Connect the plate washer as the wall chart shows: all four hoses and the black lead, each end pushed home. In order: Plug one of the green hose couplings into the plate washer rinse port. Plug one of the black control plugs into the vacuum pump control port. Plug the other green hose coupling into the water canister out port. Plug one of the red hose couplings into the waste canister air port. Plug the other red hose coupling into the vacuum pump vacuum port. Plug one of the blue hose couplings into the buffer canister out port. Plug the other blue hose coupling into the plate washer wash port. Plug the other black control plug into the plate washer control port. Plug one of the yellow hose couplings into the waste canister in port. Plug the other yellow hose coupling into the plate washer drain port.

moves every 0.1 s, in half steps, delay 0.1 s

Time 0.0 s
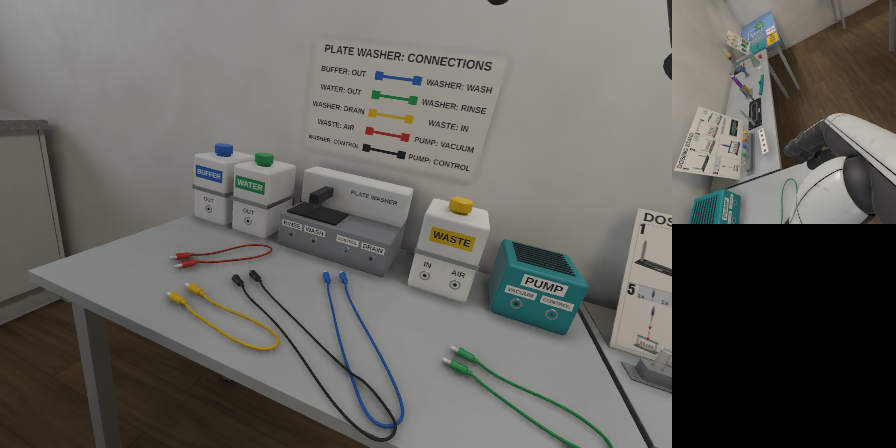C521 R543480312538553576573533440136t521485675i530648677m506649678r482650673l460647646e425457206

hold
Ri499500500m500498500
Ri497500500m500473498r500485502l500497502
Ri494500500m501437479r501441491l502469509
Ri493500499m502423446r502416458l509424494
Rm503444439r503429424l511414454
Rm502477456r501467433l506445432
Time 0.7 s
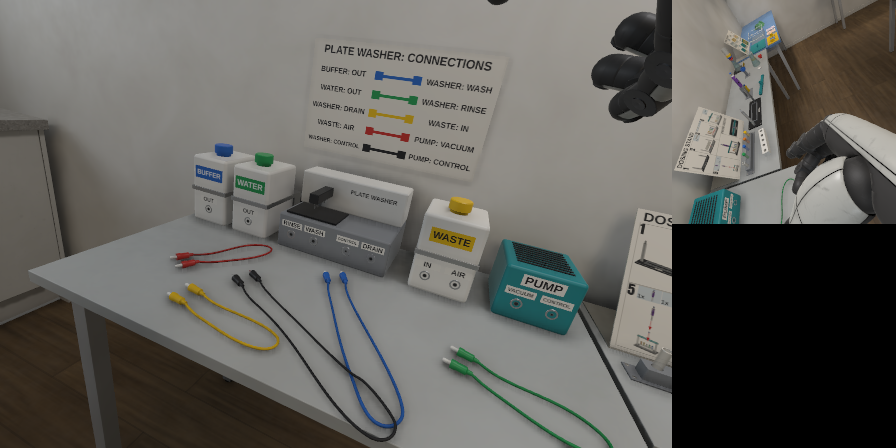C521 R543480312538553576573533440110t521484675i524647677m507585655r483589661l464610655e425457206

Rm501495483r501494465l502484452
Rm500498491l500502479
Rm500500494r501501498
Rl501501496 B504502500
Rl501500497 B513507500
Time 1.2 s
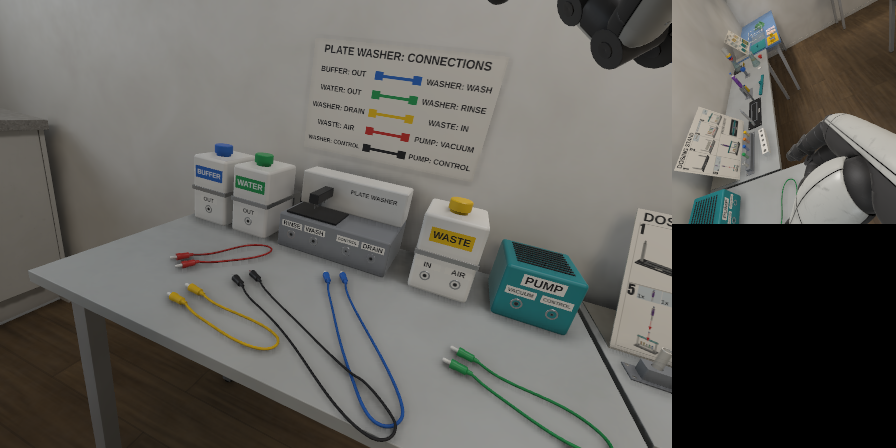C521 R544480312538553576573533440097t521484675i522643678m509562607r486557595l469555587e425457206

B525514500
B536520500
B545525500
B550528501
B551529501
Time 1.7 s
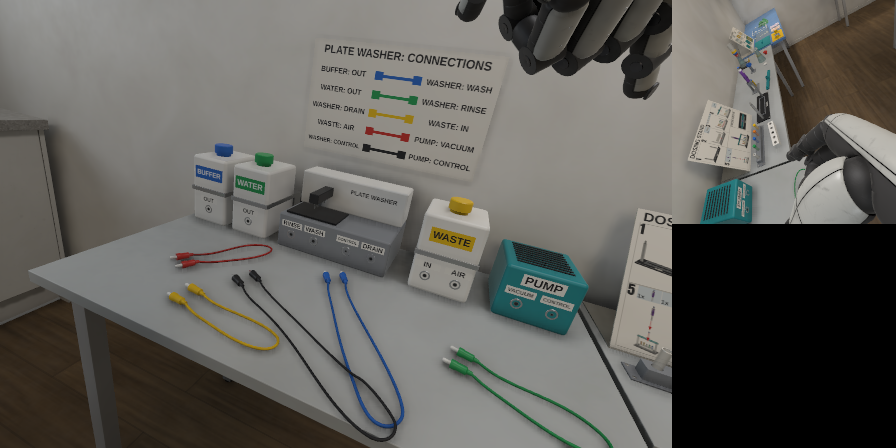C521 R544480332538553576573533440097t521484675i522643678m509562606r486557594l470555585e425457223

B550528500
B545525500
B537521500
B527515500
B516509500
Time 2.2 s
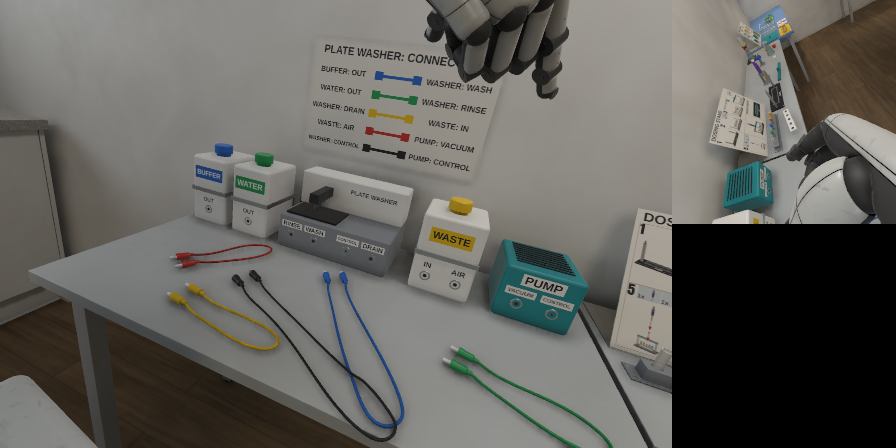C521 R544480361538553576573533440097t521484675i522643678m509562606r486557594l470555585e425457253

hold
hold
hold
hold
hold
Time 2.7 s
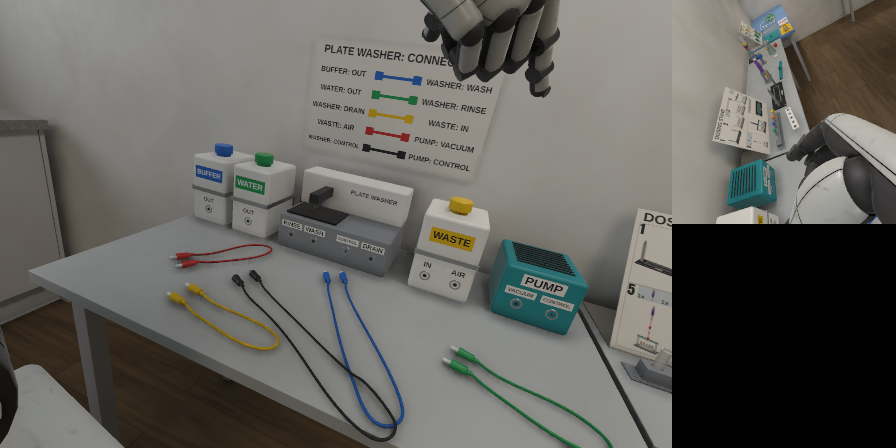C521 R544480363538553576573533440097t521484675i522643678m509562606r486557594l470555585e425457257

hold
R502504496497492500500t500502501i499500500
R508508494494484502500t500507501i499494500
R515520493491478502500t500511501i500490500
R520532496490472500500t500514501i500489500
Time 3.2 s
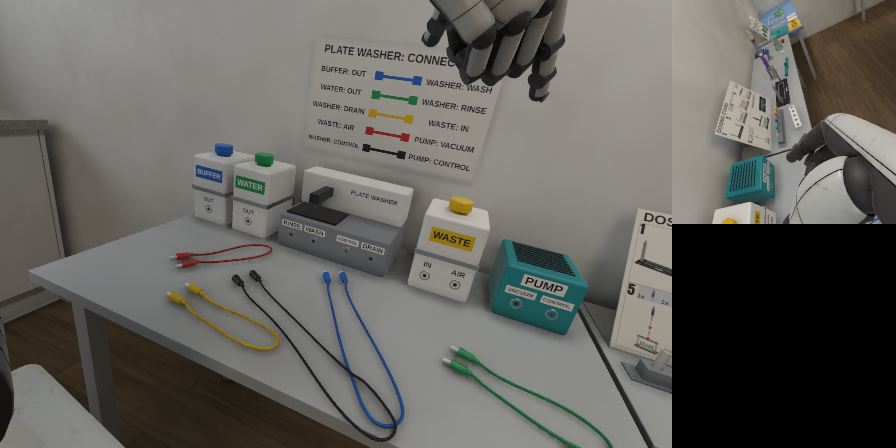C521 R545481363531556577577532445091t521488676i521638679m509562606r486557594l470555585e424457258

R525542496489468499500i500490500
R529548495489468499500i500489500
R530552496489470499500t500503498i500490500
R530554496490470498500t500508500i500490500
R530558496489470496500t500511500i500491500
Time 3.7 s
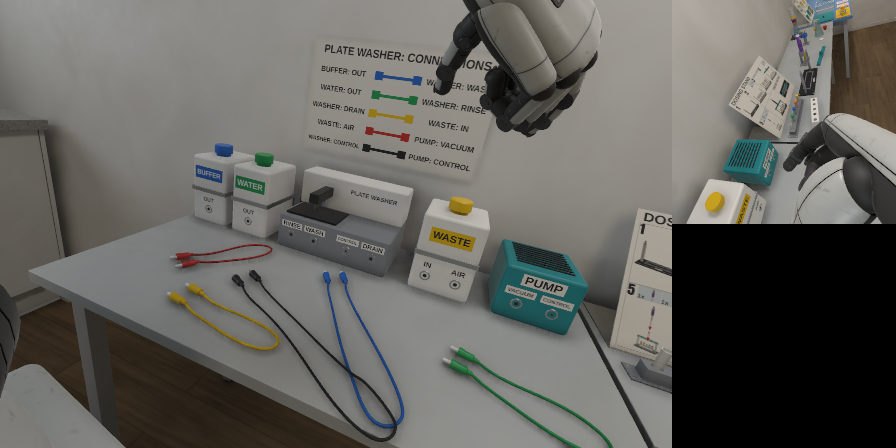C521 R551495362508564576591526468068t522502677i521621678m509562606r486557594l470555585e425455267

R532560498489470496500t500511500i500496500
R532564498489470496500t500510500i500496500
R534566498491470495500t500499500i500499500
R534568498491468495500t500509500i501487499m500500497r500500498l500501498
R534574498489468493500t500501500i500499500m500500499r500500499l500501500
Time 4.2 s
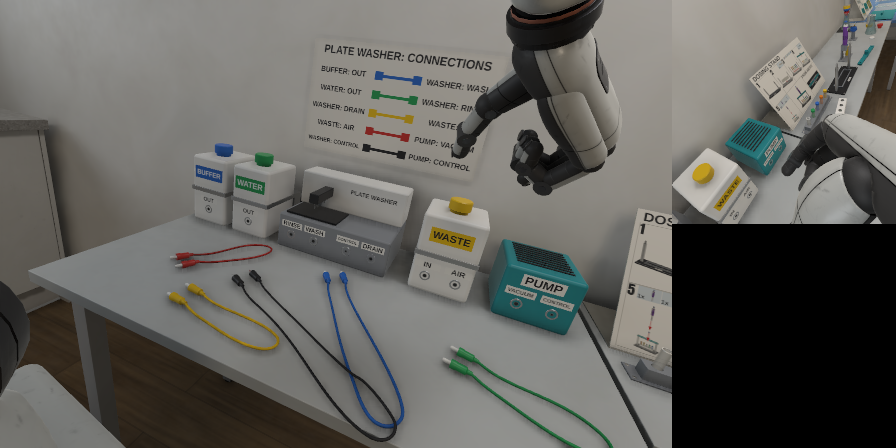C521 R559512361489572568598521494053t522514677i521613678m509562606r486557594l470555584e436452276

R537578498488466492500t500504500r500499500l500500501
R538584500488464492500t500506499i500499499r500500501l501500501
R540588501490462490500t500518498i501484498m500500496r500501496l501500497
R540592501490462488500t500502500i500499500m500500501r500501500l501500500
R540594501492462486500t499495501i499508501r500500501l500500501
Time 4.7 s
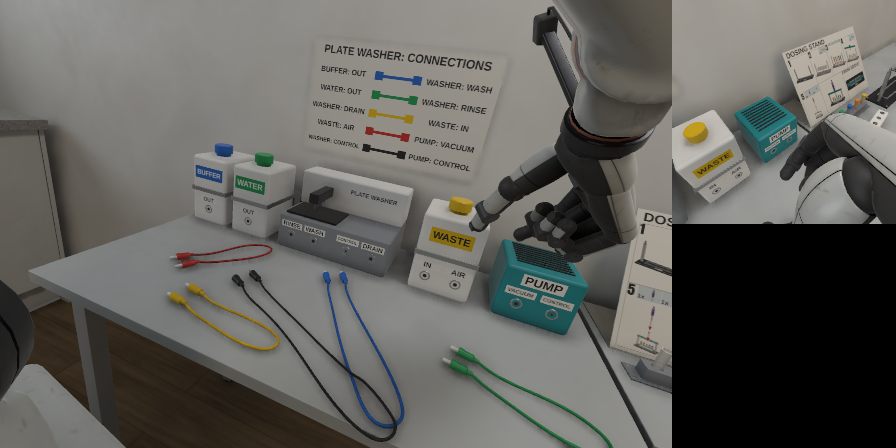C521 R569535360473581552595514527032t522529676i522601677m509562603r486558591l470556583e458453284

R535594502493462488500t500490501m500500503
R534596504492462486500
R531596503493462485500
R529596505495462484500
R525596506497464484500
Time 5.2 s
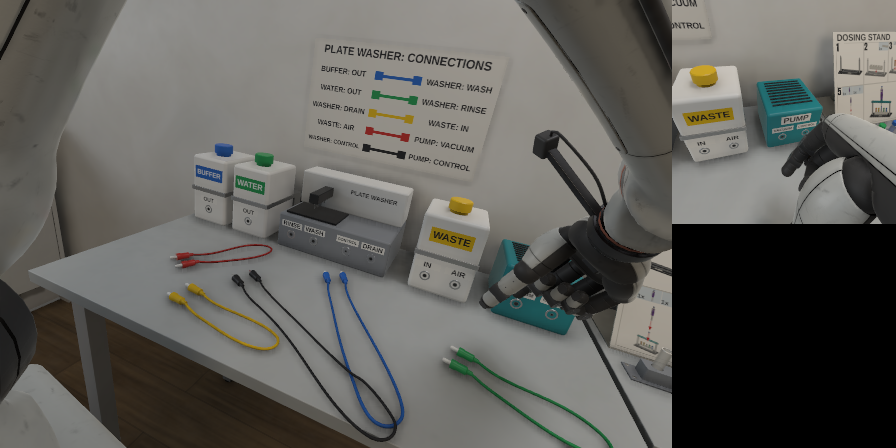C521 R579562360468588534580507560046t522520677i521613678m509562605r486557594l470556585e483461290

R515590509497466484500
R506580511497472487500
R499562508498482491500
R495542507501490494500
R493518503
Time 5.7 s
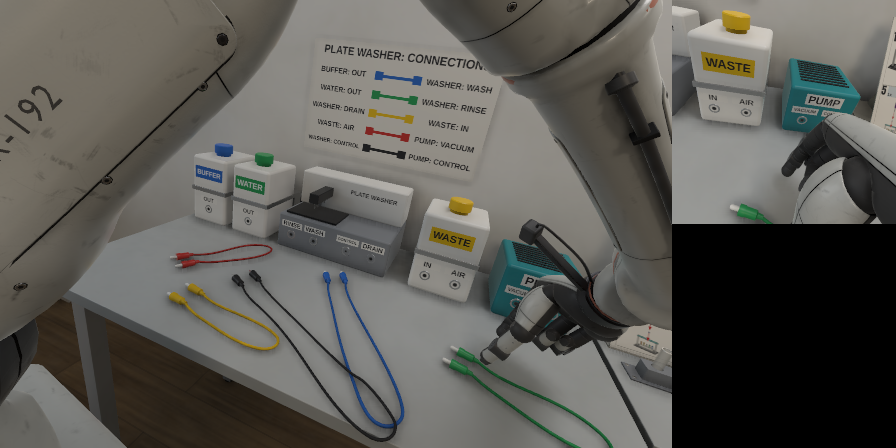C521 R583584362470592523562501578046t522520677i521613678m509562605r486557594l470556585e499472294

hold
R497496500
hold
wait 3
R496496498
hold
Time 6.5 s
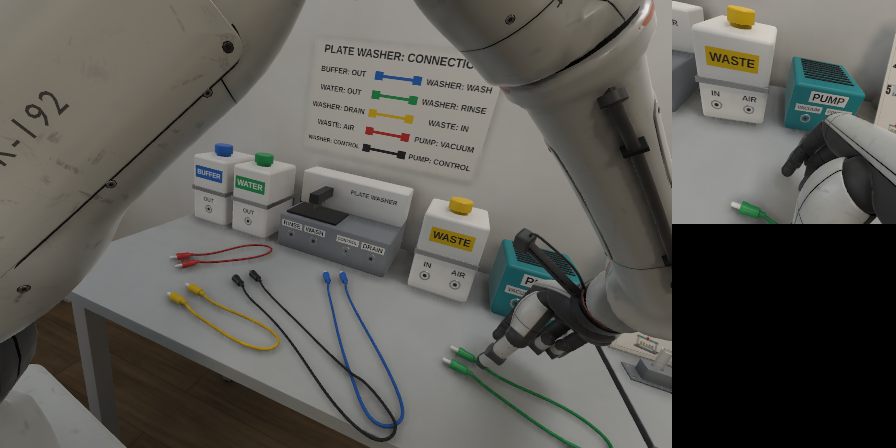C521 R582585362470593523562500579046t522520677i521613678m509562605r486557594l470556585e500473295

hold
hold
R497498503500498500500
R495500507
R495502509500496500500
R493502511500494500500
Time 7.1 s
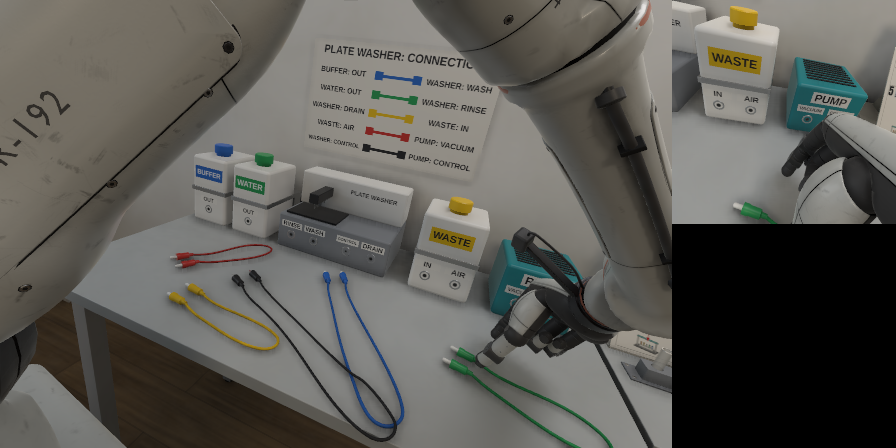C521 R581585363470593523561500579046t522520677i521613678m509562605r486557594l470556585e500473295

R492500509
R493500508502496499500
R495500509502496499500
R495500509500496500500
R493500511500496500500
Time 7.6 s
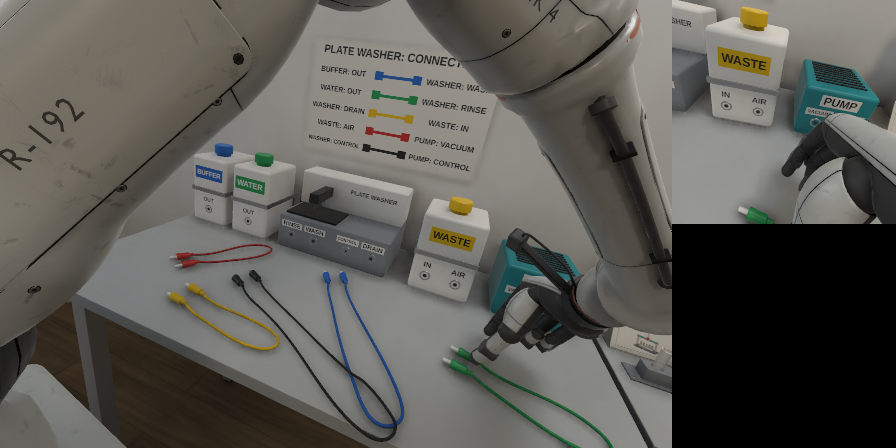C521 R580586366469593522557500582046t522520677i521613678m509562605r486557594l470556585e501474296

R493502511500494500500
R495502509
R493500508500496500500
R493500508500496500500
R495500509500496500500
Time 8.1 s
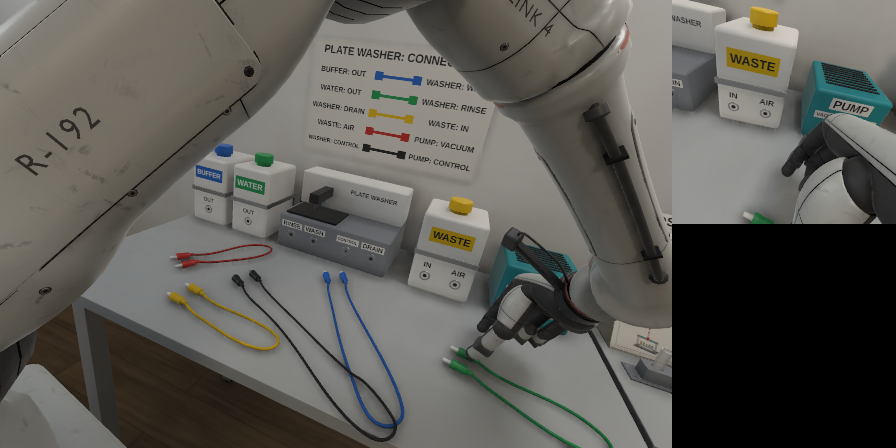C521 R579587369468593520553500585046t522520677i521613678m509562605r486557594l470556585e502475298

R495502509502496499500
R495504504
R497508500
R499510498500500500500
R497510500
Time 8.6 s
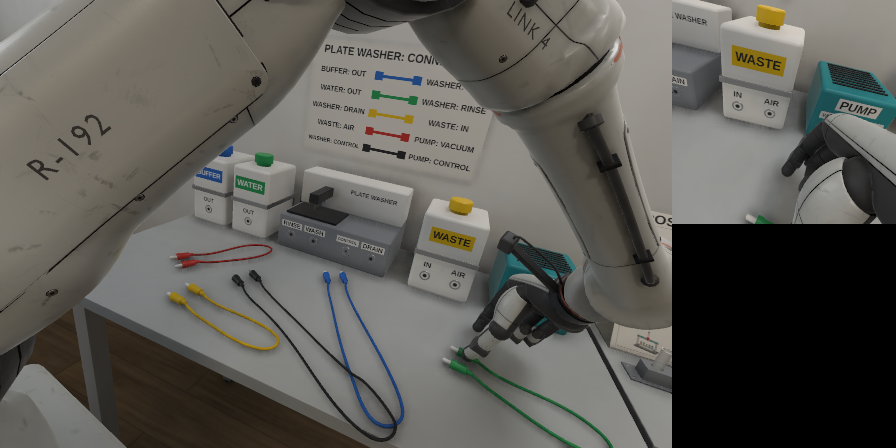C521 R578588370468593520552500586046t522520677i521613678m509562605r486557594l470556585e503476299

R497508500
R499508498
R499508498
R499508498
R499498498
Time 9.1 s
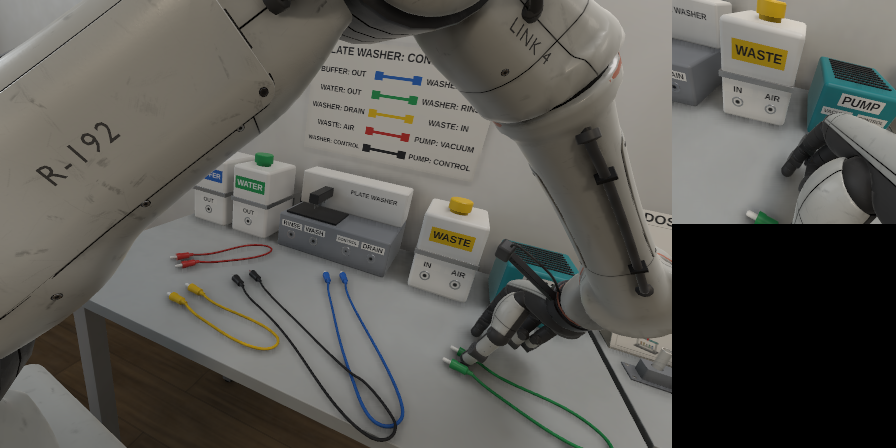C521 R578591370468593520552500586046t522519677i521612678m509562605r486557594l470556585e504477299

hold
R497498500
hold
hold
hold
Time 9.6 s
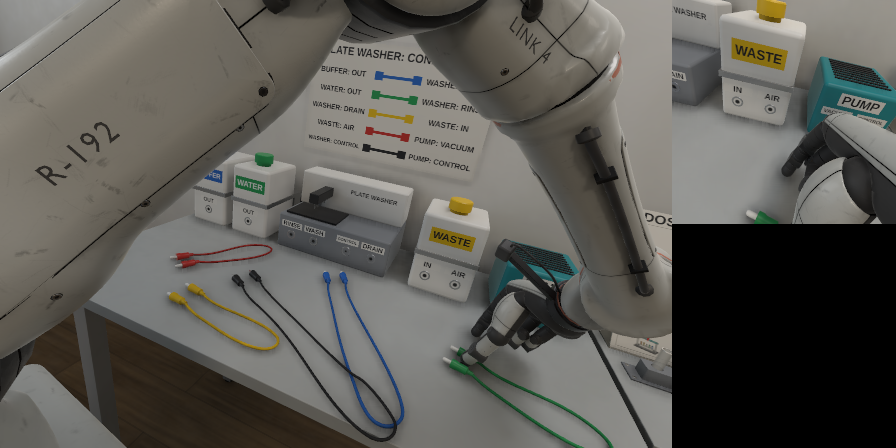C521 R578591370468593519552500586047t522519677i521613678m509562605r486557594l470556585e504477299

hold
hold
hold
hold
hold
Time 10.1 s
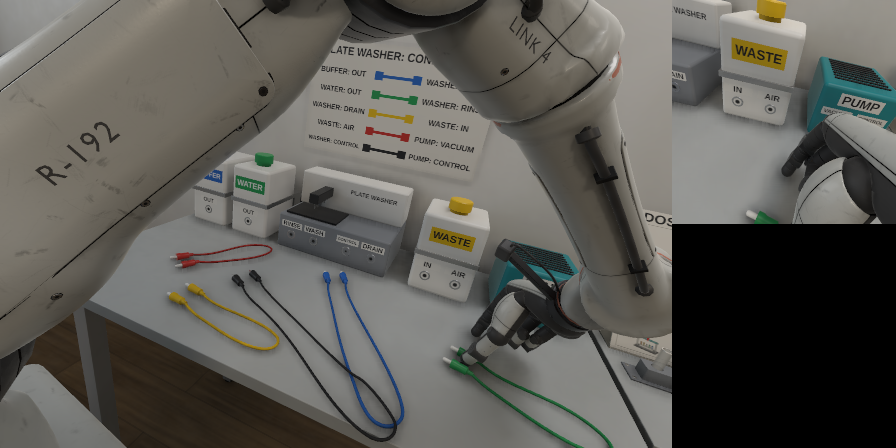C521 R578591370468593519552500586047t522519677i521613678m509562605r486557594l470556585e504477299

R496494495
R494492492
R493492488
R490496485
R488498482
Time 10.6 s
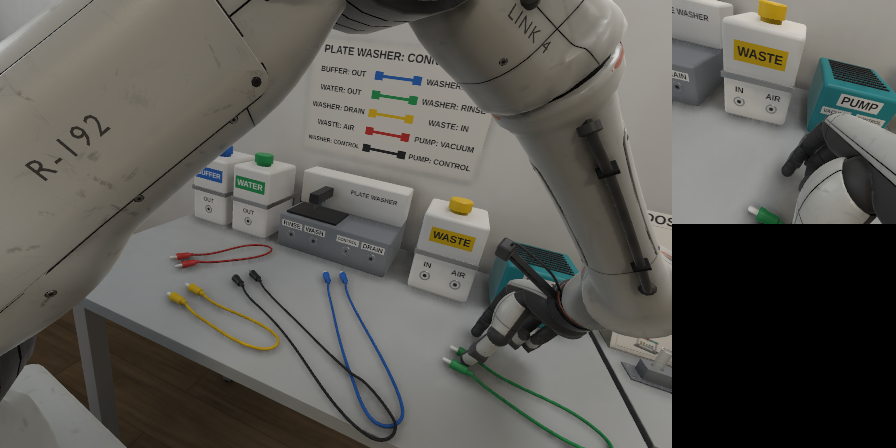C521 R577590368468593519552500586047t522519677i521613678m509562605r486557594l470556585e503476298

R488498482
R489498480
R489498480
R489498480
R491498482
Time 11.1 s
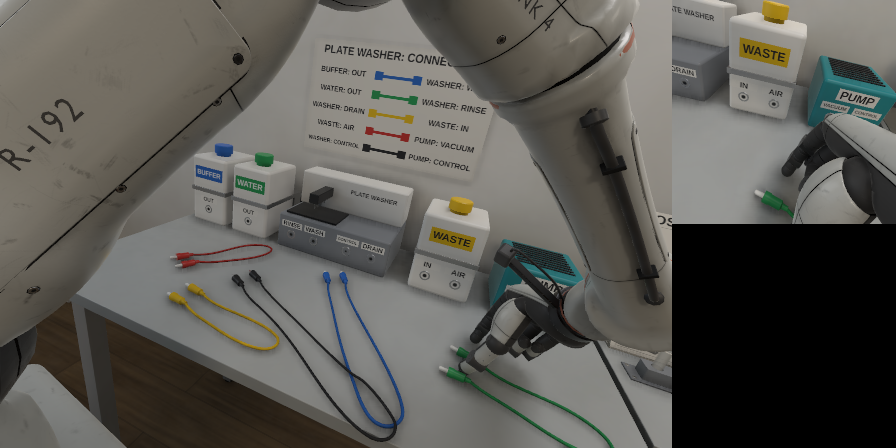C521 R575590363468593520552500586047t522519677i521613678m509562605r486557594l470556585e501474296

R494498489
R497496497t500501499i500497495
R499496498t500506492i501492485
R500494497t501511482i502489479
R502496496t501508482i502490484
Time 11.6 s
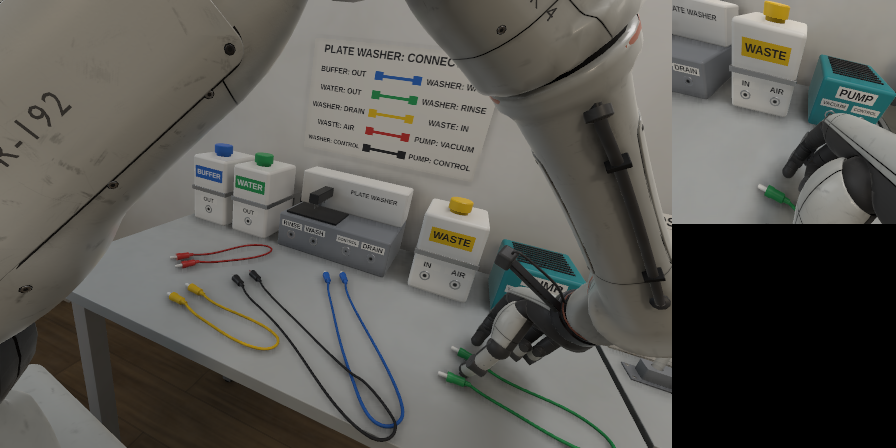C521 R574590361468593519552500586038t522524672i522605668m509562605r486557594l470556585e500473295

R503496495t500502492i502490493
R505498496t500504494i501491499
R506496495t501510496i500495500
R506498495t502511496i501497500
R505498493t500500501i500499500
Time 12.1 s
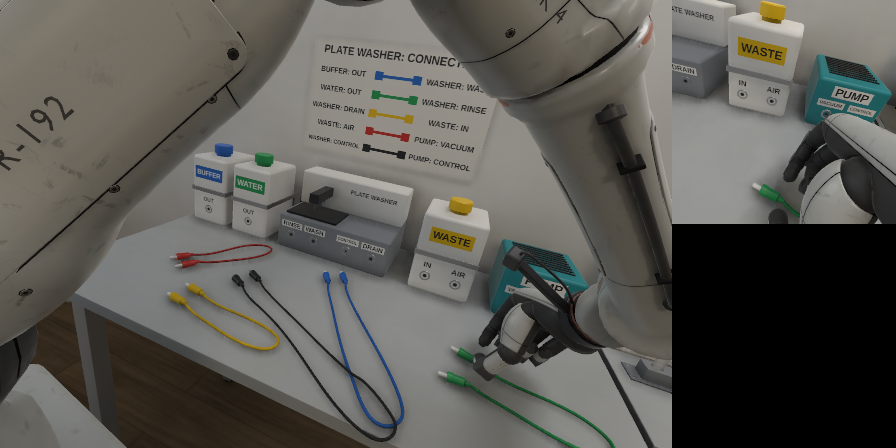C521 R576589360468593519552500586019t523537655i524593657m509562605r486557594l470556585e501474294

R503500495t500501498i501492497m500500498r500500498l501500498
R503500495t500499499i500499500m500500501r500499500l501500500
R502498496t501502498i500498499m500500501r500500501
R502498496t501508498i501495498m500500498r500500498l500500498
Rt501503500i500501500m500500501r500500501l500500501
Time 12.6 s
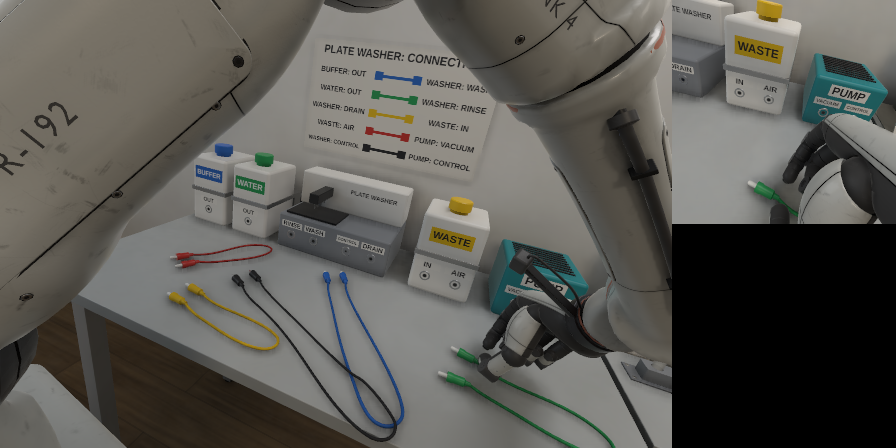C521 R577590359468593519552500586015t524539654i525590656m509562605r486557594l470556585e502474294

Rt500503500i500499500m500501500r499500500l500499500
Rt500499502i499504502m500500502r500500502l500500501
Rt500499501
hold
hold
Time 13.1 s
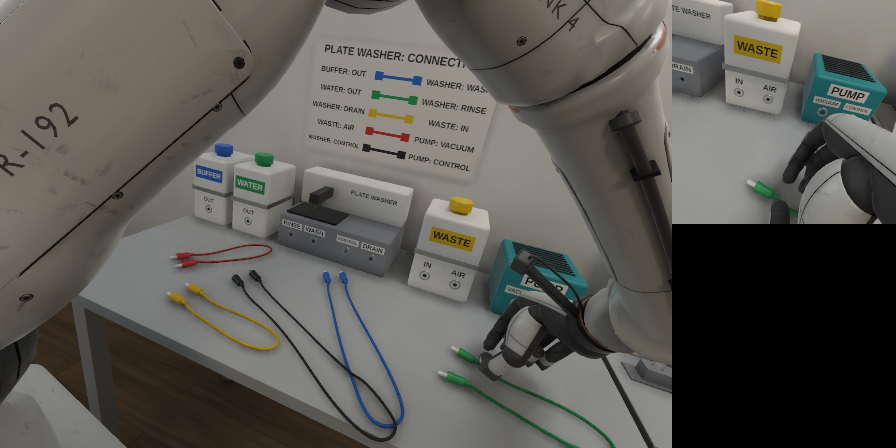C521 R577590359468593519552500586012t524543655i525590656m509562605r486557594l470555584e502475294

hold
hold
hold
hold
R497498503
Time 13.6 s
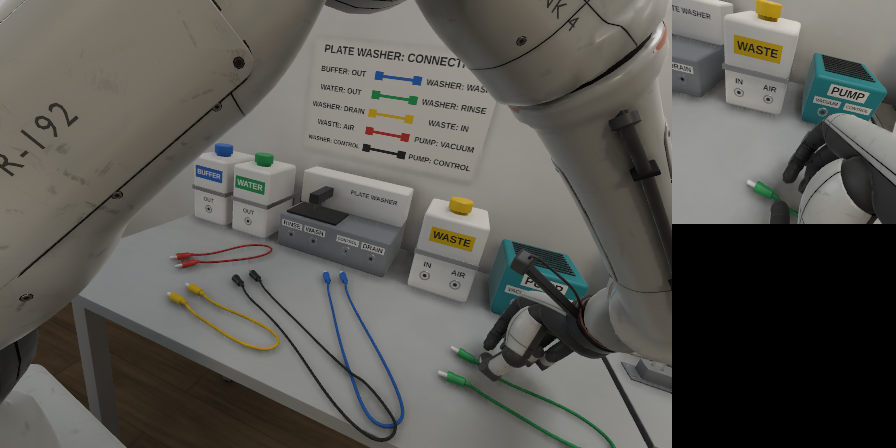C521 R577590359468593519552500586013t524542655i525591657m509562605r486557594l470556584e502474294

R496500508
R493502511500502500500
R495502509
R495502509
R495502509
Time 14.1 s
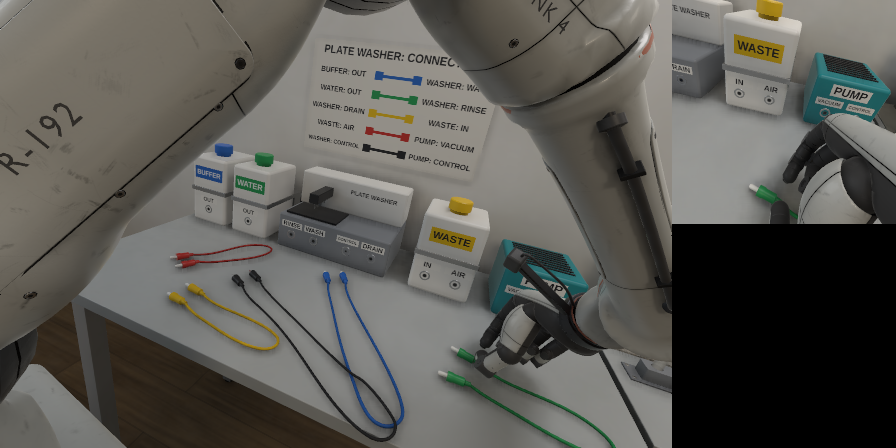C521 R577591361468593520552500585013t524542655i525591657m509562605r486557594l470556584e502475295

R492502509500502500500
R492504506
R494506502
R494508502
R494508502
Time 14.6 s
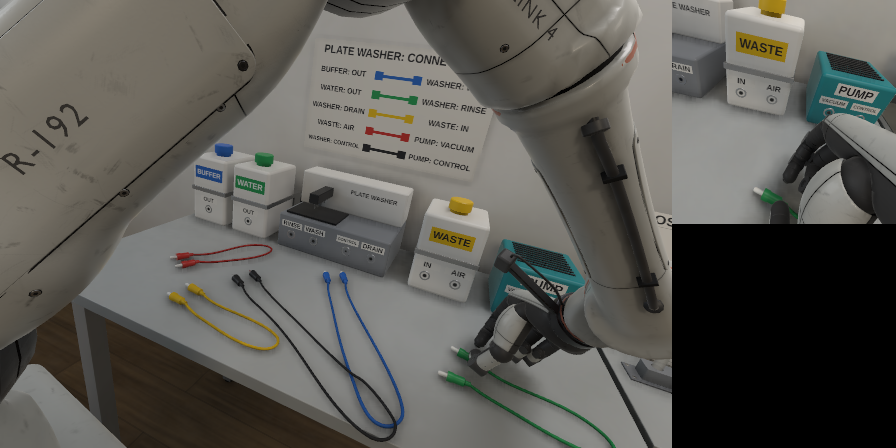C521 R575592363468593520553500585013t524542655i525591657m509562605r486557594l470556584e502475296

R491506502
R491506502
R494506502
R496508501
R496510501
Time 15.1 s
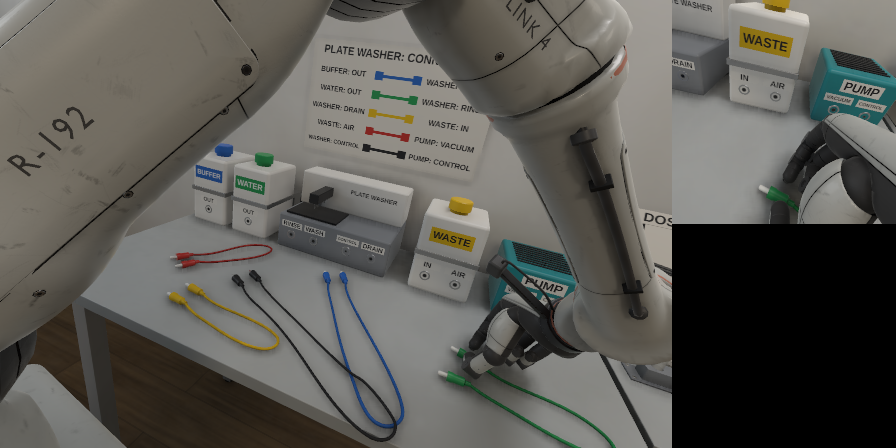C521 R574595364468593520553500585013t524542655i525591657m509562605r486557594l470556584e502475296

R497510500
R497508500
R499508498
R497510500
R497498500
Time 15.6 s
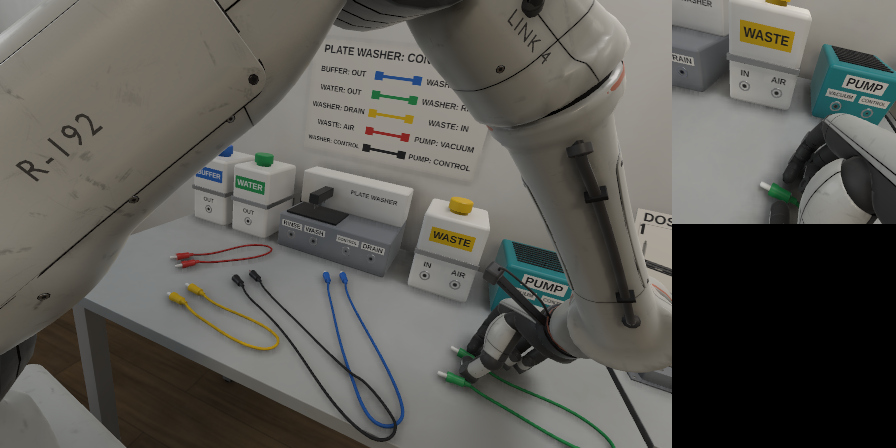C521 R574597364468593520553500585012t525542654i525590656m509562605r486557594l470556584e503476297

hold
hold
hold
R499498498i500501500
hold
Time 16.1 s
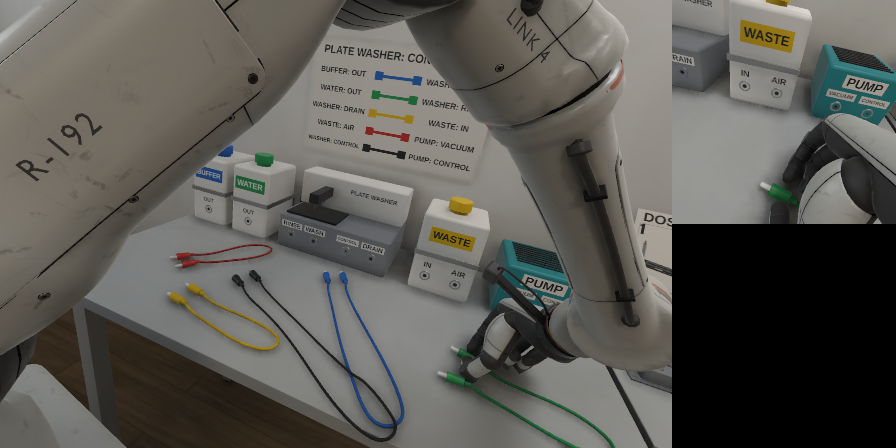C521 R574597364468593520553500585013t525542655i525591656m509562605r486557594l470556584e503476297

hold
Rt500504500i500497500
Rt500505500i500495500
hold
Rt500503500i501495500
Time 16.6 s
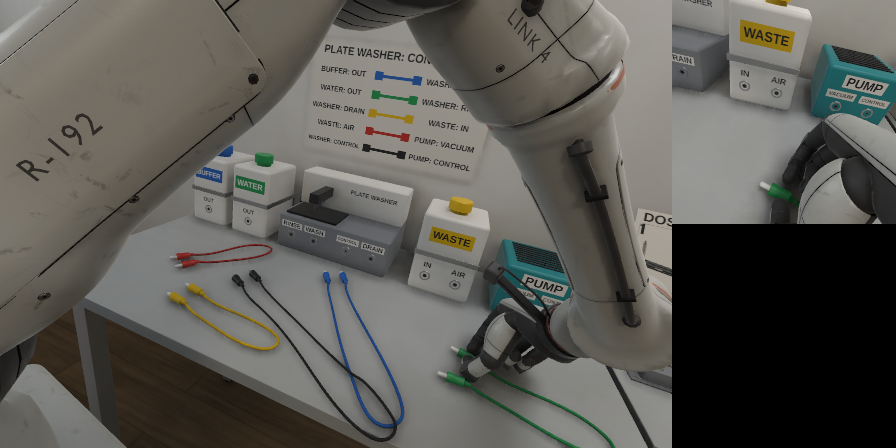C521 R574597364468593520553500585009t525545655i525589656m509561605r486557594l470556584e503476297

Ri501495500
R497498500t500502500i501495500
Rt499503500i500495500
Rt499503500i500495500
Rt500504500i500495500
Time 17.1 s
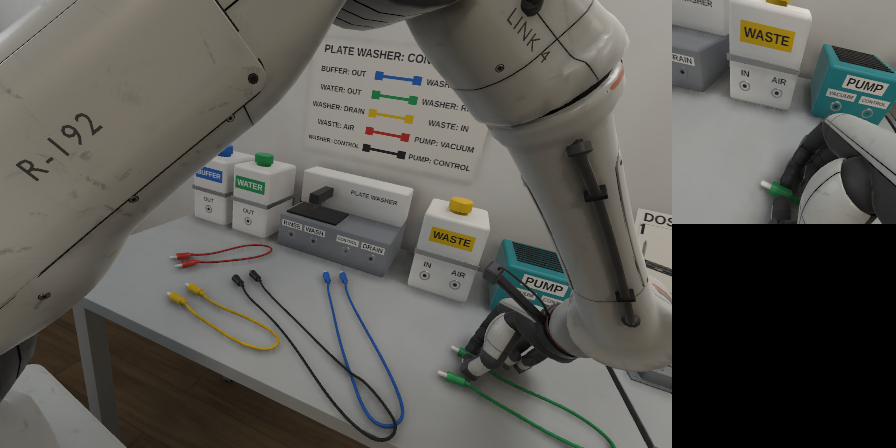C521 R574597364468593520553500585001t524549655i526582657m509561605r486557594l470556584e503476297

Rt500501498i500497498r500500499
Rt501506497i501494496m500500496r500500496l501500497
Rt501510494i502490493m500499495l501501496
Rt502511495r500500496
Rt502511496i502489495m500500495r500500496l501501496
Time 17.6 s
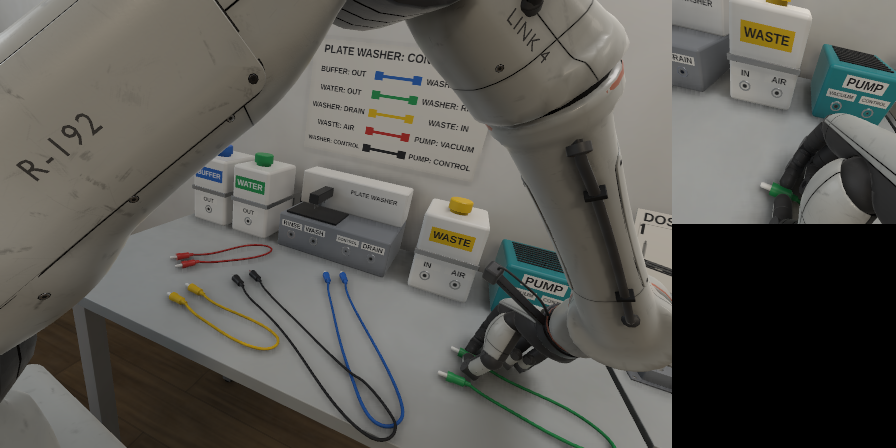C521 R574597364468593520553500585000t524551653i526579656m509561601r486557590l470556581e503476297

Rm500500495r500500496
Rr500501496l501501497
Rm500500496r500501496l500501497
Rm500500496r499501496l500501497
hold
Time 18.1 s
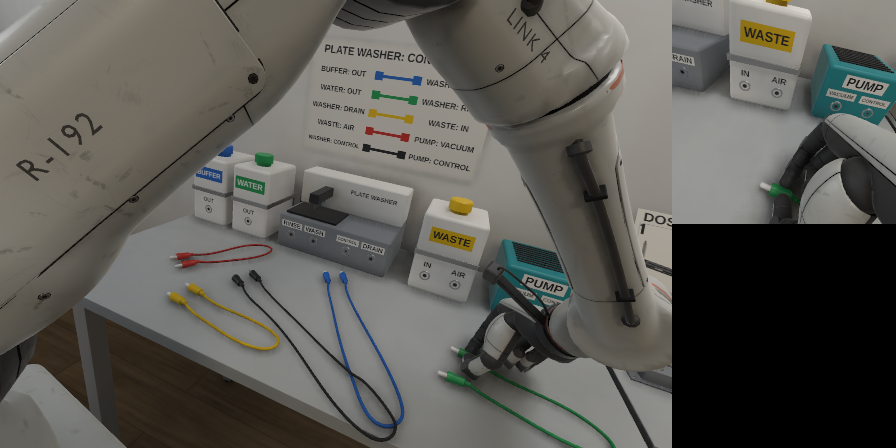C521 R574597364468593520553500585000t524551654i526579656m509561594r487557584l470558576e503476297

R499492498m500501497r499501497l500501497
R499486498
R499480498
R497474500m500502498r500502498l500501499
R497468500
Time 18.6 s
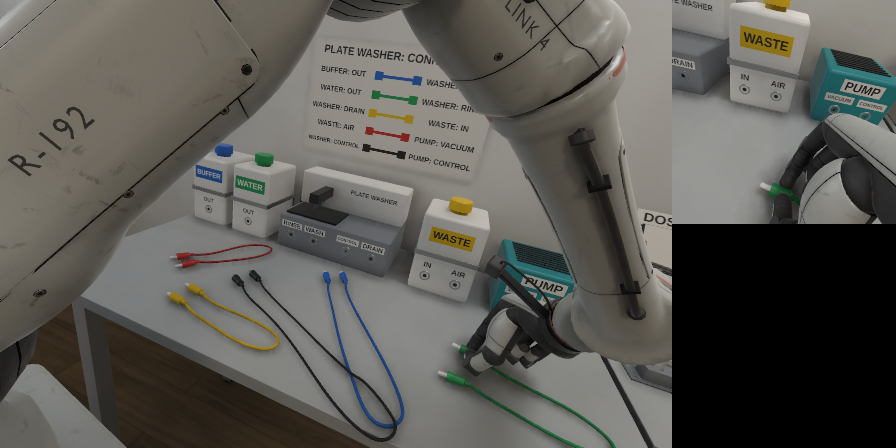C521 R574594364468593520553500585000t524551654i526579656m509562591r486558581l469559573e502475297

R497470500
R499482498t502511495r500502499
R500492500
hold
hold
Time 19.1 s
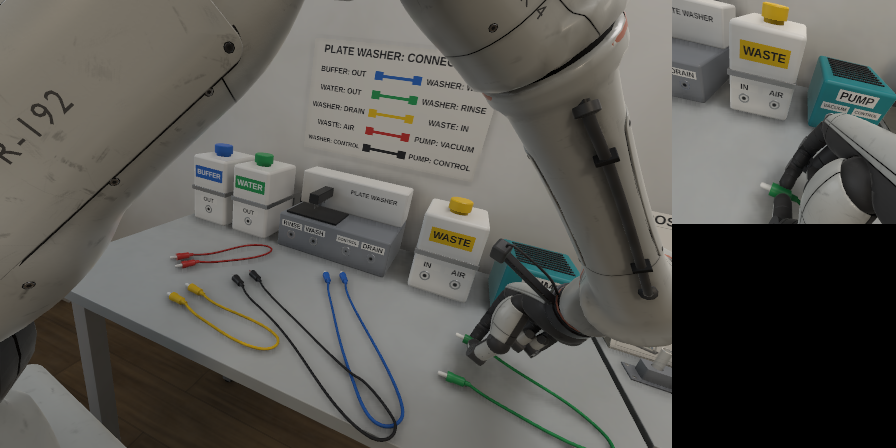C521 R574590364468593520553500585000t524551654i526579656m509564589r486561579l469560572e500473296

hold
hold
hold
hold
hold
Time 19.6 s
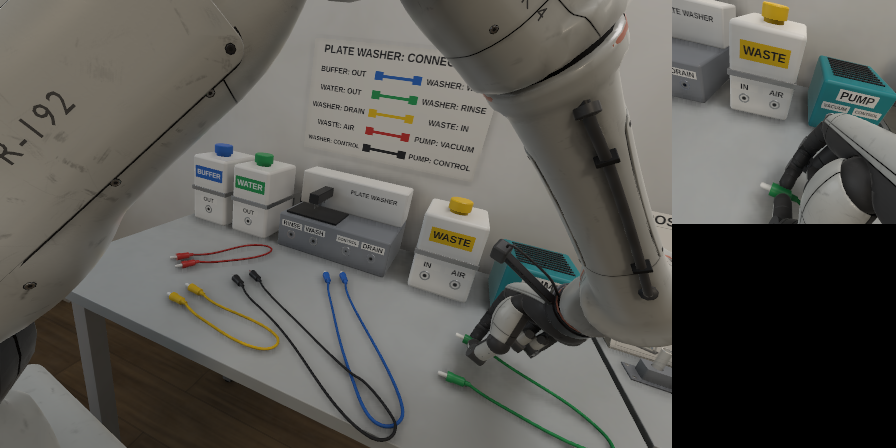C521 R574590364468593520553500585000t524551654i526579656m509564589r486561579l469560572e500473296

hold
hold
R487482503499506498500
R473464509497512500500
R448456519496524498500
R427460528494534499500
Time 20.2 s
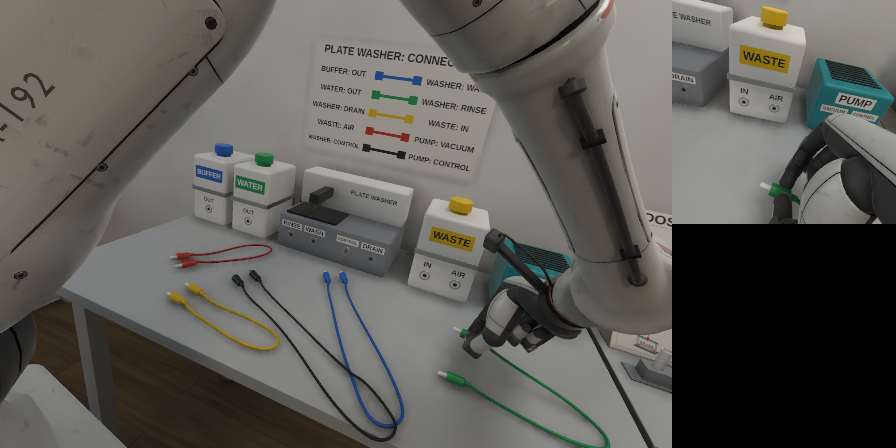C521 R571586365469593521557501582000t524551654i526579656m509564589r486561579l469560572e495470296

R410466534493538501500
R405472535493538501500
R415480532493534501500
R424486530494528502500
R438492525496522501500
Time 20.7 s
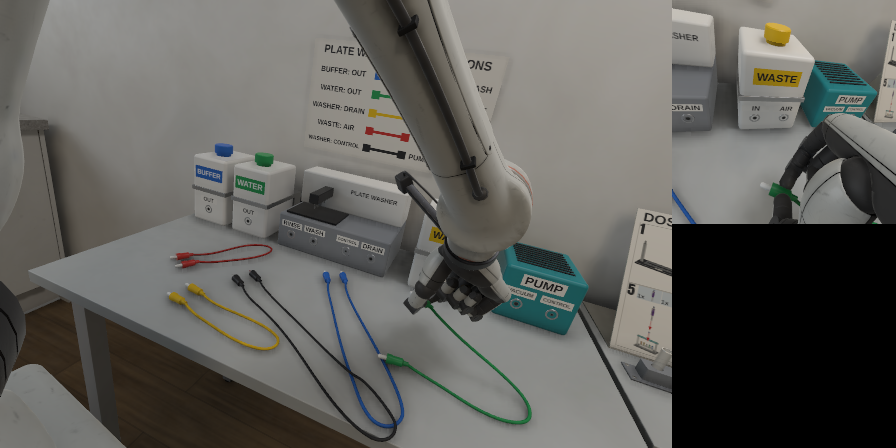C521 R551578373476594525580504560000t524551654i526579656m509564589r486561579l469560572e469456293

R451496519496518501500
R460496517497514503500
R466496515498512501500
R469496512498510501500
R470496511500510503500
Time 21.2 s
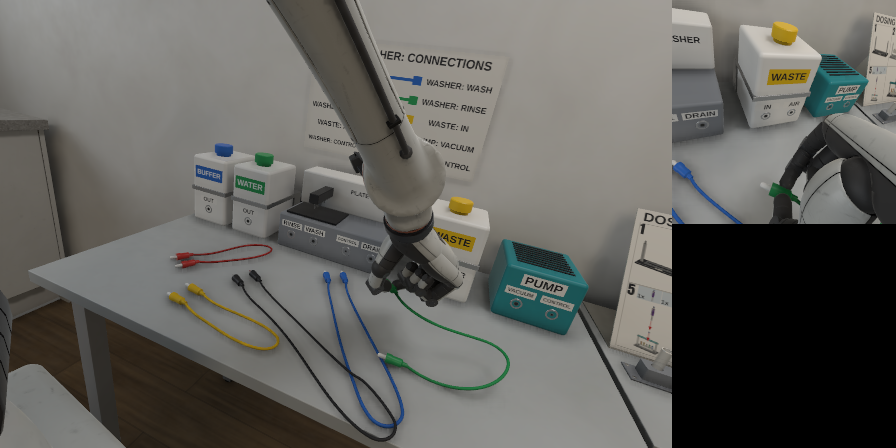C521 R536577380481594527590507542000t524551654i526579656m509564589r486561579l469560572e458454291

R473498509498510504500
R475498510497510503500
R473498511498510501500
R470498511498510501500
R469498512498512501500
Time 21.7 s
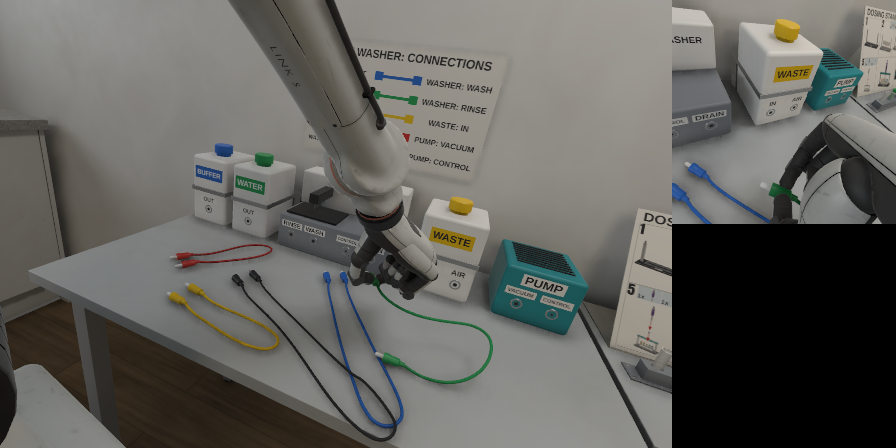C521 R529576383482594527594509533000t524551654i526579656m509564589r486561579l469560572e454453289

R466500515498514501500
R458500518498516501500
R448500521497520503500
R433502528495526504500
R419504537495532504500
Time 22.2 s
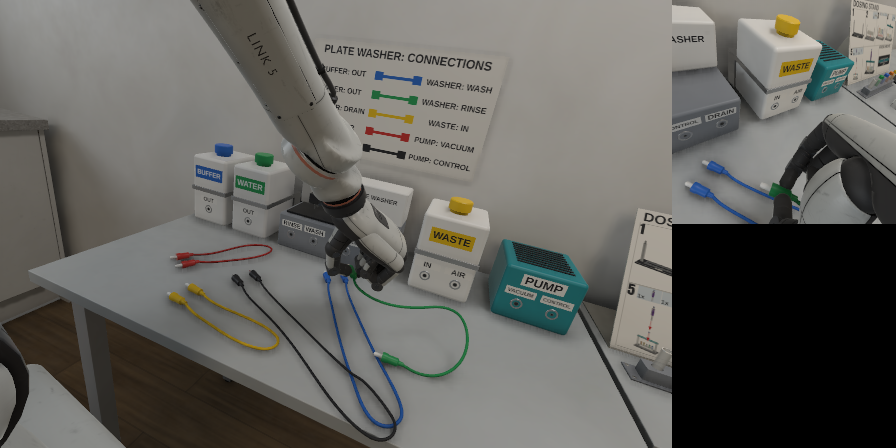C521 R518576388485595528598510519000t524551654i526579656m509564589r486561579l469560572e451453289

R410508542497536505500
R406512543497538505500
R404516547496538508500
R408520548496538508500
R418526551498538510500
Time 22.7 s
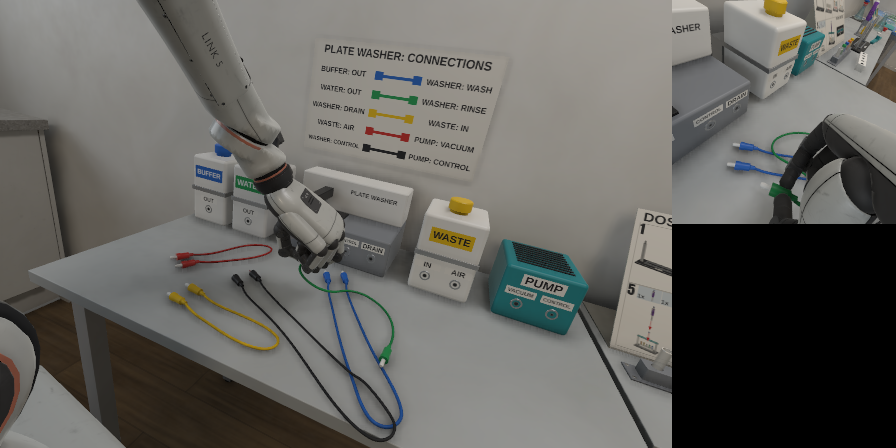C521 R494578399492595530598514484000t524551654i526579656m509564589r486561579l469560572e449454299

R431530548498536510500
R457530540499526508500
R481526531499514506500
R494514515499506506500
hold
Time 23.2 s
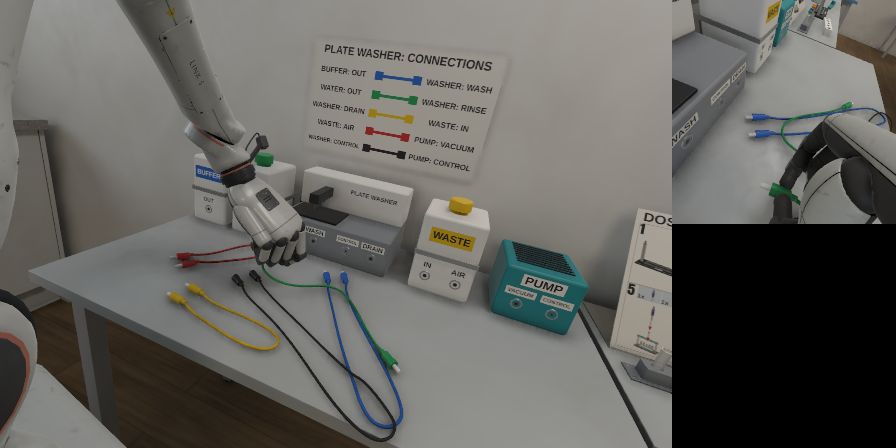C521 R479586411496595530589517457000t524551654i526579656m509564589r486561579l469560572e446461318

hold
hold
hold
R503500497
hold
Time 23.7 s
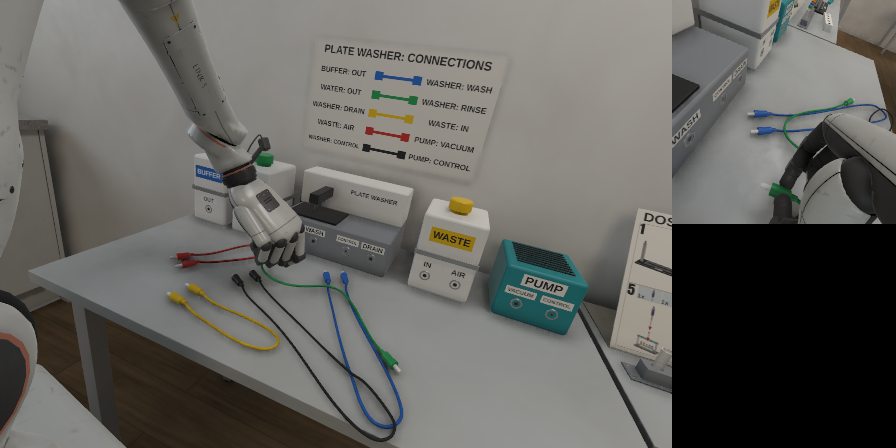C521 R479586412495595530588519456000t524551654i526579656m509564589r486561579l469560572e447461318

R502498496
hold
hold
hold
hold
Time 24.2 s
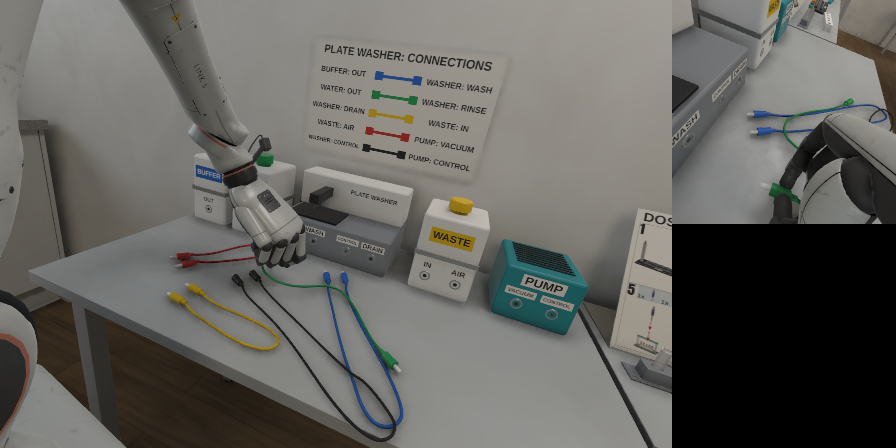C521 R479586412495595530588519456000t524551654i526579656m509564589r486561579l469560572e447461318

hold
hold
hold
hold
hold
hold
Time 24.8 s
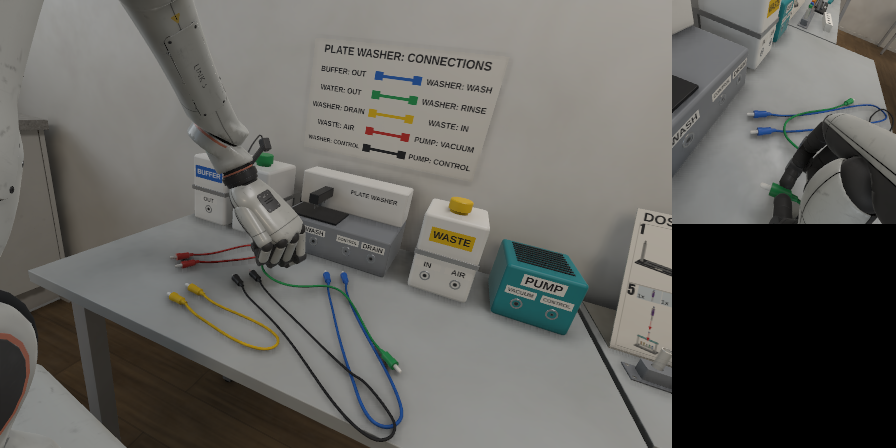C521 R479586412495595530588519456000t524551654i526579656m509564589r486561579l469560572e447461318

hold
hold
hold
hold
hold
hold
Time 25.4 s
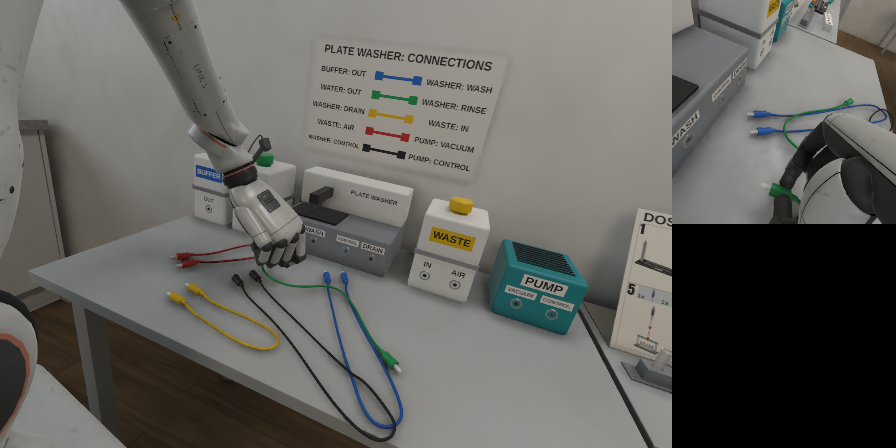C521 R479586412495595530588519456000t524551654i526579656m509564589r486561579l469560572e447461318

hold
hold
hold
hold
hold
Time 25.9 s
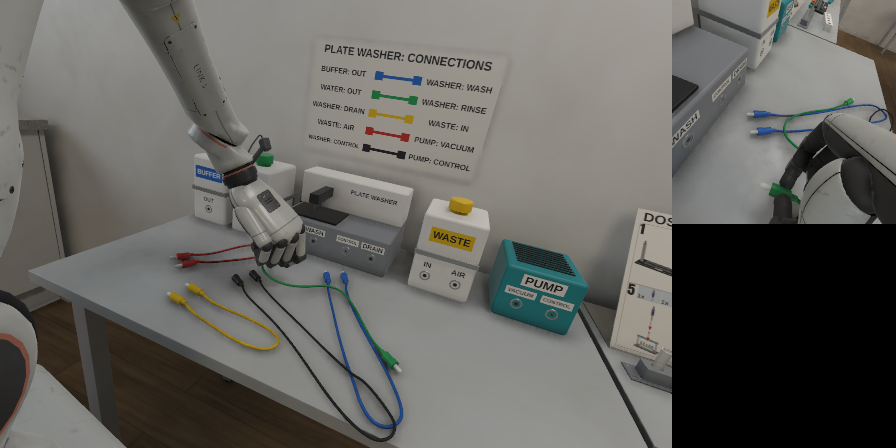C521 R479586412495595530588519456000t524551654i526579656m509564589r486561579l469560572e447461318

hold
R497500518
R491504540
R486506563
R484506569
R488506561
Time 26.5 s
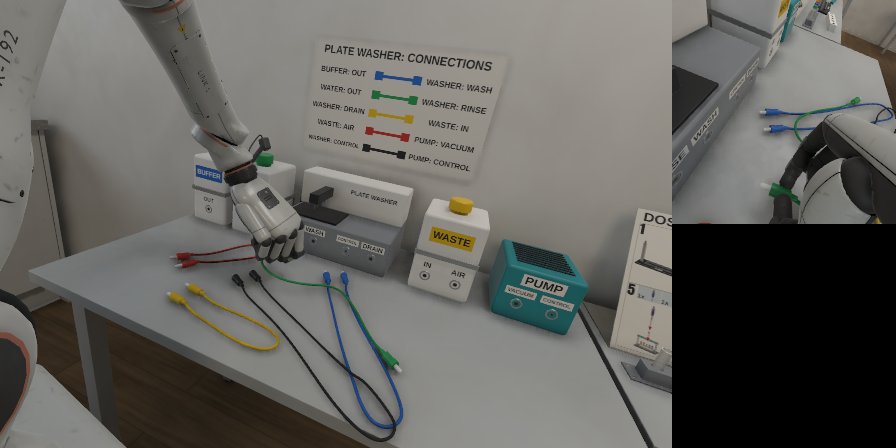C521 R477587420495595530588519456000t524551654i526579656m509564589r486561579l469560572e446464325

R491504540
R495500519503500500500
hold
Rt503509496i502492495
Rt502507497i501493496
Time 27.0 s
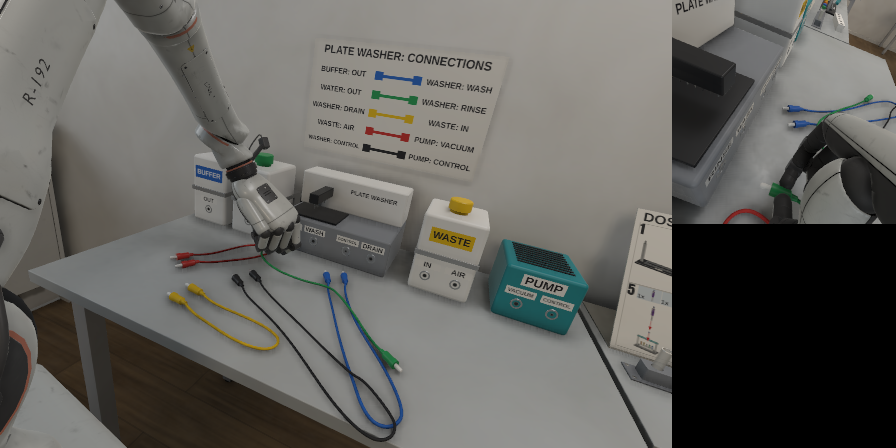C521 R475589430495595530588518456000t524551654i526579656m509564589r486561579l469560572e446469332

hold
hold
hold
hold
hold
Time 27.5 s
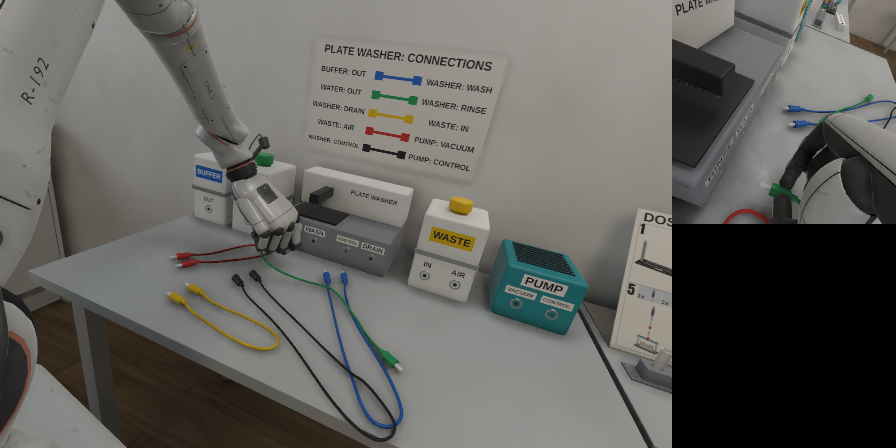C521 R475588430495595531588519456000t525551654i526579656m509564589r486561579l469560572e446469332

R507498515
R514496530500502500500
R515498531
R511498527t502509497i501492496
R509498521502502499500t502509496
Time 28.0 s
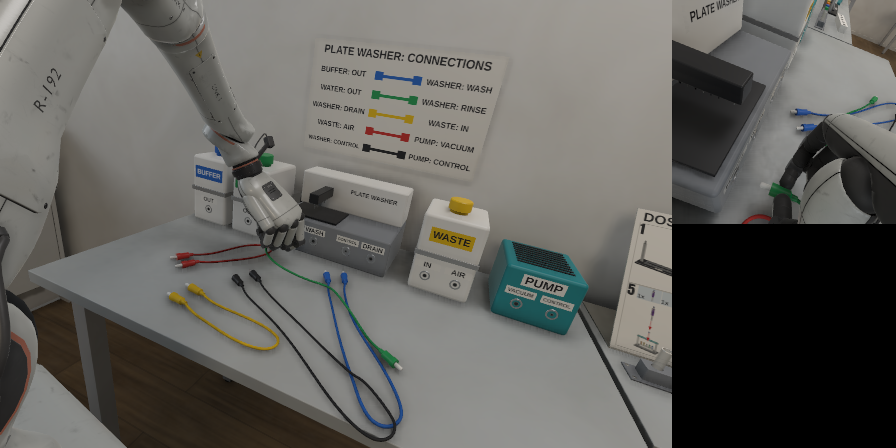C521 R477588435495595530588519455000t525551654i526579656m509564589r486561579l469560572e446472336

R509496518t502510496i502491495
R508498514
R507498512
R506496511
R503498507
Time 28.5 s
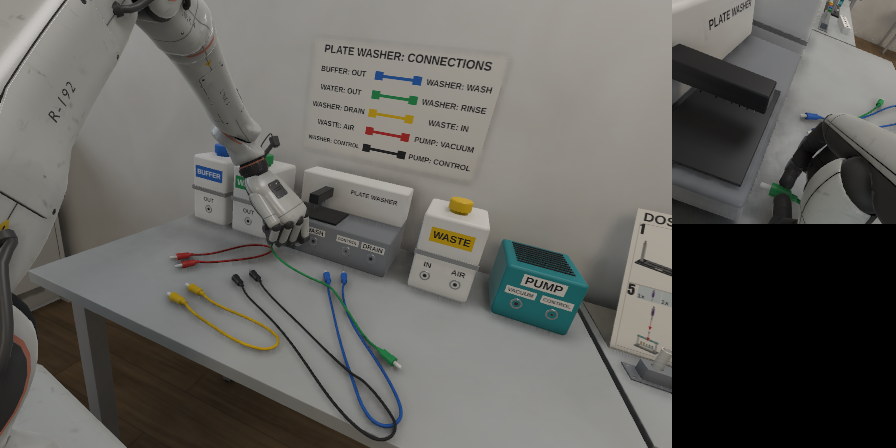C521 R479588440496595530587518455000t525551654i526579656m509564589r486561579l469560572e447476340

R504498505
R503498503
hold
R502498499
hold
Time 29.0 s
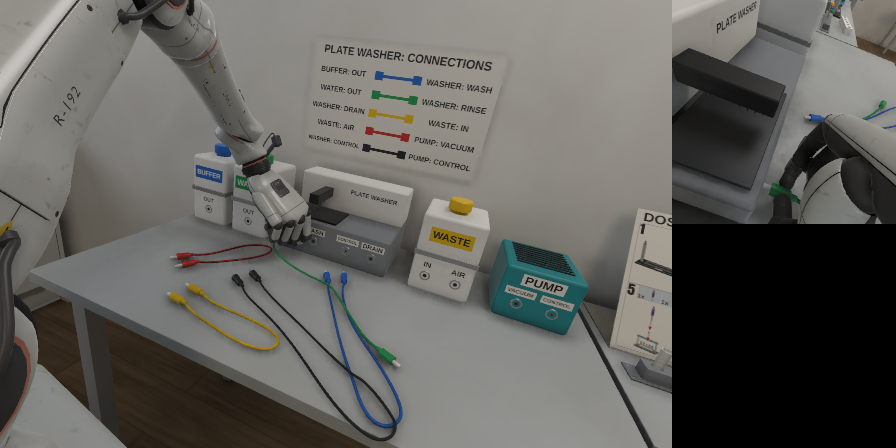C521 R480588443496595530587518455000t525551654i526579656m509564589r486561579l469560572e447477341

hold
Rt502508497i501492496
Rt502505498i500495498
hold
Ri501495498
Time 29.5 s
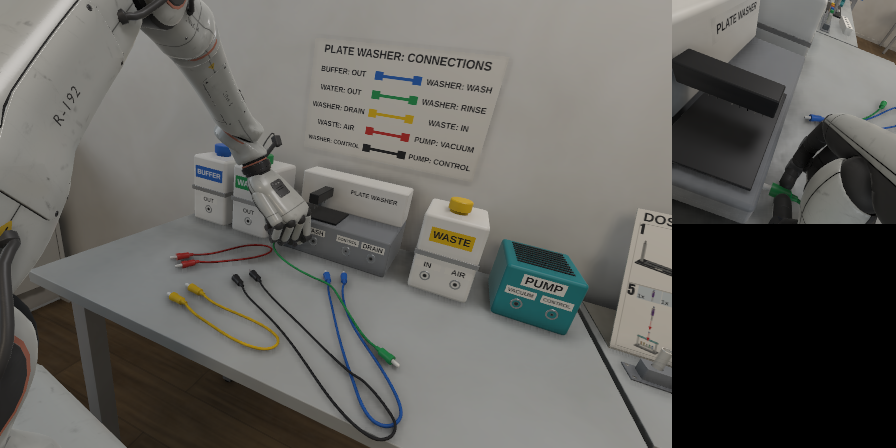C521 R480588443496595531587518455000t524551654i526579656m509564589r486561579l469560572e447477341

hold
hold
hold
R500498500t502509497i501492496m500500501r499500501l501499501
R501498502t502512495i502489494
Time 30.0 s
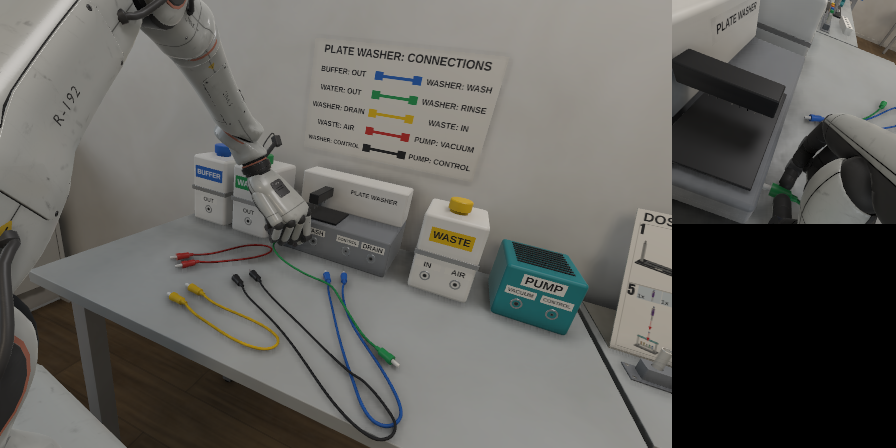C521 R480588443496595531587518455000t525551654i526579657m509564589r486561579l469560572e447477341

R503498503i502488494
R504498502t502512495m500500499r500500499l500500499
R505496503t503515493i503486492
Rt503518491i503484490
Rt504521490i504482489
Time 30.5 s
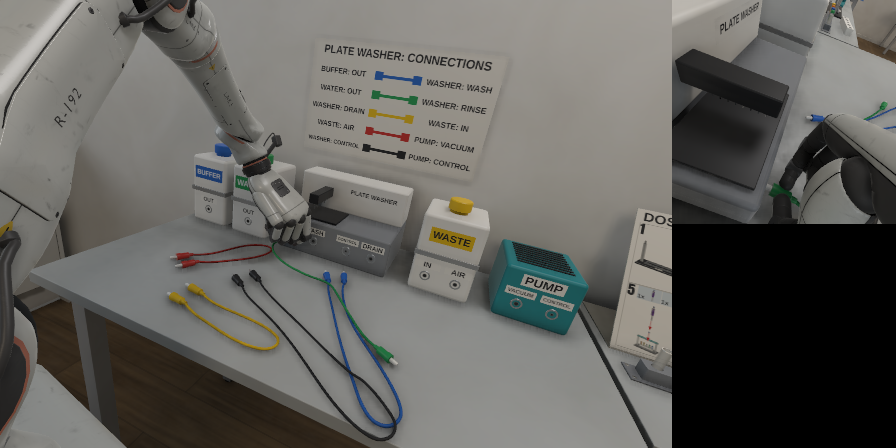C521 R480588444496595531587518455000t525551655i526578657m509564589r486561579l469559572e448477342

R504498502t504523488i504479487
Rt504525485i503476484
R503498500t505526485r500501500
hold
hold
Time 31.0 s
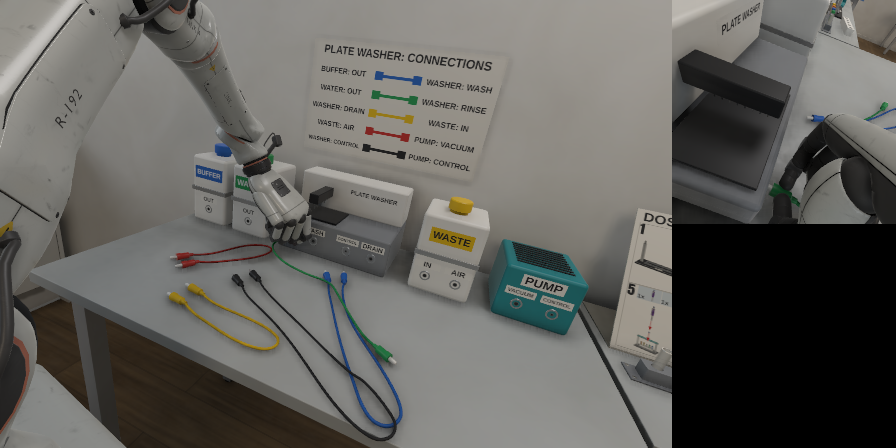C521 R480588444496595531587518455000t525551655i526578657m509564589r486561579l468559572e448478342

hold
hold
R505496503
R508496507
R508494509503502500500
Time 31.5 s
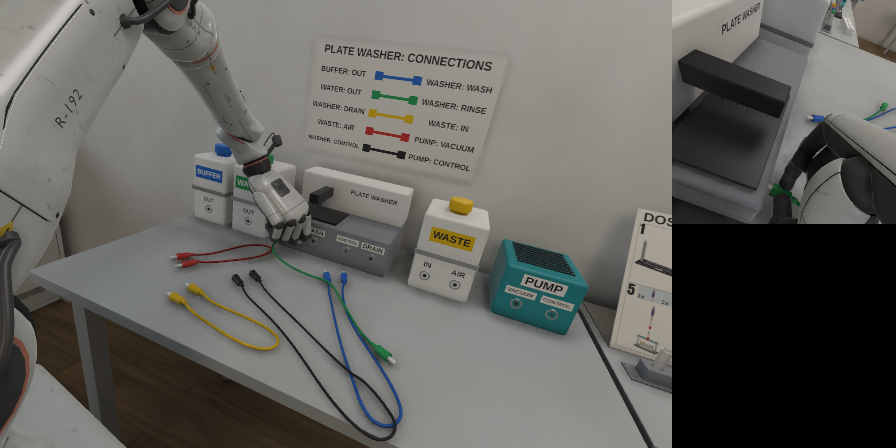C521 R480588444496595531587518455000t525551655i526578657m509564589r486561579l468559572e448478342

R506494508
R506492511504500499500
R506492513
R507490515t504526485
R507488515
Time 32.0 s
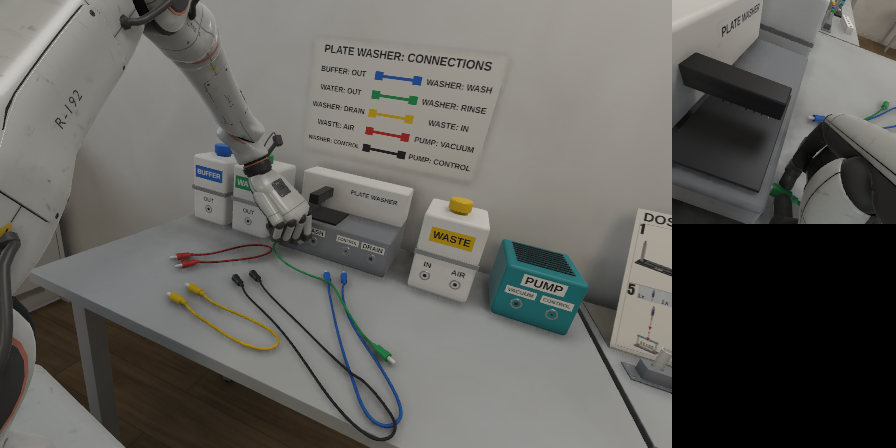C521 R481588445496595532587519454000t524552655i526579657m509564589r486561579l468559572e448478342

R507488515
R507488512
R510490512
R510492512
R510494512
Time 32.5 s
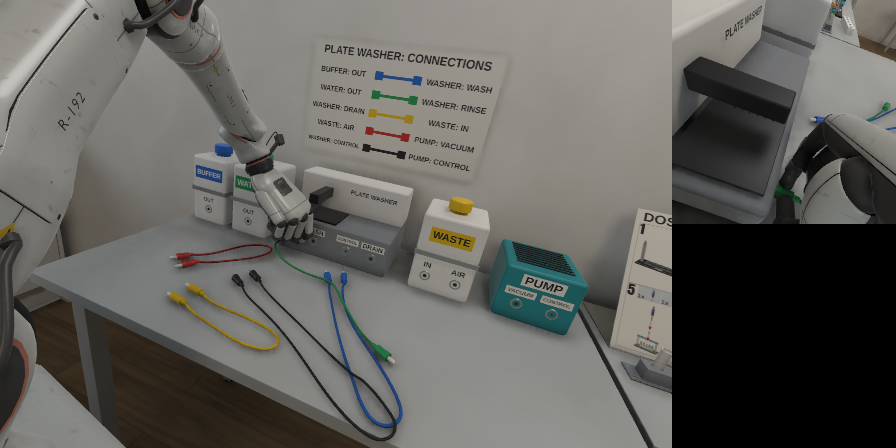C521 R481588446496595532587519454000t521552655i526579657m509564589r486561579l468559572e448479343

R509498508
R509500511
R506502513
hold
R504498515
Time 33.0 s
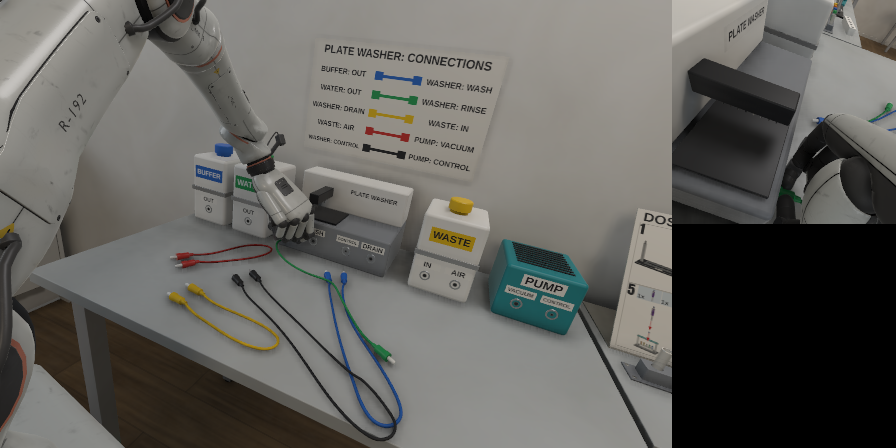C521 R482588447496595532587519455000t520552655i526579657m509564589r486561579l468559572e448479344

hold
hold
hold
R503498503
R501498504
R500498503
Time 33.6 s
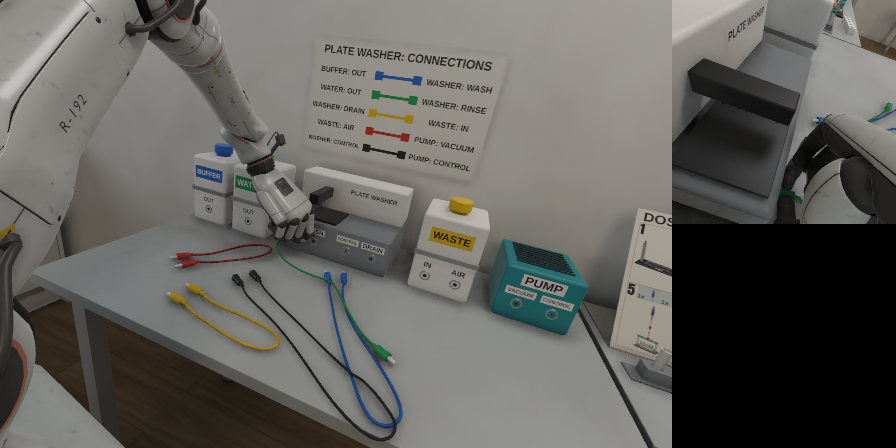C521 R482588447496594533587519455000t520552655i526579657m509564589r486561579l468559572e448479343

R500498500t506520489i504481488
Rt502507497i501493497
Rt500499500i500501500
hold
Rt500498500i500502500
Rt500497500i500502500
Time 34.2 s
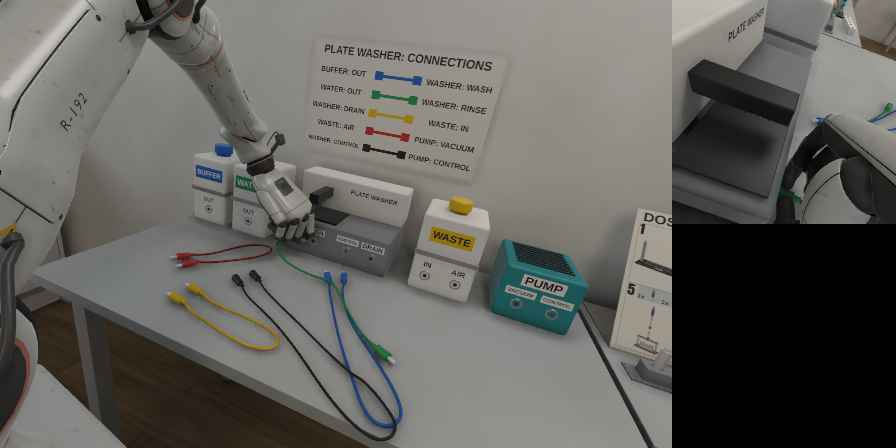C521 R482588447496594533587519455000t520551655i526580657m509564589r486561579l468559572e448479343

Rt501494500i499507500m500499503r500499502l500499502
Rt502491500i498511499m500499508
Rt503495500i499509499m500497510r500497508l501497507
Rt503498500i500503500m500499510r500498505l501499504
Ri500499500m499500508r500498509l502498508
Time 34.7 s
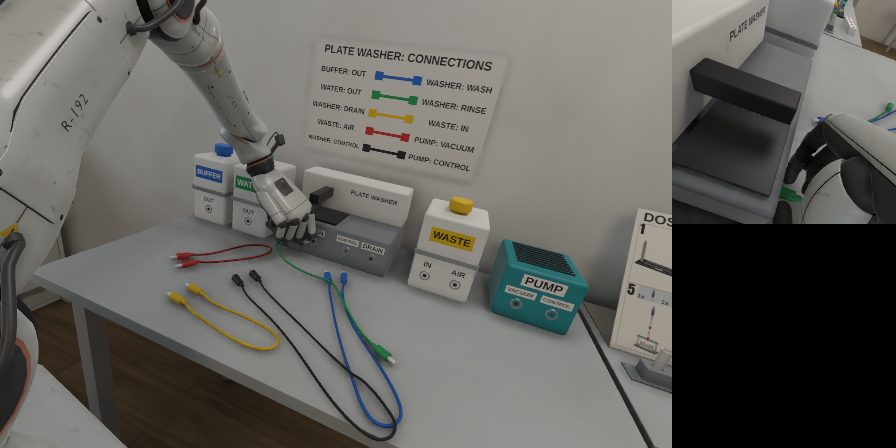C521 R482588447496594533587519455012t522543655i524591656m509562596r486560583l468558575e448479343

Rm499501506r500499507
Rr500499506l501499506
hold
Rr500500501
Rr500500501
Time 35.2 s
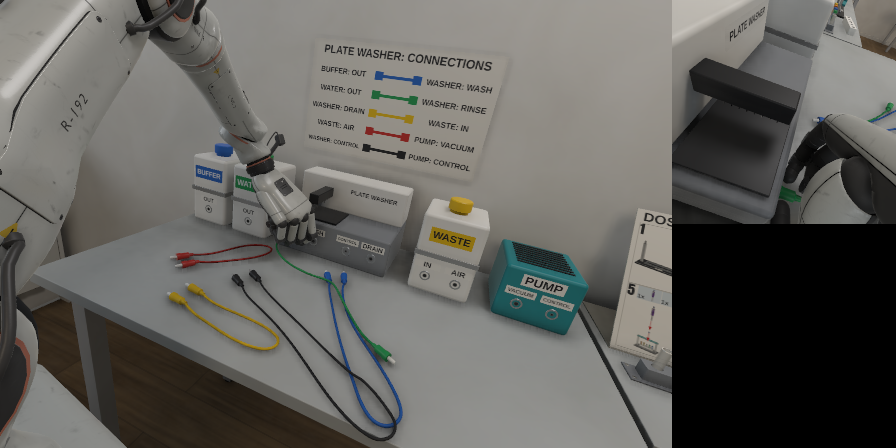C521 R482588447496594533587519455012t524543655i525591657m508561605r486557593l470555585e448479343

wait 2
R499494496
R497480487
R495462478500498500500
R498452468496490508500
R501454460489482519500
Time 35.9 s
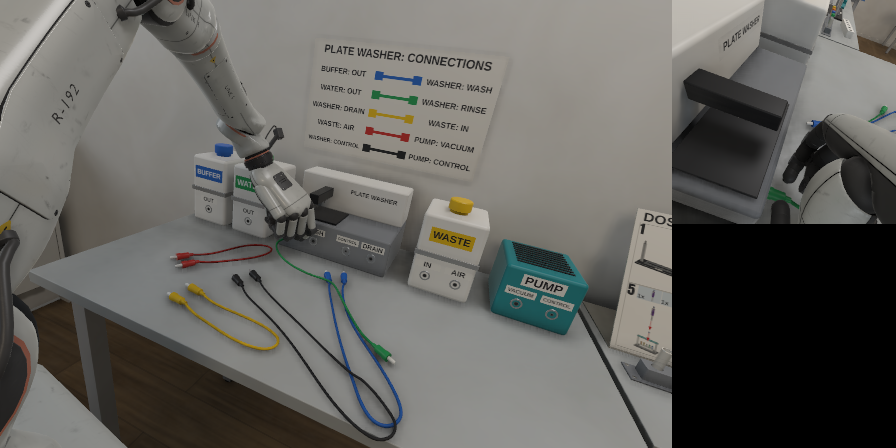C521 R481584445496594533587519455012t524543655i525591657m508561605r486557594l470556585e448476340

R507466464487472528500
R509478470486464534500t500497500i499502500
R512484470492460538500t500491500i499508500
R510488471497458538500t498486505i498513505
R512490470502458537500t495485514i497516515
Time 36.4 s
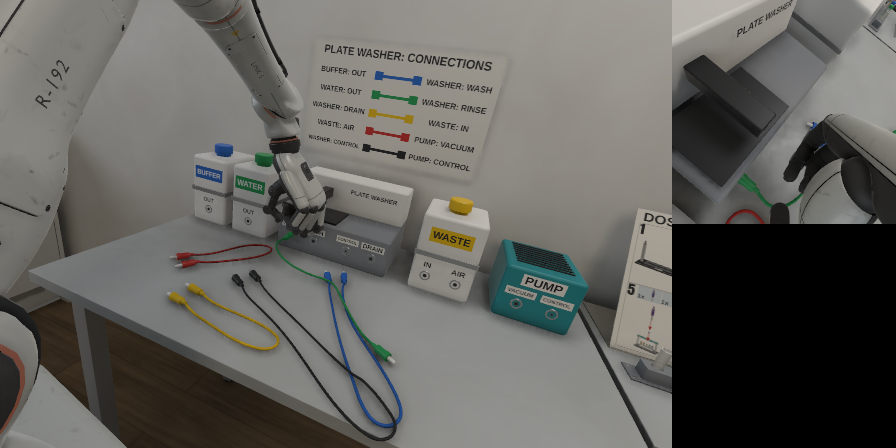C521 R481576434461591516589542481020t524538655i524596657m508562605r486557594l470556585e454469331

R510494471508458535500t497486519i498514520
R509496470515458531500t500492515
R509496470521458529500i500503506
R508498468526460526500t501500502
R506498467533462522500t502499501
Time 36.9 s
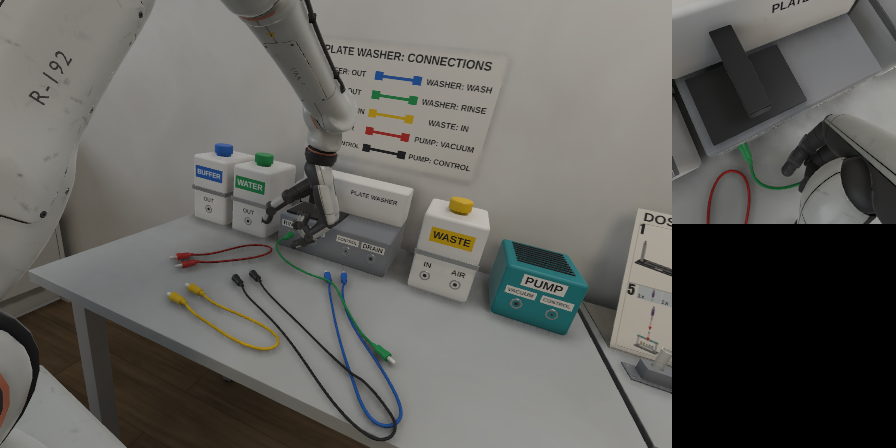C521 R481574426432574502572565522045t522521676i521613678m508562605r486557594l470556585e463467325

R506498467537468517500t502498501
R505500465539472510500t499498500
R504500463541476500500
R501500463543480493500
R500500464543484486500
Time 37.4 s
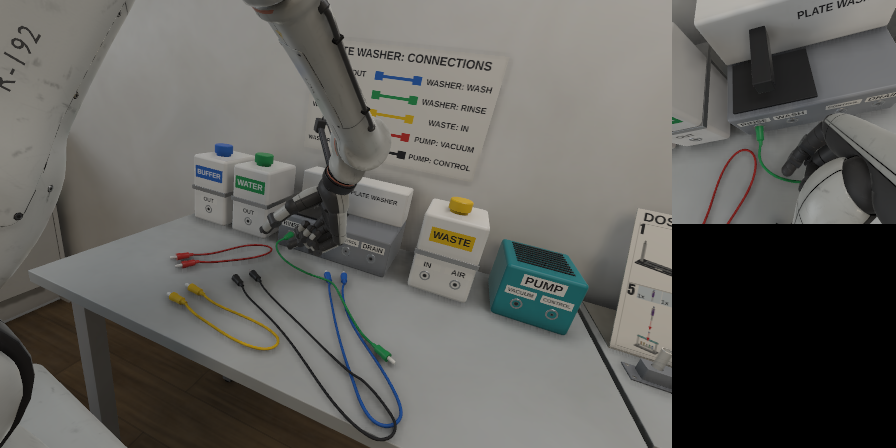C521 R482574418426567505554555564046t522520676i521613678m508562605r486557594l470556585e467462315

R498504463539488479500
R495506463533492471500
R494508464528496465500
R489512468518500462500
R486516473510502461500
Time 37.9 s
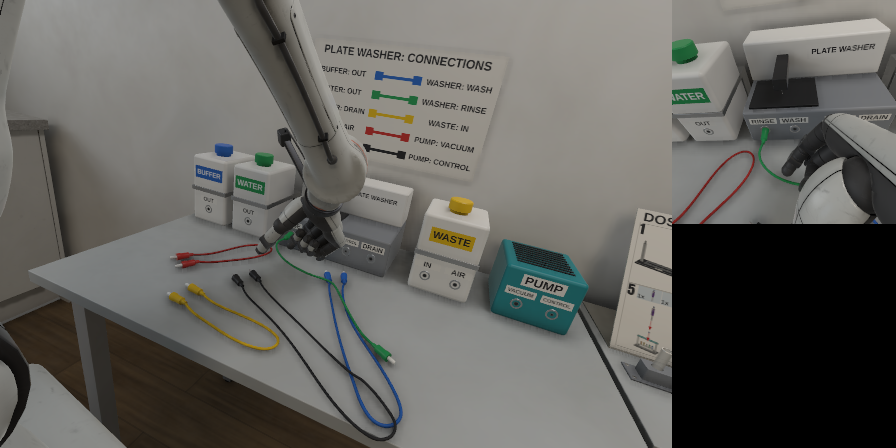C521 R482576409444580522556517581047t521520676i521613678m508562605r486557594l470556585e460456301

R486520480504502463500
R484528487498502468500
R485532494496500475500
R489524499496500485500
R493516498
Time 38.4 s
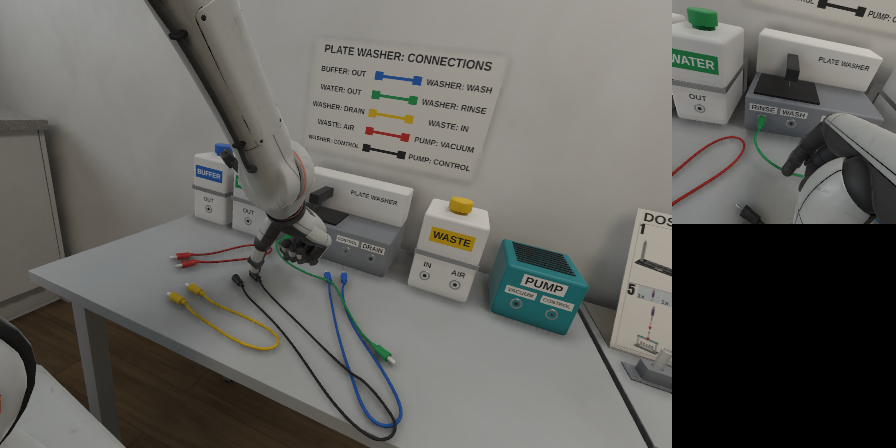C521 R479583406470592523559499581047t521520676i521613678m508562605r486557594l470556585e452454295

R497506500
hold
hold
hold
R498498504500504503500
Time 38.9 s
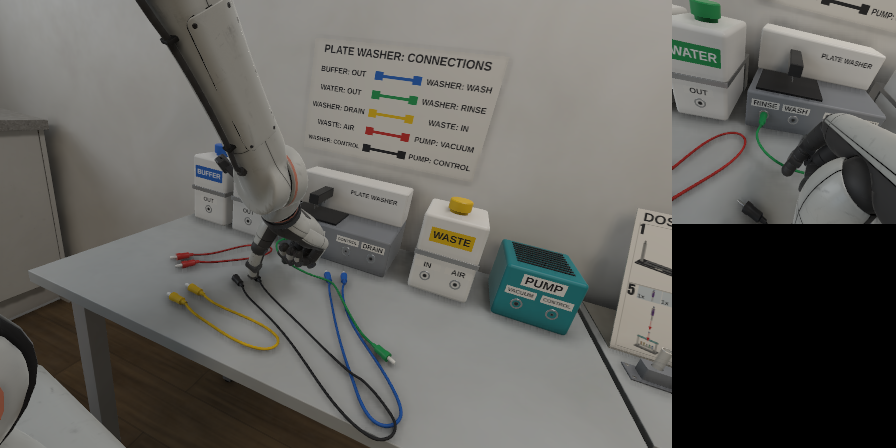C521 R479585406471593523559499581047t521520676i521613678m508562605r486557594l470556585e452454296

R498498510502508506500
R496502514505510506500
R494506515505512506500
R494508512504510505500
R496510511504508505500
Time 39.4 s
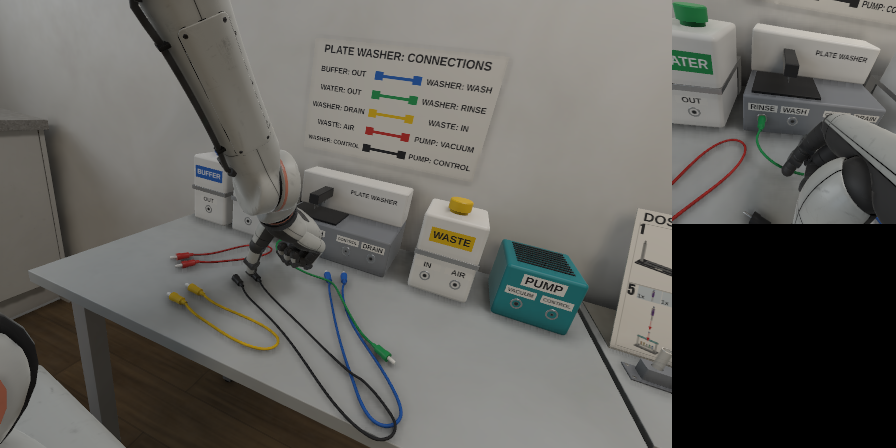C521 R477586410468591528566500575047t521520676i521613678m508562605r486557594l470556585e453454299

R498516507
R500518500
R500514497
R499510493500502500500
R494506489
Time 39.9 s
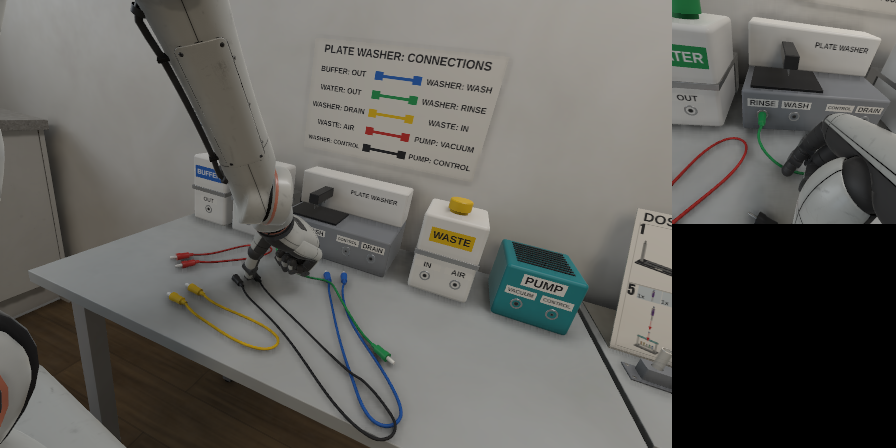C521 R477590411467590530568500574047t521520676i521613678m508562605r486557594l470556585e454456303

R489500486
R487498484
R486498483
R486500483
R486498486
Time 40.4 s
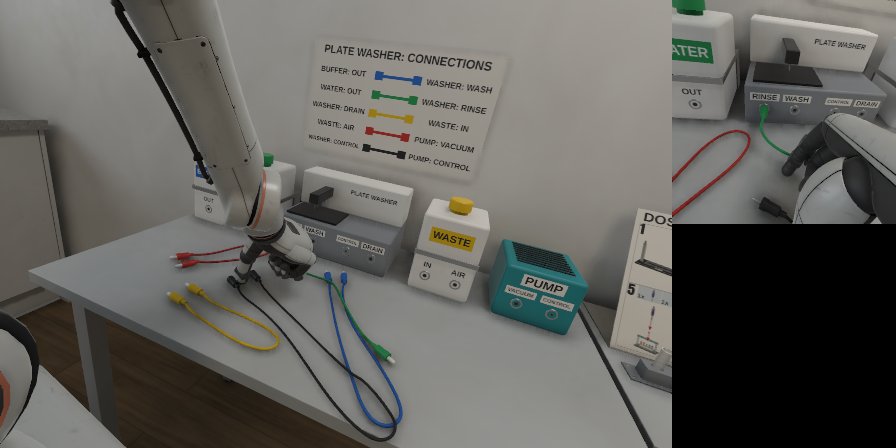C521 R474591408468590530568500573046t521520676i521613678m508562605r486557594l470556585e453455301

R485500484
R487500484
R494498489
Rt500501499i500497495
R500498497t501506492i501492485
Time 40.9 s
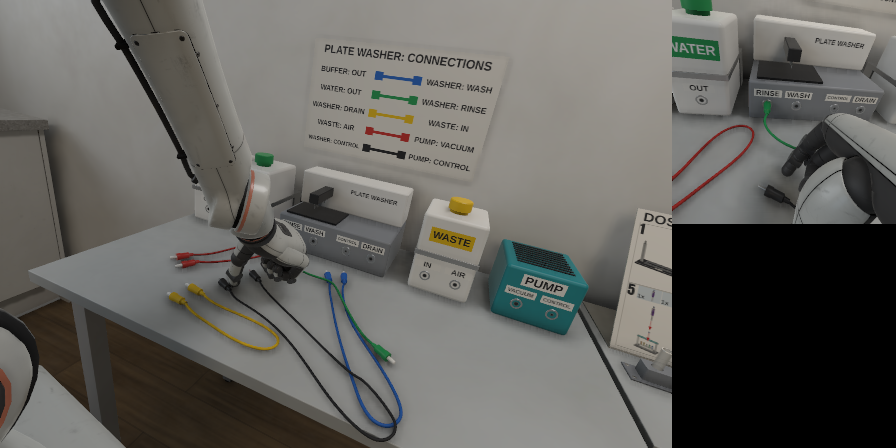C521 R471591404468590530568500573046t521520676i521613678m508562605r486557594l470556585e451454298

R500496497t501511483i502489479
R502496496t501508483i502490484
R503496495t500502492i502490493
R505498493t501504494i501491499
R508498494t502510496i501495500
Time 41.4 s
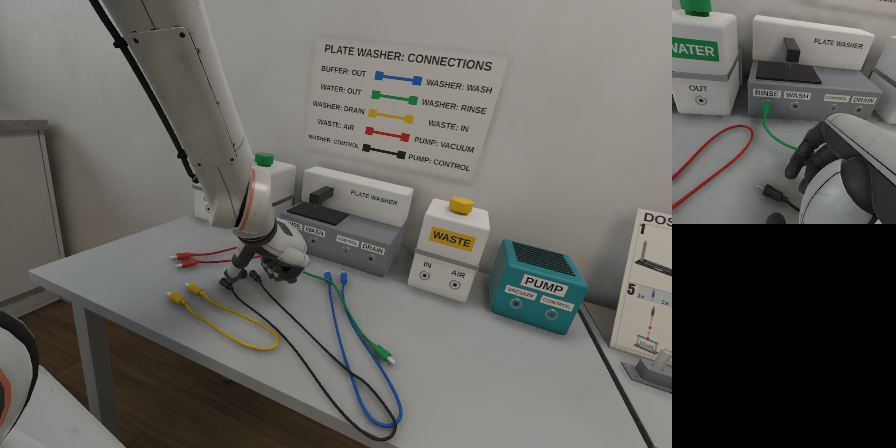C521 R471590404467590530568500573028t522530659i524596657m508562605r486557594l470556585e451454297

R508498494t502511496i501496500
R507498492t500504500i500499500
R505500493t500501498i501492497m500500499r500500498l500500499
R505500493t500499499i500499499m500500501r499500500l501500500
R503500495i500498499m500500501r499500500l501500500
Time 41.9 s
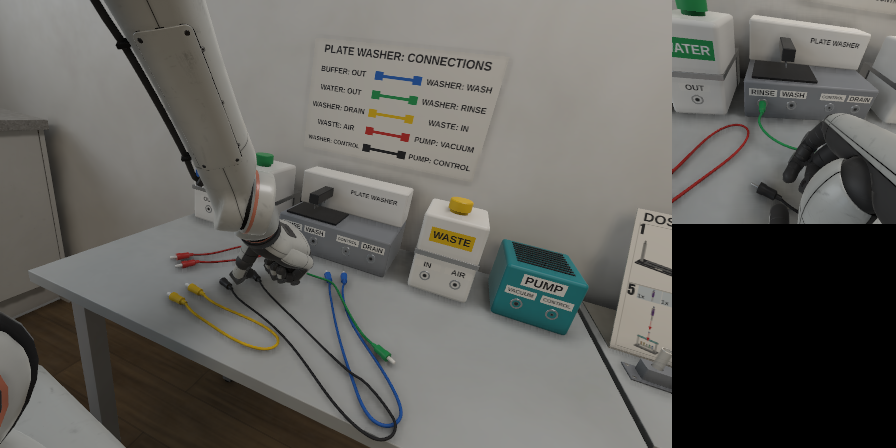C521 R473590402467590530568500573016t524539655i525591656m508562605r486557594l470556585e451454296

R502498496t501508498i501494498m500500498r500500498l500500498
Rt500502500i499501501m500501500r500500501l500500501
Rm500500501l500500501
Rr500500502
Rt500499501m500500501
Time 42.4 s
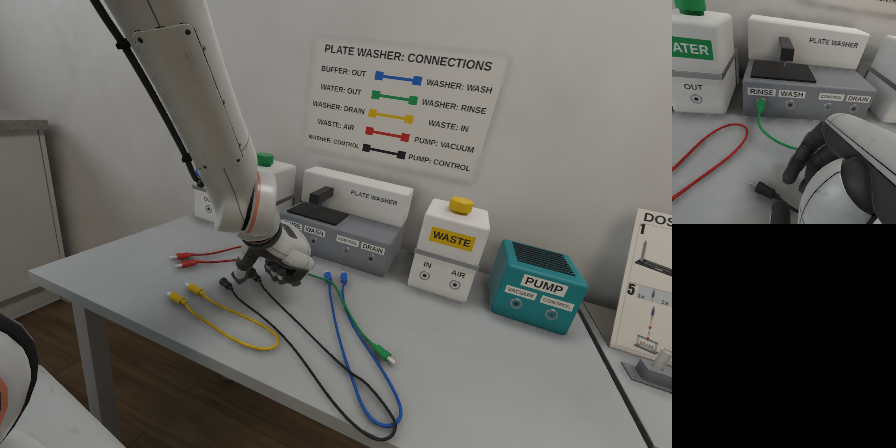C521 R473590402467590530568500573012t524542654i525590656m509562605r486557594l470555585e451454296

hold
R500500503499498498500
R501502507497494497500
R502502512497494497500
R502502512499494496500
R500502510498494494500
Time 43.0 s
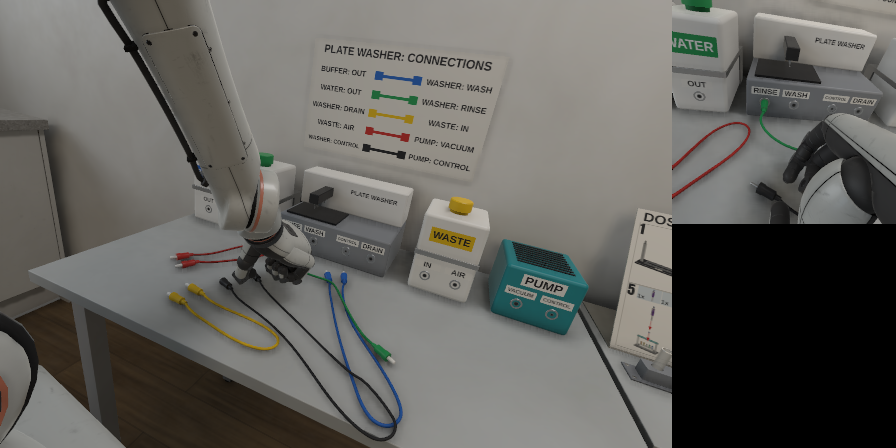C521 R474591403468591528566500575013t524542655i524591657m509562606r486557594l470556585e452454298

R500502510496494495500
R499500511497494497500
R498502510499496498500
R498506504499498498500
R496508501
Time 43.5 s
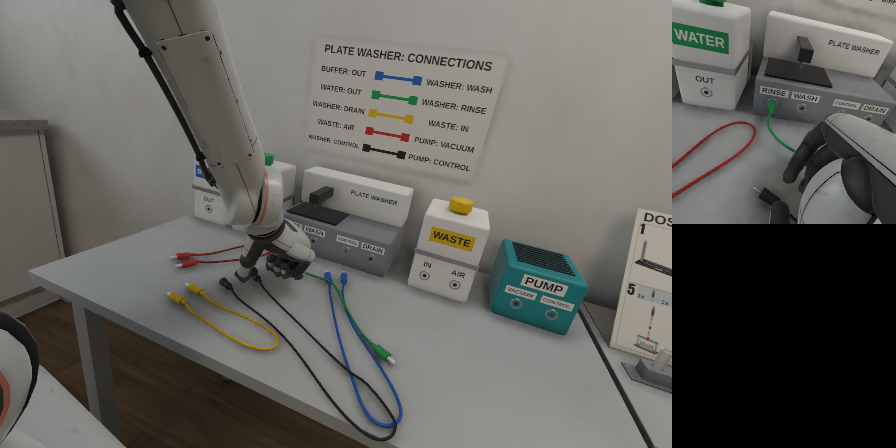C521 R473592406470593523562500579013t524542655i524591657m509562606r486557594l470556585e453455301

R496508501
R496508501
R497508503
R497508503
R497508503
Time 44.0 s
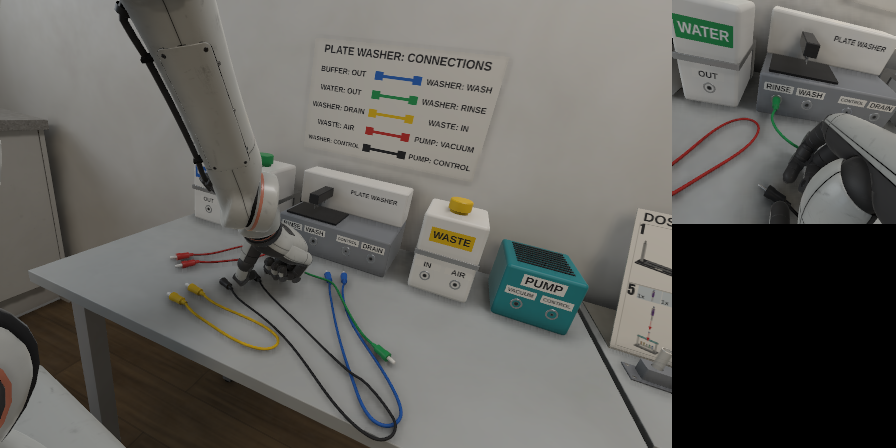C521 R472595407471593523561500579013t524542655i524591657m509562606r486557594l470556585e453456304

R497508500
R499508498
R500510497
R500510497
R500498497
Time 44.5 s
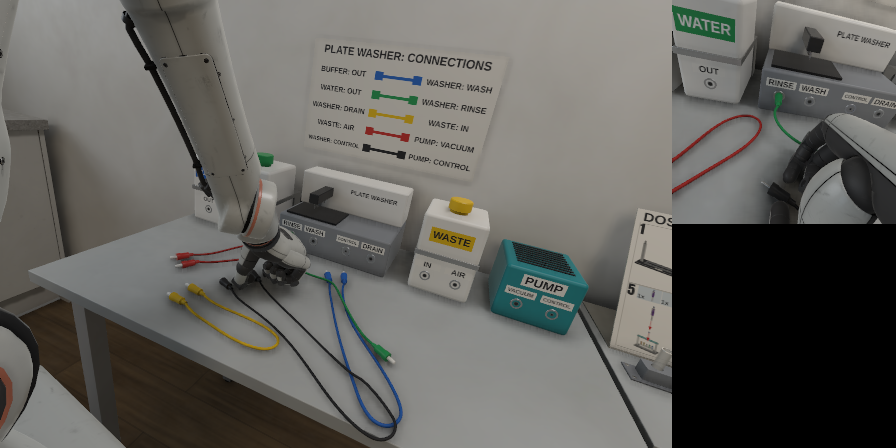C521 R472597408471593523561500579013t525542654i525591656m509562606r486557594l470556585e454456306

Ri500501501
hold
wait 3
Rt500503500i500497500
Rt500505500i500495500
Rt500505500
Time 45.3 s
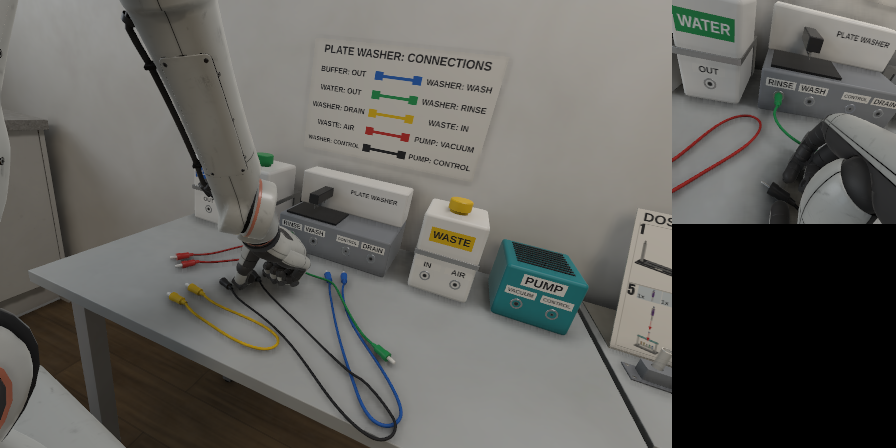C521 R472597407471593523561500579011t524543655i525590657m509562606r486557594l470556585e454456306

Ri501495500
Rt500502500i501495500
Rt500502500i501495500
Rt500503500i500495500
Rt500503500i500495500
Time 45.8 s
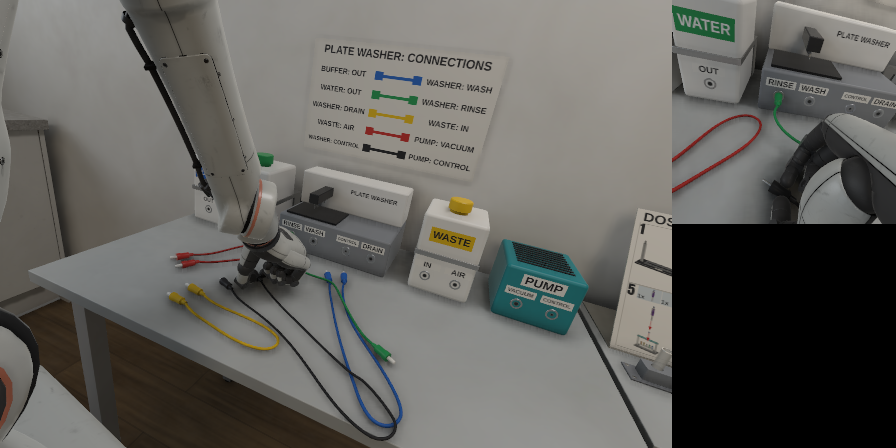C521 R472597407471593523561500579003t525548655i526583657m509562605r486557594l470556585e454456306

Rt499500500i500499500
Rt500503498i500496497m500500499r500500498l500500498
Rt501507496i502492495m500500495r500500496l501500496
Rt502511495i502489494r500500496
Rt501508496i501492496m500500495r500500496l501501496
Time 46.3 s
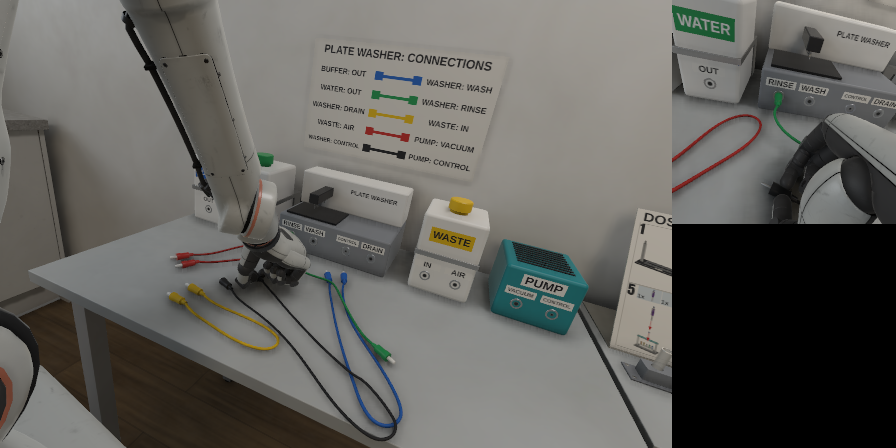C521 R472597407471593523561500579000t524550654i526579656m509562602r486557591l470556582e454456306

Rt501506498i500495498m500500495r500500496l501501496
Rt501504499i501497499r500501496
Rm500500496r500501496l501501497
Ri501496498m500500496r500501496l500501497
Rm500500496r500501496l500501497
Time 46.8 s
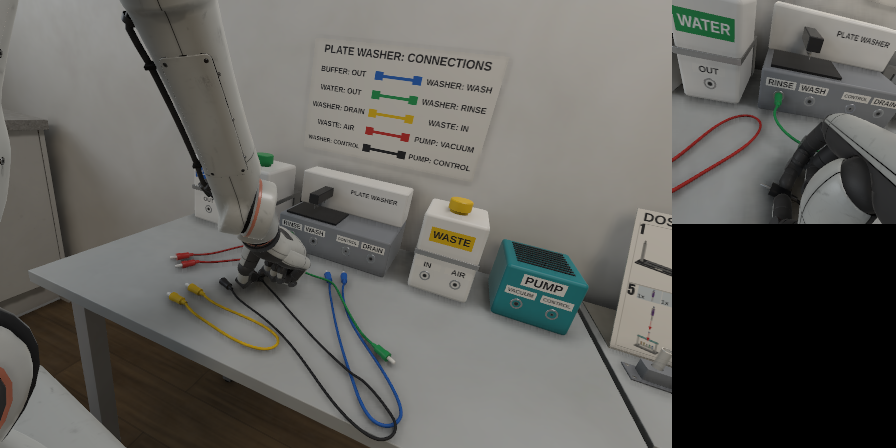C521 R472597407471593523561500579000t524550654i527579656m509562596r486557585l470557577e454456306

Rm500500496r500501496l500501497
R500494497m500501496l500501497
R500488497r499502498
R500480500
R500476500m500501499r499502499l500501499
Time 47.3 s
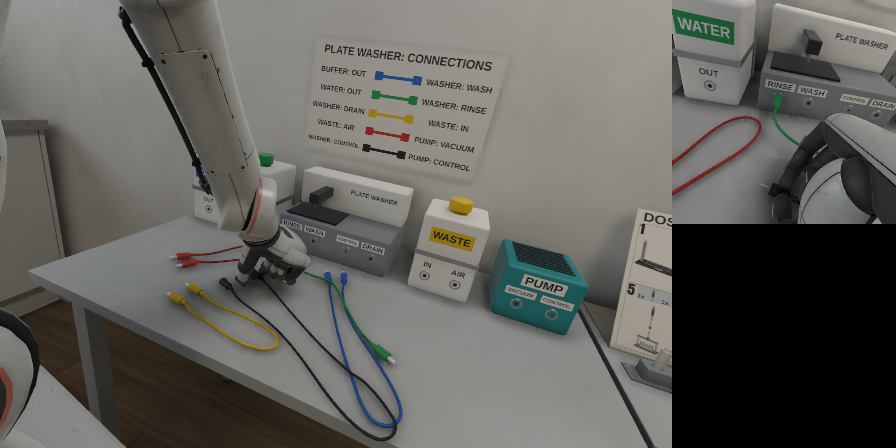C521 R472596407471593523561500579000t524550654i526579656m509563590r486559581l469559573e454456305

R502472499
R500472497
R500480497
hold
R500500500
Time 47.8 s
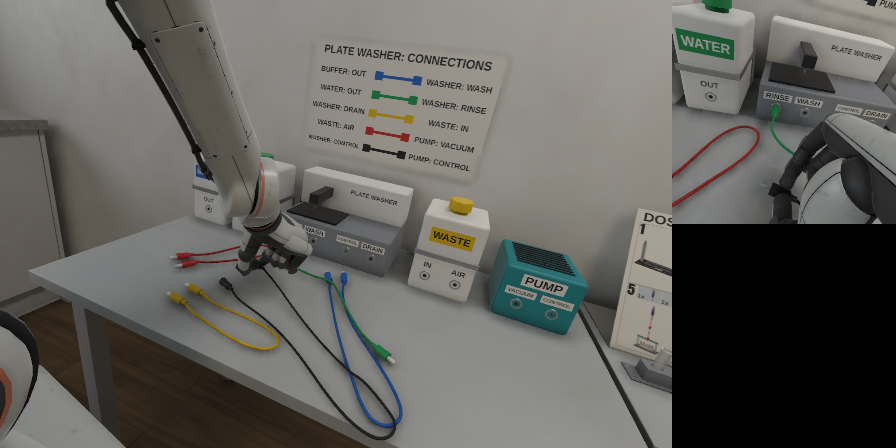C521 R472589407471593523561500579000t524550654i526579656m509564589r485560580l469560572e452454299

hold
hold
hold
hold
R502490496
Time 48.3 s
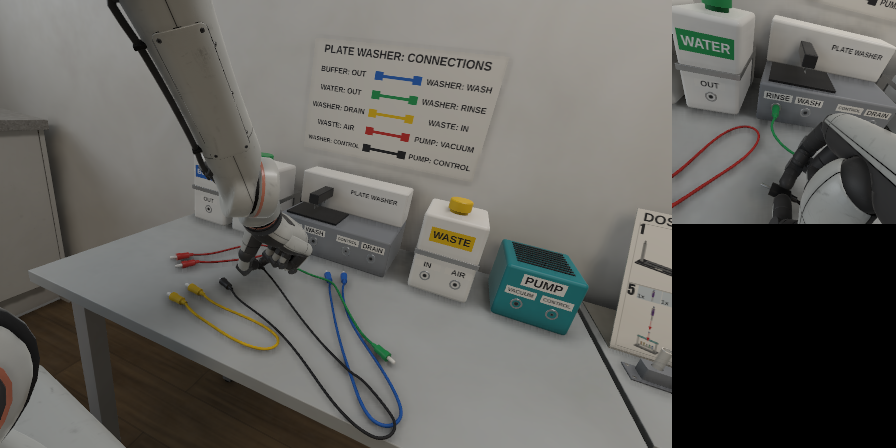C521 R472590407471593523561500579000t524550654i526579656m509564589r485560580l469560572e452454299

R505482493501500502500
R513474484503502503500
R523472471504506505500
R534468460505508509500
R542470450503508510500t501505498r500501499
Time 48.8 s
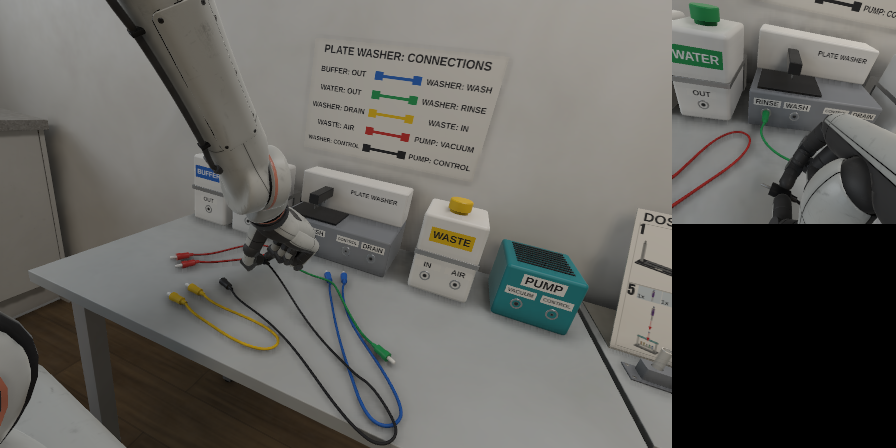C521 R476584403469591526564500577000t524550654i526579656m509564589r485560580l469560572e450453293

R555472438504508512500t502507497i501494497
R562474430503510513500t502508497i501493497
R568478425498510514500t502509496i501492496
R569482424496510514500t501510496i501491496
R573484425496512514500t502511495i502490494
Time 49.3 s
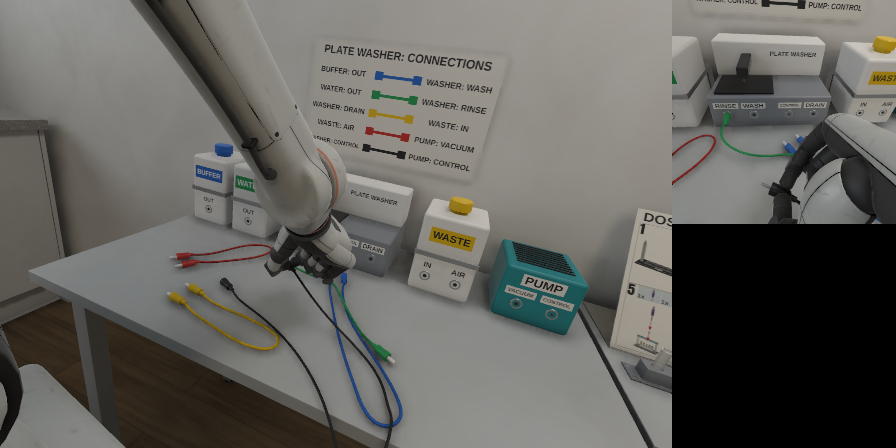C521 R491576385461586532570506571000t525551654i526579656m509564589r486561579l469560572e446452281

R576486428494512512500
R580488430492512512500i502488494
R581492435489514512500
R583494438488516510500
R586494441486516508500
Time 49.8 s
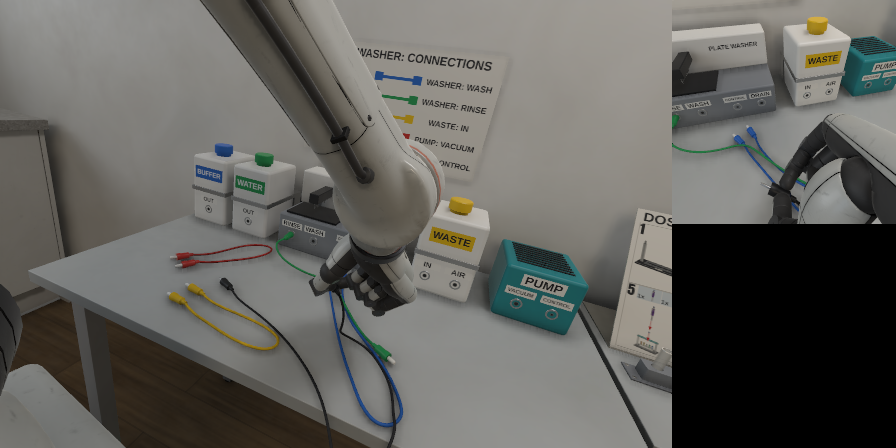C521 R510572368455583533577517562000t525551654i526578656m509564589r486561579l469560572e447452281

R588496444483518508500
R592498449482522507500
R593502456483524504500
R595504462483524501500
R597506468483528498500
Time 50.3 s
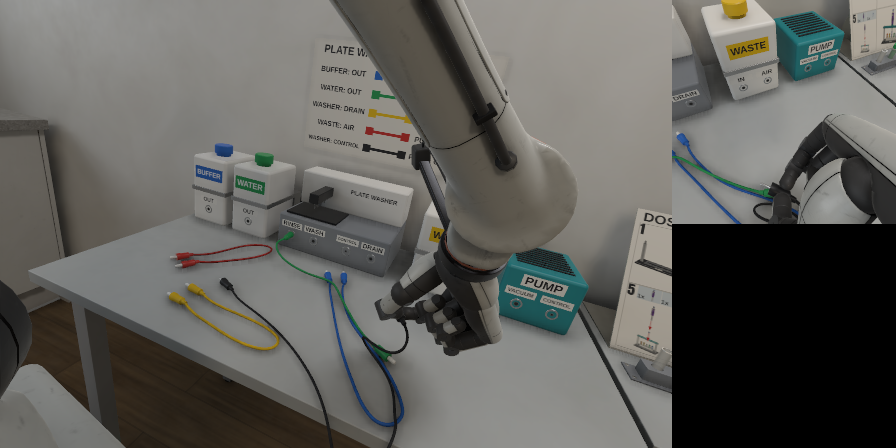C521 R535572352455584531585531542000t525551654i526578656m509564589r486561579l469560572e457453284

R601506475481530495500
R598508485481532492500
R597512493482532491500
R594514502486532488500
R589514508487532484500
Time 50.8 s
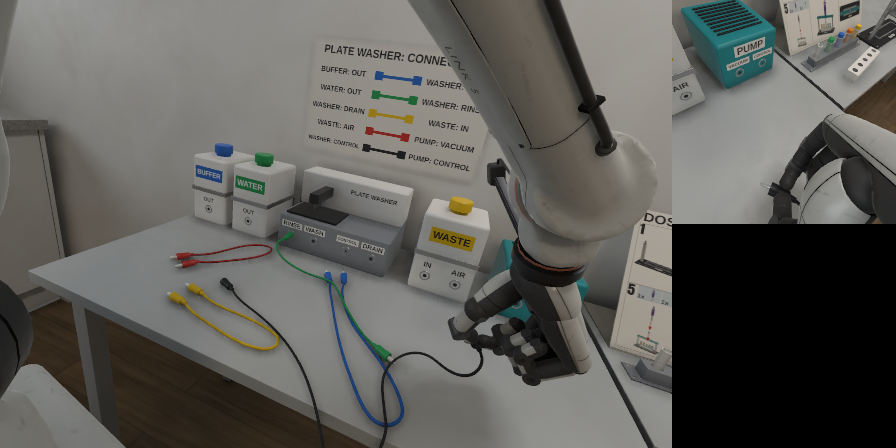C521 R565575346466590529594533508000t525551654i526578656m509564589r486561579l469560572e470456288

R579514516489530483500
R572514522490526485500
R567514526492524483500
R564516528493524482500
R559518532495524481500
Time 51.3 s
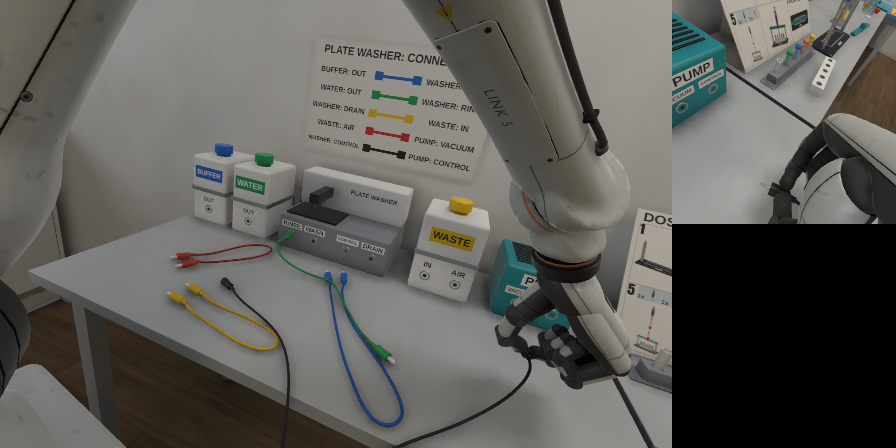C521 R587579350485595528596521480000t525551654i526578656m509564589r486561579l469560572e481461296

R553518534496524483500
R546518538496522483500
R539518535496518483500
R529518533499512486500
R520516528500508490500
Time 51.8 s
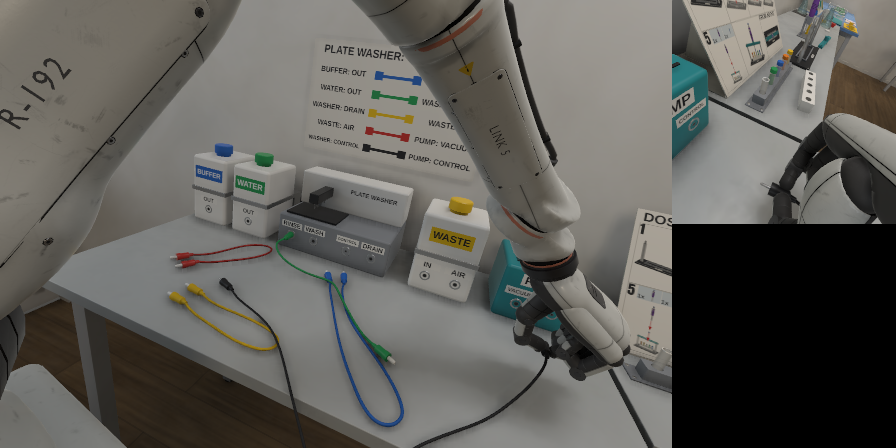C521 R601585359504597525592507461000t525551654i526578656m509564589r486561579l469560572e489468305

R508510517
Rt501509496i502491496
R497498500t500506498i501495498
Rt500505498i501496498
hold
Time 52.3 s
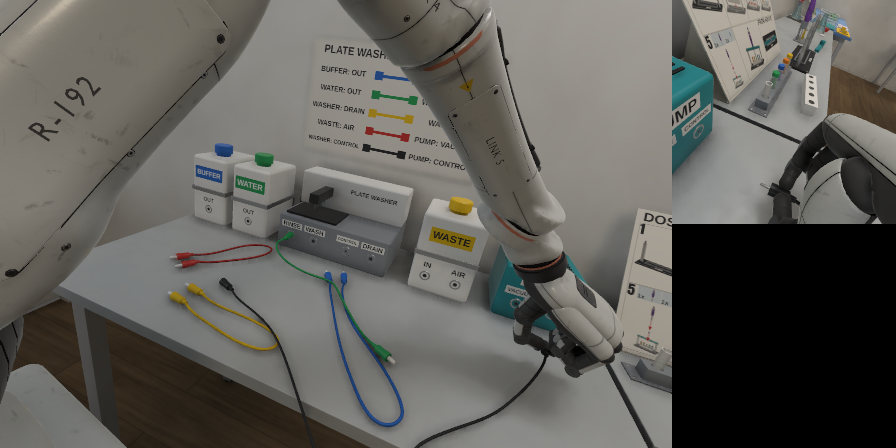C521 R604586361507596525591504459000t525551654i526578657m509564589r486561579l469560572e492471308

hold
R497498500
R496498501
hold
hold
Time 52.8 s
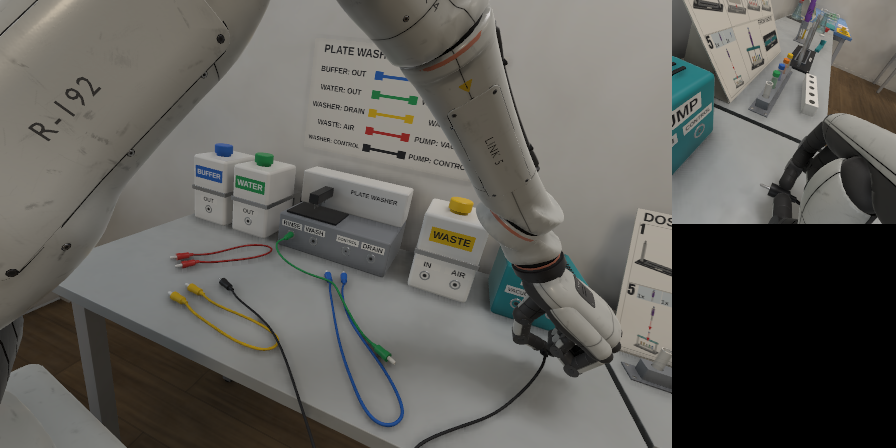C521 R603587362507596525591504459000t525551654i526579657m509564589r486561579l469560572e491471308

hold
hold
hold
hold
hold
R515500509
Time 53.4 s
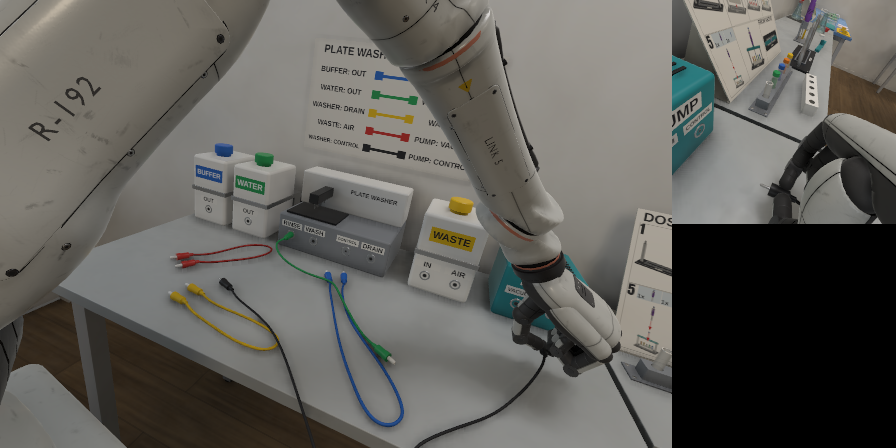C521 R603587362507596525591504459000t525551654i526579657m509564589r486561579l469560572e491471308

R533502522
R549504535
R555504540
R548502534t501506498i501494497
R536500522t501507497i501492496
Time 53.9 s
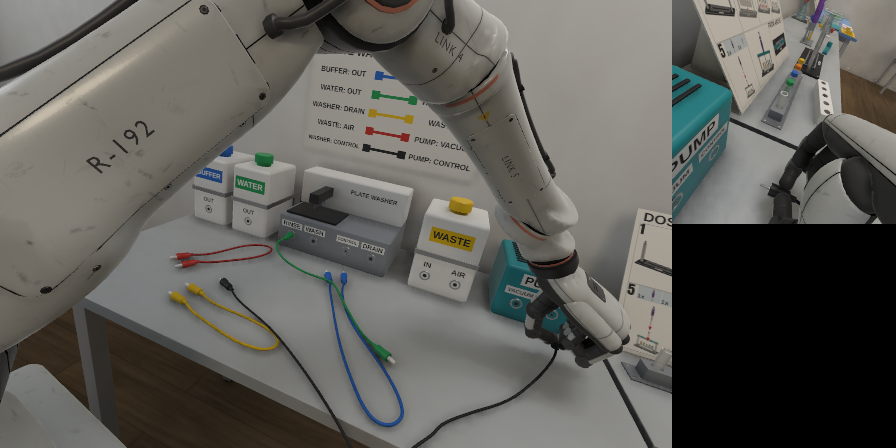C521 R615588370507597525591504459000t525551654i526579657m509564589r486561579l469560572e499479313

R516498510t501508496i501491495
Rt501509496i502490495
R499496498t501508497i502492496
Rt501504498i501495497
hold
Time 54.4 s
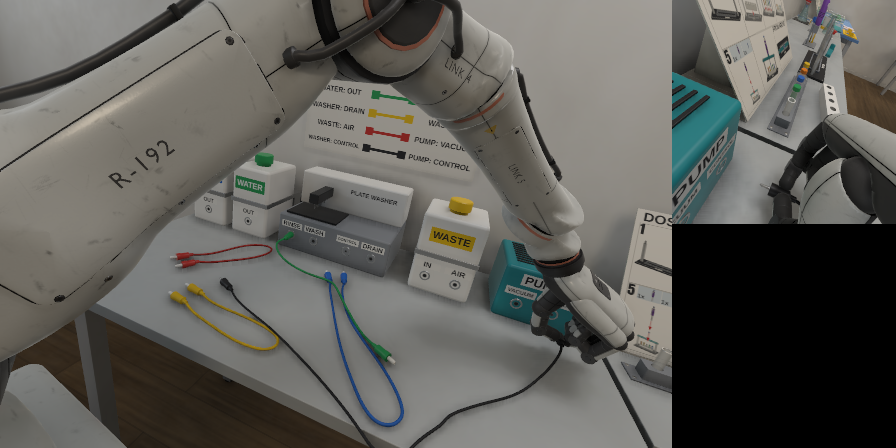C521 R618588372507597525591504459000t525551654i527578657m509564589r486561579l469560572e502483315

hold
hold
hold
hold
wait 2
R504496517
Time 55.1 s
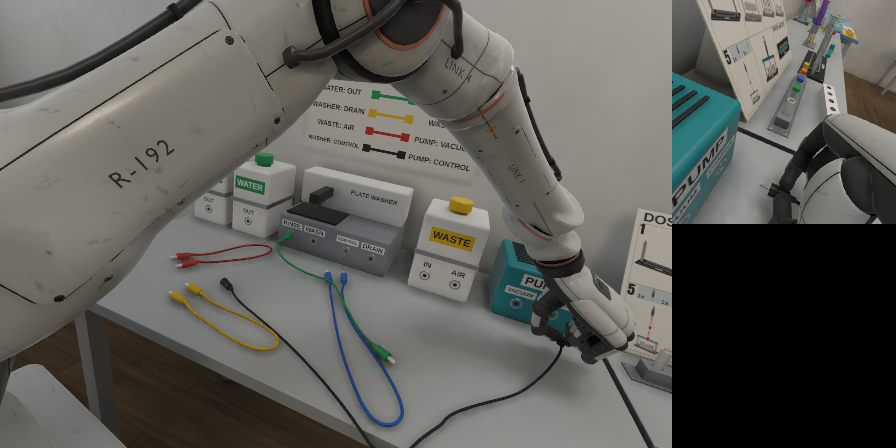C521 R618588372507596525591504459000t525551654i526578656m509564589r486561579l469560572e502483315

R509496534
R510498538
R508498529500498500500t501507497
R507496525i501493497
R508498519t501509496i502492496
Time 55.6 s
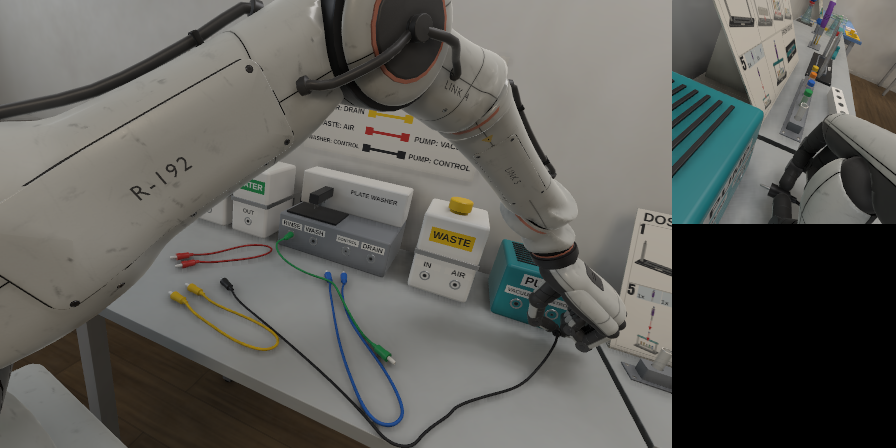C521 R620588379507597525591504459000t525551654i526578656m509564589r486561579l469560572e504487319

R505498516
R504498515t500508498i501493497
R504496512t500506498i500495497
R502498509
R499498506
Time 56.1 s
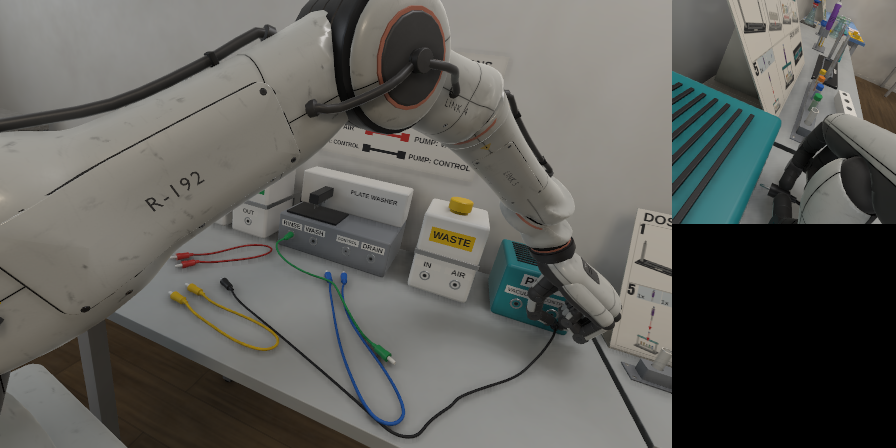C521 R623588384507597525591504460000t524551655i526578657m509564589r486561579l469560572e506491321

R500496503t501505498
R500496503
hold
R498498501
Rt501507497i501493497
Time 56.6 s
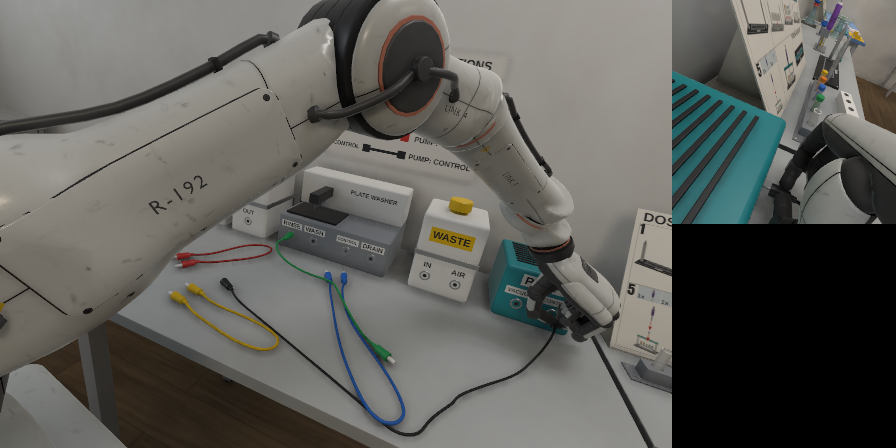C521 R623588385507596525591504460000t524551655i526579657m509564589r486561579l469560572e506492322

Ri501492496
Rt502509496i502491495
Rt502510496i502490495
Rt502511495i502489494
Rt502512495i502488494
hold
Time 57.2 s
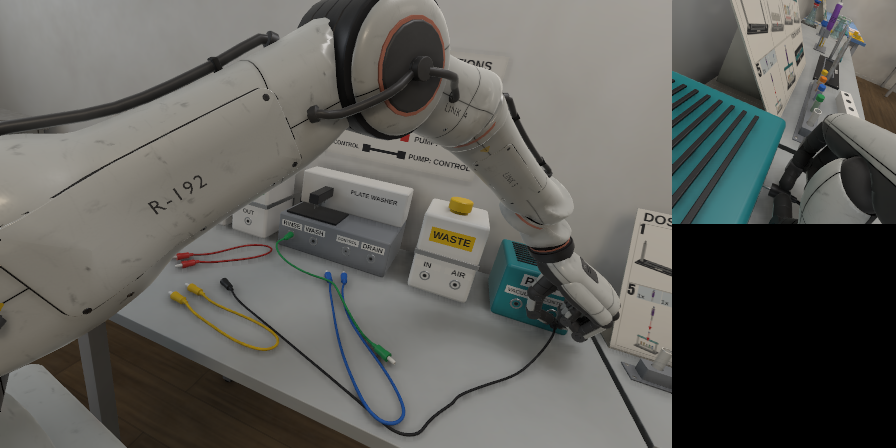C521 R623588385507596525591504460000t524551654i526578657m509564589r486561579l469560572e506492322

Rt503515493i503486492m500500501
R500498503t504523488i505479486r500500501l501499501
R501498504t504525486i505476484
Rt504526486i505475484
R499496506r500501499
Rm500500499l500501499
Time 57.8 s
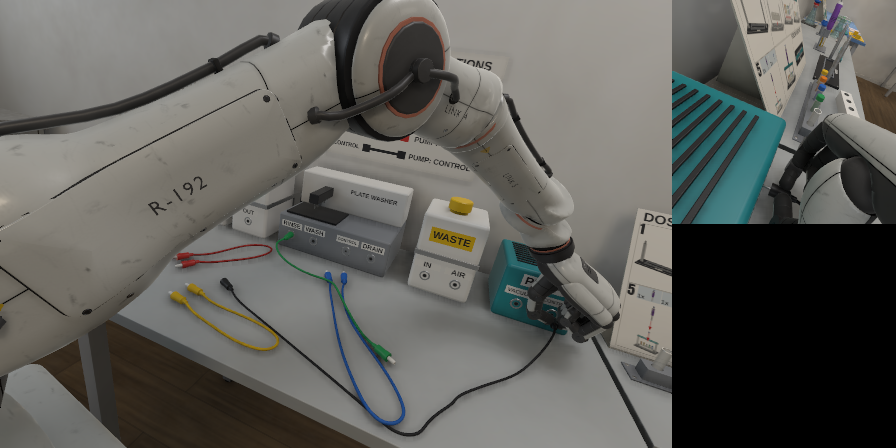C521 R623588385507596525591504460000t524552654i526578657m509564590r486561580l469559573e506492322

R501496507t505526485i505475483
hold
hold
hold
R499494506
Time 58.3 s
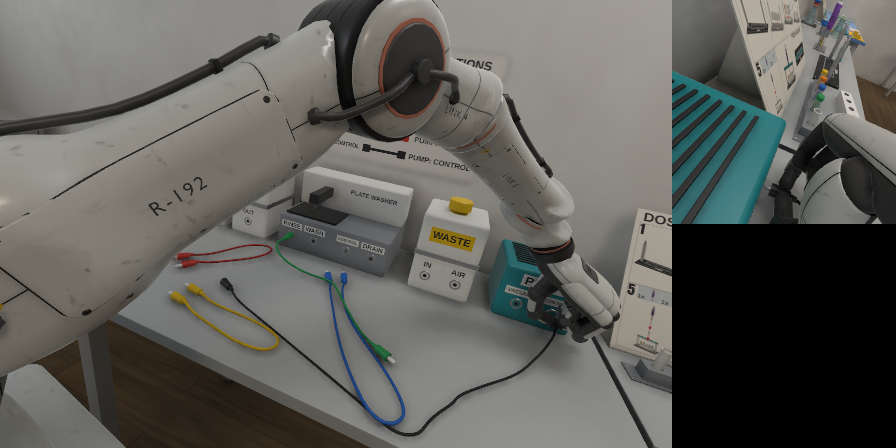C521 R623588385507596525591504460000t524552655i526578657m509564589r486561579l469560572e506492322

R498492504
hold
R500492503
R503494503
R504496502
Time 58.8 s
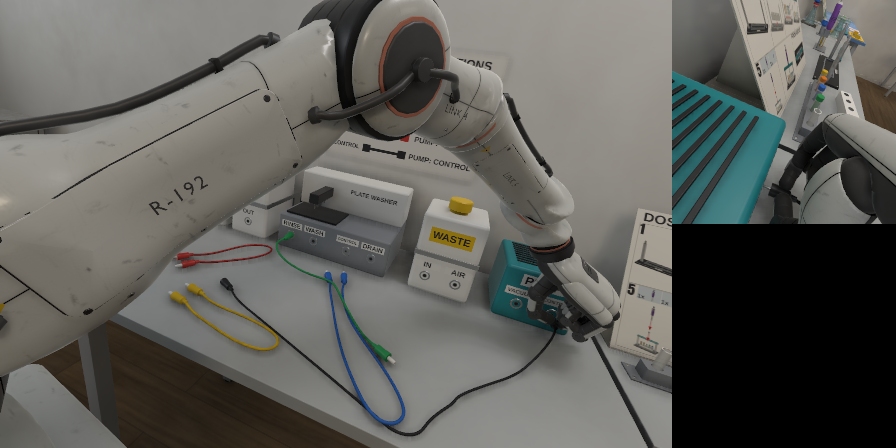C521 R623588385507597525591504459000t524552655i526578657m509564589r486561579l469560572e506492322

R503498503
R500502503
R497502505
R494500505
R492496506
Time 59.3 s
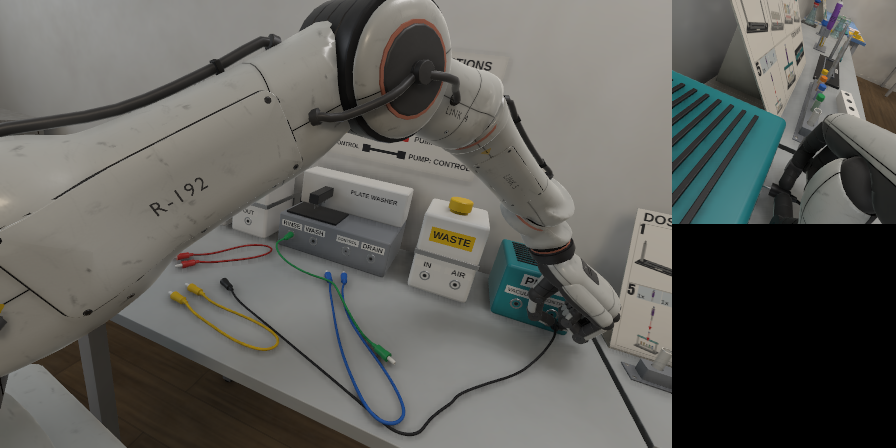C521 R623589385507596525591504460000t524552655i526578657m509564589r486561579l469560572e506492322

R492492506
R495490504
R500488503
R504488502
R506490501
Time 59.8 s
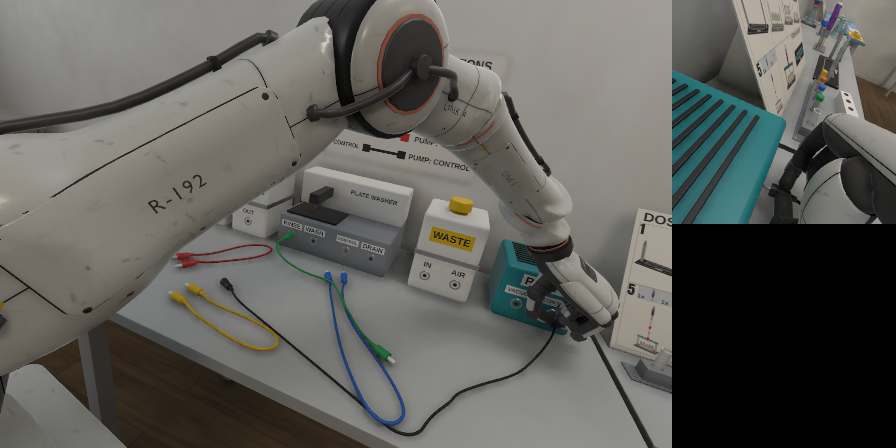C521 R622588385507597525591504459000t524552655i526578657m509564589r486561579l469560572e506492322

R507496499
R506504498t505524487i505476484
R503504500t505520489i504480487m500501499r499500499
R497502503t505522488i504478486m500501500
R494502502t506525486i505476484
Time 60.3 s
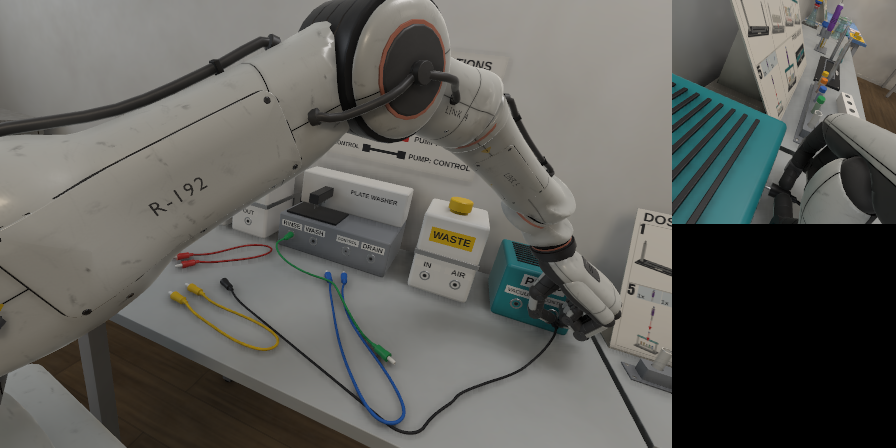C521 R624588385507596526592504460000t524552655i526578657m509564588r486561579l469560572e506493322

R496500501t505526486i505475483
hold
Rt505526485
hold
hold
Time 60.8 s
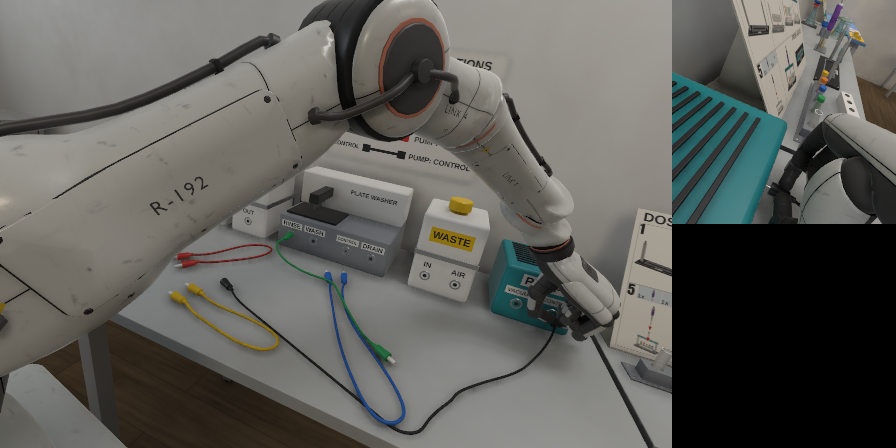C521 R623588385507596526591504460000t525552655i526578657m509565589r485561579l468560572e506492322

R498498501
R500498503
R499496506
hold
hold
R501498504
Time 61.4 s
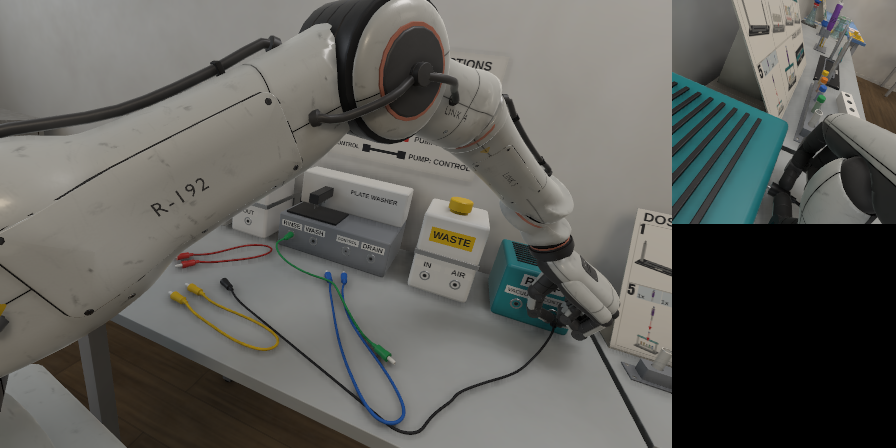C521 R623588386507596525591504459000t525552655i526578657m509565589r485561579l468560572e506493322

hold
R499496506
hold
hold
R499498506
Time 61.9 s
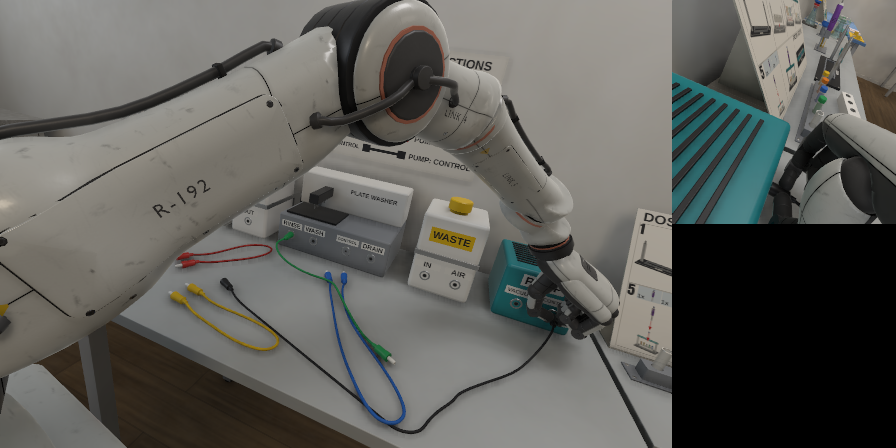C521 R624588386507596525591504459000t525552655i526578657m509565589r485561579l468560572e506493322

R502496509
R503494513
R503494513502498499500
R500494513
R499492514
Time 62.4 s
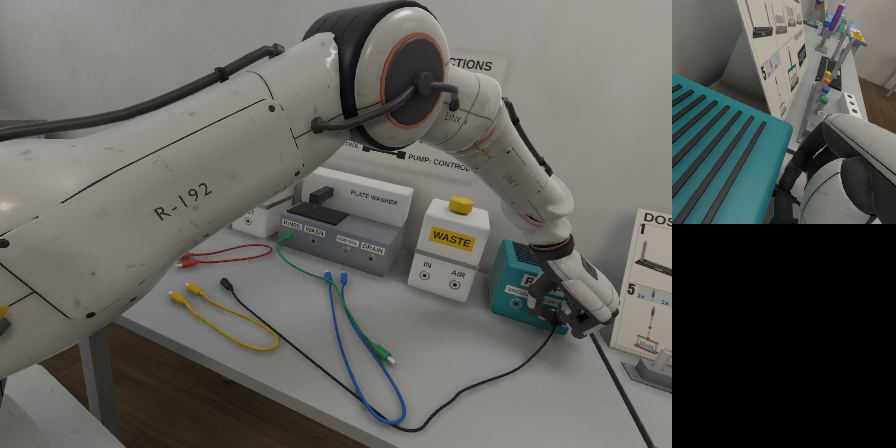C521 R624588387507596526592504460000t524552655i526578657m509565589r485561579l468560572e507494323

R500490516
R501488517
R501488514502500499500
R501488514
R504490515
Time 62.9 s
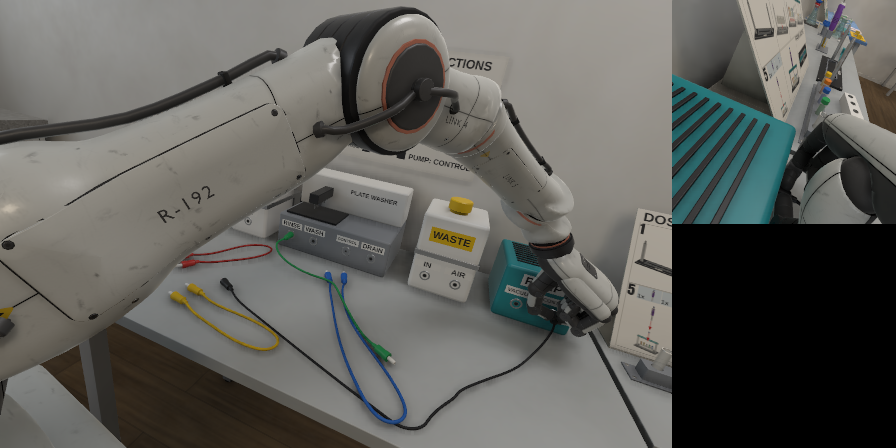C521 R624588388507596526591505459000t523552655i526578657m509565589r485561579l468560572e507495323

R505490516t505526485
R505494516
R507496518
R505498516
R501500514
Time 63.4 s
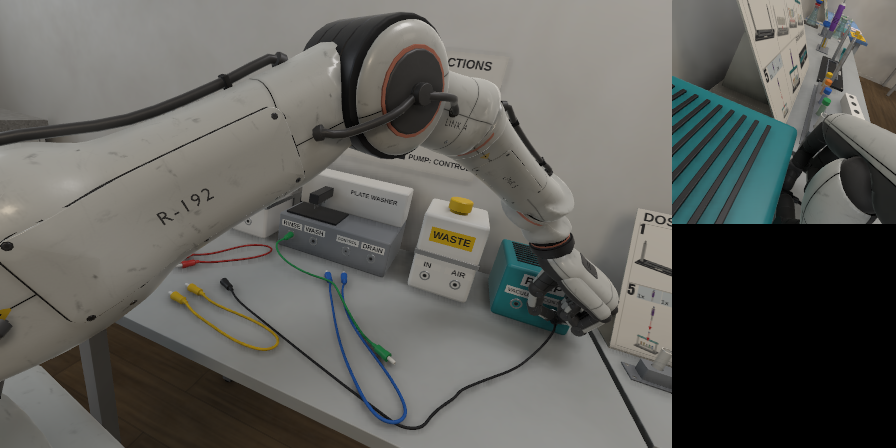C521 R625588389507596526591505459000t520552655i526578658m509565589r485561579l468560572e507496324

R500500516
hold
R500498516
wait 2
R498498504
R496498508
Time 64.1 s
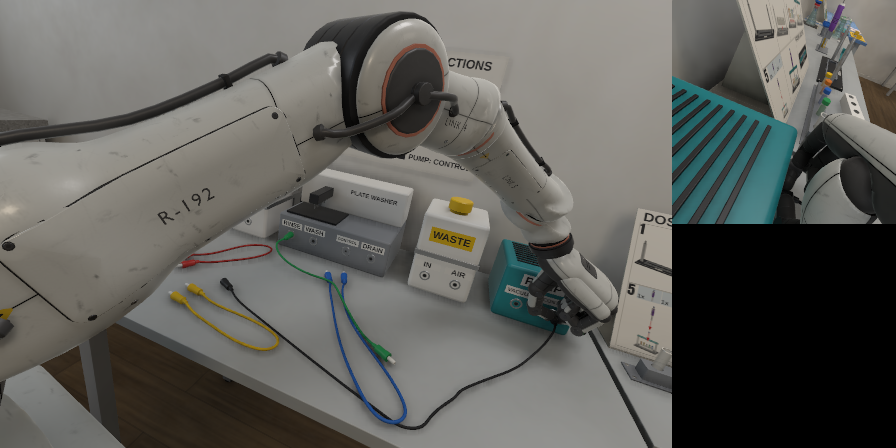C521 R625588389507596527591504459000t520553654i526579658m509565589r485561579l468560572e507496324

R495498507
R494498505t505519490i504480488
R495498504t502507497i502493496
Rt500499500i499500500
Rt499498500i499501500
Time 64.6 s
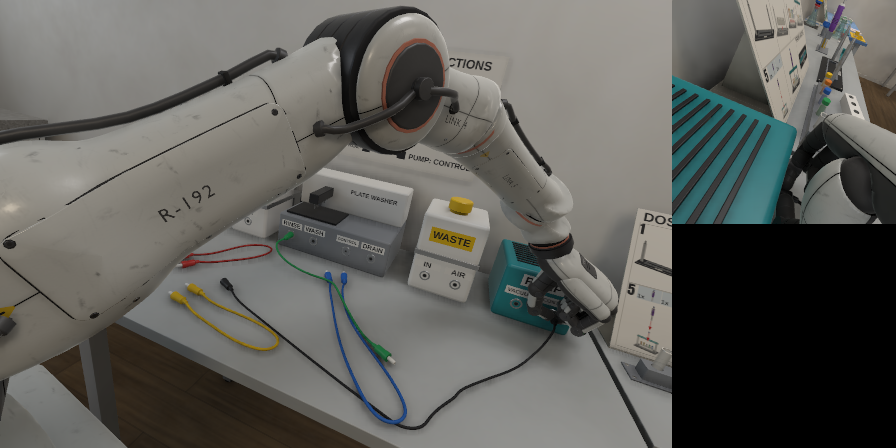C521 R625588389507596527591504459000t521552654i527579658m509565589r485561579l468560572e507495323

R495500504t499497500i499501500
Rt500497500i500502500
Rt501495500i500506499m500499503r500499502l500499502
Rt502492500i499511498m500498509l501496504
Rt503495500i499510498m500497510r500497509l501498506
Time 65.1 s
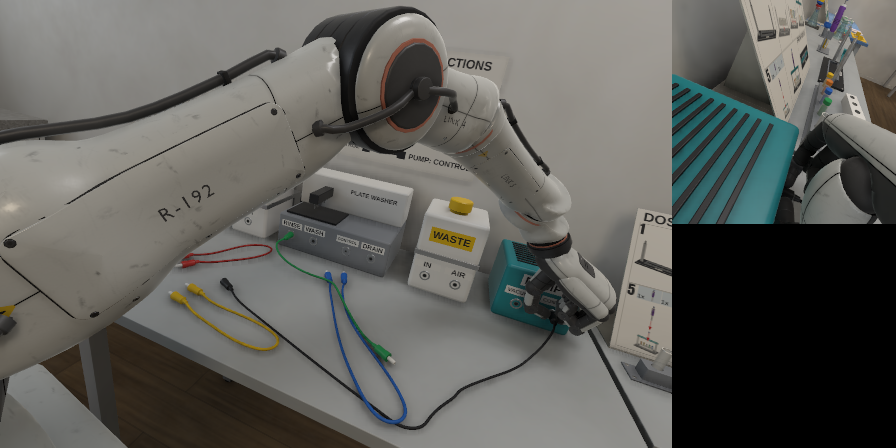C521 R624588389507596527592504460006t521547654i525585657m509564590r485561580l468559573e507495324

Ri499504499m500498510r500498505l502498508
Ri500499500m500500508r500498509l501499507
Rt501500500r500499507l501499506
Rl500500503
Rm500500502r500500503l501500502
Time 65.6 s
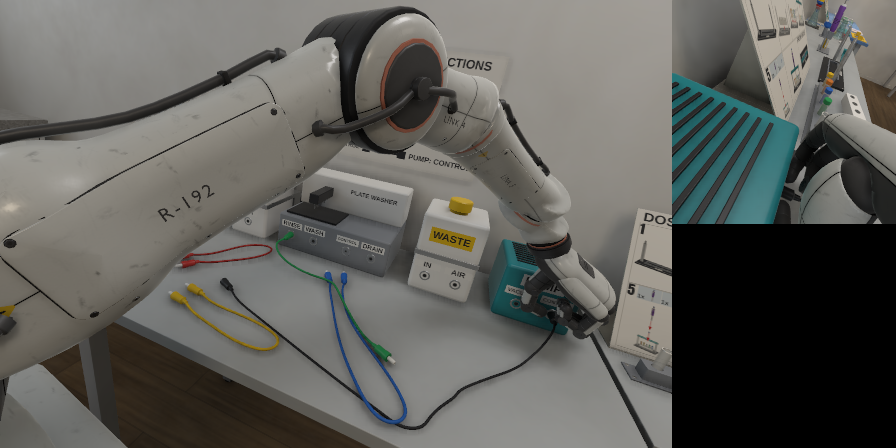C521 R624588389507596527592504460012t524543654i525591656m509562604r486557592l469556583e507495324

Ri500499500
hold
R497494497
R491480492
R480464485
R456454477499508498500
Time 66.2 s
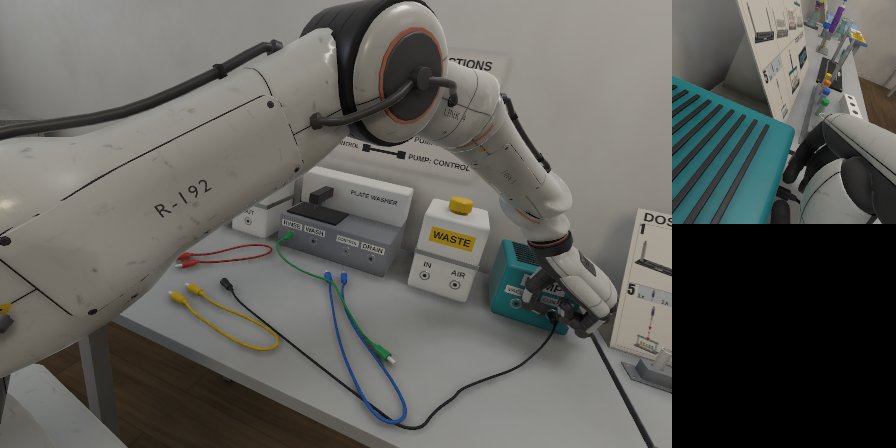C521 R624586388507596527592504460011t524543654i525590656m509562605r486557594l470556584e506493323

R429454472499518498500
R410462475502532499500
R399474476500546500500t500499500i500501500
R394484480499554498500
R394490483499558498500
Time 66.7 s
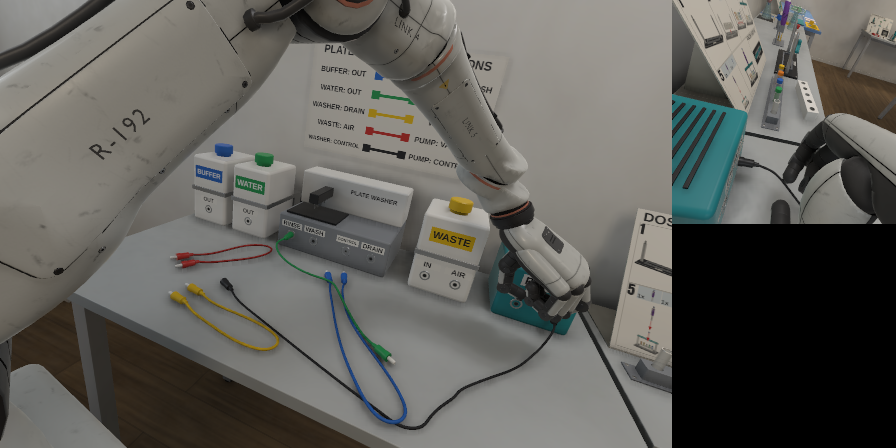C521 R602576381517595525577503436012t524543654i525591656m509562605r486557594l470556585e492477319

R398496485497558500500
R401500485498556501500
R402502487498556501500
R402502487497556500500
R406506489497556500500
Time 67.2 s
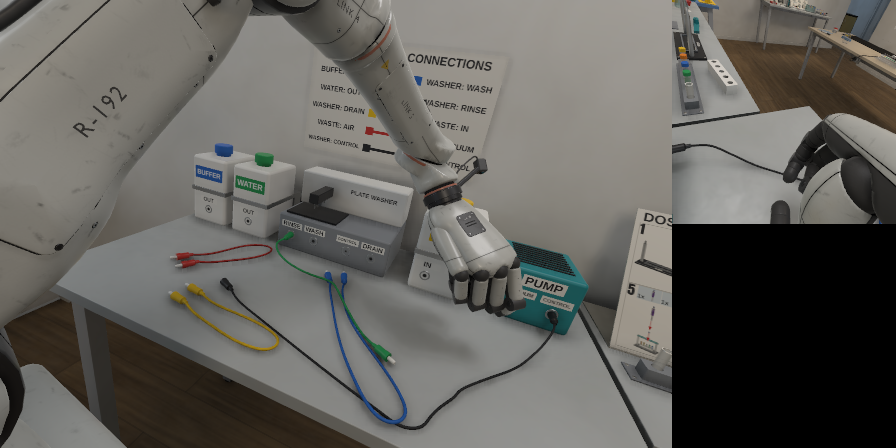C521 R576575376531594513533503406013t524542654i525591656m509562606r486557594l470556585e482473324

R409510489497558500500
R412512489497558500500
R414514489497556500500
R416514488497556500500
R420518487498558501500
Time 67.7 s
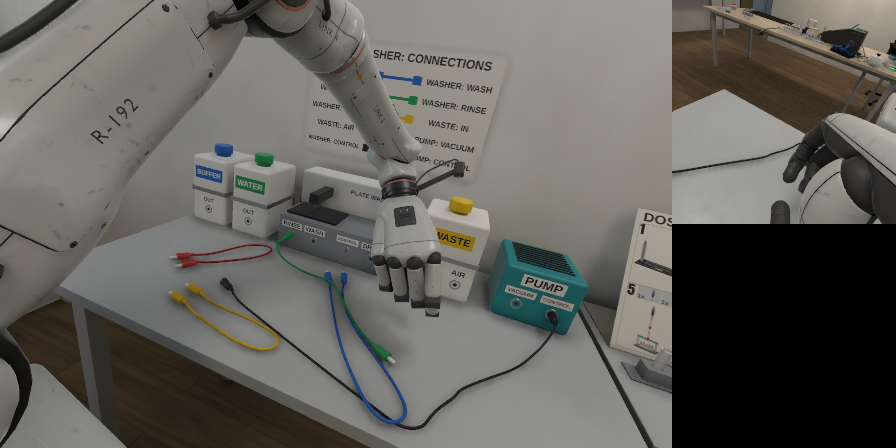C521 R552577372536593494480502402013t524542654i525591656m509562606r486557594l470556585e479476330

R426524488498558501500
R432528486497556500500
R442534485497554500500
R457538485498548501500
R477538485500534503500
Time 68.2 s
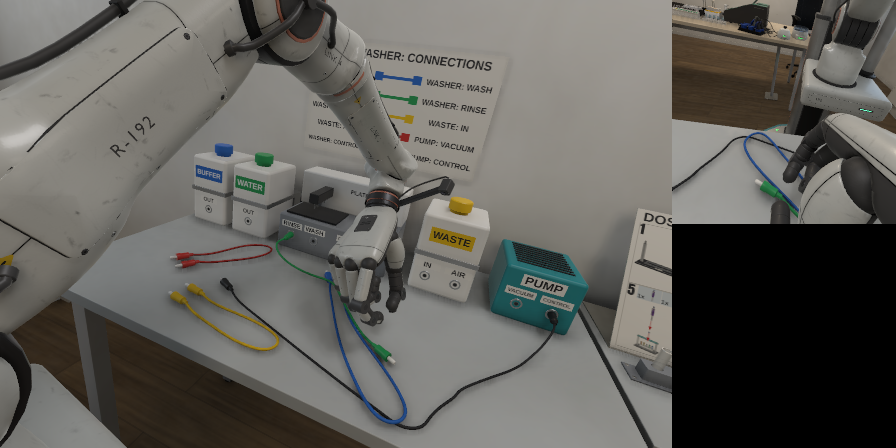C521 R533585368530592475434501425013t524542654i525591656m509562606r486557594l470556585e481481334

R493532488501518504500
R498520491
R500506497501502502500
hold
hold
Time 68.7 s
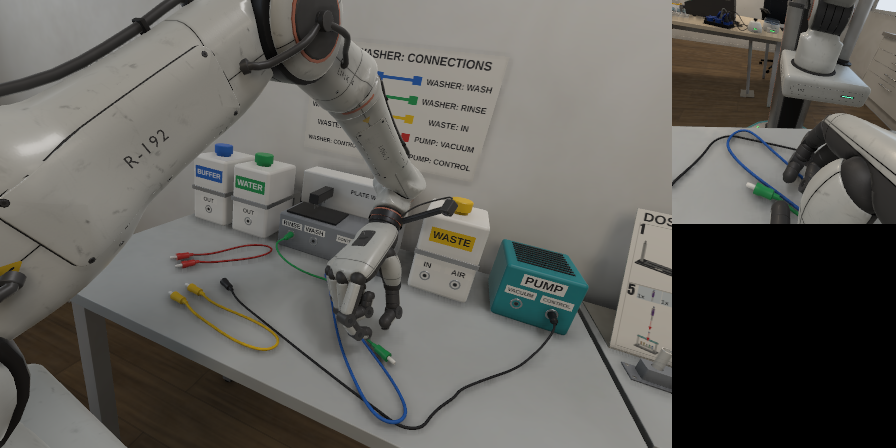C521 R531590366525592471425500434013t524542654i525591656m509562606r486557594l470556585e485484335

hold
hold
hold
R500498497
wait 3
R499500496
R501502492500498500500
R501502489500496500500
R500502487500496500500
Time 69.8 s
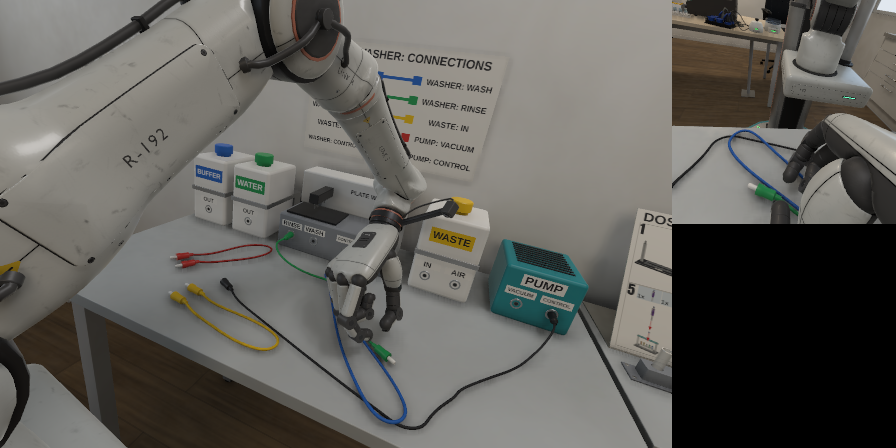C521 R532591365525593472425500433013t524542654i525591656m509562606r486557594l470556585e485484335

R500502487502496499500
R501502489502496499500
R501502489500496500500
R502506490
R504508492
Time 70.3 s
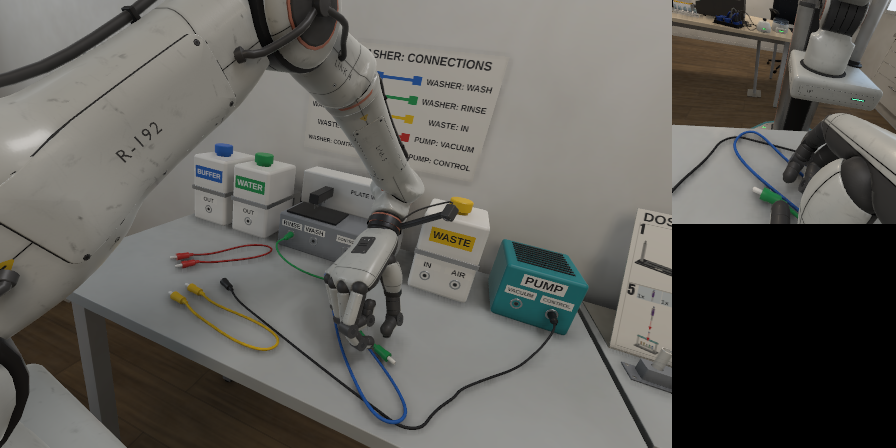C521 R532592362526593473428500431013t524542654i525591656m509562606r486557594l470556585e484482334

R505506493
R505506493
R505506493
R505506496
R506506501
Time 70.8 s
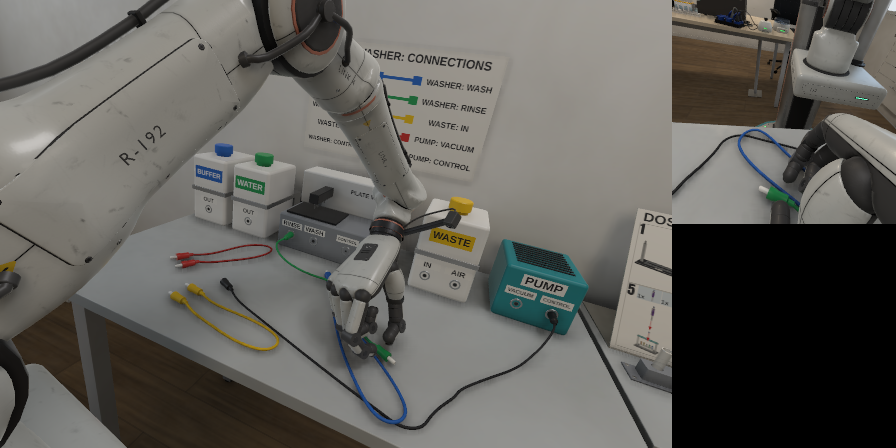C521 R533594361526593473428500431013t524542654i525591656m509562606r486557594l470556585e485483334

R505504503
R507500505
R507500505
R508500507
R508498507
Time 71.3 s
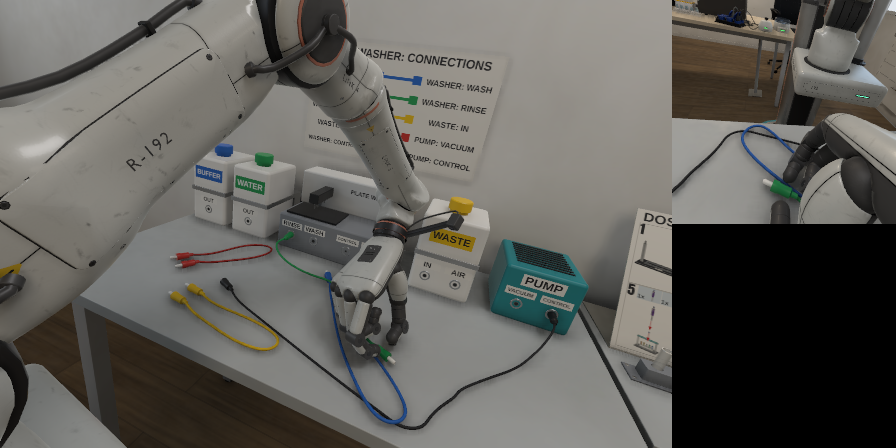C521 R535595362526593473428500431013t524542654i525591656m509562606r486557594l470556585e486485335

R508498507
R508498507
R507500505
R500504500
R496506495
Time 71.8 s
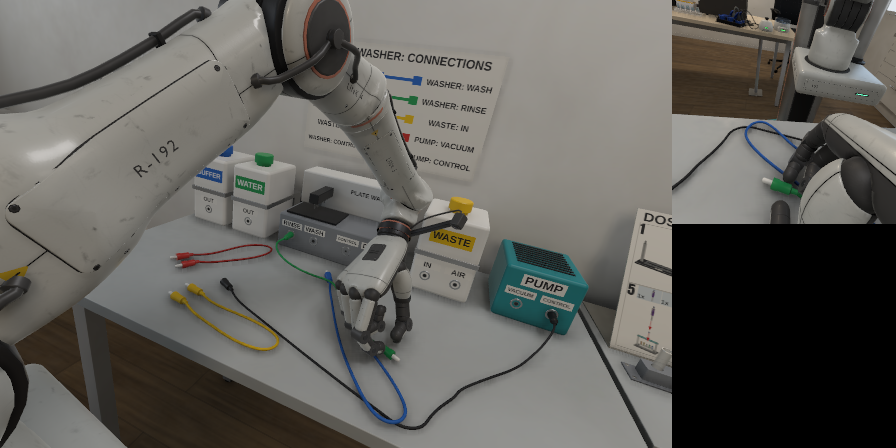C521 R537595364526593473428500431013t524542654i525591656m509562606r486557594l470556585e488487336

R496506495
R497506497
R497508497
R499498498
Ri499501502
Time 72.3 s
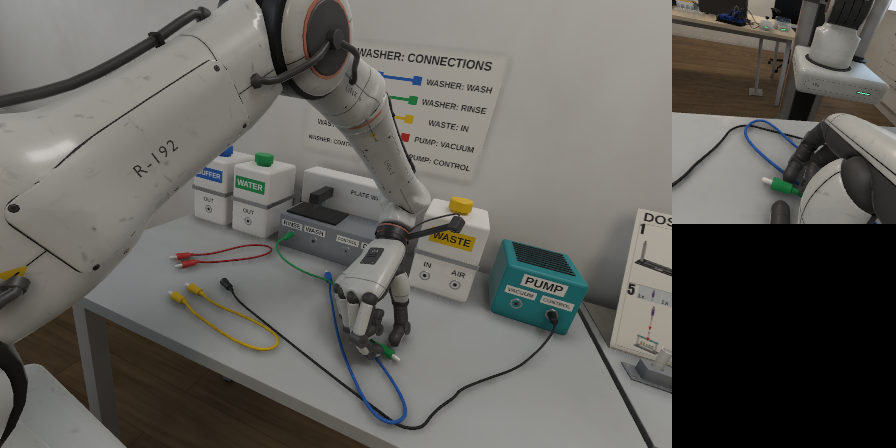C521 R537597363526593473428500431012t524542654i525590655m509562606r486557594l470556585e488487336

hold
hold
hold
hold
R496498495
R495496494
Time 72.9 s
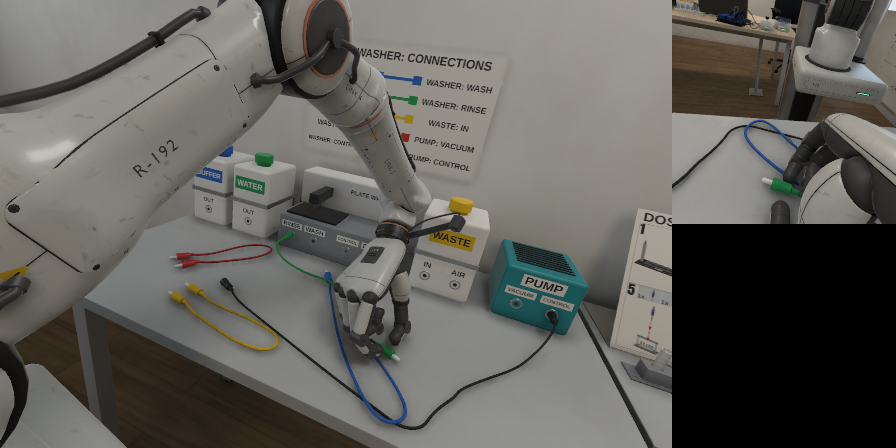C521 R537597363526593473428500431013t524542654i525591656m509562606r486557594l470556585e487487336

R494496492
R495498491
R497500493
R496502495i500500499
R497502497
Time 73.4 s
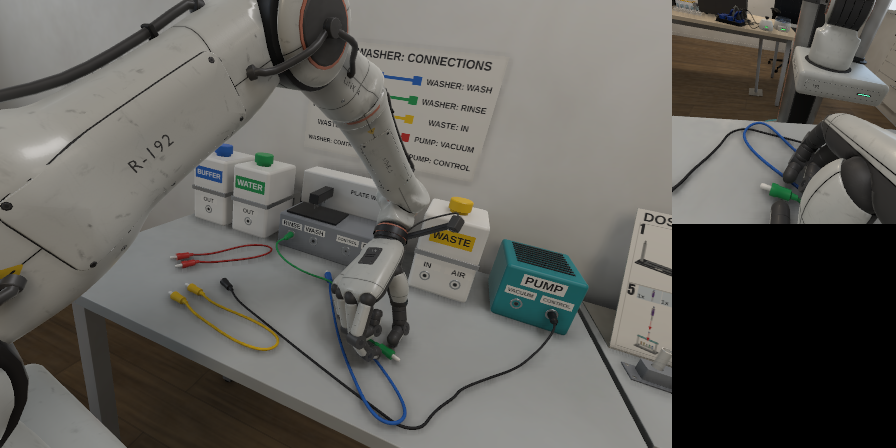C521 R536596362526593473428500431013t524542654i524591657m509562606r486557594l470556585e487486335

hold
Rt500503500i500498501
Rt500505500i500496501
hold
Rt500503500i500495500
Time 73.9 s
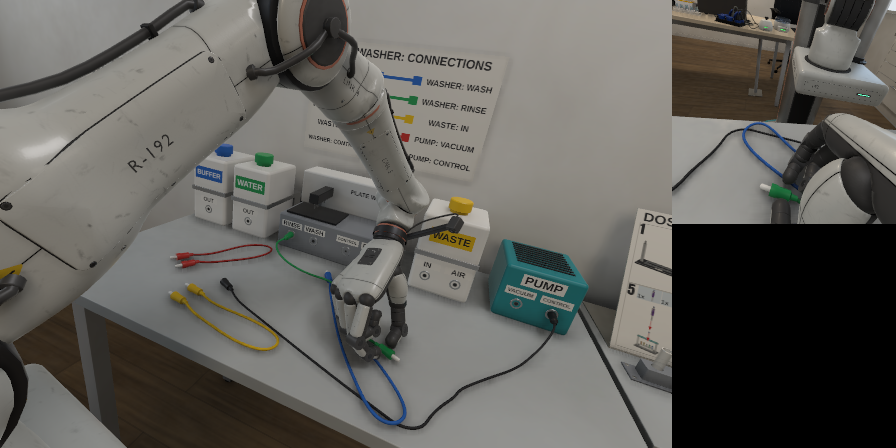C521 R535597362526593473428500431008t524546654i525589656m509562606r486557594l470556585e487486335

Rt500502500i500495500
Rt500502500
Rt500503500i500495500
Rt500503500i500495500
Rt500504500
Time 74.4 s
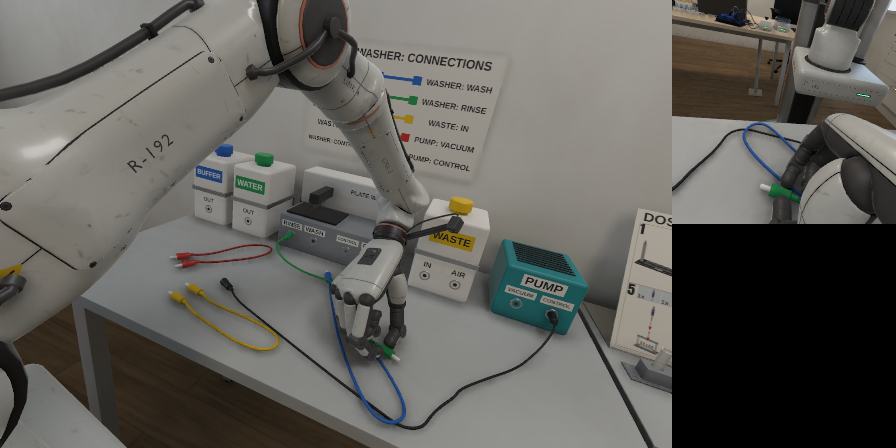C521 R535597362526593473428500431001t524549655i526583656m509562606r486557594l470556585e487486335

Rt500504500i500495500
Rt500501499i500498499
Rt501504498i501495498m500500497r500500497l500500498
Rm500500496r500500496l500500497
Rm500500495r500500496l500500496
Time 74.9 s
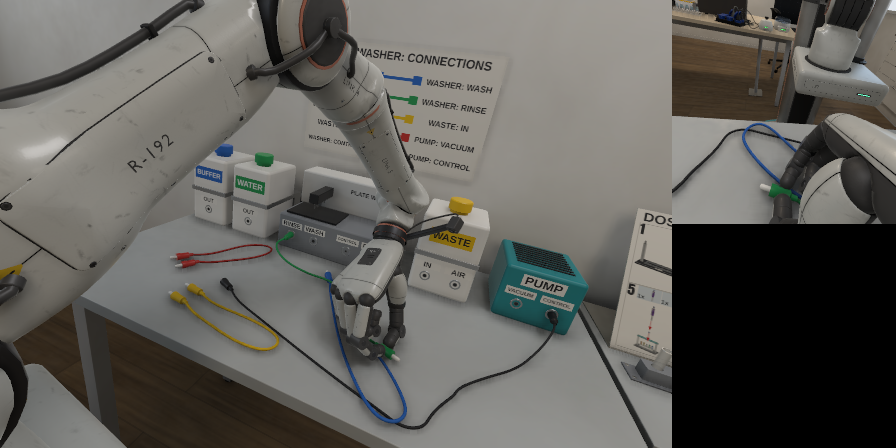C521 R535597362526593473428500431000t524551655i526580656m509562604r486557592l470556583e487486335

Rt501505498i501495498m500500496r500501496l501501497
Rm500500496r500501497l501501497
Rt501506497i501494497m500500496r500501497l500501497
Rt501507497r500501497
Ri501493497m500501497r500501497l500501498
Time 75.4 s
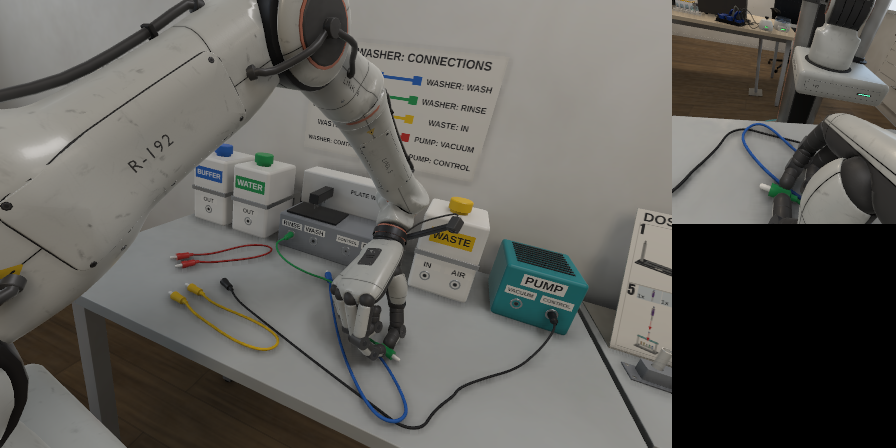C521 R536597362526593473428500431000t525551655i526579656m509562598r486558587l470557579e487486335

R499494498
R499488498t500508496i501492496m500501497r500501498l501501498
R499482498t500507497i501494497m500501496r500501497l500501497
R500476497t500506498i501495498m500500496r500501496
R500470497m500501497l500501497
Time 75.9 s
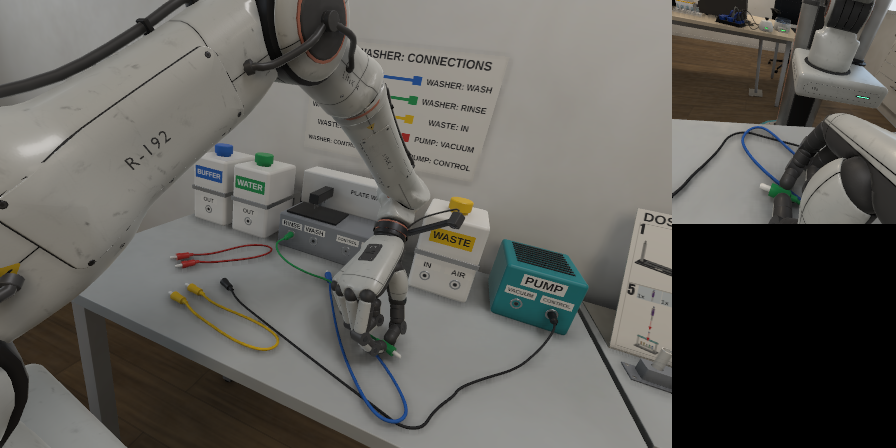C521 R535595362526593473428500431000t524551655i526579656m509563593r486559583l469558575e486484334

R499470498m500500498r499502498
R500482500r499502498
Rt501506497i501494497m500500499
hold
hold
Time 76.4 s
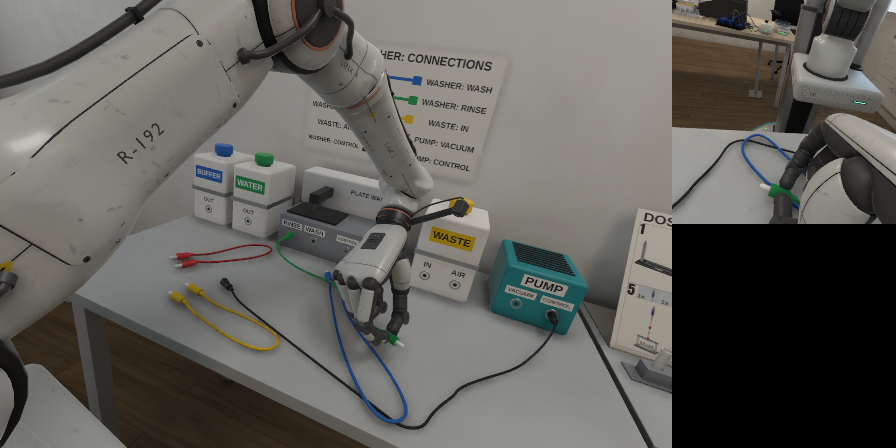C521 R536589362526593473428500431000t524552655i526579657m509564590r485561580l469559572e485482333

R499498498
R497496500
R491482502502494499500
R482468507502486499500
R459460520504472499500i501493497
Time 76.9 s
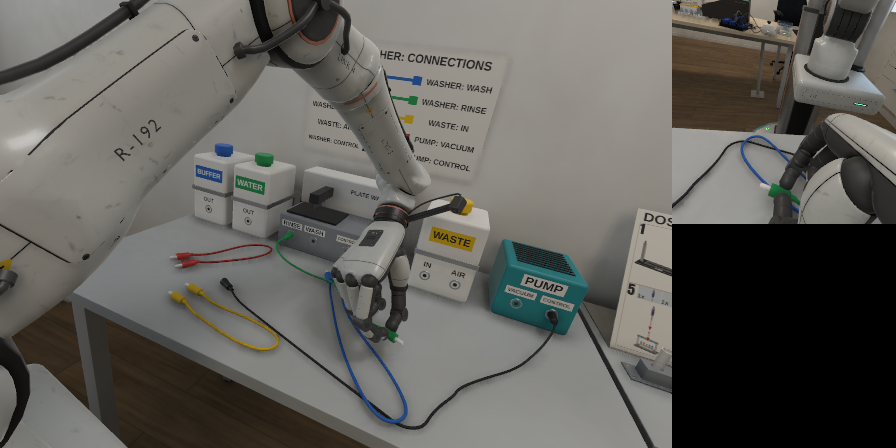C521 R534587362528593474430501428000t524552655i526579657m509564589r485561579l469559572e484481333

R440462531504460499500t501507497
R425468537506454498500t501508496i502492496
R417474544507452499500t501509496i502491495
R414478546507452499500t501511495i502490494
R416484545506454501500t501512494i502488493
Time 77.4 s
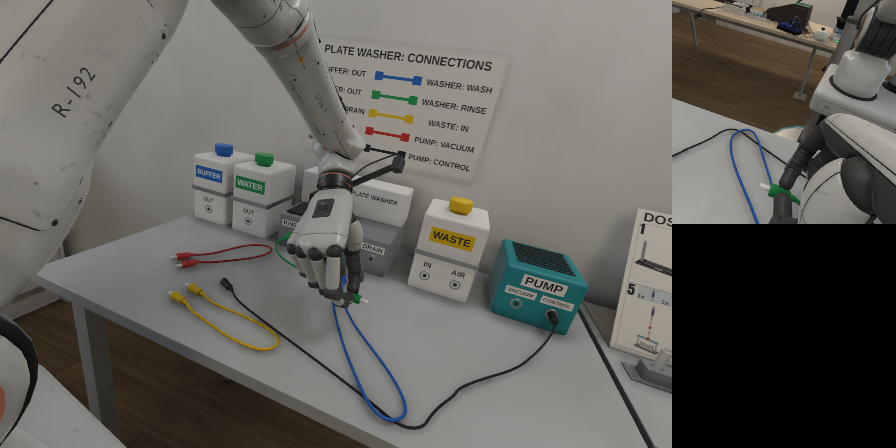C521 R516578373536593493464507407000t525552655i526579657m509564589r485561579l469559572e467470328

R416488545506454501500
R418490545507456502500
R418492545507456505500
R418496545507456505500
R418498545507454505500
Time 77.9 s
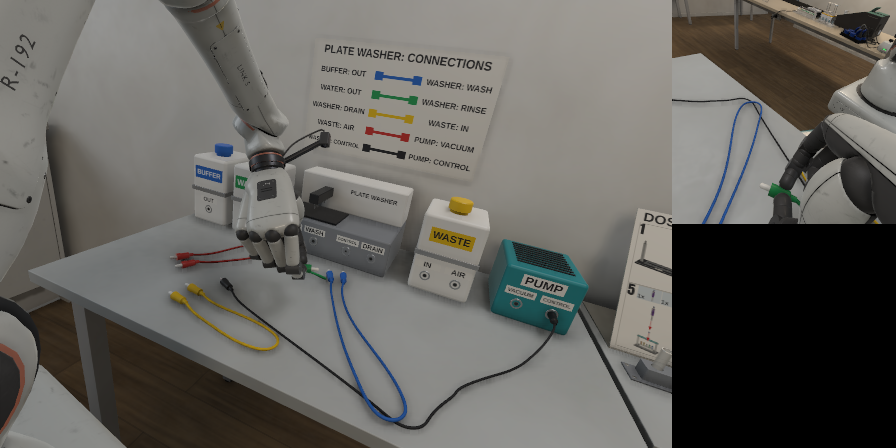C521 R493576388534593514508512401000t524552655i526579657m509564589r485561579l469559572e452464323

R422500547507454505500
R421502548507454505500
R422504550506454508500
R425506550506454508500
R426510552506452508500
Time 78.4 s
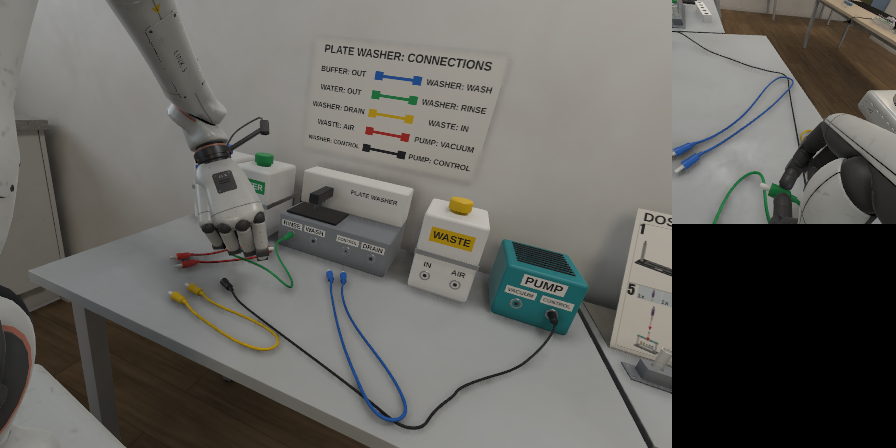C521 R470577403520593530549517414000t524552655i526579657m509564589r485561579l469559572e443462321

R429514555506450508500
R433518557505450509500
R444520555503452507500
R459522551503456507500
R477522539503470507500
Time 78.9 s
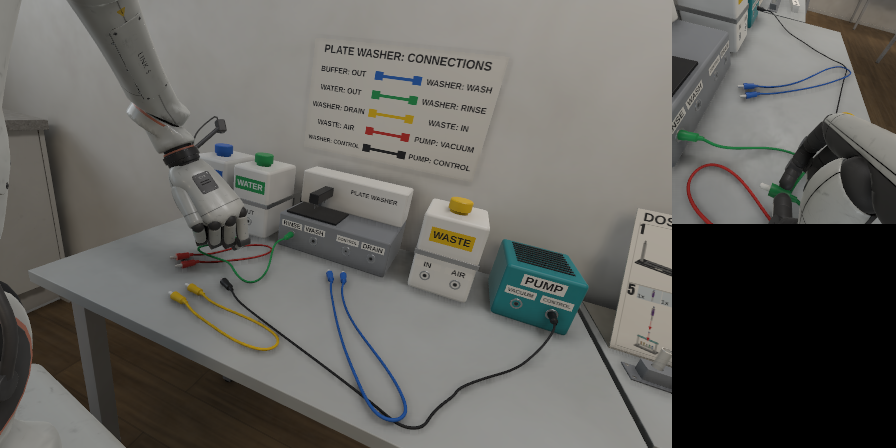C521 R450583419499593537581523445000t524552655i526579657m509564589r485561579l469559572e437463322

R494518528504482505500
R503508516
hold
Rt501510495i502490494
Rt500506497i501494496m500500499
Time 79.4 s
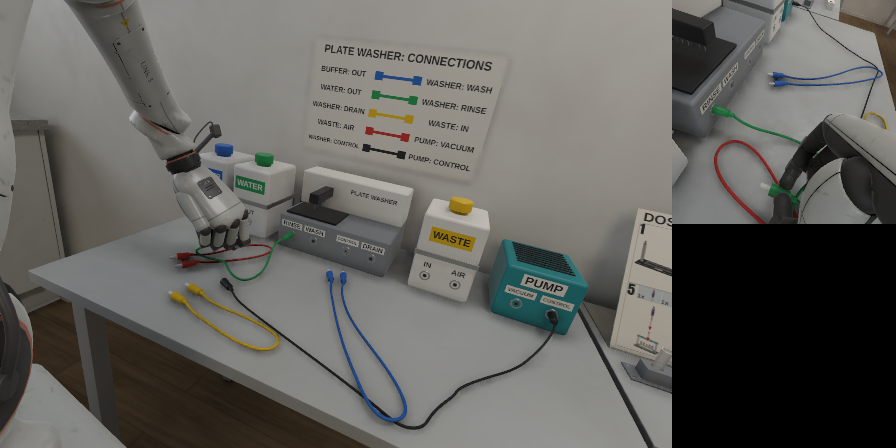C521 R448586424492592538586525456000t524552655i526579657m509564589r485561579l469559572e437465325

Rt501505498i501495497
hold
hold
R503498497
hold
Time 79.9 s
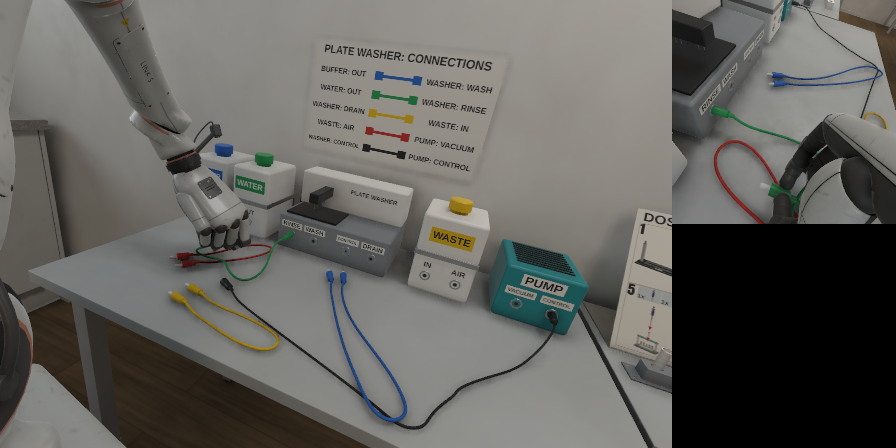C521 R448586424492592538586526455000t525552655i526579656m510564588r485561579l469559572e437465325

hold
hold
hold
hold
hold
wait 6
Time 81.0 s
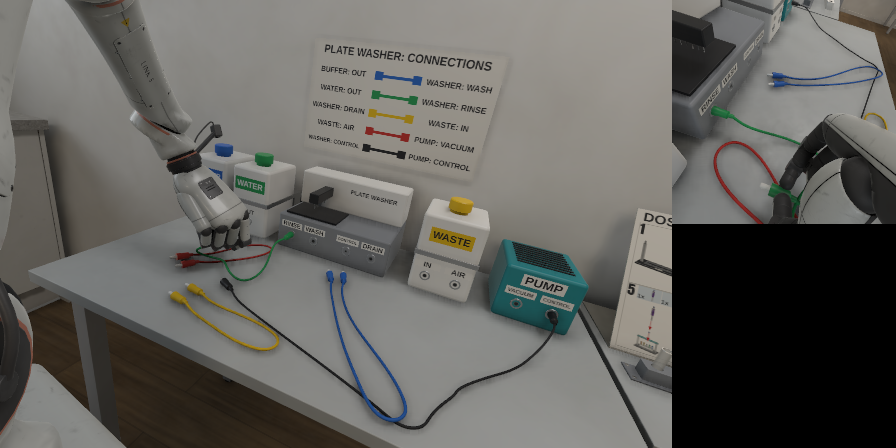C521 R448586424492592538586526455000t525552655i526579656m510564588r485561579l469559572e437465325

R495500517
R489502540
R484506559
R483508568t500506497i501493497m500500501
R486506560t500508496i501492496
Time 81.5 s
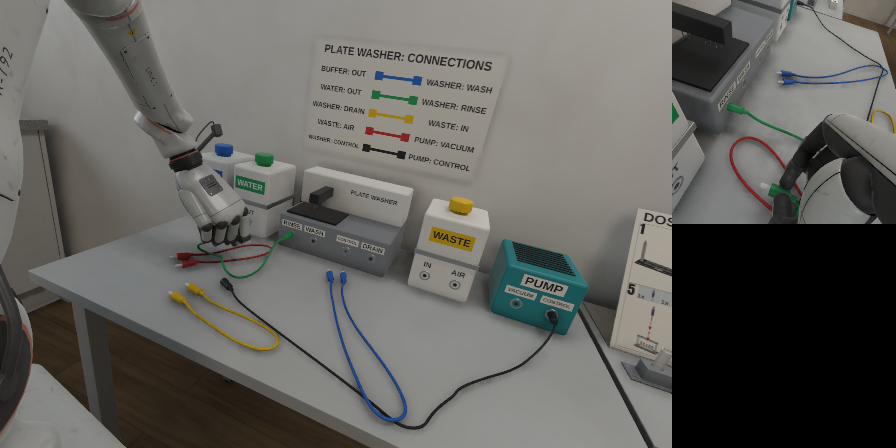C521 R446586430492592538586525455000t525552655i526579656m510564588r485561579l469559572e435469331

R490502542t501509496i502491496
R495498519t501510495i502490494
R498498504t501511495i502489494
Rt501510495i502490494
Rt500506497i501494497m500500499
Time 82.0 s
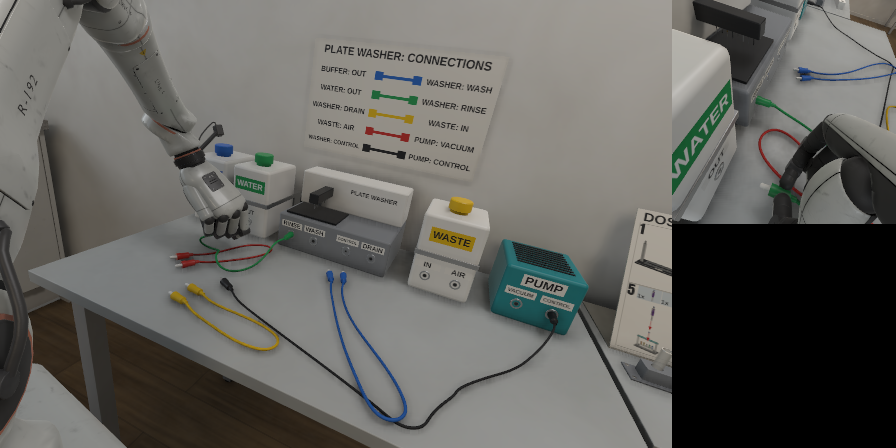C521 R443588442493592538586525455000t525552655i526579657m510564589r485561579l469559572e434475338

Rt500505497i501495497
R503498500
R510498515
R515498531t500505498
R516498533
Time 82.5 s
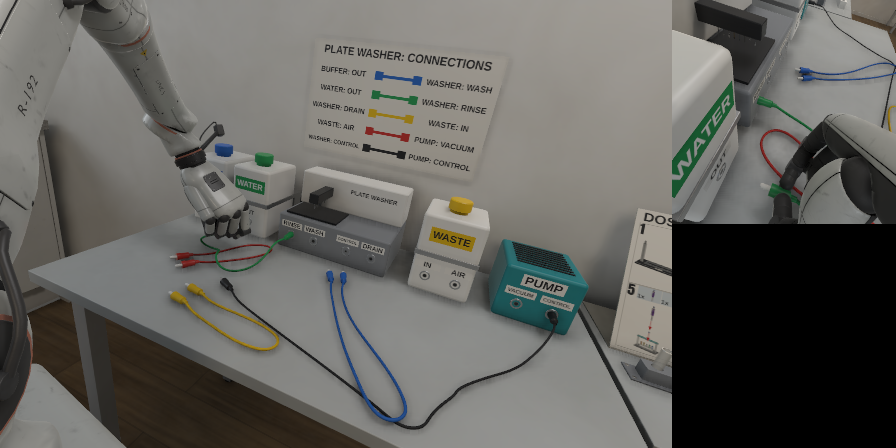C521 R444588444492592538586525455000t524551654i526579656m510564588r485561579l469559572e434476339

R513498528501498502500t500506498i501494497m500500501
R510498522501498502500t500507497i501493497
R509496518t501508496i502492496
R508498517t500505498i501495498
R507498515i501495497
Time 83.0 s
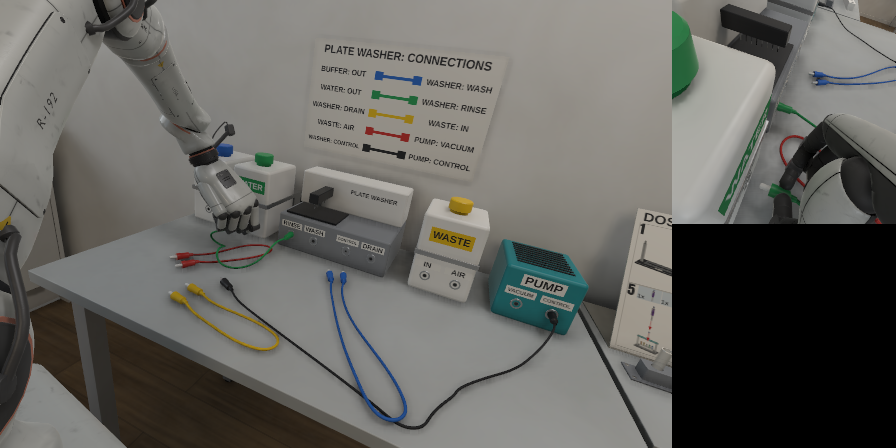C521 R447588452491592537586526456000t524552655i526579657m510564589r485561579l469559572e435481344

R506498511
R505496506
R503496503
R503496503
R501498502
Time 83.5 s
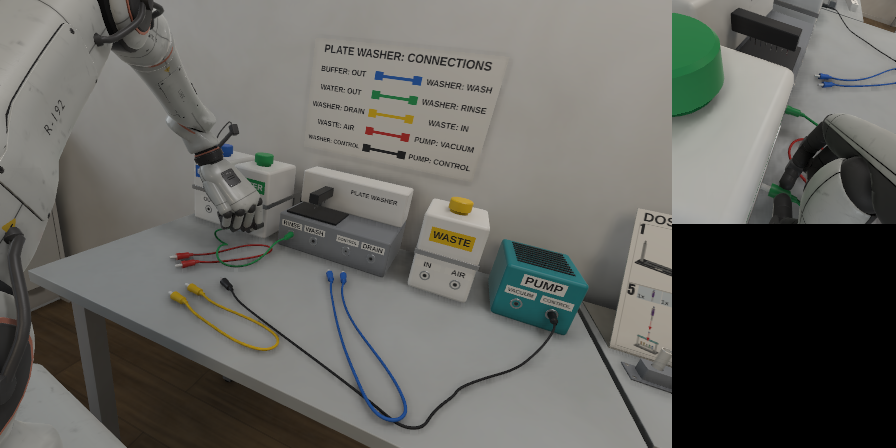C521 R448588455491592538586526456000t524551655i526579656m510564589r485561579l469559572e436483346

R501498502
Rt501506497i501493497
Rt502508497i502492496
Rt502509496i502491495
Rt502510496i502490495
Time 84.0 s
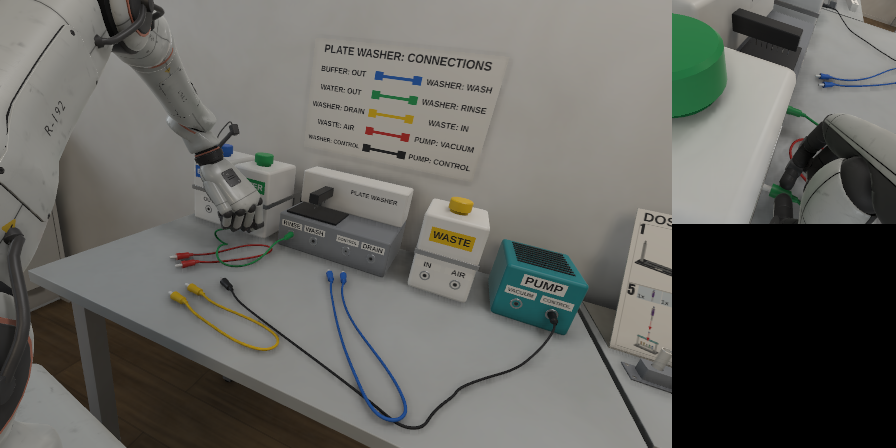C521 R449588456492592538586526456000t523552654i526579657m510564589r485561579l469559572e436483347

Rt502511495i502489494
Rt502512495i502488494
hold
hold
Rt504518491i504482489m500500501r500500501
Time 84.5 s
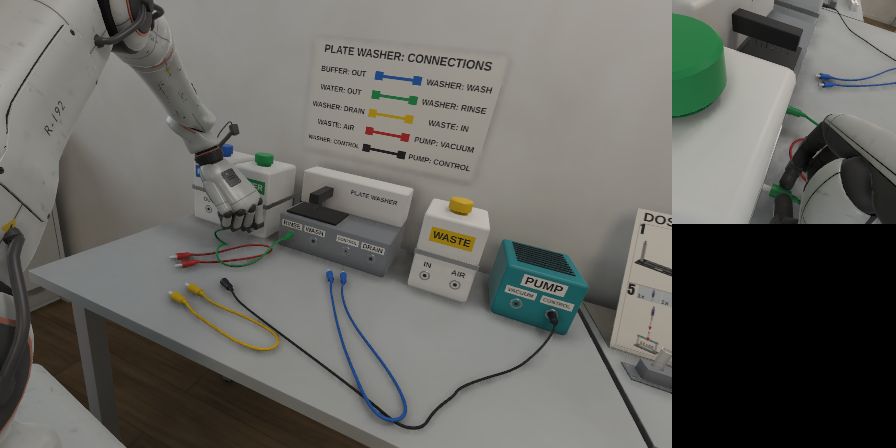C521 R448588456492592538586526456000t523552655i526579657m510564589r485561579l469559572e436483347

R501494502t504525486i505476484
R503494500t505525486r499500500
R504496499t505526485i506474483m500500499r500500499
R506498501
R506500501
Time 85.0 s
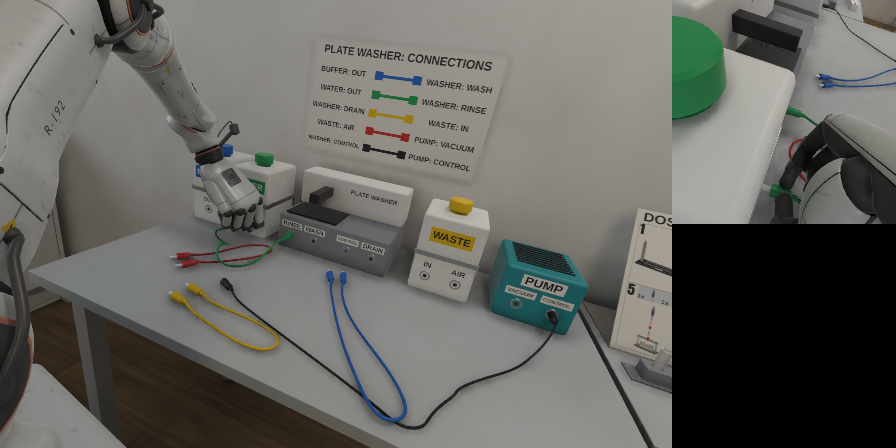C521 R449588455491592538586526456000t523553655i526579657m510564590r485561580l469559572e436483346

R504502499
R501504502
R500502503
R495498504
R495496504
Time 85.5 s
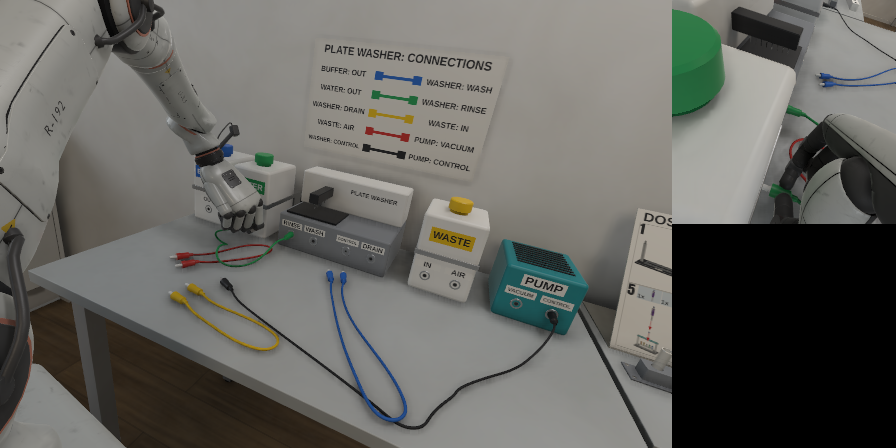C521 R449589455492592538586526456000t523552655i526579657m510564589r486561580l469559572e436483347

R495492504
R500490503
R504488502
R507490499
R510492497
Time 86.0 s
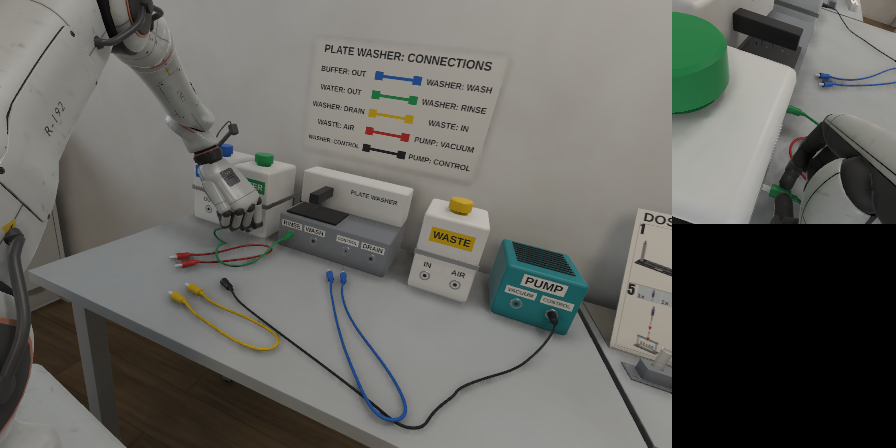C521 R448588456492592538586526456000t523552655i526579657m510564589r486561580l469559572e436483347

R510498497
R507506497t505522488i505478485m500501499r500501499l500500499
R504506499t505521489i505479487
R501502502t505524487i505477484
R498500501t506526486i506475483m500500501l501500500
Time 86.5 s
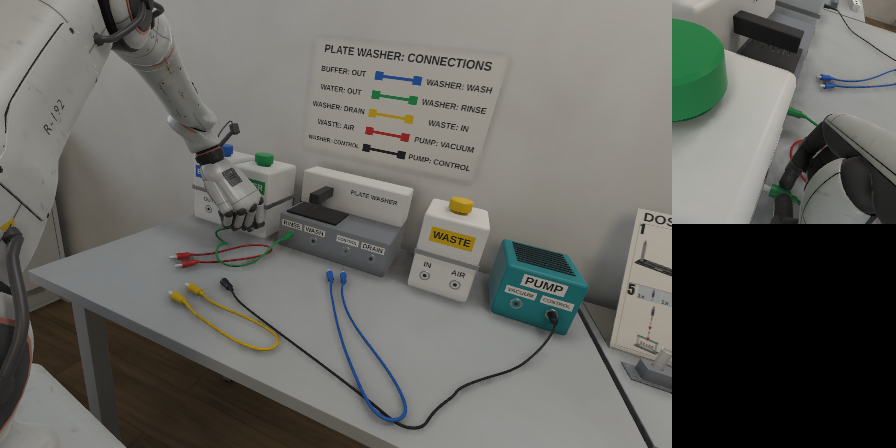C521 R449588456491592538586526457000t523552655i526579657m510565588r486561579l468559572e436483346

hold
Rl501500501
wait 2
R503498500
R503496503
hold
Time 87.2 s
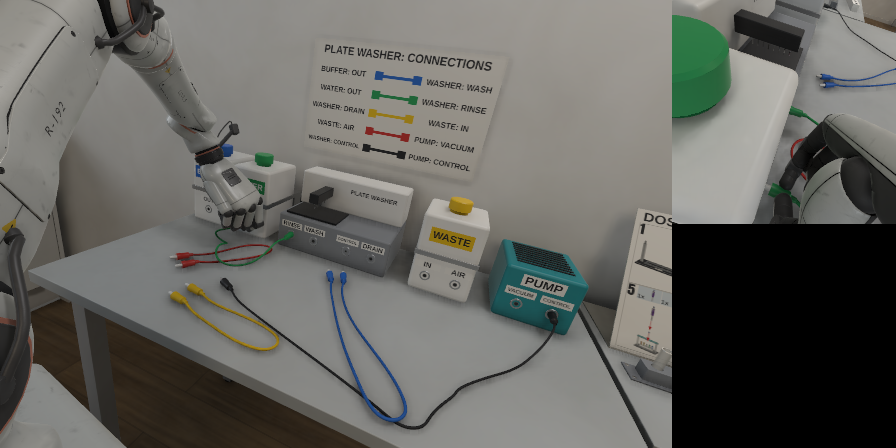C521 R448588456492592538586526456000t524552655i526579657m510565589r486562579l469559572e436484347

hold
R503498503
hold
R503496503
R504496505
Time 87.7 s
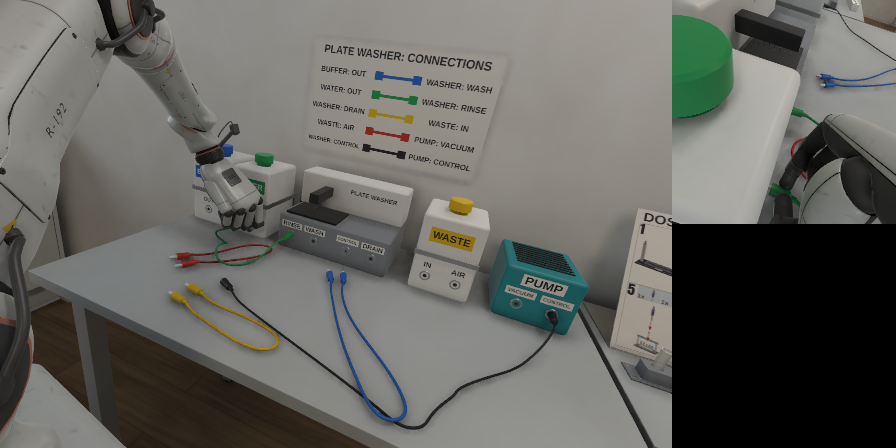C521 R449588456492592538586526456000t524552655i526579657m510565589r486562579l469559572e436484347

hold
hold
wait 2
R503496503
R503496507
R505494509
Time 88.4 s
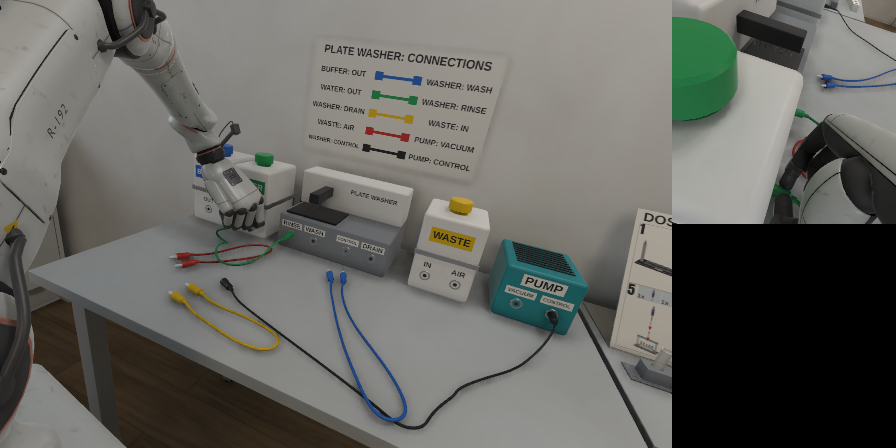C521 R449588457491592538586526456000t524552655i526579657m510565589r486562579l469559572e436484348

R506494513
R506492513
R504490515t505526485
R503488516
hold
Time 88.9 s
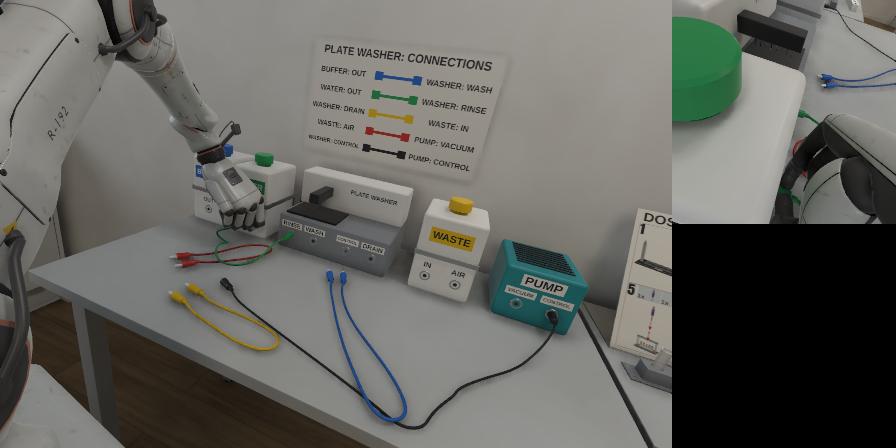C521 R449588457492592537586526455000t523553655i526579657m510565589r486562579l469559572e436485348

R505486516
R507486515
R508488514
R511490514
R511492514
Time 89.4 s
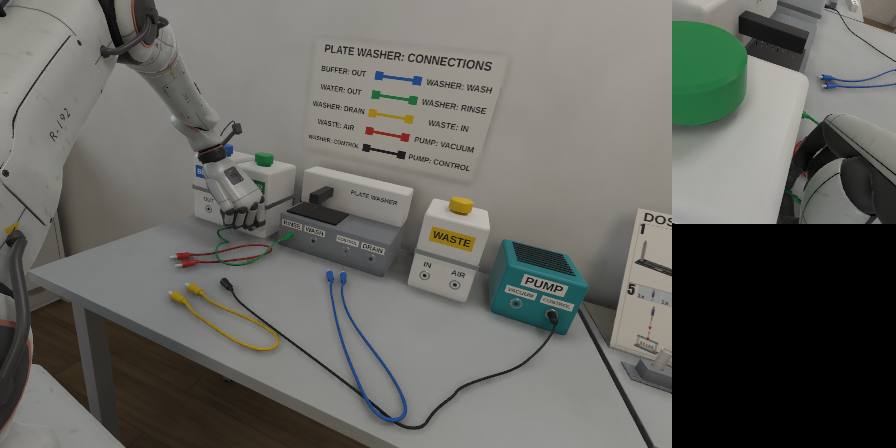C521 R449587458491592537585526455000t522554655i526580658m510565589r486562579l469559572e436486349

R510496512
R508498509
R504500512
hold
R504498515
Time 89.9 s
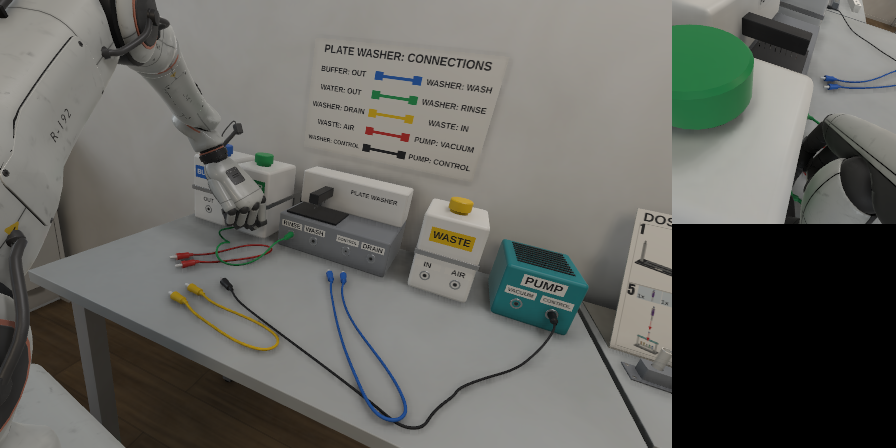C521 R450588459491592538586526456000t521554655i526580658m510565589r486562579l469559572e436486349

R504496515
hold
hold
R503498503
R501498504
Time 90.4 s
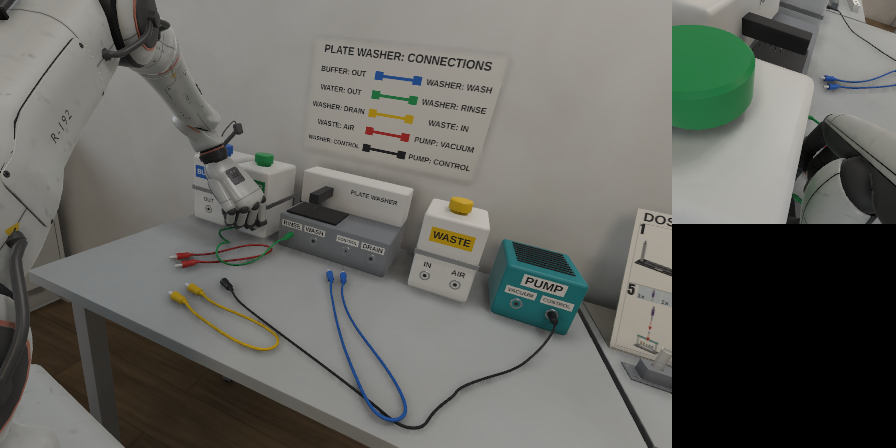C521 R450587459492592538586526456000t521554654i526580658m510565589r486562579l469559572e436487349

R501496504
R498496501t505519490i504480488
Rt502507497i502492496
R498498501t500499500i499500500
Rt499498500i499501500
Rt499497500i499502500
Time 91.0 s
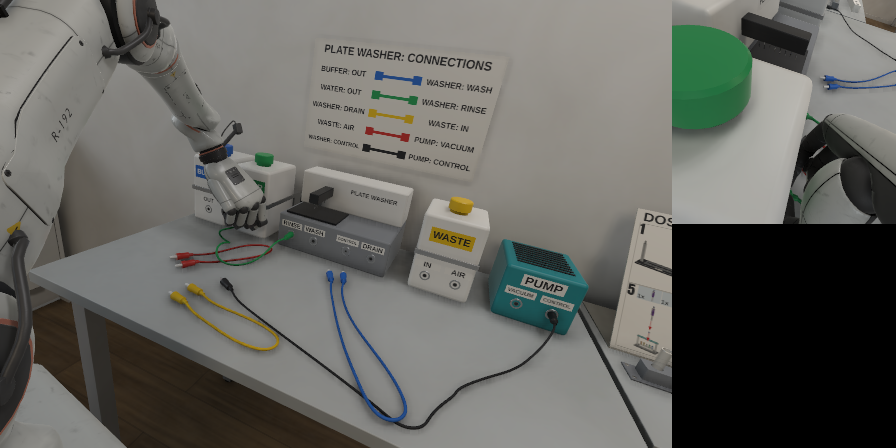C521 R450587459492592538586526456000t522554655i526581658m510565589r486562579l469559572e436486349

Rt500497500i500502500
Rt501494500i500505499m500499502r500499502l500499502
Rt502492500i499509498m500499508
R500498497t502494500i499509498r500497508l501497507
Rt502497500i499503499m499500508r500498505l501498504
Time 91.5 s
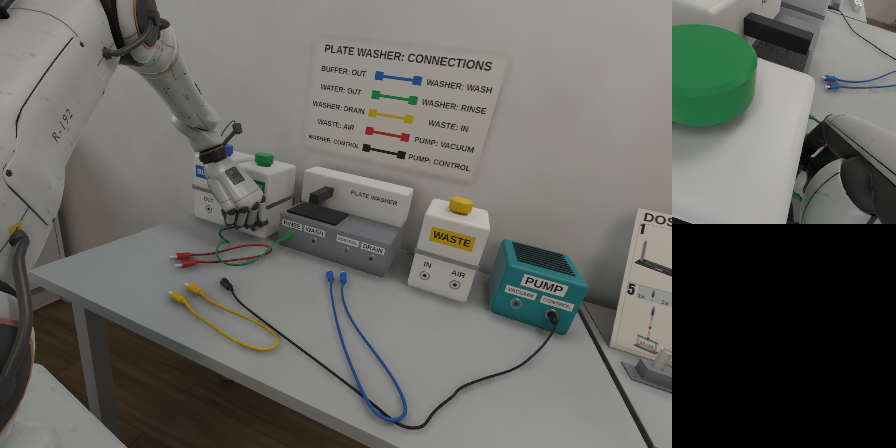C521 R449588460491592538586526456007t522547655i525588657m510564592r486561581l468559573e436486349

Ri500499500m499499508r500498509l501498508
Rr500499507
Rm500500503r500499506l501499505
Ri500499500m500500503
Rr500499501l501500502
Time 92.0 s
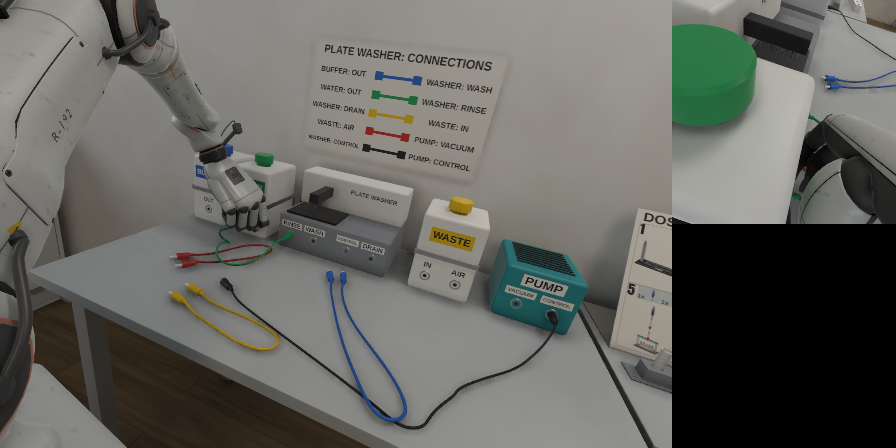C521 R449587459491592538586526456011t524544655i524591656m509562603r486558592l469556582e436486349

hold
Ri500499500m500500501r500500501
hold
R500494497
R498478488
R494462477500498500500
R493450462499486498500
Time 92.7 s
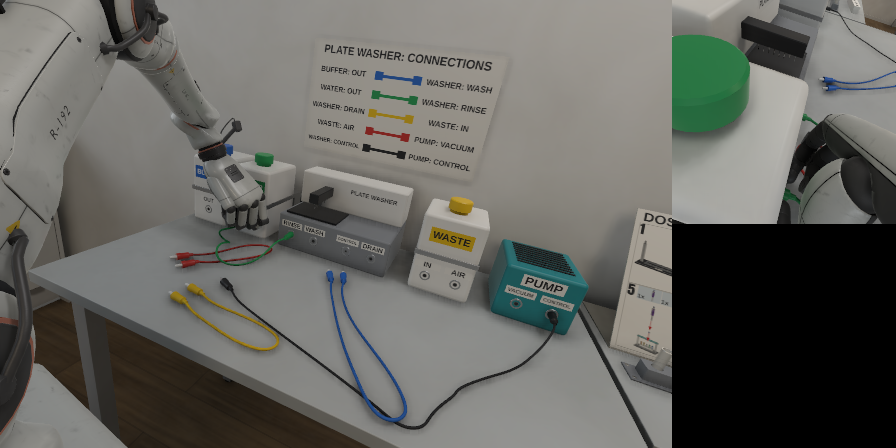C521 R449585458491592538586526456011t524544655i525591657m509562605r486557594l470555585e436485348

R495452453499472496500
R498462453499458496500
R500474459499448496500t501496500i500502500
R501482463501444494500t500491500i499508500
R500486464501444494500t498486505i498513505
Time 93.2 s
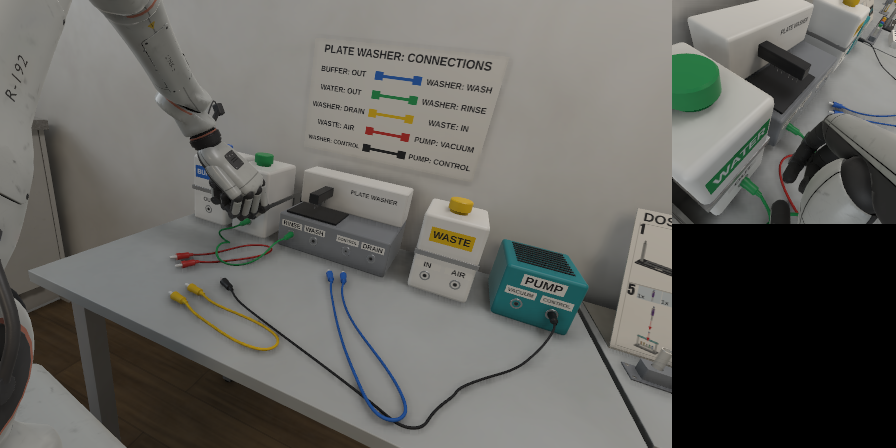C521 R448575447482593533597522490013t524542655i525592657m509562605r486557594l470555585e438469332

R501490466502446496500t495485514i497516515
R502492468503444495500t497486519i498513520
R502492468503444495500t500492515
R502492468505444496500i500503506
R502494470504446499500t501500502
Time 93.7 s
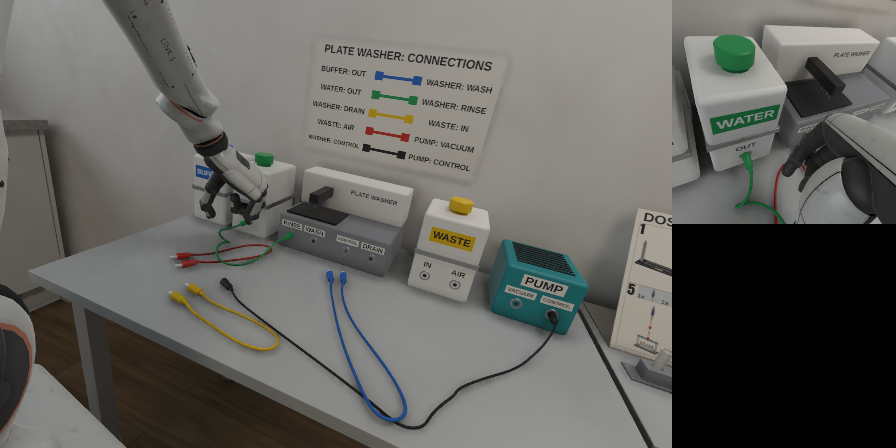C521 R447573438472593522589516543044t521522675i521612678m509562605r486557594l470555585e442460316

R503496472504450499500t500500501
R502498478504456499500t500498501
R502498480504462499500
R500496484503470500500t499498500
R502498486503474500500
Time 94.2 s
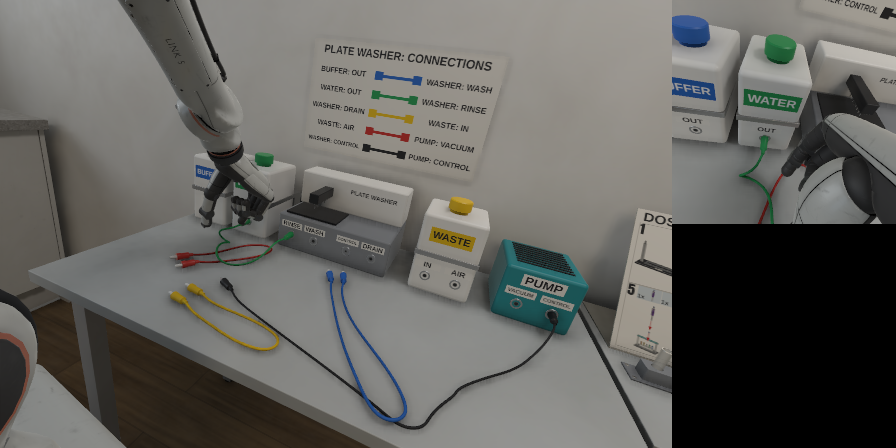C521 R447573431467594512563512577046t522520677i521613678m509562605r486557594l470555585e446456307

R501500489503476500500
R501498489503478500500
R500498487501478502500
R500500487501478502500
R500500487504476502500
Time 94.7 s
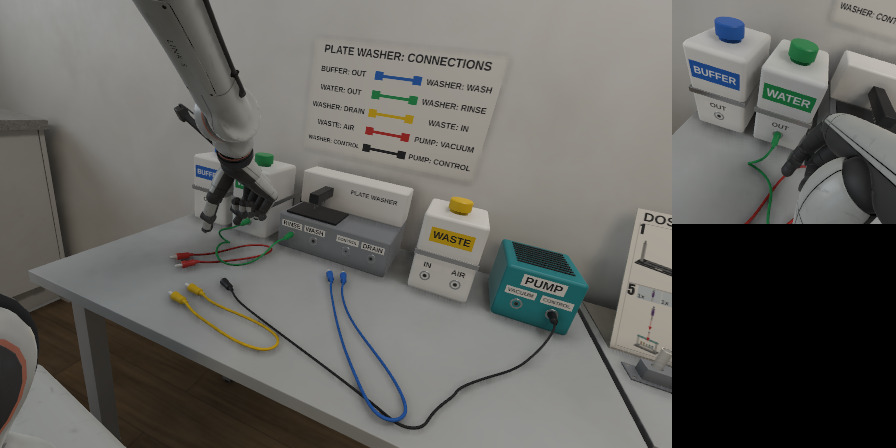C521 R447574427466594506544510589046t521520677i521613678m509562605r486557594l470555585e448456305

R500500487504476502500
R500498487503474500500
R500500484503470500500
R499502483504464502500
R499504483504460505500
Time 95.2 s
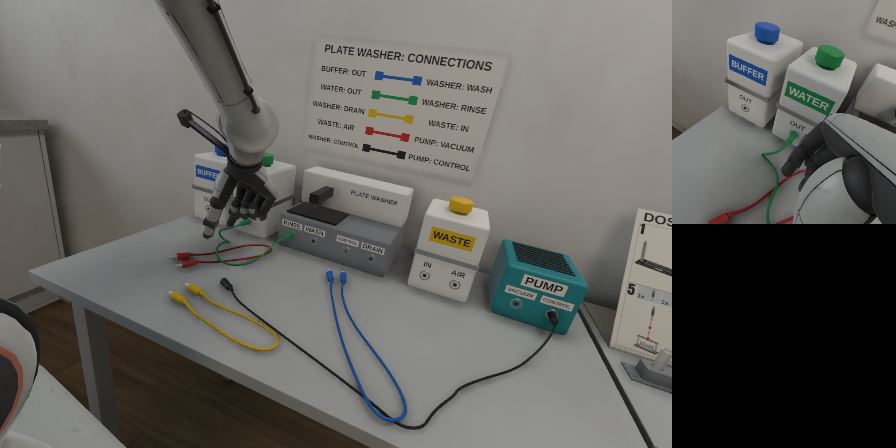C521 R446574424465594499519508598046t521519677i521613678m509562605r486557594l470555585e450456306

R498506478504452505500
R498508476505448503500
R496512475505444503500
R493518475504442505500
R493524475502446506500
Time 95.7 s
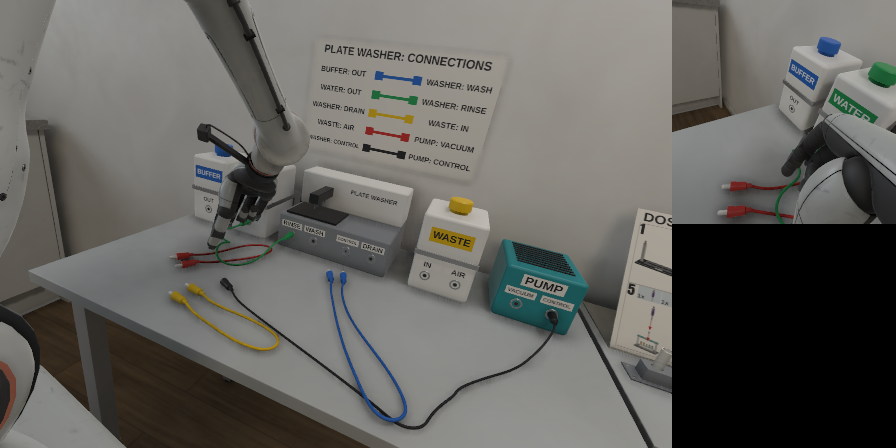C521 R445576418467594489476503597046t521519676i521613678m509562605r486557594l470555585e455459313

R491528476502452506500
R489530480501466504500
R490528485500480503500
R495516491
R499504496498498501500
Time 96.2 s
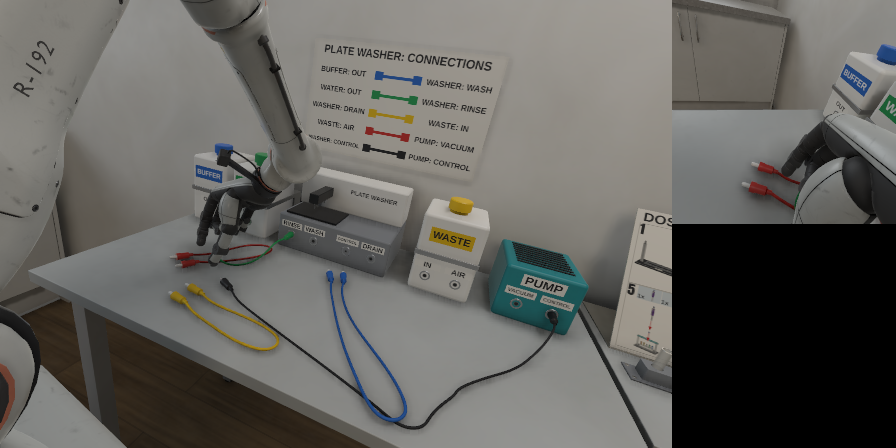C521 R443584413470593479442500581046t521519676i521613678m509562605r486557594l470555585e459465323

hold
hold
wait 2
R497498493500494500500
R493500488500488500500
R490502488500484500500
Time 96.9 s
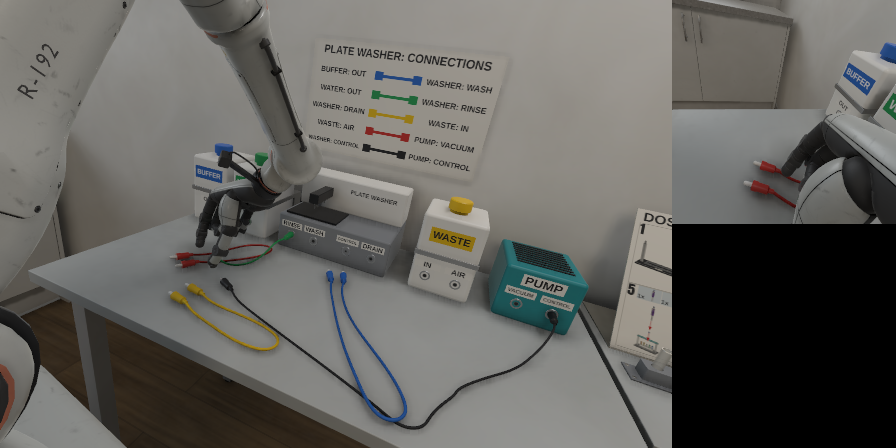C521 R443585413470593478441500581046t521519676i521613678m509562605r486557594l470555585e460465324

R489506486498482501500
R490510488498484501500
R491512489500486500500
R495514491
R498518494
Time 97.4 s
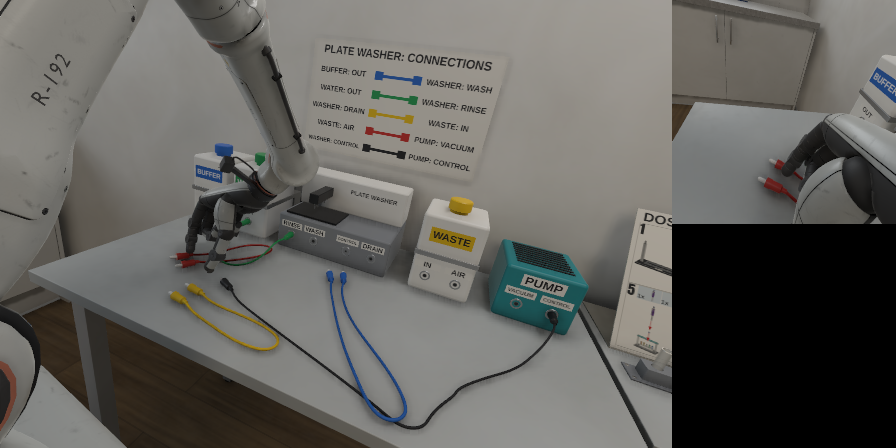C521 R440587409474593473429500570046t521519676i521613678m509562605r486557594l470555585e460467327

R499516498
R498510501
R492504506
R486500511
R483498514
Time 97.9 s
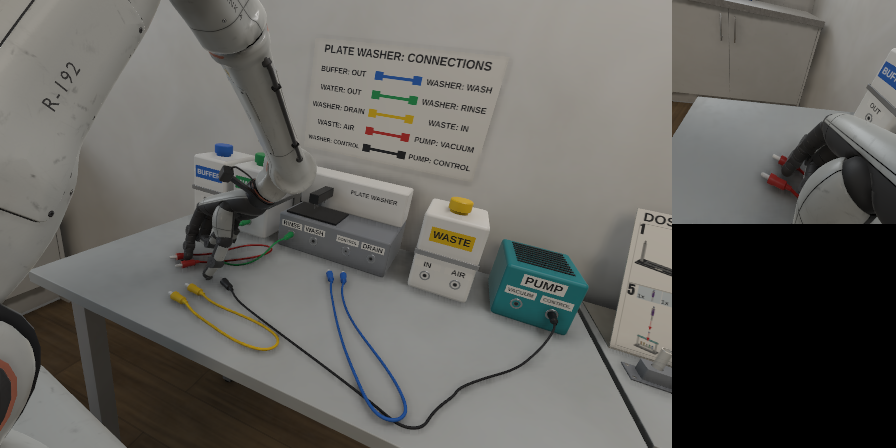C521 R439591410474593473428500569046t521519676i521613678m509562605r486557594l470555585e460469330

R483498514
R482498512
R483498511
R492498506501500502500
R498496501t501501499i500498495
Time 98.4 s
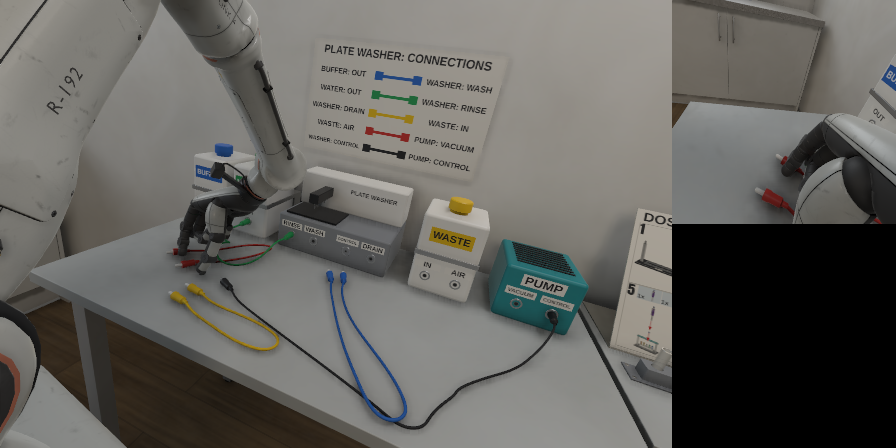C521 R434591414474593472428501569046t521519676i521613678m509562605r486557594l470555585e458471332

Rt501506492i501492485
R503494497t502511483i502489479
R507496497t501508483i502490484
R510496497t500502492i502490493
R510496497t500504493i501491499
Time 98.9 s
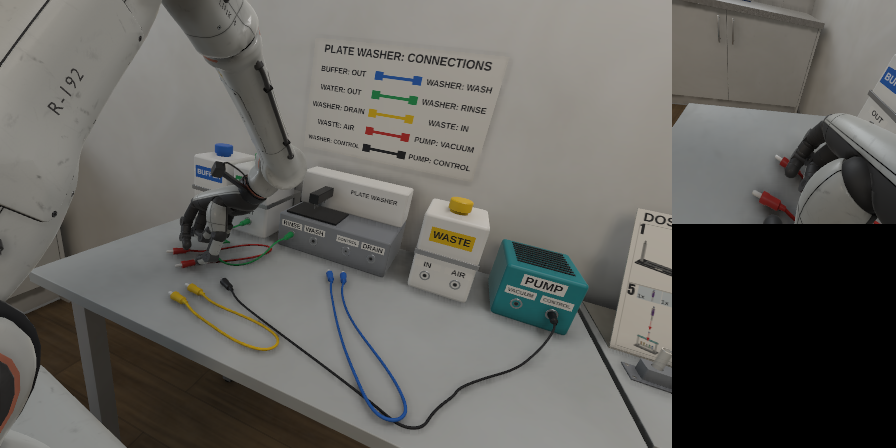C521 R434590414474593473428500569029t523530661i523600658m509562605r486557594l470555585e458471332

R513498497t501510495i500495500
R513498497t501511496i500497500
R513498497t501504500i500499500
R510498497t500501499i501493498m500500498r500500498l500500498
R509500498t500499500i500499500m500500501r499500500l500500499
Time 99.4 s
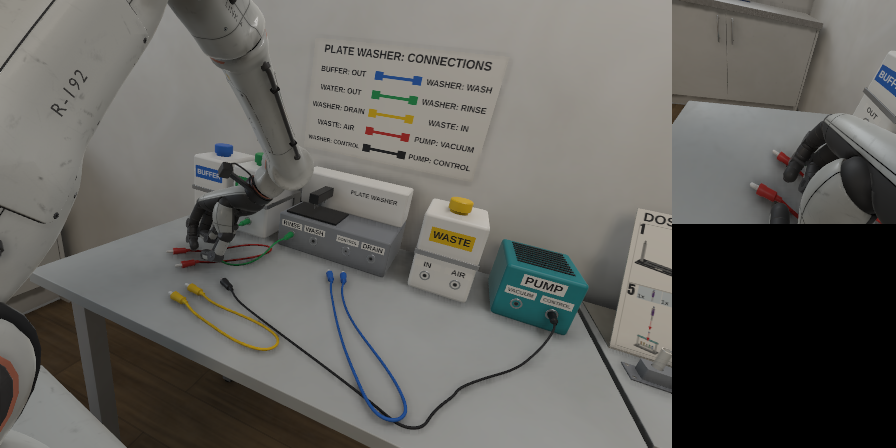C521 R437590414474593473428500569016t524540655i524592657m509562605r486557594l470555585e460471332

R506498498t500500499i500498499m500500501
R505496496t501508498i501495498m500500498r500500498l500500498
R503496497t501503500i500501500m500501500r500500501l500500501
Rm500500501r500500501
hold
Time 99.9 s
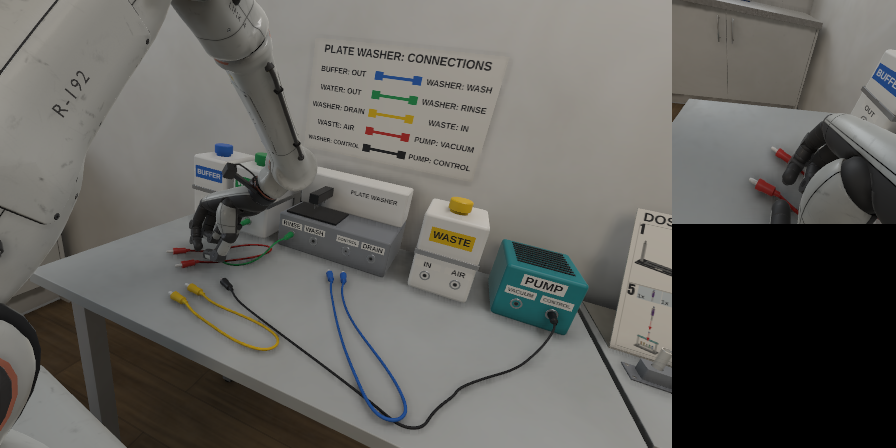C521 R439590414474593473428500569009t524544653i525587655m509562603r486557592l469555583e460471332

hold
Rl501500500
R496500498500502500500
R492502496500504500500
R491502495502506499500
R491502495502506499500
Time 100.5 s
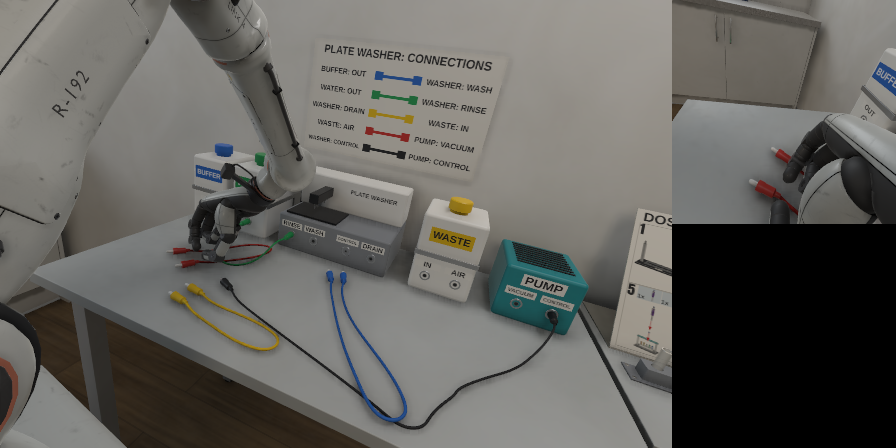C521 R438591414473593473429500570012t525542655i525591656m509562606r486557594l470555585e460471332

R489502496500506500500
R491502495500506500500
R491502495
R493504495502502499500
R495506494500502500500
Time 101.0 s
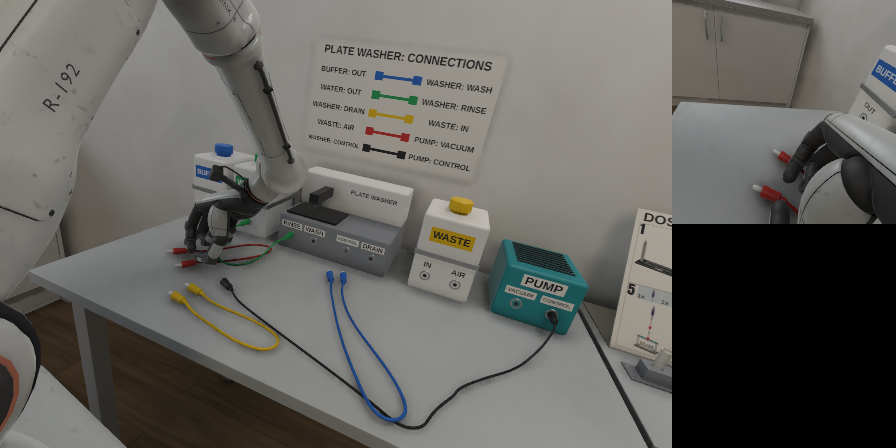C521 R435592413472593475433500574012t525542655i525591656m509562606r486557594l470555585e459470331

R496506495
R496508495
R497508493
R497508493
R498506494
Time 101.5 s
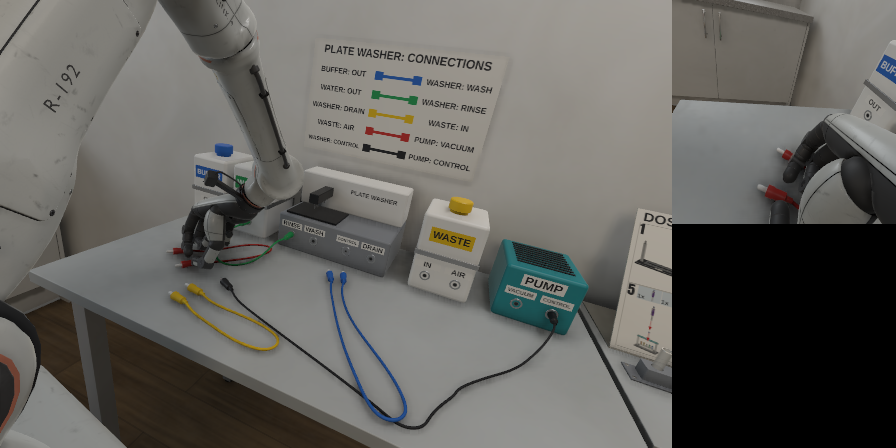C521 R434595412472593475433500575012t525542655i525591656m509562606r486557594l470555585e458470331

R496508495
R497508497
R500510497
R502510496
R500510497
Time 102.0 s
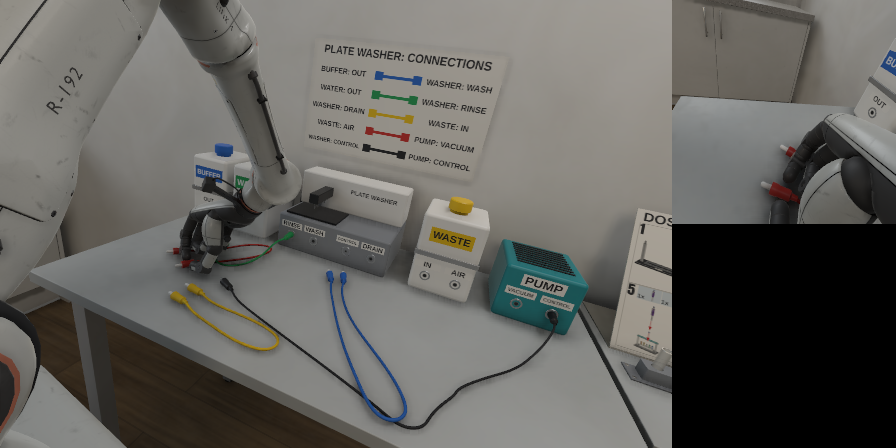C521 R433597412472593475433500575012t525542655i525591656m509562606r486557594l470555585e458471332

R500498497
Rt499499501i499501501
hold
R500498497
hold
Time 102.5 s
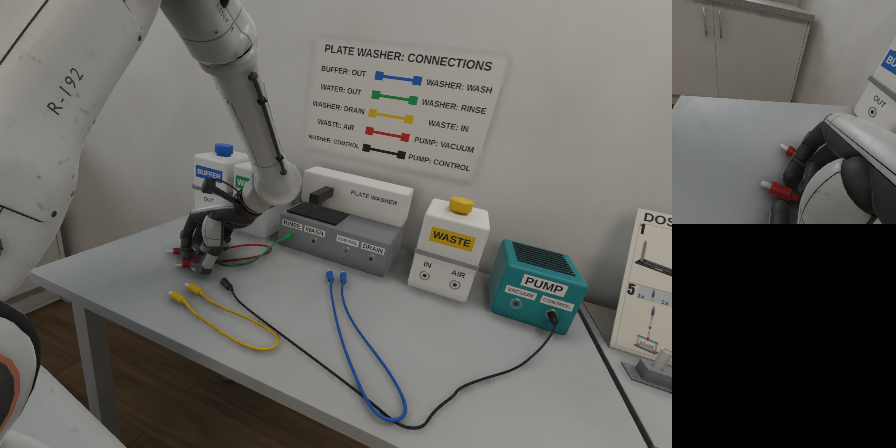C521 R433597412472593475433500575013t525542654i525591656m509562606r486557594l470555585e458471332

hold
Ri500500501
hold
hold
Rt500505500i501495500
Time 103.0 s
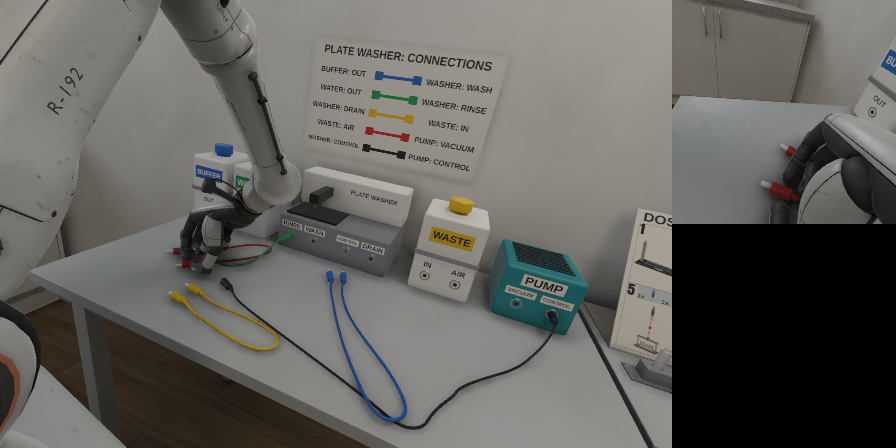C521 R433597412472593475433500575013t525542655i525591657m509562606r486557594l470555585e458471332

hold
Ri500495500
Rt500503500i500495500
Ri500495500
Rt500502500i501495500
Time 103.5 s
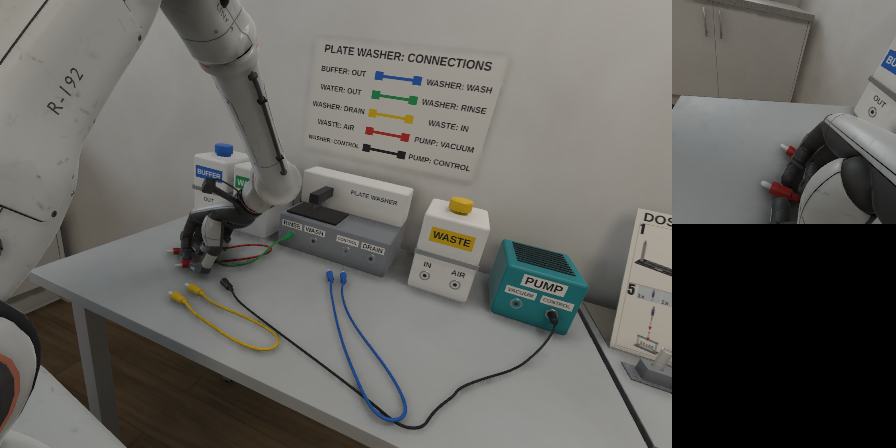C521 R433597412472593475433500575005t525547655i525585657m509561606r486557594l470555585e458471332

Rt500503500i501495500
Rt500504500i501495500
Rt500501499i500498499
R500500497t500506497i501493496m500500497r500500497l500500498
Rt501511495i502489494m500499495r500500496l501500496
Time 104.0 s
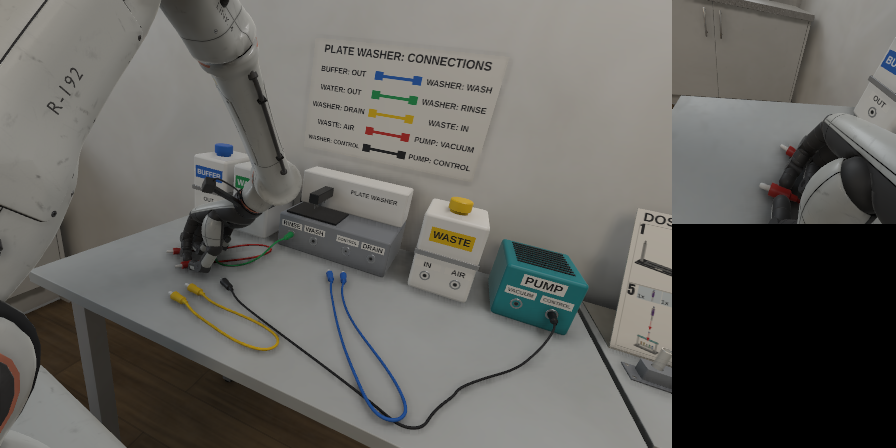C521 R433597412472593475433500575000t525549655i526580658m509561606r486557594l470555585e458471332

Rt501513495i502488494r500500496
Rt501509497i501492496m500500495r500500496l501501496
Rt500505498i500495498m500500495r500500496l501501496
R500498497r500501496
Rt501506498m500500496r500501496l500501497
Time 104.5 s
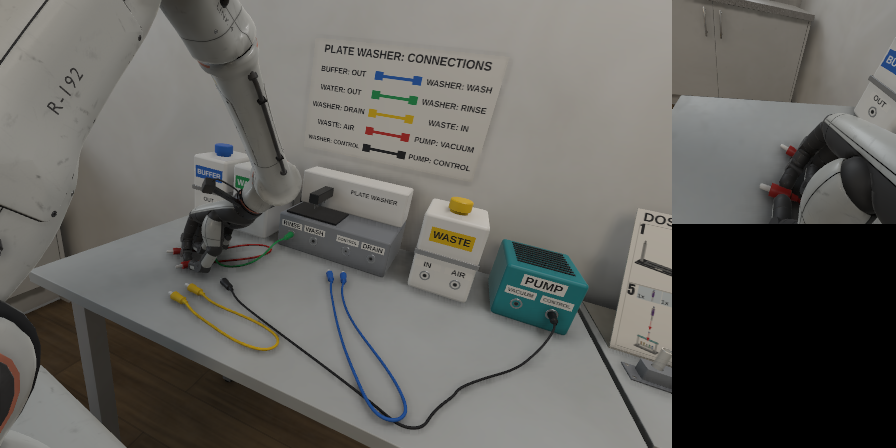C521 R433597412472593475433500575000t524550654i526579656m509561598r486557588l470556579e458471332

Rt501506498m500500496r500501496l500501497
hold
R500496497m500501496r500501496l500501497
R500492497
R500486497
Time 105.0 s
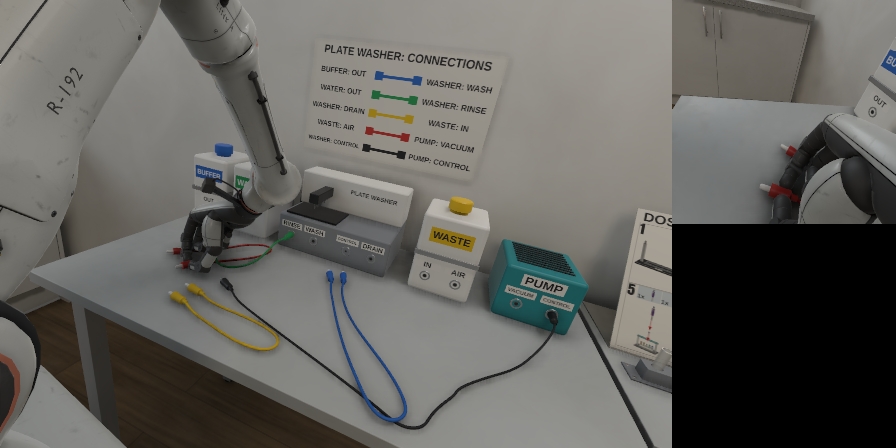C521 R433597412472593475433500575000t524550655i526579657m509561592r486558583l470558575e458470332

R502478499m500502498r499502498l500501499
R502472499
R500468497
R500472497
hold
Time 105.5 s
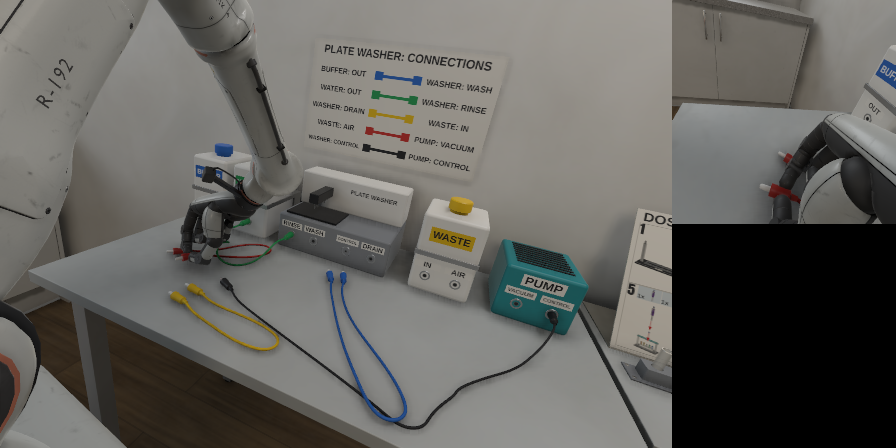C521 R433592412472593475433500575001t524550655i526579657m509564589r486560580l469559572e458468329

hold
hold
hold
R505484491502506499500
R515470480505514496500
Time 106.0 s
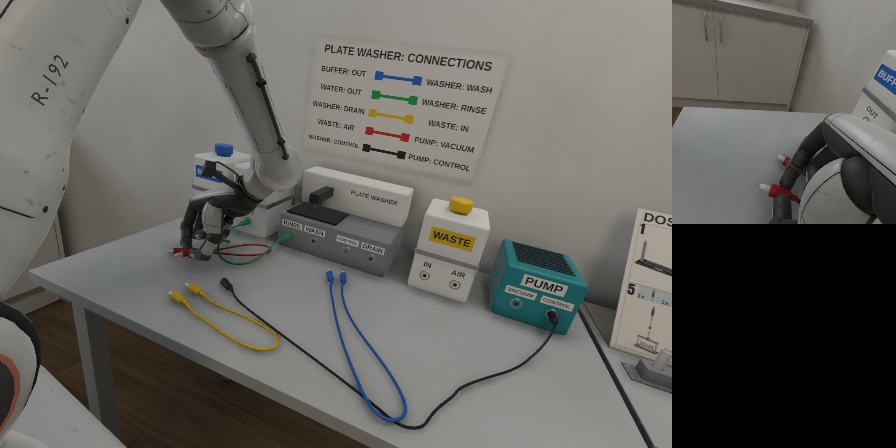C521 R433590412472593475433500575001t524550655i526579657m509564589r486560580l469559572e457468328

R531462465507528492500t501507497i501494497r500502499
R545466454506542488500t501508497i501492497
R559470445507550487500t502509496i502491496
R569474442506552485500t502511496i502490495
R576478444503552485500t502512495i502489494
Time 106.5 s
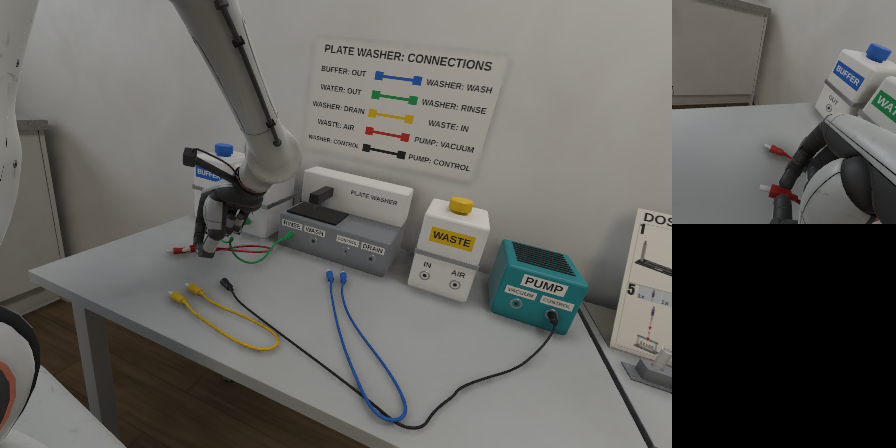C521 R443582403474596488460500591000t524550655i526578657m509564589r486561579l469559572e454457306

R581482448500552484500t502513494i502488493
R586486451497552484500
R586488457497552487500
R584492463497548487500i502489494
R579494470496544488500
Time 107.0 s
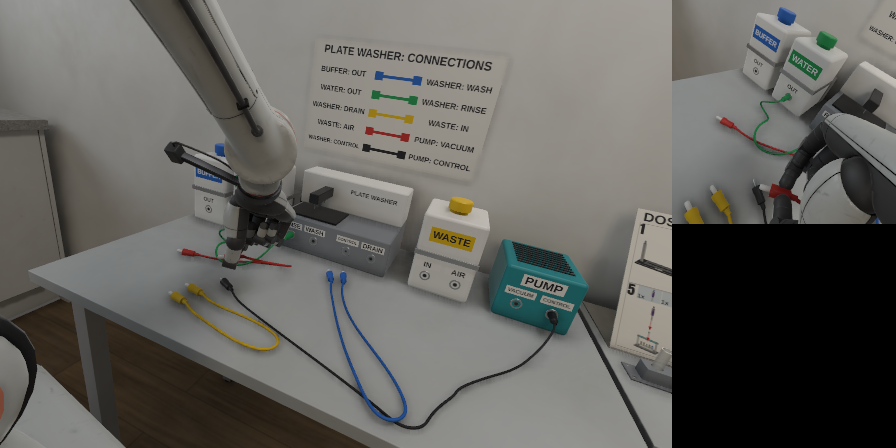C521 R466577390482598501510500599000t524550655i526578657m509564589r486561579l469559572e446452281

R571496476495538491500
R565498481497534493500
R560500482497532493500
R556500486496528495500
R554500487497526497500
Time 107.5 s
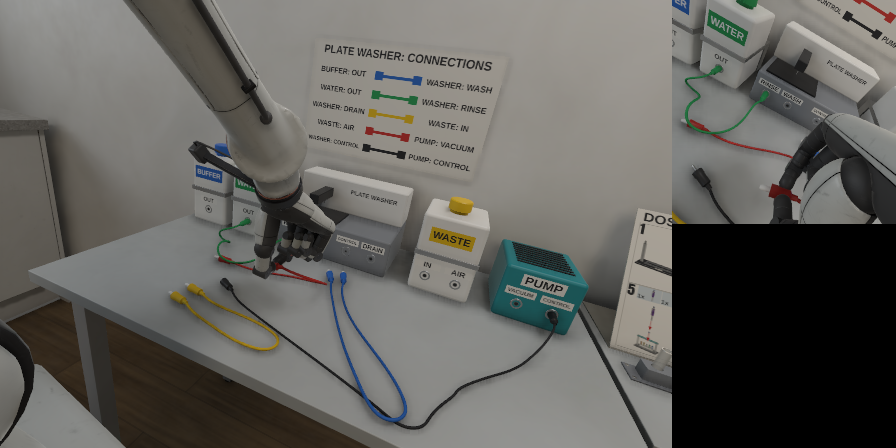C521 R485576384488599505545501589000t524550655i526578657m509564589r486561579l469559572e443452275

R555500489497528497500
R557500488497528497500
R560500488497528497500
R562500488497530497500
R566502490499532498500
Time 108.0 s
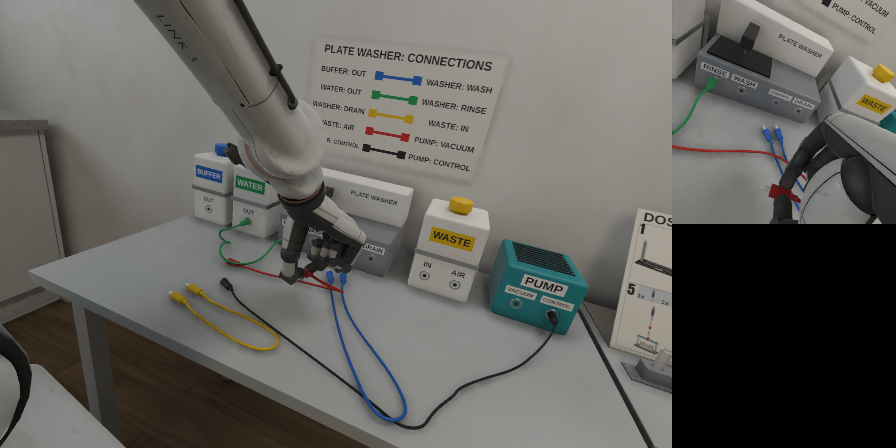C521 R500576381490599507567502574000t524550655i526578657m509564589r486561579l469559572e444452278

R576502490500538500500
R585502491500542500500
R595502490502546499500
R602504492504550499500
R606506494506554501500
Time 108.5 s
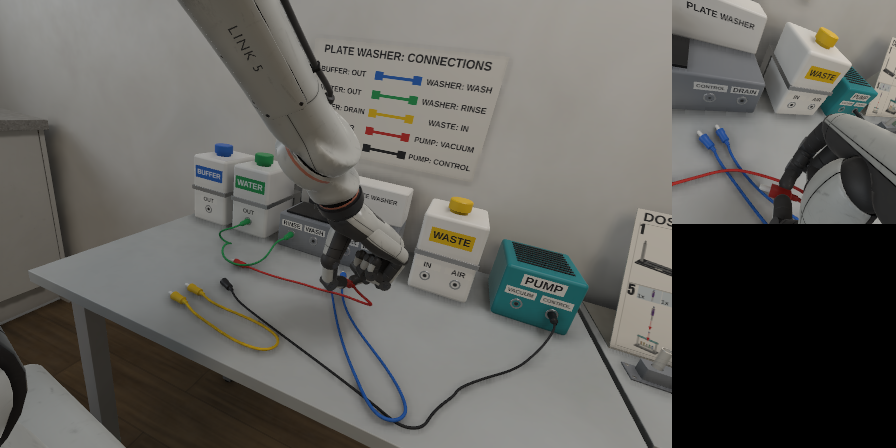C521 R520578379491599511589503545000t524550655i526578657m509564589r486561579l469559572e449452286

R607508499507556499500
R605510503509556498500
R603512507510556497500
R600516512511554494500
R596520517511554494500
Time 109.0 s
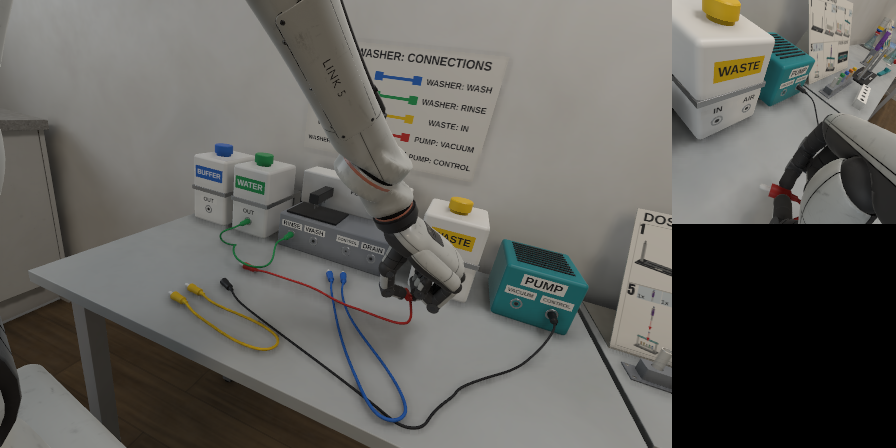C521 R549580380496597523600505496000t524550654i526578657m509564589r486561579l469559572e463456299

R584522525511552494500
R567522528509546492500
R548520531507532492500
R529514526503516495500
R514506514502508496500
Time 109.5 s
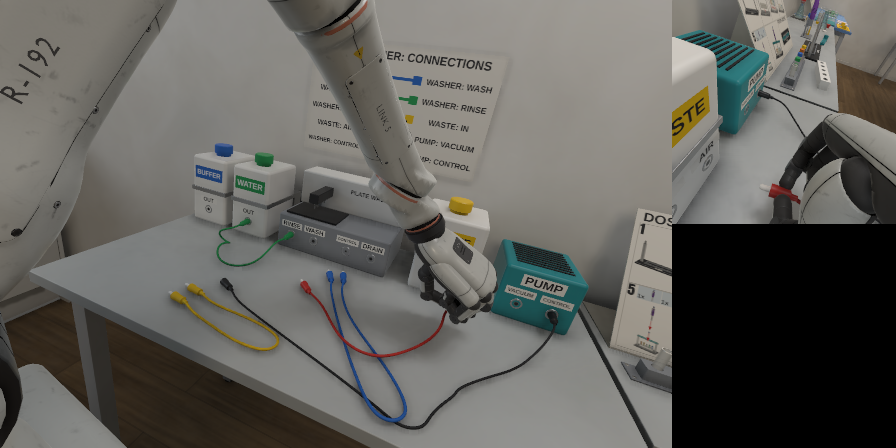C521 R570586387510595531589505456000t524550654i526578657m509564589r486561579l469559572e476465315

hold
Rt502511496i502490495
Rt502507497i501494497
Rt502506498i501495498
Ri501495497
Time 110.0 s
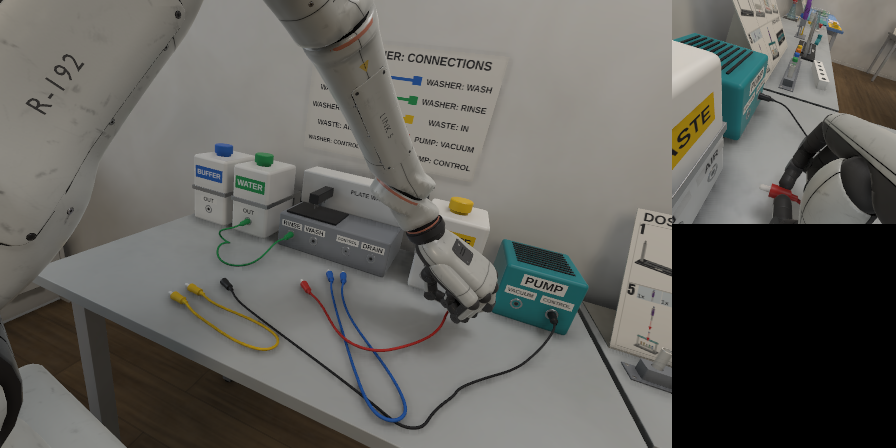C521 R572587389513594531588504452000t524550655i526578657m509564589r486561579l469559572e477467317

R497500500
hold
hold
hold
R507500518500498500500
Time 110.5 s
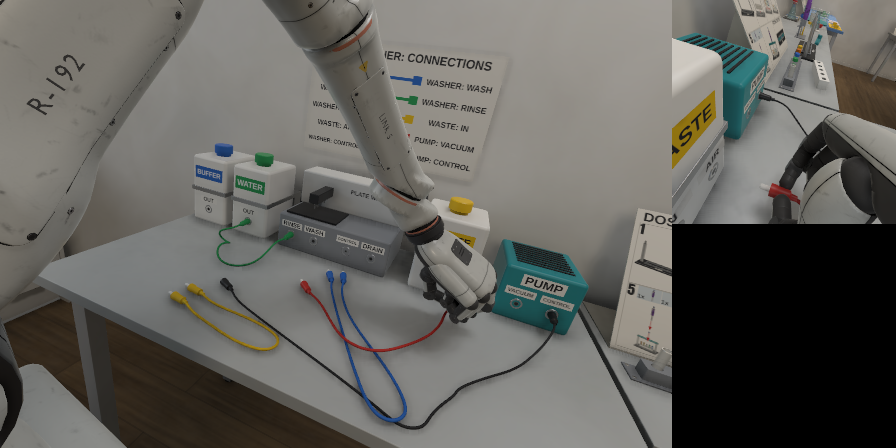C521 R572588389513594531588503453000t525550655i526579657m509564589r486561579l469559572e477467317

R517500537498498501500
R517500540497498500500
R514500533497496500500t501507497i502493496
R511498527t501508496i502492495
R510498522500498500500t501510496i502490495
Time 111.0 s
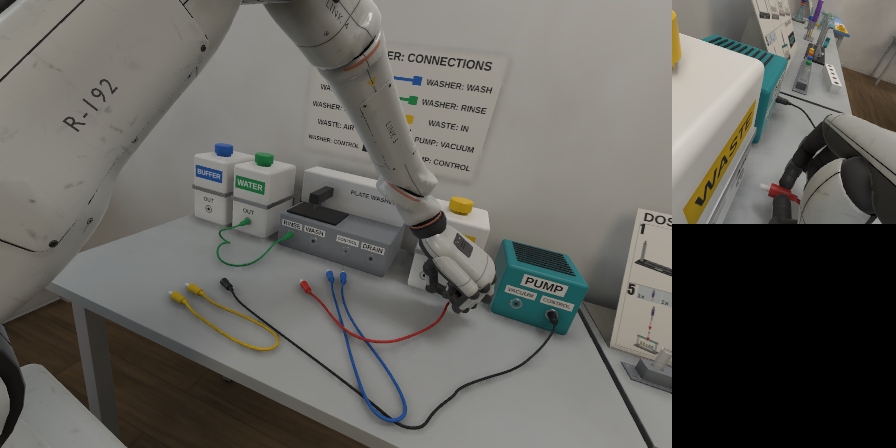C521 R575588397512595529589503454000t525550655i526579657m509564589r486561579l469559572e480471322

R508498519t501508497i501492496
R508498517t501507498i501493497
R506498513t501506498i501494497
R503498510
R502498506
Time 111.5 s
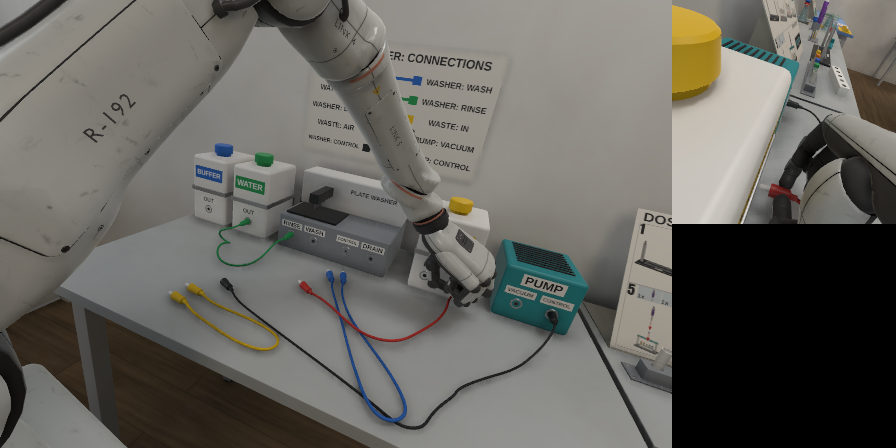C521 R578588403511595529589503455000t525550655i526579657m509564589r486561579l469559572e482475325

R501496504
hold
R500498503
Rt501508497i501492496
Rt502509496i501491495
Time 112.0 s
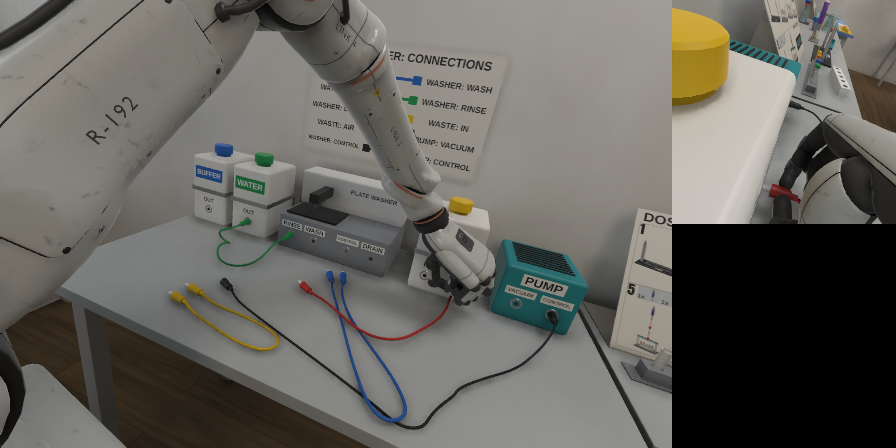C521 R578588403512595529589503455000t524550655i526579657m509564589r486561579l469559572e483475326

Rt502510496i501490495
Rt502511495i502489494
Rt503512494i503488493
hold
Rt503512495
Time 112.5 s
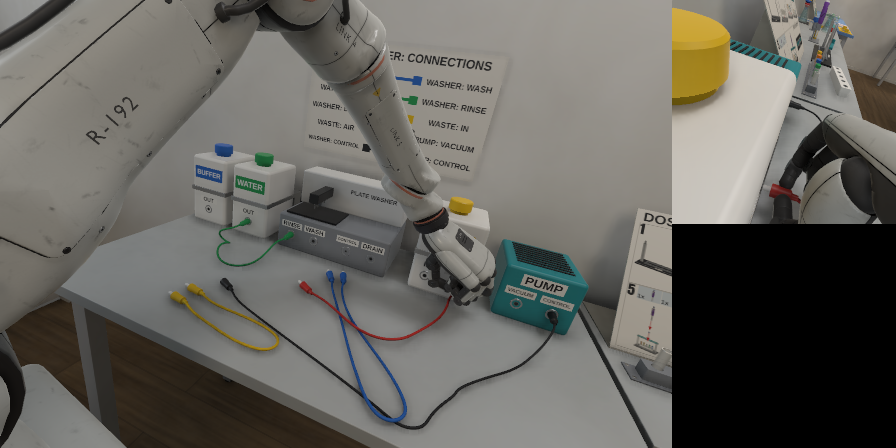C521 R578588404512595530589503455000t524550654i526579657m509564589r486561579l469559572e483475326

Ri501488494
Rt502515493i501486492r500500501
R500496503t504523488i503479487m500500501
R498494501t505526486i505476485
R500494500
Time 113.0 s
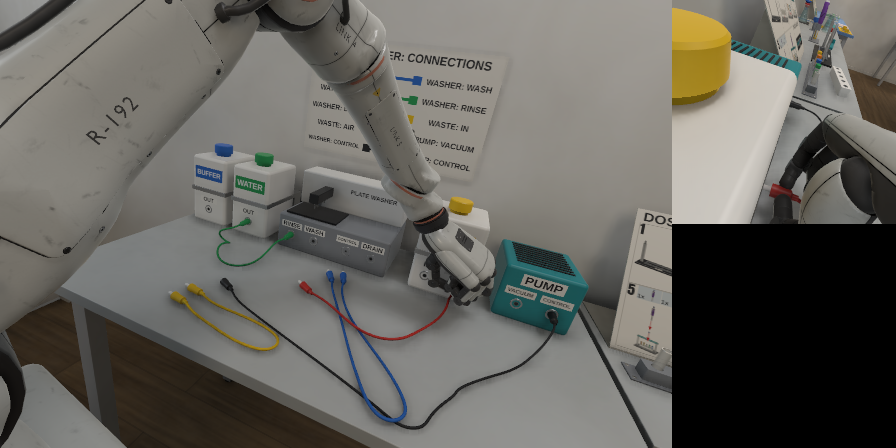C521 R578588404512595529589503455000t524551654i526578656m509564589r486561580l469559572e483475326

R503496500m500500499r500500499
R504498499
R504500499
R503502500
R501504502
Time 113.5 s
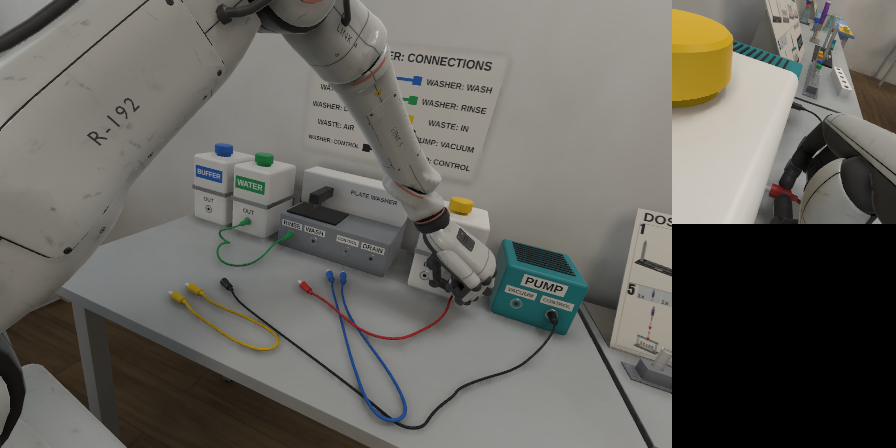C521 R578588404511595529589503455000t523551655i527578656m509564589r486561579l469559572e483476326

R497502503
R494500502
R493496503
R495494504
R498492504
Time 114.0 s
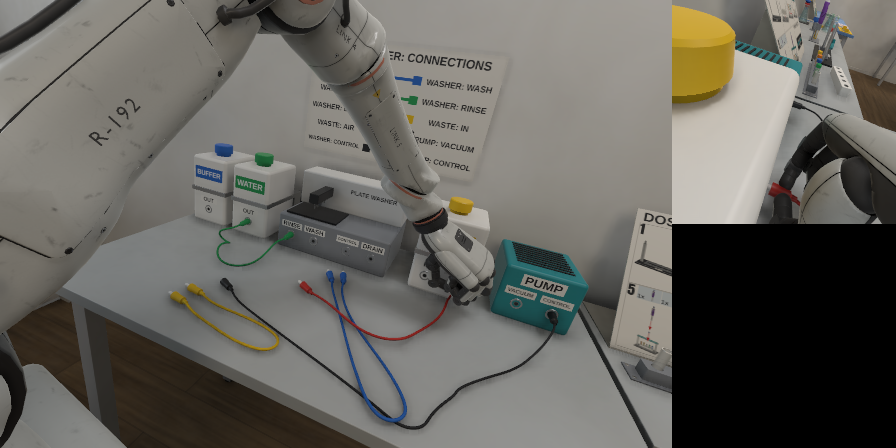C521 R578588404512595530589503455000t524552655i527578656m509564589r486561579l469559572e483476327

R501490502
R504490499
R507492499
R507498499
R506500501
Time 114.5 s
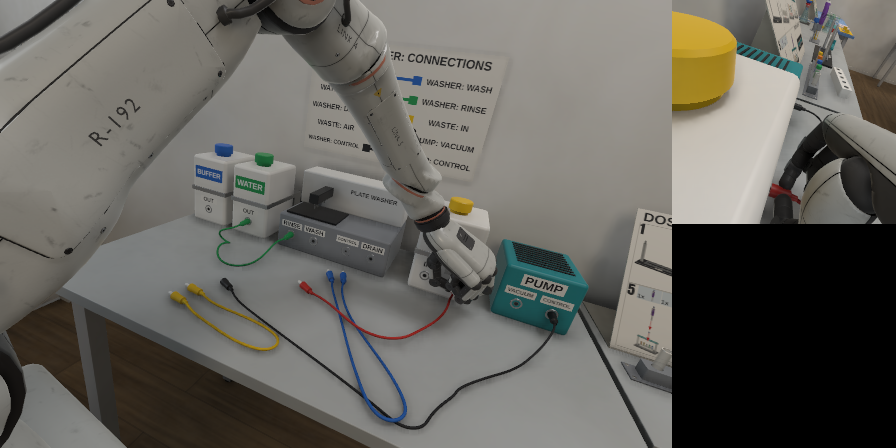C521 R579588404511595529589503455000t523551655i527578657m509564589r486561579l469559572e483476326

R501500502
R497498503
R497498503t507526485
hold
hold
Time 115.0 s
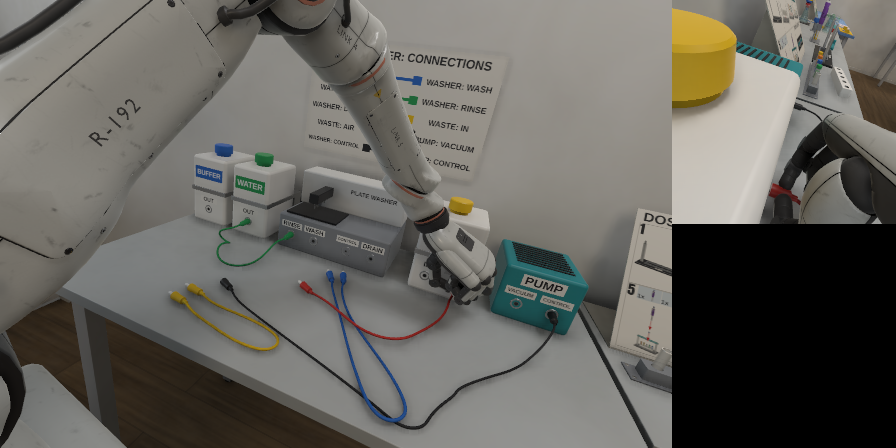C521 R578588404512595529589503455000t523552655i527578657m509564589r486561579l469559572e483476327

hold
R500498503
R499496506
hold
hold
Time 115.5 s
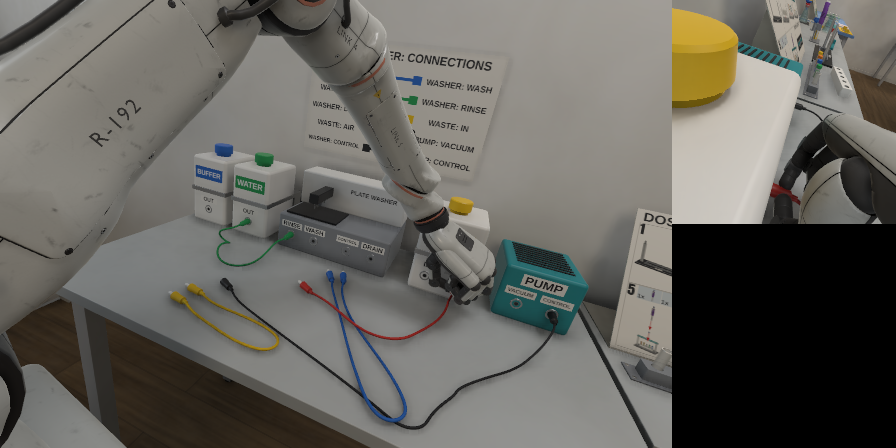C521 R578588405512595529589503455000t524552655i527578657m509564589r486561579l469559572e483476327

R500498503
R500498503
R501498504
hold
hold
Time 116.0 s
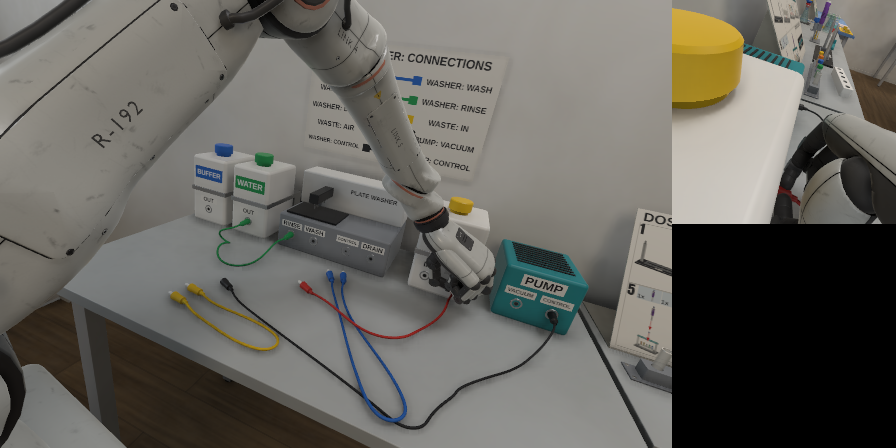C521 R579588405512595529589503455000t524552655i527578657m509564589r486561579l469559572e483476327

R501496504
R502496509
R503494510
R502494512
R503494513
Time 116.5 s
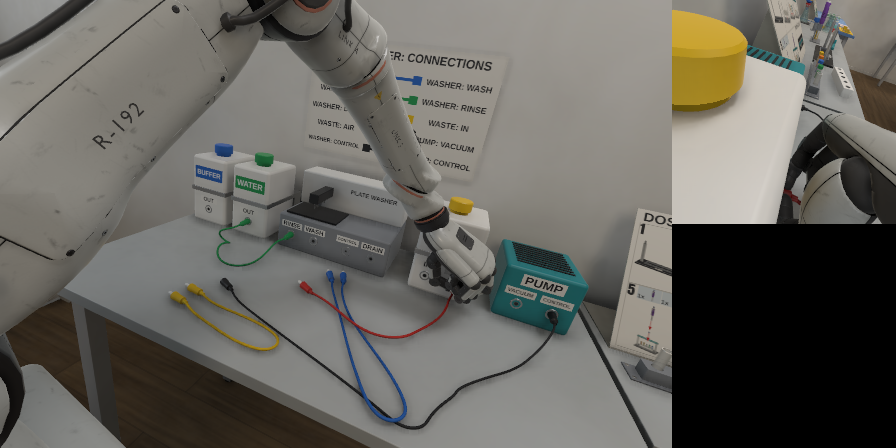C521 R579588406512595529589503455000t523552655i526578657m509564589r486561579l469559572e484477327

R501492514
R501490517
R501488517
R501488514t505525486i505476484
R503488513
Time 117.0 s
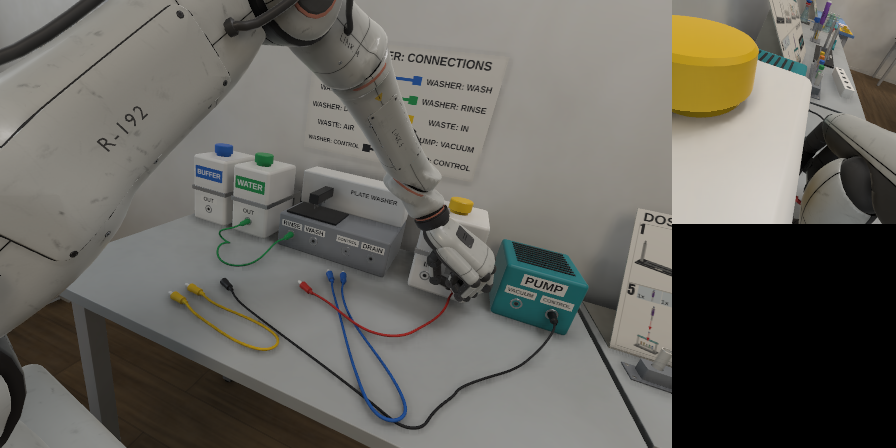C521 R579588407511595529589503454000t523552655i526578657m509564589r486561579l469559572e484478328

R505488516
R507490515
R507492515
R507496515
R507498515
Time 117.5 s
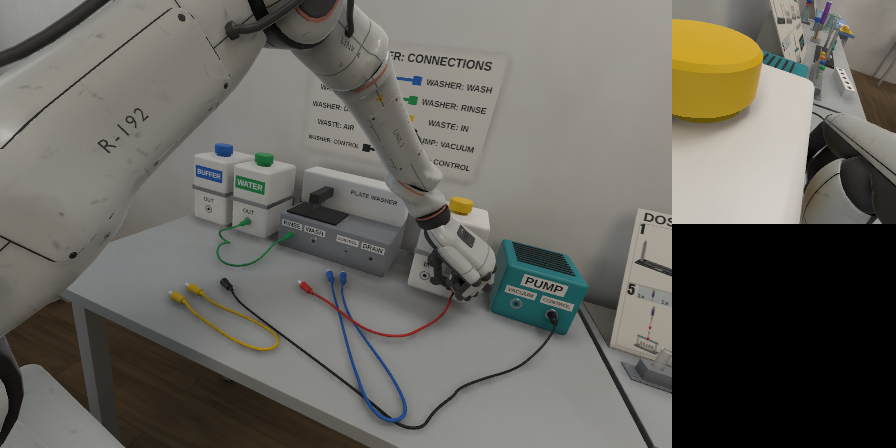C521 R580588407511595529589503454000t520552655i526578657m509564589r486561579l469559572e484478329

R505500516
R503502516
R503500516
R503498516
hold
R503498516
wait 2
R499500506
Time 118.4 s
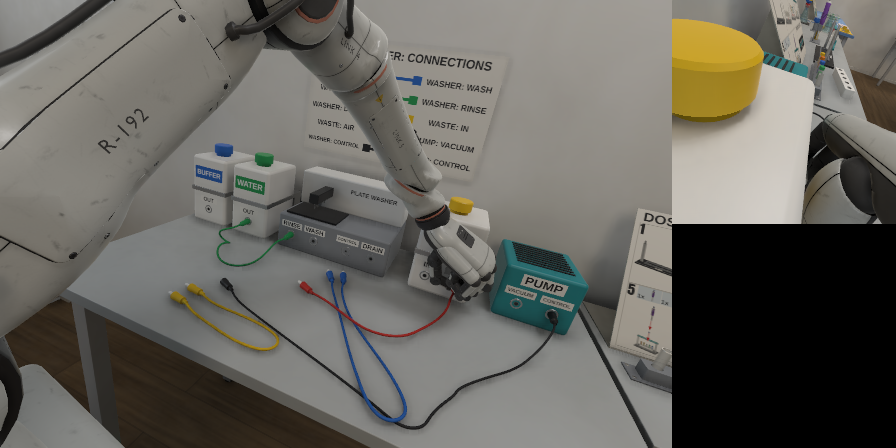C521 R580588407512595529589503454000t519552654i526578657m509564589r486561579l469559572e484478329

R498498507
R497498505
R497498503t506519490i504481488
Rt502507497i501493497
Rt500499500i500501500
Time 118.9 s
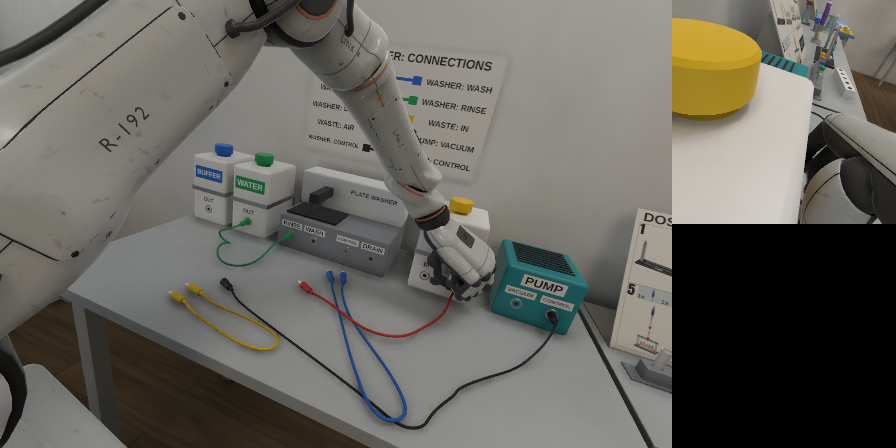C521 R580588407512595530589503455000t520552654i526578657m509564589r486561579l469559572e484478328

Rt500498500
R497500503t500498500i500502500
Rt500497500
Rt500495500i499506499m500499503r500499502l500499502
Rt503493500i499510499m500499508r500500505l500500504
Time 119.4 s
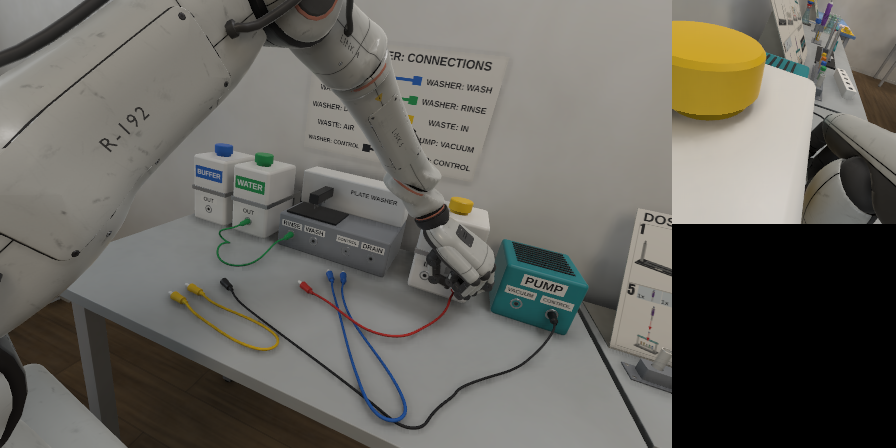C521 R580588408512595530589503455002t520549655i526582657m509564589r486561579l469559572e484478328

Rt504495500i499511499m500497511r500498505l501497507
Ri499505500m500498510r500497509l501499504
Ri500499500m499500508l501498507
Rt501500500r499501505l501499506
Rm500501503r500500503l501498504
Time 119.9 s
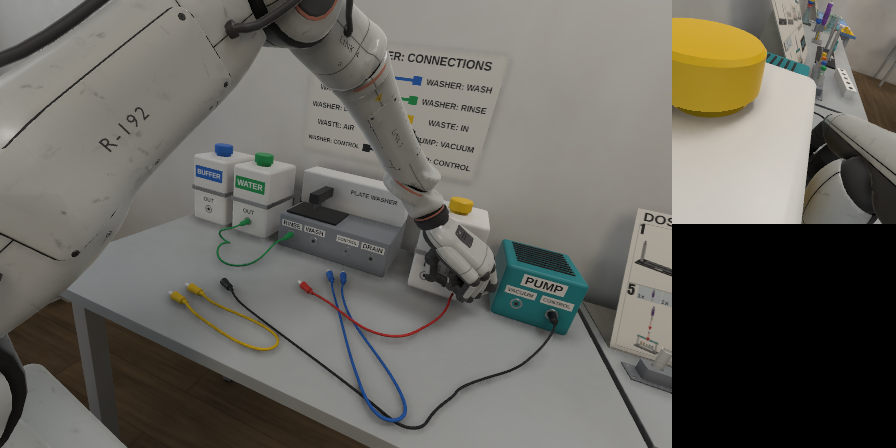C521 R579588408512595529589503455012t524543654i525591656m509561603r486557590l469557581e484478329

Ri500499500r500500503l501499502
Rr500499502
Rm500500501r500499502
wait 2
R497496497
R492480491
R485464484500500503500
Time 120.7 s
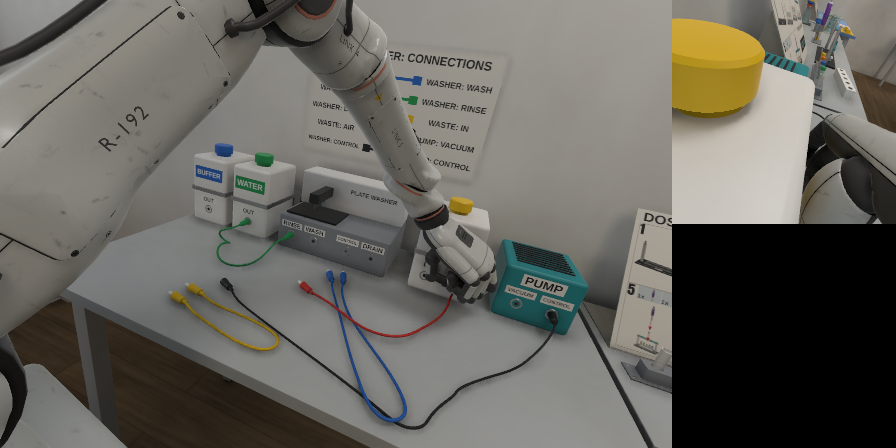C521 R579587407512595529589503455011t524543654i525590656m509561605r486557594l470555584e484478328

R468454480498494507500
R458458477496488514500
R457466481495482522500
R460478486495476529500t500499500i500501500
R462486487498470532500
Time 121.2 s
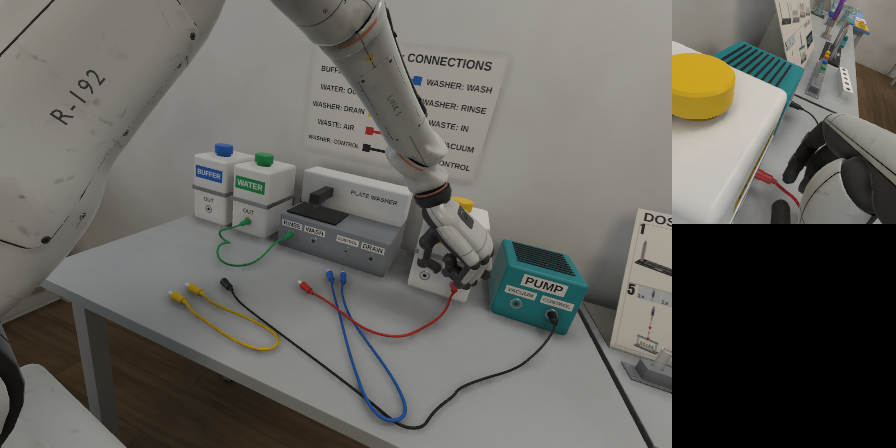C521 R569578402497596527592513464011t524543654i525590656m509561605r486557594l470555584e479470321

R462488487500468531500
R458490490504464530500
R456492490508462529500
R453494489513462528500
R450496489517462525500
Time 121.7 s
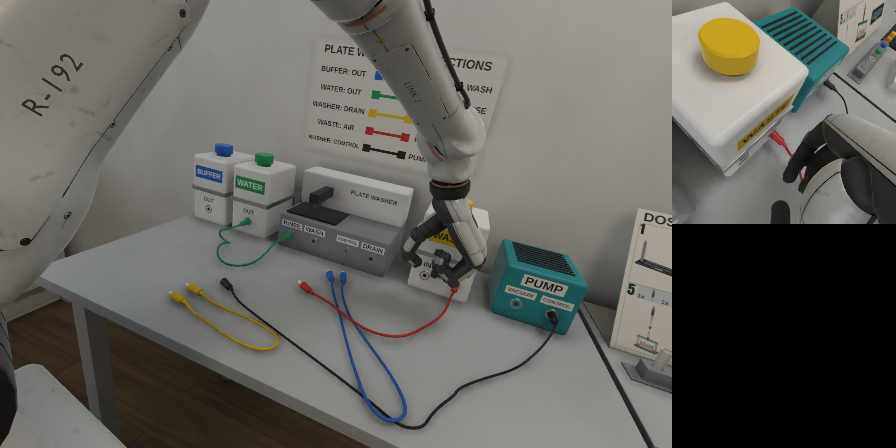C521 R556575400464590522592538495012t524542654i525591656m509562605r486557594l470555584e480467315

R447498489522460521500
R444498488525462516500
R442502488529464510500
R439502488531466503500
R436504487532472498500
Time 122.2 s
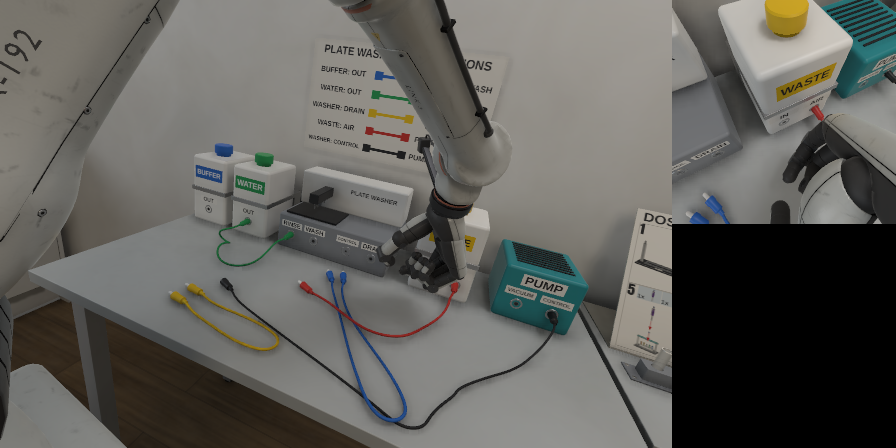C521 R539575397444579523581546537012t524542654i525591656m509562605r486557594l470555584e479464308

R433504487532476492500
R432506488529480485500
R432508488525484480500
R429512488520488476500
R428514491516492475500
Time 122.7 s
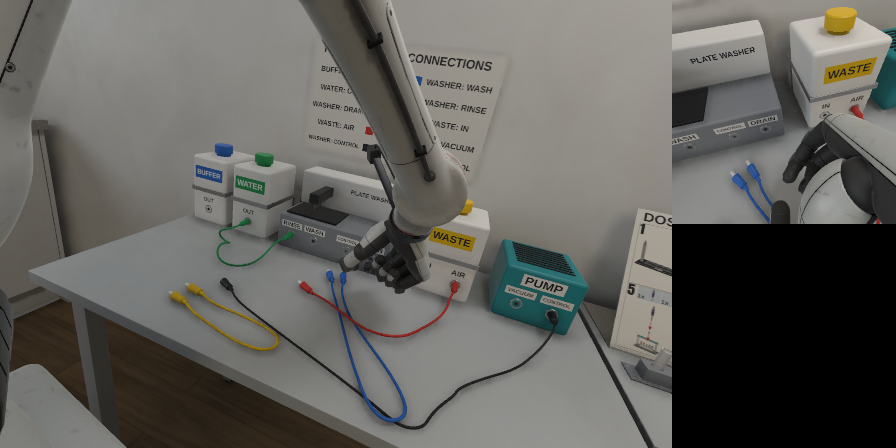C521 R521577395449580531575523563012t524542654i525591656m509562605r486557594l470555584e470458299

R431518494507494474500
R438520496500496474500
R446524500497498477500
R453528502495498481500
R464528503493498485500
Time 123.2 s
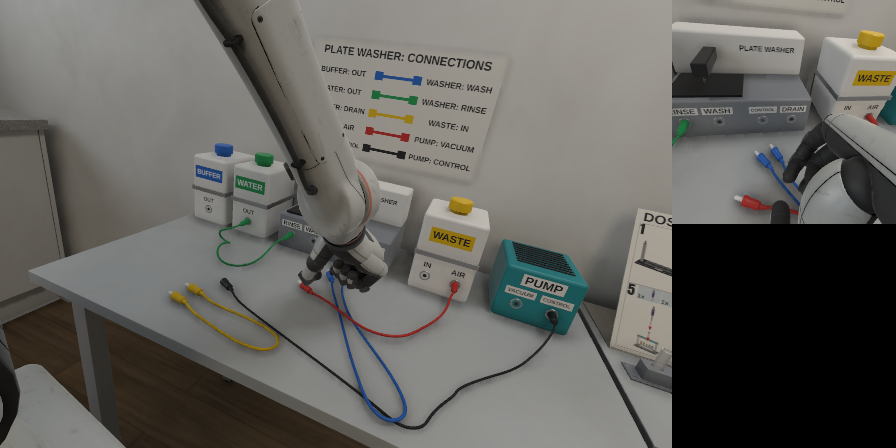C521 R505583394469590532575502566012t524542654i525591656m509562605r486557594l470555584e457454293

R475524504494498489500
R483522504
R491518502499500498500
R497510503
hold
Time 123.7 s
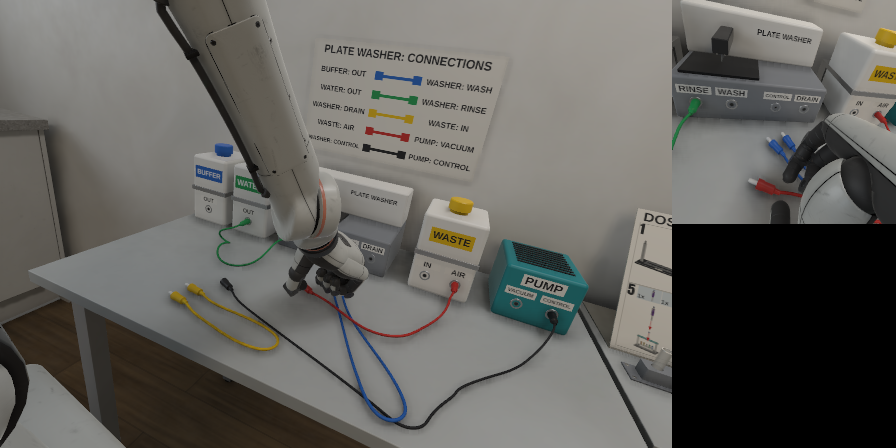C521 R501590395475593528574500567012t524542654i525591656m509562605r486557594l470555584e457454296

hold
hold
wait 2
R501498502500498500500
R501500507500496500500
R502502512500494500500
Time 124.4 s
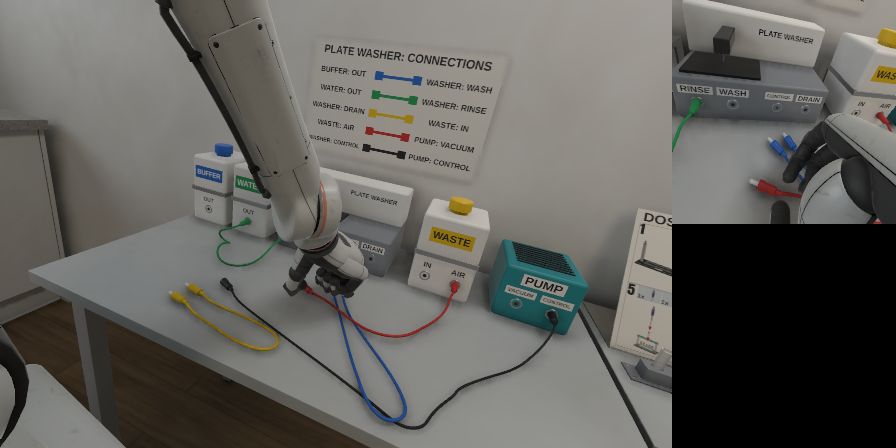C521 R501590396475593528573500568012t524542654i525591656m509562605r486557594l470555584e457454297

R502504509500494500500
R502502509501494502500
R503500510501494502500
R502502509500494500500
R501504507500496500500
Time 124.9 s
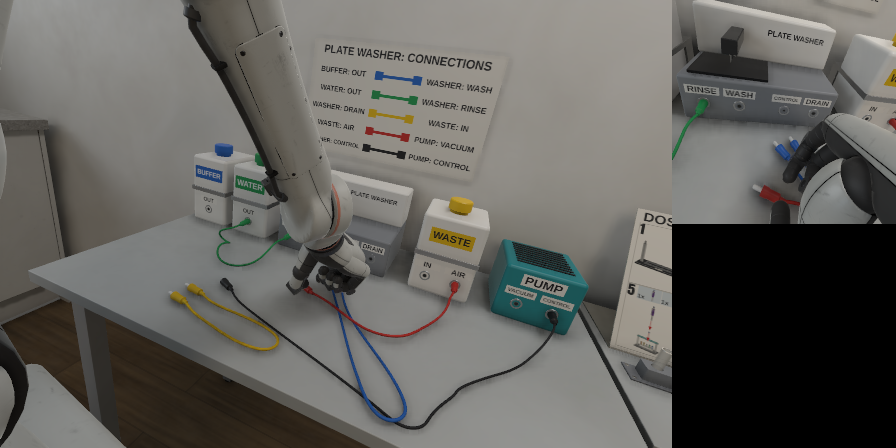C521 R501591399473593526569500572012t524542654i525591656m509562605r486557594l470555584e459455300

R499504506
R497506503
R496508501
R496510501
R497510503
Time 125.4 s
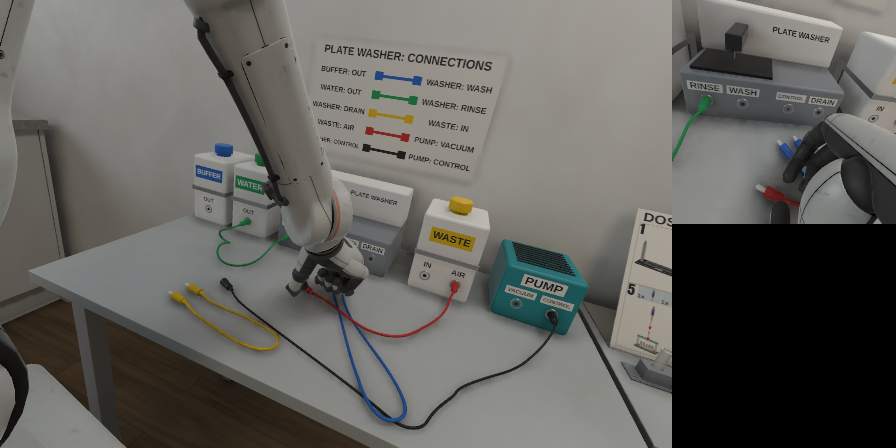C521 R500593400472593525568500573012t524542654i525591656m509562605r486557594l470555584e461456302

R497508503
R497508503
R497508500
R499510498
R499510498
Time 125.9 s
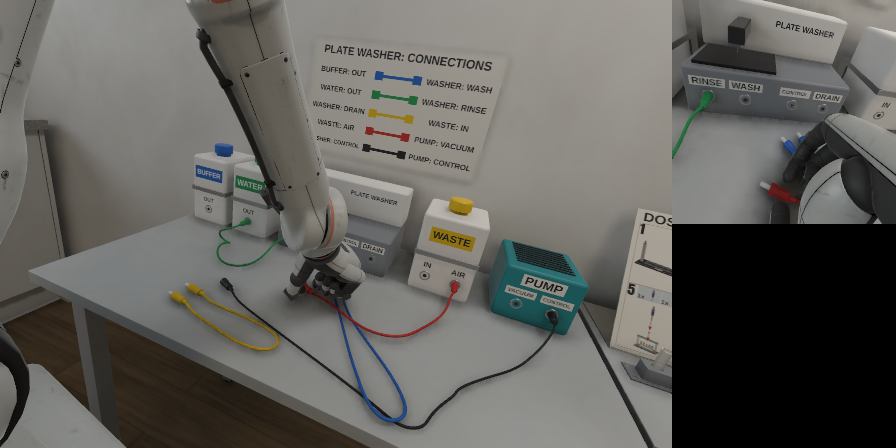C521 R500596401472593526568500573012t524542654i525591656m509562605r486557594l470555584e462457305

R500510500
R502510499
R499498498
hold
Rt500499501i499501501
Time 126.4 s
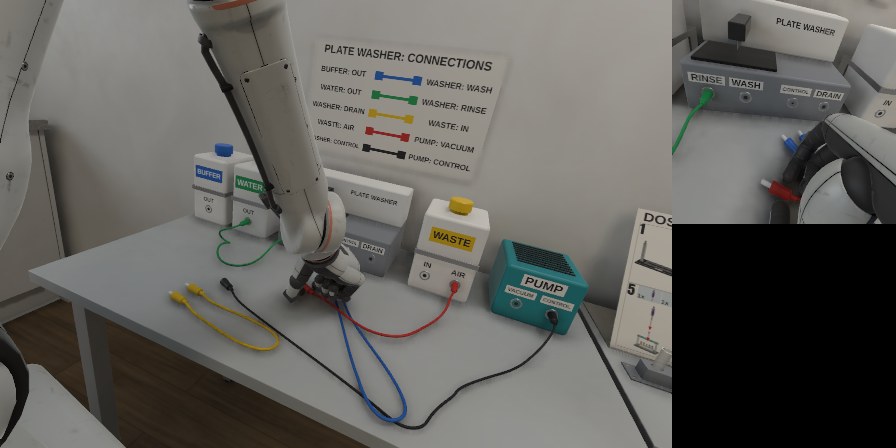C521 R499597401472593526568500573012t524542654i525591656m509562605r486557594l470555584e463458306

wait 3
R500500497t500505500i500496500
Ri501495500
Rt500505500
Ri501495500
Ri500495500
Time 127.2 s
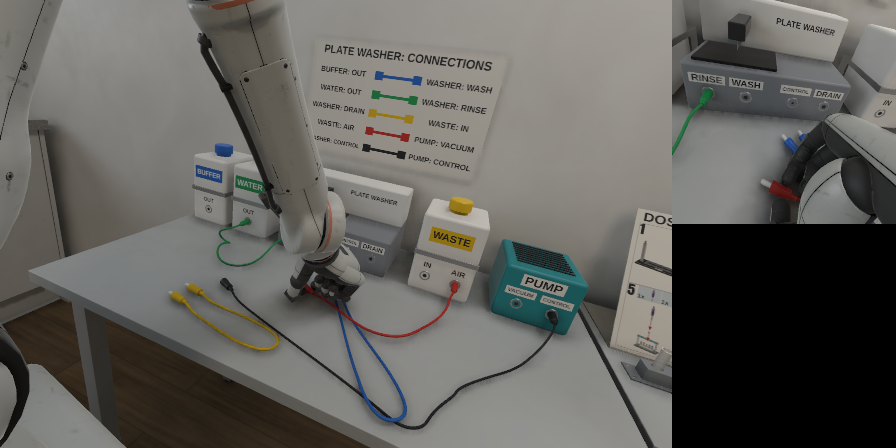C521 R499597401472593526568500573006t525547655i525587656m509562605r486557594l470555584e463458306

Rt499502500
Rt499503500i500495500
Rt500504500i501495500
Rt500499500i500499500
Rt500502498i500497498m500500499r500500499l500500499
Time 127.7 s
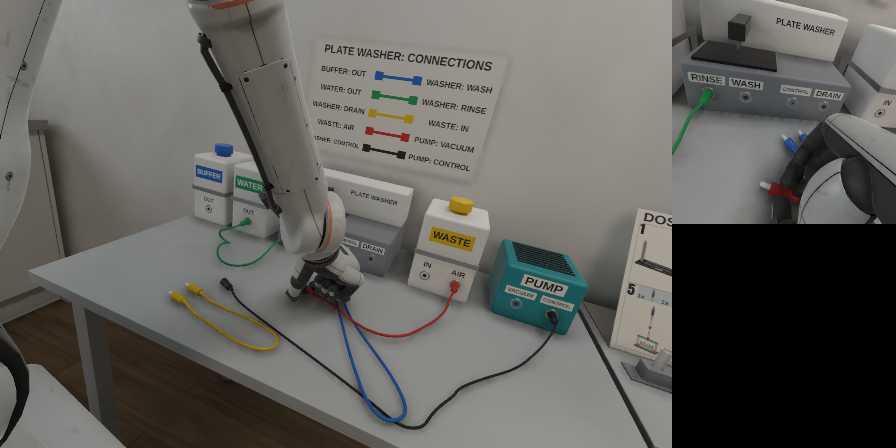C521 R499597401472593526568500573001t524549655i526581657m509562605r486557594l470555584e463458306

Rt501507497i501493496m500500496r500500496l500501497
Rt501512495i502490494m500499495l501500496
Rt501508497i501493496m500500495r500500496l501501496
Rt501505498i501495498m500500495r500500496l501501496
Rt501504499i501496499m500500495r500500496
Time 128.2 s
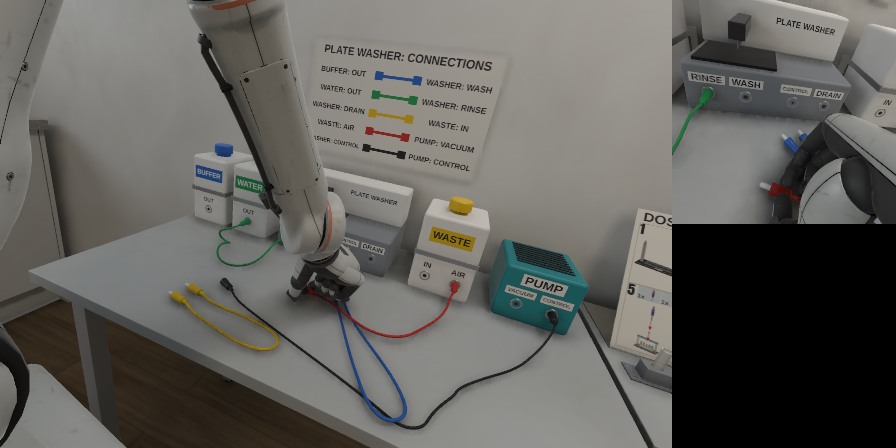C521 R499597401472593526568500573000t524551654i526579656m509561600r486557590l470556581e463458306

Rm500500496r500501496l500501497
Ri501495498m500500496r500501496l500501497
Rm500500496r500501496l500501497
R500496500m500500496r499501496l500501497
R500492500
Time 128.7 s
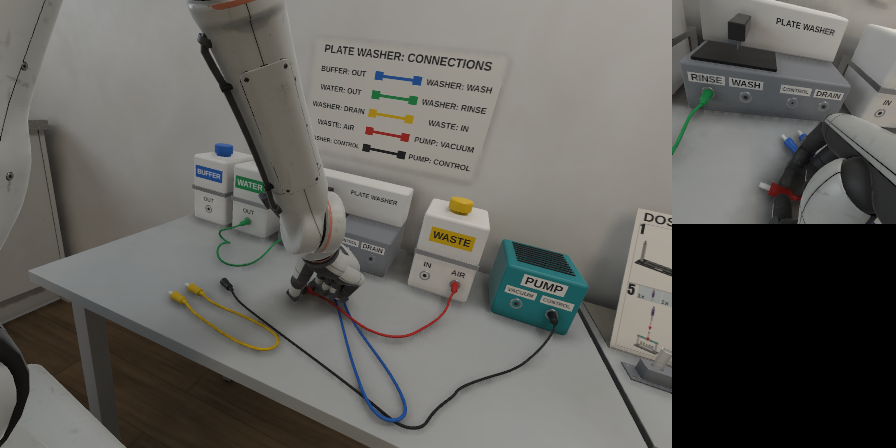C521 R500597401472593526568500573000t525551654i526580657m509562593r486558584l470558575e463458306

R499486498m500502498r499502498l500501498
R500480497
R500474497
R502470499m500501499r500502499
R500472500
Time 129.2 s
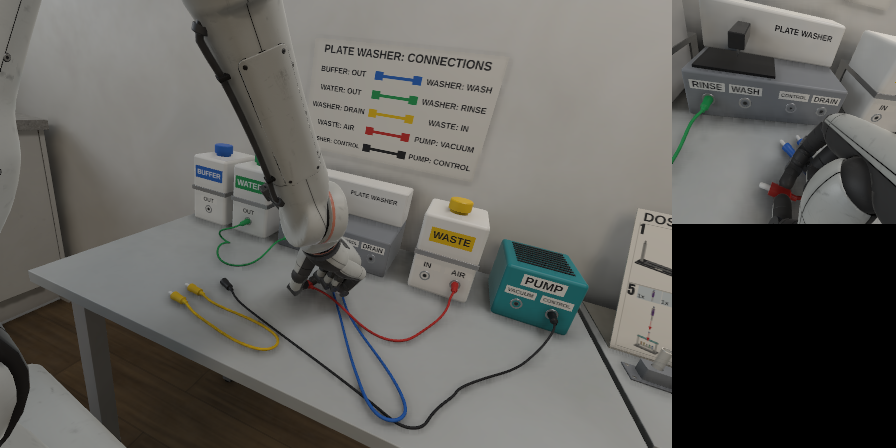C521 R500593401472593526568500573000t525550654i526580657m509563590r486559581l469559573e461456303

hold
hold
hold
hold
R502488496
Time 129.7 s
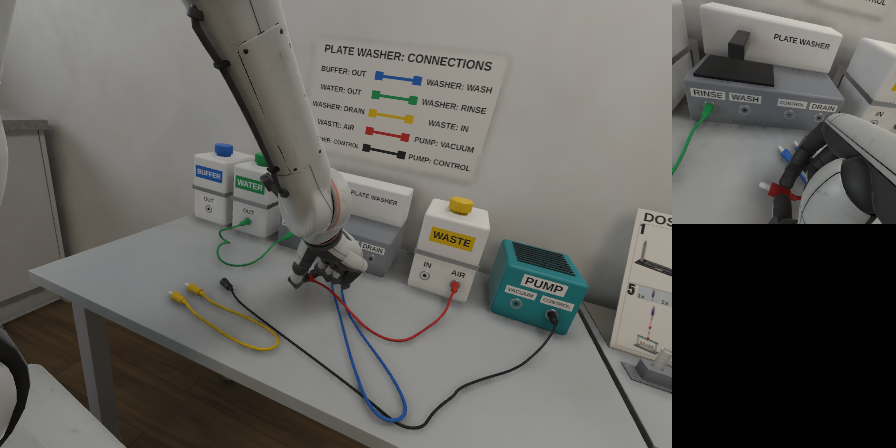C521 R500590401472593526568500573000t525550654i526580657m509564589r486561580l469559573e459456300

R507478492500500503500
R517470483501502507500t501505498
R530470473502506512500
R547470460500508516500
R559472449498510520500t501507497i501493496
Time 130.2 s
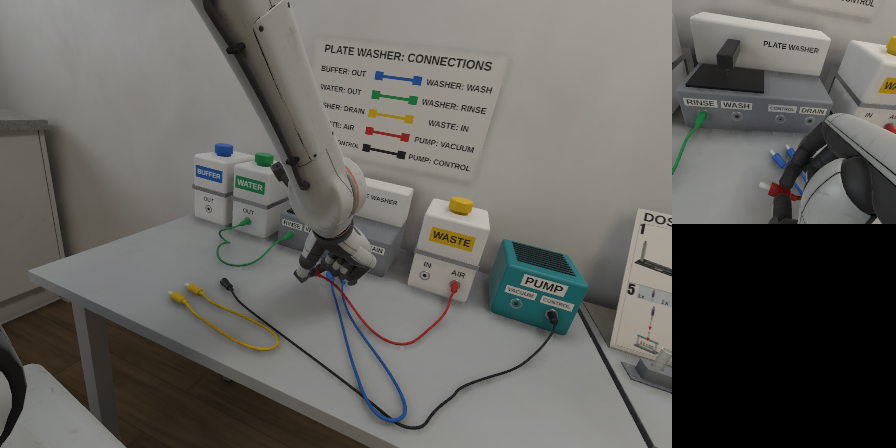C521 R503584398469591527570503571000t525550654i526580657m509564589r486561580l469559573e458454296

R573476444496512521500t501509497i501492496
R583480441491514520500t502510496i502491495
R590484440485518520500t502511496i502490495
R593488443484520518500t502511495i502489494
R592492449481522515500t502511495i502488494
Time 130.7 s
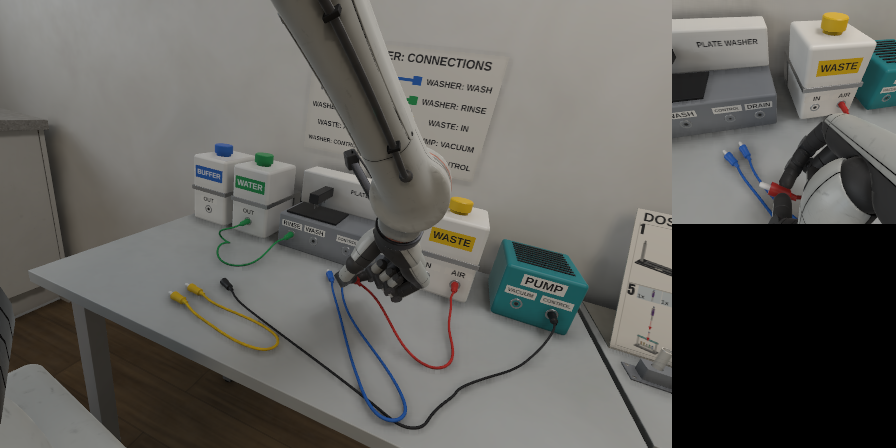C521 R523578383455585527577521561000t525551654i527579656m509564589r486561580l469559573e463455293

R598494452478526510500i502488494
R597496458477530506500
R596500463476532502500
R597502471476536496500
R596504476477538490500
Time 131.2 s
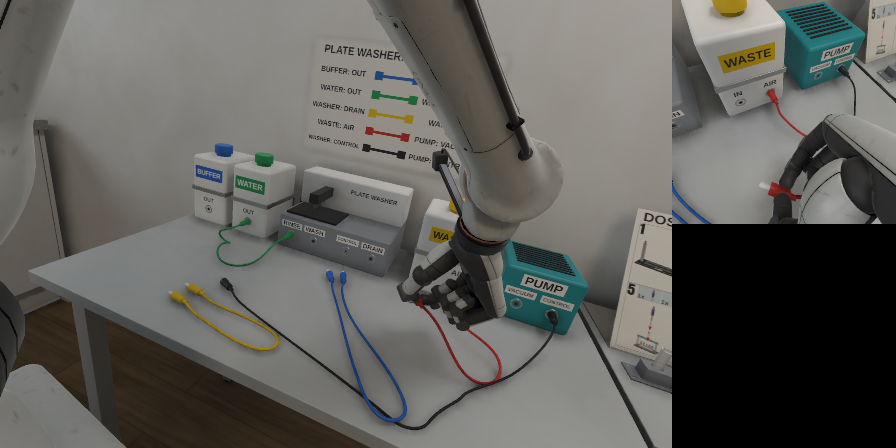C521 R549577370453585524586538533000t525551654i526579656m509564589r486561580l469559573e474458296

R590506484482536487500
R586508492483536483500
R577508500486536480500
R572510506488534479500
R566512511491532476500
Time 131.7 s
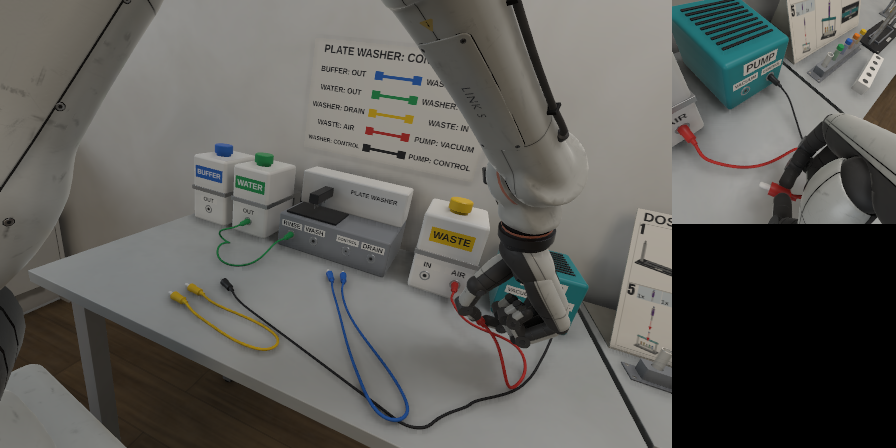C521 R575579365471593524595531494000t525551654i526579656m509564589r486561580l469559573e482463301

R563514514493530475500
R555516520497528474500
R550518524500526474500
R542518530500522474500
R536518532500520477500
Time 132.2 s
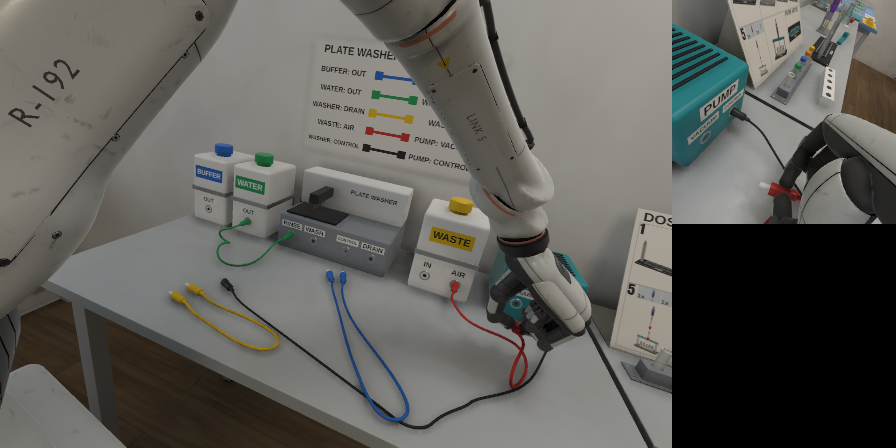C521 R594583369497597525593511466000t525551654i526579656m509564589r486561580l469559573e488469309

R526518533502514483500
R515516529501508489500
R505510519
R501502507t502510496i502490495r500501499
Rt501509496i501491495
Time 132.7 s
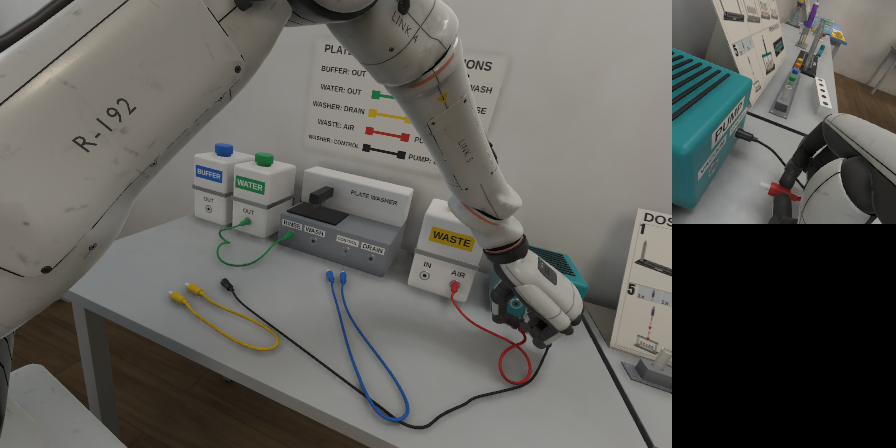C521 R602587376512596524589500455000t525551654i526579656m509564589r486561580l469559573e492475316

Rt501505498i500494497m500500499l500501499
Ri500495497
Ri501495498
hold
hold
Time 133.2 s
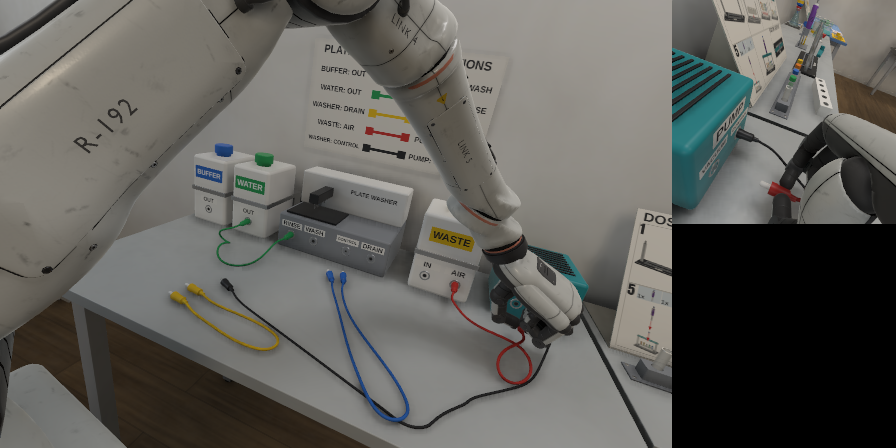C521 R602588377512596525589500455000t525551655i526579657m509564588r486562579l468560572e492475316

hold
R508500519500498500500
R515500537
R514502540498498501500
R512500534498496501500t501507497i501493496m500500501l501499501
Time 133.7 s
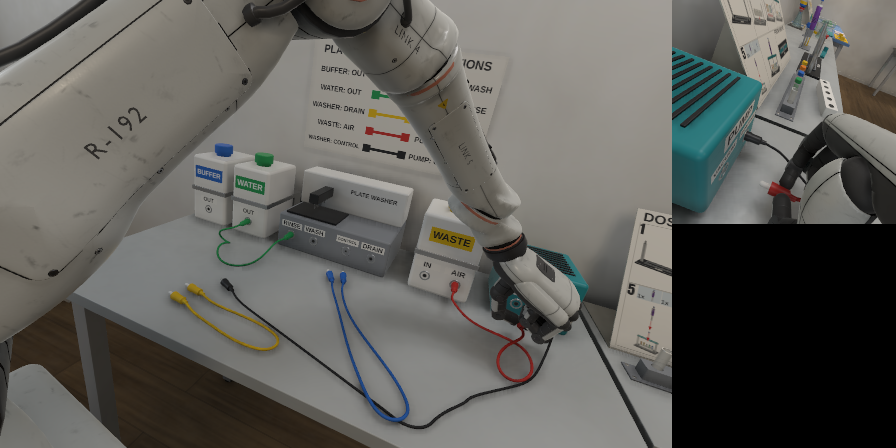C521 R603588381512596524590500456000t525551655i526580657m509564588r486562579l468560572e493477318

R511498527t501508497i502492496
R508496522500498500500t501509496i502491495
R506498521t501508497i502492496
R507498518t500505498i500495497
R504498512t501506498i501493497
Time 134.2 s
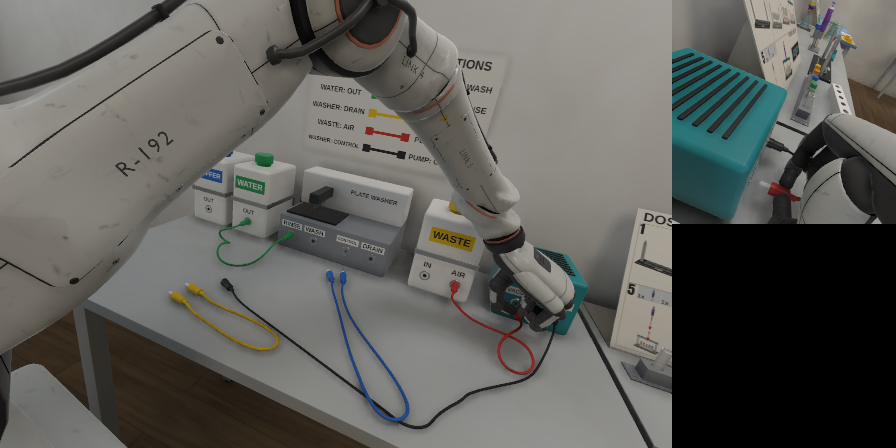C521 R606588389510597523591500458000t525551654i526579657m509564589r486562579l469559572e496482323

R502496509t501505498i501495498
R502498506
R501498504
R500498503i500494497
Rt501507497i501493496
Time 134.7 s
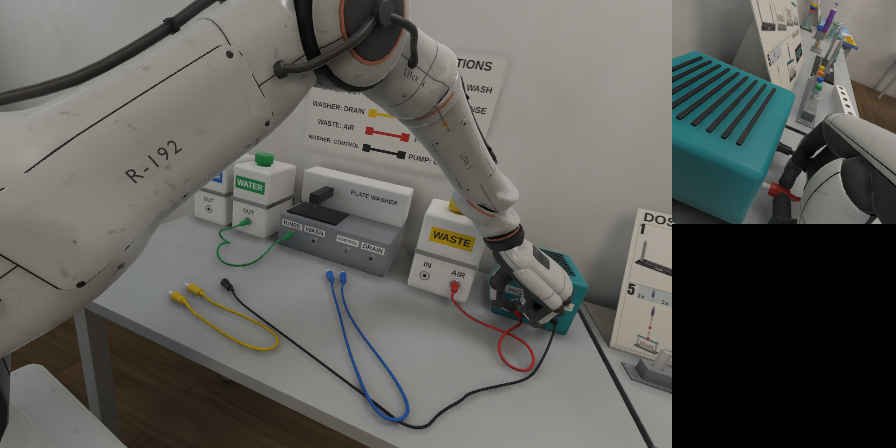C521 R607588391510597523591500458000t525551655i527580657m509564589r486562579l469559572e497484324

Rt501508497i501492496
Rt502509496i502491495
Rt502510496i502490495
Rt502511495i502489494
Rt502512495
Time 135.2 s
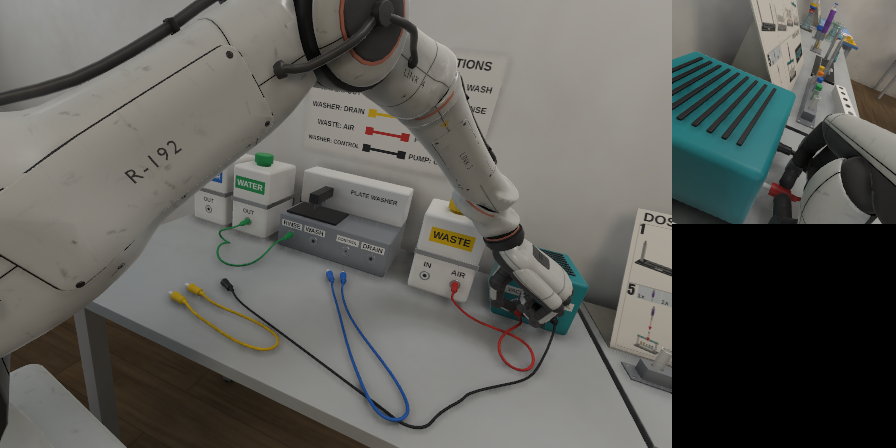C521 R607588391511597524591500458000t525551654i526579657m509564589r486562579l469559572e497484324

hold
Ri502489494
hold
Rt503514493i503486492
R500498503t504522488i505479487m500500501r499499501
R501498504t504525486i505476485
Rt504526486r499500500
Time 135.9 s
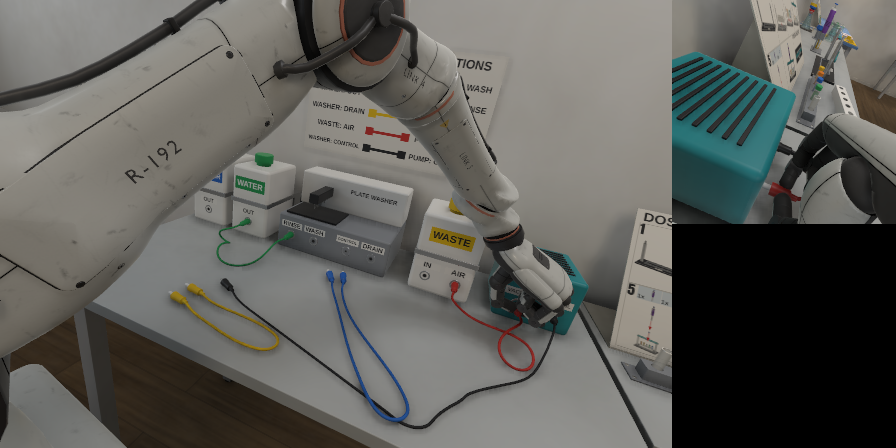C521 R608588391511597524591500458000t525552654i526579656m509564589r486561580l469559572e497485324

Rm500500499r500501499
R499496506
hold
hold
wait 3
R498494504
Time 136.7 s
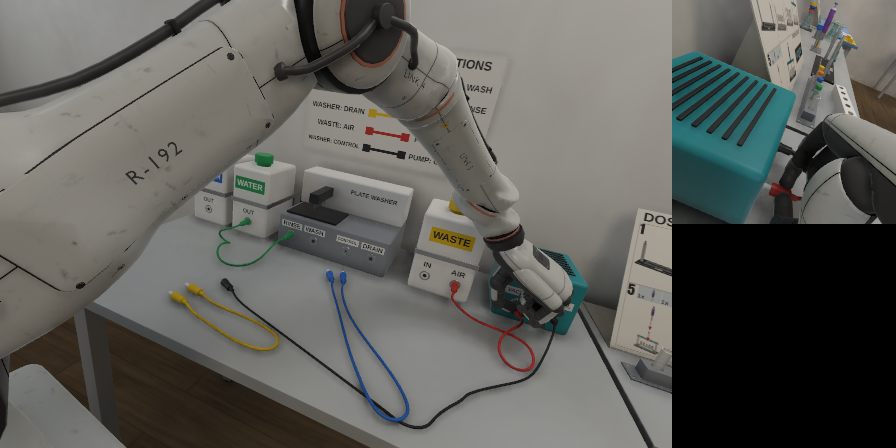C521 R608588391510597524591500458000t524552654i526579656m509564589r486561580l469559573e497485324

R498492504
R500494503
R503496503
R504496502
R501498502
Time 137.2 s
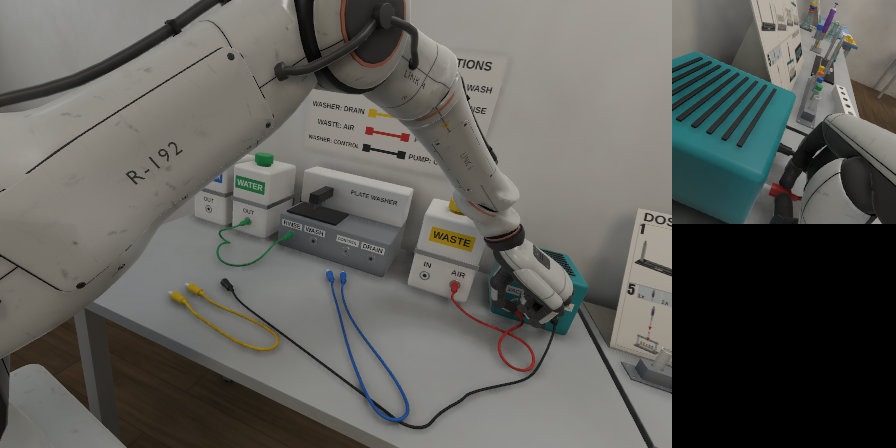C521 R608588391510597524591501458000t523552655i526579656m509564589r486561580l469559573e497485324

R500502503
R497502503
R495500504
R494496505t507525485
R494494505
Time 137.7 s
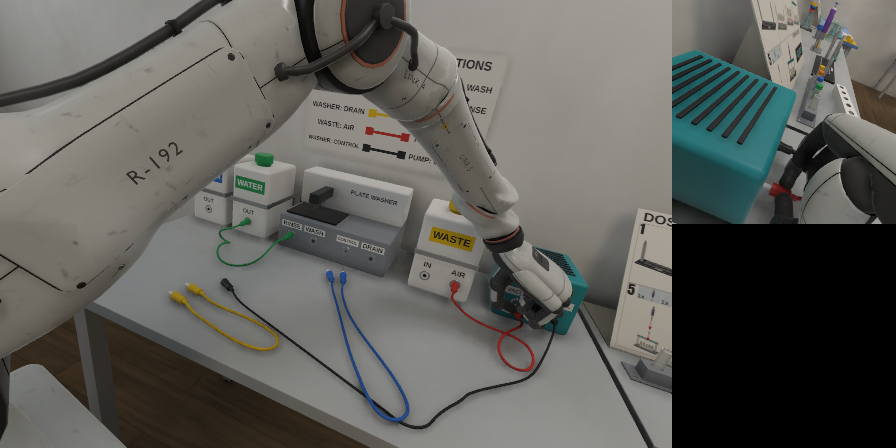C521 R608589391511597524591500458000t523553654i526579656m509564589r486561580l469559573e497485324

R494490505
R498488504
R503488503
R506494498
R507496497
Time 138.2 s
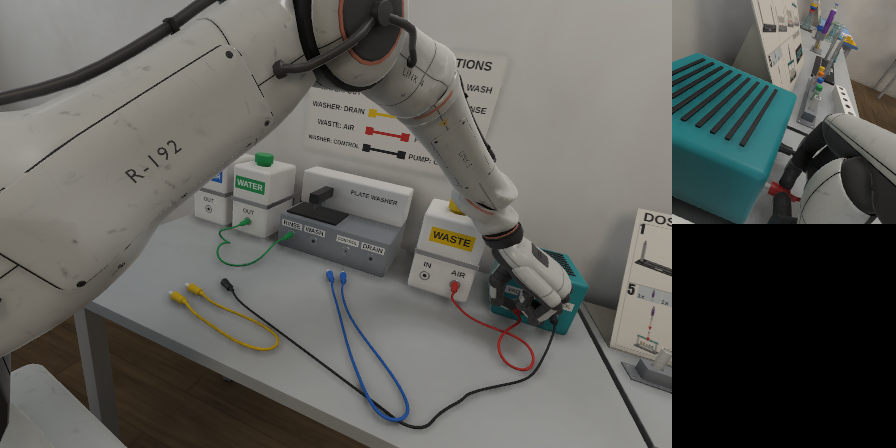C521 R607588392510597523591500458000t525552655i526578656m509564589r486561580l469559573e497484324

R509500498
R504502499
R498500501
hold
R498498501
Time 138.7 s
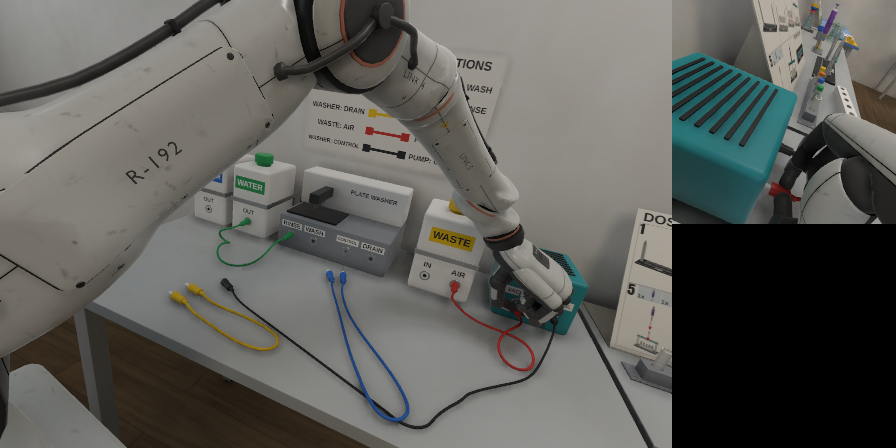C521 R608588392511597524591500459000t524552654i526578656m509564589r486561580l469559573e497485324

hold
hold
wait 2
R500498503
R498498504
R498496504
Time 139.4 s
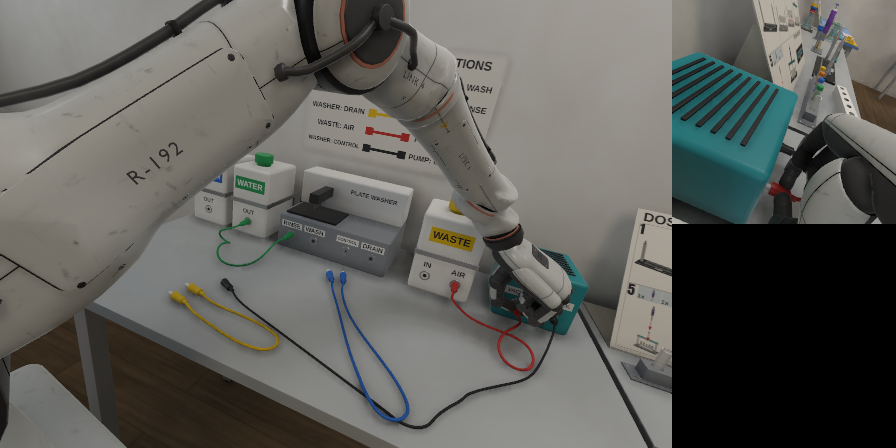C521 R608588392511597524591500458000t525552654i526578656m509564589r486561580l469559573e497485324

R501496504
hold
hold
R501496504
hold
hold
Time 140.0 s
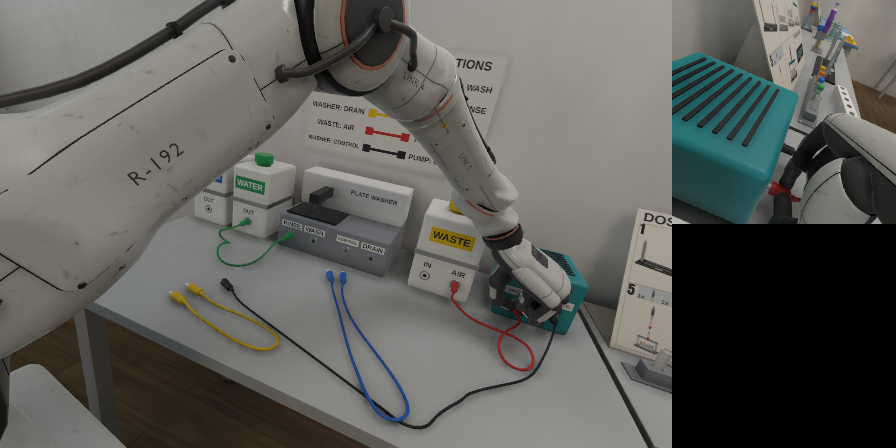C521 R608588392511597524591500458000t525552654i526578656m509564589r486561580l469559573e497485325

hold
hold
R502496506
R503496510502498499500
R503494513
R503494513502500499500
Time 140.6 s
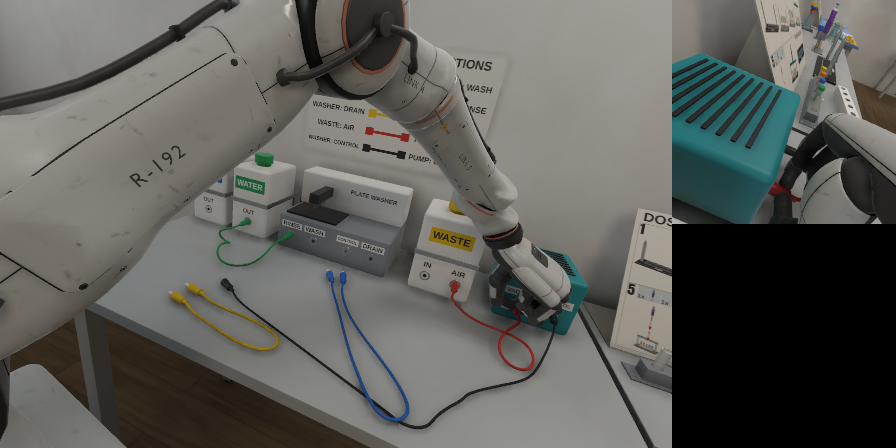C521 R608588393511596524591500458000t524552654i526578656m509564589r486561580l469559573e498486325

R500492513
R501490514
R503490516502498499500
R503488516t504525486i505476484
R502488512
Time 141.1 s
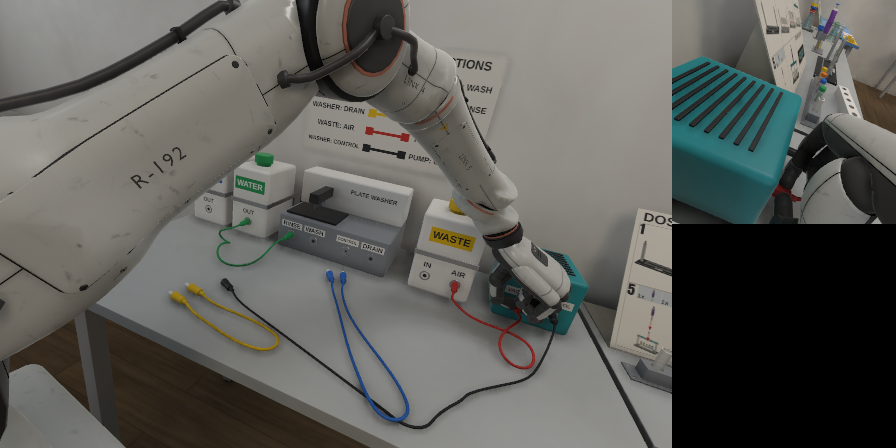C521 R608588394511596525591501458000t524553654i526579657m509564589r486561580l469559573e498486325

R504488515
R506490513
R507492515
R507496515
R507498515500498497500
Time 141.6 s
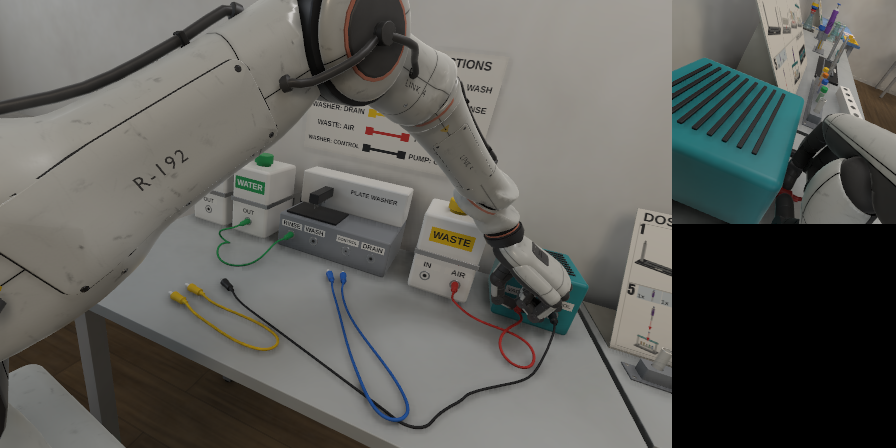C521 R609588395511596525591501458000t521553654i526579657m509564589r486561580l469559573e498487326

R504500515
R501500514
R500500516
R501498517
hold
hold
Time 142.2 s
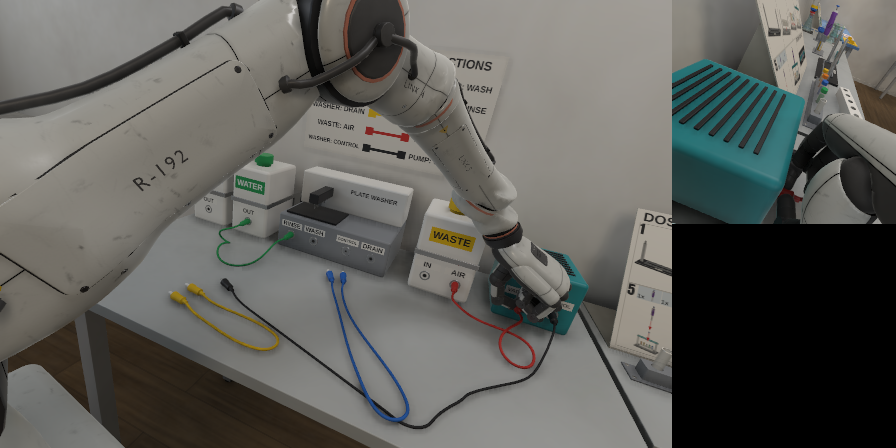C521 R609588395512596525591500458000t520553654i526579657m509564589r486561580l469559573e498487326

R498498504
R498498507
R497498505
R495498504t506519490i504481488
Rt502507497i501493497
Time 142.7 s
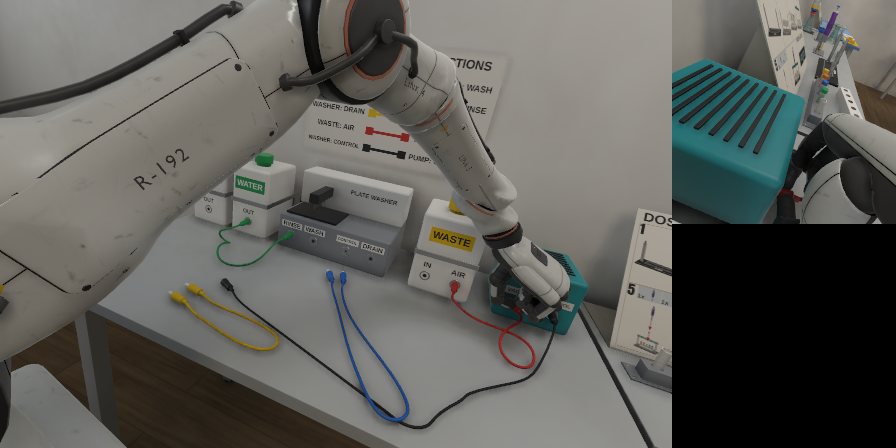C521 R609588395512596525591500458000t521553654i526579657m509564589r486561580l469559573e498487326

Rt500499500i500501500
Rt500498500
R497500503t500497500i500501500
Rt500497500i500501500
Rt500495500i499506499m500499503r500499502l500499502
Rt502493500i499510499m500499508r500500505l501498505
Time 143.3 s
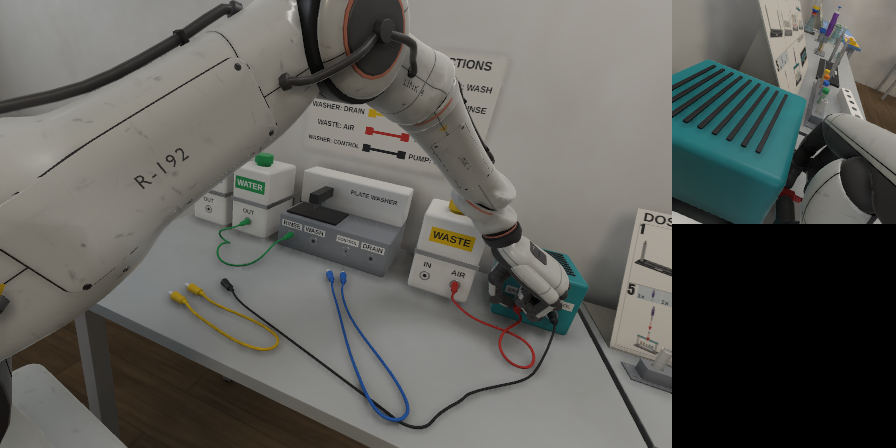C521 R609588396512596525591500459002t521550654i526582657m509564589r486561580l469559573e498487326

Rt503495501i499510499m500497511r500497508
Ri500504500m500498510r500499504l501498508
Rt502499500i500499500m499500508r500496506
Rr500498507l501499506
Rm500501503r500498505l501500503
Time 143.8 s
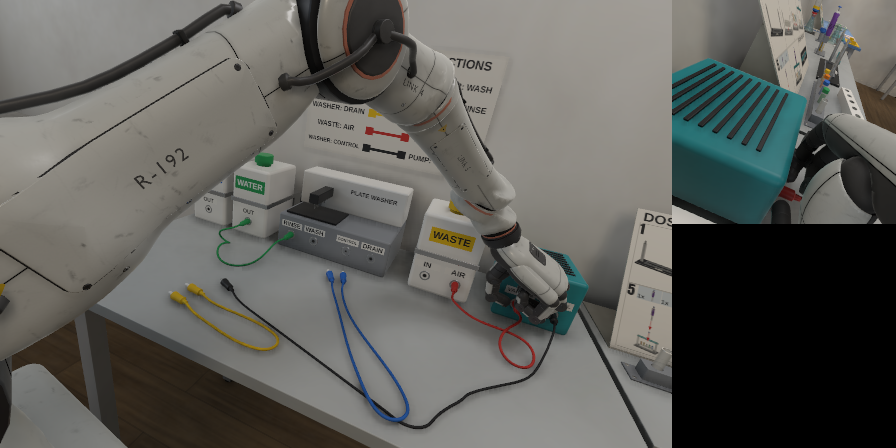C521 R609588396511596525591500459011t524544655i525591656m509561602r486558587l469556581e498487326

Rm500500502r500500503
hold
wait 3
R496494498
R489480493
R480464488
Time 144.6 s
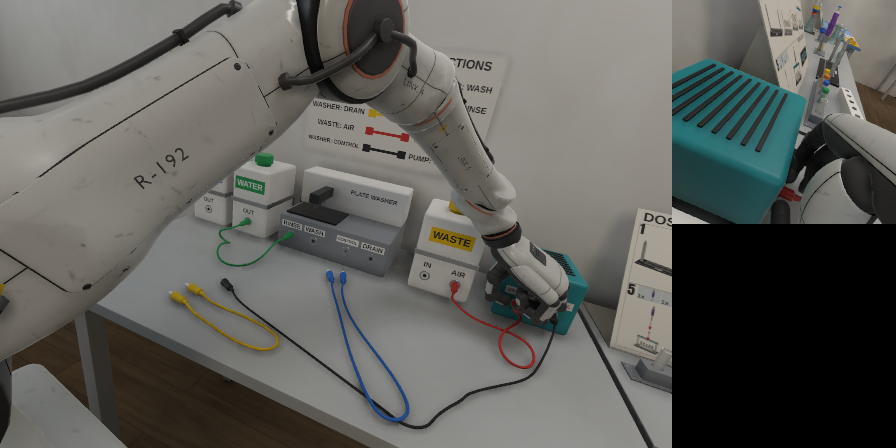C521 R609588396511596525591500459011t524543654i525590656m509561605r486557593l470556584e498486326

R455452485500498500500
R429452488500494500500
R409460496500488500500
R402472502501484502500t500497500i500503500
R396480504503482500500t499491500i499508500
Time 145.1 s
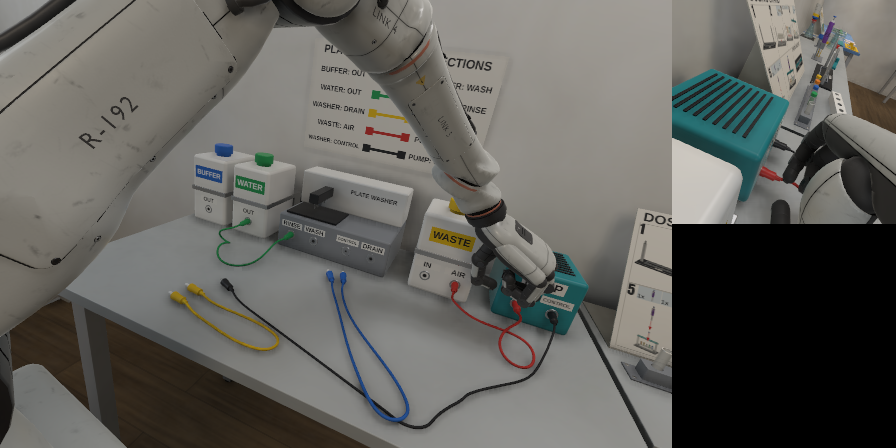C521 R594577393511596527593499463011t524543654i525590656m509561605r486557593l470556584e487473319

R397486506503480500500t498486506i497513506
R395490507501480502500t496485514i497516515
R394494509503480503500t498486519i498515520
R395496510503478503500t500492515
R394498511503478503500
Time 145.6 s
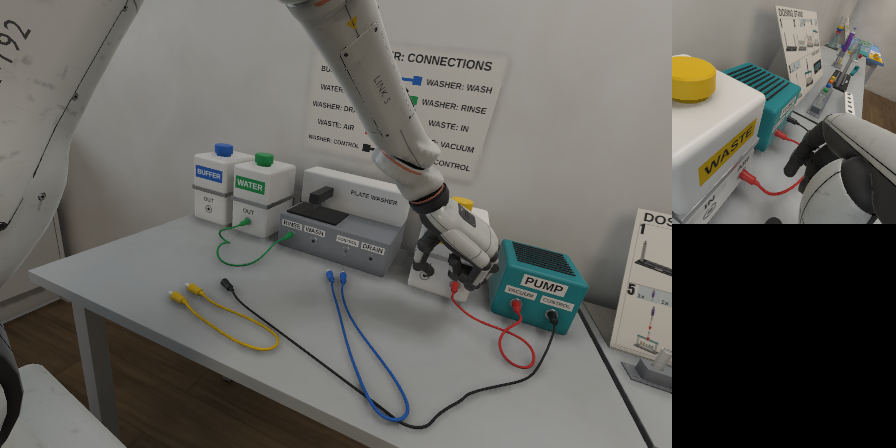C521 R566573395507595531598499480040t521525668i521610672m509562605r486557593l470556584e470461310

R395500513503478503500
R395504513504478502500
R398506513504478502500t500498500
R396510514503476503500
R399514518503474503500t499498500
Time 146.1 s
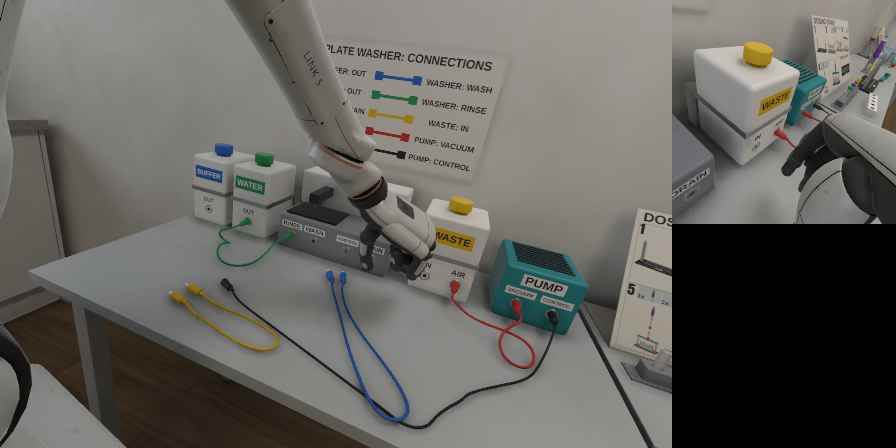C521 R540574399502594534600499497044t522522676i522613678m509562605r486557593l470556584e458456301

R401520518503476503500
R411530520503476503500
R426538523503478503500
R454538519503486503500
R479532512503492503500
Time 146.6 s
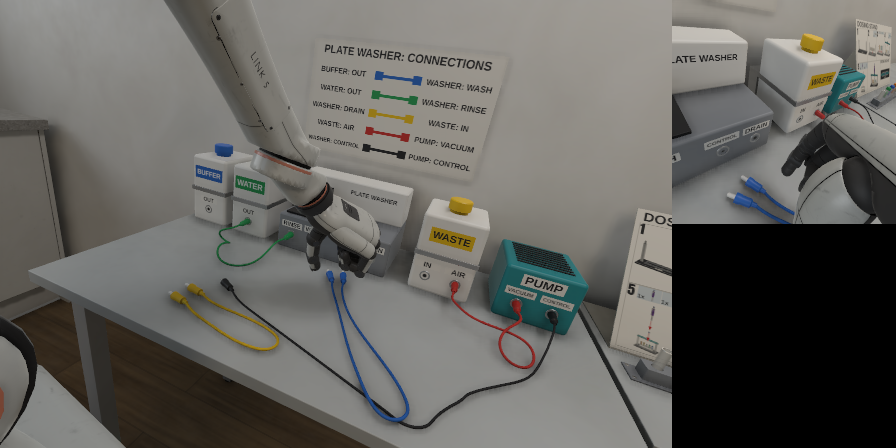C521 R512580405493593536598499521046t521520676i522613678m509562605r486557593l470556584e454455299

R491518505
R497504500
hold
hold
hold
hold
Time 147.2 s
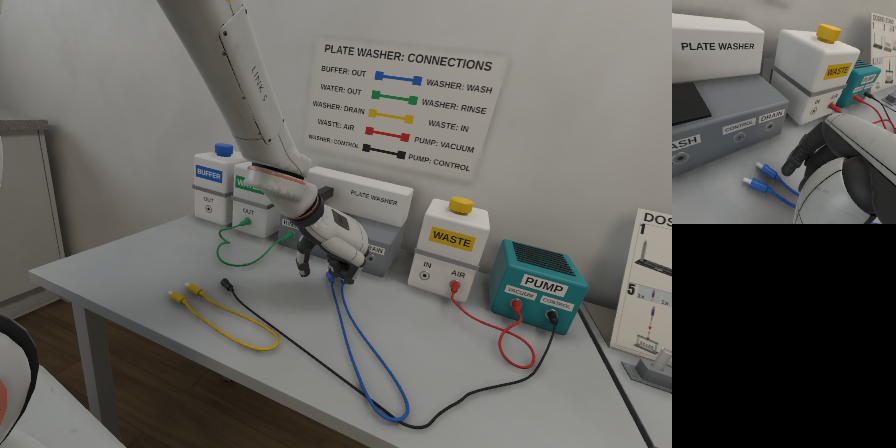C521 R508585407491593536597500524046t521520676i522613678m509562605r486557593l470556584e454455302

R502498499
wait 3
R500500500
R498502504500498500500
R495502507500496500500
R493502508500496500500
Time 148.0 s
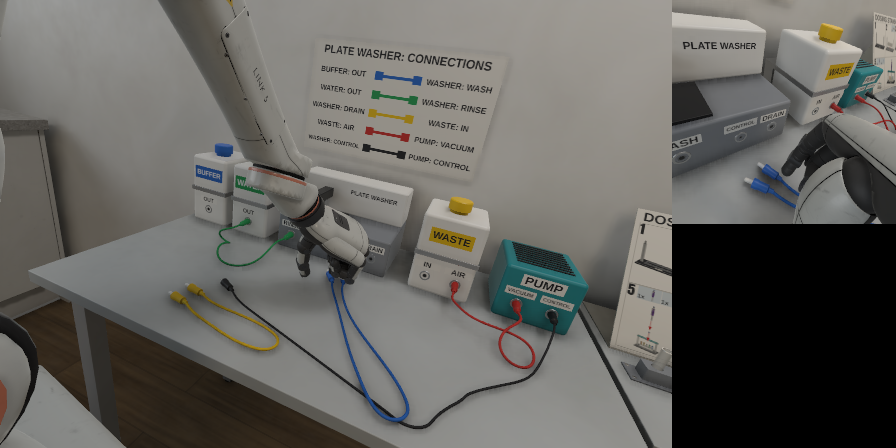C521 R508585408490593536597500525046t521520676i522613678m509562605r486557593l470556584e455456303

R493500508502496499500
R495500507
R495502507500496500500
R496502508
R495502507500498500500
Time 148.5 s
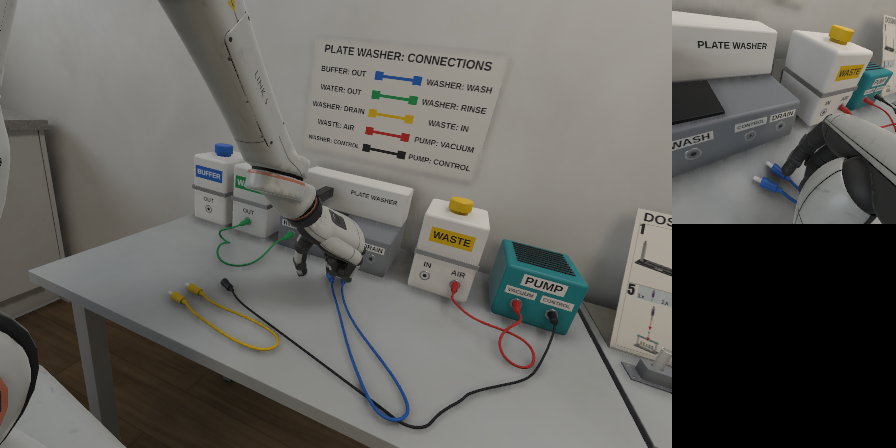C521 R507586410490593536596500529046t521520676i522613678m509562605r486557593l470556584e455456305

R493502508500496500500
R493502508
R495502507501496502500
R497502505
R498506501
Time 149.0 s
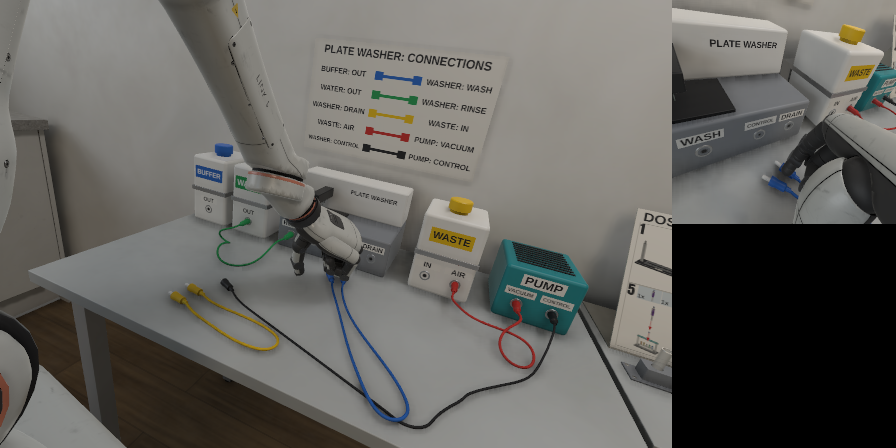C521 R505587413488593535595500532046t521520676i522613678m509562605r486557593l470556584e456457307

R499508498
R500510497
R500510497
R500510497
R502508499
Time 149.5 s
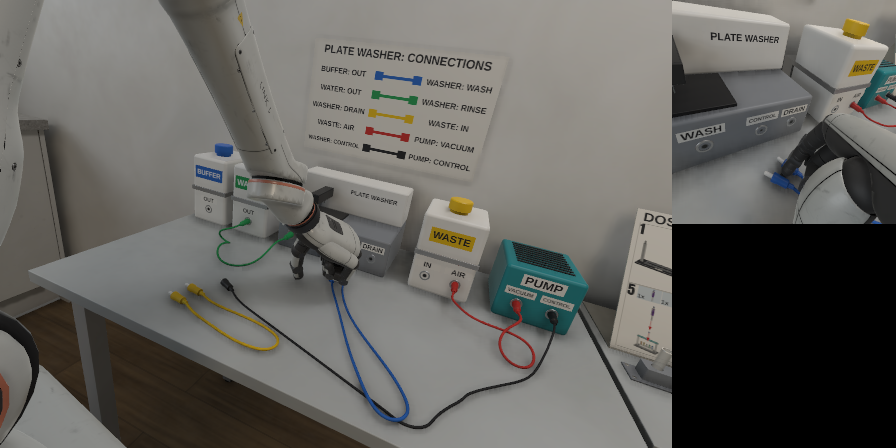C521 R505590413488593535595500532046t521520676i522613678m509562605r486557593l470556584e456458309

hold
hold
hold
R499498498
hold
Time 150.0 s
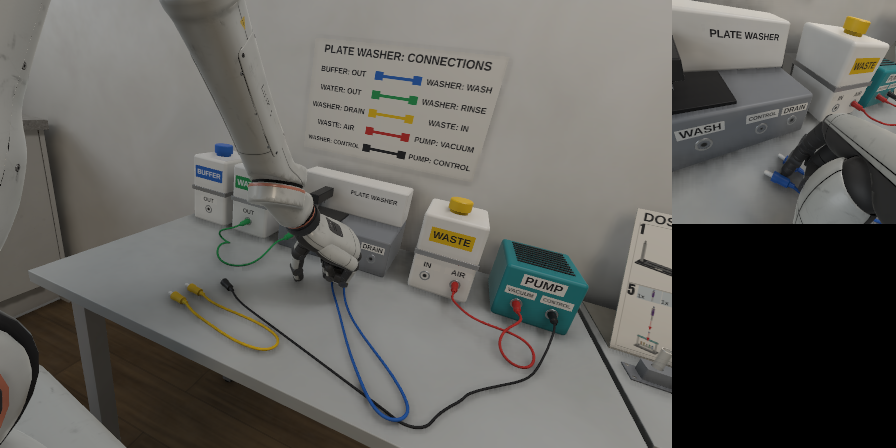C521 R505591413488593535595500532046t521520676i522613678m509562605r486557593l470556584e457458309

R500498497500500497500
R504496499
R510496502500498500500
R517498505
R521500504
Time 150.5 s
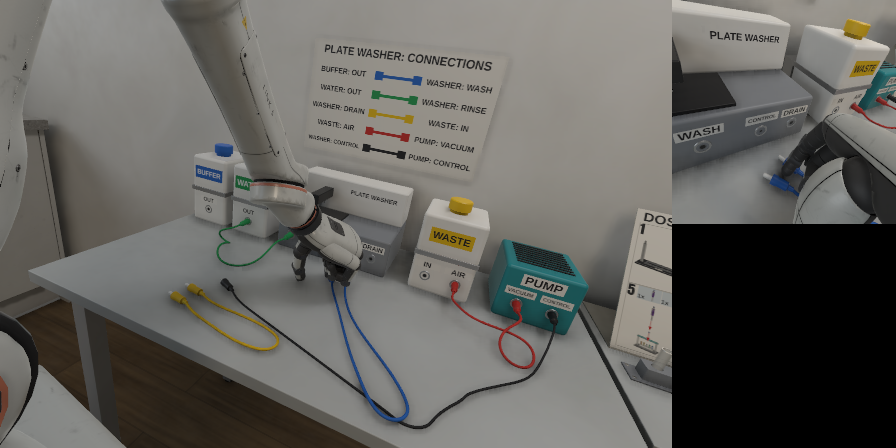C521 R506591413488593535595499532046t521520676i522613678m509562605r486557593l470556584e457458310

R521498504
R520498502
R520496502
R520496502
R517498502
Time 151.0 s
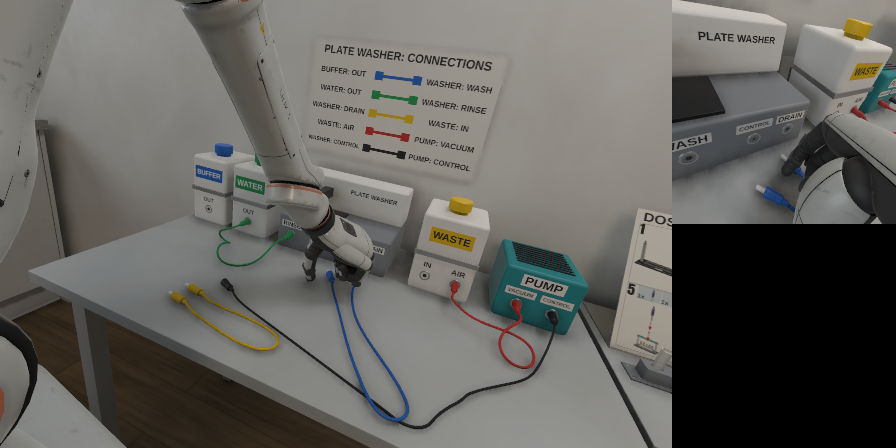C521 R512591415488593535595500533046t521520676i522613678m509562605r486557593l470556584e459459311

hold
R502496499t501502498i500495492
R497494497t501507490i501490482
R498494494t502511480i502489480
R497496493t501507484i502491487
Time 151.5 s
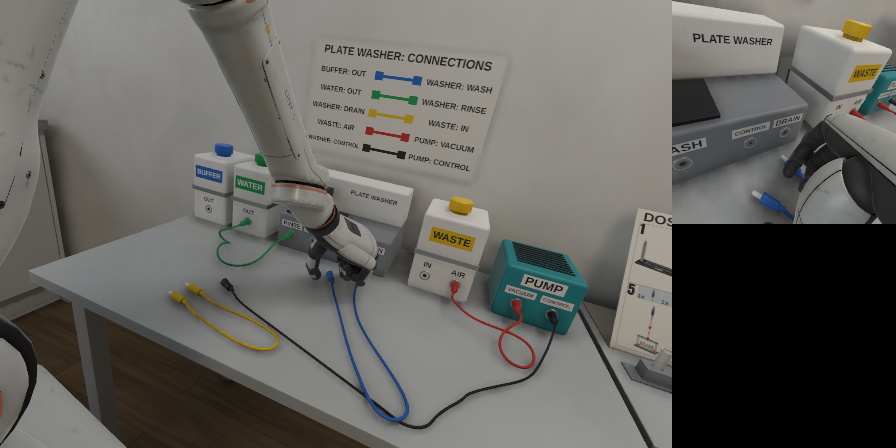C521 R514590415488593535595500532035t522526670i522604665m509562605r486557593l470556584e460459311

R495498491t500502491i502490495
R493498488t500505496i500494499
R494498487t501511497i500495500
R496498488t500504499i500497499m500500499r500501500
R494498487t500496499i500499500m500501500
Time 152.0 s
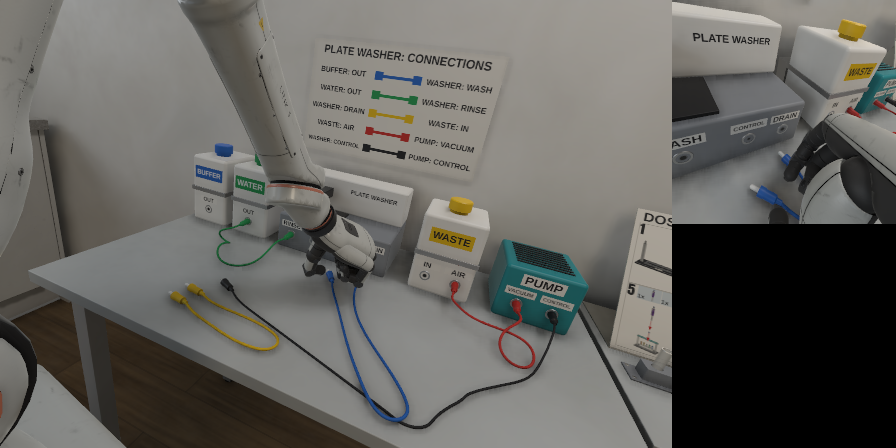C521 R512590412489593535595499532018t524538655i524593657m509561605r486557593l470556584e459458310

R496500488t500499499i500498500r500500501
R495500491t501504499m500500501
hold
R499498496t500503500i500498500
Rt501510497i502490496m500500497r500501497l500500498
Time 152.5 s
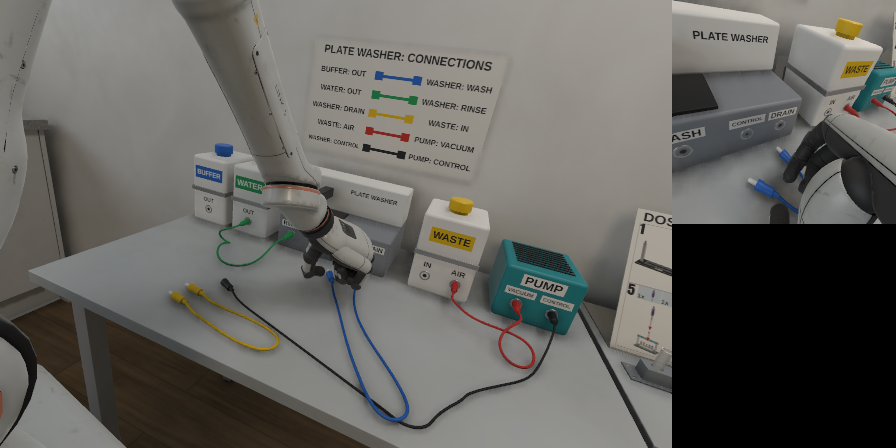C521 R511590410489593535595499532016t524539654i524592657m509562605r486557594l470556584e458458308

Rt500503500i500499500m500501500r500501500l500499500
Rt501504499i501496498m500500499r500500499l500500499
Rt500497502i499505502m500500502r500500502l501500501
Rr500500501
R501500504
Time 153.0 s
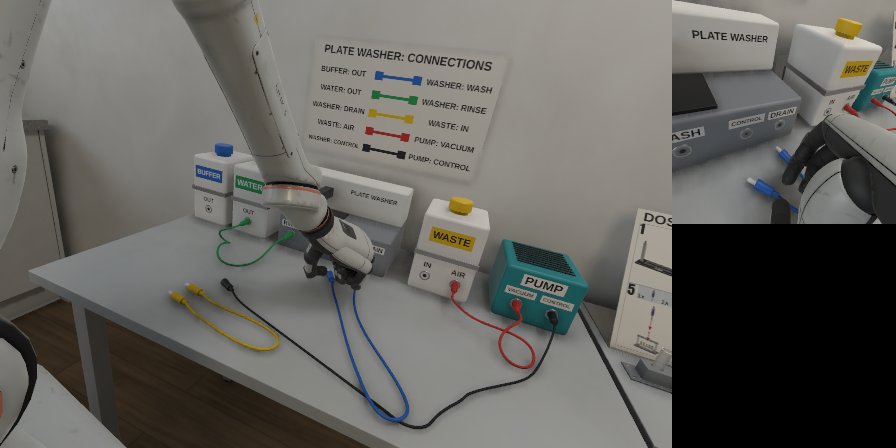C521 R511590410488593535595499532009t525544654i525587655m509562604r486557593l470556584e458458308

R503502507
R503504507500502500500
R503502507
R502502509
R502502509
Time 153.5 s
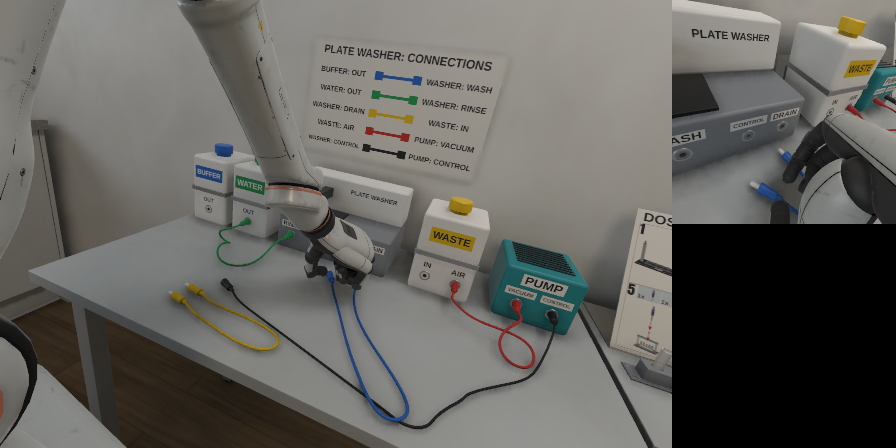C521 R512591412489593535595500532012t524542655i525591657m509562605r486557594l470556584e459459310

R503502507
R502504506
R498508504
R497508505
R498506504
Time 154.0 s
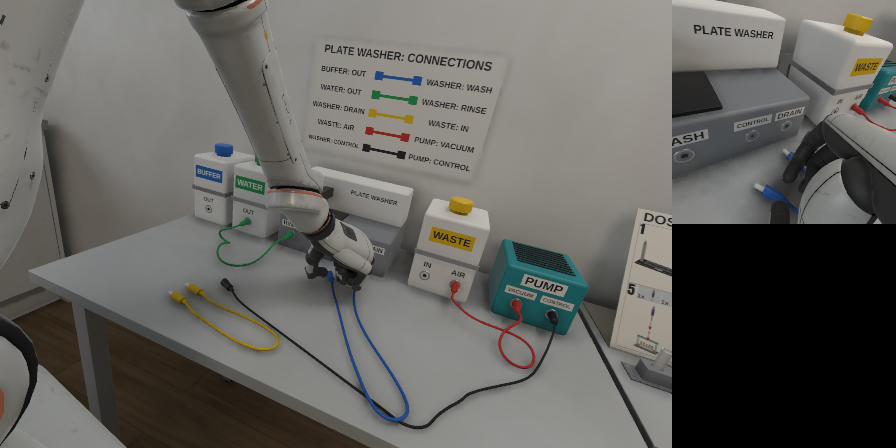C521 R512593414489593535595500532012t524542655i525591657m509562605r486557594l470556584e460460313

R498508504501500502500
R497508503
R497508503
R498506504
R498508501
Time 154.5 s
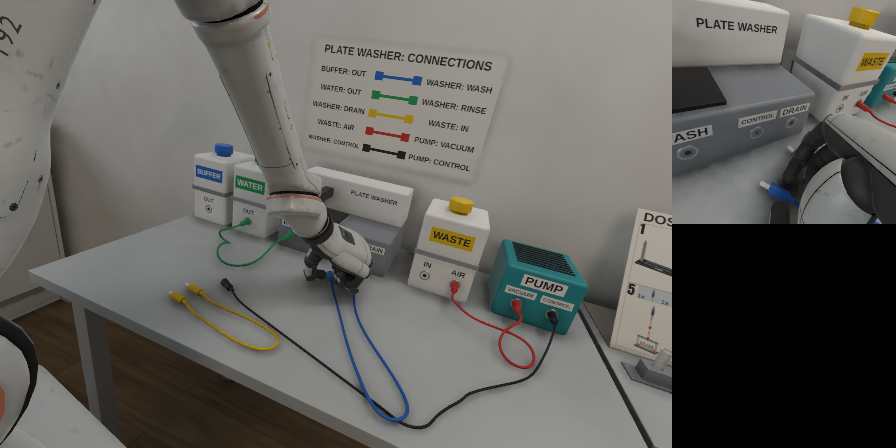C521 R512596416488593536595500532012t524542655i525591657m509562605r486557594l470556584e461461315

R499510498
R500510497
R500498497
hold
hold
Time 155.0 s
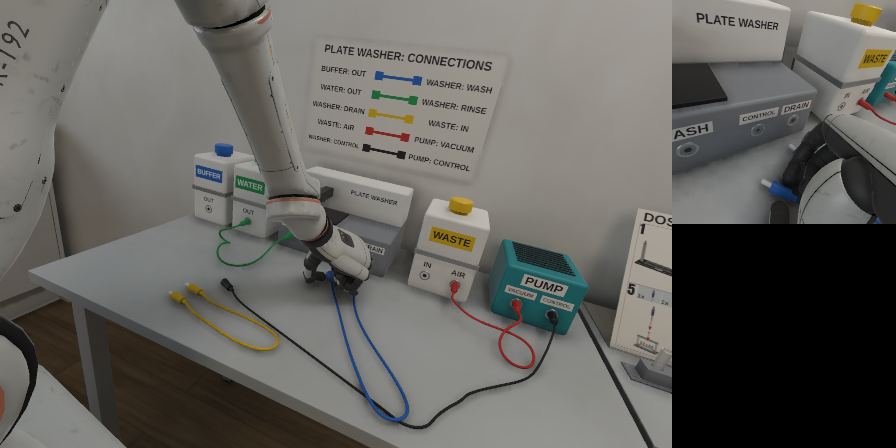C521 R512597416488593536595500531012t525542655i525591656m509562605r486557594l470556584e462462316

hold
Ri500501500
hold
Rt500503500i500499500
Rt500506500i500495500
Rt500505500
Ri500495500
Rt500502500i501495500
Ri501495500
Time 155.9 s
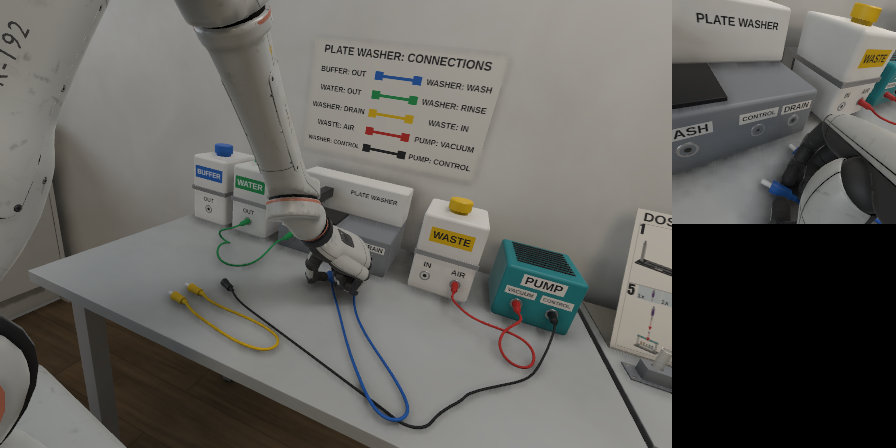C521 R512597416488593536595500531005t525547655i525587656m509561605r486557594l470556584e462462316

Rt500502500i501495500
Rt499503500i500495500
Rt500504500i500498500
Rt500502498i500497498m500500499r500500499
Rt501506497i501493496m500500496r500500496l500500497
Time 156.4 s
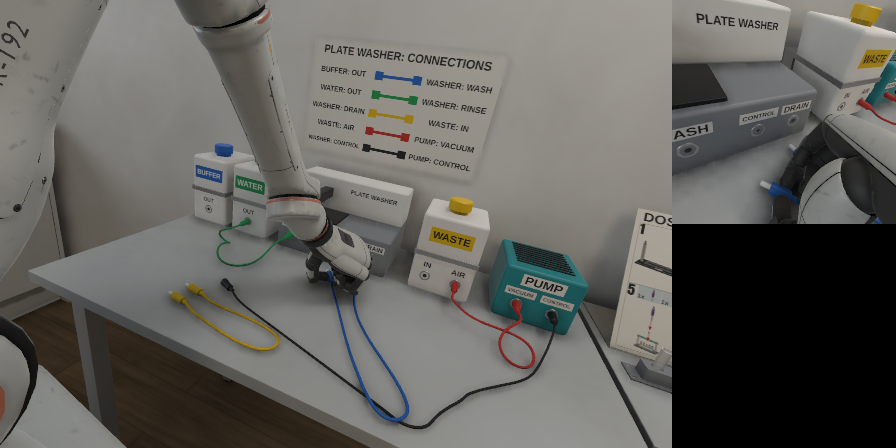C521 R512597416488593536595500531000t525550655i526581657m509561605r486557594l470556584e462462316

Rt501510495i502489494m500499495l501500496
Rm500500495r500500496
Rt501511495i502489495m500500495r500500496l501501496
Rm500500495r500500496
Rm500500496r500500496l500501497
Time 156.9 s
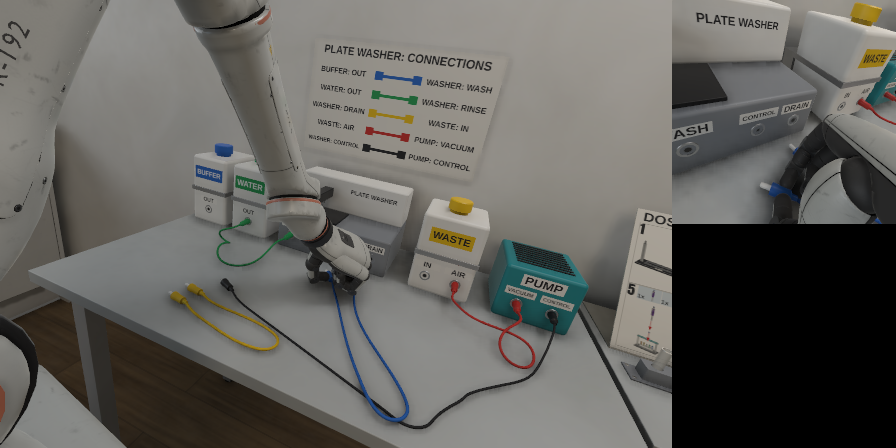C521 R512597416488593536595500531000t524551654i526579656m509561598r486557588l470556579e462462316

Rm500500496r499501496l500501497
Rm500500496r499501496l500501497
hold
R502494499m500501497r500501497l500501497
R502490499
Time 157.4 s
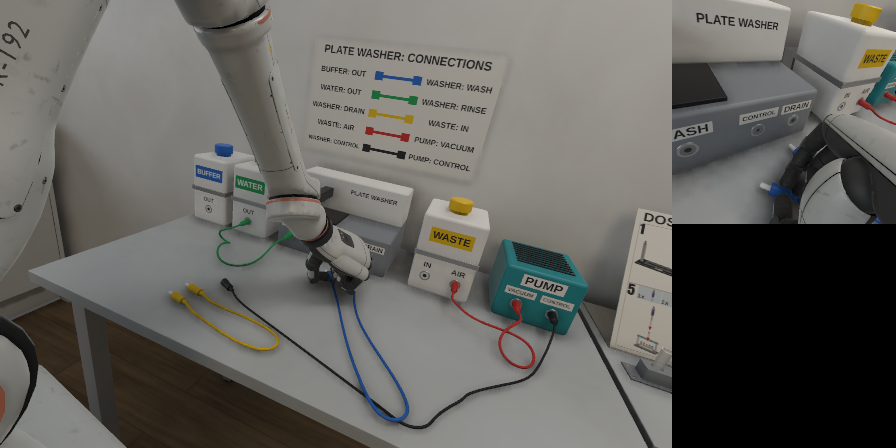C521 R512597416488593536595500531000t524551654i526579656m509561592r486558583l469558575e462462316

R500482497
R499476498m500502498r500502498l500501499
R499470498
R499470498
R500478497r499502499
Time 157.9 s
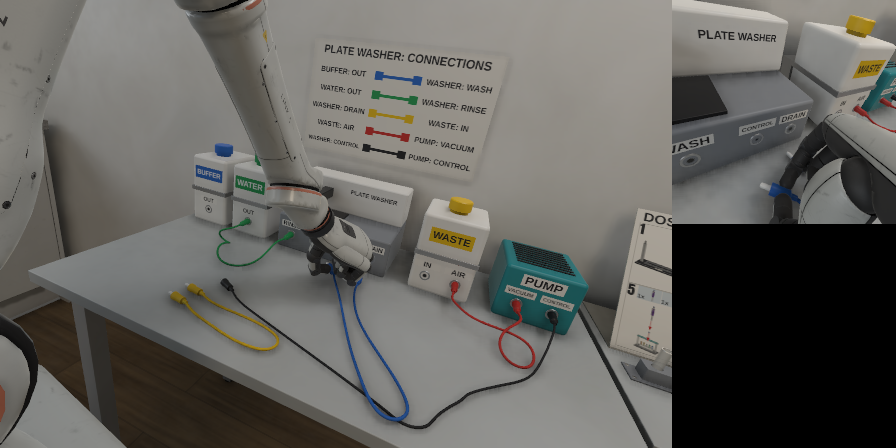C521 R512591416488593536595500531000t524551654i526579656m509564589r486560580l469559572e460460313

hold
hold
hold
hold
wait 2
R497488500500502500500
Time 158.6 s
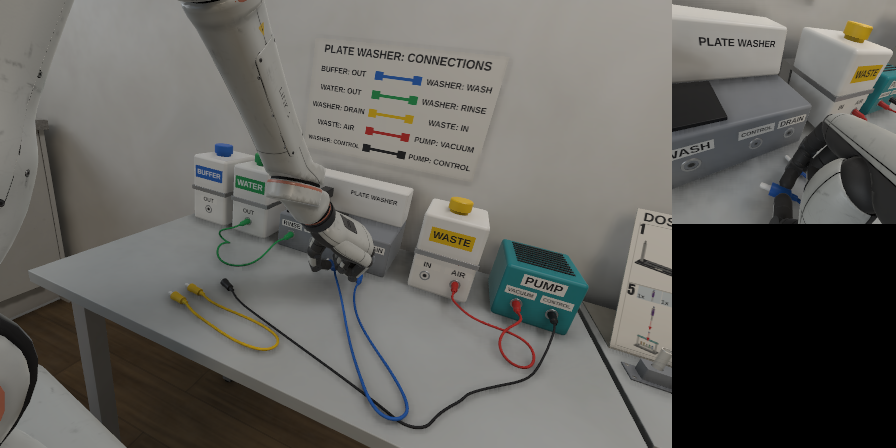C521 R512590416488593536595500531000t524551654i526579656m509564589r485561579l469560572e459459311

R490476503500504500500
R472466507498508501500
R452464510495512504500
R427466518495516507500
R408468523496520508500
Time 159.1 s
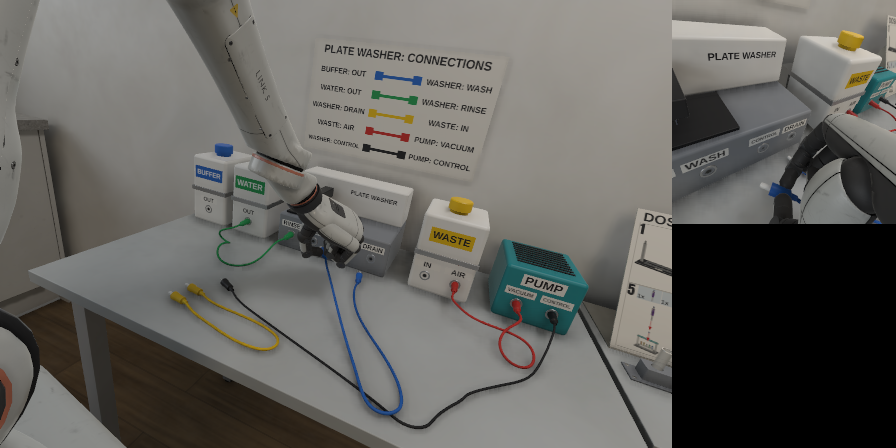C521 R504582418489593535597502523000t524551654i526579656m509564589r485561579l469560572e455457309

R402476522493520508500t503511496i502489494
R398482523493520508500
R399490525495518509500
R399492525496518511500
R402494525498518510500
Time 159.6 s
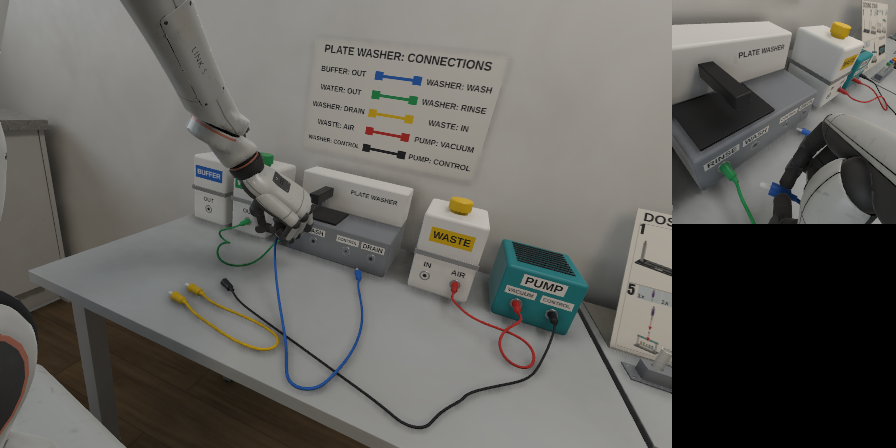C521 R477577425490593534599510503000t525551654i526579656m509564589r485561579l469560572e447458311

R400496526498518510500
R400500526498518510500
R400502526498518510500
R402504528498518510500
R403508529498518510500
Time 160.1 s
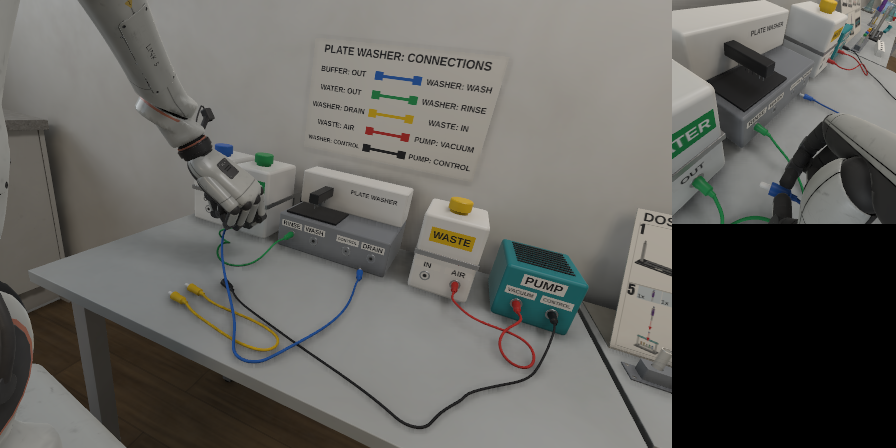C521 R449577432489593534597517484000t525551654i526579656m509564589r485561579l469560572e439462320

R404510531499518511500
R404514534499518511500
R406518537500518510500
R412522540502520512500
R424528546502520512500
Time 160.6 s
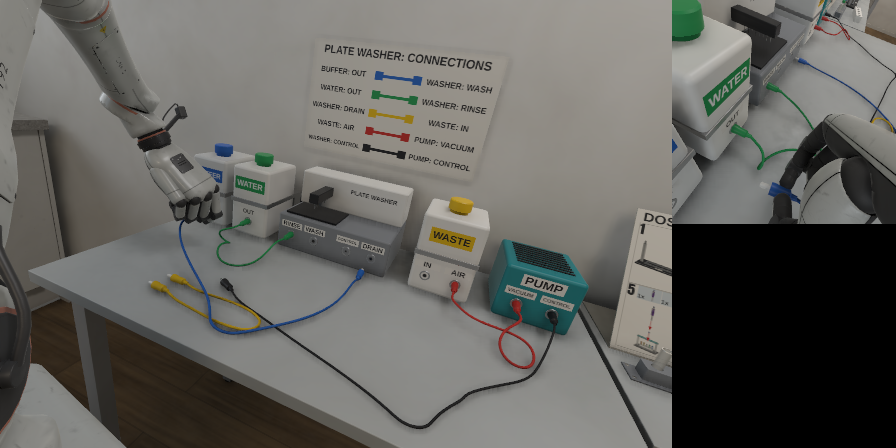C521 R425580441488593535592524468000t525551654i526579656m509564589r485561579l469560572e428473334

R445530550502516509500
R470526545503510507500
R494518533502506506500
R504508517
hold
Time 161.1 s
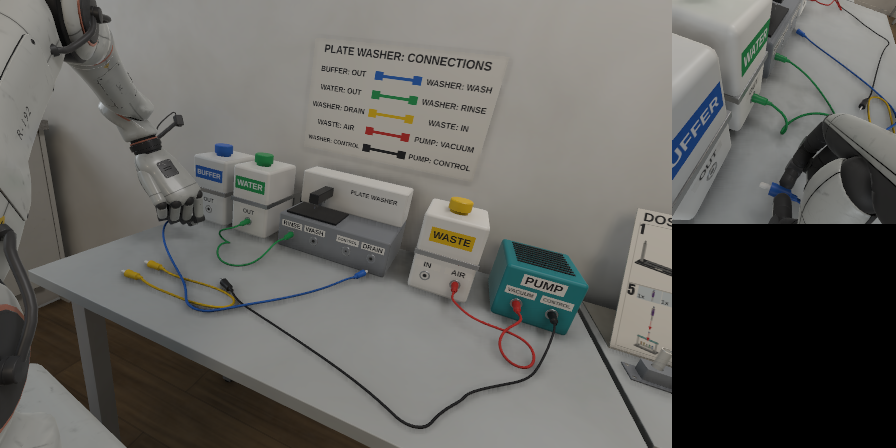C521 R412587453487592537585529456000t525551654i526579656m509564589r485561579l469560572e422487347

hold
hold
hold
hold
hold
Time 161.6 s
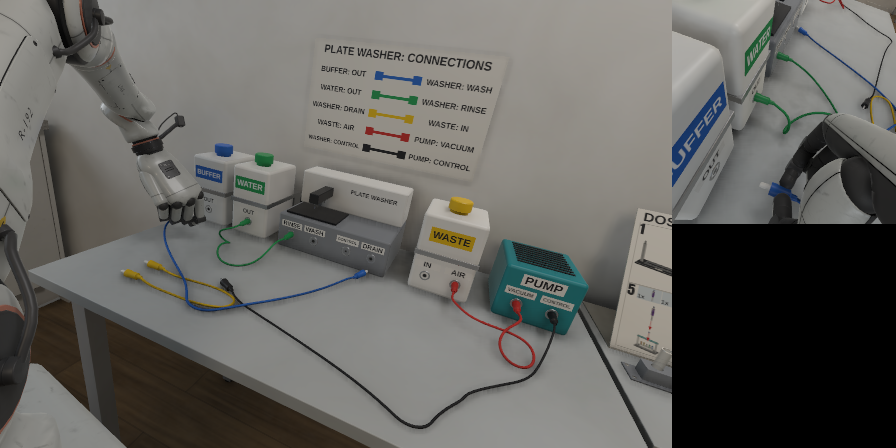C521 R412588454486592537585530456000t525551654i526579656m509564589r485561579l469560572e422488347

hold
hold
hold
R507500518
R513500536
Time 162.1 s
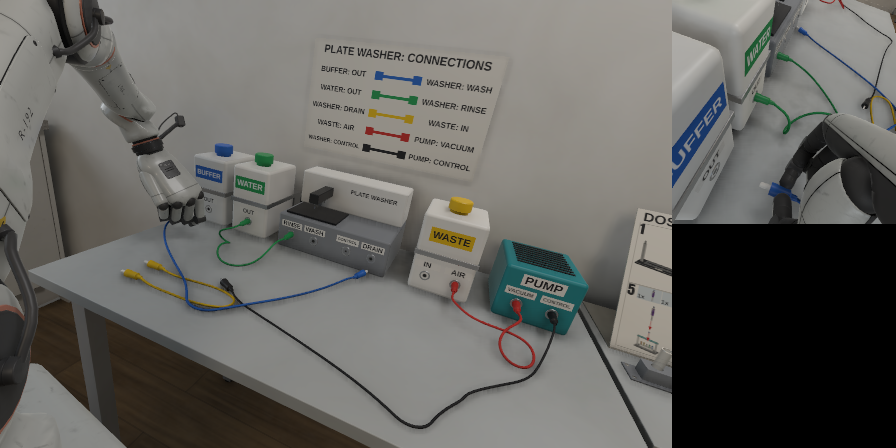C521 R412588454486592537585530456000t525551654i526579656m509564589r485561579l469560572e422488347

R516500539
R511498532
R510498525
R509498521
R508498519
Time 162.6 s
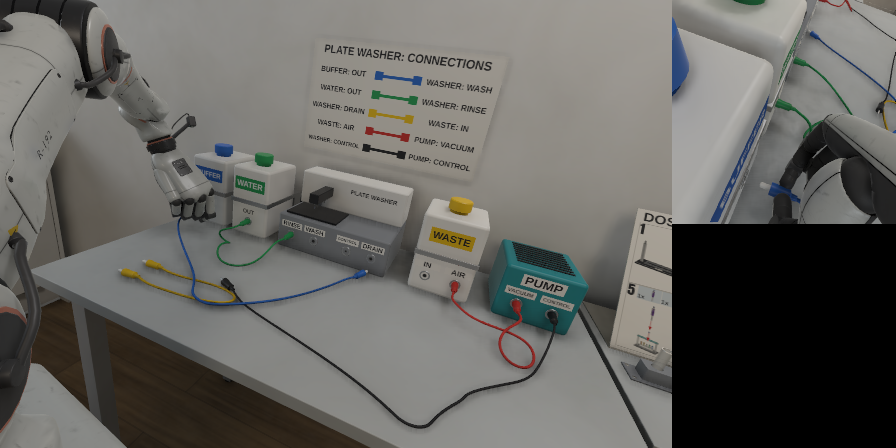C521 R415588464487592537585530456000t525551654i526579656m509564589r485561579l469560572e422497353

R507498518
R507498512
R505498506
R504496505
R503496503
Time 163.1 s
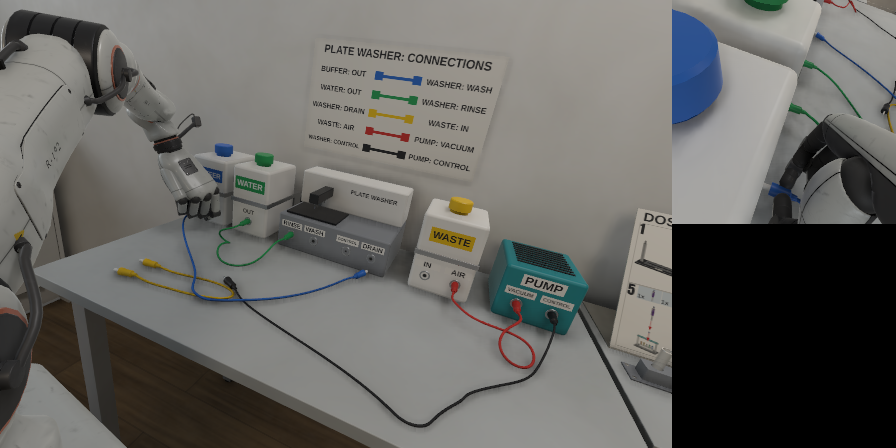C521 R417588468486592537585530456000t525551654i526579656m509564589r485561579l469560572e423502356

hold
R501498502
hold
hold
hold
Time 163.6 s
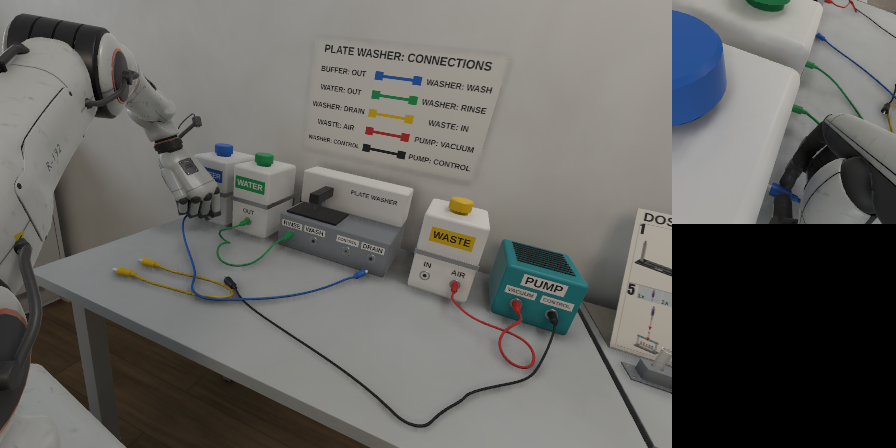C521 R417588468487592537585530456000t524551654i526579656m509564589r485561579l469560572e423502357

hold
hold
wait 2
R503496500t503514494i503487493m500500501
R503494500t504522489i504480487r500500501l501499501
Rt505524487i505477485l501500501
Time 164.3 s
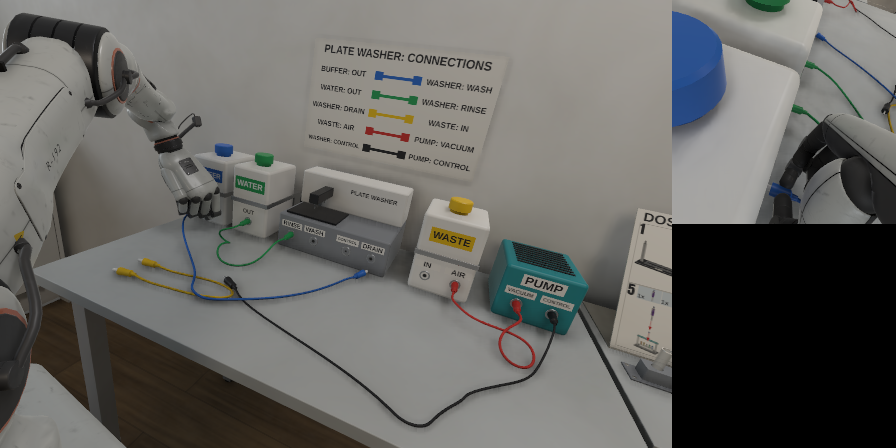C521 R417588468487592537585530456000t524552654i527579656m509564589r485561579l469560572e423502357

R504494502t505525486i504475484
R506494501r500500499
R507498499l500500499
R506500501m500500499
R503502500
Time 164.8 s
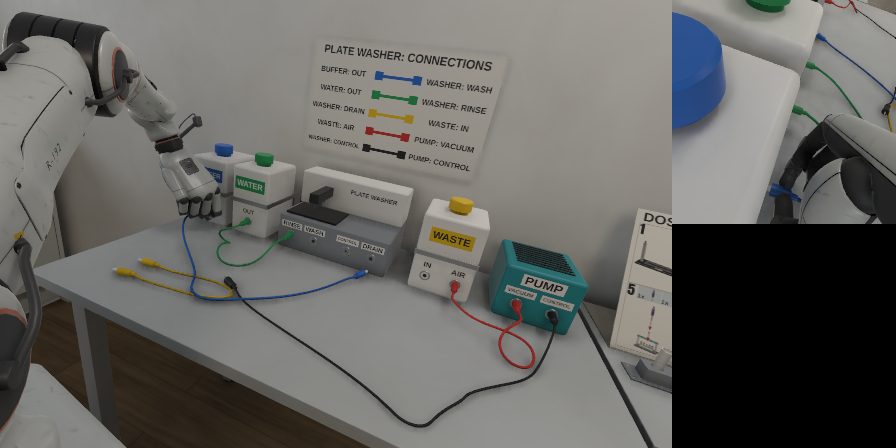C521 R417588468486592537585530456000t523552654i527579656m509564590r486561580l469559573e423502356

R500502503
R498500504
R497496503
R497492503
R498490504
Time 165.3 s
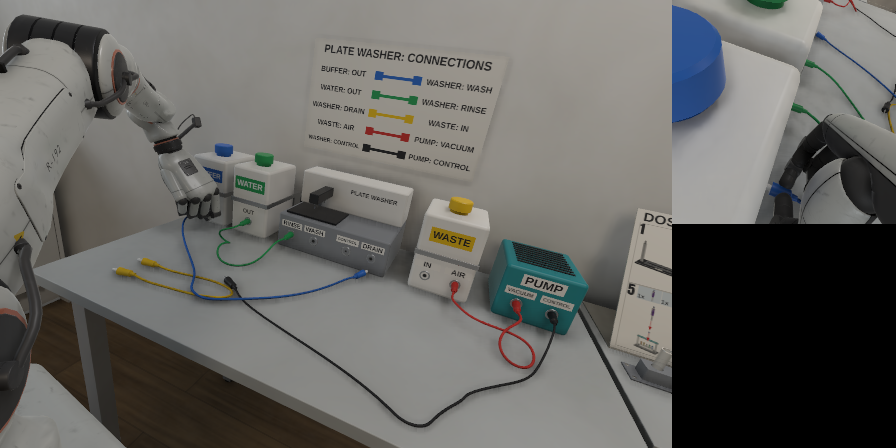C521 R417589468487592537584530456000t524552654i527578656m509564589r486561579l468559572e423503357

R502492499
R506490498
R509492498
R510496497
R510500497
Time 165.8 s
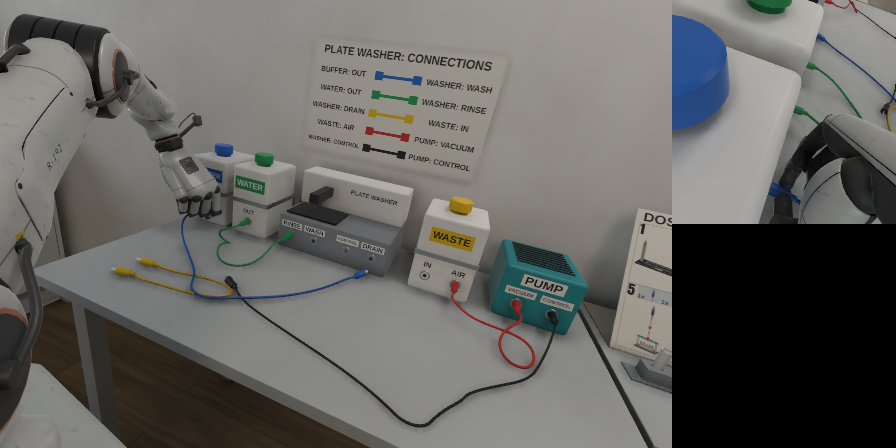C521 R417588468486592537585530456000t524552654i527579656m509564589r486561579l468559572e423502357

R507502499
R503500500t507526485
R500496503
hold
hold
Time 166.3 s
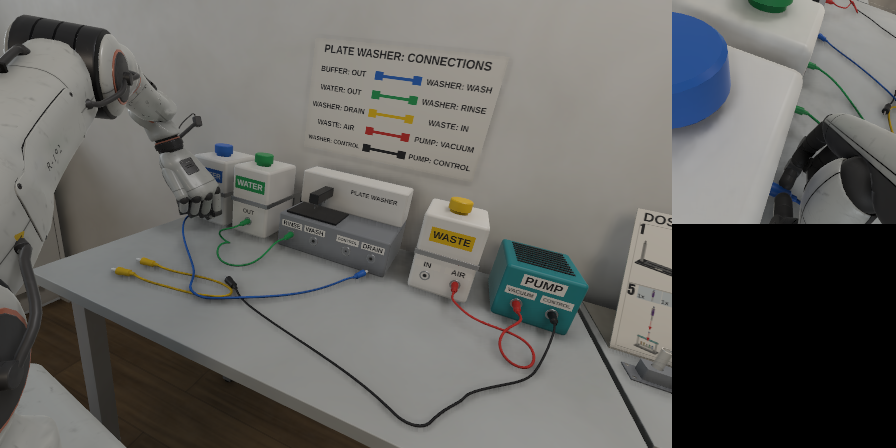C521 R417588469486592537585530456000t524552654i527578656m509564589r486561579l468559572e423503357

hold
R502498499
hold
R503498500
R504498502
hold
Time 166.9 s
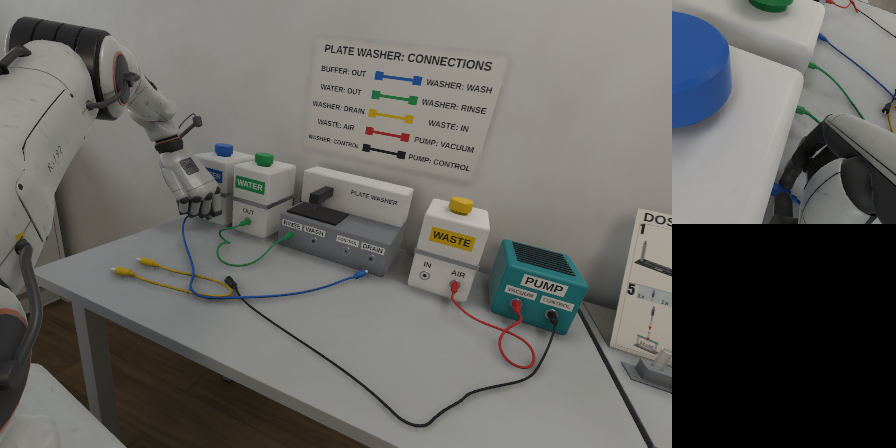C521 R417588469486592537585530456000t524553654i527578656m509564589r486561579l468559572e423503357

R503496503
hold
hold
R505496503
hold
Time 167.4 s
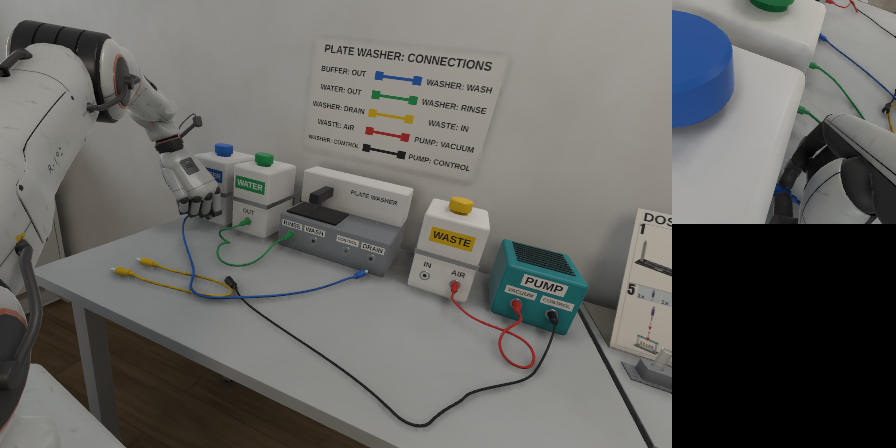C521 R417588469487592537585530456000t524553654i527579656m509564589r486561579l468559572e423504357

hold
hold
hold
hold
hold
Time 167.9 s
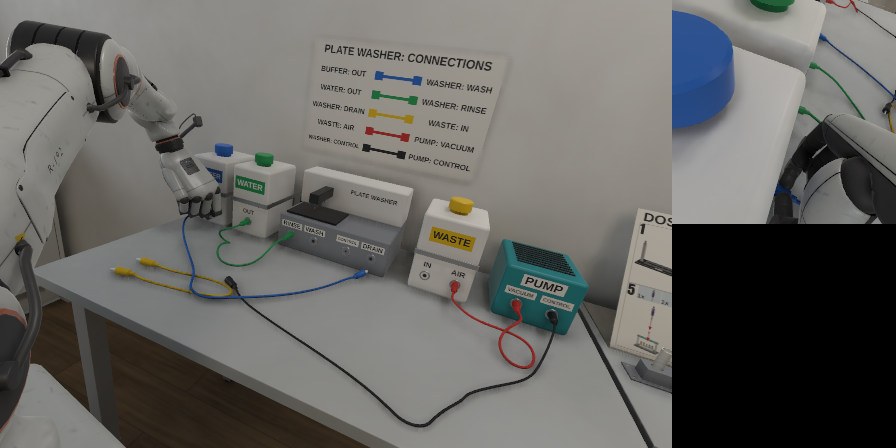C521 R417588469486592537585530456000t524553654i527579656m509564589r486561579l468559572e423504357

R505496506
R505494509
R506494511
R506494511503500500500
R506492513t504525486
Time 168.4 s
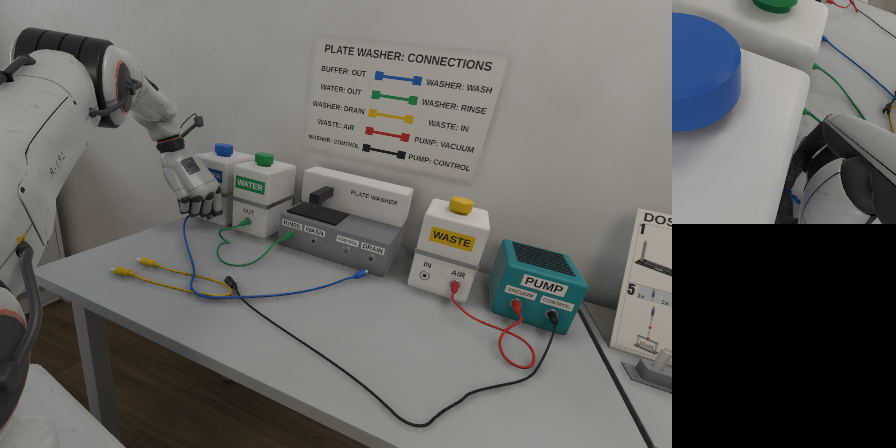C521 R417588470486592537584530456000t524553654i526579657m509564589r486561579l468559572e423506358

R504490515
R506488513502498499500
R506488513
R507488512
R510488512
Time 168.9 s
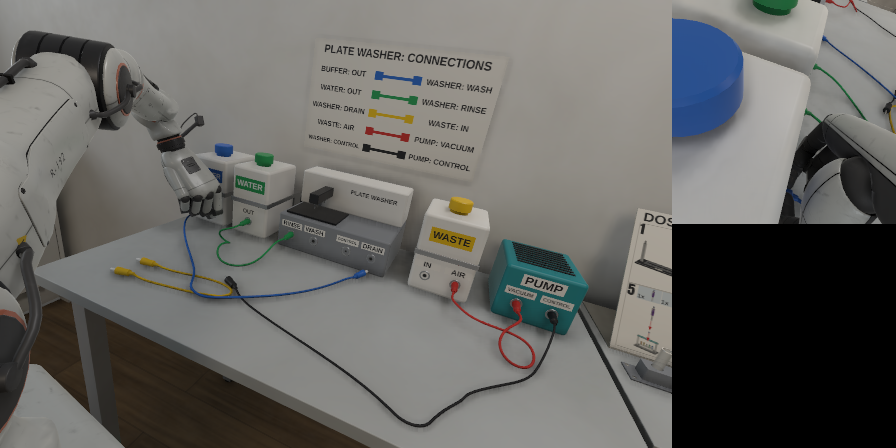C521 R417588470487592538584531455000t522554654i526580657m509564589r486561579l468559572e423507358

R510490512
R510494510
R508498507
R508500509
R506502511
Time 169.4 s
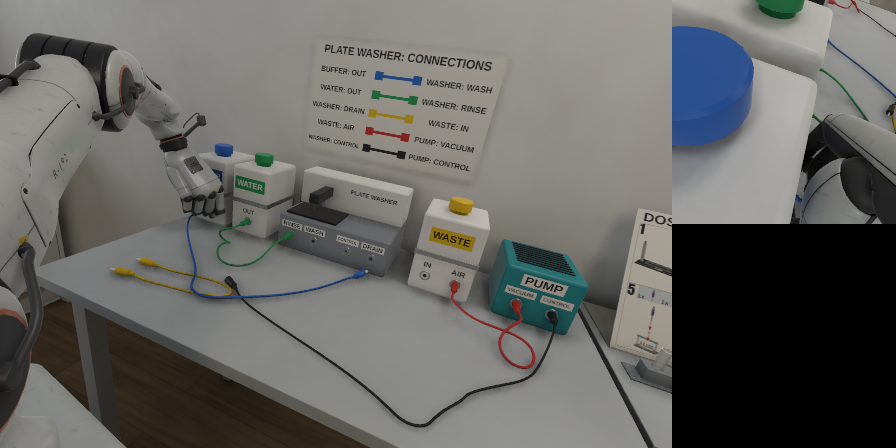C521 R418588471486592538584531456000t521554654i526580657m509564589r486561579l468559572e423507359

R504502512
R504500512
R504500512
hold
hold
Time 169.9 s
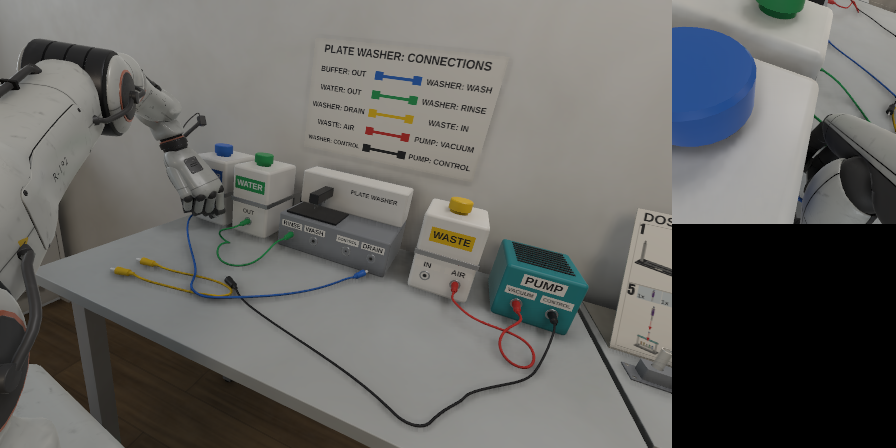C521 R418588472487592538584531455000t520554654i526580657m509564589r486561579l468559572e423508359

R503500510
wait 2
R501500502
hold
R498500501
R499500498t506518490i504480488
Rt502506497i501493497
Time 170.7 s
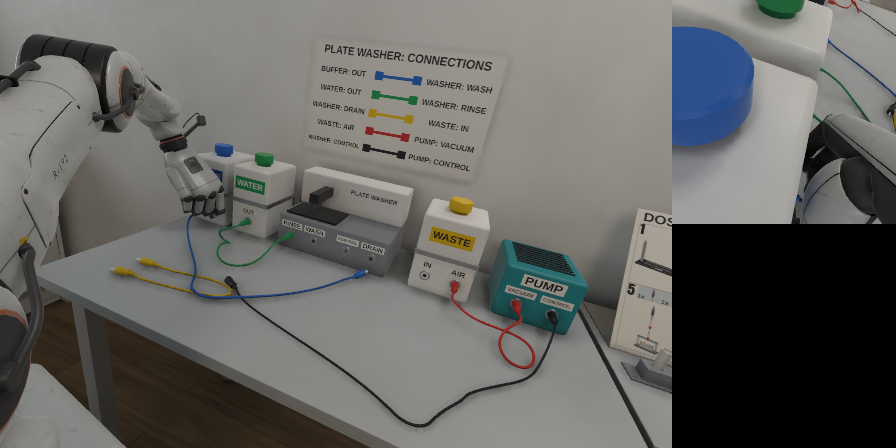C521 R418588472487591538584531456000t520554654i526580657m509564589r486561579l468559572e423507359

Rt499500500i500501500
Rt499499500
Rt500498500i500502500
Rt500497500i500502500
Rt501494500i500505500m500499503r500499502l500499502
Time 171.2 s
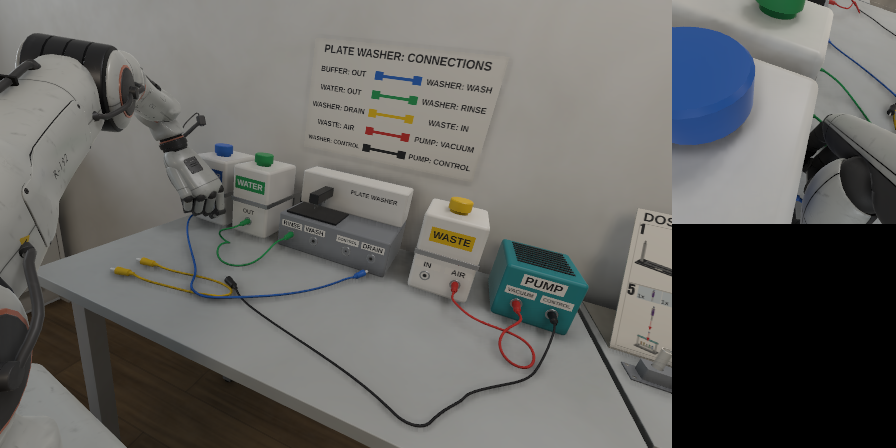C521 R418588472487591538584531456000t520552654i526582657m509564589r486561579l468559572e423507359

Rt502491500i499509499m500499508
Rt503493500i499508499m500499508r500497509l501497507
Rt503497500i499503499m500500509r500498506l501499504
Ri500499500m499500508l502498508
Rm499499507r500500503l501499506
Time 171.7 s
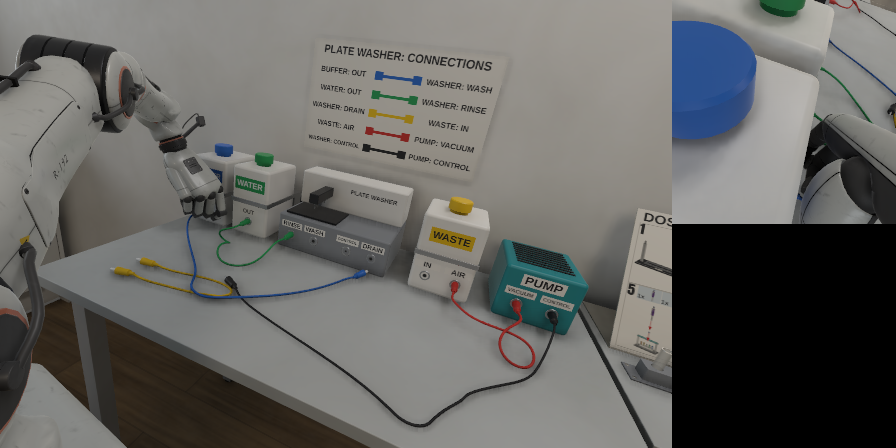C521 R418588472487592538585530456013t523543654i525592656m509563598r486558587l469557578e423507359

hold
Rr500500503
Rm500500501r500500503l501500501
Rm500500501r500500503
Rr500500503
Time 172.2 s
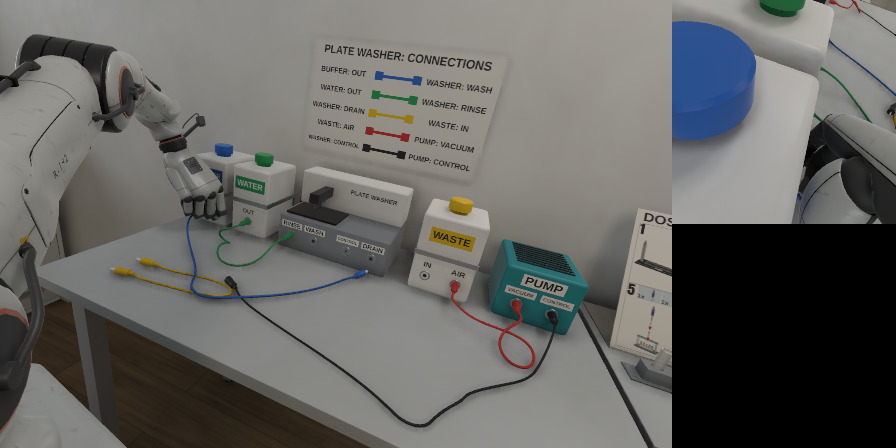C521 R418588472487592538585531456011t524544654i525590656m508562604r486558591l470556584e423507359

hold
R501494494
R502480486
R504462473
R519450454
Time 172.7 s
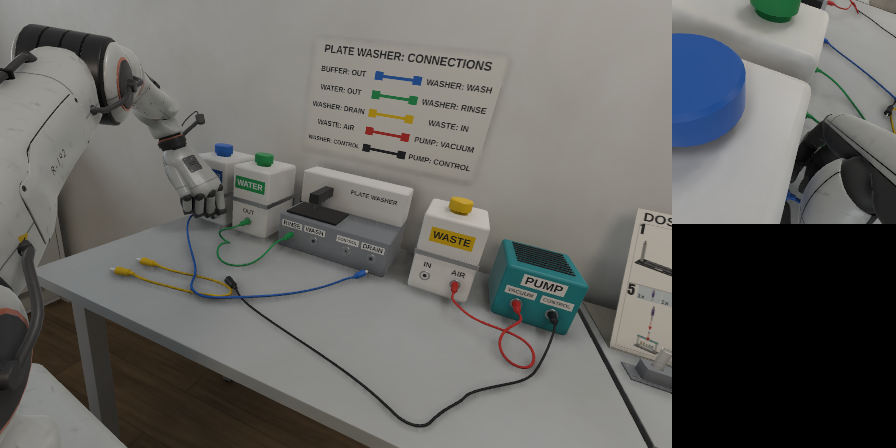C521 R418586470487591538585531456011t524544654i525590656m509561605r486558593l470556584e423505358

R537448434499500498500
R552452425499502496500
R562462421498504494500t500498500i499501500
R572470424497504493500
R577476430495506491500
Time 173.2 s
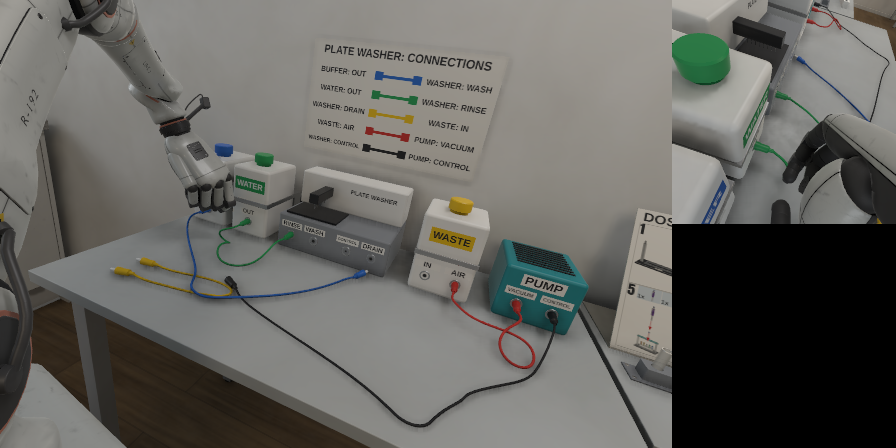C521 R431574452489591539585529456012t524543654i525591656m509561605r486558593l470556584e429480343

R581482432495506491500
R582486436495506491500
R586490441495506491500
R590494443495506491500
R594498447497504490500
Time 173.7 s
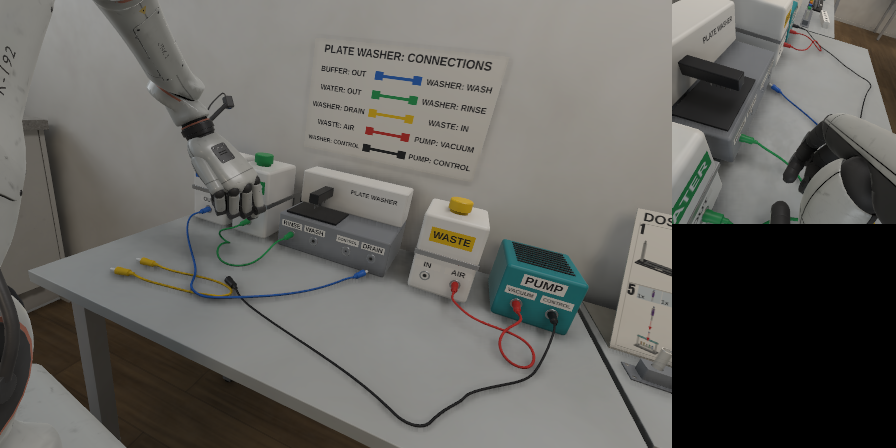C521 R454570435497593537585522452013t524542654i524591657m509561605r486558593l470556584e437467329

R595500452497504490500
R599504457497506490500
R598506462496506488500
R599512467497506490500
R600516471497506490500
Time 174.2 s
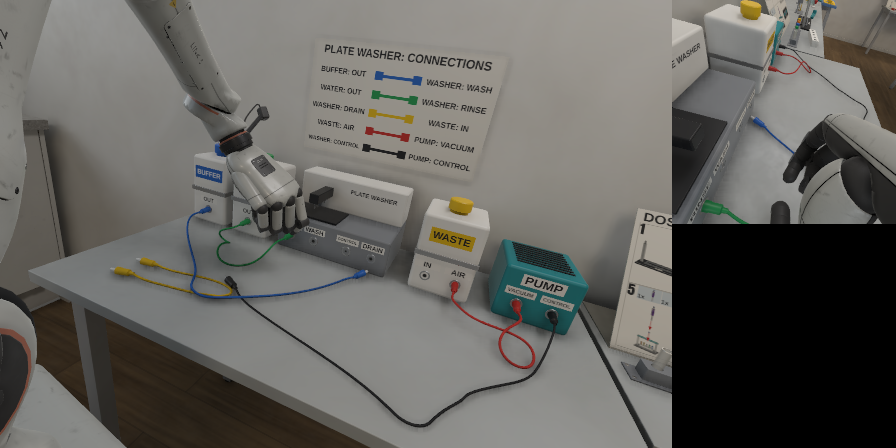C521 R478571424505593535585515449013t524542654i524591657m509562605r486558593l470556584e445463322

R602520477497506490500
R599522482498506488500
R601530488498506488500
R596536495497506490500
R585544501497504490500
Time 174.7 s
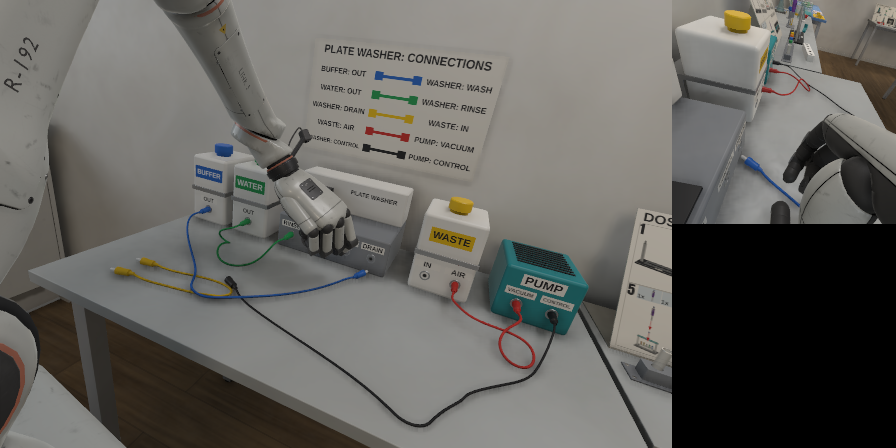C521 R509579418515593533583506444013t524542654i524591657m509562605r486558593l470556584e452464324

R573546508498504488500
R550542511
R529534510501502494500
R511516504
R504504502
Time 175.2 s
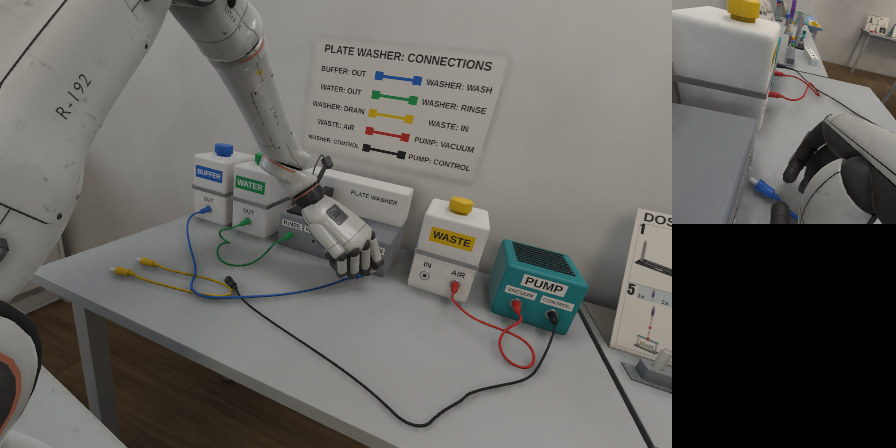C521 R523590420521593530582500442013t524542654i524591657m509562605r486558593l470556584e459472334

hold
hold
hold
R504500499500504500500
R507502499500506500500
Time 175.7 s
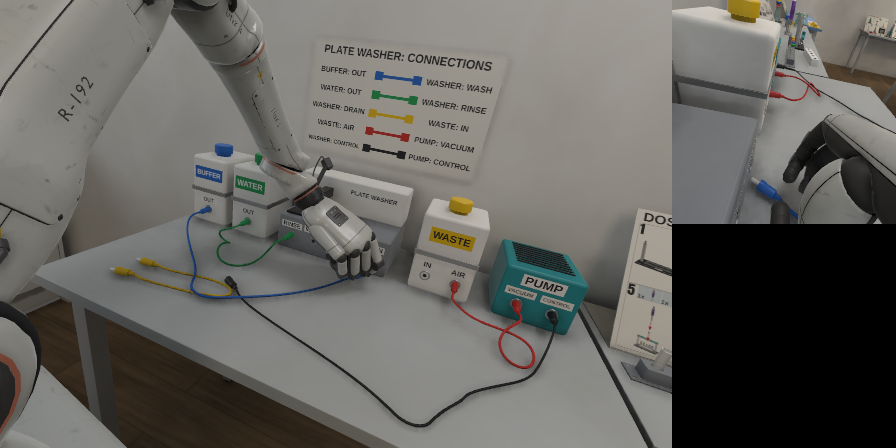C521 R524590421522593531581500442013t524542654i524591657m509562605r486558593l470556584e459473335

R508504501500508500500
R510502502500508500500
R510502500500506500500
R510502500500506500500
R508504501
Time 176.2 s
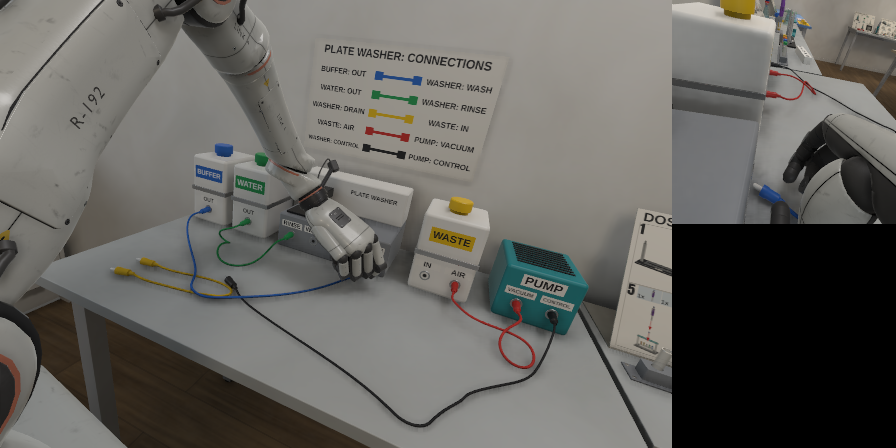C521 R526591421524593529577500436013t524542654i524591657m509562605r486558593l470556584e460475338

R504508502500502500500
R504508502
R503508503
R504508502
R503508500
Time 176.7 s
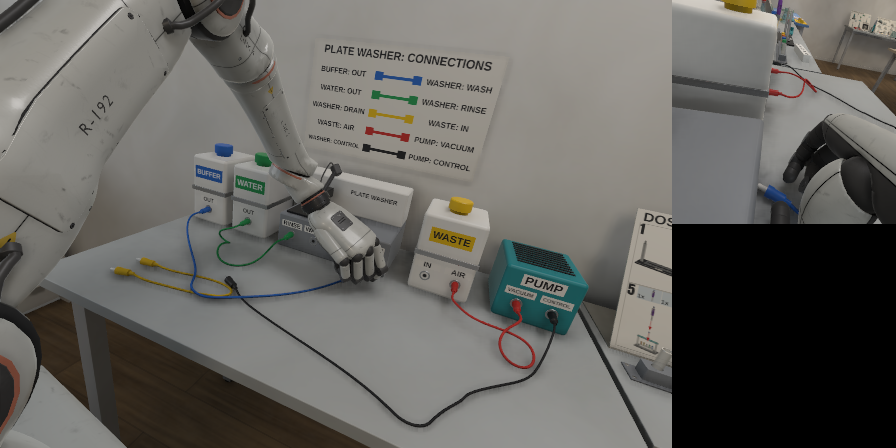C521 R528594422525593528576500435013t524542654i524591657m509562605r486558593l470556584e461478340

R504508502
R503508503
R501508502
R502508499
R500510497
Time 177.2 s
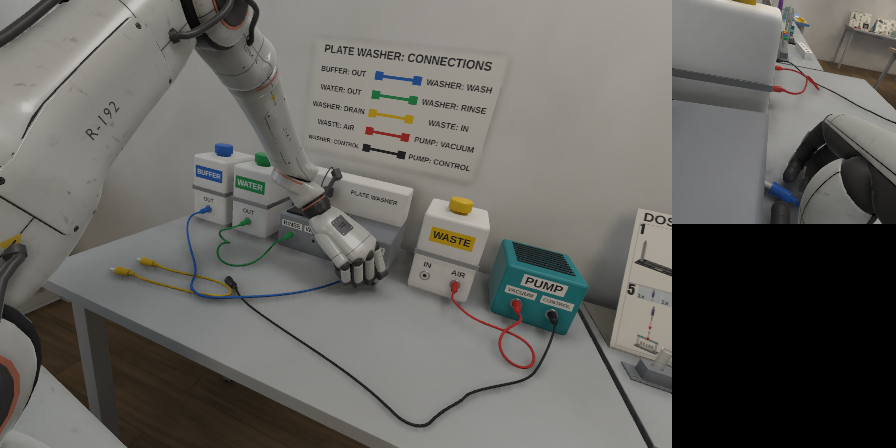C521 R528597423525593528576500435013t524542654i524591657m509562605r486558593l470556584e462479341

R500510497
R500498497t500500501
Ri500500501
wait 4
Rt500503500i500496500
Rt500505500i500495500
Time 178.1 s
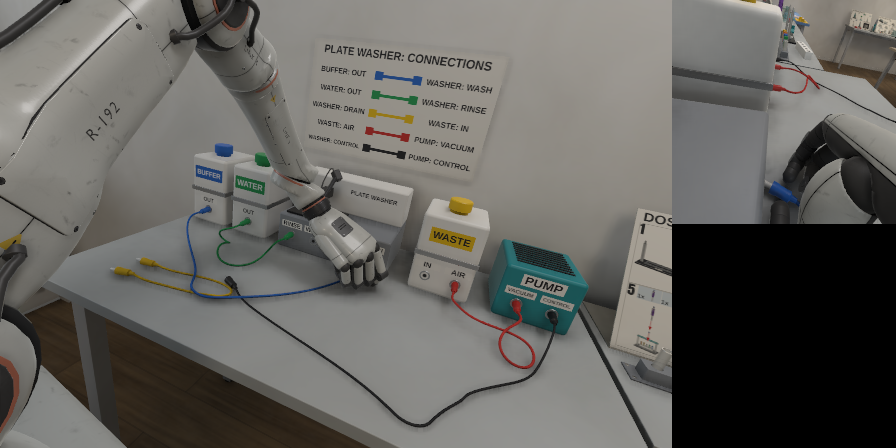C521 R528597423525593528576500435013t524542655i525591657m509561605r486558593l470556584e462480342

Ri500495500
Rt500503500i501495500
Rt500502500i501495500
Rt500502500i501495500
Rt500503500i500495500
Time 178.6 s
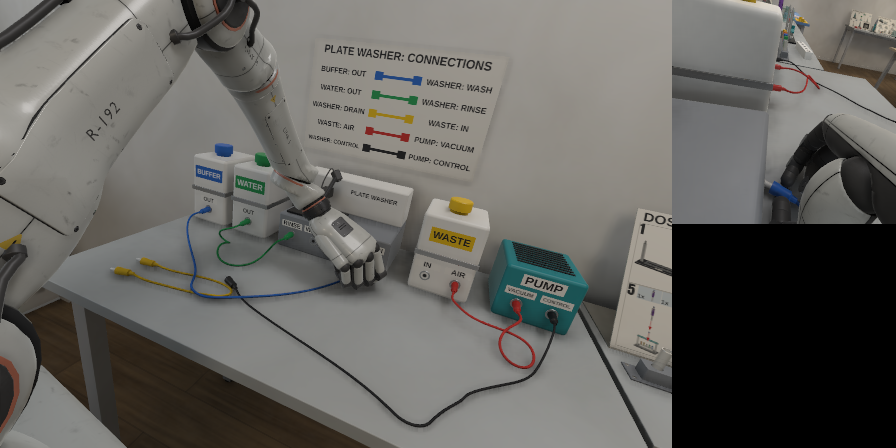C521 R528597423525593528576500435004t525547655i526585657m509561605r486558593l470556584e462480342

Rt500503500i500495500
Rt500504500i500499500
Rt500502499i500497498
Rt500506497i501493496m500500496r500500496l500501497
Rt501509495i502488494l501500496
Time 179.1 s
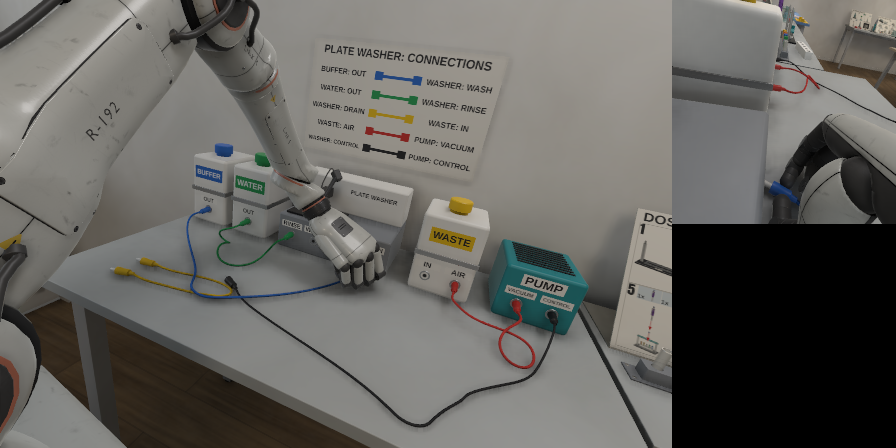C521 R528597423525593528576500435000t525550655i526581657m509561605r486558593l470556584e462480342

Rt501510495i502489494m500500495r500500496l501501496
Rt501509496i502490495m500500495r500500496l501501496
Rt501506498i501494497r500500496
Rt501504499i501495498m500500496r500501496l500501497
Rm500500496r500501496l500501497
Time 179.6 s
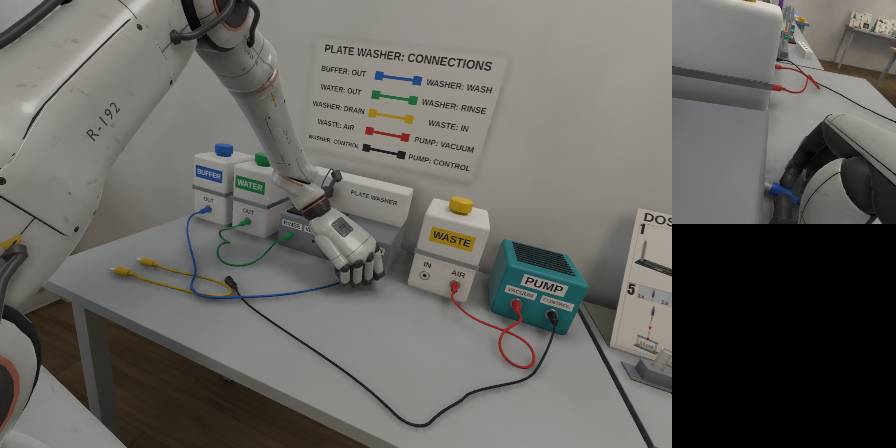C521 R528597423525593528576500435000t524551654i526579656m509562597r486558586l470557578e462480342

Rm500500496r499501496l500501497
R499498498m500500496r499501496l500501497
R497496497t501505498m500501496r499501497l500501497
R495492494
R490492488m500502498r500502498
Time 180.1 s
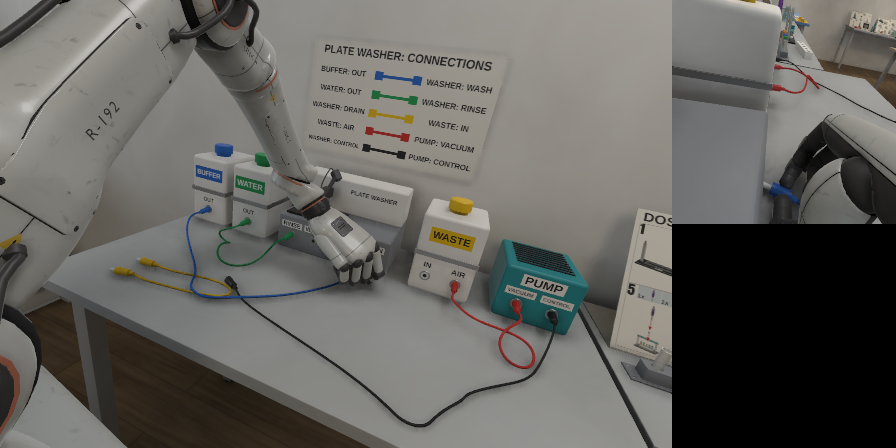C521 R528597423525593528576500435000t524550654i526579657m509562591r486559581l469559573e462479342

R485494484
R481496479
R478496476
R480492478
R481486479
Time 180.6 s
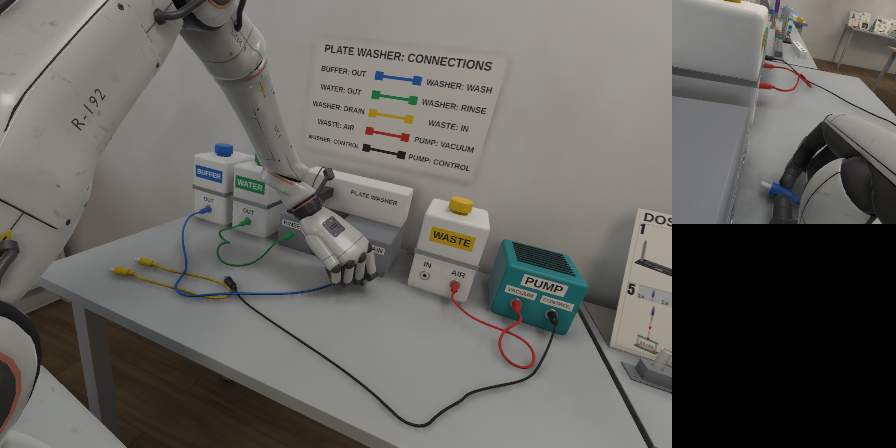C521 R523596418525593529576500435000t524550654i526579657m509564589r486560580l469559572e460476338

R485480484
R490476488
R495476494
R499480496
R500488497
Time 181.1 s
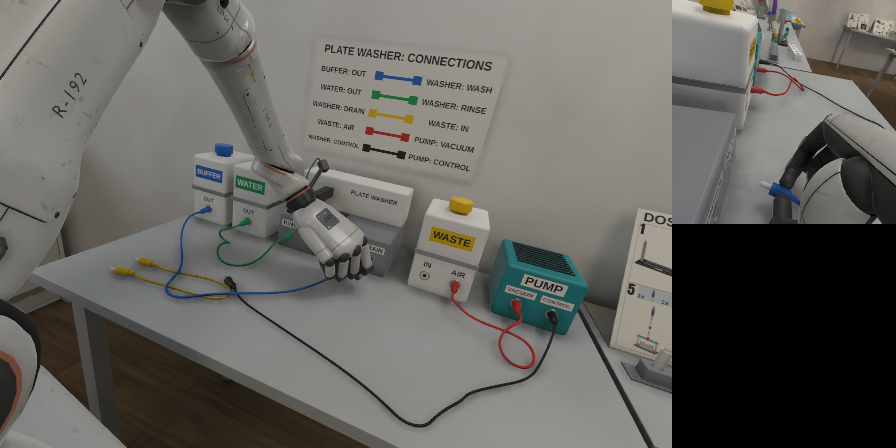C521 R520590415525593529576500435000t524550654i526579657m509564589r486560580l469559572e457472334

hold
hold
hold
hold
hold
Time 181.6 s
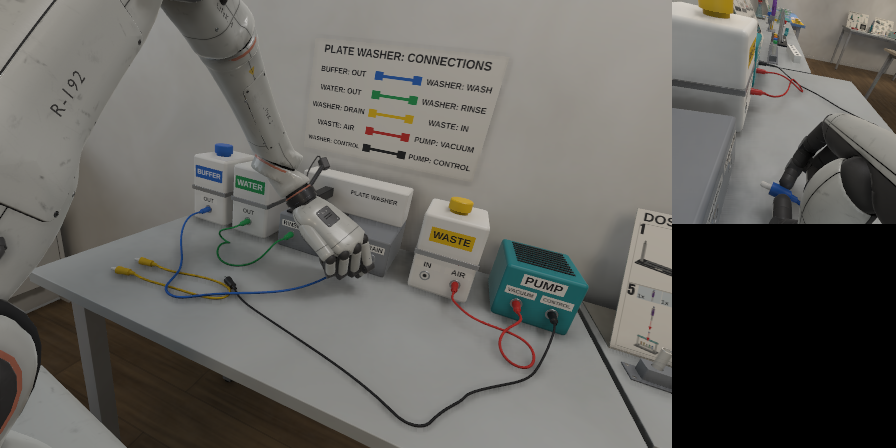C521 R520590415525593528576500435000t524550654i526579657m509564589r486560580l469559572e457471334

hold
hold
R496480498501500502500
R489462496501498504500
R471450493500492510500
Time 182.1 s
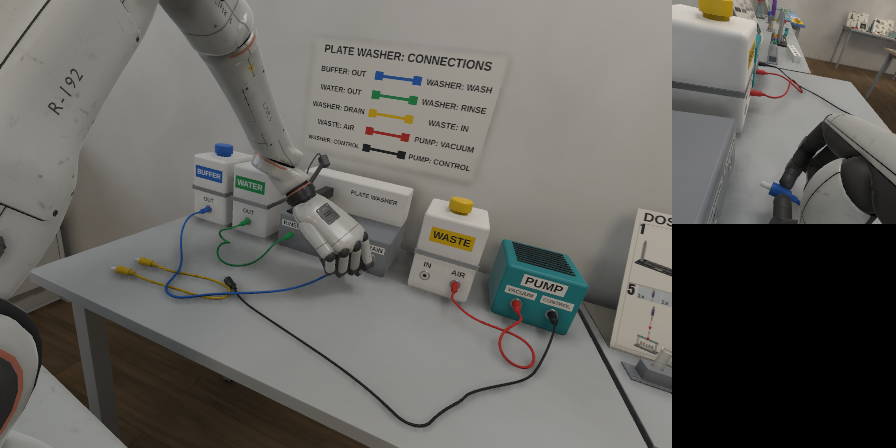C521 R519587415524593529576501435000t524550654i526579657m509564589r486560580l469559572e457471333

R451448491500488513500
R430456490500484516500
R418478491498482520500t502507497i501493497
R415500497498480522500t502508496i501492496
R418518504498478522500t502509496i502491496
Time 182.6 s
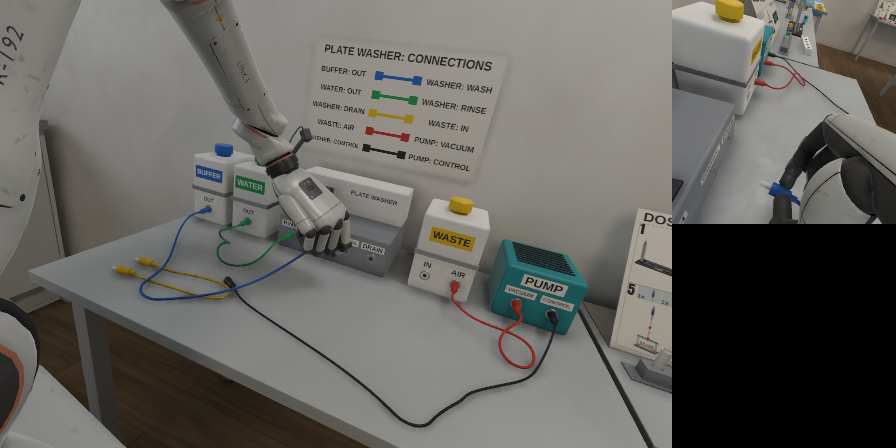C521 R501577413506595530584511446000t525550654i526579657m509564589r486560580l469559572e452462321

R439536521498480520500t502510496i502490495
R465544533498484517500t502511495i502489494
R488536533499492511500
R501522527499496506500t502512495i502489494
R504510515
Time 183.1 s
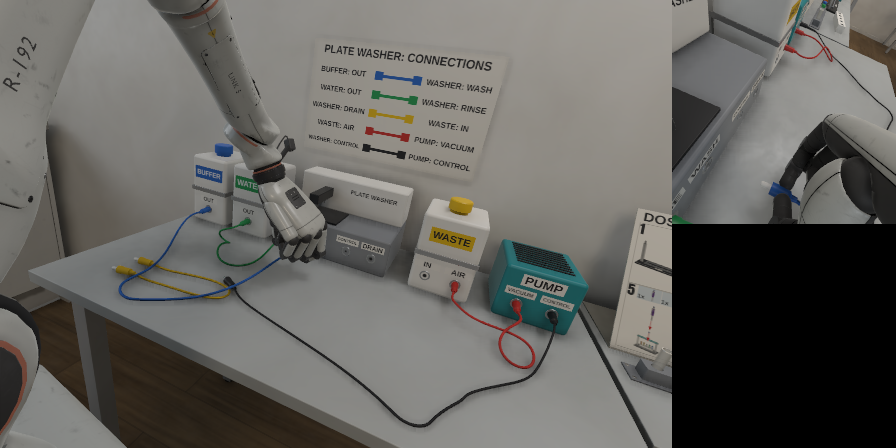C521 R489587420490595528588522457000t525551654i526579657m509564589r486560580l469559572e451464324

hold
R500498497503500500500t502510496i502490495
Rt501507497i501494497m500500499r499501499l500500499
R502498499t501505498i501495498
hold
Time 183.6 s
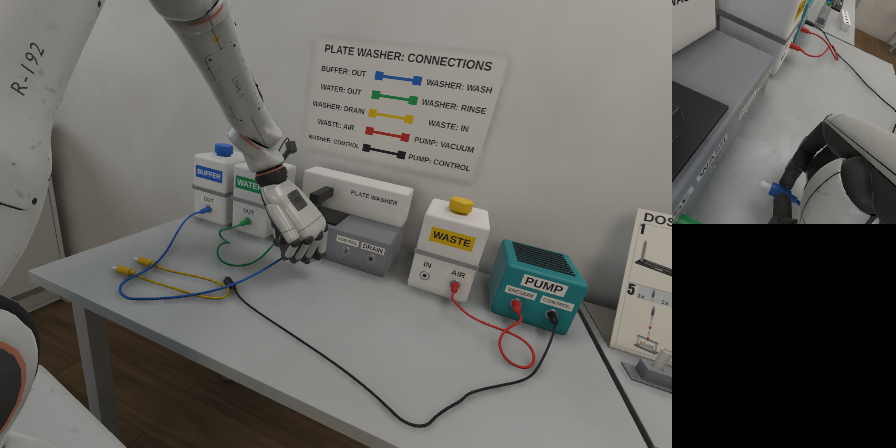C521 R489588422489595528588523458000t525551654i526579657m509564589r486561579l469559572e452465326

hold
Rl501500501
hold
hold
hold
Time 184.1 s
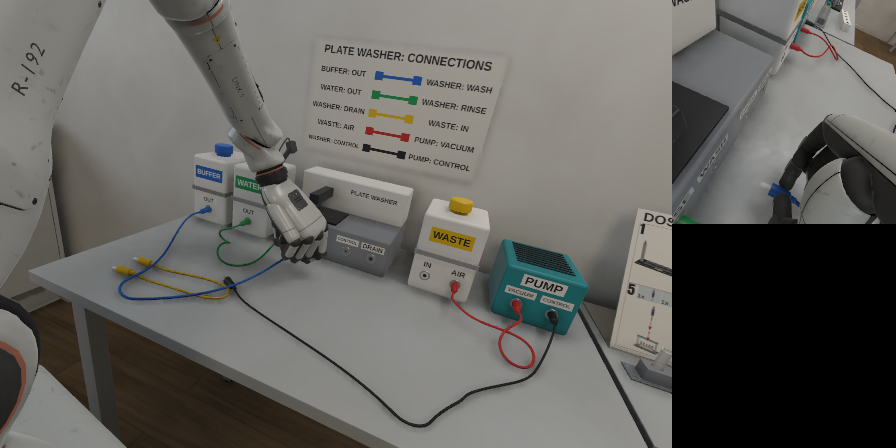C521 R489588422489595528588523458000t525551654i526579657m509564588r485561579l469559572e452465326

hold
R508500517
R516500536500498500500
R519502539
R515500531t501507498i501493497m500500501
R513500526t501508497i501492496
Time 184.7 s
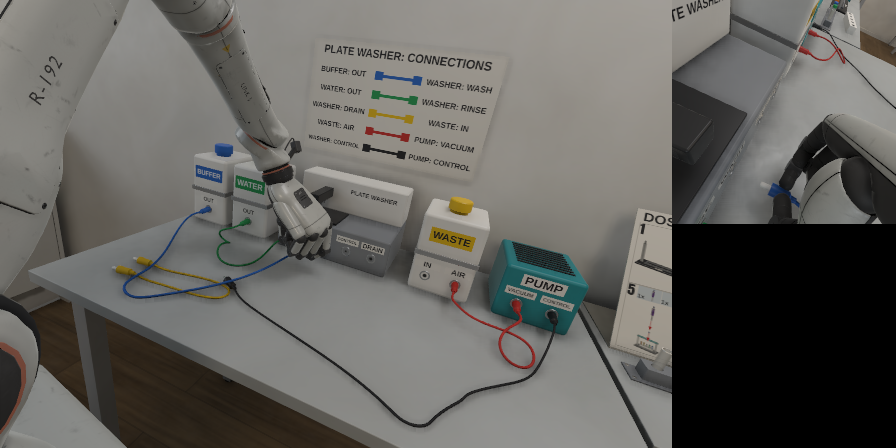C521 R492588428489595528588523459000t525551654i526579657m509564588r485561579l469559572e453469331

R512498521503498500500t501509496i502491495
R509498518t501508496i502492496
R508498517t501507497i501494497
R506498513500500500500t501505497i501495497
R505498509
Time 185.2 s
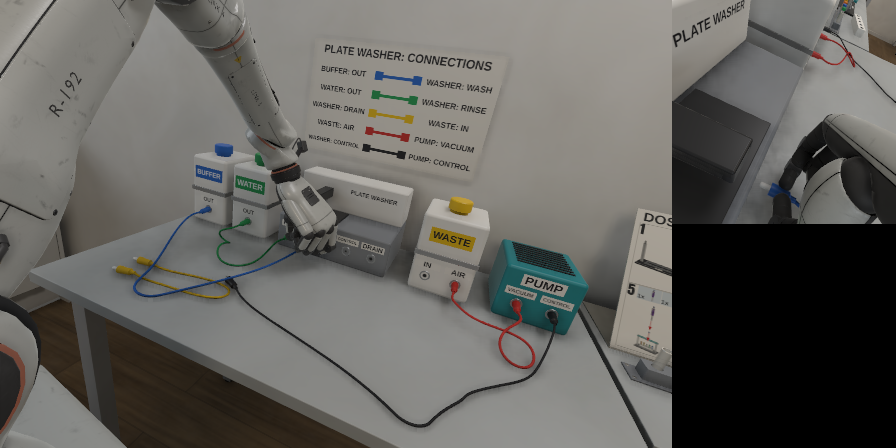C521 R495588434488595528589523460000t525551655i526578657m509564589r485561579l469559572e455472335

R504498505
R503496503502500499500t500506498
hold
hold
hold
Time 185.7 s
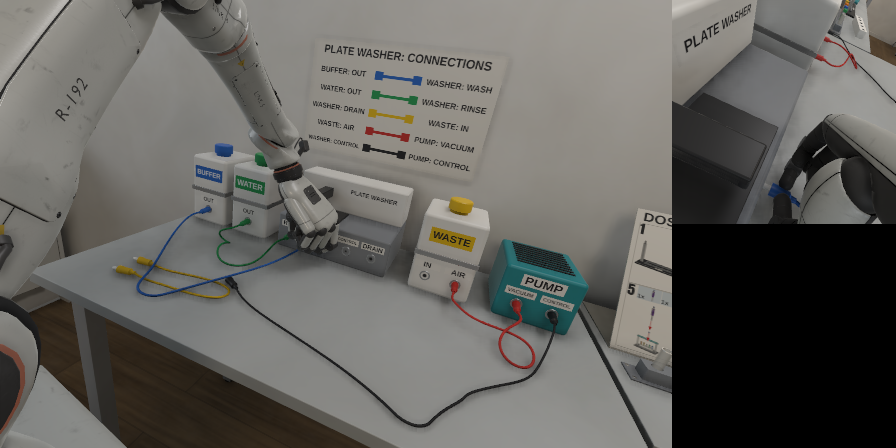C521 R495588436489595528589523460000t525551654i527579657m509564589r485561579l469559572e455473337

Rt501505498
hold
Rt501506497i500494497
Rt501507497i501493497
R502498499t501506497i501494497
Rt501505498
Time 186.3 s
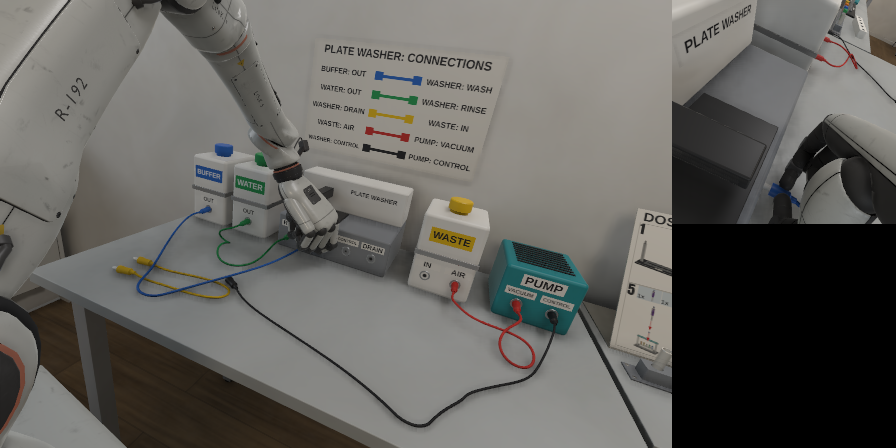C521 R495588436489595528589523460000t525551654i526579657m509564589r485561579l469559572e455473336

Rt501506497
Rt501507497i501493497
Rt502508496i502492496
Rt502511495i502489494r500500501
R501498502t503519491i503482490m500500501l501500501
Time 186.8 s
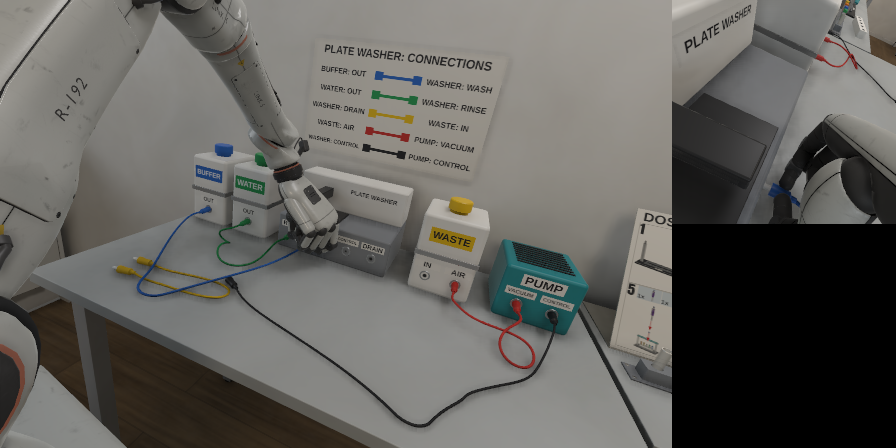C521 R495588436489595528589523460000t525551654i526579657m509564589r485561579l469559572e455473337

R503498503t504526486i505476484
hold
Rt505526485i503473482m500500499r500500499
R503498503l500500499
Ri506474483
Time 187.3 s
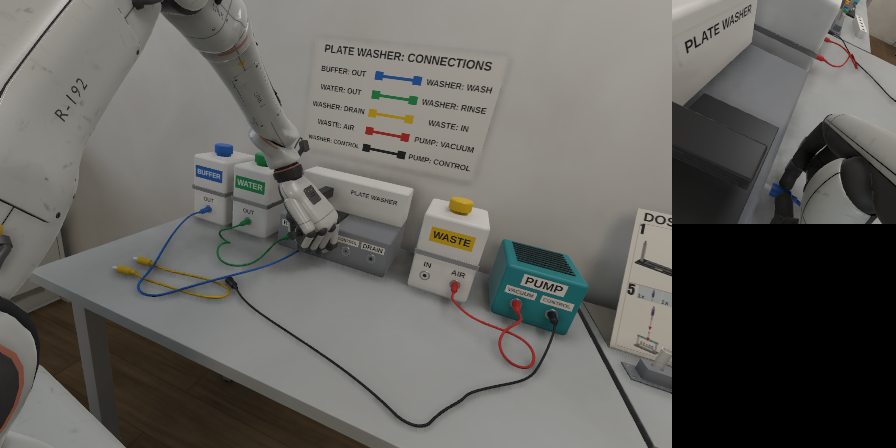C521 R495588436489595528589523460000t523552655i526579657m509564590r485561580l469559573e455474337

hold
hold
hold
hold
hold
hold
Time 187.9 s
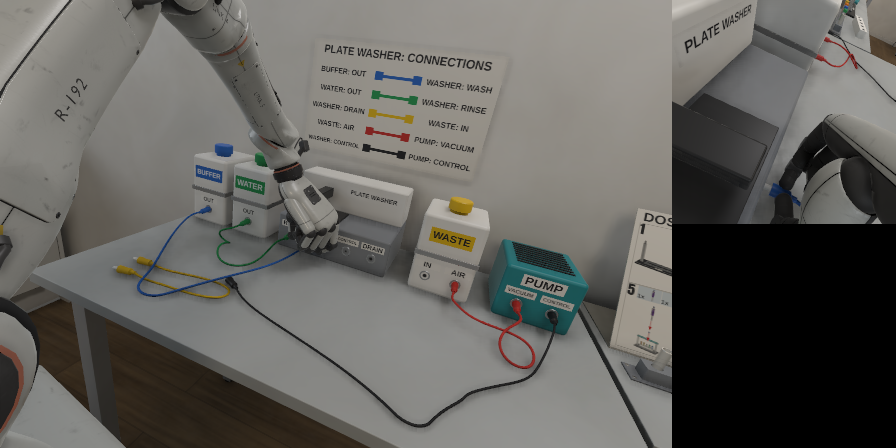C521 R495588436489595528589523460000t523552655i526579658m509564589r486561580l468559572e455474337

R501494502
hold
R504496502
R506498501
R504500499
R504502499
R501504502
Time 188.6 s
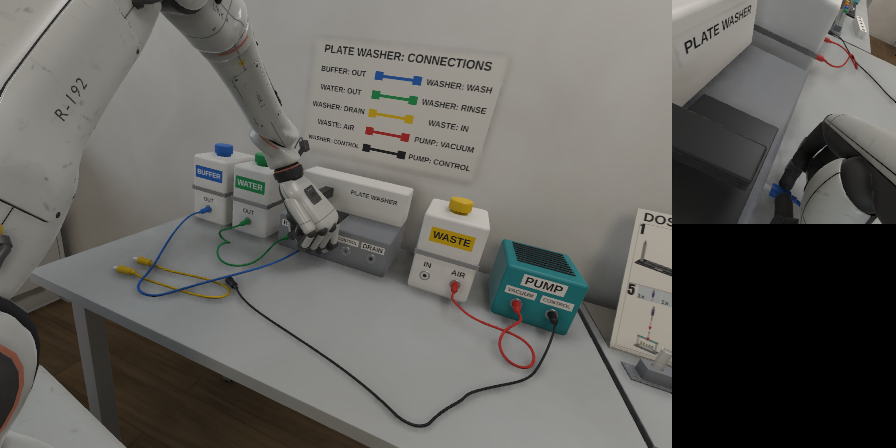C521 R496588436489595528589523460000t523552655i526579658m509564589r486561580l468559572e455473337

R498502501
R495500504
R495496504
R495492504
R500490503
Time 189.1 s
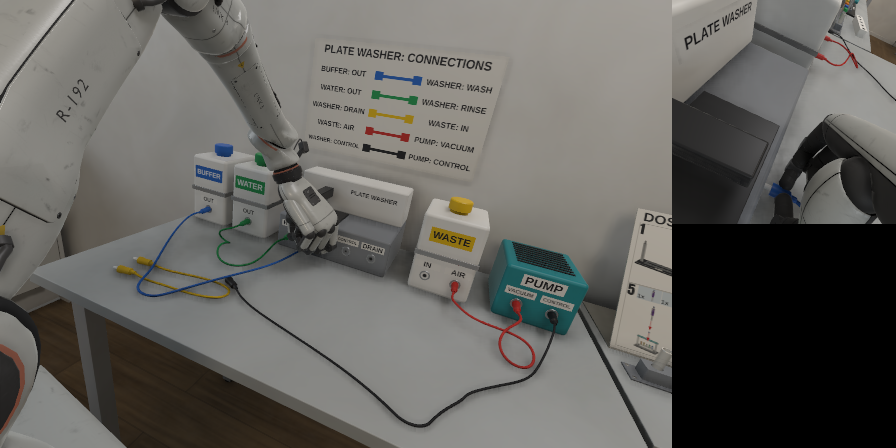C521 R495589437489595528589523459000t523552655i526579658m509564589r486561580l468559572e455474337

R503488500
R507490499
R510494497
R509500495
R507506497t507527485
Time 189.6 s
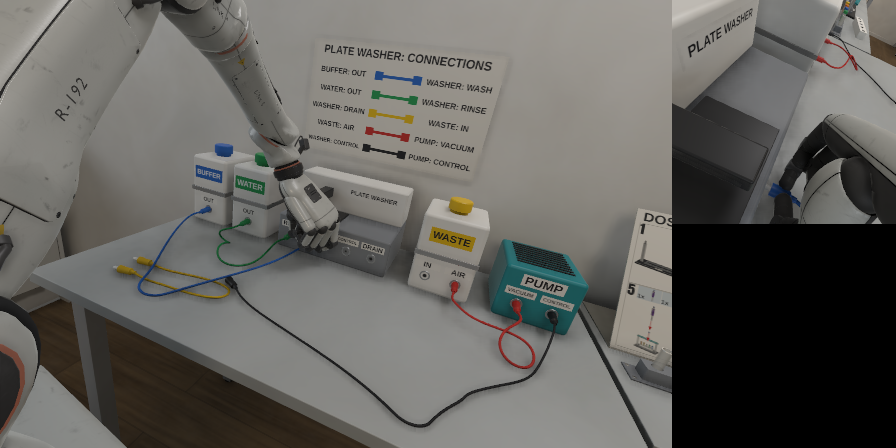C521 R495587437489595528589523460000t523552655i526578658m509564589r486561580l468559572e455473337

R506506498
R502504499
R500502500
R500502500
hold
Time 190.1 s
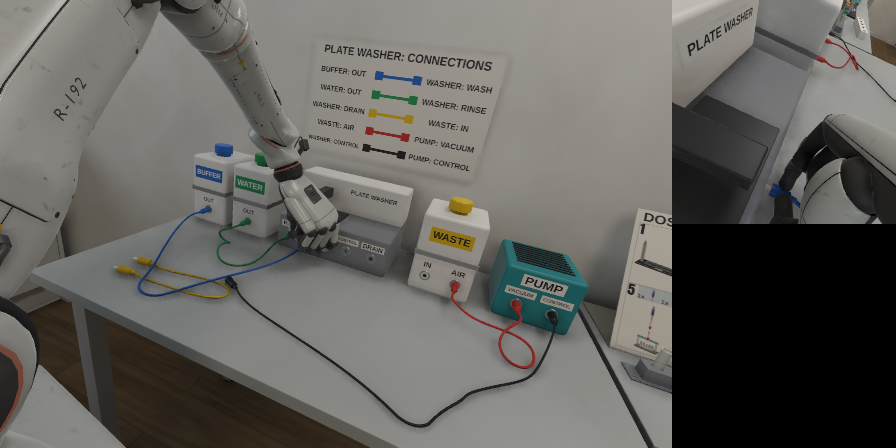C521 R496588437489595529589523460000t523552655i526578658m509564589r486561580l468559572e455473337

hold
hold
hold
hold
R501498502
R500496503
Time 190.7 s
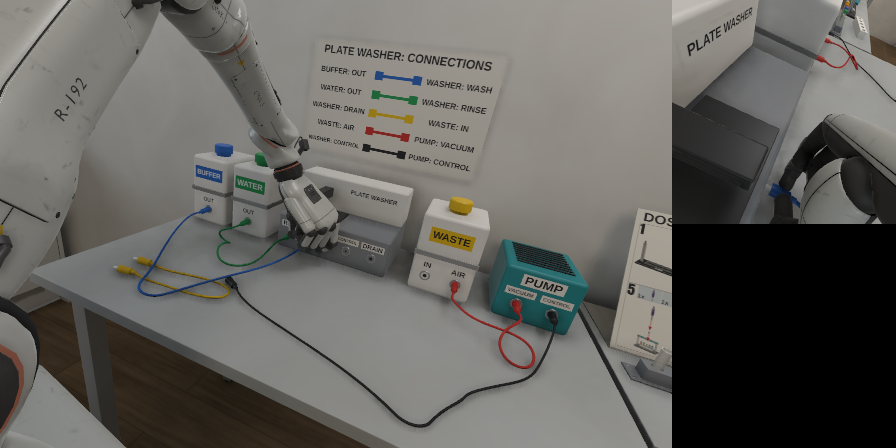C521 R496588437489595529589523460000t523552655i526578658m509564589r486561580l468559572e455474337

hold
R501498502
hold
R503498503
hold
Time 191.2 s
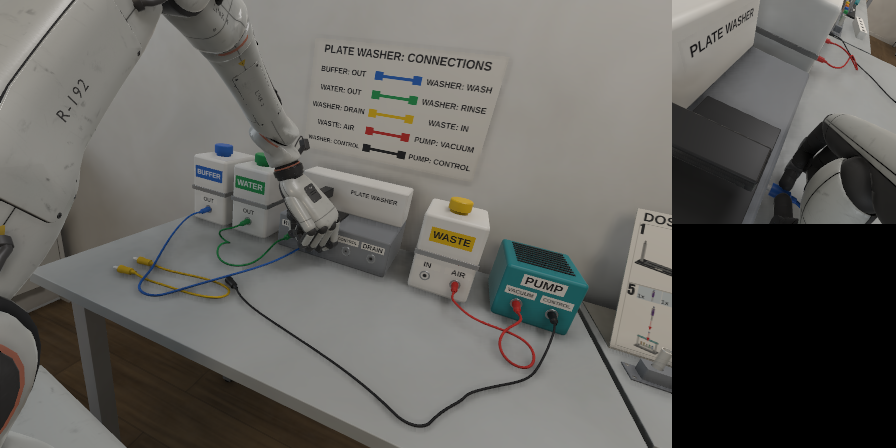C521 R496587437489595528589523460000t524552655i526578658m509564589r486561580l468559572e455474337

hold
hold
hold
hold
R503498503
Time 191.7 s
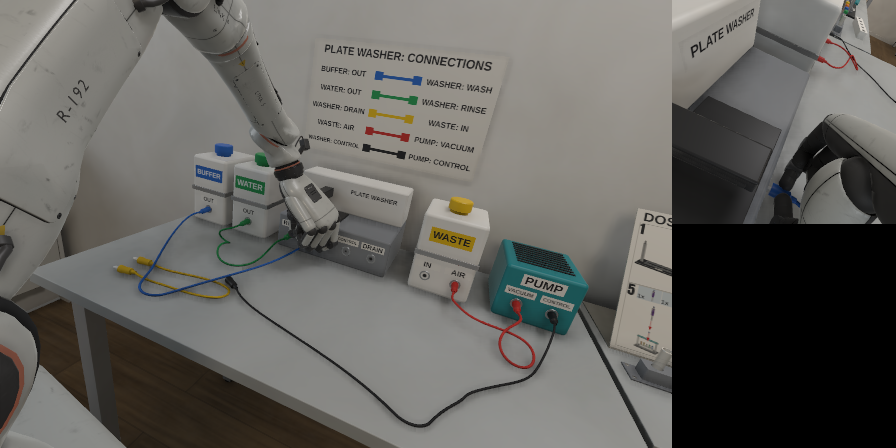C521 R496587438489595528589523460000t524552655i526578658m509564589r486561580l468559572e455474337

R502498506503500500500
R505498509506500498500
R503496507506500498500
R503494510506500498500
R502492512506498498500
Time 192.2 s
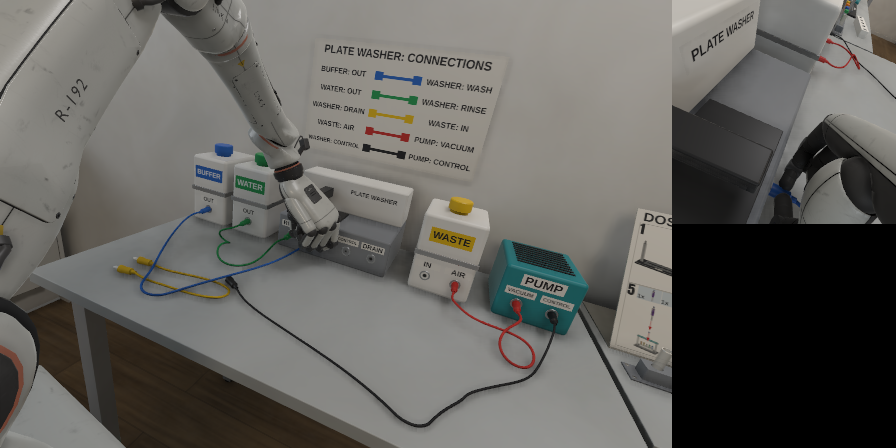C521 R496588439490594531589523460000t523552655i526578658m509564589r486561580l468559572e455474337

R503490513506498498500
R503488516
R503486516t505526485i506474482
R504488512
R506488511
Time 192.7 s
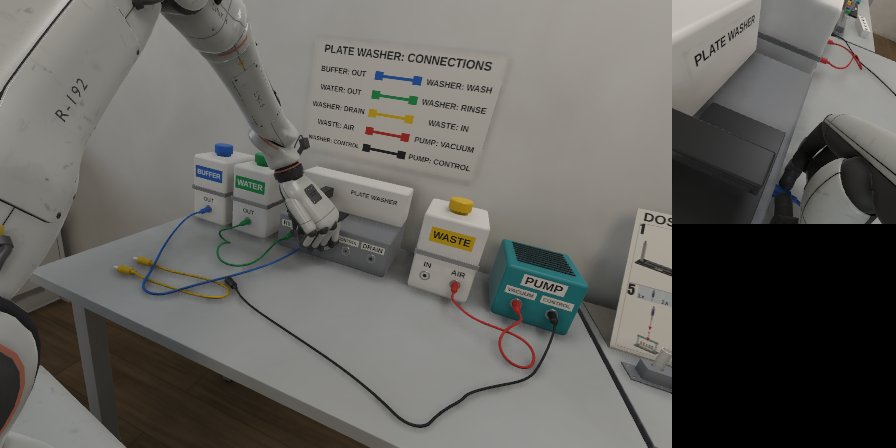C521 R497587440490594533589523460000t523553655i526579658m509564589r486561580l468559572e455474337

R508490514
R508492514
R508494514
R508496514
R507498515
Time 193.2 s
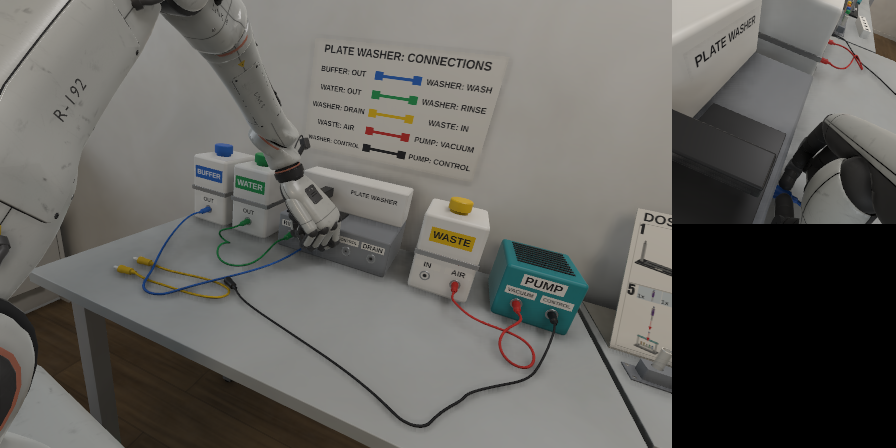C521 R497587440490594534589523461000t522553655i526579658m509564589r486561580l468559572e455474337

R505500516
R505498516
R504498515
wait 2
R500498503
R501498504
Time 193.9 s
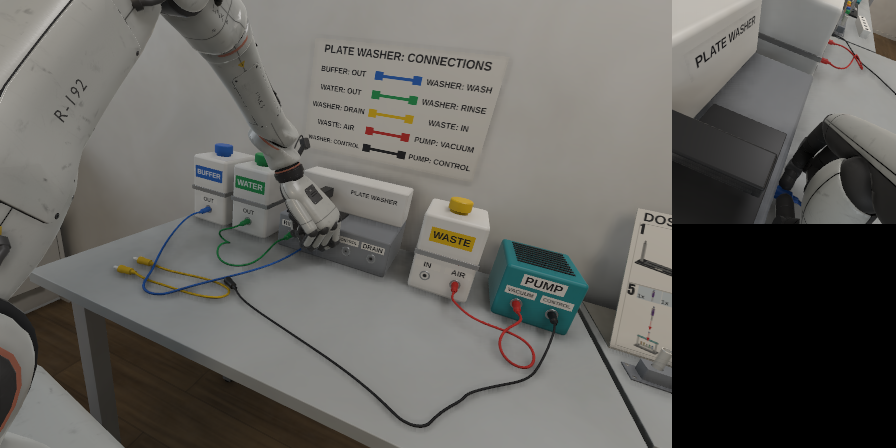C521 R497587440491594534589523461000t521553655i526579658m509564589r486561580l468559572e455474337

R500498503
R498496501t505520489i505479487
R497498500t502507497i502492496
Rt500499500i500501500
Rt500498500
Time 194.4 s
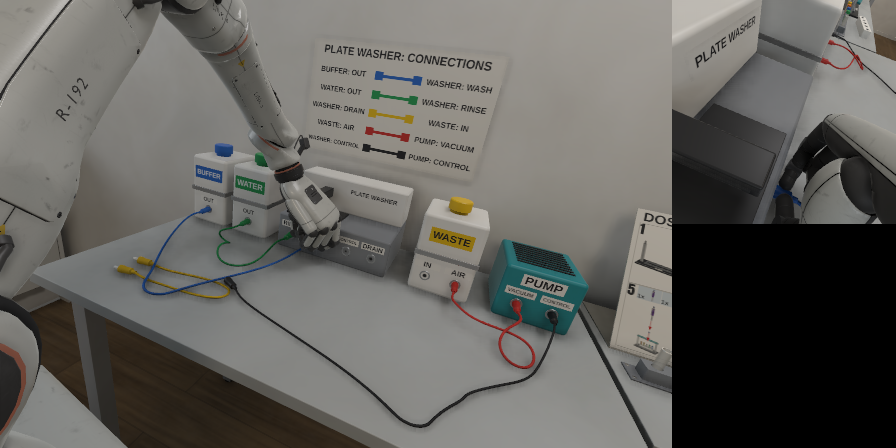C521 R497587440491594534589523461000t522553655i526579658m509564589r486561580l468559572e455473337

Rt500497500i500502500
Rt500497500i500502500
Rt500495500i499506499m500499503r500499502l500499502
Rt501492499i498511498m500499508r500498506
Rt502494500i498511498m500497510r500498505l501497507
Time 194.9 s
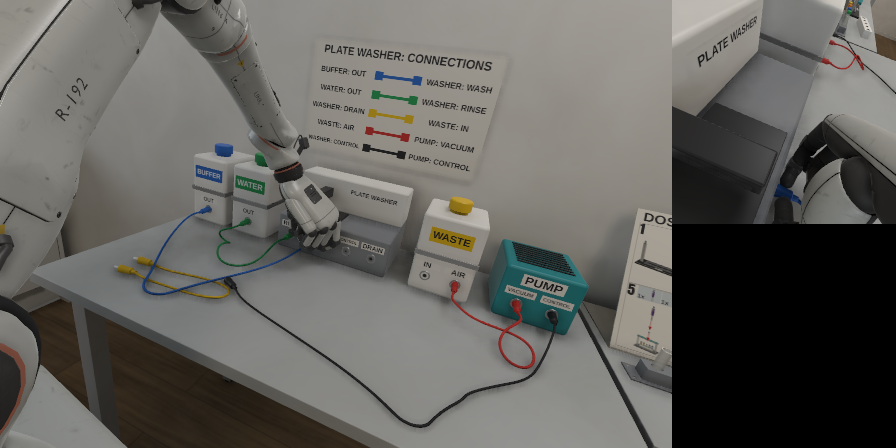C521 R496587440491594534589523461005t522548655i525585658m509563591r486560581l468559573e455473337

Rt502497500i500504499m500499510r500498509l501499504
Ri500499500m500500508l502498507
Ri500497500r500499507l501499506
Ri500498500m500500503r500500503
Rm500500502r500500503
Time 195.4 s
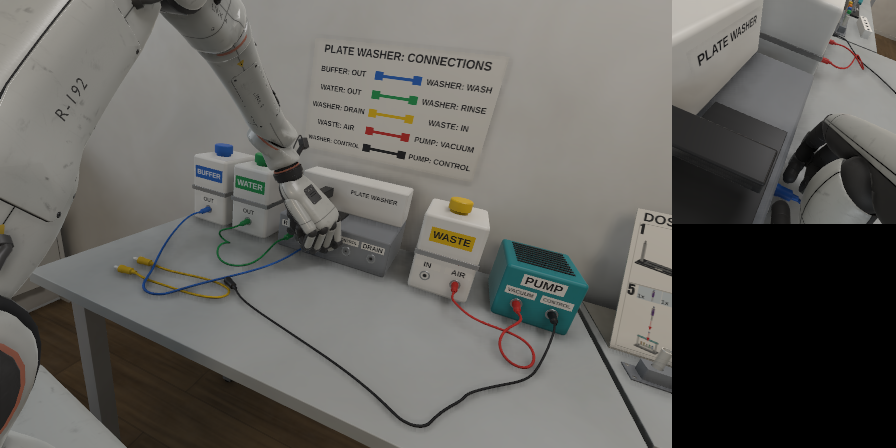C521 R496587440491594534589523461012t524543655i524591657m509562604r486557592l469556583e455473337

Rr500500501l501500501
Rl501500501
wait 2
R500494497
R497480490
R492464481502498499500
R482448468500490497500
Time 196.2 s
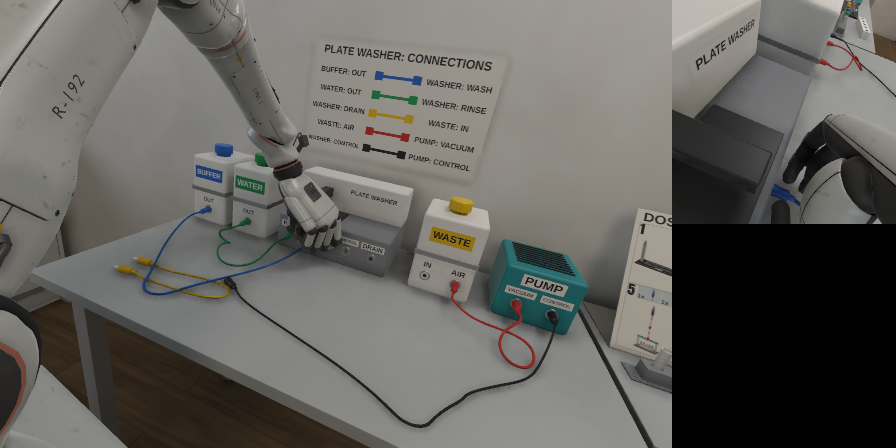C521 R496585439491593534589523461011t524543655i525590657m509561605r486557594l470555584e455472335

R472442459501478494500
R466450455501462492500
R465468456501452489500t501499500i500501500
R464480462503448487500
R465486466506450488500
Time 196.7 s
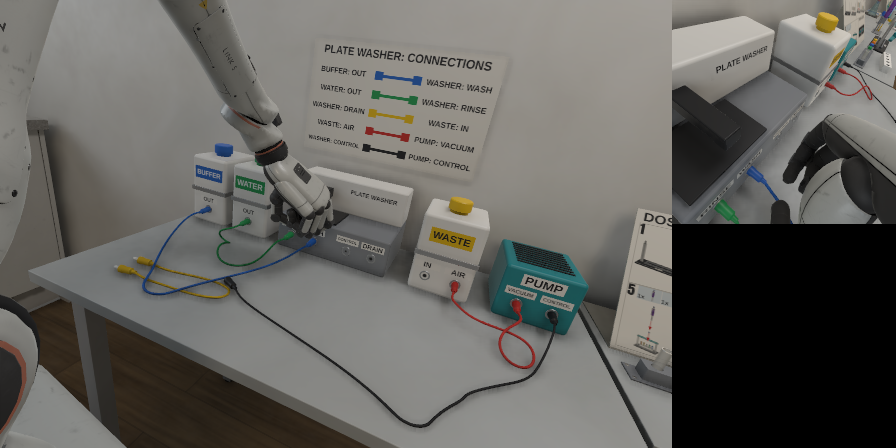C521 R487573429488594532598516492012t524543655i525591657m509561605r486557594l470555584e450461318

R466494468507450489500
R468500470508448491500
R469508474508448491500
R471516480509450492500
R474526490509458495500
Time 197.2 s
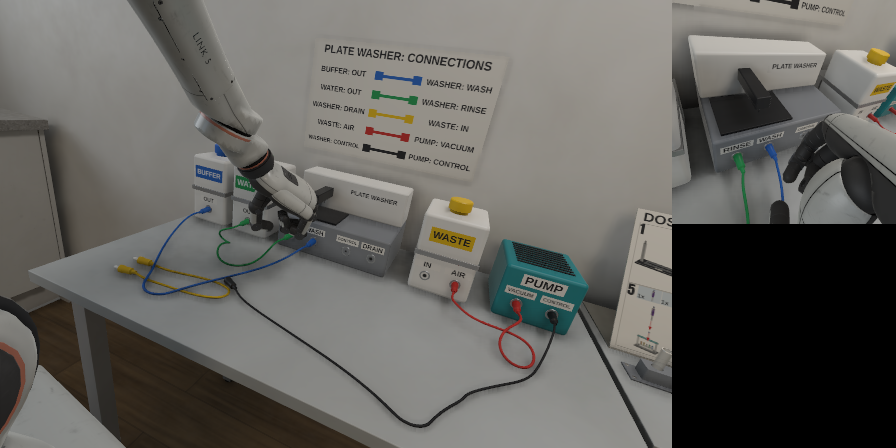C521 R478574421482594531591504541013t525542655i525591657m509562605r486557594l470555584e448455301

R480532498507470497500
R487528500504484499500
R493520501
R498508501501500502500
hold
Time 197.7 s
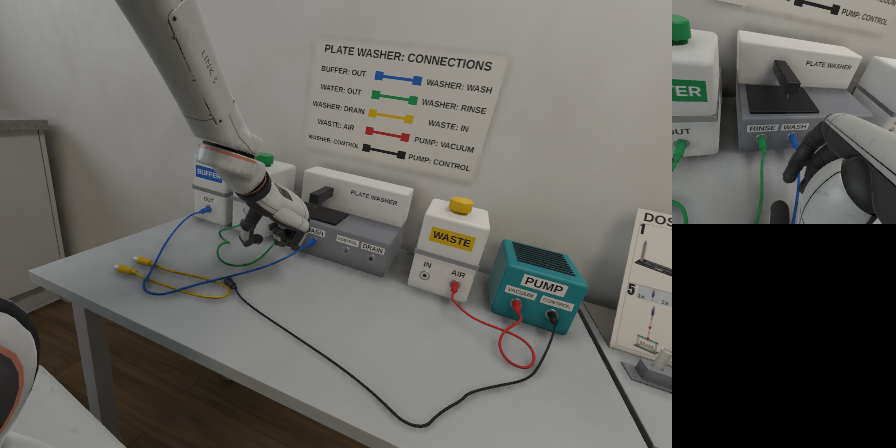C521 R473581421478593530581500558013t525542655i525591657m509562605r486557594l470555584e449455302

hold
R502498499
B499500500
B491499500
B476497500
B461494500
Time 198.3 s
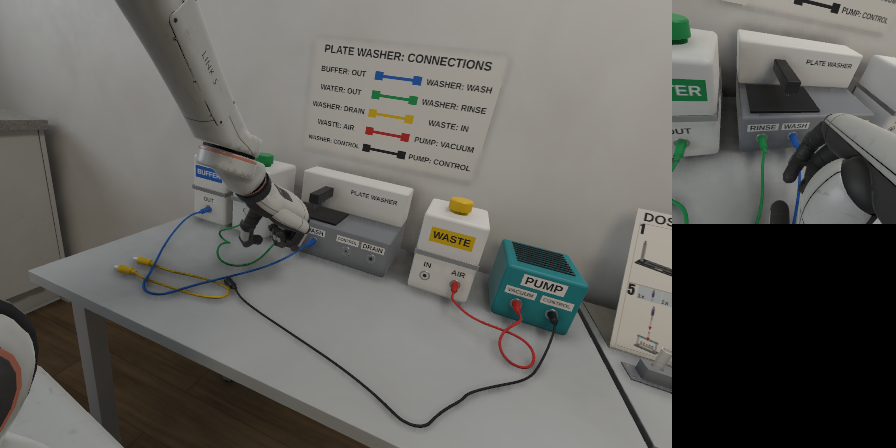C521 R473581421478593530581500558013t525542655i525591657m509562605r486557594l470555584e449455301

B451493501
R500496497 B448493501
B453493500
B462494500
B476497501
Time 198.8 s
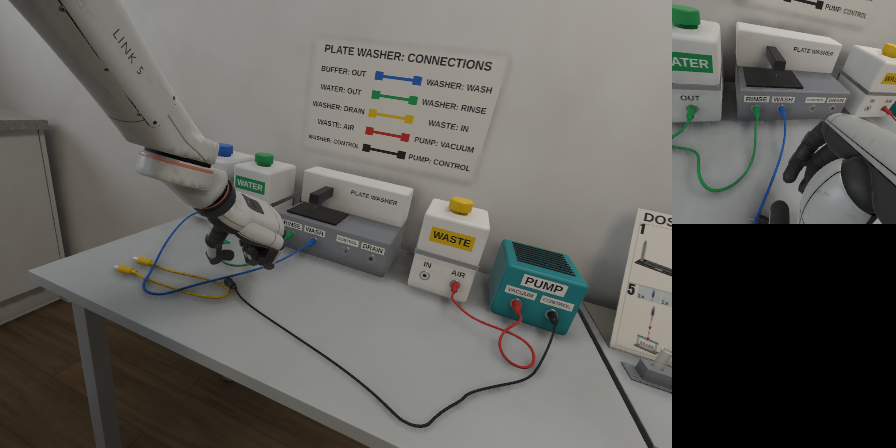C521 R463581396478593531581500558013t525542655i525591657m509562605r486557594l470555584e439455278

hold
hold
hold
hold
hold
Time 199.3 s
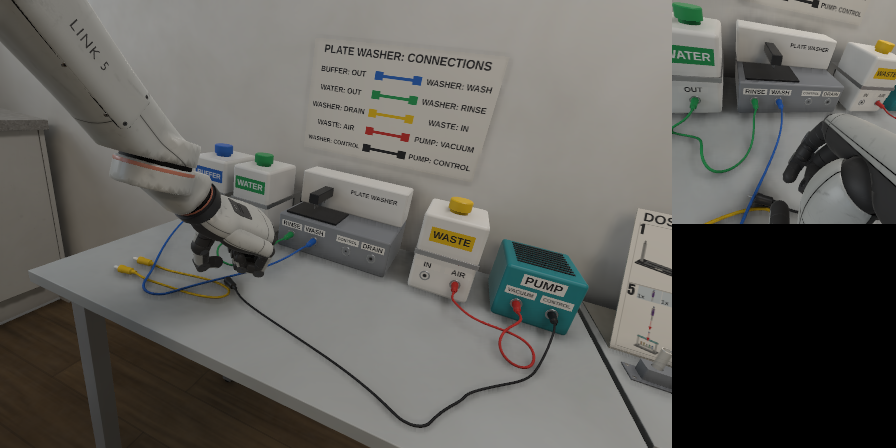C521 R461581391478593531581500558013t525542655i525591657m509562605r486557594l470555584e437455272

R499510506500498500500
R501524514500496500500
R501538520500494500500
R501540520500494500500
R501534517500494500500
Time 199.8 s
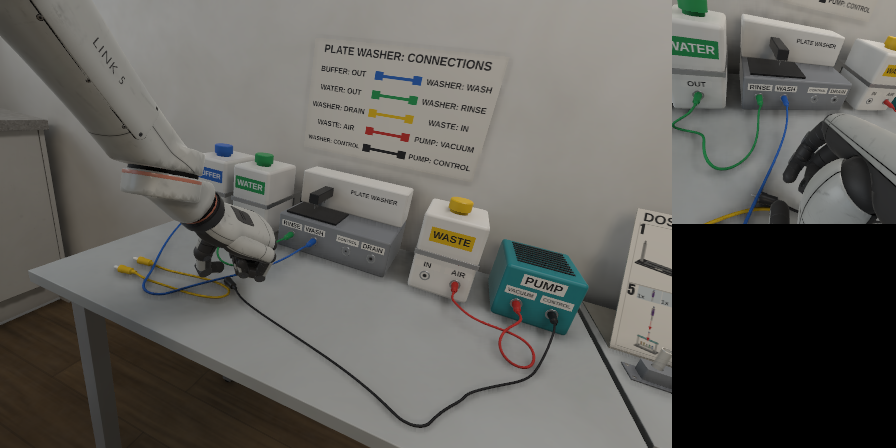C521 R460586394477593530579500561013t525542655i525591657m509562605r486557594l470555584e438457278

R500524510501494502500
R500512503
R502500499502500499500
R500496497
hold
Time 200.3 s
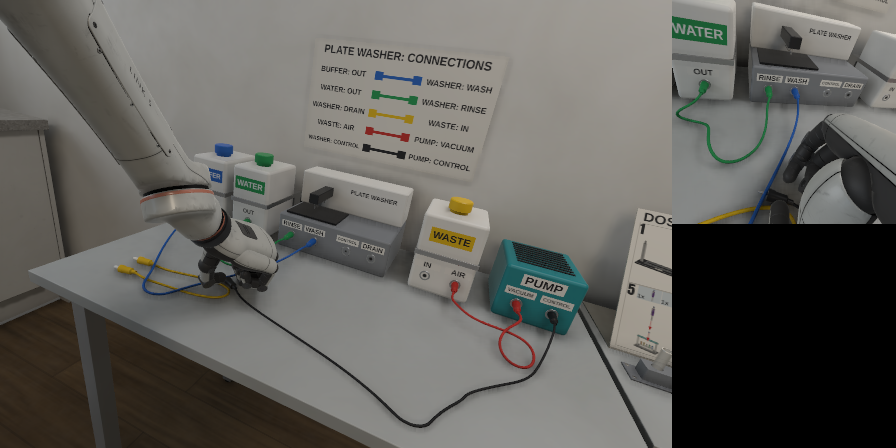C521 R460592397476593529577500564013t525542655i525591657m509562605r486557594l470555584e440459284

hold
R498502501
R497506500
R497510500
R498508501
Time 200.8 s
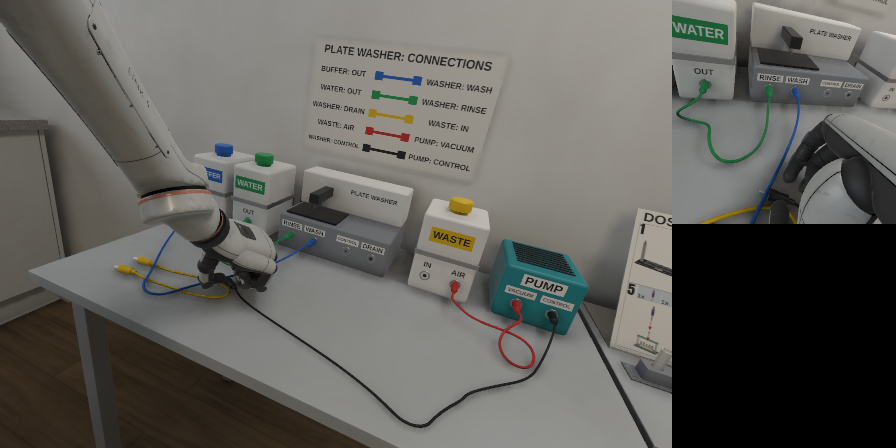C521 R460593397476593529577500564013t525542655i525591657m509562605r486557594l470555584e440460285

R503506503
R505504503
R508502504
R508500504
R509498505
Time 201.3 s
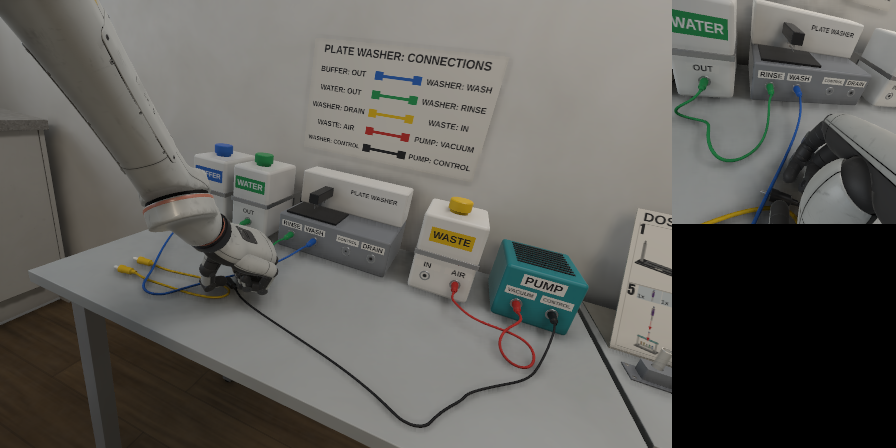C521 R461595398476593529577500564013t525542655i525591657m509562605r486557594l470555584e440461287

R509496505
R509496505
R509498505
R509498505
R508498504
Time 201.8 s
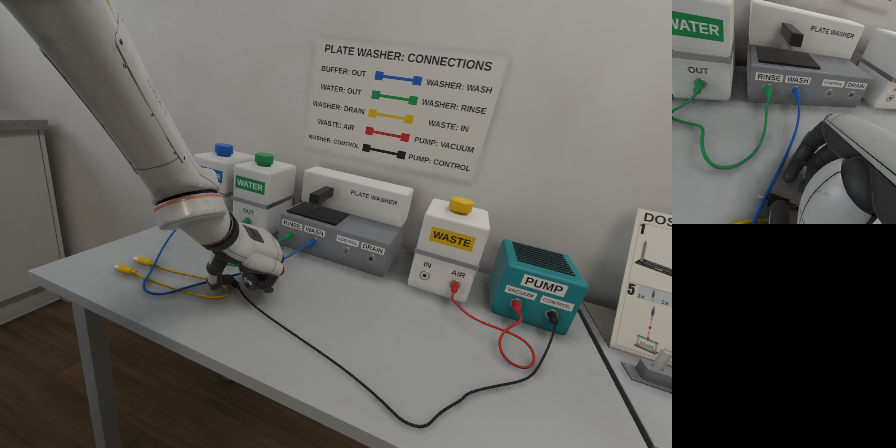C521 R463595400476593529577500564013t525542655i525591657m509562605r486557594l470555584e441462289

R503502500
R497504497
R495504494
R495506494
R497508497
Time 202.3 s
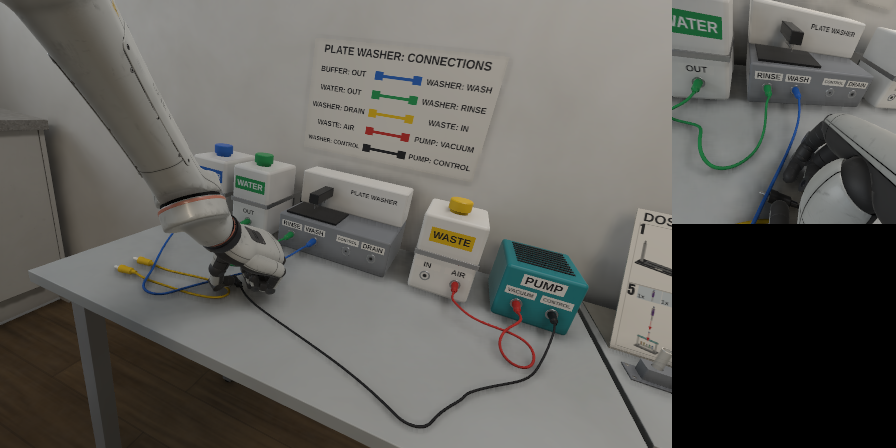C521 R464596401476593529577500564013t525542655i525591657m509562605r486557594l470555584e442462290

R500498497t499499500
hold
hold
hold
hold
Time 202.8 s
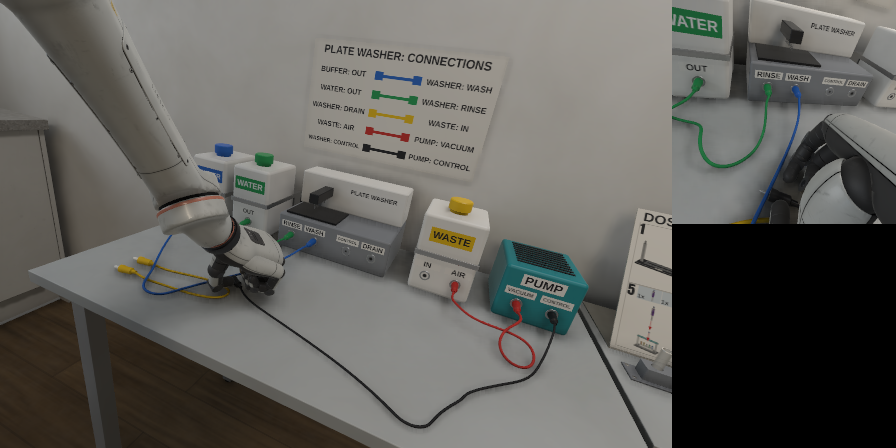C521 R463596400476593529577500564012t524543654i525591657m509562605r486557594l470555584e442462290

Rt500499501
hold
hold
hold
Rt499499501
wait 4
R496498495
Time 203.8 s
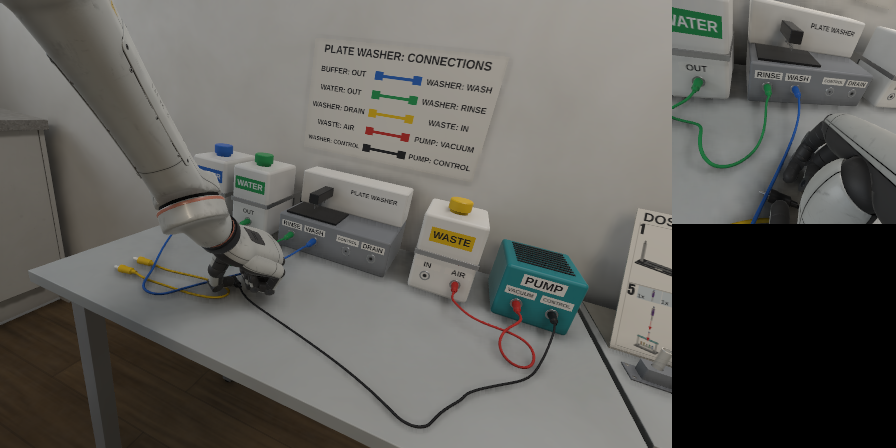C521 R464596400476593529577500564013t524542655i525591657m509562605r486557594l470555584e442462290

R494496492
R492496491t499498501
R494496489
R495498491t500500499
R495502494
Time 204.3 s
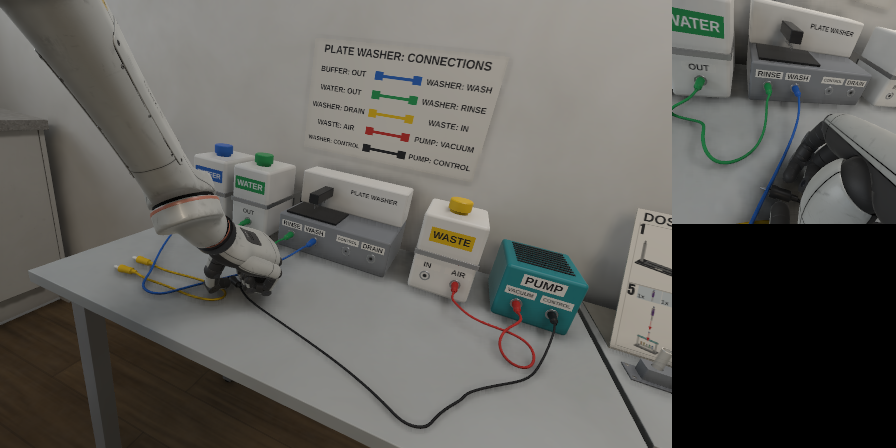C521 R462596399476593529577500564014t524541655i525591657m509562605r486557594l470555584e441461288

hold
R500500497t501500500
Rt501502501i500497500
Rt500504501i500495500
hold
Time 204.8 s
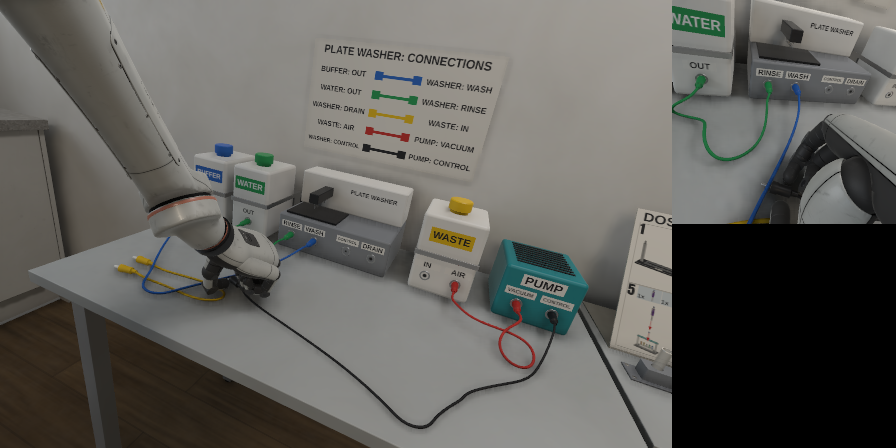C521 R462596398476593529577500564012t524542654i525591657m509562605r486557594l470555584e441461288

Rt500504500i501495500
Ri501495500
Ri501495500
Rt500503500i501495500
Rt499503500i500495500
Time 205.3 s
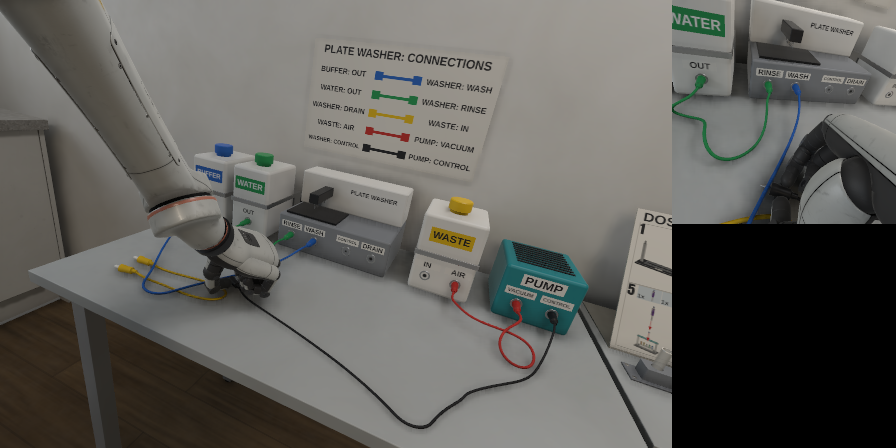C521 R462596398476593529577500564003t525548655i526583657m509561605r486557594l470555584e441461288

Rt499504500i500495500
Rt500500499i500499500
Rt501504498i501495497m500500499r500500499l500500499
Rt501509496i502490495m500500496r500500496l500500496
Rt501513495i502487493m500499495l501501496
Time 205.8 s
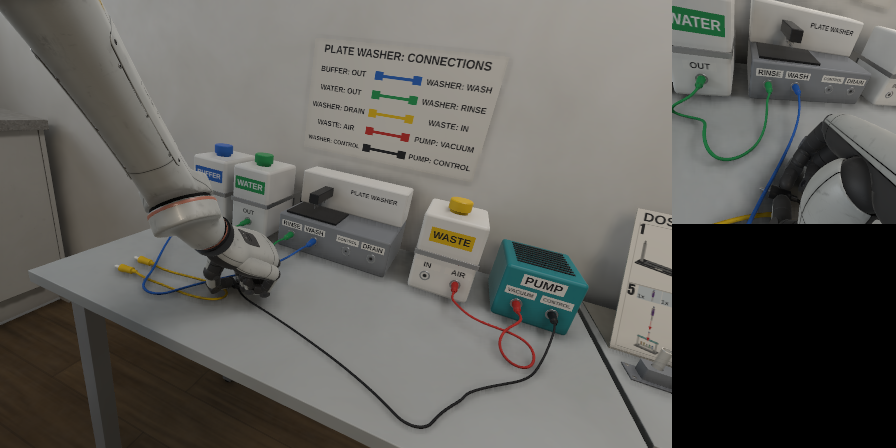C521 R462596398476593529577500564000t525549654i526579657m509561605r486557594l470555584e441461288

Rm500500495r500500496l501501496
Rm500500495r500500496l501501496
Rt501509496i502491496m500500495r500501496
Rt500506497i501494497m500500496r500501496l500501497
Rm500500496r500501496l500501497
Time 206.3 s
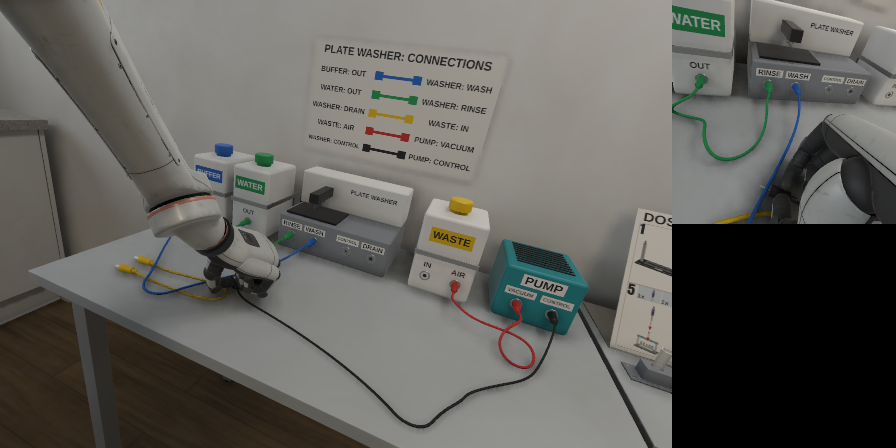C521 R462596398476593529577500564000t525550655i526578657m509561597r486557587l470557578e441461288

Rm500500496r500501496l500501497
R502496496m500500496r500501496l500501497
R504492492
R508492488m500502498r499502498l500501498
R515494483
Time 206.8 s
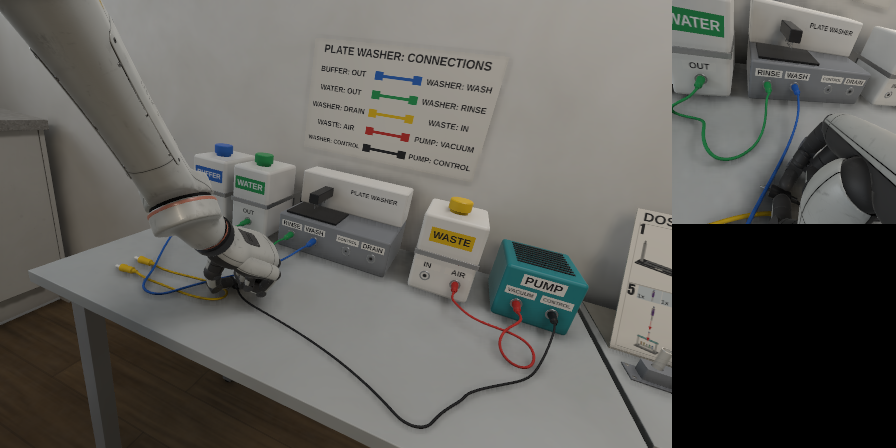C521 R462596398476593529577500564000t525550655i526578657m509561591r486559581l469559573e441461287

R518496478
R520494477t500507497i501493497m500501499r500501499
R518490475
R518486478497500500500t500508497
R513482482500500500500
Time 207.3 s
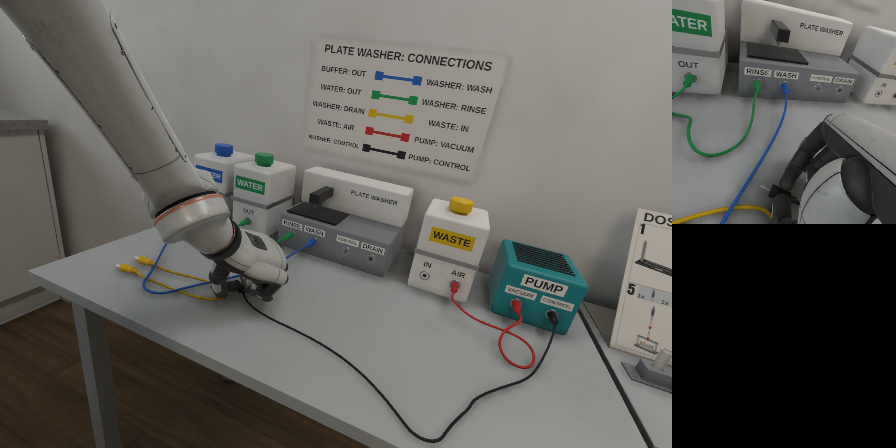C521 R466595393476593529577500564000t525550655i526578657m509564589r486561580l469559572e442459283

R510480487i502492496
R507480489
R505480493
R502488496500498500500
R502496499
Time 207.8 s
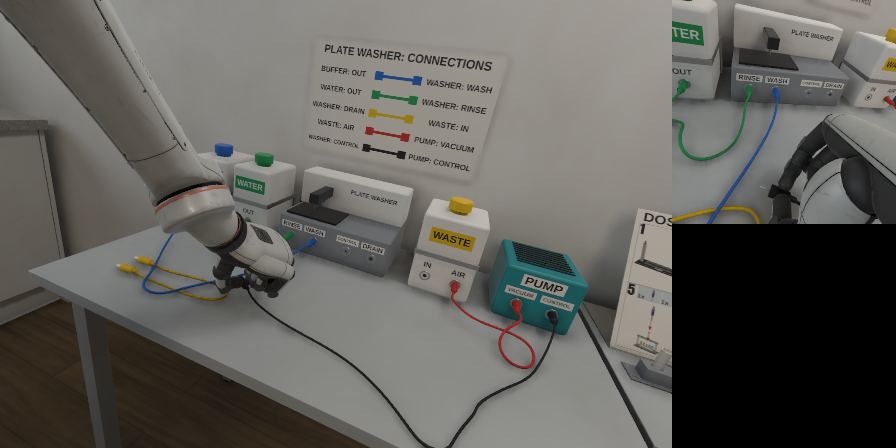C521 R469589389476593529577500564000t525550655i527578657m509564589r486561580l469559572e441457278

Rt500507497i500494497
hold
hold
R500492497
R502486499
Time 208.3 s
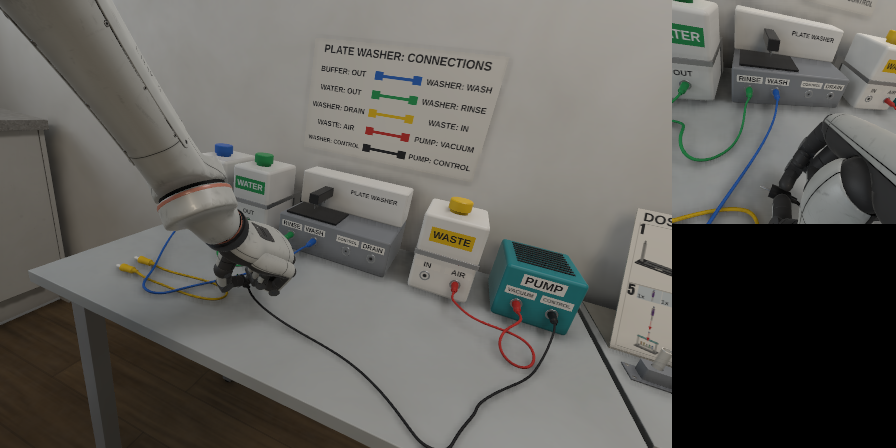C521 R469589389476593529576500564000t524550655i526578657m509564589r486561580l469559572e441457278

R502484499501502502500t501507497
R503484500500504500500i501493496
R506484501500506500500
R506482501498508501500t501508496
R511480501497512500500t501509496i502492496
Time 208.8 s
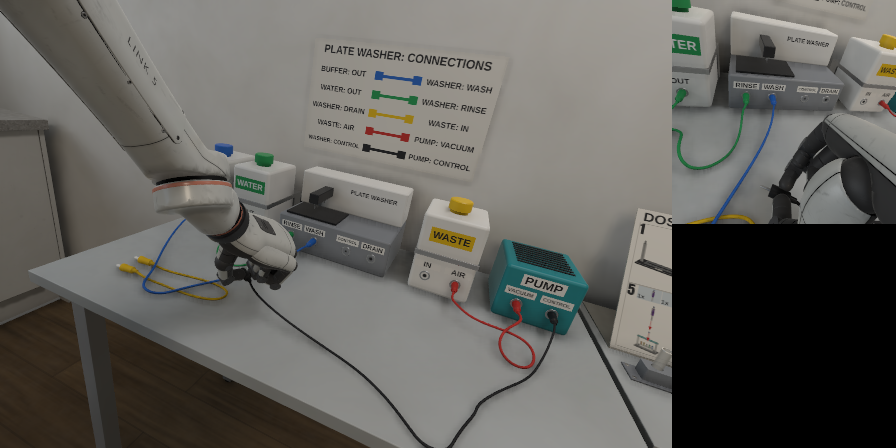C521 R470586390477593530578500563000t525550655i526578657m509564589r486561580l469559572e441456275

R515476503497518500500t501510495i502491495
R529474507496528501500t501511495i502489494
R547468514494542502500t501512494i502488493
R558474518494552505500t501513494
R564484523494556505500
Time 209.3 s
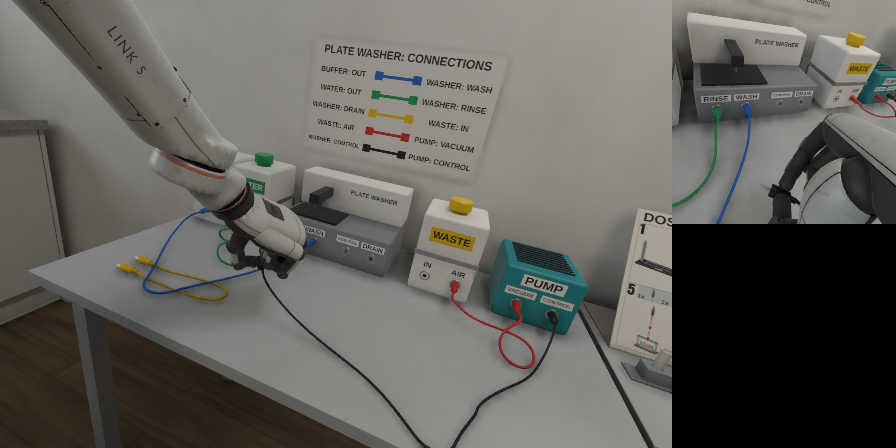C521 R477578392483593532591502542000t525551655i526578657m509564589r486561580l469559572e439456275

R568496525494556502500
R571504528494556502500
R573516534495556504500
R572526539497556503500
R565534546497550503500
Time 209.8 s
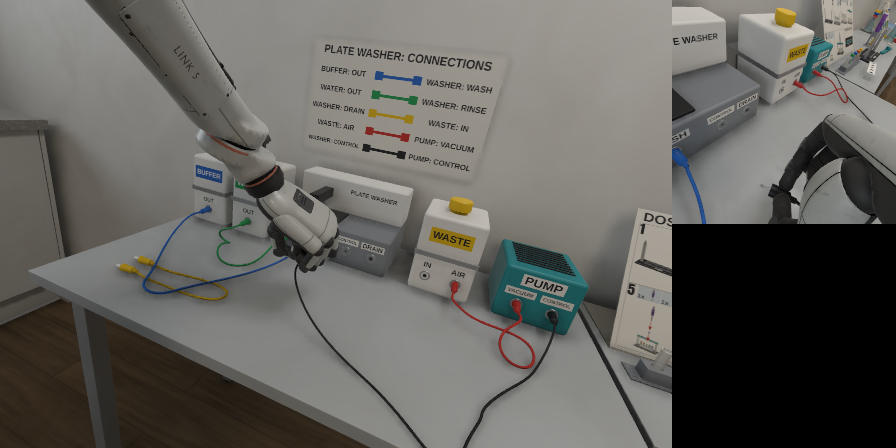C521 R496578400494594533599509490000t525551655i526578657m509564589r486561580l469559572e444463291

R557536552498542501500
R545532546500530500500
R528524534502516499500
R512510518
R505502506
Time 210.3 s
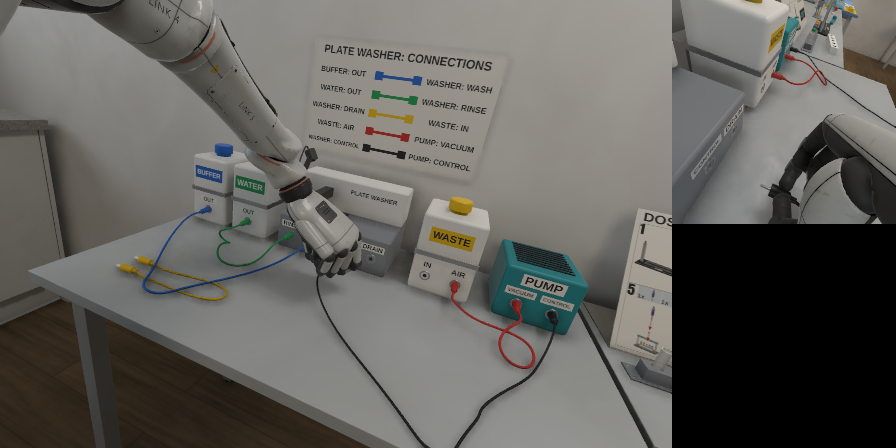C521 R510587412503595532590512457000t525551655i526578657m509564589r486561580l469559572e450480312

R502498499502500499500t501510495i502490494
Rt500507497i501493496m500500499
Rt500506498i501494497
R502498499t500506497
R507498512500498500500
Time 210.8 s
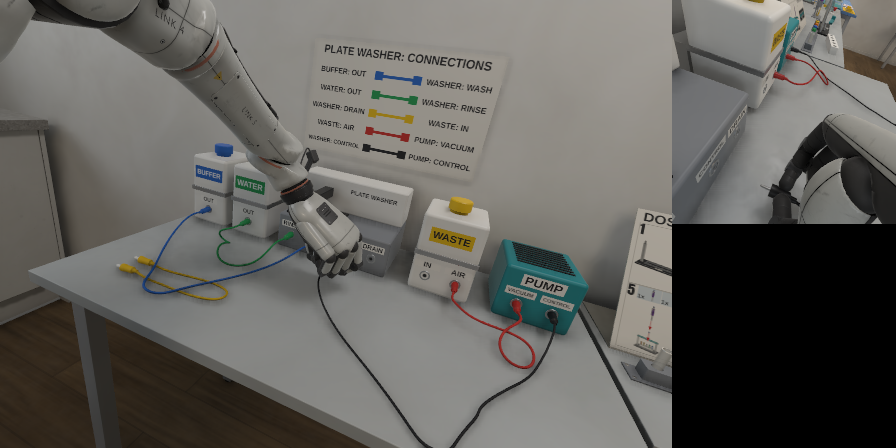C521 R510588413503595532590511457000t525551655i526578657m509564588r486561580l469559572e451481312

R515496532498496501500m500500501
R518498539498496501500
R518498535498496501500t501507497i502493496
R514496527498496501500t501508496i502492495
R512496524498496501500t501510496i502491495
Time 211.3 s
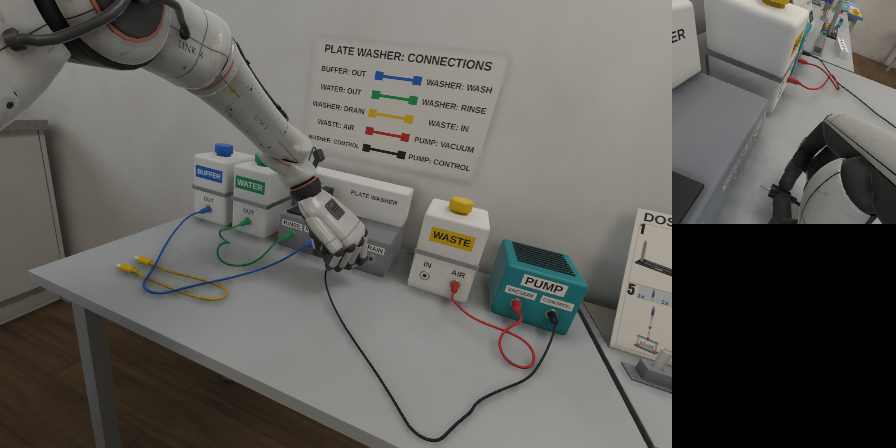C521 R514588421502595530591511459000t525550655i526578657m509564589r486561580l469559572e453488318

R509498521i501490494
R508498519t500509496i501491495
R507498515t500508496i501492496
R506498511t500506497i501494497
R504498505
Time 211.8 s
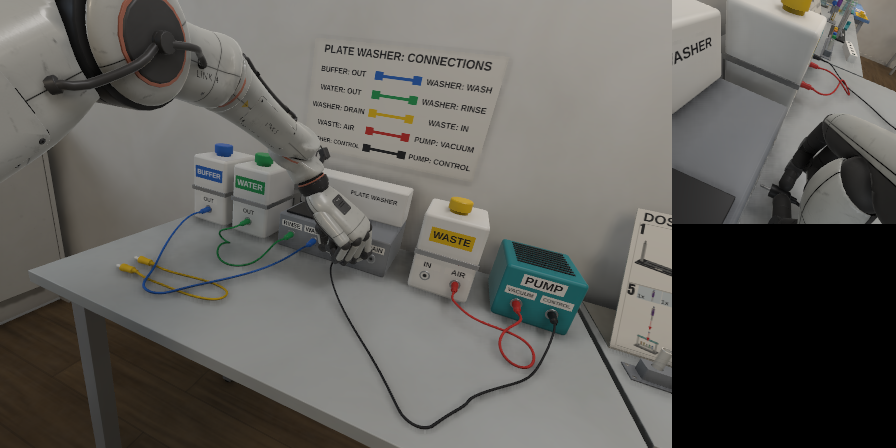C521 R516587427501596529591511461000t525551655i526578657m509564589r486561580l469559572e455494322

R503496503
R501498502
R501498502
hold
Rt500507497i501493496
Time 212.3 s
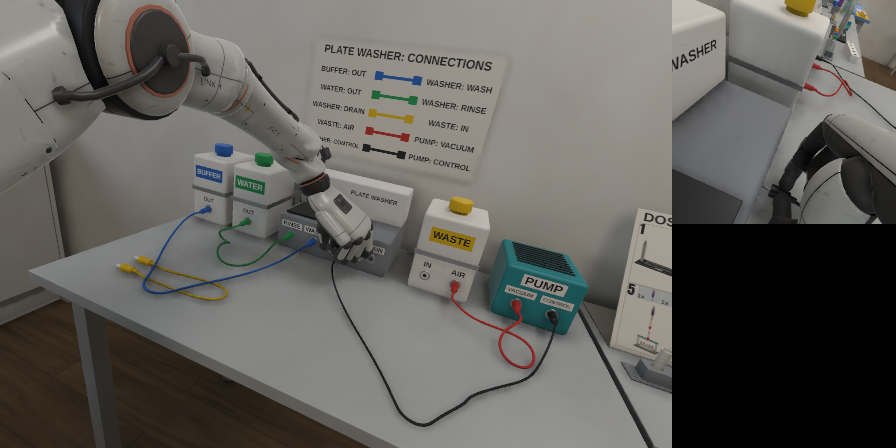C521 R517588428501596529591511461000t525550655i526578657m509564589r486561580l469559572e455496322

hold
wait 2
Rt501509496i502491495l501500501
R501498502t502514493i503487492m500500501
R503498503t502515493i503486492
R503498503t502516492i503484490
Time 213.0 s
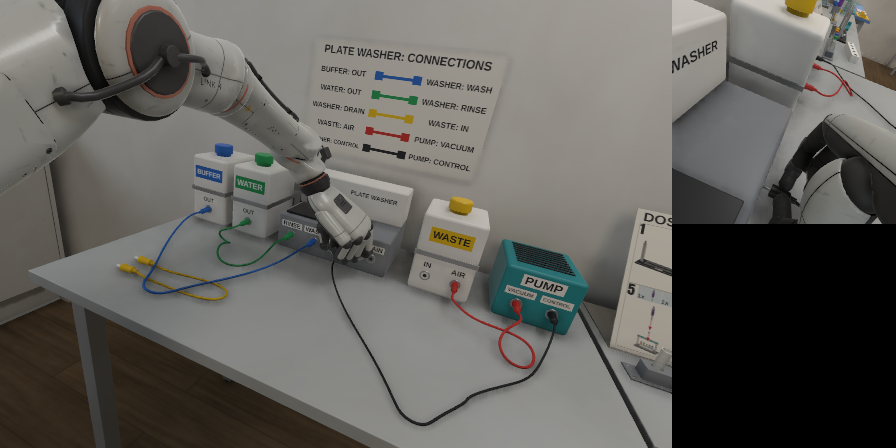C521 R517587429501596530591511461000t525550655i526578657m509564589r486561580l469559572e455496323

R503496503t502519490i503482488m500500499
Rt503522489i504479487
R503496503t503524487i504477485
Rt503527485i505475483
R503498500
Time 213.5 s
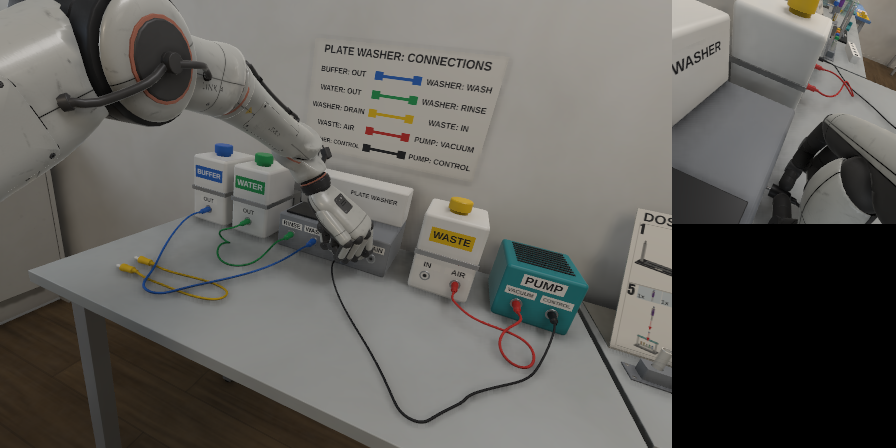C521 R517587429501596530591511461000t525551655i526578657m510564589r486561580l469559573e455497323

hold
hold
R503498500
R504496505
R505496506
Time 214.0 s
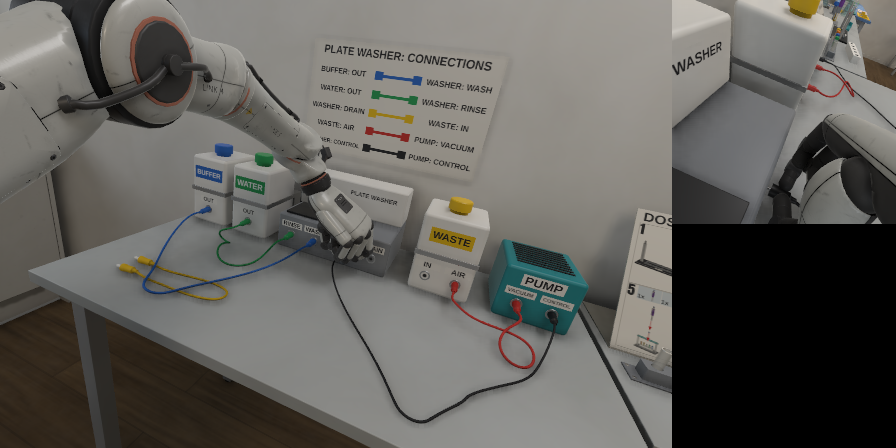C521 R517588430501596530591511461000t525551655i526578658m510564589r486561580l469559573e455497323

R506496508
R505494509
R503492510
R503492510
R502490509
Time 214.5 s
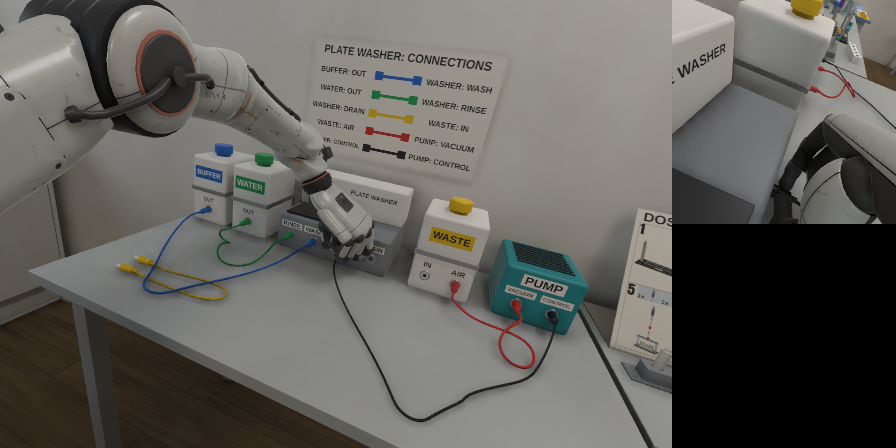C521 R518587431501596529591511461000t524552655i526578658m510564589r486561580l469559573e456499324

R503488507
R506488511
R509490511
R510490510
R510492510
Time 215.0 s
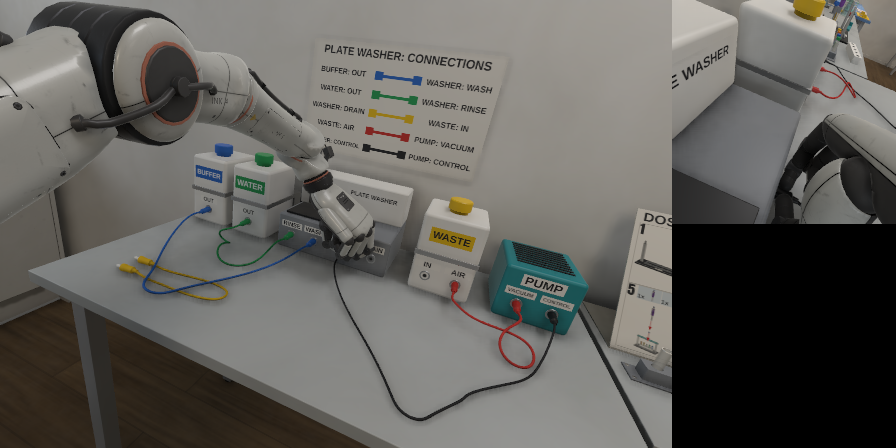C521 R518587432500596529591512460000t522552655i526579658m510564589r486561580l469559573e456501325

R510496510
R510498510
R507500509
R505502509
R505500509
R505498509
hold
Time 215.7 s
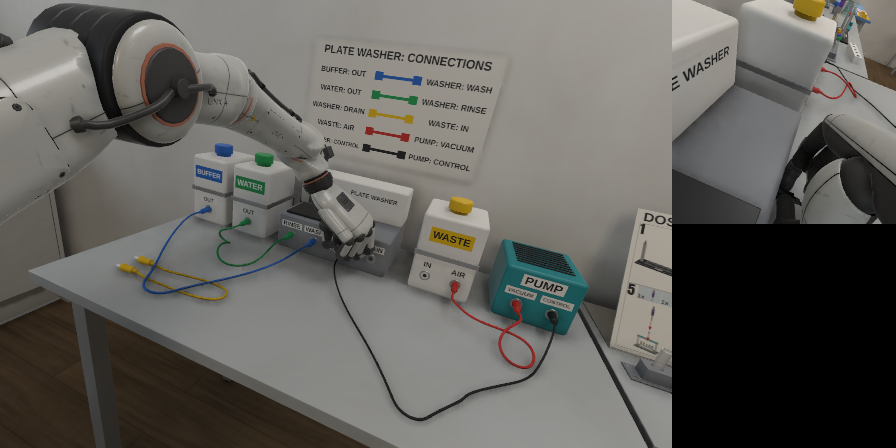C521 R518587432501595530591511460000t520552654i526579658m510564589r486561580l469559573e456501325

hold
R501498502
hold
R500498500
R500498497t505520490i504479487l500500499
Rt501507497i501492496l500501500
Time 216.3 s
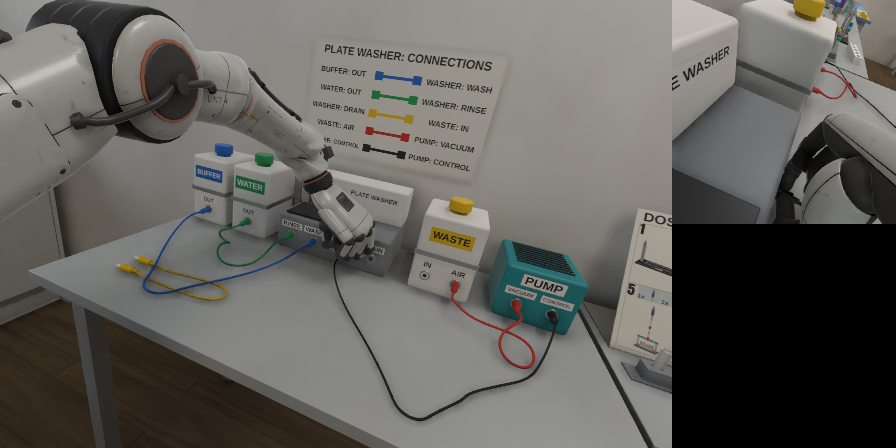C521 R518587432501595530591511461000t521552655i526579659m510564589r486561580l469559573e456500325

Rt500499500i500501500l500500501
Rt500498500l500500501
Rt500498500i500503500
Rt500497500i500503500
Rt501495500i499507500m500499503r500499502l501499501
Rt502492500i499510499m500499508l501498504
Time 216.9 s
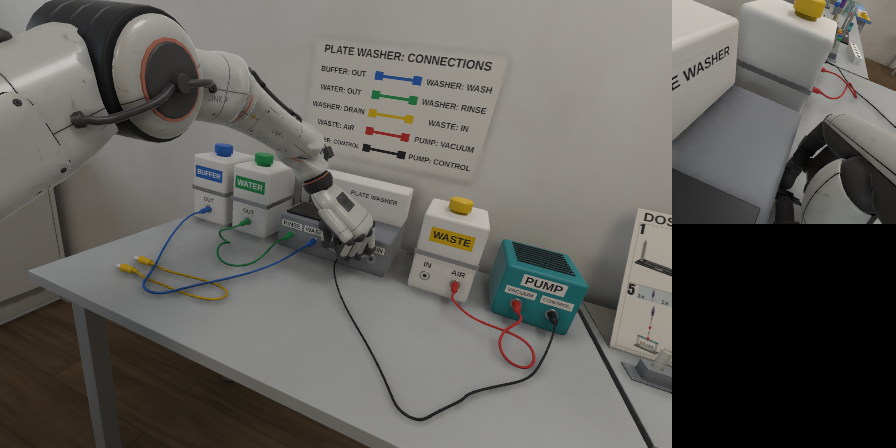C521 R518587432501596530591511461003t521549655i526582658m510564589r486561580l468559573e456500325

Rt503495500i499507499m500497510r500497508l501497508
R500498497t502498500i499503499m499498510r500498506l500499505
Rm499500508
Ri500500499r500500503l501500502
Rm500501503
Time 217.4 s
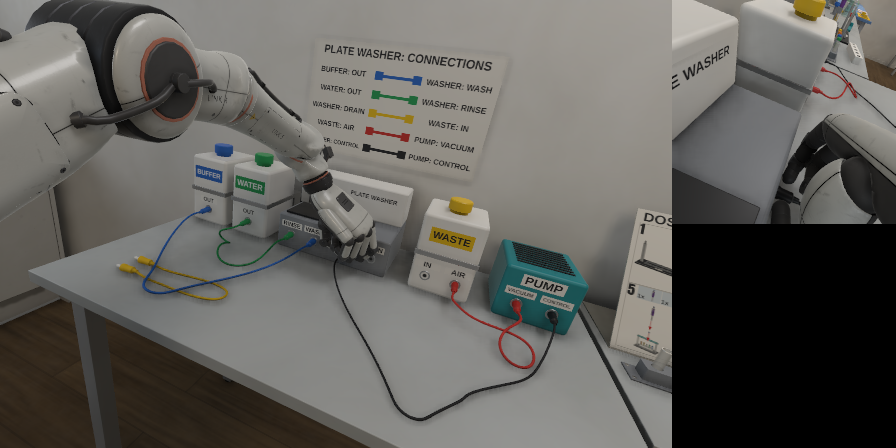C521 R518587432501596530591511461011t524543655i524590657m509561603r486558587l468557579e456500325

Rm500500502r500500503l501500502
Rr500500503l500500502
Rr500500503l500500502
Rr500500503
Rr500499502l501499501
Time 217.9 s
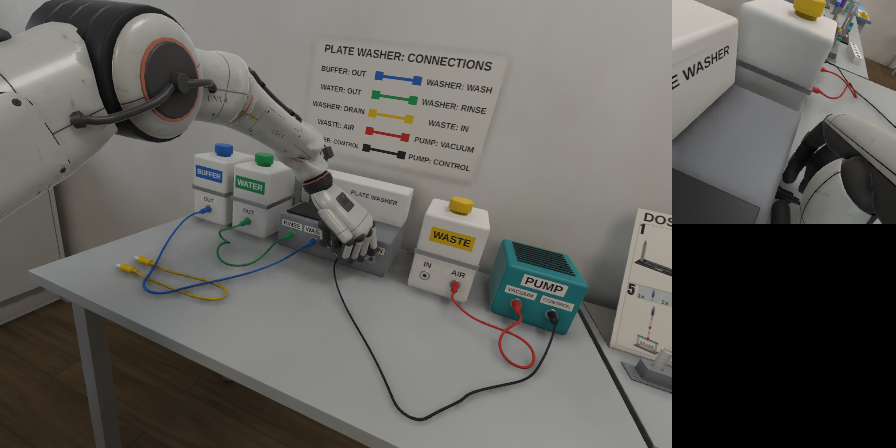C521 R518587432501596530591511461011t524543655i525590657m509561605r486558592l469557583e456500325

R499496496l501499501
R494482489l501499501
R483466483
R466454473500494503500
R450456466496486508500
R447464466491474517500
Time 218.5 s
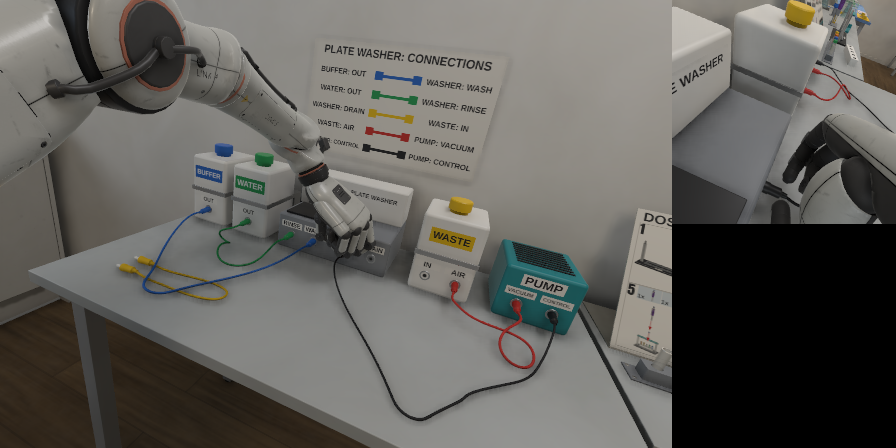C521 R514582429499595530592512463011t524543655i525590657m509561605r486557594l470555584e454492321

R446476471488462527500t500497500i499502500
R449482474490456529500t500491500i499508500
R447486476493454529500t499486505i498513505
R444488475495452529500t495485513i497516514
R444490475498450527500t497486519i498511519
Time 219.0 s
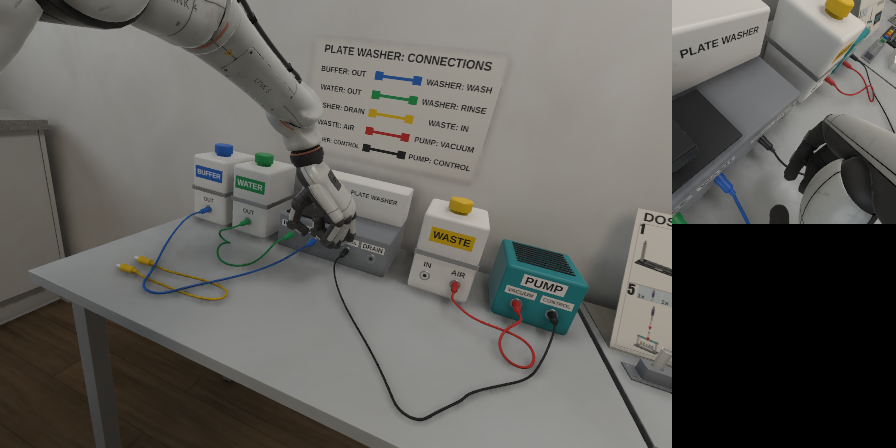C521 R497575420471594517595530494023t524535656i524598658m509561605r486557594l470555584e453480311

R443492474503452526500t500492515
R439494475507452525500i500504507
R437496476512452524500t501500502
R434496476513450523500t500500501
R430498474518452522500t500498501
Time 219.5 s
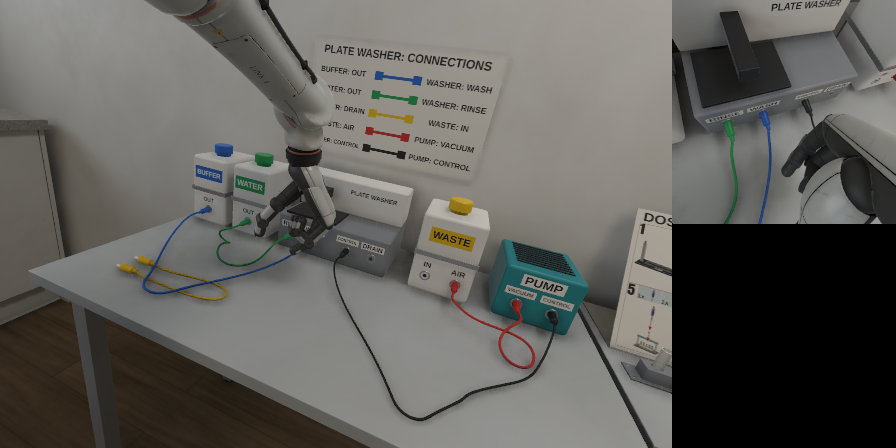C521 R481574414449586501582548533044t522522676i521612678m509561605r486557594l470555584e453474304

R426498472522454518500
R421500469527454514500t499498500
R418500468530456512500
R414500466533460507500
R408502466537464504500
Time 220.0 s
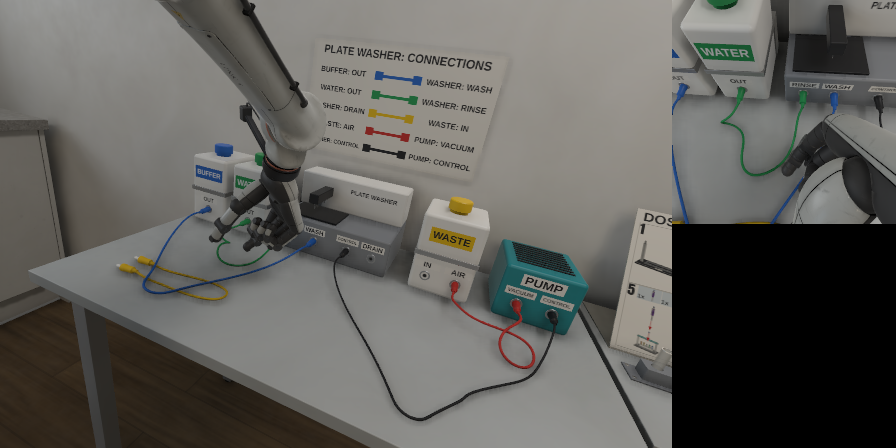C521 R457574405439578490546546576046t521520677i521613678m509561605r486557594l470555584e451467295

R403504462537468498500
R404508464535474490500
R403512465532478482500
R403518465528480477500
R412526470521484475500
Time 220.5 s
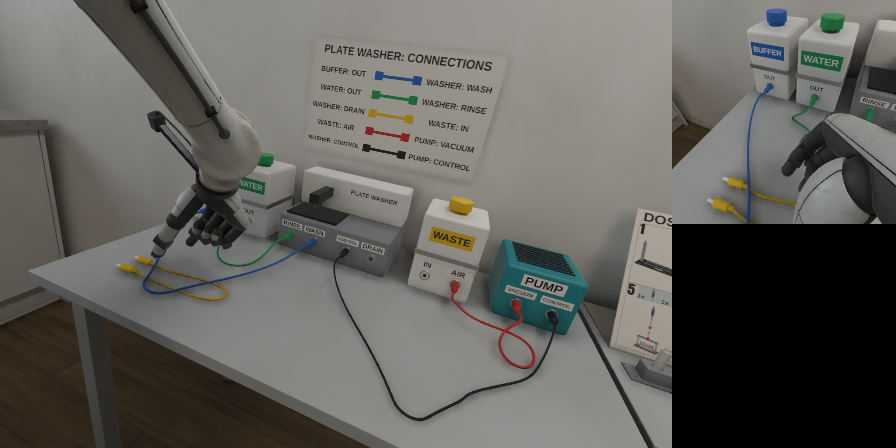C521 R431576396447585499522515596047t521519676i521613678m509561605r486557594l470555584e441459283

R427532476515490478500
R452532485509494485500
R477524493502498493500
R492512499
hold
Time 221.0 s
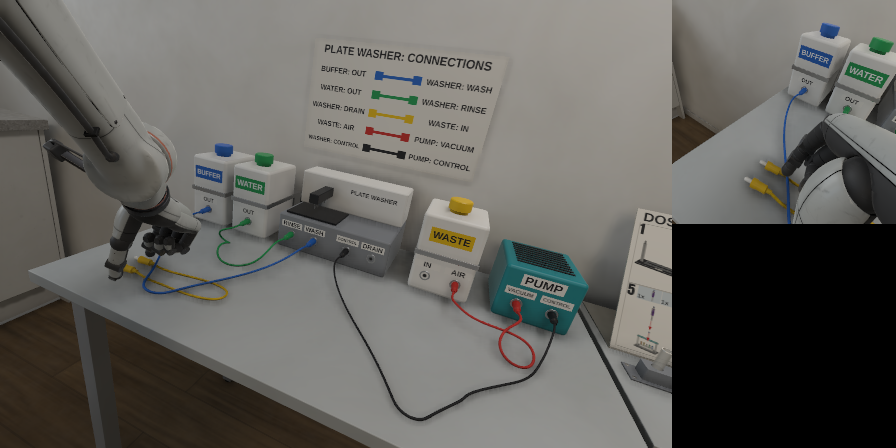C521 R416584392463593506514500599047t521519676i521613678m509561605r486557594l470555584e435457279

hold
hold
hold
R497498497
R495498497502504499500
R492500496502506499500
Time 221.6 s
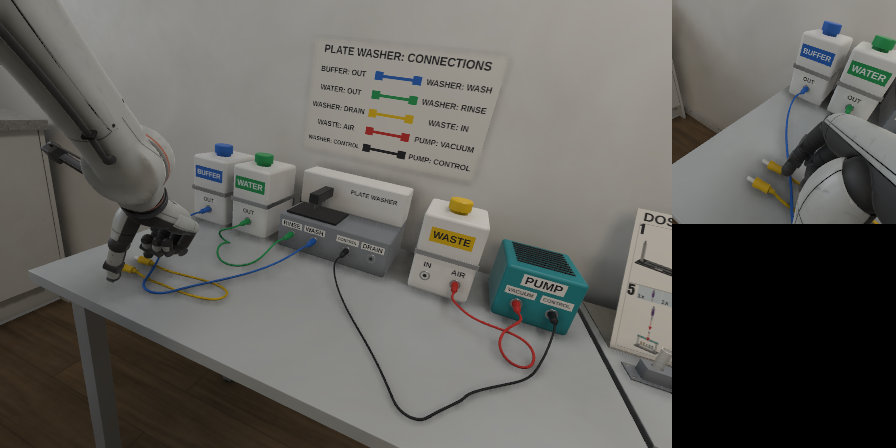C521 R415585392463593506515500599047t521519676i521613678m509561605r486557594l470555584e434457279

R489504493500506500500
R491508495
R493512495500504500500
R496516495
R499518496
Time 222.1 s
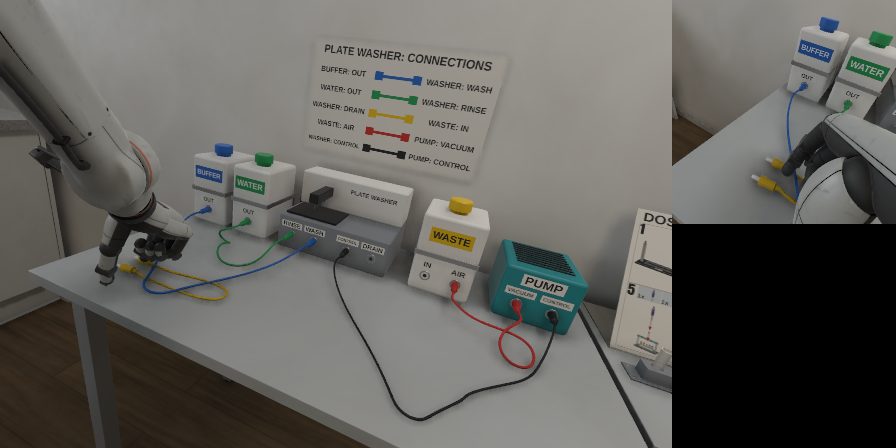C521 R412587391463593507520500598047t521519676i521613678m509561605r486557594l470555584e433457279

R501514502
R501510504
R500504510
R501500517
R500498523
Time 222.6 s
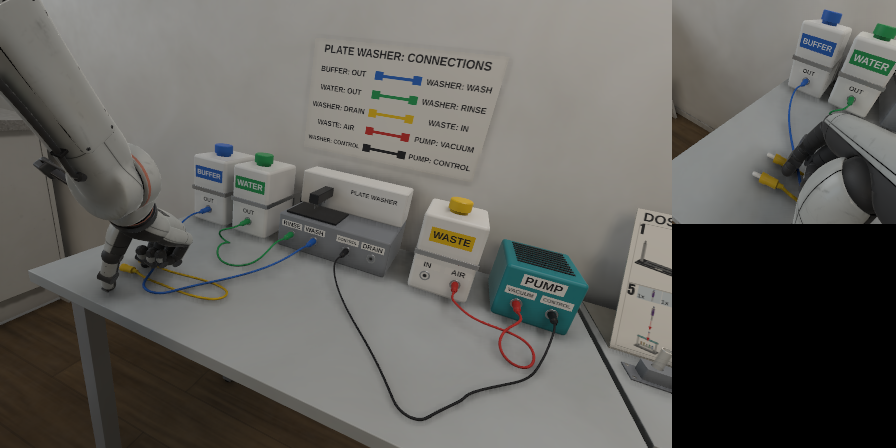C521 R412591393463593507520500598047t521519676i521613678m509561605r486557594l470555584e433459283

R496498524
R493498523
R492496522
R494496512
Rt501501499i500498495
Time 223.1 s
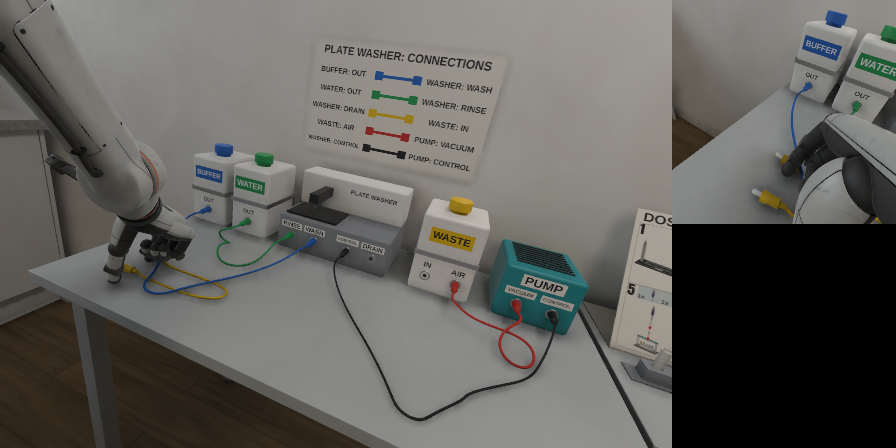C521 R410591400463593507520500598046t521519676i521613678m509561605r486557594l470555584e433461288

R503494497t501506492i501492485
R505492496t502511483i502489479
R505494493t501508484i502490485
R505496491t500502492i502490493
R506498488t500504493i501491499
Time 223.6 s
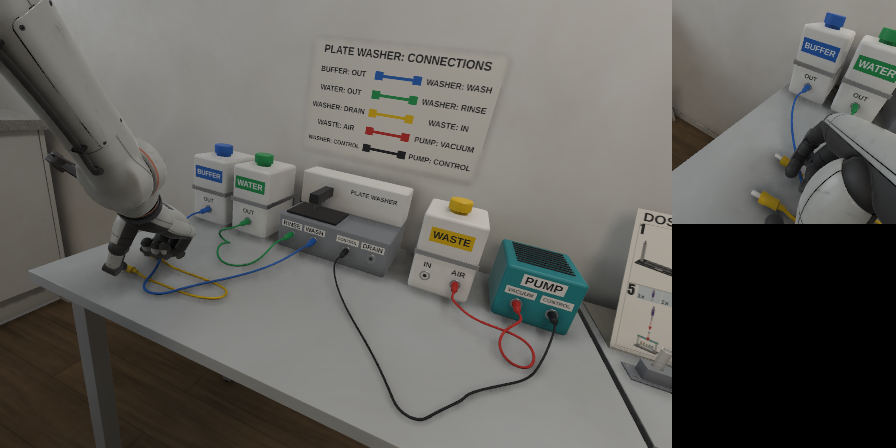C521 R411590399463593508520500598029t523530660i523599657m509561605r486557594l470555584e433460287

R506498488t501510495
R507498487t501511496
R508498488t501504500
R507498489t500502498i501493497m500500499r500500498l500500499
R504500489t500499499i500499499m500501500r500501500l500500501
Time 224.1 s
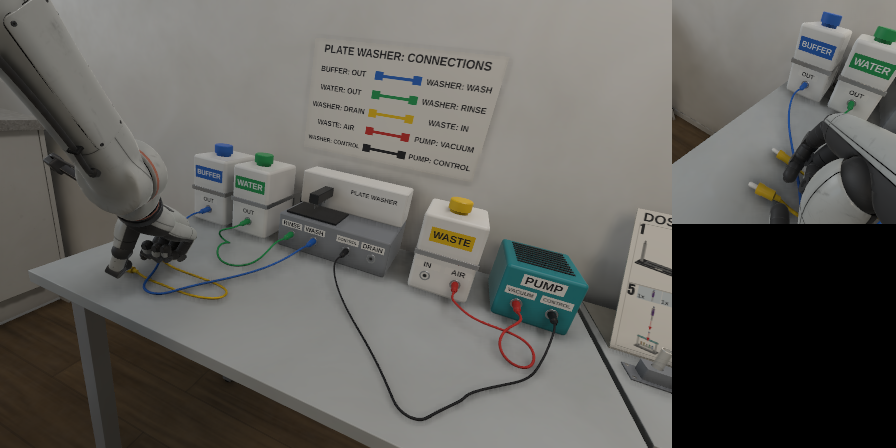C521 R413590396463593508520500598016t524539655i524592657m509561605r486557594l470555584e433460285

R504500492t500501499i500498499l500500501
R503498495t501508498i501494498m500501498r500501498l500501498
R502498496t501502501i500501501m500500501r500500501l501500500
Rt500501501r500499501
hold
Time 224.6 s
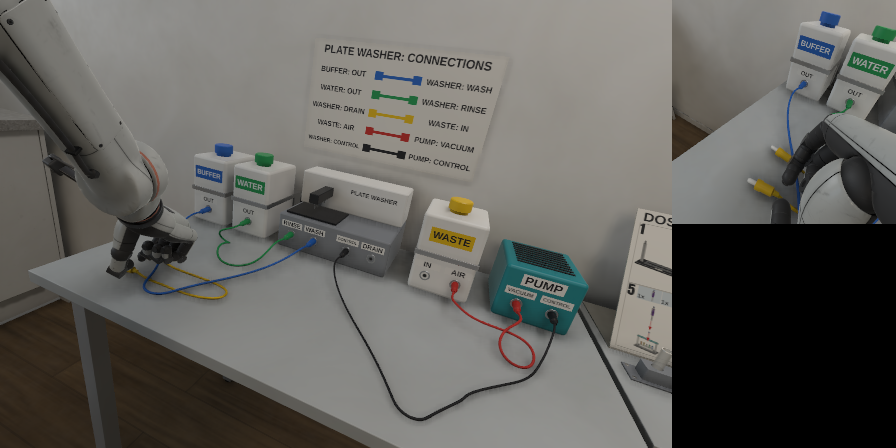C521 R413590395463593508520500598010t524544654i525588655m509562604r486557593l470556584e433459284

Rt500499500
hold
R498500501
R494502505500502500500
R492502506
R494500505500502500500
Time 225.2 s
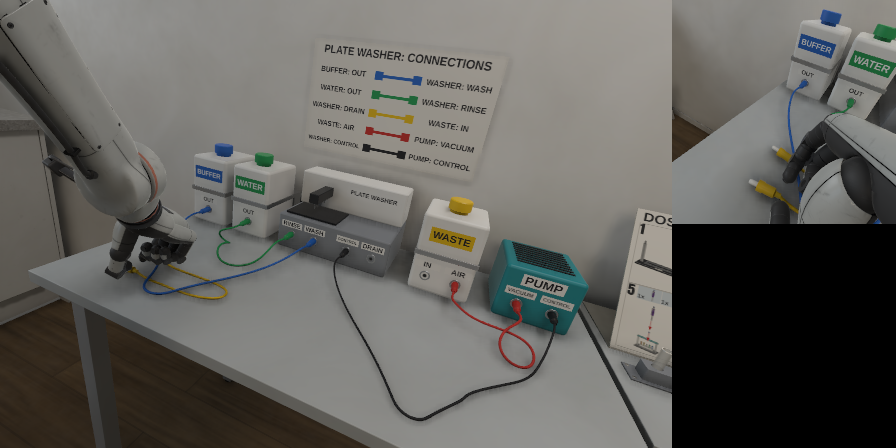C521 R412591396463593508521500598013t524542654i525591657m509562606r486557594l470555585e433460285

R495500507
R495500507500502500500
R494502505
R494504502500502500500
R496506501
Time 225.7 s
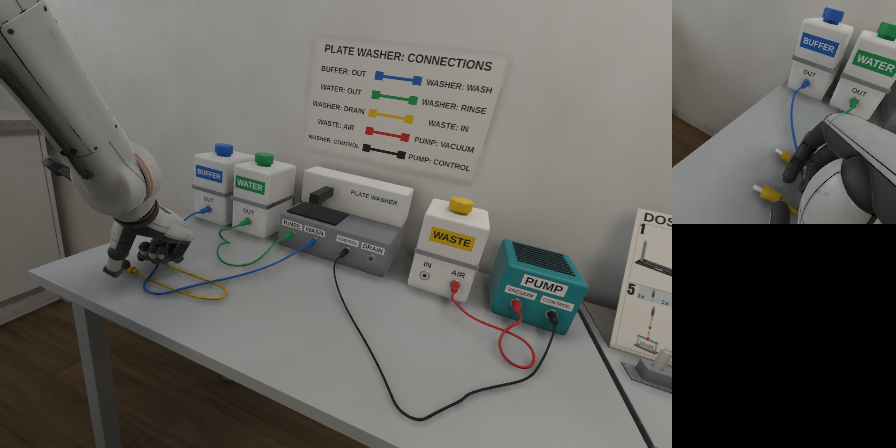C521 R410592398464593508522501598013t524542654i525591657m509562606r486557594l470555585e432460287

R496506501
R497506500
R497506500
R496506498
R494508499
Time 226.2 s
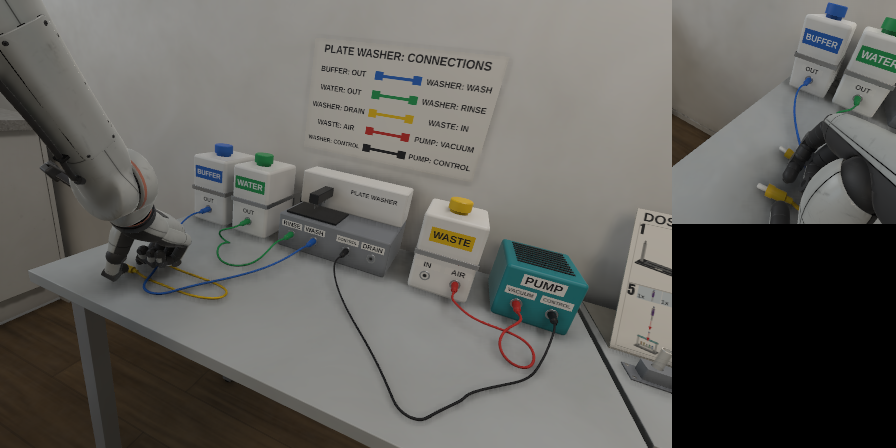C521 R409595399464593508522501597013t524542654i525591657m509562606r486557594l470555585e432461289

R496508501
R497508500
R500506497
R502508499
R502510499
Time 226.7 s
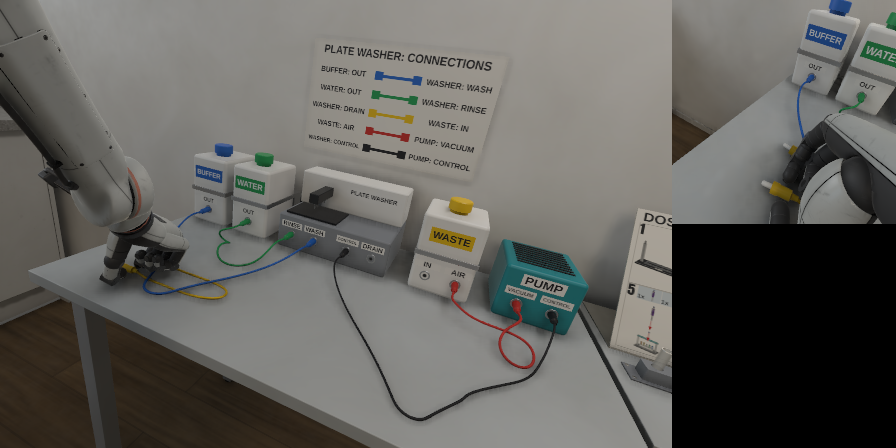C521 R408597399464593508522500597013t524542654i525591656m509562606r486557594l470555585e431463291

R500498497
Ri499502501
hold
hold
hold
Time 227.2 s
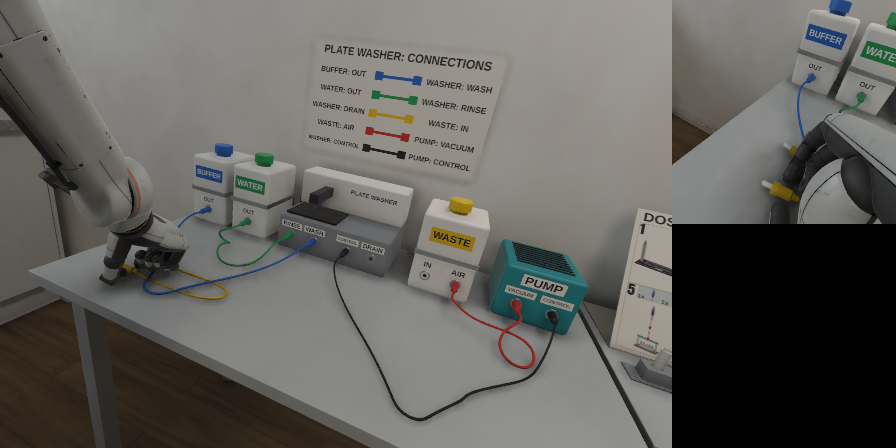C521 R408597399464593508523500597013t525542654i525591656m509562606r486557594l470555585e431463292

hold
Rt500504500i500498501
Rt500505500i501496500
Rt500505500
Ri501495500
Rt500502500i500496500
Ri500496500
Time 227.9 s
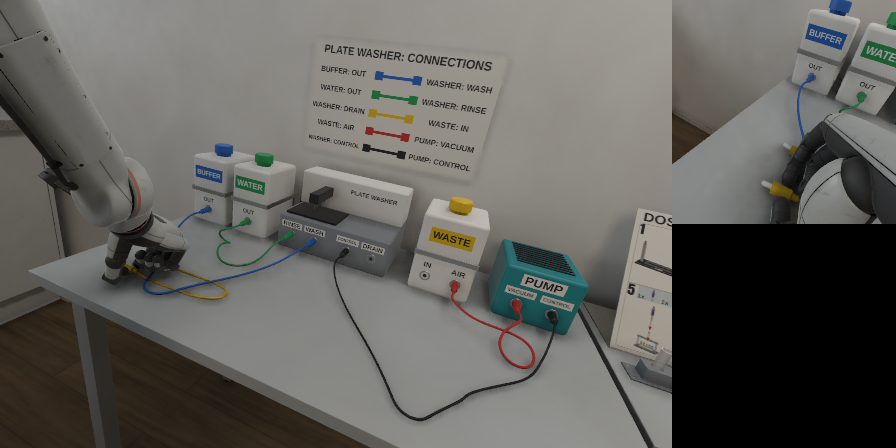C521 R408597399464593508523500597006t525547654i526587656m509562605r486557594l470555585e431463292

Rt500502500i500496500
Rt499503500i500496500
Rt499503500i500496500
Rt500499500i499500500
Rt501503498i501496498m500500498r500501498l500500498
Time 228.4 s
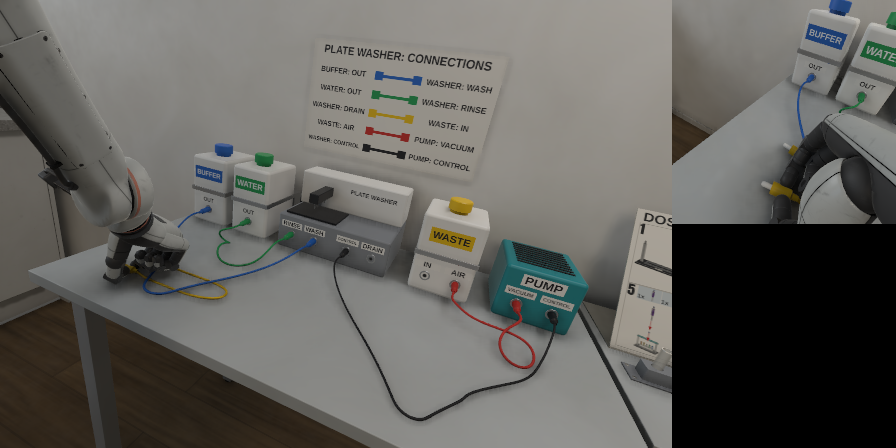C521 R408597399464593508523500597001t524550654i526582657m509562605r486557594l470555585e431463292

Rt501508496i501492495m500499495r500500496l500500496
Rt501511495i502489494r500500496l501500496
Rt501508497i502493497m500500495r500500496l501501496
Rt501505499i501495499m500500495r500500496l501501496
Rt501504499i501497499r500500496
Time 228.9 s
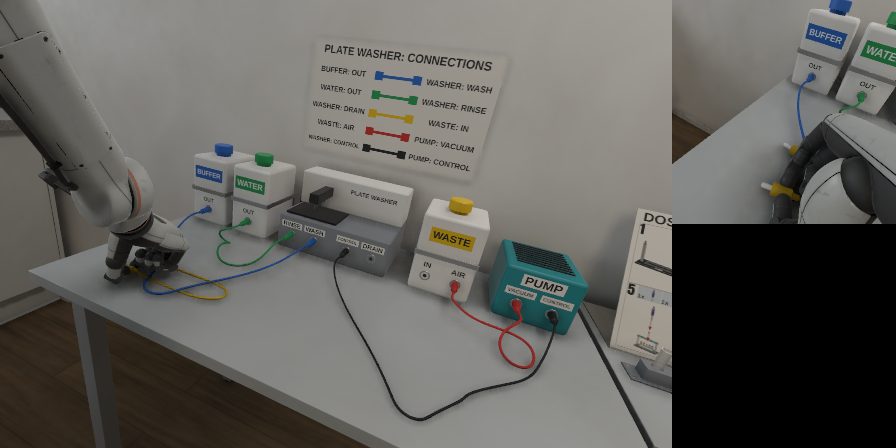C521 R408597399464593508523500597000t524551653i526580655m509561600r486557590l470556580e431463292

Ri500496499m500500496r499501496l500501497
Ri500496498m500500496r499501496l500501497
R500496497m500500496r499501496l500501497
R502492499m500501496r500501496l500501497
R502486499
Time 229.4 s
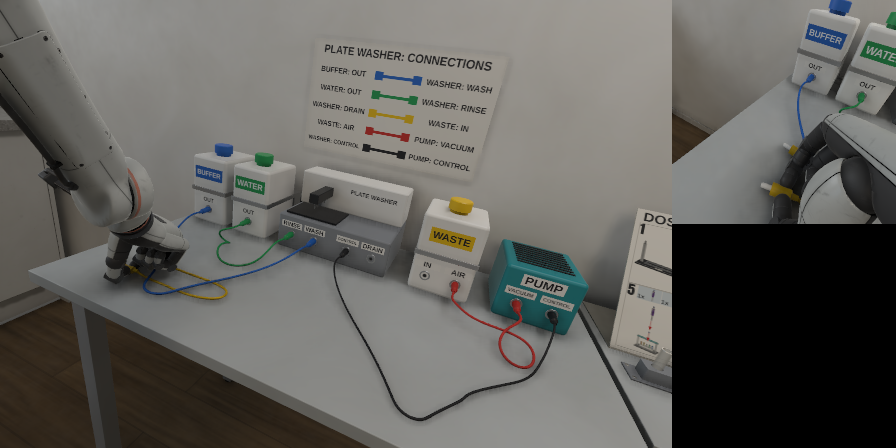C521 R408597399464593508523500597000t524550654i526580656m509561594r486558584l470557576e431463291

R500480497
R500474497m500502498r499502498l500501499
R502470499
R502472499
R500482497r500502499
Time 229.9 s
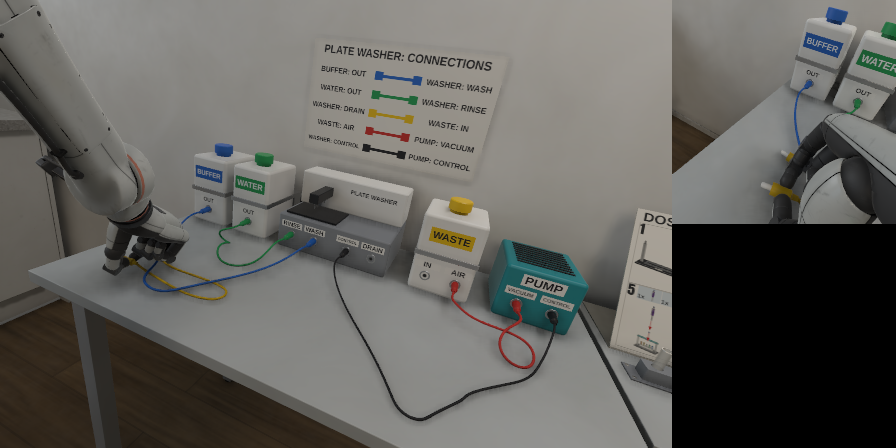C521 R408592399464593508523500597000t524550654i526580656m509564589r486560580l469559573e431461288

hold
hold
hold
R498492504
R493484511
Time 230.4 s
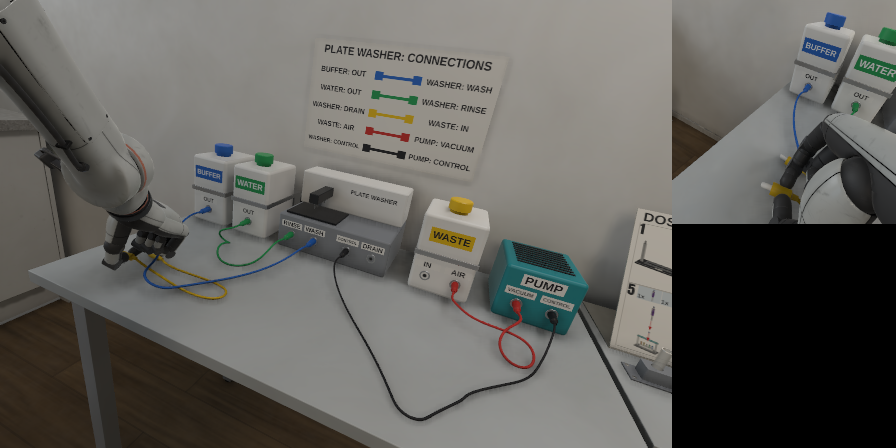C521 R408590399464593508523500597000t524550654i526580656m509564589r486561579l469559572e431460286

R489480512
R488480510
R488474514
R488472517
R487468518
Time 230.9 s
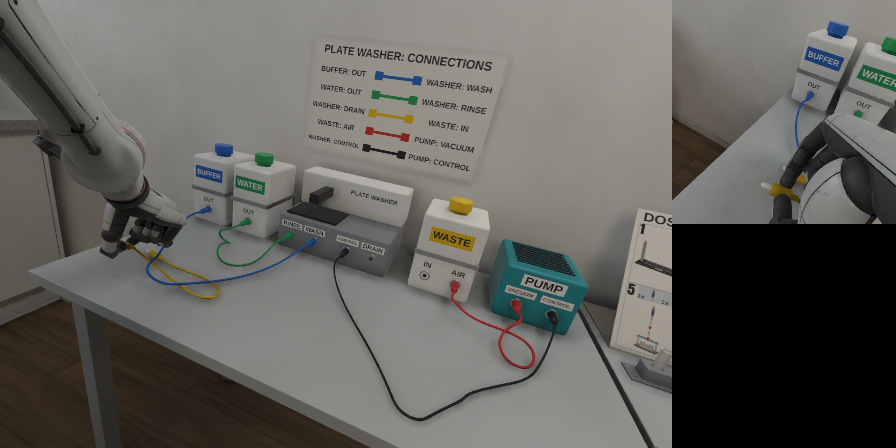C521 R405585403464593508522500597000t524550654i526580656m509564589r486561579l469559572e430460286

R485464520
R483458521
R483452524
R483438529
R483420537t501506498i501495498
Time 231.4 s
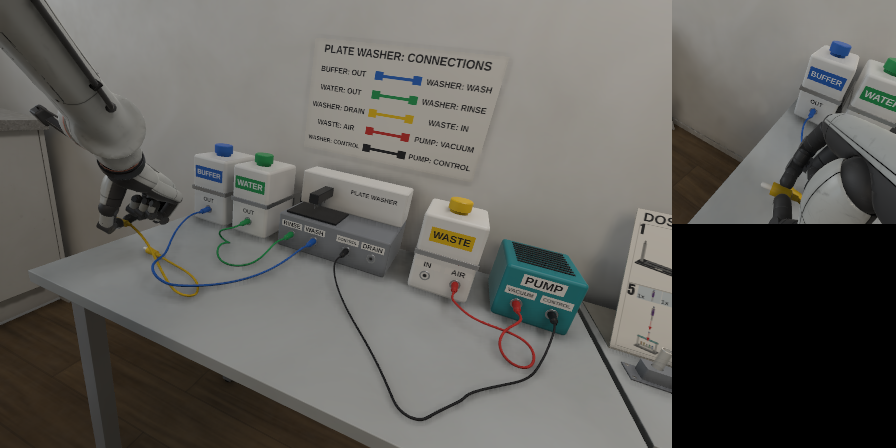C521 R400575409464593508523501597000t525550654i526580656m509564589r486561579l469559572e429459285

R487404538t501507497i501494497
R496400534t501508496i501493496
R508398527503504500500t502509496i502492496
R527400517503510500500t502510495i502491495
R545406505500516500500t502511495i502490495
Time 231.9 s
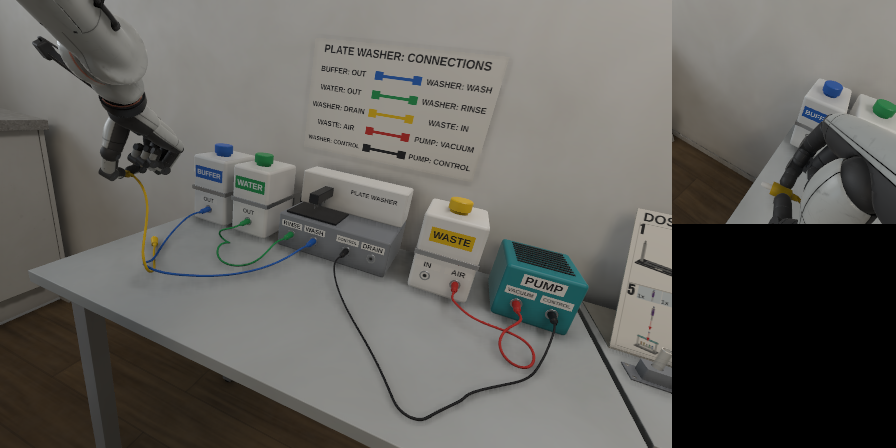C521 R399550418464593509524500597000t525551654i526580656m509564589r486561579l469559572e429458282

R563420493499522498500
R579436480499526498500
R589452470499526498500
R595470465499526496500
R597482461499526496500
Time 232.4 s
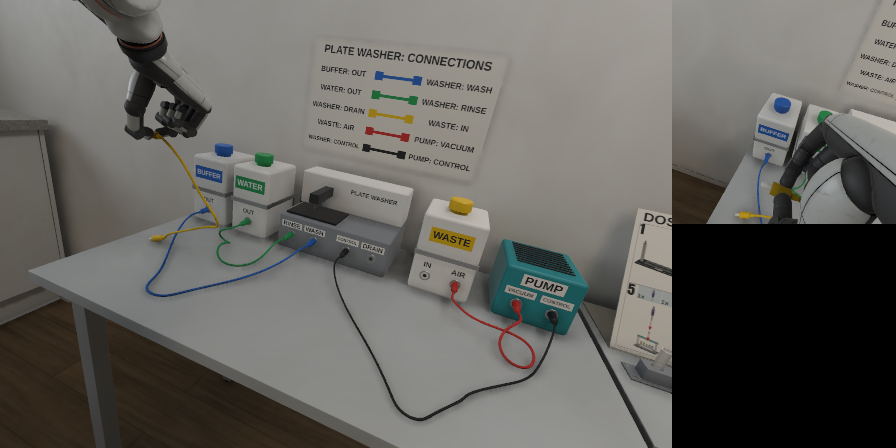C521 R414531417466593515542500591000t525551654i526580656m509564589r486561579l469559572e432455272

R597494458497526497500
R599502457497526497500
R597510455497524497500
R597516455497524497500
R596520457497524497500
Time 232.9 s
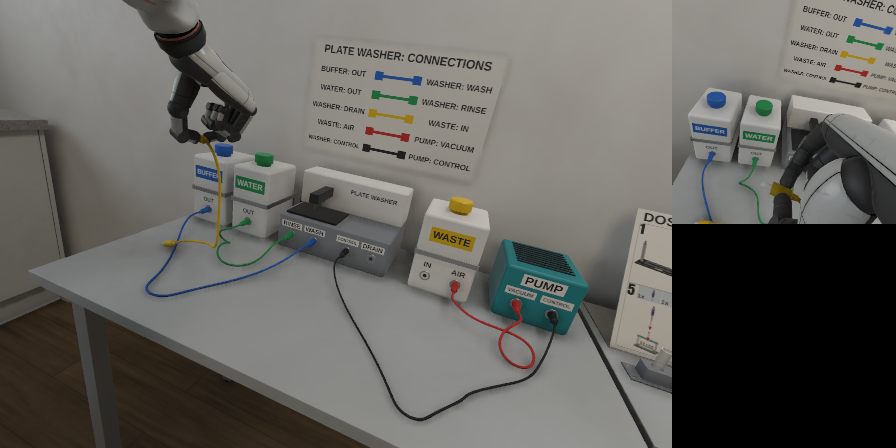C521 R444528406473593523565500576000t525551654i526580656m509564589r486561579l469559572e434453261

R593524456496524498500
R593528456496524498500
R594532458497524497500
R593534459497524497500
R594536458497524497500
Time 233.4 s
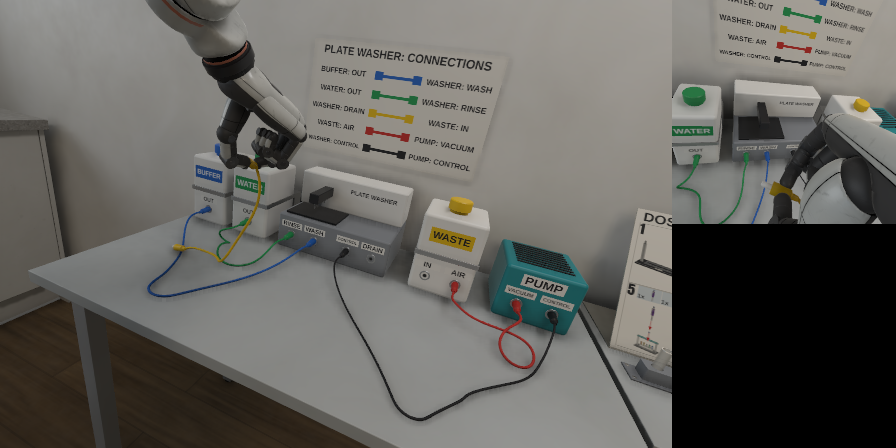C521 R470535395479594528580501560000t525551654i526580656m509564589r486561579l469559572e435452257

R592538462497524497500
R591542463497524497500
R592544465497526497500
R589544464496526498500
R591546466496526498500
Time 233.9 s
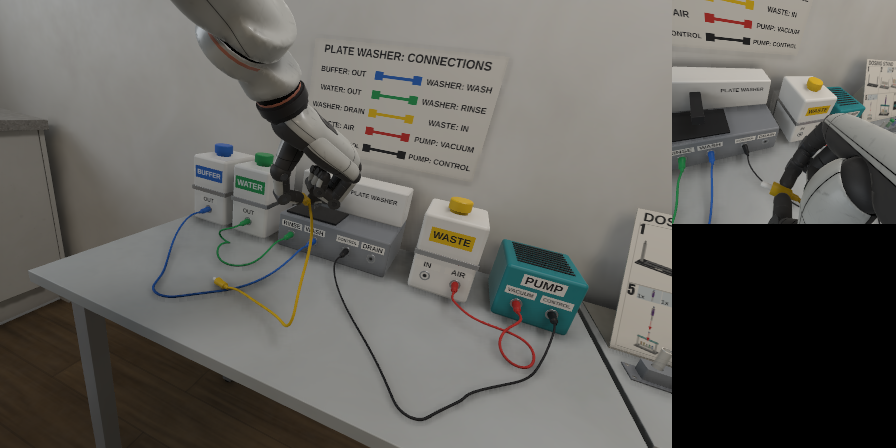C521 R496545386486594530592501540000t525551654i526580656m509564589r486561579l469559572e437453259

R590548469497526497500
R591552473497528497500
R588552478497530497500
R586552482497530497500
R587556484497530497500
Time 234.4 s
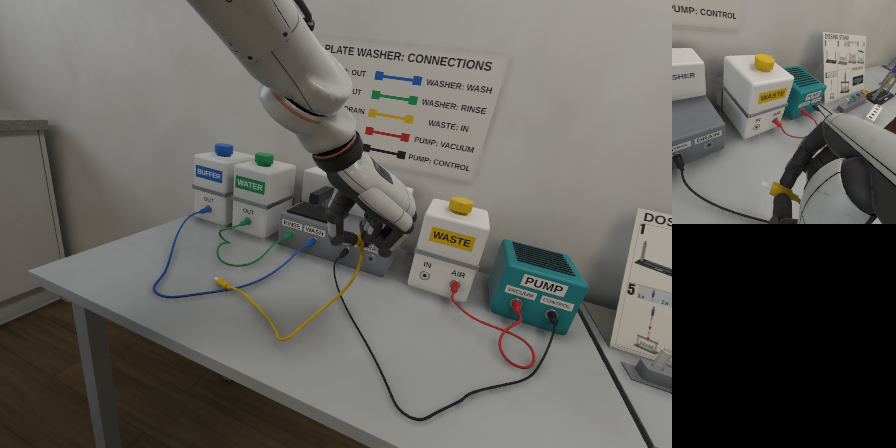C521 R522558379494595531599501515000t525551654i526580656m509564589r486561579l469559572e445455269

R586558492496534498500
R584560502496536498500
R579564516496538498500
R570564533496542498500
R556560550496540495500
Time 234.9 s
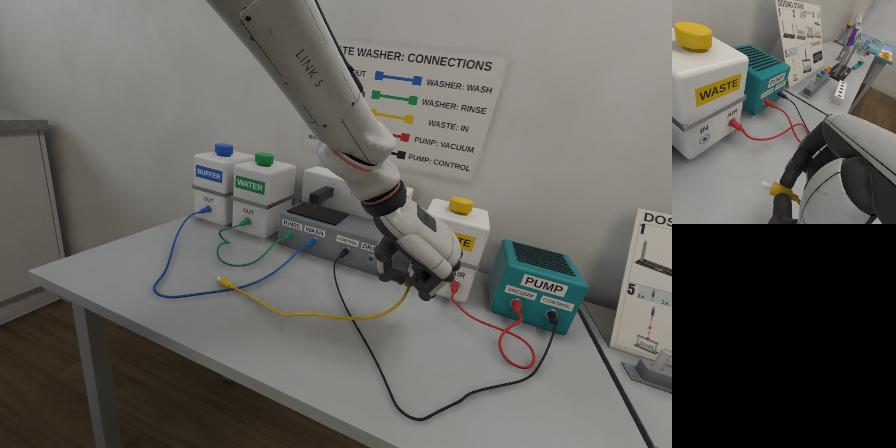C521 R544572378502596529599502487000t525551654i526580656m509564589r486561579l469559572e459464286

R537556562497536497500
R520546561499528498500
R509532547499514498500
R504518527
R500508510
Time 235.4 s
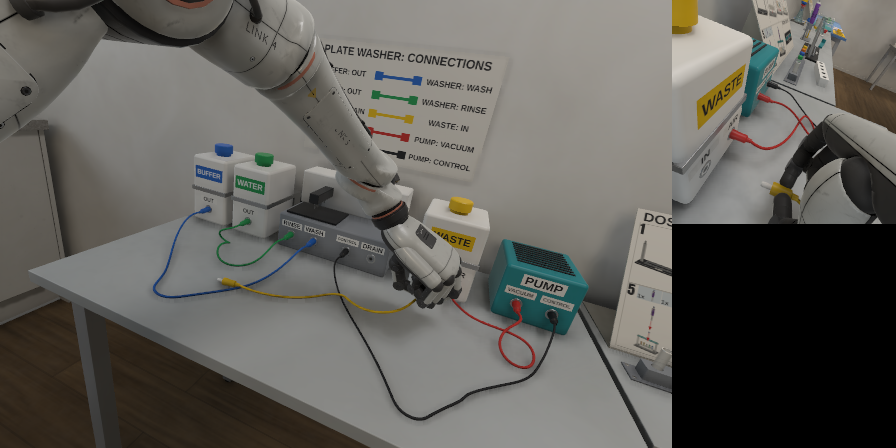C521 R556587393511596524590501456000t525551654i526580656m509564589r486561579l469559572e468483307

R498502501
R499498498502500499500t501508497i501493497
R499498498t501505499i500496499
hold
hold
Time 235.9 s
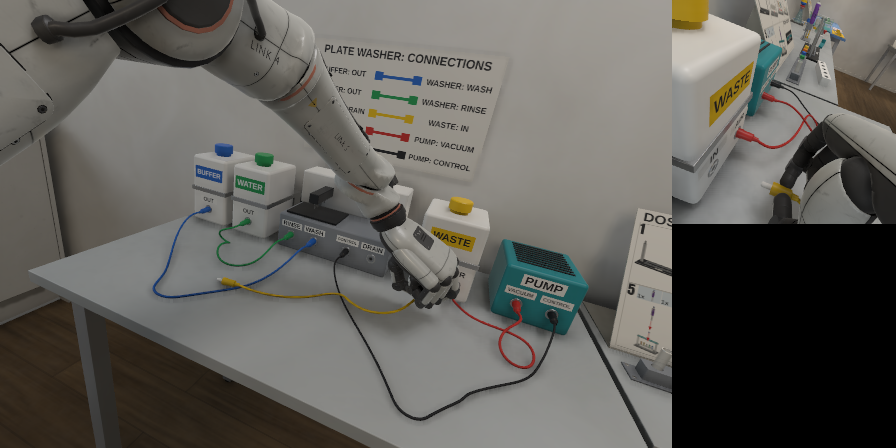C521 R557588395512596525590500456000t525551654i526580656m509564589r486561579l469559572e468485308

hold
hold
hold
hold
hold
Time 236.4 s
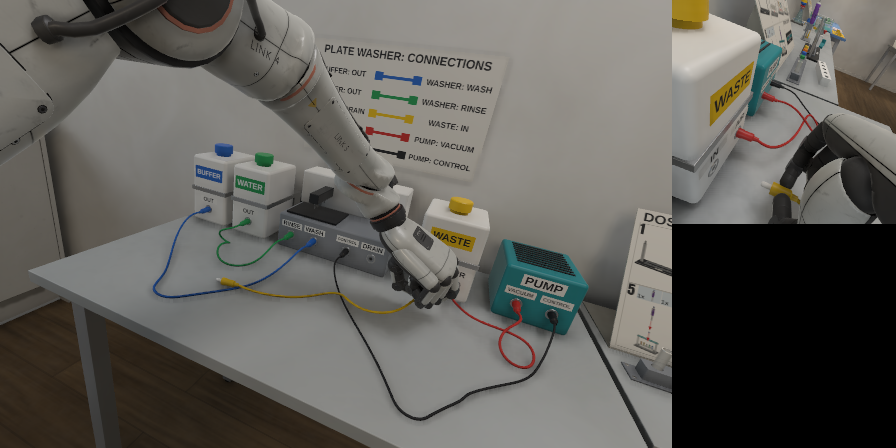C521 R556588395512596525590500456000t525551655i526580657m509564589r486561579l469559572e468485308

hold
hold
hold
hold
R499480493
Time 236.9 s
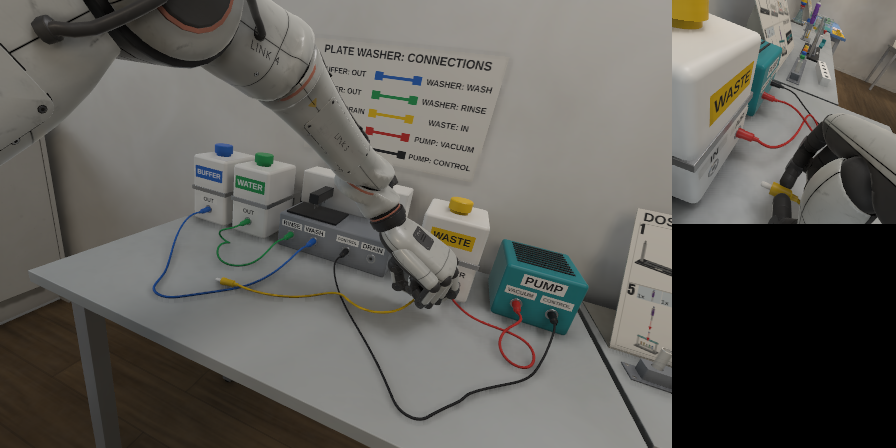C521 R556588395512596525590500456000t525551655i526580657m509564589r486561579l469559572e468485308

R503460485
R508440475t501506497i501494497
R515434468498500501500t501505497i501495497
R523430461i501494497
R531436455t501507497i501493497
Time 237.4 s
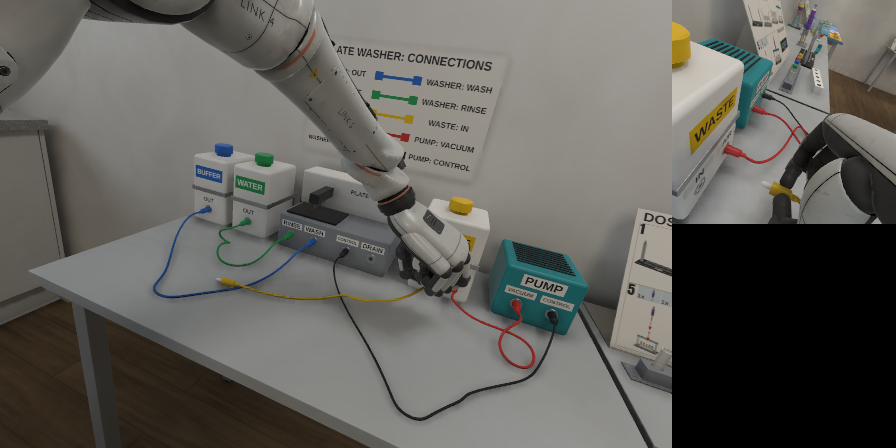C521 R558576390512596525590500456000t525551654i526580657m509564589r486561579l469559572e467479303

R537442453t501506498i501495498
R541448449t500505498
R546456445
R547468444
R541500452t501506498
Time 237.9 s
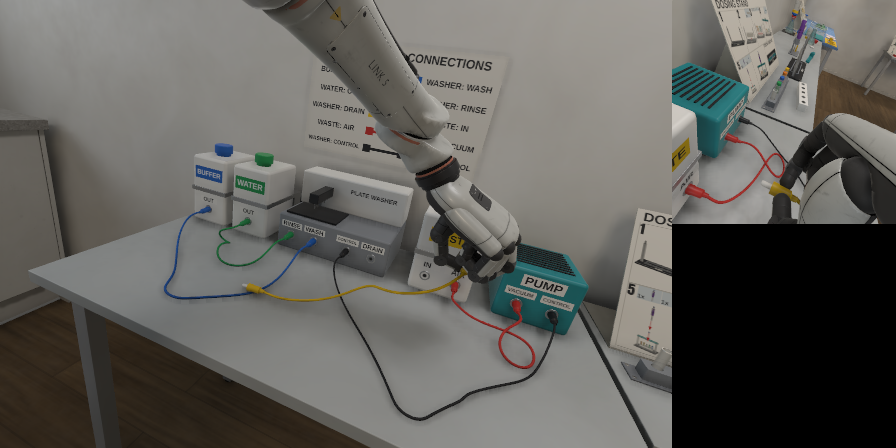C521 R568563378511596524590500456000t525551654i526580657m509564589r486561579l469559572e468472294

R528530467
R500552500
R476560527t500507497i501493496
R461558544t501508497i502492496
R458554549t500505498i501495497
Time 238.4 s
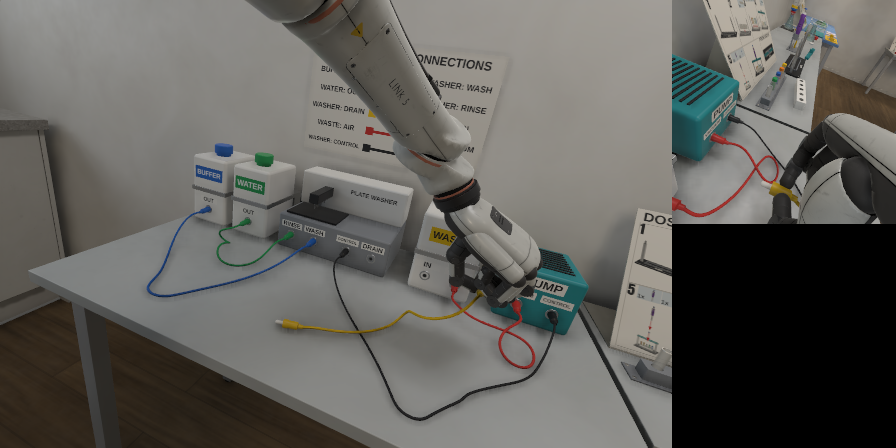C521 R573570373511596524590501456000t525551654i526580657m509564589r486561579l469559572e471474294

R457546552
R457544555t501506498i501494497
R459538554t501507497i501492496
R460534550t501508496i501491495
R468524541t501509496
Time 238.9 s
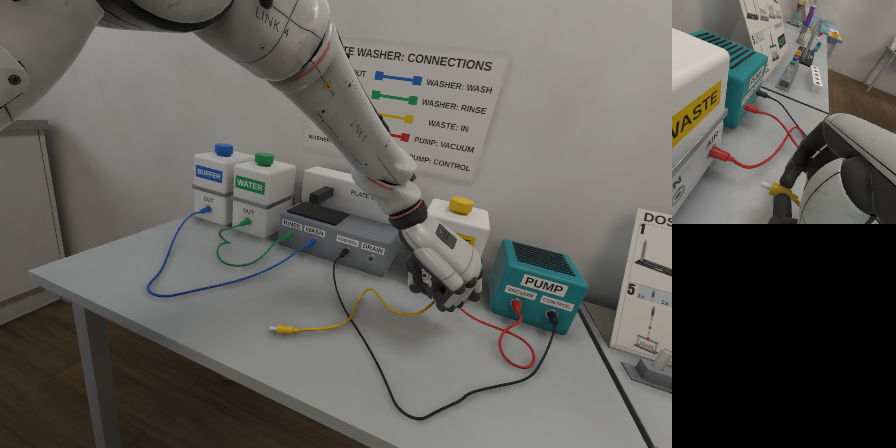C521 R561584388512596524590500455000t525551654i526580657m509564589r486561579l469559572e470481304

R477516529t501510495i502489494
R488506514t501511495
Ri502488494
Rt501508497i501492496
Rt501505499i501495498
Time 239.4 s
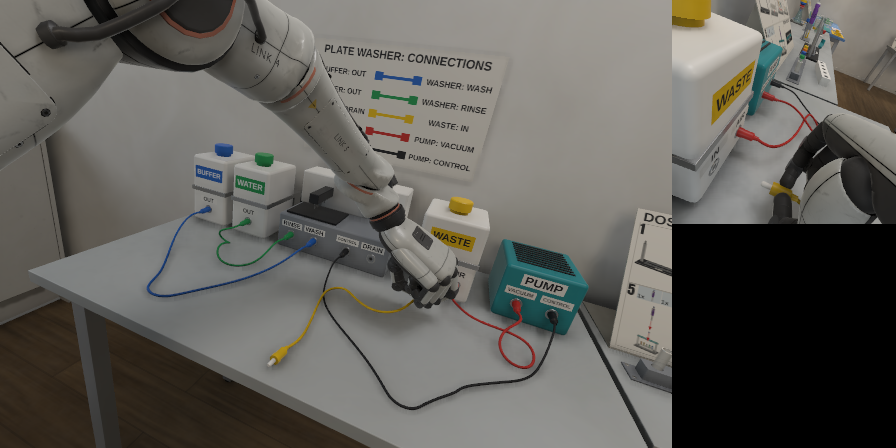C521 R556588395512596524590500455000t525552654i526580656m509564589r486561579l469559572e468485309

R501498502
R508498519t501505498
R513498536500498500500
R514500540t501506497i501494497
R512500534500498500500t501507497i501493496
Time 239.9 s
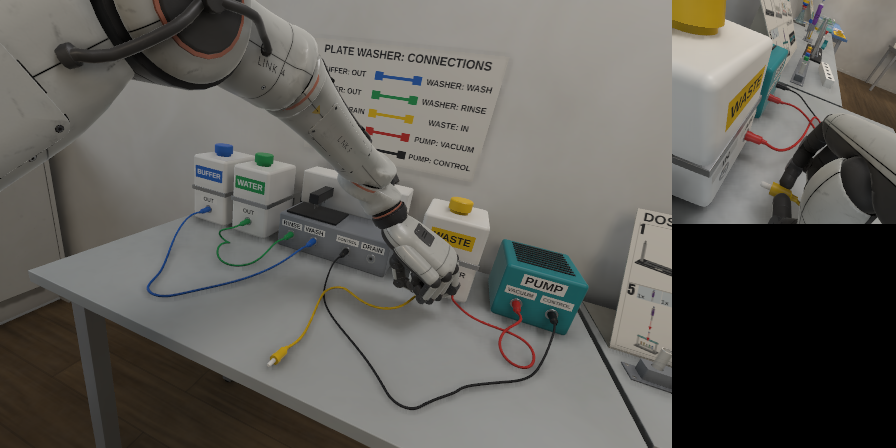C521 R558588399511596524590500456000t525551655i526580657m509564589r486561579l469559572e470489311

R511498527t501508496i502492495
R510498522500498500500t501509496i502490495
R509498521t501511495
R507498518t501509496
R504498512t501510496i502490495
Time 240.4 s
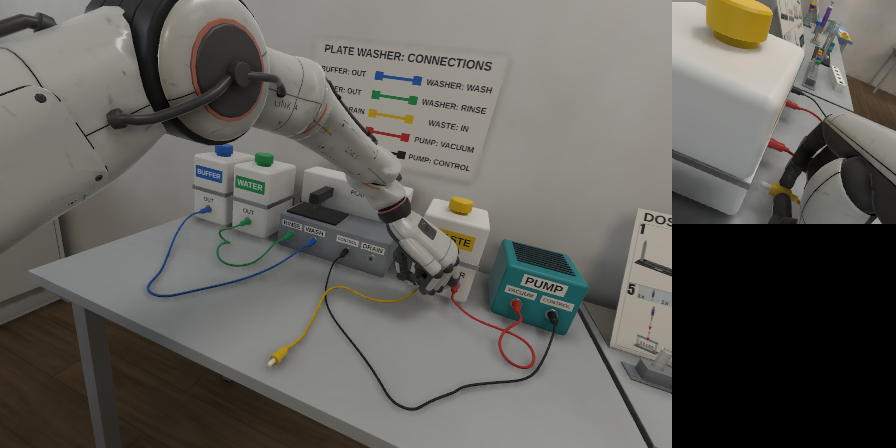C521 R561588407510597523590501457000t525551654i526580657m509564589r486561579l469559572e472498316

R505498509t501512495i502489494
R503498507t501508497i501492496
Rt501505498i501495497
R501498502
Rt501506498i501493497
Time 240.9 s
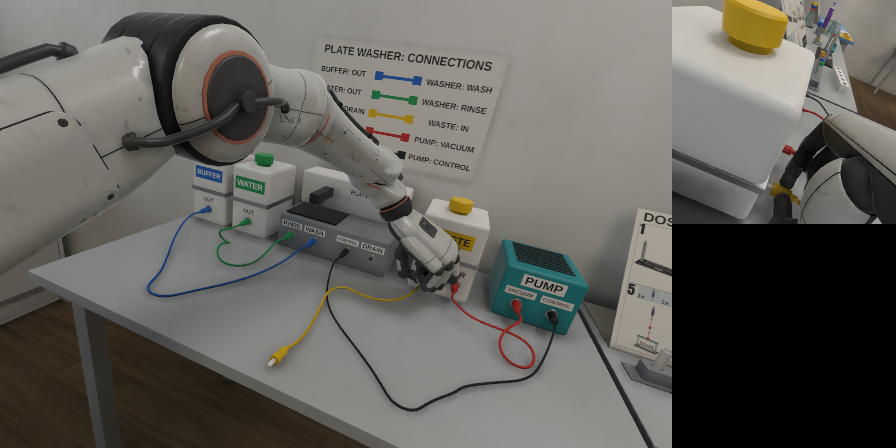C521 R562588410510597523590501457000t525551654i526580657m509564589r486561579l469559572e473501318

Rt501507497i501492496
Rt502509496i501491495
Rt503510496i502490495
Rt503511495i502489494
hold
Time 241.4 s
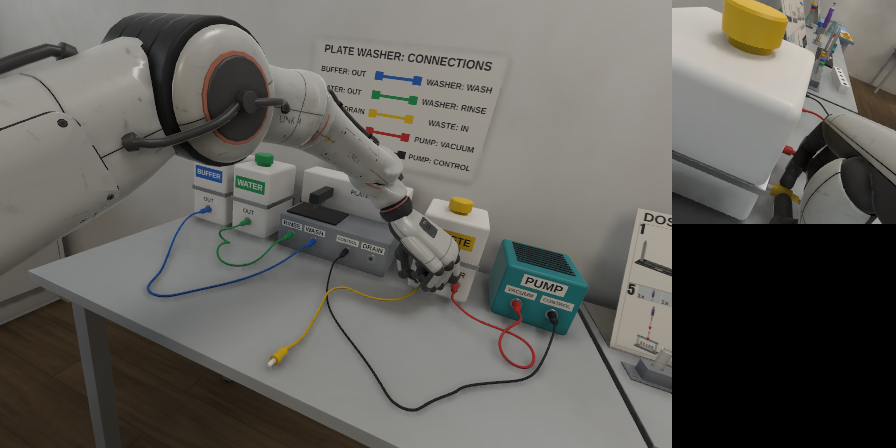C521 R562588410510597523590501457000t524552654i526580656m509564589r486561579l469559572e473501318

hold
R500496503t504518491i504483490m500500501r500500501
R498494501t505524487i505477486
R498494501t505525486i505476485
R503494500r500500499
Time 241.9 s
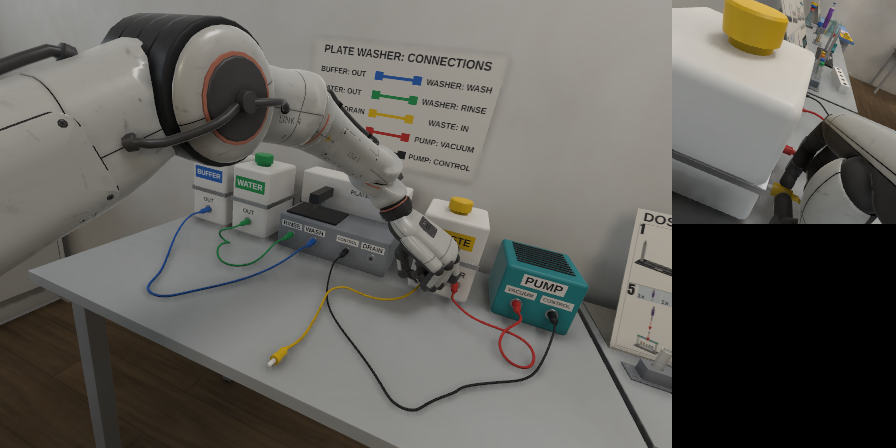C521 R562588410510597523590501457000t524552654i526579656m509564590r486561580l469559572e473501318

Rm500500499
R504498499
R504500499
R503502500
R500500503
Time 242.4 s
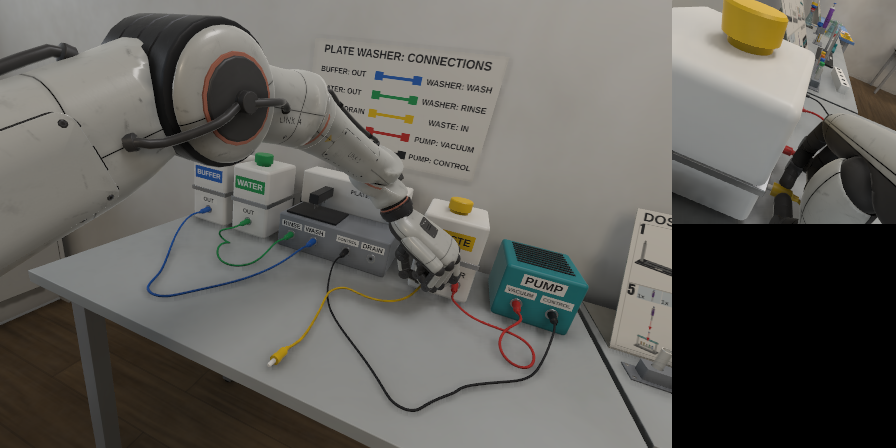C521 R563588410510597523590500457000t524552654i526579656m509564589r486561579l469559572e473501318

R495500504
R494498505
R493494503
R495490504
R498488501
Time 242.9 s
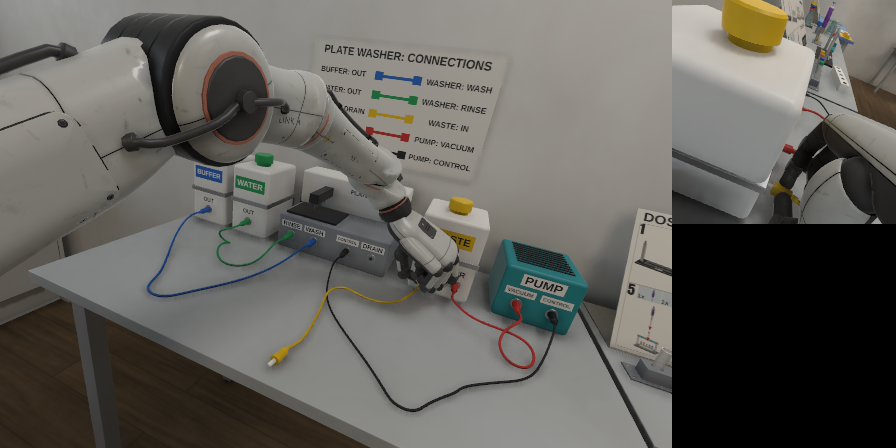C521 R562589410511597524590501457000t525552654i526579656m509564589r486561579l469559572e473501318

R504490499t503523488i504478487r499501499
R509490498t504525486i505476485
R509494498
R509498498t505526485
R506500498i505477485
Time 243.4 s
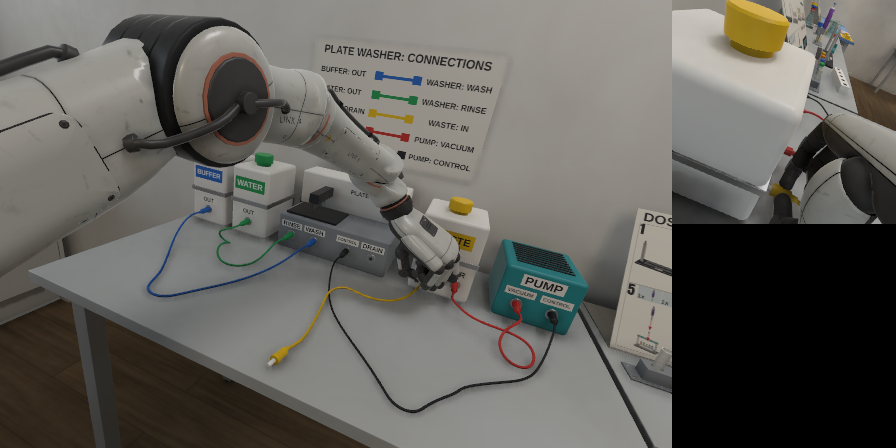C521 R562588410510597523591501457000t524552655i526578657m509564589r485561579l469559572e473502318

R500500500
R498498501
hold
hold
hold
R500498500
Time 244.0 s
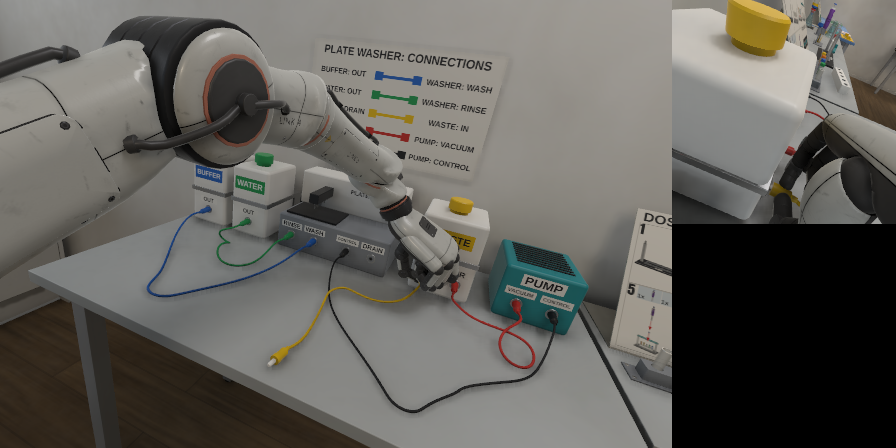C521 R562588410511597523591500458000t524552655i526578657m509564589r485561579l469559572e473502318

R498496501
R500496503
hold
R500496503
hold
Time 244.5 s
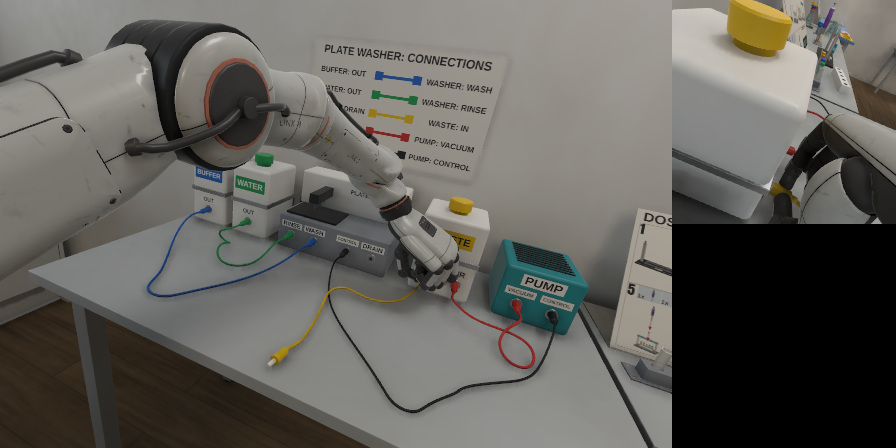C521 R562588411510597523590501457000t524552655i526579657m509564589r485561579l469559572e473502319

R501496504
hold
hold
hold
hold
R500496503
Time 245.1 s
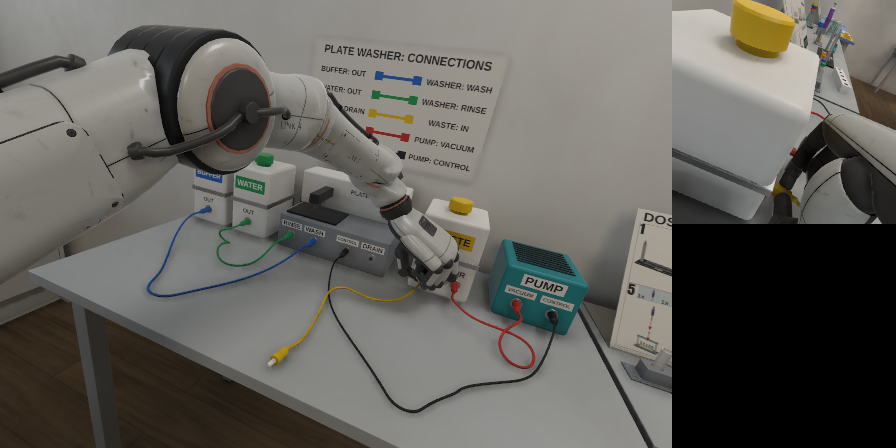C521 R562588411510597523590501457000t525552655i526579657m509564589r485561579l469559572e473503319

R502496506502500499500
R502494509
R503494510
R502492512502500499500
R500490513503500497500
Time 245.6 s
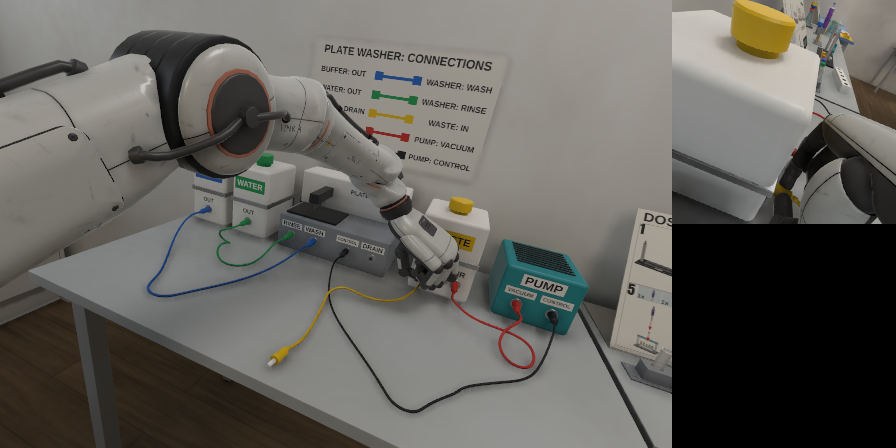C521 R563588412511597524590501457000t524552655i526579657m509564589r485561579l469559572e473504319

R500490513
R501488514502498499500t504525485i505476484
R503488513
R503488513
R502490509
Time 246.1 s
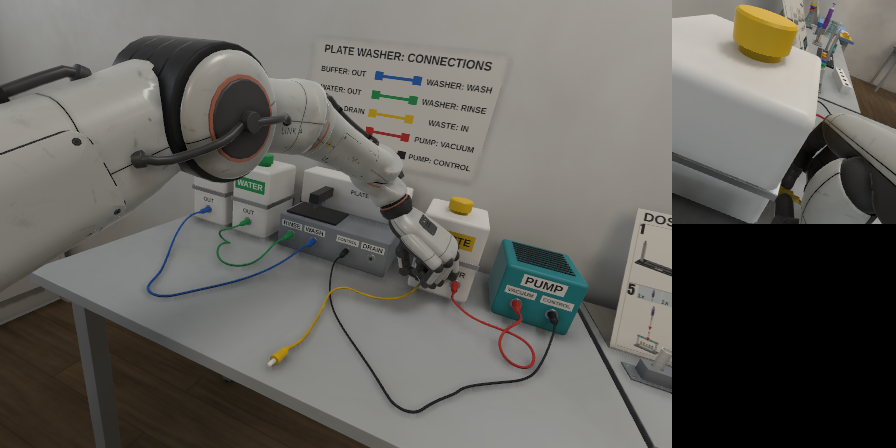C521 R563588413511596525590501457000t522553655i526579657m509564589r485561579l469559572e473505320

R505492509
R506494511
R506496511
R504500512
R502502512
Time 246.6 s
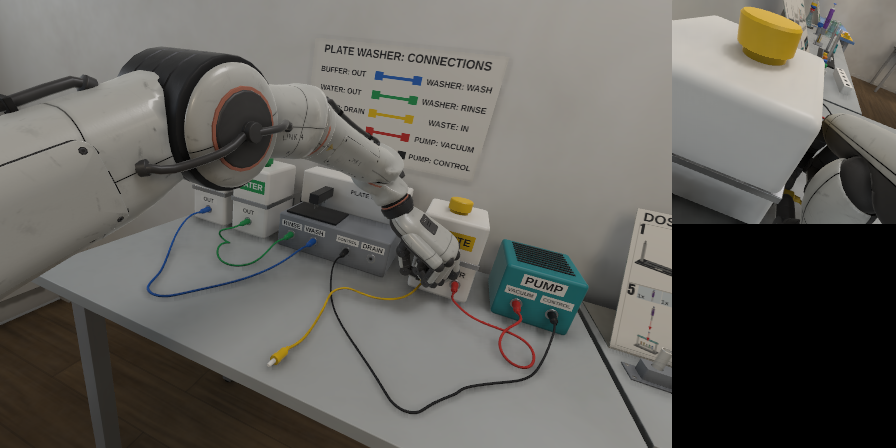C521 R564588414511596525590501456000t521552655i526579657m509564589r485561579l469559572e474507320

R500500513
hold
R500498513
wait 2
R498498501
R497498503
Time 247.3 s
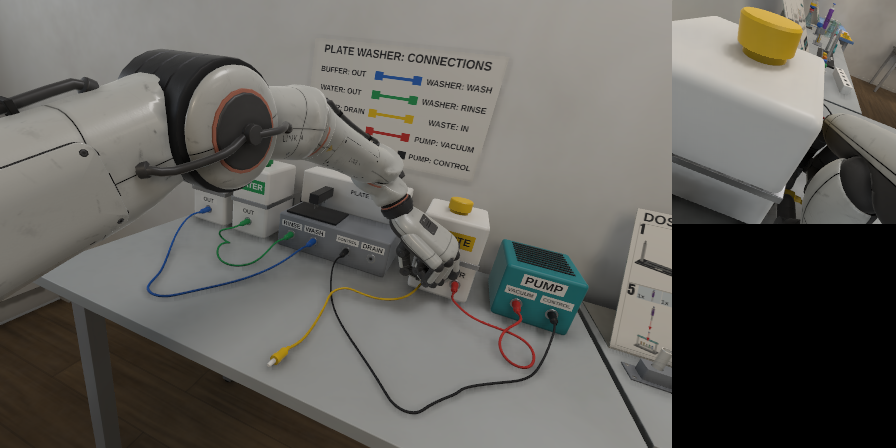C521 R564588414512596525590500456000t520553654i526579657m509564589r485561579l469559572e474507320

R496498501
R494498499t506519490i504481488
Rt502507497i501493497
R494498499t500499500i501500500
Rt499498500i500501500
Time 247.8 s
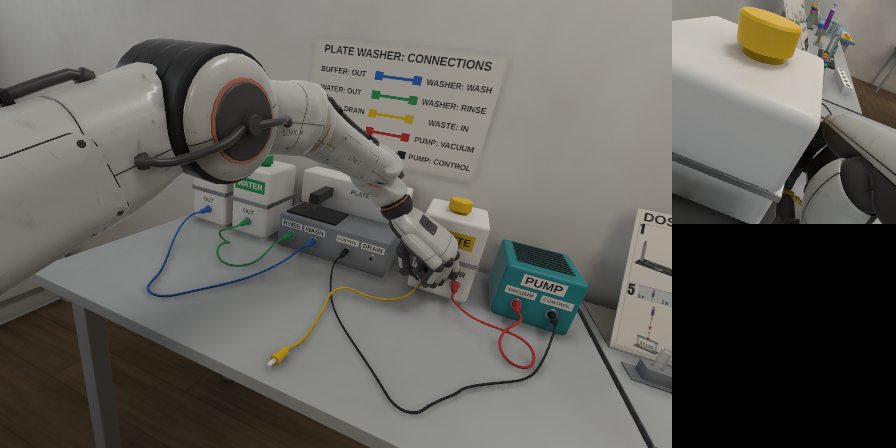C521 R564588414512596525590500457000t521552655i526579657m509564589r485561579l469559572e474505320

Rt499497500i500502500
Rt500497500i500502500
Rt501495500i500506499m500499503r500499502l500499502
Rt502493500i499509499m500499508
Rt502495500i498509499m500499508r500497508l501497507
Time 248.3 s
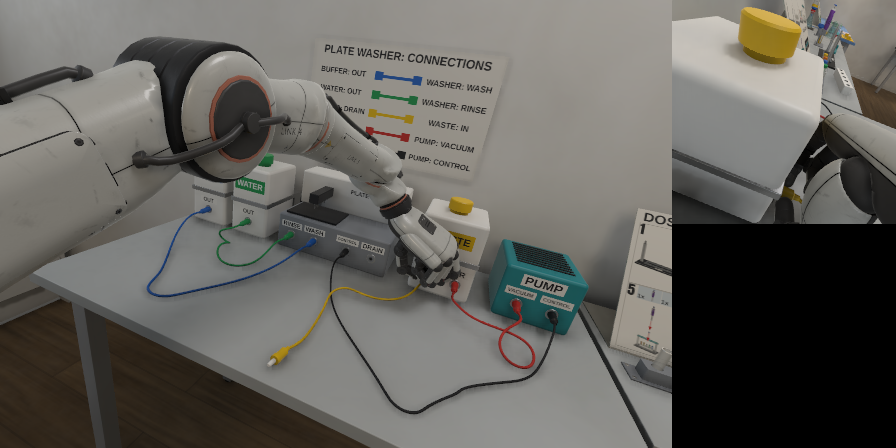C521 R563588414512596525590500457005t521547655i526585657m509563590r485561580l468559573e473505320

Rt503497500i499504500m500500509r500498505l501499504
Ri500499500m500500508r500498509l501498508
Ri500498500m500499507r500499507l501499506
Rm500500503r500499506
Rm500500502l501500502
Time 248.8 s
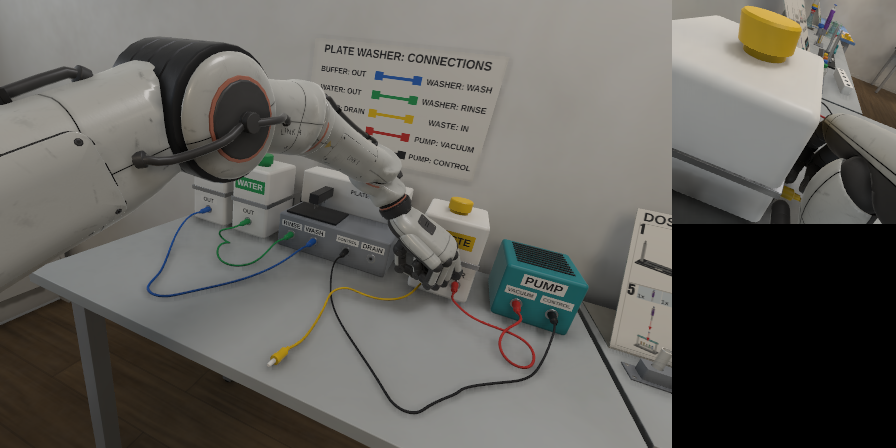C521 R563588414512596525590500457012t524543655i525590656m509562604r486557592l469555583e473505320

Rr500500501l501500501
Rr500500501
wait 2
R499496496
R493480488
R485464478500498500500
R472452466500490500500
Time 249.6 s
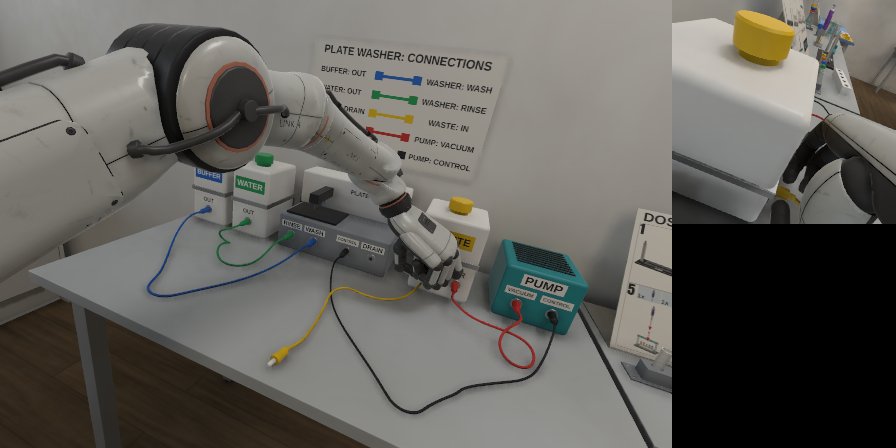C521 R562585412512596525590500457012t524543655i525590656m509562605r486557594l470555584e473503319

R462456453500480500500
R458466451501468502500
R458476454501456502500t500499500i500501500
R459484456501448502500
R459488456501444502500
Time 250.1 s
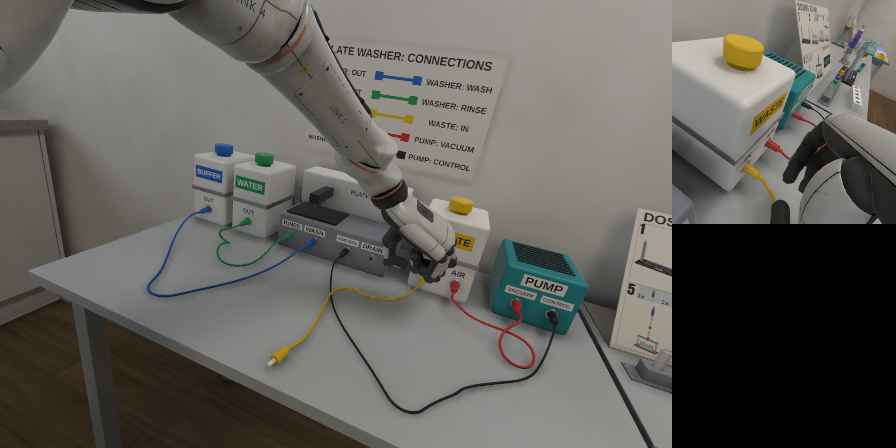C521 R551577401504596528599500485012t524543655i525591657m509562605r486557594l470555584e466479304

R460490460501444502500
R464492465503448503500
R472494468503458503500
R480494475503466503500
R483496483501472502500
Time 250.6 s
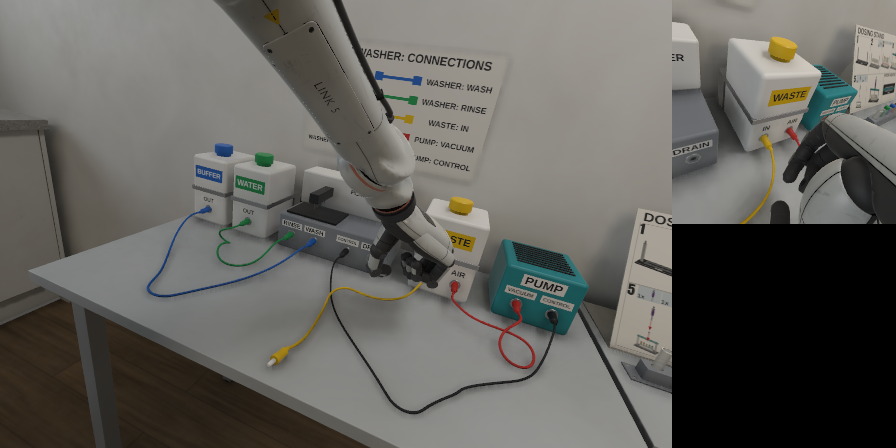C521 R541575392491596528595500532013t524542655i525591657m509562605r486557594l470555584e462466287

R486498486501476502500
R486498488501478502500
R487498487501480502500
R487498487501480502500
R487496487503480503500
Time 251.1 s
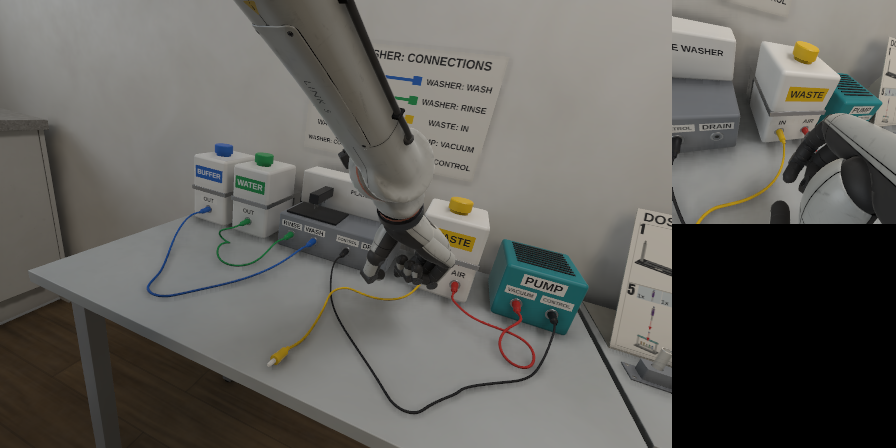C521 R536575388485595525586500552013t524542655i525591657m509562605r486557594l470555584e462464283

R487498487503480503500
R484498487501478502500
R483498485501474502500
R481498482501470502500
R475500479503464503500
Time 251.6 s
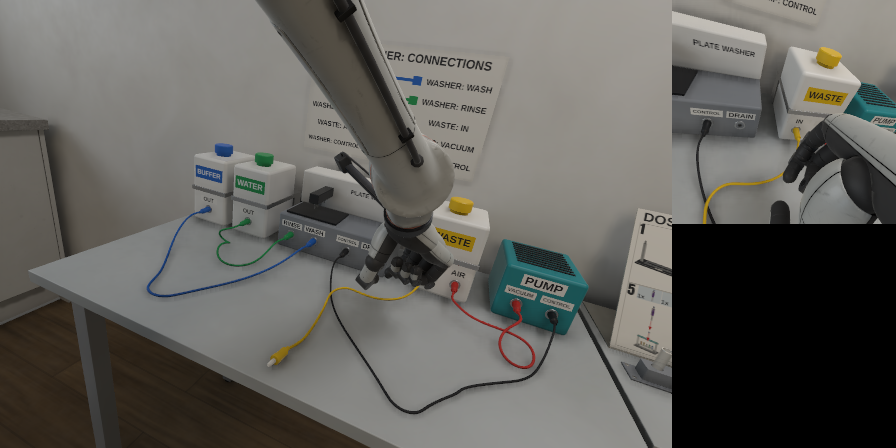C521 R532575384480595523574500567013t524542655i525591657m509562605r486557594l470555584e462463280

R471500477503458503500
R469502474501450504500
R466504471501444504500
R462504469501442504500
R462504469501444504500
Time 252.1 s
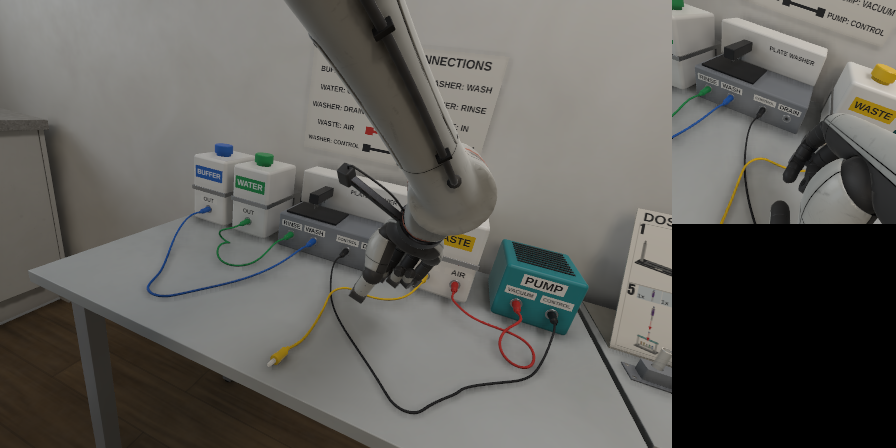C521 R523576377470595511535500594013t524542655i525591657m509562605r486557594l470555584e467464279

R462506469499442506500
R462508469499442506500
R462510469498442507500
R461512470498442507500
R462514472497442505500
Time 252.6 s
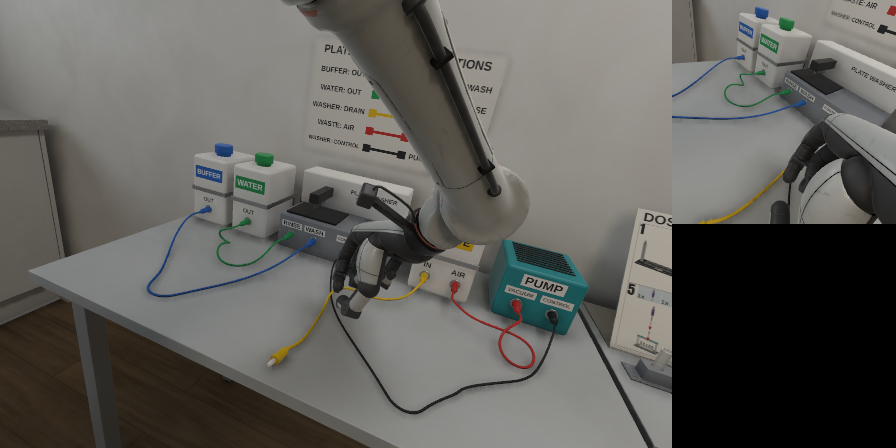C521 R512578368467594494481500598013t524542655i525591657m509562605r486557594l470555584e474469282

R461516470497442505500
R463520470497442505500
R463522470495442504500
R465526472494446505500
R469530474494450505500
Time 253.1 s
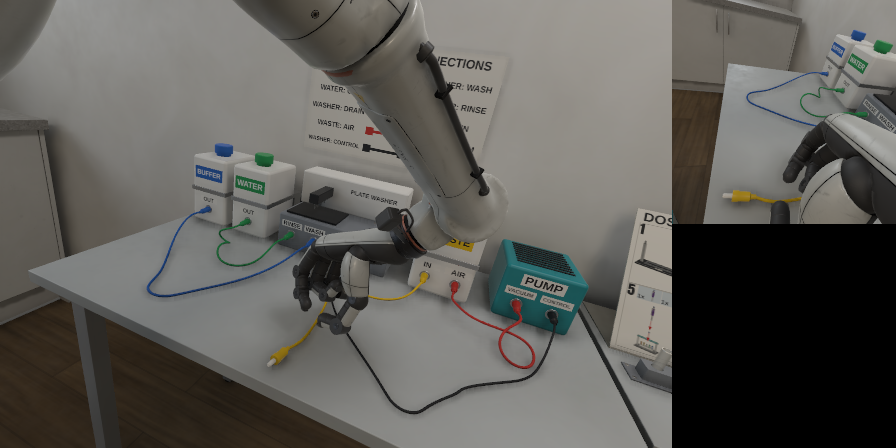C521 R503583360474594477433500574013t524542655i525591657m509562605r486557594l470555584e478476290

R477532478495462504500
R483530483496476501500
R493520488
hold
hold
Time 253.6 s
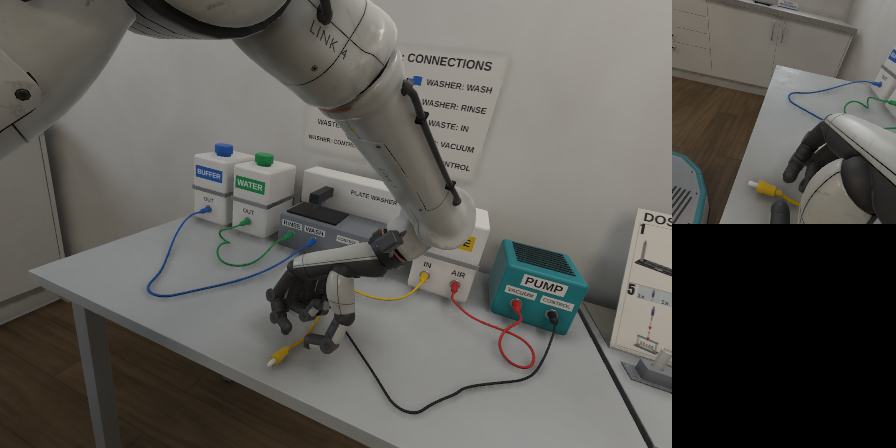C521 R498590355479593469417500555013t524542655i525591657m509562605r486557594l470555584e479481296

hold
R497500497500498500500
R495500497500496500500
R490500498500494500500
R488502497500494500500
R488502497500494500500
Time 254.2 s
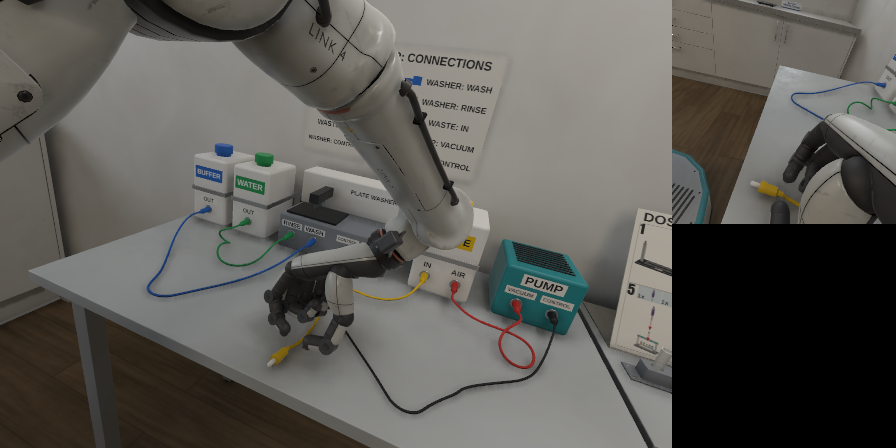C521 R498590355480593468416500554013t524542655i525591657m509562605r486557594l470555584e479482297

R489502499500494500500
R489502499500494500500
R489502496500492500500
R491502495500494500500
R493506495
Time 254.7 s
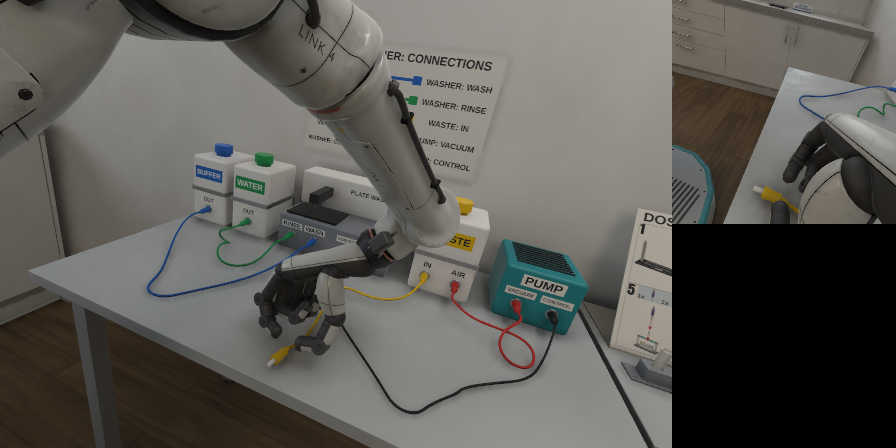C521 R495591354482593467412500548013t524542655i525591657m509562605r486557594l470555584e478482298

R496508495
R496508495
R496508495
R497510493
R497510493
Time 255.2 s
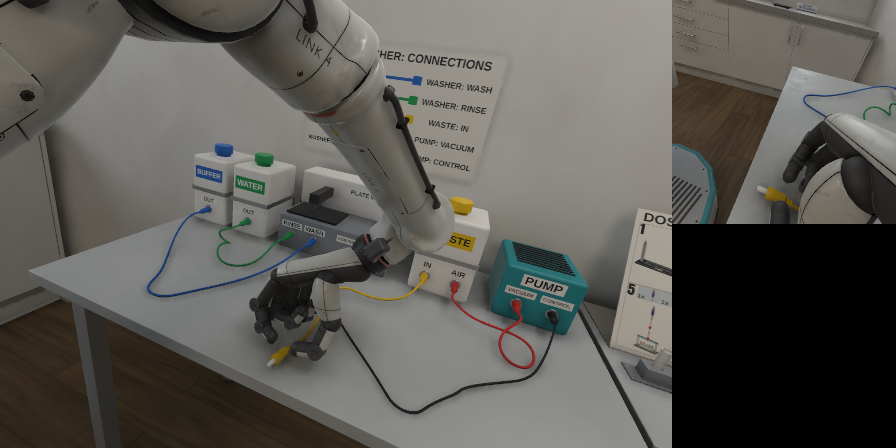C521 R493594353483593467412500547013t524542655i525591657m509562605r486557594l470555584e477482298

R498508494
R497508497
R497510497
R497510497
R500510497
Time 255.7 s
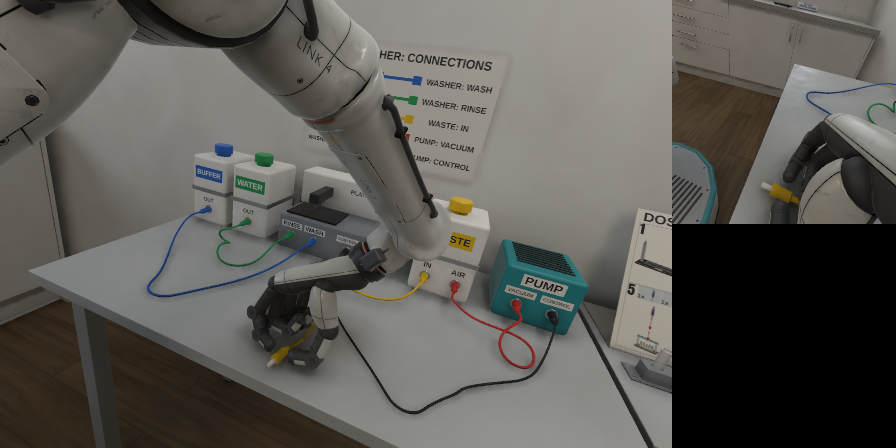C521 R493596352483593467412500547013t524542655i525591657m509562605r486557594l470555584e478482299

R502510499
R499498498
hold
hold
R500498497
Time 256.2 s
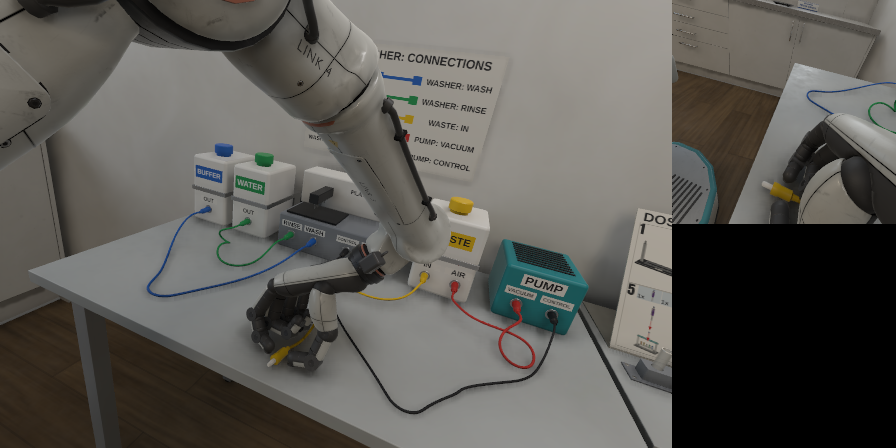C521 R493597352483593467412500547013t525542654i525591656m509562605r486557594l470555584e478483299

hold
hold
Rt500505500i500495500
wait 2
Rt500502500i501495500
Ri501495500
Rt500502500i501495500
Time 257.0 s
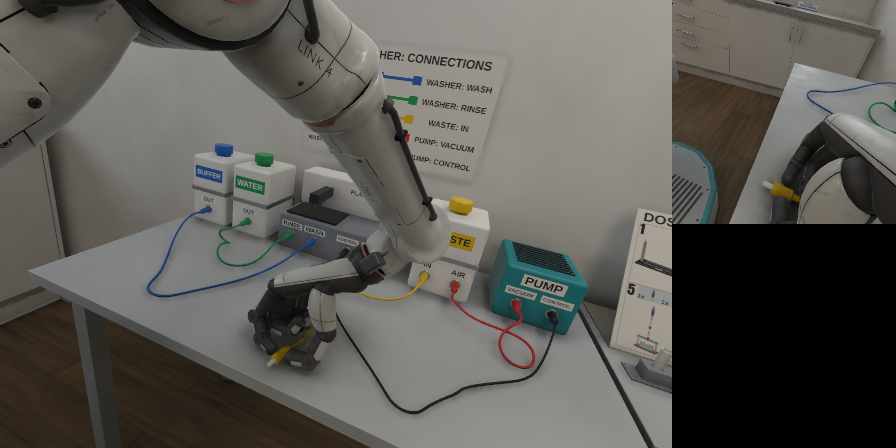C521 R493597352483593467412500547006t525547654i525587656m509562605r486557594l470555584e478483299

Rt499503500i500495500
Rt500504500i500495500
Rt500499500i500499500
Rt501503498i501496497m500500499r500500499l500500499
Rt501507496i502492495m500499495r500500496l501500496
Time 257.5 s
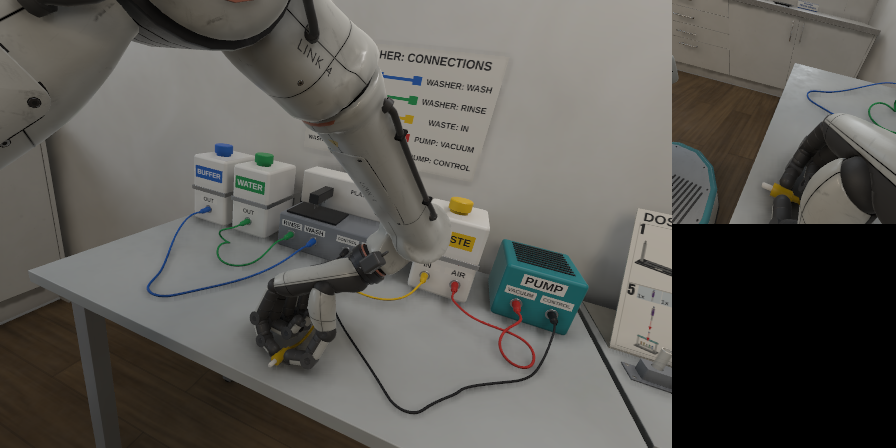C521 R493597352483593467412500547001t524549655i526580657m509562605r486557594l470555584e478482299

Rt501512495i502490494
Rm500500495r500500496l501501496
Ri501490495m500500495r500500496l501501496
Rt502511495r500501496
Rm500500496r500501496l500501497
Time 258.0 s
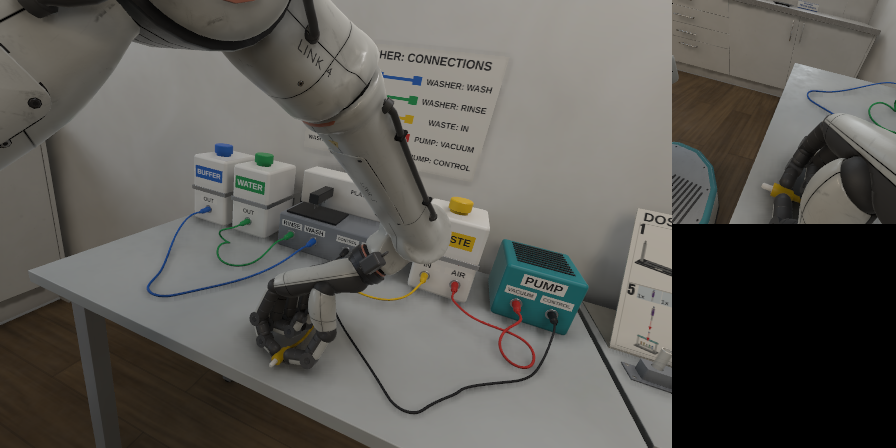C521 R493597352483593467412500547000t524551654i526579656m509562598r486557588l470556579e478483299

Ri502490495m500500496r500501496l500501497
hold
R499496498m500500496r500501496l500501497
R499492498
R499484498m500501497r500501497l500501498
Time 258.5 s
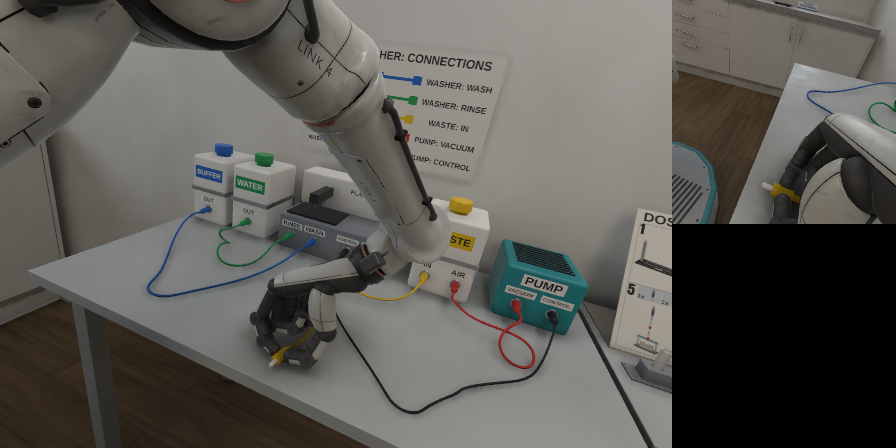C521 R493597352483593467412500547000t525551654i526579656m510562592r486558583l470558575e478482299

R502478499m500502498r499502498l500501499
R502474499
R499468498
R499474498
R499488498
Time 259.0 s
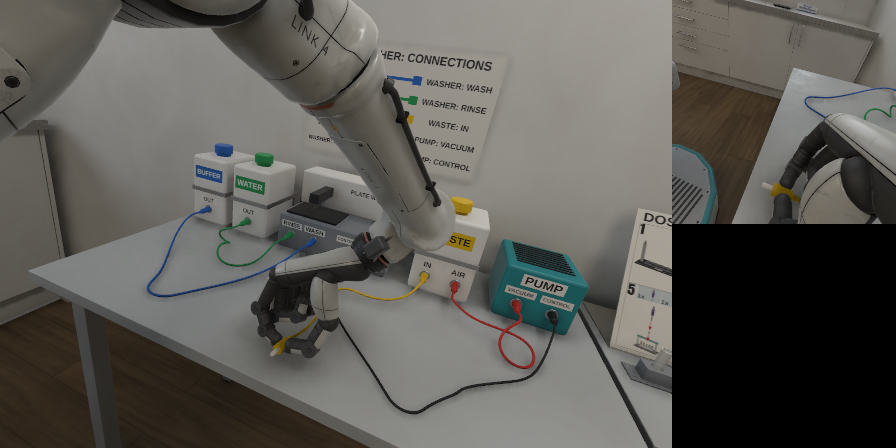C521 R493591352483593467412500547000t525551654i526579656m510564589r486560580l469559573e476480297

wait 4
R499498498
hold
hold
R501486502500506500500
R504472505500516500500
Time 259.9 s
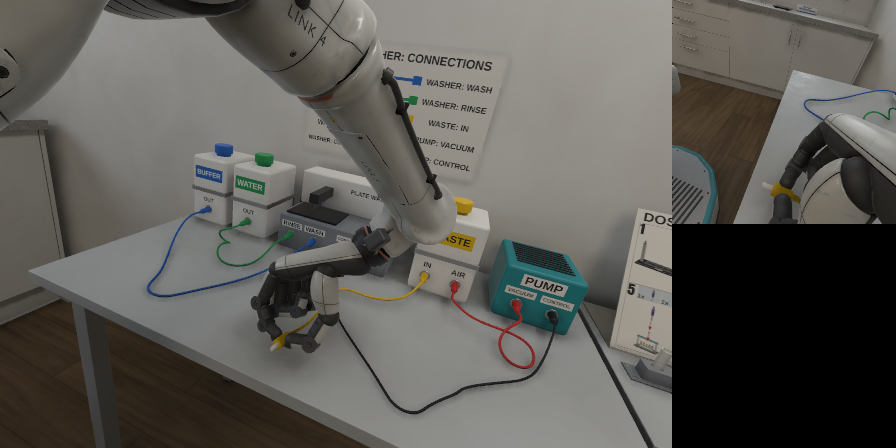C521 R493590352482593467412500547000t525551654i526579656m510564589r485560580l469559573e476479297

R509466508500530497500
R513468513499544496500
R517470517499554496500
R518476522499556496500
R519480523501556494500
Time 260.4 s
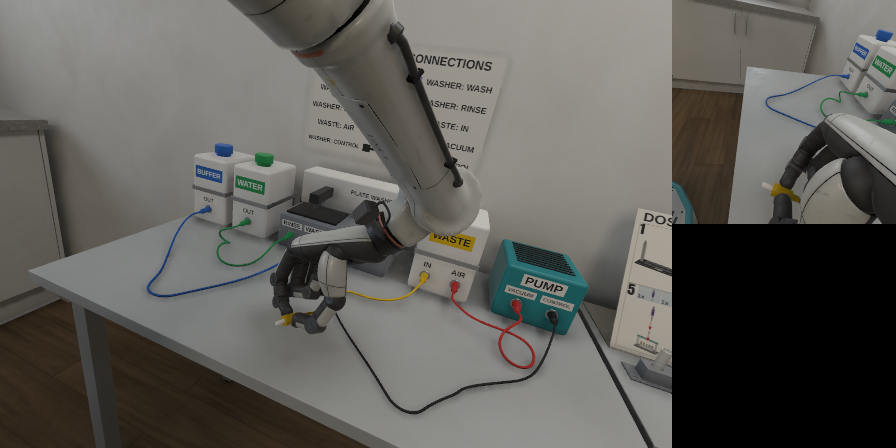C521 R495582356475593472431503572000t525551654i526579656m510564589r485560580l469559573e474473290

R519482523501558494500
R520484522499558496500
R520486525498558494500
R518490526498556494500
R518490526498556494500
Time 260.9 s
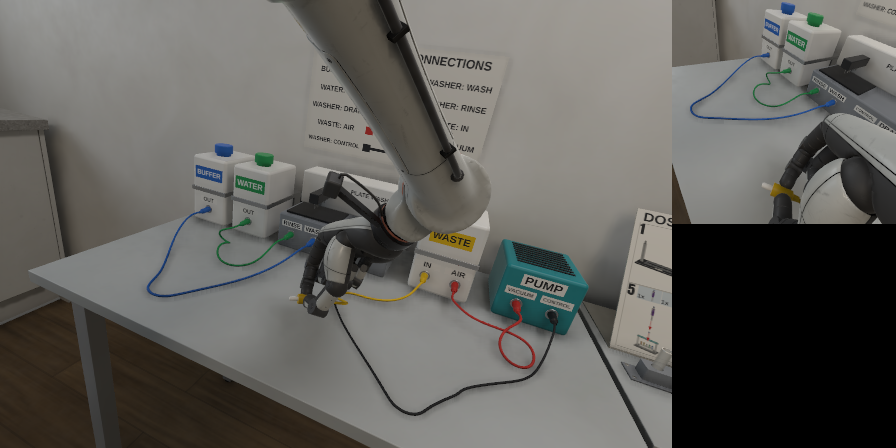C521 R501578365466593487484508598000t525551654i526579656m510564589r485560580l469559573e468466281

R518492526498556494500
R518494526498556494500
R518496526496556495500
R518496526496554495500
R517498525497550497500
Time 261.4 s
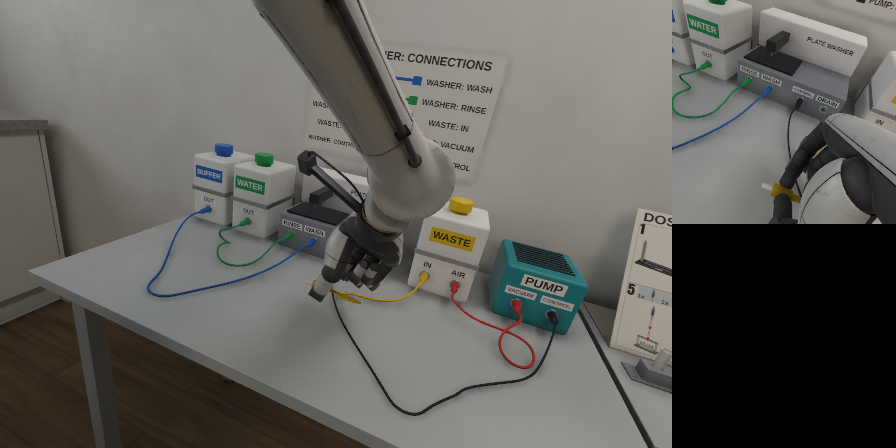C521 R506577372464593501532512594000t525551654i526579656m510564589r485560580l469559573e460461277

R515500522497548497500
R512500521496542495500
R511498520497536497500
R511500517497532497500
R510502515496530498500
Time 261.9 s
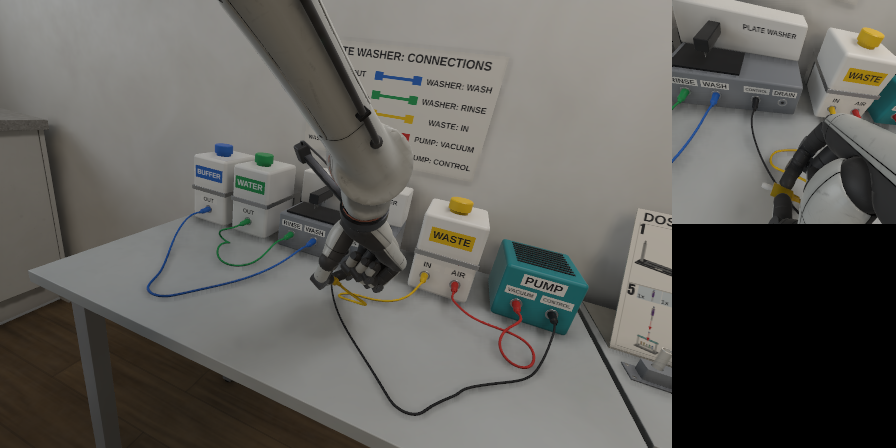C521 R510577380468594513570514570000t525551654i526579656m510564589r485560580l469559573e456459276

R508502517497530500500
R507502515499528498500
R508502514497526497500
R508502514497526500500
R510502515497528500500
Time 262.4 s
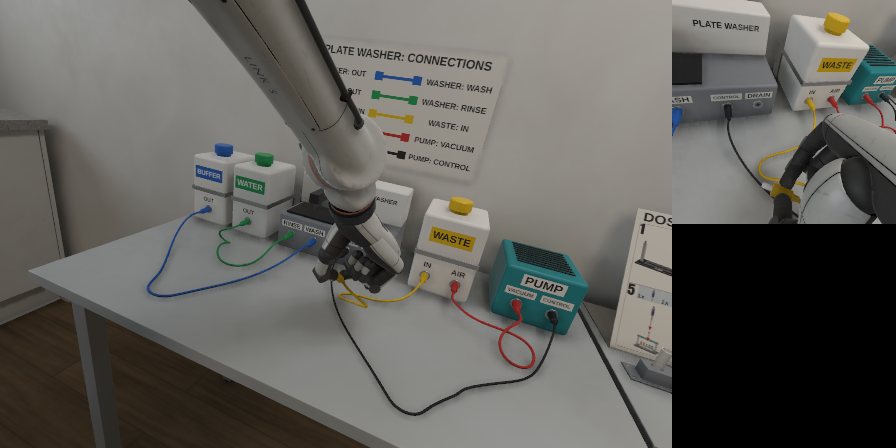C521 R513578384471594519585516550000t525551654i526579656m510564589r485560580l469559573e454460279

R509504518497530500500
R511506520497534500500
R514506524497540500500
R515510529496546501500
R516512533497552503500
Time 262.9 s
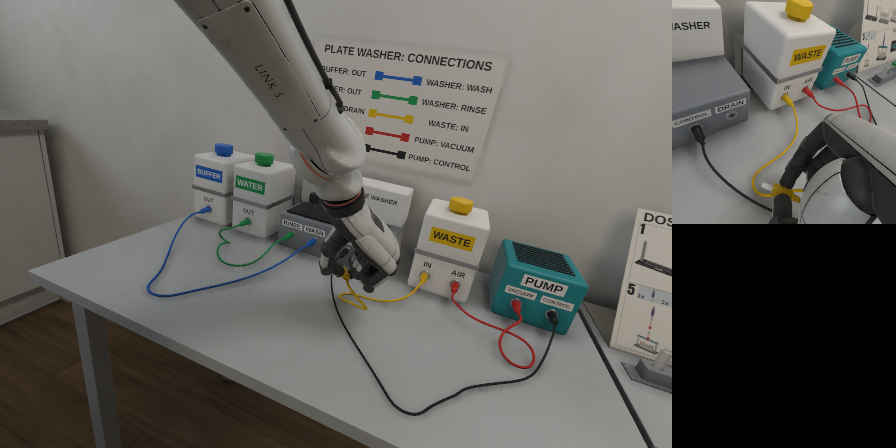C521 R517579391477594526597519516000t525551654i526579656m510564589r485560580l469559573e454462285

R519516536497556503500
R518518539497556503500
R518522542497552503500
R517522540498544501500
R516520536498532501500
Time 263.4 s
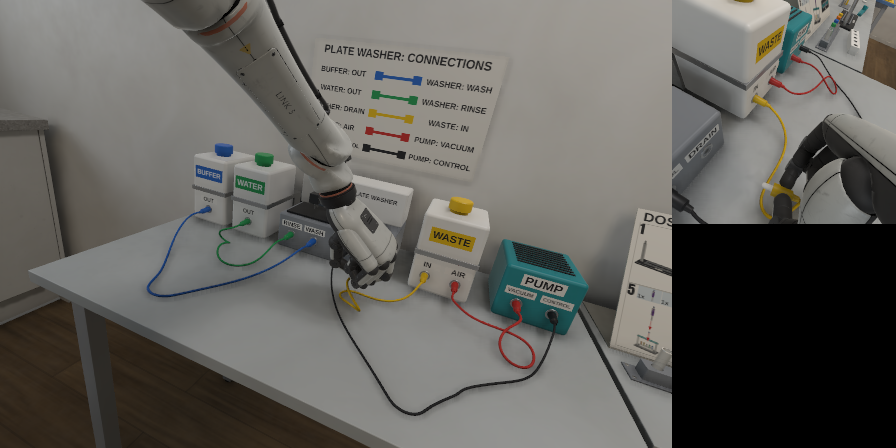C521 R523584402489594533592522467000t525551654i526579656m510564589r485560580l469559573e457473301

R513516528500518500500
R507508515
hold
hold
R499498498
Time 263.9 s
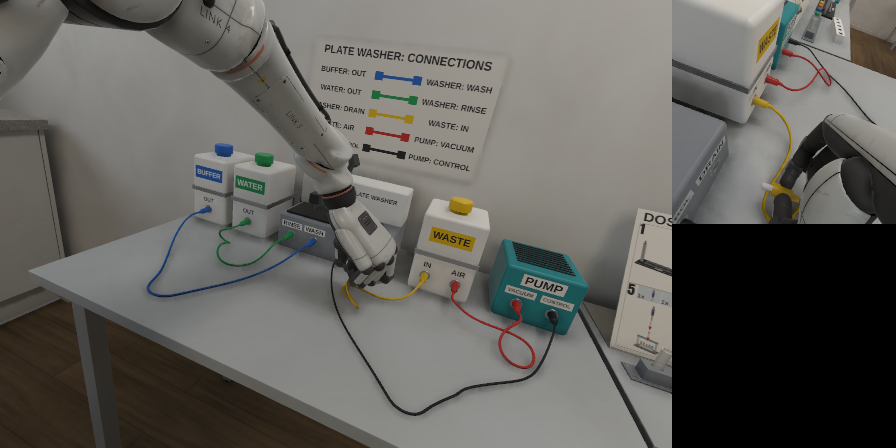C521 R525587407493594534587522456000t525551654i526579656m510564589r485560580l469559573e459481309

R501498502500500500500
R508500519
R516502536498502501500
R517502540
R515500534500502500500
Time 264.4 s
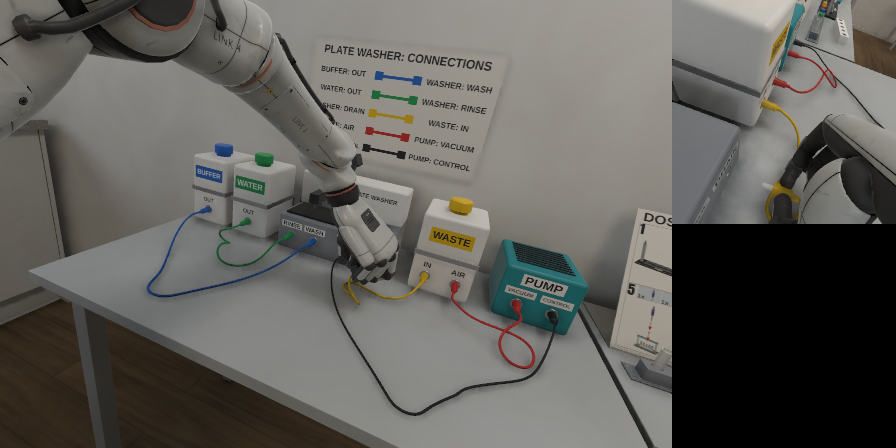C521 R527588413493594533586522455000t525551654i526579656m510564589r485560580l469559573e461485312

R511498527
R510500522
R509500521
R508498519
R506498513
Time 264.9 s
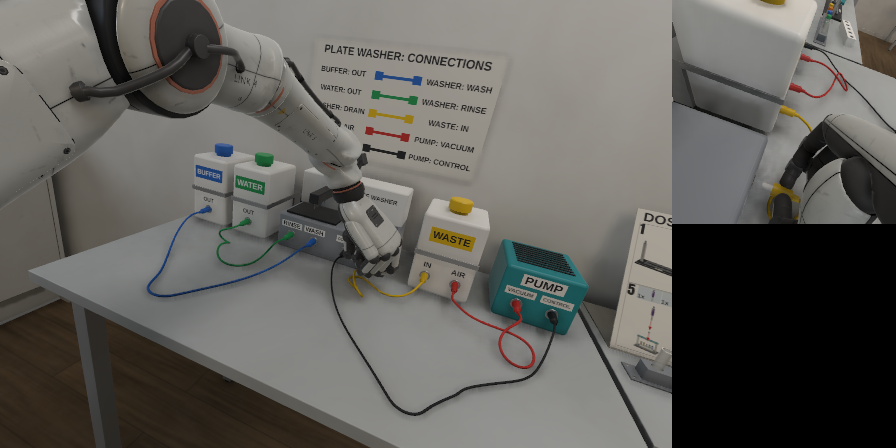C521 R530588420493594533586522455000t525551654i526579656m510564589r485560580l469559573e463494318

R505498509
R504498505
R503496503
R503496500500502500500
hold
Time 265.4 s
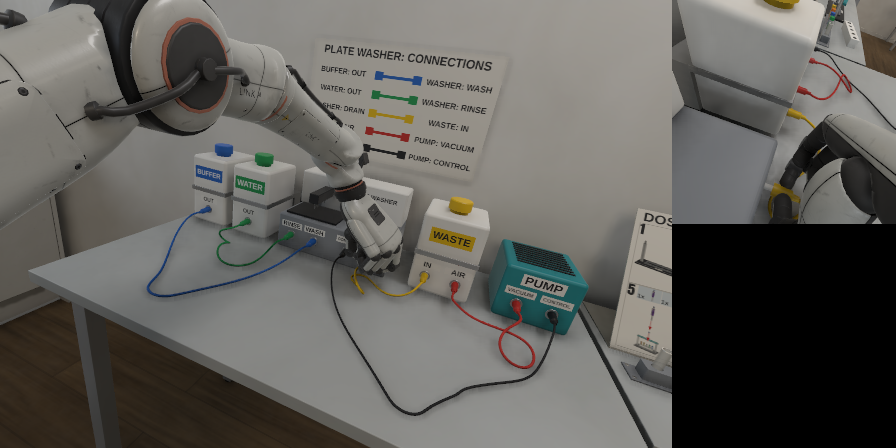C521 R531588423493594533586522454000t525551654i526579656m510564589r485560580l469559573e464497320

R500498500
hold
hold
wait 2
R502498499t503518492i503484492m500500501r500501500
R501498502t504524487i505478487
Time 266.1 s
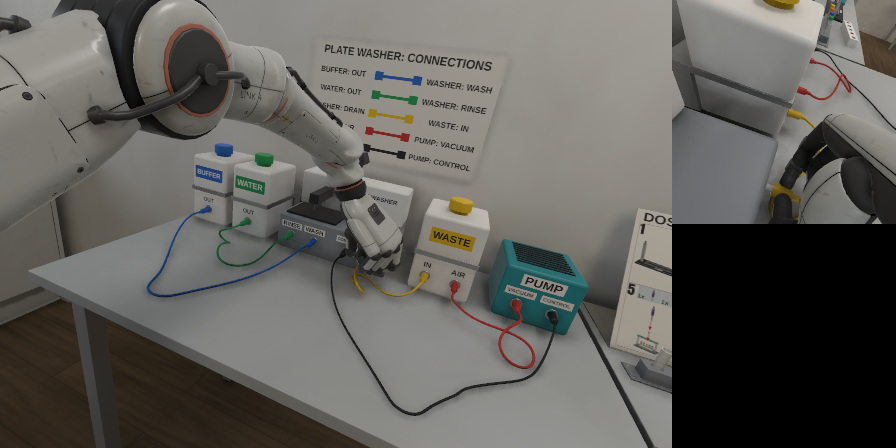C521 R531588423493594533586522454000t525551654i526579656m510564589r485560580l469559573e464498321

R503498503t504525487
R503498503t504526486i505477486
Rm500500499r500501499
R501498502
R503498503
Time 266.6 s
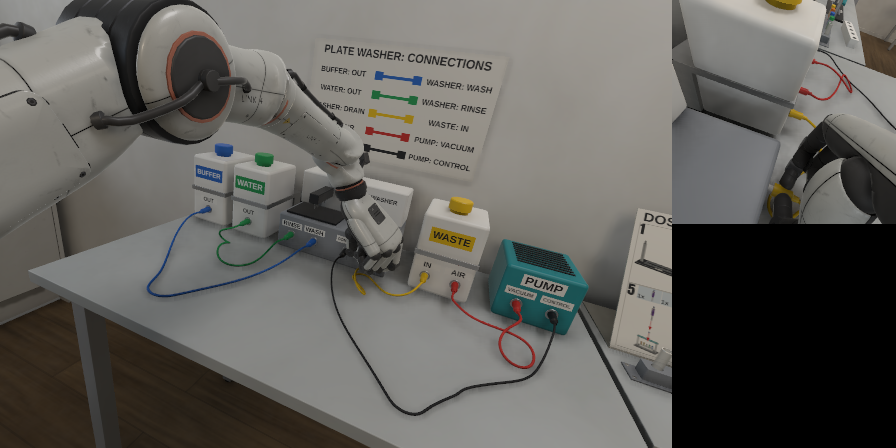C521 R531588424493594533586522454000t524552654i526578656m510564590r486561580l469559573e464499321

hold
hold
hold
R503496503
R505496506
R503496507502500499500
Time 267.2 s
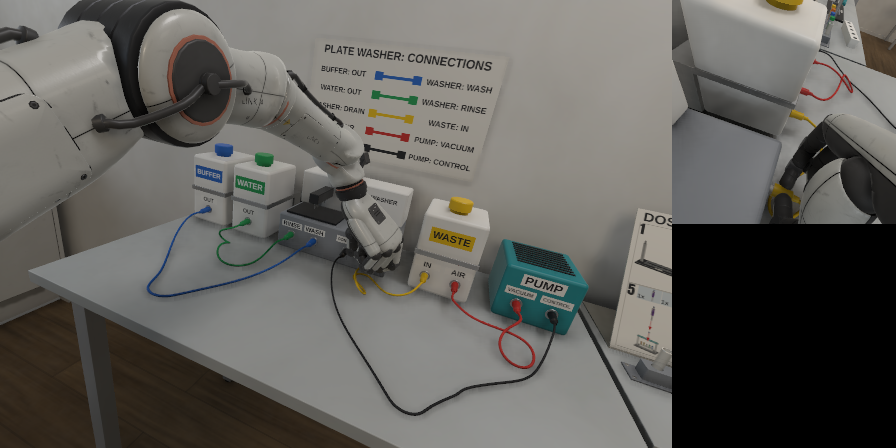C521 R532588424493594533586522454000t524552654i526578656m510564589r486561579l469559572e464500321

R503494507
R503494510
R502492512503498500500
R500490510
R502488512
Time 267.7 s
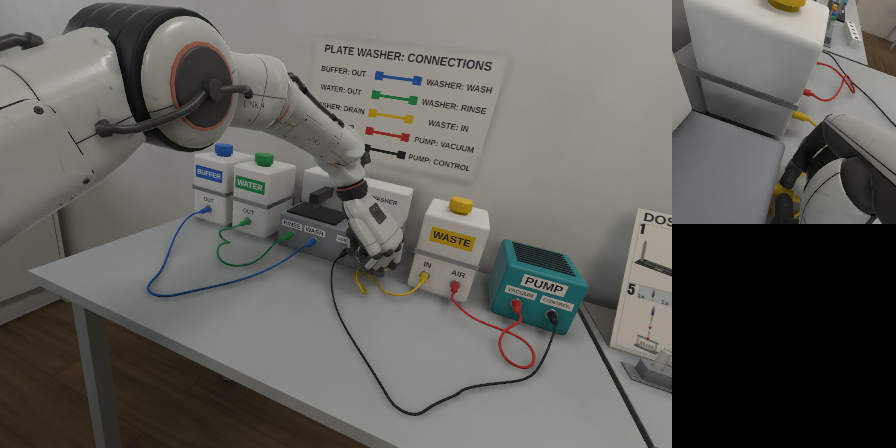C521 R532588425493594534586523454000t523552654i526579656m510564589r486561579l469559572e465500322

R503488513502500499500
R504488512i506475484
R506490511
R506492508
R508494509
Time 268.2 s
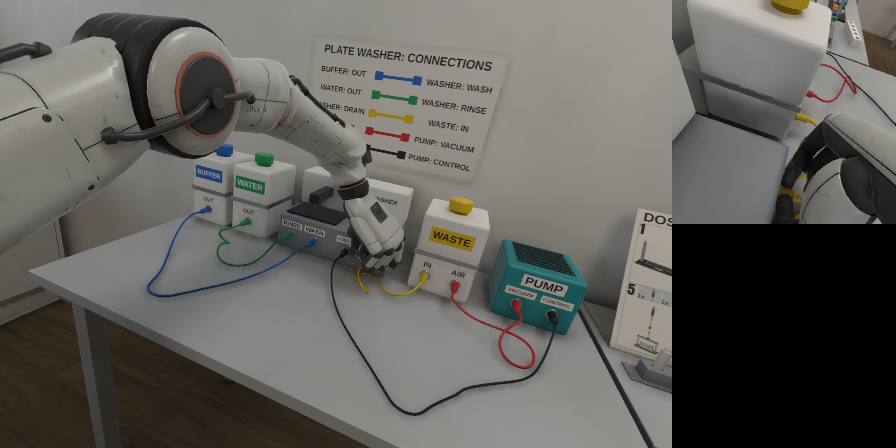C521 R533588426493594534586523454000t522552655i526579657m510564589r486561579l469559572e465502322

R506496511
R506500511
R504502512
R502500512
hold
R502498512
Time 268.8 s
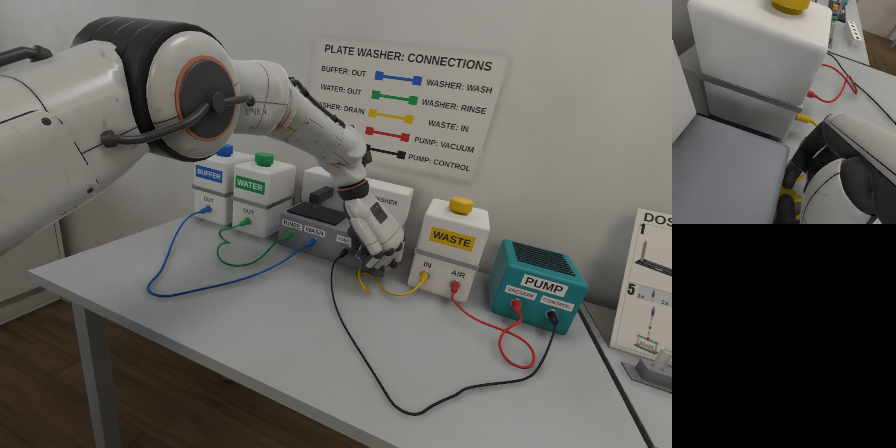C521 R533588427494594535586523454000t520552654i526579657m510564589r486561579l469559572e465503323

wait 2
R498498501
R500498503
R498498501
R496498498t505519490i504481489
Rt501507497i501493497
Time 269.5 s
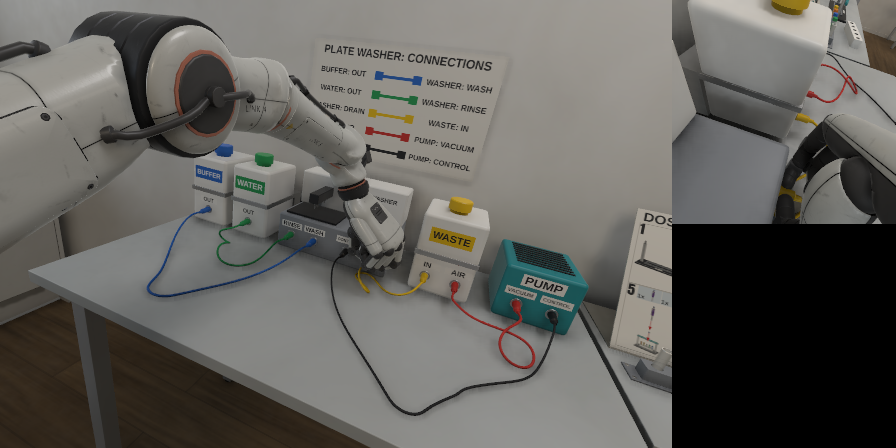C521 R533588426494594535586523454000t521552654i526579657m510564589r486561579l469559572e465502322

Rt500499500i500501500
hold
Rt500498500i500502500
Rt500497500i500502500
Rt500494500i499506500m500499503r500499502l500499502
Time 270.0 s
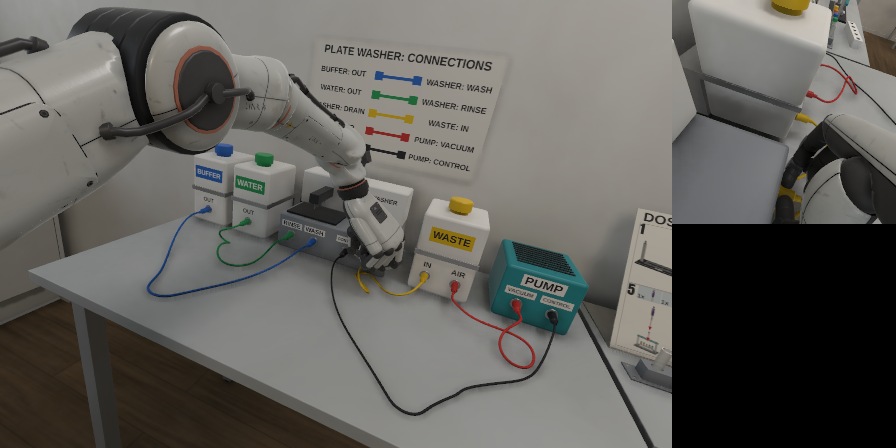C521 R533588426494594535586523454000t521551655i526581657m510564589r486561579l469559572e465501322

Rt502492500i499510499m500499508r500500505l500500504
Rt503495500i499509499m500497510r500498505l500498504
Ri499504500m499498510r500497509l501497508
Ri500499500m499500508l501498506
Rm499501506r499501505l500501504
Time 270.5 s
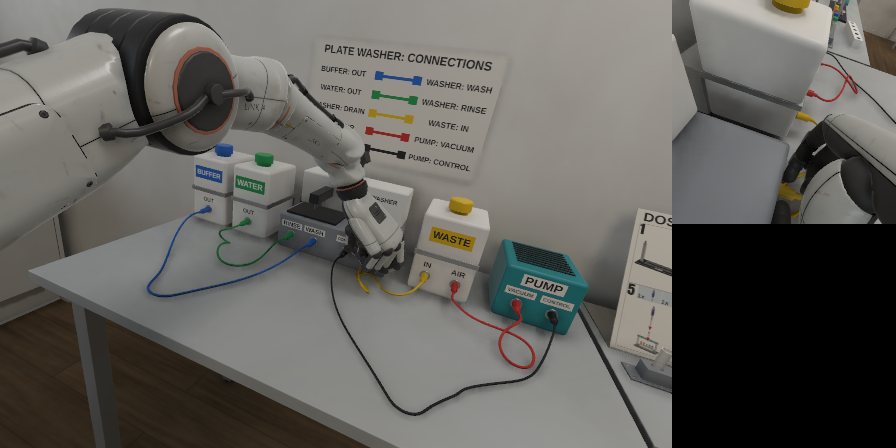C521 R532588427494594535586523454012t524543655i525592656m509561599r486559586l469557578e465501322

Rm500501503r500500503l501500502
Ri500499500m500501502r500500503l501500502
Rr500499502
Rr500499502l501499501
R500494497
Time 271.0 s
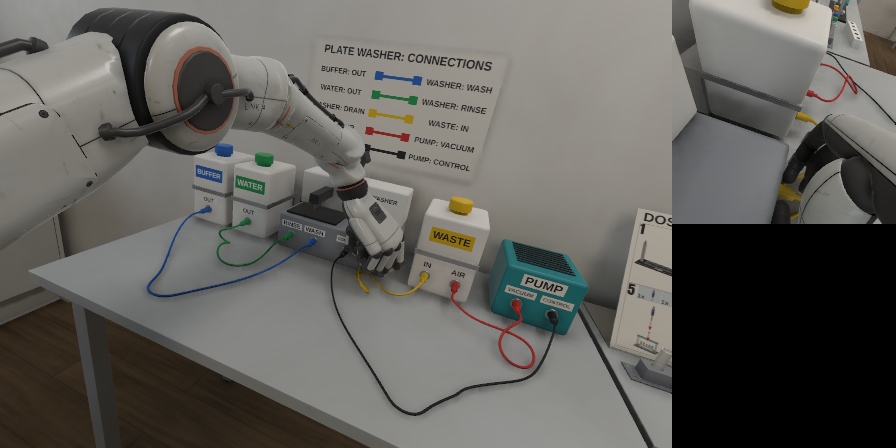C521 R532588426494594535586523454012t524543655i525590656m509562605r486558593l470556584e465501322

R497480490l500499501
R493462482
R488440469
R482426455
R478418443
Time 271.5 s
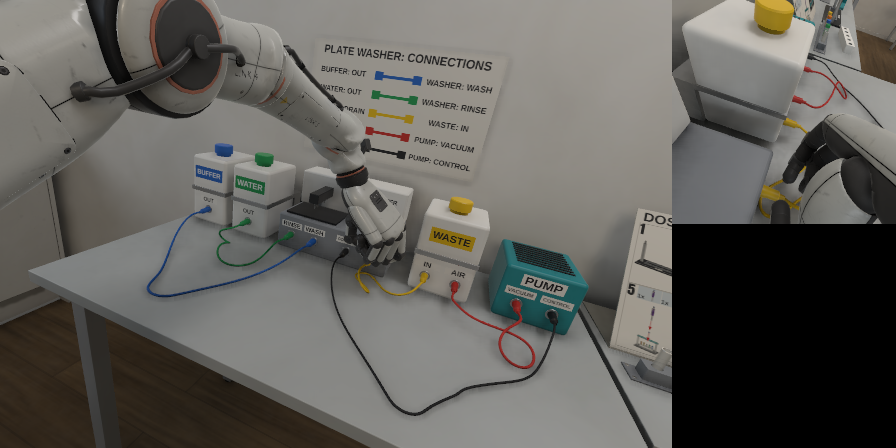C521 R530578422494593535586523454012t524543655i525590656m509562605r486557594l469555585e463494318

R476422435t500497500i499503500
R474426429t500491500i499508500
R472430427t498486505i497513505
R471436428t495485514i497516515
R474446436t497486519i498516520
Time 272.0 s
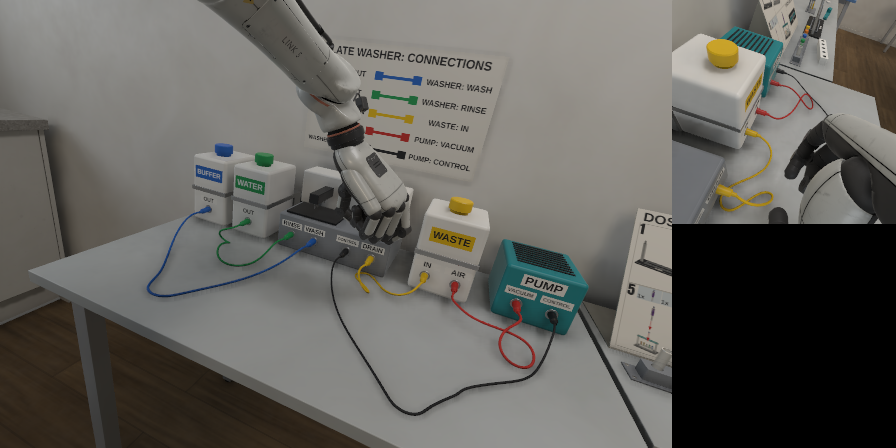C521 R524558404494593536586523455028t523532658i523601660m509562605r486557594l469555585e456472301

R480460449t500490515
R487472464i500504506
R493488482
R498496494
Rt500498501
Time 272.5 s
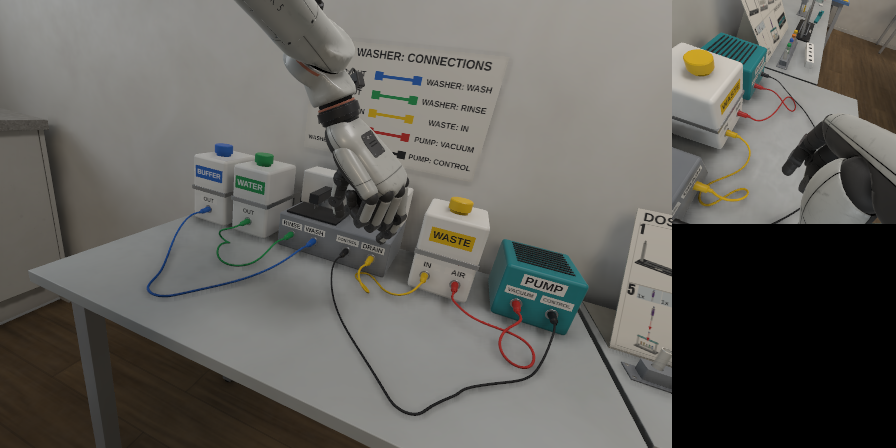C521 R520551394494593535586523454047t522520676i521615678m509562605r486557594l469555585e451464290

hold
Rt499498500
Rt499500500
hold
hold
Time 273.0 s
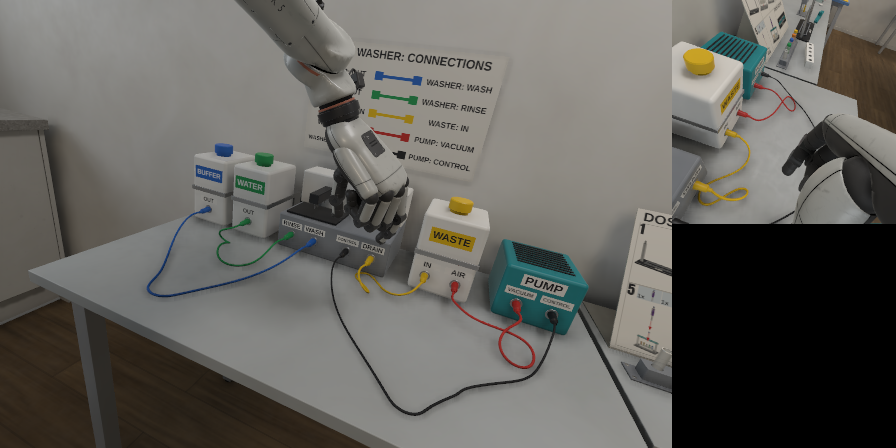C521 R520550394494594535586523454049t521518676i521615678m509562605r486557594l469555585e451464290

hold
hold
hold
hold
hold
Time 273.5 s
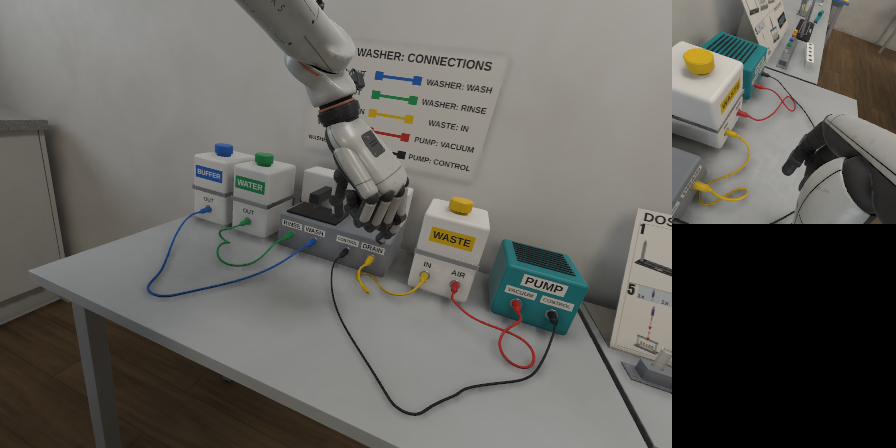C521 R520551394494594535586523454049t521518677i521615678m509562605r486557594l469555585e451464290

done
